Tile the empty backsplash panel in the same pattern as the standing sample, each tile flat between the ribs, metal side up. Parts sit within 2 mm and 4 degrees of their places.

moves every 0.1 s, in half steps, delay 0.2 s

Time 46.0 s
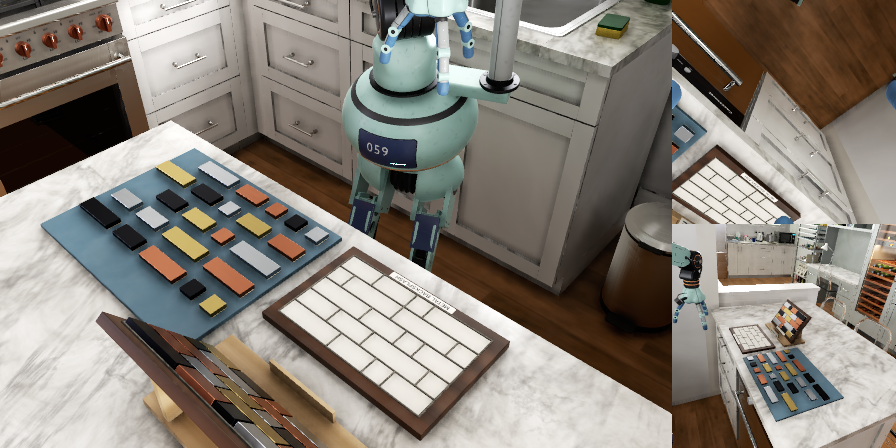C539 R536611488500600501591500458142t500418647i571541647m429541647e526529571

hold
B502502500
B506507500
B513513500
B519520500
B524526500
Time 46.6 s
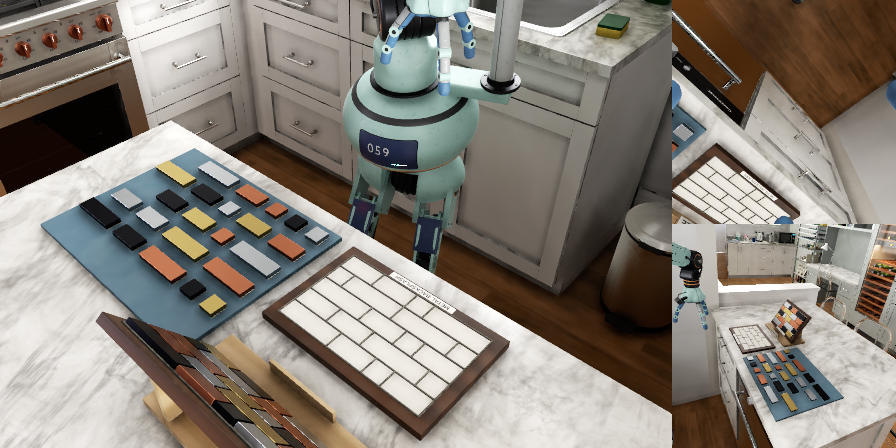C539 R537611486500600500591500458142t500418647i571541647m429541647e527529570

B528530500
B531533500
B532534500
B532534500
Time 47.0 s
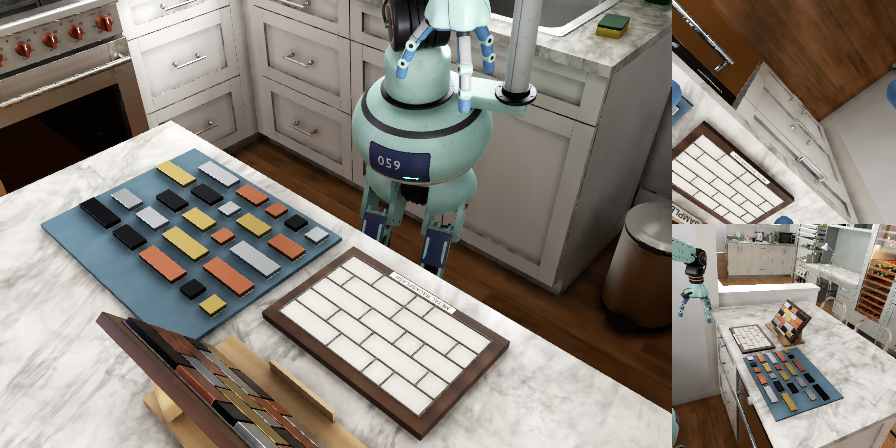C539 R543611471500600501591500458142t500418647i571541647m429541647e532529557

B530532499
B528529499
B524525500
B519520500
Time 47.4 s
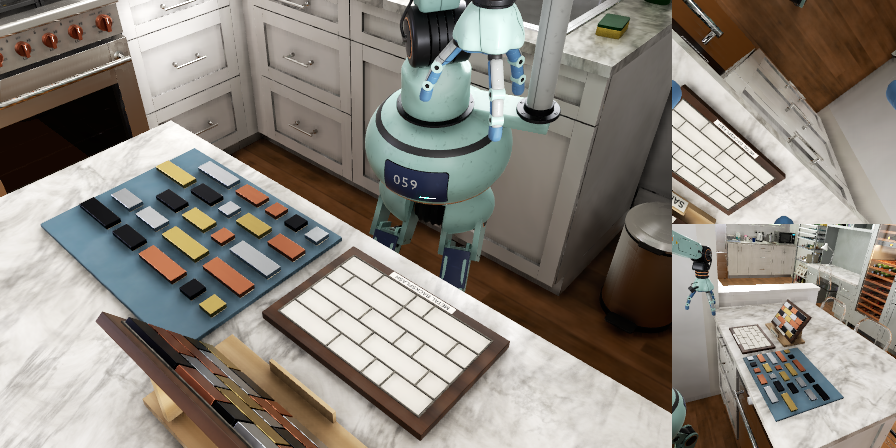C539 R550611452500600501591501458142t500418647i571541647m429541647e540529538

B513514500
B507507500
hold
hold
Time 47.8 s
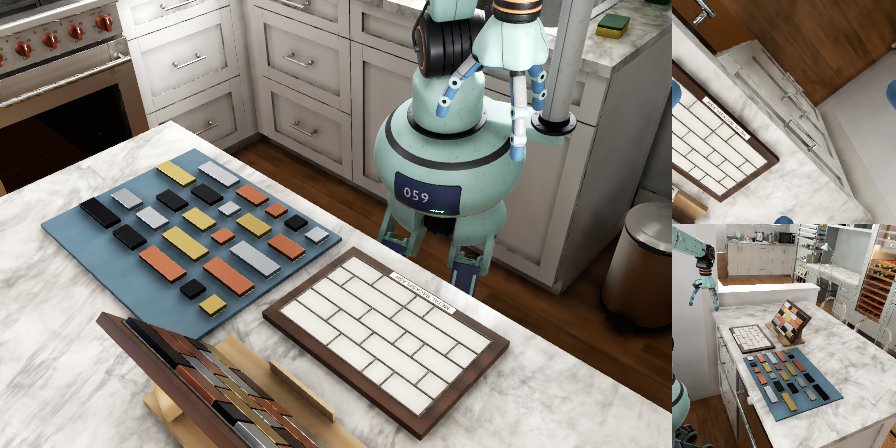C539 R555612441500600501591501458142t500418647i571541647m429541647e545529526

hold
hold
hold
hold
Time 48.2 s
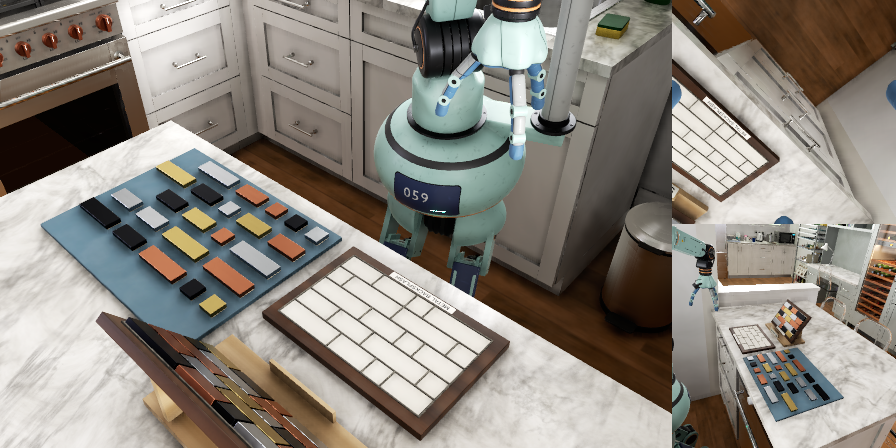C539 R554611442500600501591500458142t500418647i571541647m429541647e545529525

hold
R500494500
R500480498e500480500
R500466498e502462500
R497466496e502456500
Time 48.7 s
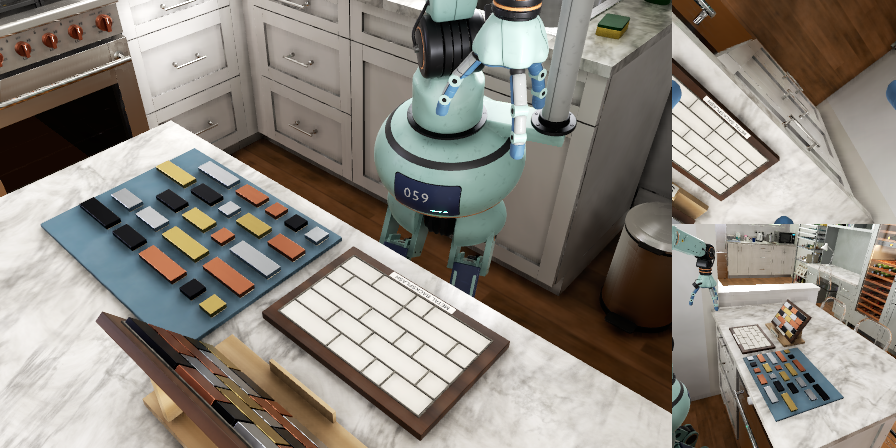C539 R554610442500600501591500458142t500418647i571541647m429541647e545529525

R498484498e502470498
R503496504
hold
hold
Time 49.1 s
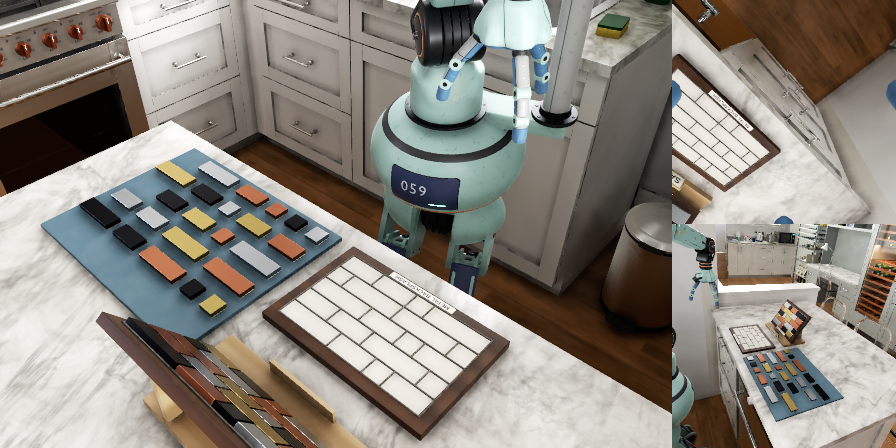C539 R554604441500600501591500458142t500418647i571541647m429541647e545522525

hold
hold
R492500499500504500500t500508500i493496500m507496500
R482500504500510500500t500512500i490494500m510494500
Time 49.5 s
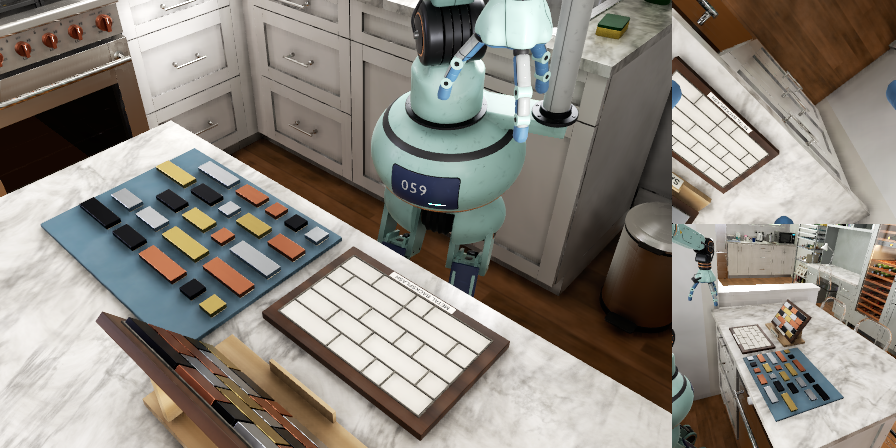C539 R554605442500600501591500458142t500418647i571541647m429541647e545522525

R471500510500518500500t500511500i490494500m510494500
R461500513500526500500t500509499i491495499m509495499
R449502515500532500500t500506500i491495500m509495500
R442506516500536500500t500505500i490495500m510495500
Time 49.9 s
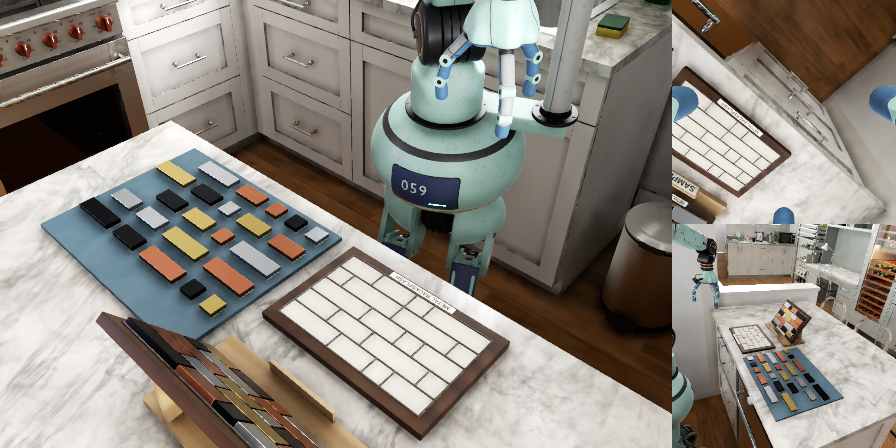C539 R550605443500600501586500449123t500430647i560535647m440535647e545521526

R440508518500538502500t500505500i490494500m510494500
R440508518500538502500t500507500i490494500m510494500
R440510518500538502500t500508500i490494500m510494500
R440512518500538500500t500508500i490494500m510494500
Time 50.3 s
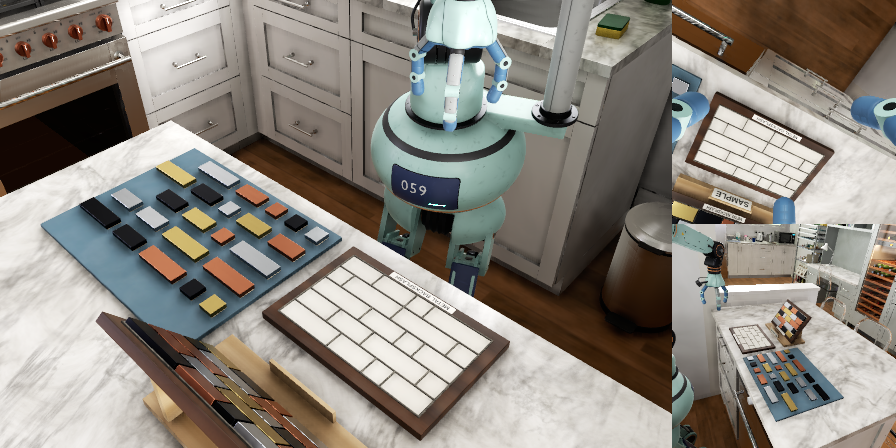C539 R537606447500600501570500428101t500437647i549528647m451528647e546521529

R442514518500538500500t500508500i490494500m510494500
R440518518500538502500t500508500i490494500m510494500
R440522518500538502500t500509500i489494500m511494500
R440524518500538502500t500511500i495497500m505497500
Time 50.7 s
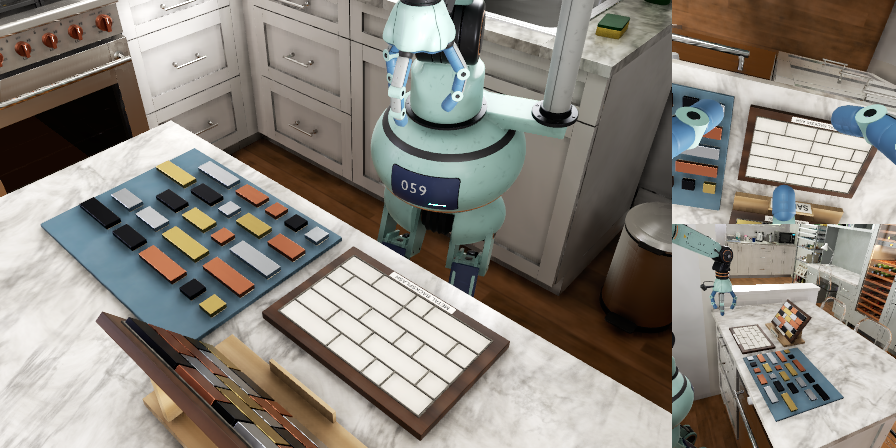C539 R524609451501600500546500411076t500447647i537521647m463521647e548521530

R442526518500538502500t500512500i495497500m505497500
R440530518500538502500t500512500
R440534518500538500500t500503499i494497498m506497498
R440538518500538500500t500512496i482490493m518490493
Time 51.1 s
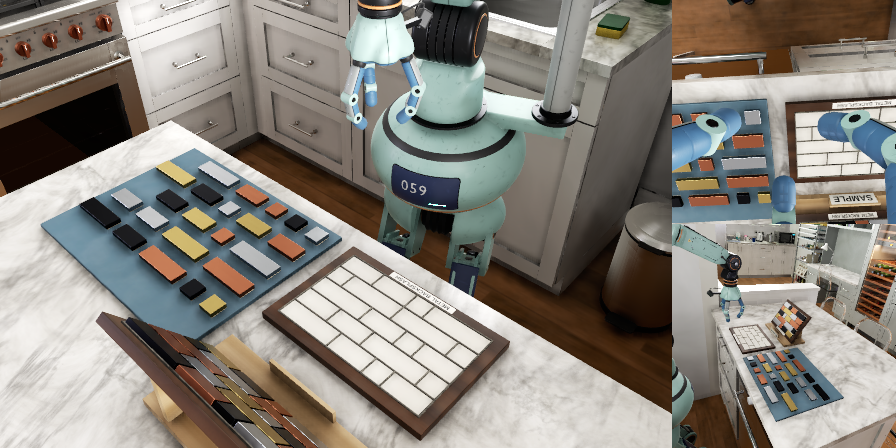C539 R511615454501600500518500402056t500461647i529517647m471517647e548521527

R440542516500538502500t500504499i495497499m505497499
R440546518502538502500t500512497i489494496m511494496
R440550518502538502500t500498502i510506503m490506503
R440556518500538502500i509505503m491505503
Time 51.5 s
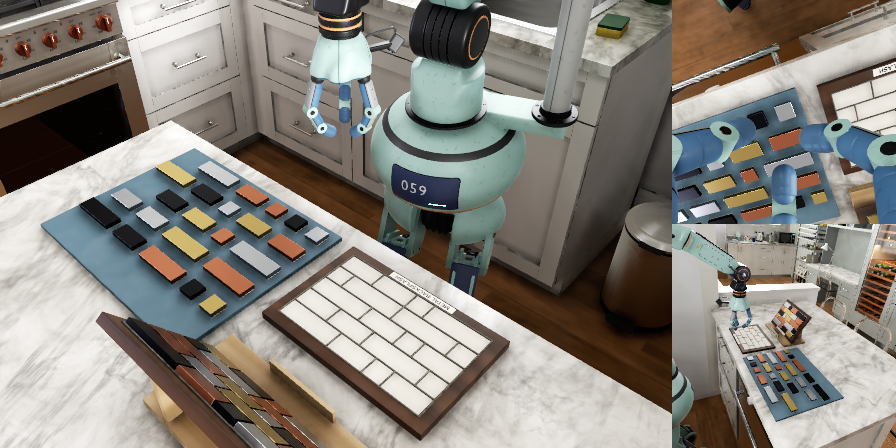C539 R498623458501600500490500401033t500470645i519511644m481511644e545522521

R440562518500538502500
R440568518500538502500
R440574518500538502500
R442578518498536502500
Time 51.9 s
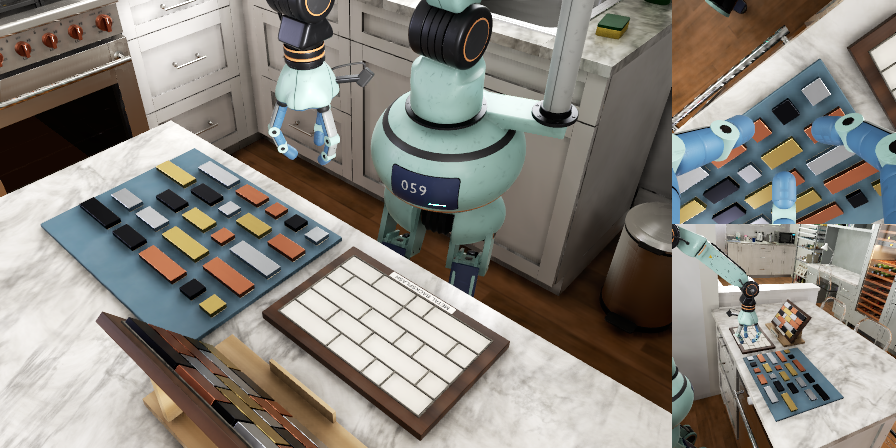C539 R485636462501600501461501408046t500468646i526515647m473515647e537524513

R448576517498532502500
R457568514500528500500
R467554510500522500500
R476538505500514502500
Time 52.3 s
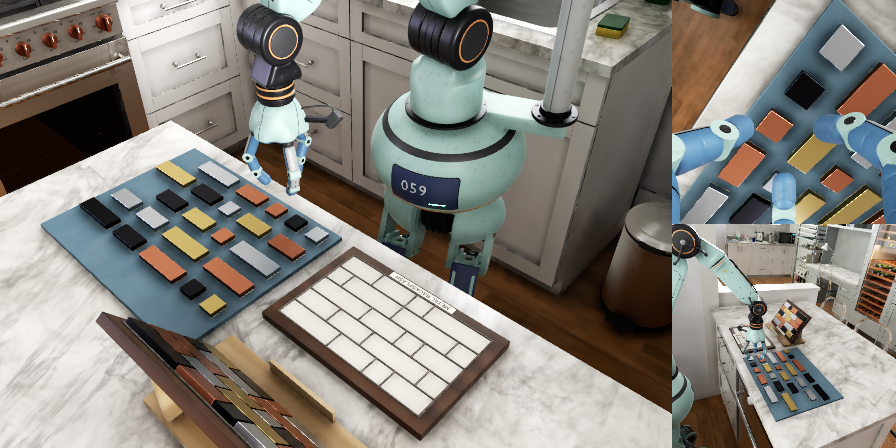C539 R473653466501600500439501421047t500468646i527516647m473516647e524529504

R486522504500508502500
R494512503
hold
hold
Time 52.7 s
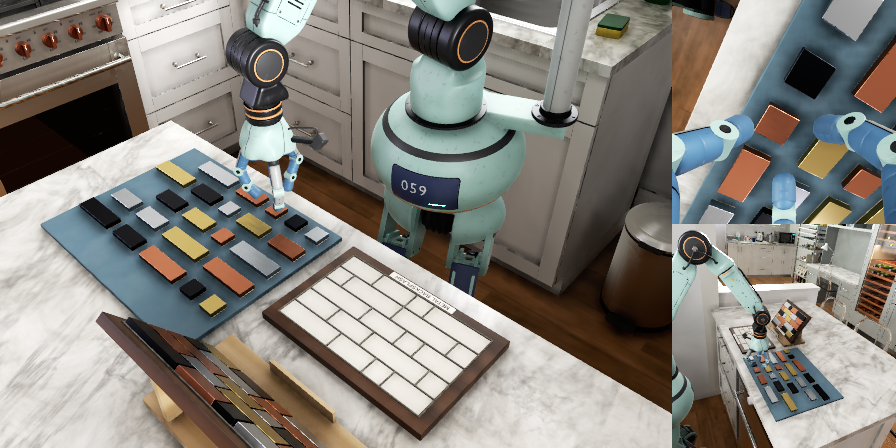C539 R469660467501600501431501427047t500468646i527516647m473516647e516533500

hold
R498508500
R494518501
R494522501
R496524501
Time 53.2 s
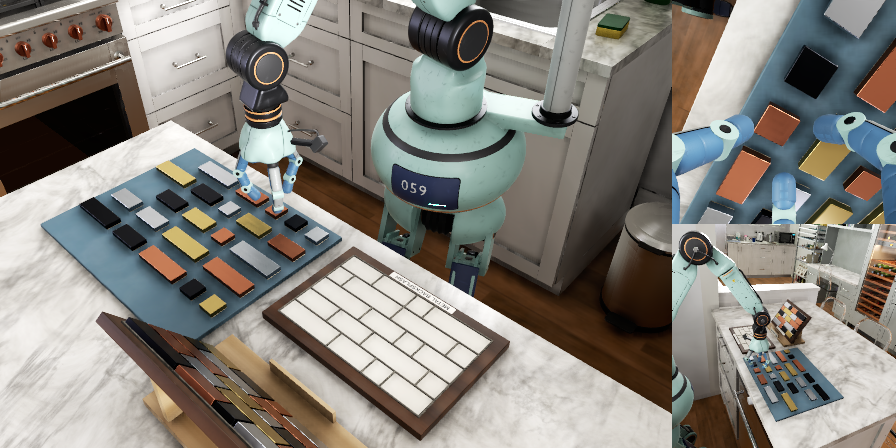C539 R468662467501600501432501427047t500468646i527516647m473516647e516534499

R498524500
R500524502
R500520500
R500512500
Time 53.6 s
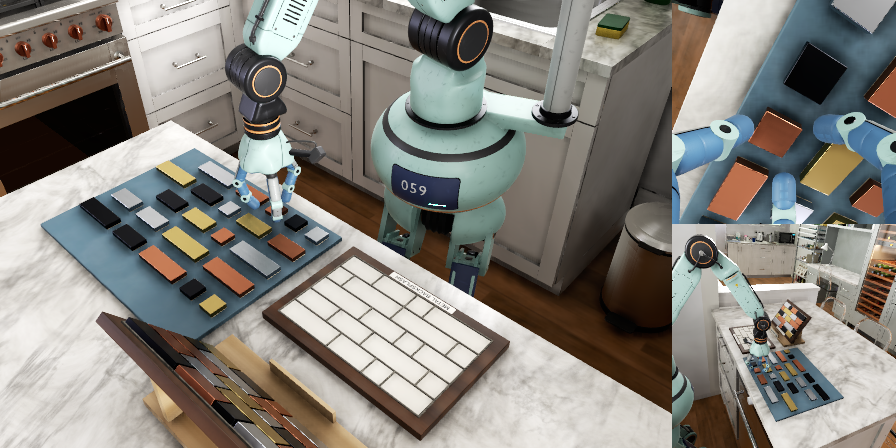C539 R467667467501600501432501427047t500468646i527516647m473516647e512536497

R500506500
hold
hold
Ri501501500m499501500
hold
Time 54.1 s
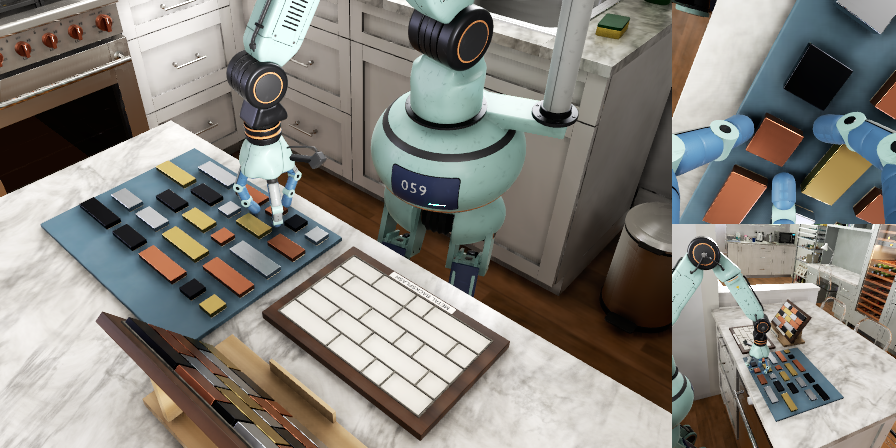C539 R467669467500600500432501427047t500468646i527516646m473516646e511537496

hold
R500502500t500503500i498499500m502499500
R500502500498500500500t500505500i497498500m504498500
hold
Rt500505500i496498500m504498500
Rt500504500i497498500m504498500
Rt500504500i497498500m503498500
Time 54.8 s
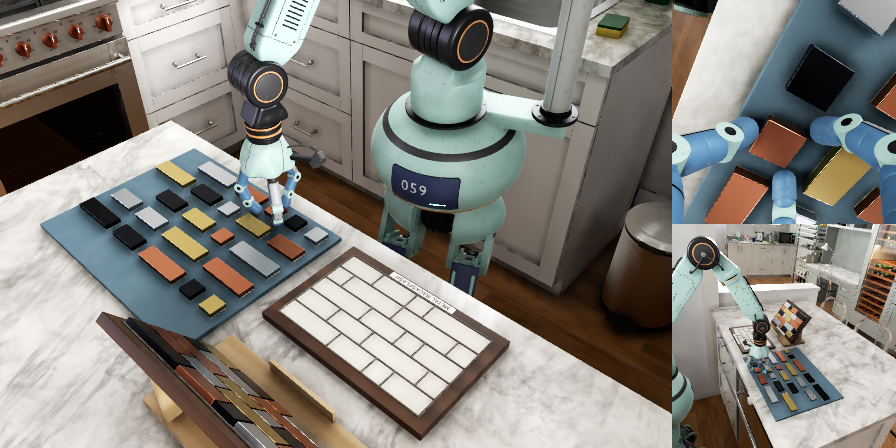C539 R467669467500600500431500427040t500472646i525514646m476514646e511537496

Rt500502500
Rt500504498i495497498m505497498
hold
Rt500504499i495497498m505497498
R500502500
R500500500
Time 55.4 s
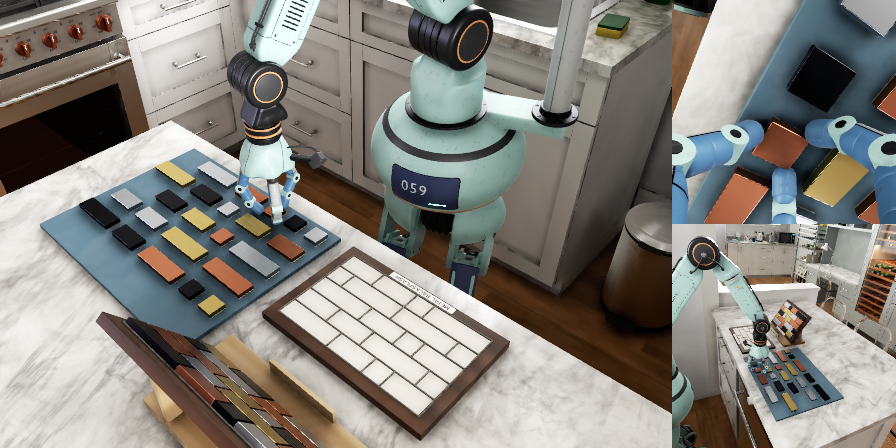C539 R467669467500600500432500427033t500476646i522512646m479512646e511537496

R500494500
R500486498
R509472491
R518462482
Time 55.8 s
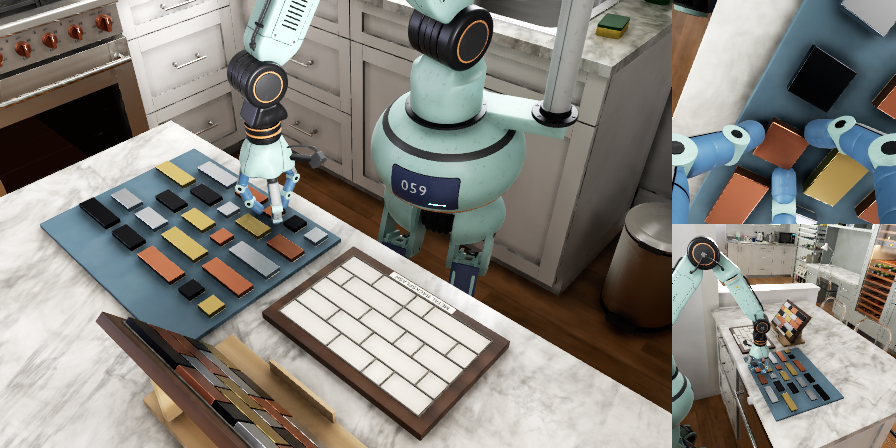C539 R467668467500600500432500427033t500476646i522512646m479512646e511537496

R532462470
R545466456
R555474444
R564484437
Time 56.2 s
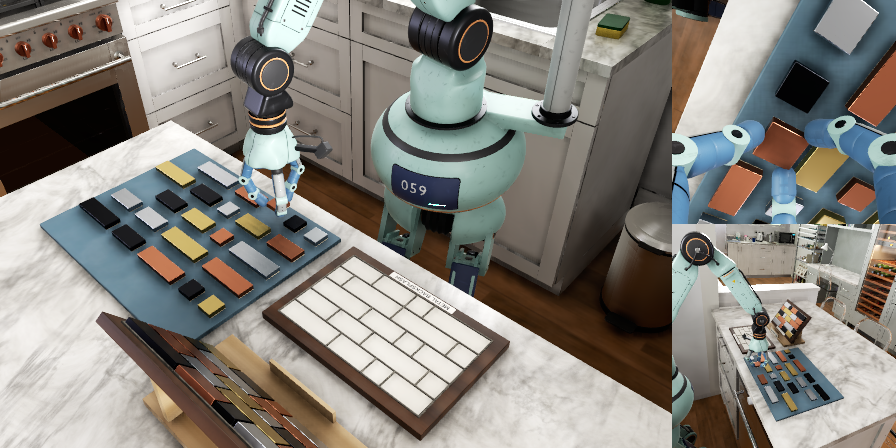C539 R471661463500600500431500427033t500476646i522512646m479512646e517534498

R568494435
R568498433
R566500433
R568500433
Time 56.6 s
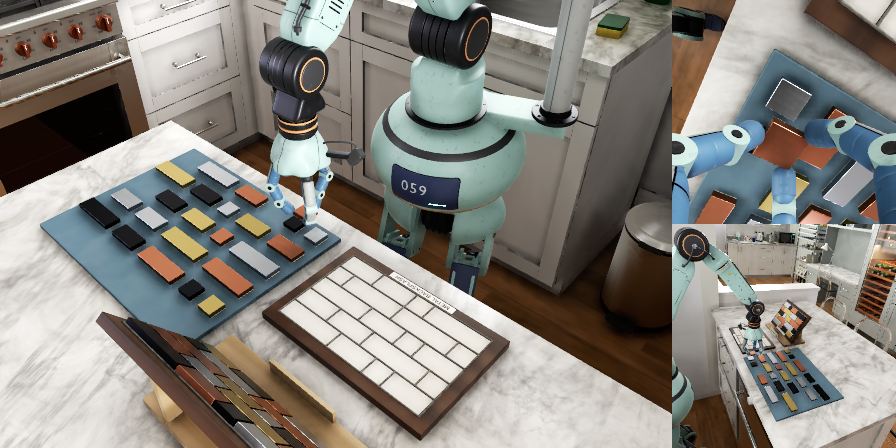C539 R485658450500600500431500427033t500476646i522512646m479512646e524532496

R568500435
R568500435
R568500433
R566500435
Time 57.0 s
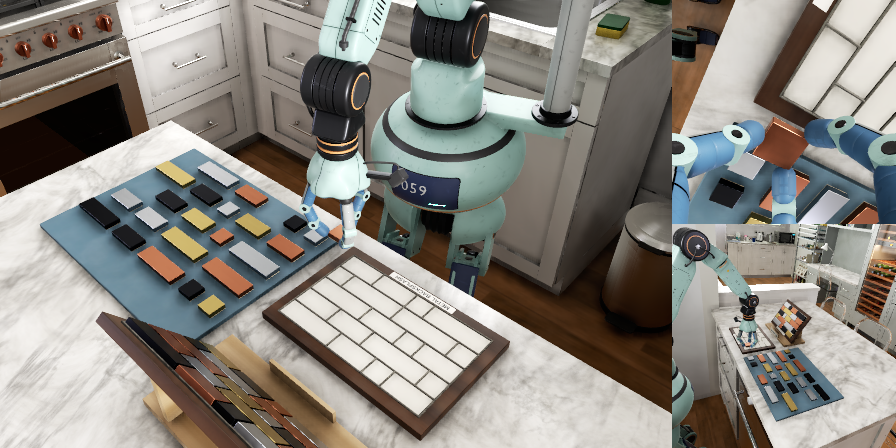C539 R499658436499600500431500427033t500476646i522512646m479512646e529533490

R566500435
R566500435
R559502444500502498500
R550504451
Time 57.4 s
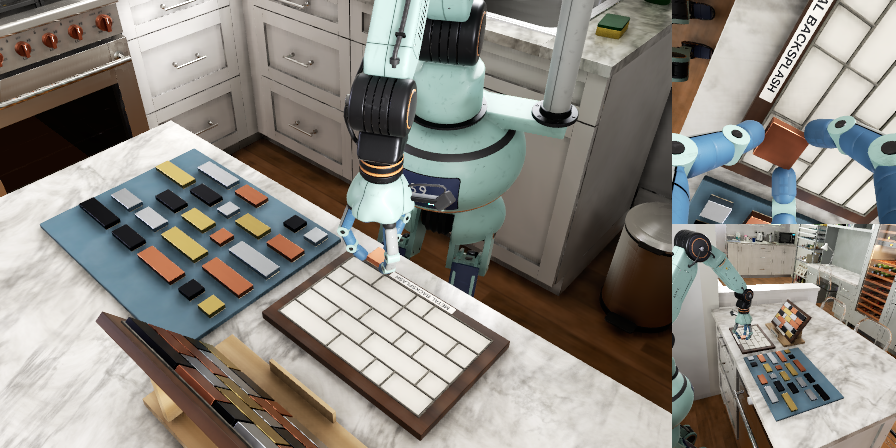C539 R514657421499600500432500427033t500476646i522512646m479512646e533536483

R537510463
R525514475i495498499m505499499
R514512486
R507508493
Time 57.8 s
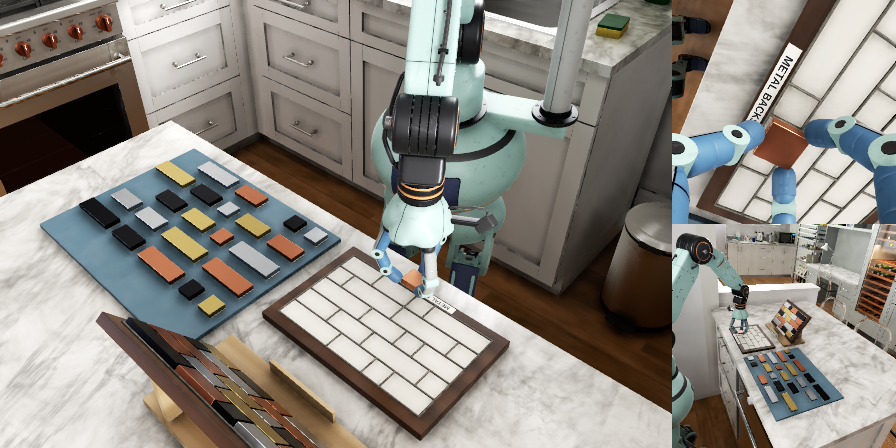C539 R525659411500600501431500428033t500476646i522512646m479512646e537540476

hold
hold
hold
hold
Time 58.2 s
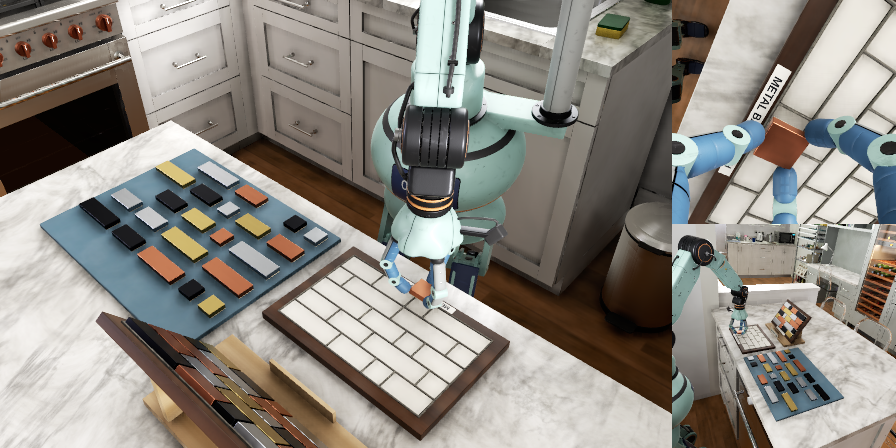C539 R527660409500600500431500428033t500476646i522512646m479513646e538542474

R500504500498500500500i494499498m505498498
R498510498498500498500
R496514499498500498500
R496516499498500498500
R498516500i494498498
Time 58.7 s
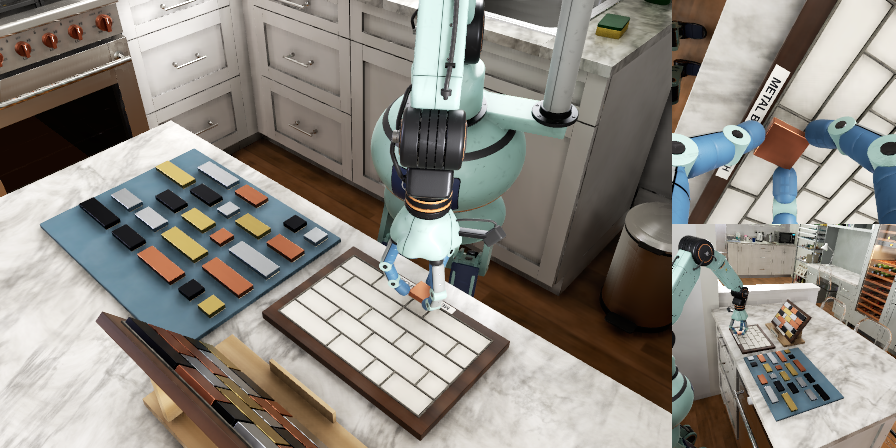C539 R527662409501600499431500428033t500477646i521513646m479513646e537542474

R500514500
R500512500
R500508500
hold
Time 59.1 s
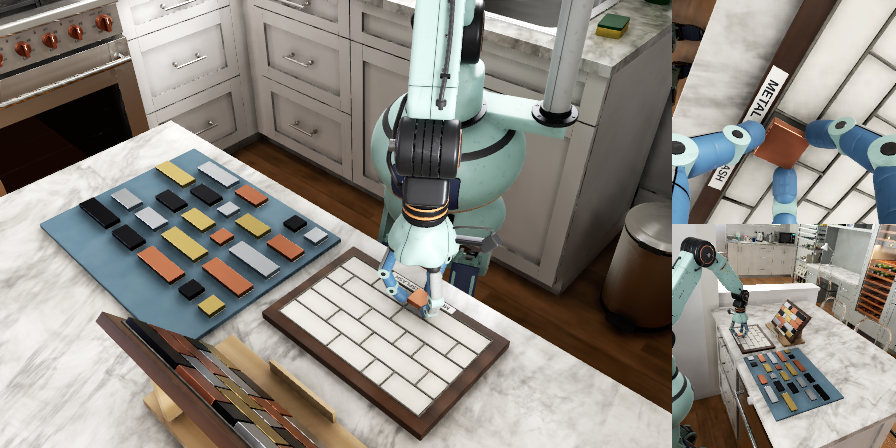C539 R527665408501600498431500428033t500477646i521513646m479513646e537543472

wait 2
Rt500501499i497499499m503499499
Rt500501500i499500500m501500500
Rt500498500i502501500m498501500
Rt500496500i504502500m496502500
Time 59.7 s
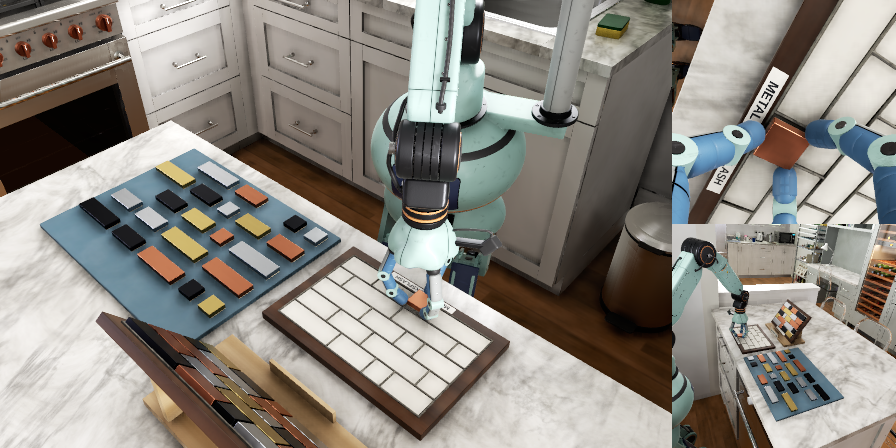C539 R526666408501600498431500428033t500476646i521513646m479513646e536543472

Rt500492500i506503500m494503500
hold
Ri503501500
hold
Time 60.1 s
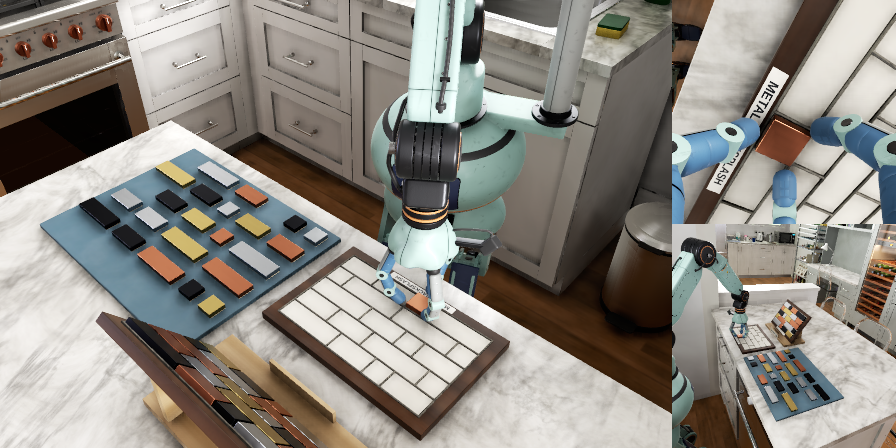C539 R526666408501600498431500428043t500471646i526515647m475515646e536543472

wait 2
R500490500
R498476500
R489466508
R478464515
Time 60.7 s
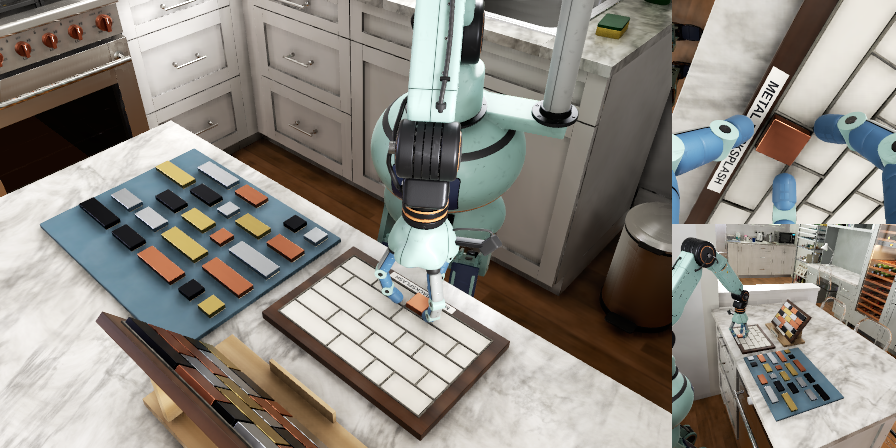C539 R526665408501600498431500428048t500468646i528516647m472516647e537543472

R465474525
R450488535
R437498545
R426500552
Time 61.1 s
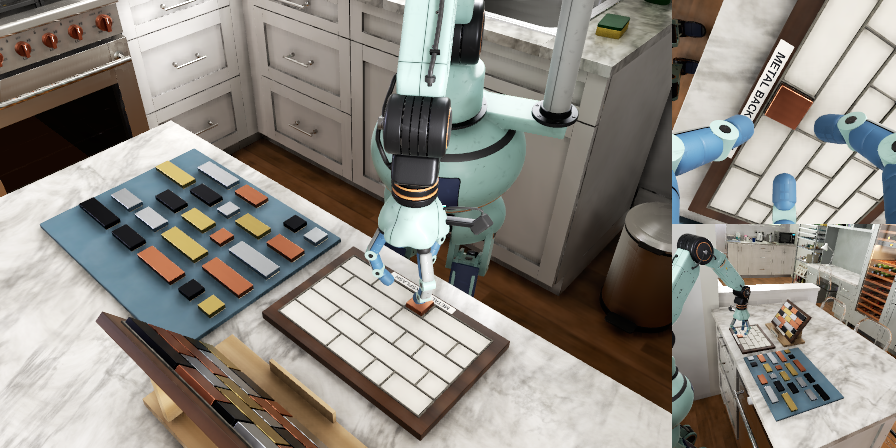C539 R522658411501600498431500428048t500468646i528516647m472516647e535539477

R423500557502500502500
R422500555
R422500555
R422500555
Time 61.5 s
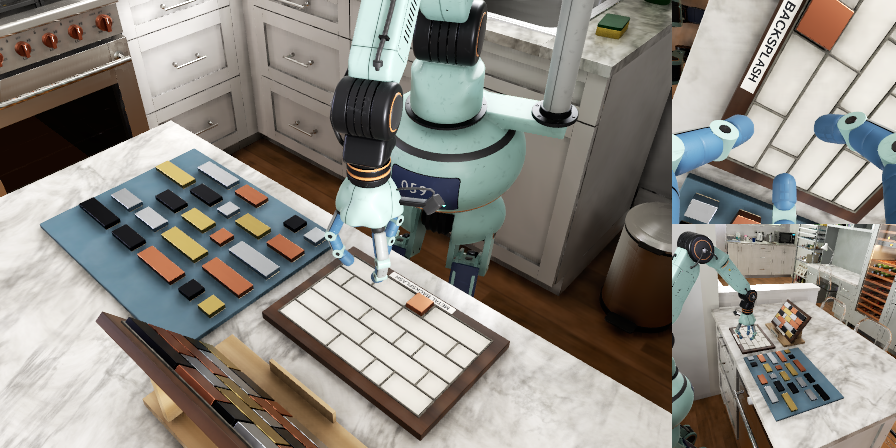C539 R507658422501600498431500428048t500468646i528516647m472516647e530537483

R424500554
R422500555502500502500
R422500555
R422500555
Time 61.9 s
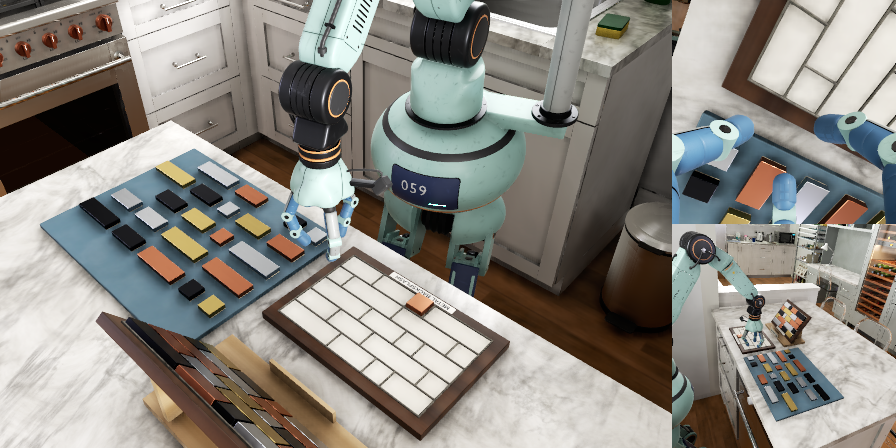C539 R490658434502600498431500428048t500468646i528516647m472516647e524536488

R423500557502498502500
R424502554
R434510547
R445516540
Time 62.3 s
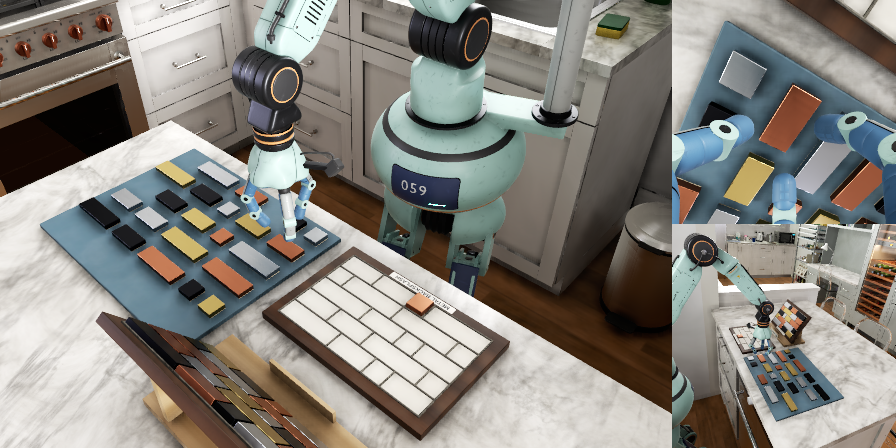C539 R473658446501600499431500427048t500468646i528516647m472516647e517536492

R458518530
R471516522
R483512512
R491508505
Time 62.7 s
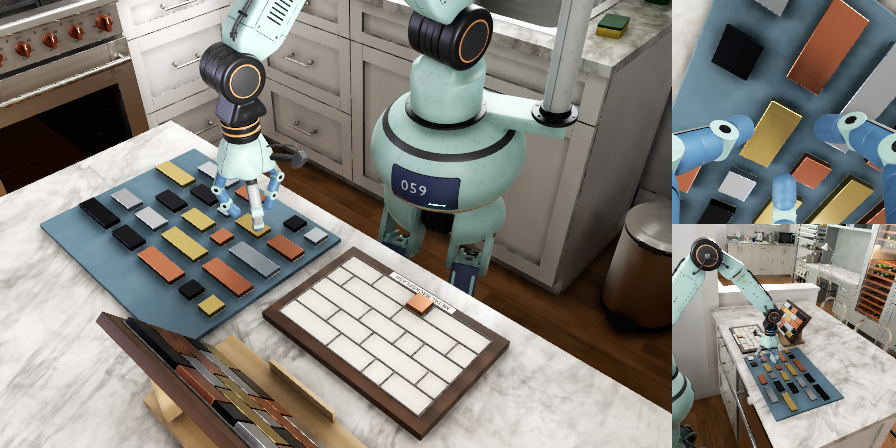C539 R460661455501600500432501427048t500468646i528516647m472516647e510539493

hold
hold
R500500500
hold
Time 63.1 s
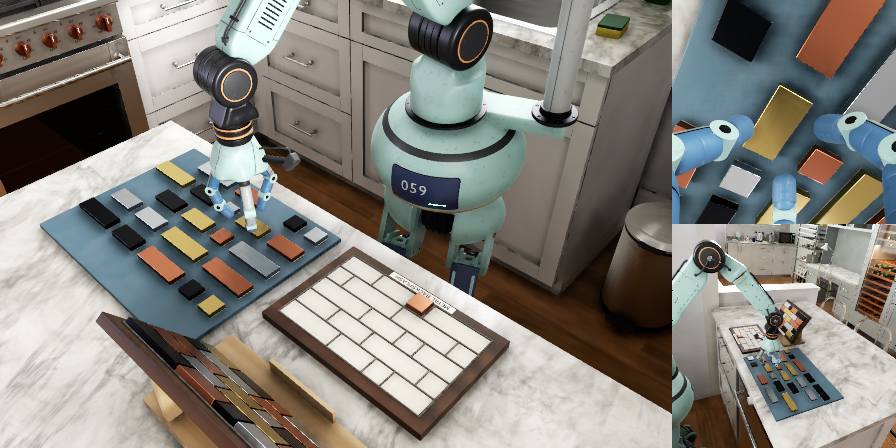C539 R458662456501600500432500427048t500468646i528516647m472516647e508540493

R500502500
R500512500500502500500
R500522498
R500524498502502500500
R500522498
R498516498
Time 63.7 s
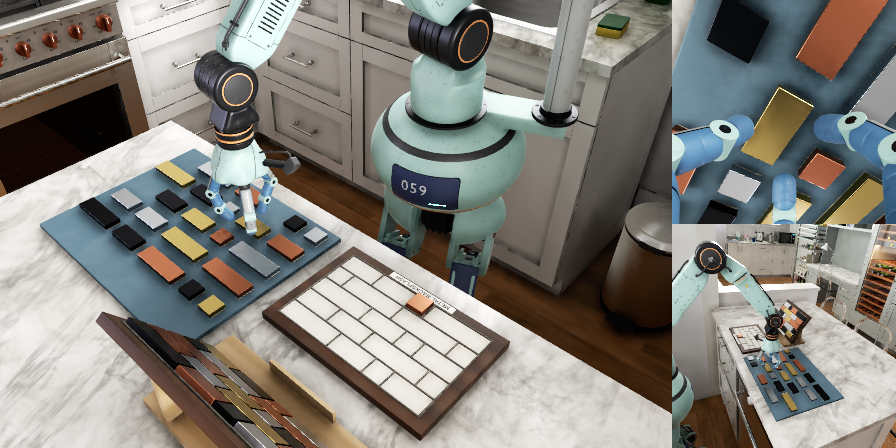C539 R458665456501600500431500428048t500468646i528516647m472516647e507541492

R500512500
hold
hold
hold
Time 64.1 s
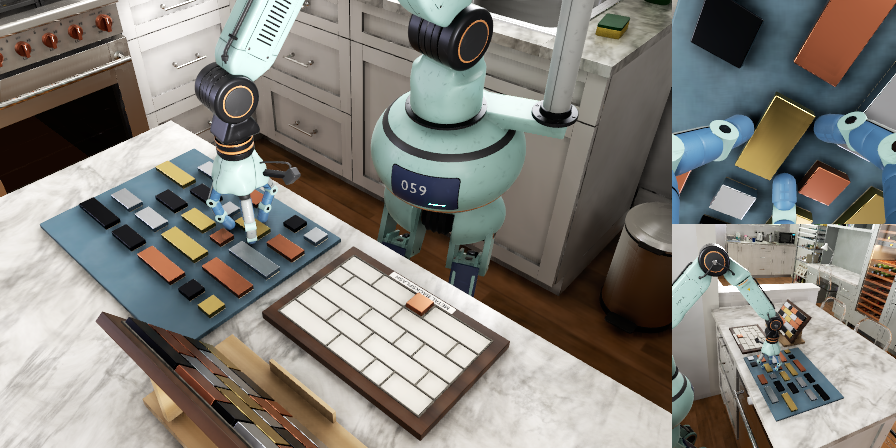C539 R458669456501600501431501428048t500468646i528516647m472516647e505543491

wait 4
R500502500500500502500t500504500i496498500m504497500
hold
Rt500504500i496498500
Rt500499500i496498500m504498500
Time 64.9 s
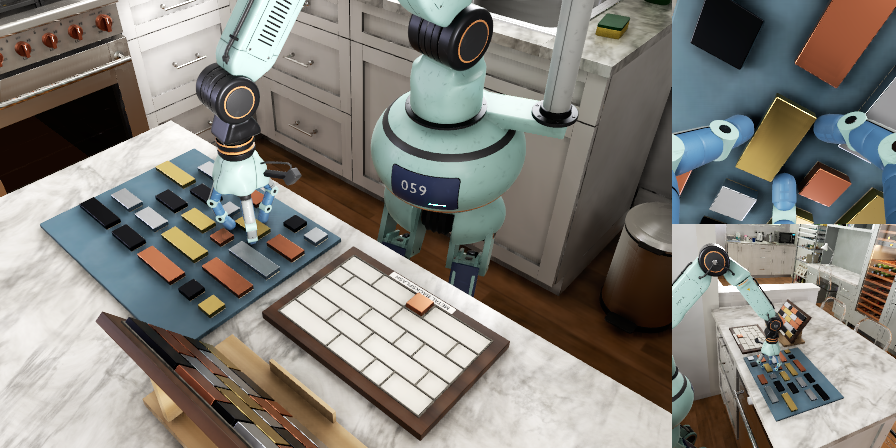C539 R458669456500600501431501428047t500469646i528516646m473516646e506543491

Ri496497500m499500500
Rm499500500
Ri496497500
Rt500502499i498499499m503498499
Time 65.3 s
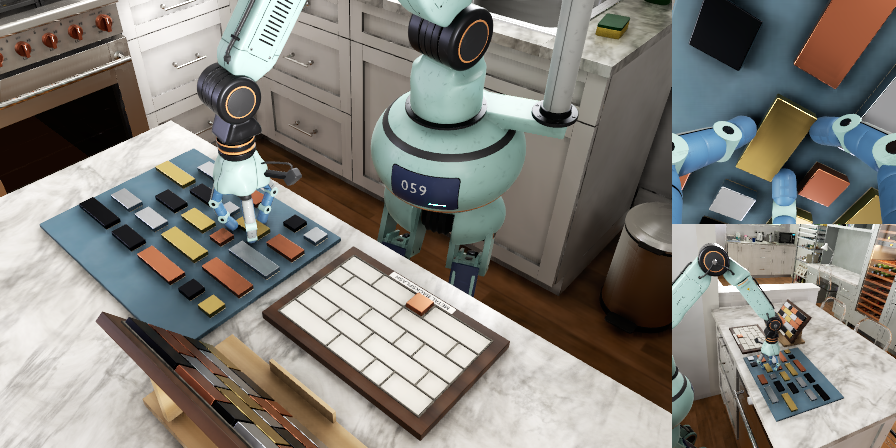C539 R458669456500600500431500428041t500469647i524514647m476514647e506543491

Rt500506498i494497497m508495497
Rt500508498i493496497m510494497
R498502500m507496498
Ri496495499m504497499
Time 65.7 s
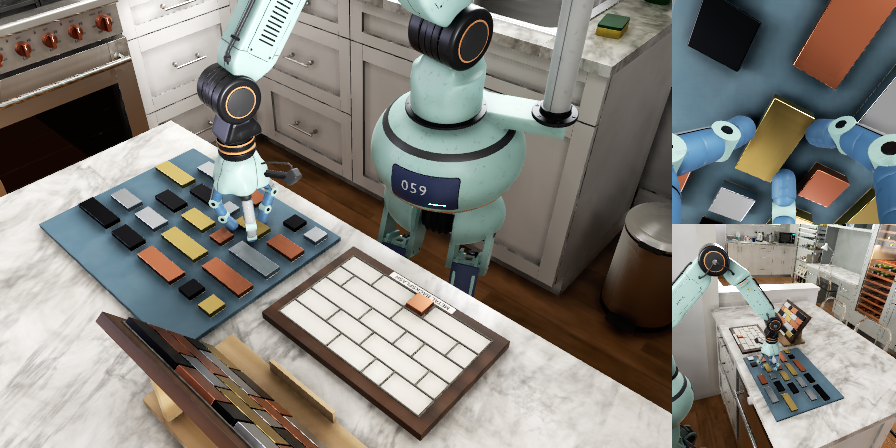C539 R458669456500600501431500428038t500470646i521513646m477513646e506543491

R500502500i498495499m501496499
Rm501495499
hold
Ri499494498
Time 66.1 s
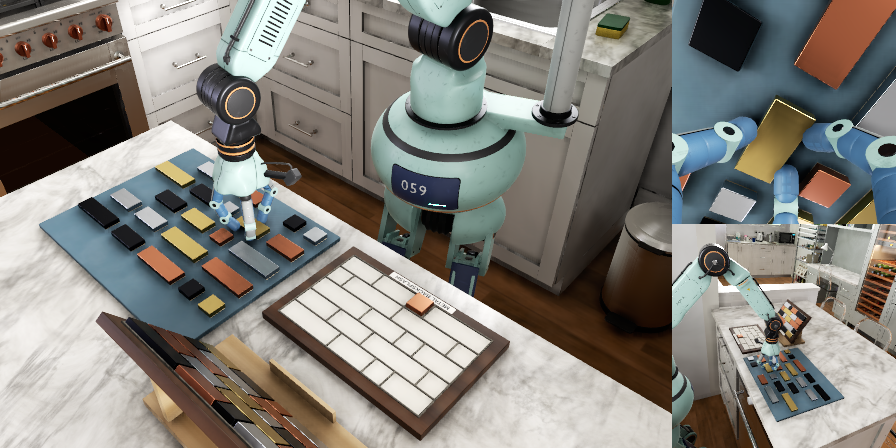C539 R458669456500600501431501428034t500471646i519513645m481513645e505543490

R500494500
R502484498
R511472492
R522464487i499495499m500495499
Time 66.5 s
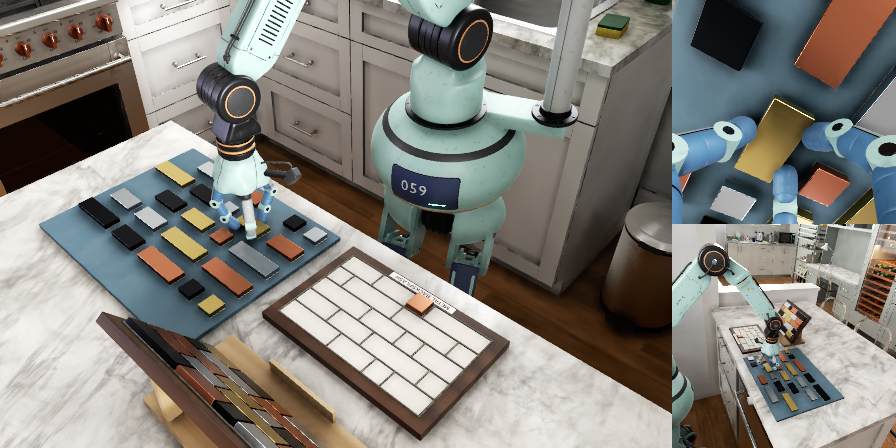C539 R458668456500600501431501428034t500470646i519512645m481512645e506542491

R539462475
R554466465
R569474457i500494499m500495499
R578484449498500500500i496497498m505497498
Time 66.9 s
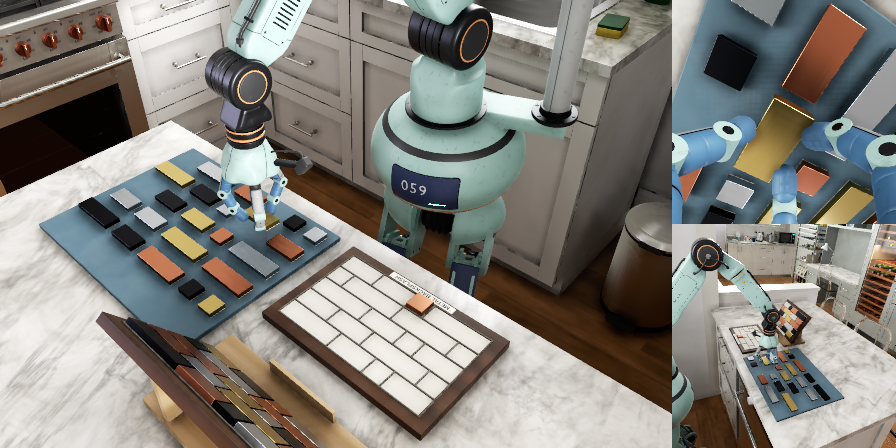C539 R464661452500600501431500428034t500470647i519512645m481512645e511539492

R582494447
R582498447
R584500447500498498500
R582502447i497496499m502496499
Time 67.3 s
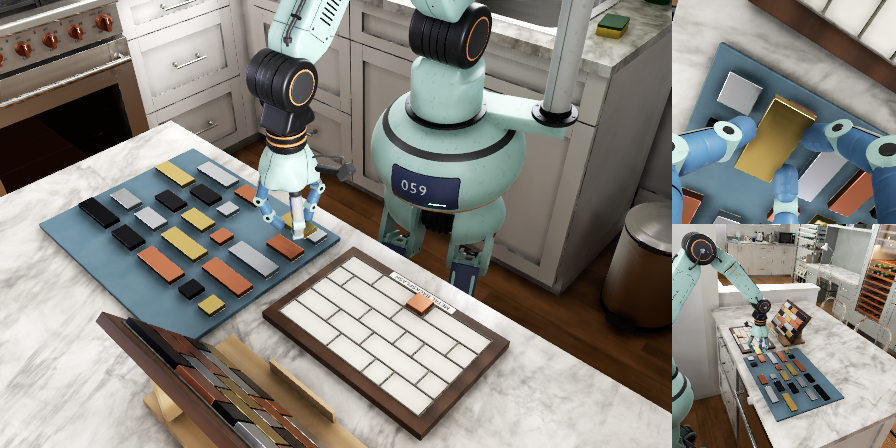C539 R481658441499600500430499428033t500470647i518512645m482512645e520535491

R573508454
R560512462
R545514472
R532516480i497495498m502495498
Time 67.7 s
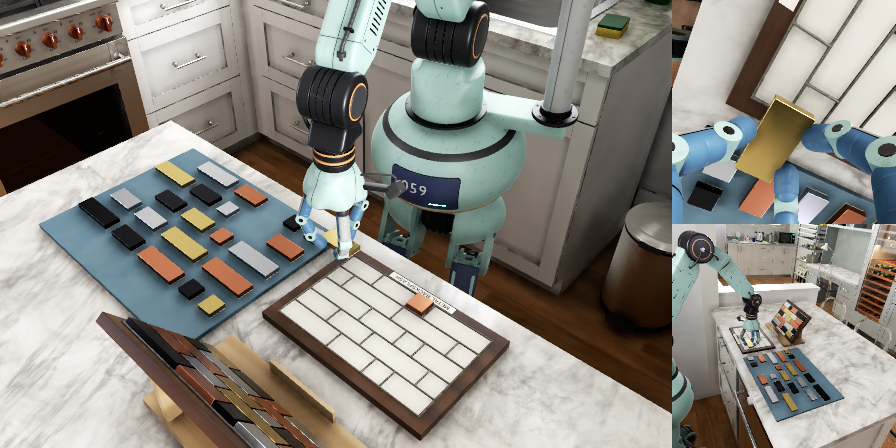C539 R498659431499600501431500428033t500470647i518512645m482512645e527536487

R519512487
R509506493
R504504497498500498500i497497499m503497499
hold
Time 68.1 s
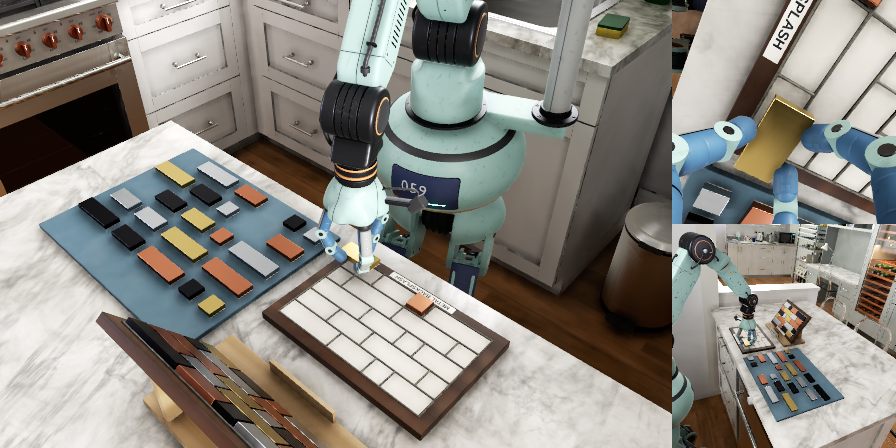C539 R504662427499600500431500428032t500470647i518512645m482512645e529537483

hold
hold
R502504500
R502508500
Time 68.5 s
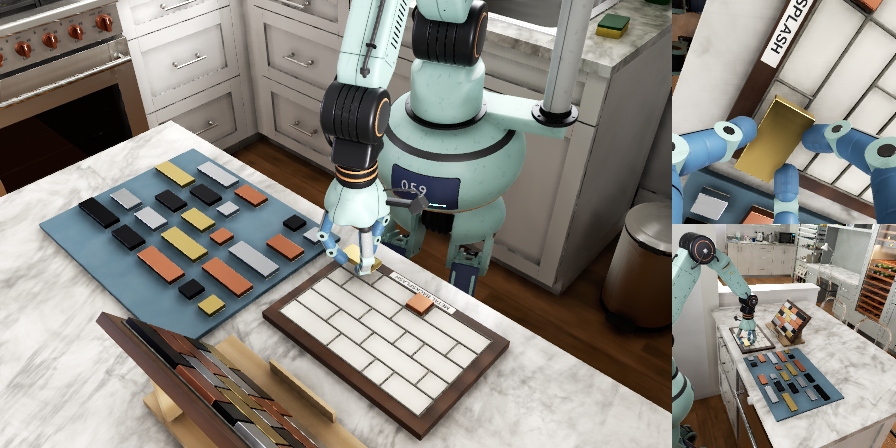C539 R504662427500600500431500428033t500470646i518512645m482512645e529537483

R502510500
R502512500502498498500
R502512500
R500512498500500500500
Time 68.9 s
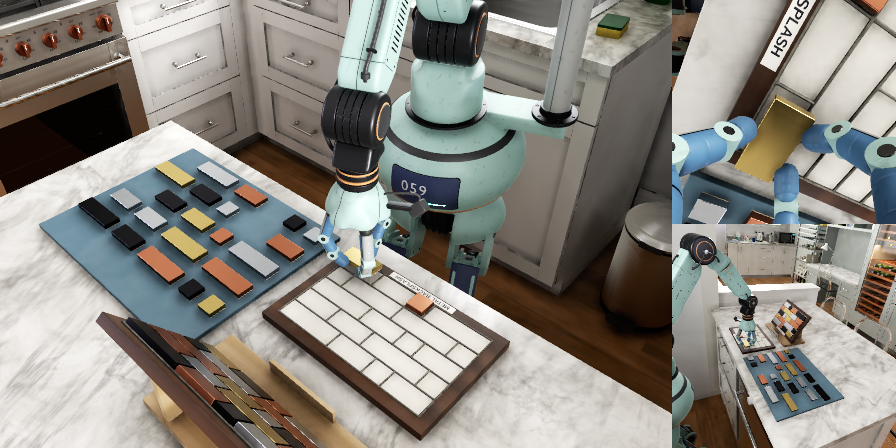C539 R505664427500600500431500427032t500470646i517512645m482512645e528538482

R500508500
R500506500t500506498i497495498m503496498
hold
hold
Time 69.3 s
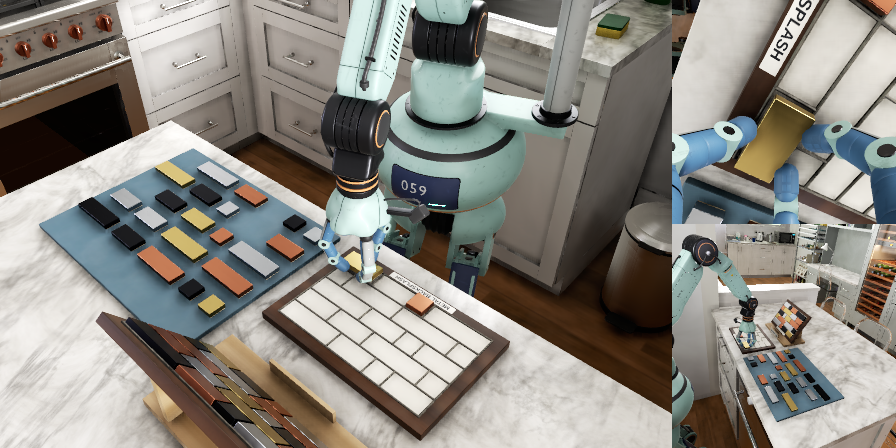C539 R505666427501600500432501427032t500470646i517512645m482512645e528539480

hold
Rt500503499i499498499m501498499
Rt500501500i500501500m500500501
Rt500498500i502501500m498501500
Rt500496500i504502500m496502500
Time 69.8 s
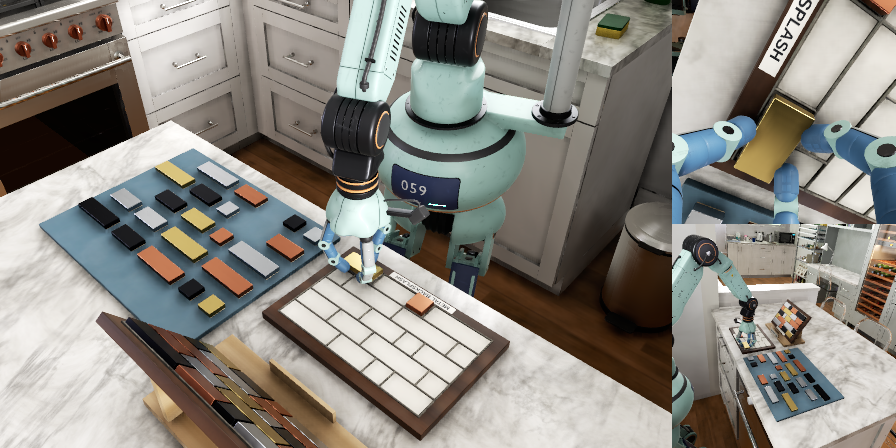C539 R505666427501600500432501427033t500470647i518512645m483512645e527539480

hold
Ri505502500m495503500
Rt500502500i505502501m494502501
Ri505502501
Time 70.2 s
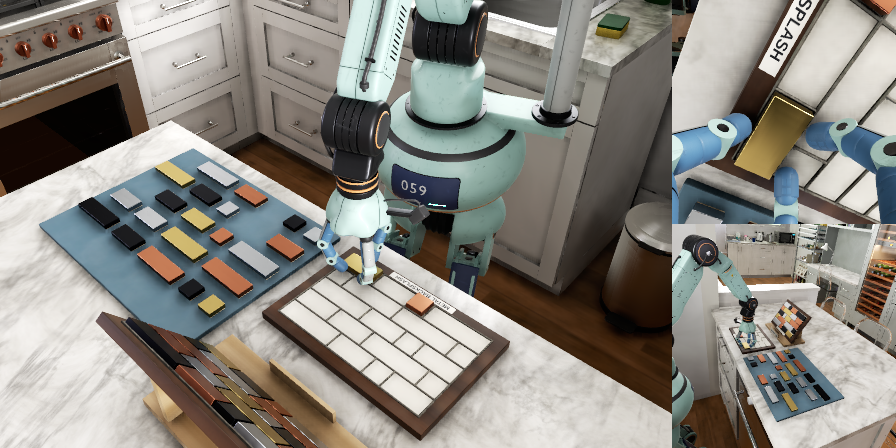C539 R505666427501600500432501427040t500466647i521514645m479514645e527539480

Rt500502500i504501501m496501501
hold
Ri502500501
hold
Rm499500500
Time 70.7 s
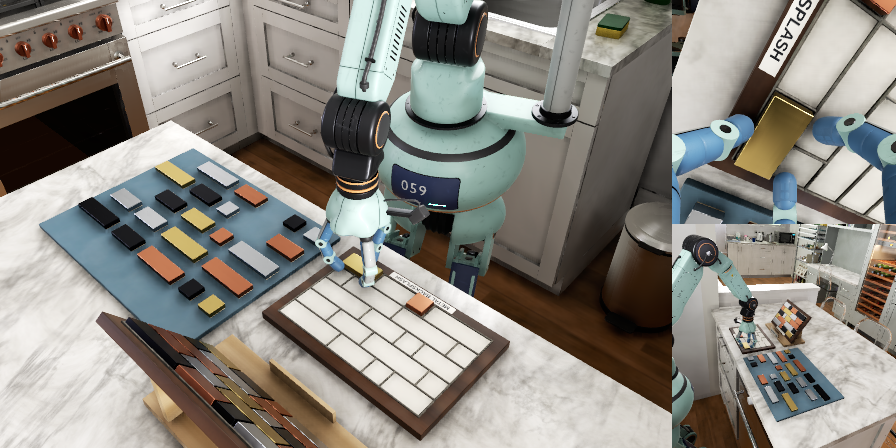C539 R505666427501600500432501427047t500468647i527516646m473516646e527539480

R500494500
R500484500
R495472505
R485462512
R471466522
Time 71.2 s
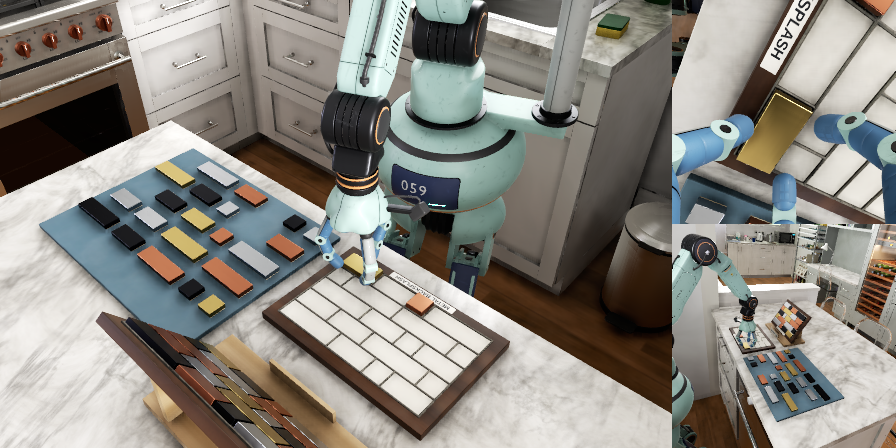C539 R505664427501600500432501427048t500468647i528516647m473516646e528539481

R456482534
R439494544
R426498554
R421500559
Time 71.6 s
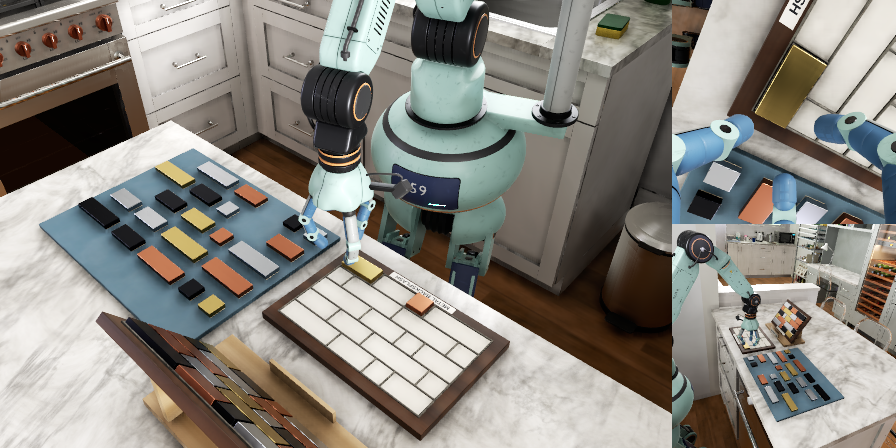C539 R497658433501600500432501427048t500468647i528516647m473516646e527535487

R419500561
R421500561502502502500
R419500561
R419500559
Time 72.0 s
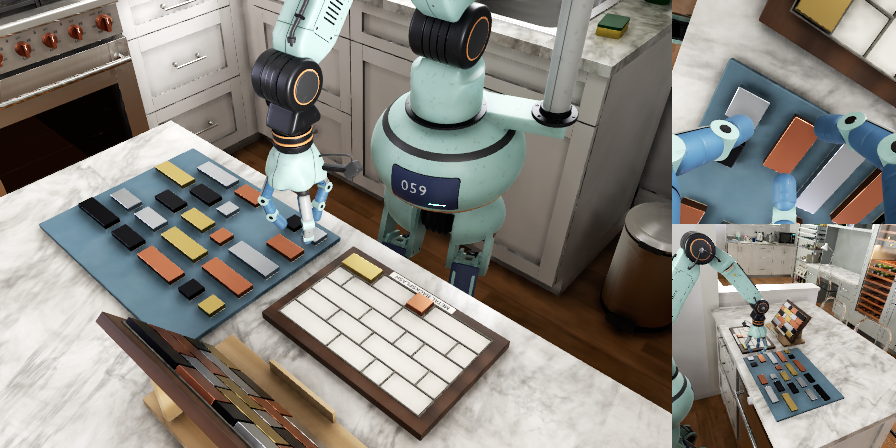C539 R480658445501600500431501427048t500468647i528516647m473516646e521535491

R419500559
R419502561
R419500561
R419500561
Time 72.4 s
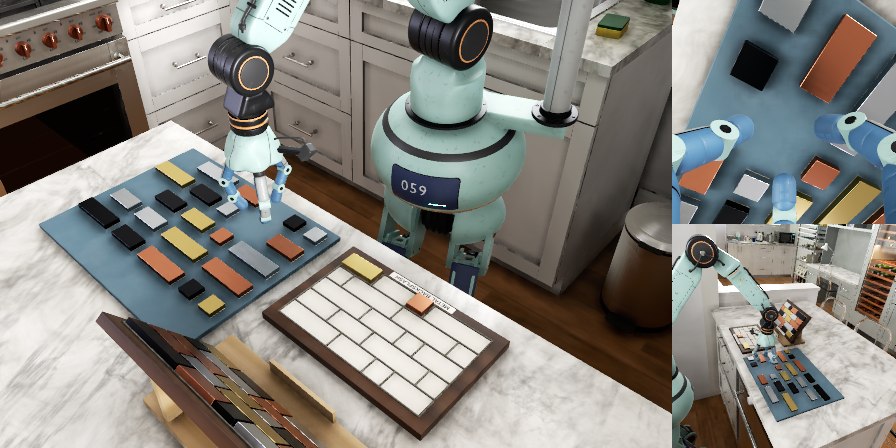C539 R462658458501600500431501428048t500468647i528516647m473516646e513536495

R419500561
R427504556
R436512549
R448516537
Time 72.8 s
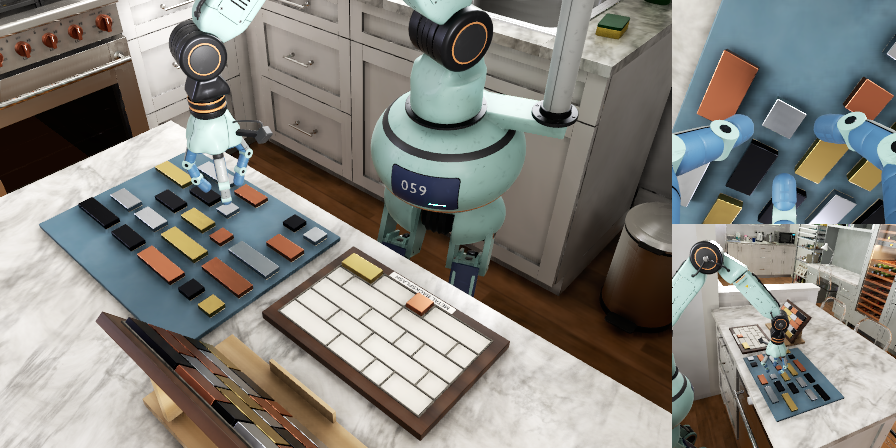C539 R444658471501600500431501428048t500468647i528516647m473516646e504539499

R463516527
R478514519
R487510510
R495506505500502502500
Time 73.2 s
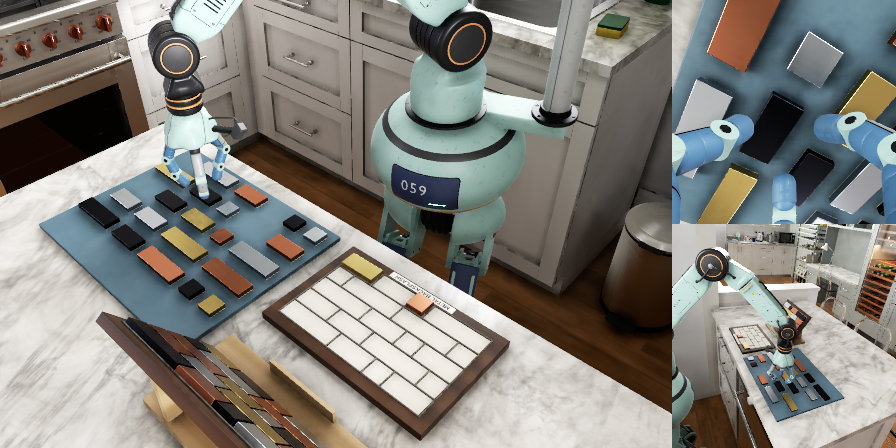C539 R434661479501600500431501428048t500468647i528516647m473516646e497543502

hold
R500500500
hold
hold
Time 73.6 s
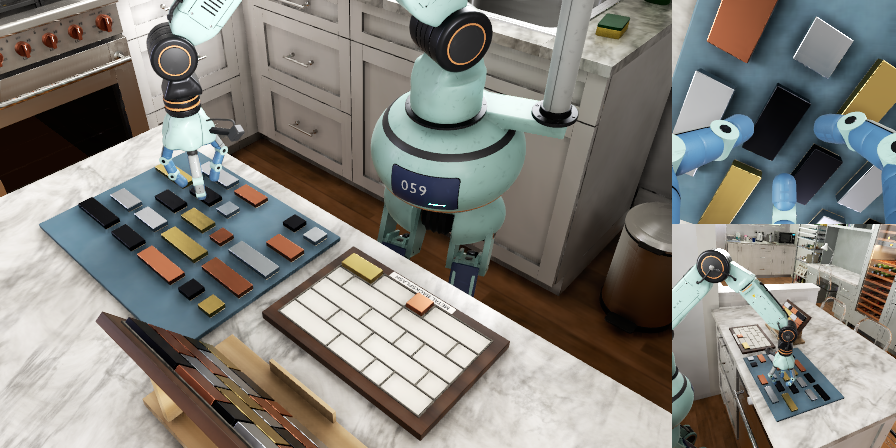C539 R433663480500600500430500428048t500468647i528516647m473516646e495544502

R498510500
R498522500
R500526500500498500500
R500524500
R500516500
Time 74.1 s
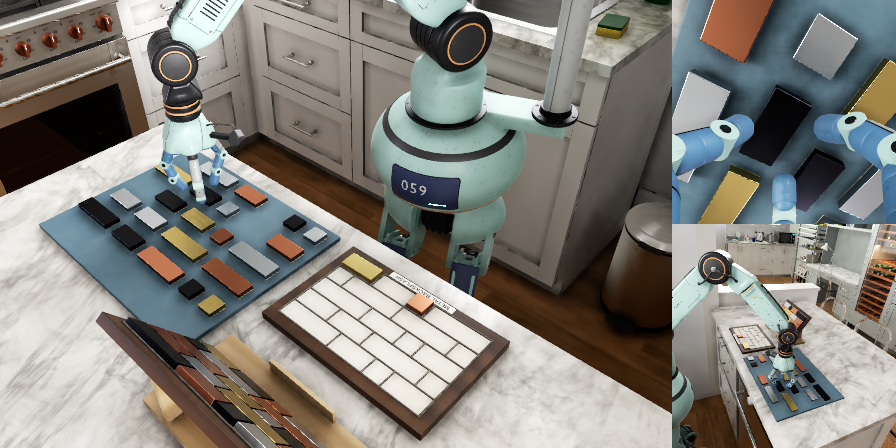C539 R433666480500600500430500428048t500468647i528516647m473516646e494545502

R500510500
hold
R500502500
hold
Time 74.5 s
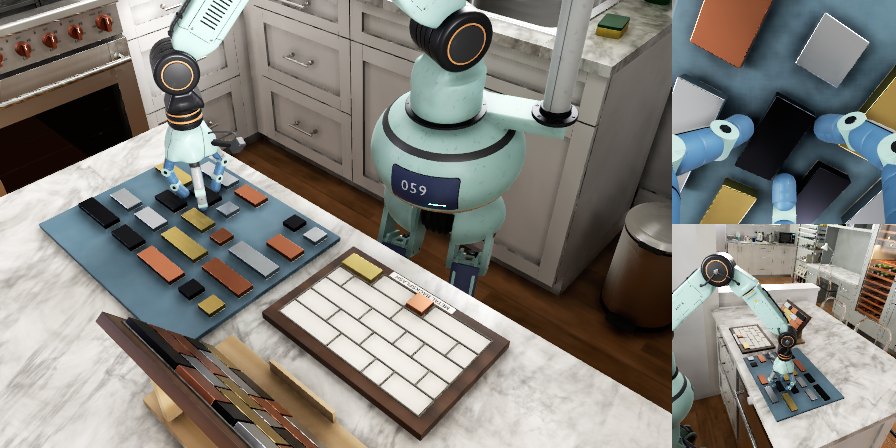C539 R433669480500600500431500428048t500468647i527516647m473516646e493547501

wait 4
Rt500505500i496498500m503498500
hold
Rt500505500i496497500m503498500
Rt500501500i498499500m504498500
Ri500499500m504497500
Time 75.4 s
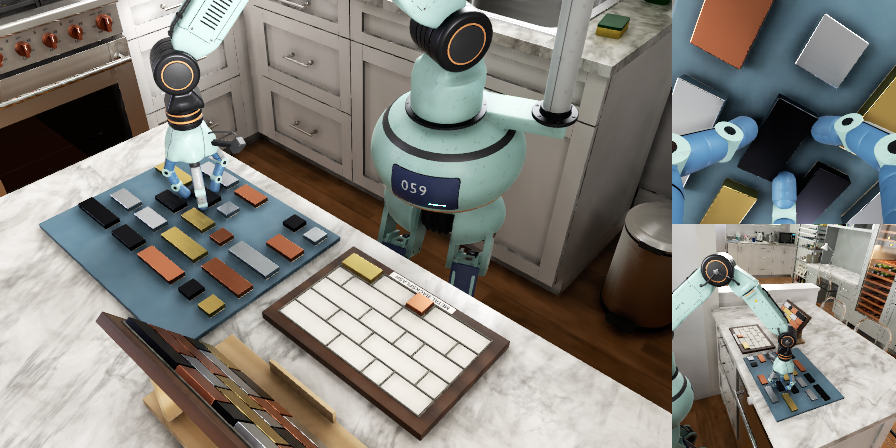C539 R433669480500600500431500428042t500471647i525515647m475515646e492547501

Rm504497500
Rm504497500
Rt500504499i496498499m502498499
R500504500t500508497i492495497m506496497
Rt500509497i491494496m507495496
Ri493495497
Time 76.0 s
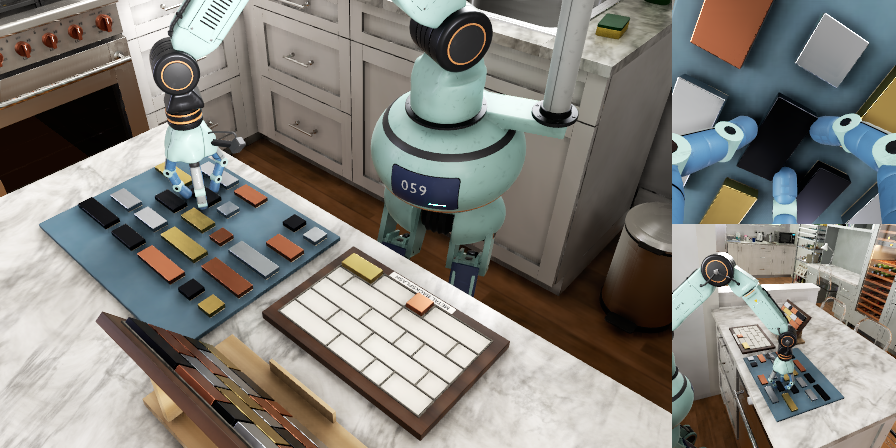C539 R433669480500600500431500428040t500471647i525514647m478514647e492547501

R498502498498500500500i496495498m505494498
Ri497495499m504494499
R500502500
hold
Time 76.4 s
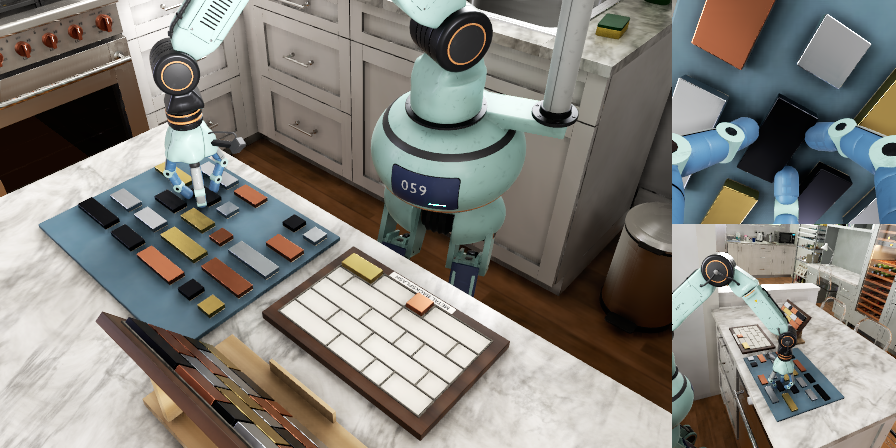C539 R433669480501600500431500428035t500472646i520513645m481514645e492547501

Ri498494499m503493498
R500494500
R502486498
R511472492
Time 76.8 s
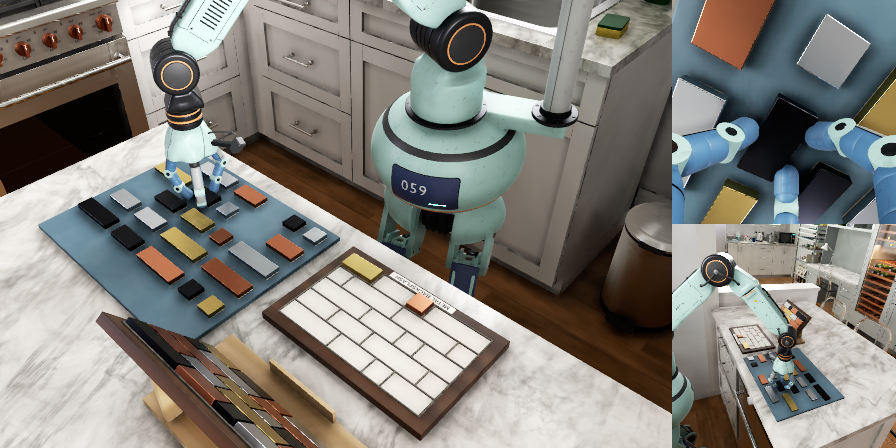C539 R433669480501600500431500428035t500472646i520513646m481513646e492547501

R522462483
R538460469i498494498m502493498
R555466456
R570478446
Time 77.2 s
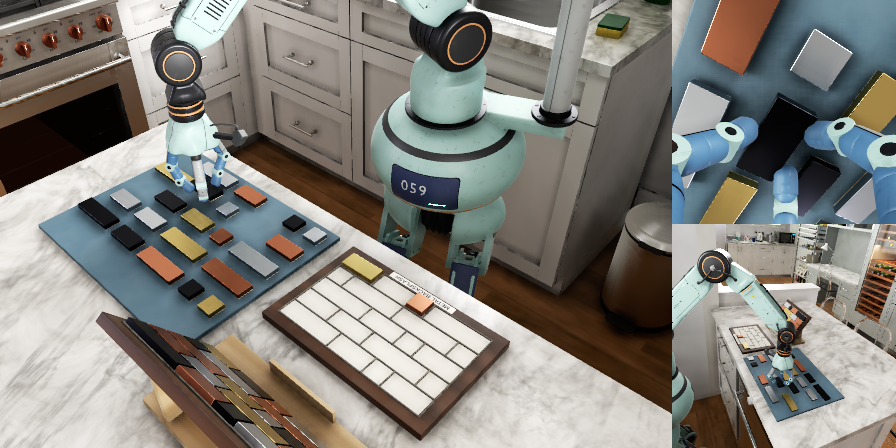C539 R435663478500600499431500428035t500471647i520513646m481513646e496544501

R579488439i499494499m501494498
R582496435
R584500434
R584500432i495496498m505496498
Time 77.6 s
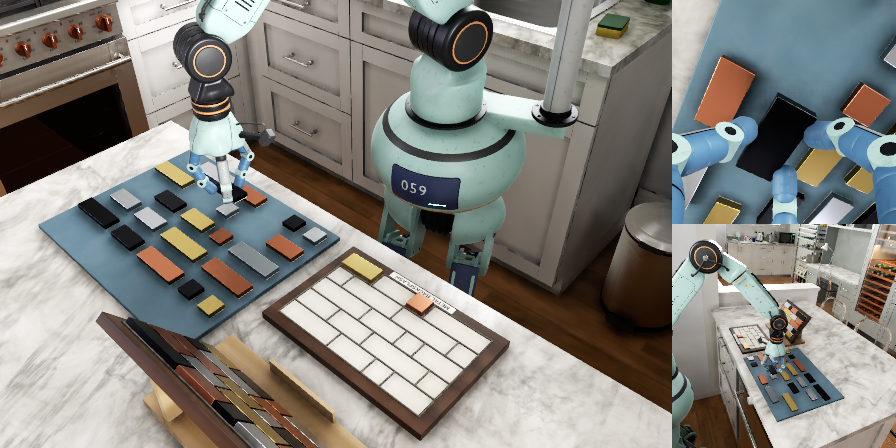C539 R450658467500600500431500428035t500471647i520512646m480512646e507538499

R582500435
R582500435
R584498434
R584500436
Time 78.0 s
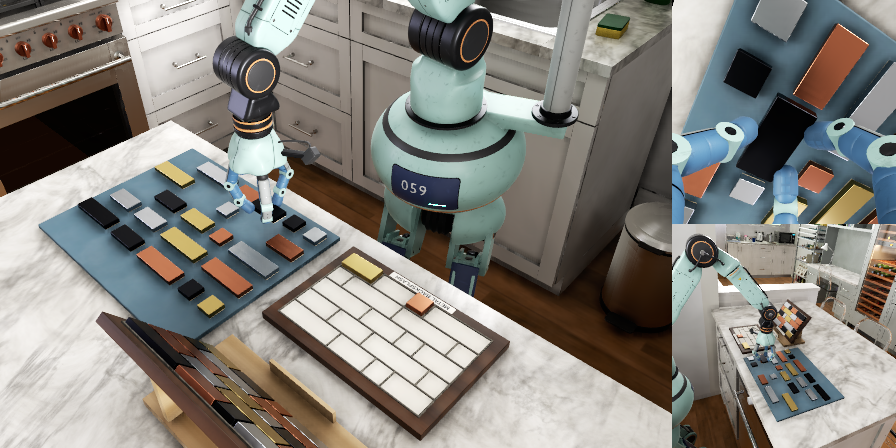C539 R468658453500600500431500428034t500471647i520513646m481513645e515536494

R584500434
R584500434
R584500432
R584500434
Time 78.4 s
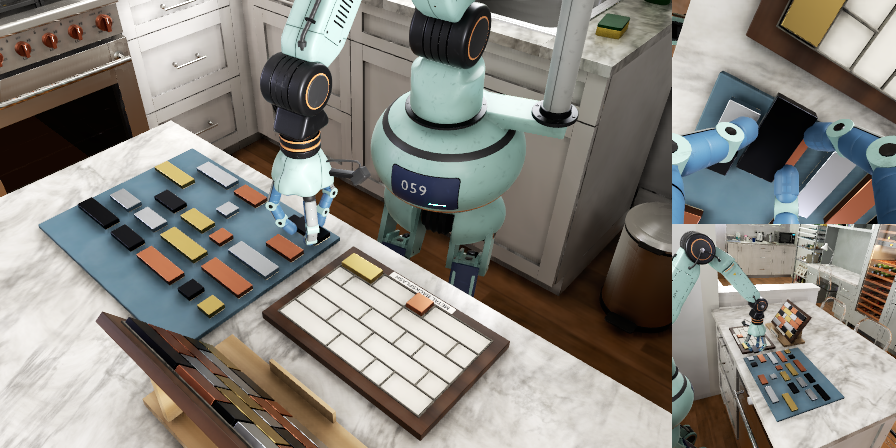C539 R486658439499600500431500428034t500471647i519513646m481513645e523535489

R582500437m503494498
R571506444
R560512452
R546516464500498498500m504496498
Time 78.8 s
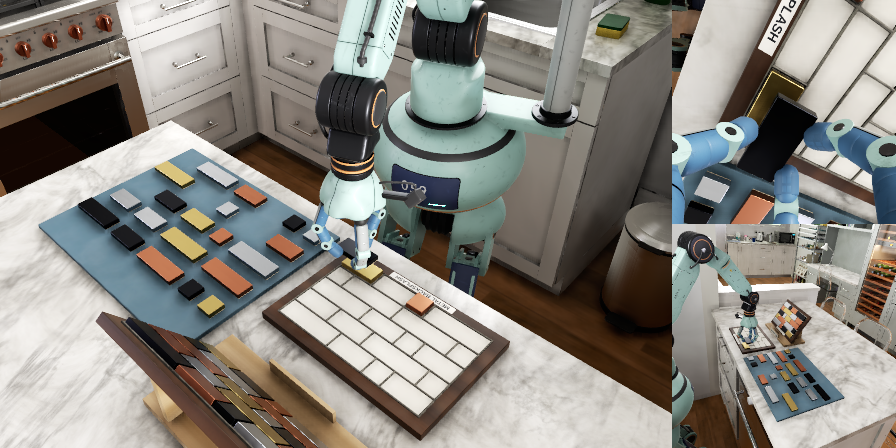C539 R505658425499600500431500428034t500471647i519513646m481513645e530537483

R531516476
R518512485
R509506493
R504502497
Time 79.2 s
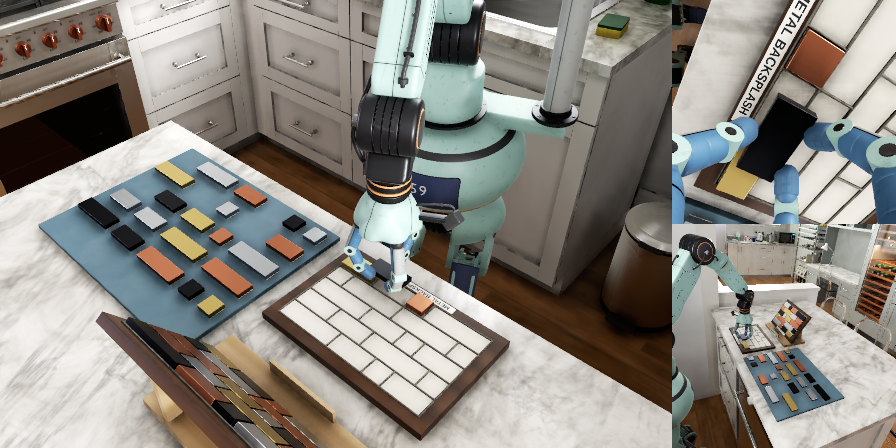C539 R515661416500600501431500427034t500471647i519513646m482513645e533540477

hold
hold
R500506500498502500500
R500514502496502501500
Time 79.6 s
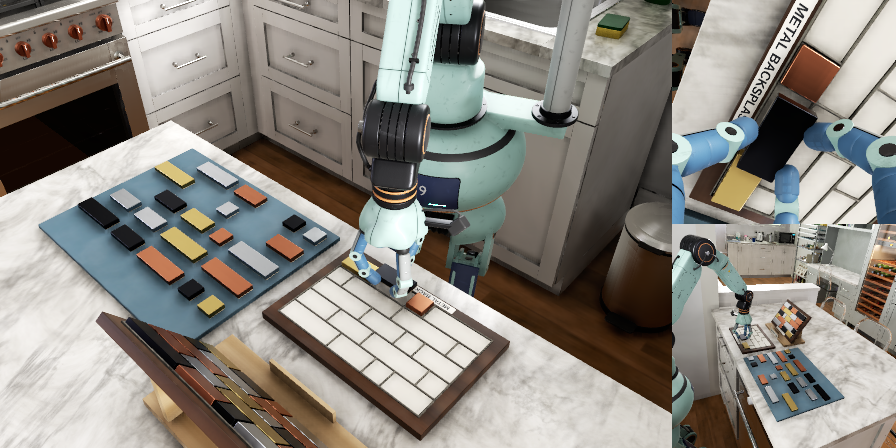C539 R516662416500600500431500427033t500471647i519513646m482513645e533540477

R500516502
R500512500498500500500
R500510500
hold
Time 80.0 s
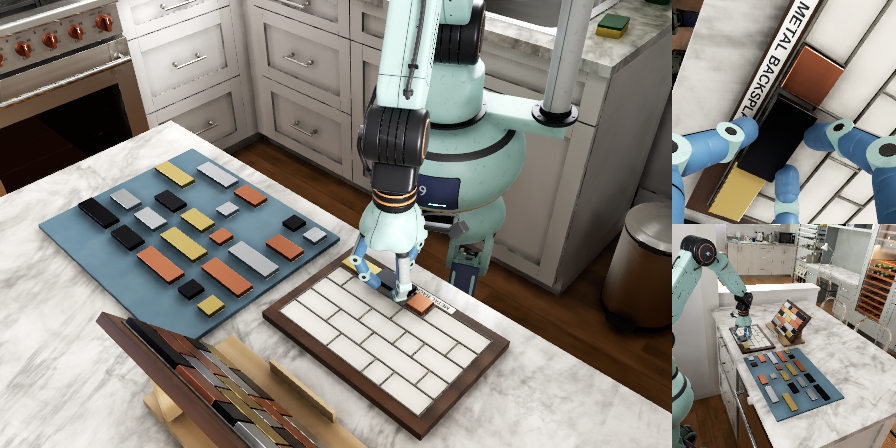C539 R516665416500600498431499428033t500472647i519513646m482513645e533541476

R500502500
hold
Rm503494498
R500500500
Rt500506498i497497498m502496498
Rt500502499i499499499m501499499
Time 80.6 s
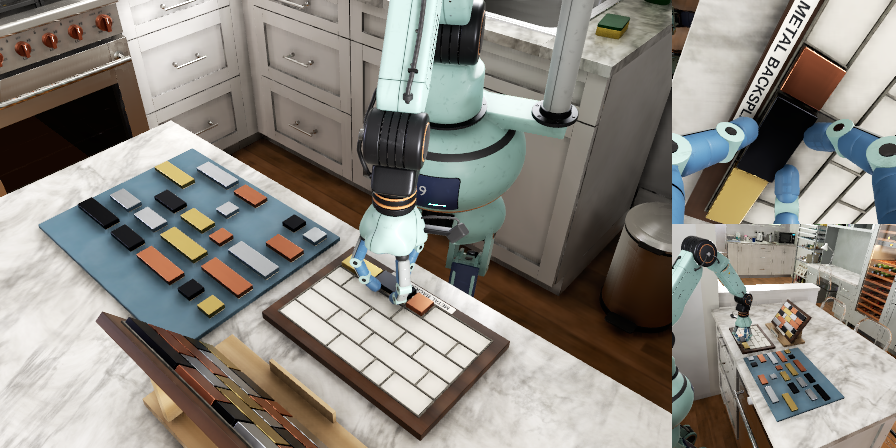C539 R516666416500600498431498428033t500471647i519513646m482513645e533541475

Rt500499500i501500500m499501500
Rt500497500i503501500m497502500
Rt500496500i505502500m496502500
hold
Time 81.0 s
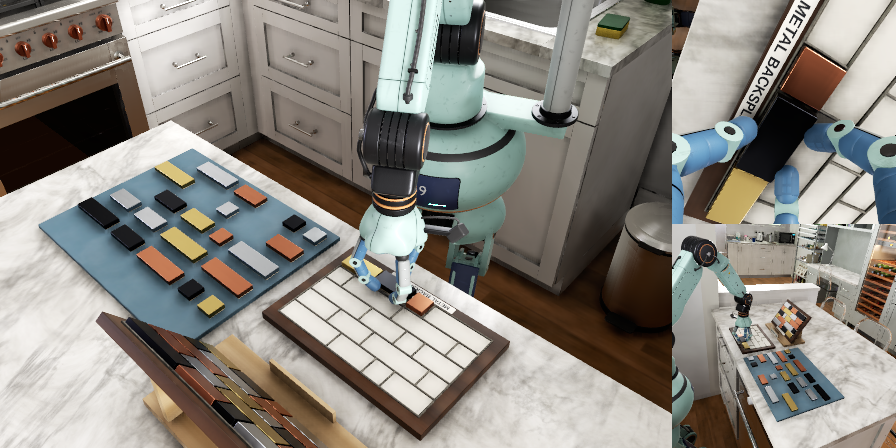C539 R516666416500600498431498428035t500470647i519514645m481514645e533541475

Rt500499500i505502501m495502501
Rt500501500i504501501m495501501
hold
Ri502500501m497500501
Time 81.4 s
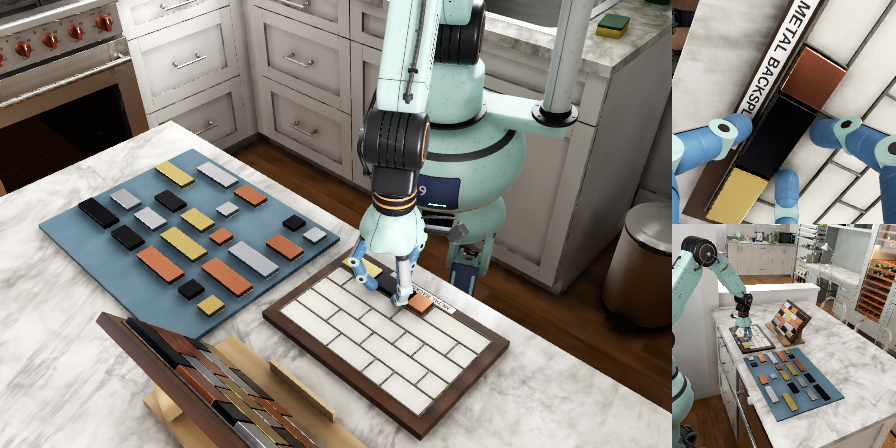C539 R516666416500600498431498428044t500467647i524515646m477516645e533541475

hold
Ri501500500
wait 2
R500490500
R498476500
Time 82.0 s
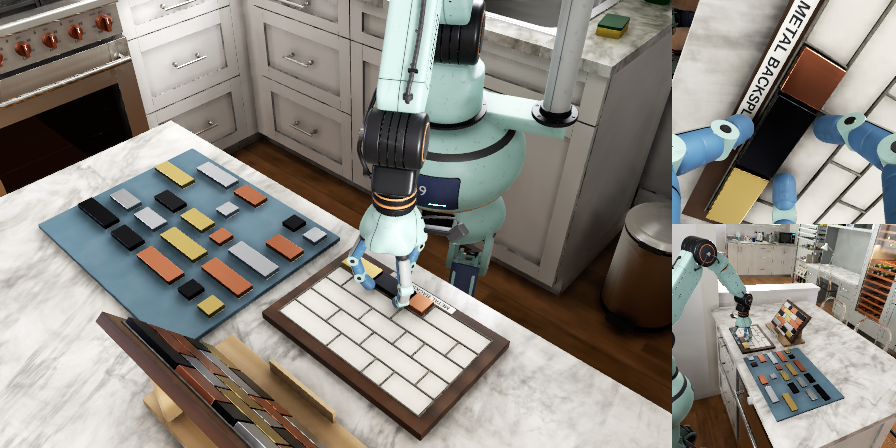C539 R516666416500600498431498428048t500468647i527516647m473516647e533541475

R487466506
R473464510
R454474516
R434488523
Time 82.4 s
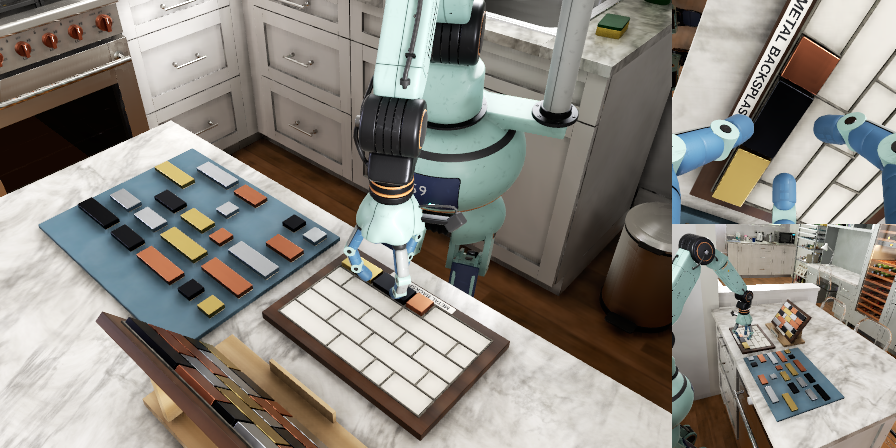C539 R515660416500600498431498428048t500468647i527516646m473516647e533539478

R417496527502500500500
R405500533
R400500535
R400500533
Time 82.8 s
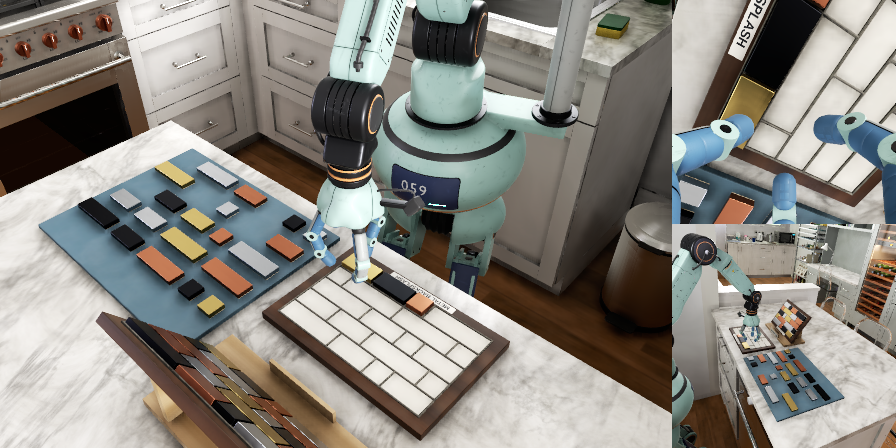C539 R499658421500600499431499428048t500468647i527516646m473516647e528538482

R402500533502500502500
R402502535
R413508532
R427518526502500500500
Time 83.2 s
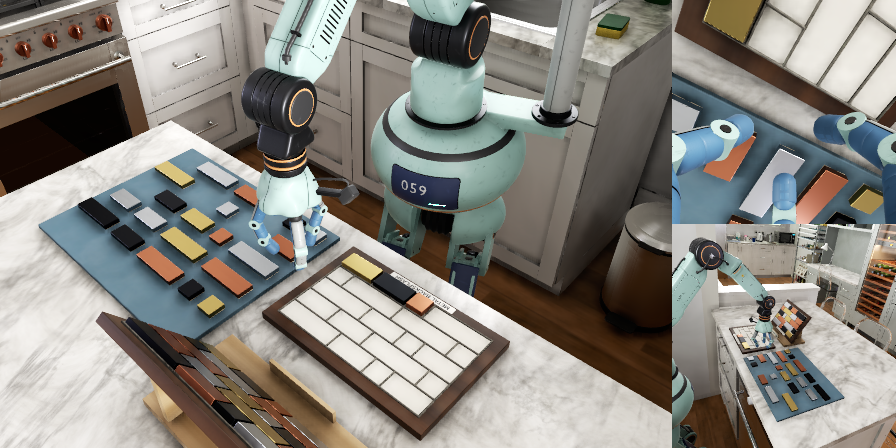C539 R477658429501600499431500428048t500468647i527516646m473516647e519540483

R444518518
R461516513
R479512509500500502500
R488508504
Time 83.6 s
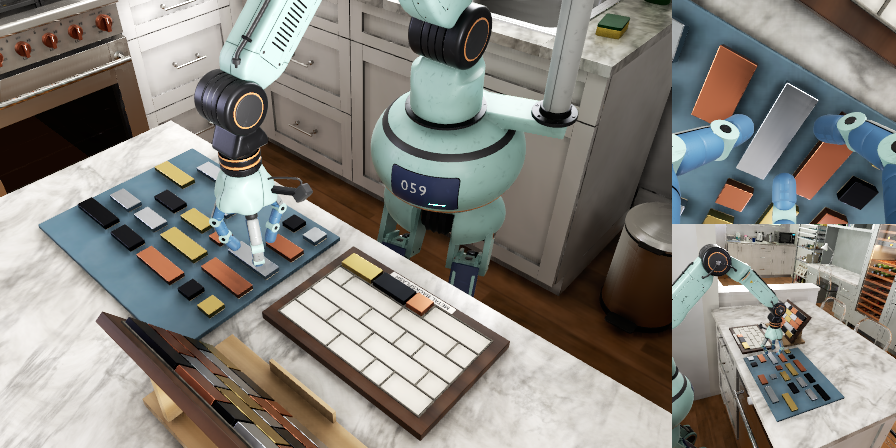C539 R463661434501600500431501428048t500468647i527516646m473516647e510545483

hold
hold
R500500500
hold
R500502500
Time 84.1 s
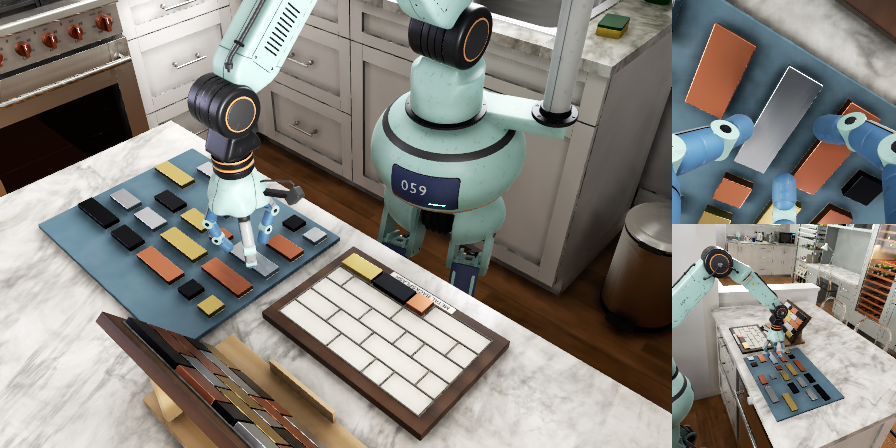C539 R460662434500600500431500428048t500468647i527516646m473516647e508546483

R500512500
R500522500
R498524500
R498522500
R500516500
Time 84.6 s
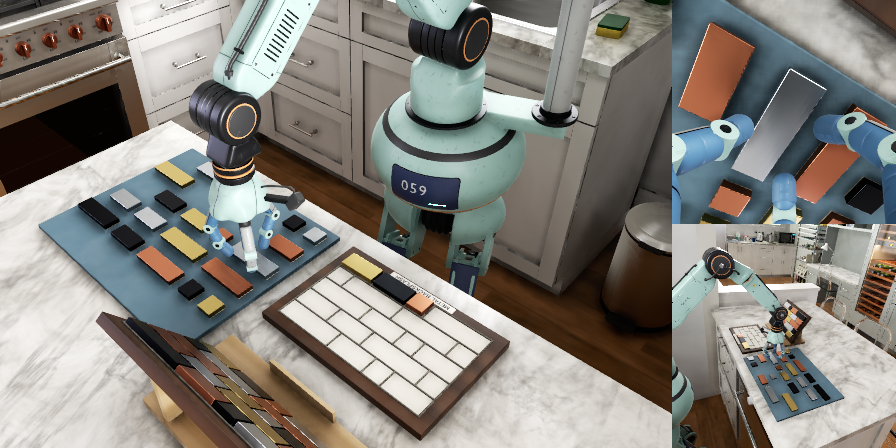C539 R460666435501600500431500428048t500468647i527516646m473516647e507547482

R500510500
R500506500
hold
hold
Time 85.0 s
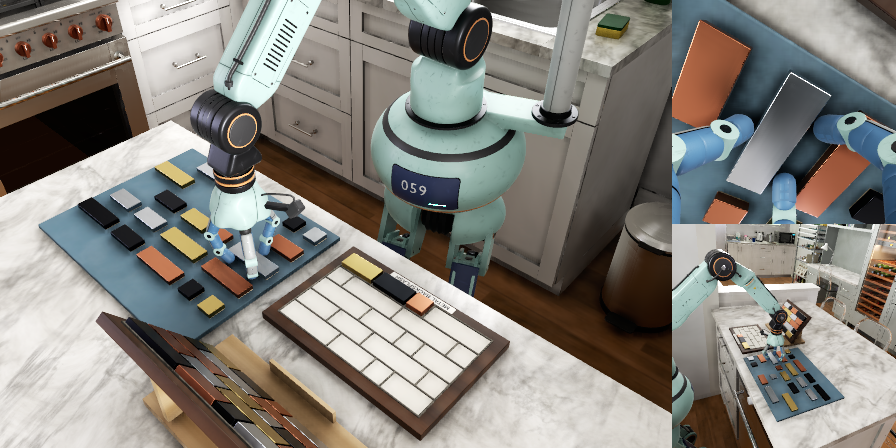C539 R460669435500600500431500428048t500468647i527516646m473516647e506549481

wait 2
Rm499500500
Rt500506500i496498500m504497500
hold
R500502498502498500500i496498500
Rt500501500i496497500m501500500
R500502498500500500500i496497500
R500502500i496497500m499500500
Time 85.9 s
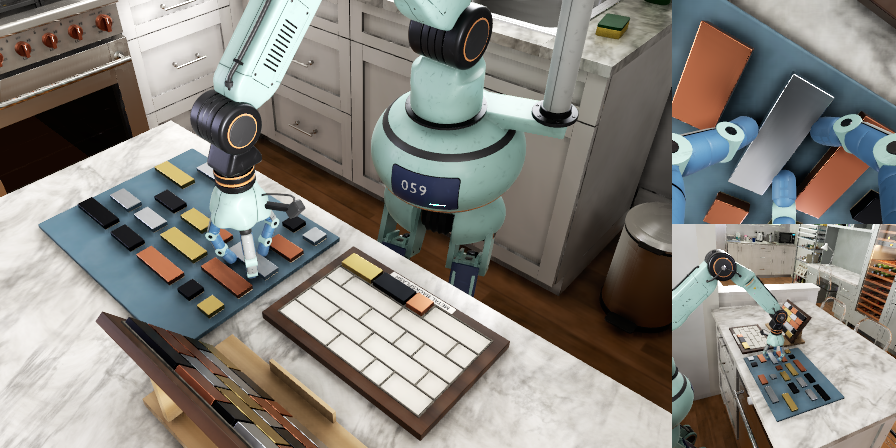C539 R460669435501600501431501427041t500471647i524515647m475514647e506549480

Rt500502499i499499500m501499500
Rt500506498i496497498m505496498
Rt500510497i492494496m510494496
Rt500509497m508495497
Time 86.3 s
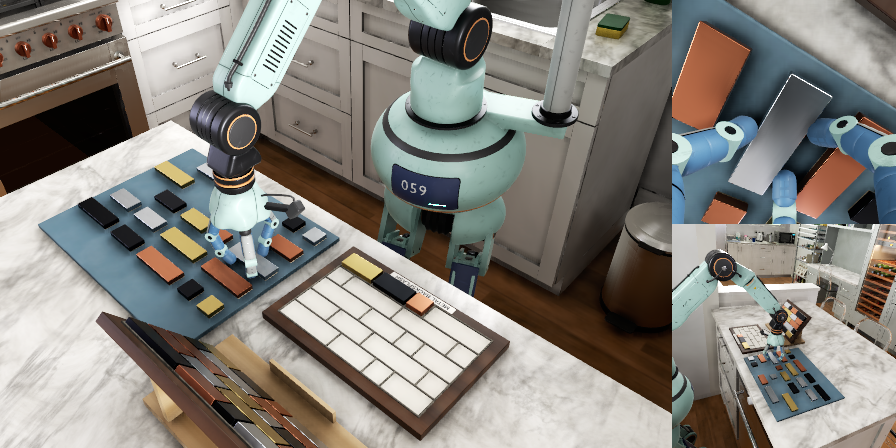C539 R460669434501600501431501427040t500471647i523514647m475515647e506549480

R500502500
Ri496494498m502495499
hold
hold
hold
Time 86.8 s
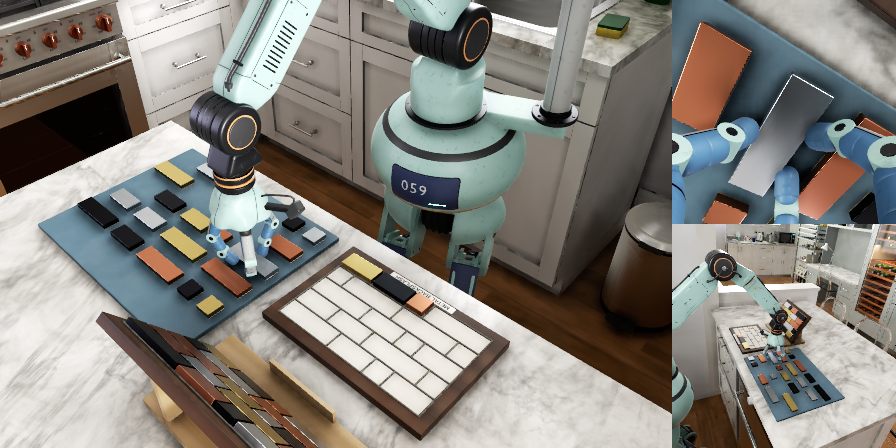C539 R460669434501600501431501427035t500472647i519514646m480514645e506549480

hold
Ri497493498m502494499
R500494500
R502484500
R511472494
R523464489
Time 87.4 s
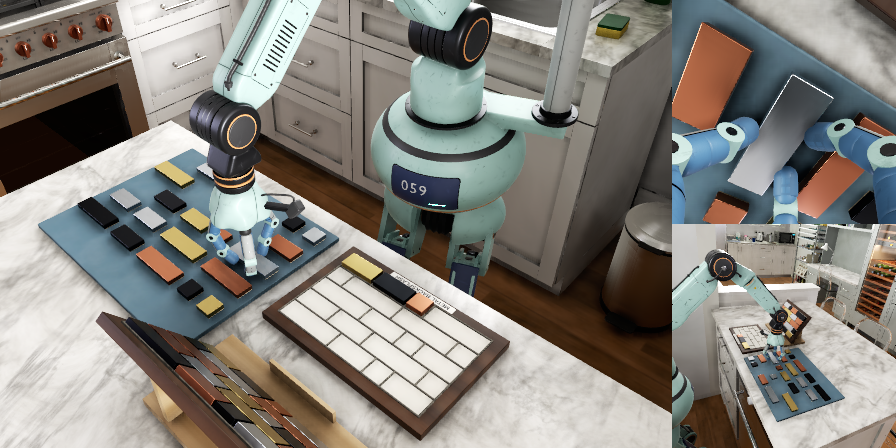C539 R460668434501600501431501427035t500472647i519513646m480513646e506549481

R540460479
R557464470i498492498m501494498
R572476462
R583488457i495495498m505496498
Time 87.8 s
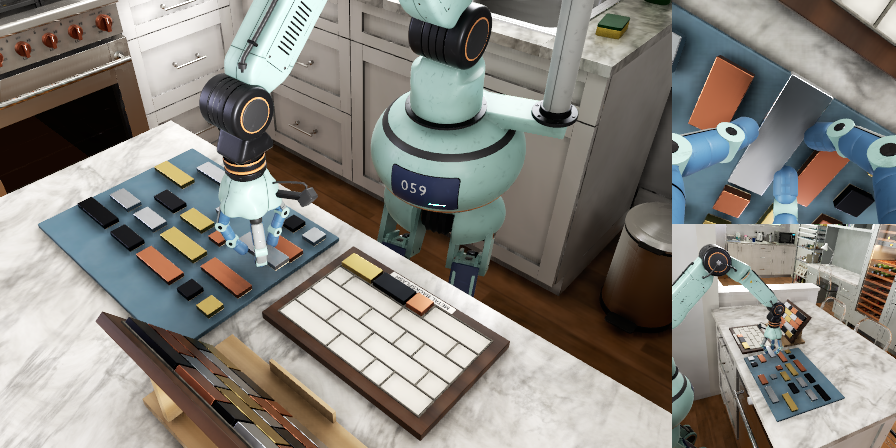C539 R467660431500600501431501427035t500472647i519513646m480513646e511545482

R587494454
R587498454
R587500456
R587500456
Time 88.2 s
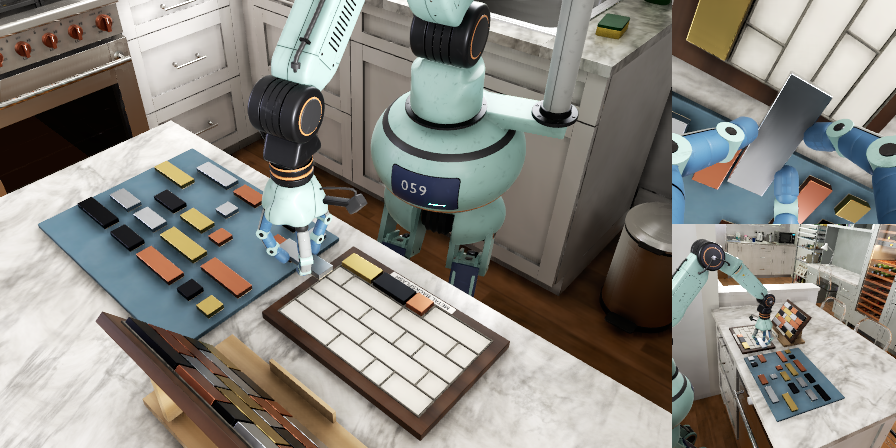C539 R485658422500600501431501427034t500472647i519513646m481513645e519542480

R587500456498500498500m502495499
R587500456
R587500456
R587500454
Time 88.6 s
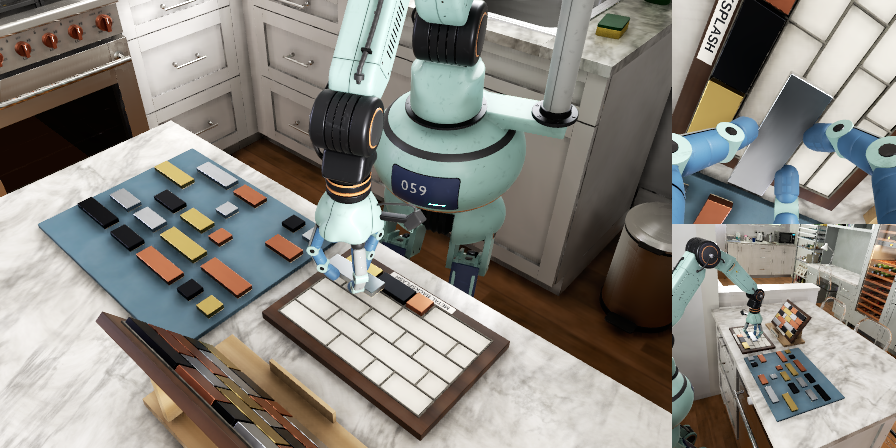C539 R504658413500600501431500427034t500472647i519513645m481513646e527542477

R587500454
R585500456
R576506462
R562512468
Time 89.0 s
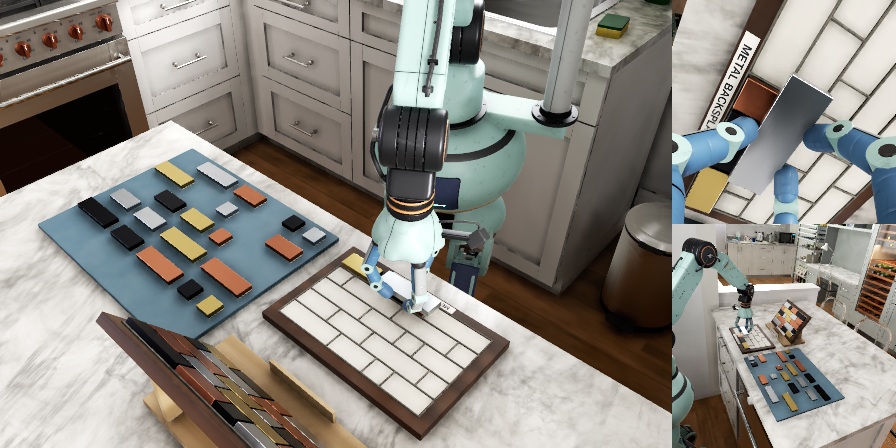C539 R523658403500600501431500427034t500472647i518513645m481513646e535543472

R545516476
R532514484498500500500i497494498m502495498
R519512491
R509506495
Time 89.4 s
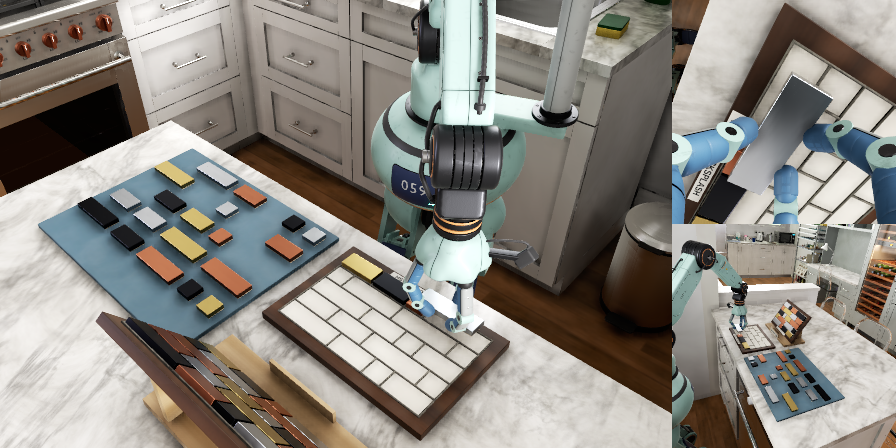C539 R535661397500600501431500427034t500472647i518513645m481513646e541547467

R504502497
hold
hold
R500508500
R502516500
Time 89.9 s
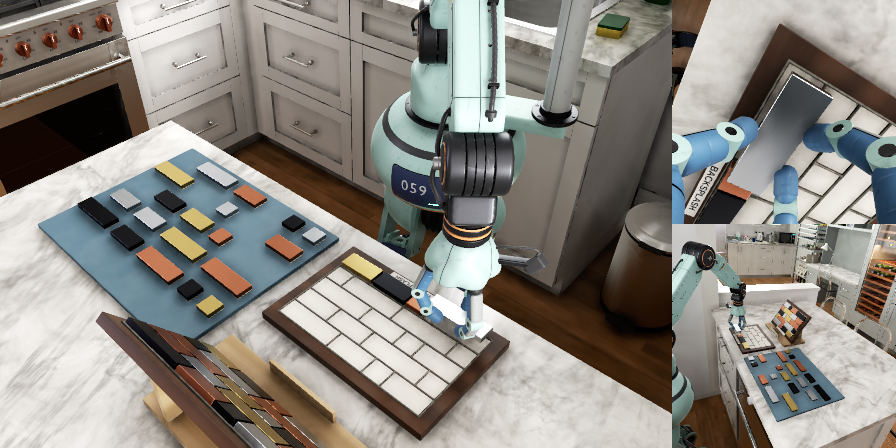C539 R537662396500600500431500427033t500471647i518513645m481513645e542548466

R502518500
R500514500i498493498
R500510500
R500506500
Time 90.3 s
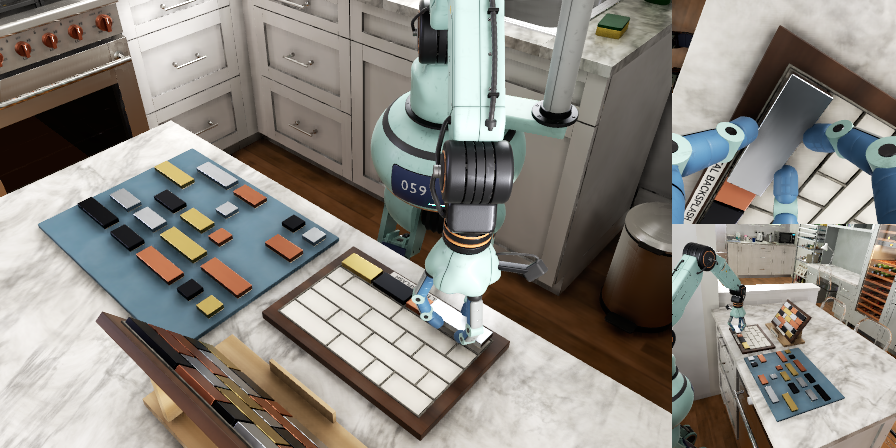C539 R537665396500600500431500427033t500471647i518513645m481513645e542549465

Ri496496498m504496498
hold
hold
Rt500504499i498497499m502498499
Rt500499500i500499500m500499500
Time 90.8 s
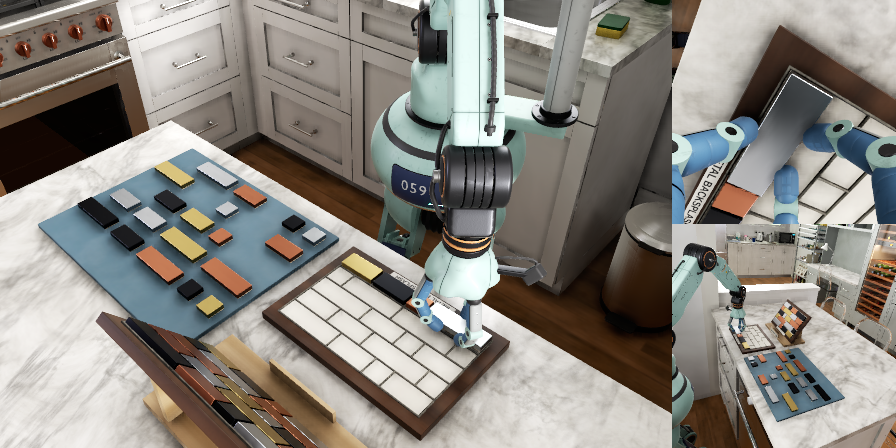C539 R537666396500600500431500427033t500472647i518513645m481513645e542550464

Rt500498500i502501500m498501500
Rt500496500i504502500m496502500
Rt500497500i504502500m496502500
Rt500499499i505502500m495502500
Ri505501501m495501501
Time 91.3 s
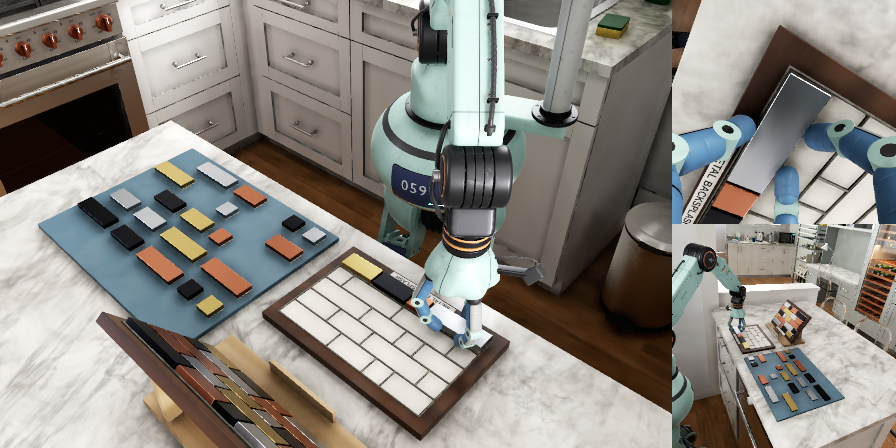C539 R537666396500600500431500427037t500469647i520514646m480514645e542550464

Rt500501500i505501501
Rm497500501
hold
hold
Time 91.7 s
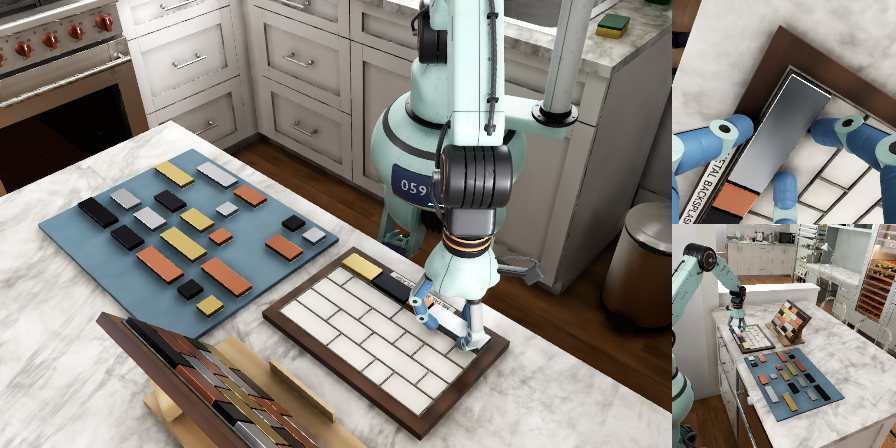C539 R537666396500600500431500427045t500468646i525516646m474516646e542550464

R500490500i501500500
R498476500
R491466509
R481464521
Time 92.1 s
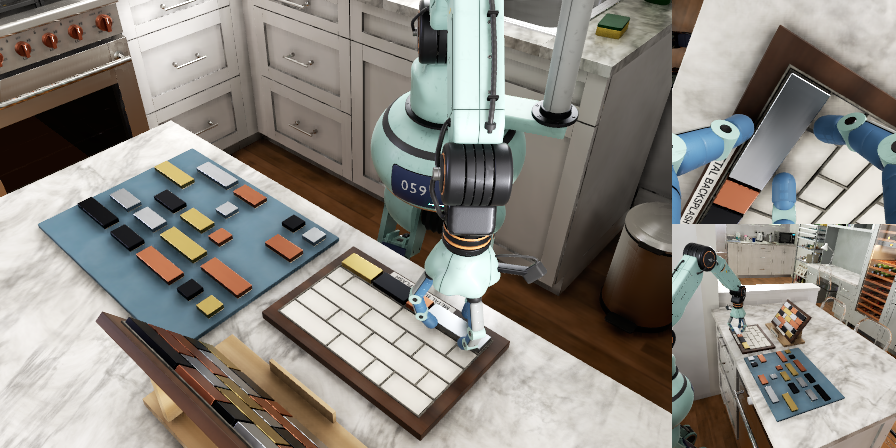C539 R537665396500600500431500427047t500468647i527516646m473516646e542549464

R468474532
R456488546
R443496558
R434498567
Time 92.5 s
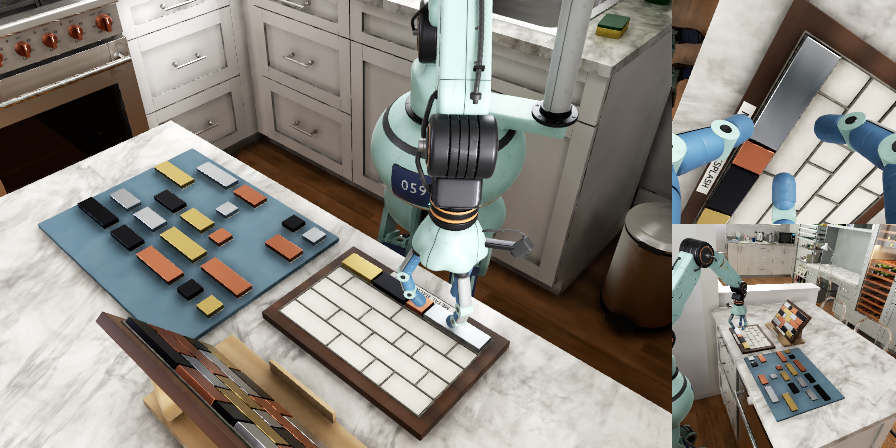C539 R532658401500600499431499427047t500468647i528516647m473516646e540545470

R431500572
R431500572
R431500572
R431500570
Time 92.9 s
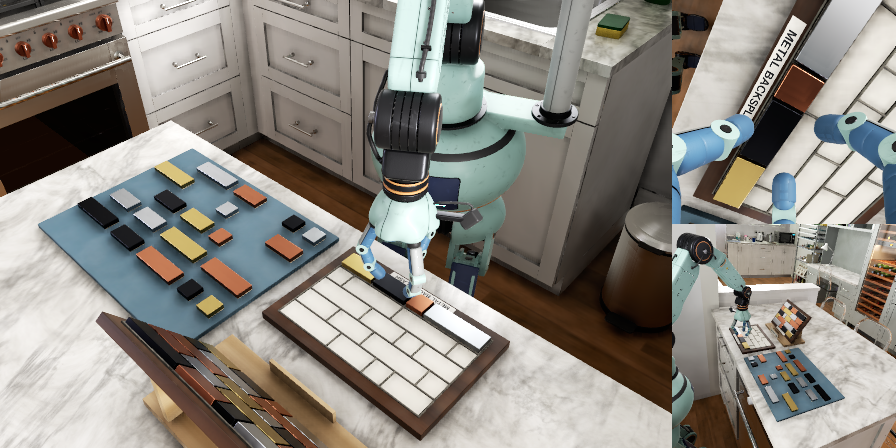C539 R518658415500600499431500427047t500468647i528516647m473516646e535539478

R431500570
R431500572
R431500572
R431500572
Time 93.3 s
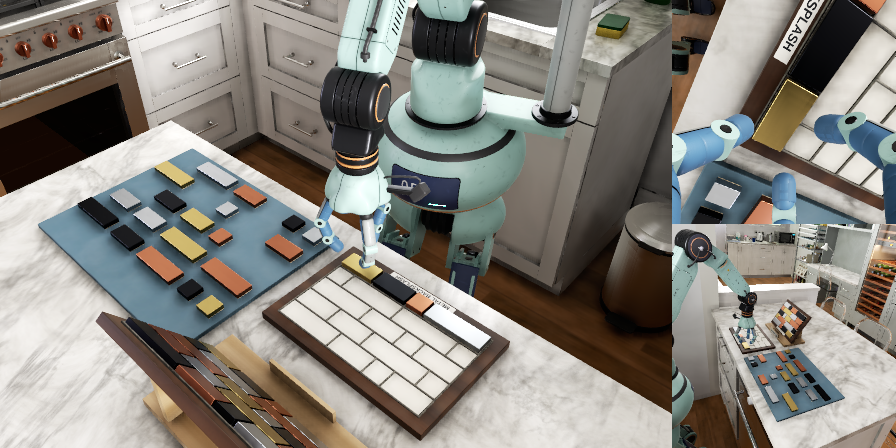C539 R503658431501600499431500427047t500468647i528516647m473516646e530535486

R433500569
R432500567
R440508562
R449516553
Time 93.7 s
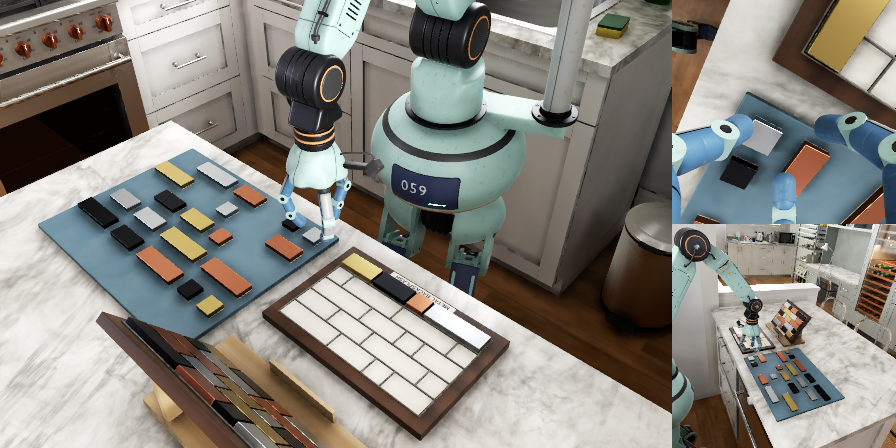C539 R488658446501600499431500427047t500468647i528516647m473516646e525533493

R463518539504500501500
R475516525
R486512514
R493508507
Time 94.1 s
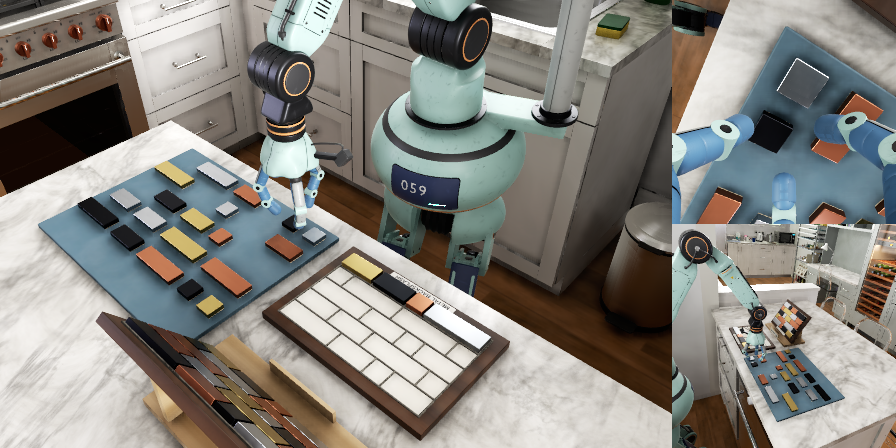C539 R478661456501600500432501427047t500468647i528516647m473516646e520533496

R497504504
hold
hold
hold
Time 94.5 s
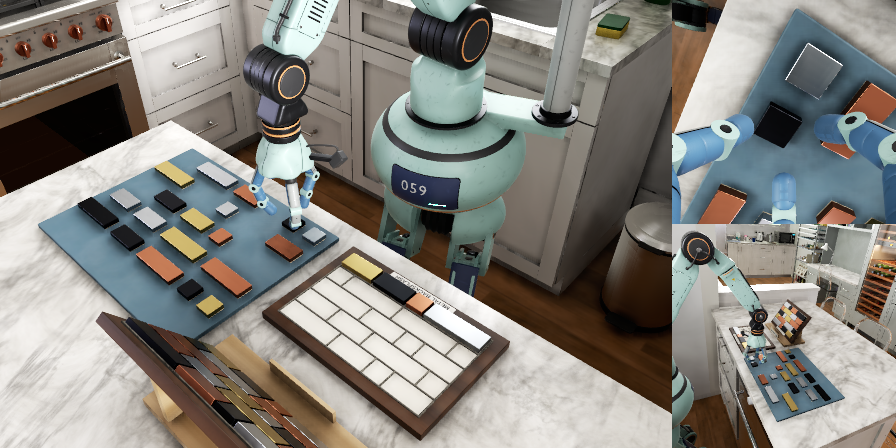C539 R476663458500600501431501427047t500468647i528516647m473516646e518534495

R500510500
R498522500
R498526500
R498522500
R500518500
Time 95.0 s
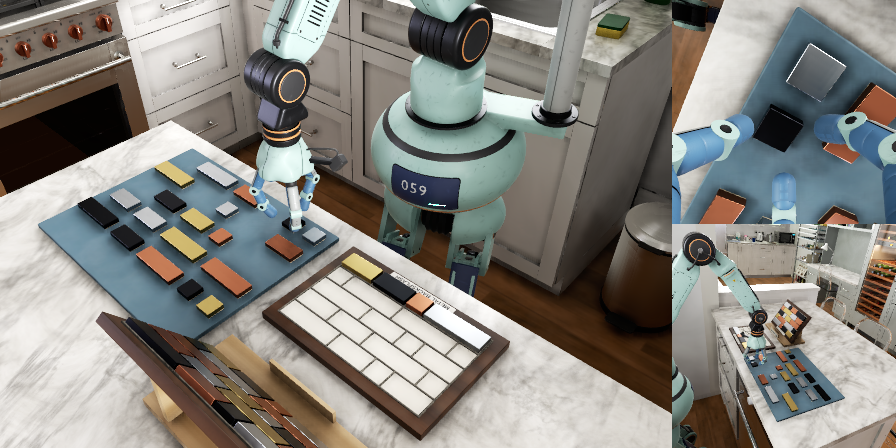C539 R476665458500600501431501427047t500468647i528516647m473516646e517535494

R500512500
R500504498498502500500
hold
R500502500500500500500
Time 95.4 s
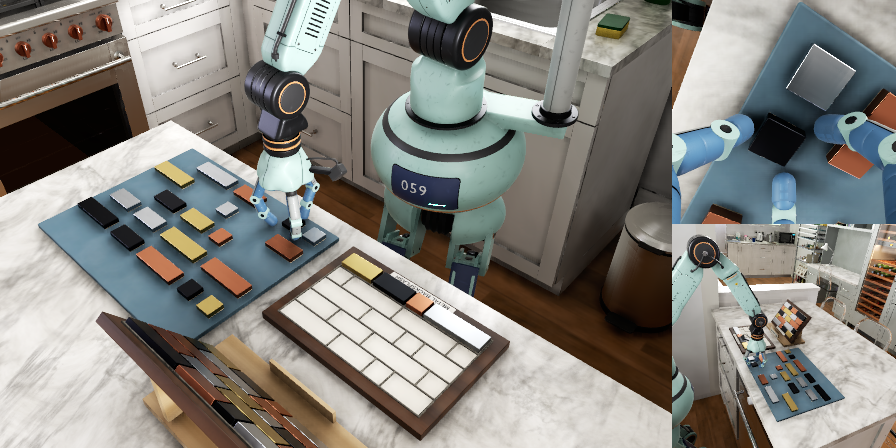C539 R476669458500600501431501427047t500468647i528516646m473516646e515537492

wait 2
Rt500500499
hold
Rt500501499i499500500
Rt500504500i496498500m504498500
R498502500502500498500
hold
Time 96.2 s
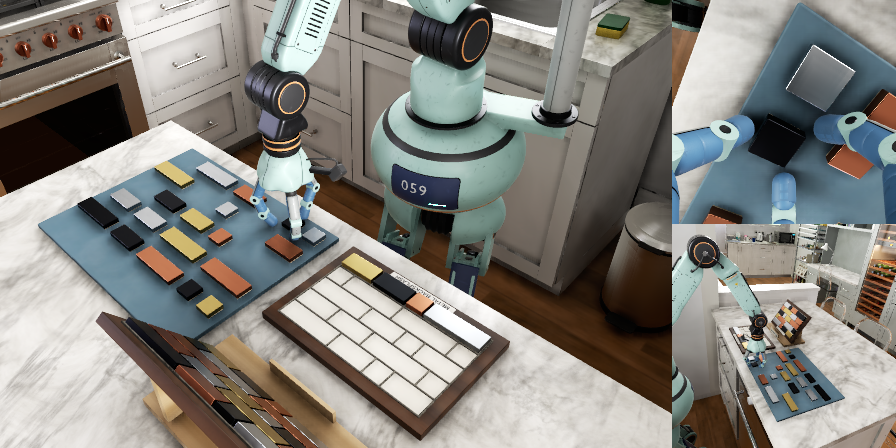C539 R476669458500600500431501428047t500469646i527516646m473516646e515537492

R500502500t500504500i496498500m503498500
Ri497498500m503498500
Rt500504500i497498500
Ri497498499m503498499
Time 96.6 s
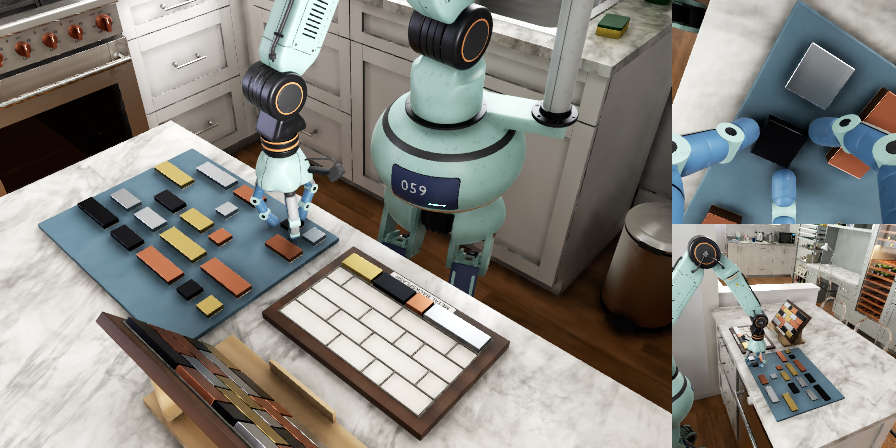C539 R475669458501600501431502428039t500473646i524514646m477514646e514537492

Rt500503499i495497498m505497498
Rt500503499i494497498m506497498
R500502500t500503499
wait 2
R500498500
R500490500
R503476494
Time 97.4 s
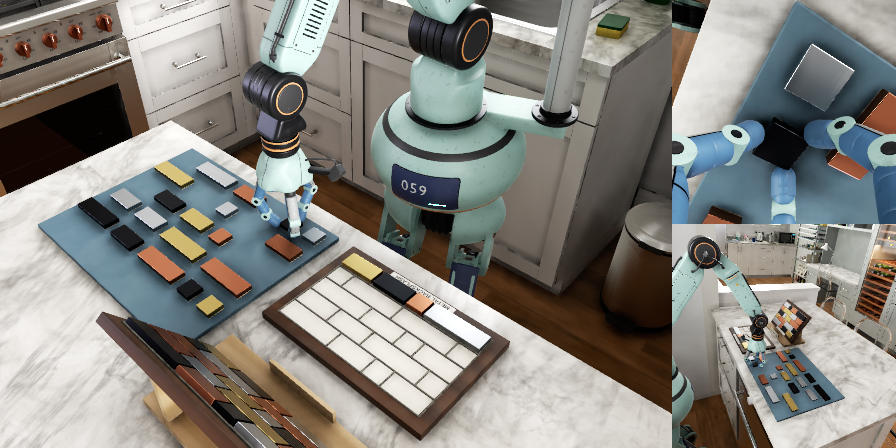C539 R476669458501600501431502428032t500476646i521512646m479512646e514537492

R510464485502500498500
R518462469504500497500
R524464456505500495500
R533472443505500493500
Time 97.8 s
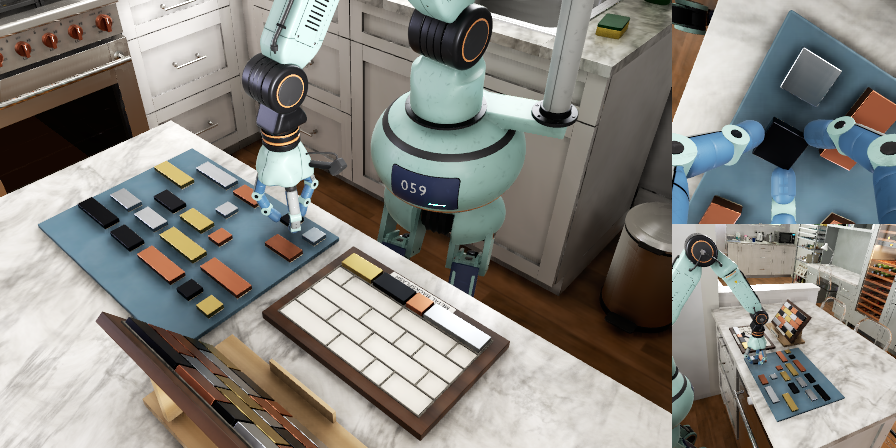C539 R477664457502600502431503428032t500476646i521512646m479512646e517535494

R541484430507500493500
R544494424507500493500
R544498424507500491500
R541504432507500491500
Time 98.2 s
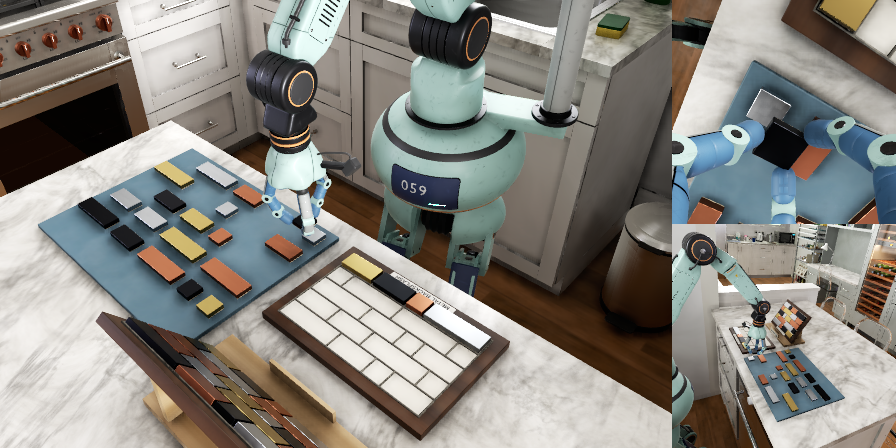C539 R484658445506600506431508428032t500476646i521512646m479512646e520536490

R537512441505500493500
R528516452503500496500
R520516465503500496500
R513514478
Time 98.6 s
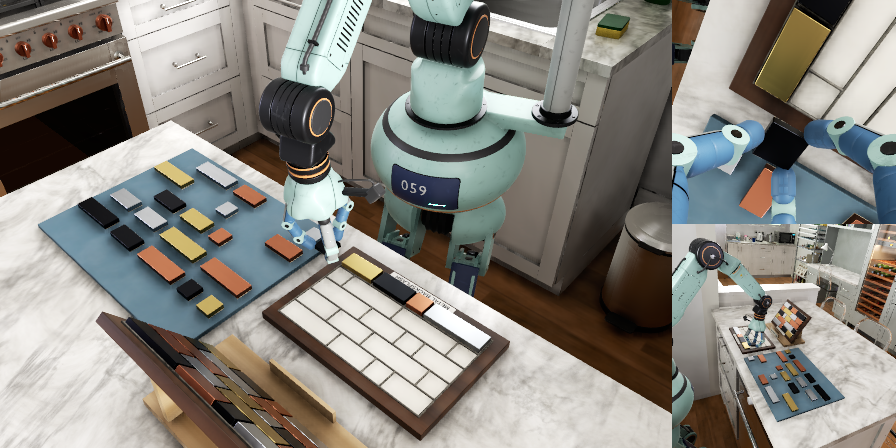C539 R493659430511599512432516429032t500476646i521512646m479512646e521542480

R507510489
hold
hold
R500500500
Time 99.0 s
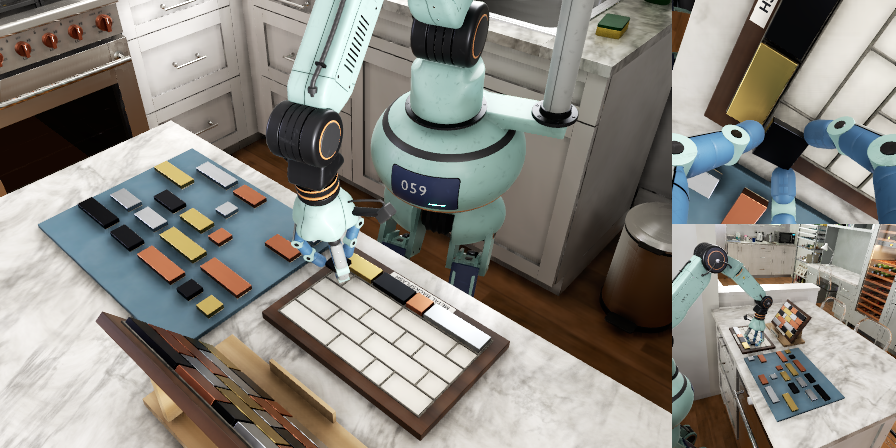C539 R496662425513598514432519429032t500476646i521512646m479512646e520545475

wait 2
R500504500500498500500
R502510500500496500500
R504512499498496500500
R502512500498496500500
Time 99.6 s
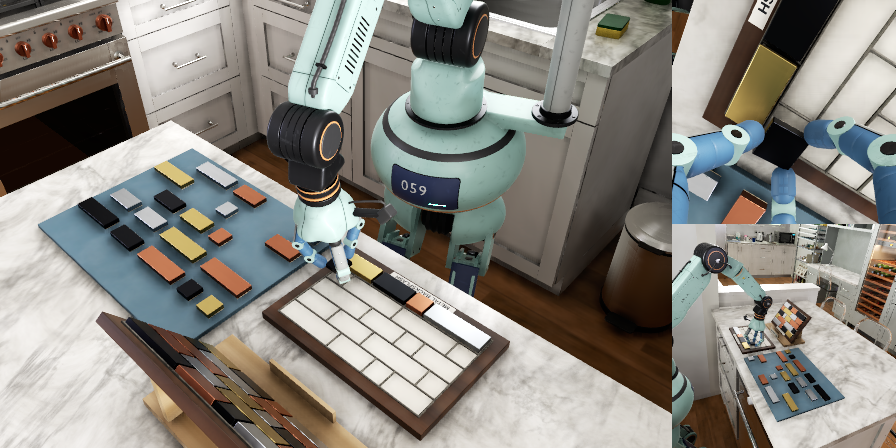C539 R496662425513598514433519429032t500476646i521512646m479512646e520546475

R500510500
R500506500
hold
R500502500
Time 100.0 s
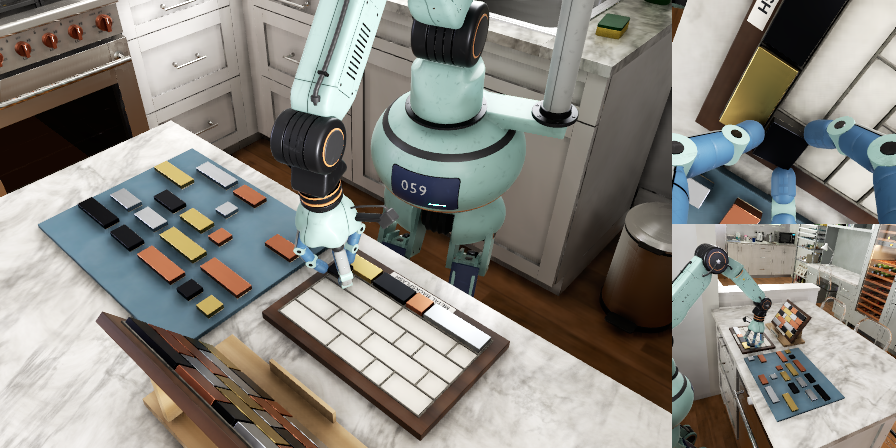C539 R497665425512598513435518427032t500476646i521512646m479512646e520546474

hold
R500500500
Rt500503499i495499499
Rt500502499i498499499m502499499
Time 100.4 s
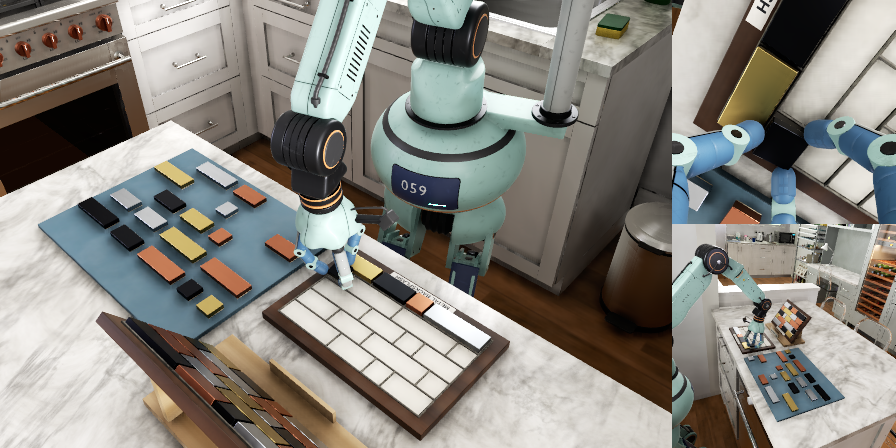C539 R497666425512598513435518427032t500476646i521512646m479512646e520547474

Rt500499500i501500500m499500500
Rt500497500i502501500m498501500
Rt500495500i504502500m496502500
Rt500494500i505503500m495503500
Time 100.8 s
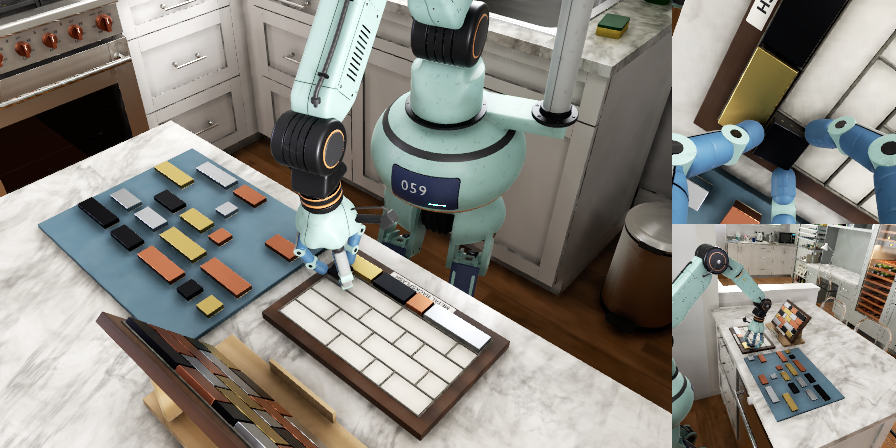C539 R497665425512598513435518427034t500475646i522513646m478512646e520547474

hold
hold
Rt500499500
hold
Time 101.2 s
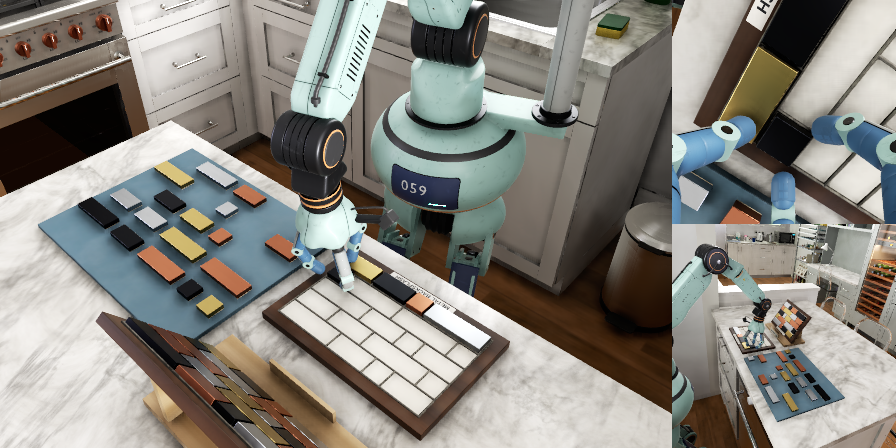C539 R497665425512598513435518427046t500469646i527515646m473515646e520547474

hold
R500488500
R500476500
R494468499
R486466500
R478478499498500502500
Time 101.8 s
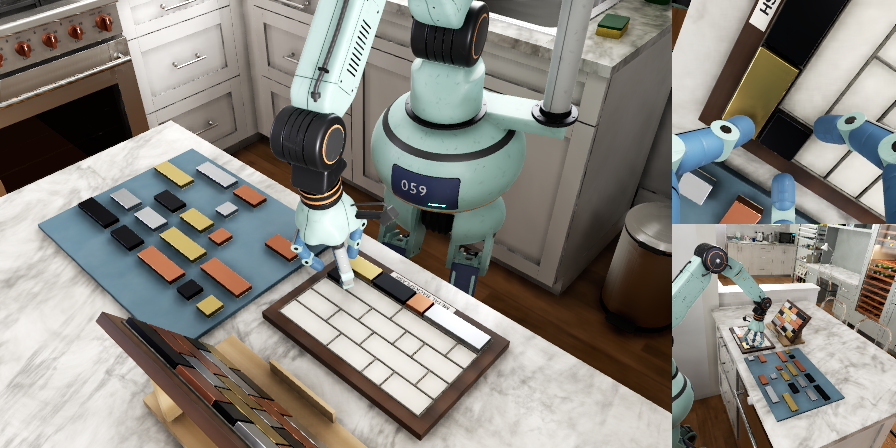C539 R497663425512598513435518427047t500469646i527516646m473515646e521545475

R469492498496500503500
R461498497496502503500
R453500498497502504500
R451502496497500504500
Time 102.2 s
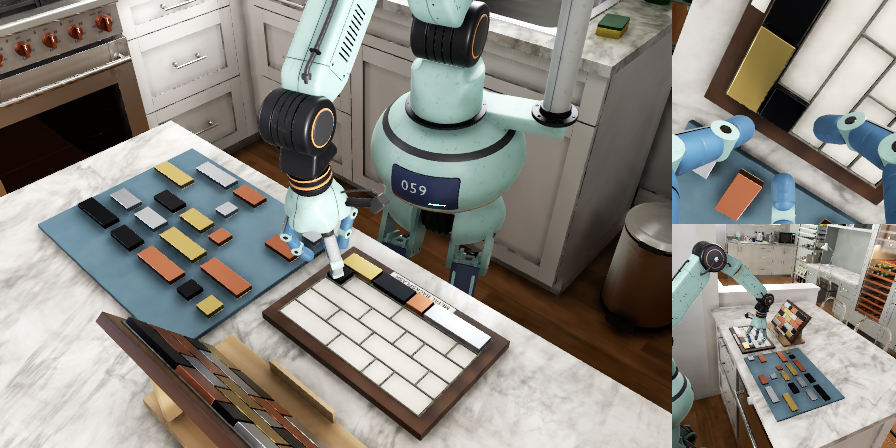C539 R492658424511599512434516426047t500469646i527516646m473515646e520544477

R449500493495500505500
R446500489495502507500
R442500488495502507500
R437500482495500505500
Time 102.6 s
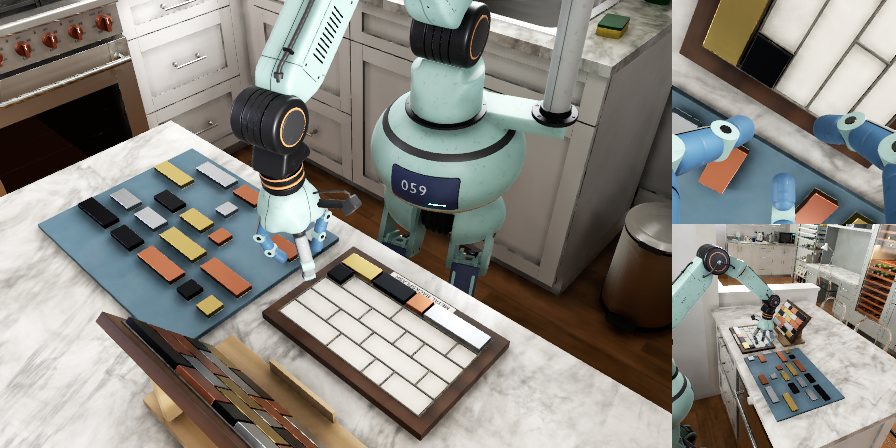C539 R482658423509599508433512426047t500469646i527516646m473515646e516546477

R433500479495500505500
R430502475497502504500
R428502471495502505500
R434508470495500505500
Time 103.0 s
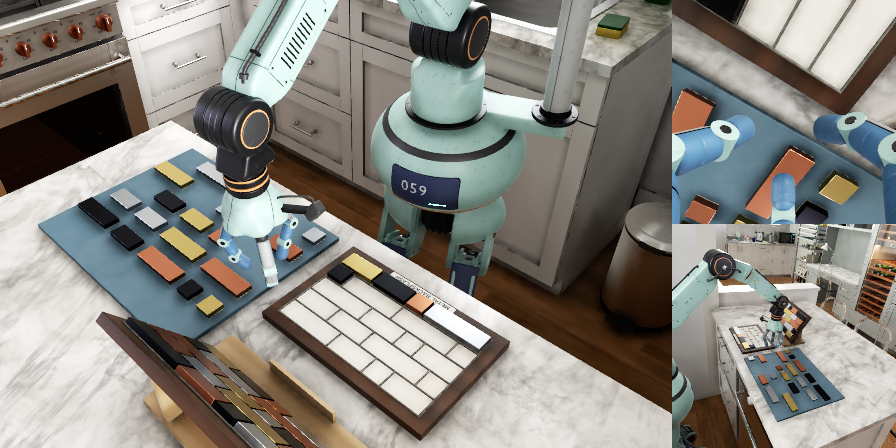C539 R468658419505600505433507427047t500469646i527516646m473515646e510551475

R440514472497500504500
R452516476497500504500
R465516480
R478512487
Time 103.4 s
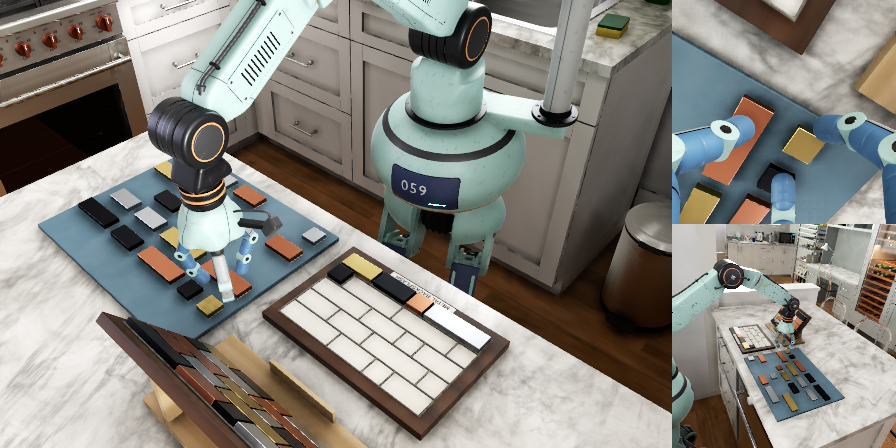C539 R453660413503600502432503427047t500469646i527516646m473515646e502560471

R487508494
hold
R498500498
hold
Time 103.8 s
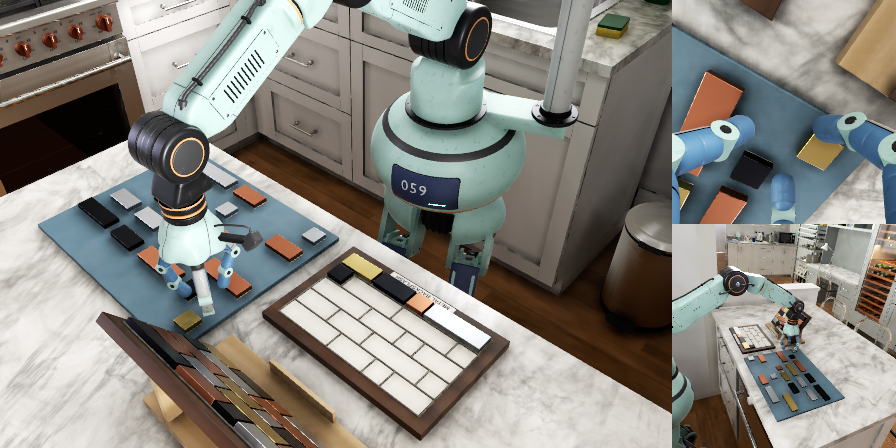C539 R448663409501600501432502427047t500469646i527516646m473515646e499565469

hold
R507492505
R512484513
R519484520
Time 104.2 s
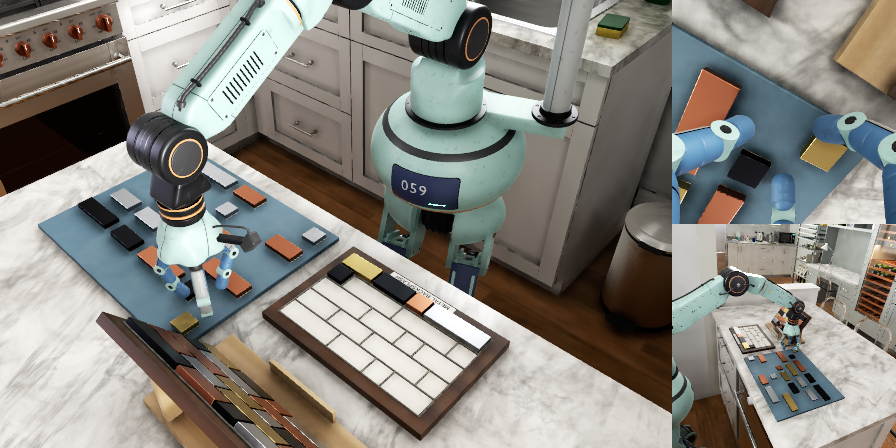C539 R448662409501600501432501427047t500469646i527516646m473515646e499566469

R524490525
R521494523
R512496515500502500500
R498500500
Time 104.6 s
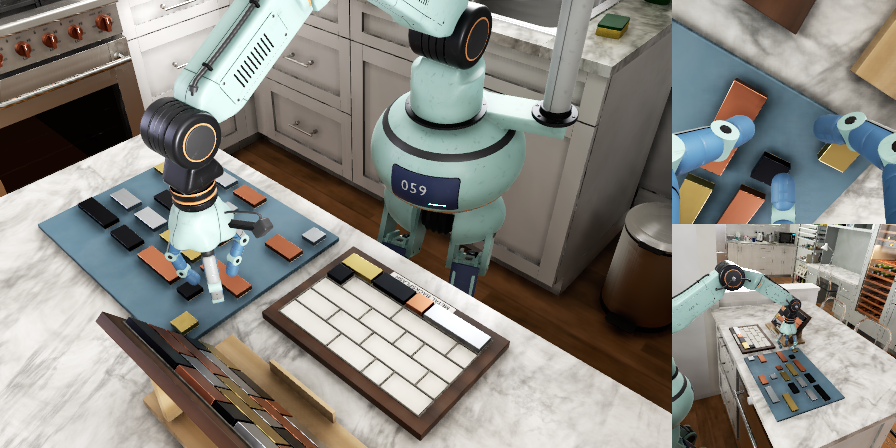C539 R452660414501600500432501427047t500469646i527516646m473515646e502560472

R484502486
R470504470
R458506457
R453512452
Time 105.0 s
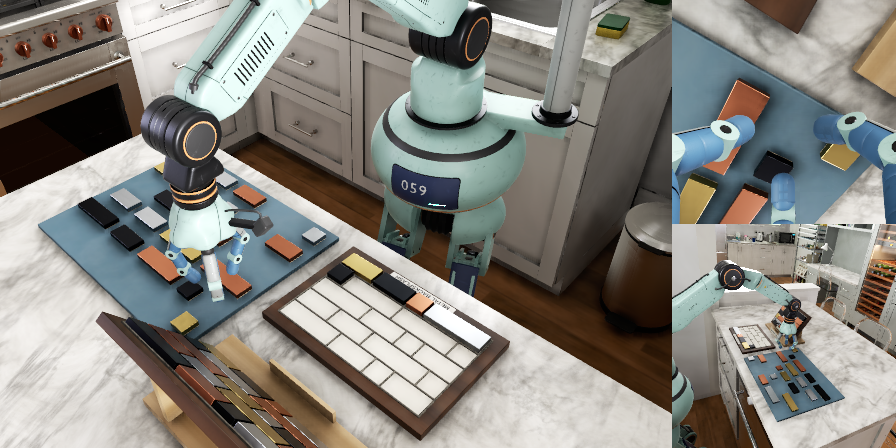C539 R450659413501600500431501428047t500469646i527516646m473515646e502559472

R456514453
R465512464
R477508477
R488504487
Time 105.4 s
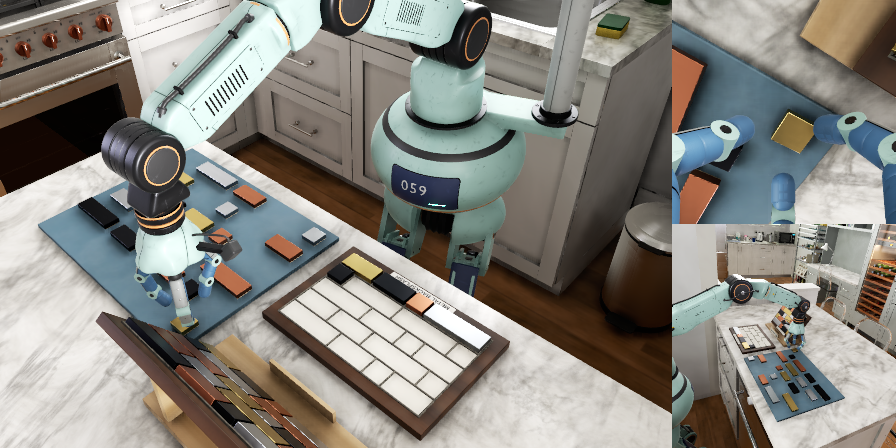C539 R441662403501600501431502428047t500469646i527516646m473515646e496574466

hold
R500500500
hold
R500502500
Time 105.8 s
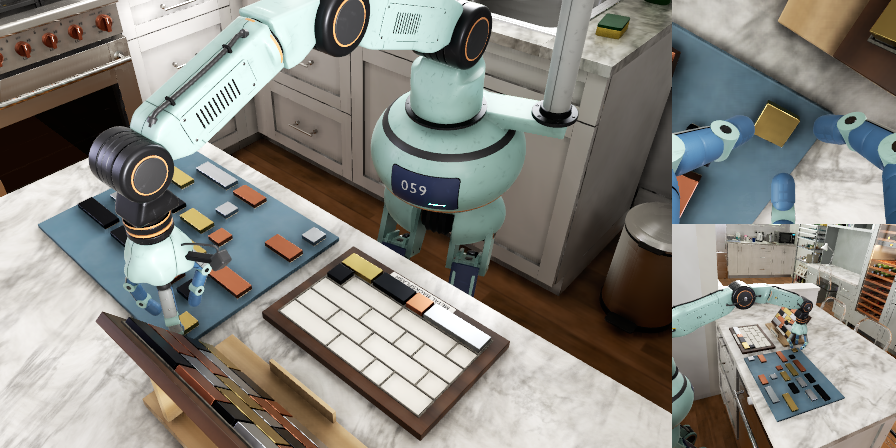C539 R439663401501600501431501428047t500469646i527516646m473515646e494580464

R500512500
R500522500
R502524502
R502522502
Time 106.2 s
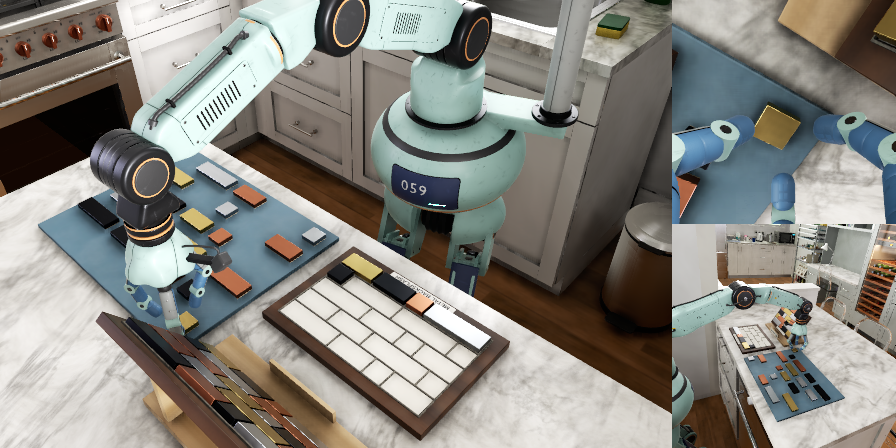C539 R439664401501600500431501428047t500469646i527516646m473515646e494580464

R500516500
R500512500
hold
hold
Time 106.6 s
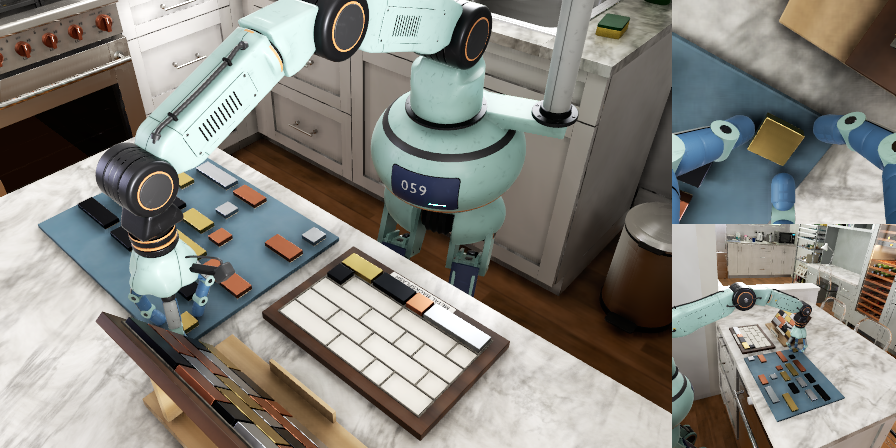C539 R439669401501600500431501427047t500469646i527516646m473515646e493582463

Rm500501501
hold
Rm499501501
hold
Rt500504500i496498500m504498500
R500502498500500502500
hold
R500502500t500504500i497498500m504498500
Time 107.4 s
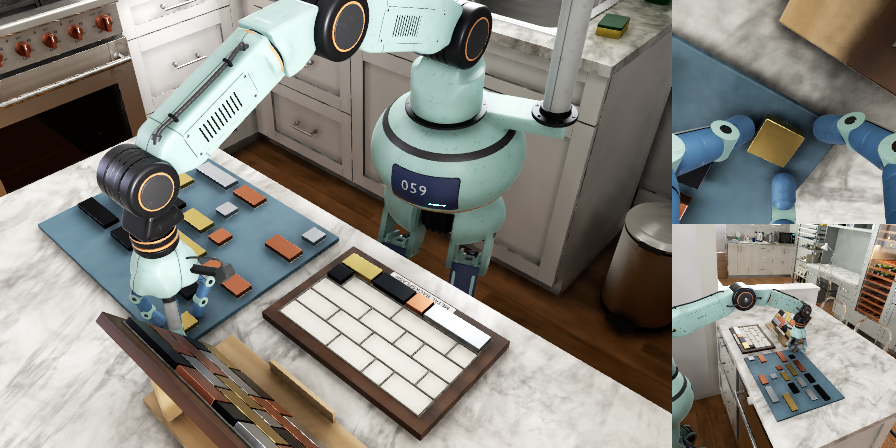C539 R439669401501600500431501428046t500469646i527515646m473515647e493582463

Rt500504500i497498500m504498500
Rt500500501i499500500m501500500
Rt500503499i495497498m505497498
Rm505497498
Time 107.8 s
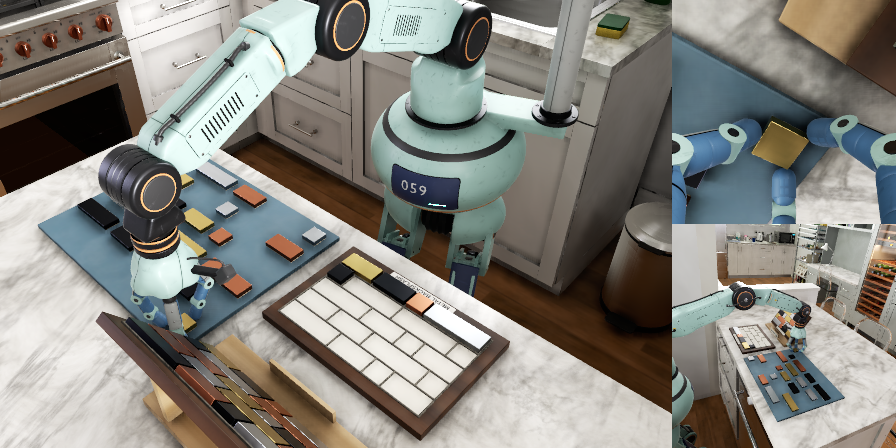C539 R439669401500600501431500427036t500475646i523513646m477513646e494582463

Rt500504498i495497498m506497498
R500502498t500503499
Ri495498499
R500502500
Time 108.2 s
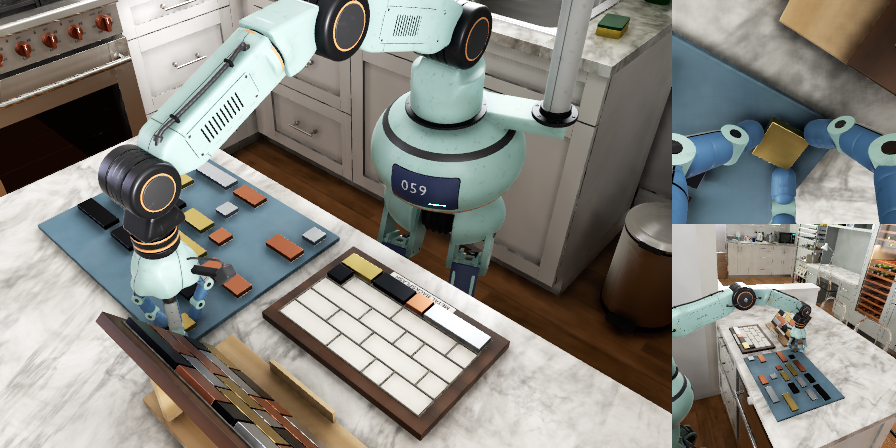C539 R439669401500600501431501427033t500476646i521512646m479512646e493582463

R500498500
R500492500
R503480504
R512468513502500500500
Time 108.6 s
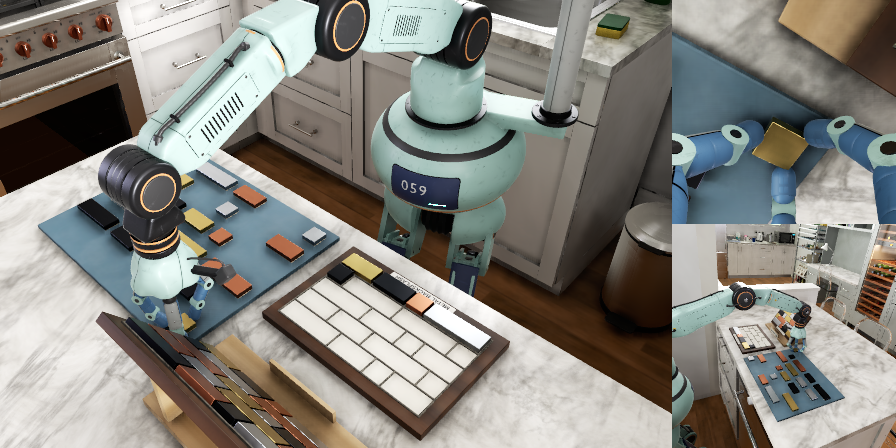C539 R439669401500600501431501427033t500476646i521512646m479512646e494582463

R527460521
R548462528502500498500
R572470525502500498500
R594480512504500497500
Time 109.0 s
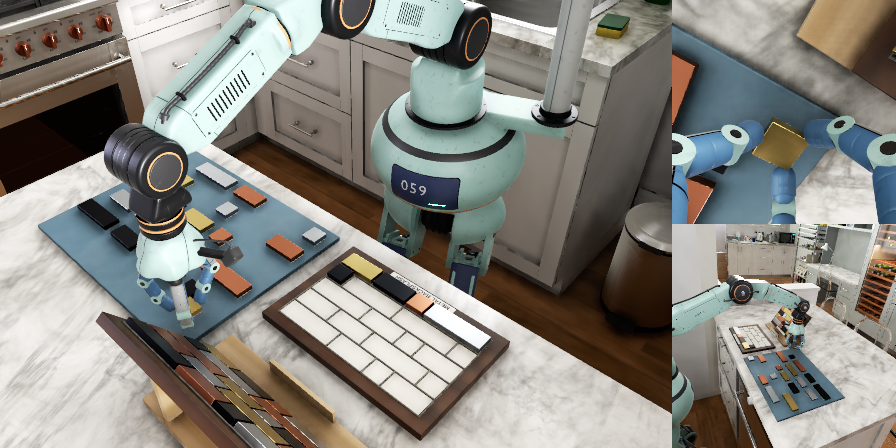C539 R443662404500600501431501427033t500476646i521512646m479512646e496575465

R608490496503500496500
R611496487503500496500
R607500486503500496500
R601500487503500496500
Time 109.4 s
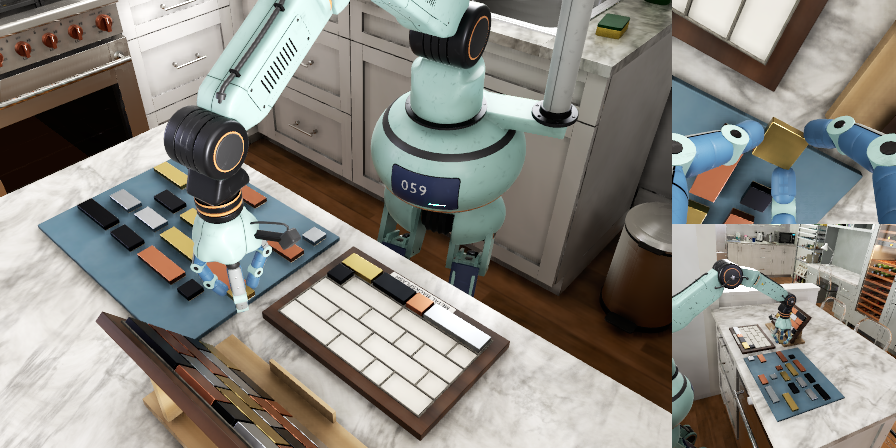C539 R464658406502600503431504428033t500476646i521512646m479512646e507560468

R596500491503500496500
R594500498503500496500
R594500498503500496500
R592500494503498496500
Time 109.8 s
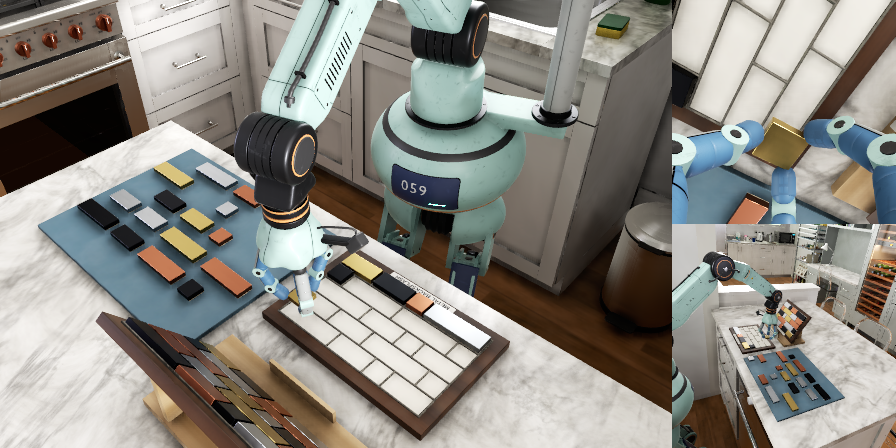C539 R486658404504600506431507428033t500476646i521512646m479512646e517554468

R585500489503498496500
R581500485503500496500
R576500480503502496500
R574500476503500496500
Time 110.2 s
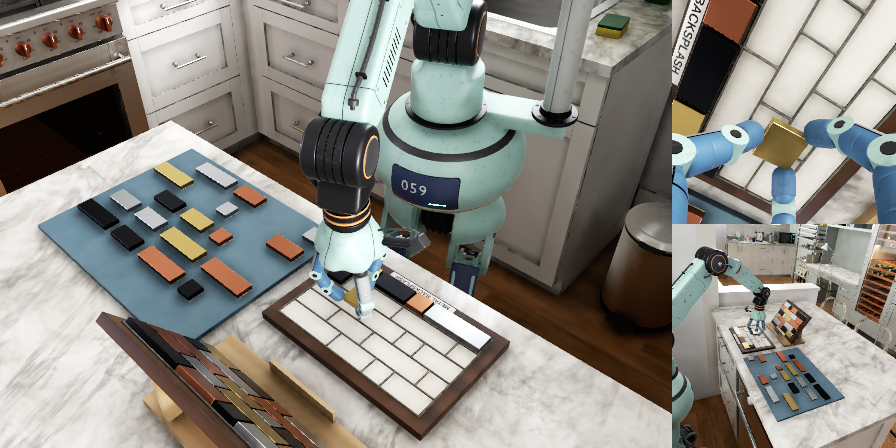C539 R505658403507599508432510427033t500476646i521512646m479512646e525550467

R569500471503500496500
R565500469503500496500
R562500466503500496500
R562500464501500496500
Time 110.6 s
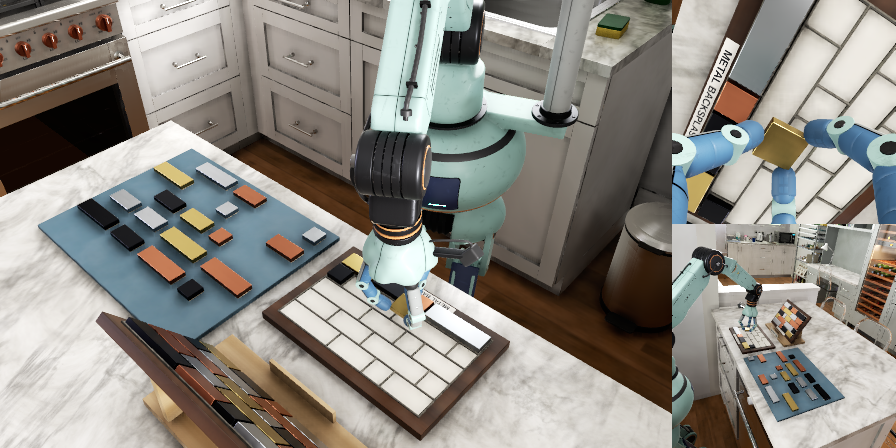C539 R521658397509599511432514428033t500476646i521512646m479512646e532552464

R556504466501500496500
R548510469501500496500
R535516471502500498500
R523516477502500498500
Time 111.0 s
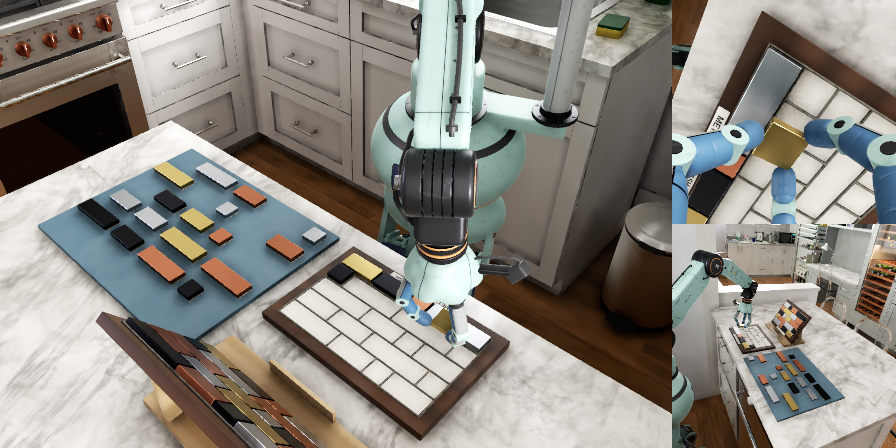C539 R534659390512598513432517428033t500476646i521512646m479512646e537556459

R514514482
R507510489
R501506494
hold
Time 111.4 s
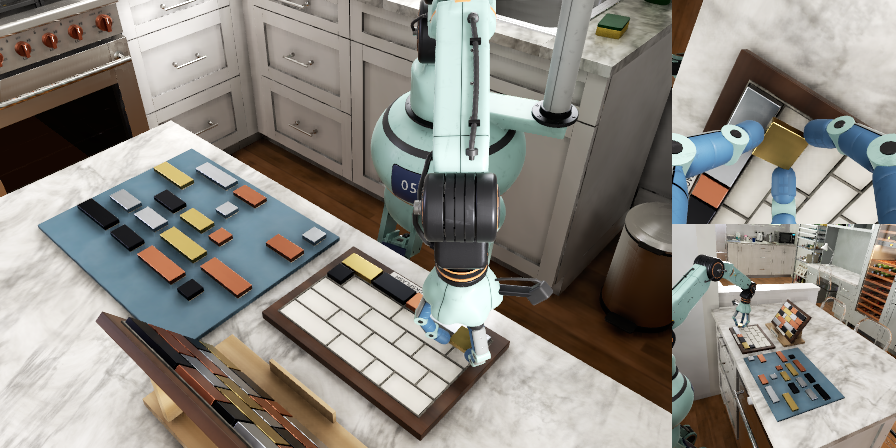C539 R539662385513598514433519429033t500476646i521512646m479512646e539562454

R500500500
hold
hold
R500506500
R498510498500498498500
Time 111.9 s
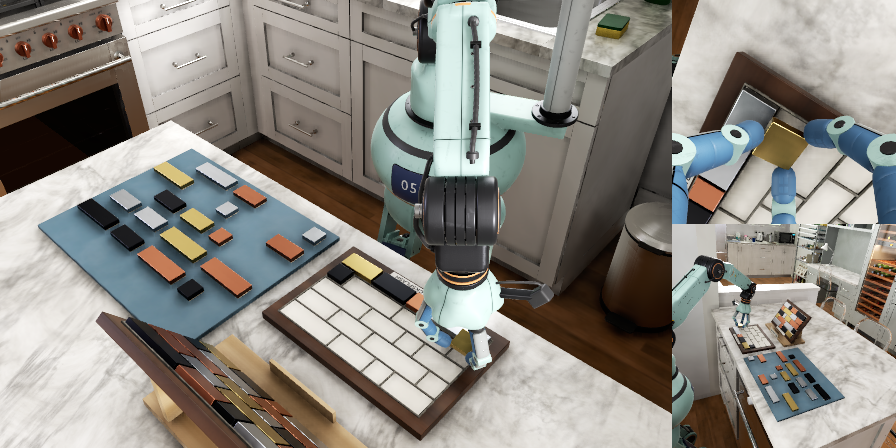C539 R539662385513598514433519429033t500476646i521512646m479512646e539562454

R498512498
R498510500
R500508500
R500504500
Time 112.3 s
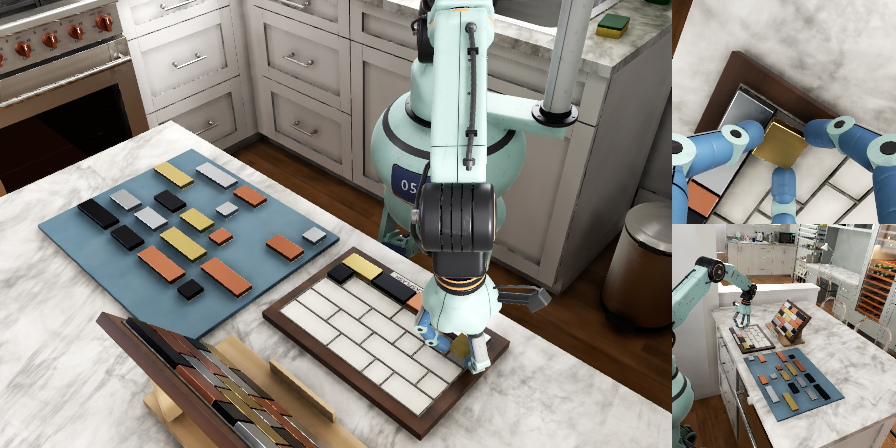C539 R538664385514598514433519428033t500476646i521512646m479512646e538563453

R500502500t500502500i494498498m504498499
hold
hold
Rt500501499i497499499m503499499
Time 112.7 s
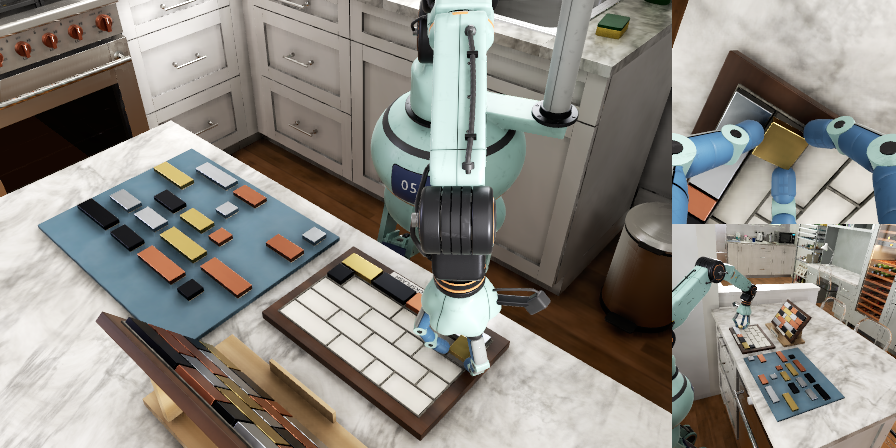C539 R538665385514598514433519428033t500476646i521512646m479512646e538564453

Rt500500499i501500500m501500500
Rt500498500i502501500m498501500
Rt500496500i504502500m497502500
Rt500494500i505503500m495503500
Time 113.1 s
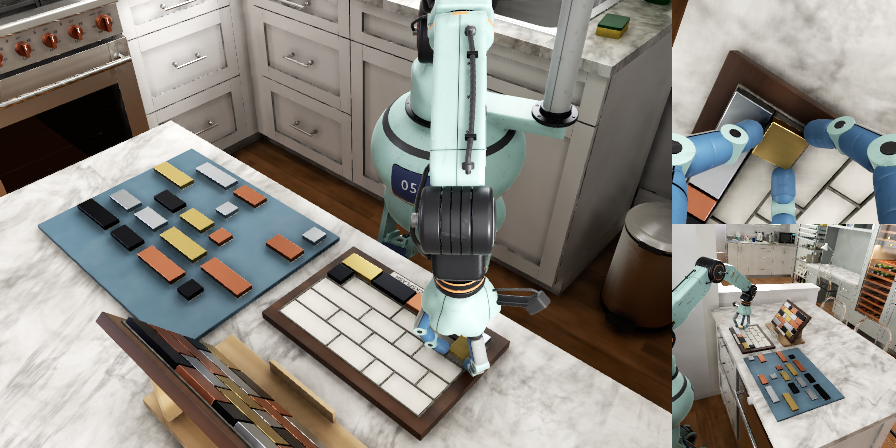C539 R538665385514598514433519428034t500475646i522512646m478512646e538564453

Rt500495500
Rm497502500
hold
Ri501501500m499501500
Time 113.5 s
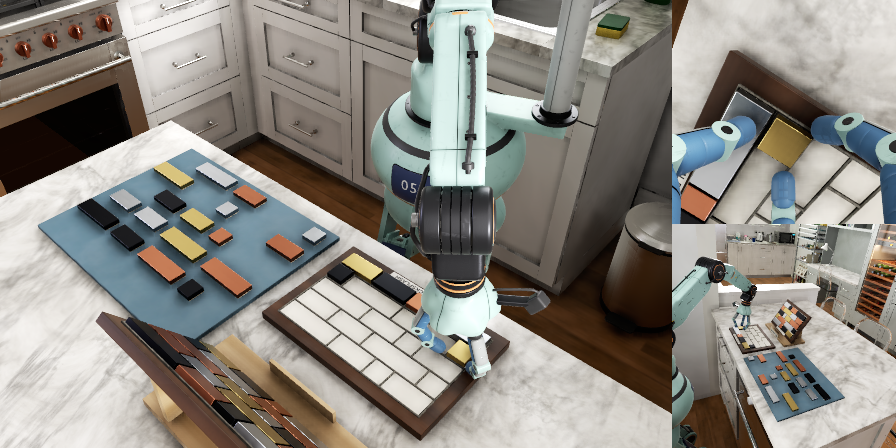C539 R538665385514598514433519428046t500469646i527515646m473515646e538564453

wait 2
R500488500t500499500
R498476502
R491468509
R481466521
R467476537500500502500
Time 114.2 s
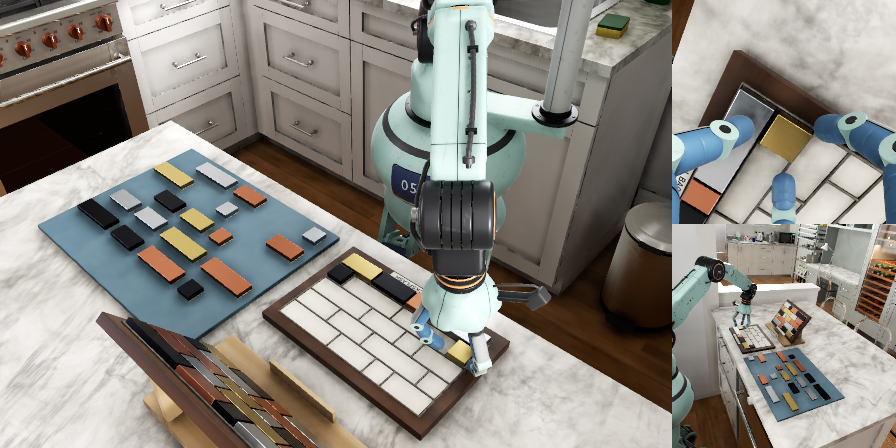C539 R538663385514598514433519428048t500468646i528516646m472516646e538563454

R454492550498500502500
R442500564498500502500
R431500574498500502500
R428498578499500504500
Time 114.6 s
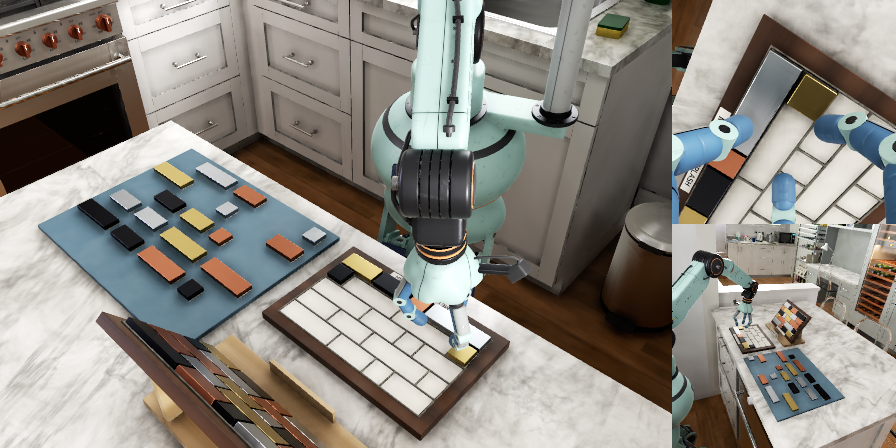C539 R532658392513598513433518428048t500468646i528516646m472516646e536555460

R430498578499500504500
R430500578499500504500
R430500578499500504500
R430500578498500502500
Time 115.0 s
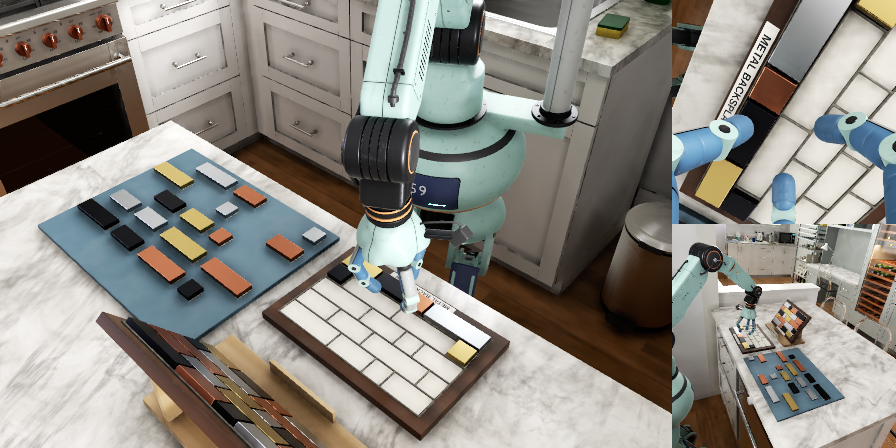C539 R516658409511599511433515428048t500468646i528516646m472516646e530546470

R430500578498500502500
R430500578499500504500
R430500578499500504500
R430500578499500504500
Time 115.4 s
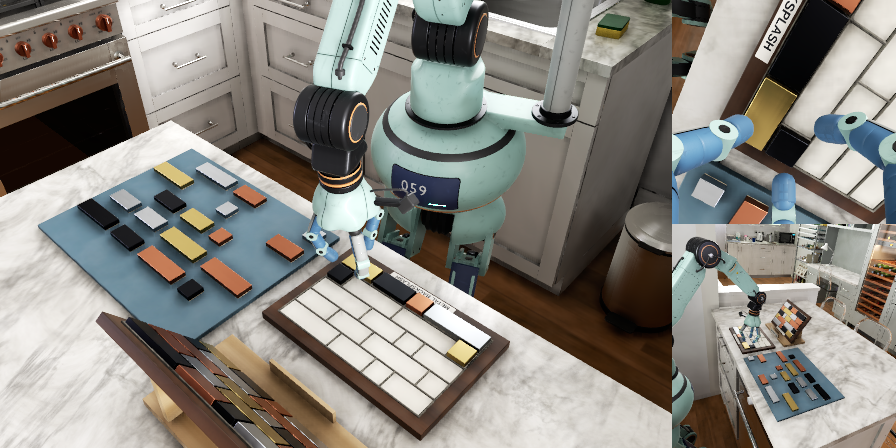C539 R501658426509599509432513427048t500468646i528516646m472516646e525540480

R430498578499500504500
R430498578
R430500578499500504500
R429502576
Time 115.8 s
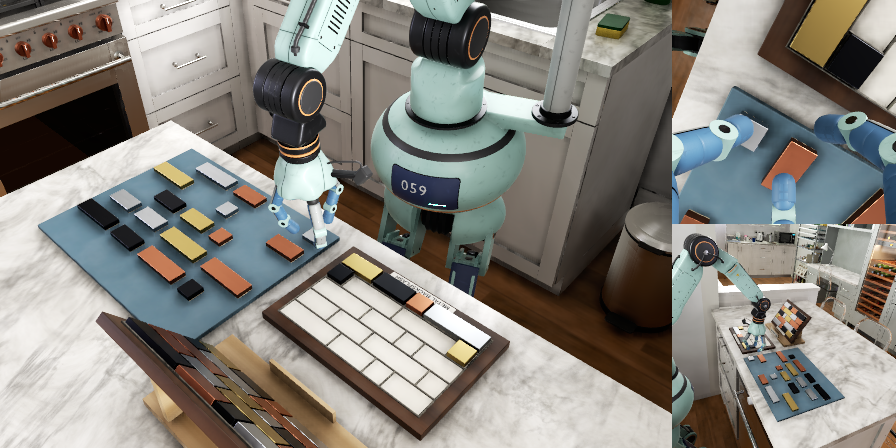C539 R485658443507600506432509427048t500468646i528516646m472516646e520537489

R430500578499500504500
R430500580
R430500578499500504500
R428500578
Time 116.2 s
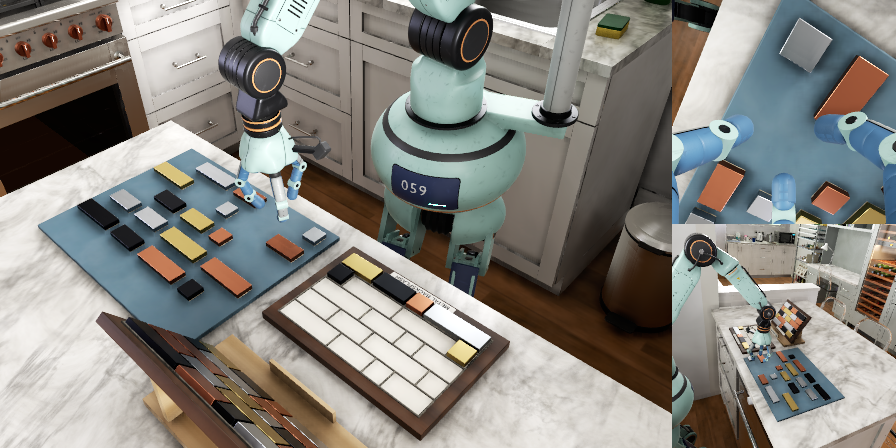C539 R469658459505600504432507427048t500468646i528516646m472516646e515535496

R430500578499500504500
R430500578499500504500
R432500578499502504500
R438508569
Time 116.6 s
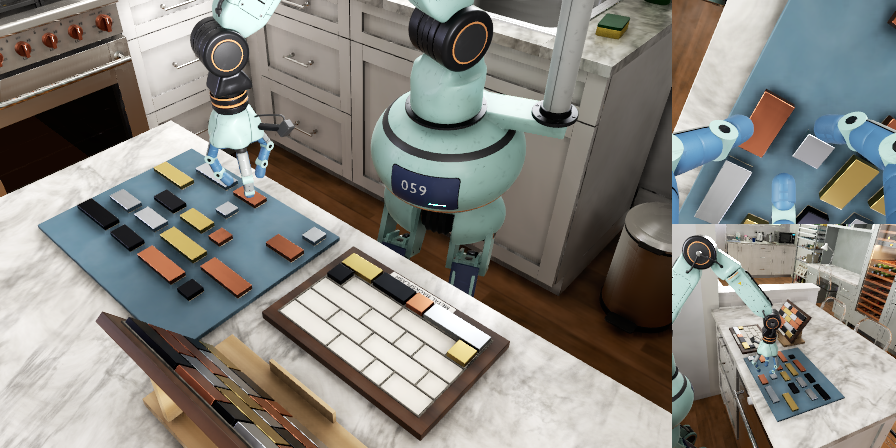C539 R454658476503600502432504427048t500468646i528516646m472516646e509536502

R447518557501500504500
R461518541
R474516530500500502500
R484512516
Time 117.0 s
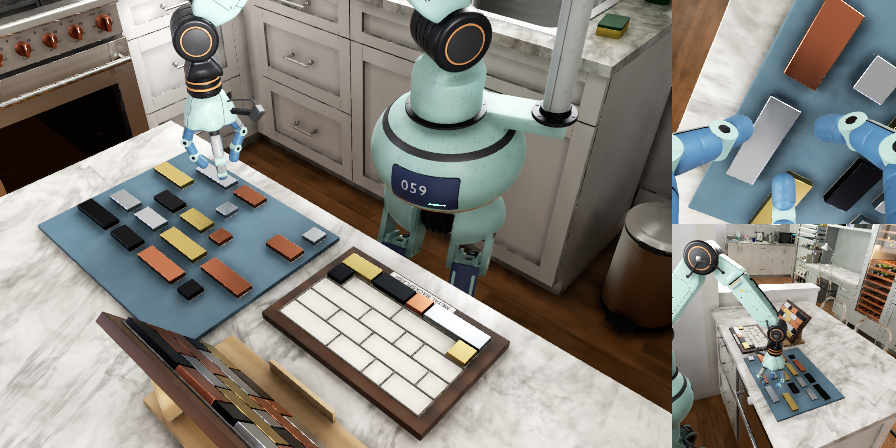C539 R440660491501600501431502427048t500468646i528516646m472516646e501538507

R493508509
hold
R500500500
hold
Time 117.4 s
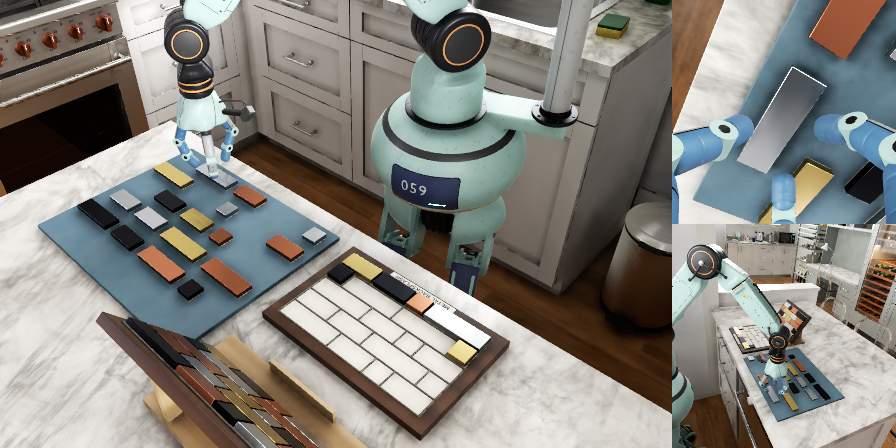C539 R436663496501600501431501427048t500468646i528516646m472516646e497540509

hold
R500506498
R497512496
R497516496
R498518498
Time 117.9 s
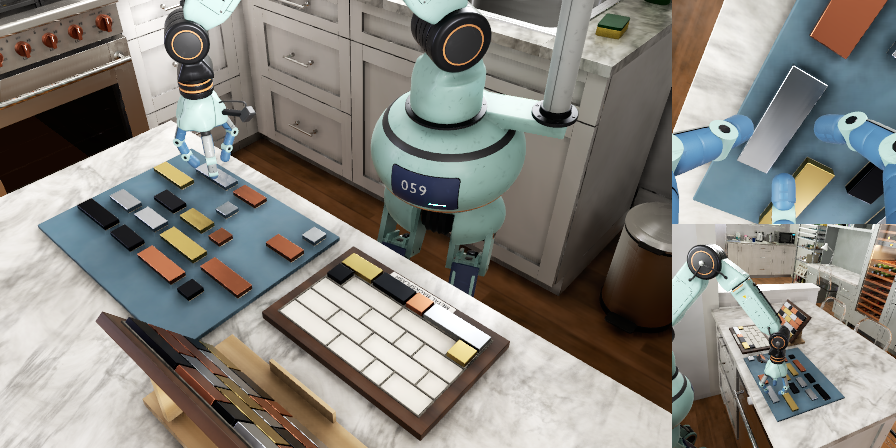C539 R436663495501600501431501427048t500468646i528516646m472516646e497541509

R500518500
R500518500
R500514500
R500510500
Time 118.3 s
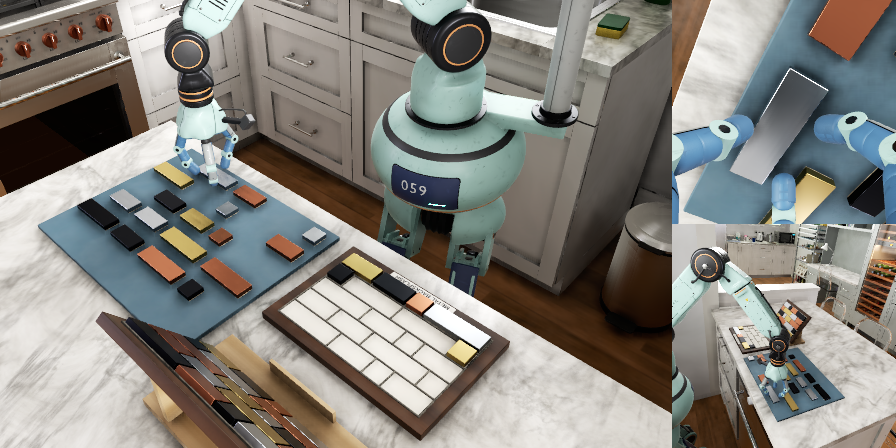C539 R436667495501600501431501427048t500468646i528516646m472516646e495542508

hold
hold
hold
Ri500500501
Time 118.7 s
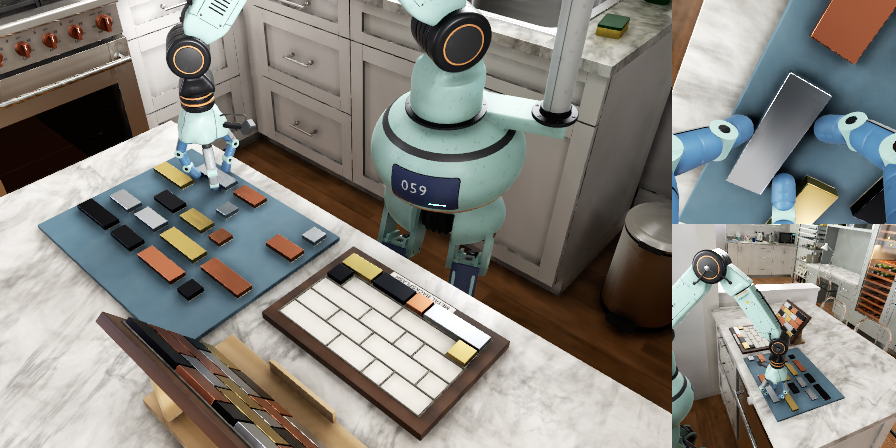C539 R436669495500600501431501427048t500468646i528516646m472516646e494543507

hold
Rt500504500i497498500m504498500
R500502500498498500500i496498500
Ri496497500m504498500
Rt500499500i496498500m504498500
Ri496497500m499500500
Ri496497500m499500500
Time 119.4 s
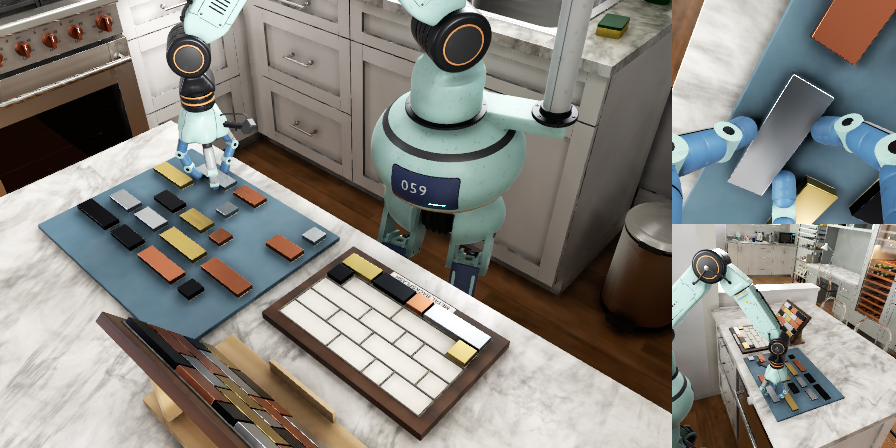C539 R436669495500600500432500427042t500471646i525515646m475515646e494543508

Ri496497500
Ri499499500m501499500
Rt500504499i496497498m506497498
R500504500t500507498i493495497m509495497
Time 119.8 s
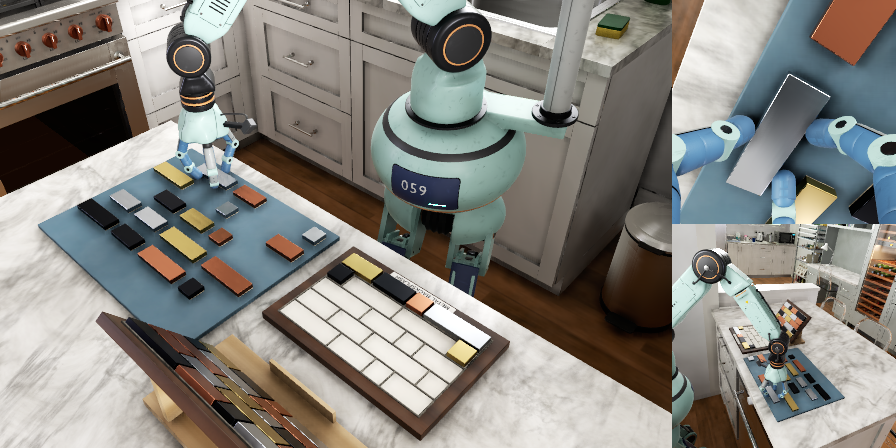C539 R436669495500600500432500427041t500469646i522513647m475514647e494543508

hold
Rm504496499
Rt500506499
Ri497495498m501496499
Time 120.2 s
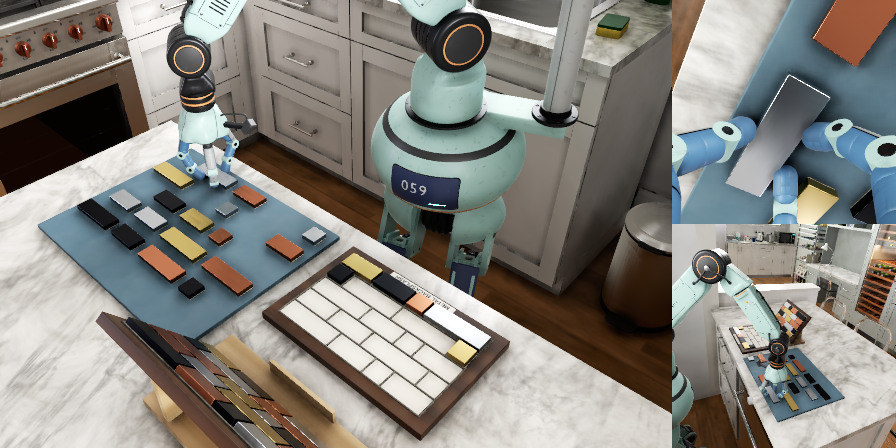C539 R436669495501600500432500427034t500470646i518512645m481512645e494543508

hold
hold
R498500500
R500494500i498494498m501495499
R501482496
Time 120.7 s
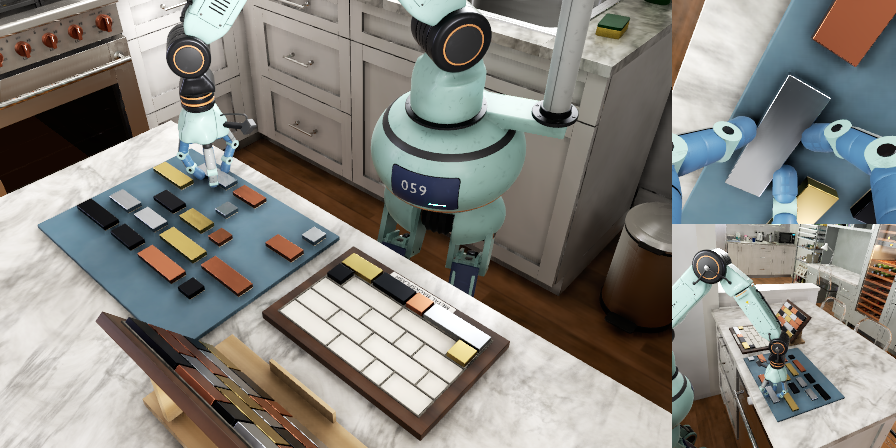C539 R436669495501600500432501427033t500470646i518512645m481512645e494543508

R510468487t500508497i499494498
R519462477
R531462462502502498500
R544468448t500507498i499494500m500496500
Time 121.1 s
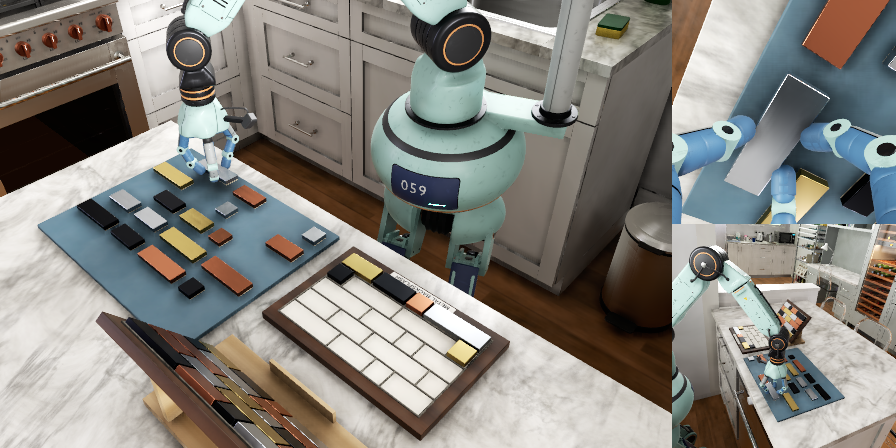C539 R437664493500600500432500427034t500470647i518511645m480511645e496541508

R554478434502500498500
R561488425502500498500
R562496423503500496500
R565500425
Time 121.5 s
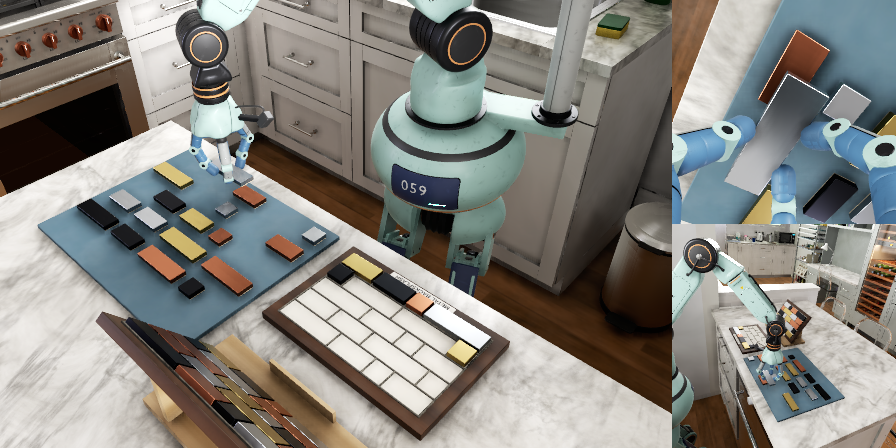C539 R447658481501600502432502427034t500469646i519511646m480511646e505537505

R565500425501500496500
R564498423501500496500
R562498423501500496500
R562500423502500498500
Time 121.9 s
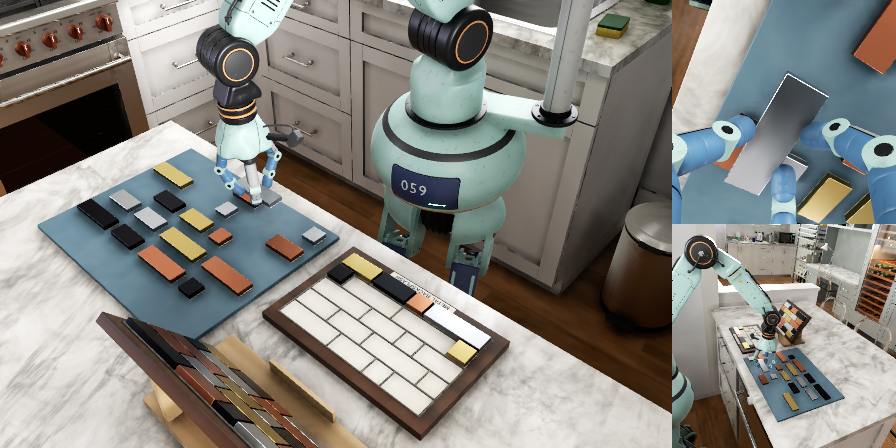C539 R462658465504600504432506427034t500469647i518511646m480511646e511536498

R565500425501500496500
R565500425501500496500
R562500423501500496500
R564500423501500496500
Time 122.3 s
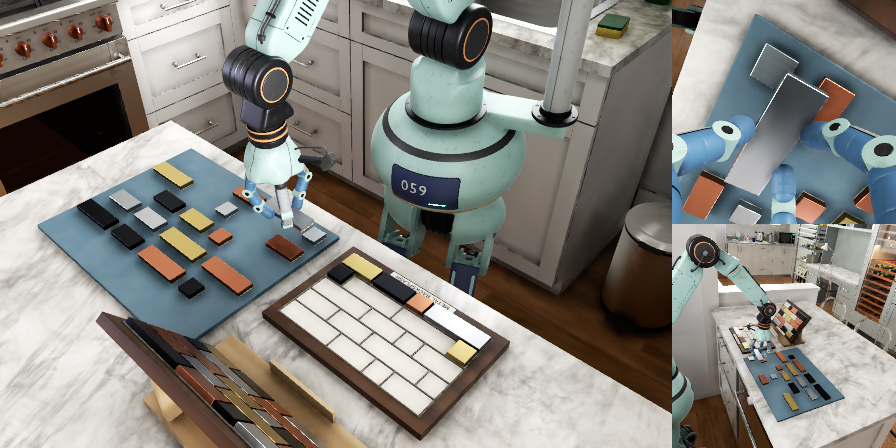C539 R476658448506600506432509428034t500469647i518511646m480511646e516537491

R563500425501500496500
R563500425501500496500
R564502423501500496500
R561502427502500498500
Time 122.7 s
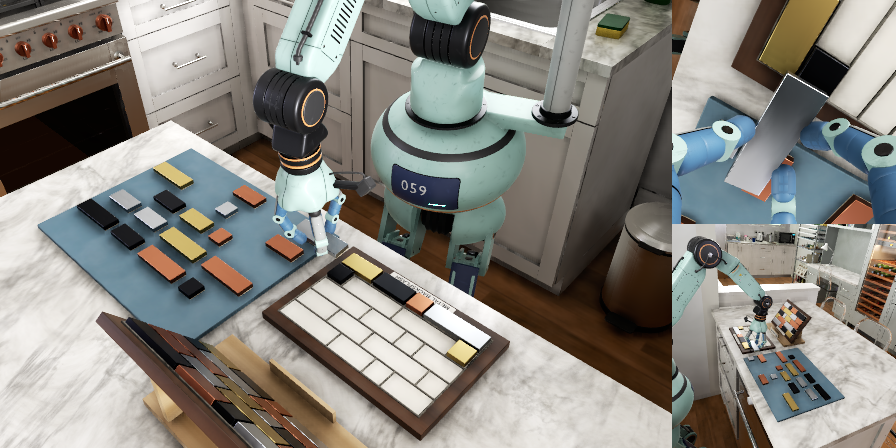C539 R490658432508599509432512428034t500469647i518511646m480511646e520539484

R554510436502500498500
R544516448502500498500
R533516461
R523514473500500498500
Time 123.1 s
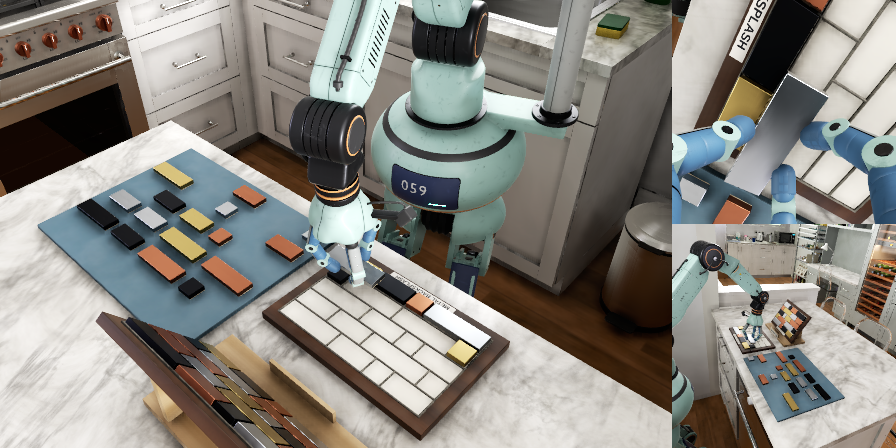C539 R502659417509599511432514428034t500469647i518511646m480511646e524544475

R512510486
R505506493
hold
hold
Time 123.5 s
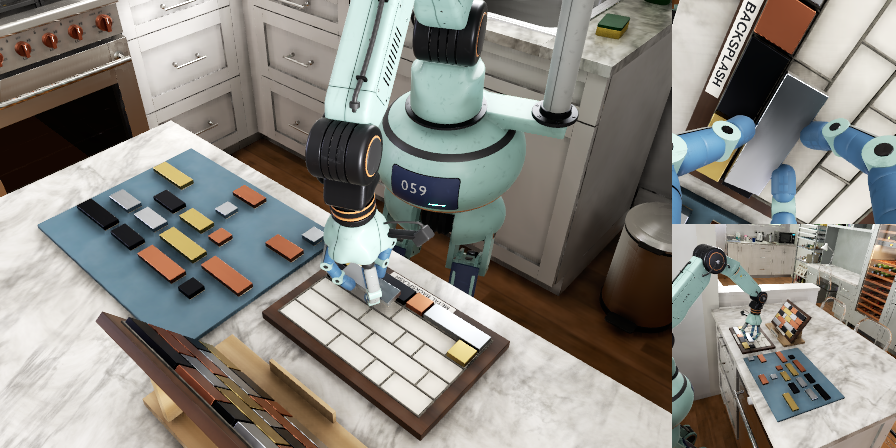C539 R507662412510599511432515428034t500469647i518511646m480511646e525548470

R502504498
R502506498
R502508498498500500500
R502508498
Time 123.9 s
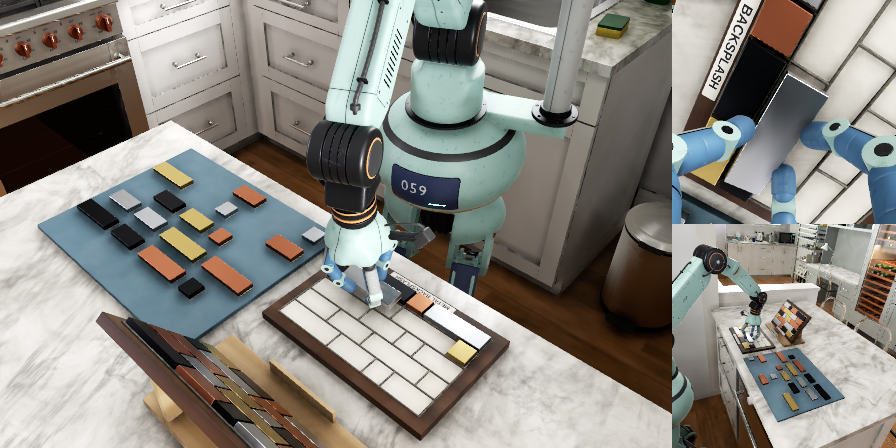C539 R507663412510599511432515428034t500469647i518511646m480511646e526548469

R502508500
R500508500
R500508500
hold
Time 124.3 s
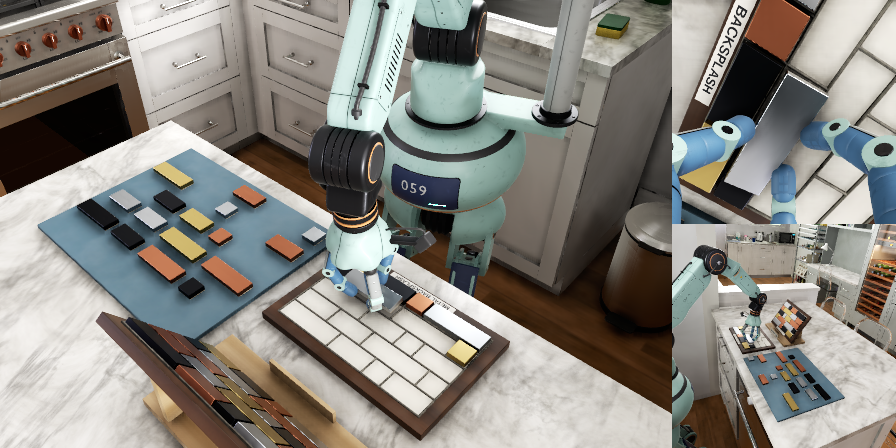C539 R507665411510599510432514428034t500469647i518511646m480511646e525549469

R500502500
hold
hold
hold
Rt500504499i499497499m500498500
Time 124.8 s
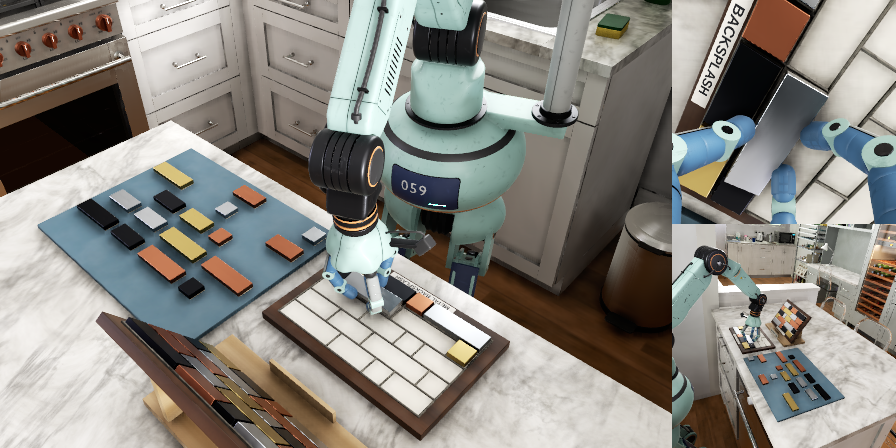C539 R507666411510599510432514428034t500469647i518511646m480511646e525549468

Rt500501500i499500500m501500500
Rt500498500i502501500m498501500
Rt500496500i504502500m496502500
hold
Rt500499500i507504500m494503500
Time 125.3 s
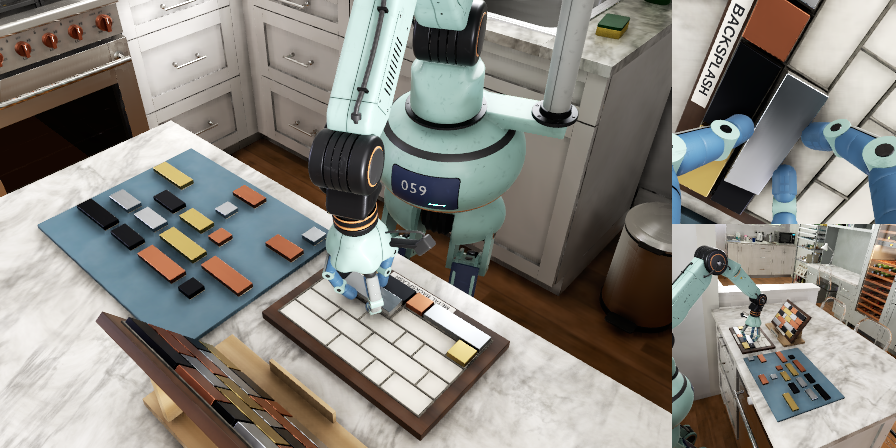C539 R507666411510599510432514428036t500467647i519512646m480512646e525549468

Rt500503500i506503500
hold
Rt500502500m498501501
hold
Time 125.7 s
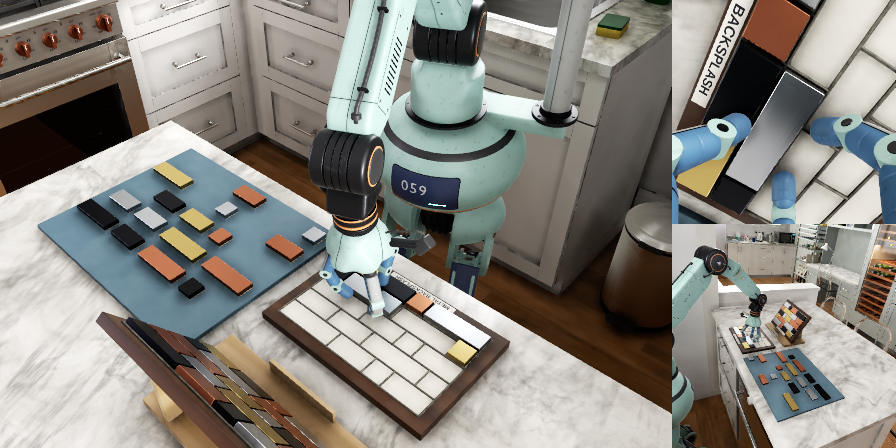C539 R507666411510599510432514428046t500467647i526515646m474515646e525549468

hold
R500488500i501500500
R498476500
R486466504
R473464508498500502500
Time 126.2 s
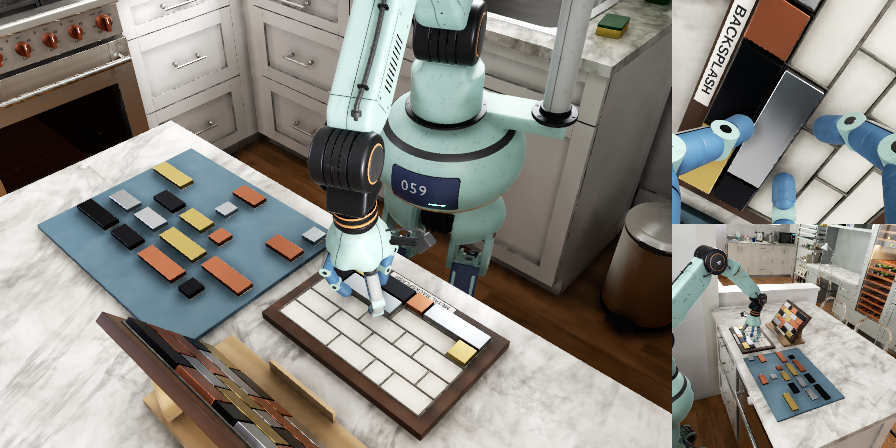C539 R507664411510599510432514428047t500468647i527516646m472516647e525549469

R453476510
R436494517498500502500
R418500519497500504500
R404500523495500507500
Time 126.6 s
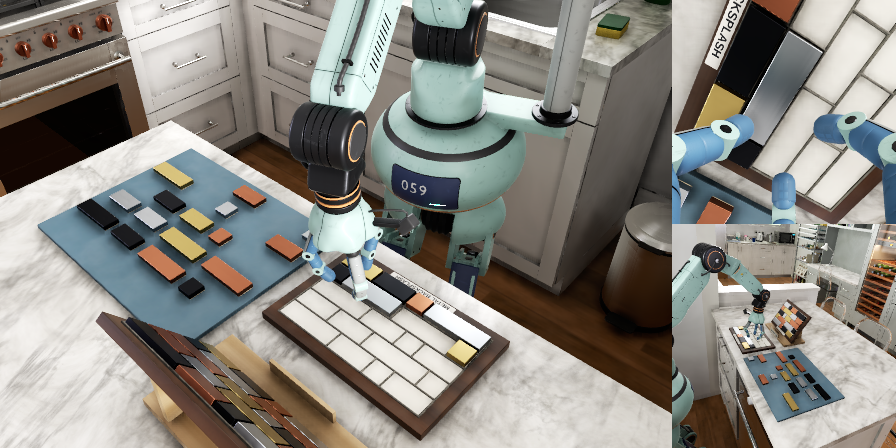C539 R500658413509599509432513428048t500468647i528516646m473516647e524546472

R400500525495498507500
R400500525495498505500
R402500523497500504500
R402502523497500506500
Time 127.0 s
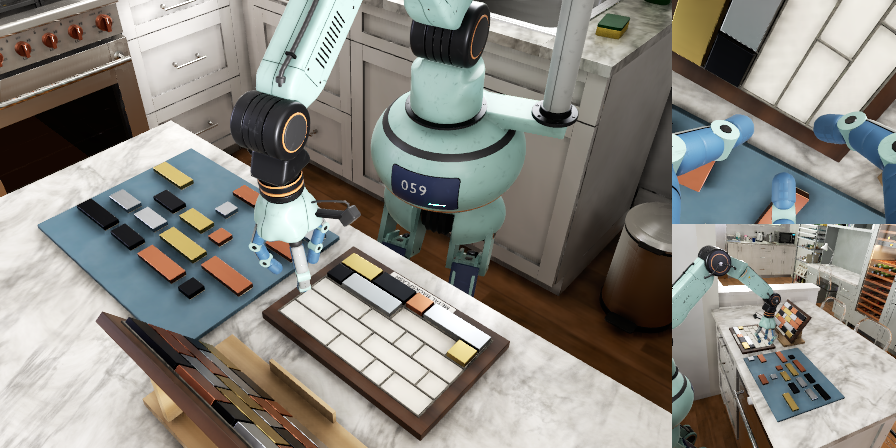C539 R479658418506600505432508427048t500468647i528516646m473516647e516547475

R412510522495500507500
R428514518
R447518513499500504500
R461516509499500504500
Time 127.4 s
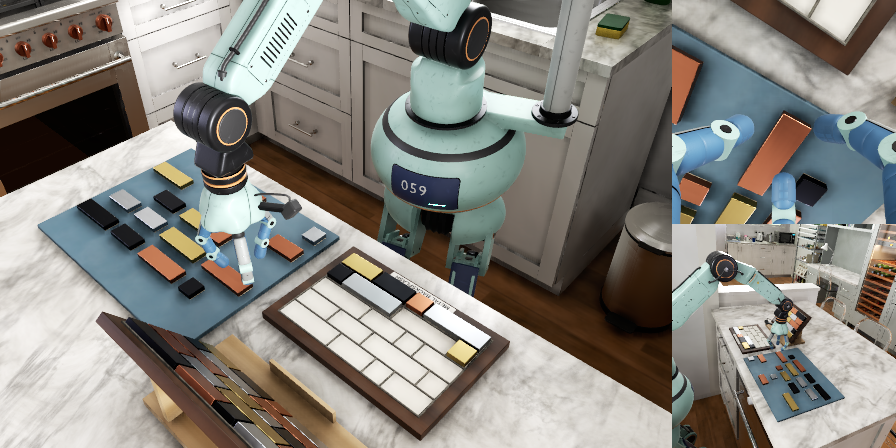C539 R459659422502600502432503427048t500468647i528516646m473516647e507551477

R478512505
R488506502
hold
hold
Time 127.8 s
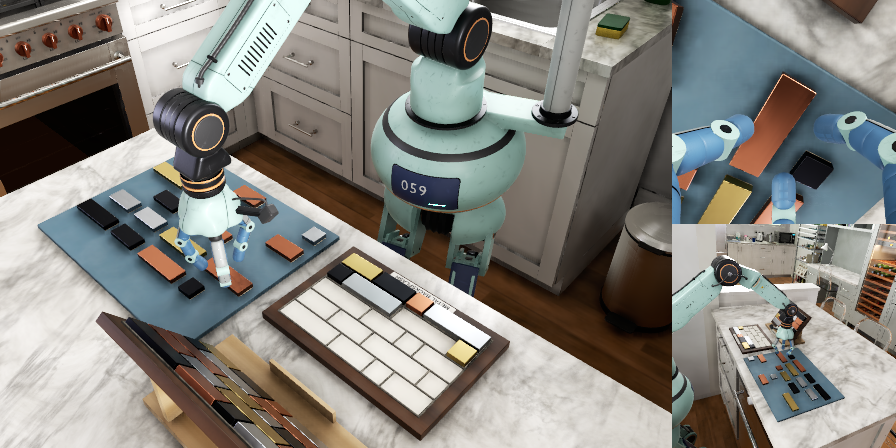C539 R452662424501600501432501427048t500468647i528516646m473516647e503554477

hold
R499506504
R495514507
R495518507498502500500
R497518506
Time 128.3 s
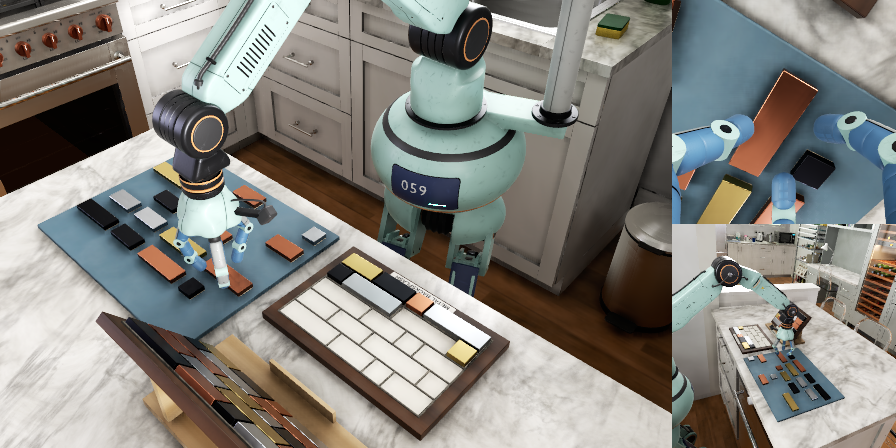C539 R451663424501600501432501427048t500468647i528516646m473516647e502555477

R499516504
R498518502
R498514502
R500510500
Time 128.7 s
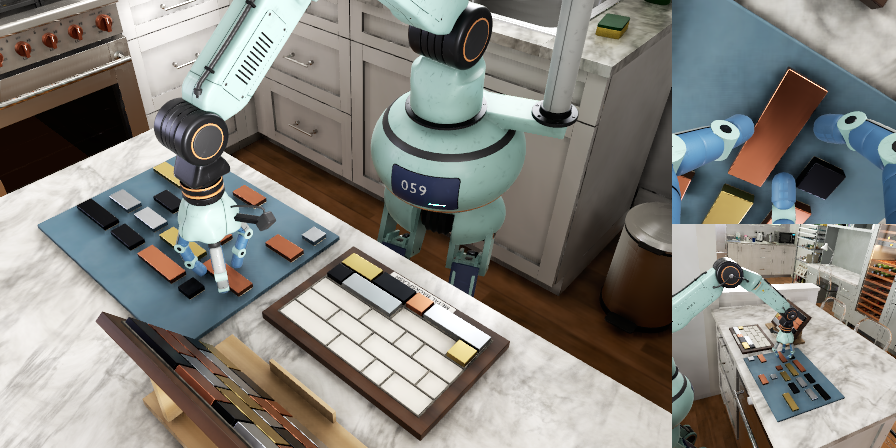C539 R450667425501600500431500427048t500468647i528516646m473516647e501556476

hold
Rm500501500
hold
hold
hold
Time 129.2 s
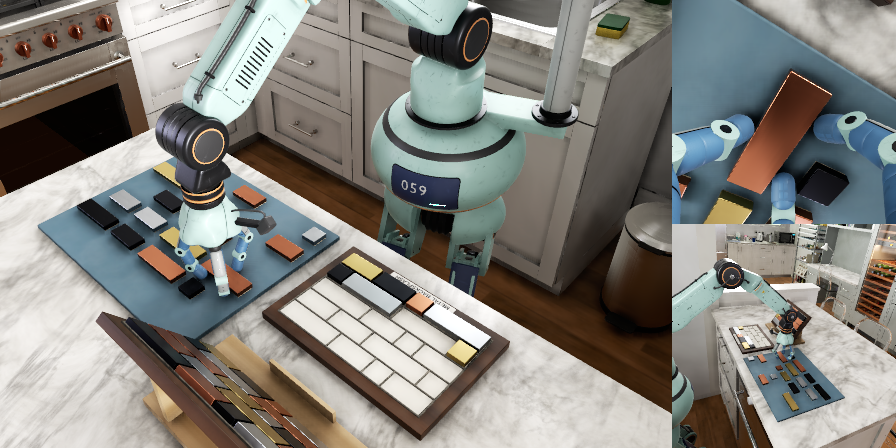C539 R450669425500600500431500428048t500468647i528516646m472515647e500557476

R500502500502500500500t500503500i498499500m502500500
R500502500502500502500t500505500i496498500m504498500
Rt500505500
Rt500505500i496498500m504497500
Rt500500499i501500500m504497500
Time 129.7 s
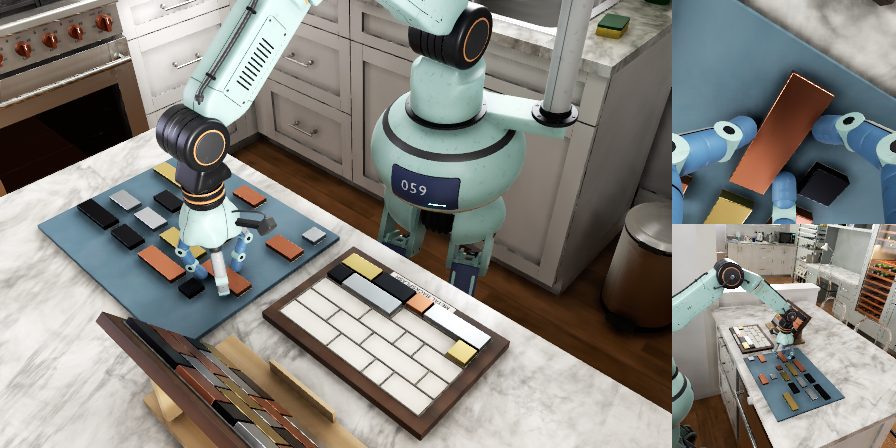C539 R450669426500600501431501427043t500471647i526515646m474515647e501557476

Rt500502500i500499500m501499500
Rt500505498i496497498m504497498
R500504500t500510497i491495497m508495496
Rt500509497
Ri494495498m506495498
Ri497495499m503494499
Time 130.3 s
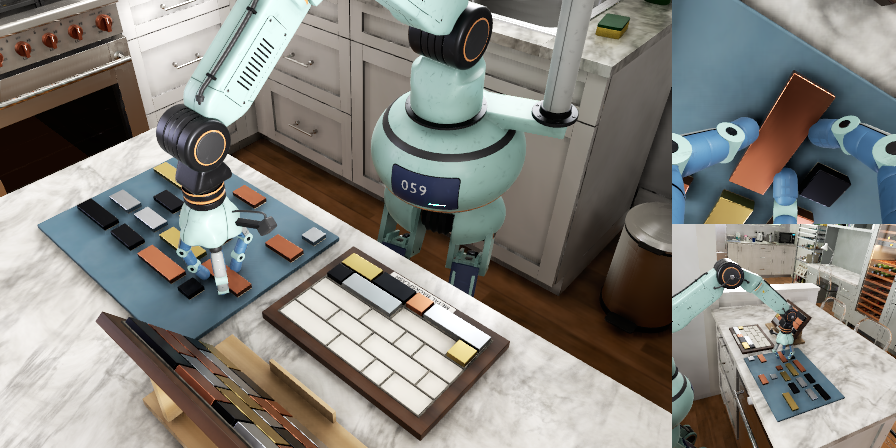C539 R450669426500600501431501427037t500472646i522514646m479514646e501557476

Ri498494499
hold
hold
hold
hold
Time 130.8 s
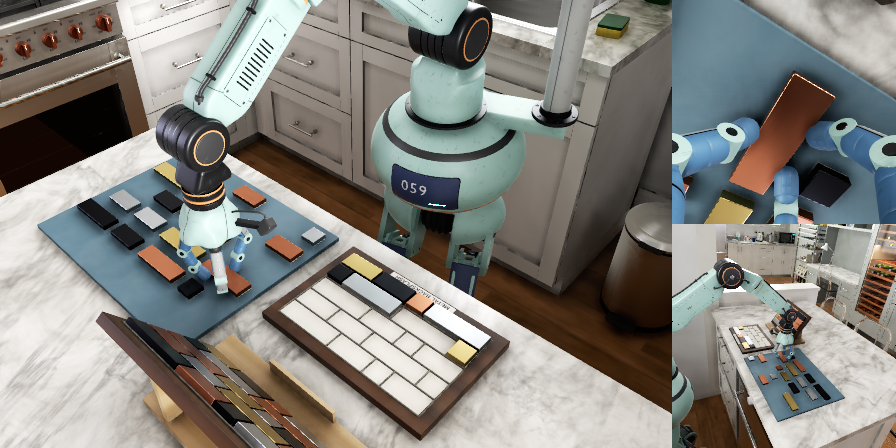C539 R450669426500600501431501427035t500472646i521514646m480514646e501557476

R500496500i498494498m502493498
R504486497
R513472494
R527462488502500498500i499494499m501494499
R546460482
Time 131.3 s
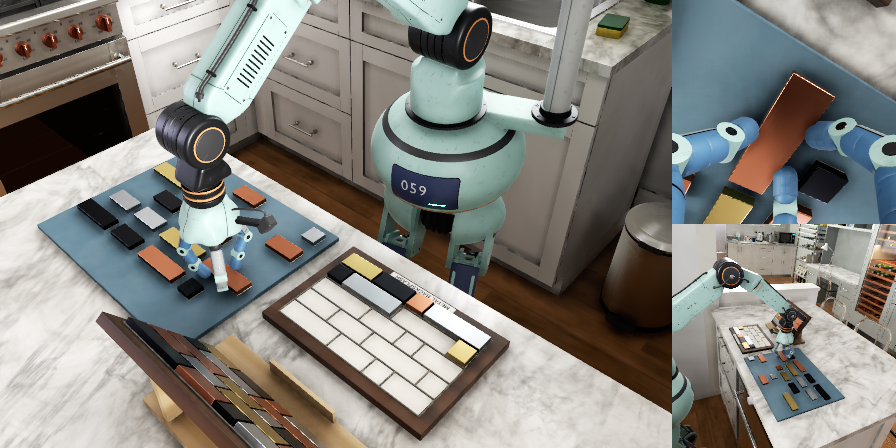C539 R451667425500600501431501428035t500472647i521513645m480513646e501556476

R561466474502500498500
R578476465503500496500
R590486460503500496500
R597494459503500496500
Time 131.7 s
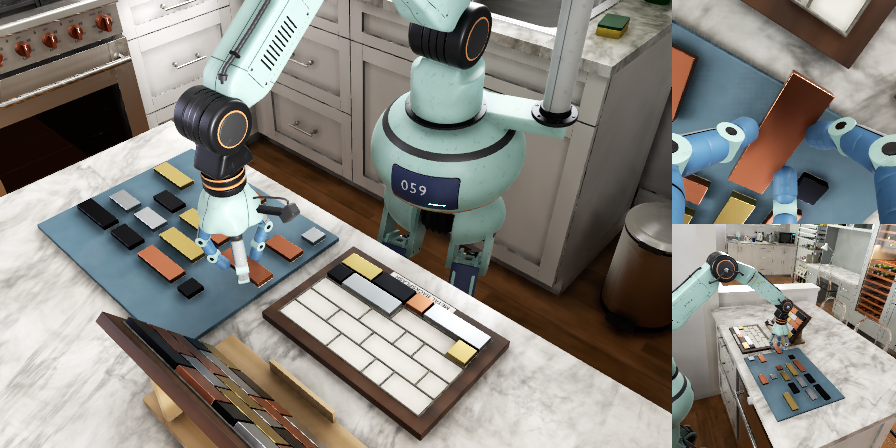C539 R462659421501600503431503428036t500472647i521513646m479513646e507551476

R597498459503500496500
R596500461503500496500
R593500459503500494500
R595500459503500494500
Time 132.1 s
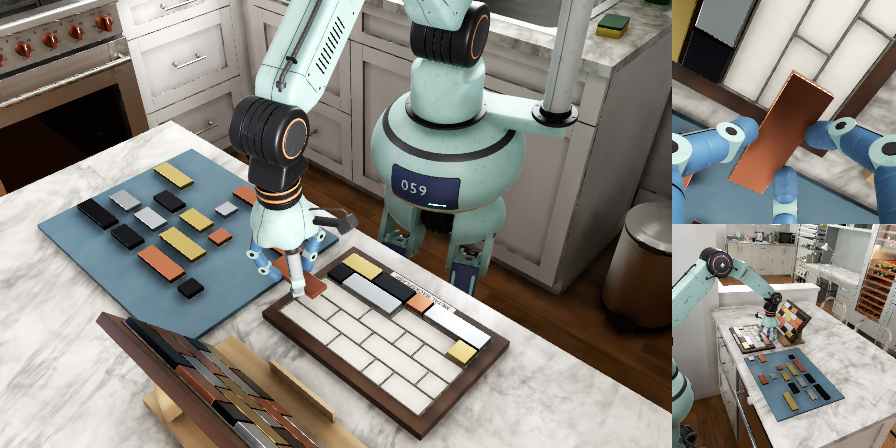C539 R483658412504600506431507428036t500472647i521513646m479513646e516549473

R597500459503500494500
R597500459503500496500
R594502461503500496500
R584508465503500496500
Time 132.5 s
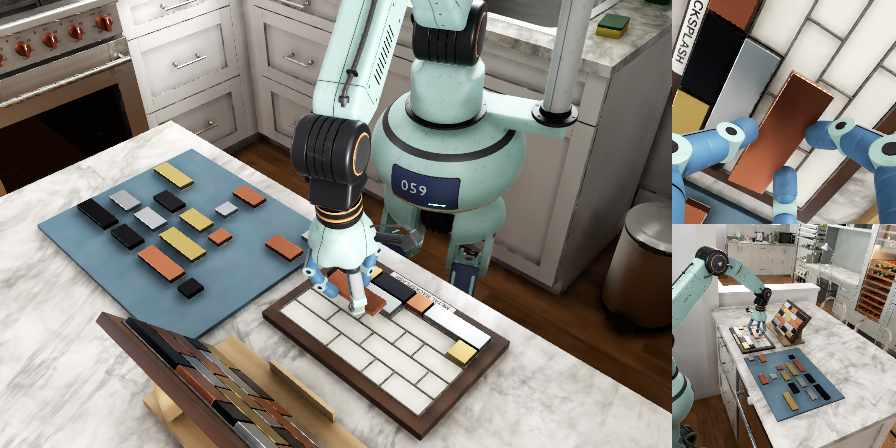C539 R504658404507599508432511428036t500472647i521513646m479513646e524550468

R571514470503500496500
R551516477501500496500
R536516485
R521512491
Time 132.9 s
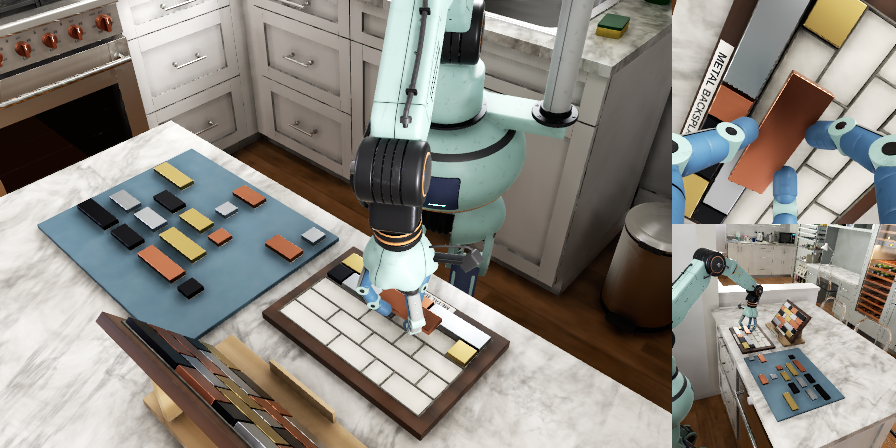C539 R521660397510599511432515428036t500472647i521513646m479513646e531553463

R511506494
R504502497
hold
hold
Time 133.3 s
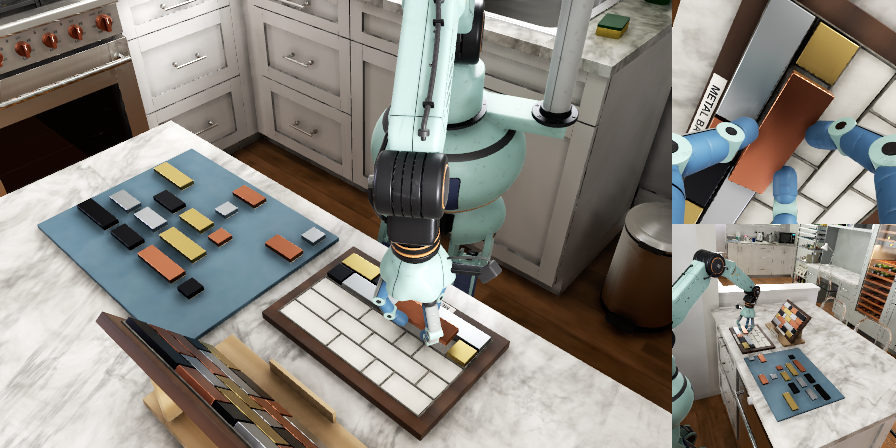C539 R525662395510599511432515428036t500472647i521513646m479513646e533555461

hold
R500506502
R500510502
R498512500502500502500
R498510500
R500508500
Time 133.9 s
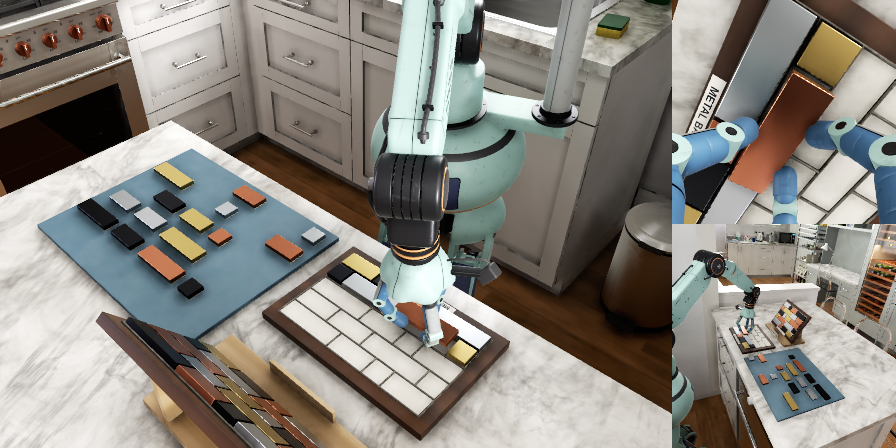C539 R525664395510599511432515428036t500472647i521513646m479513646e533555460

hold
R500502500
hold
hold
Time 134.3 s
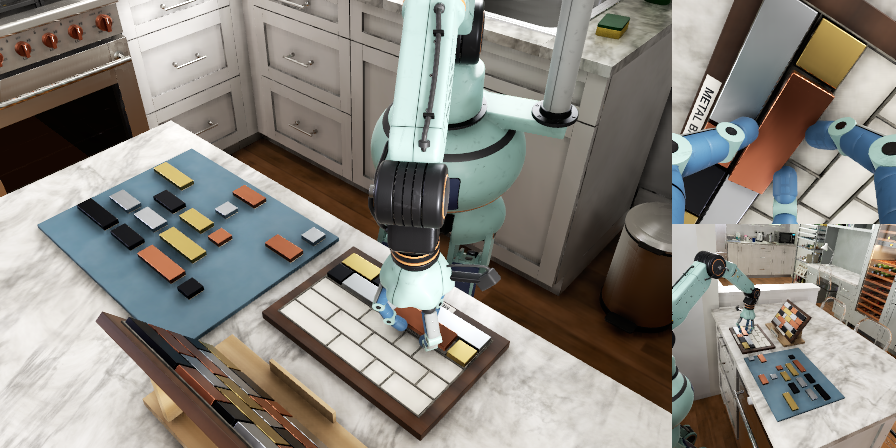C539 R525665395510599512432515428036t500472647i521513646m479513646e533556459

hold
Rt500505498i500497499m500497499
Rt500499500i499500500m501500500
Rt500498500i502501500m498501500
Rt500496500i504502500m496502500
hold
Rt500499500i504502500m496502500
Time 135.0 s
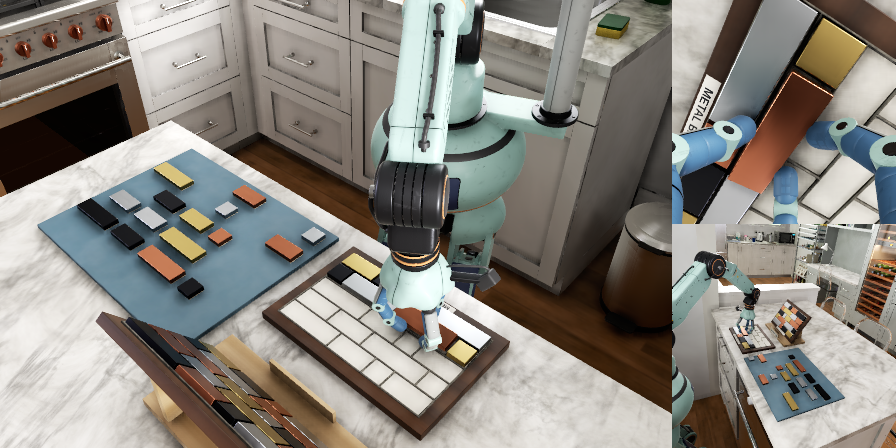C539 R525665395510599512432515428038t500469647i521514646m479514646e533556459

Ri503501501m496501501
Ri503501501
hold
hold
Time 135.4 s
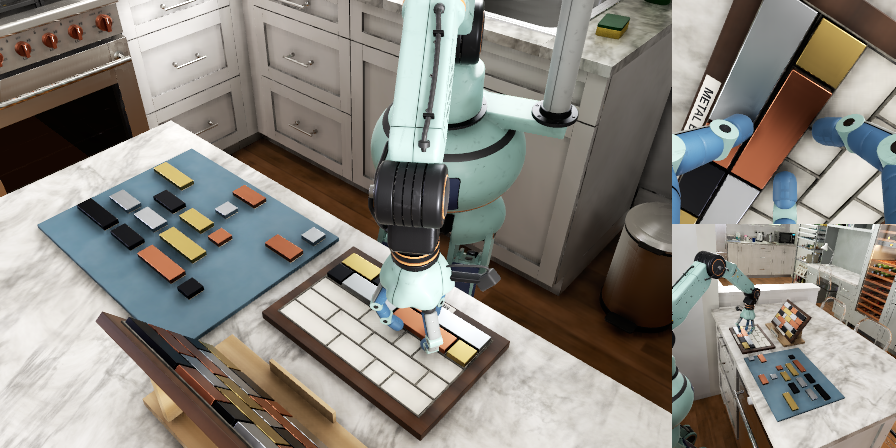C539 R525665395510599512432515428046t500468647i526516646m474516647e533556459

R500488500
R498476502
R493468511
R485466524498500502500
R471476538
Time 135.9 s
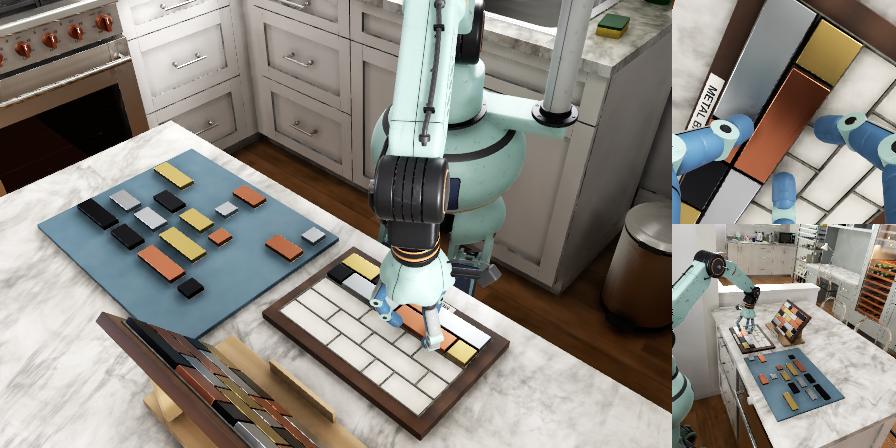C539 R525663395510599512432515428047t500468647i527516646m473516647e533555460

R461492554496498503500
R449500569496498503500
R442500580497500504500
R440500583497500504500
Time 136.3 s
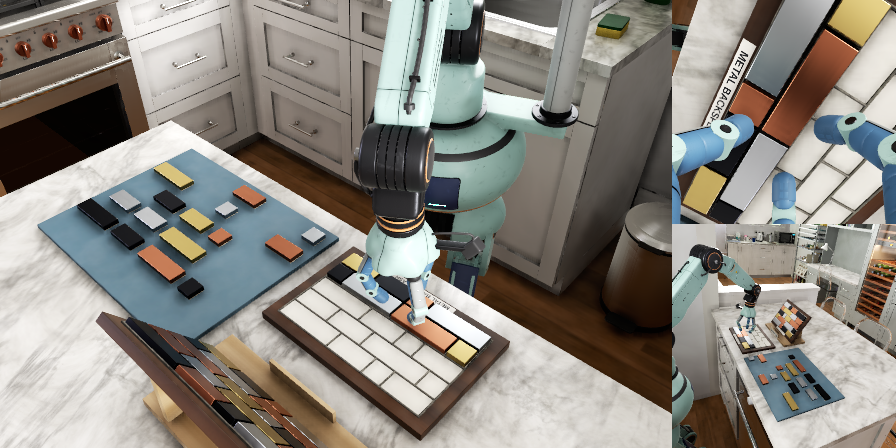C539 R519658403508599510432513428047t500468647i527516646m473516647e532548467

R440500583497500504500
R438500583497500504500
R440498583497500504500
R440498583497500504500
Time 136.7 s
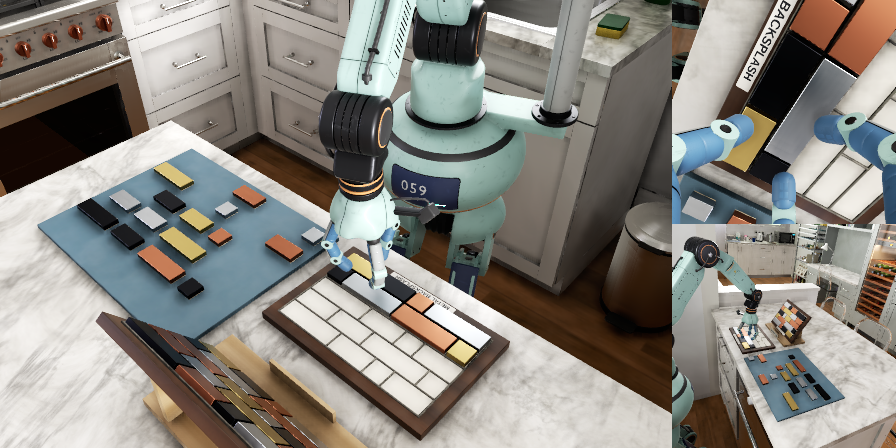C539 R506658421506600506432508427047t500468647i527516646m473516647e528540478

R442500582497498504500
R447508574497498504500
R455516558499500504500
R467518543
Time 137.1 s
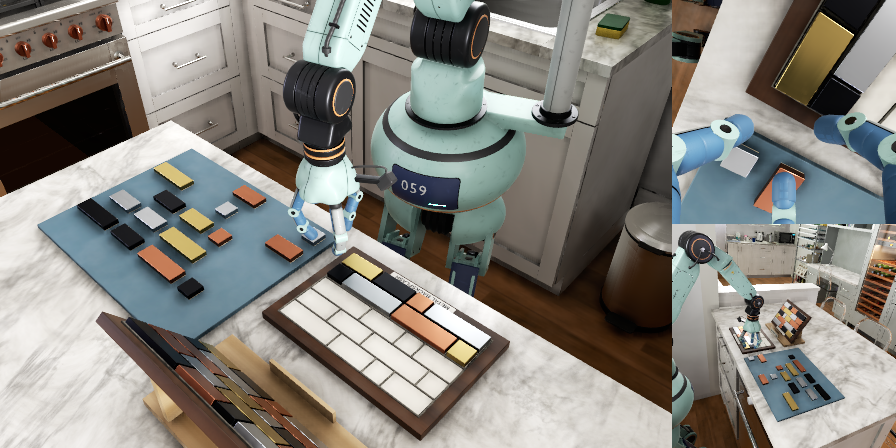C539 R493658439503600502432504427047t500468647i527516646m473516647e525535489

R478516531500500502500
R486512520
R491508509500500502500
hold
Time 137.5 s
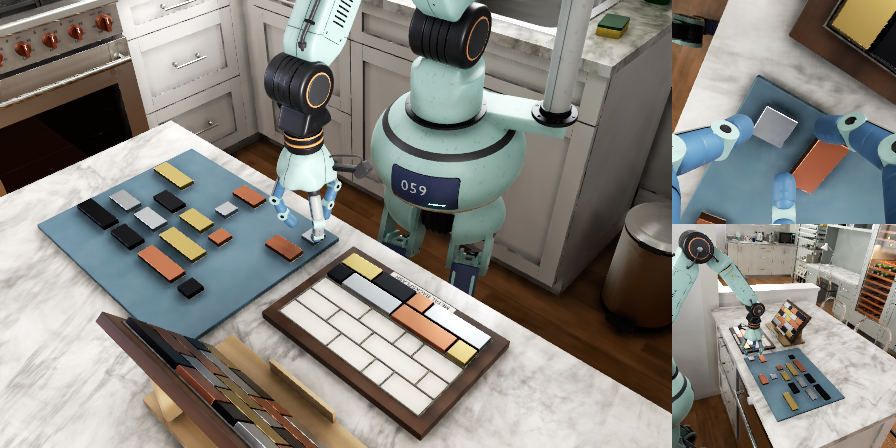C539 R485662449501600501432502427047t500468647i527516646m473516647e522534492

R500500500
hold
hold
R502506498
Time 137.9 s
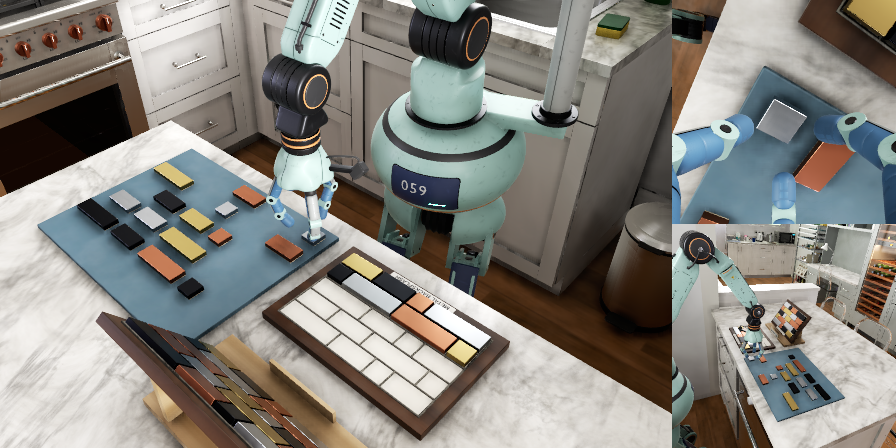C539 R484663450500600501432501427047t500468647i527516646m473516647e521534492

R503512496
R503516496
R501518496498502500500
R502518498
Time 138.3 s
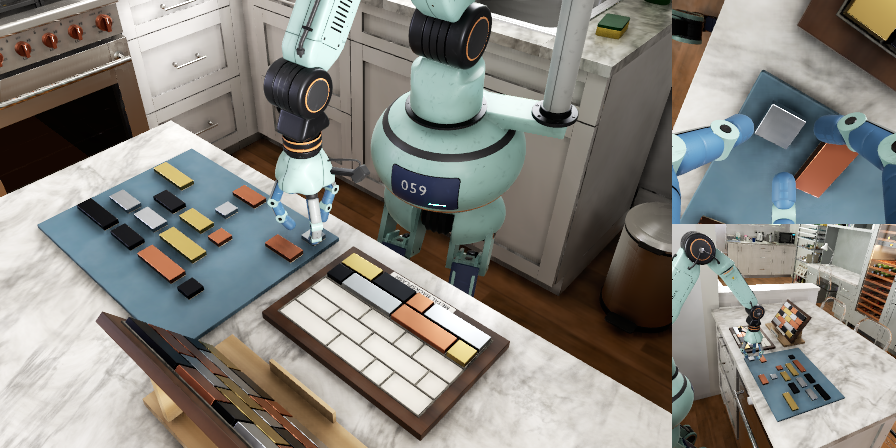C539 R484664449500600501432501427047t500468647i527516646m473516647e521535491

R500518500
R500514500
R500510500
hold
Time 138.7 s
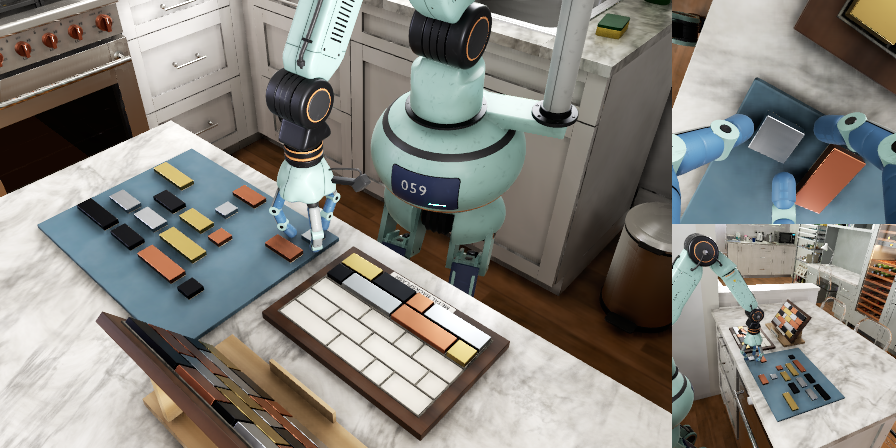C539 R485668449500600501431501427047t500468647i527516646m473516647e519537489

hold
Rm499501500
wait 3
R500502500502500500500t500506500i496497500m504498500
hold
Rt500506500
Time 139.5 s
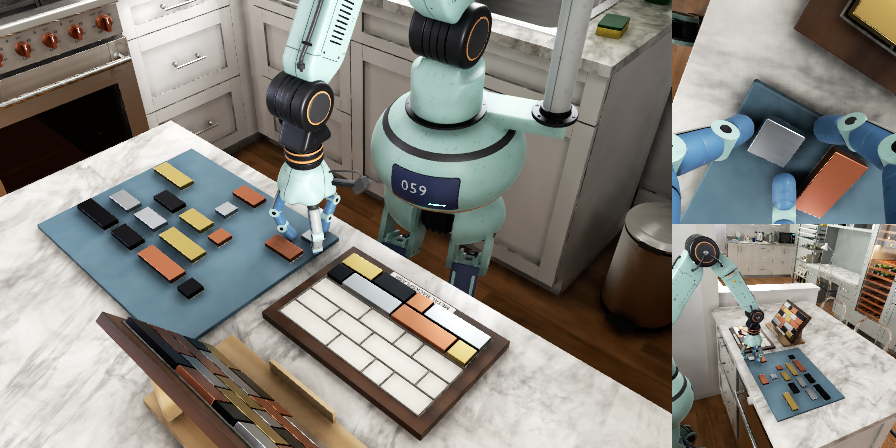C539 R485669449500600501431501427047t500468647i527516646m473516646e519537489

Rt500504500i496498500m504497500
Ri496498500m504498500
Rt500504499i496498499m504497499
Rt500505498i495497498m505497498
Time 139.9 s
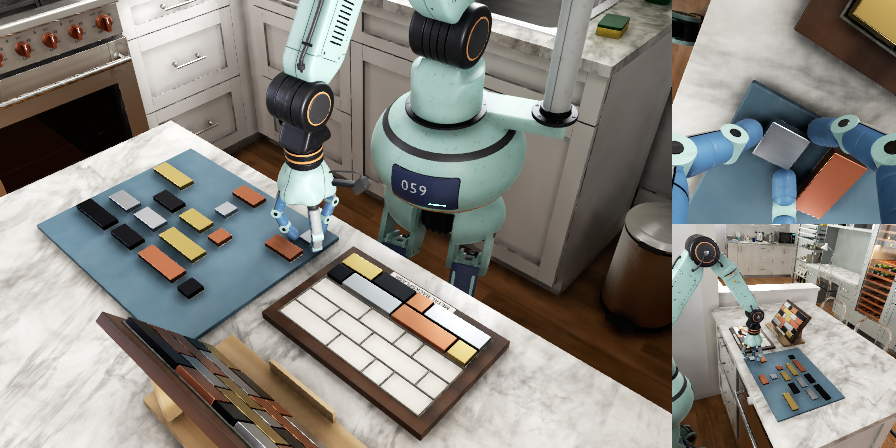C539 R485669449500600501431501427036t500475647i523513646m477513647e519537489

R500504500t500506498i494497498m506497498
hold
Rt500504499
hold
R500502500
R500494500
R502486498
R507472489
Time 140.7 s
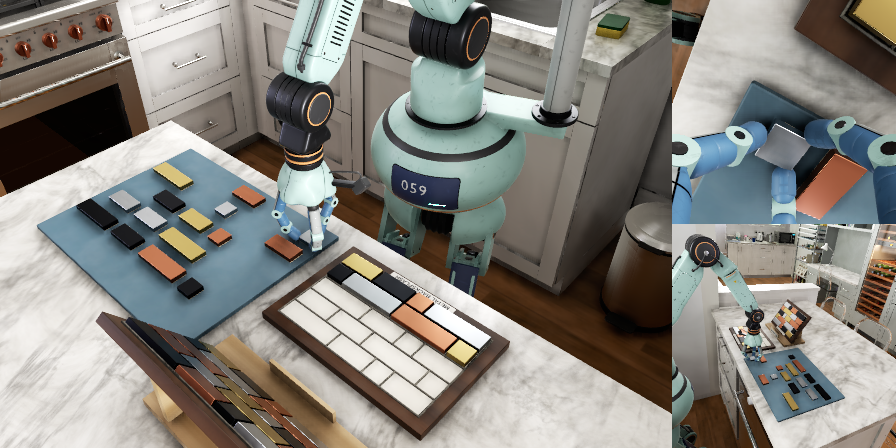C539 R485669449500600501431501427031t500478646i521512646m479512646e519537488

R513462476502500500500
R525462458504500497500
R535468443503500496500
R543478426503500496500
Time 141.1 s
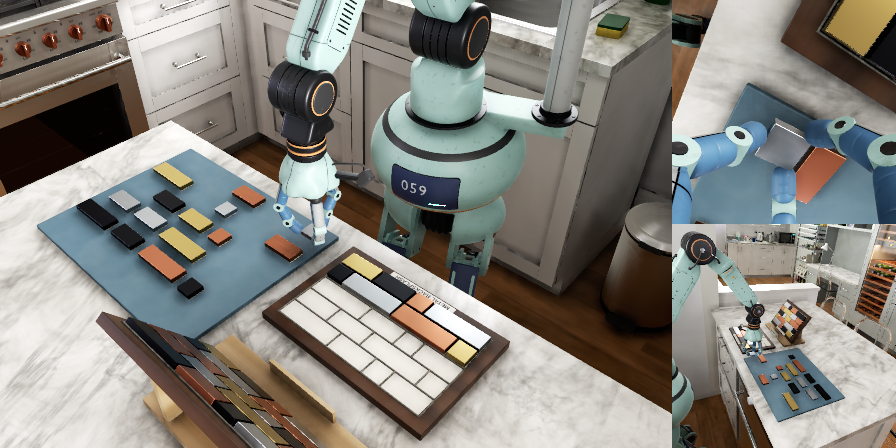C539 R487662445501600502431502427031t500478646i521512646m479512646e521535490

R549488415505500493500
R553496410505500493500
R553500410505500493500
R553500412503500494500
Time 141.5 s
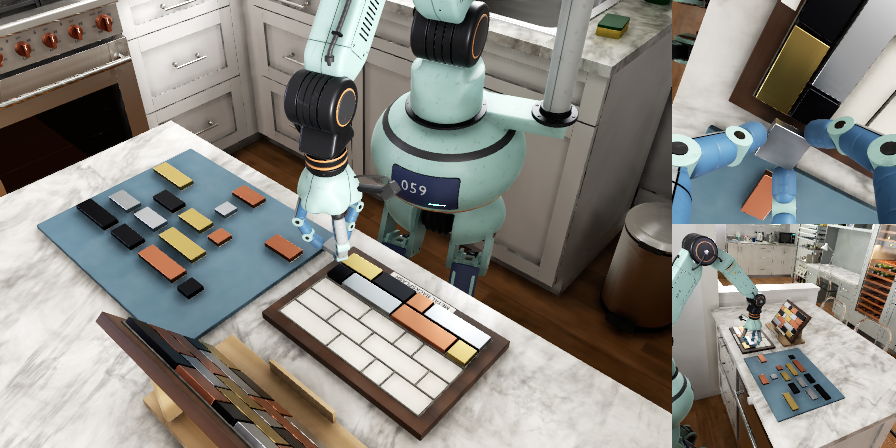C539 R497658429504600506432508428031t500478646i521512646m479512646e525538484

R553500412503500494500t500503499m506499498
R555500410503500494500
R551502413503500494500
R546508423503500494500
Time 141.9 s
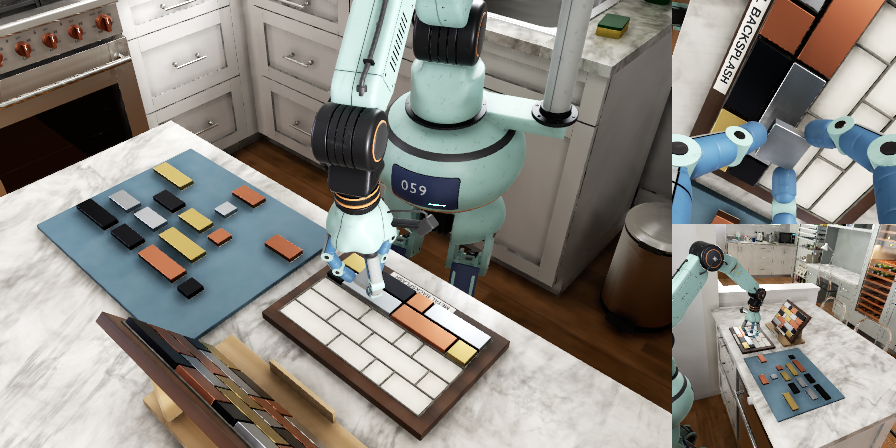C539 R509658410508599510432513428031t500478646i521512646m479512646e527545472

R538514436503500496500
R528518452
R520516467500500498500i493498498
R512512482
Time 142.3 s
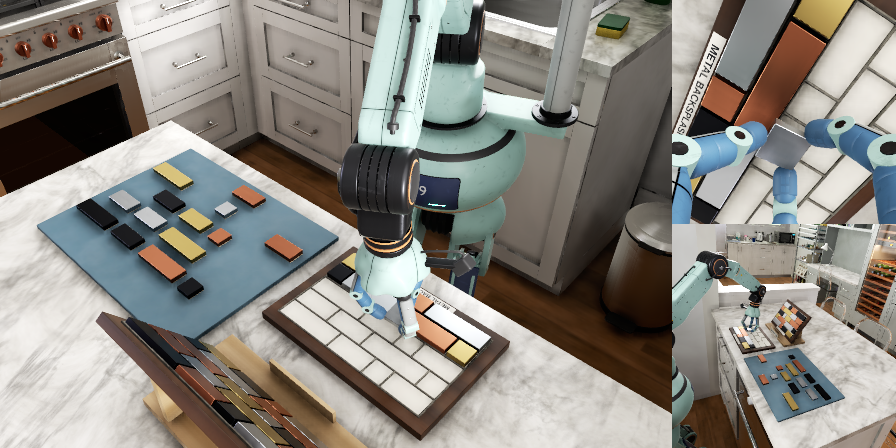C539 R518660394512598514433518428031t500478646i522512646m480513646e530556461

R507506489500500498500
R501504496
hold
Rt500502499i494499498m505498498
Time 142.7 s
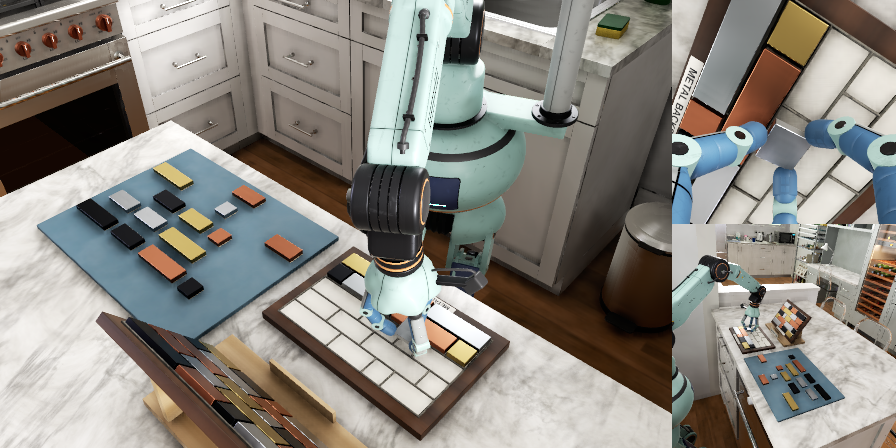C539 R521662390513598514433519429031t500478646i521513646m479513646e530560457

hold
R500500500
R502504500i494497498m506498498
R502510502502502500500
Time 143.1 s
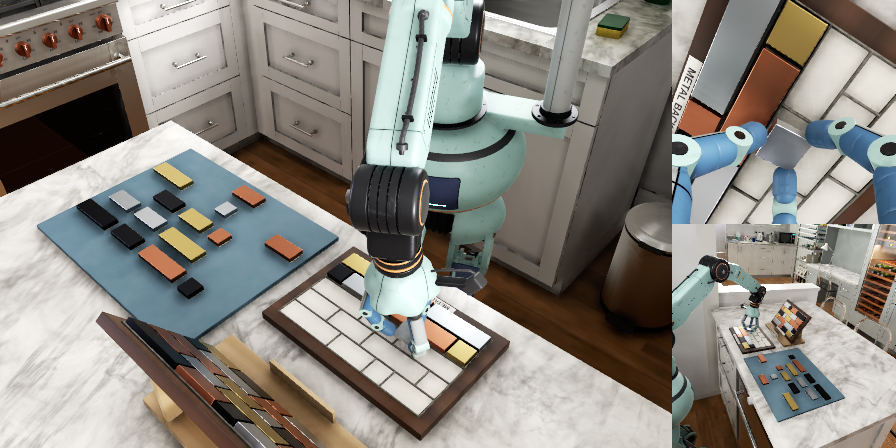C539 R521662390513598514433519429031t500478646i521513646m479513646e530561457

R502512502
R502512500
R502508500
R500506502
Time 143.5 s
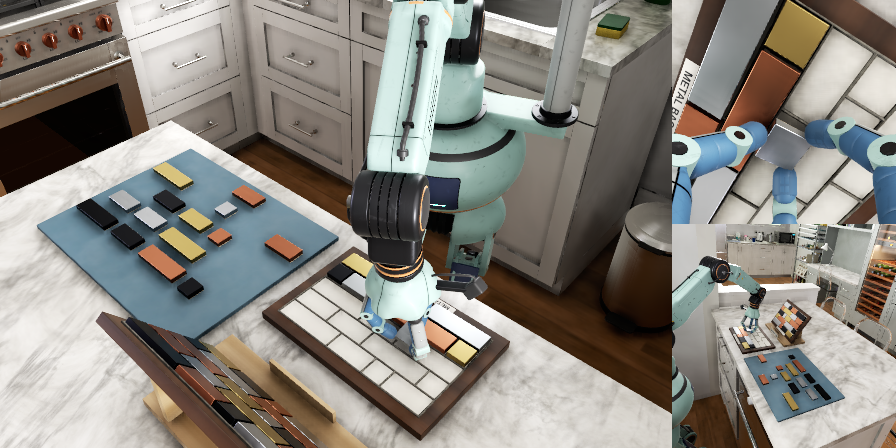C539 R521664391513598514432520429031t500478646i521513646m479513646e530562456

Ri493498498
hold
hold
Rt500501500i497499499m503499499
Rt500499500i500499500m501500500
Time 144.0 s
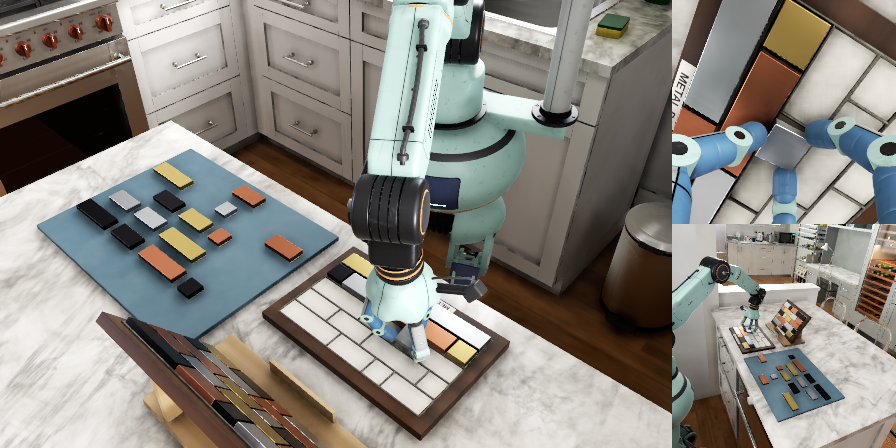C539 R521665391513598514432520429031t500478646i521513646m479513646e530562456

Rt500498500i502501500m498501500
Rt500496500i504502500m496502500
Rt500492500i506504500m493504500
Ri505503500
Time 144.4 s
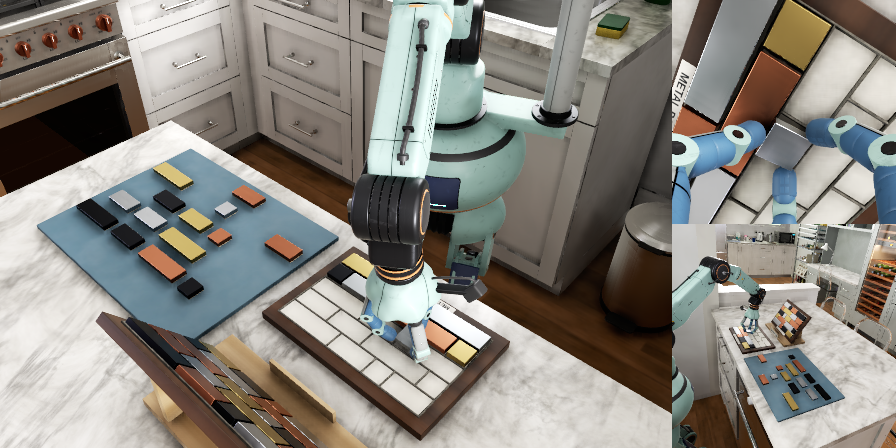C539 R521665391513598514432520429034t500477646i523513647m478513646e530562456

Rt500495500m497502500
hold
Rt500499500
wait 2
R500488500
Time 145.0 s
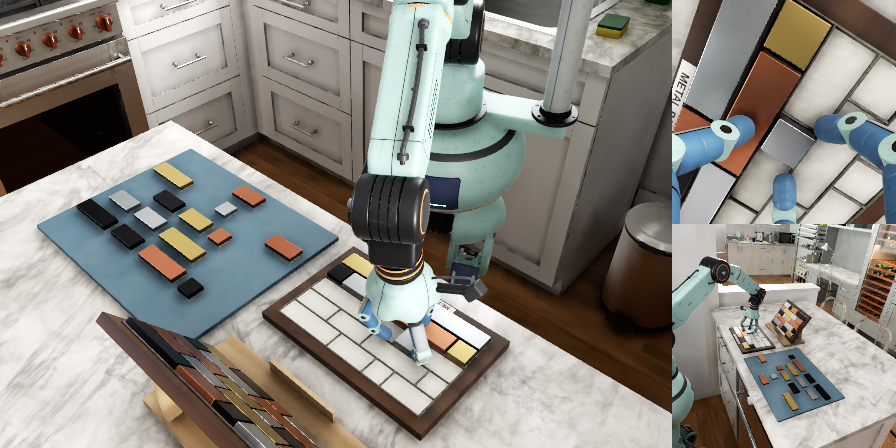C539 R521665391513598514432520429048t500469646i528516646m473516646e530562456

R498476500i501500500
R488468504
R475466509500500502500i500499500
R458476518498500502500
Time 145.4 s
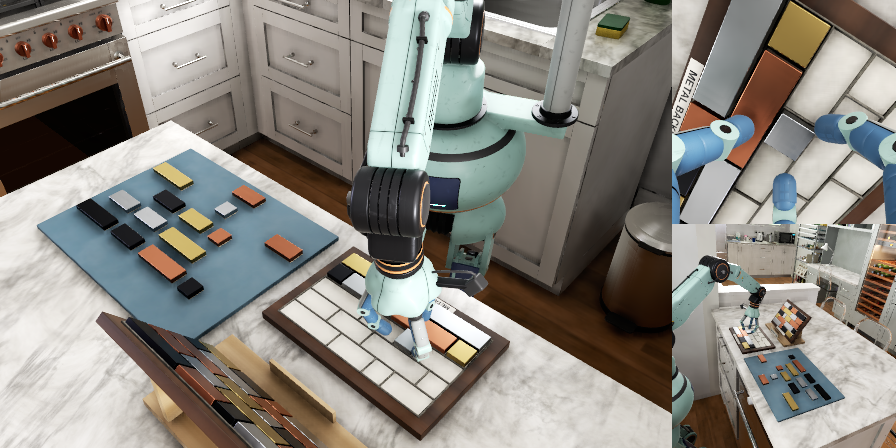C539 R521662391513598514432520429048t500468646i528516647m473516646e530561457

R443492526498500502500i499500500
R428500532498500502500
R414500536497500504500
R410500538497500504500
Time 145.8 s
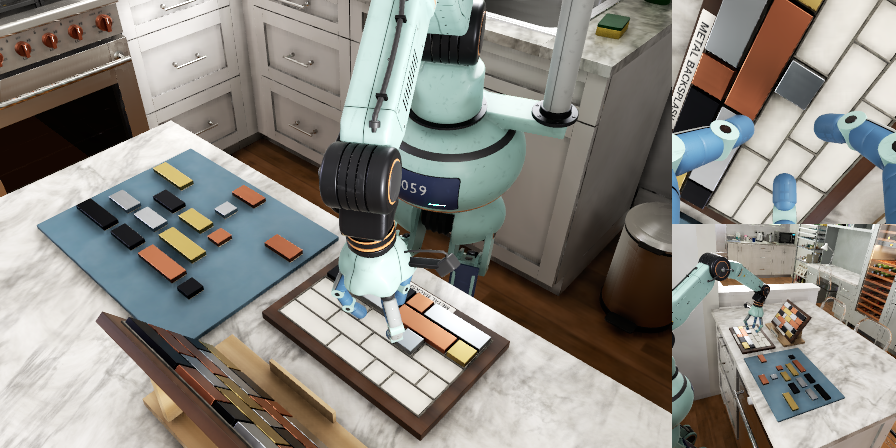C539 R511658395512598513432518429048t500468646i528516646m473516646e527557460

R410500540497498504500
R410500538497498504500
R410500538497500504500
R410500538
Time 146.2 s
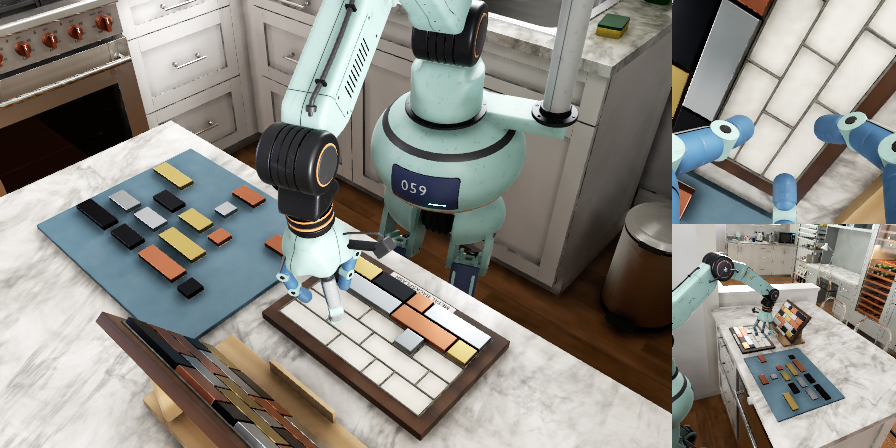C539 R491658403509599510432514428048t500468646i528516646m473516646e520555465

R410500538497500504500
R412500538497500504500
R412500538497500504500
R410500538497500504500
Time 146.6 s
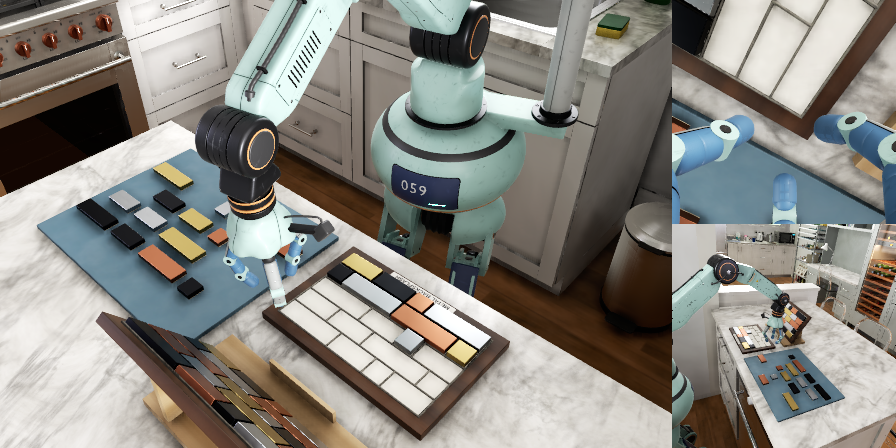C539 R471658411507599508432510428048t500468646i528516646m473516646e511555469

R410500538497500504500
R410500538497500504500
R410500538497500504500
R410500538497500504500
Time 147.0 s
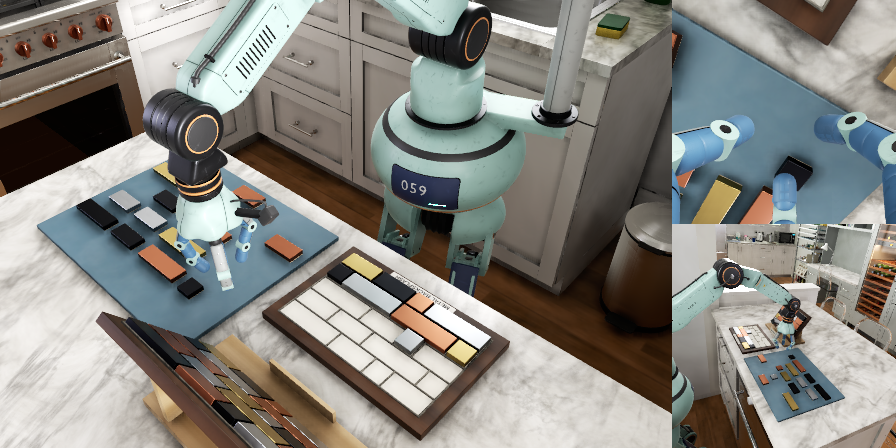C539 R452658419505600505431507428048t500468646i528516646m473516646e503557473

R412502538497500504500
R424508534497500504500
R435514529499500504500
R450516521
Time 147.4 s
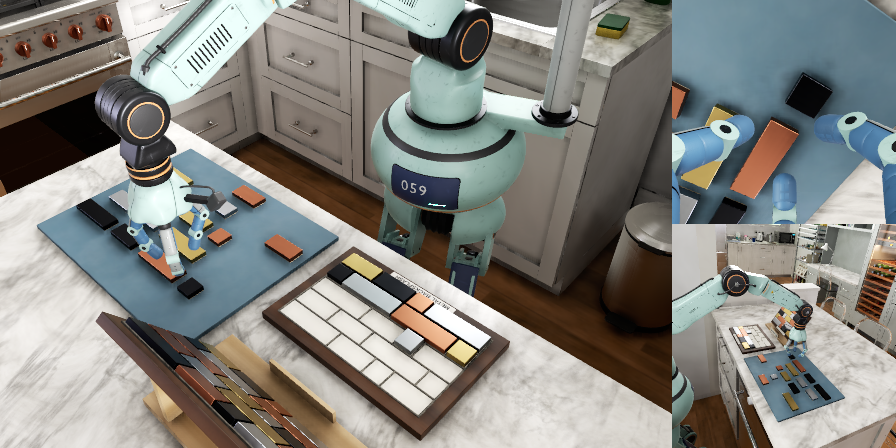C539 R432658427502600502431503428048t500468646i528516646m473516646e493562477

R468518514498500502500
R481512509
R490506503
R496502501
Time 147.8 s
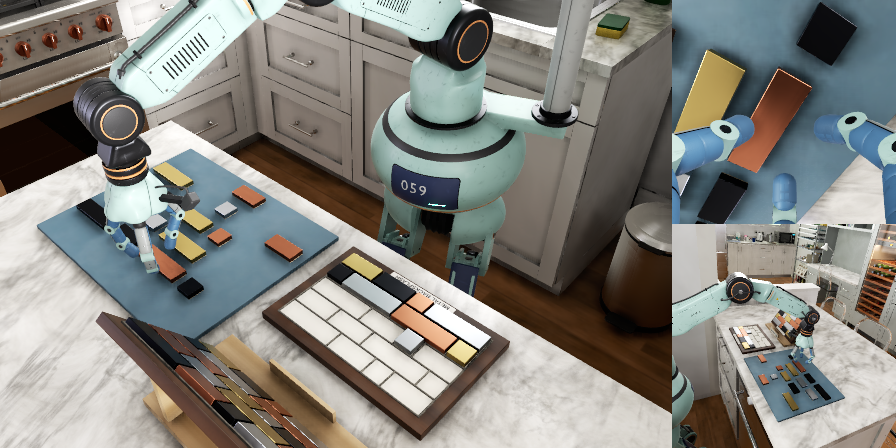C539 R423662431501600501431501427048t500468646i528516646m473516646e487567479

hold
hold
R503506504
R503514508
R503518508500498500500
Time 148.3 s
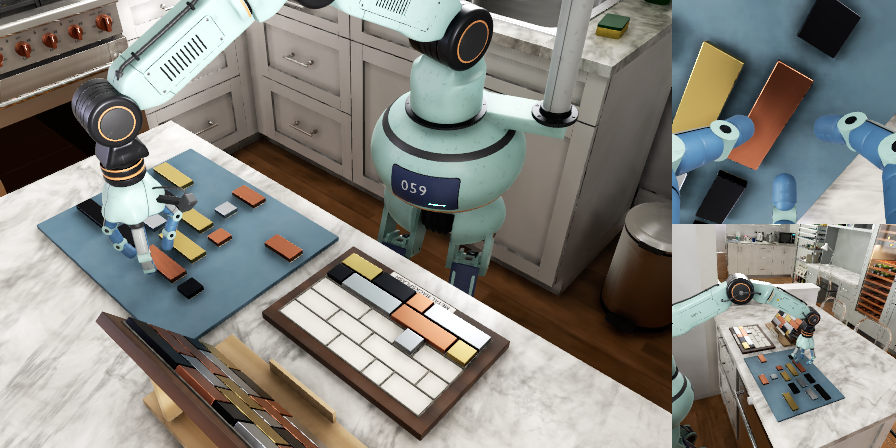C539 R422663432500600501431501427048t500468646i528516646m473516646e487568479

R503516506
R503518504
R500518502
R500514500
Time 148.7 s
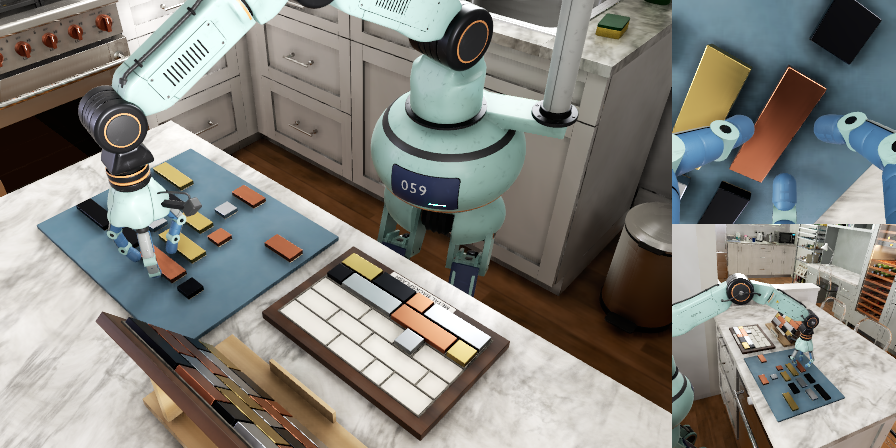C539 R423666433501600501432501427048t500468646i528516646m473516646e486568479

R500510500
hold
hold
Rt500504500i496498500m504497500
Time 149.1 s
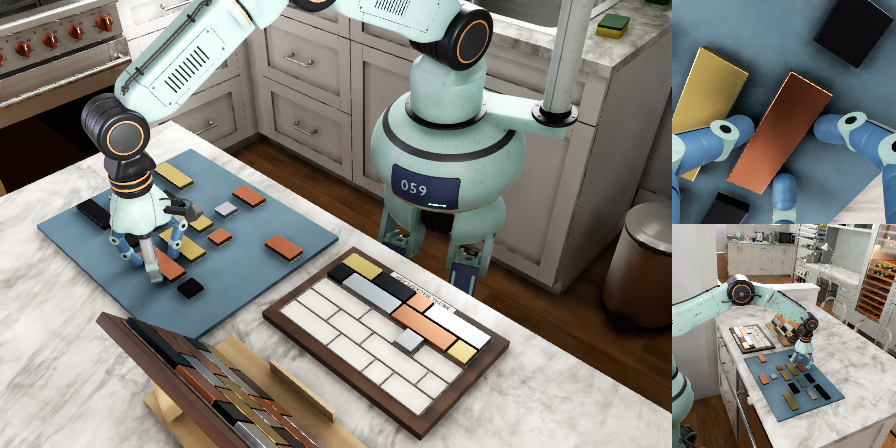C539 R423669433500600501432501427048t500468646i527516646m473516646e486569479

R500502500498500500500
Rt500504500i496498500
Rt500499500i496497500m501499500
Rt500499500i496497500m499500500
Ri496497500
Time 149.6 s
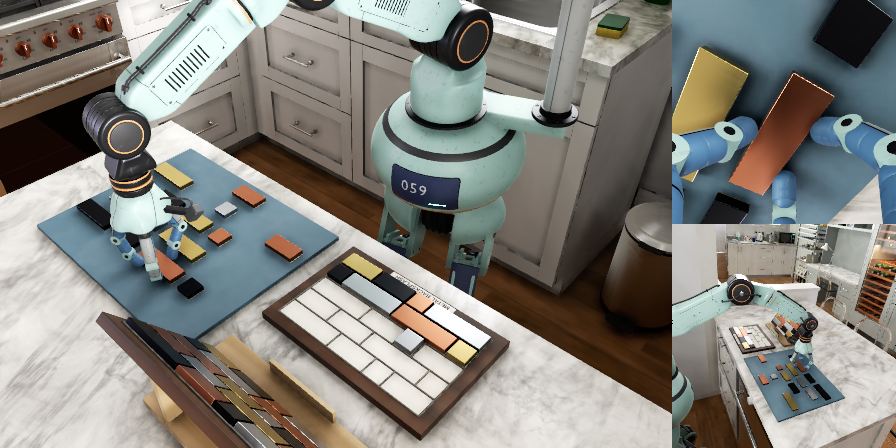C539 R423669433500600500432500427042t500471647i525515647m475515647e486569479

Rt500502499i499499499m502499499
Rt500506498i495497498m507496498
R500504500t500508498i493495497m509495497
hold
Ri495495498m504496499
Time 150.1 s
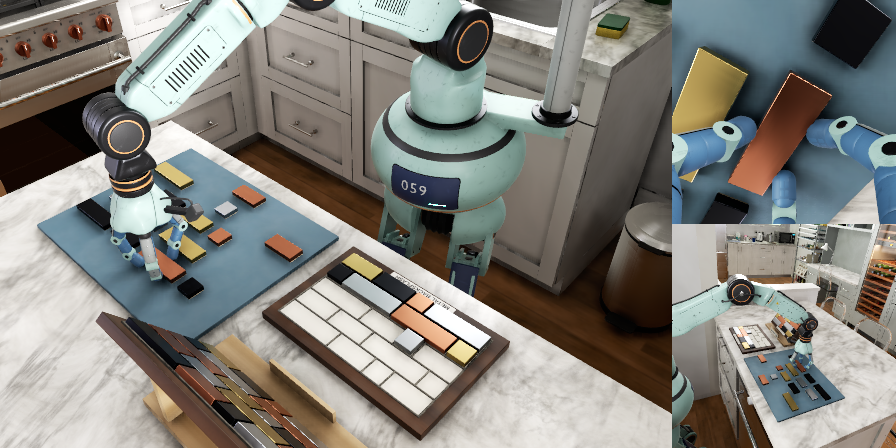C539 R423669433500600500432500427039t500470646i522513646m476514646e486569479

Ri497495498m502496499
Ri497494498m501495499
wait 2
R498502500
R498496500i498494498m501495499
R502486500500500500500
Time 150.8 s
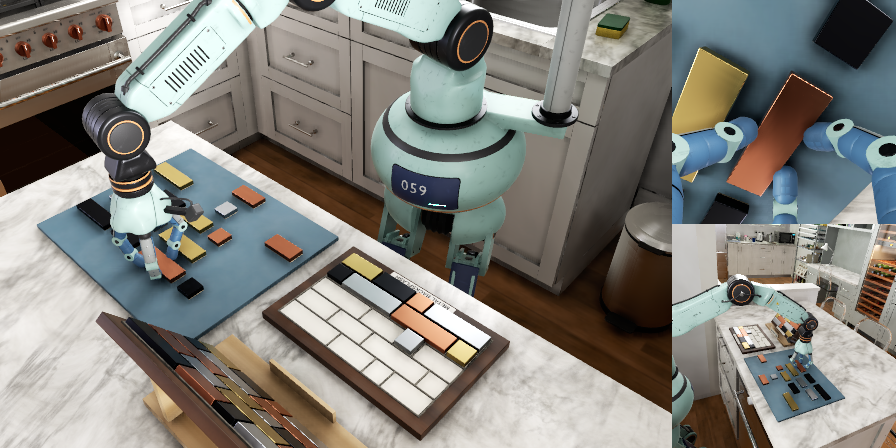C539 R423669433501600500432500427035t500471646i519513646m480513645e486569479

R512472496
R525462493i499494499m501496499
R545458486502500498500
R560464480504500497500
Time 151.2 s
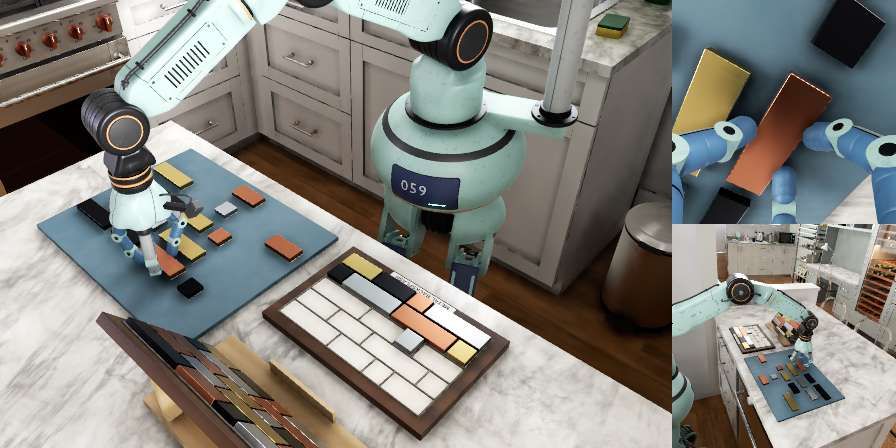C539 R423666433501600500432500427035t500470647i519512645m480512645e487567480

R577476474504500497500
R589488472503500496500i495497498m505497498
R593494472505500495500
R591498472505500495500
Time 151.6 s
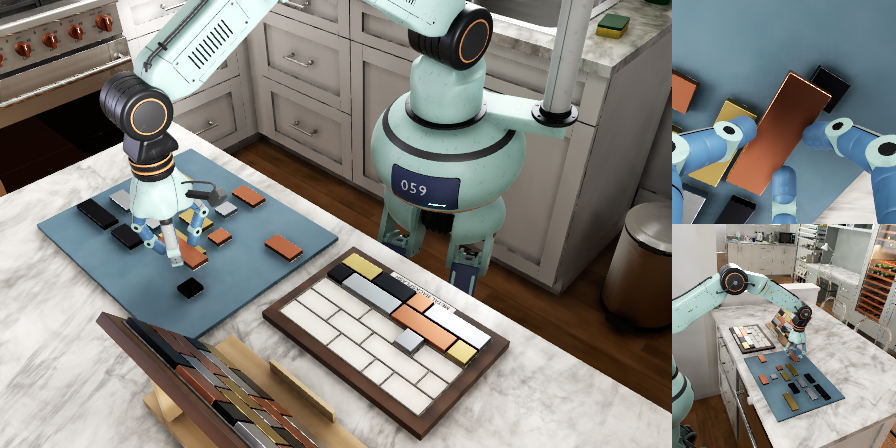C539 R436659429502600502432502427035t500470647i520512646m480512645e495559479

R593500470505500493500
R593500472
R593500472503500496500
R593500472503500496500
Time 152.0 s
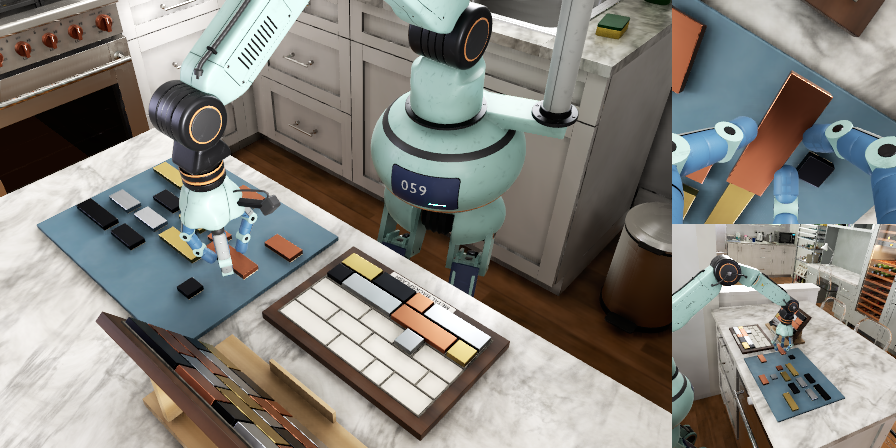C539 R457658423505600506432507427033t500471647i518513645m481513645e504554476

R593500470505502495500i497495498m502496499
R589500472505502495500
R581508475503500496500
R568514479501500496500
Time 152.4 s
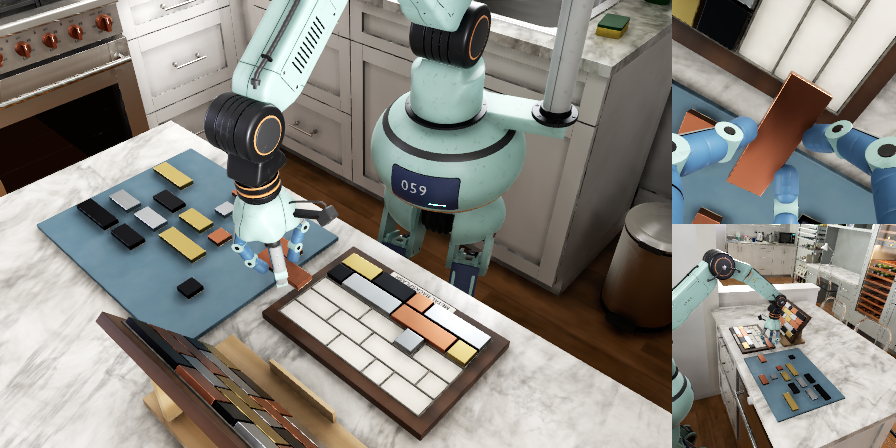C539 R477658417507599509432511428033t500471647i518513645m481513645e513550473

R550516483501500496500
R535514487
R519512493
R512508498500500498500
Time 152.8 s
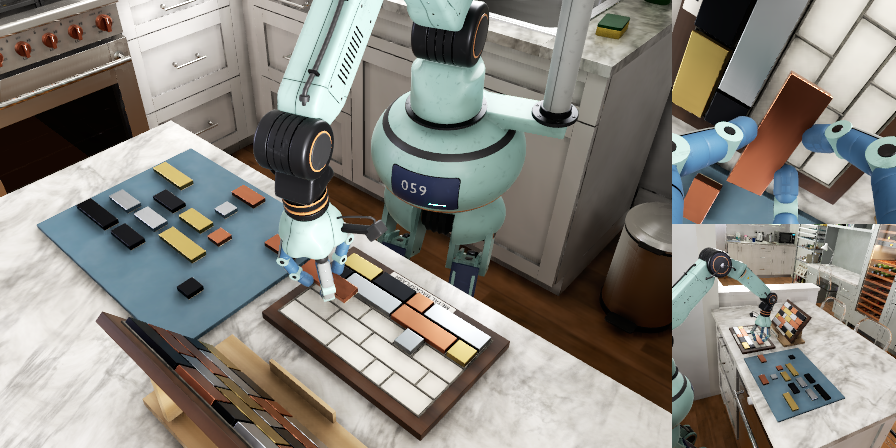C539 R492661413510599511432515428033t500471647i518513645m481513645e519550470

Ri498494498m502495498
R500500500
hold
hold
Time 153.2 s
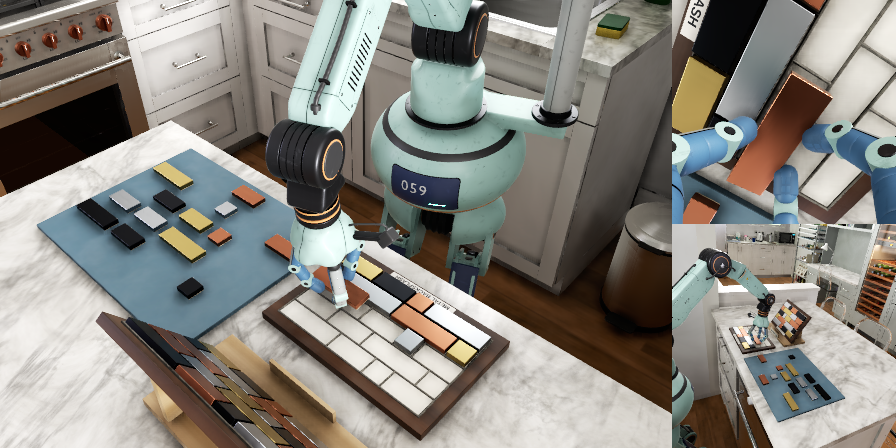C539 R495662412511599511432515428033t500471647i518512645m481512645e520551469

R500506500502500500500i497496499m503497499
R502512500
R502512498
R500508498
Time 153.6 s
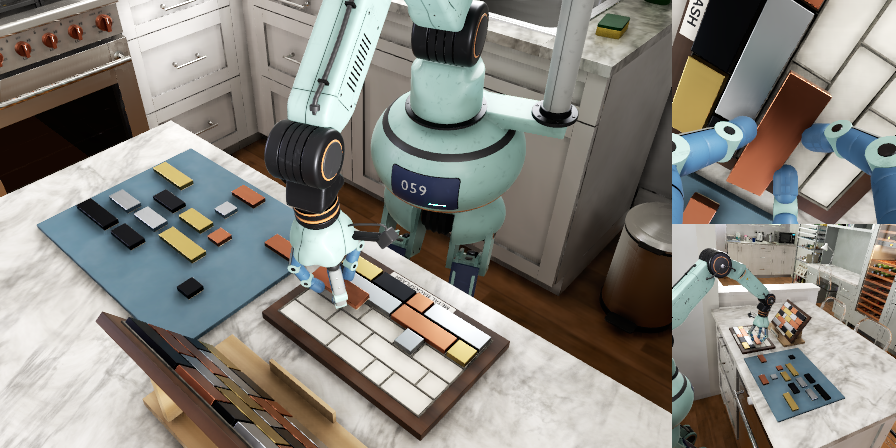C539 R495663412511599511432516428033t500471647i518512645m481512645e520551469

R500506500
R500506500
hold
hold
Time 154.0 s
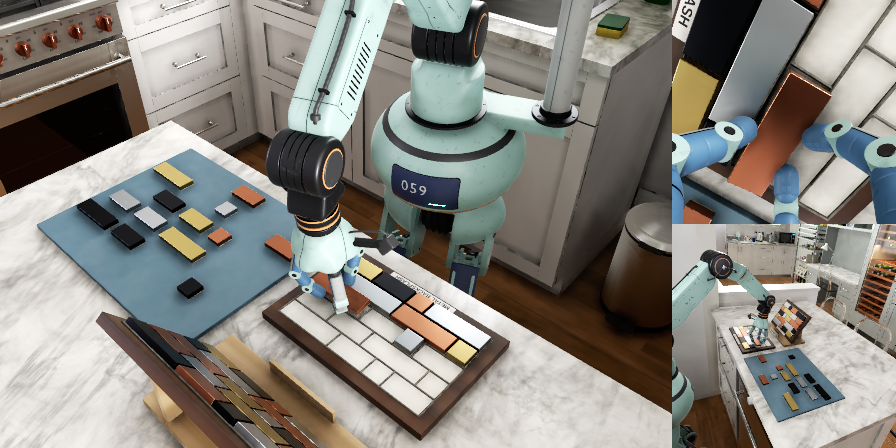C539 R496665412511599512432516428033t500471647i518512646m482513645e520552468

hold
Rt500504499i498498499m501498499
Rt500501500i499500500m501500500
Rt500498500i502501500m498501500
Rt500496500i504502500m496502500
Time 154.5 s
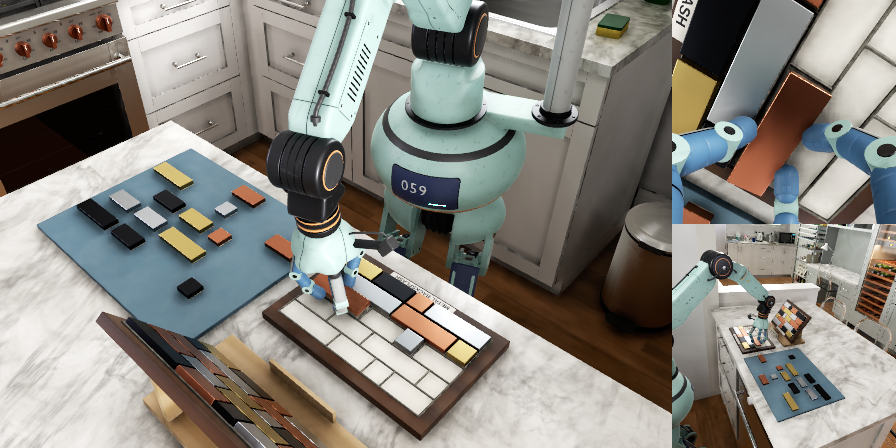C539 R496666412511599512432516428033t500470647i518513646m482513645e519553467

hold
Rt500498500i506503501m495502501
Rt500501500i506502501m495501501
Rm495501501
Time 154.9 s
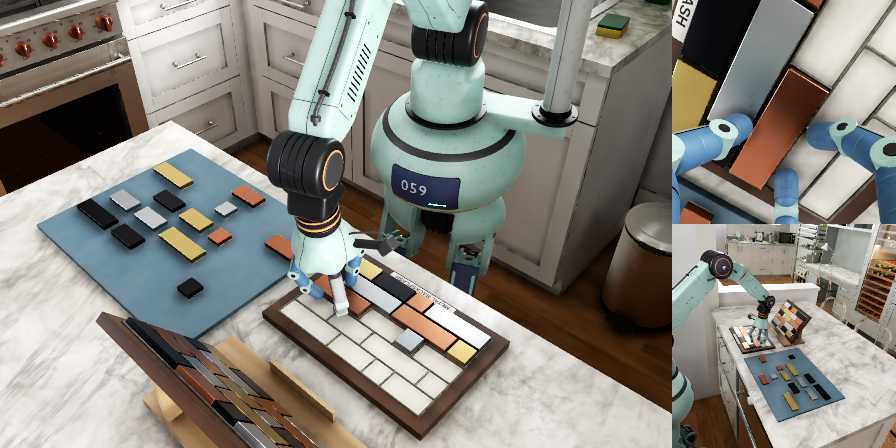C539 R496666412511599512432516428041t500467647i521515646m478515645e519553467

Ri503500500
Ri502500500
hold
hold
R500488500m499500501
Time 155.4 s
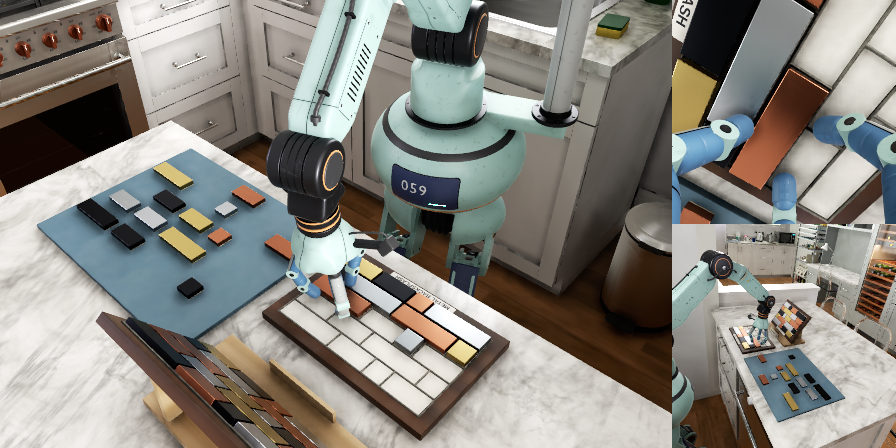C539 R496666412511599512432516428047t500468647i527516646m473516646e519553467

R498476502
R489466510
R478466519
R462478531498500502500
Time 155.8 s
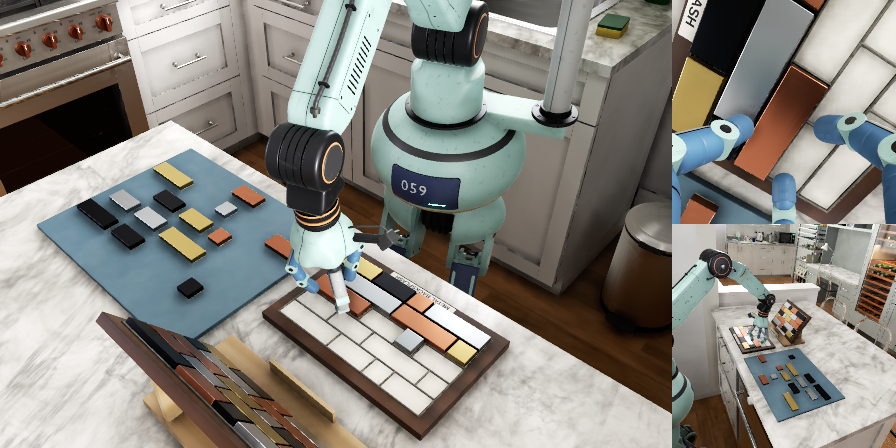C539 R495662412511599512432516428048t500468647i527516646m472516647e520551468

R449492541
R433500555497500504500
R422500563497500504500
R420498567497498504500
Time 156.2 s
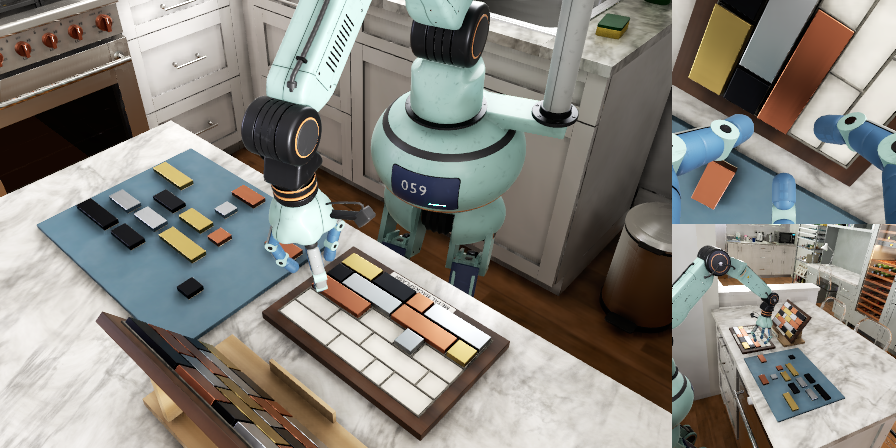C539 R486658419510599510432514428048t500468647i527516646m472516647e518548473

R420500567497498504500
R418500565497500504500
R420500565497500504500
R418500567497500504500
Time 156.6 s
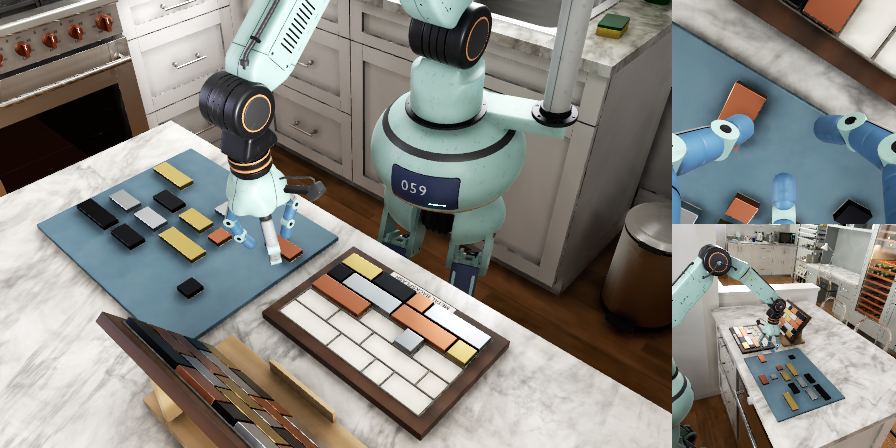C539 R468658433507600507432510427048t500468647i527516646m472516647e512545481

R420500567497500506500
R420500565497498506500
R422500563497498504500
R429508558499500504500
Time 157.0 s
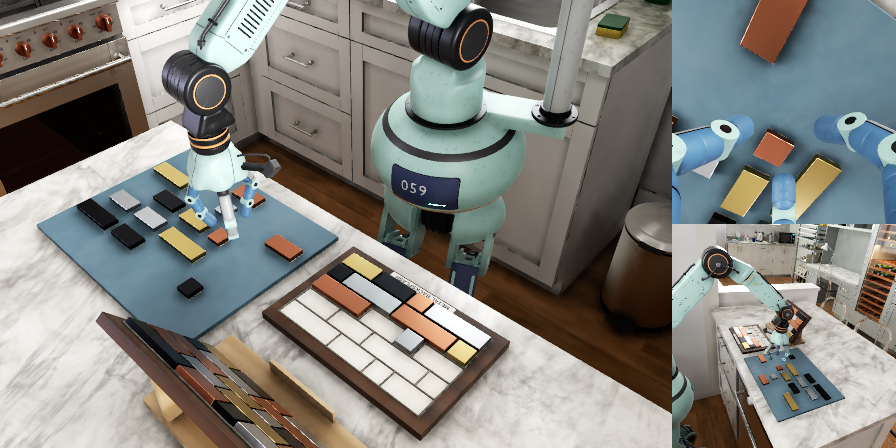C539 R450658448504600504432505427048t500468647i527516646m472516647e505545488

R442516550499500504500
R456518536
R471514524498500502500
R482512515
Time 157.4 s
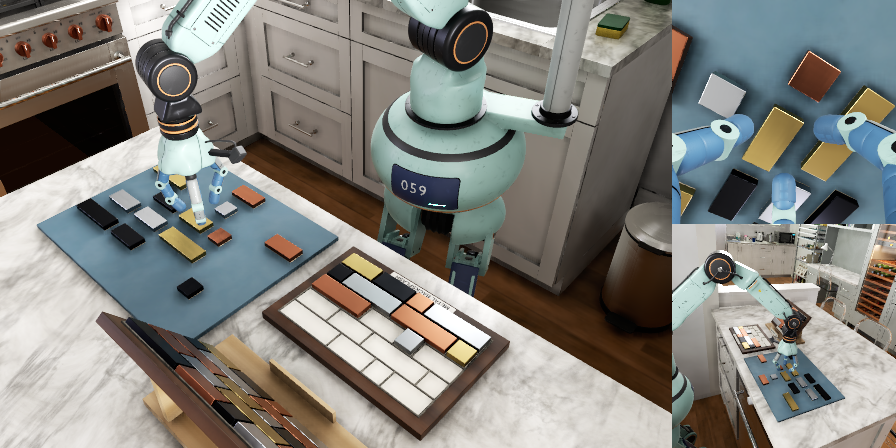C539 R436660459501600501432502426048t500468647i527516646m472516647e497547493

R491508507
hold
hold
hold
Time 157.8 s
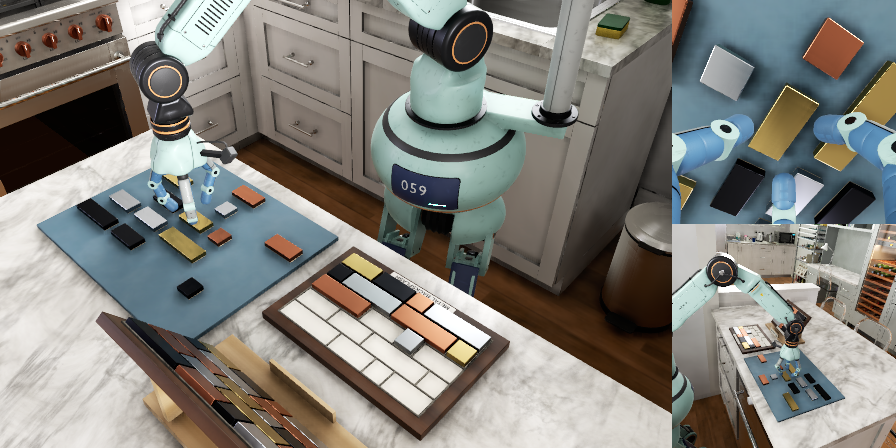C539 R432663462501600501432501426048t500468647i527516646m472516647e494549494

R497506496
R497512494500502500500
R497516494
R497518496
R498520498
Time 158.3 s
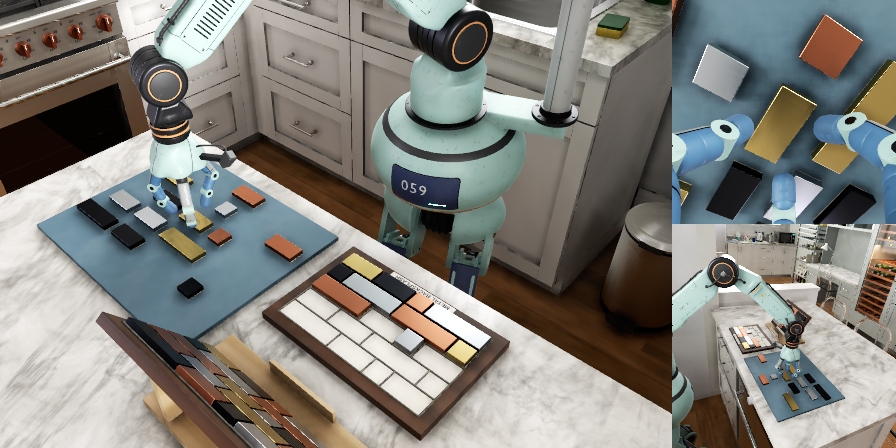C539 R432664461501600501432501427048t500468647i527516646m472516647e493550493

R500518498
R502514500
R500510500
hold
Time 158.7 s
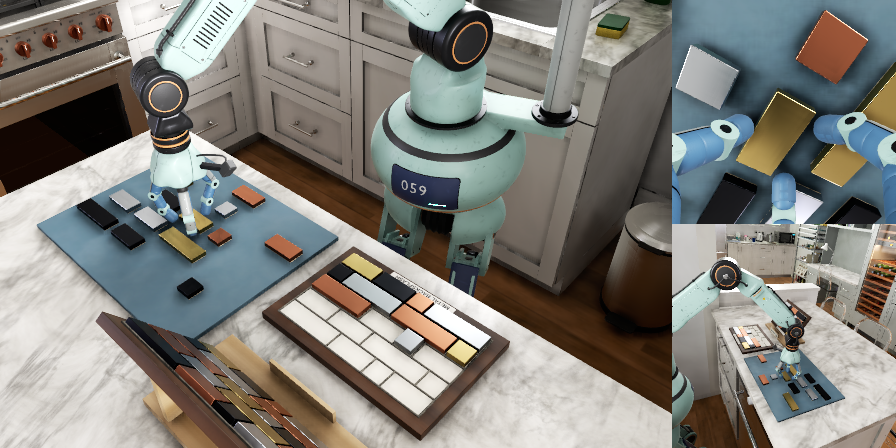C539 R432668461501600501432501427048t500468647i527516646m472516647e492552492

hold
R500502500500500502500t500506500i496498500m505498500
hold
Rt500506500m505497500
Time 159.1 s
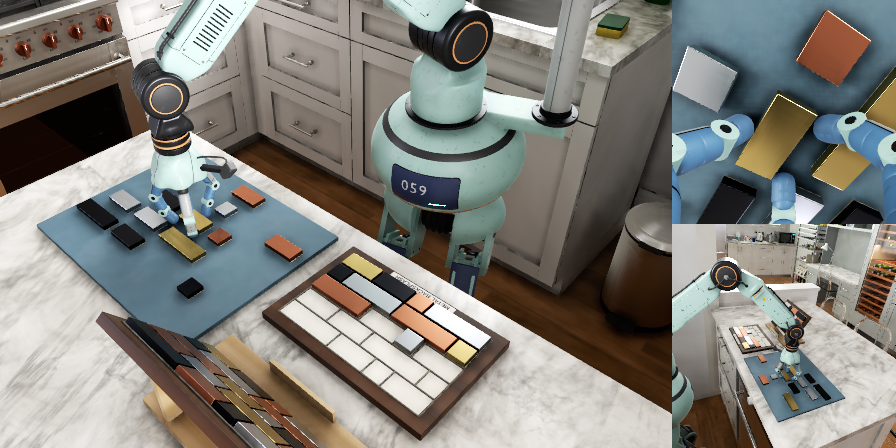C539 R431669461500600501432501427047t500468647i527516646m473515647e491552492

Rt500501499i496497500m500499500
R500504498i496497500
Ri496497500
Ri496497500
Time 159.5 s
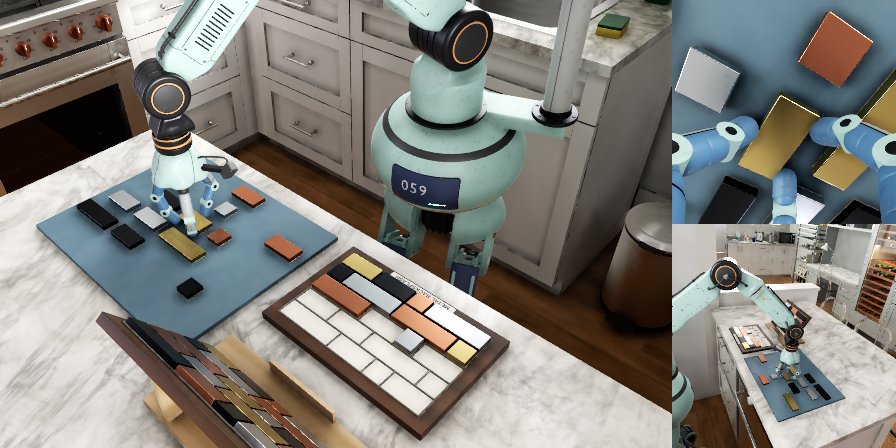C539 R432669461500600501432501427041t500471647i524514647m476514647e492552492

Rt500501500i496497500
Ri495497500
Ri499499499m502499499
Rt500505498i495497498m506497498
Rt500509497i492495496m510495496
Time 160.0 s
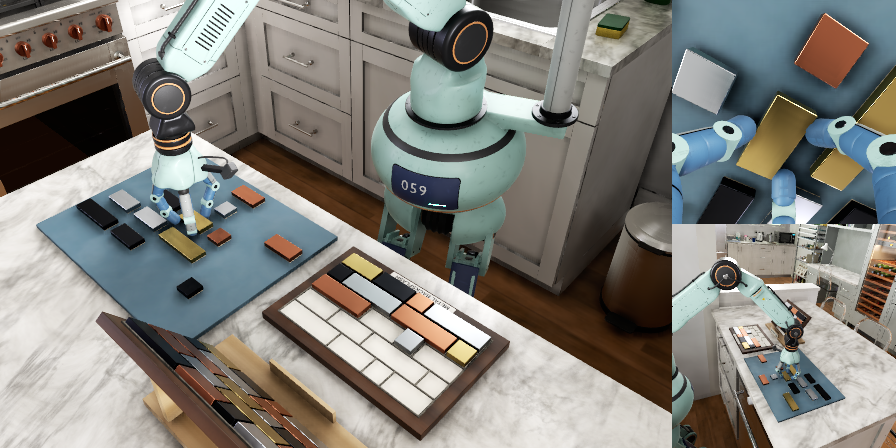C539 R432669461500600500432500427040t500470647i522513647m475514647e492552492

Rm508495497
Rt500507498i494494497m504496498
Ri497494498m501496499
Rm501495499
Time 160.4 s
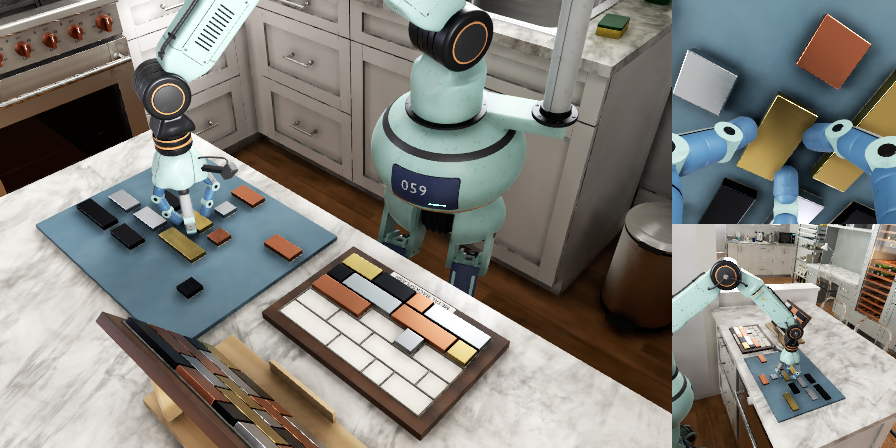C539 R432669461500600501432501427033t500471646i518513645m481513645e492552492

R500496500
R502486498
R509472493i498493499
R520462483
R536460469502500500500
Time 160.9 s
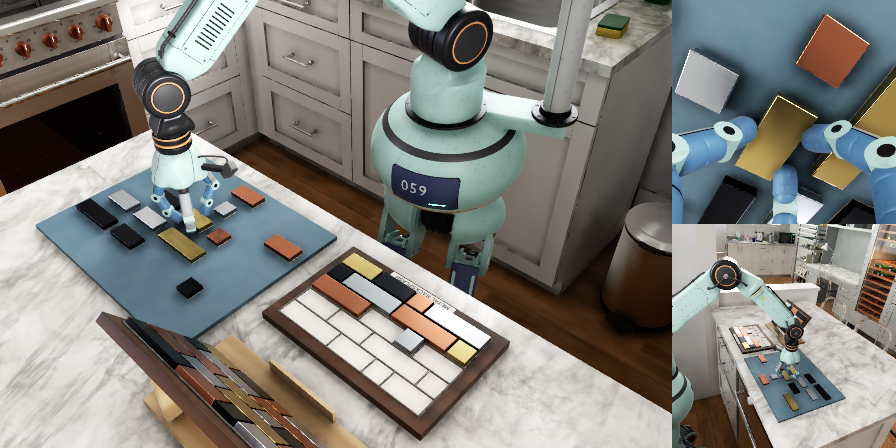C539 R432668461500600501432501427033t500470647i518512645m481512645e492551492

R553466457504500497500i495496497m504497498
R565476445
R574488438501500496500
R578496435503500496500
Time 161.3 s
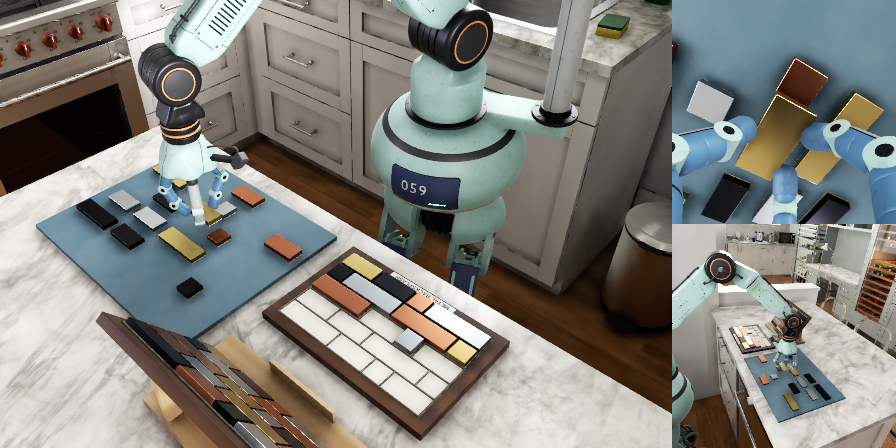C539 R439660455500600502432502427033t500470647i518512646m481512645e499547491

R578500435503502496500
R578500435501500496500i498495499m502496499
R578500437501500496500
R578500437503500496500
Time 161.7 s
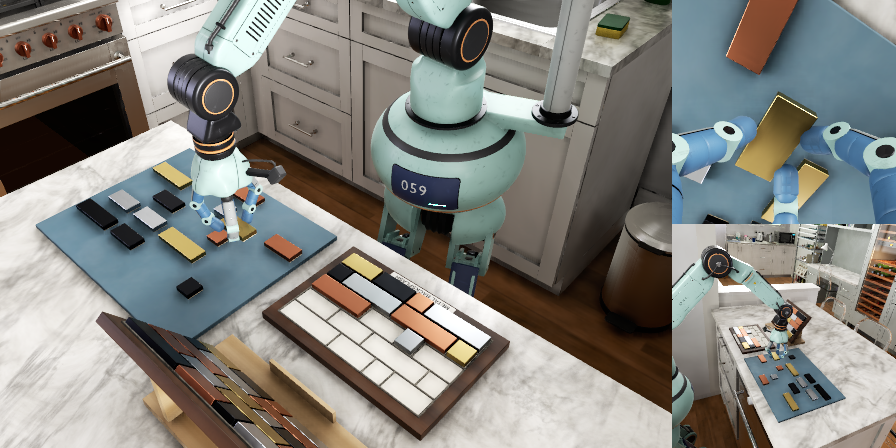C539 R456658441502600505431505427032t500470647i516512645m482512644e507545486

R578500435503500496500
R578500435501500496500
R578500435501500496500
R578500435501500494500i498494498
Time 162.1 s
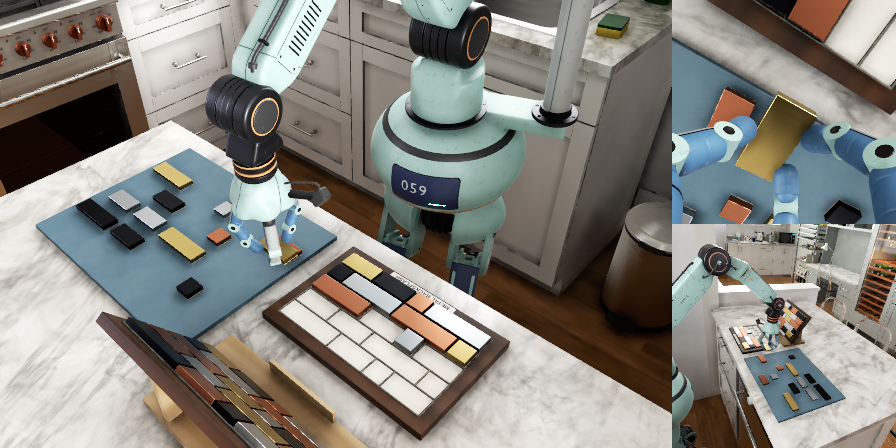C539 R473658427505600507432508428032t500470647i517512645m482512645e513546479

R580500435501500494500
R578500435501500496500
R576500435501500496500i496496498m503497499
R567508445503500496500
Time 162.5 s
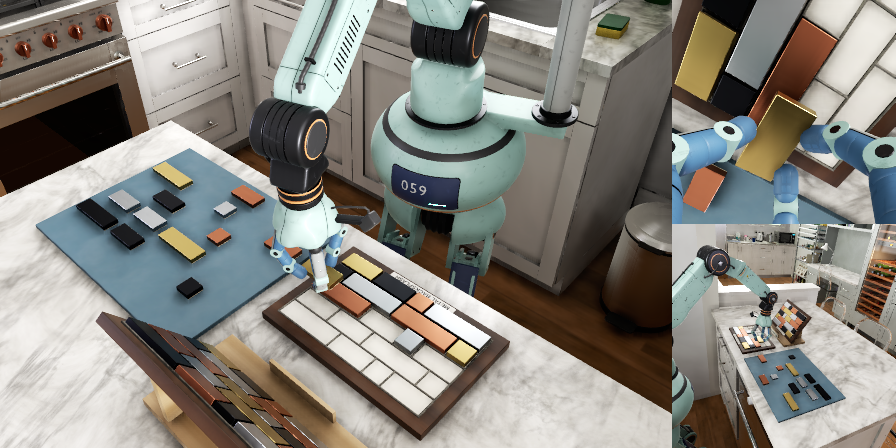C539 R491658413508599509432512428032t500470647i517512645m482512645e520548472

R556514454
R542518464
R529516476500500498500
R518512485
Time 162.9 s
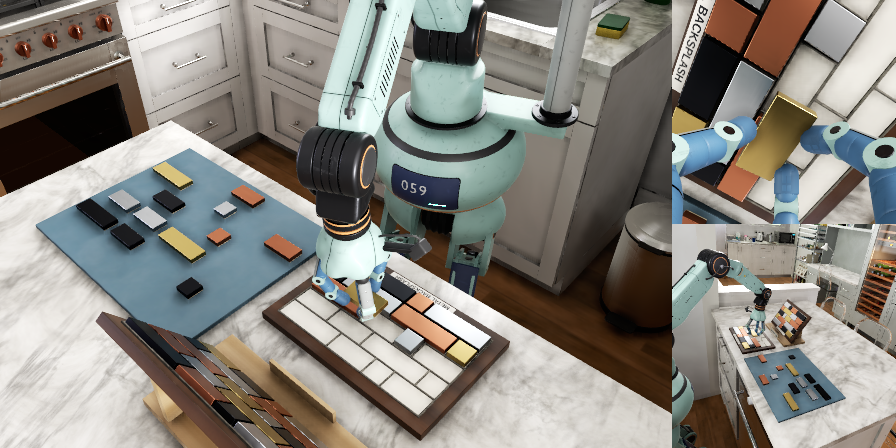C539 R506660401510599511432515428031t500470647i516512645m483512645e525553464

R509508493
hold
hold
hold
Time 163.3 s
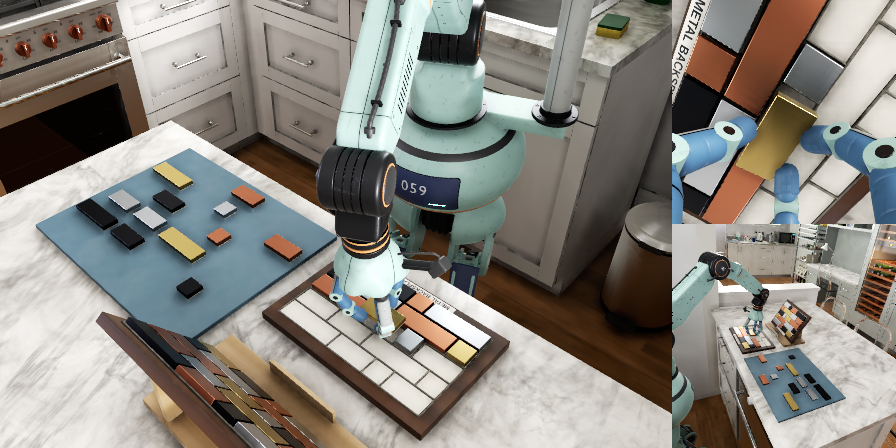C539 R510663398510599511432515428031t500470647i516512645m483512645e527556461

R500504500
R500510500502502498500
R498512500
R498510500
R500508500
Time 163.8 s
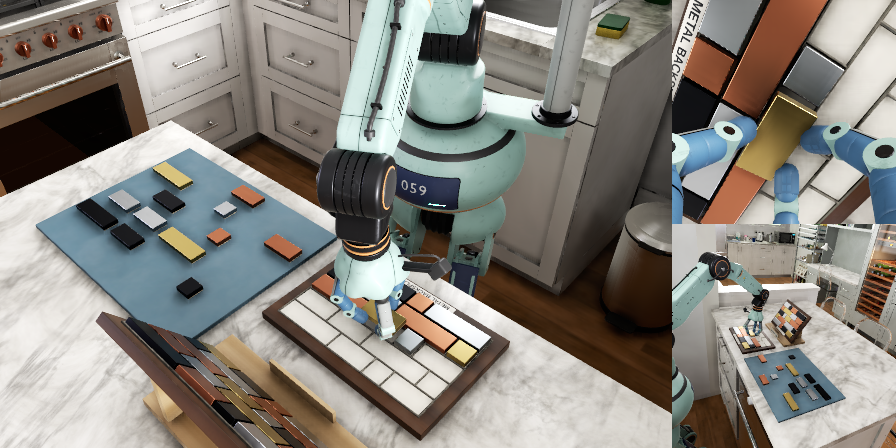C539 R511664398511599512432516429031t500470647i516512645m483512645e526557461

R500506500
hold
hold
hold
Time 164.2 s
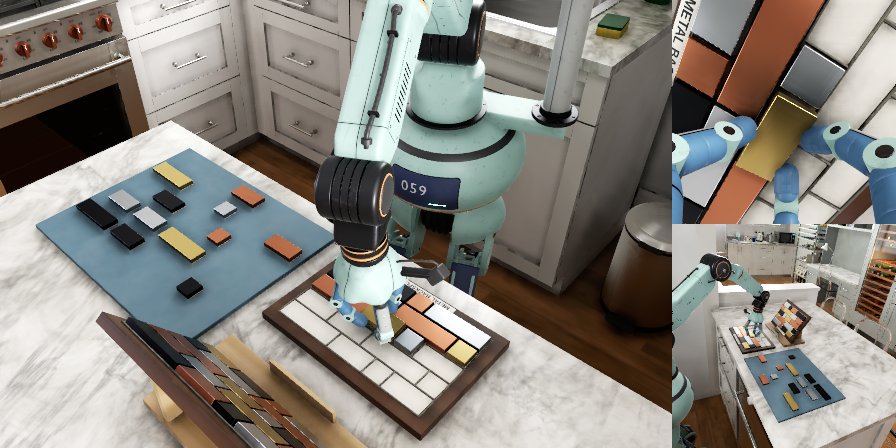C539 R510665397511599512432517429031t500470647i516512645m483512645e526558460

Rt500504499i498497499m501498499
Rt500501500i499500500m501500500
Rt500498500i502501500m498501500
Rt500496500i504502500m496502500
Rt500496500
Ri506502500m495502500
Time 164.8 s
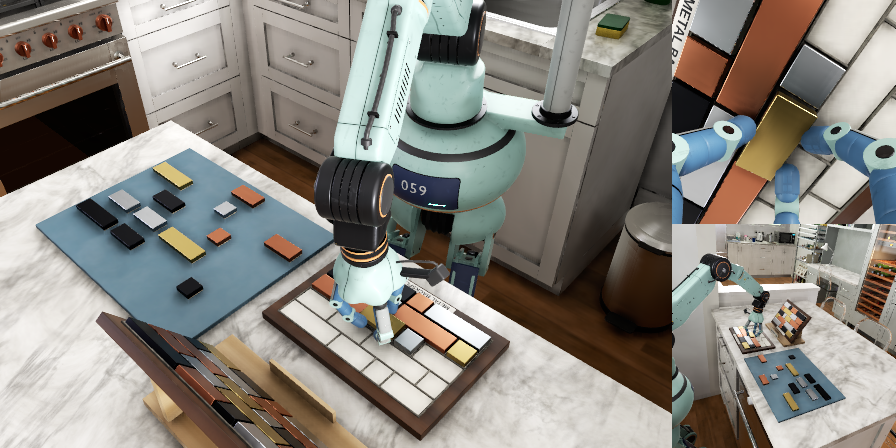C539 R510666397511599512432516429033t500469647i517513645m483513645e526558460

Rt500501500i507502501m495502501
Ri506502501m495501502
Ri505501501m496501502
Rm497501501
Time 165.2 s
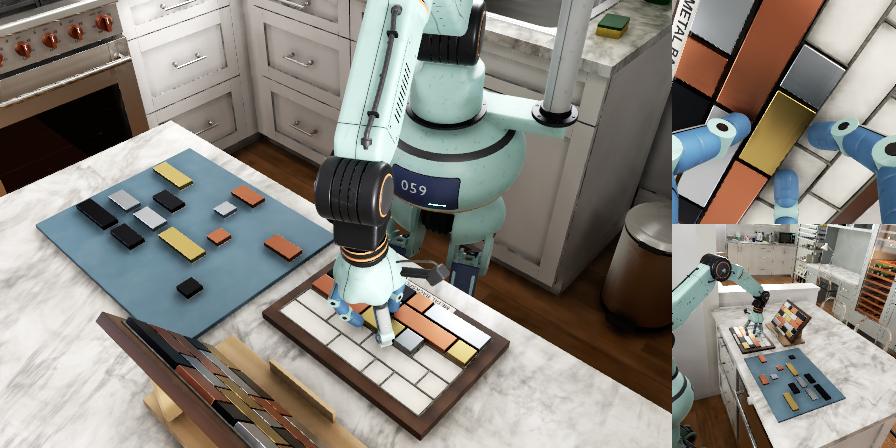C539 R510665397511599512432516429043t500466647i522515645m477515645e526558460

hold
hold
R500490500m499500500
R498476502
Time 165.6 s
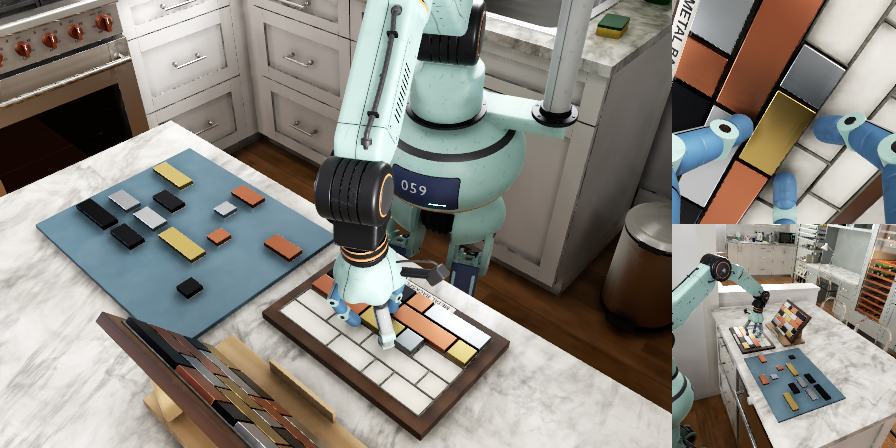C539 R510665397511599512432516429048t500467647i527516646m473516647e526558460

R489466506
R478464513
R460476521498500502500
R443492530
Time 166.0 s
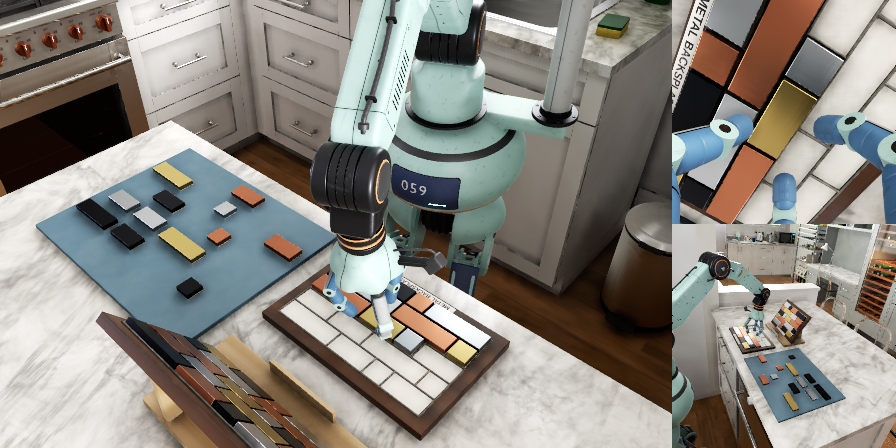C539 R509660398511599512432516429048t500467647i527516646m473516647e526556462

R428498536498498502500
R417500541498498502500
R413500544498500502500
R411500546497500504500
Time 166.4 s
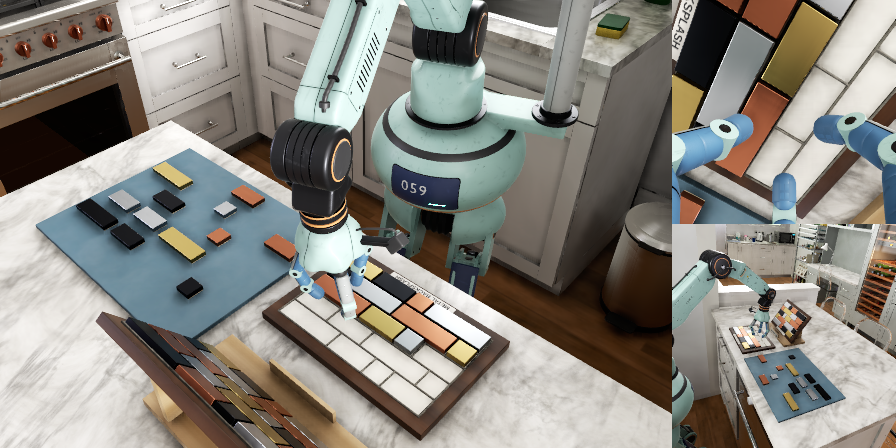C539 R495658405510599510432514428048t500467647i527516646m473516647e521553466

R413500544
R415500544499500504500
R413500544499500504500
R411500546497500504500
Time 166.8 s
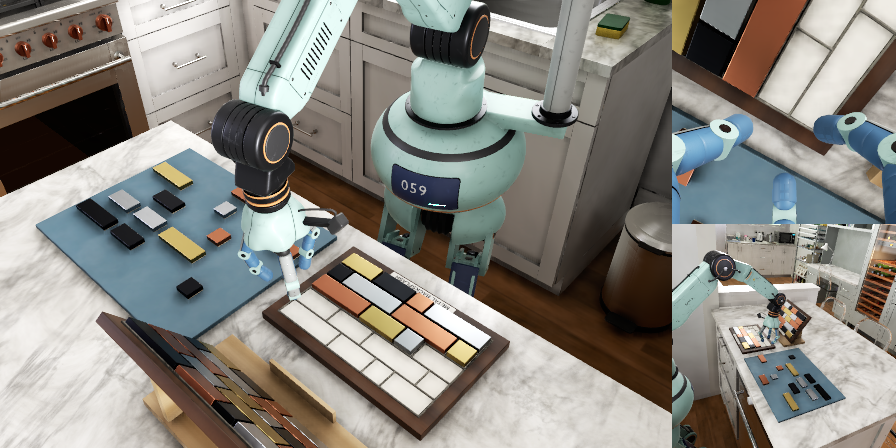C539 R476658415508599508432512428048t500467647i527516646m473516647e514552471

R413500546
R413500546498500502500
R415500544499500504500
R413500544499500504500
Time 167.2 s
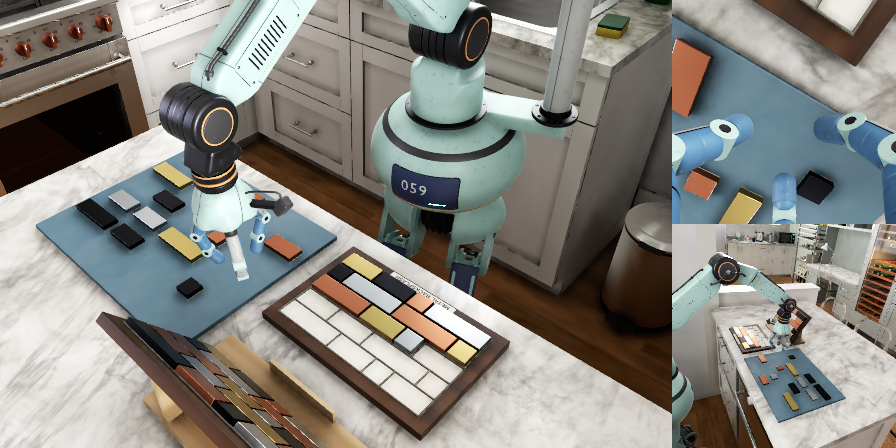C539 R457658424506600506432509428048t500467647i527516646m473516647e505553476

R413500544499500504500
R413500544497500504500
R413500546
R413500546499500504500
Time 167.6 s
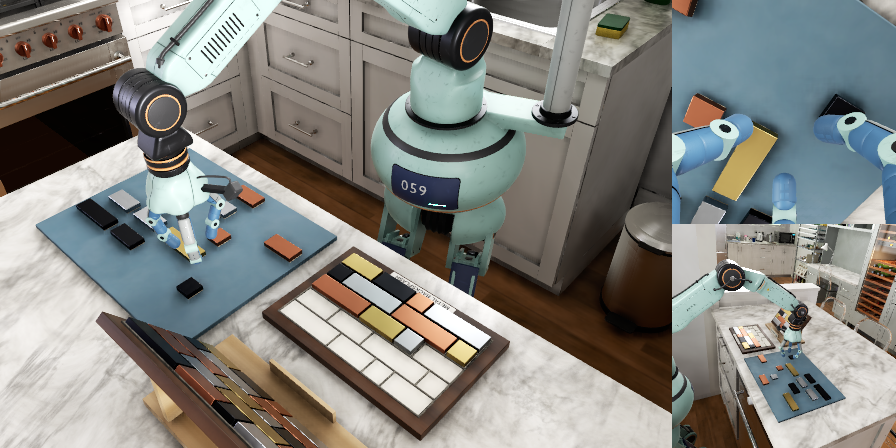C539 R438658434504600504431506427048t500467647i527516646m473516647e496557480

R415502544499498504500
R417502543497498504500
R425508540
R436516533498500502500
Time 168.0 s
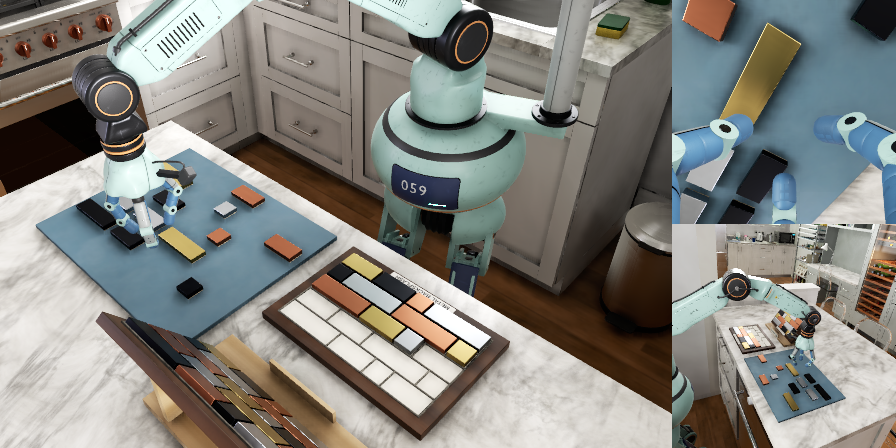C539 R419658443502600502432503427048t500467647i527516646m473516647e487563484

R453520524
R468516516
R481510509498500502500
R490508503
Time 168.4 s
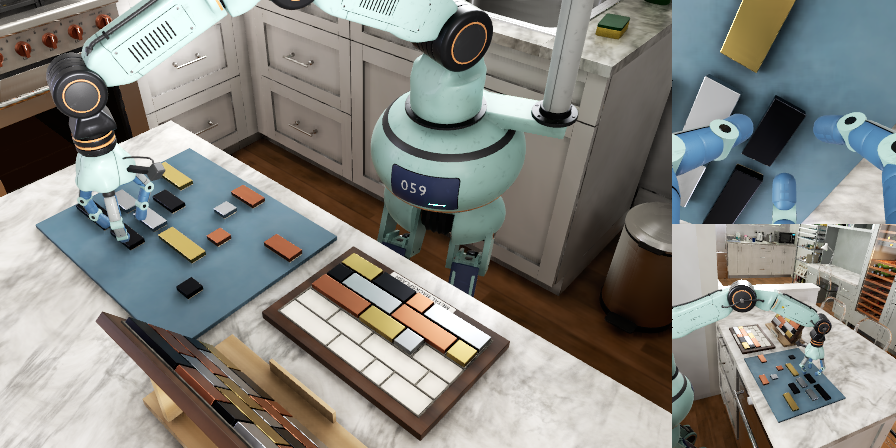C539 R406661450501600501432502427048t500467647i527516646m473516647e479571488

R496504503
hold
hold
hold
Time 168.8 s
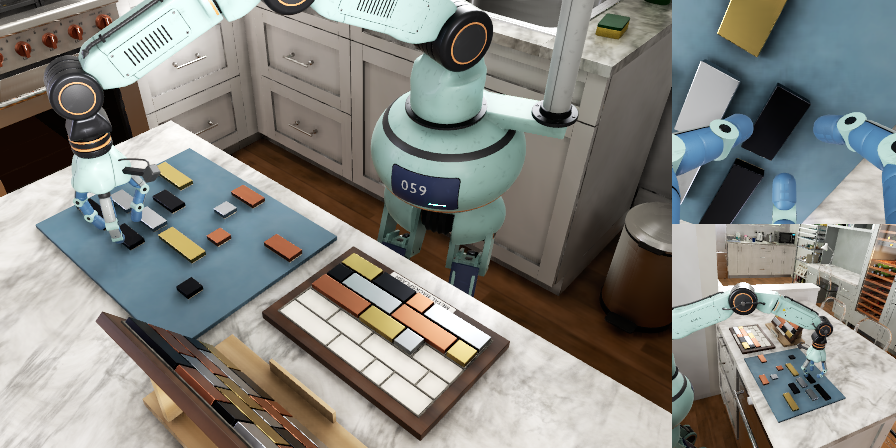C539 R404663451500600500432501427048t500467647i527516646m473516647e477573488

R500512500
R498522500
R498526500502502500500
R498522500
R500518500
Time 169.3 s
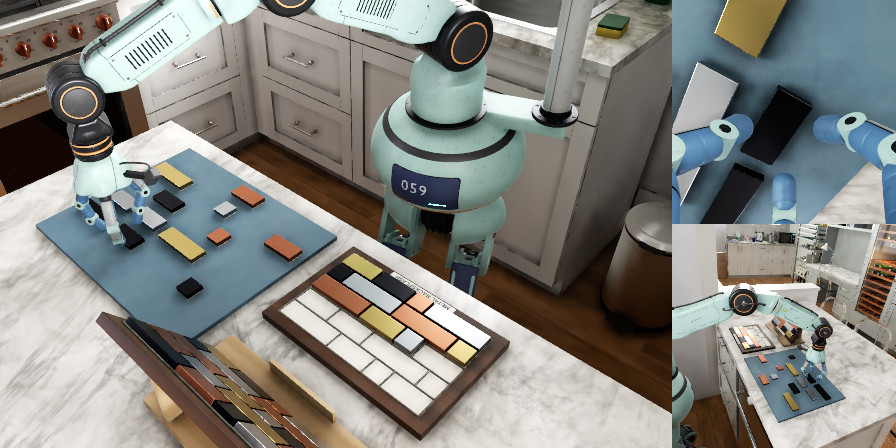C539 R404665451501600500432501427048t500467647i527516646m473516647e477574488

R500510500
R500506500
R500502500
hold
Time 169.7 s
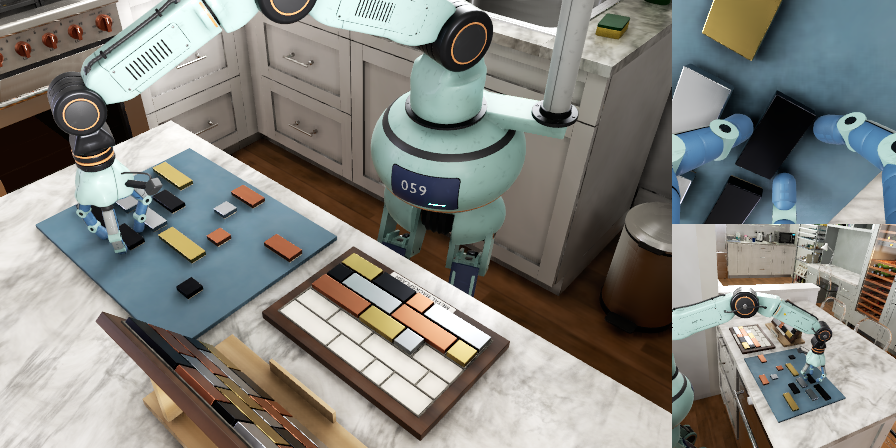C539 R403669451501600501431501427048t500467647i527516646m473516647e476577487

hold
Ri501500501
Rt500503500i499499501m502499500
R500502500498500500500t500506500i496498500m504497500
hold
Rt500506500i495497500m504497500
Rt500501500i496497500m500499500
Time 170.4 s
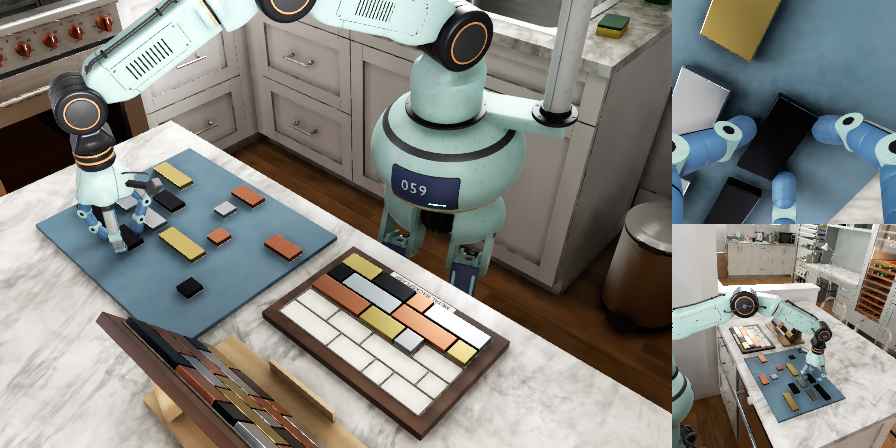C539 R404669451500600500431500427043t500471647i526515647m475515647e476576488

Rt500500499i496497500
Ri495496499m499500499
Ri495496499
Rt500506498i496497498m505497498
Rt500510497i493495497m509495497
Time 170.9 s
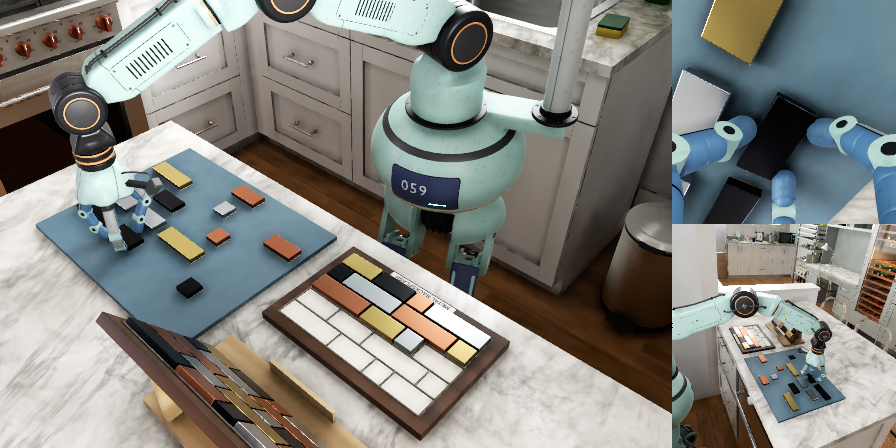C539 R404669450500600500431500427041t500470647i522513647m475514647e476576488

R498504500m509495497
Rm506495498
Rt500508498i495494497m503495499
Rm502495499
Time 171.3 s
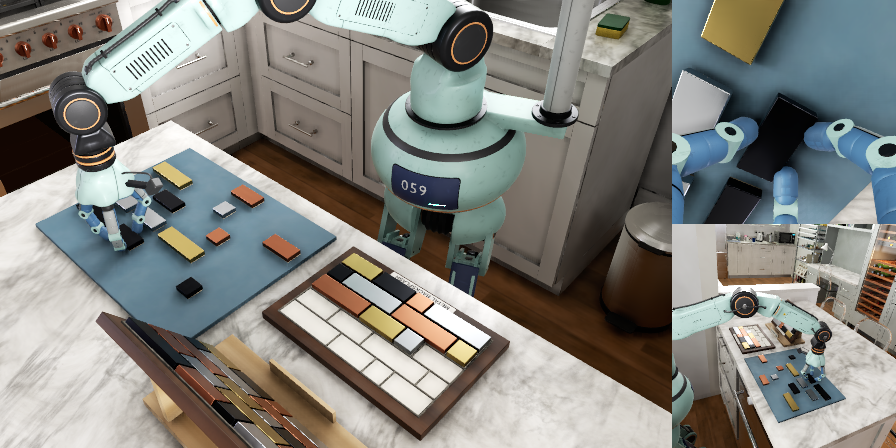C539 R404669451501600500431501427034t500472646i519513646m480513645e476576488

Ri496493498
hold
Ri497493498m502495499
R500498500
R500490500
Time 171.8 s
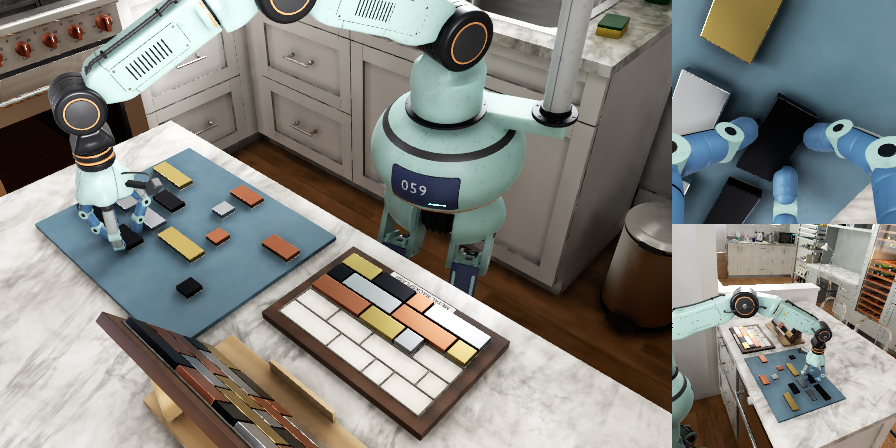C539 R403669451501600500431501427034t500472647i519513646m480513645e476576488

R507476495
R519464489i494495497m505496498
R536460479
R553464471502500498500
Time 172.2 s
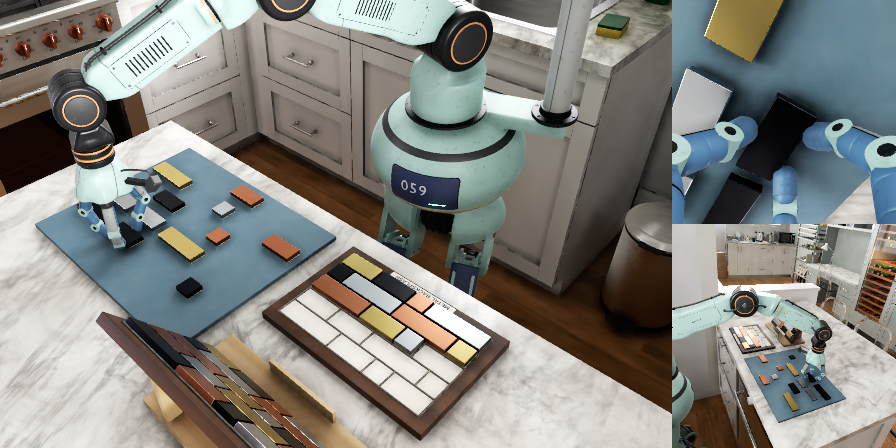C539 R404667450500600500431501427034t500471647i519512646m480513645e477575488

R567472461
R579484453502500498500
R584492451502500498500i497494498m503495498
R588496450503500496500
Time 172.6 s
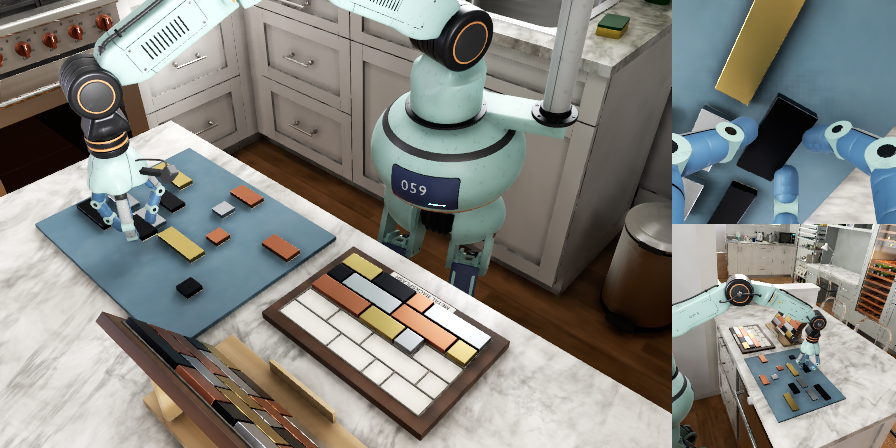C539 R415659444501600501431501427033t500471647i517513645m481513645e484565486

R586498450
R586500448502500498500
R586500450501500496500i496495498m503496498
R586500450501500496500
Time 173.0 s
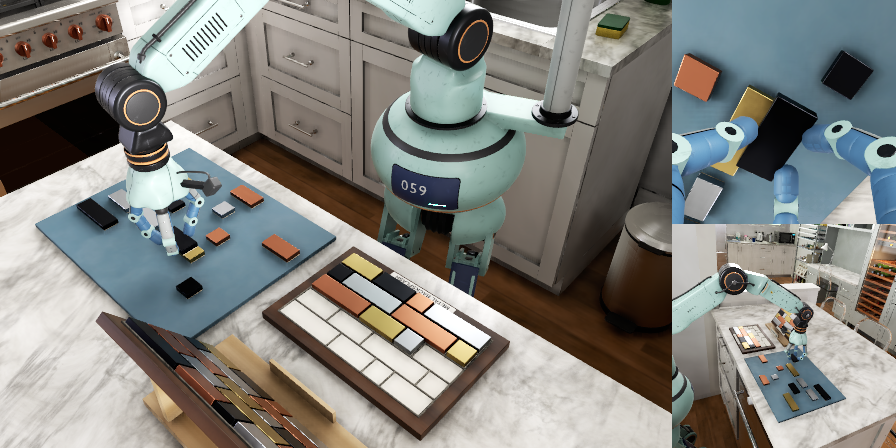C539 R434658434502600503431504427033t500471647i518513645m481513645e494558481

R586500450502500498500
R586500450502500498500
R588500448501500496500
R586500448501500496500
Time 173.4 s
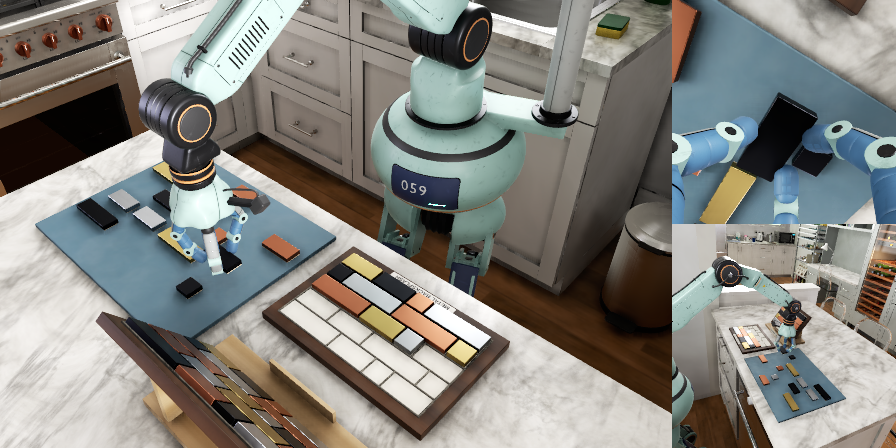C539 R453658423504600504431506427033t500471647i518513645m482513645e503555476

R584500451503500496500
R586500450
R586500450502500498500
R586498450502500498500
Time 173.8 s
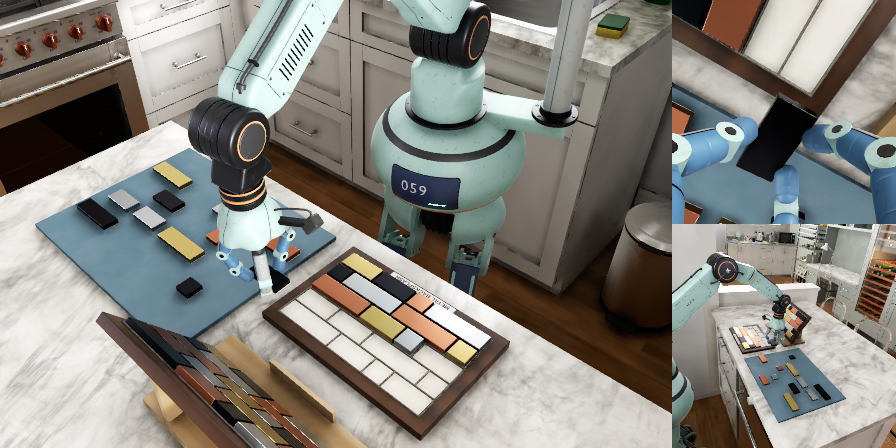C539 R472658412506600506432509428033t500471647i518513645m482513645e511554471

R586500450501500496500
R586500450
R584500451502500498500
R586500450502500498500
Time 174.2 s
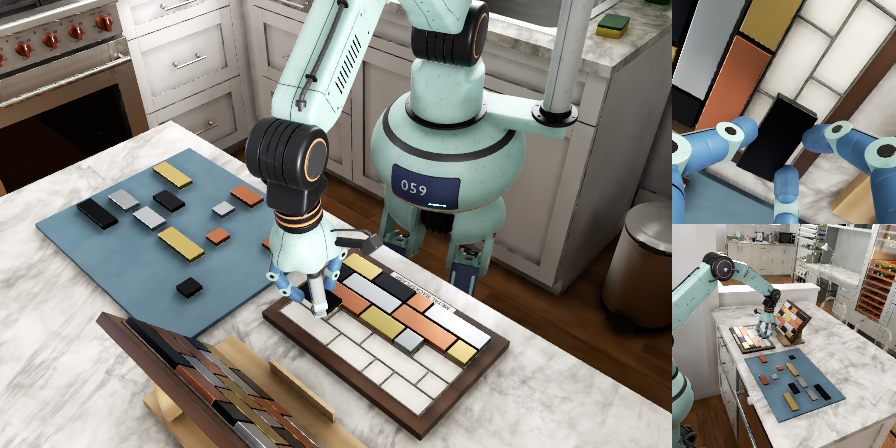C539 R491658401507599508432511428033t500471647i517513645m482513645e519555466

R586500450501500496500
R586500450501500496500
R579506455
R567514461502500498500
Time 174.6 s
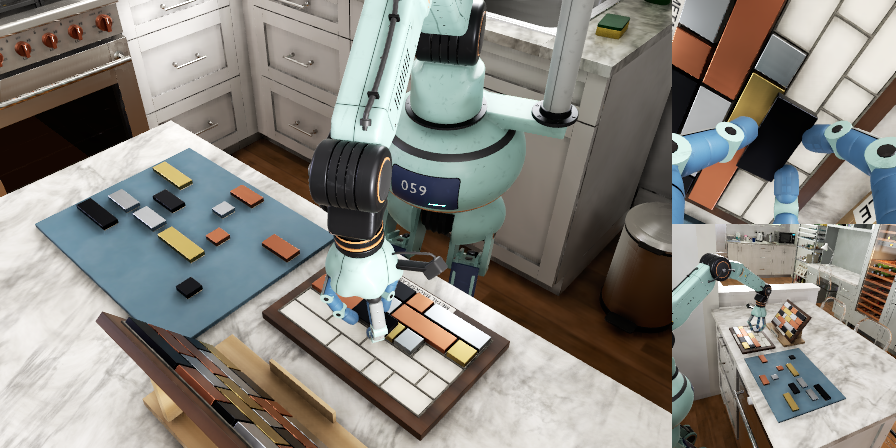C539 R510658391509599510432513428033t500471647i517513645m482513645e527558460

R553518471
R538516479
R522512487
R513508492
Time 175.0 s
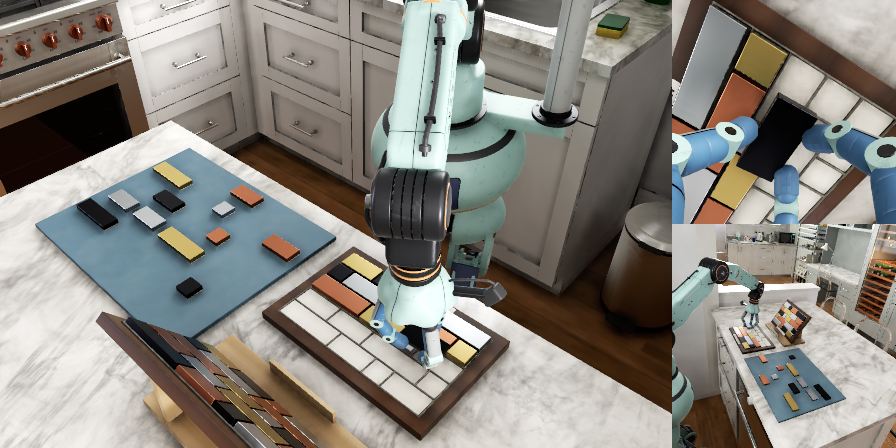C539 R525660382510599511432515428033t500471647i517513645m482513645e533564454

R505504495
hold
hold
hold
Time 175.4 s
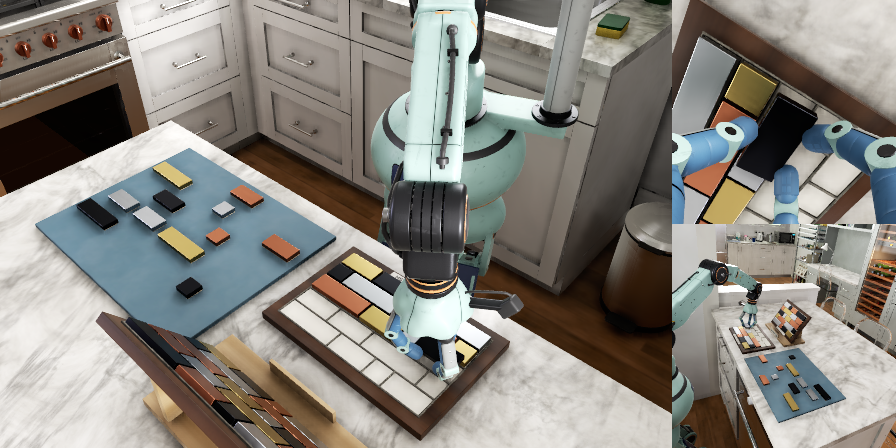C539 R528662380510599511432515428033t500471647i517513645m482513645e535566452

hold
R498506500
R498510500502500500500
R498512502
R500512500
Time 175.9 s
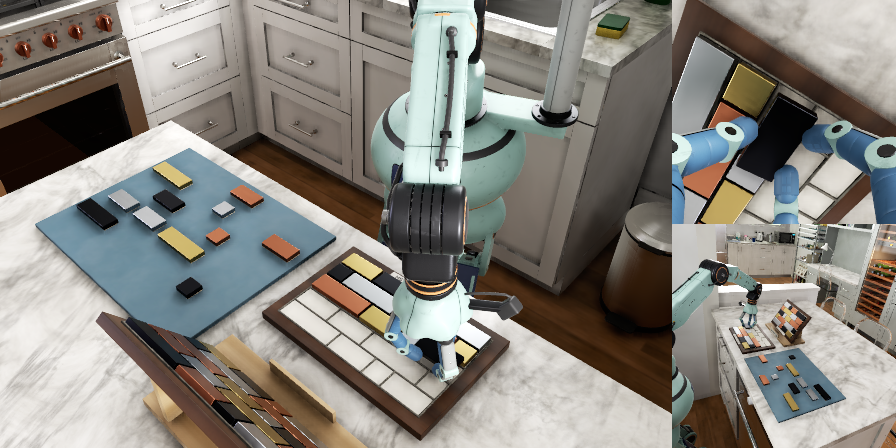C539 R528663380510599511432515428033t500471647i517513645m482513645e535566452

R500508500
R500504500
R500502500
hold
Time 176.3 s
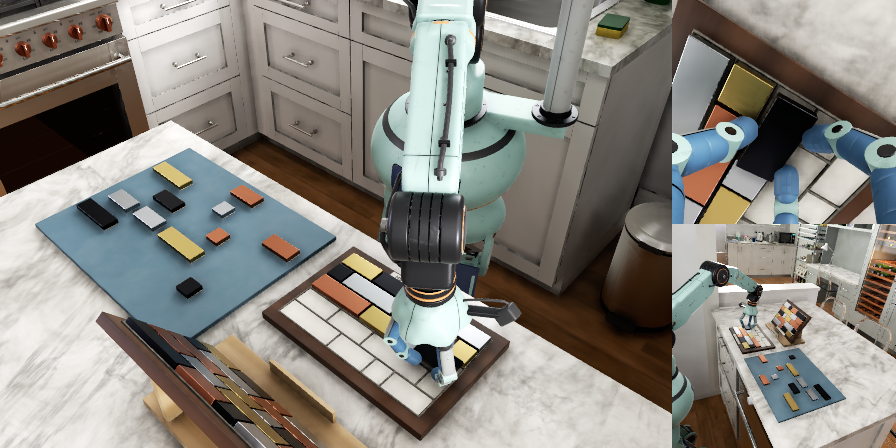C539 R528665380510599512432516428033t500471647i517513645m482513645e535568451

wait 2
Rt500504499i498497499m501498499
Rt500501500i499500500m501500500
Rt500498500i502501500m498501500
Rt500496500i504502500m496502500
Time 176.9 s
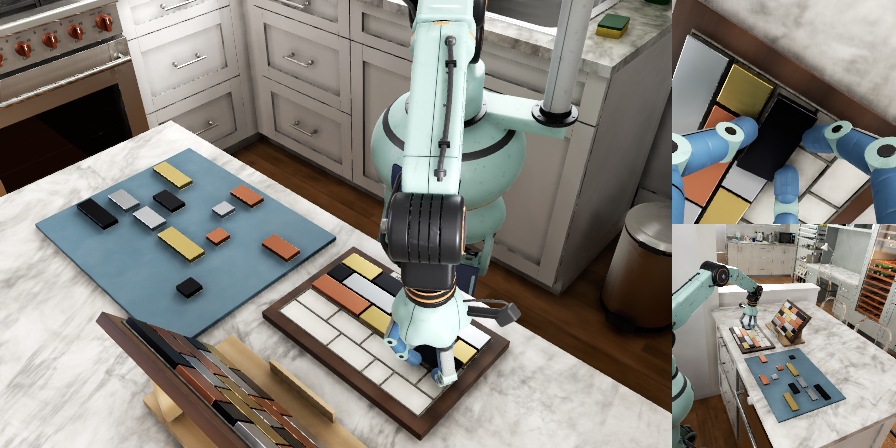C539 R528666380510599512432516428033t500471647i518513645m481513645e535568451

Rt500496500i504502500
Ri506502500m496502500
Rt500500499i506502501m496501501
Rm496501501
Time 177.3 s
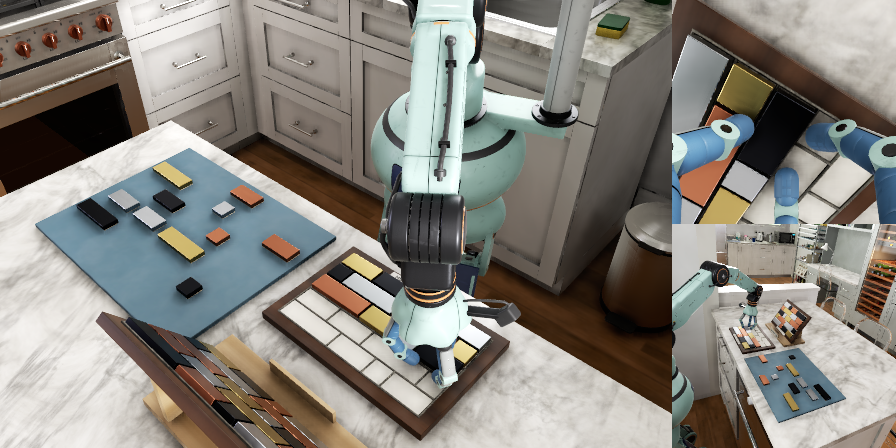C539 R528665380510599512432516428040t500467647i520515646m479515645e535568451

Ri504500501m496500502
Rt500501500m497500501
hold
hold
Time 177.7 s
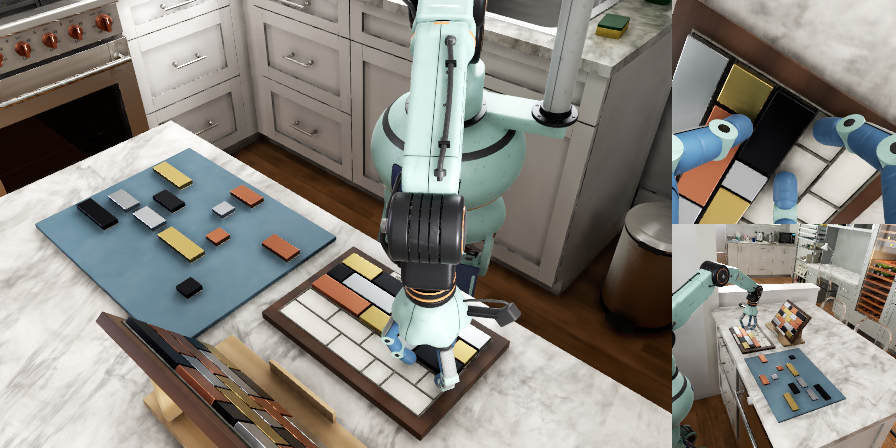C539 R528665380510599512432516428047t500467646i526516646m474516646e535568451

R500488500
R498476502
R491466509
R480466517
R465476529498500500500
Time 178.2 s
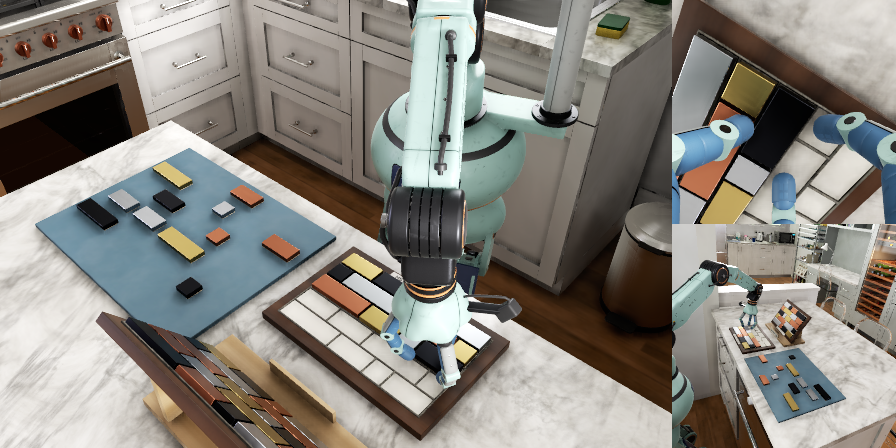C539 R528663381510599512432516428047t500468646i527516647m473516647e535566452

R451492541498500502500
R438500553498500502500
R429500562498500502500
R426498564498500502500
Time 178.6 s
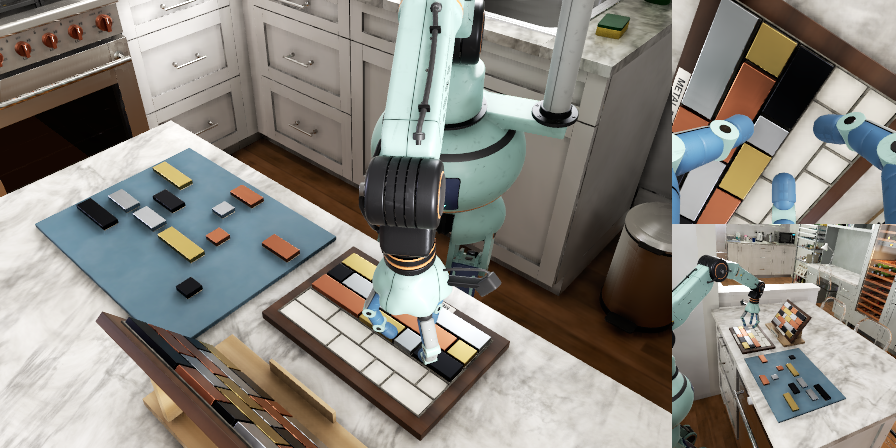C539 R521658386510599511432514428047t500468646i527516647m473516647e532560457

R426500564499500504500
R424500563497500504500
R424500563
R424500565499500504500
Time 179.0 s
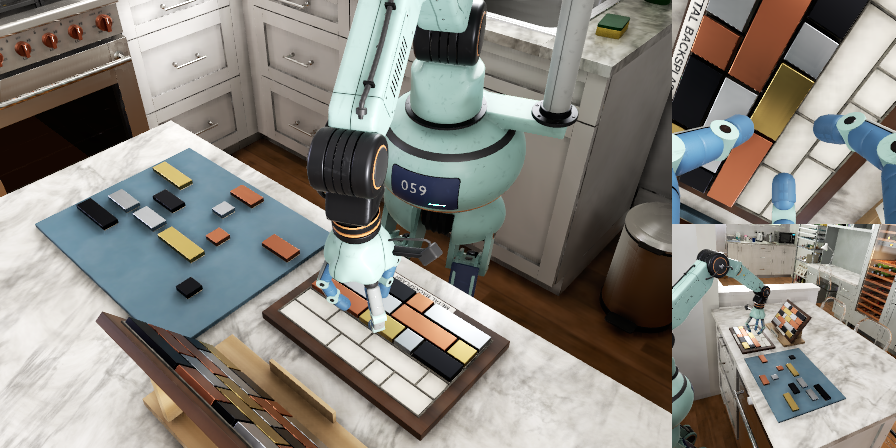C539 R505658400508599509432512428047t500468646i527516647m473516647e525552465

R426500564499500504500
R426498562499500504500
R426498562499500504500
R426500564498500502500
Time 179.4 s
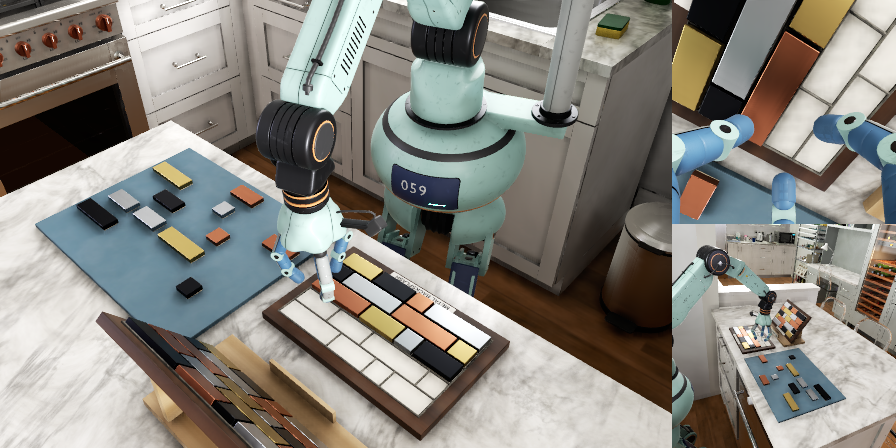C539 R488658414506600506431509428047t500468646i527516647m473516647e519548473

R426500564496500503500
R426500562497500504500
R424500565499500504500
R426500564499500504500
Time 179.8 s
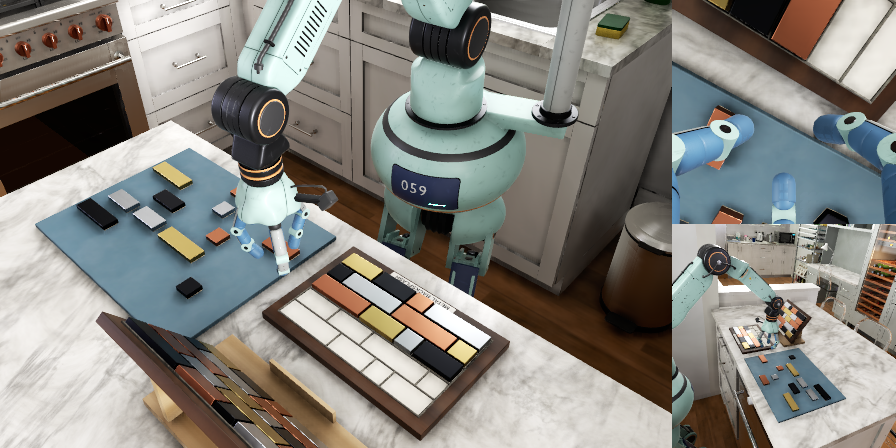C539 R472658427504600504431506428047t500468646i527516647m473516647e513545480

R428502562499500504500
R435508555
R446516548498500502500
R458518536
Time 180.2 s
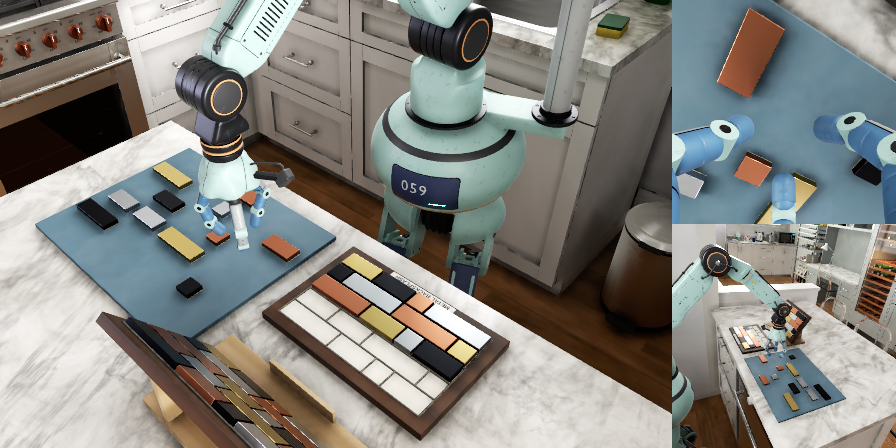C539 R455658441502600502431503427047t500468646i527516647m473516647e507544487

R471516524
R483512512500500502500
R493508507
R497502504
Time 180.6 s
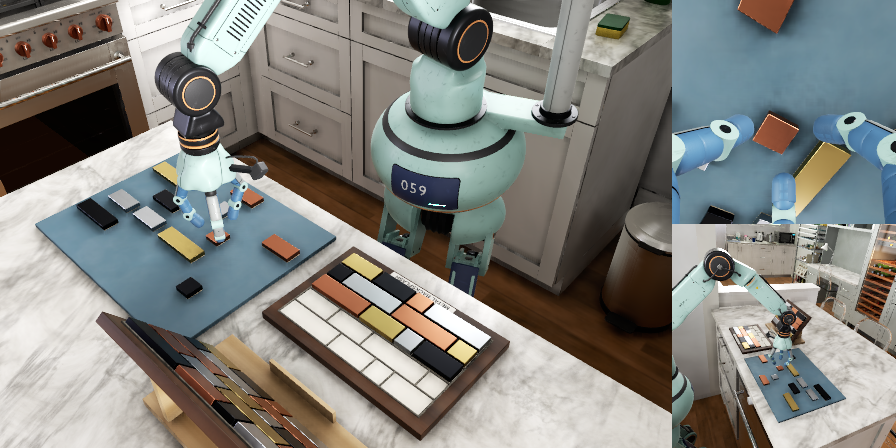C539 R446662449501600501431501427047t500468646i527516647m473516647e501546489

hold
hold
hold
R498506498
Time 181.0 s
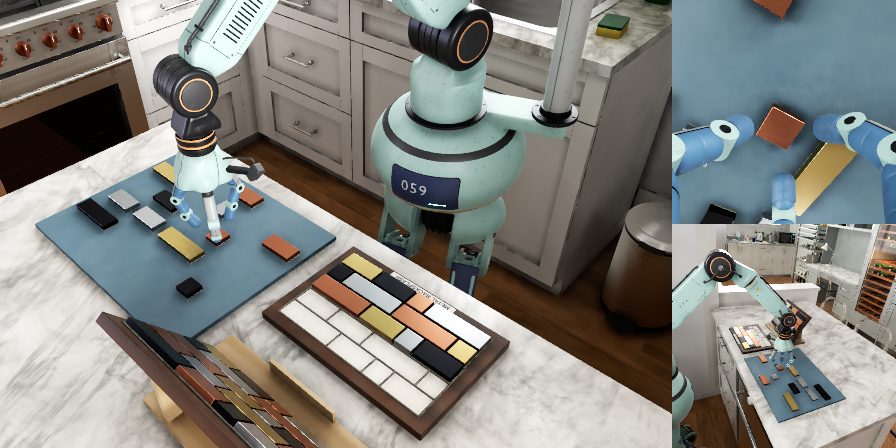C539 R444663450501600501431501427047t500468646i527516647m473516647e500547489

R496512497
R496516497
R496518499500498500500
R498520500
R500518500
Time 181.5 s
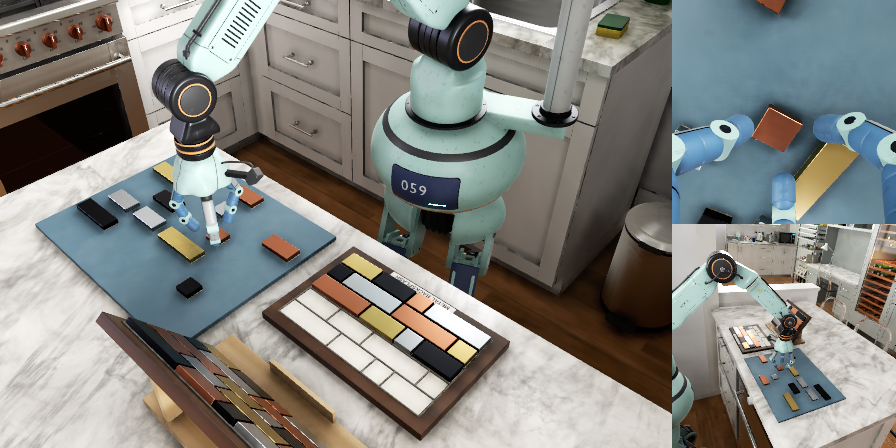C539 R444665450501600501431501427047t500468646i527516647m473516647e499548488

R500514500
R500510500
hold
hold
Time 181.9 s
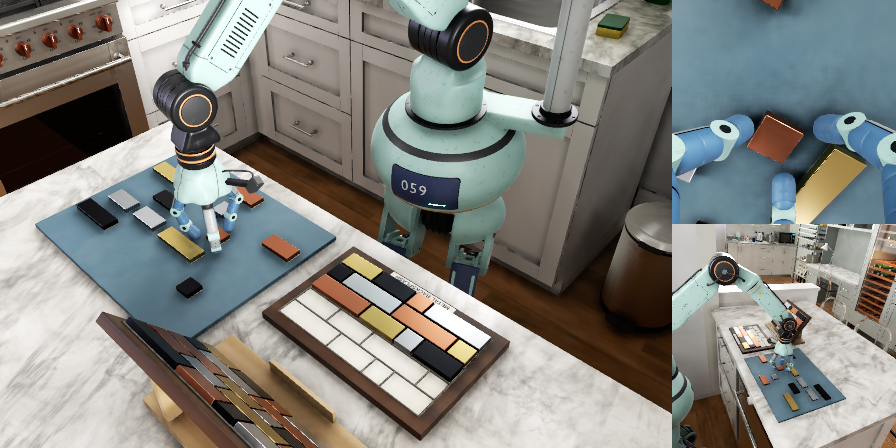C539 R443668450501600501432501427047t500468646i527516647m473516647e498550487

Rm500501500
Ri501501500
hold
Rm499501500
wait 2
Rt500505500i497498500m503498500
R500502500498500500500
Rt500505500i496498500m504498500
Rt500505500i496498500m504498500
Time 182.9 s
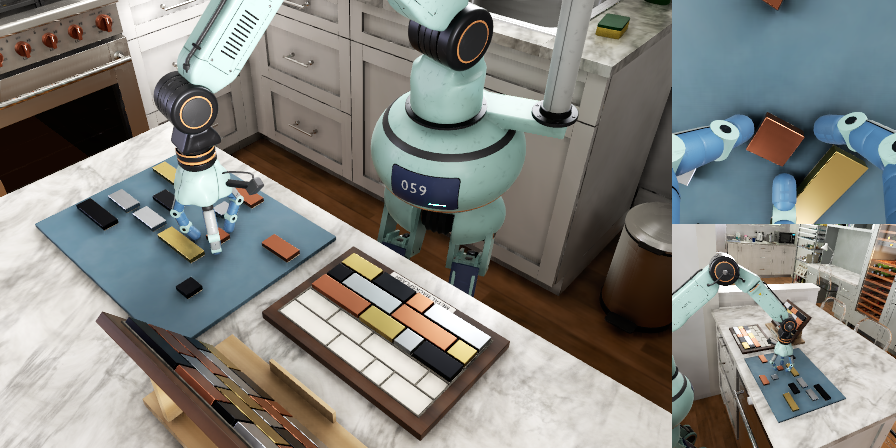C539 R443669450501600501432501427047t500469647i527516646m473516646e498550487

Ri496498500m504498500
Ri497498500m504498500
Rt500503499i496498499m504498499
Rt500504498i495497498m505497498
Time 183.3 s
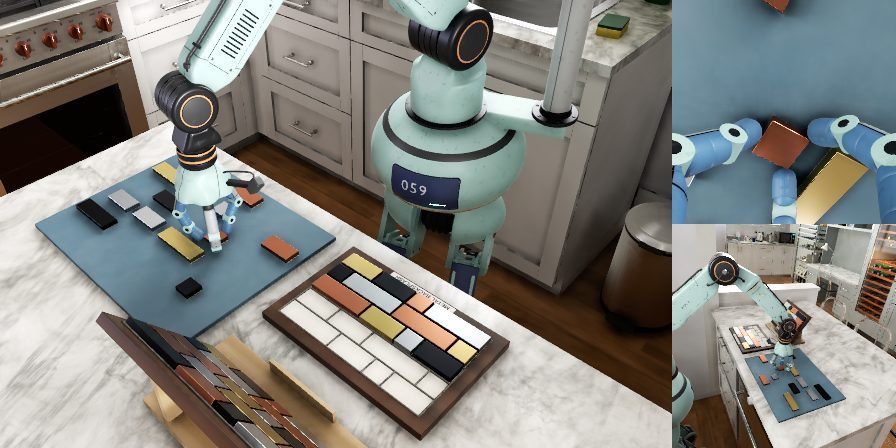C539 R444669450501600500432500427036t500475647i523513646m477514646e498550487

Rt500505498i495497498m505497498
hold
Rt500504499
hold
R500494500
R502484498
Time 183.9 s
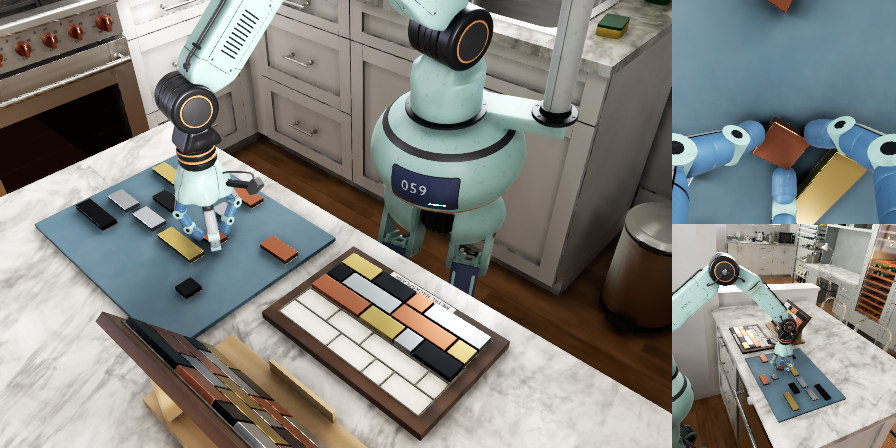C539 R443669450500600500432500427033t500476646i521512646m479513646e498550487

R509472491
R520464481
R534462467502500498500
R548466453503500496500
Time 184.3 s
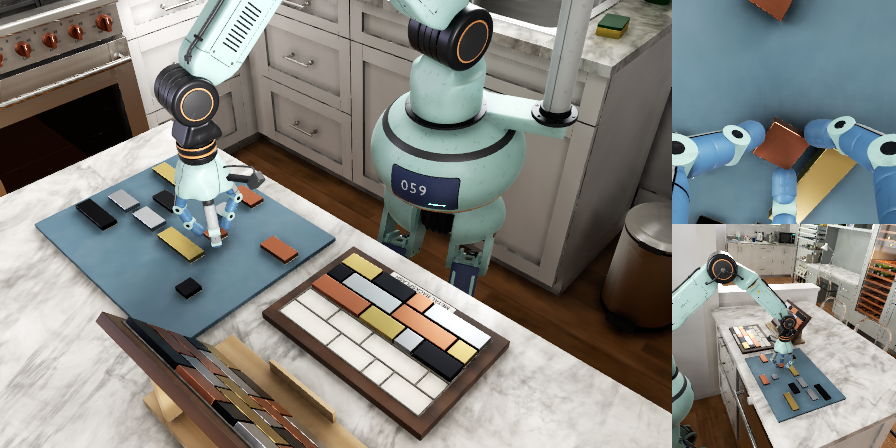C539 R445665448500600500432500427032t500477646i521512646m479513646e499548488

R561476442
R572488432504500497500
R575496429503500496500
R575498429503500496500
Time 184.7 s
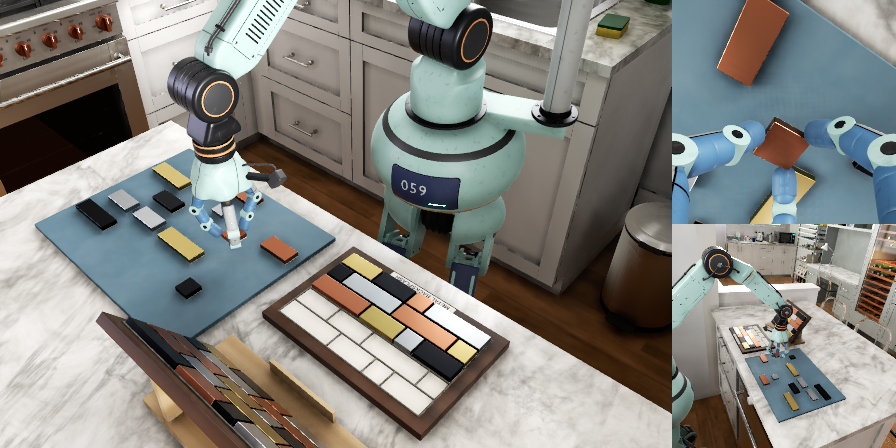C539 R456658438502600502432503427032t500477646i521512646m479513646e506545486

R575500428503502496500
R575500429503500496500
R575500428503500496500
R575500429501500496500
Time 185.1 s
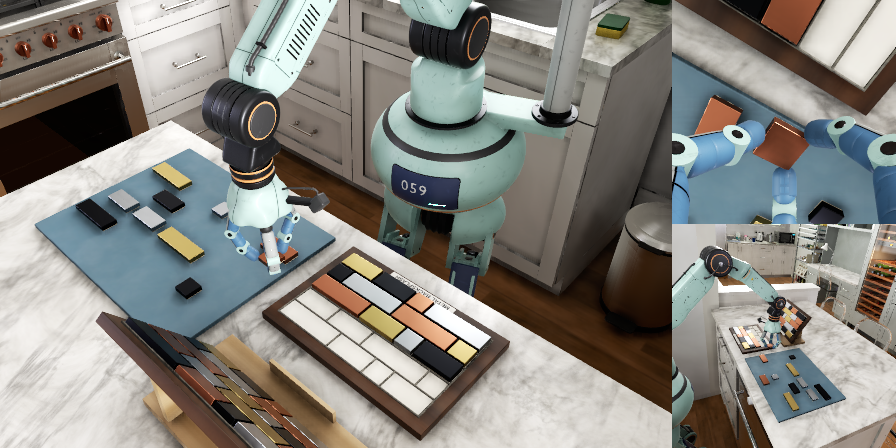C539 R473658422505600505431507428032t500477646i521512646m479513646e512547478

R575502429501500496500
R575500429503500496500
R575500429503500496500
R573500430503500496500t500503499i494498498
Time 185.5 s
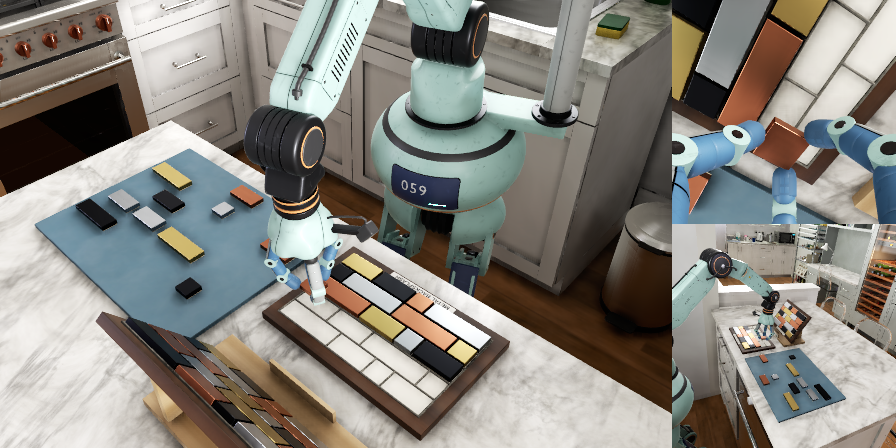C539 R489658407507599508432511428032t500477646i521512646m479513646e518551470

R573502430503500496500
R575502429501500496500
R575500429501500496500
R572500432503500496500
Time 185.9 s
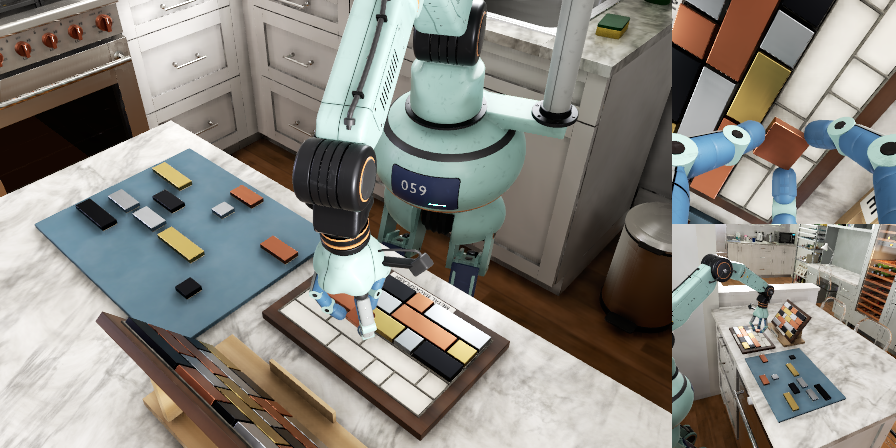C539 R506658392510599511432515428032t500477646i521513646m479513646e524558461

R565508439
R554516450502500498500
R539516463
R529516474500500498500
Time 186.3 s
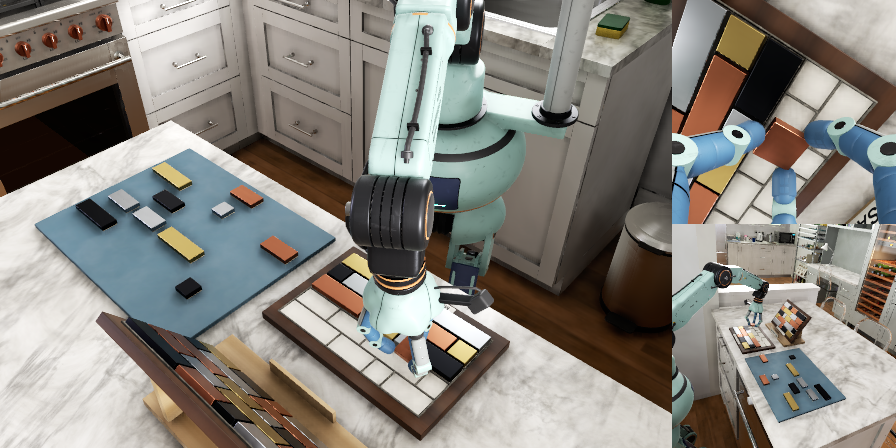C539 R521659378512598513432518428032t500477646i521513646m479512646e530569451

R516512484
R509508491500500498500i495497498m506498498
hold
hold
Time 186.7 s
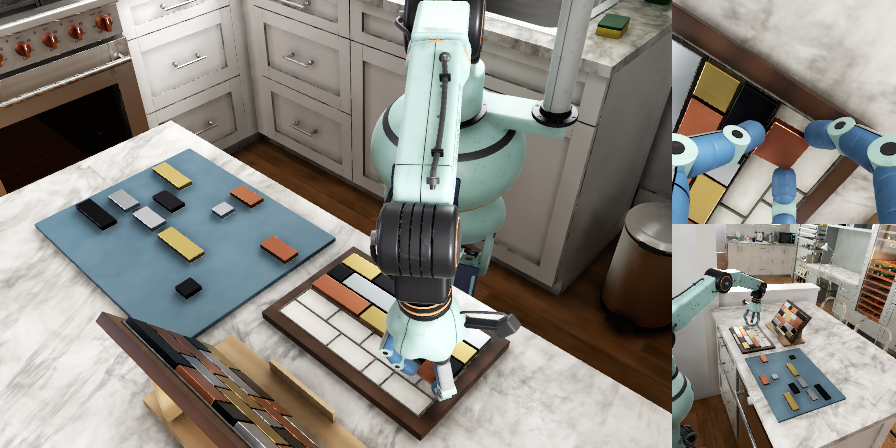C539 R527662373513598514433519428032t500477646i521513646m479512646e533576447

hold
hold
R500506500500498500500
R500512500500496500500
R500512500500494500500
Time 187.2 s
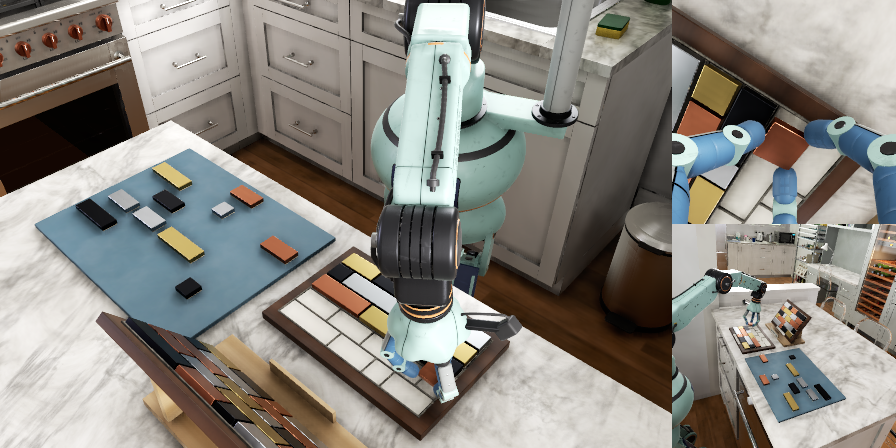C539 R527662373513598514433519428032t500477646i521512646m479513646e533577446

R500510500
R500508500
R500506500
hold
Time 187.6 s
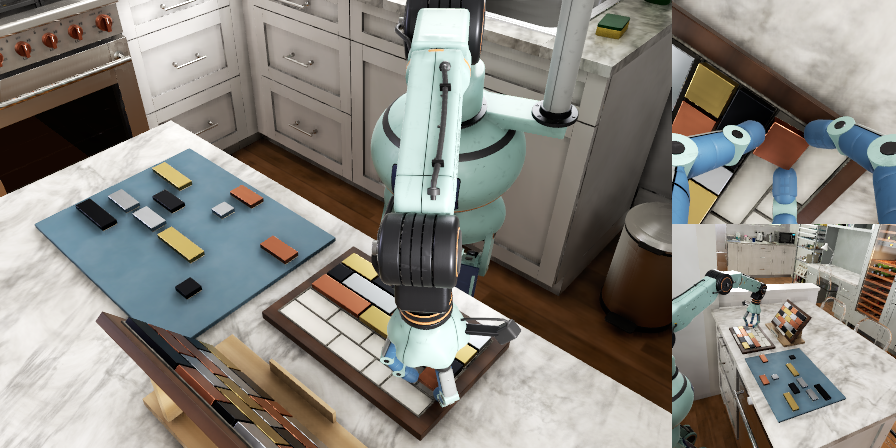C539 R527665373513598514435519426032t500477646i521512646m479513646e533578446

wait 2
Rt500502500i497499499m503499499
Rt500501500i499500500m501500500
Rt500498500i502501500m498501500
Rt500496500i504502500m496502500
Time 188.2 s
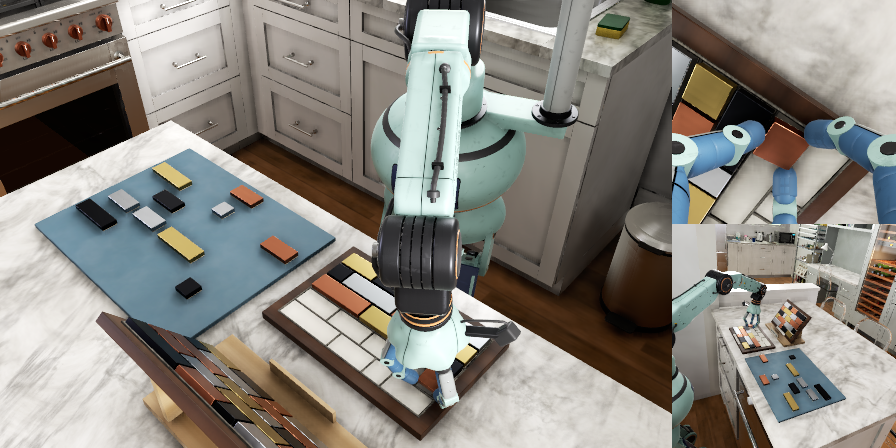C539 R527665373513598514435519426033t500476646i521512646m479513646e533579446

Rt500492500i506503500m494503500
hold
Rt500496500
Rm499500500
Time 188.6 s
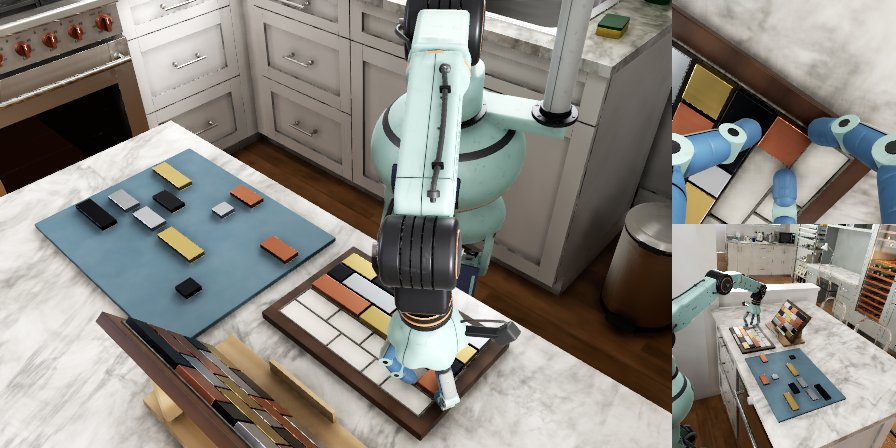C539 R527665373513598514435519426041t500472646i525514646m475515646e533579446

hold
hold
R500488500
R498476502
R493468511
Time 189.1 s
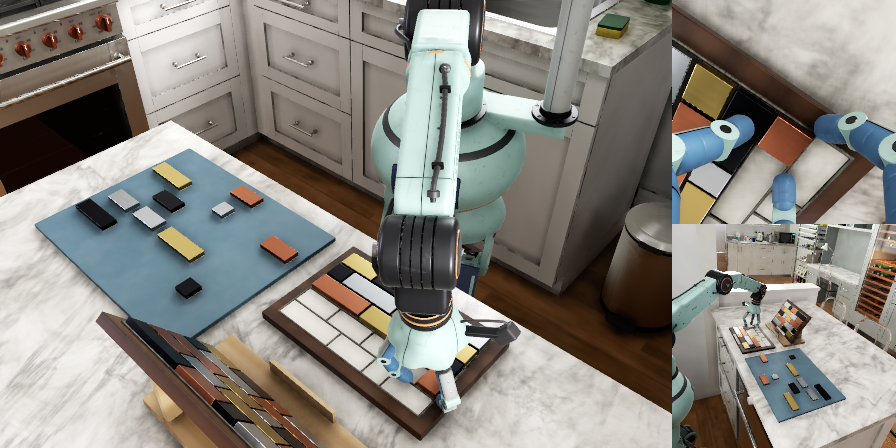C539 R527665373513598514435519426048t500468646i528516646m472516646e533579446

R485466522
R470476536498500502500
R458492552497500504500
R448498565497500504500
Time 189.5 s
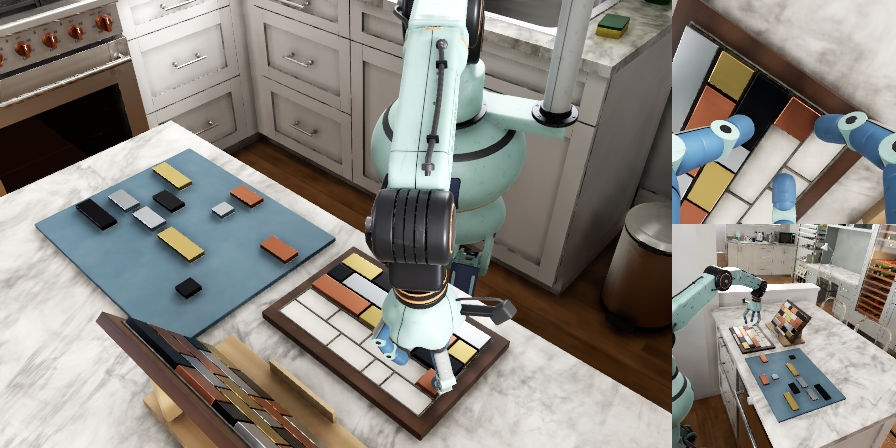C539 R525658376513598514435519426048t500468646i528516646m472516646e533573448

R443498574496502503500
R438500579497502504500
R438500577497500504500
R440498577497500504500
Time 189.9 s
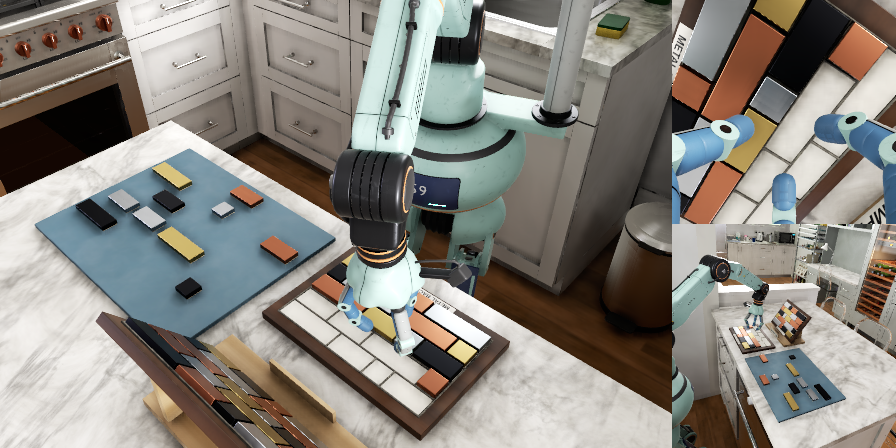C539 R513658391510599510434514426048t500468646i528516646m472516646e529560458

R438498579497502504500
R438500579497502504500
R438500579497500504500
R438500579497500504500
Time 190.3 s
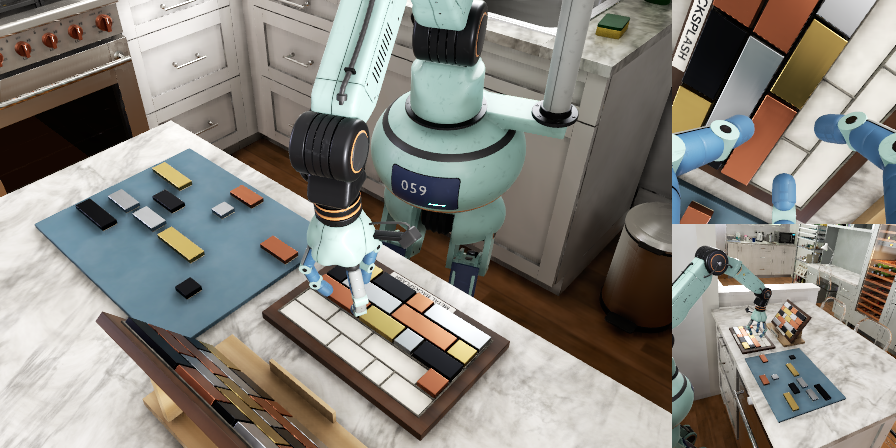C539 R499658407507600507433510427048t500468646i528516646m472516646e524549469

R440500577497502506500
R440500577497502506500
R442500576497500504500
R446508568499500504500
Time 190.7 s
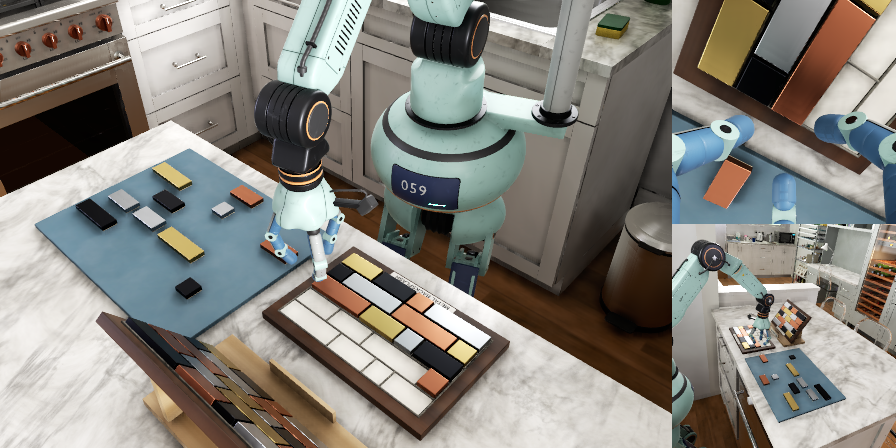C539 R485658424503600503432505427048t500468646i528516646m472516646e520543479

R455516556499502504500
R465518543
R476516529
R486512518500500502500
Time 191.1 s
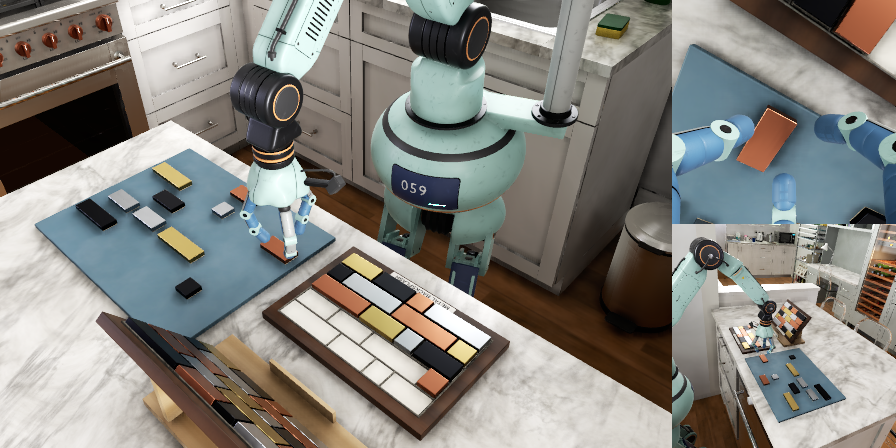C539 R474660438501600501431501427048t500468646i528516646m472516646e516540486

R493506509
R499502504
hold
hold
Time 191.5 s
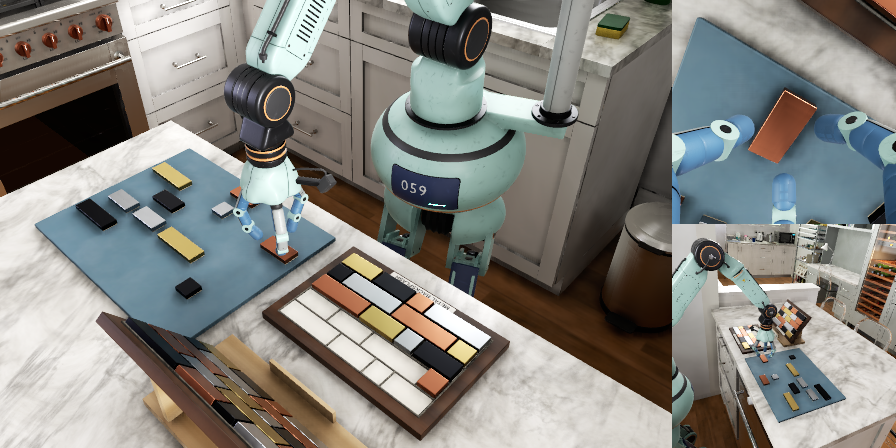C539 R472662442500600501431501427048t500468646i528516646m472516646e514540487

R500500498
R498502498
R496506497
R494512497
R494516497
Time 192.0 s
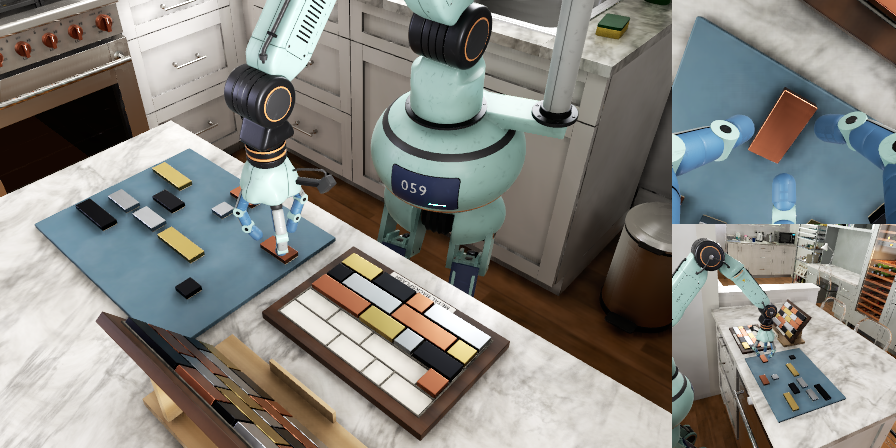C539 R472663441500600501431501427048t500468646i528516646m472516646e514540487

R496518497
R497518496
R500518498
R500514500
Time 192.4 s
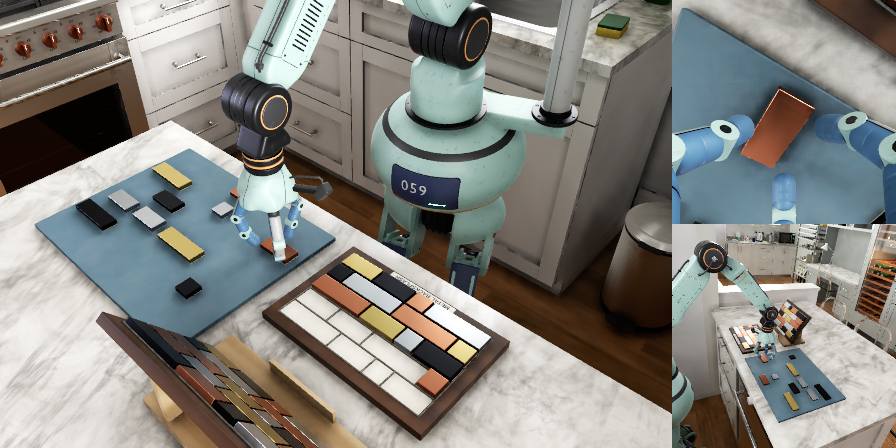C539 R470666441500600501431501427048t500468646i528516646m472516646e512542485

R500510500
hold
hold
hold
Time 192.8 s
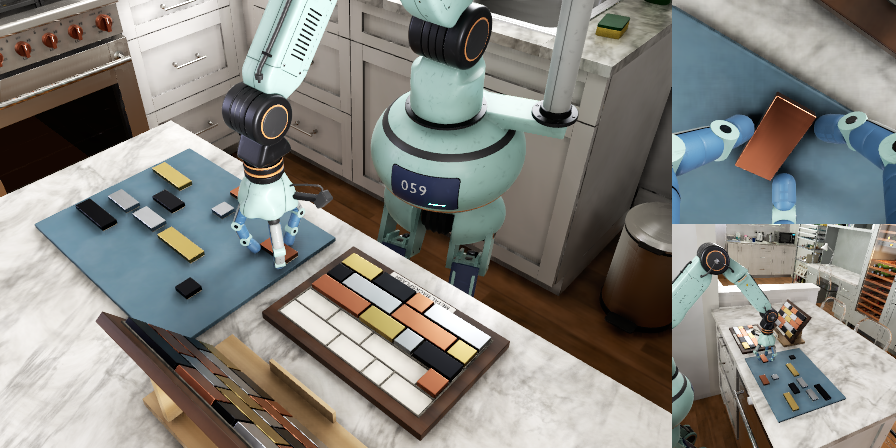C539 R470669440500600501431501427048t500468646i528516646m472516646e511544484

R500502500498500500500t500505500i496498500m504498500
hold
hold
Rt500499500i496498500m501499500
Rt500499500i496497500m499500500
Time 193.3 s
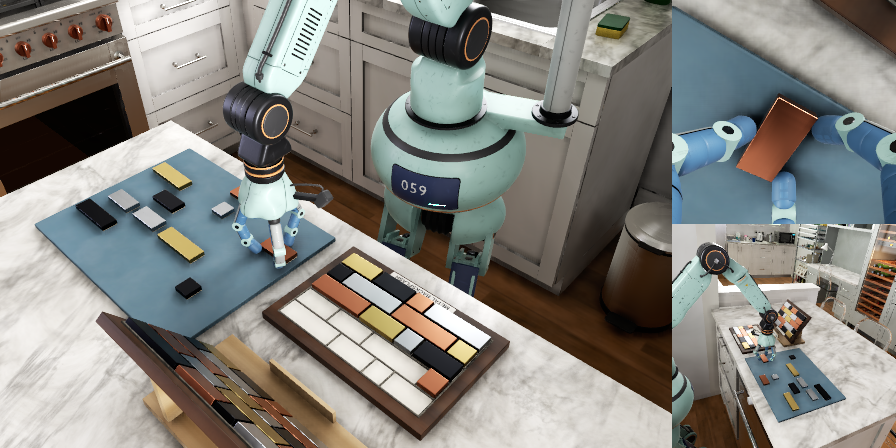C539 R470669440500600500431500427043t500471647i526515646m475515646e511543484

hold
Rt500503499i499499499m502499499
Rt500507498i496497498m507496498
R500504500t500508498i494496497m509495497
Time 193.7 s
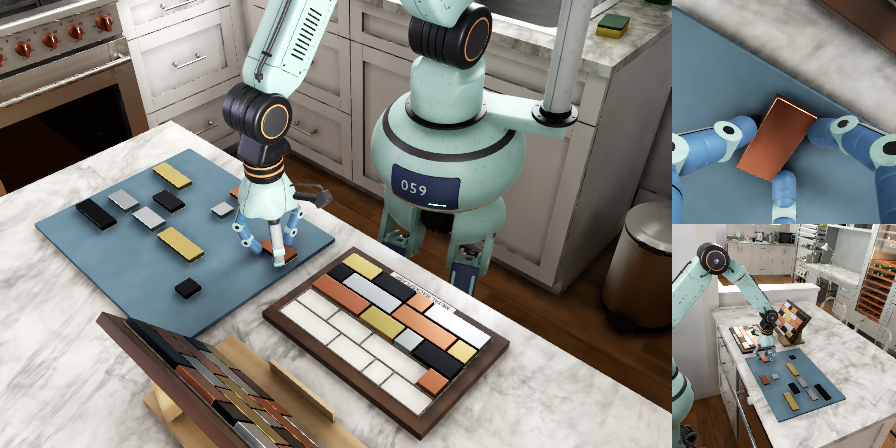C539 R470669440500600500431500427041t500470647i523514647m475515646e511543484

Rm507495498
Ri494495497m504495498
Ri496495498m502495499
hold
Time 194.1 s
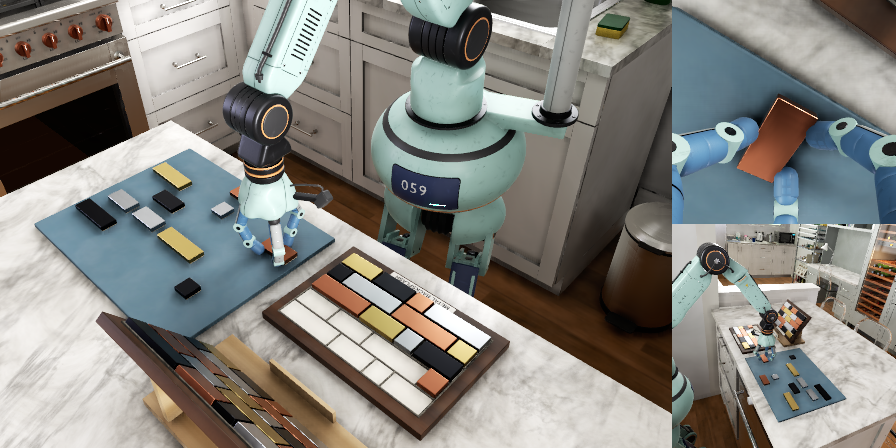C539 R470669440500600500431500427036t500472646i520514645m480514645e511543484

Ri496495498m504496498
hold
R500502500
R500496500
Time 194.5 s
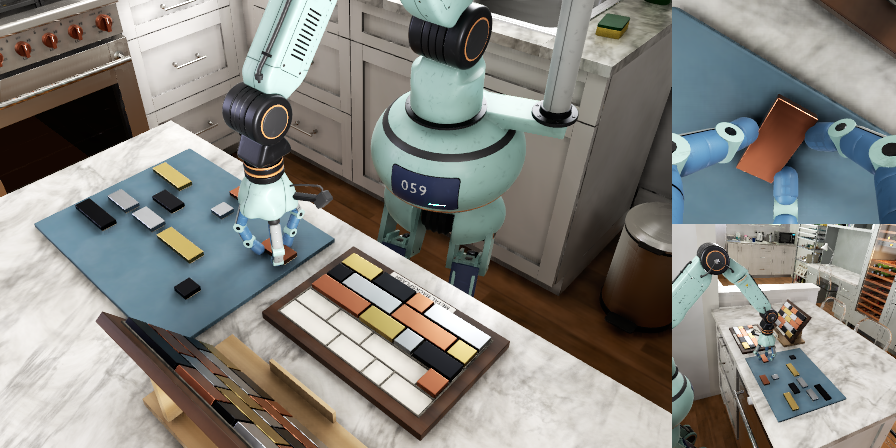C539 R470669440500600500431500427035t500472646i520513645m480514645e511543484

R500486498
R507472489500500498500
R513462474502500498500
R522462455503500496500
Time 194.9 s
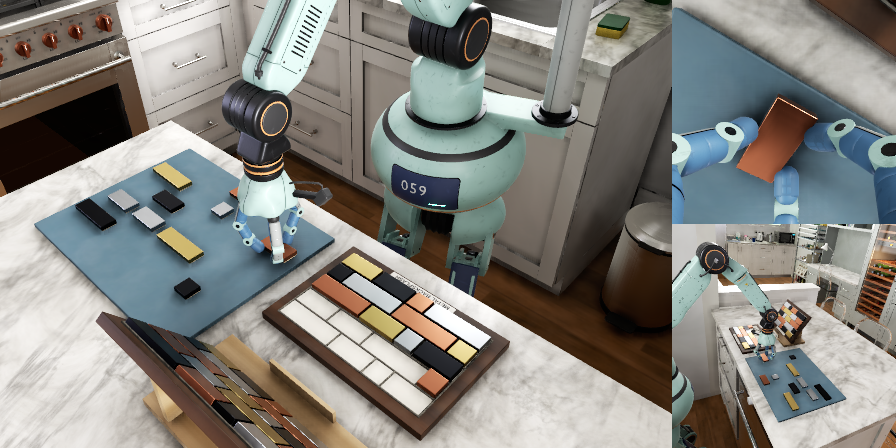C539 R470667440500600500431500427034t500471647i519513645m481513645e512543484

R530466438507500493500
R538476420509500493500
R543488410509500493500
R541504416507500491500
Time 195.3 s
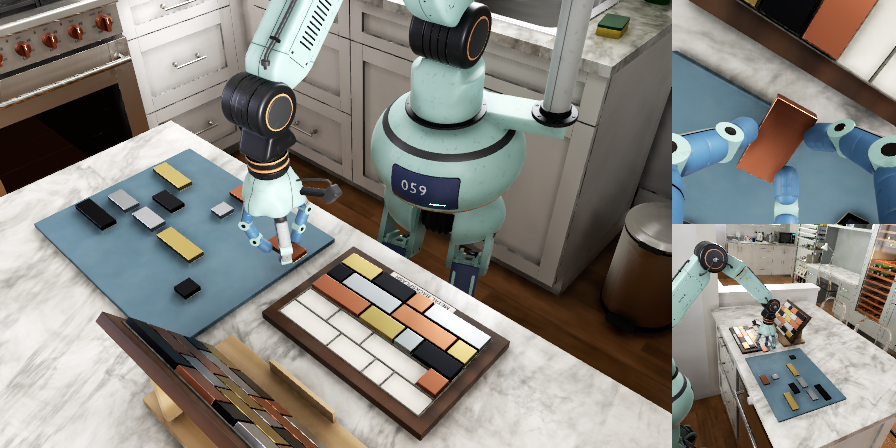C539 R476659429504600504431506427034t500471647i519513645m481513645e515543482

R535514429505500493500t500507498i497496499m502495499
R525518446505500495500
R519516463503500496500
R511512478i496496498m504496498
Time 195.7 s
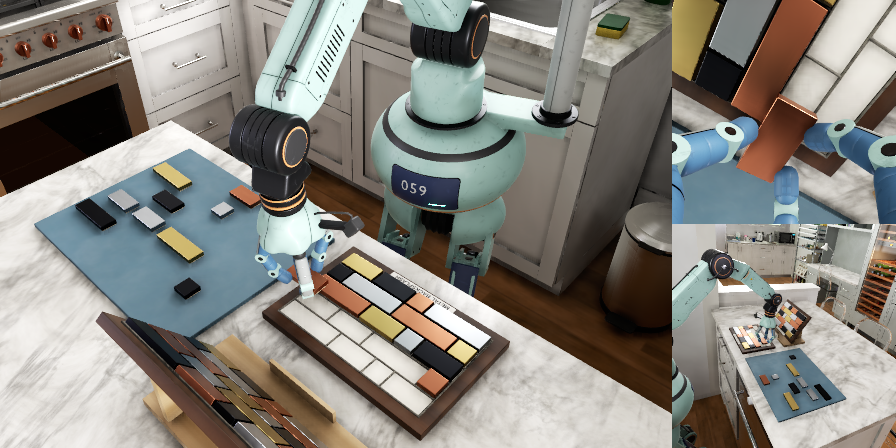C539 R484660412509599510432513428034t500471647i519513645m481513645e516551471

R505506489
R501504496
hold
hold
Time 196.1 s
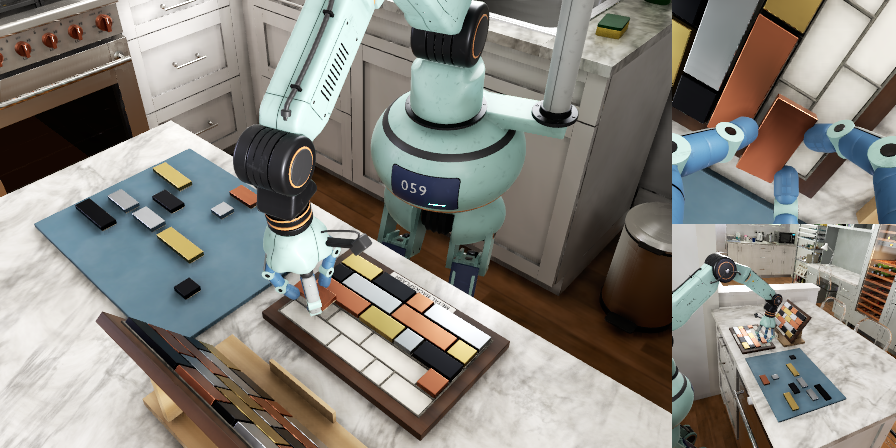C539 R487662408510599511432515428034t500471647i519513645m481513645e516555467

hold
R500502502
R502506502502500498500
R504508501
R502510502i498495499m503496499
R502510500
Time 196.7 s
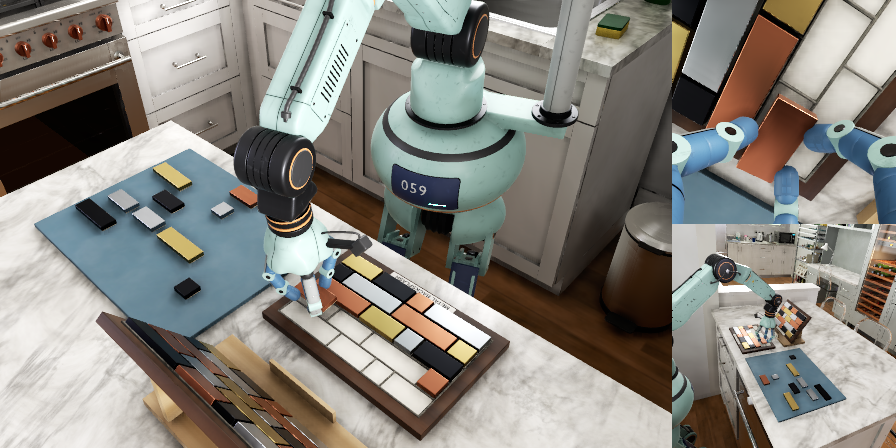C539 R487663408511599511432516428034t500471647i518513645m481513645e515556466

R500508500
R500506500i497496498
R500504500
hold
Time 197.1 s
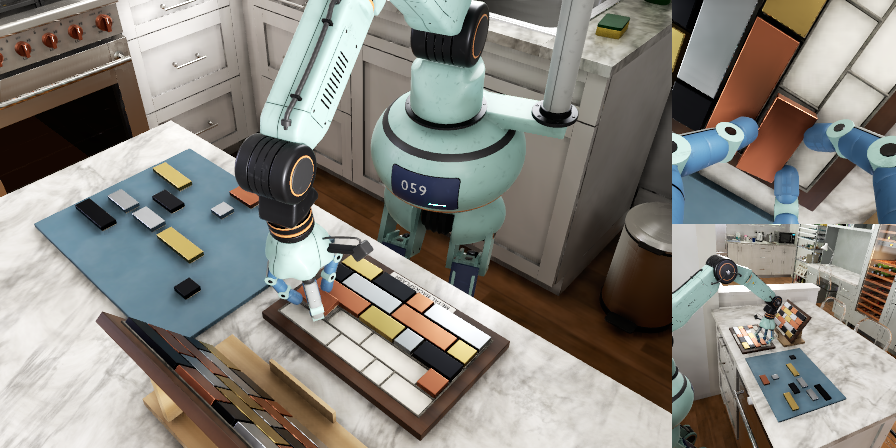C539 R487665408511599512432516428034t500471647i519513645m481513645e515557466

hold
Rt500505498i498497499m502497499
Rt500502500i499499500m501499500
Rt500499500i501501500m499501500
Rt500497500i503501500m497502500
Rt500496500i504502500m496502500
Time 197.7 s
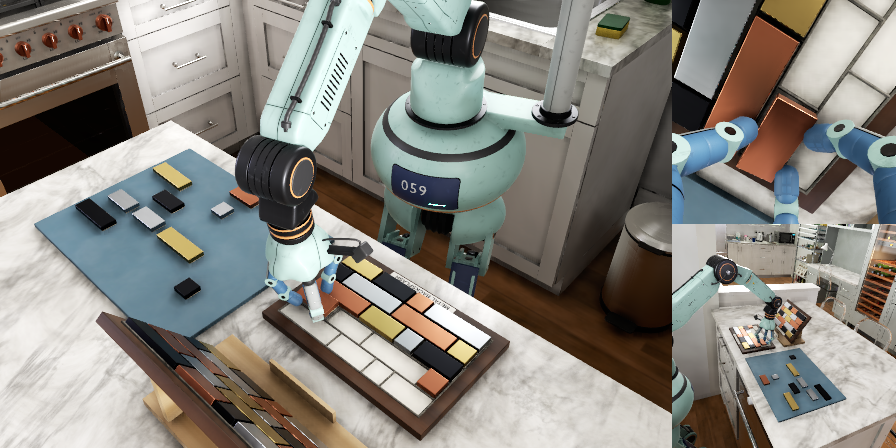C539 R487666408511599512432516428035t500471647i519513645m481514645e515557465

Ri503501500m497501500
Rt500499500i504502501m496501501
R500502500t500501500i504501501m496501501
Ri504501501m496501501
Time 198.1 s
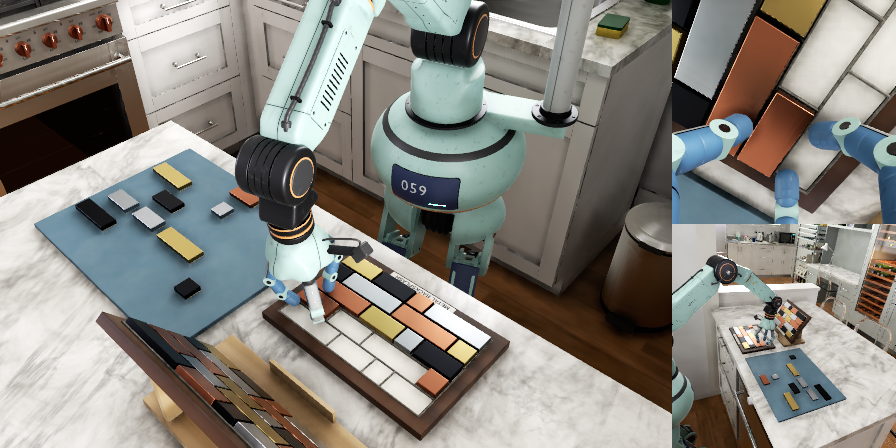C539 R487665408511599512432516428042t500467647i522515645m478515645e515557465

Ri503500501
Ri502500501
Rm498500500
Ri501500500
R500498500
R500488500
R498476502
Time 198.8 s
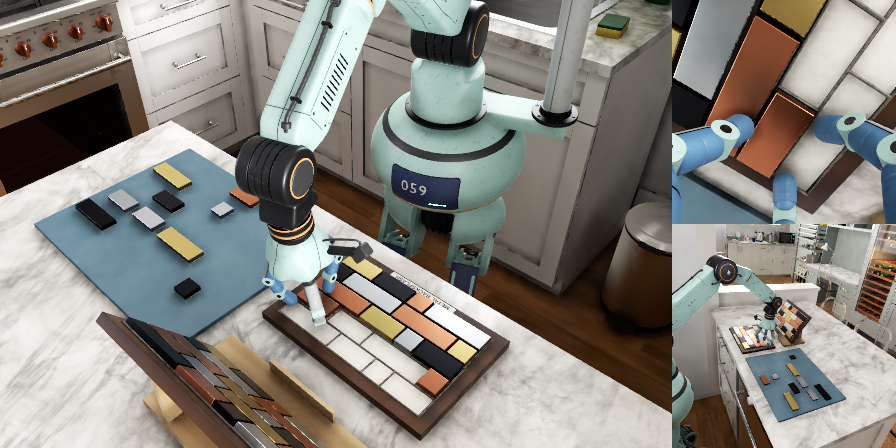C539 R487666408511599512432516428048t500468647i527516647m473516646e515557465

R489466510
R476464517
R459476528498500500500
R443490540496500503500
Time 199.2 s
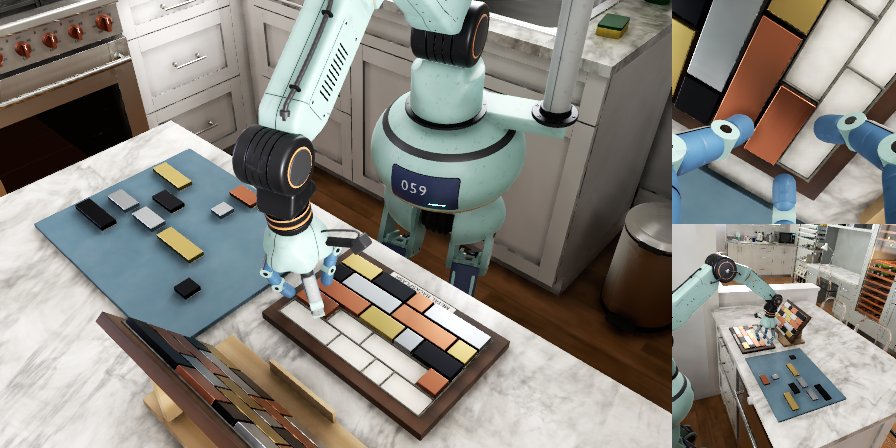C539 R486661409511599512432516428048t500468647i527516647m472516646e515555467

R428500552
R417502559499500504500
R413500562497500504500
R411498562497500504500
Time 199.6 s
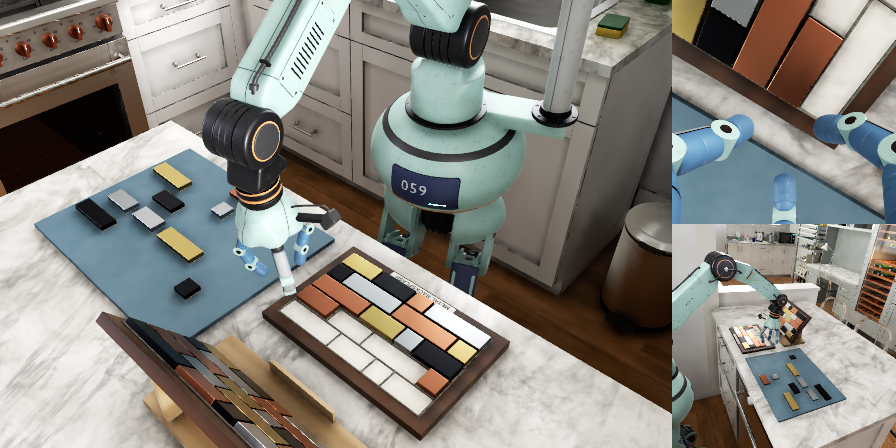C539 R474658417511599510432514428048t500468647i527516647m472516646e511552473

R411500562497500504500
R413500562497500504500
R413500562497500506500
R413500562
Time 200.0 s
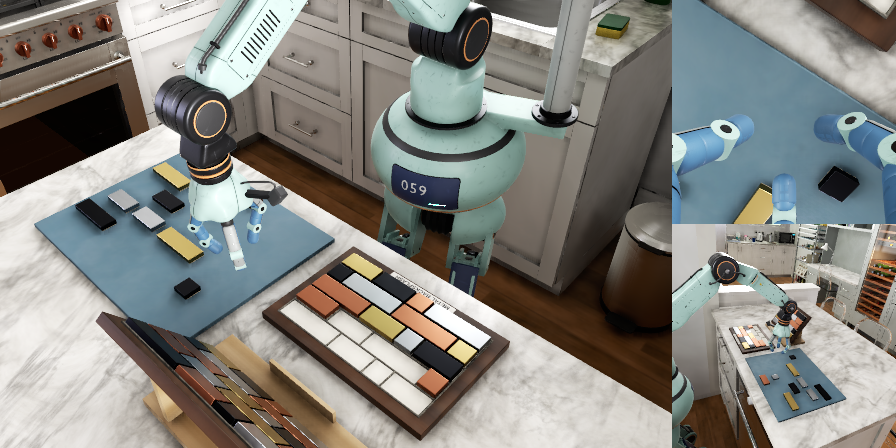C539 R455658431508599507432510428048t500468647i527516647m472516646e503552479

R413500562497500504500
R413500562497500504500
R411500562497500506500
R415502562
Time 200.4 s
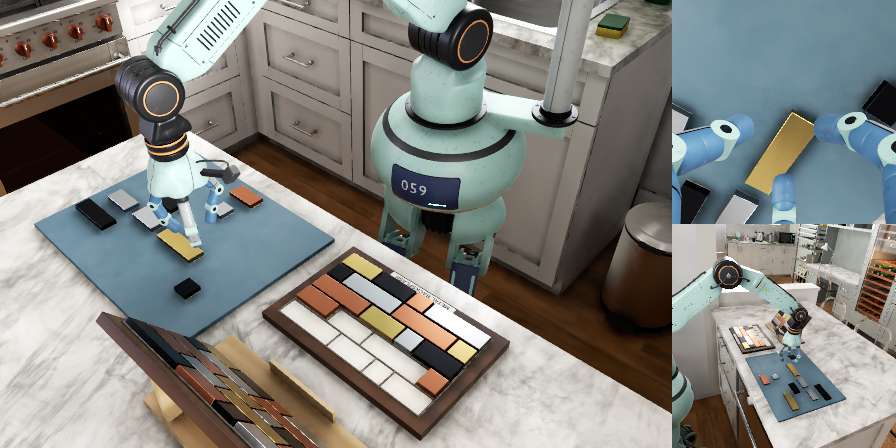C539 R436658444505600504432506427048t500468647i527516647m472516646e495554485

R424508554499500504500
R437516545497500504500
R452518533
R467516525
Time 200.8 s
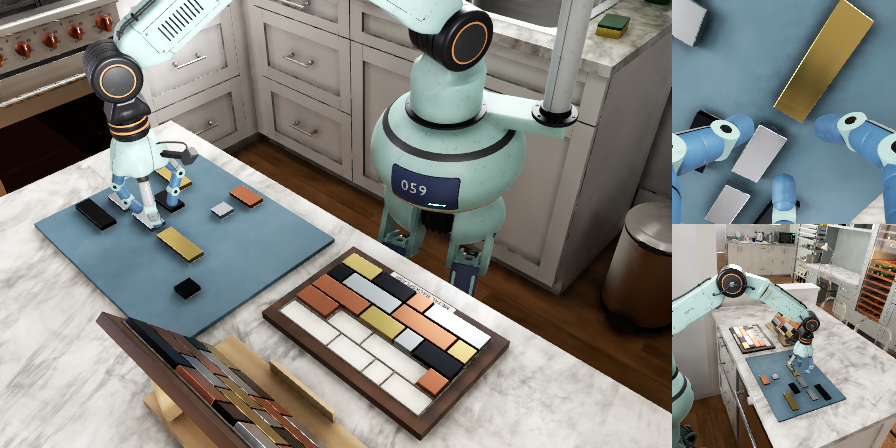C539 R418659457502600502431503427048t500468647i527516647m472516646e486559491

R482512515500500502500
R491506507
R496504503
hold
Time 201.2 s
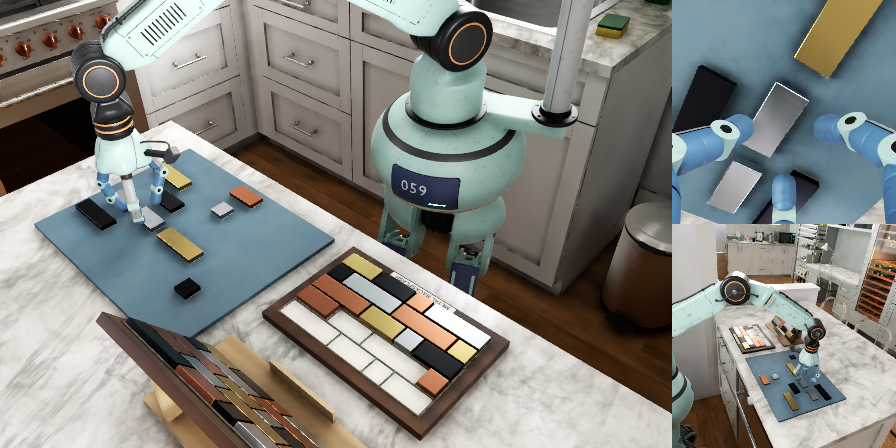C539 R410662462501600500431501427048t500468647i527516647m472516646e481563494

hold
hold
R502506500
R504512499500502500500
R506516499
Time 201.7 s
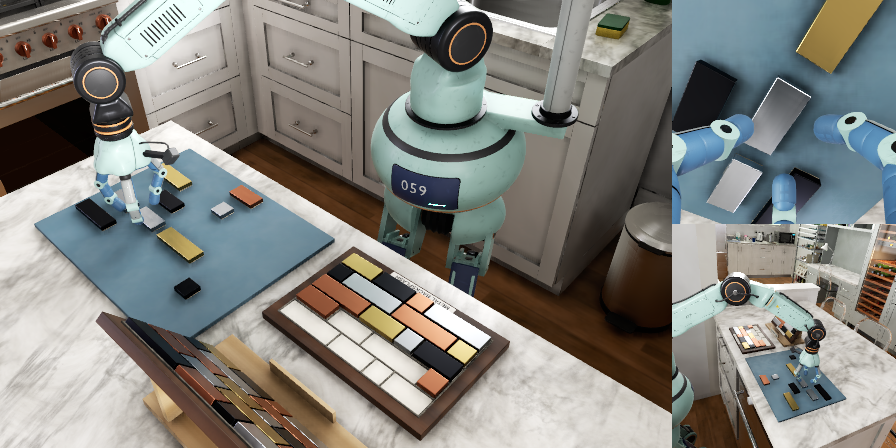C539 R409663463501600500431501427048t500468647i527516647m472516646e481563494

R504518499500502500500
R502520500
R502518500
R500514500
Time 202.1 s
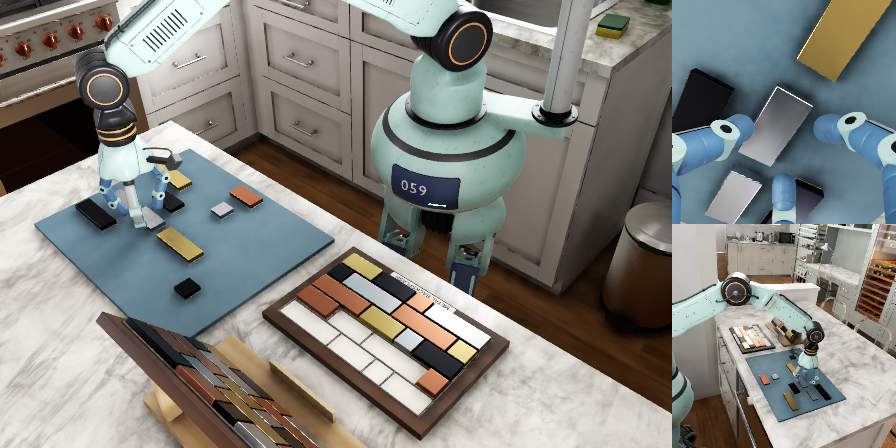C539 R410666462501600500431501428048t500468647i527516647m472516646e480564493

R500508500
R500504500
hold
hold
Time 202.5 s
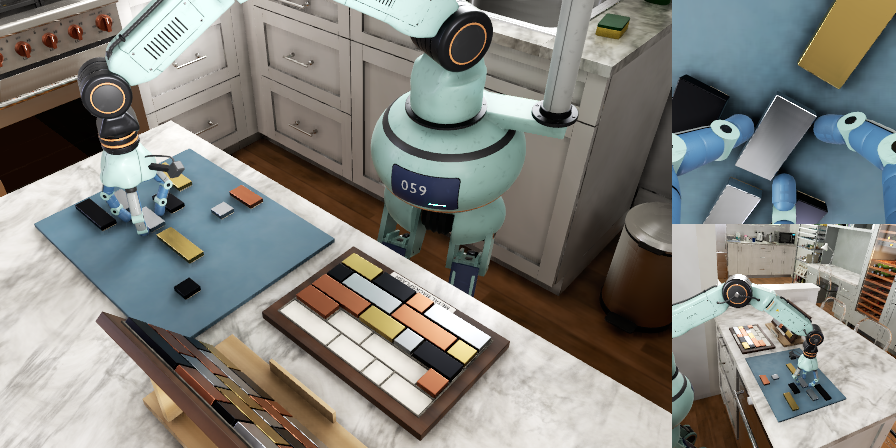C539 R410669462501600500430501428048t500468647i527516646m472516646e480565493

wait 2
Rt500500499i501500500
Rt500505499i496498500m504498500
Rt500505500
Rm504498500
Rt500499500i501500500m504497500
R500502500502500498500i501500500m504497500
Rm504497500
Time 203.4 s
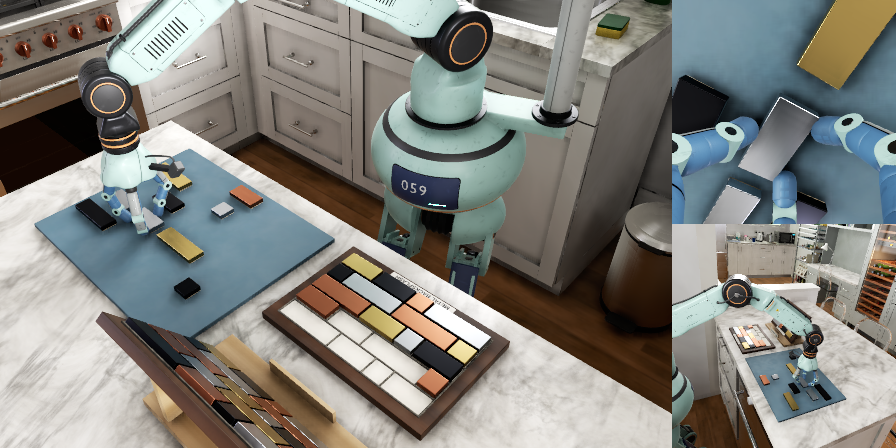C539 R410669462501600500430501428042t500472647i525515647m475515647e480565493

Rt500503499i497498499m501499499
R500504500t500507499i493496498m505496498
Rt500509498i491495497m507495497
Rt500507498
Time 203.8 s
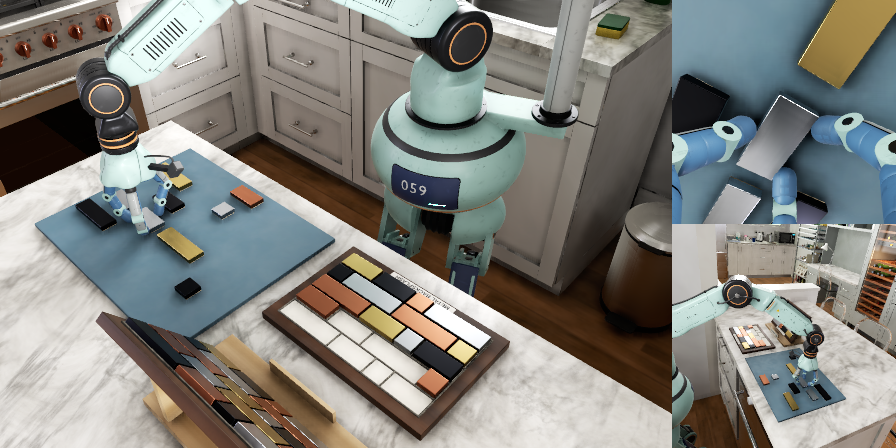C539 R410669462501600501430502428041t500470646i525515646m477514646e479565493

Rt500507497i495495498
Rt500507498i497495499m505495498
Ri498495499m504494498
hold
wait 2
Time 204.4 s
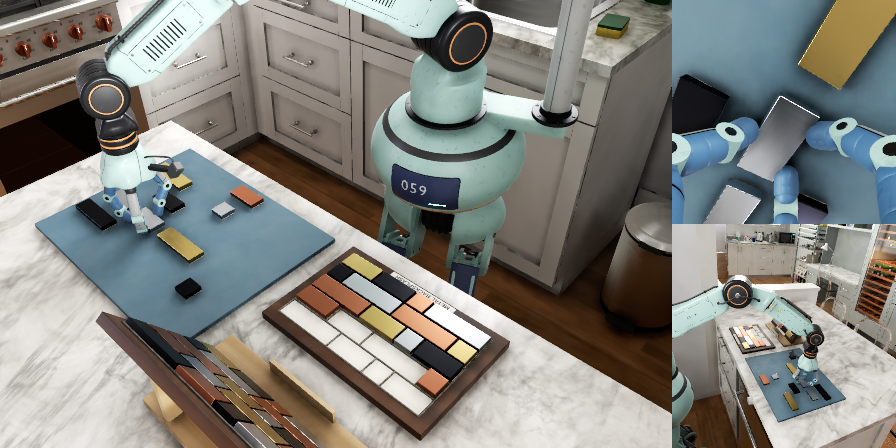C539 R410669462502600501430502428035t500472646i521514645m480513645e479566493

hold
R500496500
R502486500i499495499m503494498
R509472493
R520462485i495496498m504496498
R535460473
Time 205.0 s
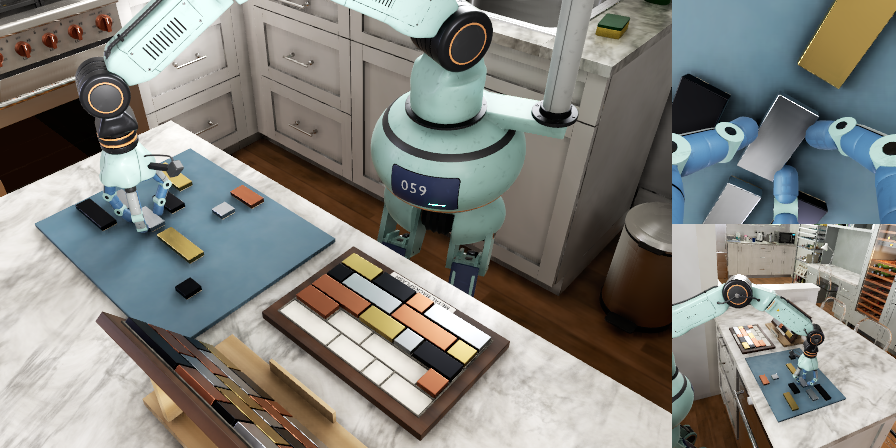C539 R410668462502600501430502428035t500471647i521513645m481513645e480565493

R549466461502500498500
R564476449
R575486442504500497500
R579494441503500496500
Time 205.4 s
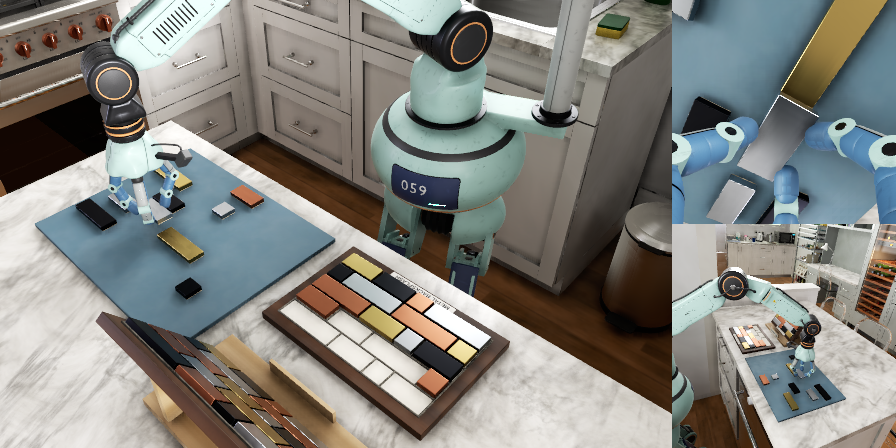C539 R417660457502600502430502428035t500472647i520513645m481513645e486559491

R581498439
R581498439502500498500
R581500441503500496500
R579500441
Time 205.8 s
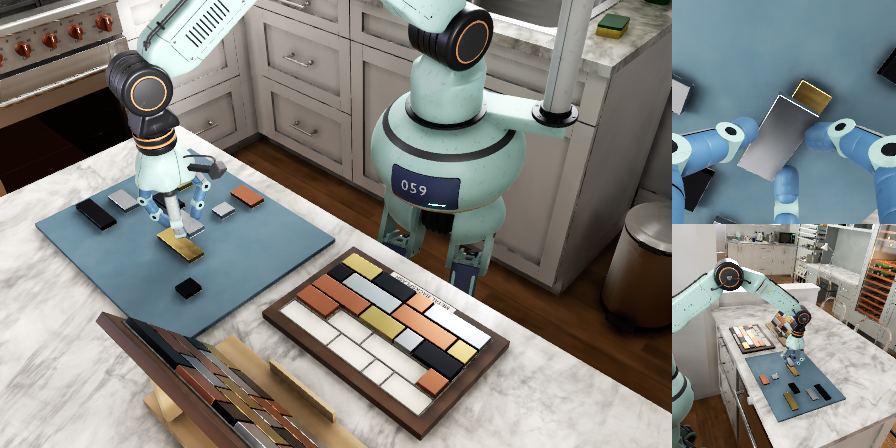C539 R434658444503600504430505428034t500472647i520513645m481513645e495554486

R579500439501498496500
R579500439501498496500
R579500441501500496500
R579500441502500498500
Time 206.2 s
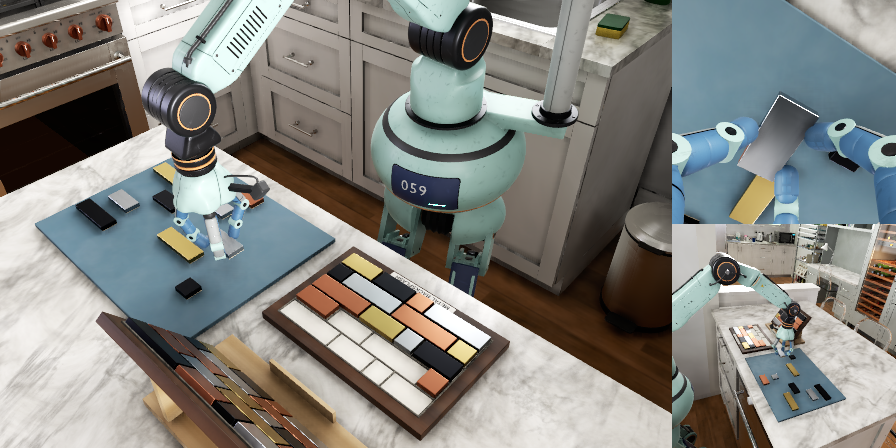C539 R452658431505600506431508428034t500472647i520513645m481513645e503552480

R581500439504500497500
R579500439503500496500
R579500439
R579500441501500496500
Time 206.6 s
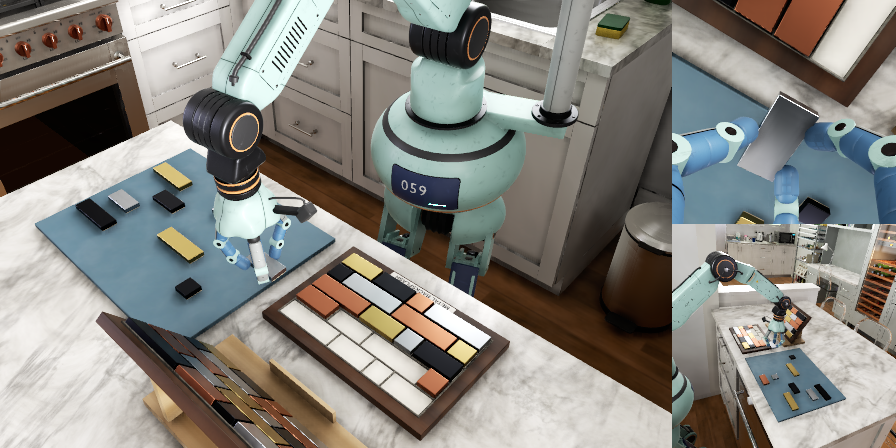C539 R470658419507599508431511428034t500472647i520513645m481513645e510552474

R581502441
R572506446502500498500
R559514456502500498500
R544518466
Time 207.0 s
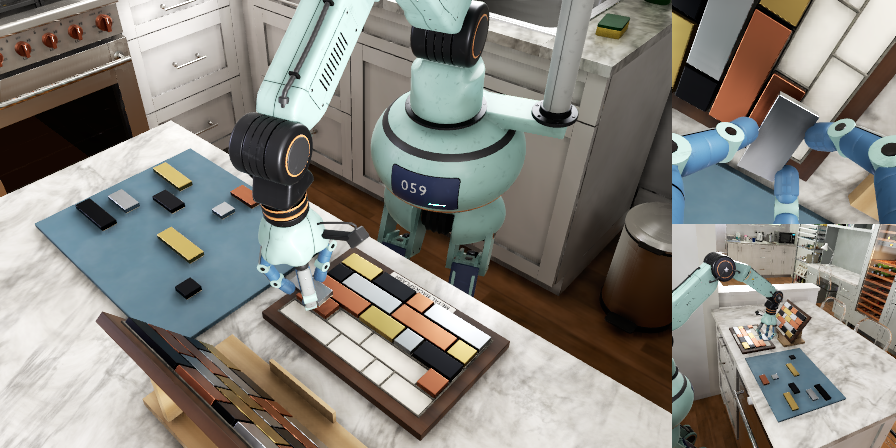C539 R487658406509599510432514428034t500472647i520513645m481513645e517555467

R531516476500500498500
R518512485
R511508492
hold
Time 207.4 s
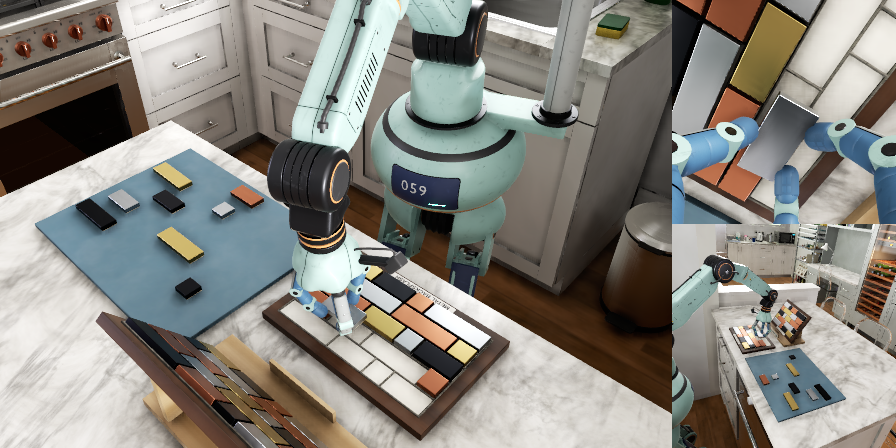C539 R498661398510599511432515429034t500472647i520513645m481513645e521559462

R500500500
hold
hold
R498506500500500498500
R498510502
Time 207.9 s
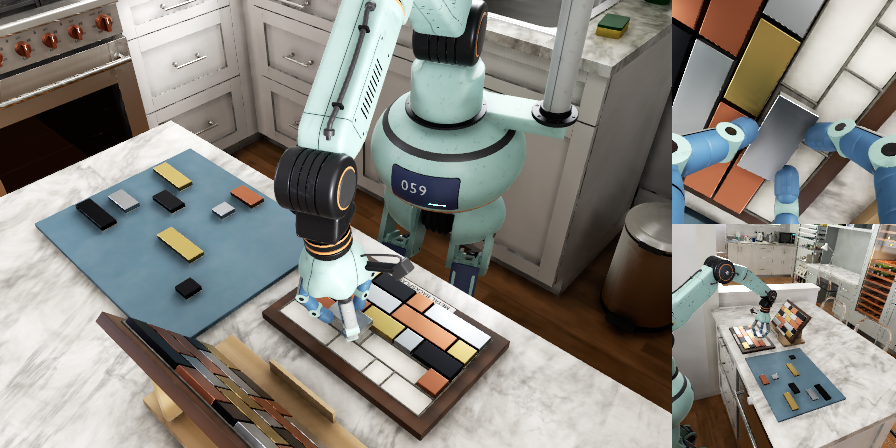C539 R499662397510599511432515429034t500472647i520513645m481513645e521559461

R498512502500500498500
R500510502
R500508502502502498500
R500504500
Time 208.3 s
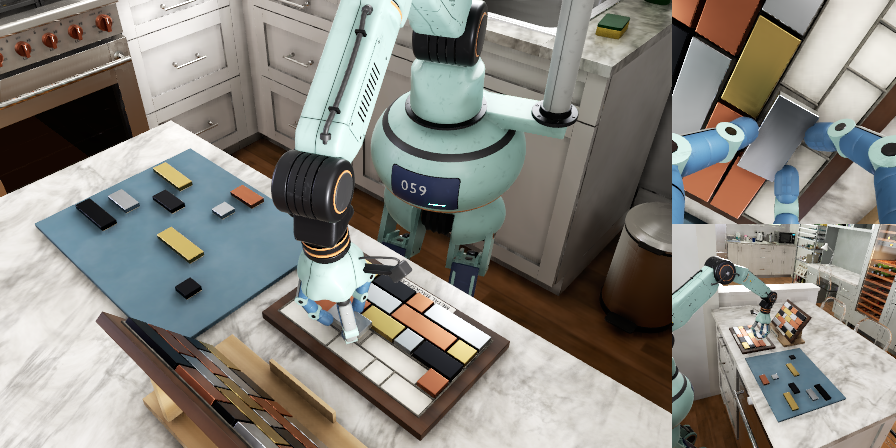C539 R499664397512599511432516428034t500472647i520513645m481513645e520560461

R498502500500500500500
R500500500
hold
hold
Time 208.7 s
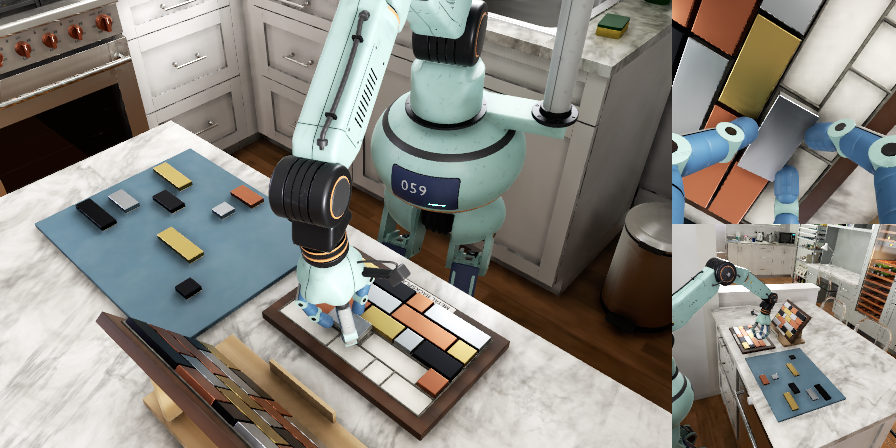C539 R499665397513599511432517429034t500472647i520513645m481513645e520561460

Rt500506499i498497499m503496499
Rt500502500i499499500m501499500
Rt500499500i501501500m499501500
Rt500497499i503502500m497502500
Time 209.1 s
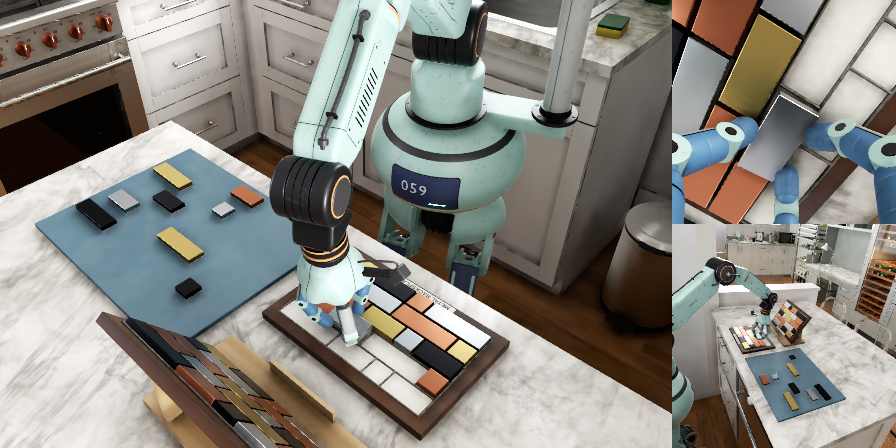C539 R499665397512599511432517429034t500471647i520513645m481513645e520561460

Rt500496499i504502500m496502500
Ri503501500m497501500
Rt500499500i504501500m496501500
Ri504500501m496501501
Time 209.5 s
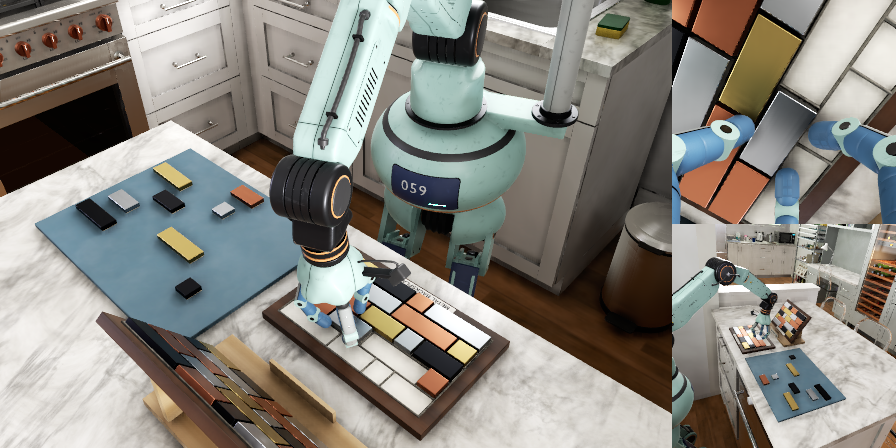C539 R499665397512599511432517429041t500468646i523515645m478515646e520561460

Rt500501500m496500501
Rm497500501
hold
Ri501501500
Rm499500500
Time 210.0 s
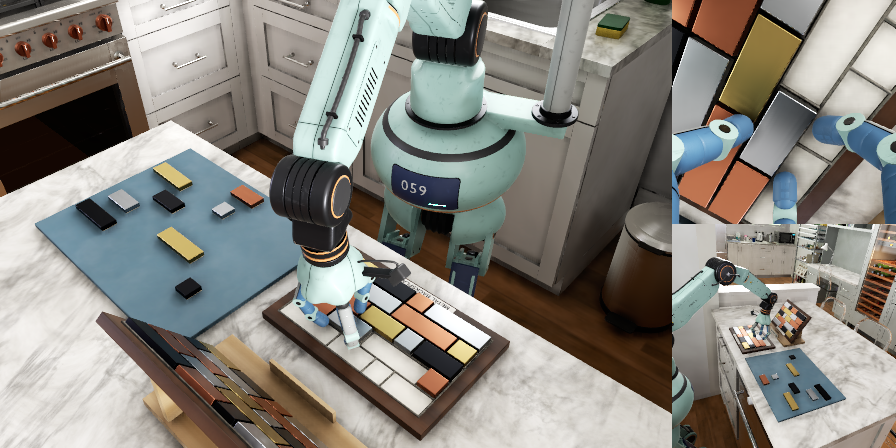C539 R499665397512599511432517429047t500468646i527516646m473516647e520561460

hold
R500490500
R498476500
R489466508
R478464515
R465476525498500502500
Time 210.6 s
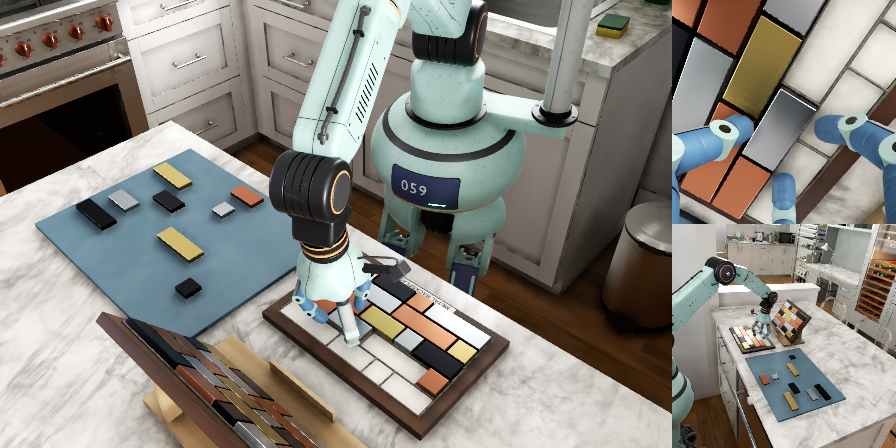C539 R499663397512599511432517429048t500468646i527516646m473516647e520560461

R450492535
R435500545497500504500
R424500550
R420500553497500504500
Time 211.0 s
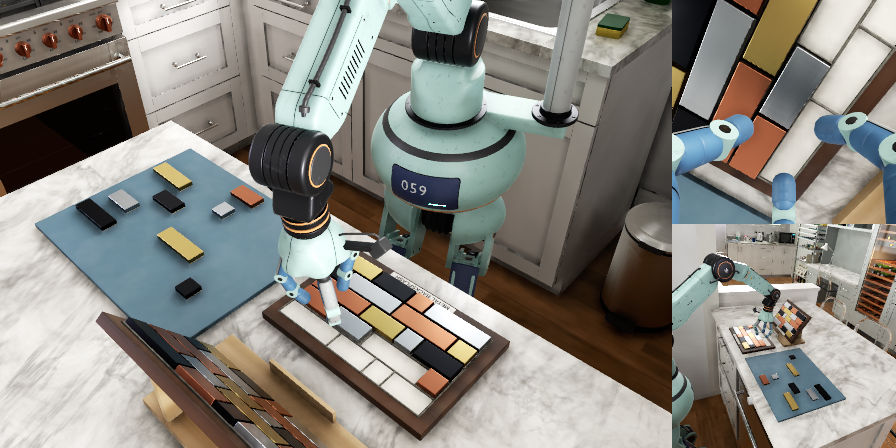C539 R491658403511599510431515429048t500468646i527516646m472516647e518556465

R422500553497500504500
R422500555497500504500
R420500553499500504500
R420500553499500504500
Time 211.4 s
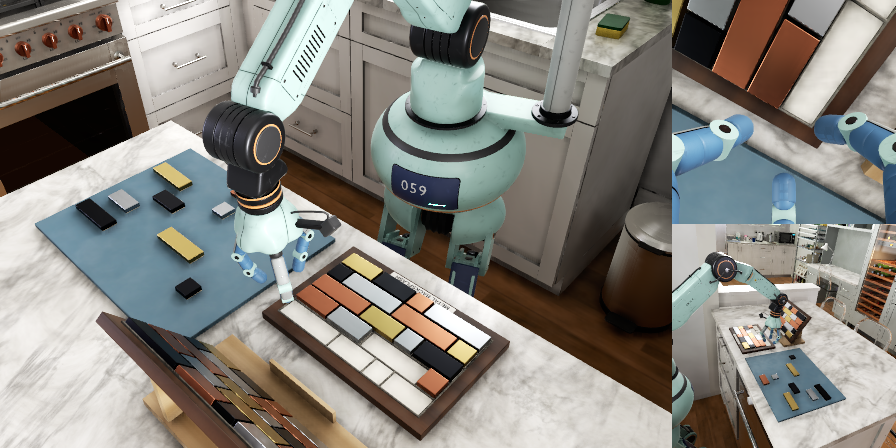C539 R474658414509599507431511428048t500468646i527516646m472516647e511553472

R422500553497500504500
R422500555497500506500
R422500555497498506500
R421500555497498504500
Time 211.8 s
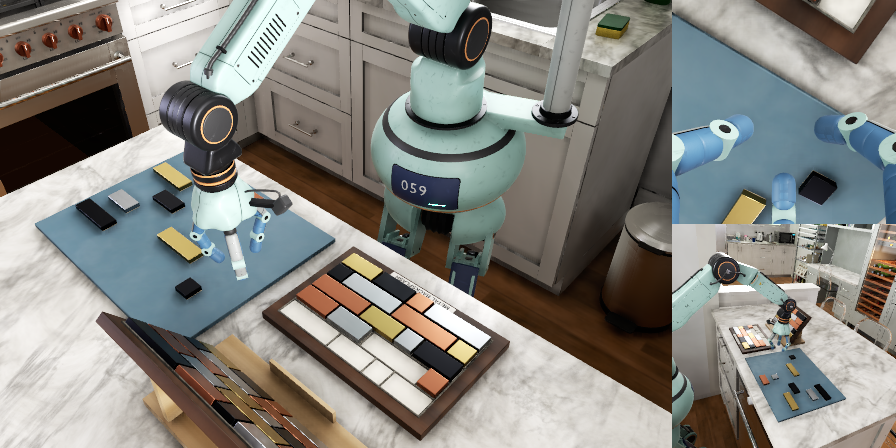C539 R457658425506600505431508428048t500468646i527516646m472516647e504552477

R424502550499500504500
R431508545499500504500
R442516538499500504500
R458520530
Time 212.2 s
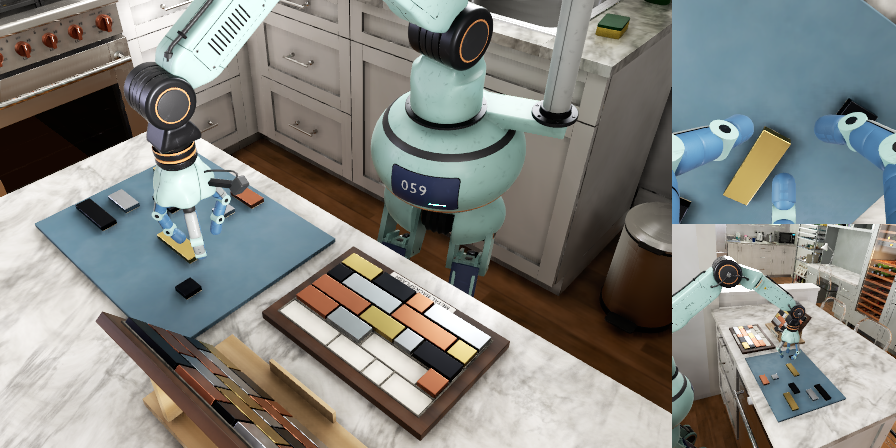C539 R440658436503600502431504428048t500468646i527516646m472516647e497554483

R470516520498500502500
R483510512
R493508507
R496504503
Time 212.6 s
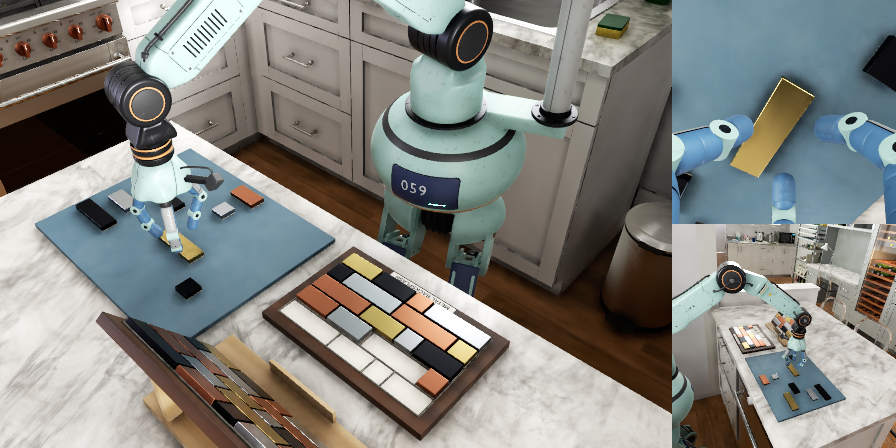C539 R430662443501600501431501427048t500468646i527516646m472516647e492557485

hold
hold
hold
R500506500
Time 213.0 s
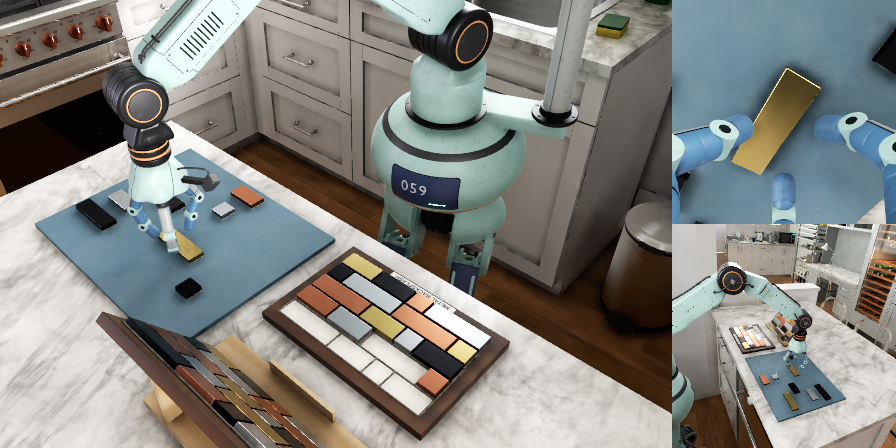C539 R428663444501600501431501427048t500468646i527516646m472516647e491558485

R498512502500502500500
R497516504
R496518503
R498518502
R500518500
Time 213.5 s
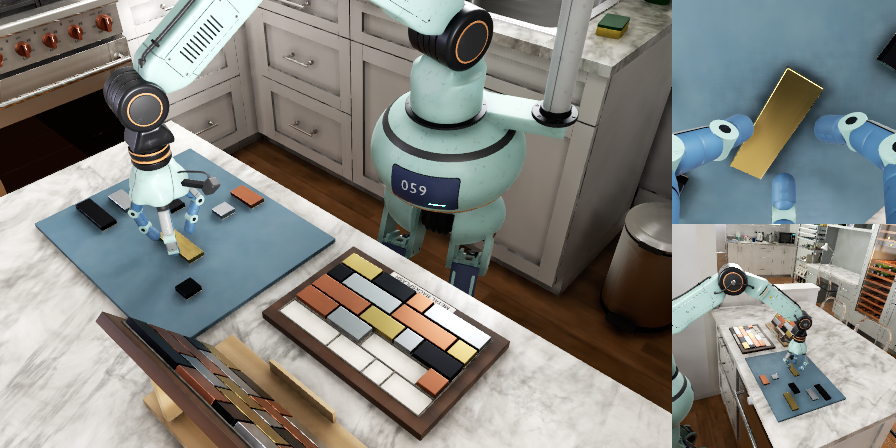C539 R428665444501600501431501428048t500468646i527516646m472516647e490558485

R500514500
R500510500
hold
hold
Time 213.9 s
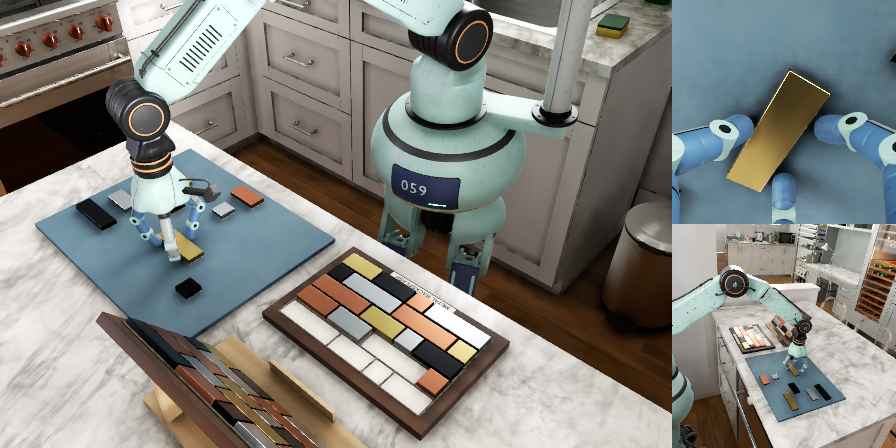C539 R428668445501600501431501428048t500468646i527516646m472516647e489560485

hold
R500502500500502502500t500505500i497497500m504498500
hold
Ri496498500m504498500
Rt500499500i496498500m500499500
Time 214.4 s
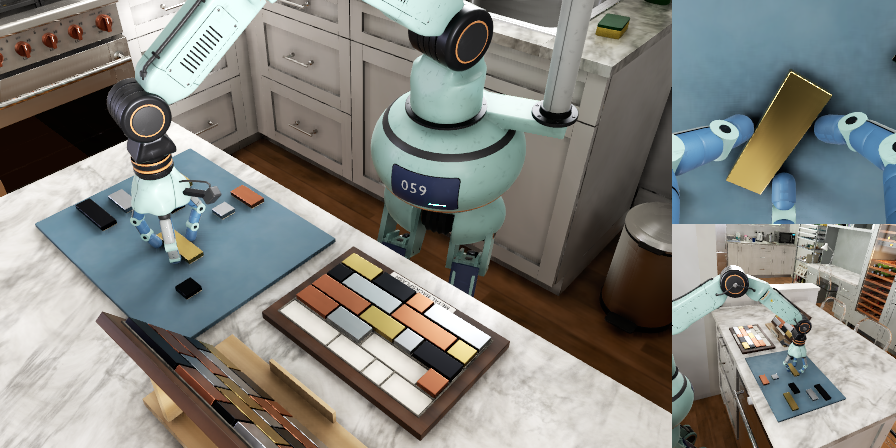C539 R428669445500600501430501428047t500469646i527516646m473515646e489560484

Rt500499500i496498500m499500500
hold
Ri496497500
R500504500t500503499i497498499m504498499
Rt500507498i494496497m508495497
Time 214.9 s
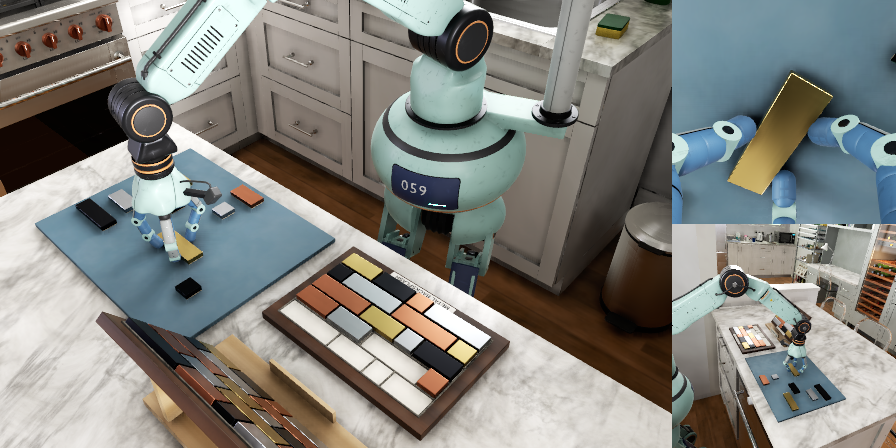C539 R428669445500600501430500429042t500470647i523514647m475515647e489560484

Rt500508498i493496497m509495497
Ri494495498m506495498
Ri496495498m503496499
hold
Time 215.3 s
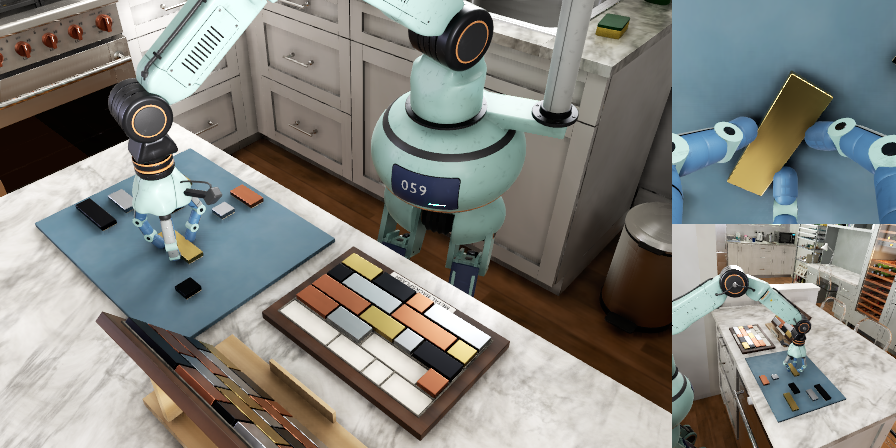C539 R428669445500600501430501429035t500471646i520513645m480513645e489560484

Ri498495499
hold
R500502500i498494499m501495499
R500494500
R502486498
R509472493
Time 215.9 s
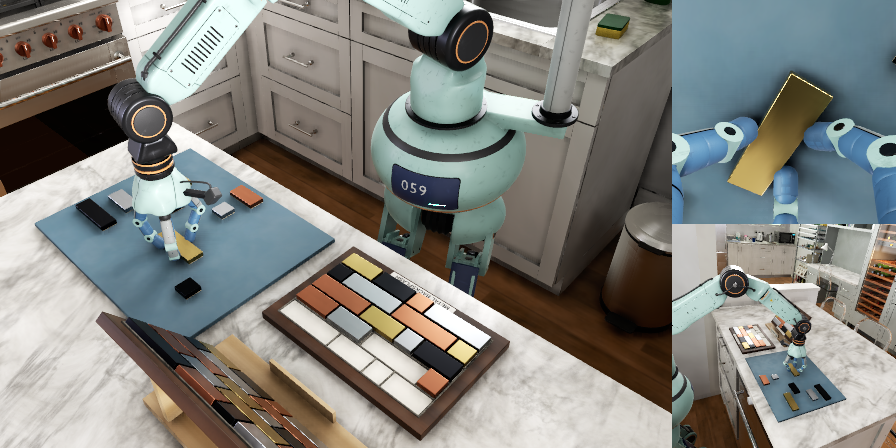C539 R428669445500600501430501429035t500471646i520513646m480513645e489560484

R522462483i496496498m505497498
R540460470502498500500
R555466458504498497500
R570476448503500496500
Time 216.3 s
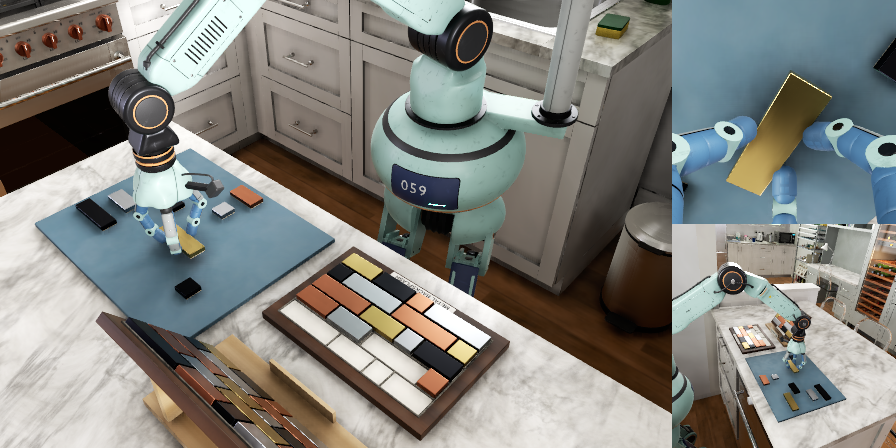C539 R430664443500600501430500429035t500471647i519512646m480512645e492557485

R581486439m502496499
R586494436501500496500
R588498436503500496500
R586500436503500496500
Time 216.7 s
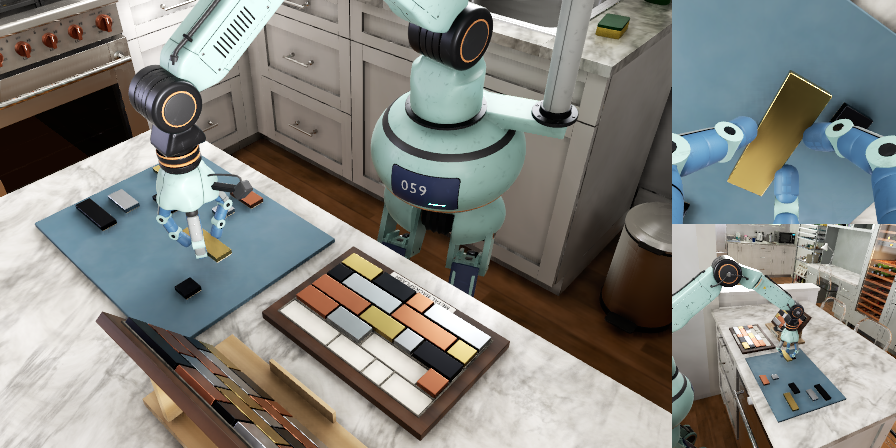C539 R445658432501600503430503428034t500471647i519512645m482513645e500553481

R584500436501500496500
R585500438501500496500
R585500438503498496500
R585500438503498496500
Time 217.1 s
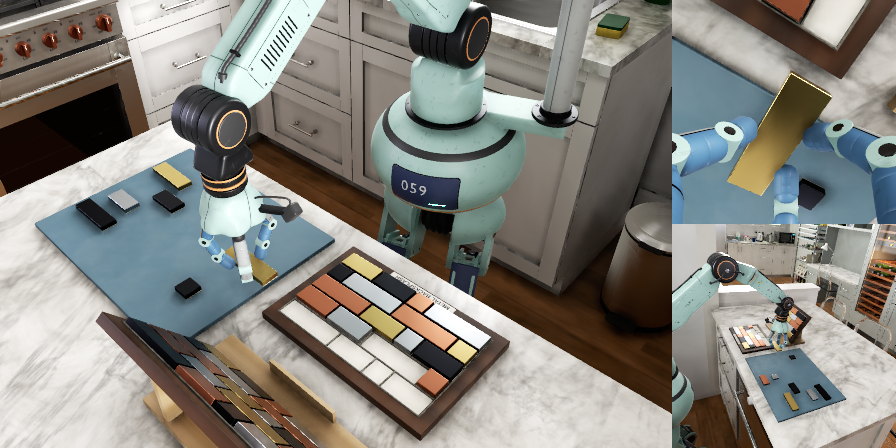C539 R464658418504600505431506428034t500471647i519513645m481513645e508552474

R586500436501500496500m502495499
R585500438501500496500
R585500438501500496500
R586500436501500496500m503497498
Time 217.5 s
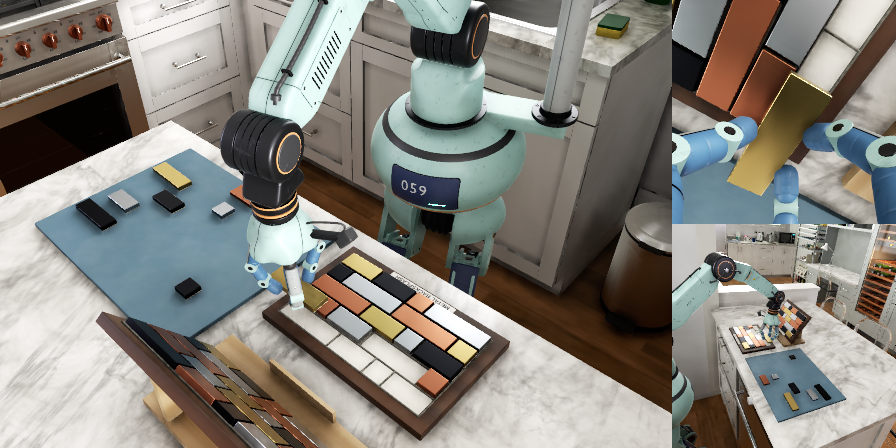C539 R483658405506600508431510428034t500471647i519513645m481513645e516555467

R585500438503500496500
R574508446503500496500
R562516453
R546518466500500498500
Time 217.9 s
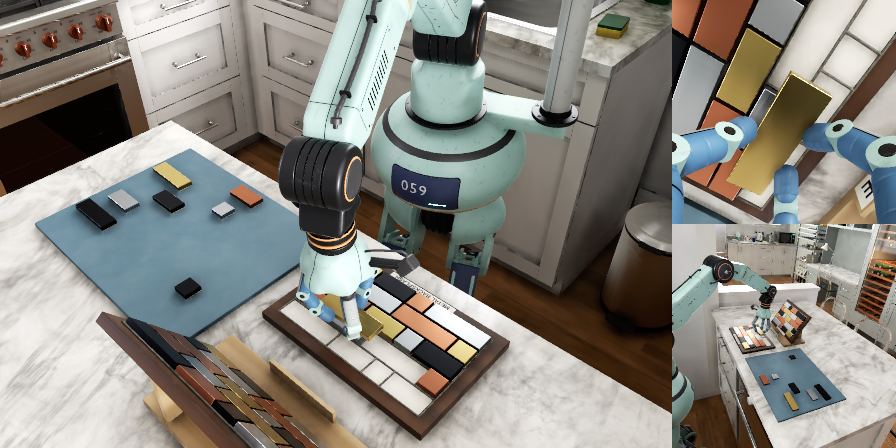C539 R502658392509599510432513428033t500471647i519513645m481513645e523560460

R531516478
R519510487500500498500
R511506492
hold
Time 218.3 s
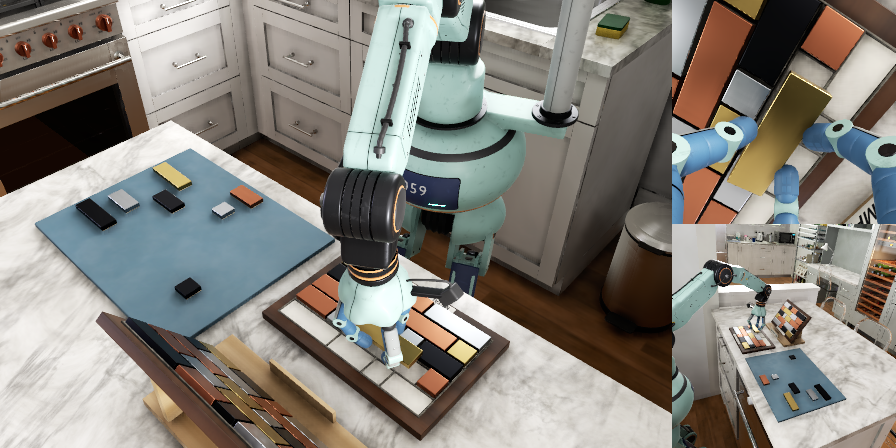C539 R512661384510599511432515429033t500471647i519513645m482513645e527566454

hold
R500500500
hold
R500502500
R498506500
R498510500500502498500
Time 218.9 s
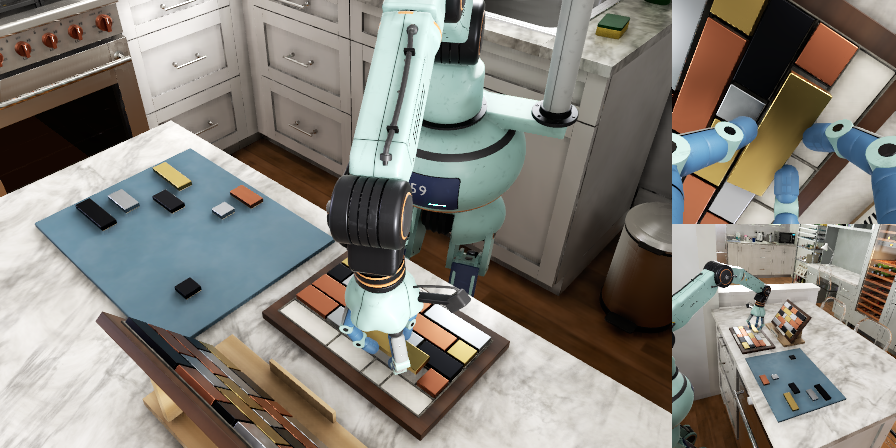C539 R514662383511599511432515428033t500471647i519513645m482513645e528567453

R498512500
R498512502
R500508502
R500504500
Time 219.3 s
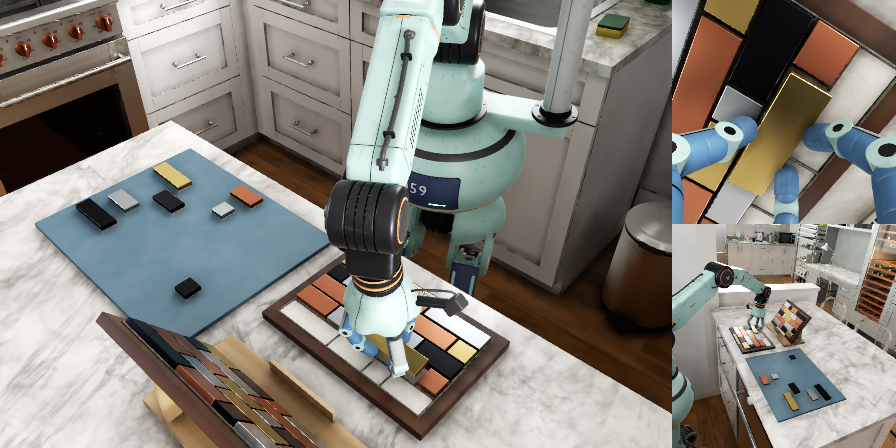C539 R514664383512599511431516429033t500471647i519513645m482513645e527568453

hold
hold
R500500500
hold
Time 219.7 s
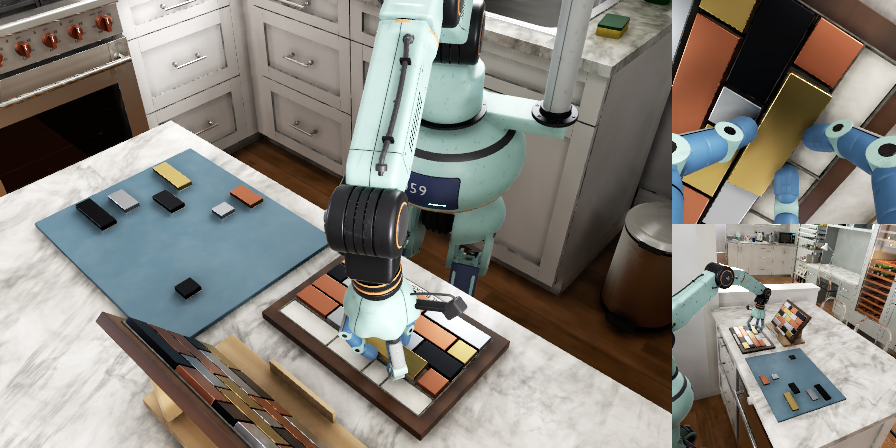C539 R514665383512599511431516429033t500471647i519513645m482513645e527568453

Rt500505498i497497498m501497499
Rt500502500i499499500m501499500
Rt500499500i501501500m499501500
Rt500497500i503501500m497502500
Rt500496500i504502500m496502500
Ri505502500m496502500
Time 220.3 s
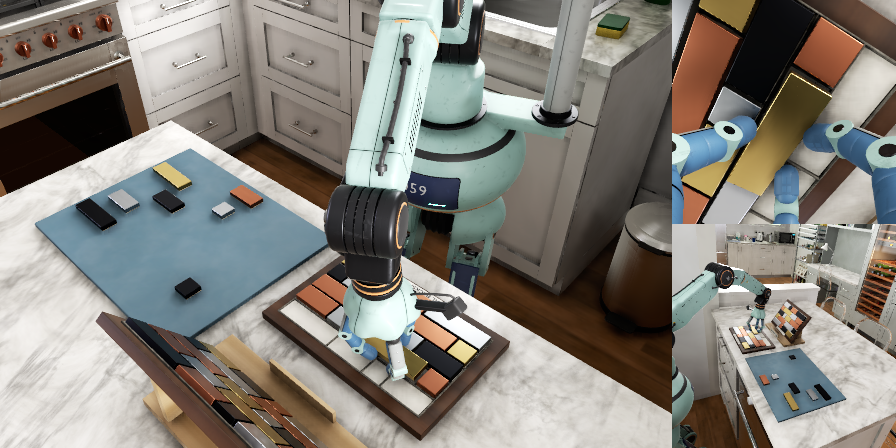C539 R514666383512599511431516429035t500470647i519513646m481513645e527568453

Rt500500499i506502501m495501501
Rt500501500m495501501
Ri504501501
hold
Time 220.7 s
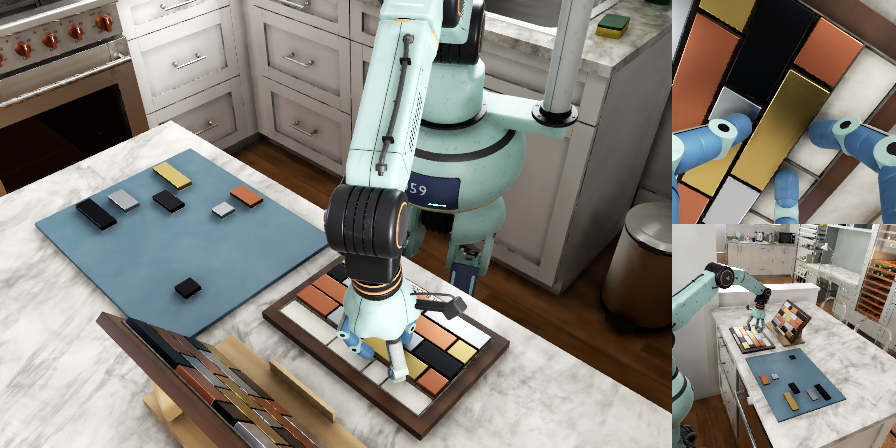C539 R514665383512599511431516429044t500467647i524515646m477515645e527568453

Rm498500501
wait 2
R500488500
R498476500
R491466505
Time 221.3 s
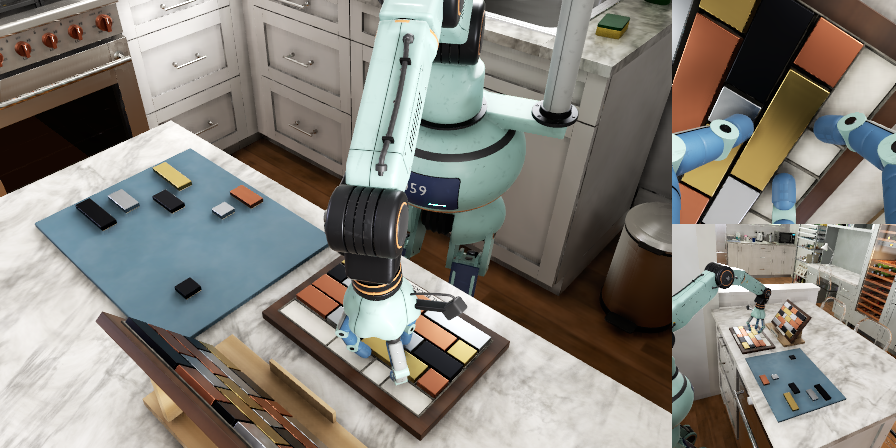C539 R514665383512599511431516429048t500468647i527516647m472516647e527568453

R477464511
R460476519498500502500
R445492527
R430500535497500504500
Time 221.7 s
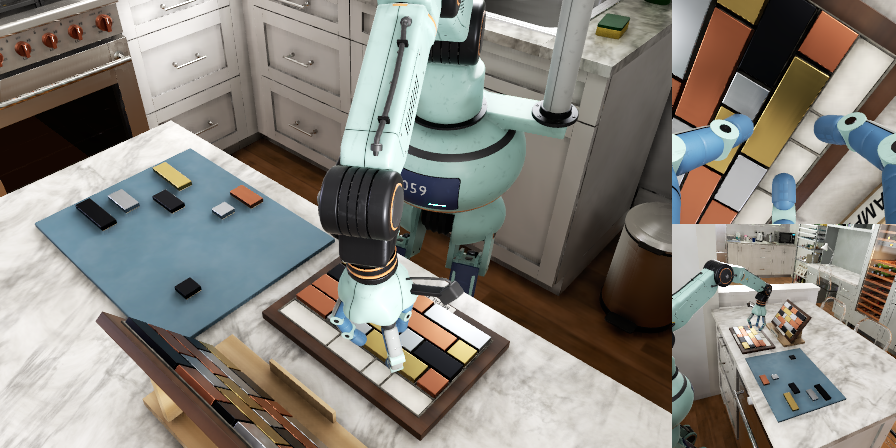C539 R511659384511599511431516429048t500468647i527516647m472516647e527565455

R418500539497500504500
R415500542497500504500
R415500542
R415500542497500504500
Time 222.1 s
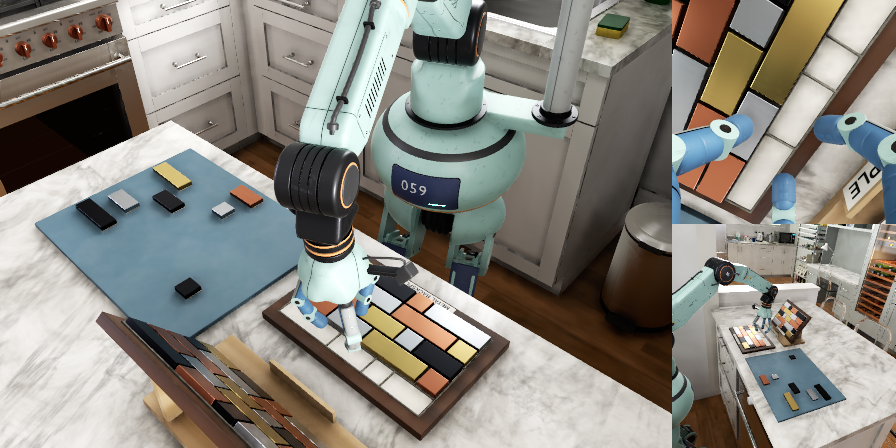C539 R497658391509599508431512429048t500468647i527516647m472516647e521561460

R415500544497498504500
R415500544497498504500
R413500542497500504500
R415500542499500504500
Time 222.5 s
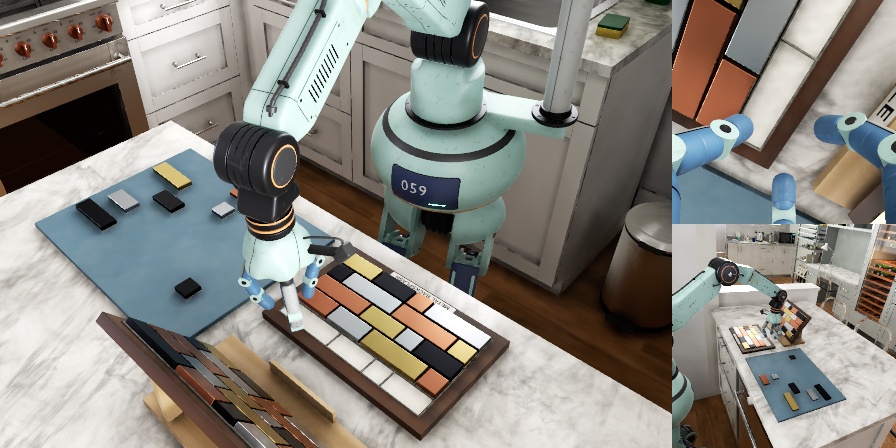C539 R478658400507600506431509428048t500468647i527516647m472516647e513559465

R415500542499500504500
R417500541497500504500
R419502541497500504500
R426508536499500504500
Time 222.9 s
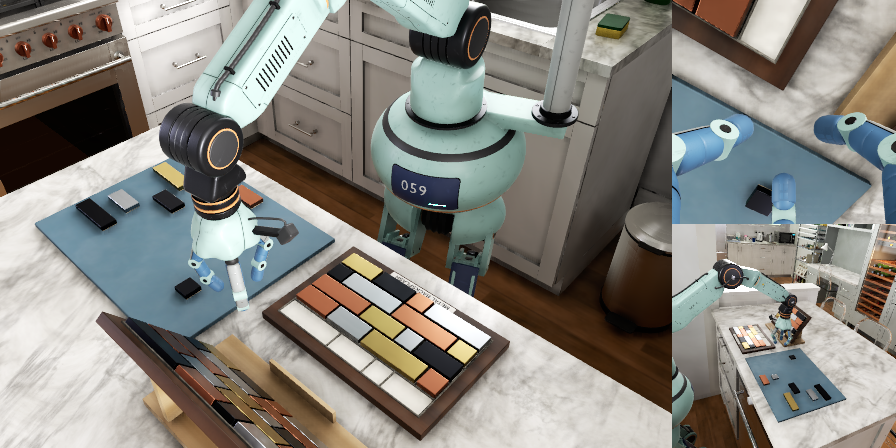C539 R459658409504600503431505428048t500468647i527516647m472516647e505560469

R437516528499500504500
R453520522499500504500
R468516516
R483510510
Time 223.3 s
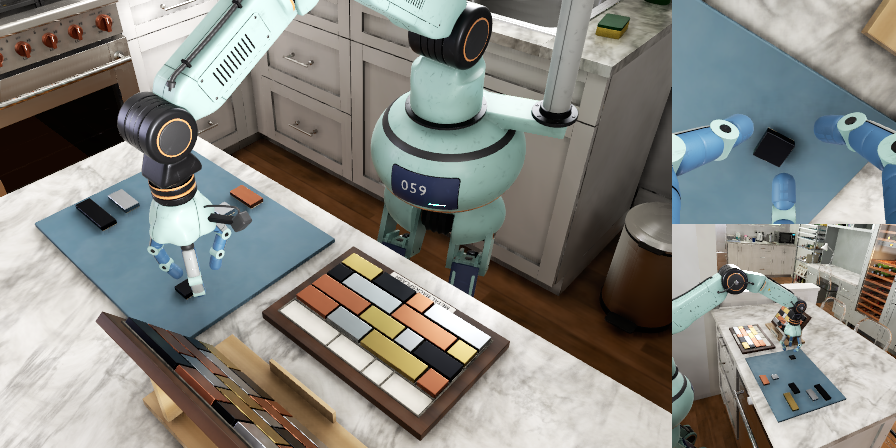C539 R443660417502600501431502428048t500468647i527516647m472516647e497563473

R493508505
R496504501
hold
hold
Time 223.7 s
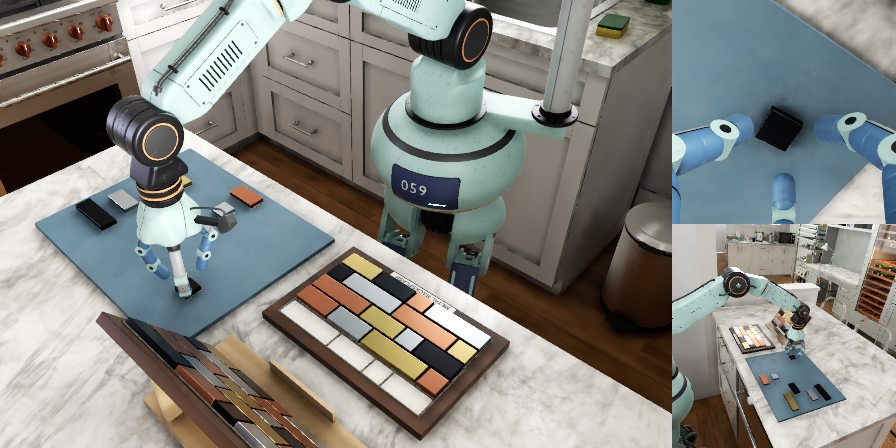C539 R438662419501600501431501428048t500468647i527516647m472516647e495565473

hold
R498506500498500500500
R496512501
R494516501
R496518499
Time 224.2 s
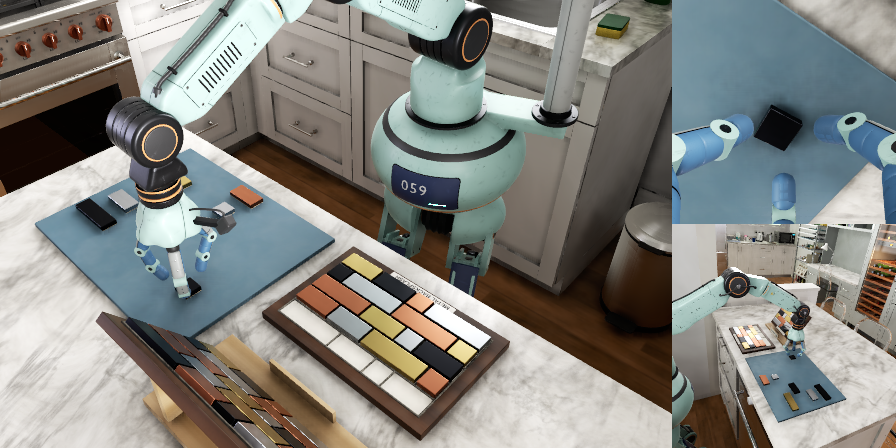C539 R437663419501600500431501428048t500468647i527516647m472516647e495565473

R498520500
R498518500
R498514500
R500508500
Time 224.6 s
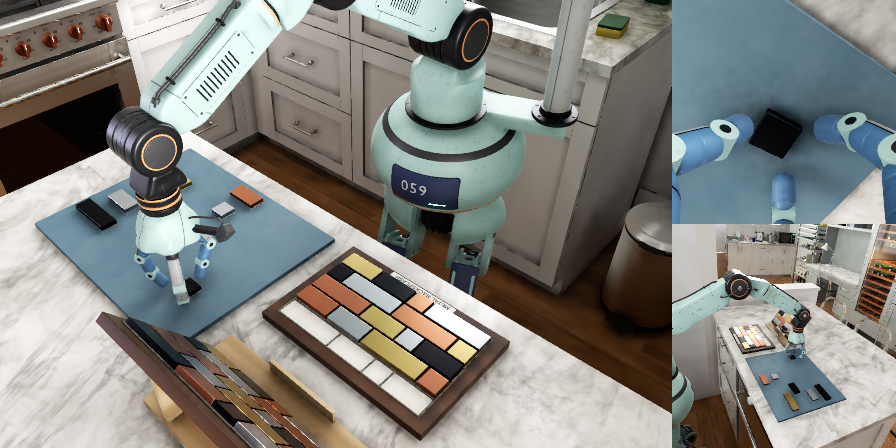C539 R437667419501600500431501428048t500468647i527516647m472516647e493567473

R500504500
hold
hold
R500502500502500500500t500503500i498499500m502499500
Rt500506500i496497500m505498500
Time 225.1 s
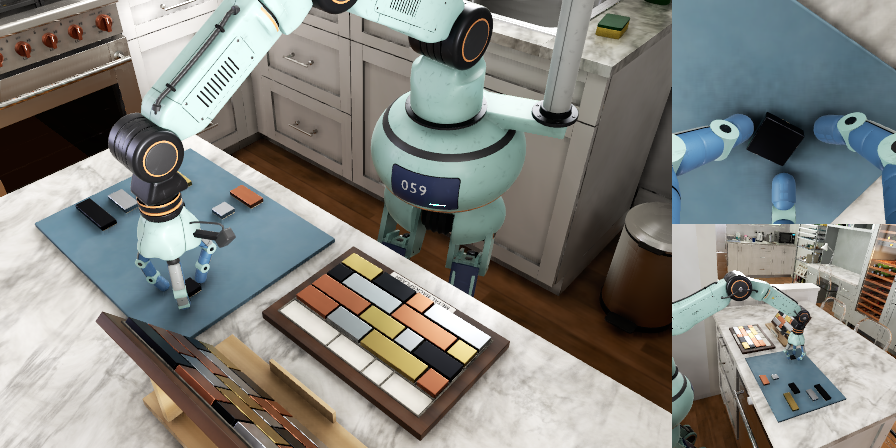C539 R436669419500600500431500428048t500468647i527516647m472516647e493568472

hold
Rt500506500i496497500m505497500
Ri496497500m504497500
Rt500504499i497498499m503498499
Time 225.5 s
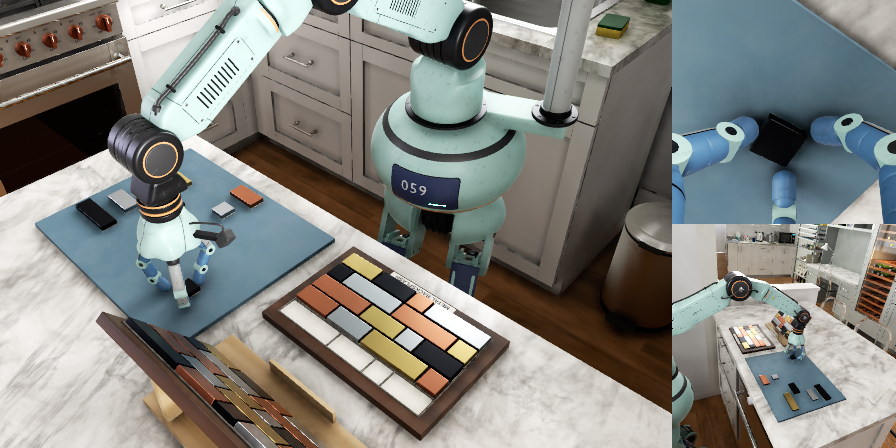C539 R436669419500600501431501428040t500472647i525514646m476514647e493568472

Rt500505498i494497498m506496498
Rt500505498
hold
R500502500i495497498
Rt500504499
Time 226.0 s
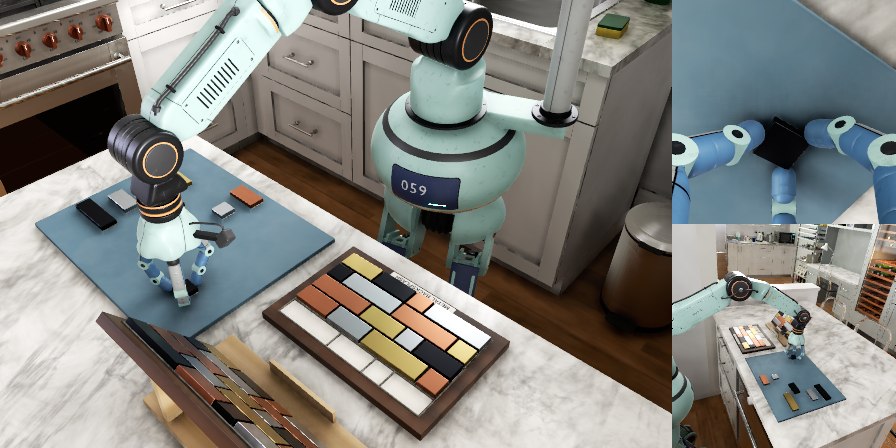C539 R436669419500600501431501428032t500476646i521512646m479512646e493568472

hold
R500494500
R502486498
R513472492
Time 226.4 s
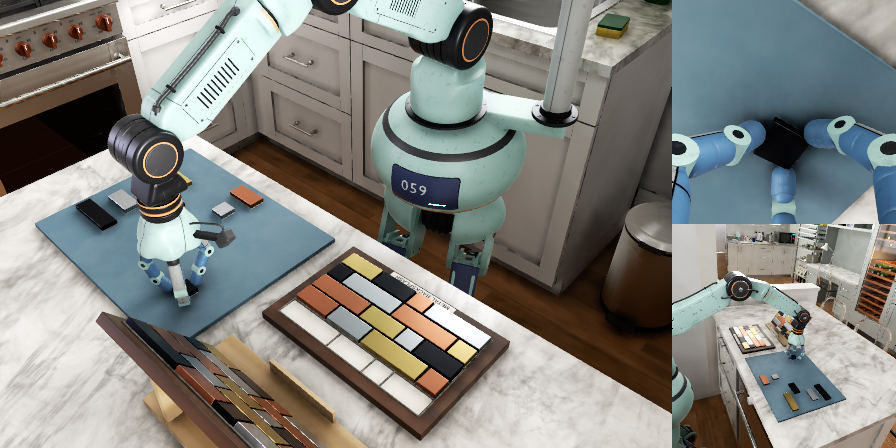C539 R436669419500600501431501428032t500477646i521512646m479512646e493568472

R526462484502500500500
R543462474504500497500
R560466464503500496500m506498498
R577476456503500496500
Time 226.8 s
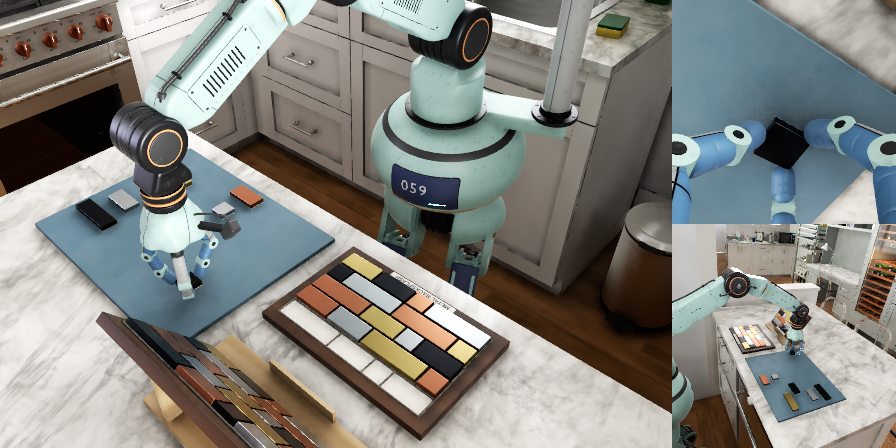C539 R440662417501600502431502428032t500477646i521512646m479512646e495565472

R588486450503500496500
R592496447505500495500
R594500447505500493500
R592502447505500493500
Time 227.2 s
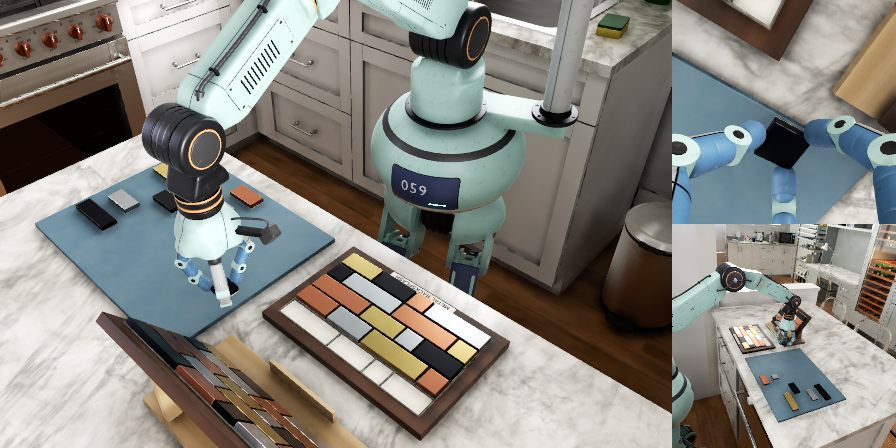C539 R458658407503600505431506428032t500477646i522512646m479512646e503562469

R592500446503500494500
R594500445503500494500
R594500447503500496500
R594500445503500496500
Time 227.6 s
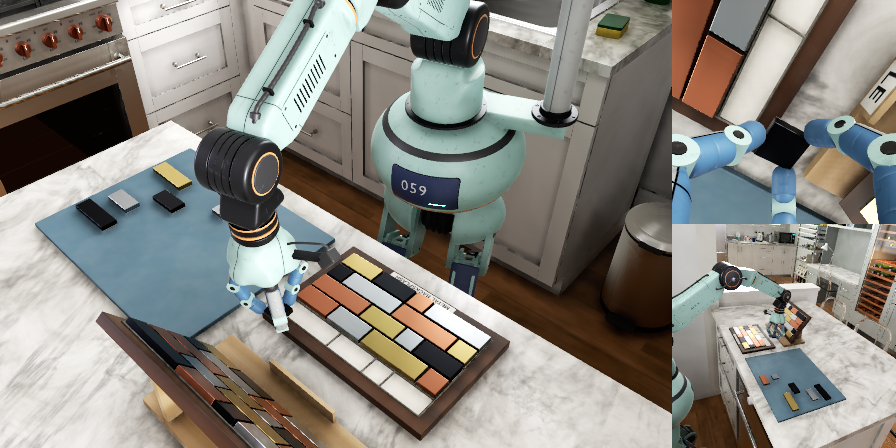C539 R478658396507599508431511428032t500477646i522512646m479512646e511564462

R590502448505500493500
R579508453
R567514461503500496500
R551516471
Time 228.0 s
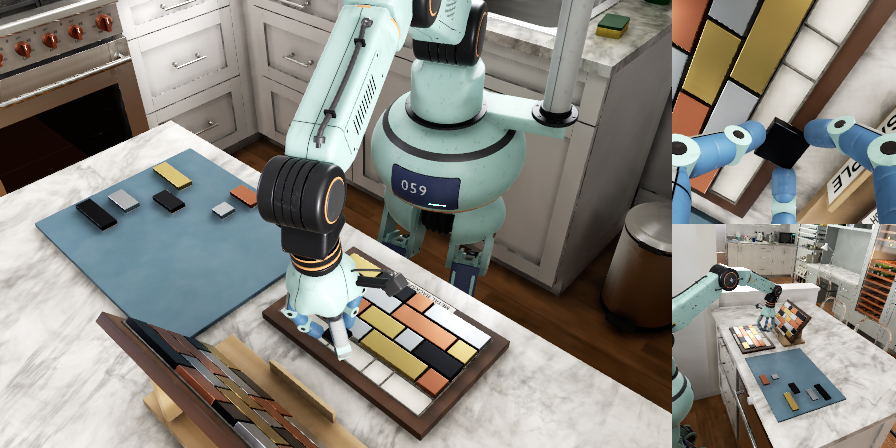C539 R498658385511599512432516429032t500477646i522512646m479512646e520568455

R536516479
R521512489500500498500
R511506494
hold
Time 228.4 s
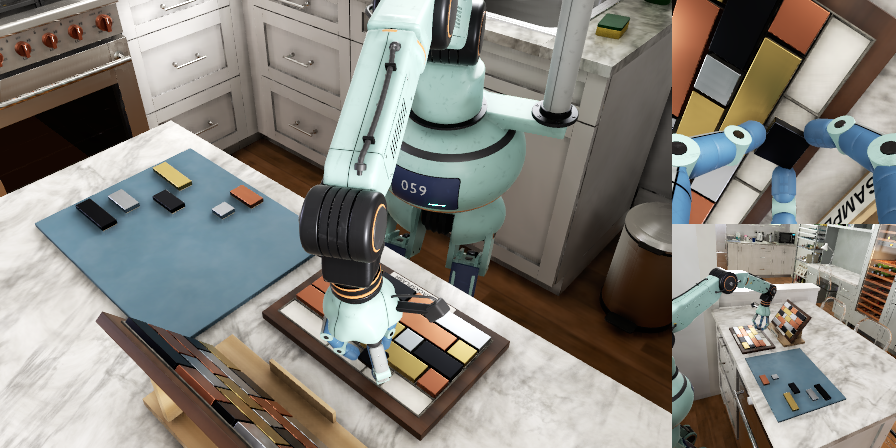C539 R508662379512598514432518429032t500477646i522512646m479512646e524574450

hold
Ri494498498m506499498
hold
R500502500
R500506500500498500500
R500512500502496500500
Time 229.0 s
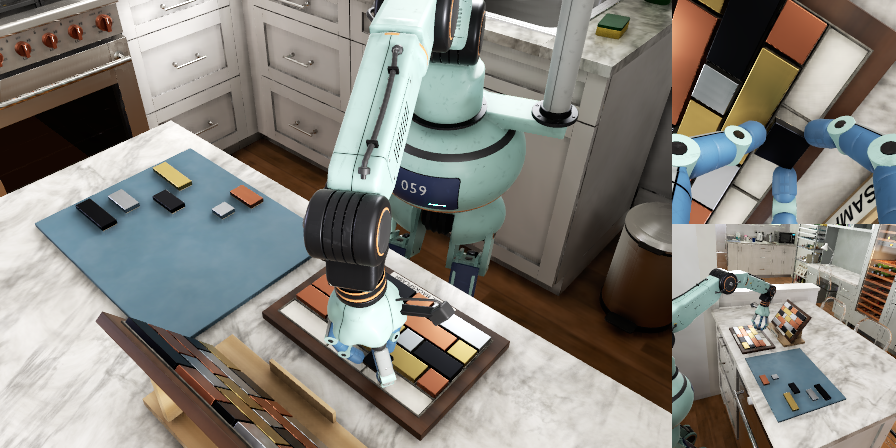C539 R509662378513598513432519429032t500477646i522512646m480512646e525575450

R500514500502496500500
R500512500
R500506500500498500500
R500504500
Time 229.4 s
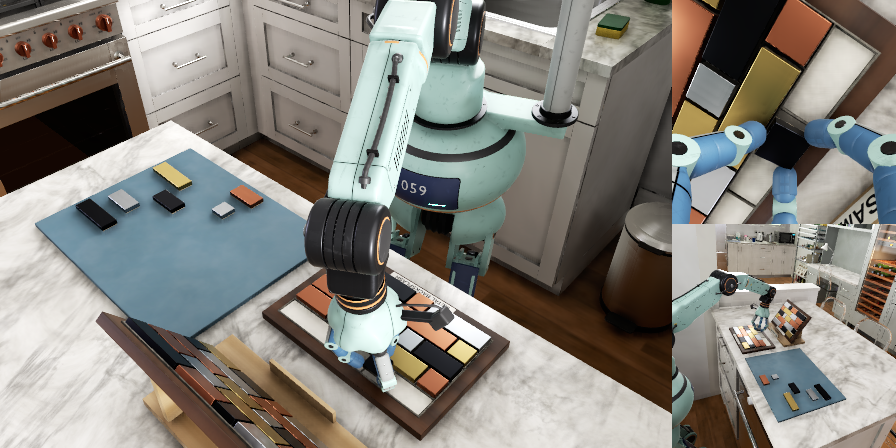C539 R509665378513598515434519427032t500477646i522512646m480512646e525577449

hold
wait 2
Rt500501499i497499499m503499499
Rt500501500i499500500m501500500
Rt500498500i502501500m498501500
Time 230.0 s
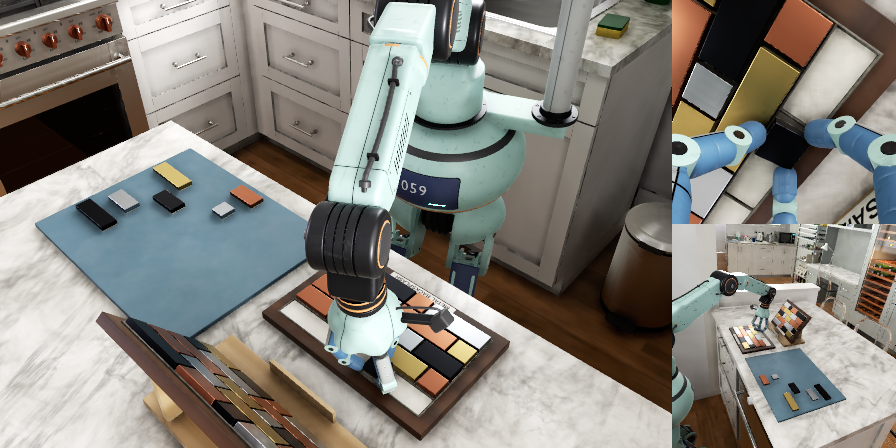C539 R509665378512598515435519427032t500477646i522512646m480512646e525577448

Rt500496500i503502500m496502500
Rt500491500i506504500m493504500
Ri505503500m494503500
Ri503502500m496502500
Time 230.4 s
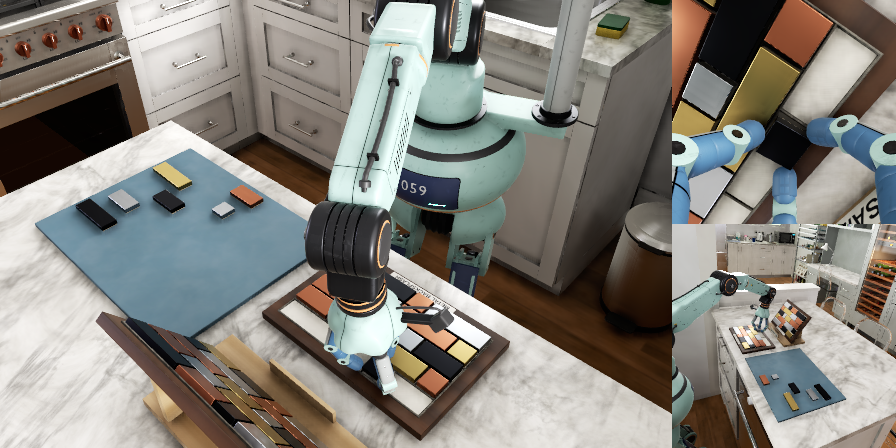C539 R509665378513598515435519427036t500475646i523513646m478513646e525577448

R500502500
hold
hold
hold
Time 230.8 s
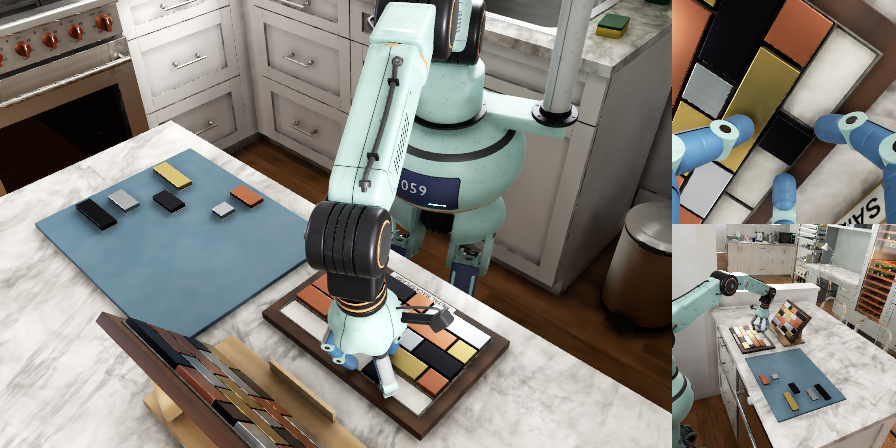C539 R509665378512598515435519427048t500468646i528516646m472516647e525577448

R500492500
R500482500
R500468500
R500462500
R502474500
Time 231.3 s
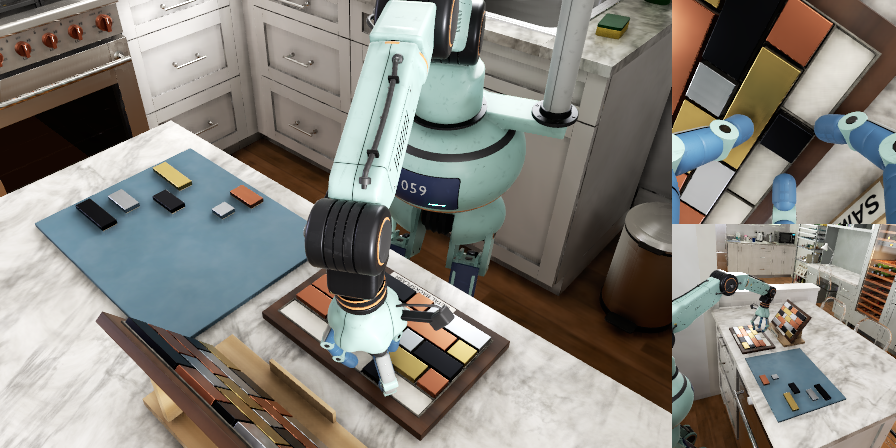C539 R509664379513598515435519427048t500468646i528516646m472516647e525576449

hold
R500500500
hold
hold
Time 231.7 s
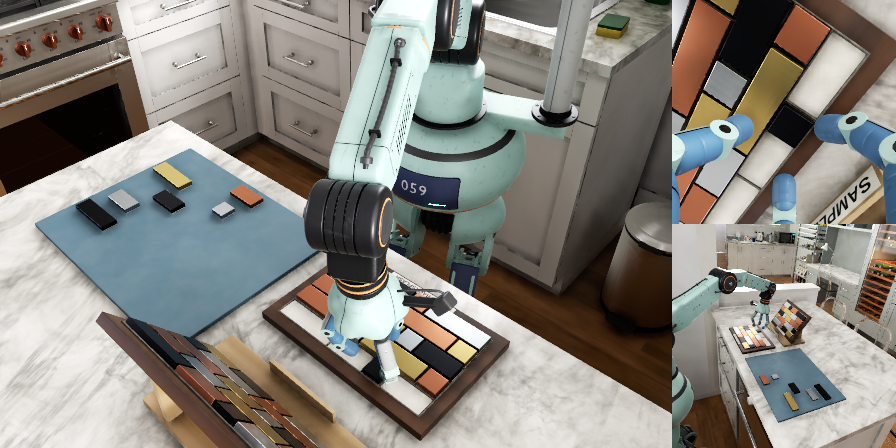C539 R509658378512598515435519427048t500468646i528516646m472516647e525574450

hold
B499497500
B496491500
B493483500
B492478500
B492479500
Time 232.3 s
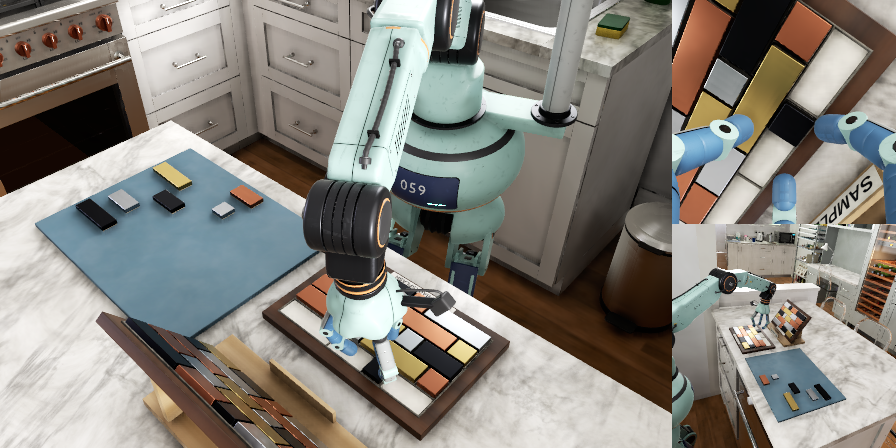C539 R509659379512598515435519427048t500468646i528516646m472516647e524574451

B494486500
hold
hold
hold
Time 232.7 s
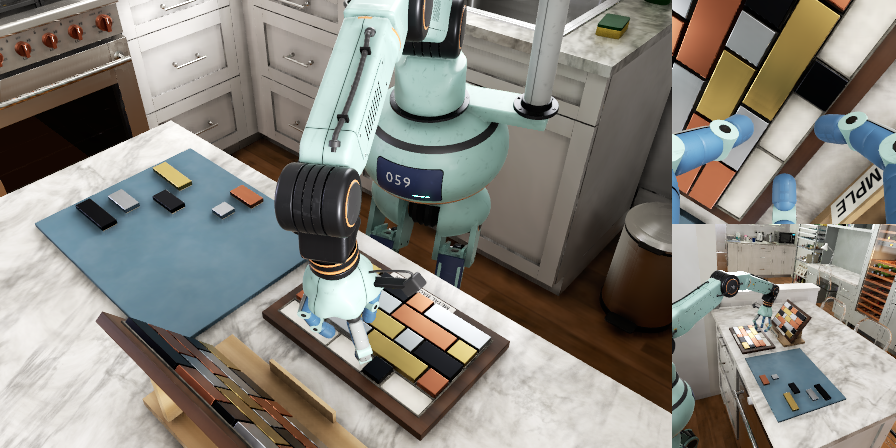C539 R501658387513598515435519427049t500468646i528516646m472516647e518574457

hold
hold
hold
hold
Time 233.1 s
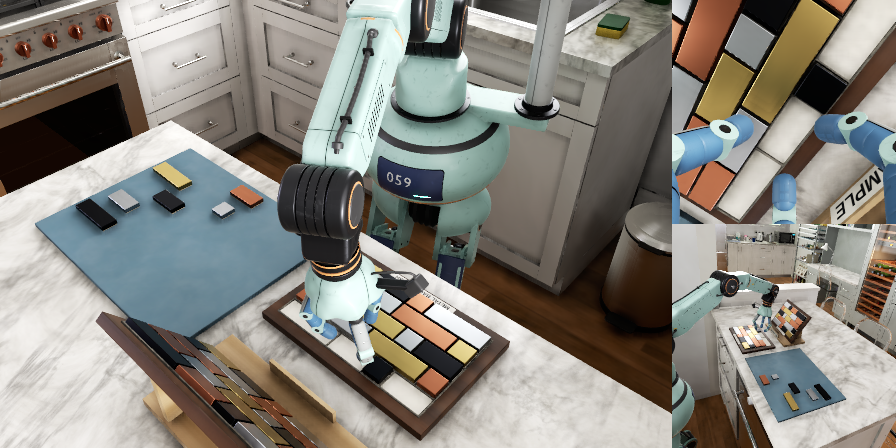C539 R502658386512598515435519427049t500468646i528516646m472516647e518574457

R489498508
R476498517
R461498527498500502500
R446498537
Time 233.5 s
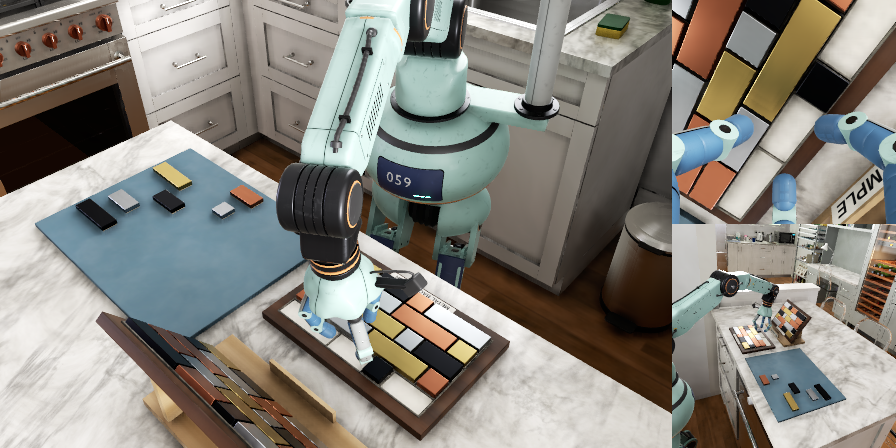C539 R501658387512598515435519427049t500468646i528516646m472516647e518574458

R432498547498500502500
R421500555496500503500
R419500557
R419500557498500502500
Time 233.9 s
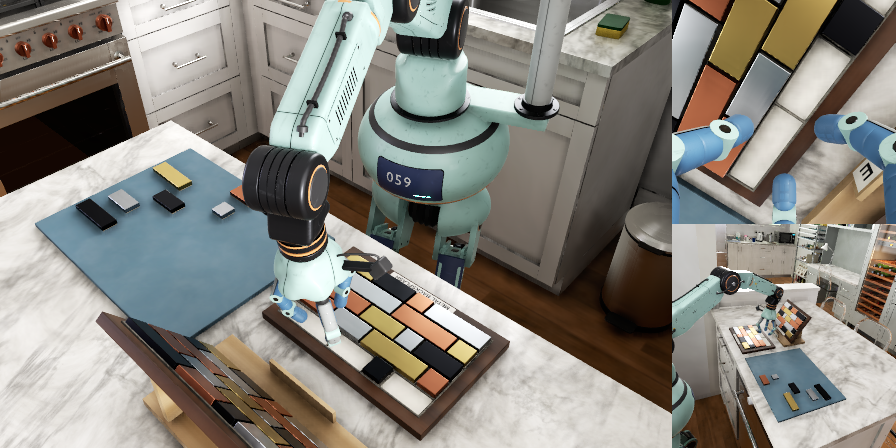C539 R490658394511598514434518427049t500468646i528516646m472516647e513568463

R417500557499502504500
R419500557499502504500
R417498557499500504500
R419500557496500503500
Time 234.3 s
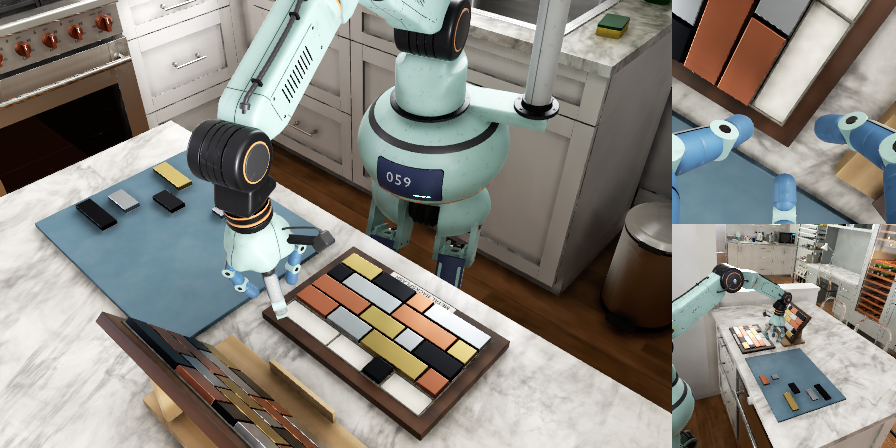C539 R472658407510599511434515427049t500468646i528516646m472516647e505563470

R417500557496500503500
R417500557499500504500
R419500557499500504500
R419500557
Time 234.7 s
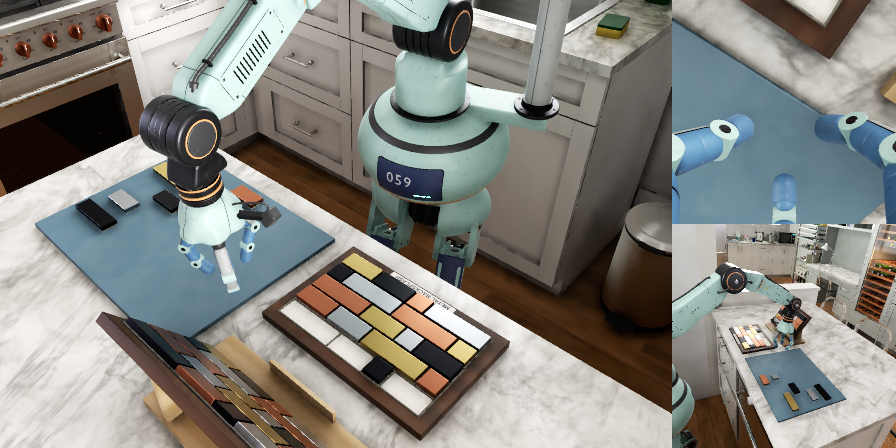C539 R454658419508599509433512427049t500468646i528516646m472516647e497561477

R419500557498500502500
R419500557497500504500
R417500557
R419500557499502504500
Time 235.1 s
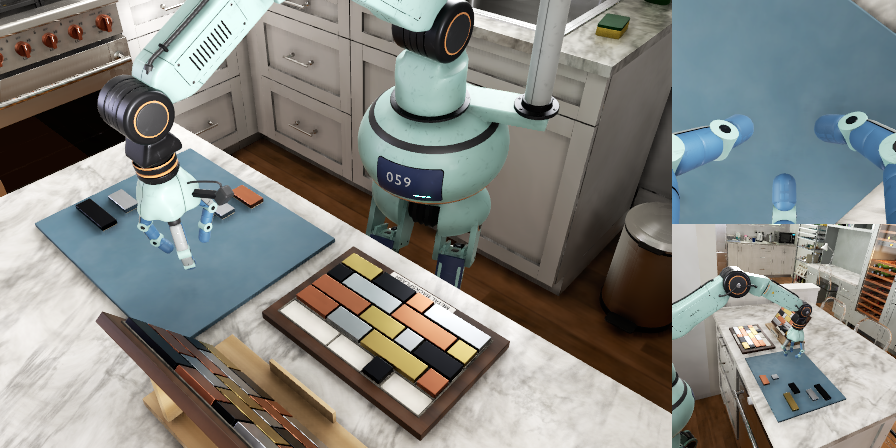C539 R436658431507600507433510426049t500468646i528516646m472516647e489562482

R417500557499502504500
R419500557
R419502557496500503500
R419500557497500504500
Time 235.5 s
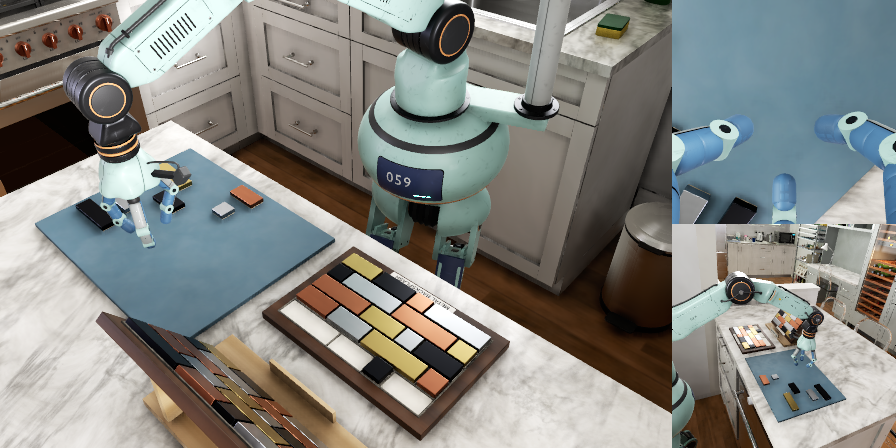C539 R417658444504600505432506427049t500468646i528516646m472516647e481565488

R419500557499500504500
R421502557499500504500
R428510550
R441516542498500502500
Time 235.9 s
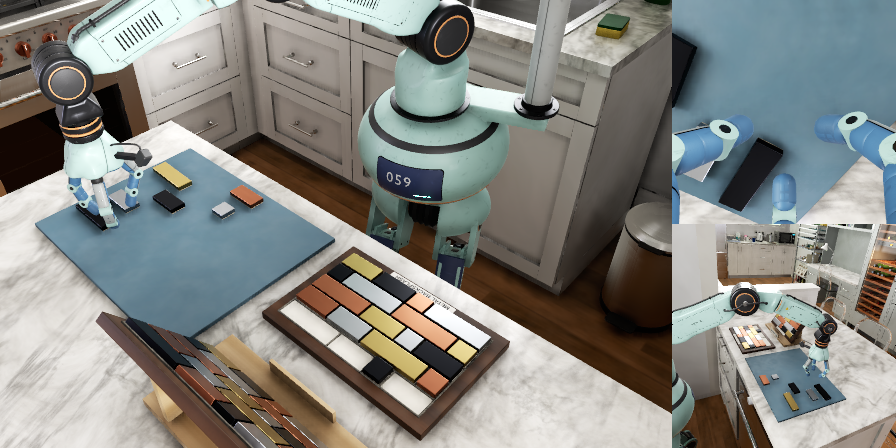C539 R399658456502600503432504427049t500468646i528516646m472516647e471572495

R456518532498500502500
R469516522498502502500
R481512513
R491508505
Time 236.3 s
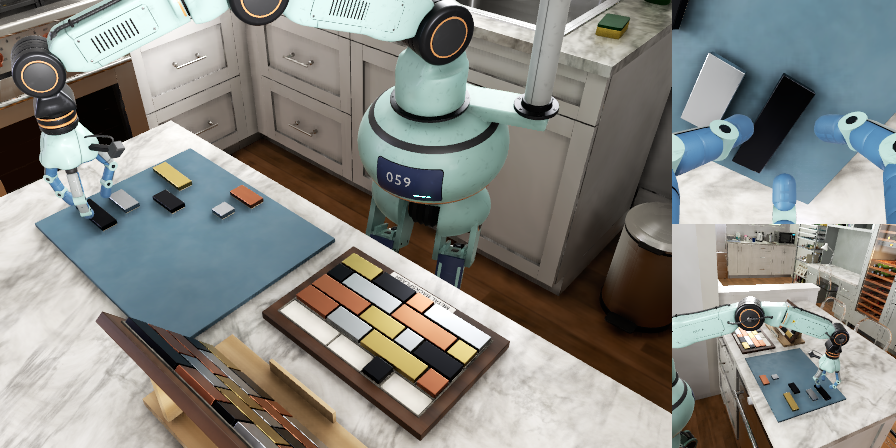C539 R386661465501600501432502427049t500468646i528516646m472516647e464582499

hold
hold
hold
R502506498
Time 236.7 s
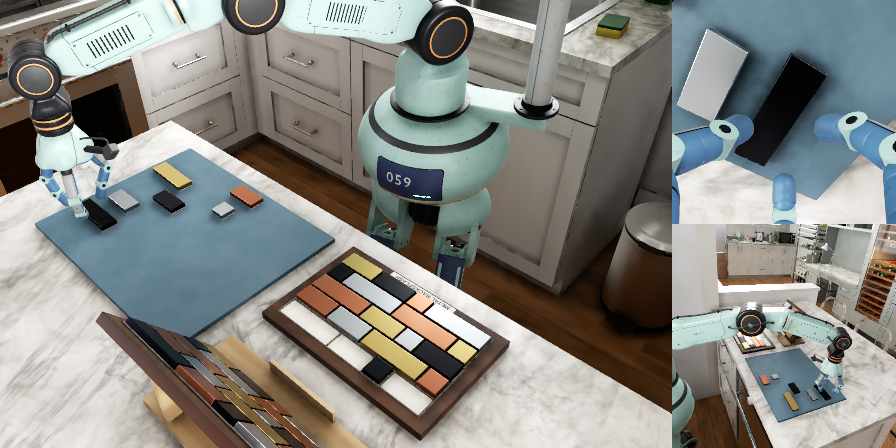C539 R383663467501600501431501427049t500468646i528516646m472516647e462586500

R506512497
R508516497
R506516497
R504518497
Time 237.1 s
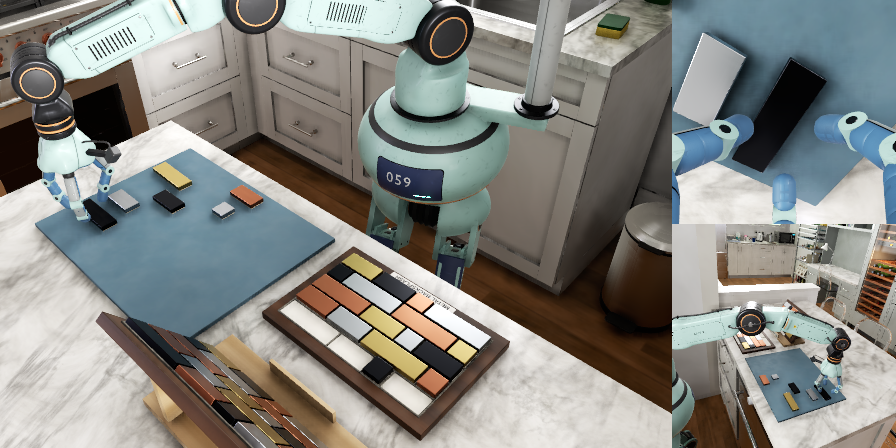C539 R384664467500600501431501427049t500468646i528516646m472516647e462585500

R502518500
R500514500
R500510500
hold
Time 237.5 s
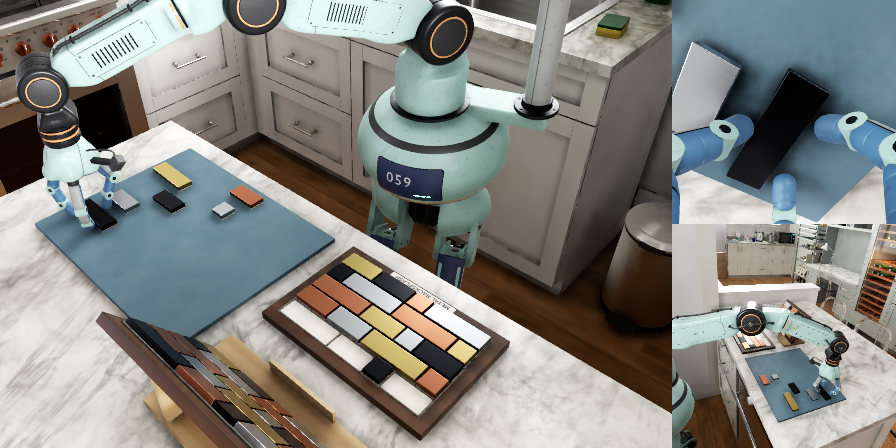C539 R385668466500600501431501427049t500468646i528516646m472516647e462585499

hold
hold
R500502500498500500500t500503500i498499500m503498500
Rt500505500i497498500m504497500
hold
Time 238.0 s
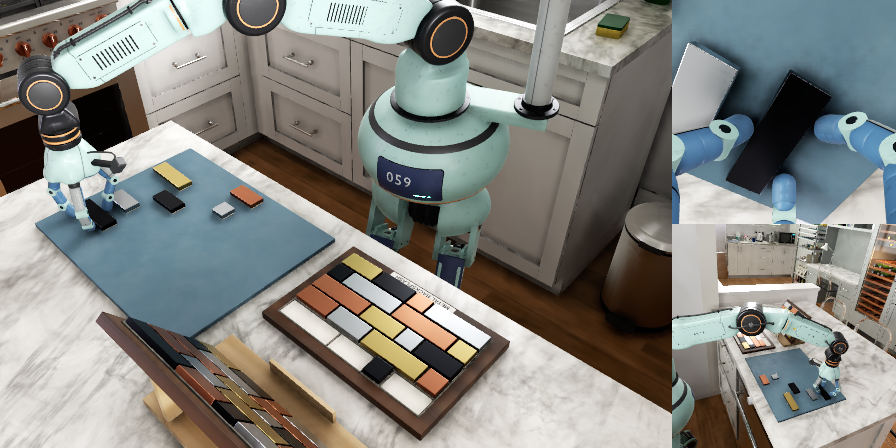C539 R385669466500600501431501427048t500468646i528516646m472516646e462586499

Rt500505500i497498500m504498500
Rt500499500i497498500m500500501
Ri496498500m499500500
R498504500t500499500i496497500m499500500
Ri496497500
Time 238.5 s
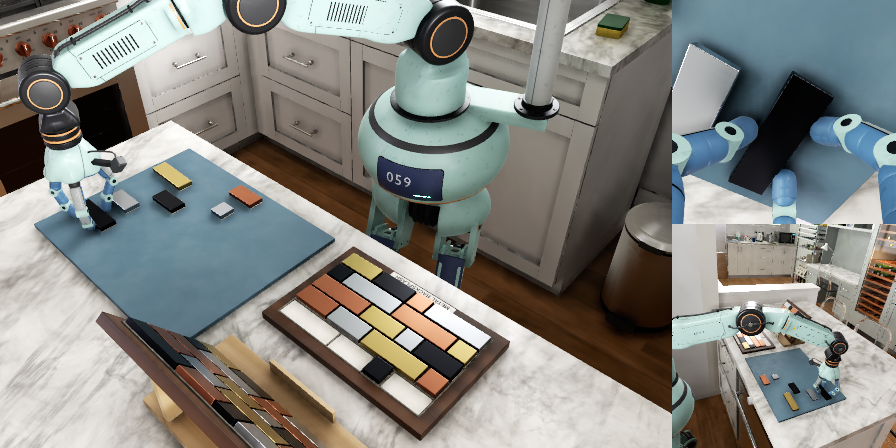C539 R385669466500600500431500427041t500471647i524514646m476514647e462585500

Ri496497500
Rt500504499i497498499m504498499
Rt500508498i494496497m509495497
Ri493496497
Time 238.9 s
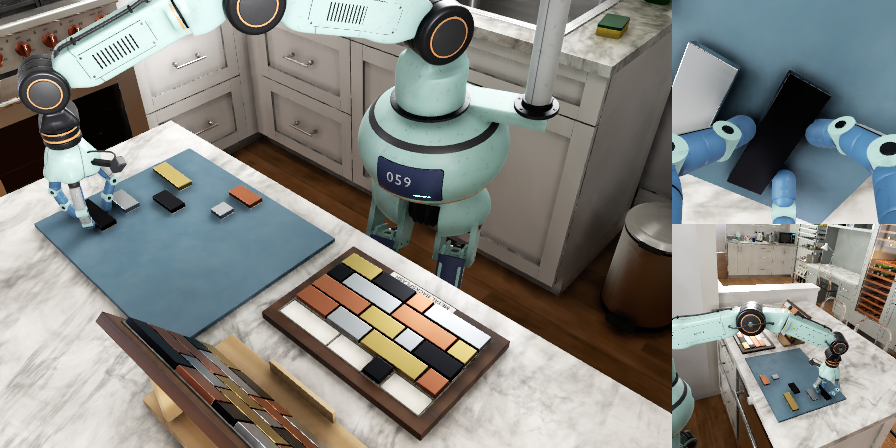C539 R385669466500600500431500427040t500469647i521513647m475514647e462585500

Rt500508498i494495497m506495498
Ri495494498m503496499
Rm502495499
R500502500i497494498
R500496500
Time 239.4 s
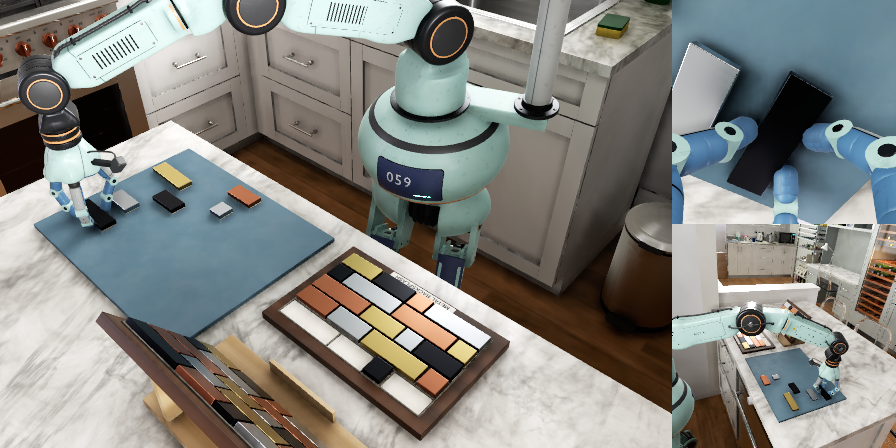C539 R385669467500600500431500427034t500471647i518513646m481513646e462586500

R502486498
R509472493i498493498
R522462485
R539460475502500498500i495496498m505496498
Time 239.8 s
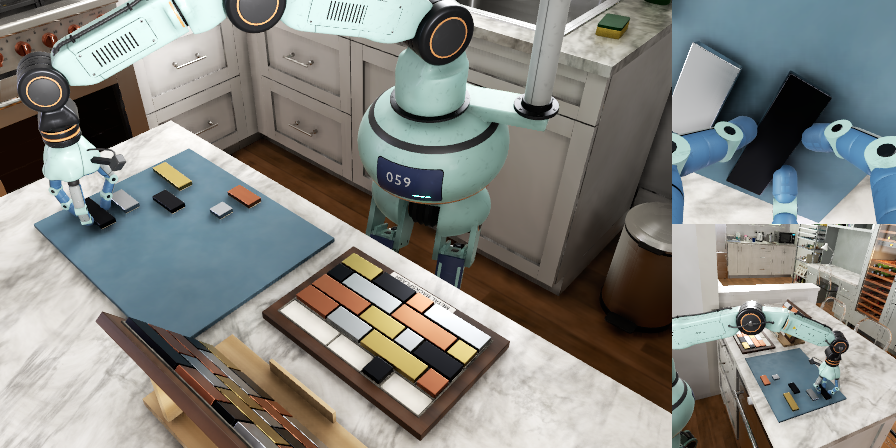C539 R385667466500600500431500427034t500471647i518512646m480512646e462585500

R552464463
R566476453502500498500
R576486448504500497500
R581494443503500496500
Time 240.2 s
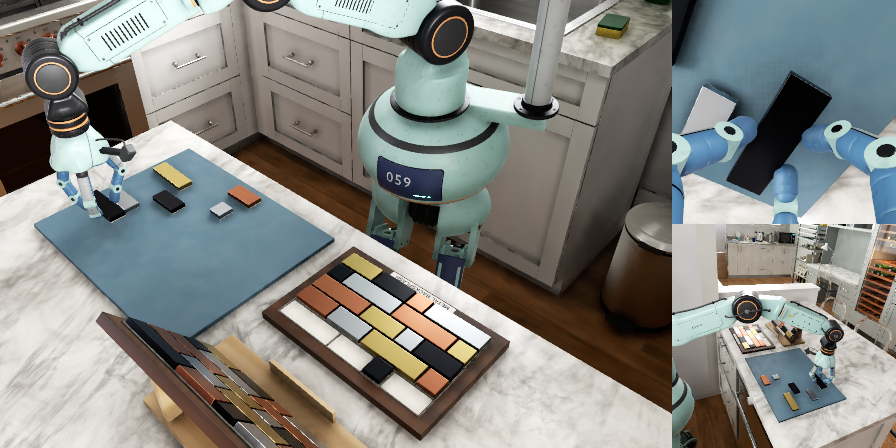C539 R394659460501600501431501427033t500471647i517512645m482512645e468575497

R581498443
R581500443502500498500
R581498445503500496500
R581500445i497494498m503496498
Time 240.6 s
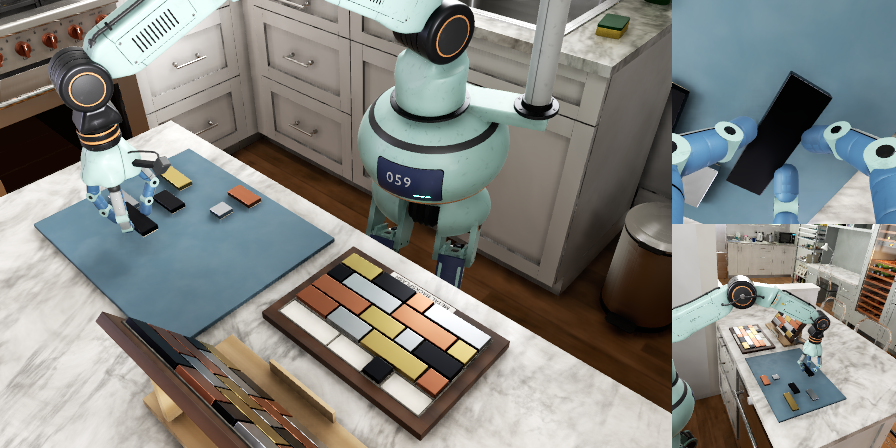C539 R412658448503600503431504427032t500471647i517513645m482512645e477566492

R579500445501500496500
R581498443501500496500
R579500443504500497500
R579500443504500497500i496496498
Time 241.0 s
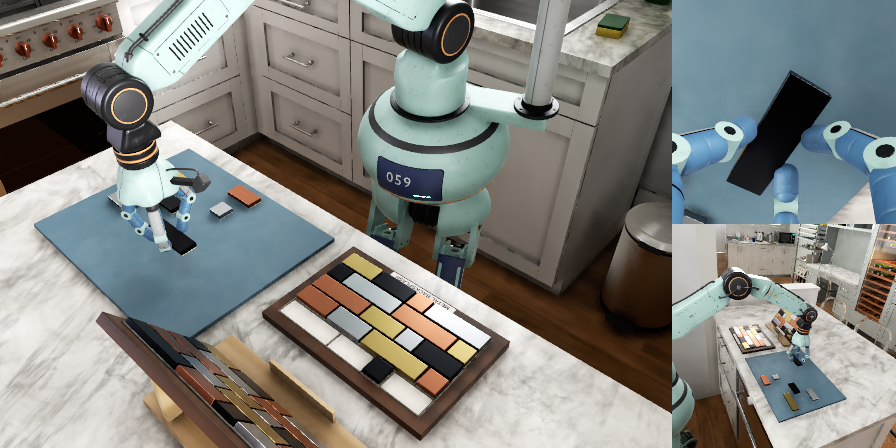C539 R430658436505600505431507428032t500471647i517512645m482512645e486561486

R581500443501500496500
R581500445501500496500
R581500445
R581500445502500498500
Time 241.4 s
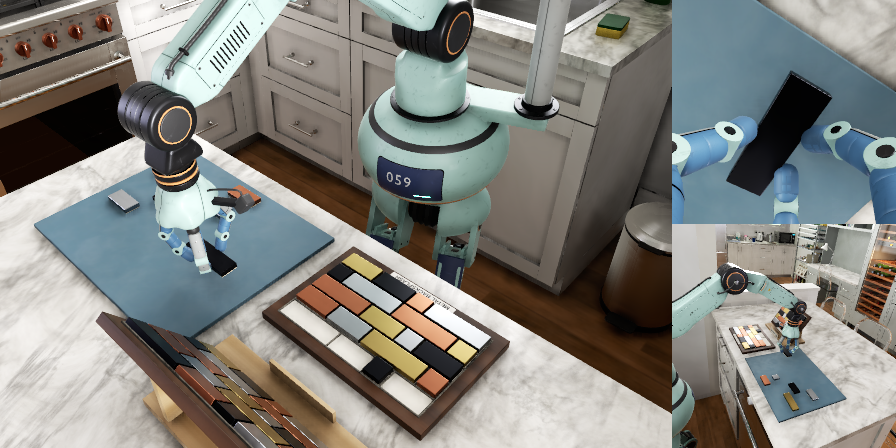C539 R448658424507600507432510428032t500471647i517513645m482512645e494560480

R581500443503500496500
R579500443
R578502445501500496500
R570506452501500496500
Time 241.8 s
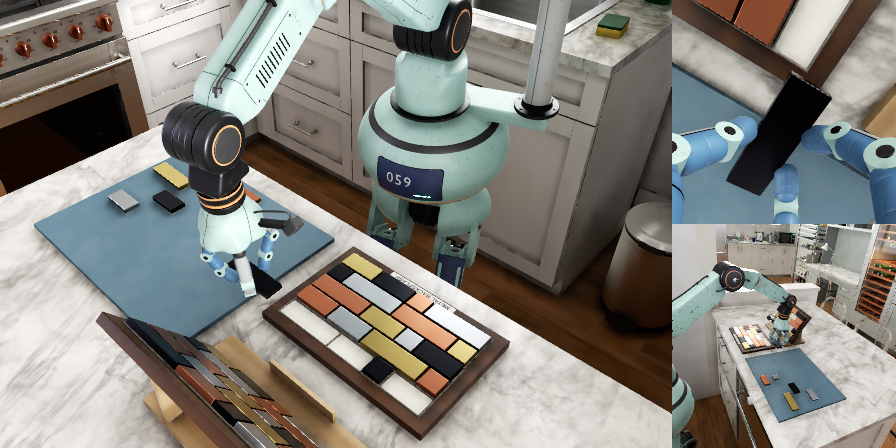C539 R466658412508599510432513428032t500471647i517513645m482512645e502560474

R559514460
R544518470
R529516478502500498500
R517510488
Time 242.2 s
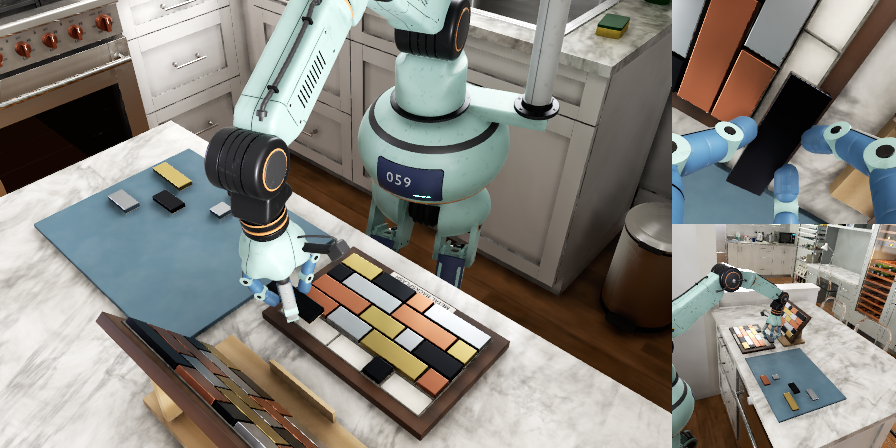C539 R480660402510599511432515428032t500471647i517513645m482512645e508564468

R509506493
R504502497
hold
hold
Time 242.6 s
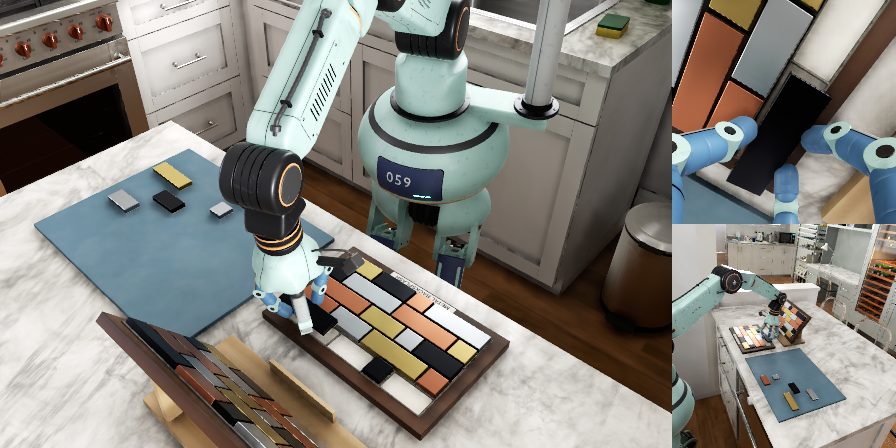C539 R484662399511599512432516428032t500471647i517513645m482512645e510566465

hold
R500506500498500500500i497494498
R500510502498498500500
R500512502
R500510500
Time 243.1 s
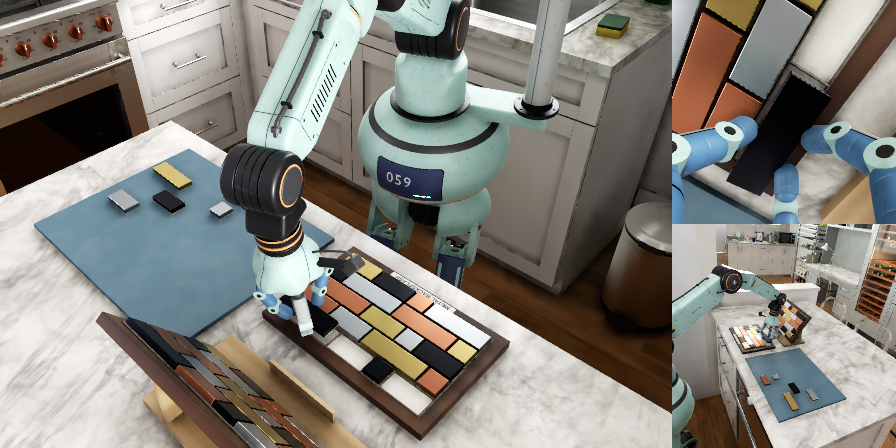C539 R484663399511599511432515428032t500471647i517512645m482512645e510566465

R500508500
R500506500
hold
hold
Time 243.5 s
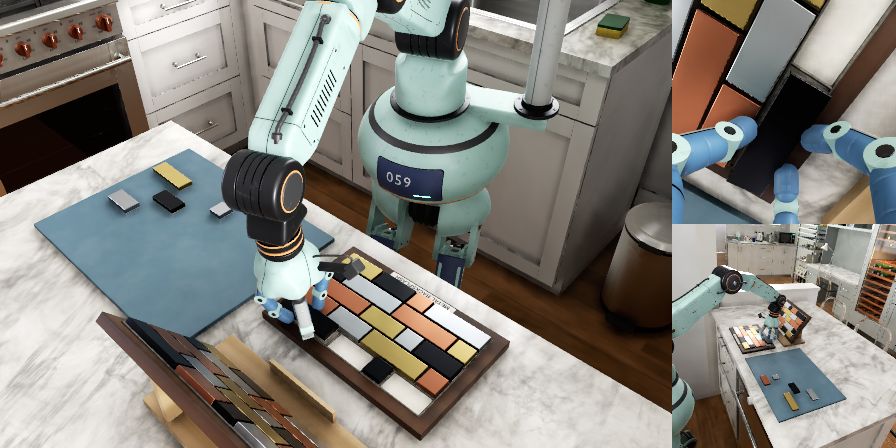C539 R484665400511599511433515428032t500471647i517512645m482512645e510567465

hold
Rt500504499i498498499m501498499
Rt500501500i499500500m501500500
Rt500498500i502501500m498501500
Rt500496500i504502500m496502500
Rt500496500i505502500
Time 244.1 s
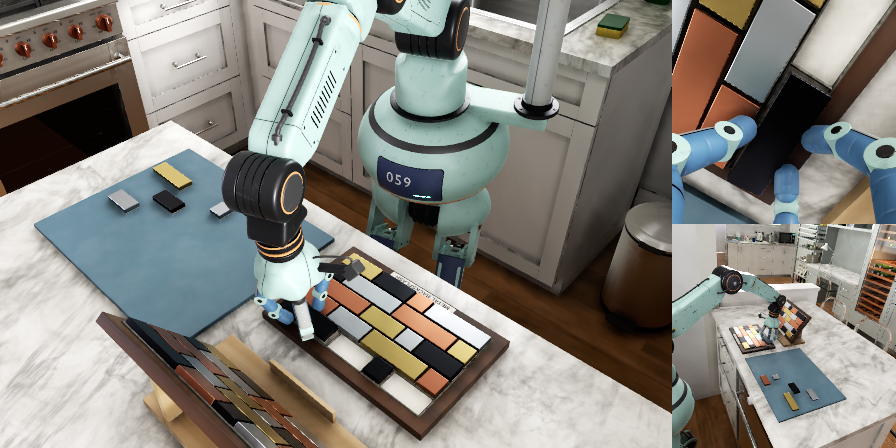C539 R484666400511599511433515428033t500470647i517513646m482513645e510567465

Rt500498499i507503500m495502500
Rt500501500i507502501m495502501
Rm495501502
Rt500501500i504500501m496501501
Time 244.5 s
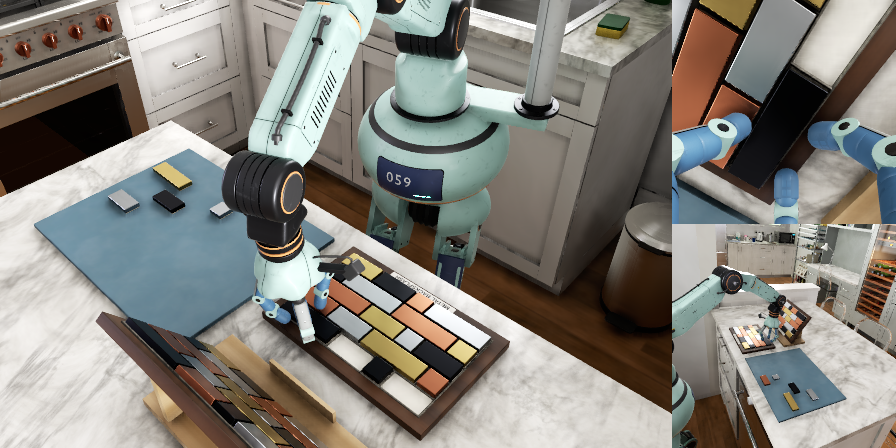C539 R484665400511599511433515428043t500466647i523515646m478515645e510567465

hold
hold
R500488500m499500500
R500476502
R498466512
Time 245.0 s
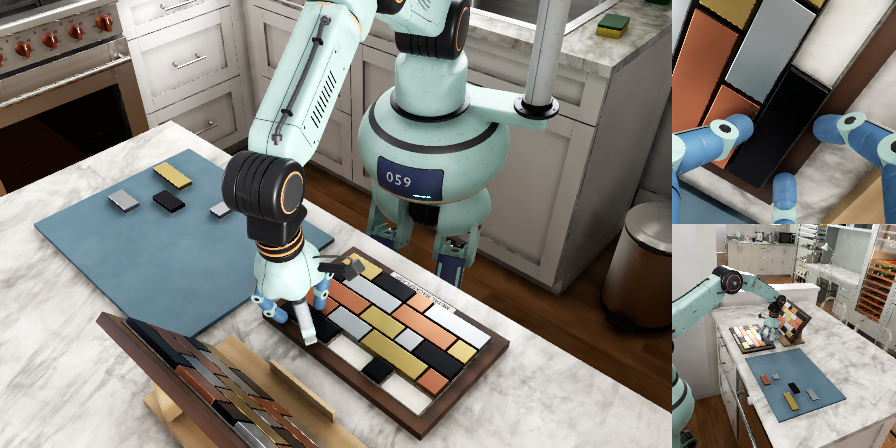C539 R484665400511599511433515428048t500468647i527516647m473516646e510567465

R491464525498500500500
R483478543498500502500
R477492557498500502500
R471498572498500502500
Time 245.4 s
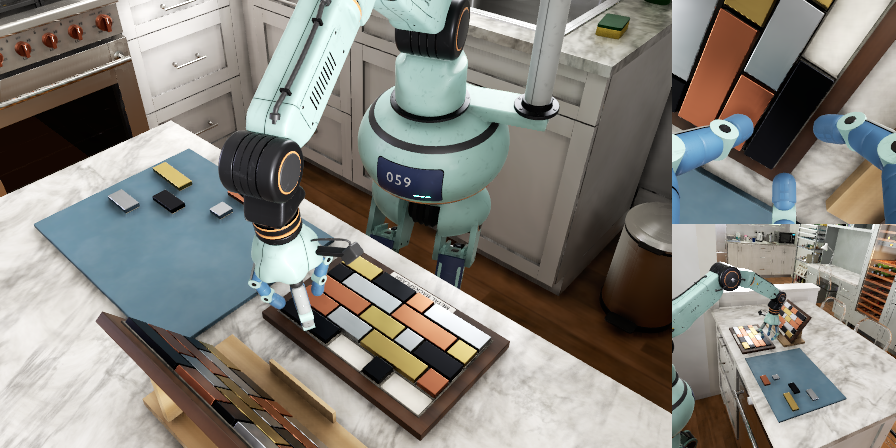C539 R483659402511599510433515428048t500468647i527516647m473516646e510562468

R467500585498500502500
R465500589499500504500
R465500589497500504500
R465498589497500504500
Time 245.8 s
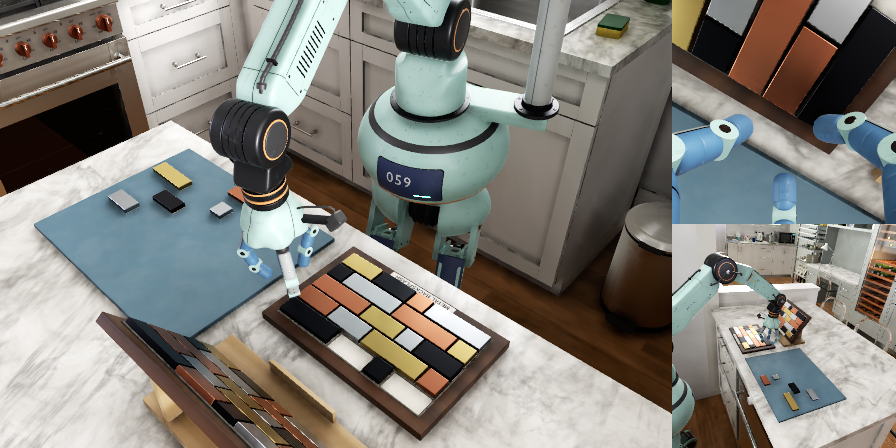C539 R477658417509599508432512427048t500468647i527516647m473516646e509552477

R465498589
R465500589499500504500
R465500589499500504500
R467500587499500504500
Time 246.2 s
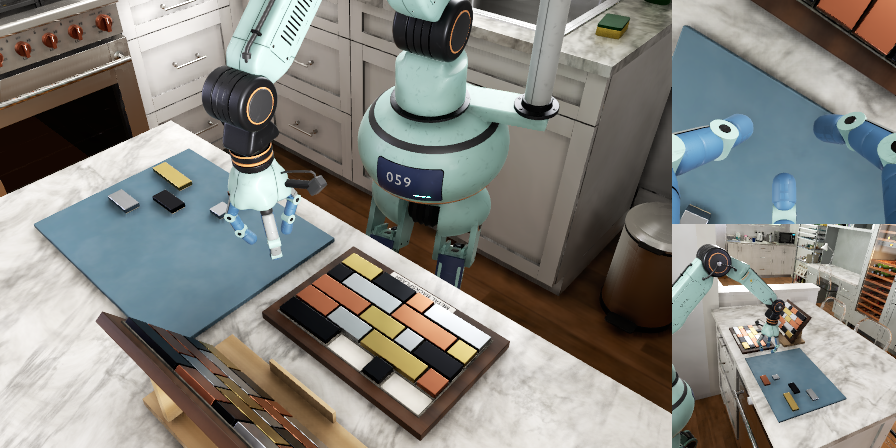C539 R469658437506600505432508427048t500468647i527516647m473516646e508543489

R465500587499500504500
R465500589499500504500
R467500587499500504500
R470508577498500502500
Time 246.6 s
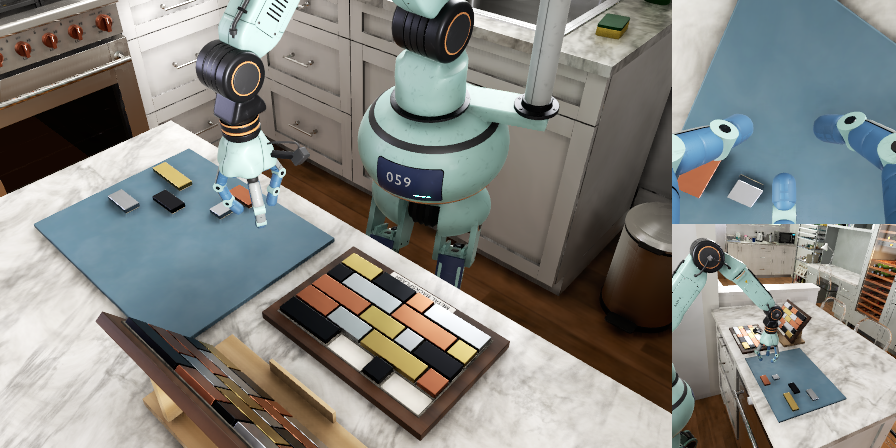C539 R461658456503600503432504427048t500468647i527516647m473516646e507538499

R474516564498500502500
R480518549
R488516534500500502500
R492512519
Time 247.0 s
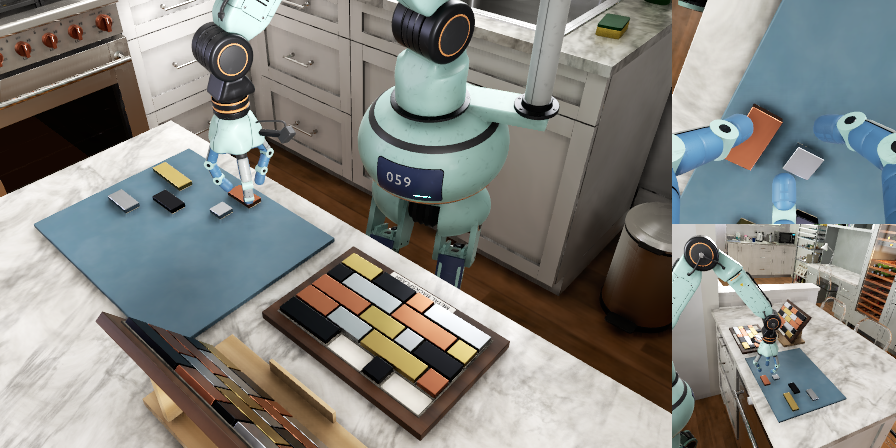C539 R455660473501600500432501427048t500468647i527516647m473516646e505535506

R497508510
hold
hold
hold
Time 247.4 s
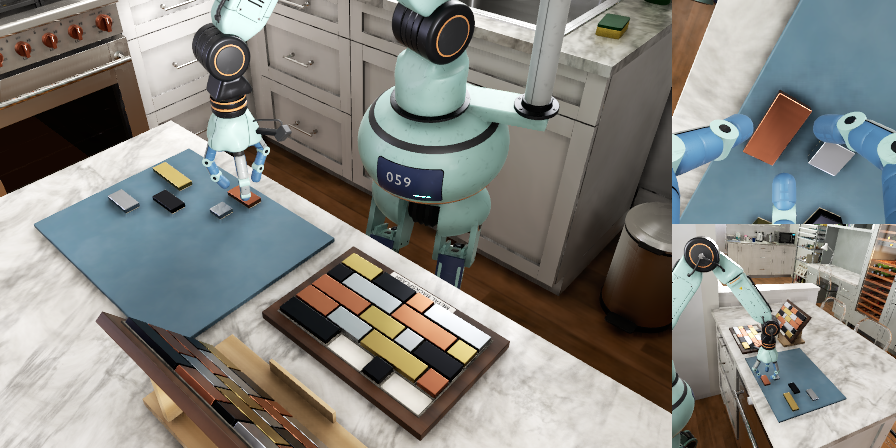C539 R453663478501600500432501427048t500468647i527516647m473516646e503536507

R496506501
R492512499500502500500
R492516499
R494518501
R496518501
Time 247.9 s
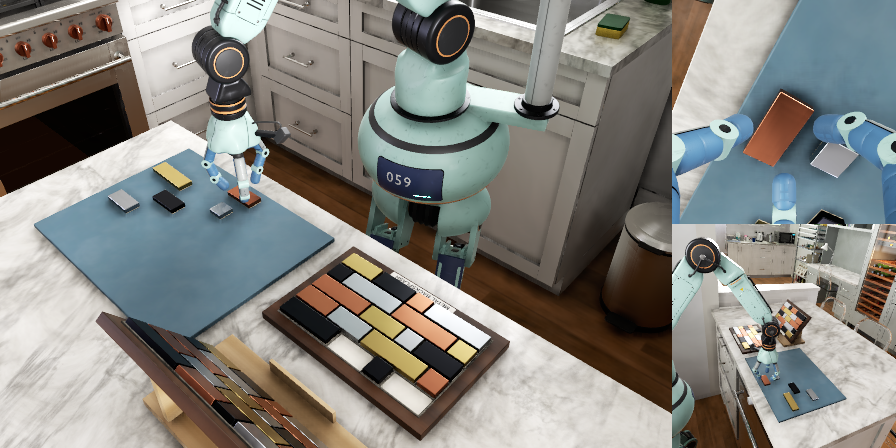C539 R452664478500600500431501427048t500468647i527516647m473516646e502537507

R498518498
R500514498
R500510500
hold
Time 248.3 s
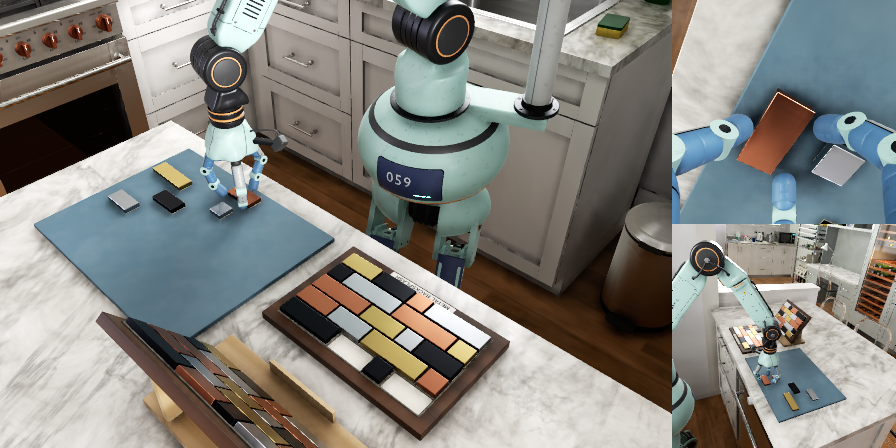C539 R451668478501600500431501427048t500468647i527516647m473516646e499539505

hold
Rt500503500i498499500m501499500
Rt500505500i496498500m504498500
Rt500505500
Rt500505500i496498500m504498500
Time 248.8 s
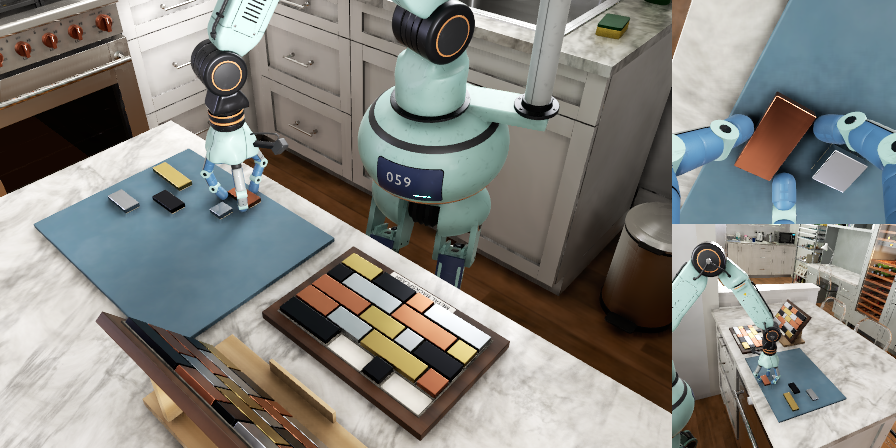C539 R451669478501600500431501427047t500469647i527516646m473516646e499539505

Rt500501500i496497500m504497500
Ri496497500m499500500
Ri496497500
Rt500503499i498499499m502498499
Rt500507498i495497498m507495498
R500504500t500509497i492495497m510494497
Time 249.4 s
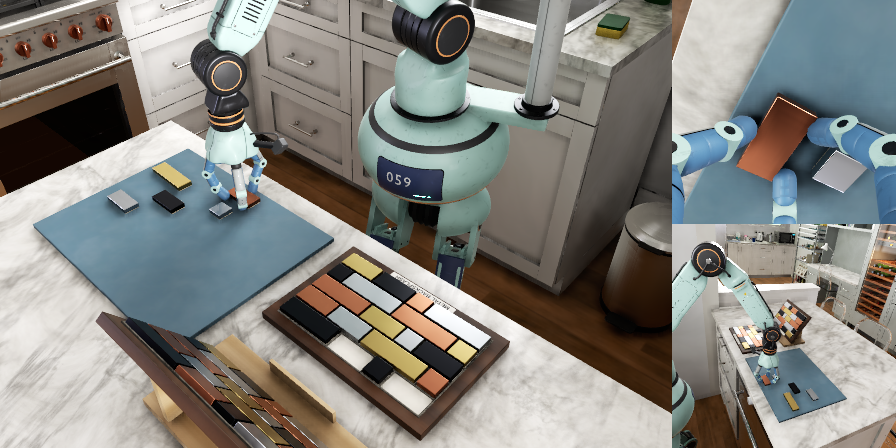C539 R451669478501600500431501427040t500470647i523513647m476515647e499539505

Ri493494497m508495497
Rm505495498
Ri497494498m502495499
hold
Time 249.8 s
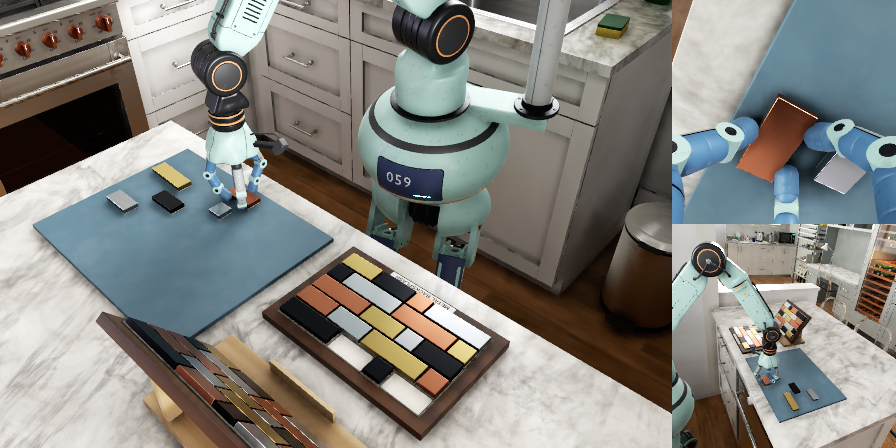C539 R451669478501600501431501427034t500472646i519513646m481513645e499539505

hold
R500502500i498493498m502494498
R500494500
R502486498
R507472489500500498500
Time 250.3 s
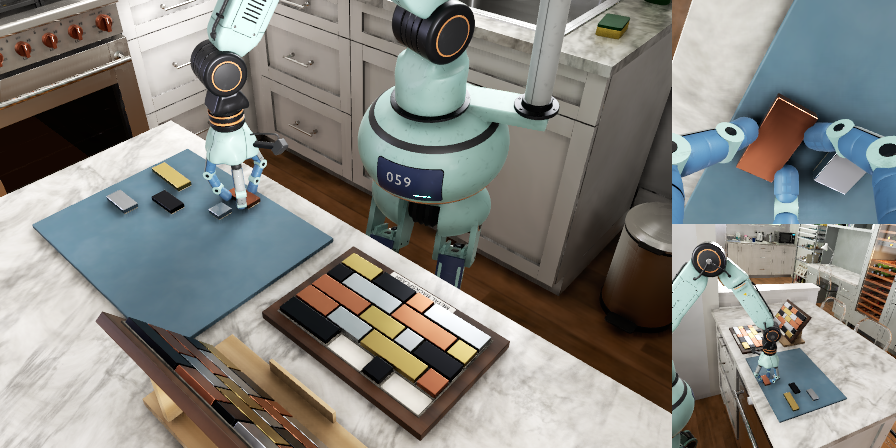C539 R451669478501600501431501427034t500472646i519513646m481513646e499539505

R513464476m501494499
R520460455
R530466438502500498500
R540478422504500497500
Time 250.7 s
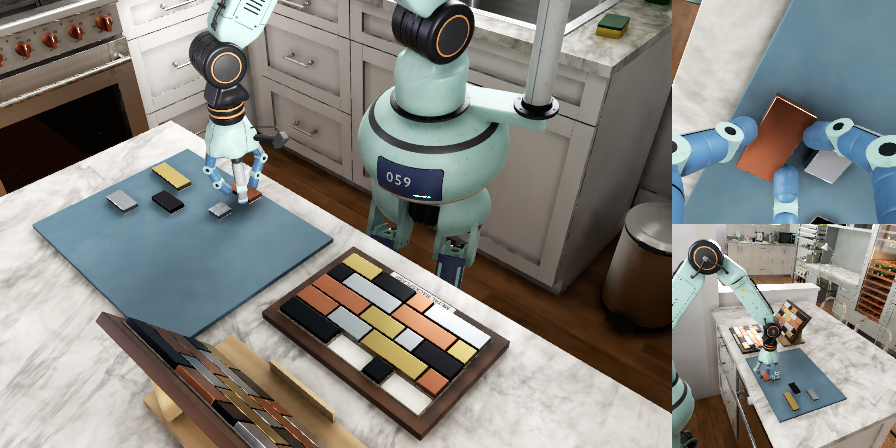C539 R453664476502600501431502427034t500471647i519512646m481513645e502537506

R545488411504500497500i499493499m500494499
R548494405501500496500i495496498m505496498
R546500407501500496500
R546500407501500496500
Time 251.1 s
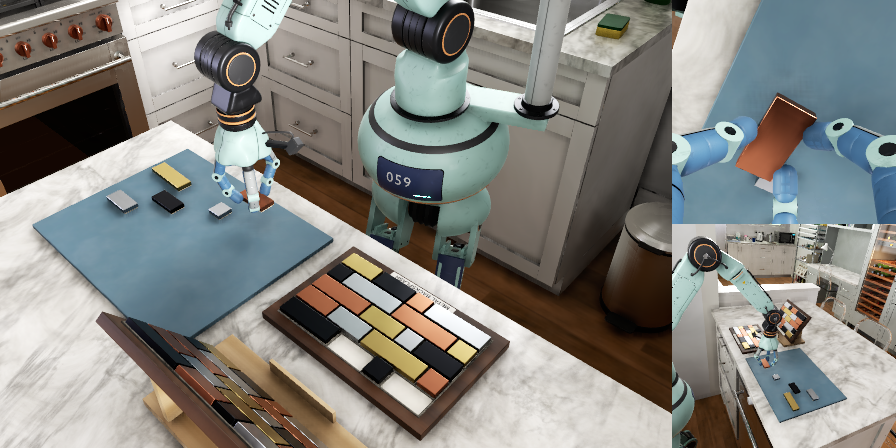C539 R461658459503600503431504428034t500471647i519512646m481512646e507537500

R548500407501500496500
R548500407502500498500
R548502405502500498500
R546500407501500496500
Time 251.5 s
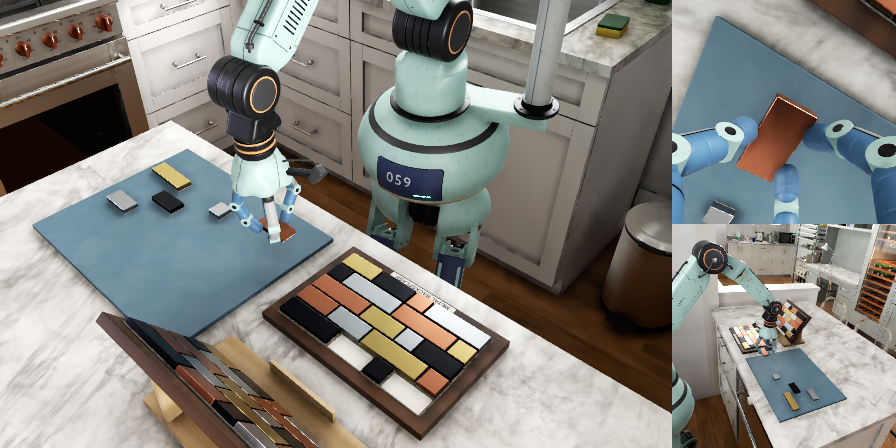C539 R471658439505600505431507428033t500471647i518513646m482513645e509542490

R546500407501500496500
R546500407501500496500i497494498m503494498
R548502405502500498500
R548502407502500498500
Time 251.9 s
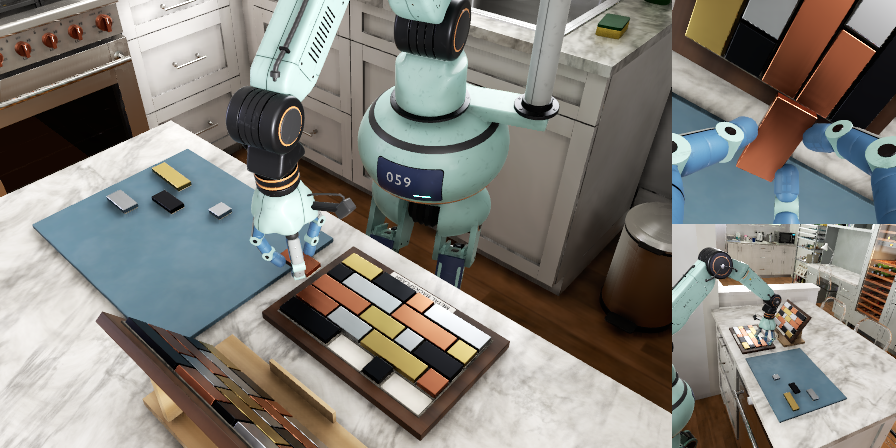C539 R482658419507599508432511428033t500471647i518513646m482513645e512549479

R546502409501500496500
R542508418501500496500
R534514433
R526518450500500498500
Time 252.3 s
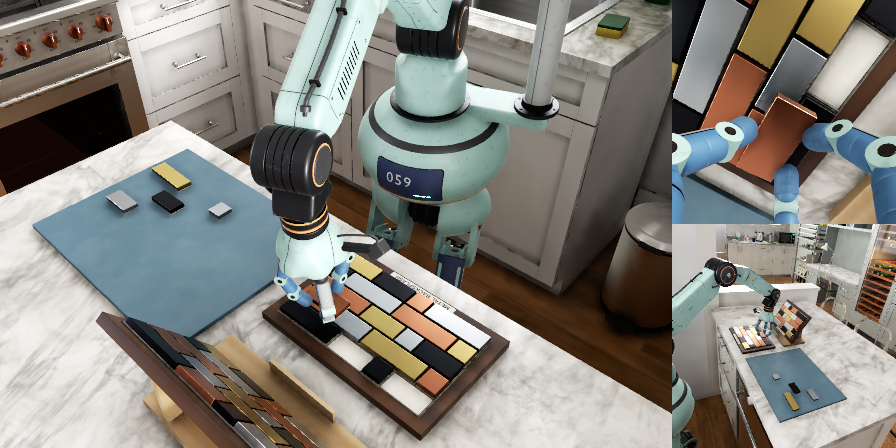C539 R492658399509599510432514428033t500471647i518512645m482513645e515561467

R518516465
R509512479500500500500
R505506489
R501504496
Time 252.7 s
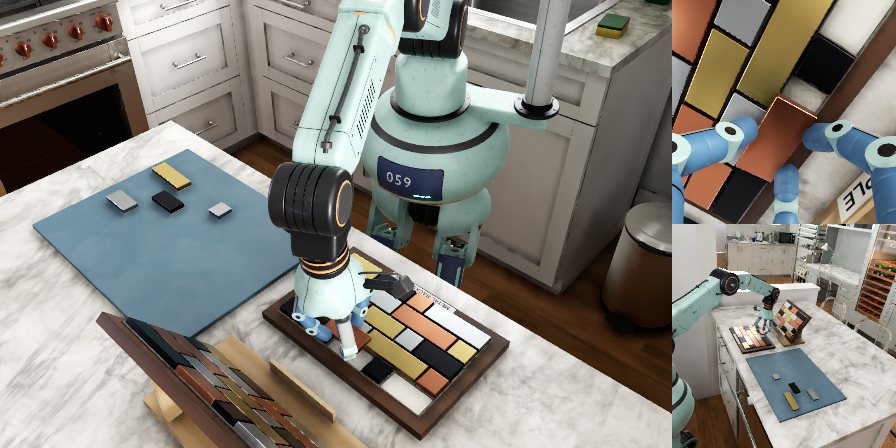C539 R498662387511599511432515428033t500471647i518512645m482513645e517572459

hold
R500500500i498494498m502494498
hold
hold
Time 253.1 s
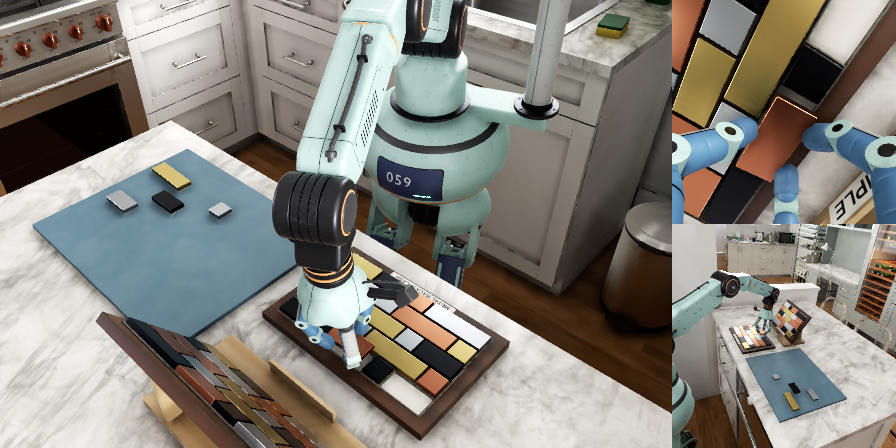C539 R499663385510599511432515428033t500471647i518512645m482512645e517575458

R500504500500500498500
R500510500
R498512500
R500510500
R500508500
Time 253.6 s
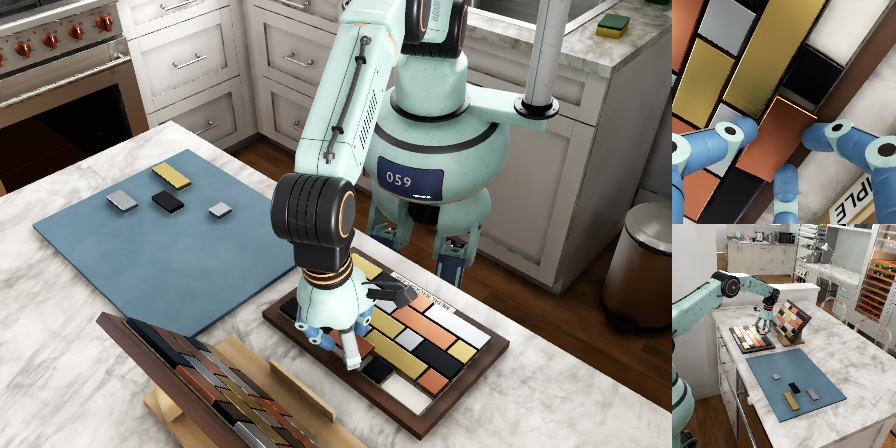C539 R499664385511599511432516428033t500471647i518512645m482512645e517575457

R500506500
R500502500500502500500
hold
hold
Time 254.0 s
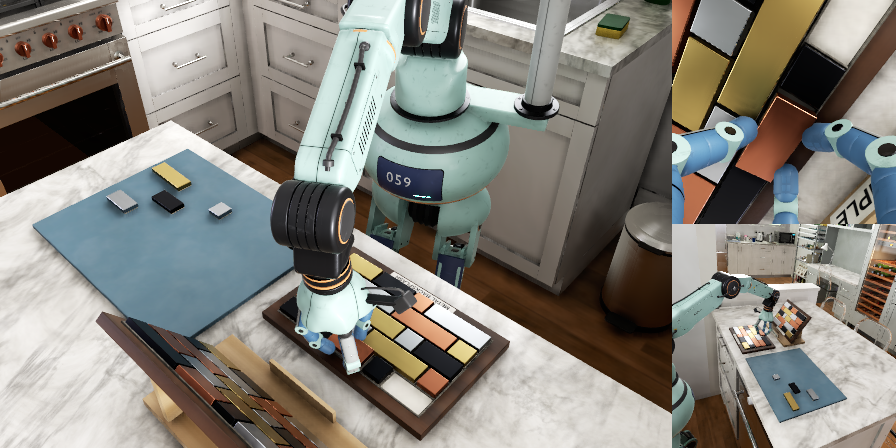C539 R499665385511599511432516428033t500471647i518512645m482512645e516576457

Rm501494498
R500500500t500507498i499496499m501496499
Rt500502500i500498500m500499500
Rt500499500i501501500m499501500
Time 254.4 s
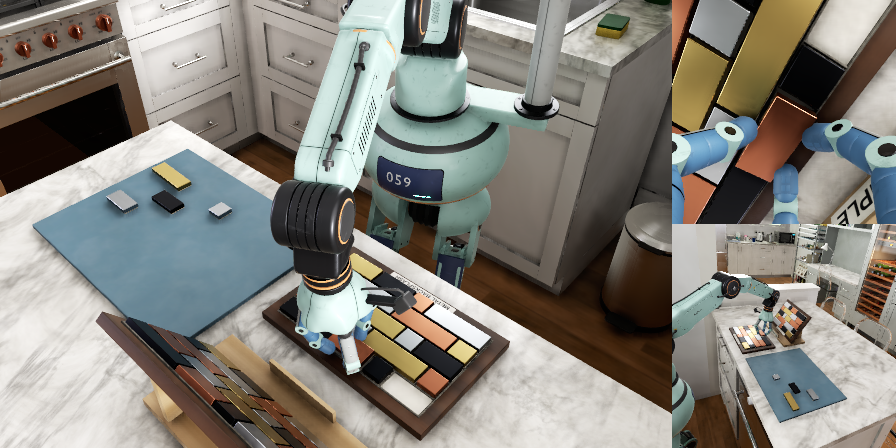C539 R499665385511599511431516429033t500471647i518512645m482512645e516576457

Rt500497500i503502500m497502500
Rt500496499i504502500m496502500
hold
Rt500500499i505502501m495502501
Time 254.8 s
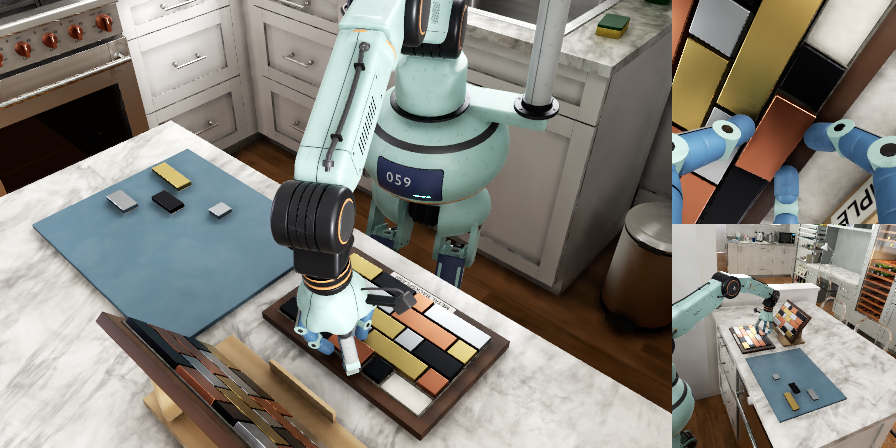C539 R499665385511599511431516429037t500468647i520514645m480514645e516576457

Rt500501500i505502501m495501501
Rt500502500
Ri503501500m497501500
Ri502500500m498501500
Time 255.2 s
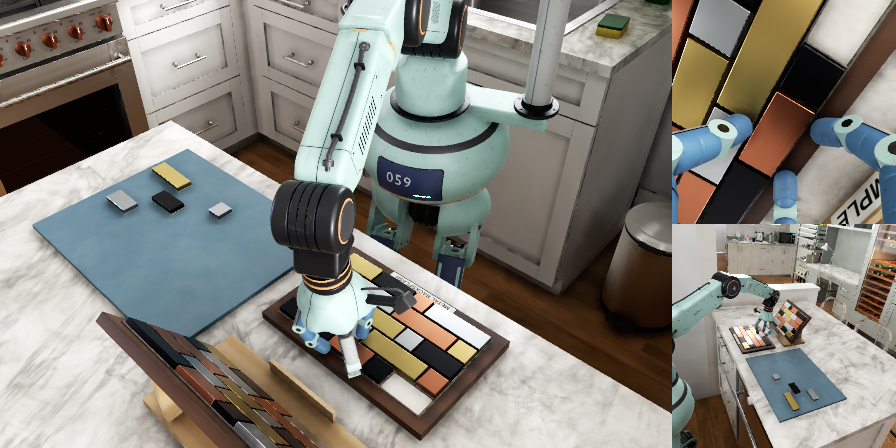C539 R499665385511599511431516429045t500467646i525516646m475515646e516576457

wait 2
R500488500
R498476502
R491466509
R478466519
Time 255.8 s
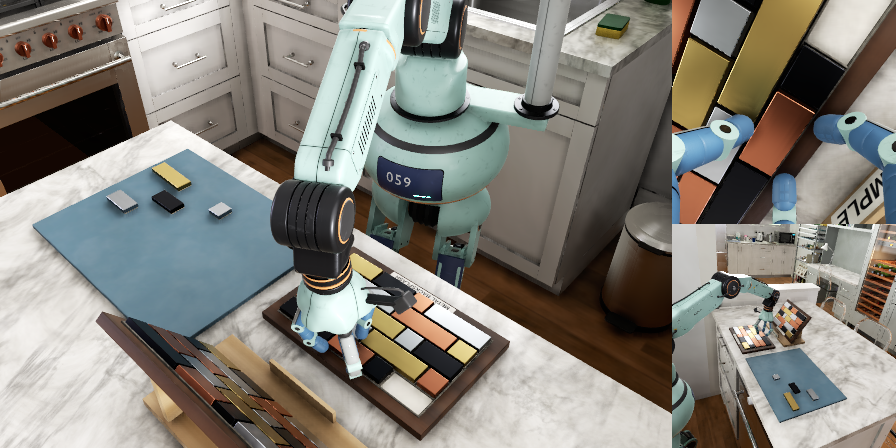C539 R499665385511599511431516429048t500468646i527516646m473516646e517575457

R462476531
R449492545498500502500
R435498557
R426498566498500502500
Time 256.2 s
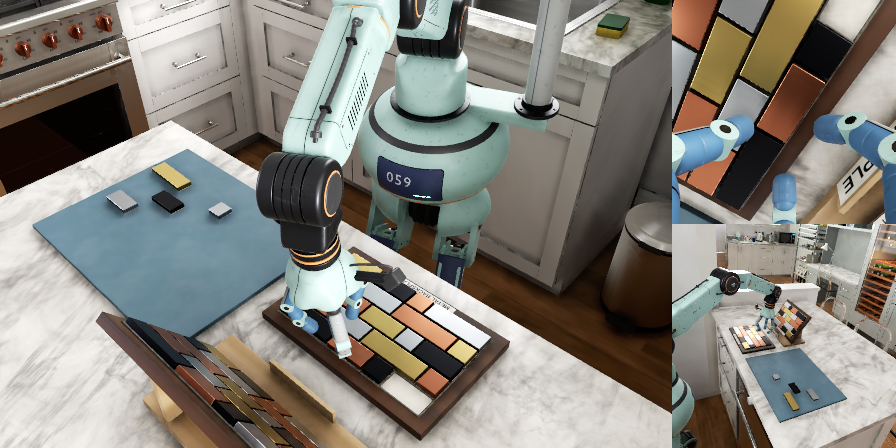C539 R494658389511599511431516429048t500468646i527516646m473516646e515570461

R422500569498500502500
R422500569499500504500
R420500569
R420498569498500502500
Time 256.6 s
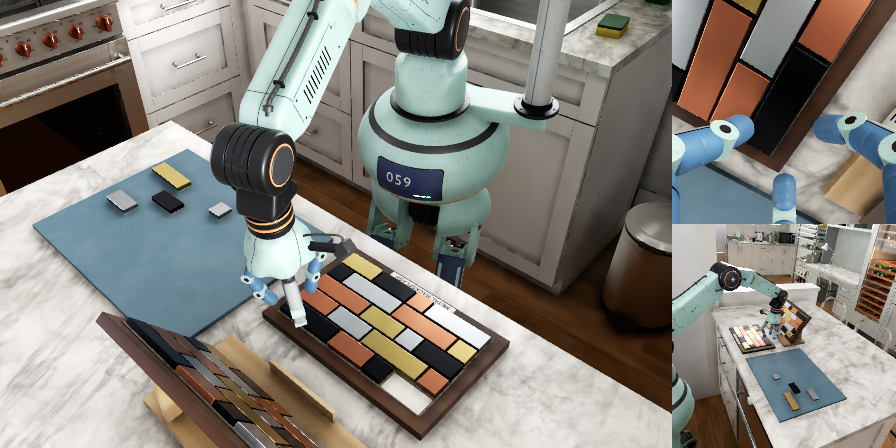C539 R479658403510599509431513429048t500468646i527516646m473516646e508562469

R422500569498500502500
R422500569499500504500
R420500569
R422500569499500504500
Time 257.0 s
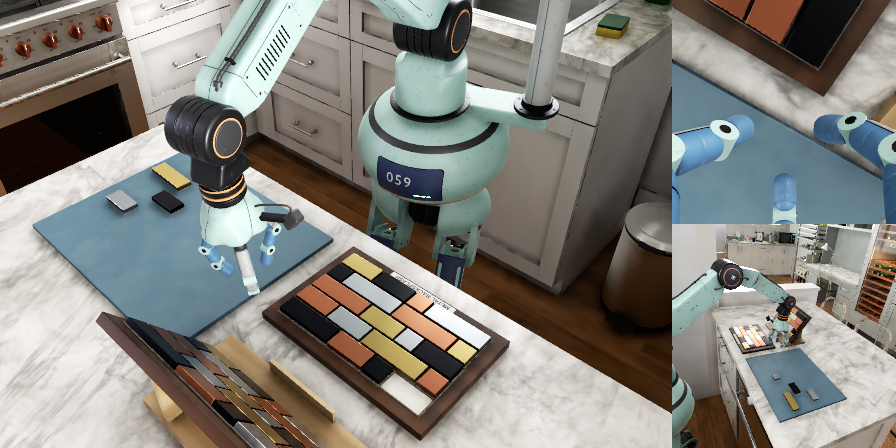C539 R462658418508599507431511428048t500468646i527516646m473516646e501557477

R420500569
R422500569498500502500
R422500569498500502500
R422500569499502504500
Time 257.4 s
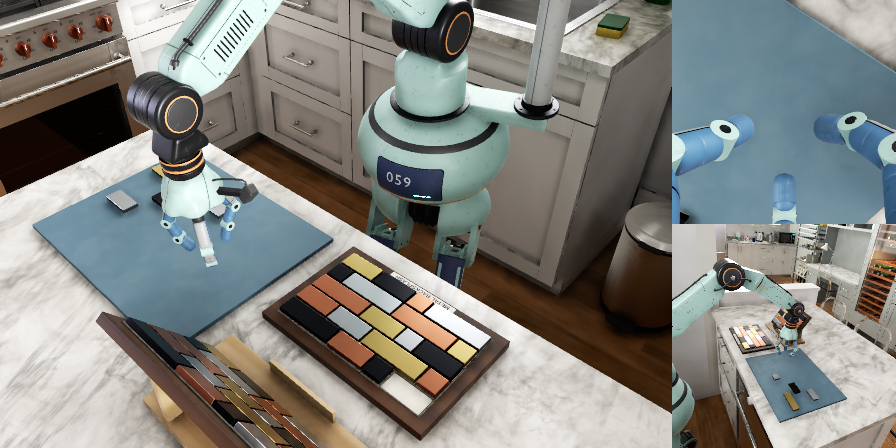C539 R444658433506600506431508428048t500468646i527516646m473516646e494555484

R422500569499502504500
R422500569499500504500
R422500567
R420500569498500502500
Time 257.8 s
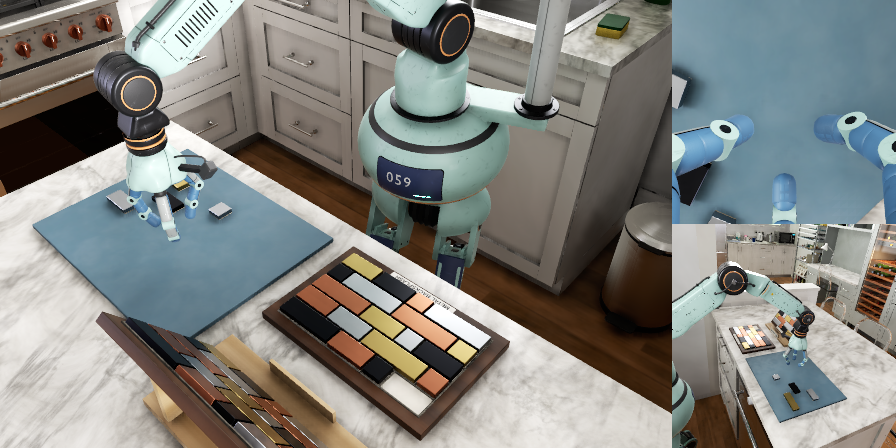C539 R427658448504600504430506429048t500468646i527516646m473516646e487556491

R422500569499500504500
R424502569499500504500
R433510559
R442516550498500502500
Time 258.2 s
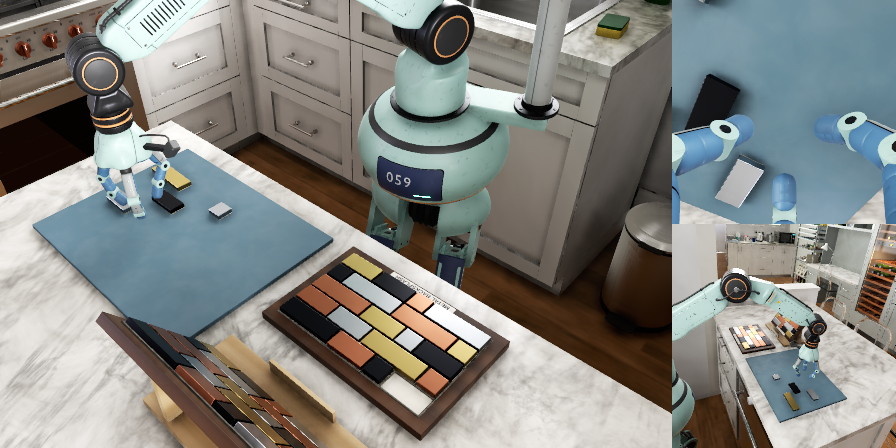C539 R410658462503600502430503429048t500468646i527516646m473516646e478560498

R457518538
R471516526
R482512515500500502500
R491508507
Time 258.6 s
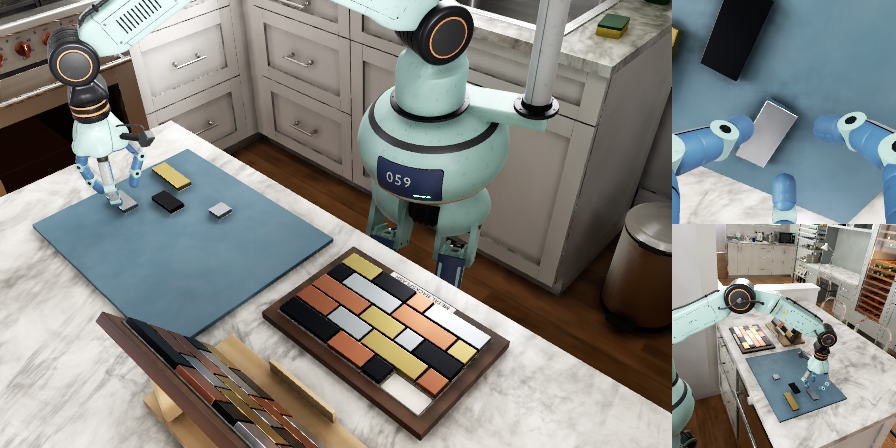C539 R397661473502600501430502428048t500468646i527516646m473516646e471566503

R497504504
hold
hold
hold
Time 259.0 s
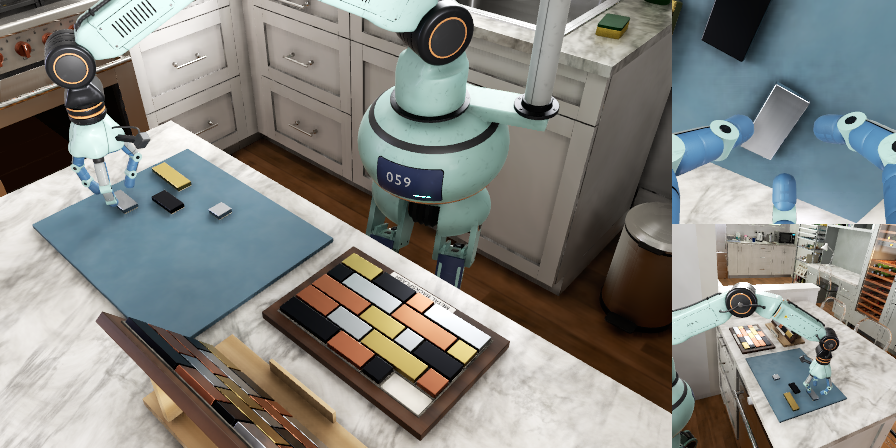C539 R394663476501600501430501428048t500468646i527516646m473516646e469568504

R500512500
R500522502
R500526502
R500522500
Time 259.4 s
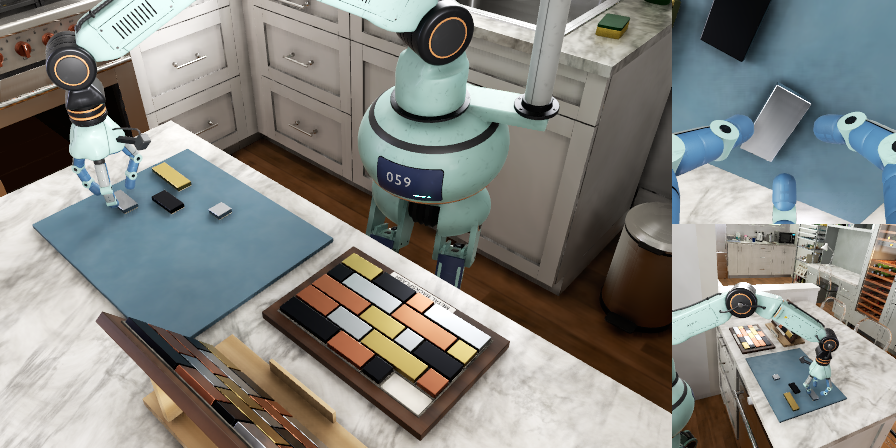C539 R394664476501600501430501428048t500468646i527516646m473516646e469568504

R500516500
R500510500
R500506500
hold
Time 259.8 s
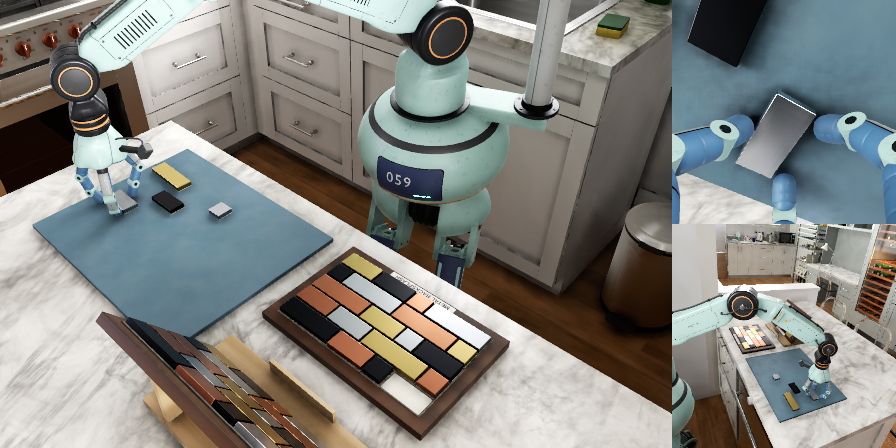C539 R394668476501600501430501428048t500468646i527516646m473516646e468570504

hold
R500502500498500500500t500503500i498499500m502498500
Rt500505500i497498500m503498500
hold
R500502500t500505500i497498500m503498500
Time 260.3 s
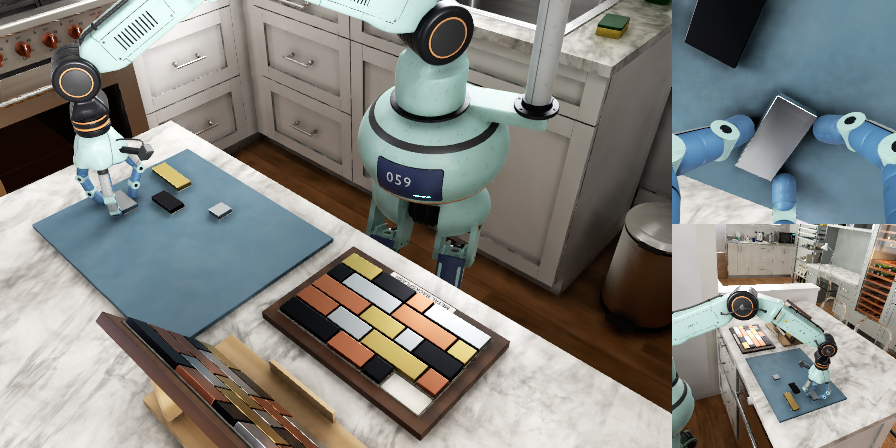C539 R394669476501600500430500428046t500469646i527515646m473516646e468570504

Rt500499500i501500500m504498500
Rt500499500
Rm504497500
R500504500m504497500
Rt500501500m500499500
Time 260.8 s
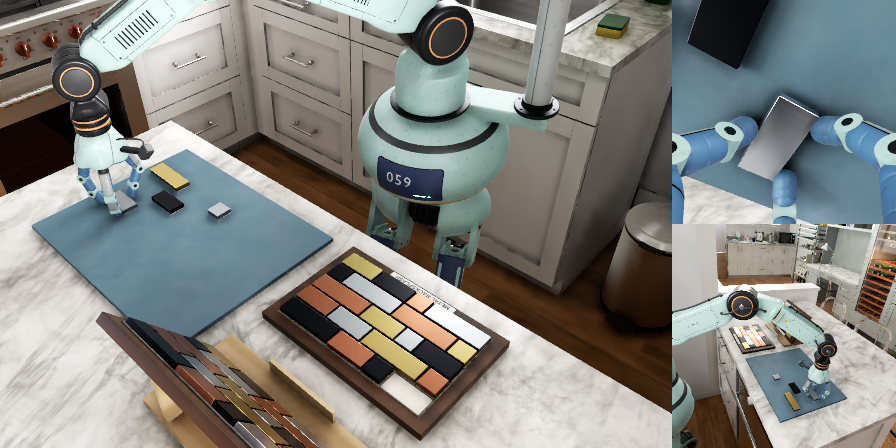C539 R394669476501600500430500428042t500471647i526515646m476514647e468570504

Rt500505499i495498499m504497499
Rt500508497i491495497m508495496
hold
hold
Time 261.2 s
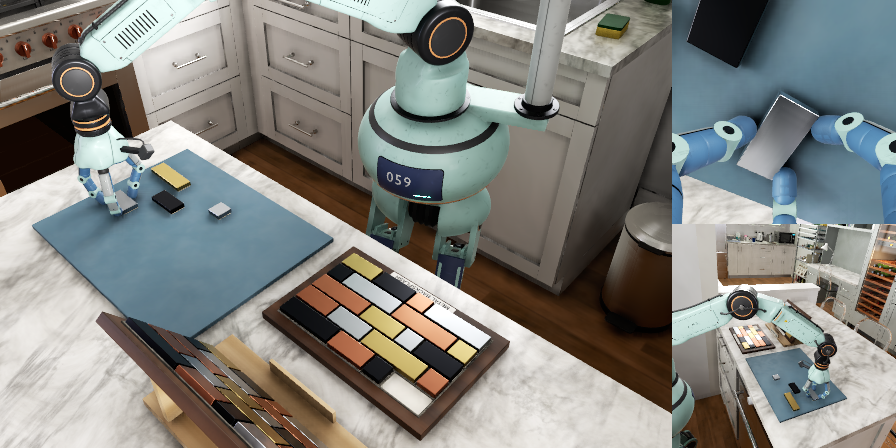C539 R394669476500600500430500428041t500470647i526515646m478514647e468570504

Ri498496499m504494498
Rt500507499m503494499
hold
R500494498
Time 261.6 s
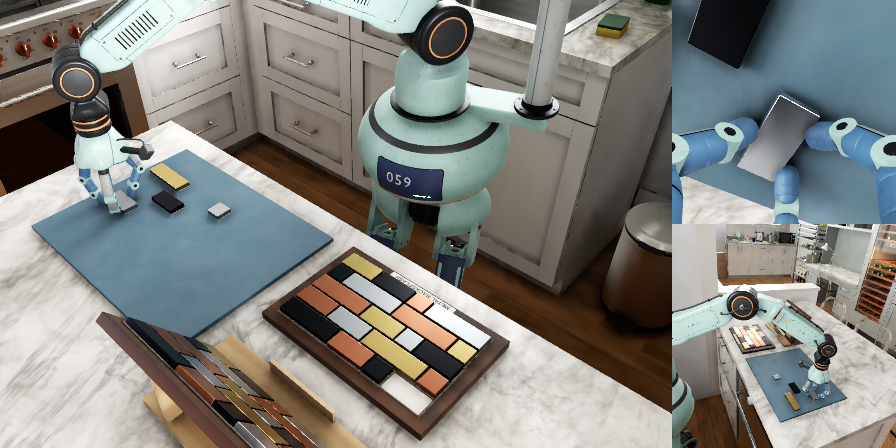C539 R394669476501600500430501428035t500472646i521514645m481513645e468570504

R500484498t500507498i499495499m502493498
R500468500
R500460500502500500500
R500472500
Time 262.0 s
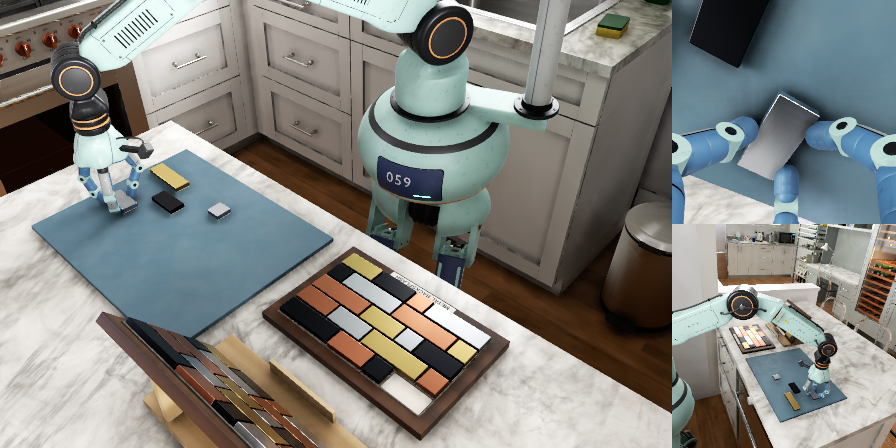C539 R394668476501600500430501428035t500471647i521513645m481513646e468569504

R500490500500500500500
hold
Ri500496499m501493498
B500501500
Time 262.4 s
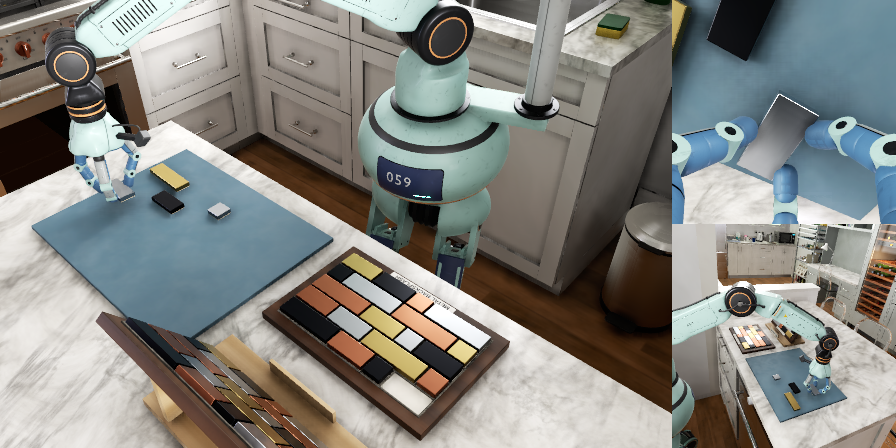C539 R394662476501600501430501428035t500471647i521513645m481512645e469567504

B503505500
Ri501495500m501494499 B507513500
B510520500
B511522500
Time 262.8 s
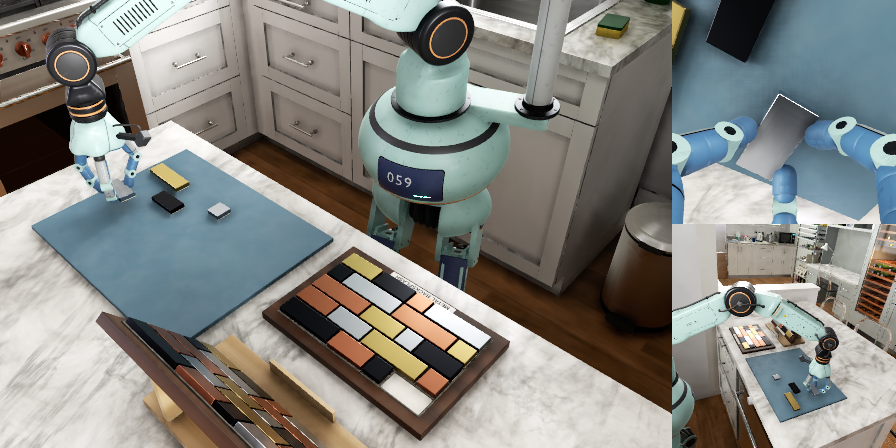C539 R395662475501600500430501428035t500471647i521513645m481512645e470567504

R502500498 B509519500
B505511500
hold
hold
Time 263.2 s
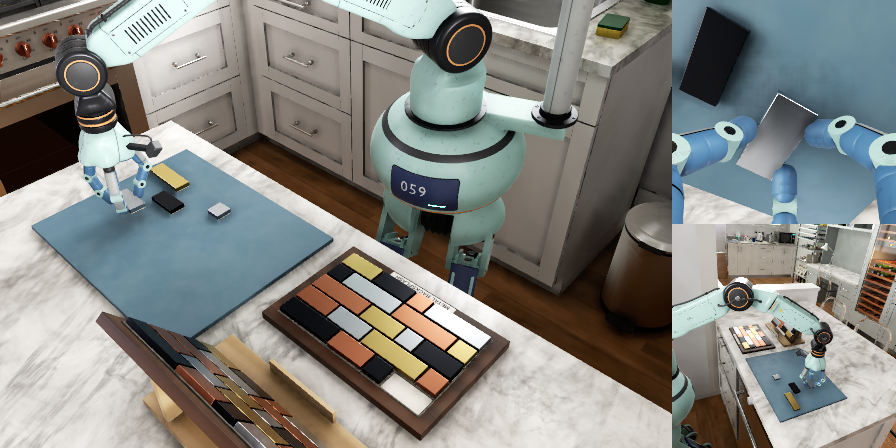C539 R402662467500600501430501428035t500471647i522512645m481512645e476567496

hold
hold
hold
hold
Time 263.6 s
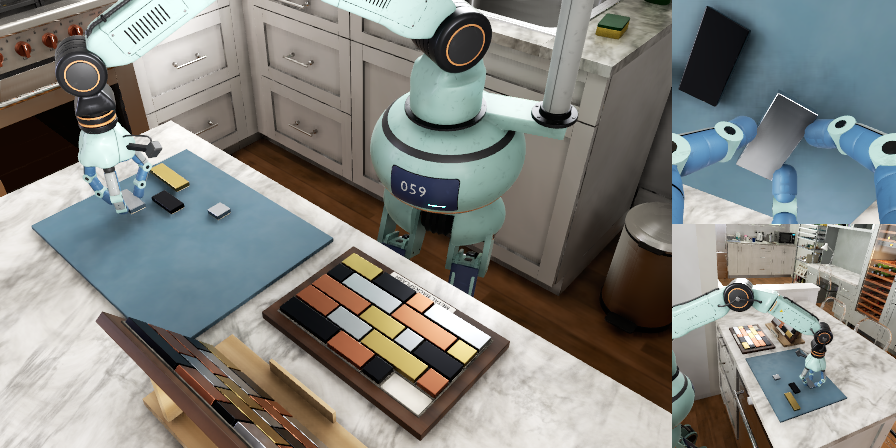C539 R401662467501600500430501428035t500471647i522512645m481512645e476567496

hold
R511492490
R523484479
R538480467502500500500
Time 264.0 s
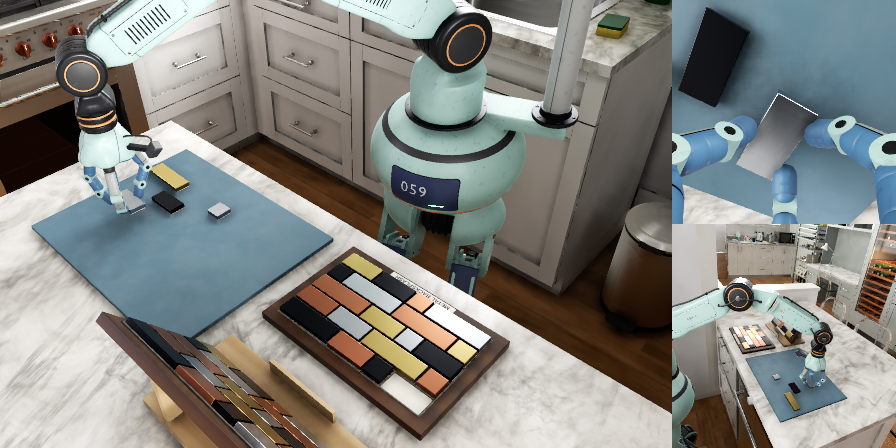C539 R402662467501600500430501428035t500471647i522512645m481512645e476567496

R551482455502500498500
R565488443502500498500
R576498433502500498500
R579500429501500496500
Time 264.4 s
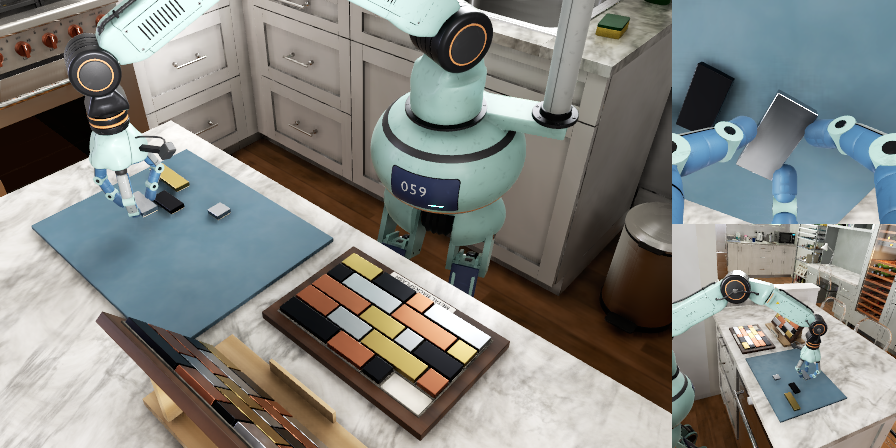C539 R411658459501600501430502428035t500471647i522512645m481512645e482562493

R579500429501500496500
R579500429
R580500431502498498500
R582500431i495498498m505496498
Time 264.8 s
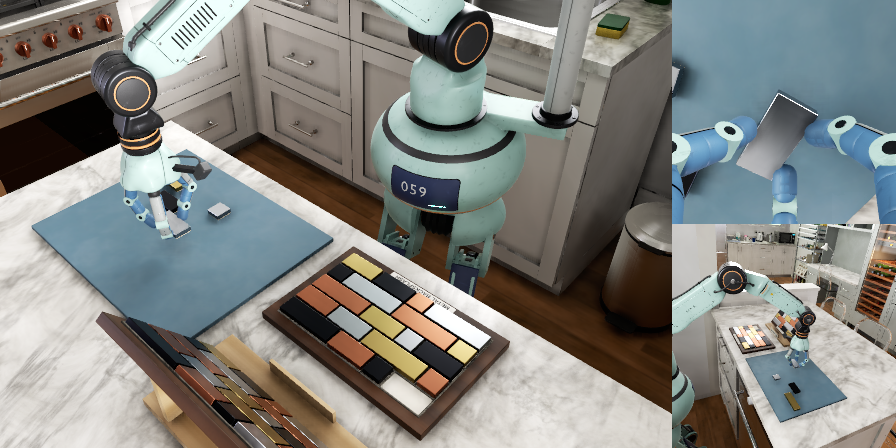C539 R428658444503600503430504429035t500471647i522512645m481512645e490557486

R580498431501500496500
R579500429501500496500
R579500429502500498500
R580500431502500498500i498496499
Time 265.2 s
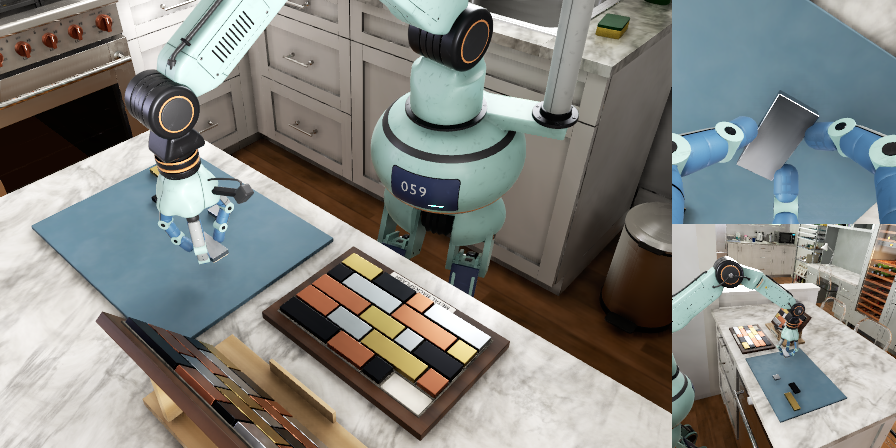C539 R446658429504600505431506428034t500471647i520513645m482513645e499554479

R580500431501500496500
R579500429501500496500
R579500429501500496500
R579500429502500498500
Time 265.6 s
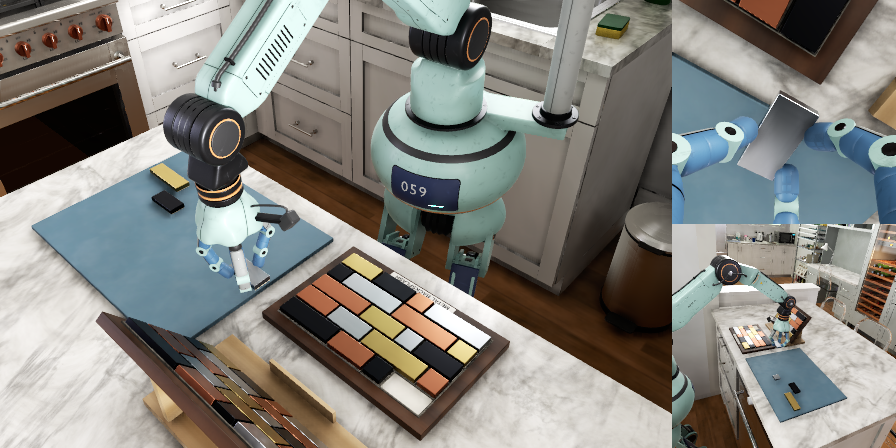C539 R464658414506600506431509428034t500471647i520513645m482513645e506555472

R580500431502500498500
R582500431
R580500431501500496500
R580500431
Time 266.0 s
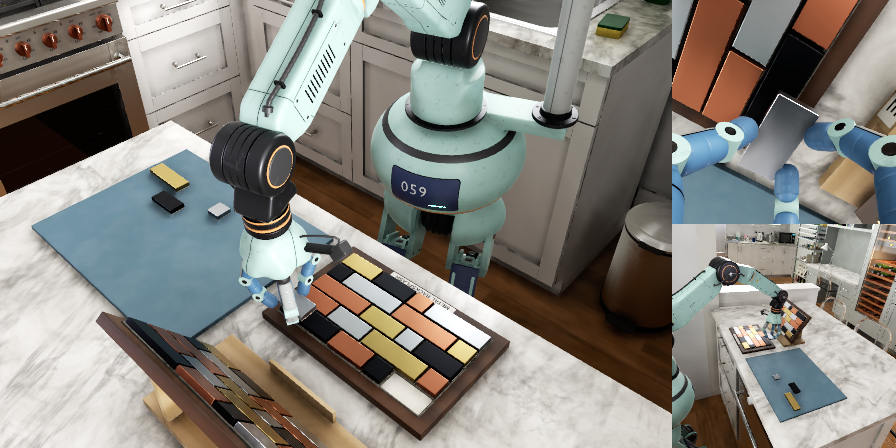C539 R481658399507599508431511428034t500471647i520513645m482513645e513559464

R579500429502500498500
R578500431502498498500
R578502433501498496500
R571508440
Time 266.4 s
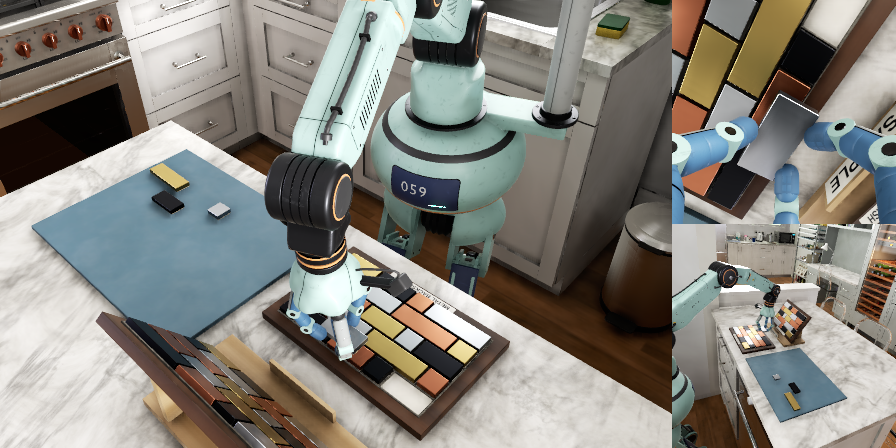C539 R499658384509599510431513428034t500471647i520513645m482513645e521565455

R560516448
R541518462500500498500i497497499
R529516474
R518510485
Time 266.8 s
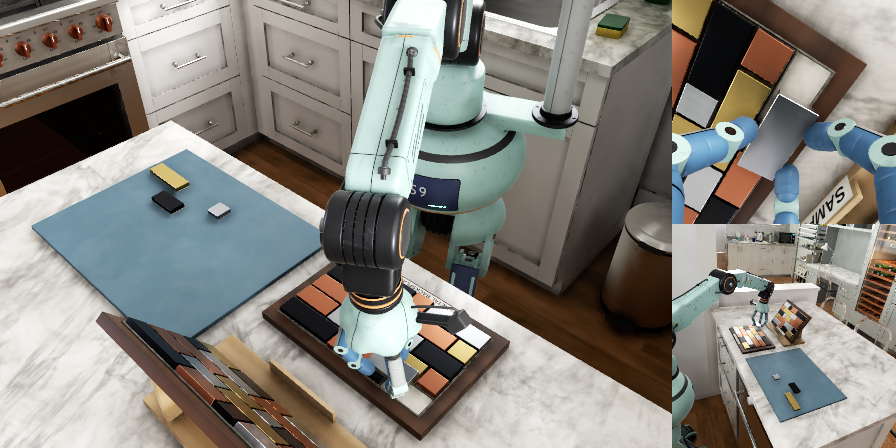C539 R513660371510599511432515428034t500471647i520513645m482513645e527576447

R511506492
hold
R500502498
hold
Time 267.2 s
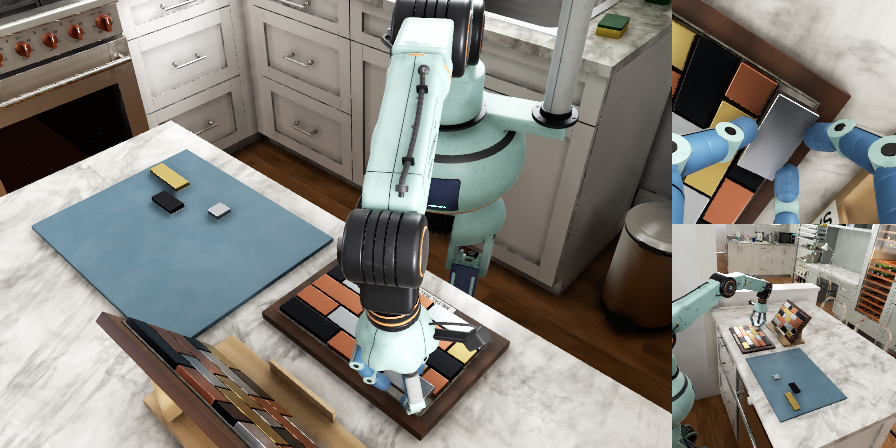C539 R517662368511599511432515428033t500471647i519513645m482513645e529582444

hold
R498504502
R497510504500502500500
R498512502
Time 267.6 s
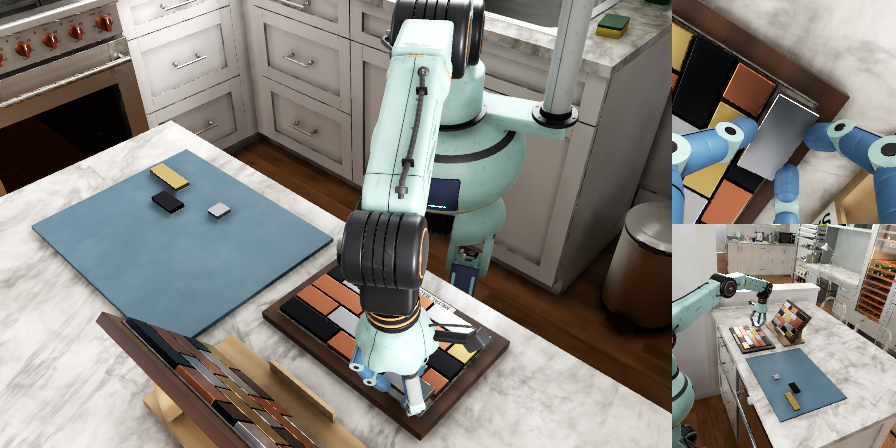C539 R517663368511599511432515428033t500471647i519513645m482513645e529582444

R498512500
R500508500
R500506500
hold
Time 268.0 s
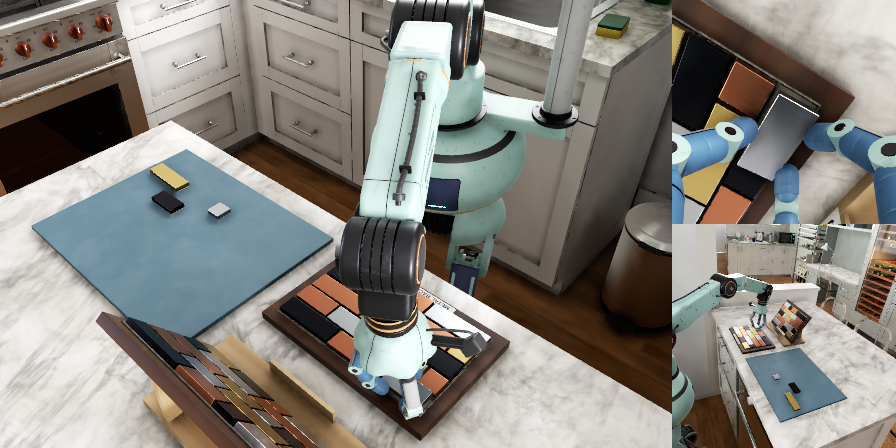C539 R516665369511599511432515429033t500471647i519513645m482513645e529582444

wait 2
Rt500504499i499498499m502498499
Rt500499500i499500500m501500500
Rt500498500i502501500m498501500
Rt500496500i504502500m496502500
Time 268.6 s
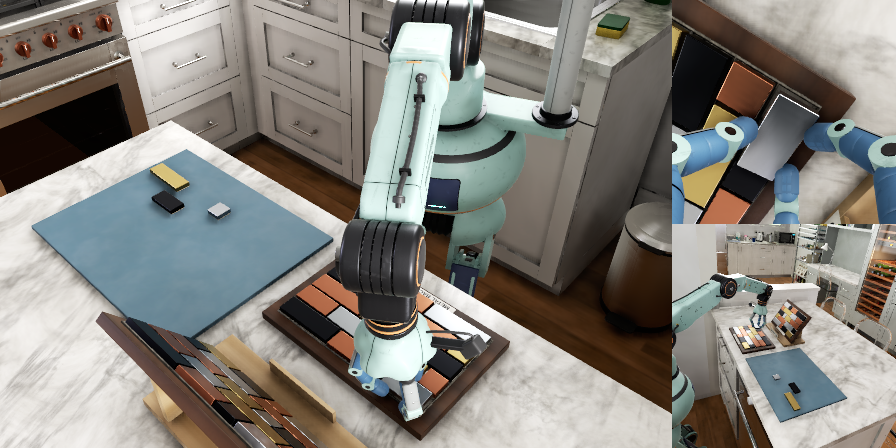C539 R516666369511599511432515429034t500471647i519513645m482513645e529583444

hold
Ri504502500m494502500
Rt500501500i504501501m494501501
Ri504501501m495501501
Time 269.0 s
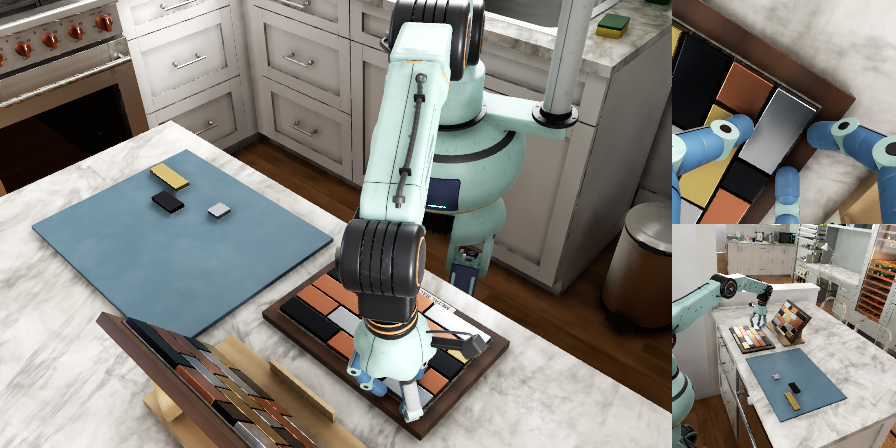C539 R516666369511599511432515429040t500467647i522515645m480515645e529583444

Rm496500501
Ri502500501
hold
hold
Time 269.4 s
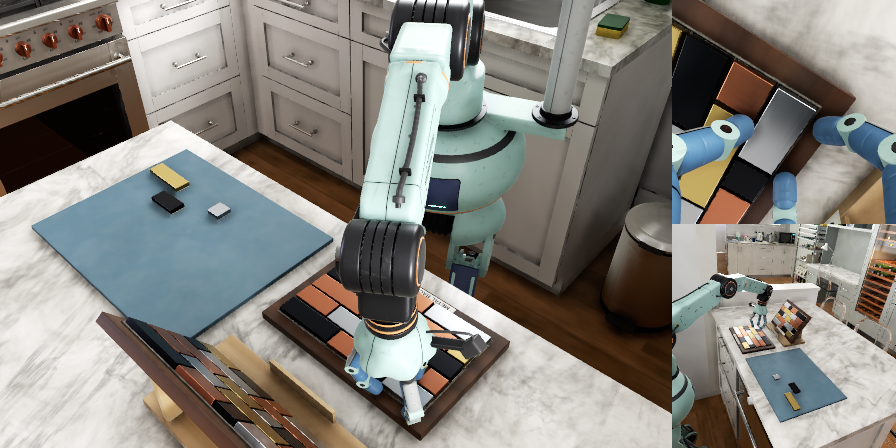C539 R516666369511599511432515429047t500468647i527516646m473516646e529583444

R500488500t500488500i510506500m490506500
R500476502t500476500i520512500m480512500
R507470507498500500500i520511500m480512500
R516466512496500503500
R527456519497500504500
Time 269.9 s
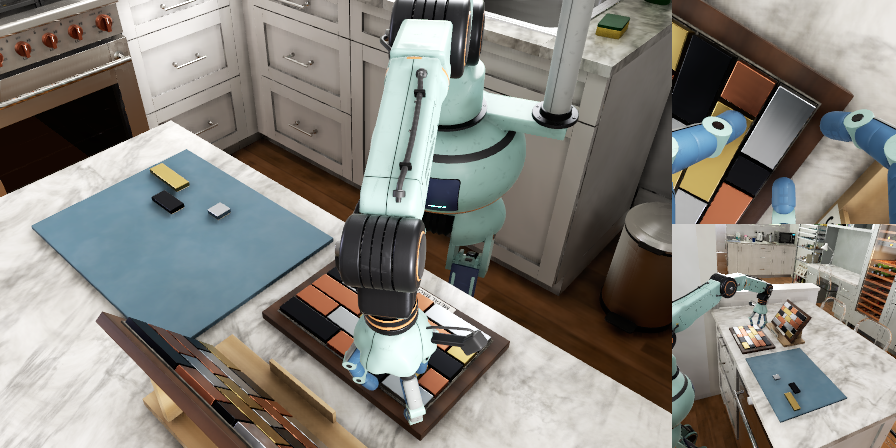C539 R516663369511599511432515429066t500458647i535521647m465520647e529581444

R536448526497500504500
R540444531497500504500
R543444535497500504500
R545444534497498504500
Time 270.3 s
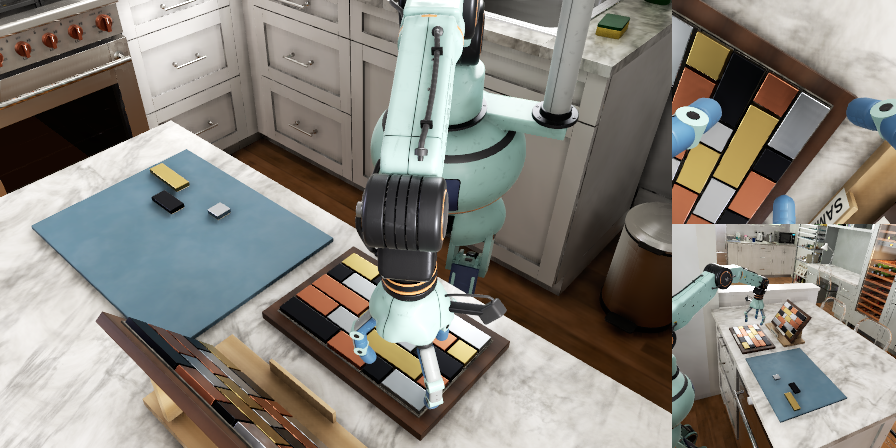C539 R522654373508599508431511428095t500445647i548528647m452528647e533569450

R547444534497500504500
R547444536497500504500
R547444536497500504500
R547448536497500504500
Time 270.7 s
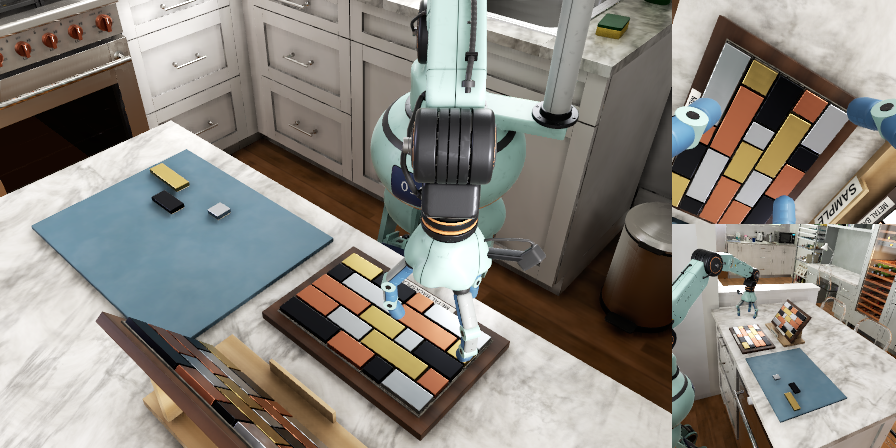C539 R531642380505600504431506428096t500445647i548528647m451528647e539554460

R543454533
R536462526498500502500
R527472519498500502500
R518482514
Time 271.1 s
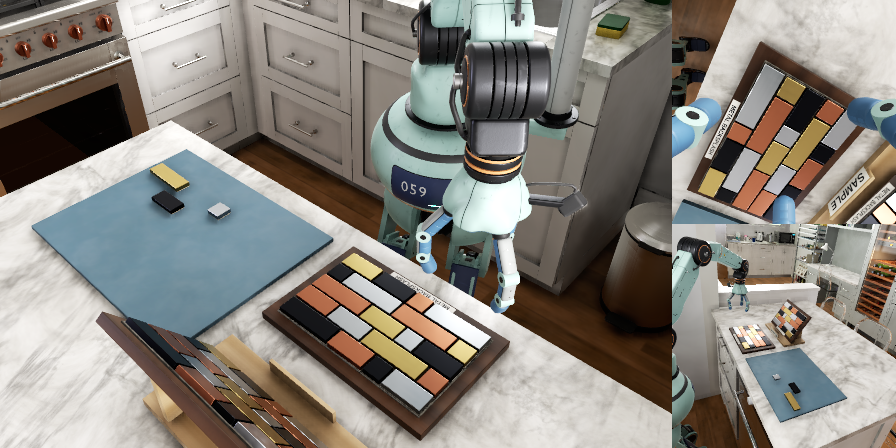C539 R541631388501600501431502428096t500445647i548528647m451528647e544543470

R511490509
R504494503500500500500
hold
hold
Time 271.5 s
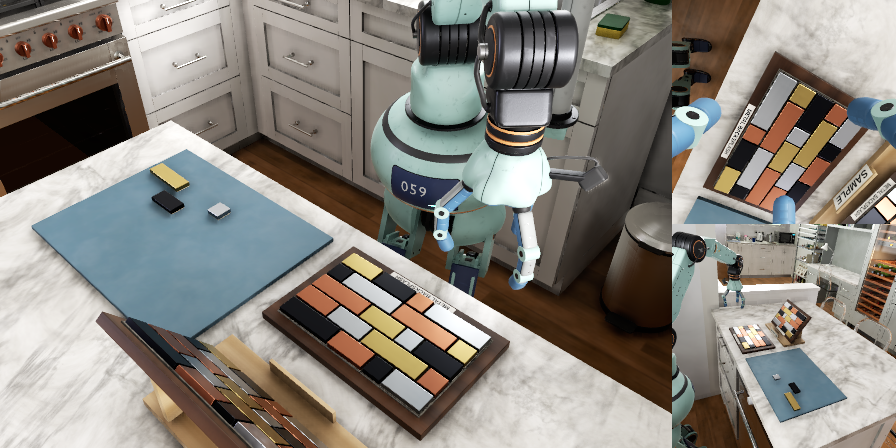C539 R545626391500600500431500428096t500445647i548528647m451528647e546539474

hold
hold
hold
hold
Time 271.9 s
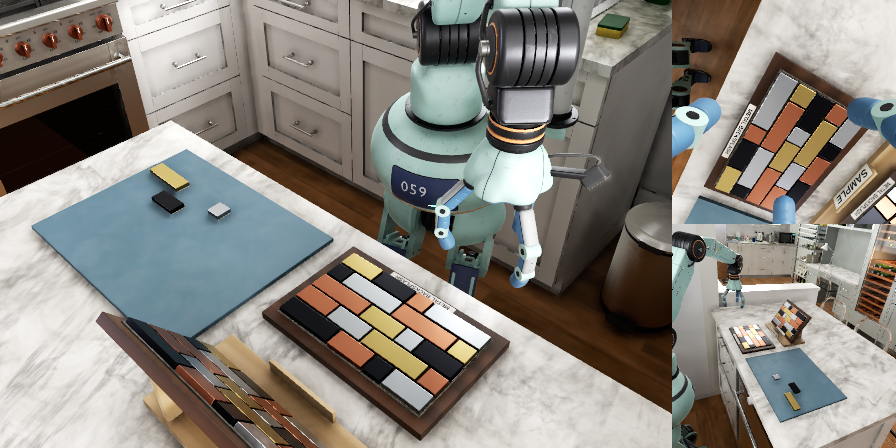C539 R545626391500600500431500428096t500445647i548528647m451528647e546539475

hold
hold
hold
hold
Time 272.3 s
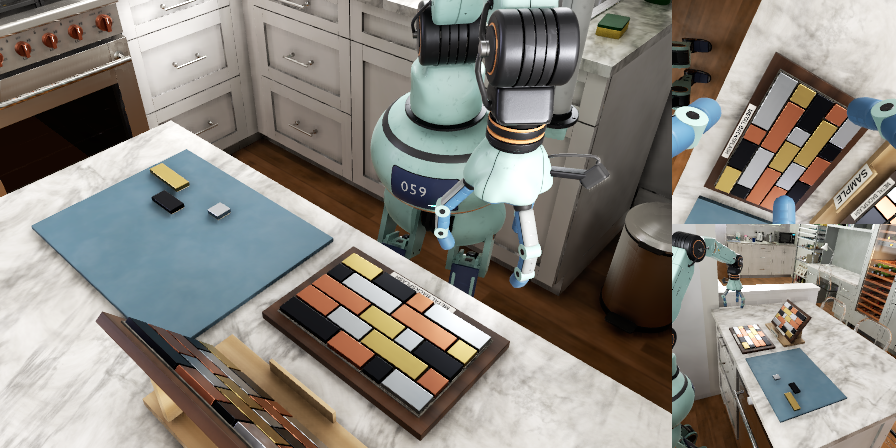C539 R545626391500600500431500428096t500445647i548528647m451528647e546539475

done
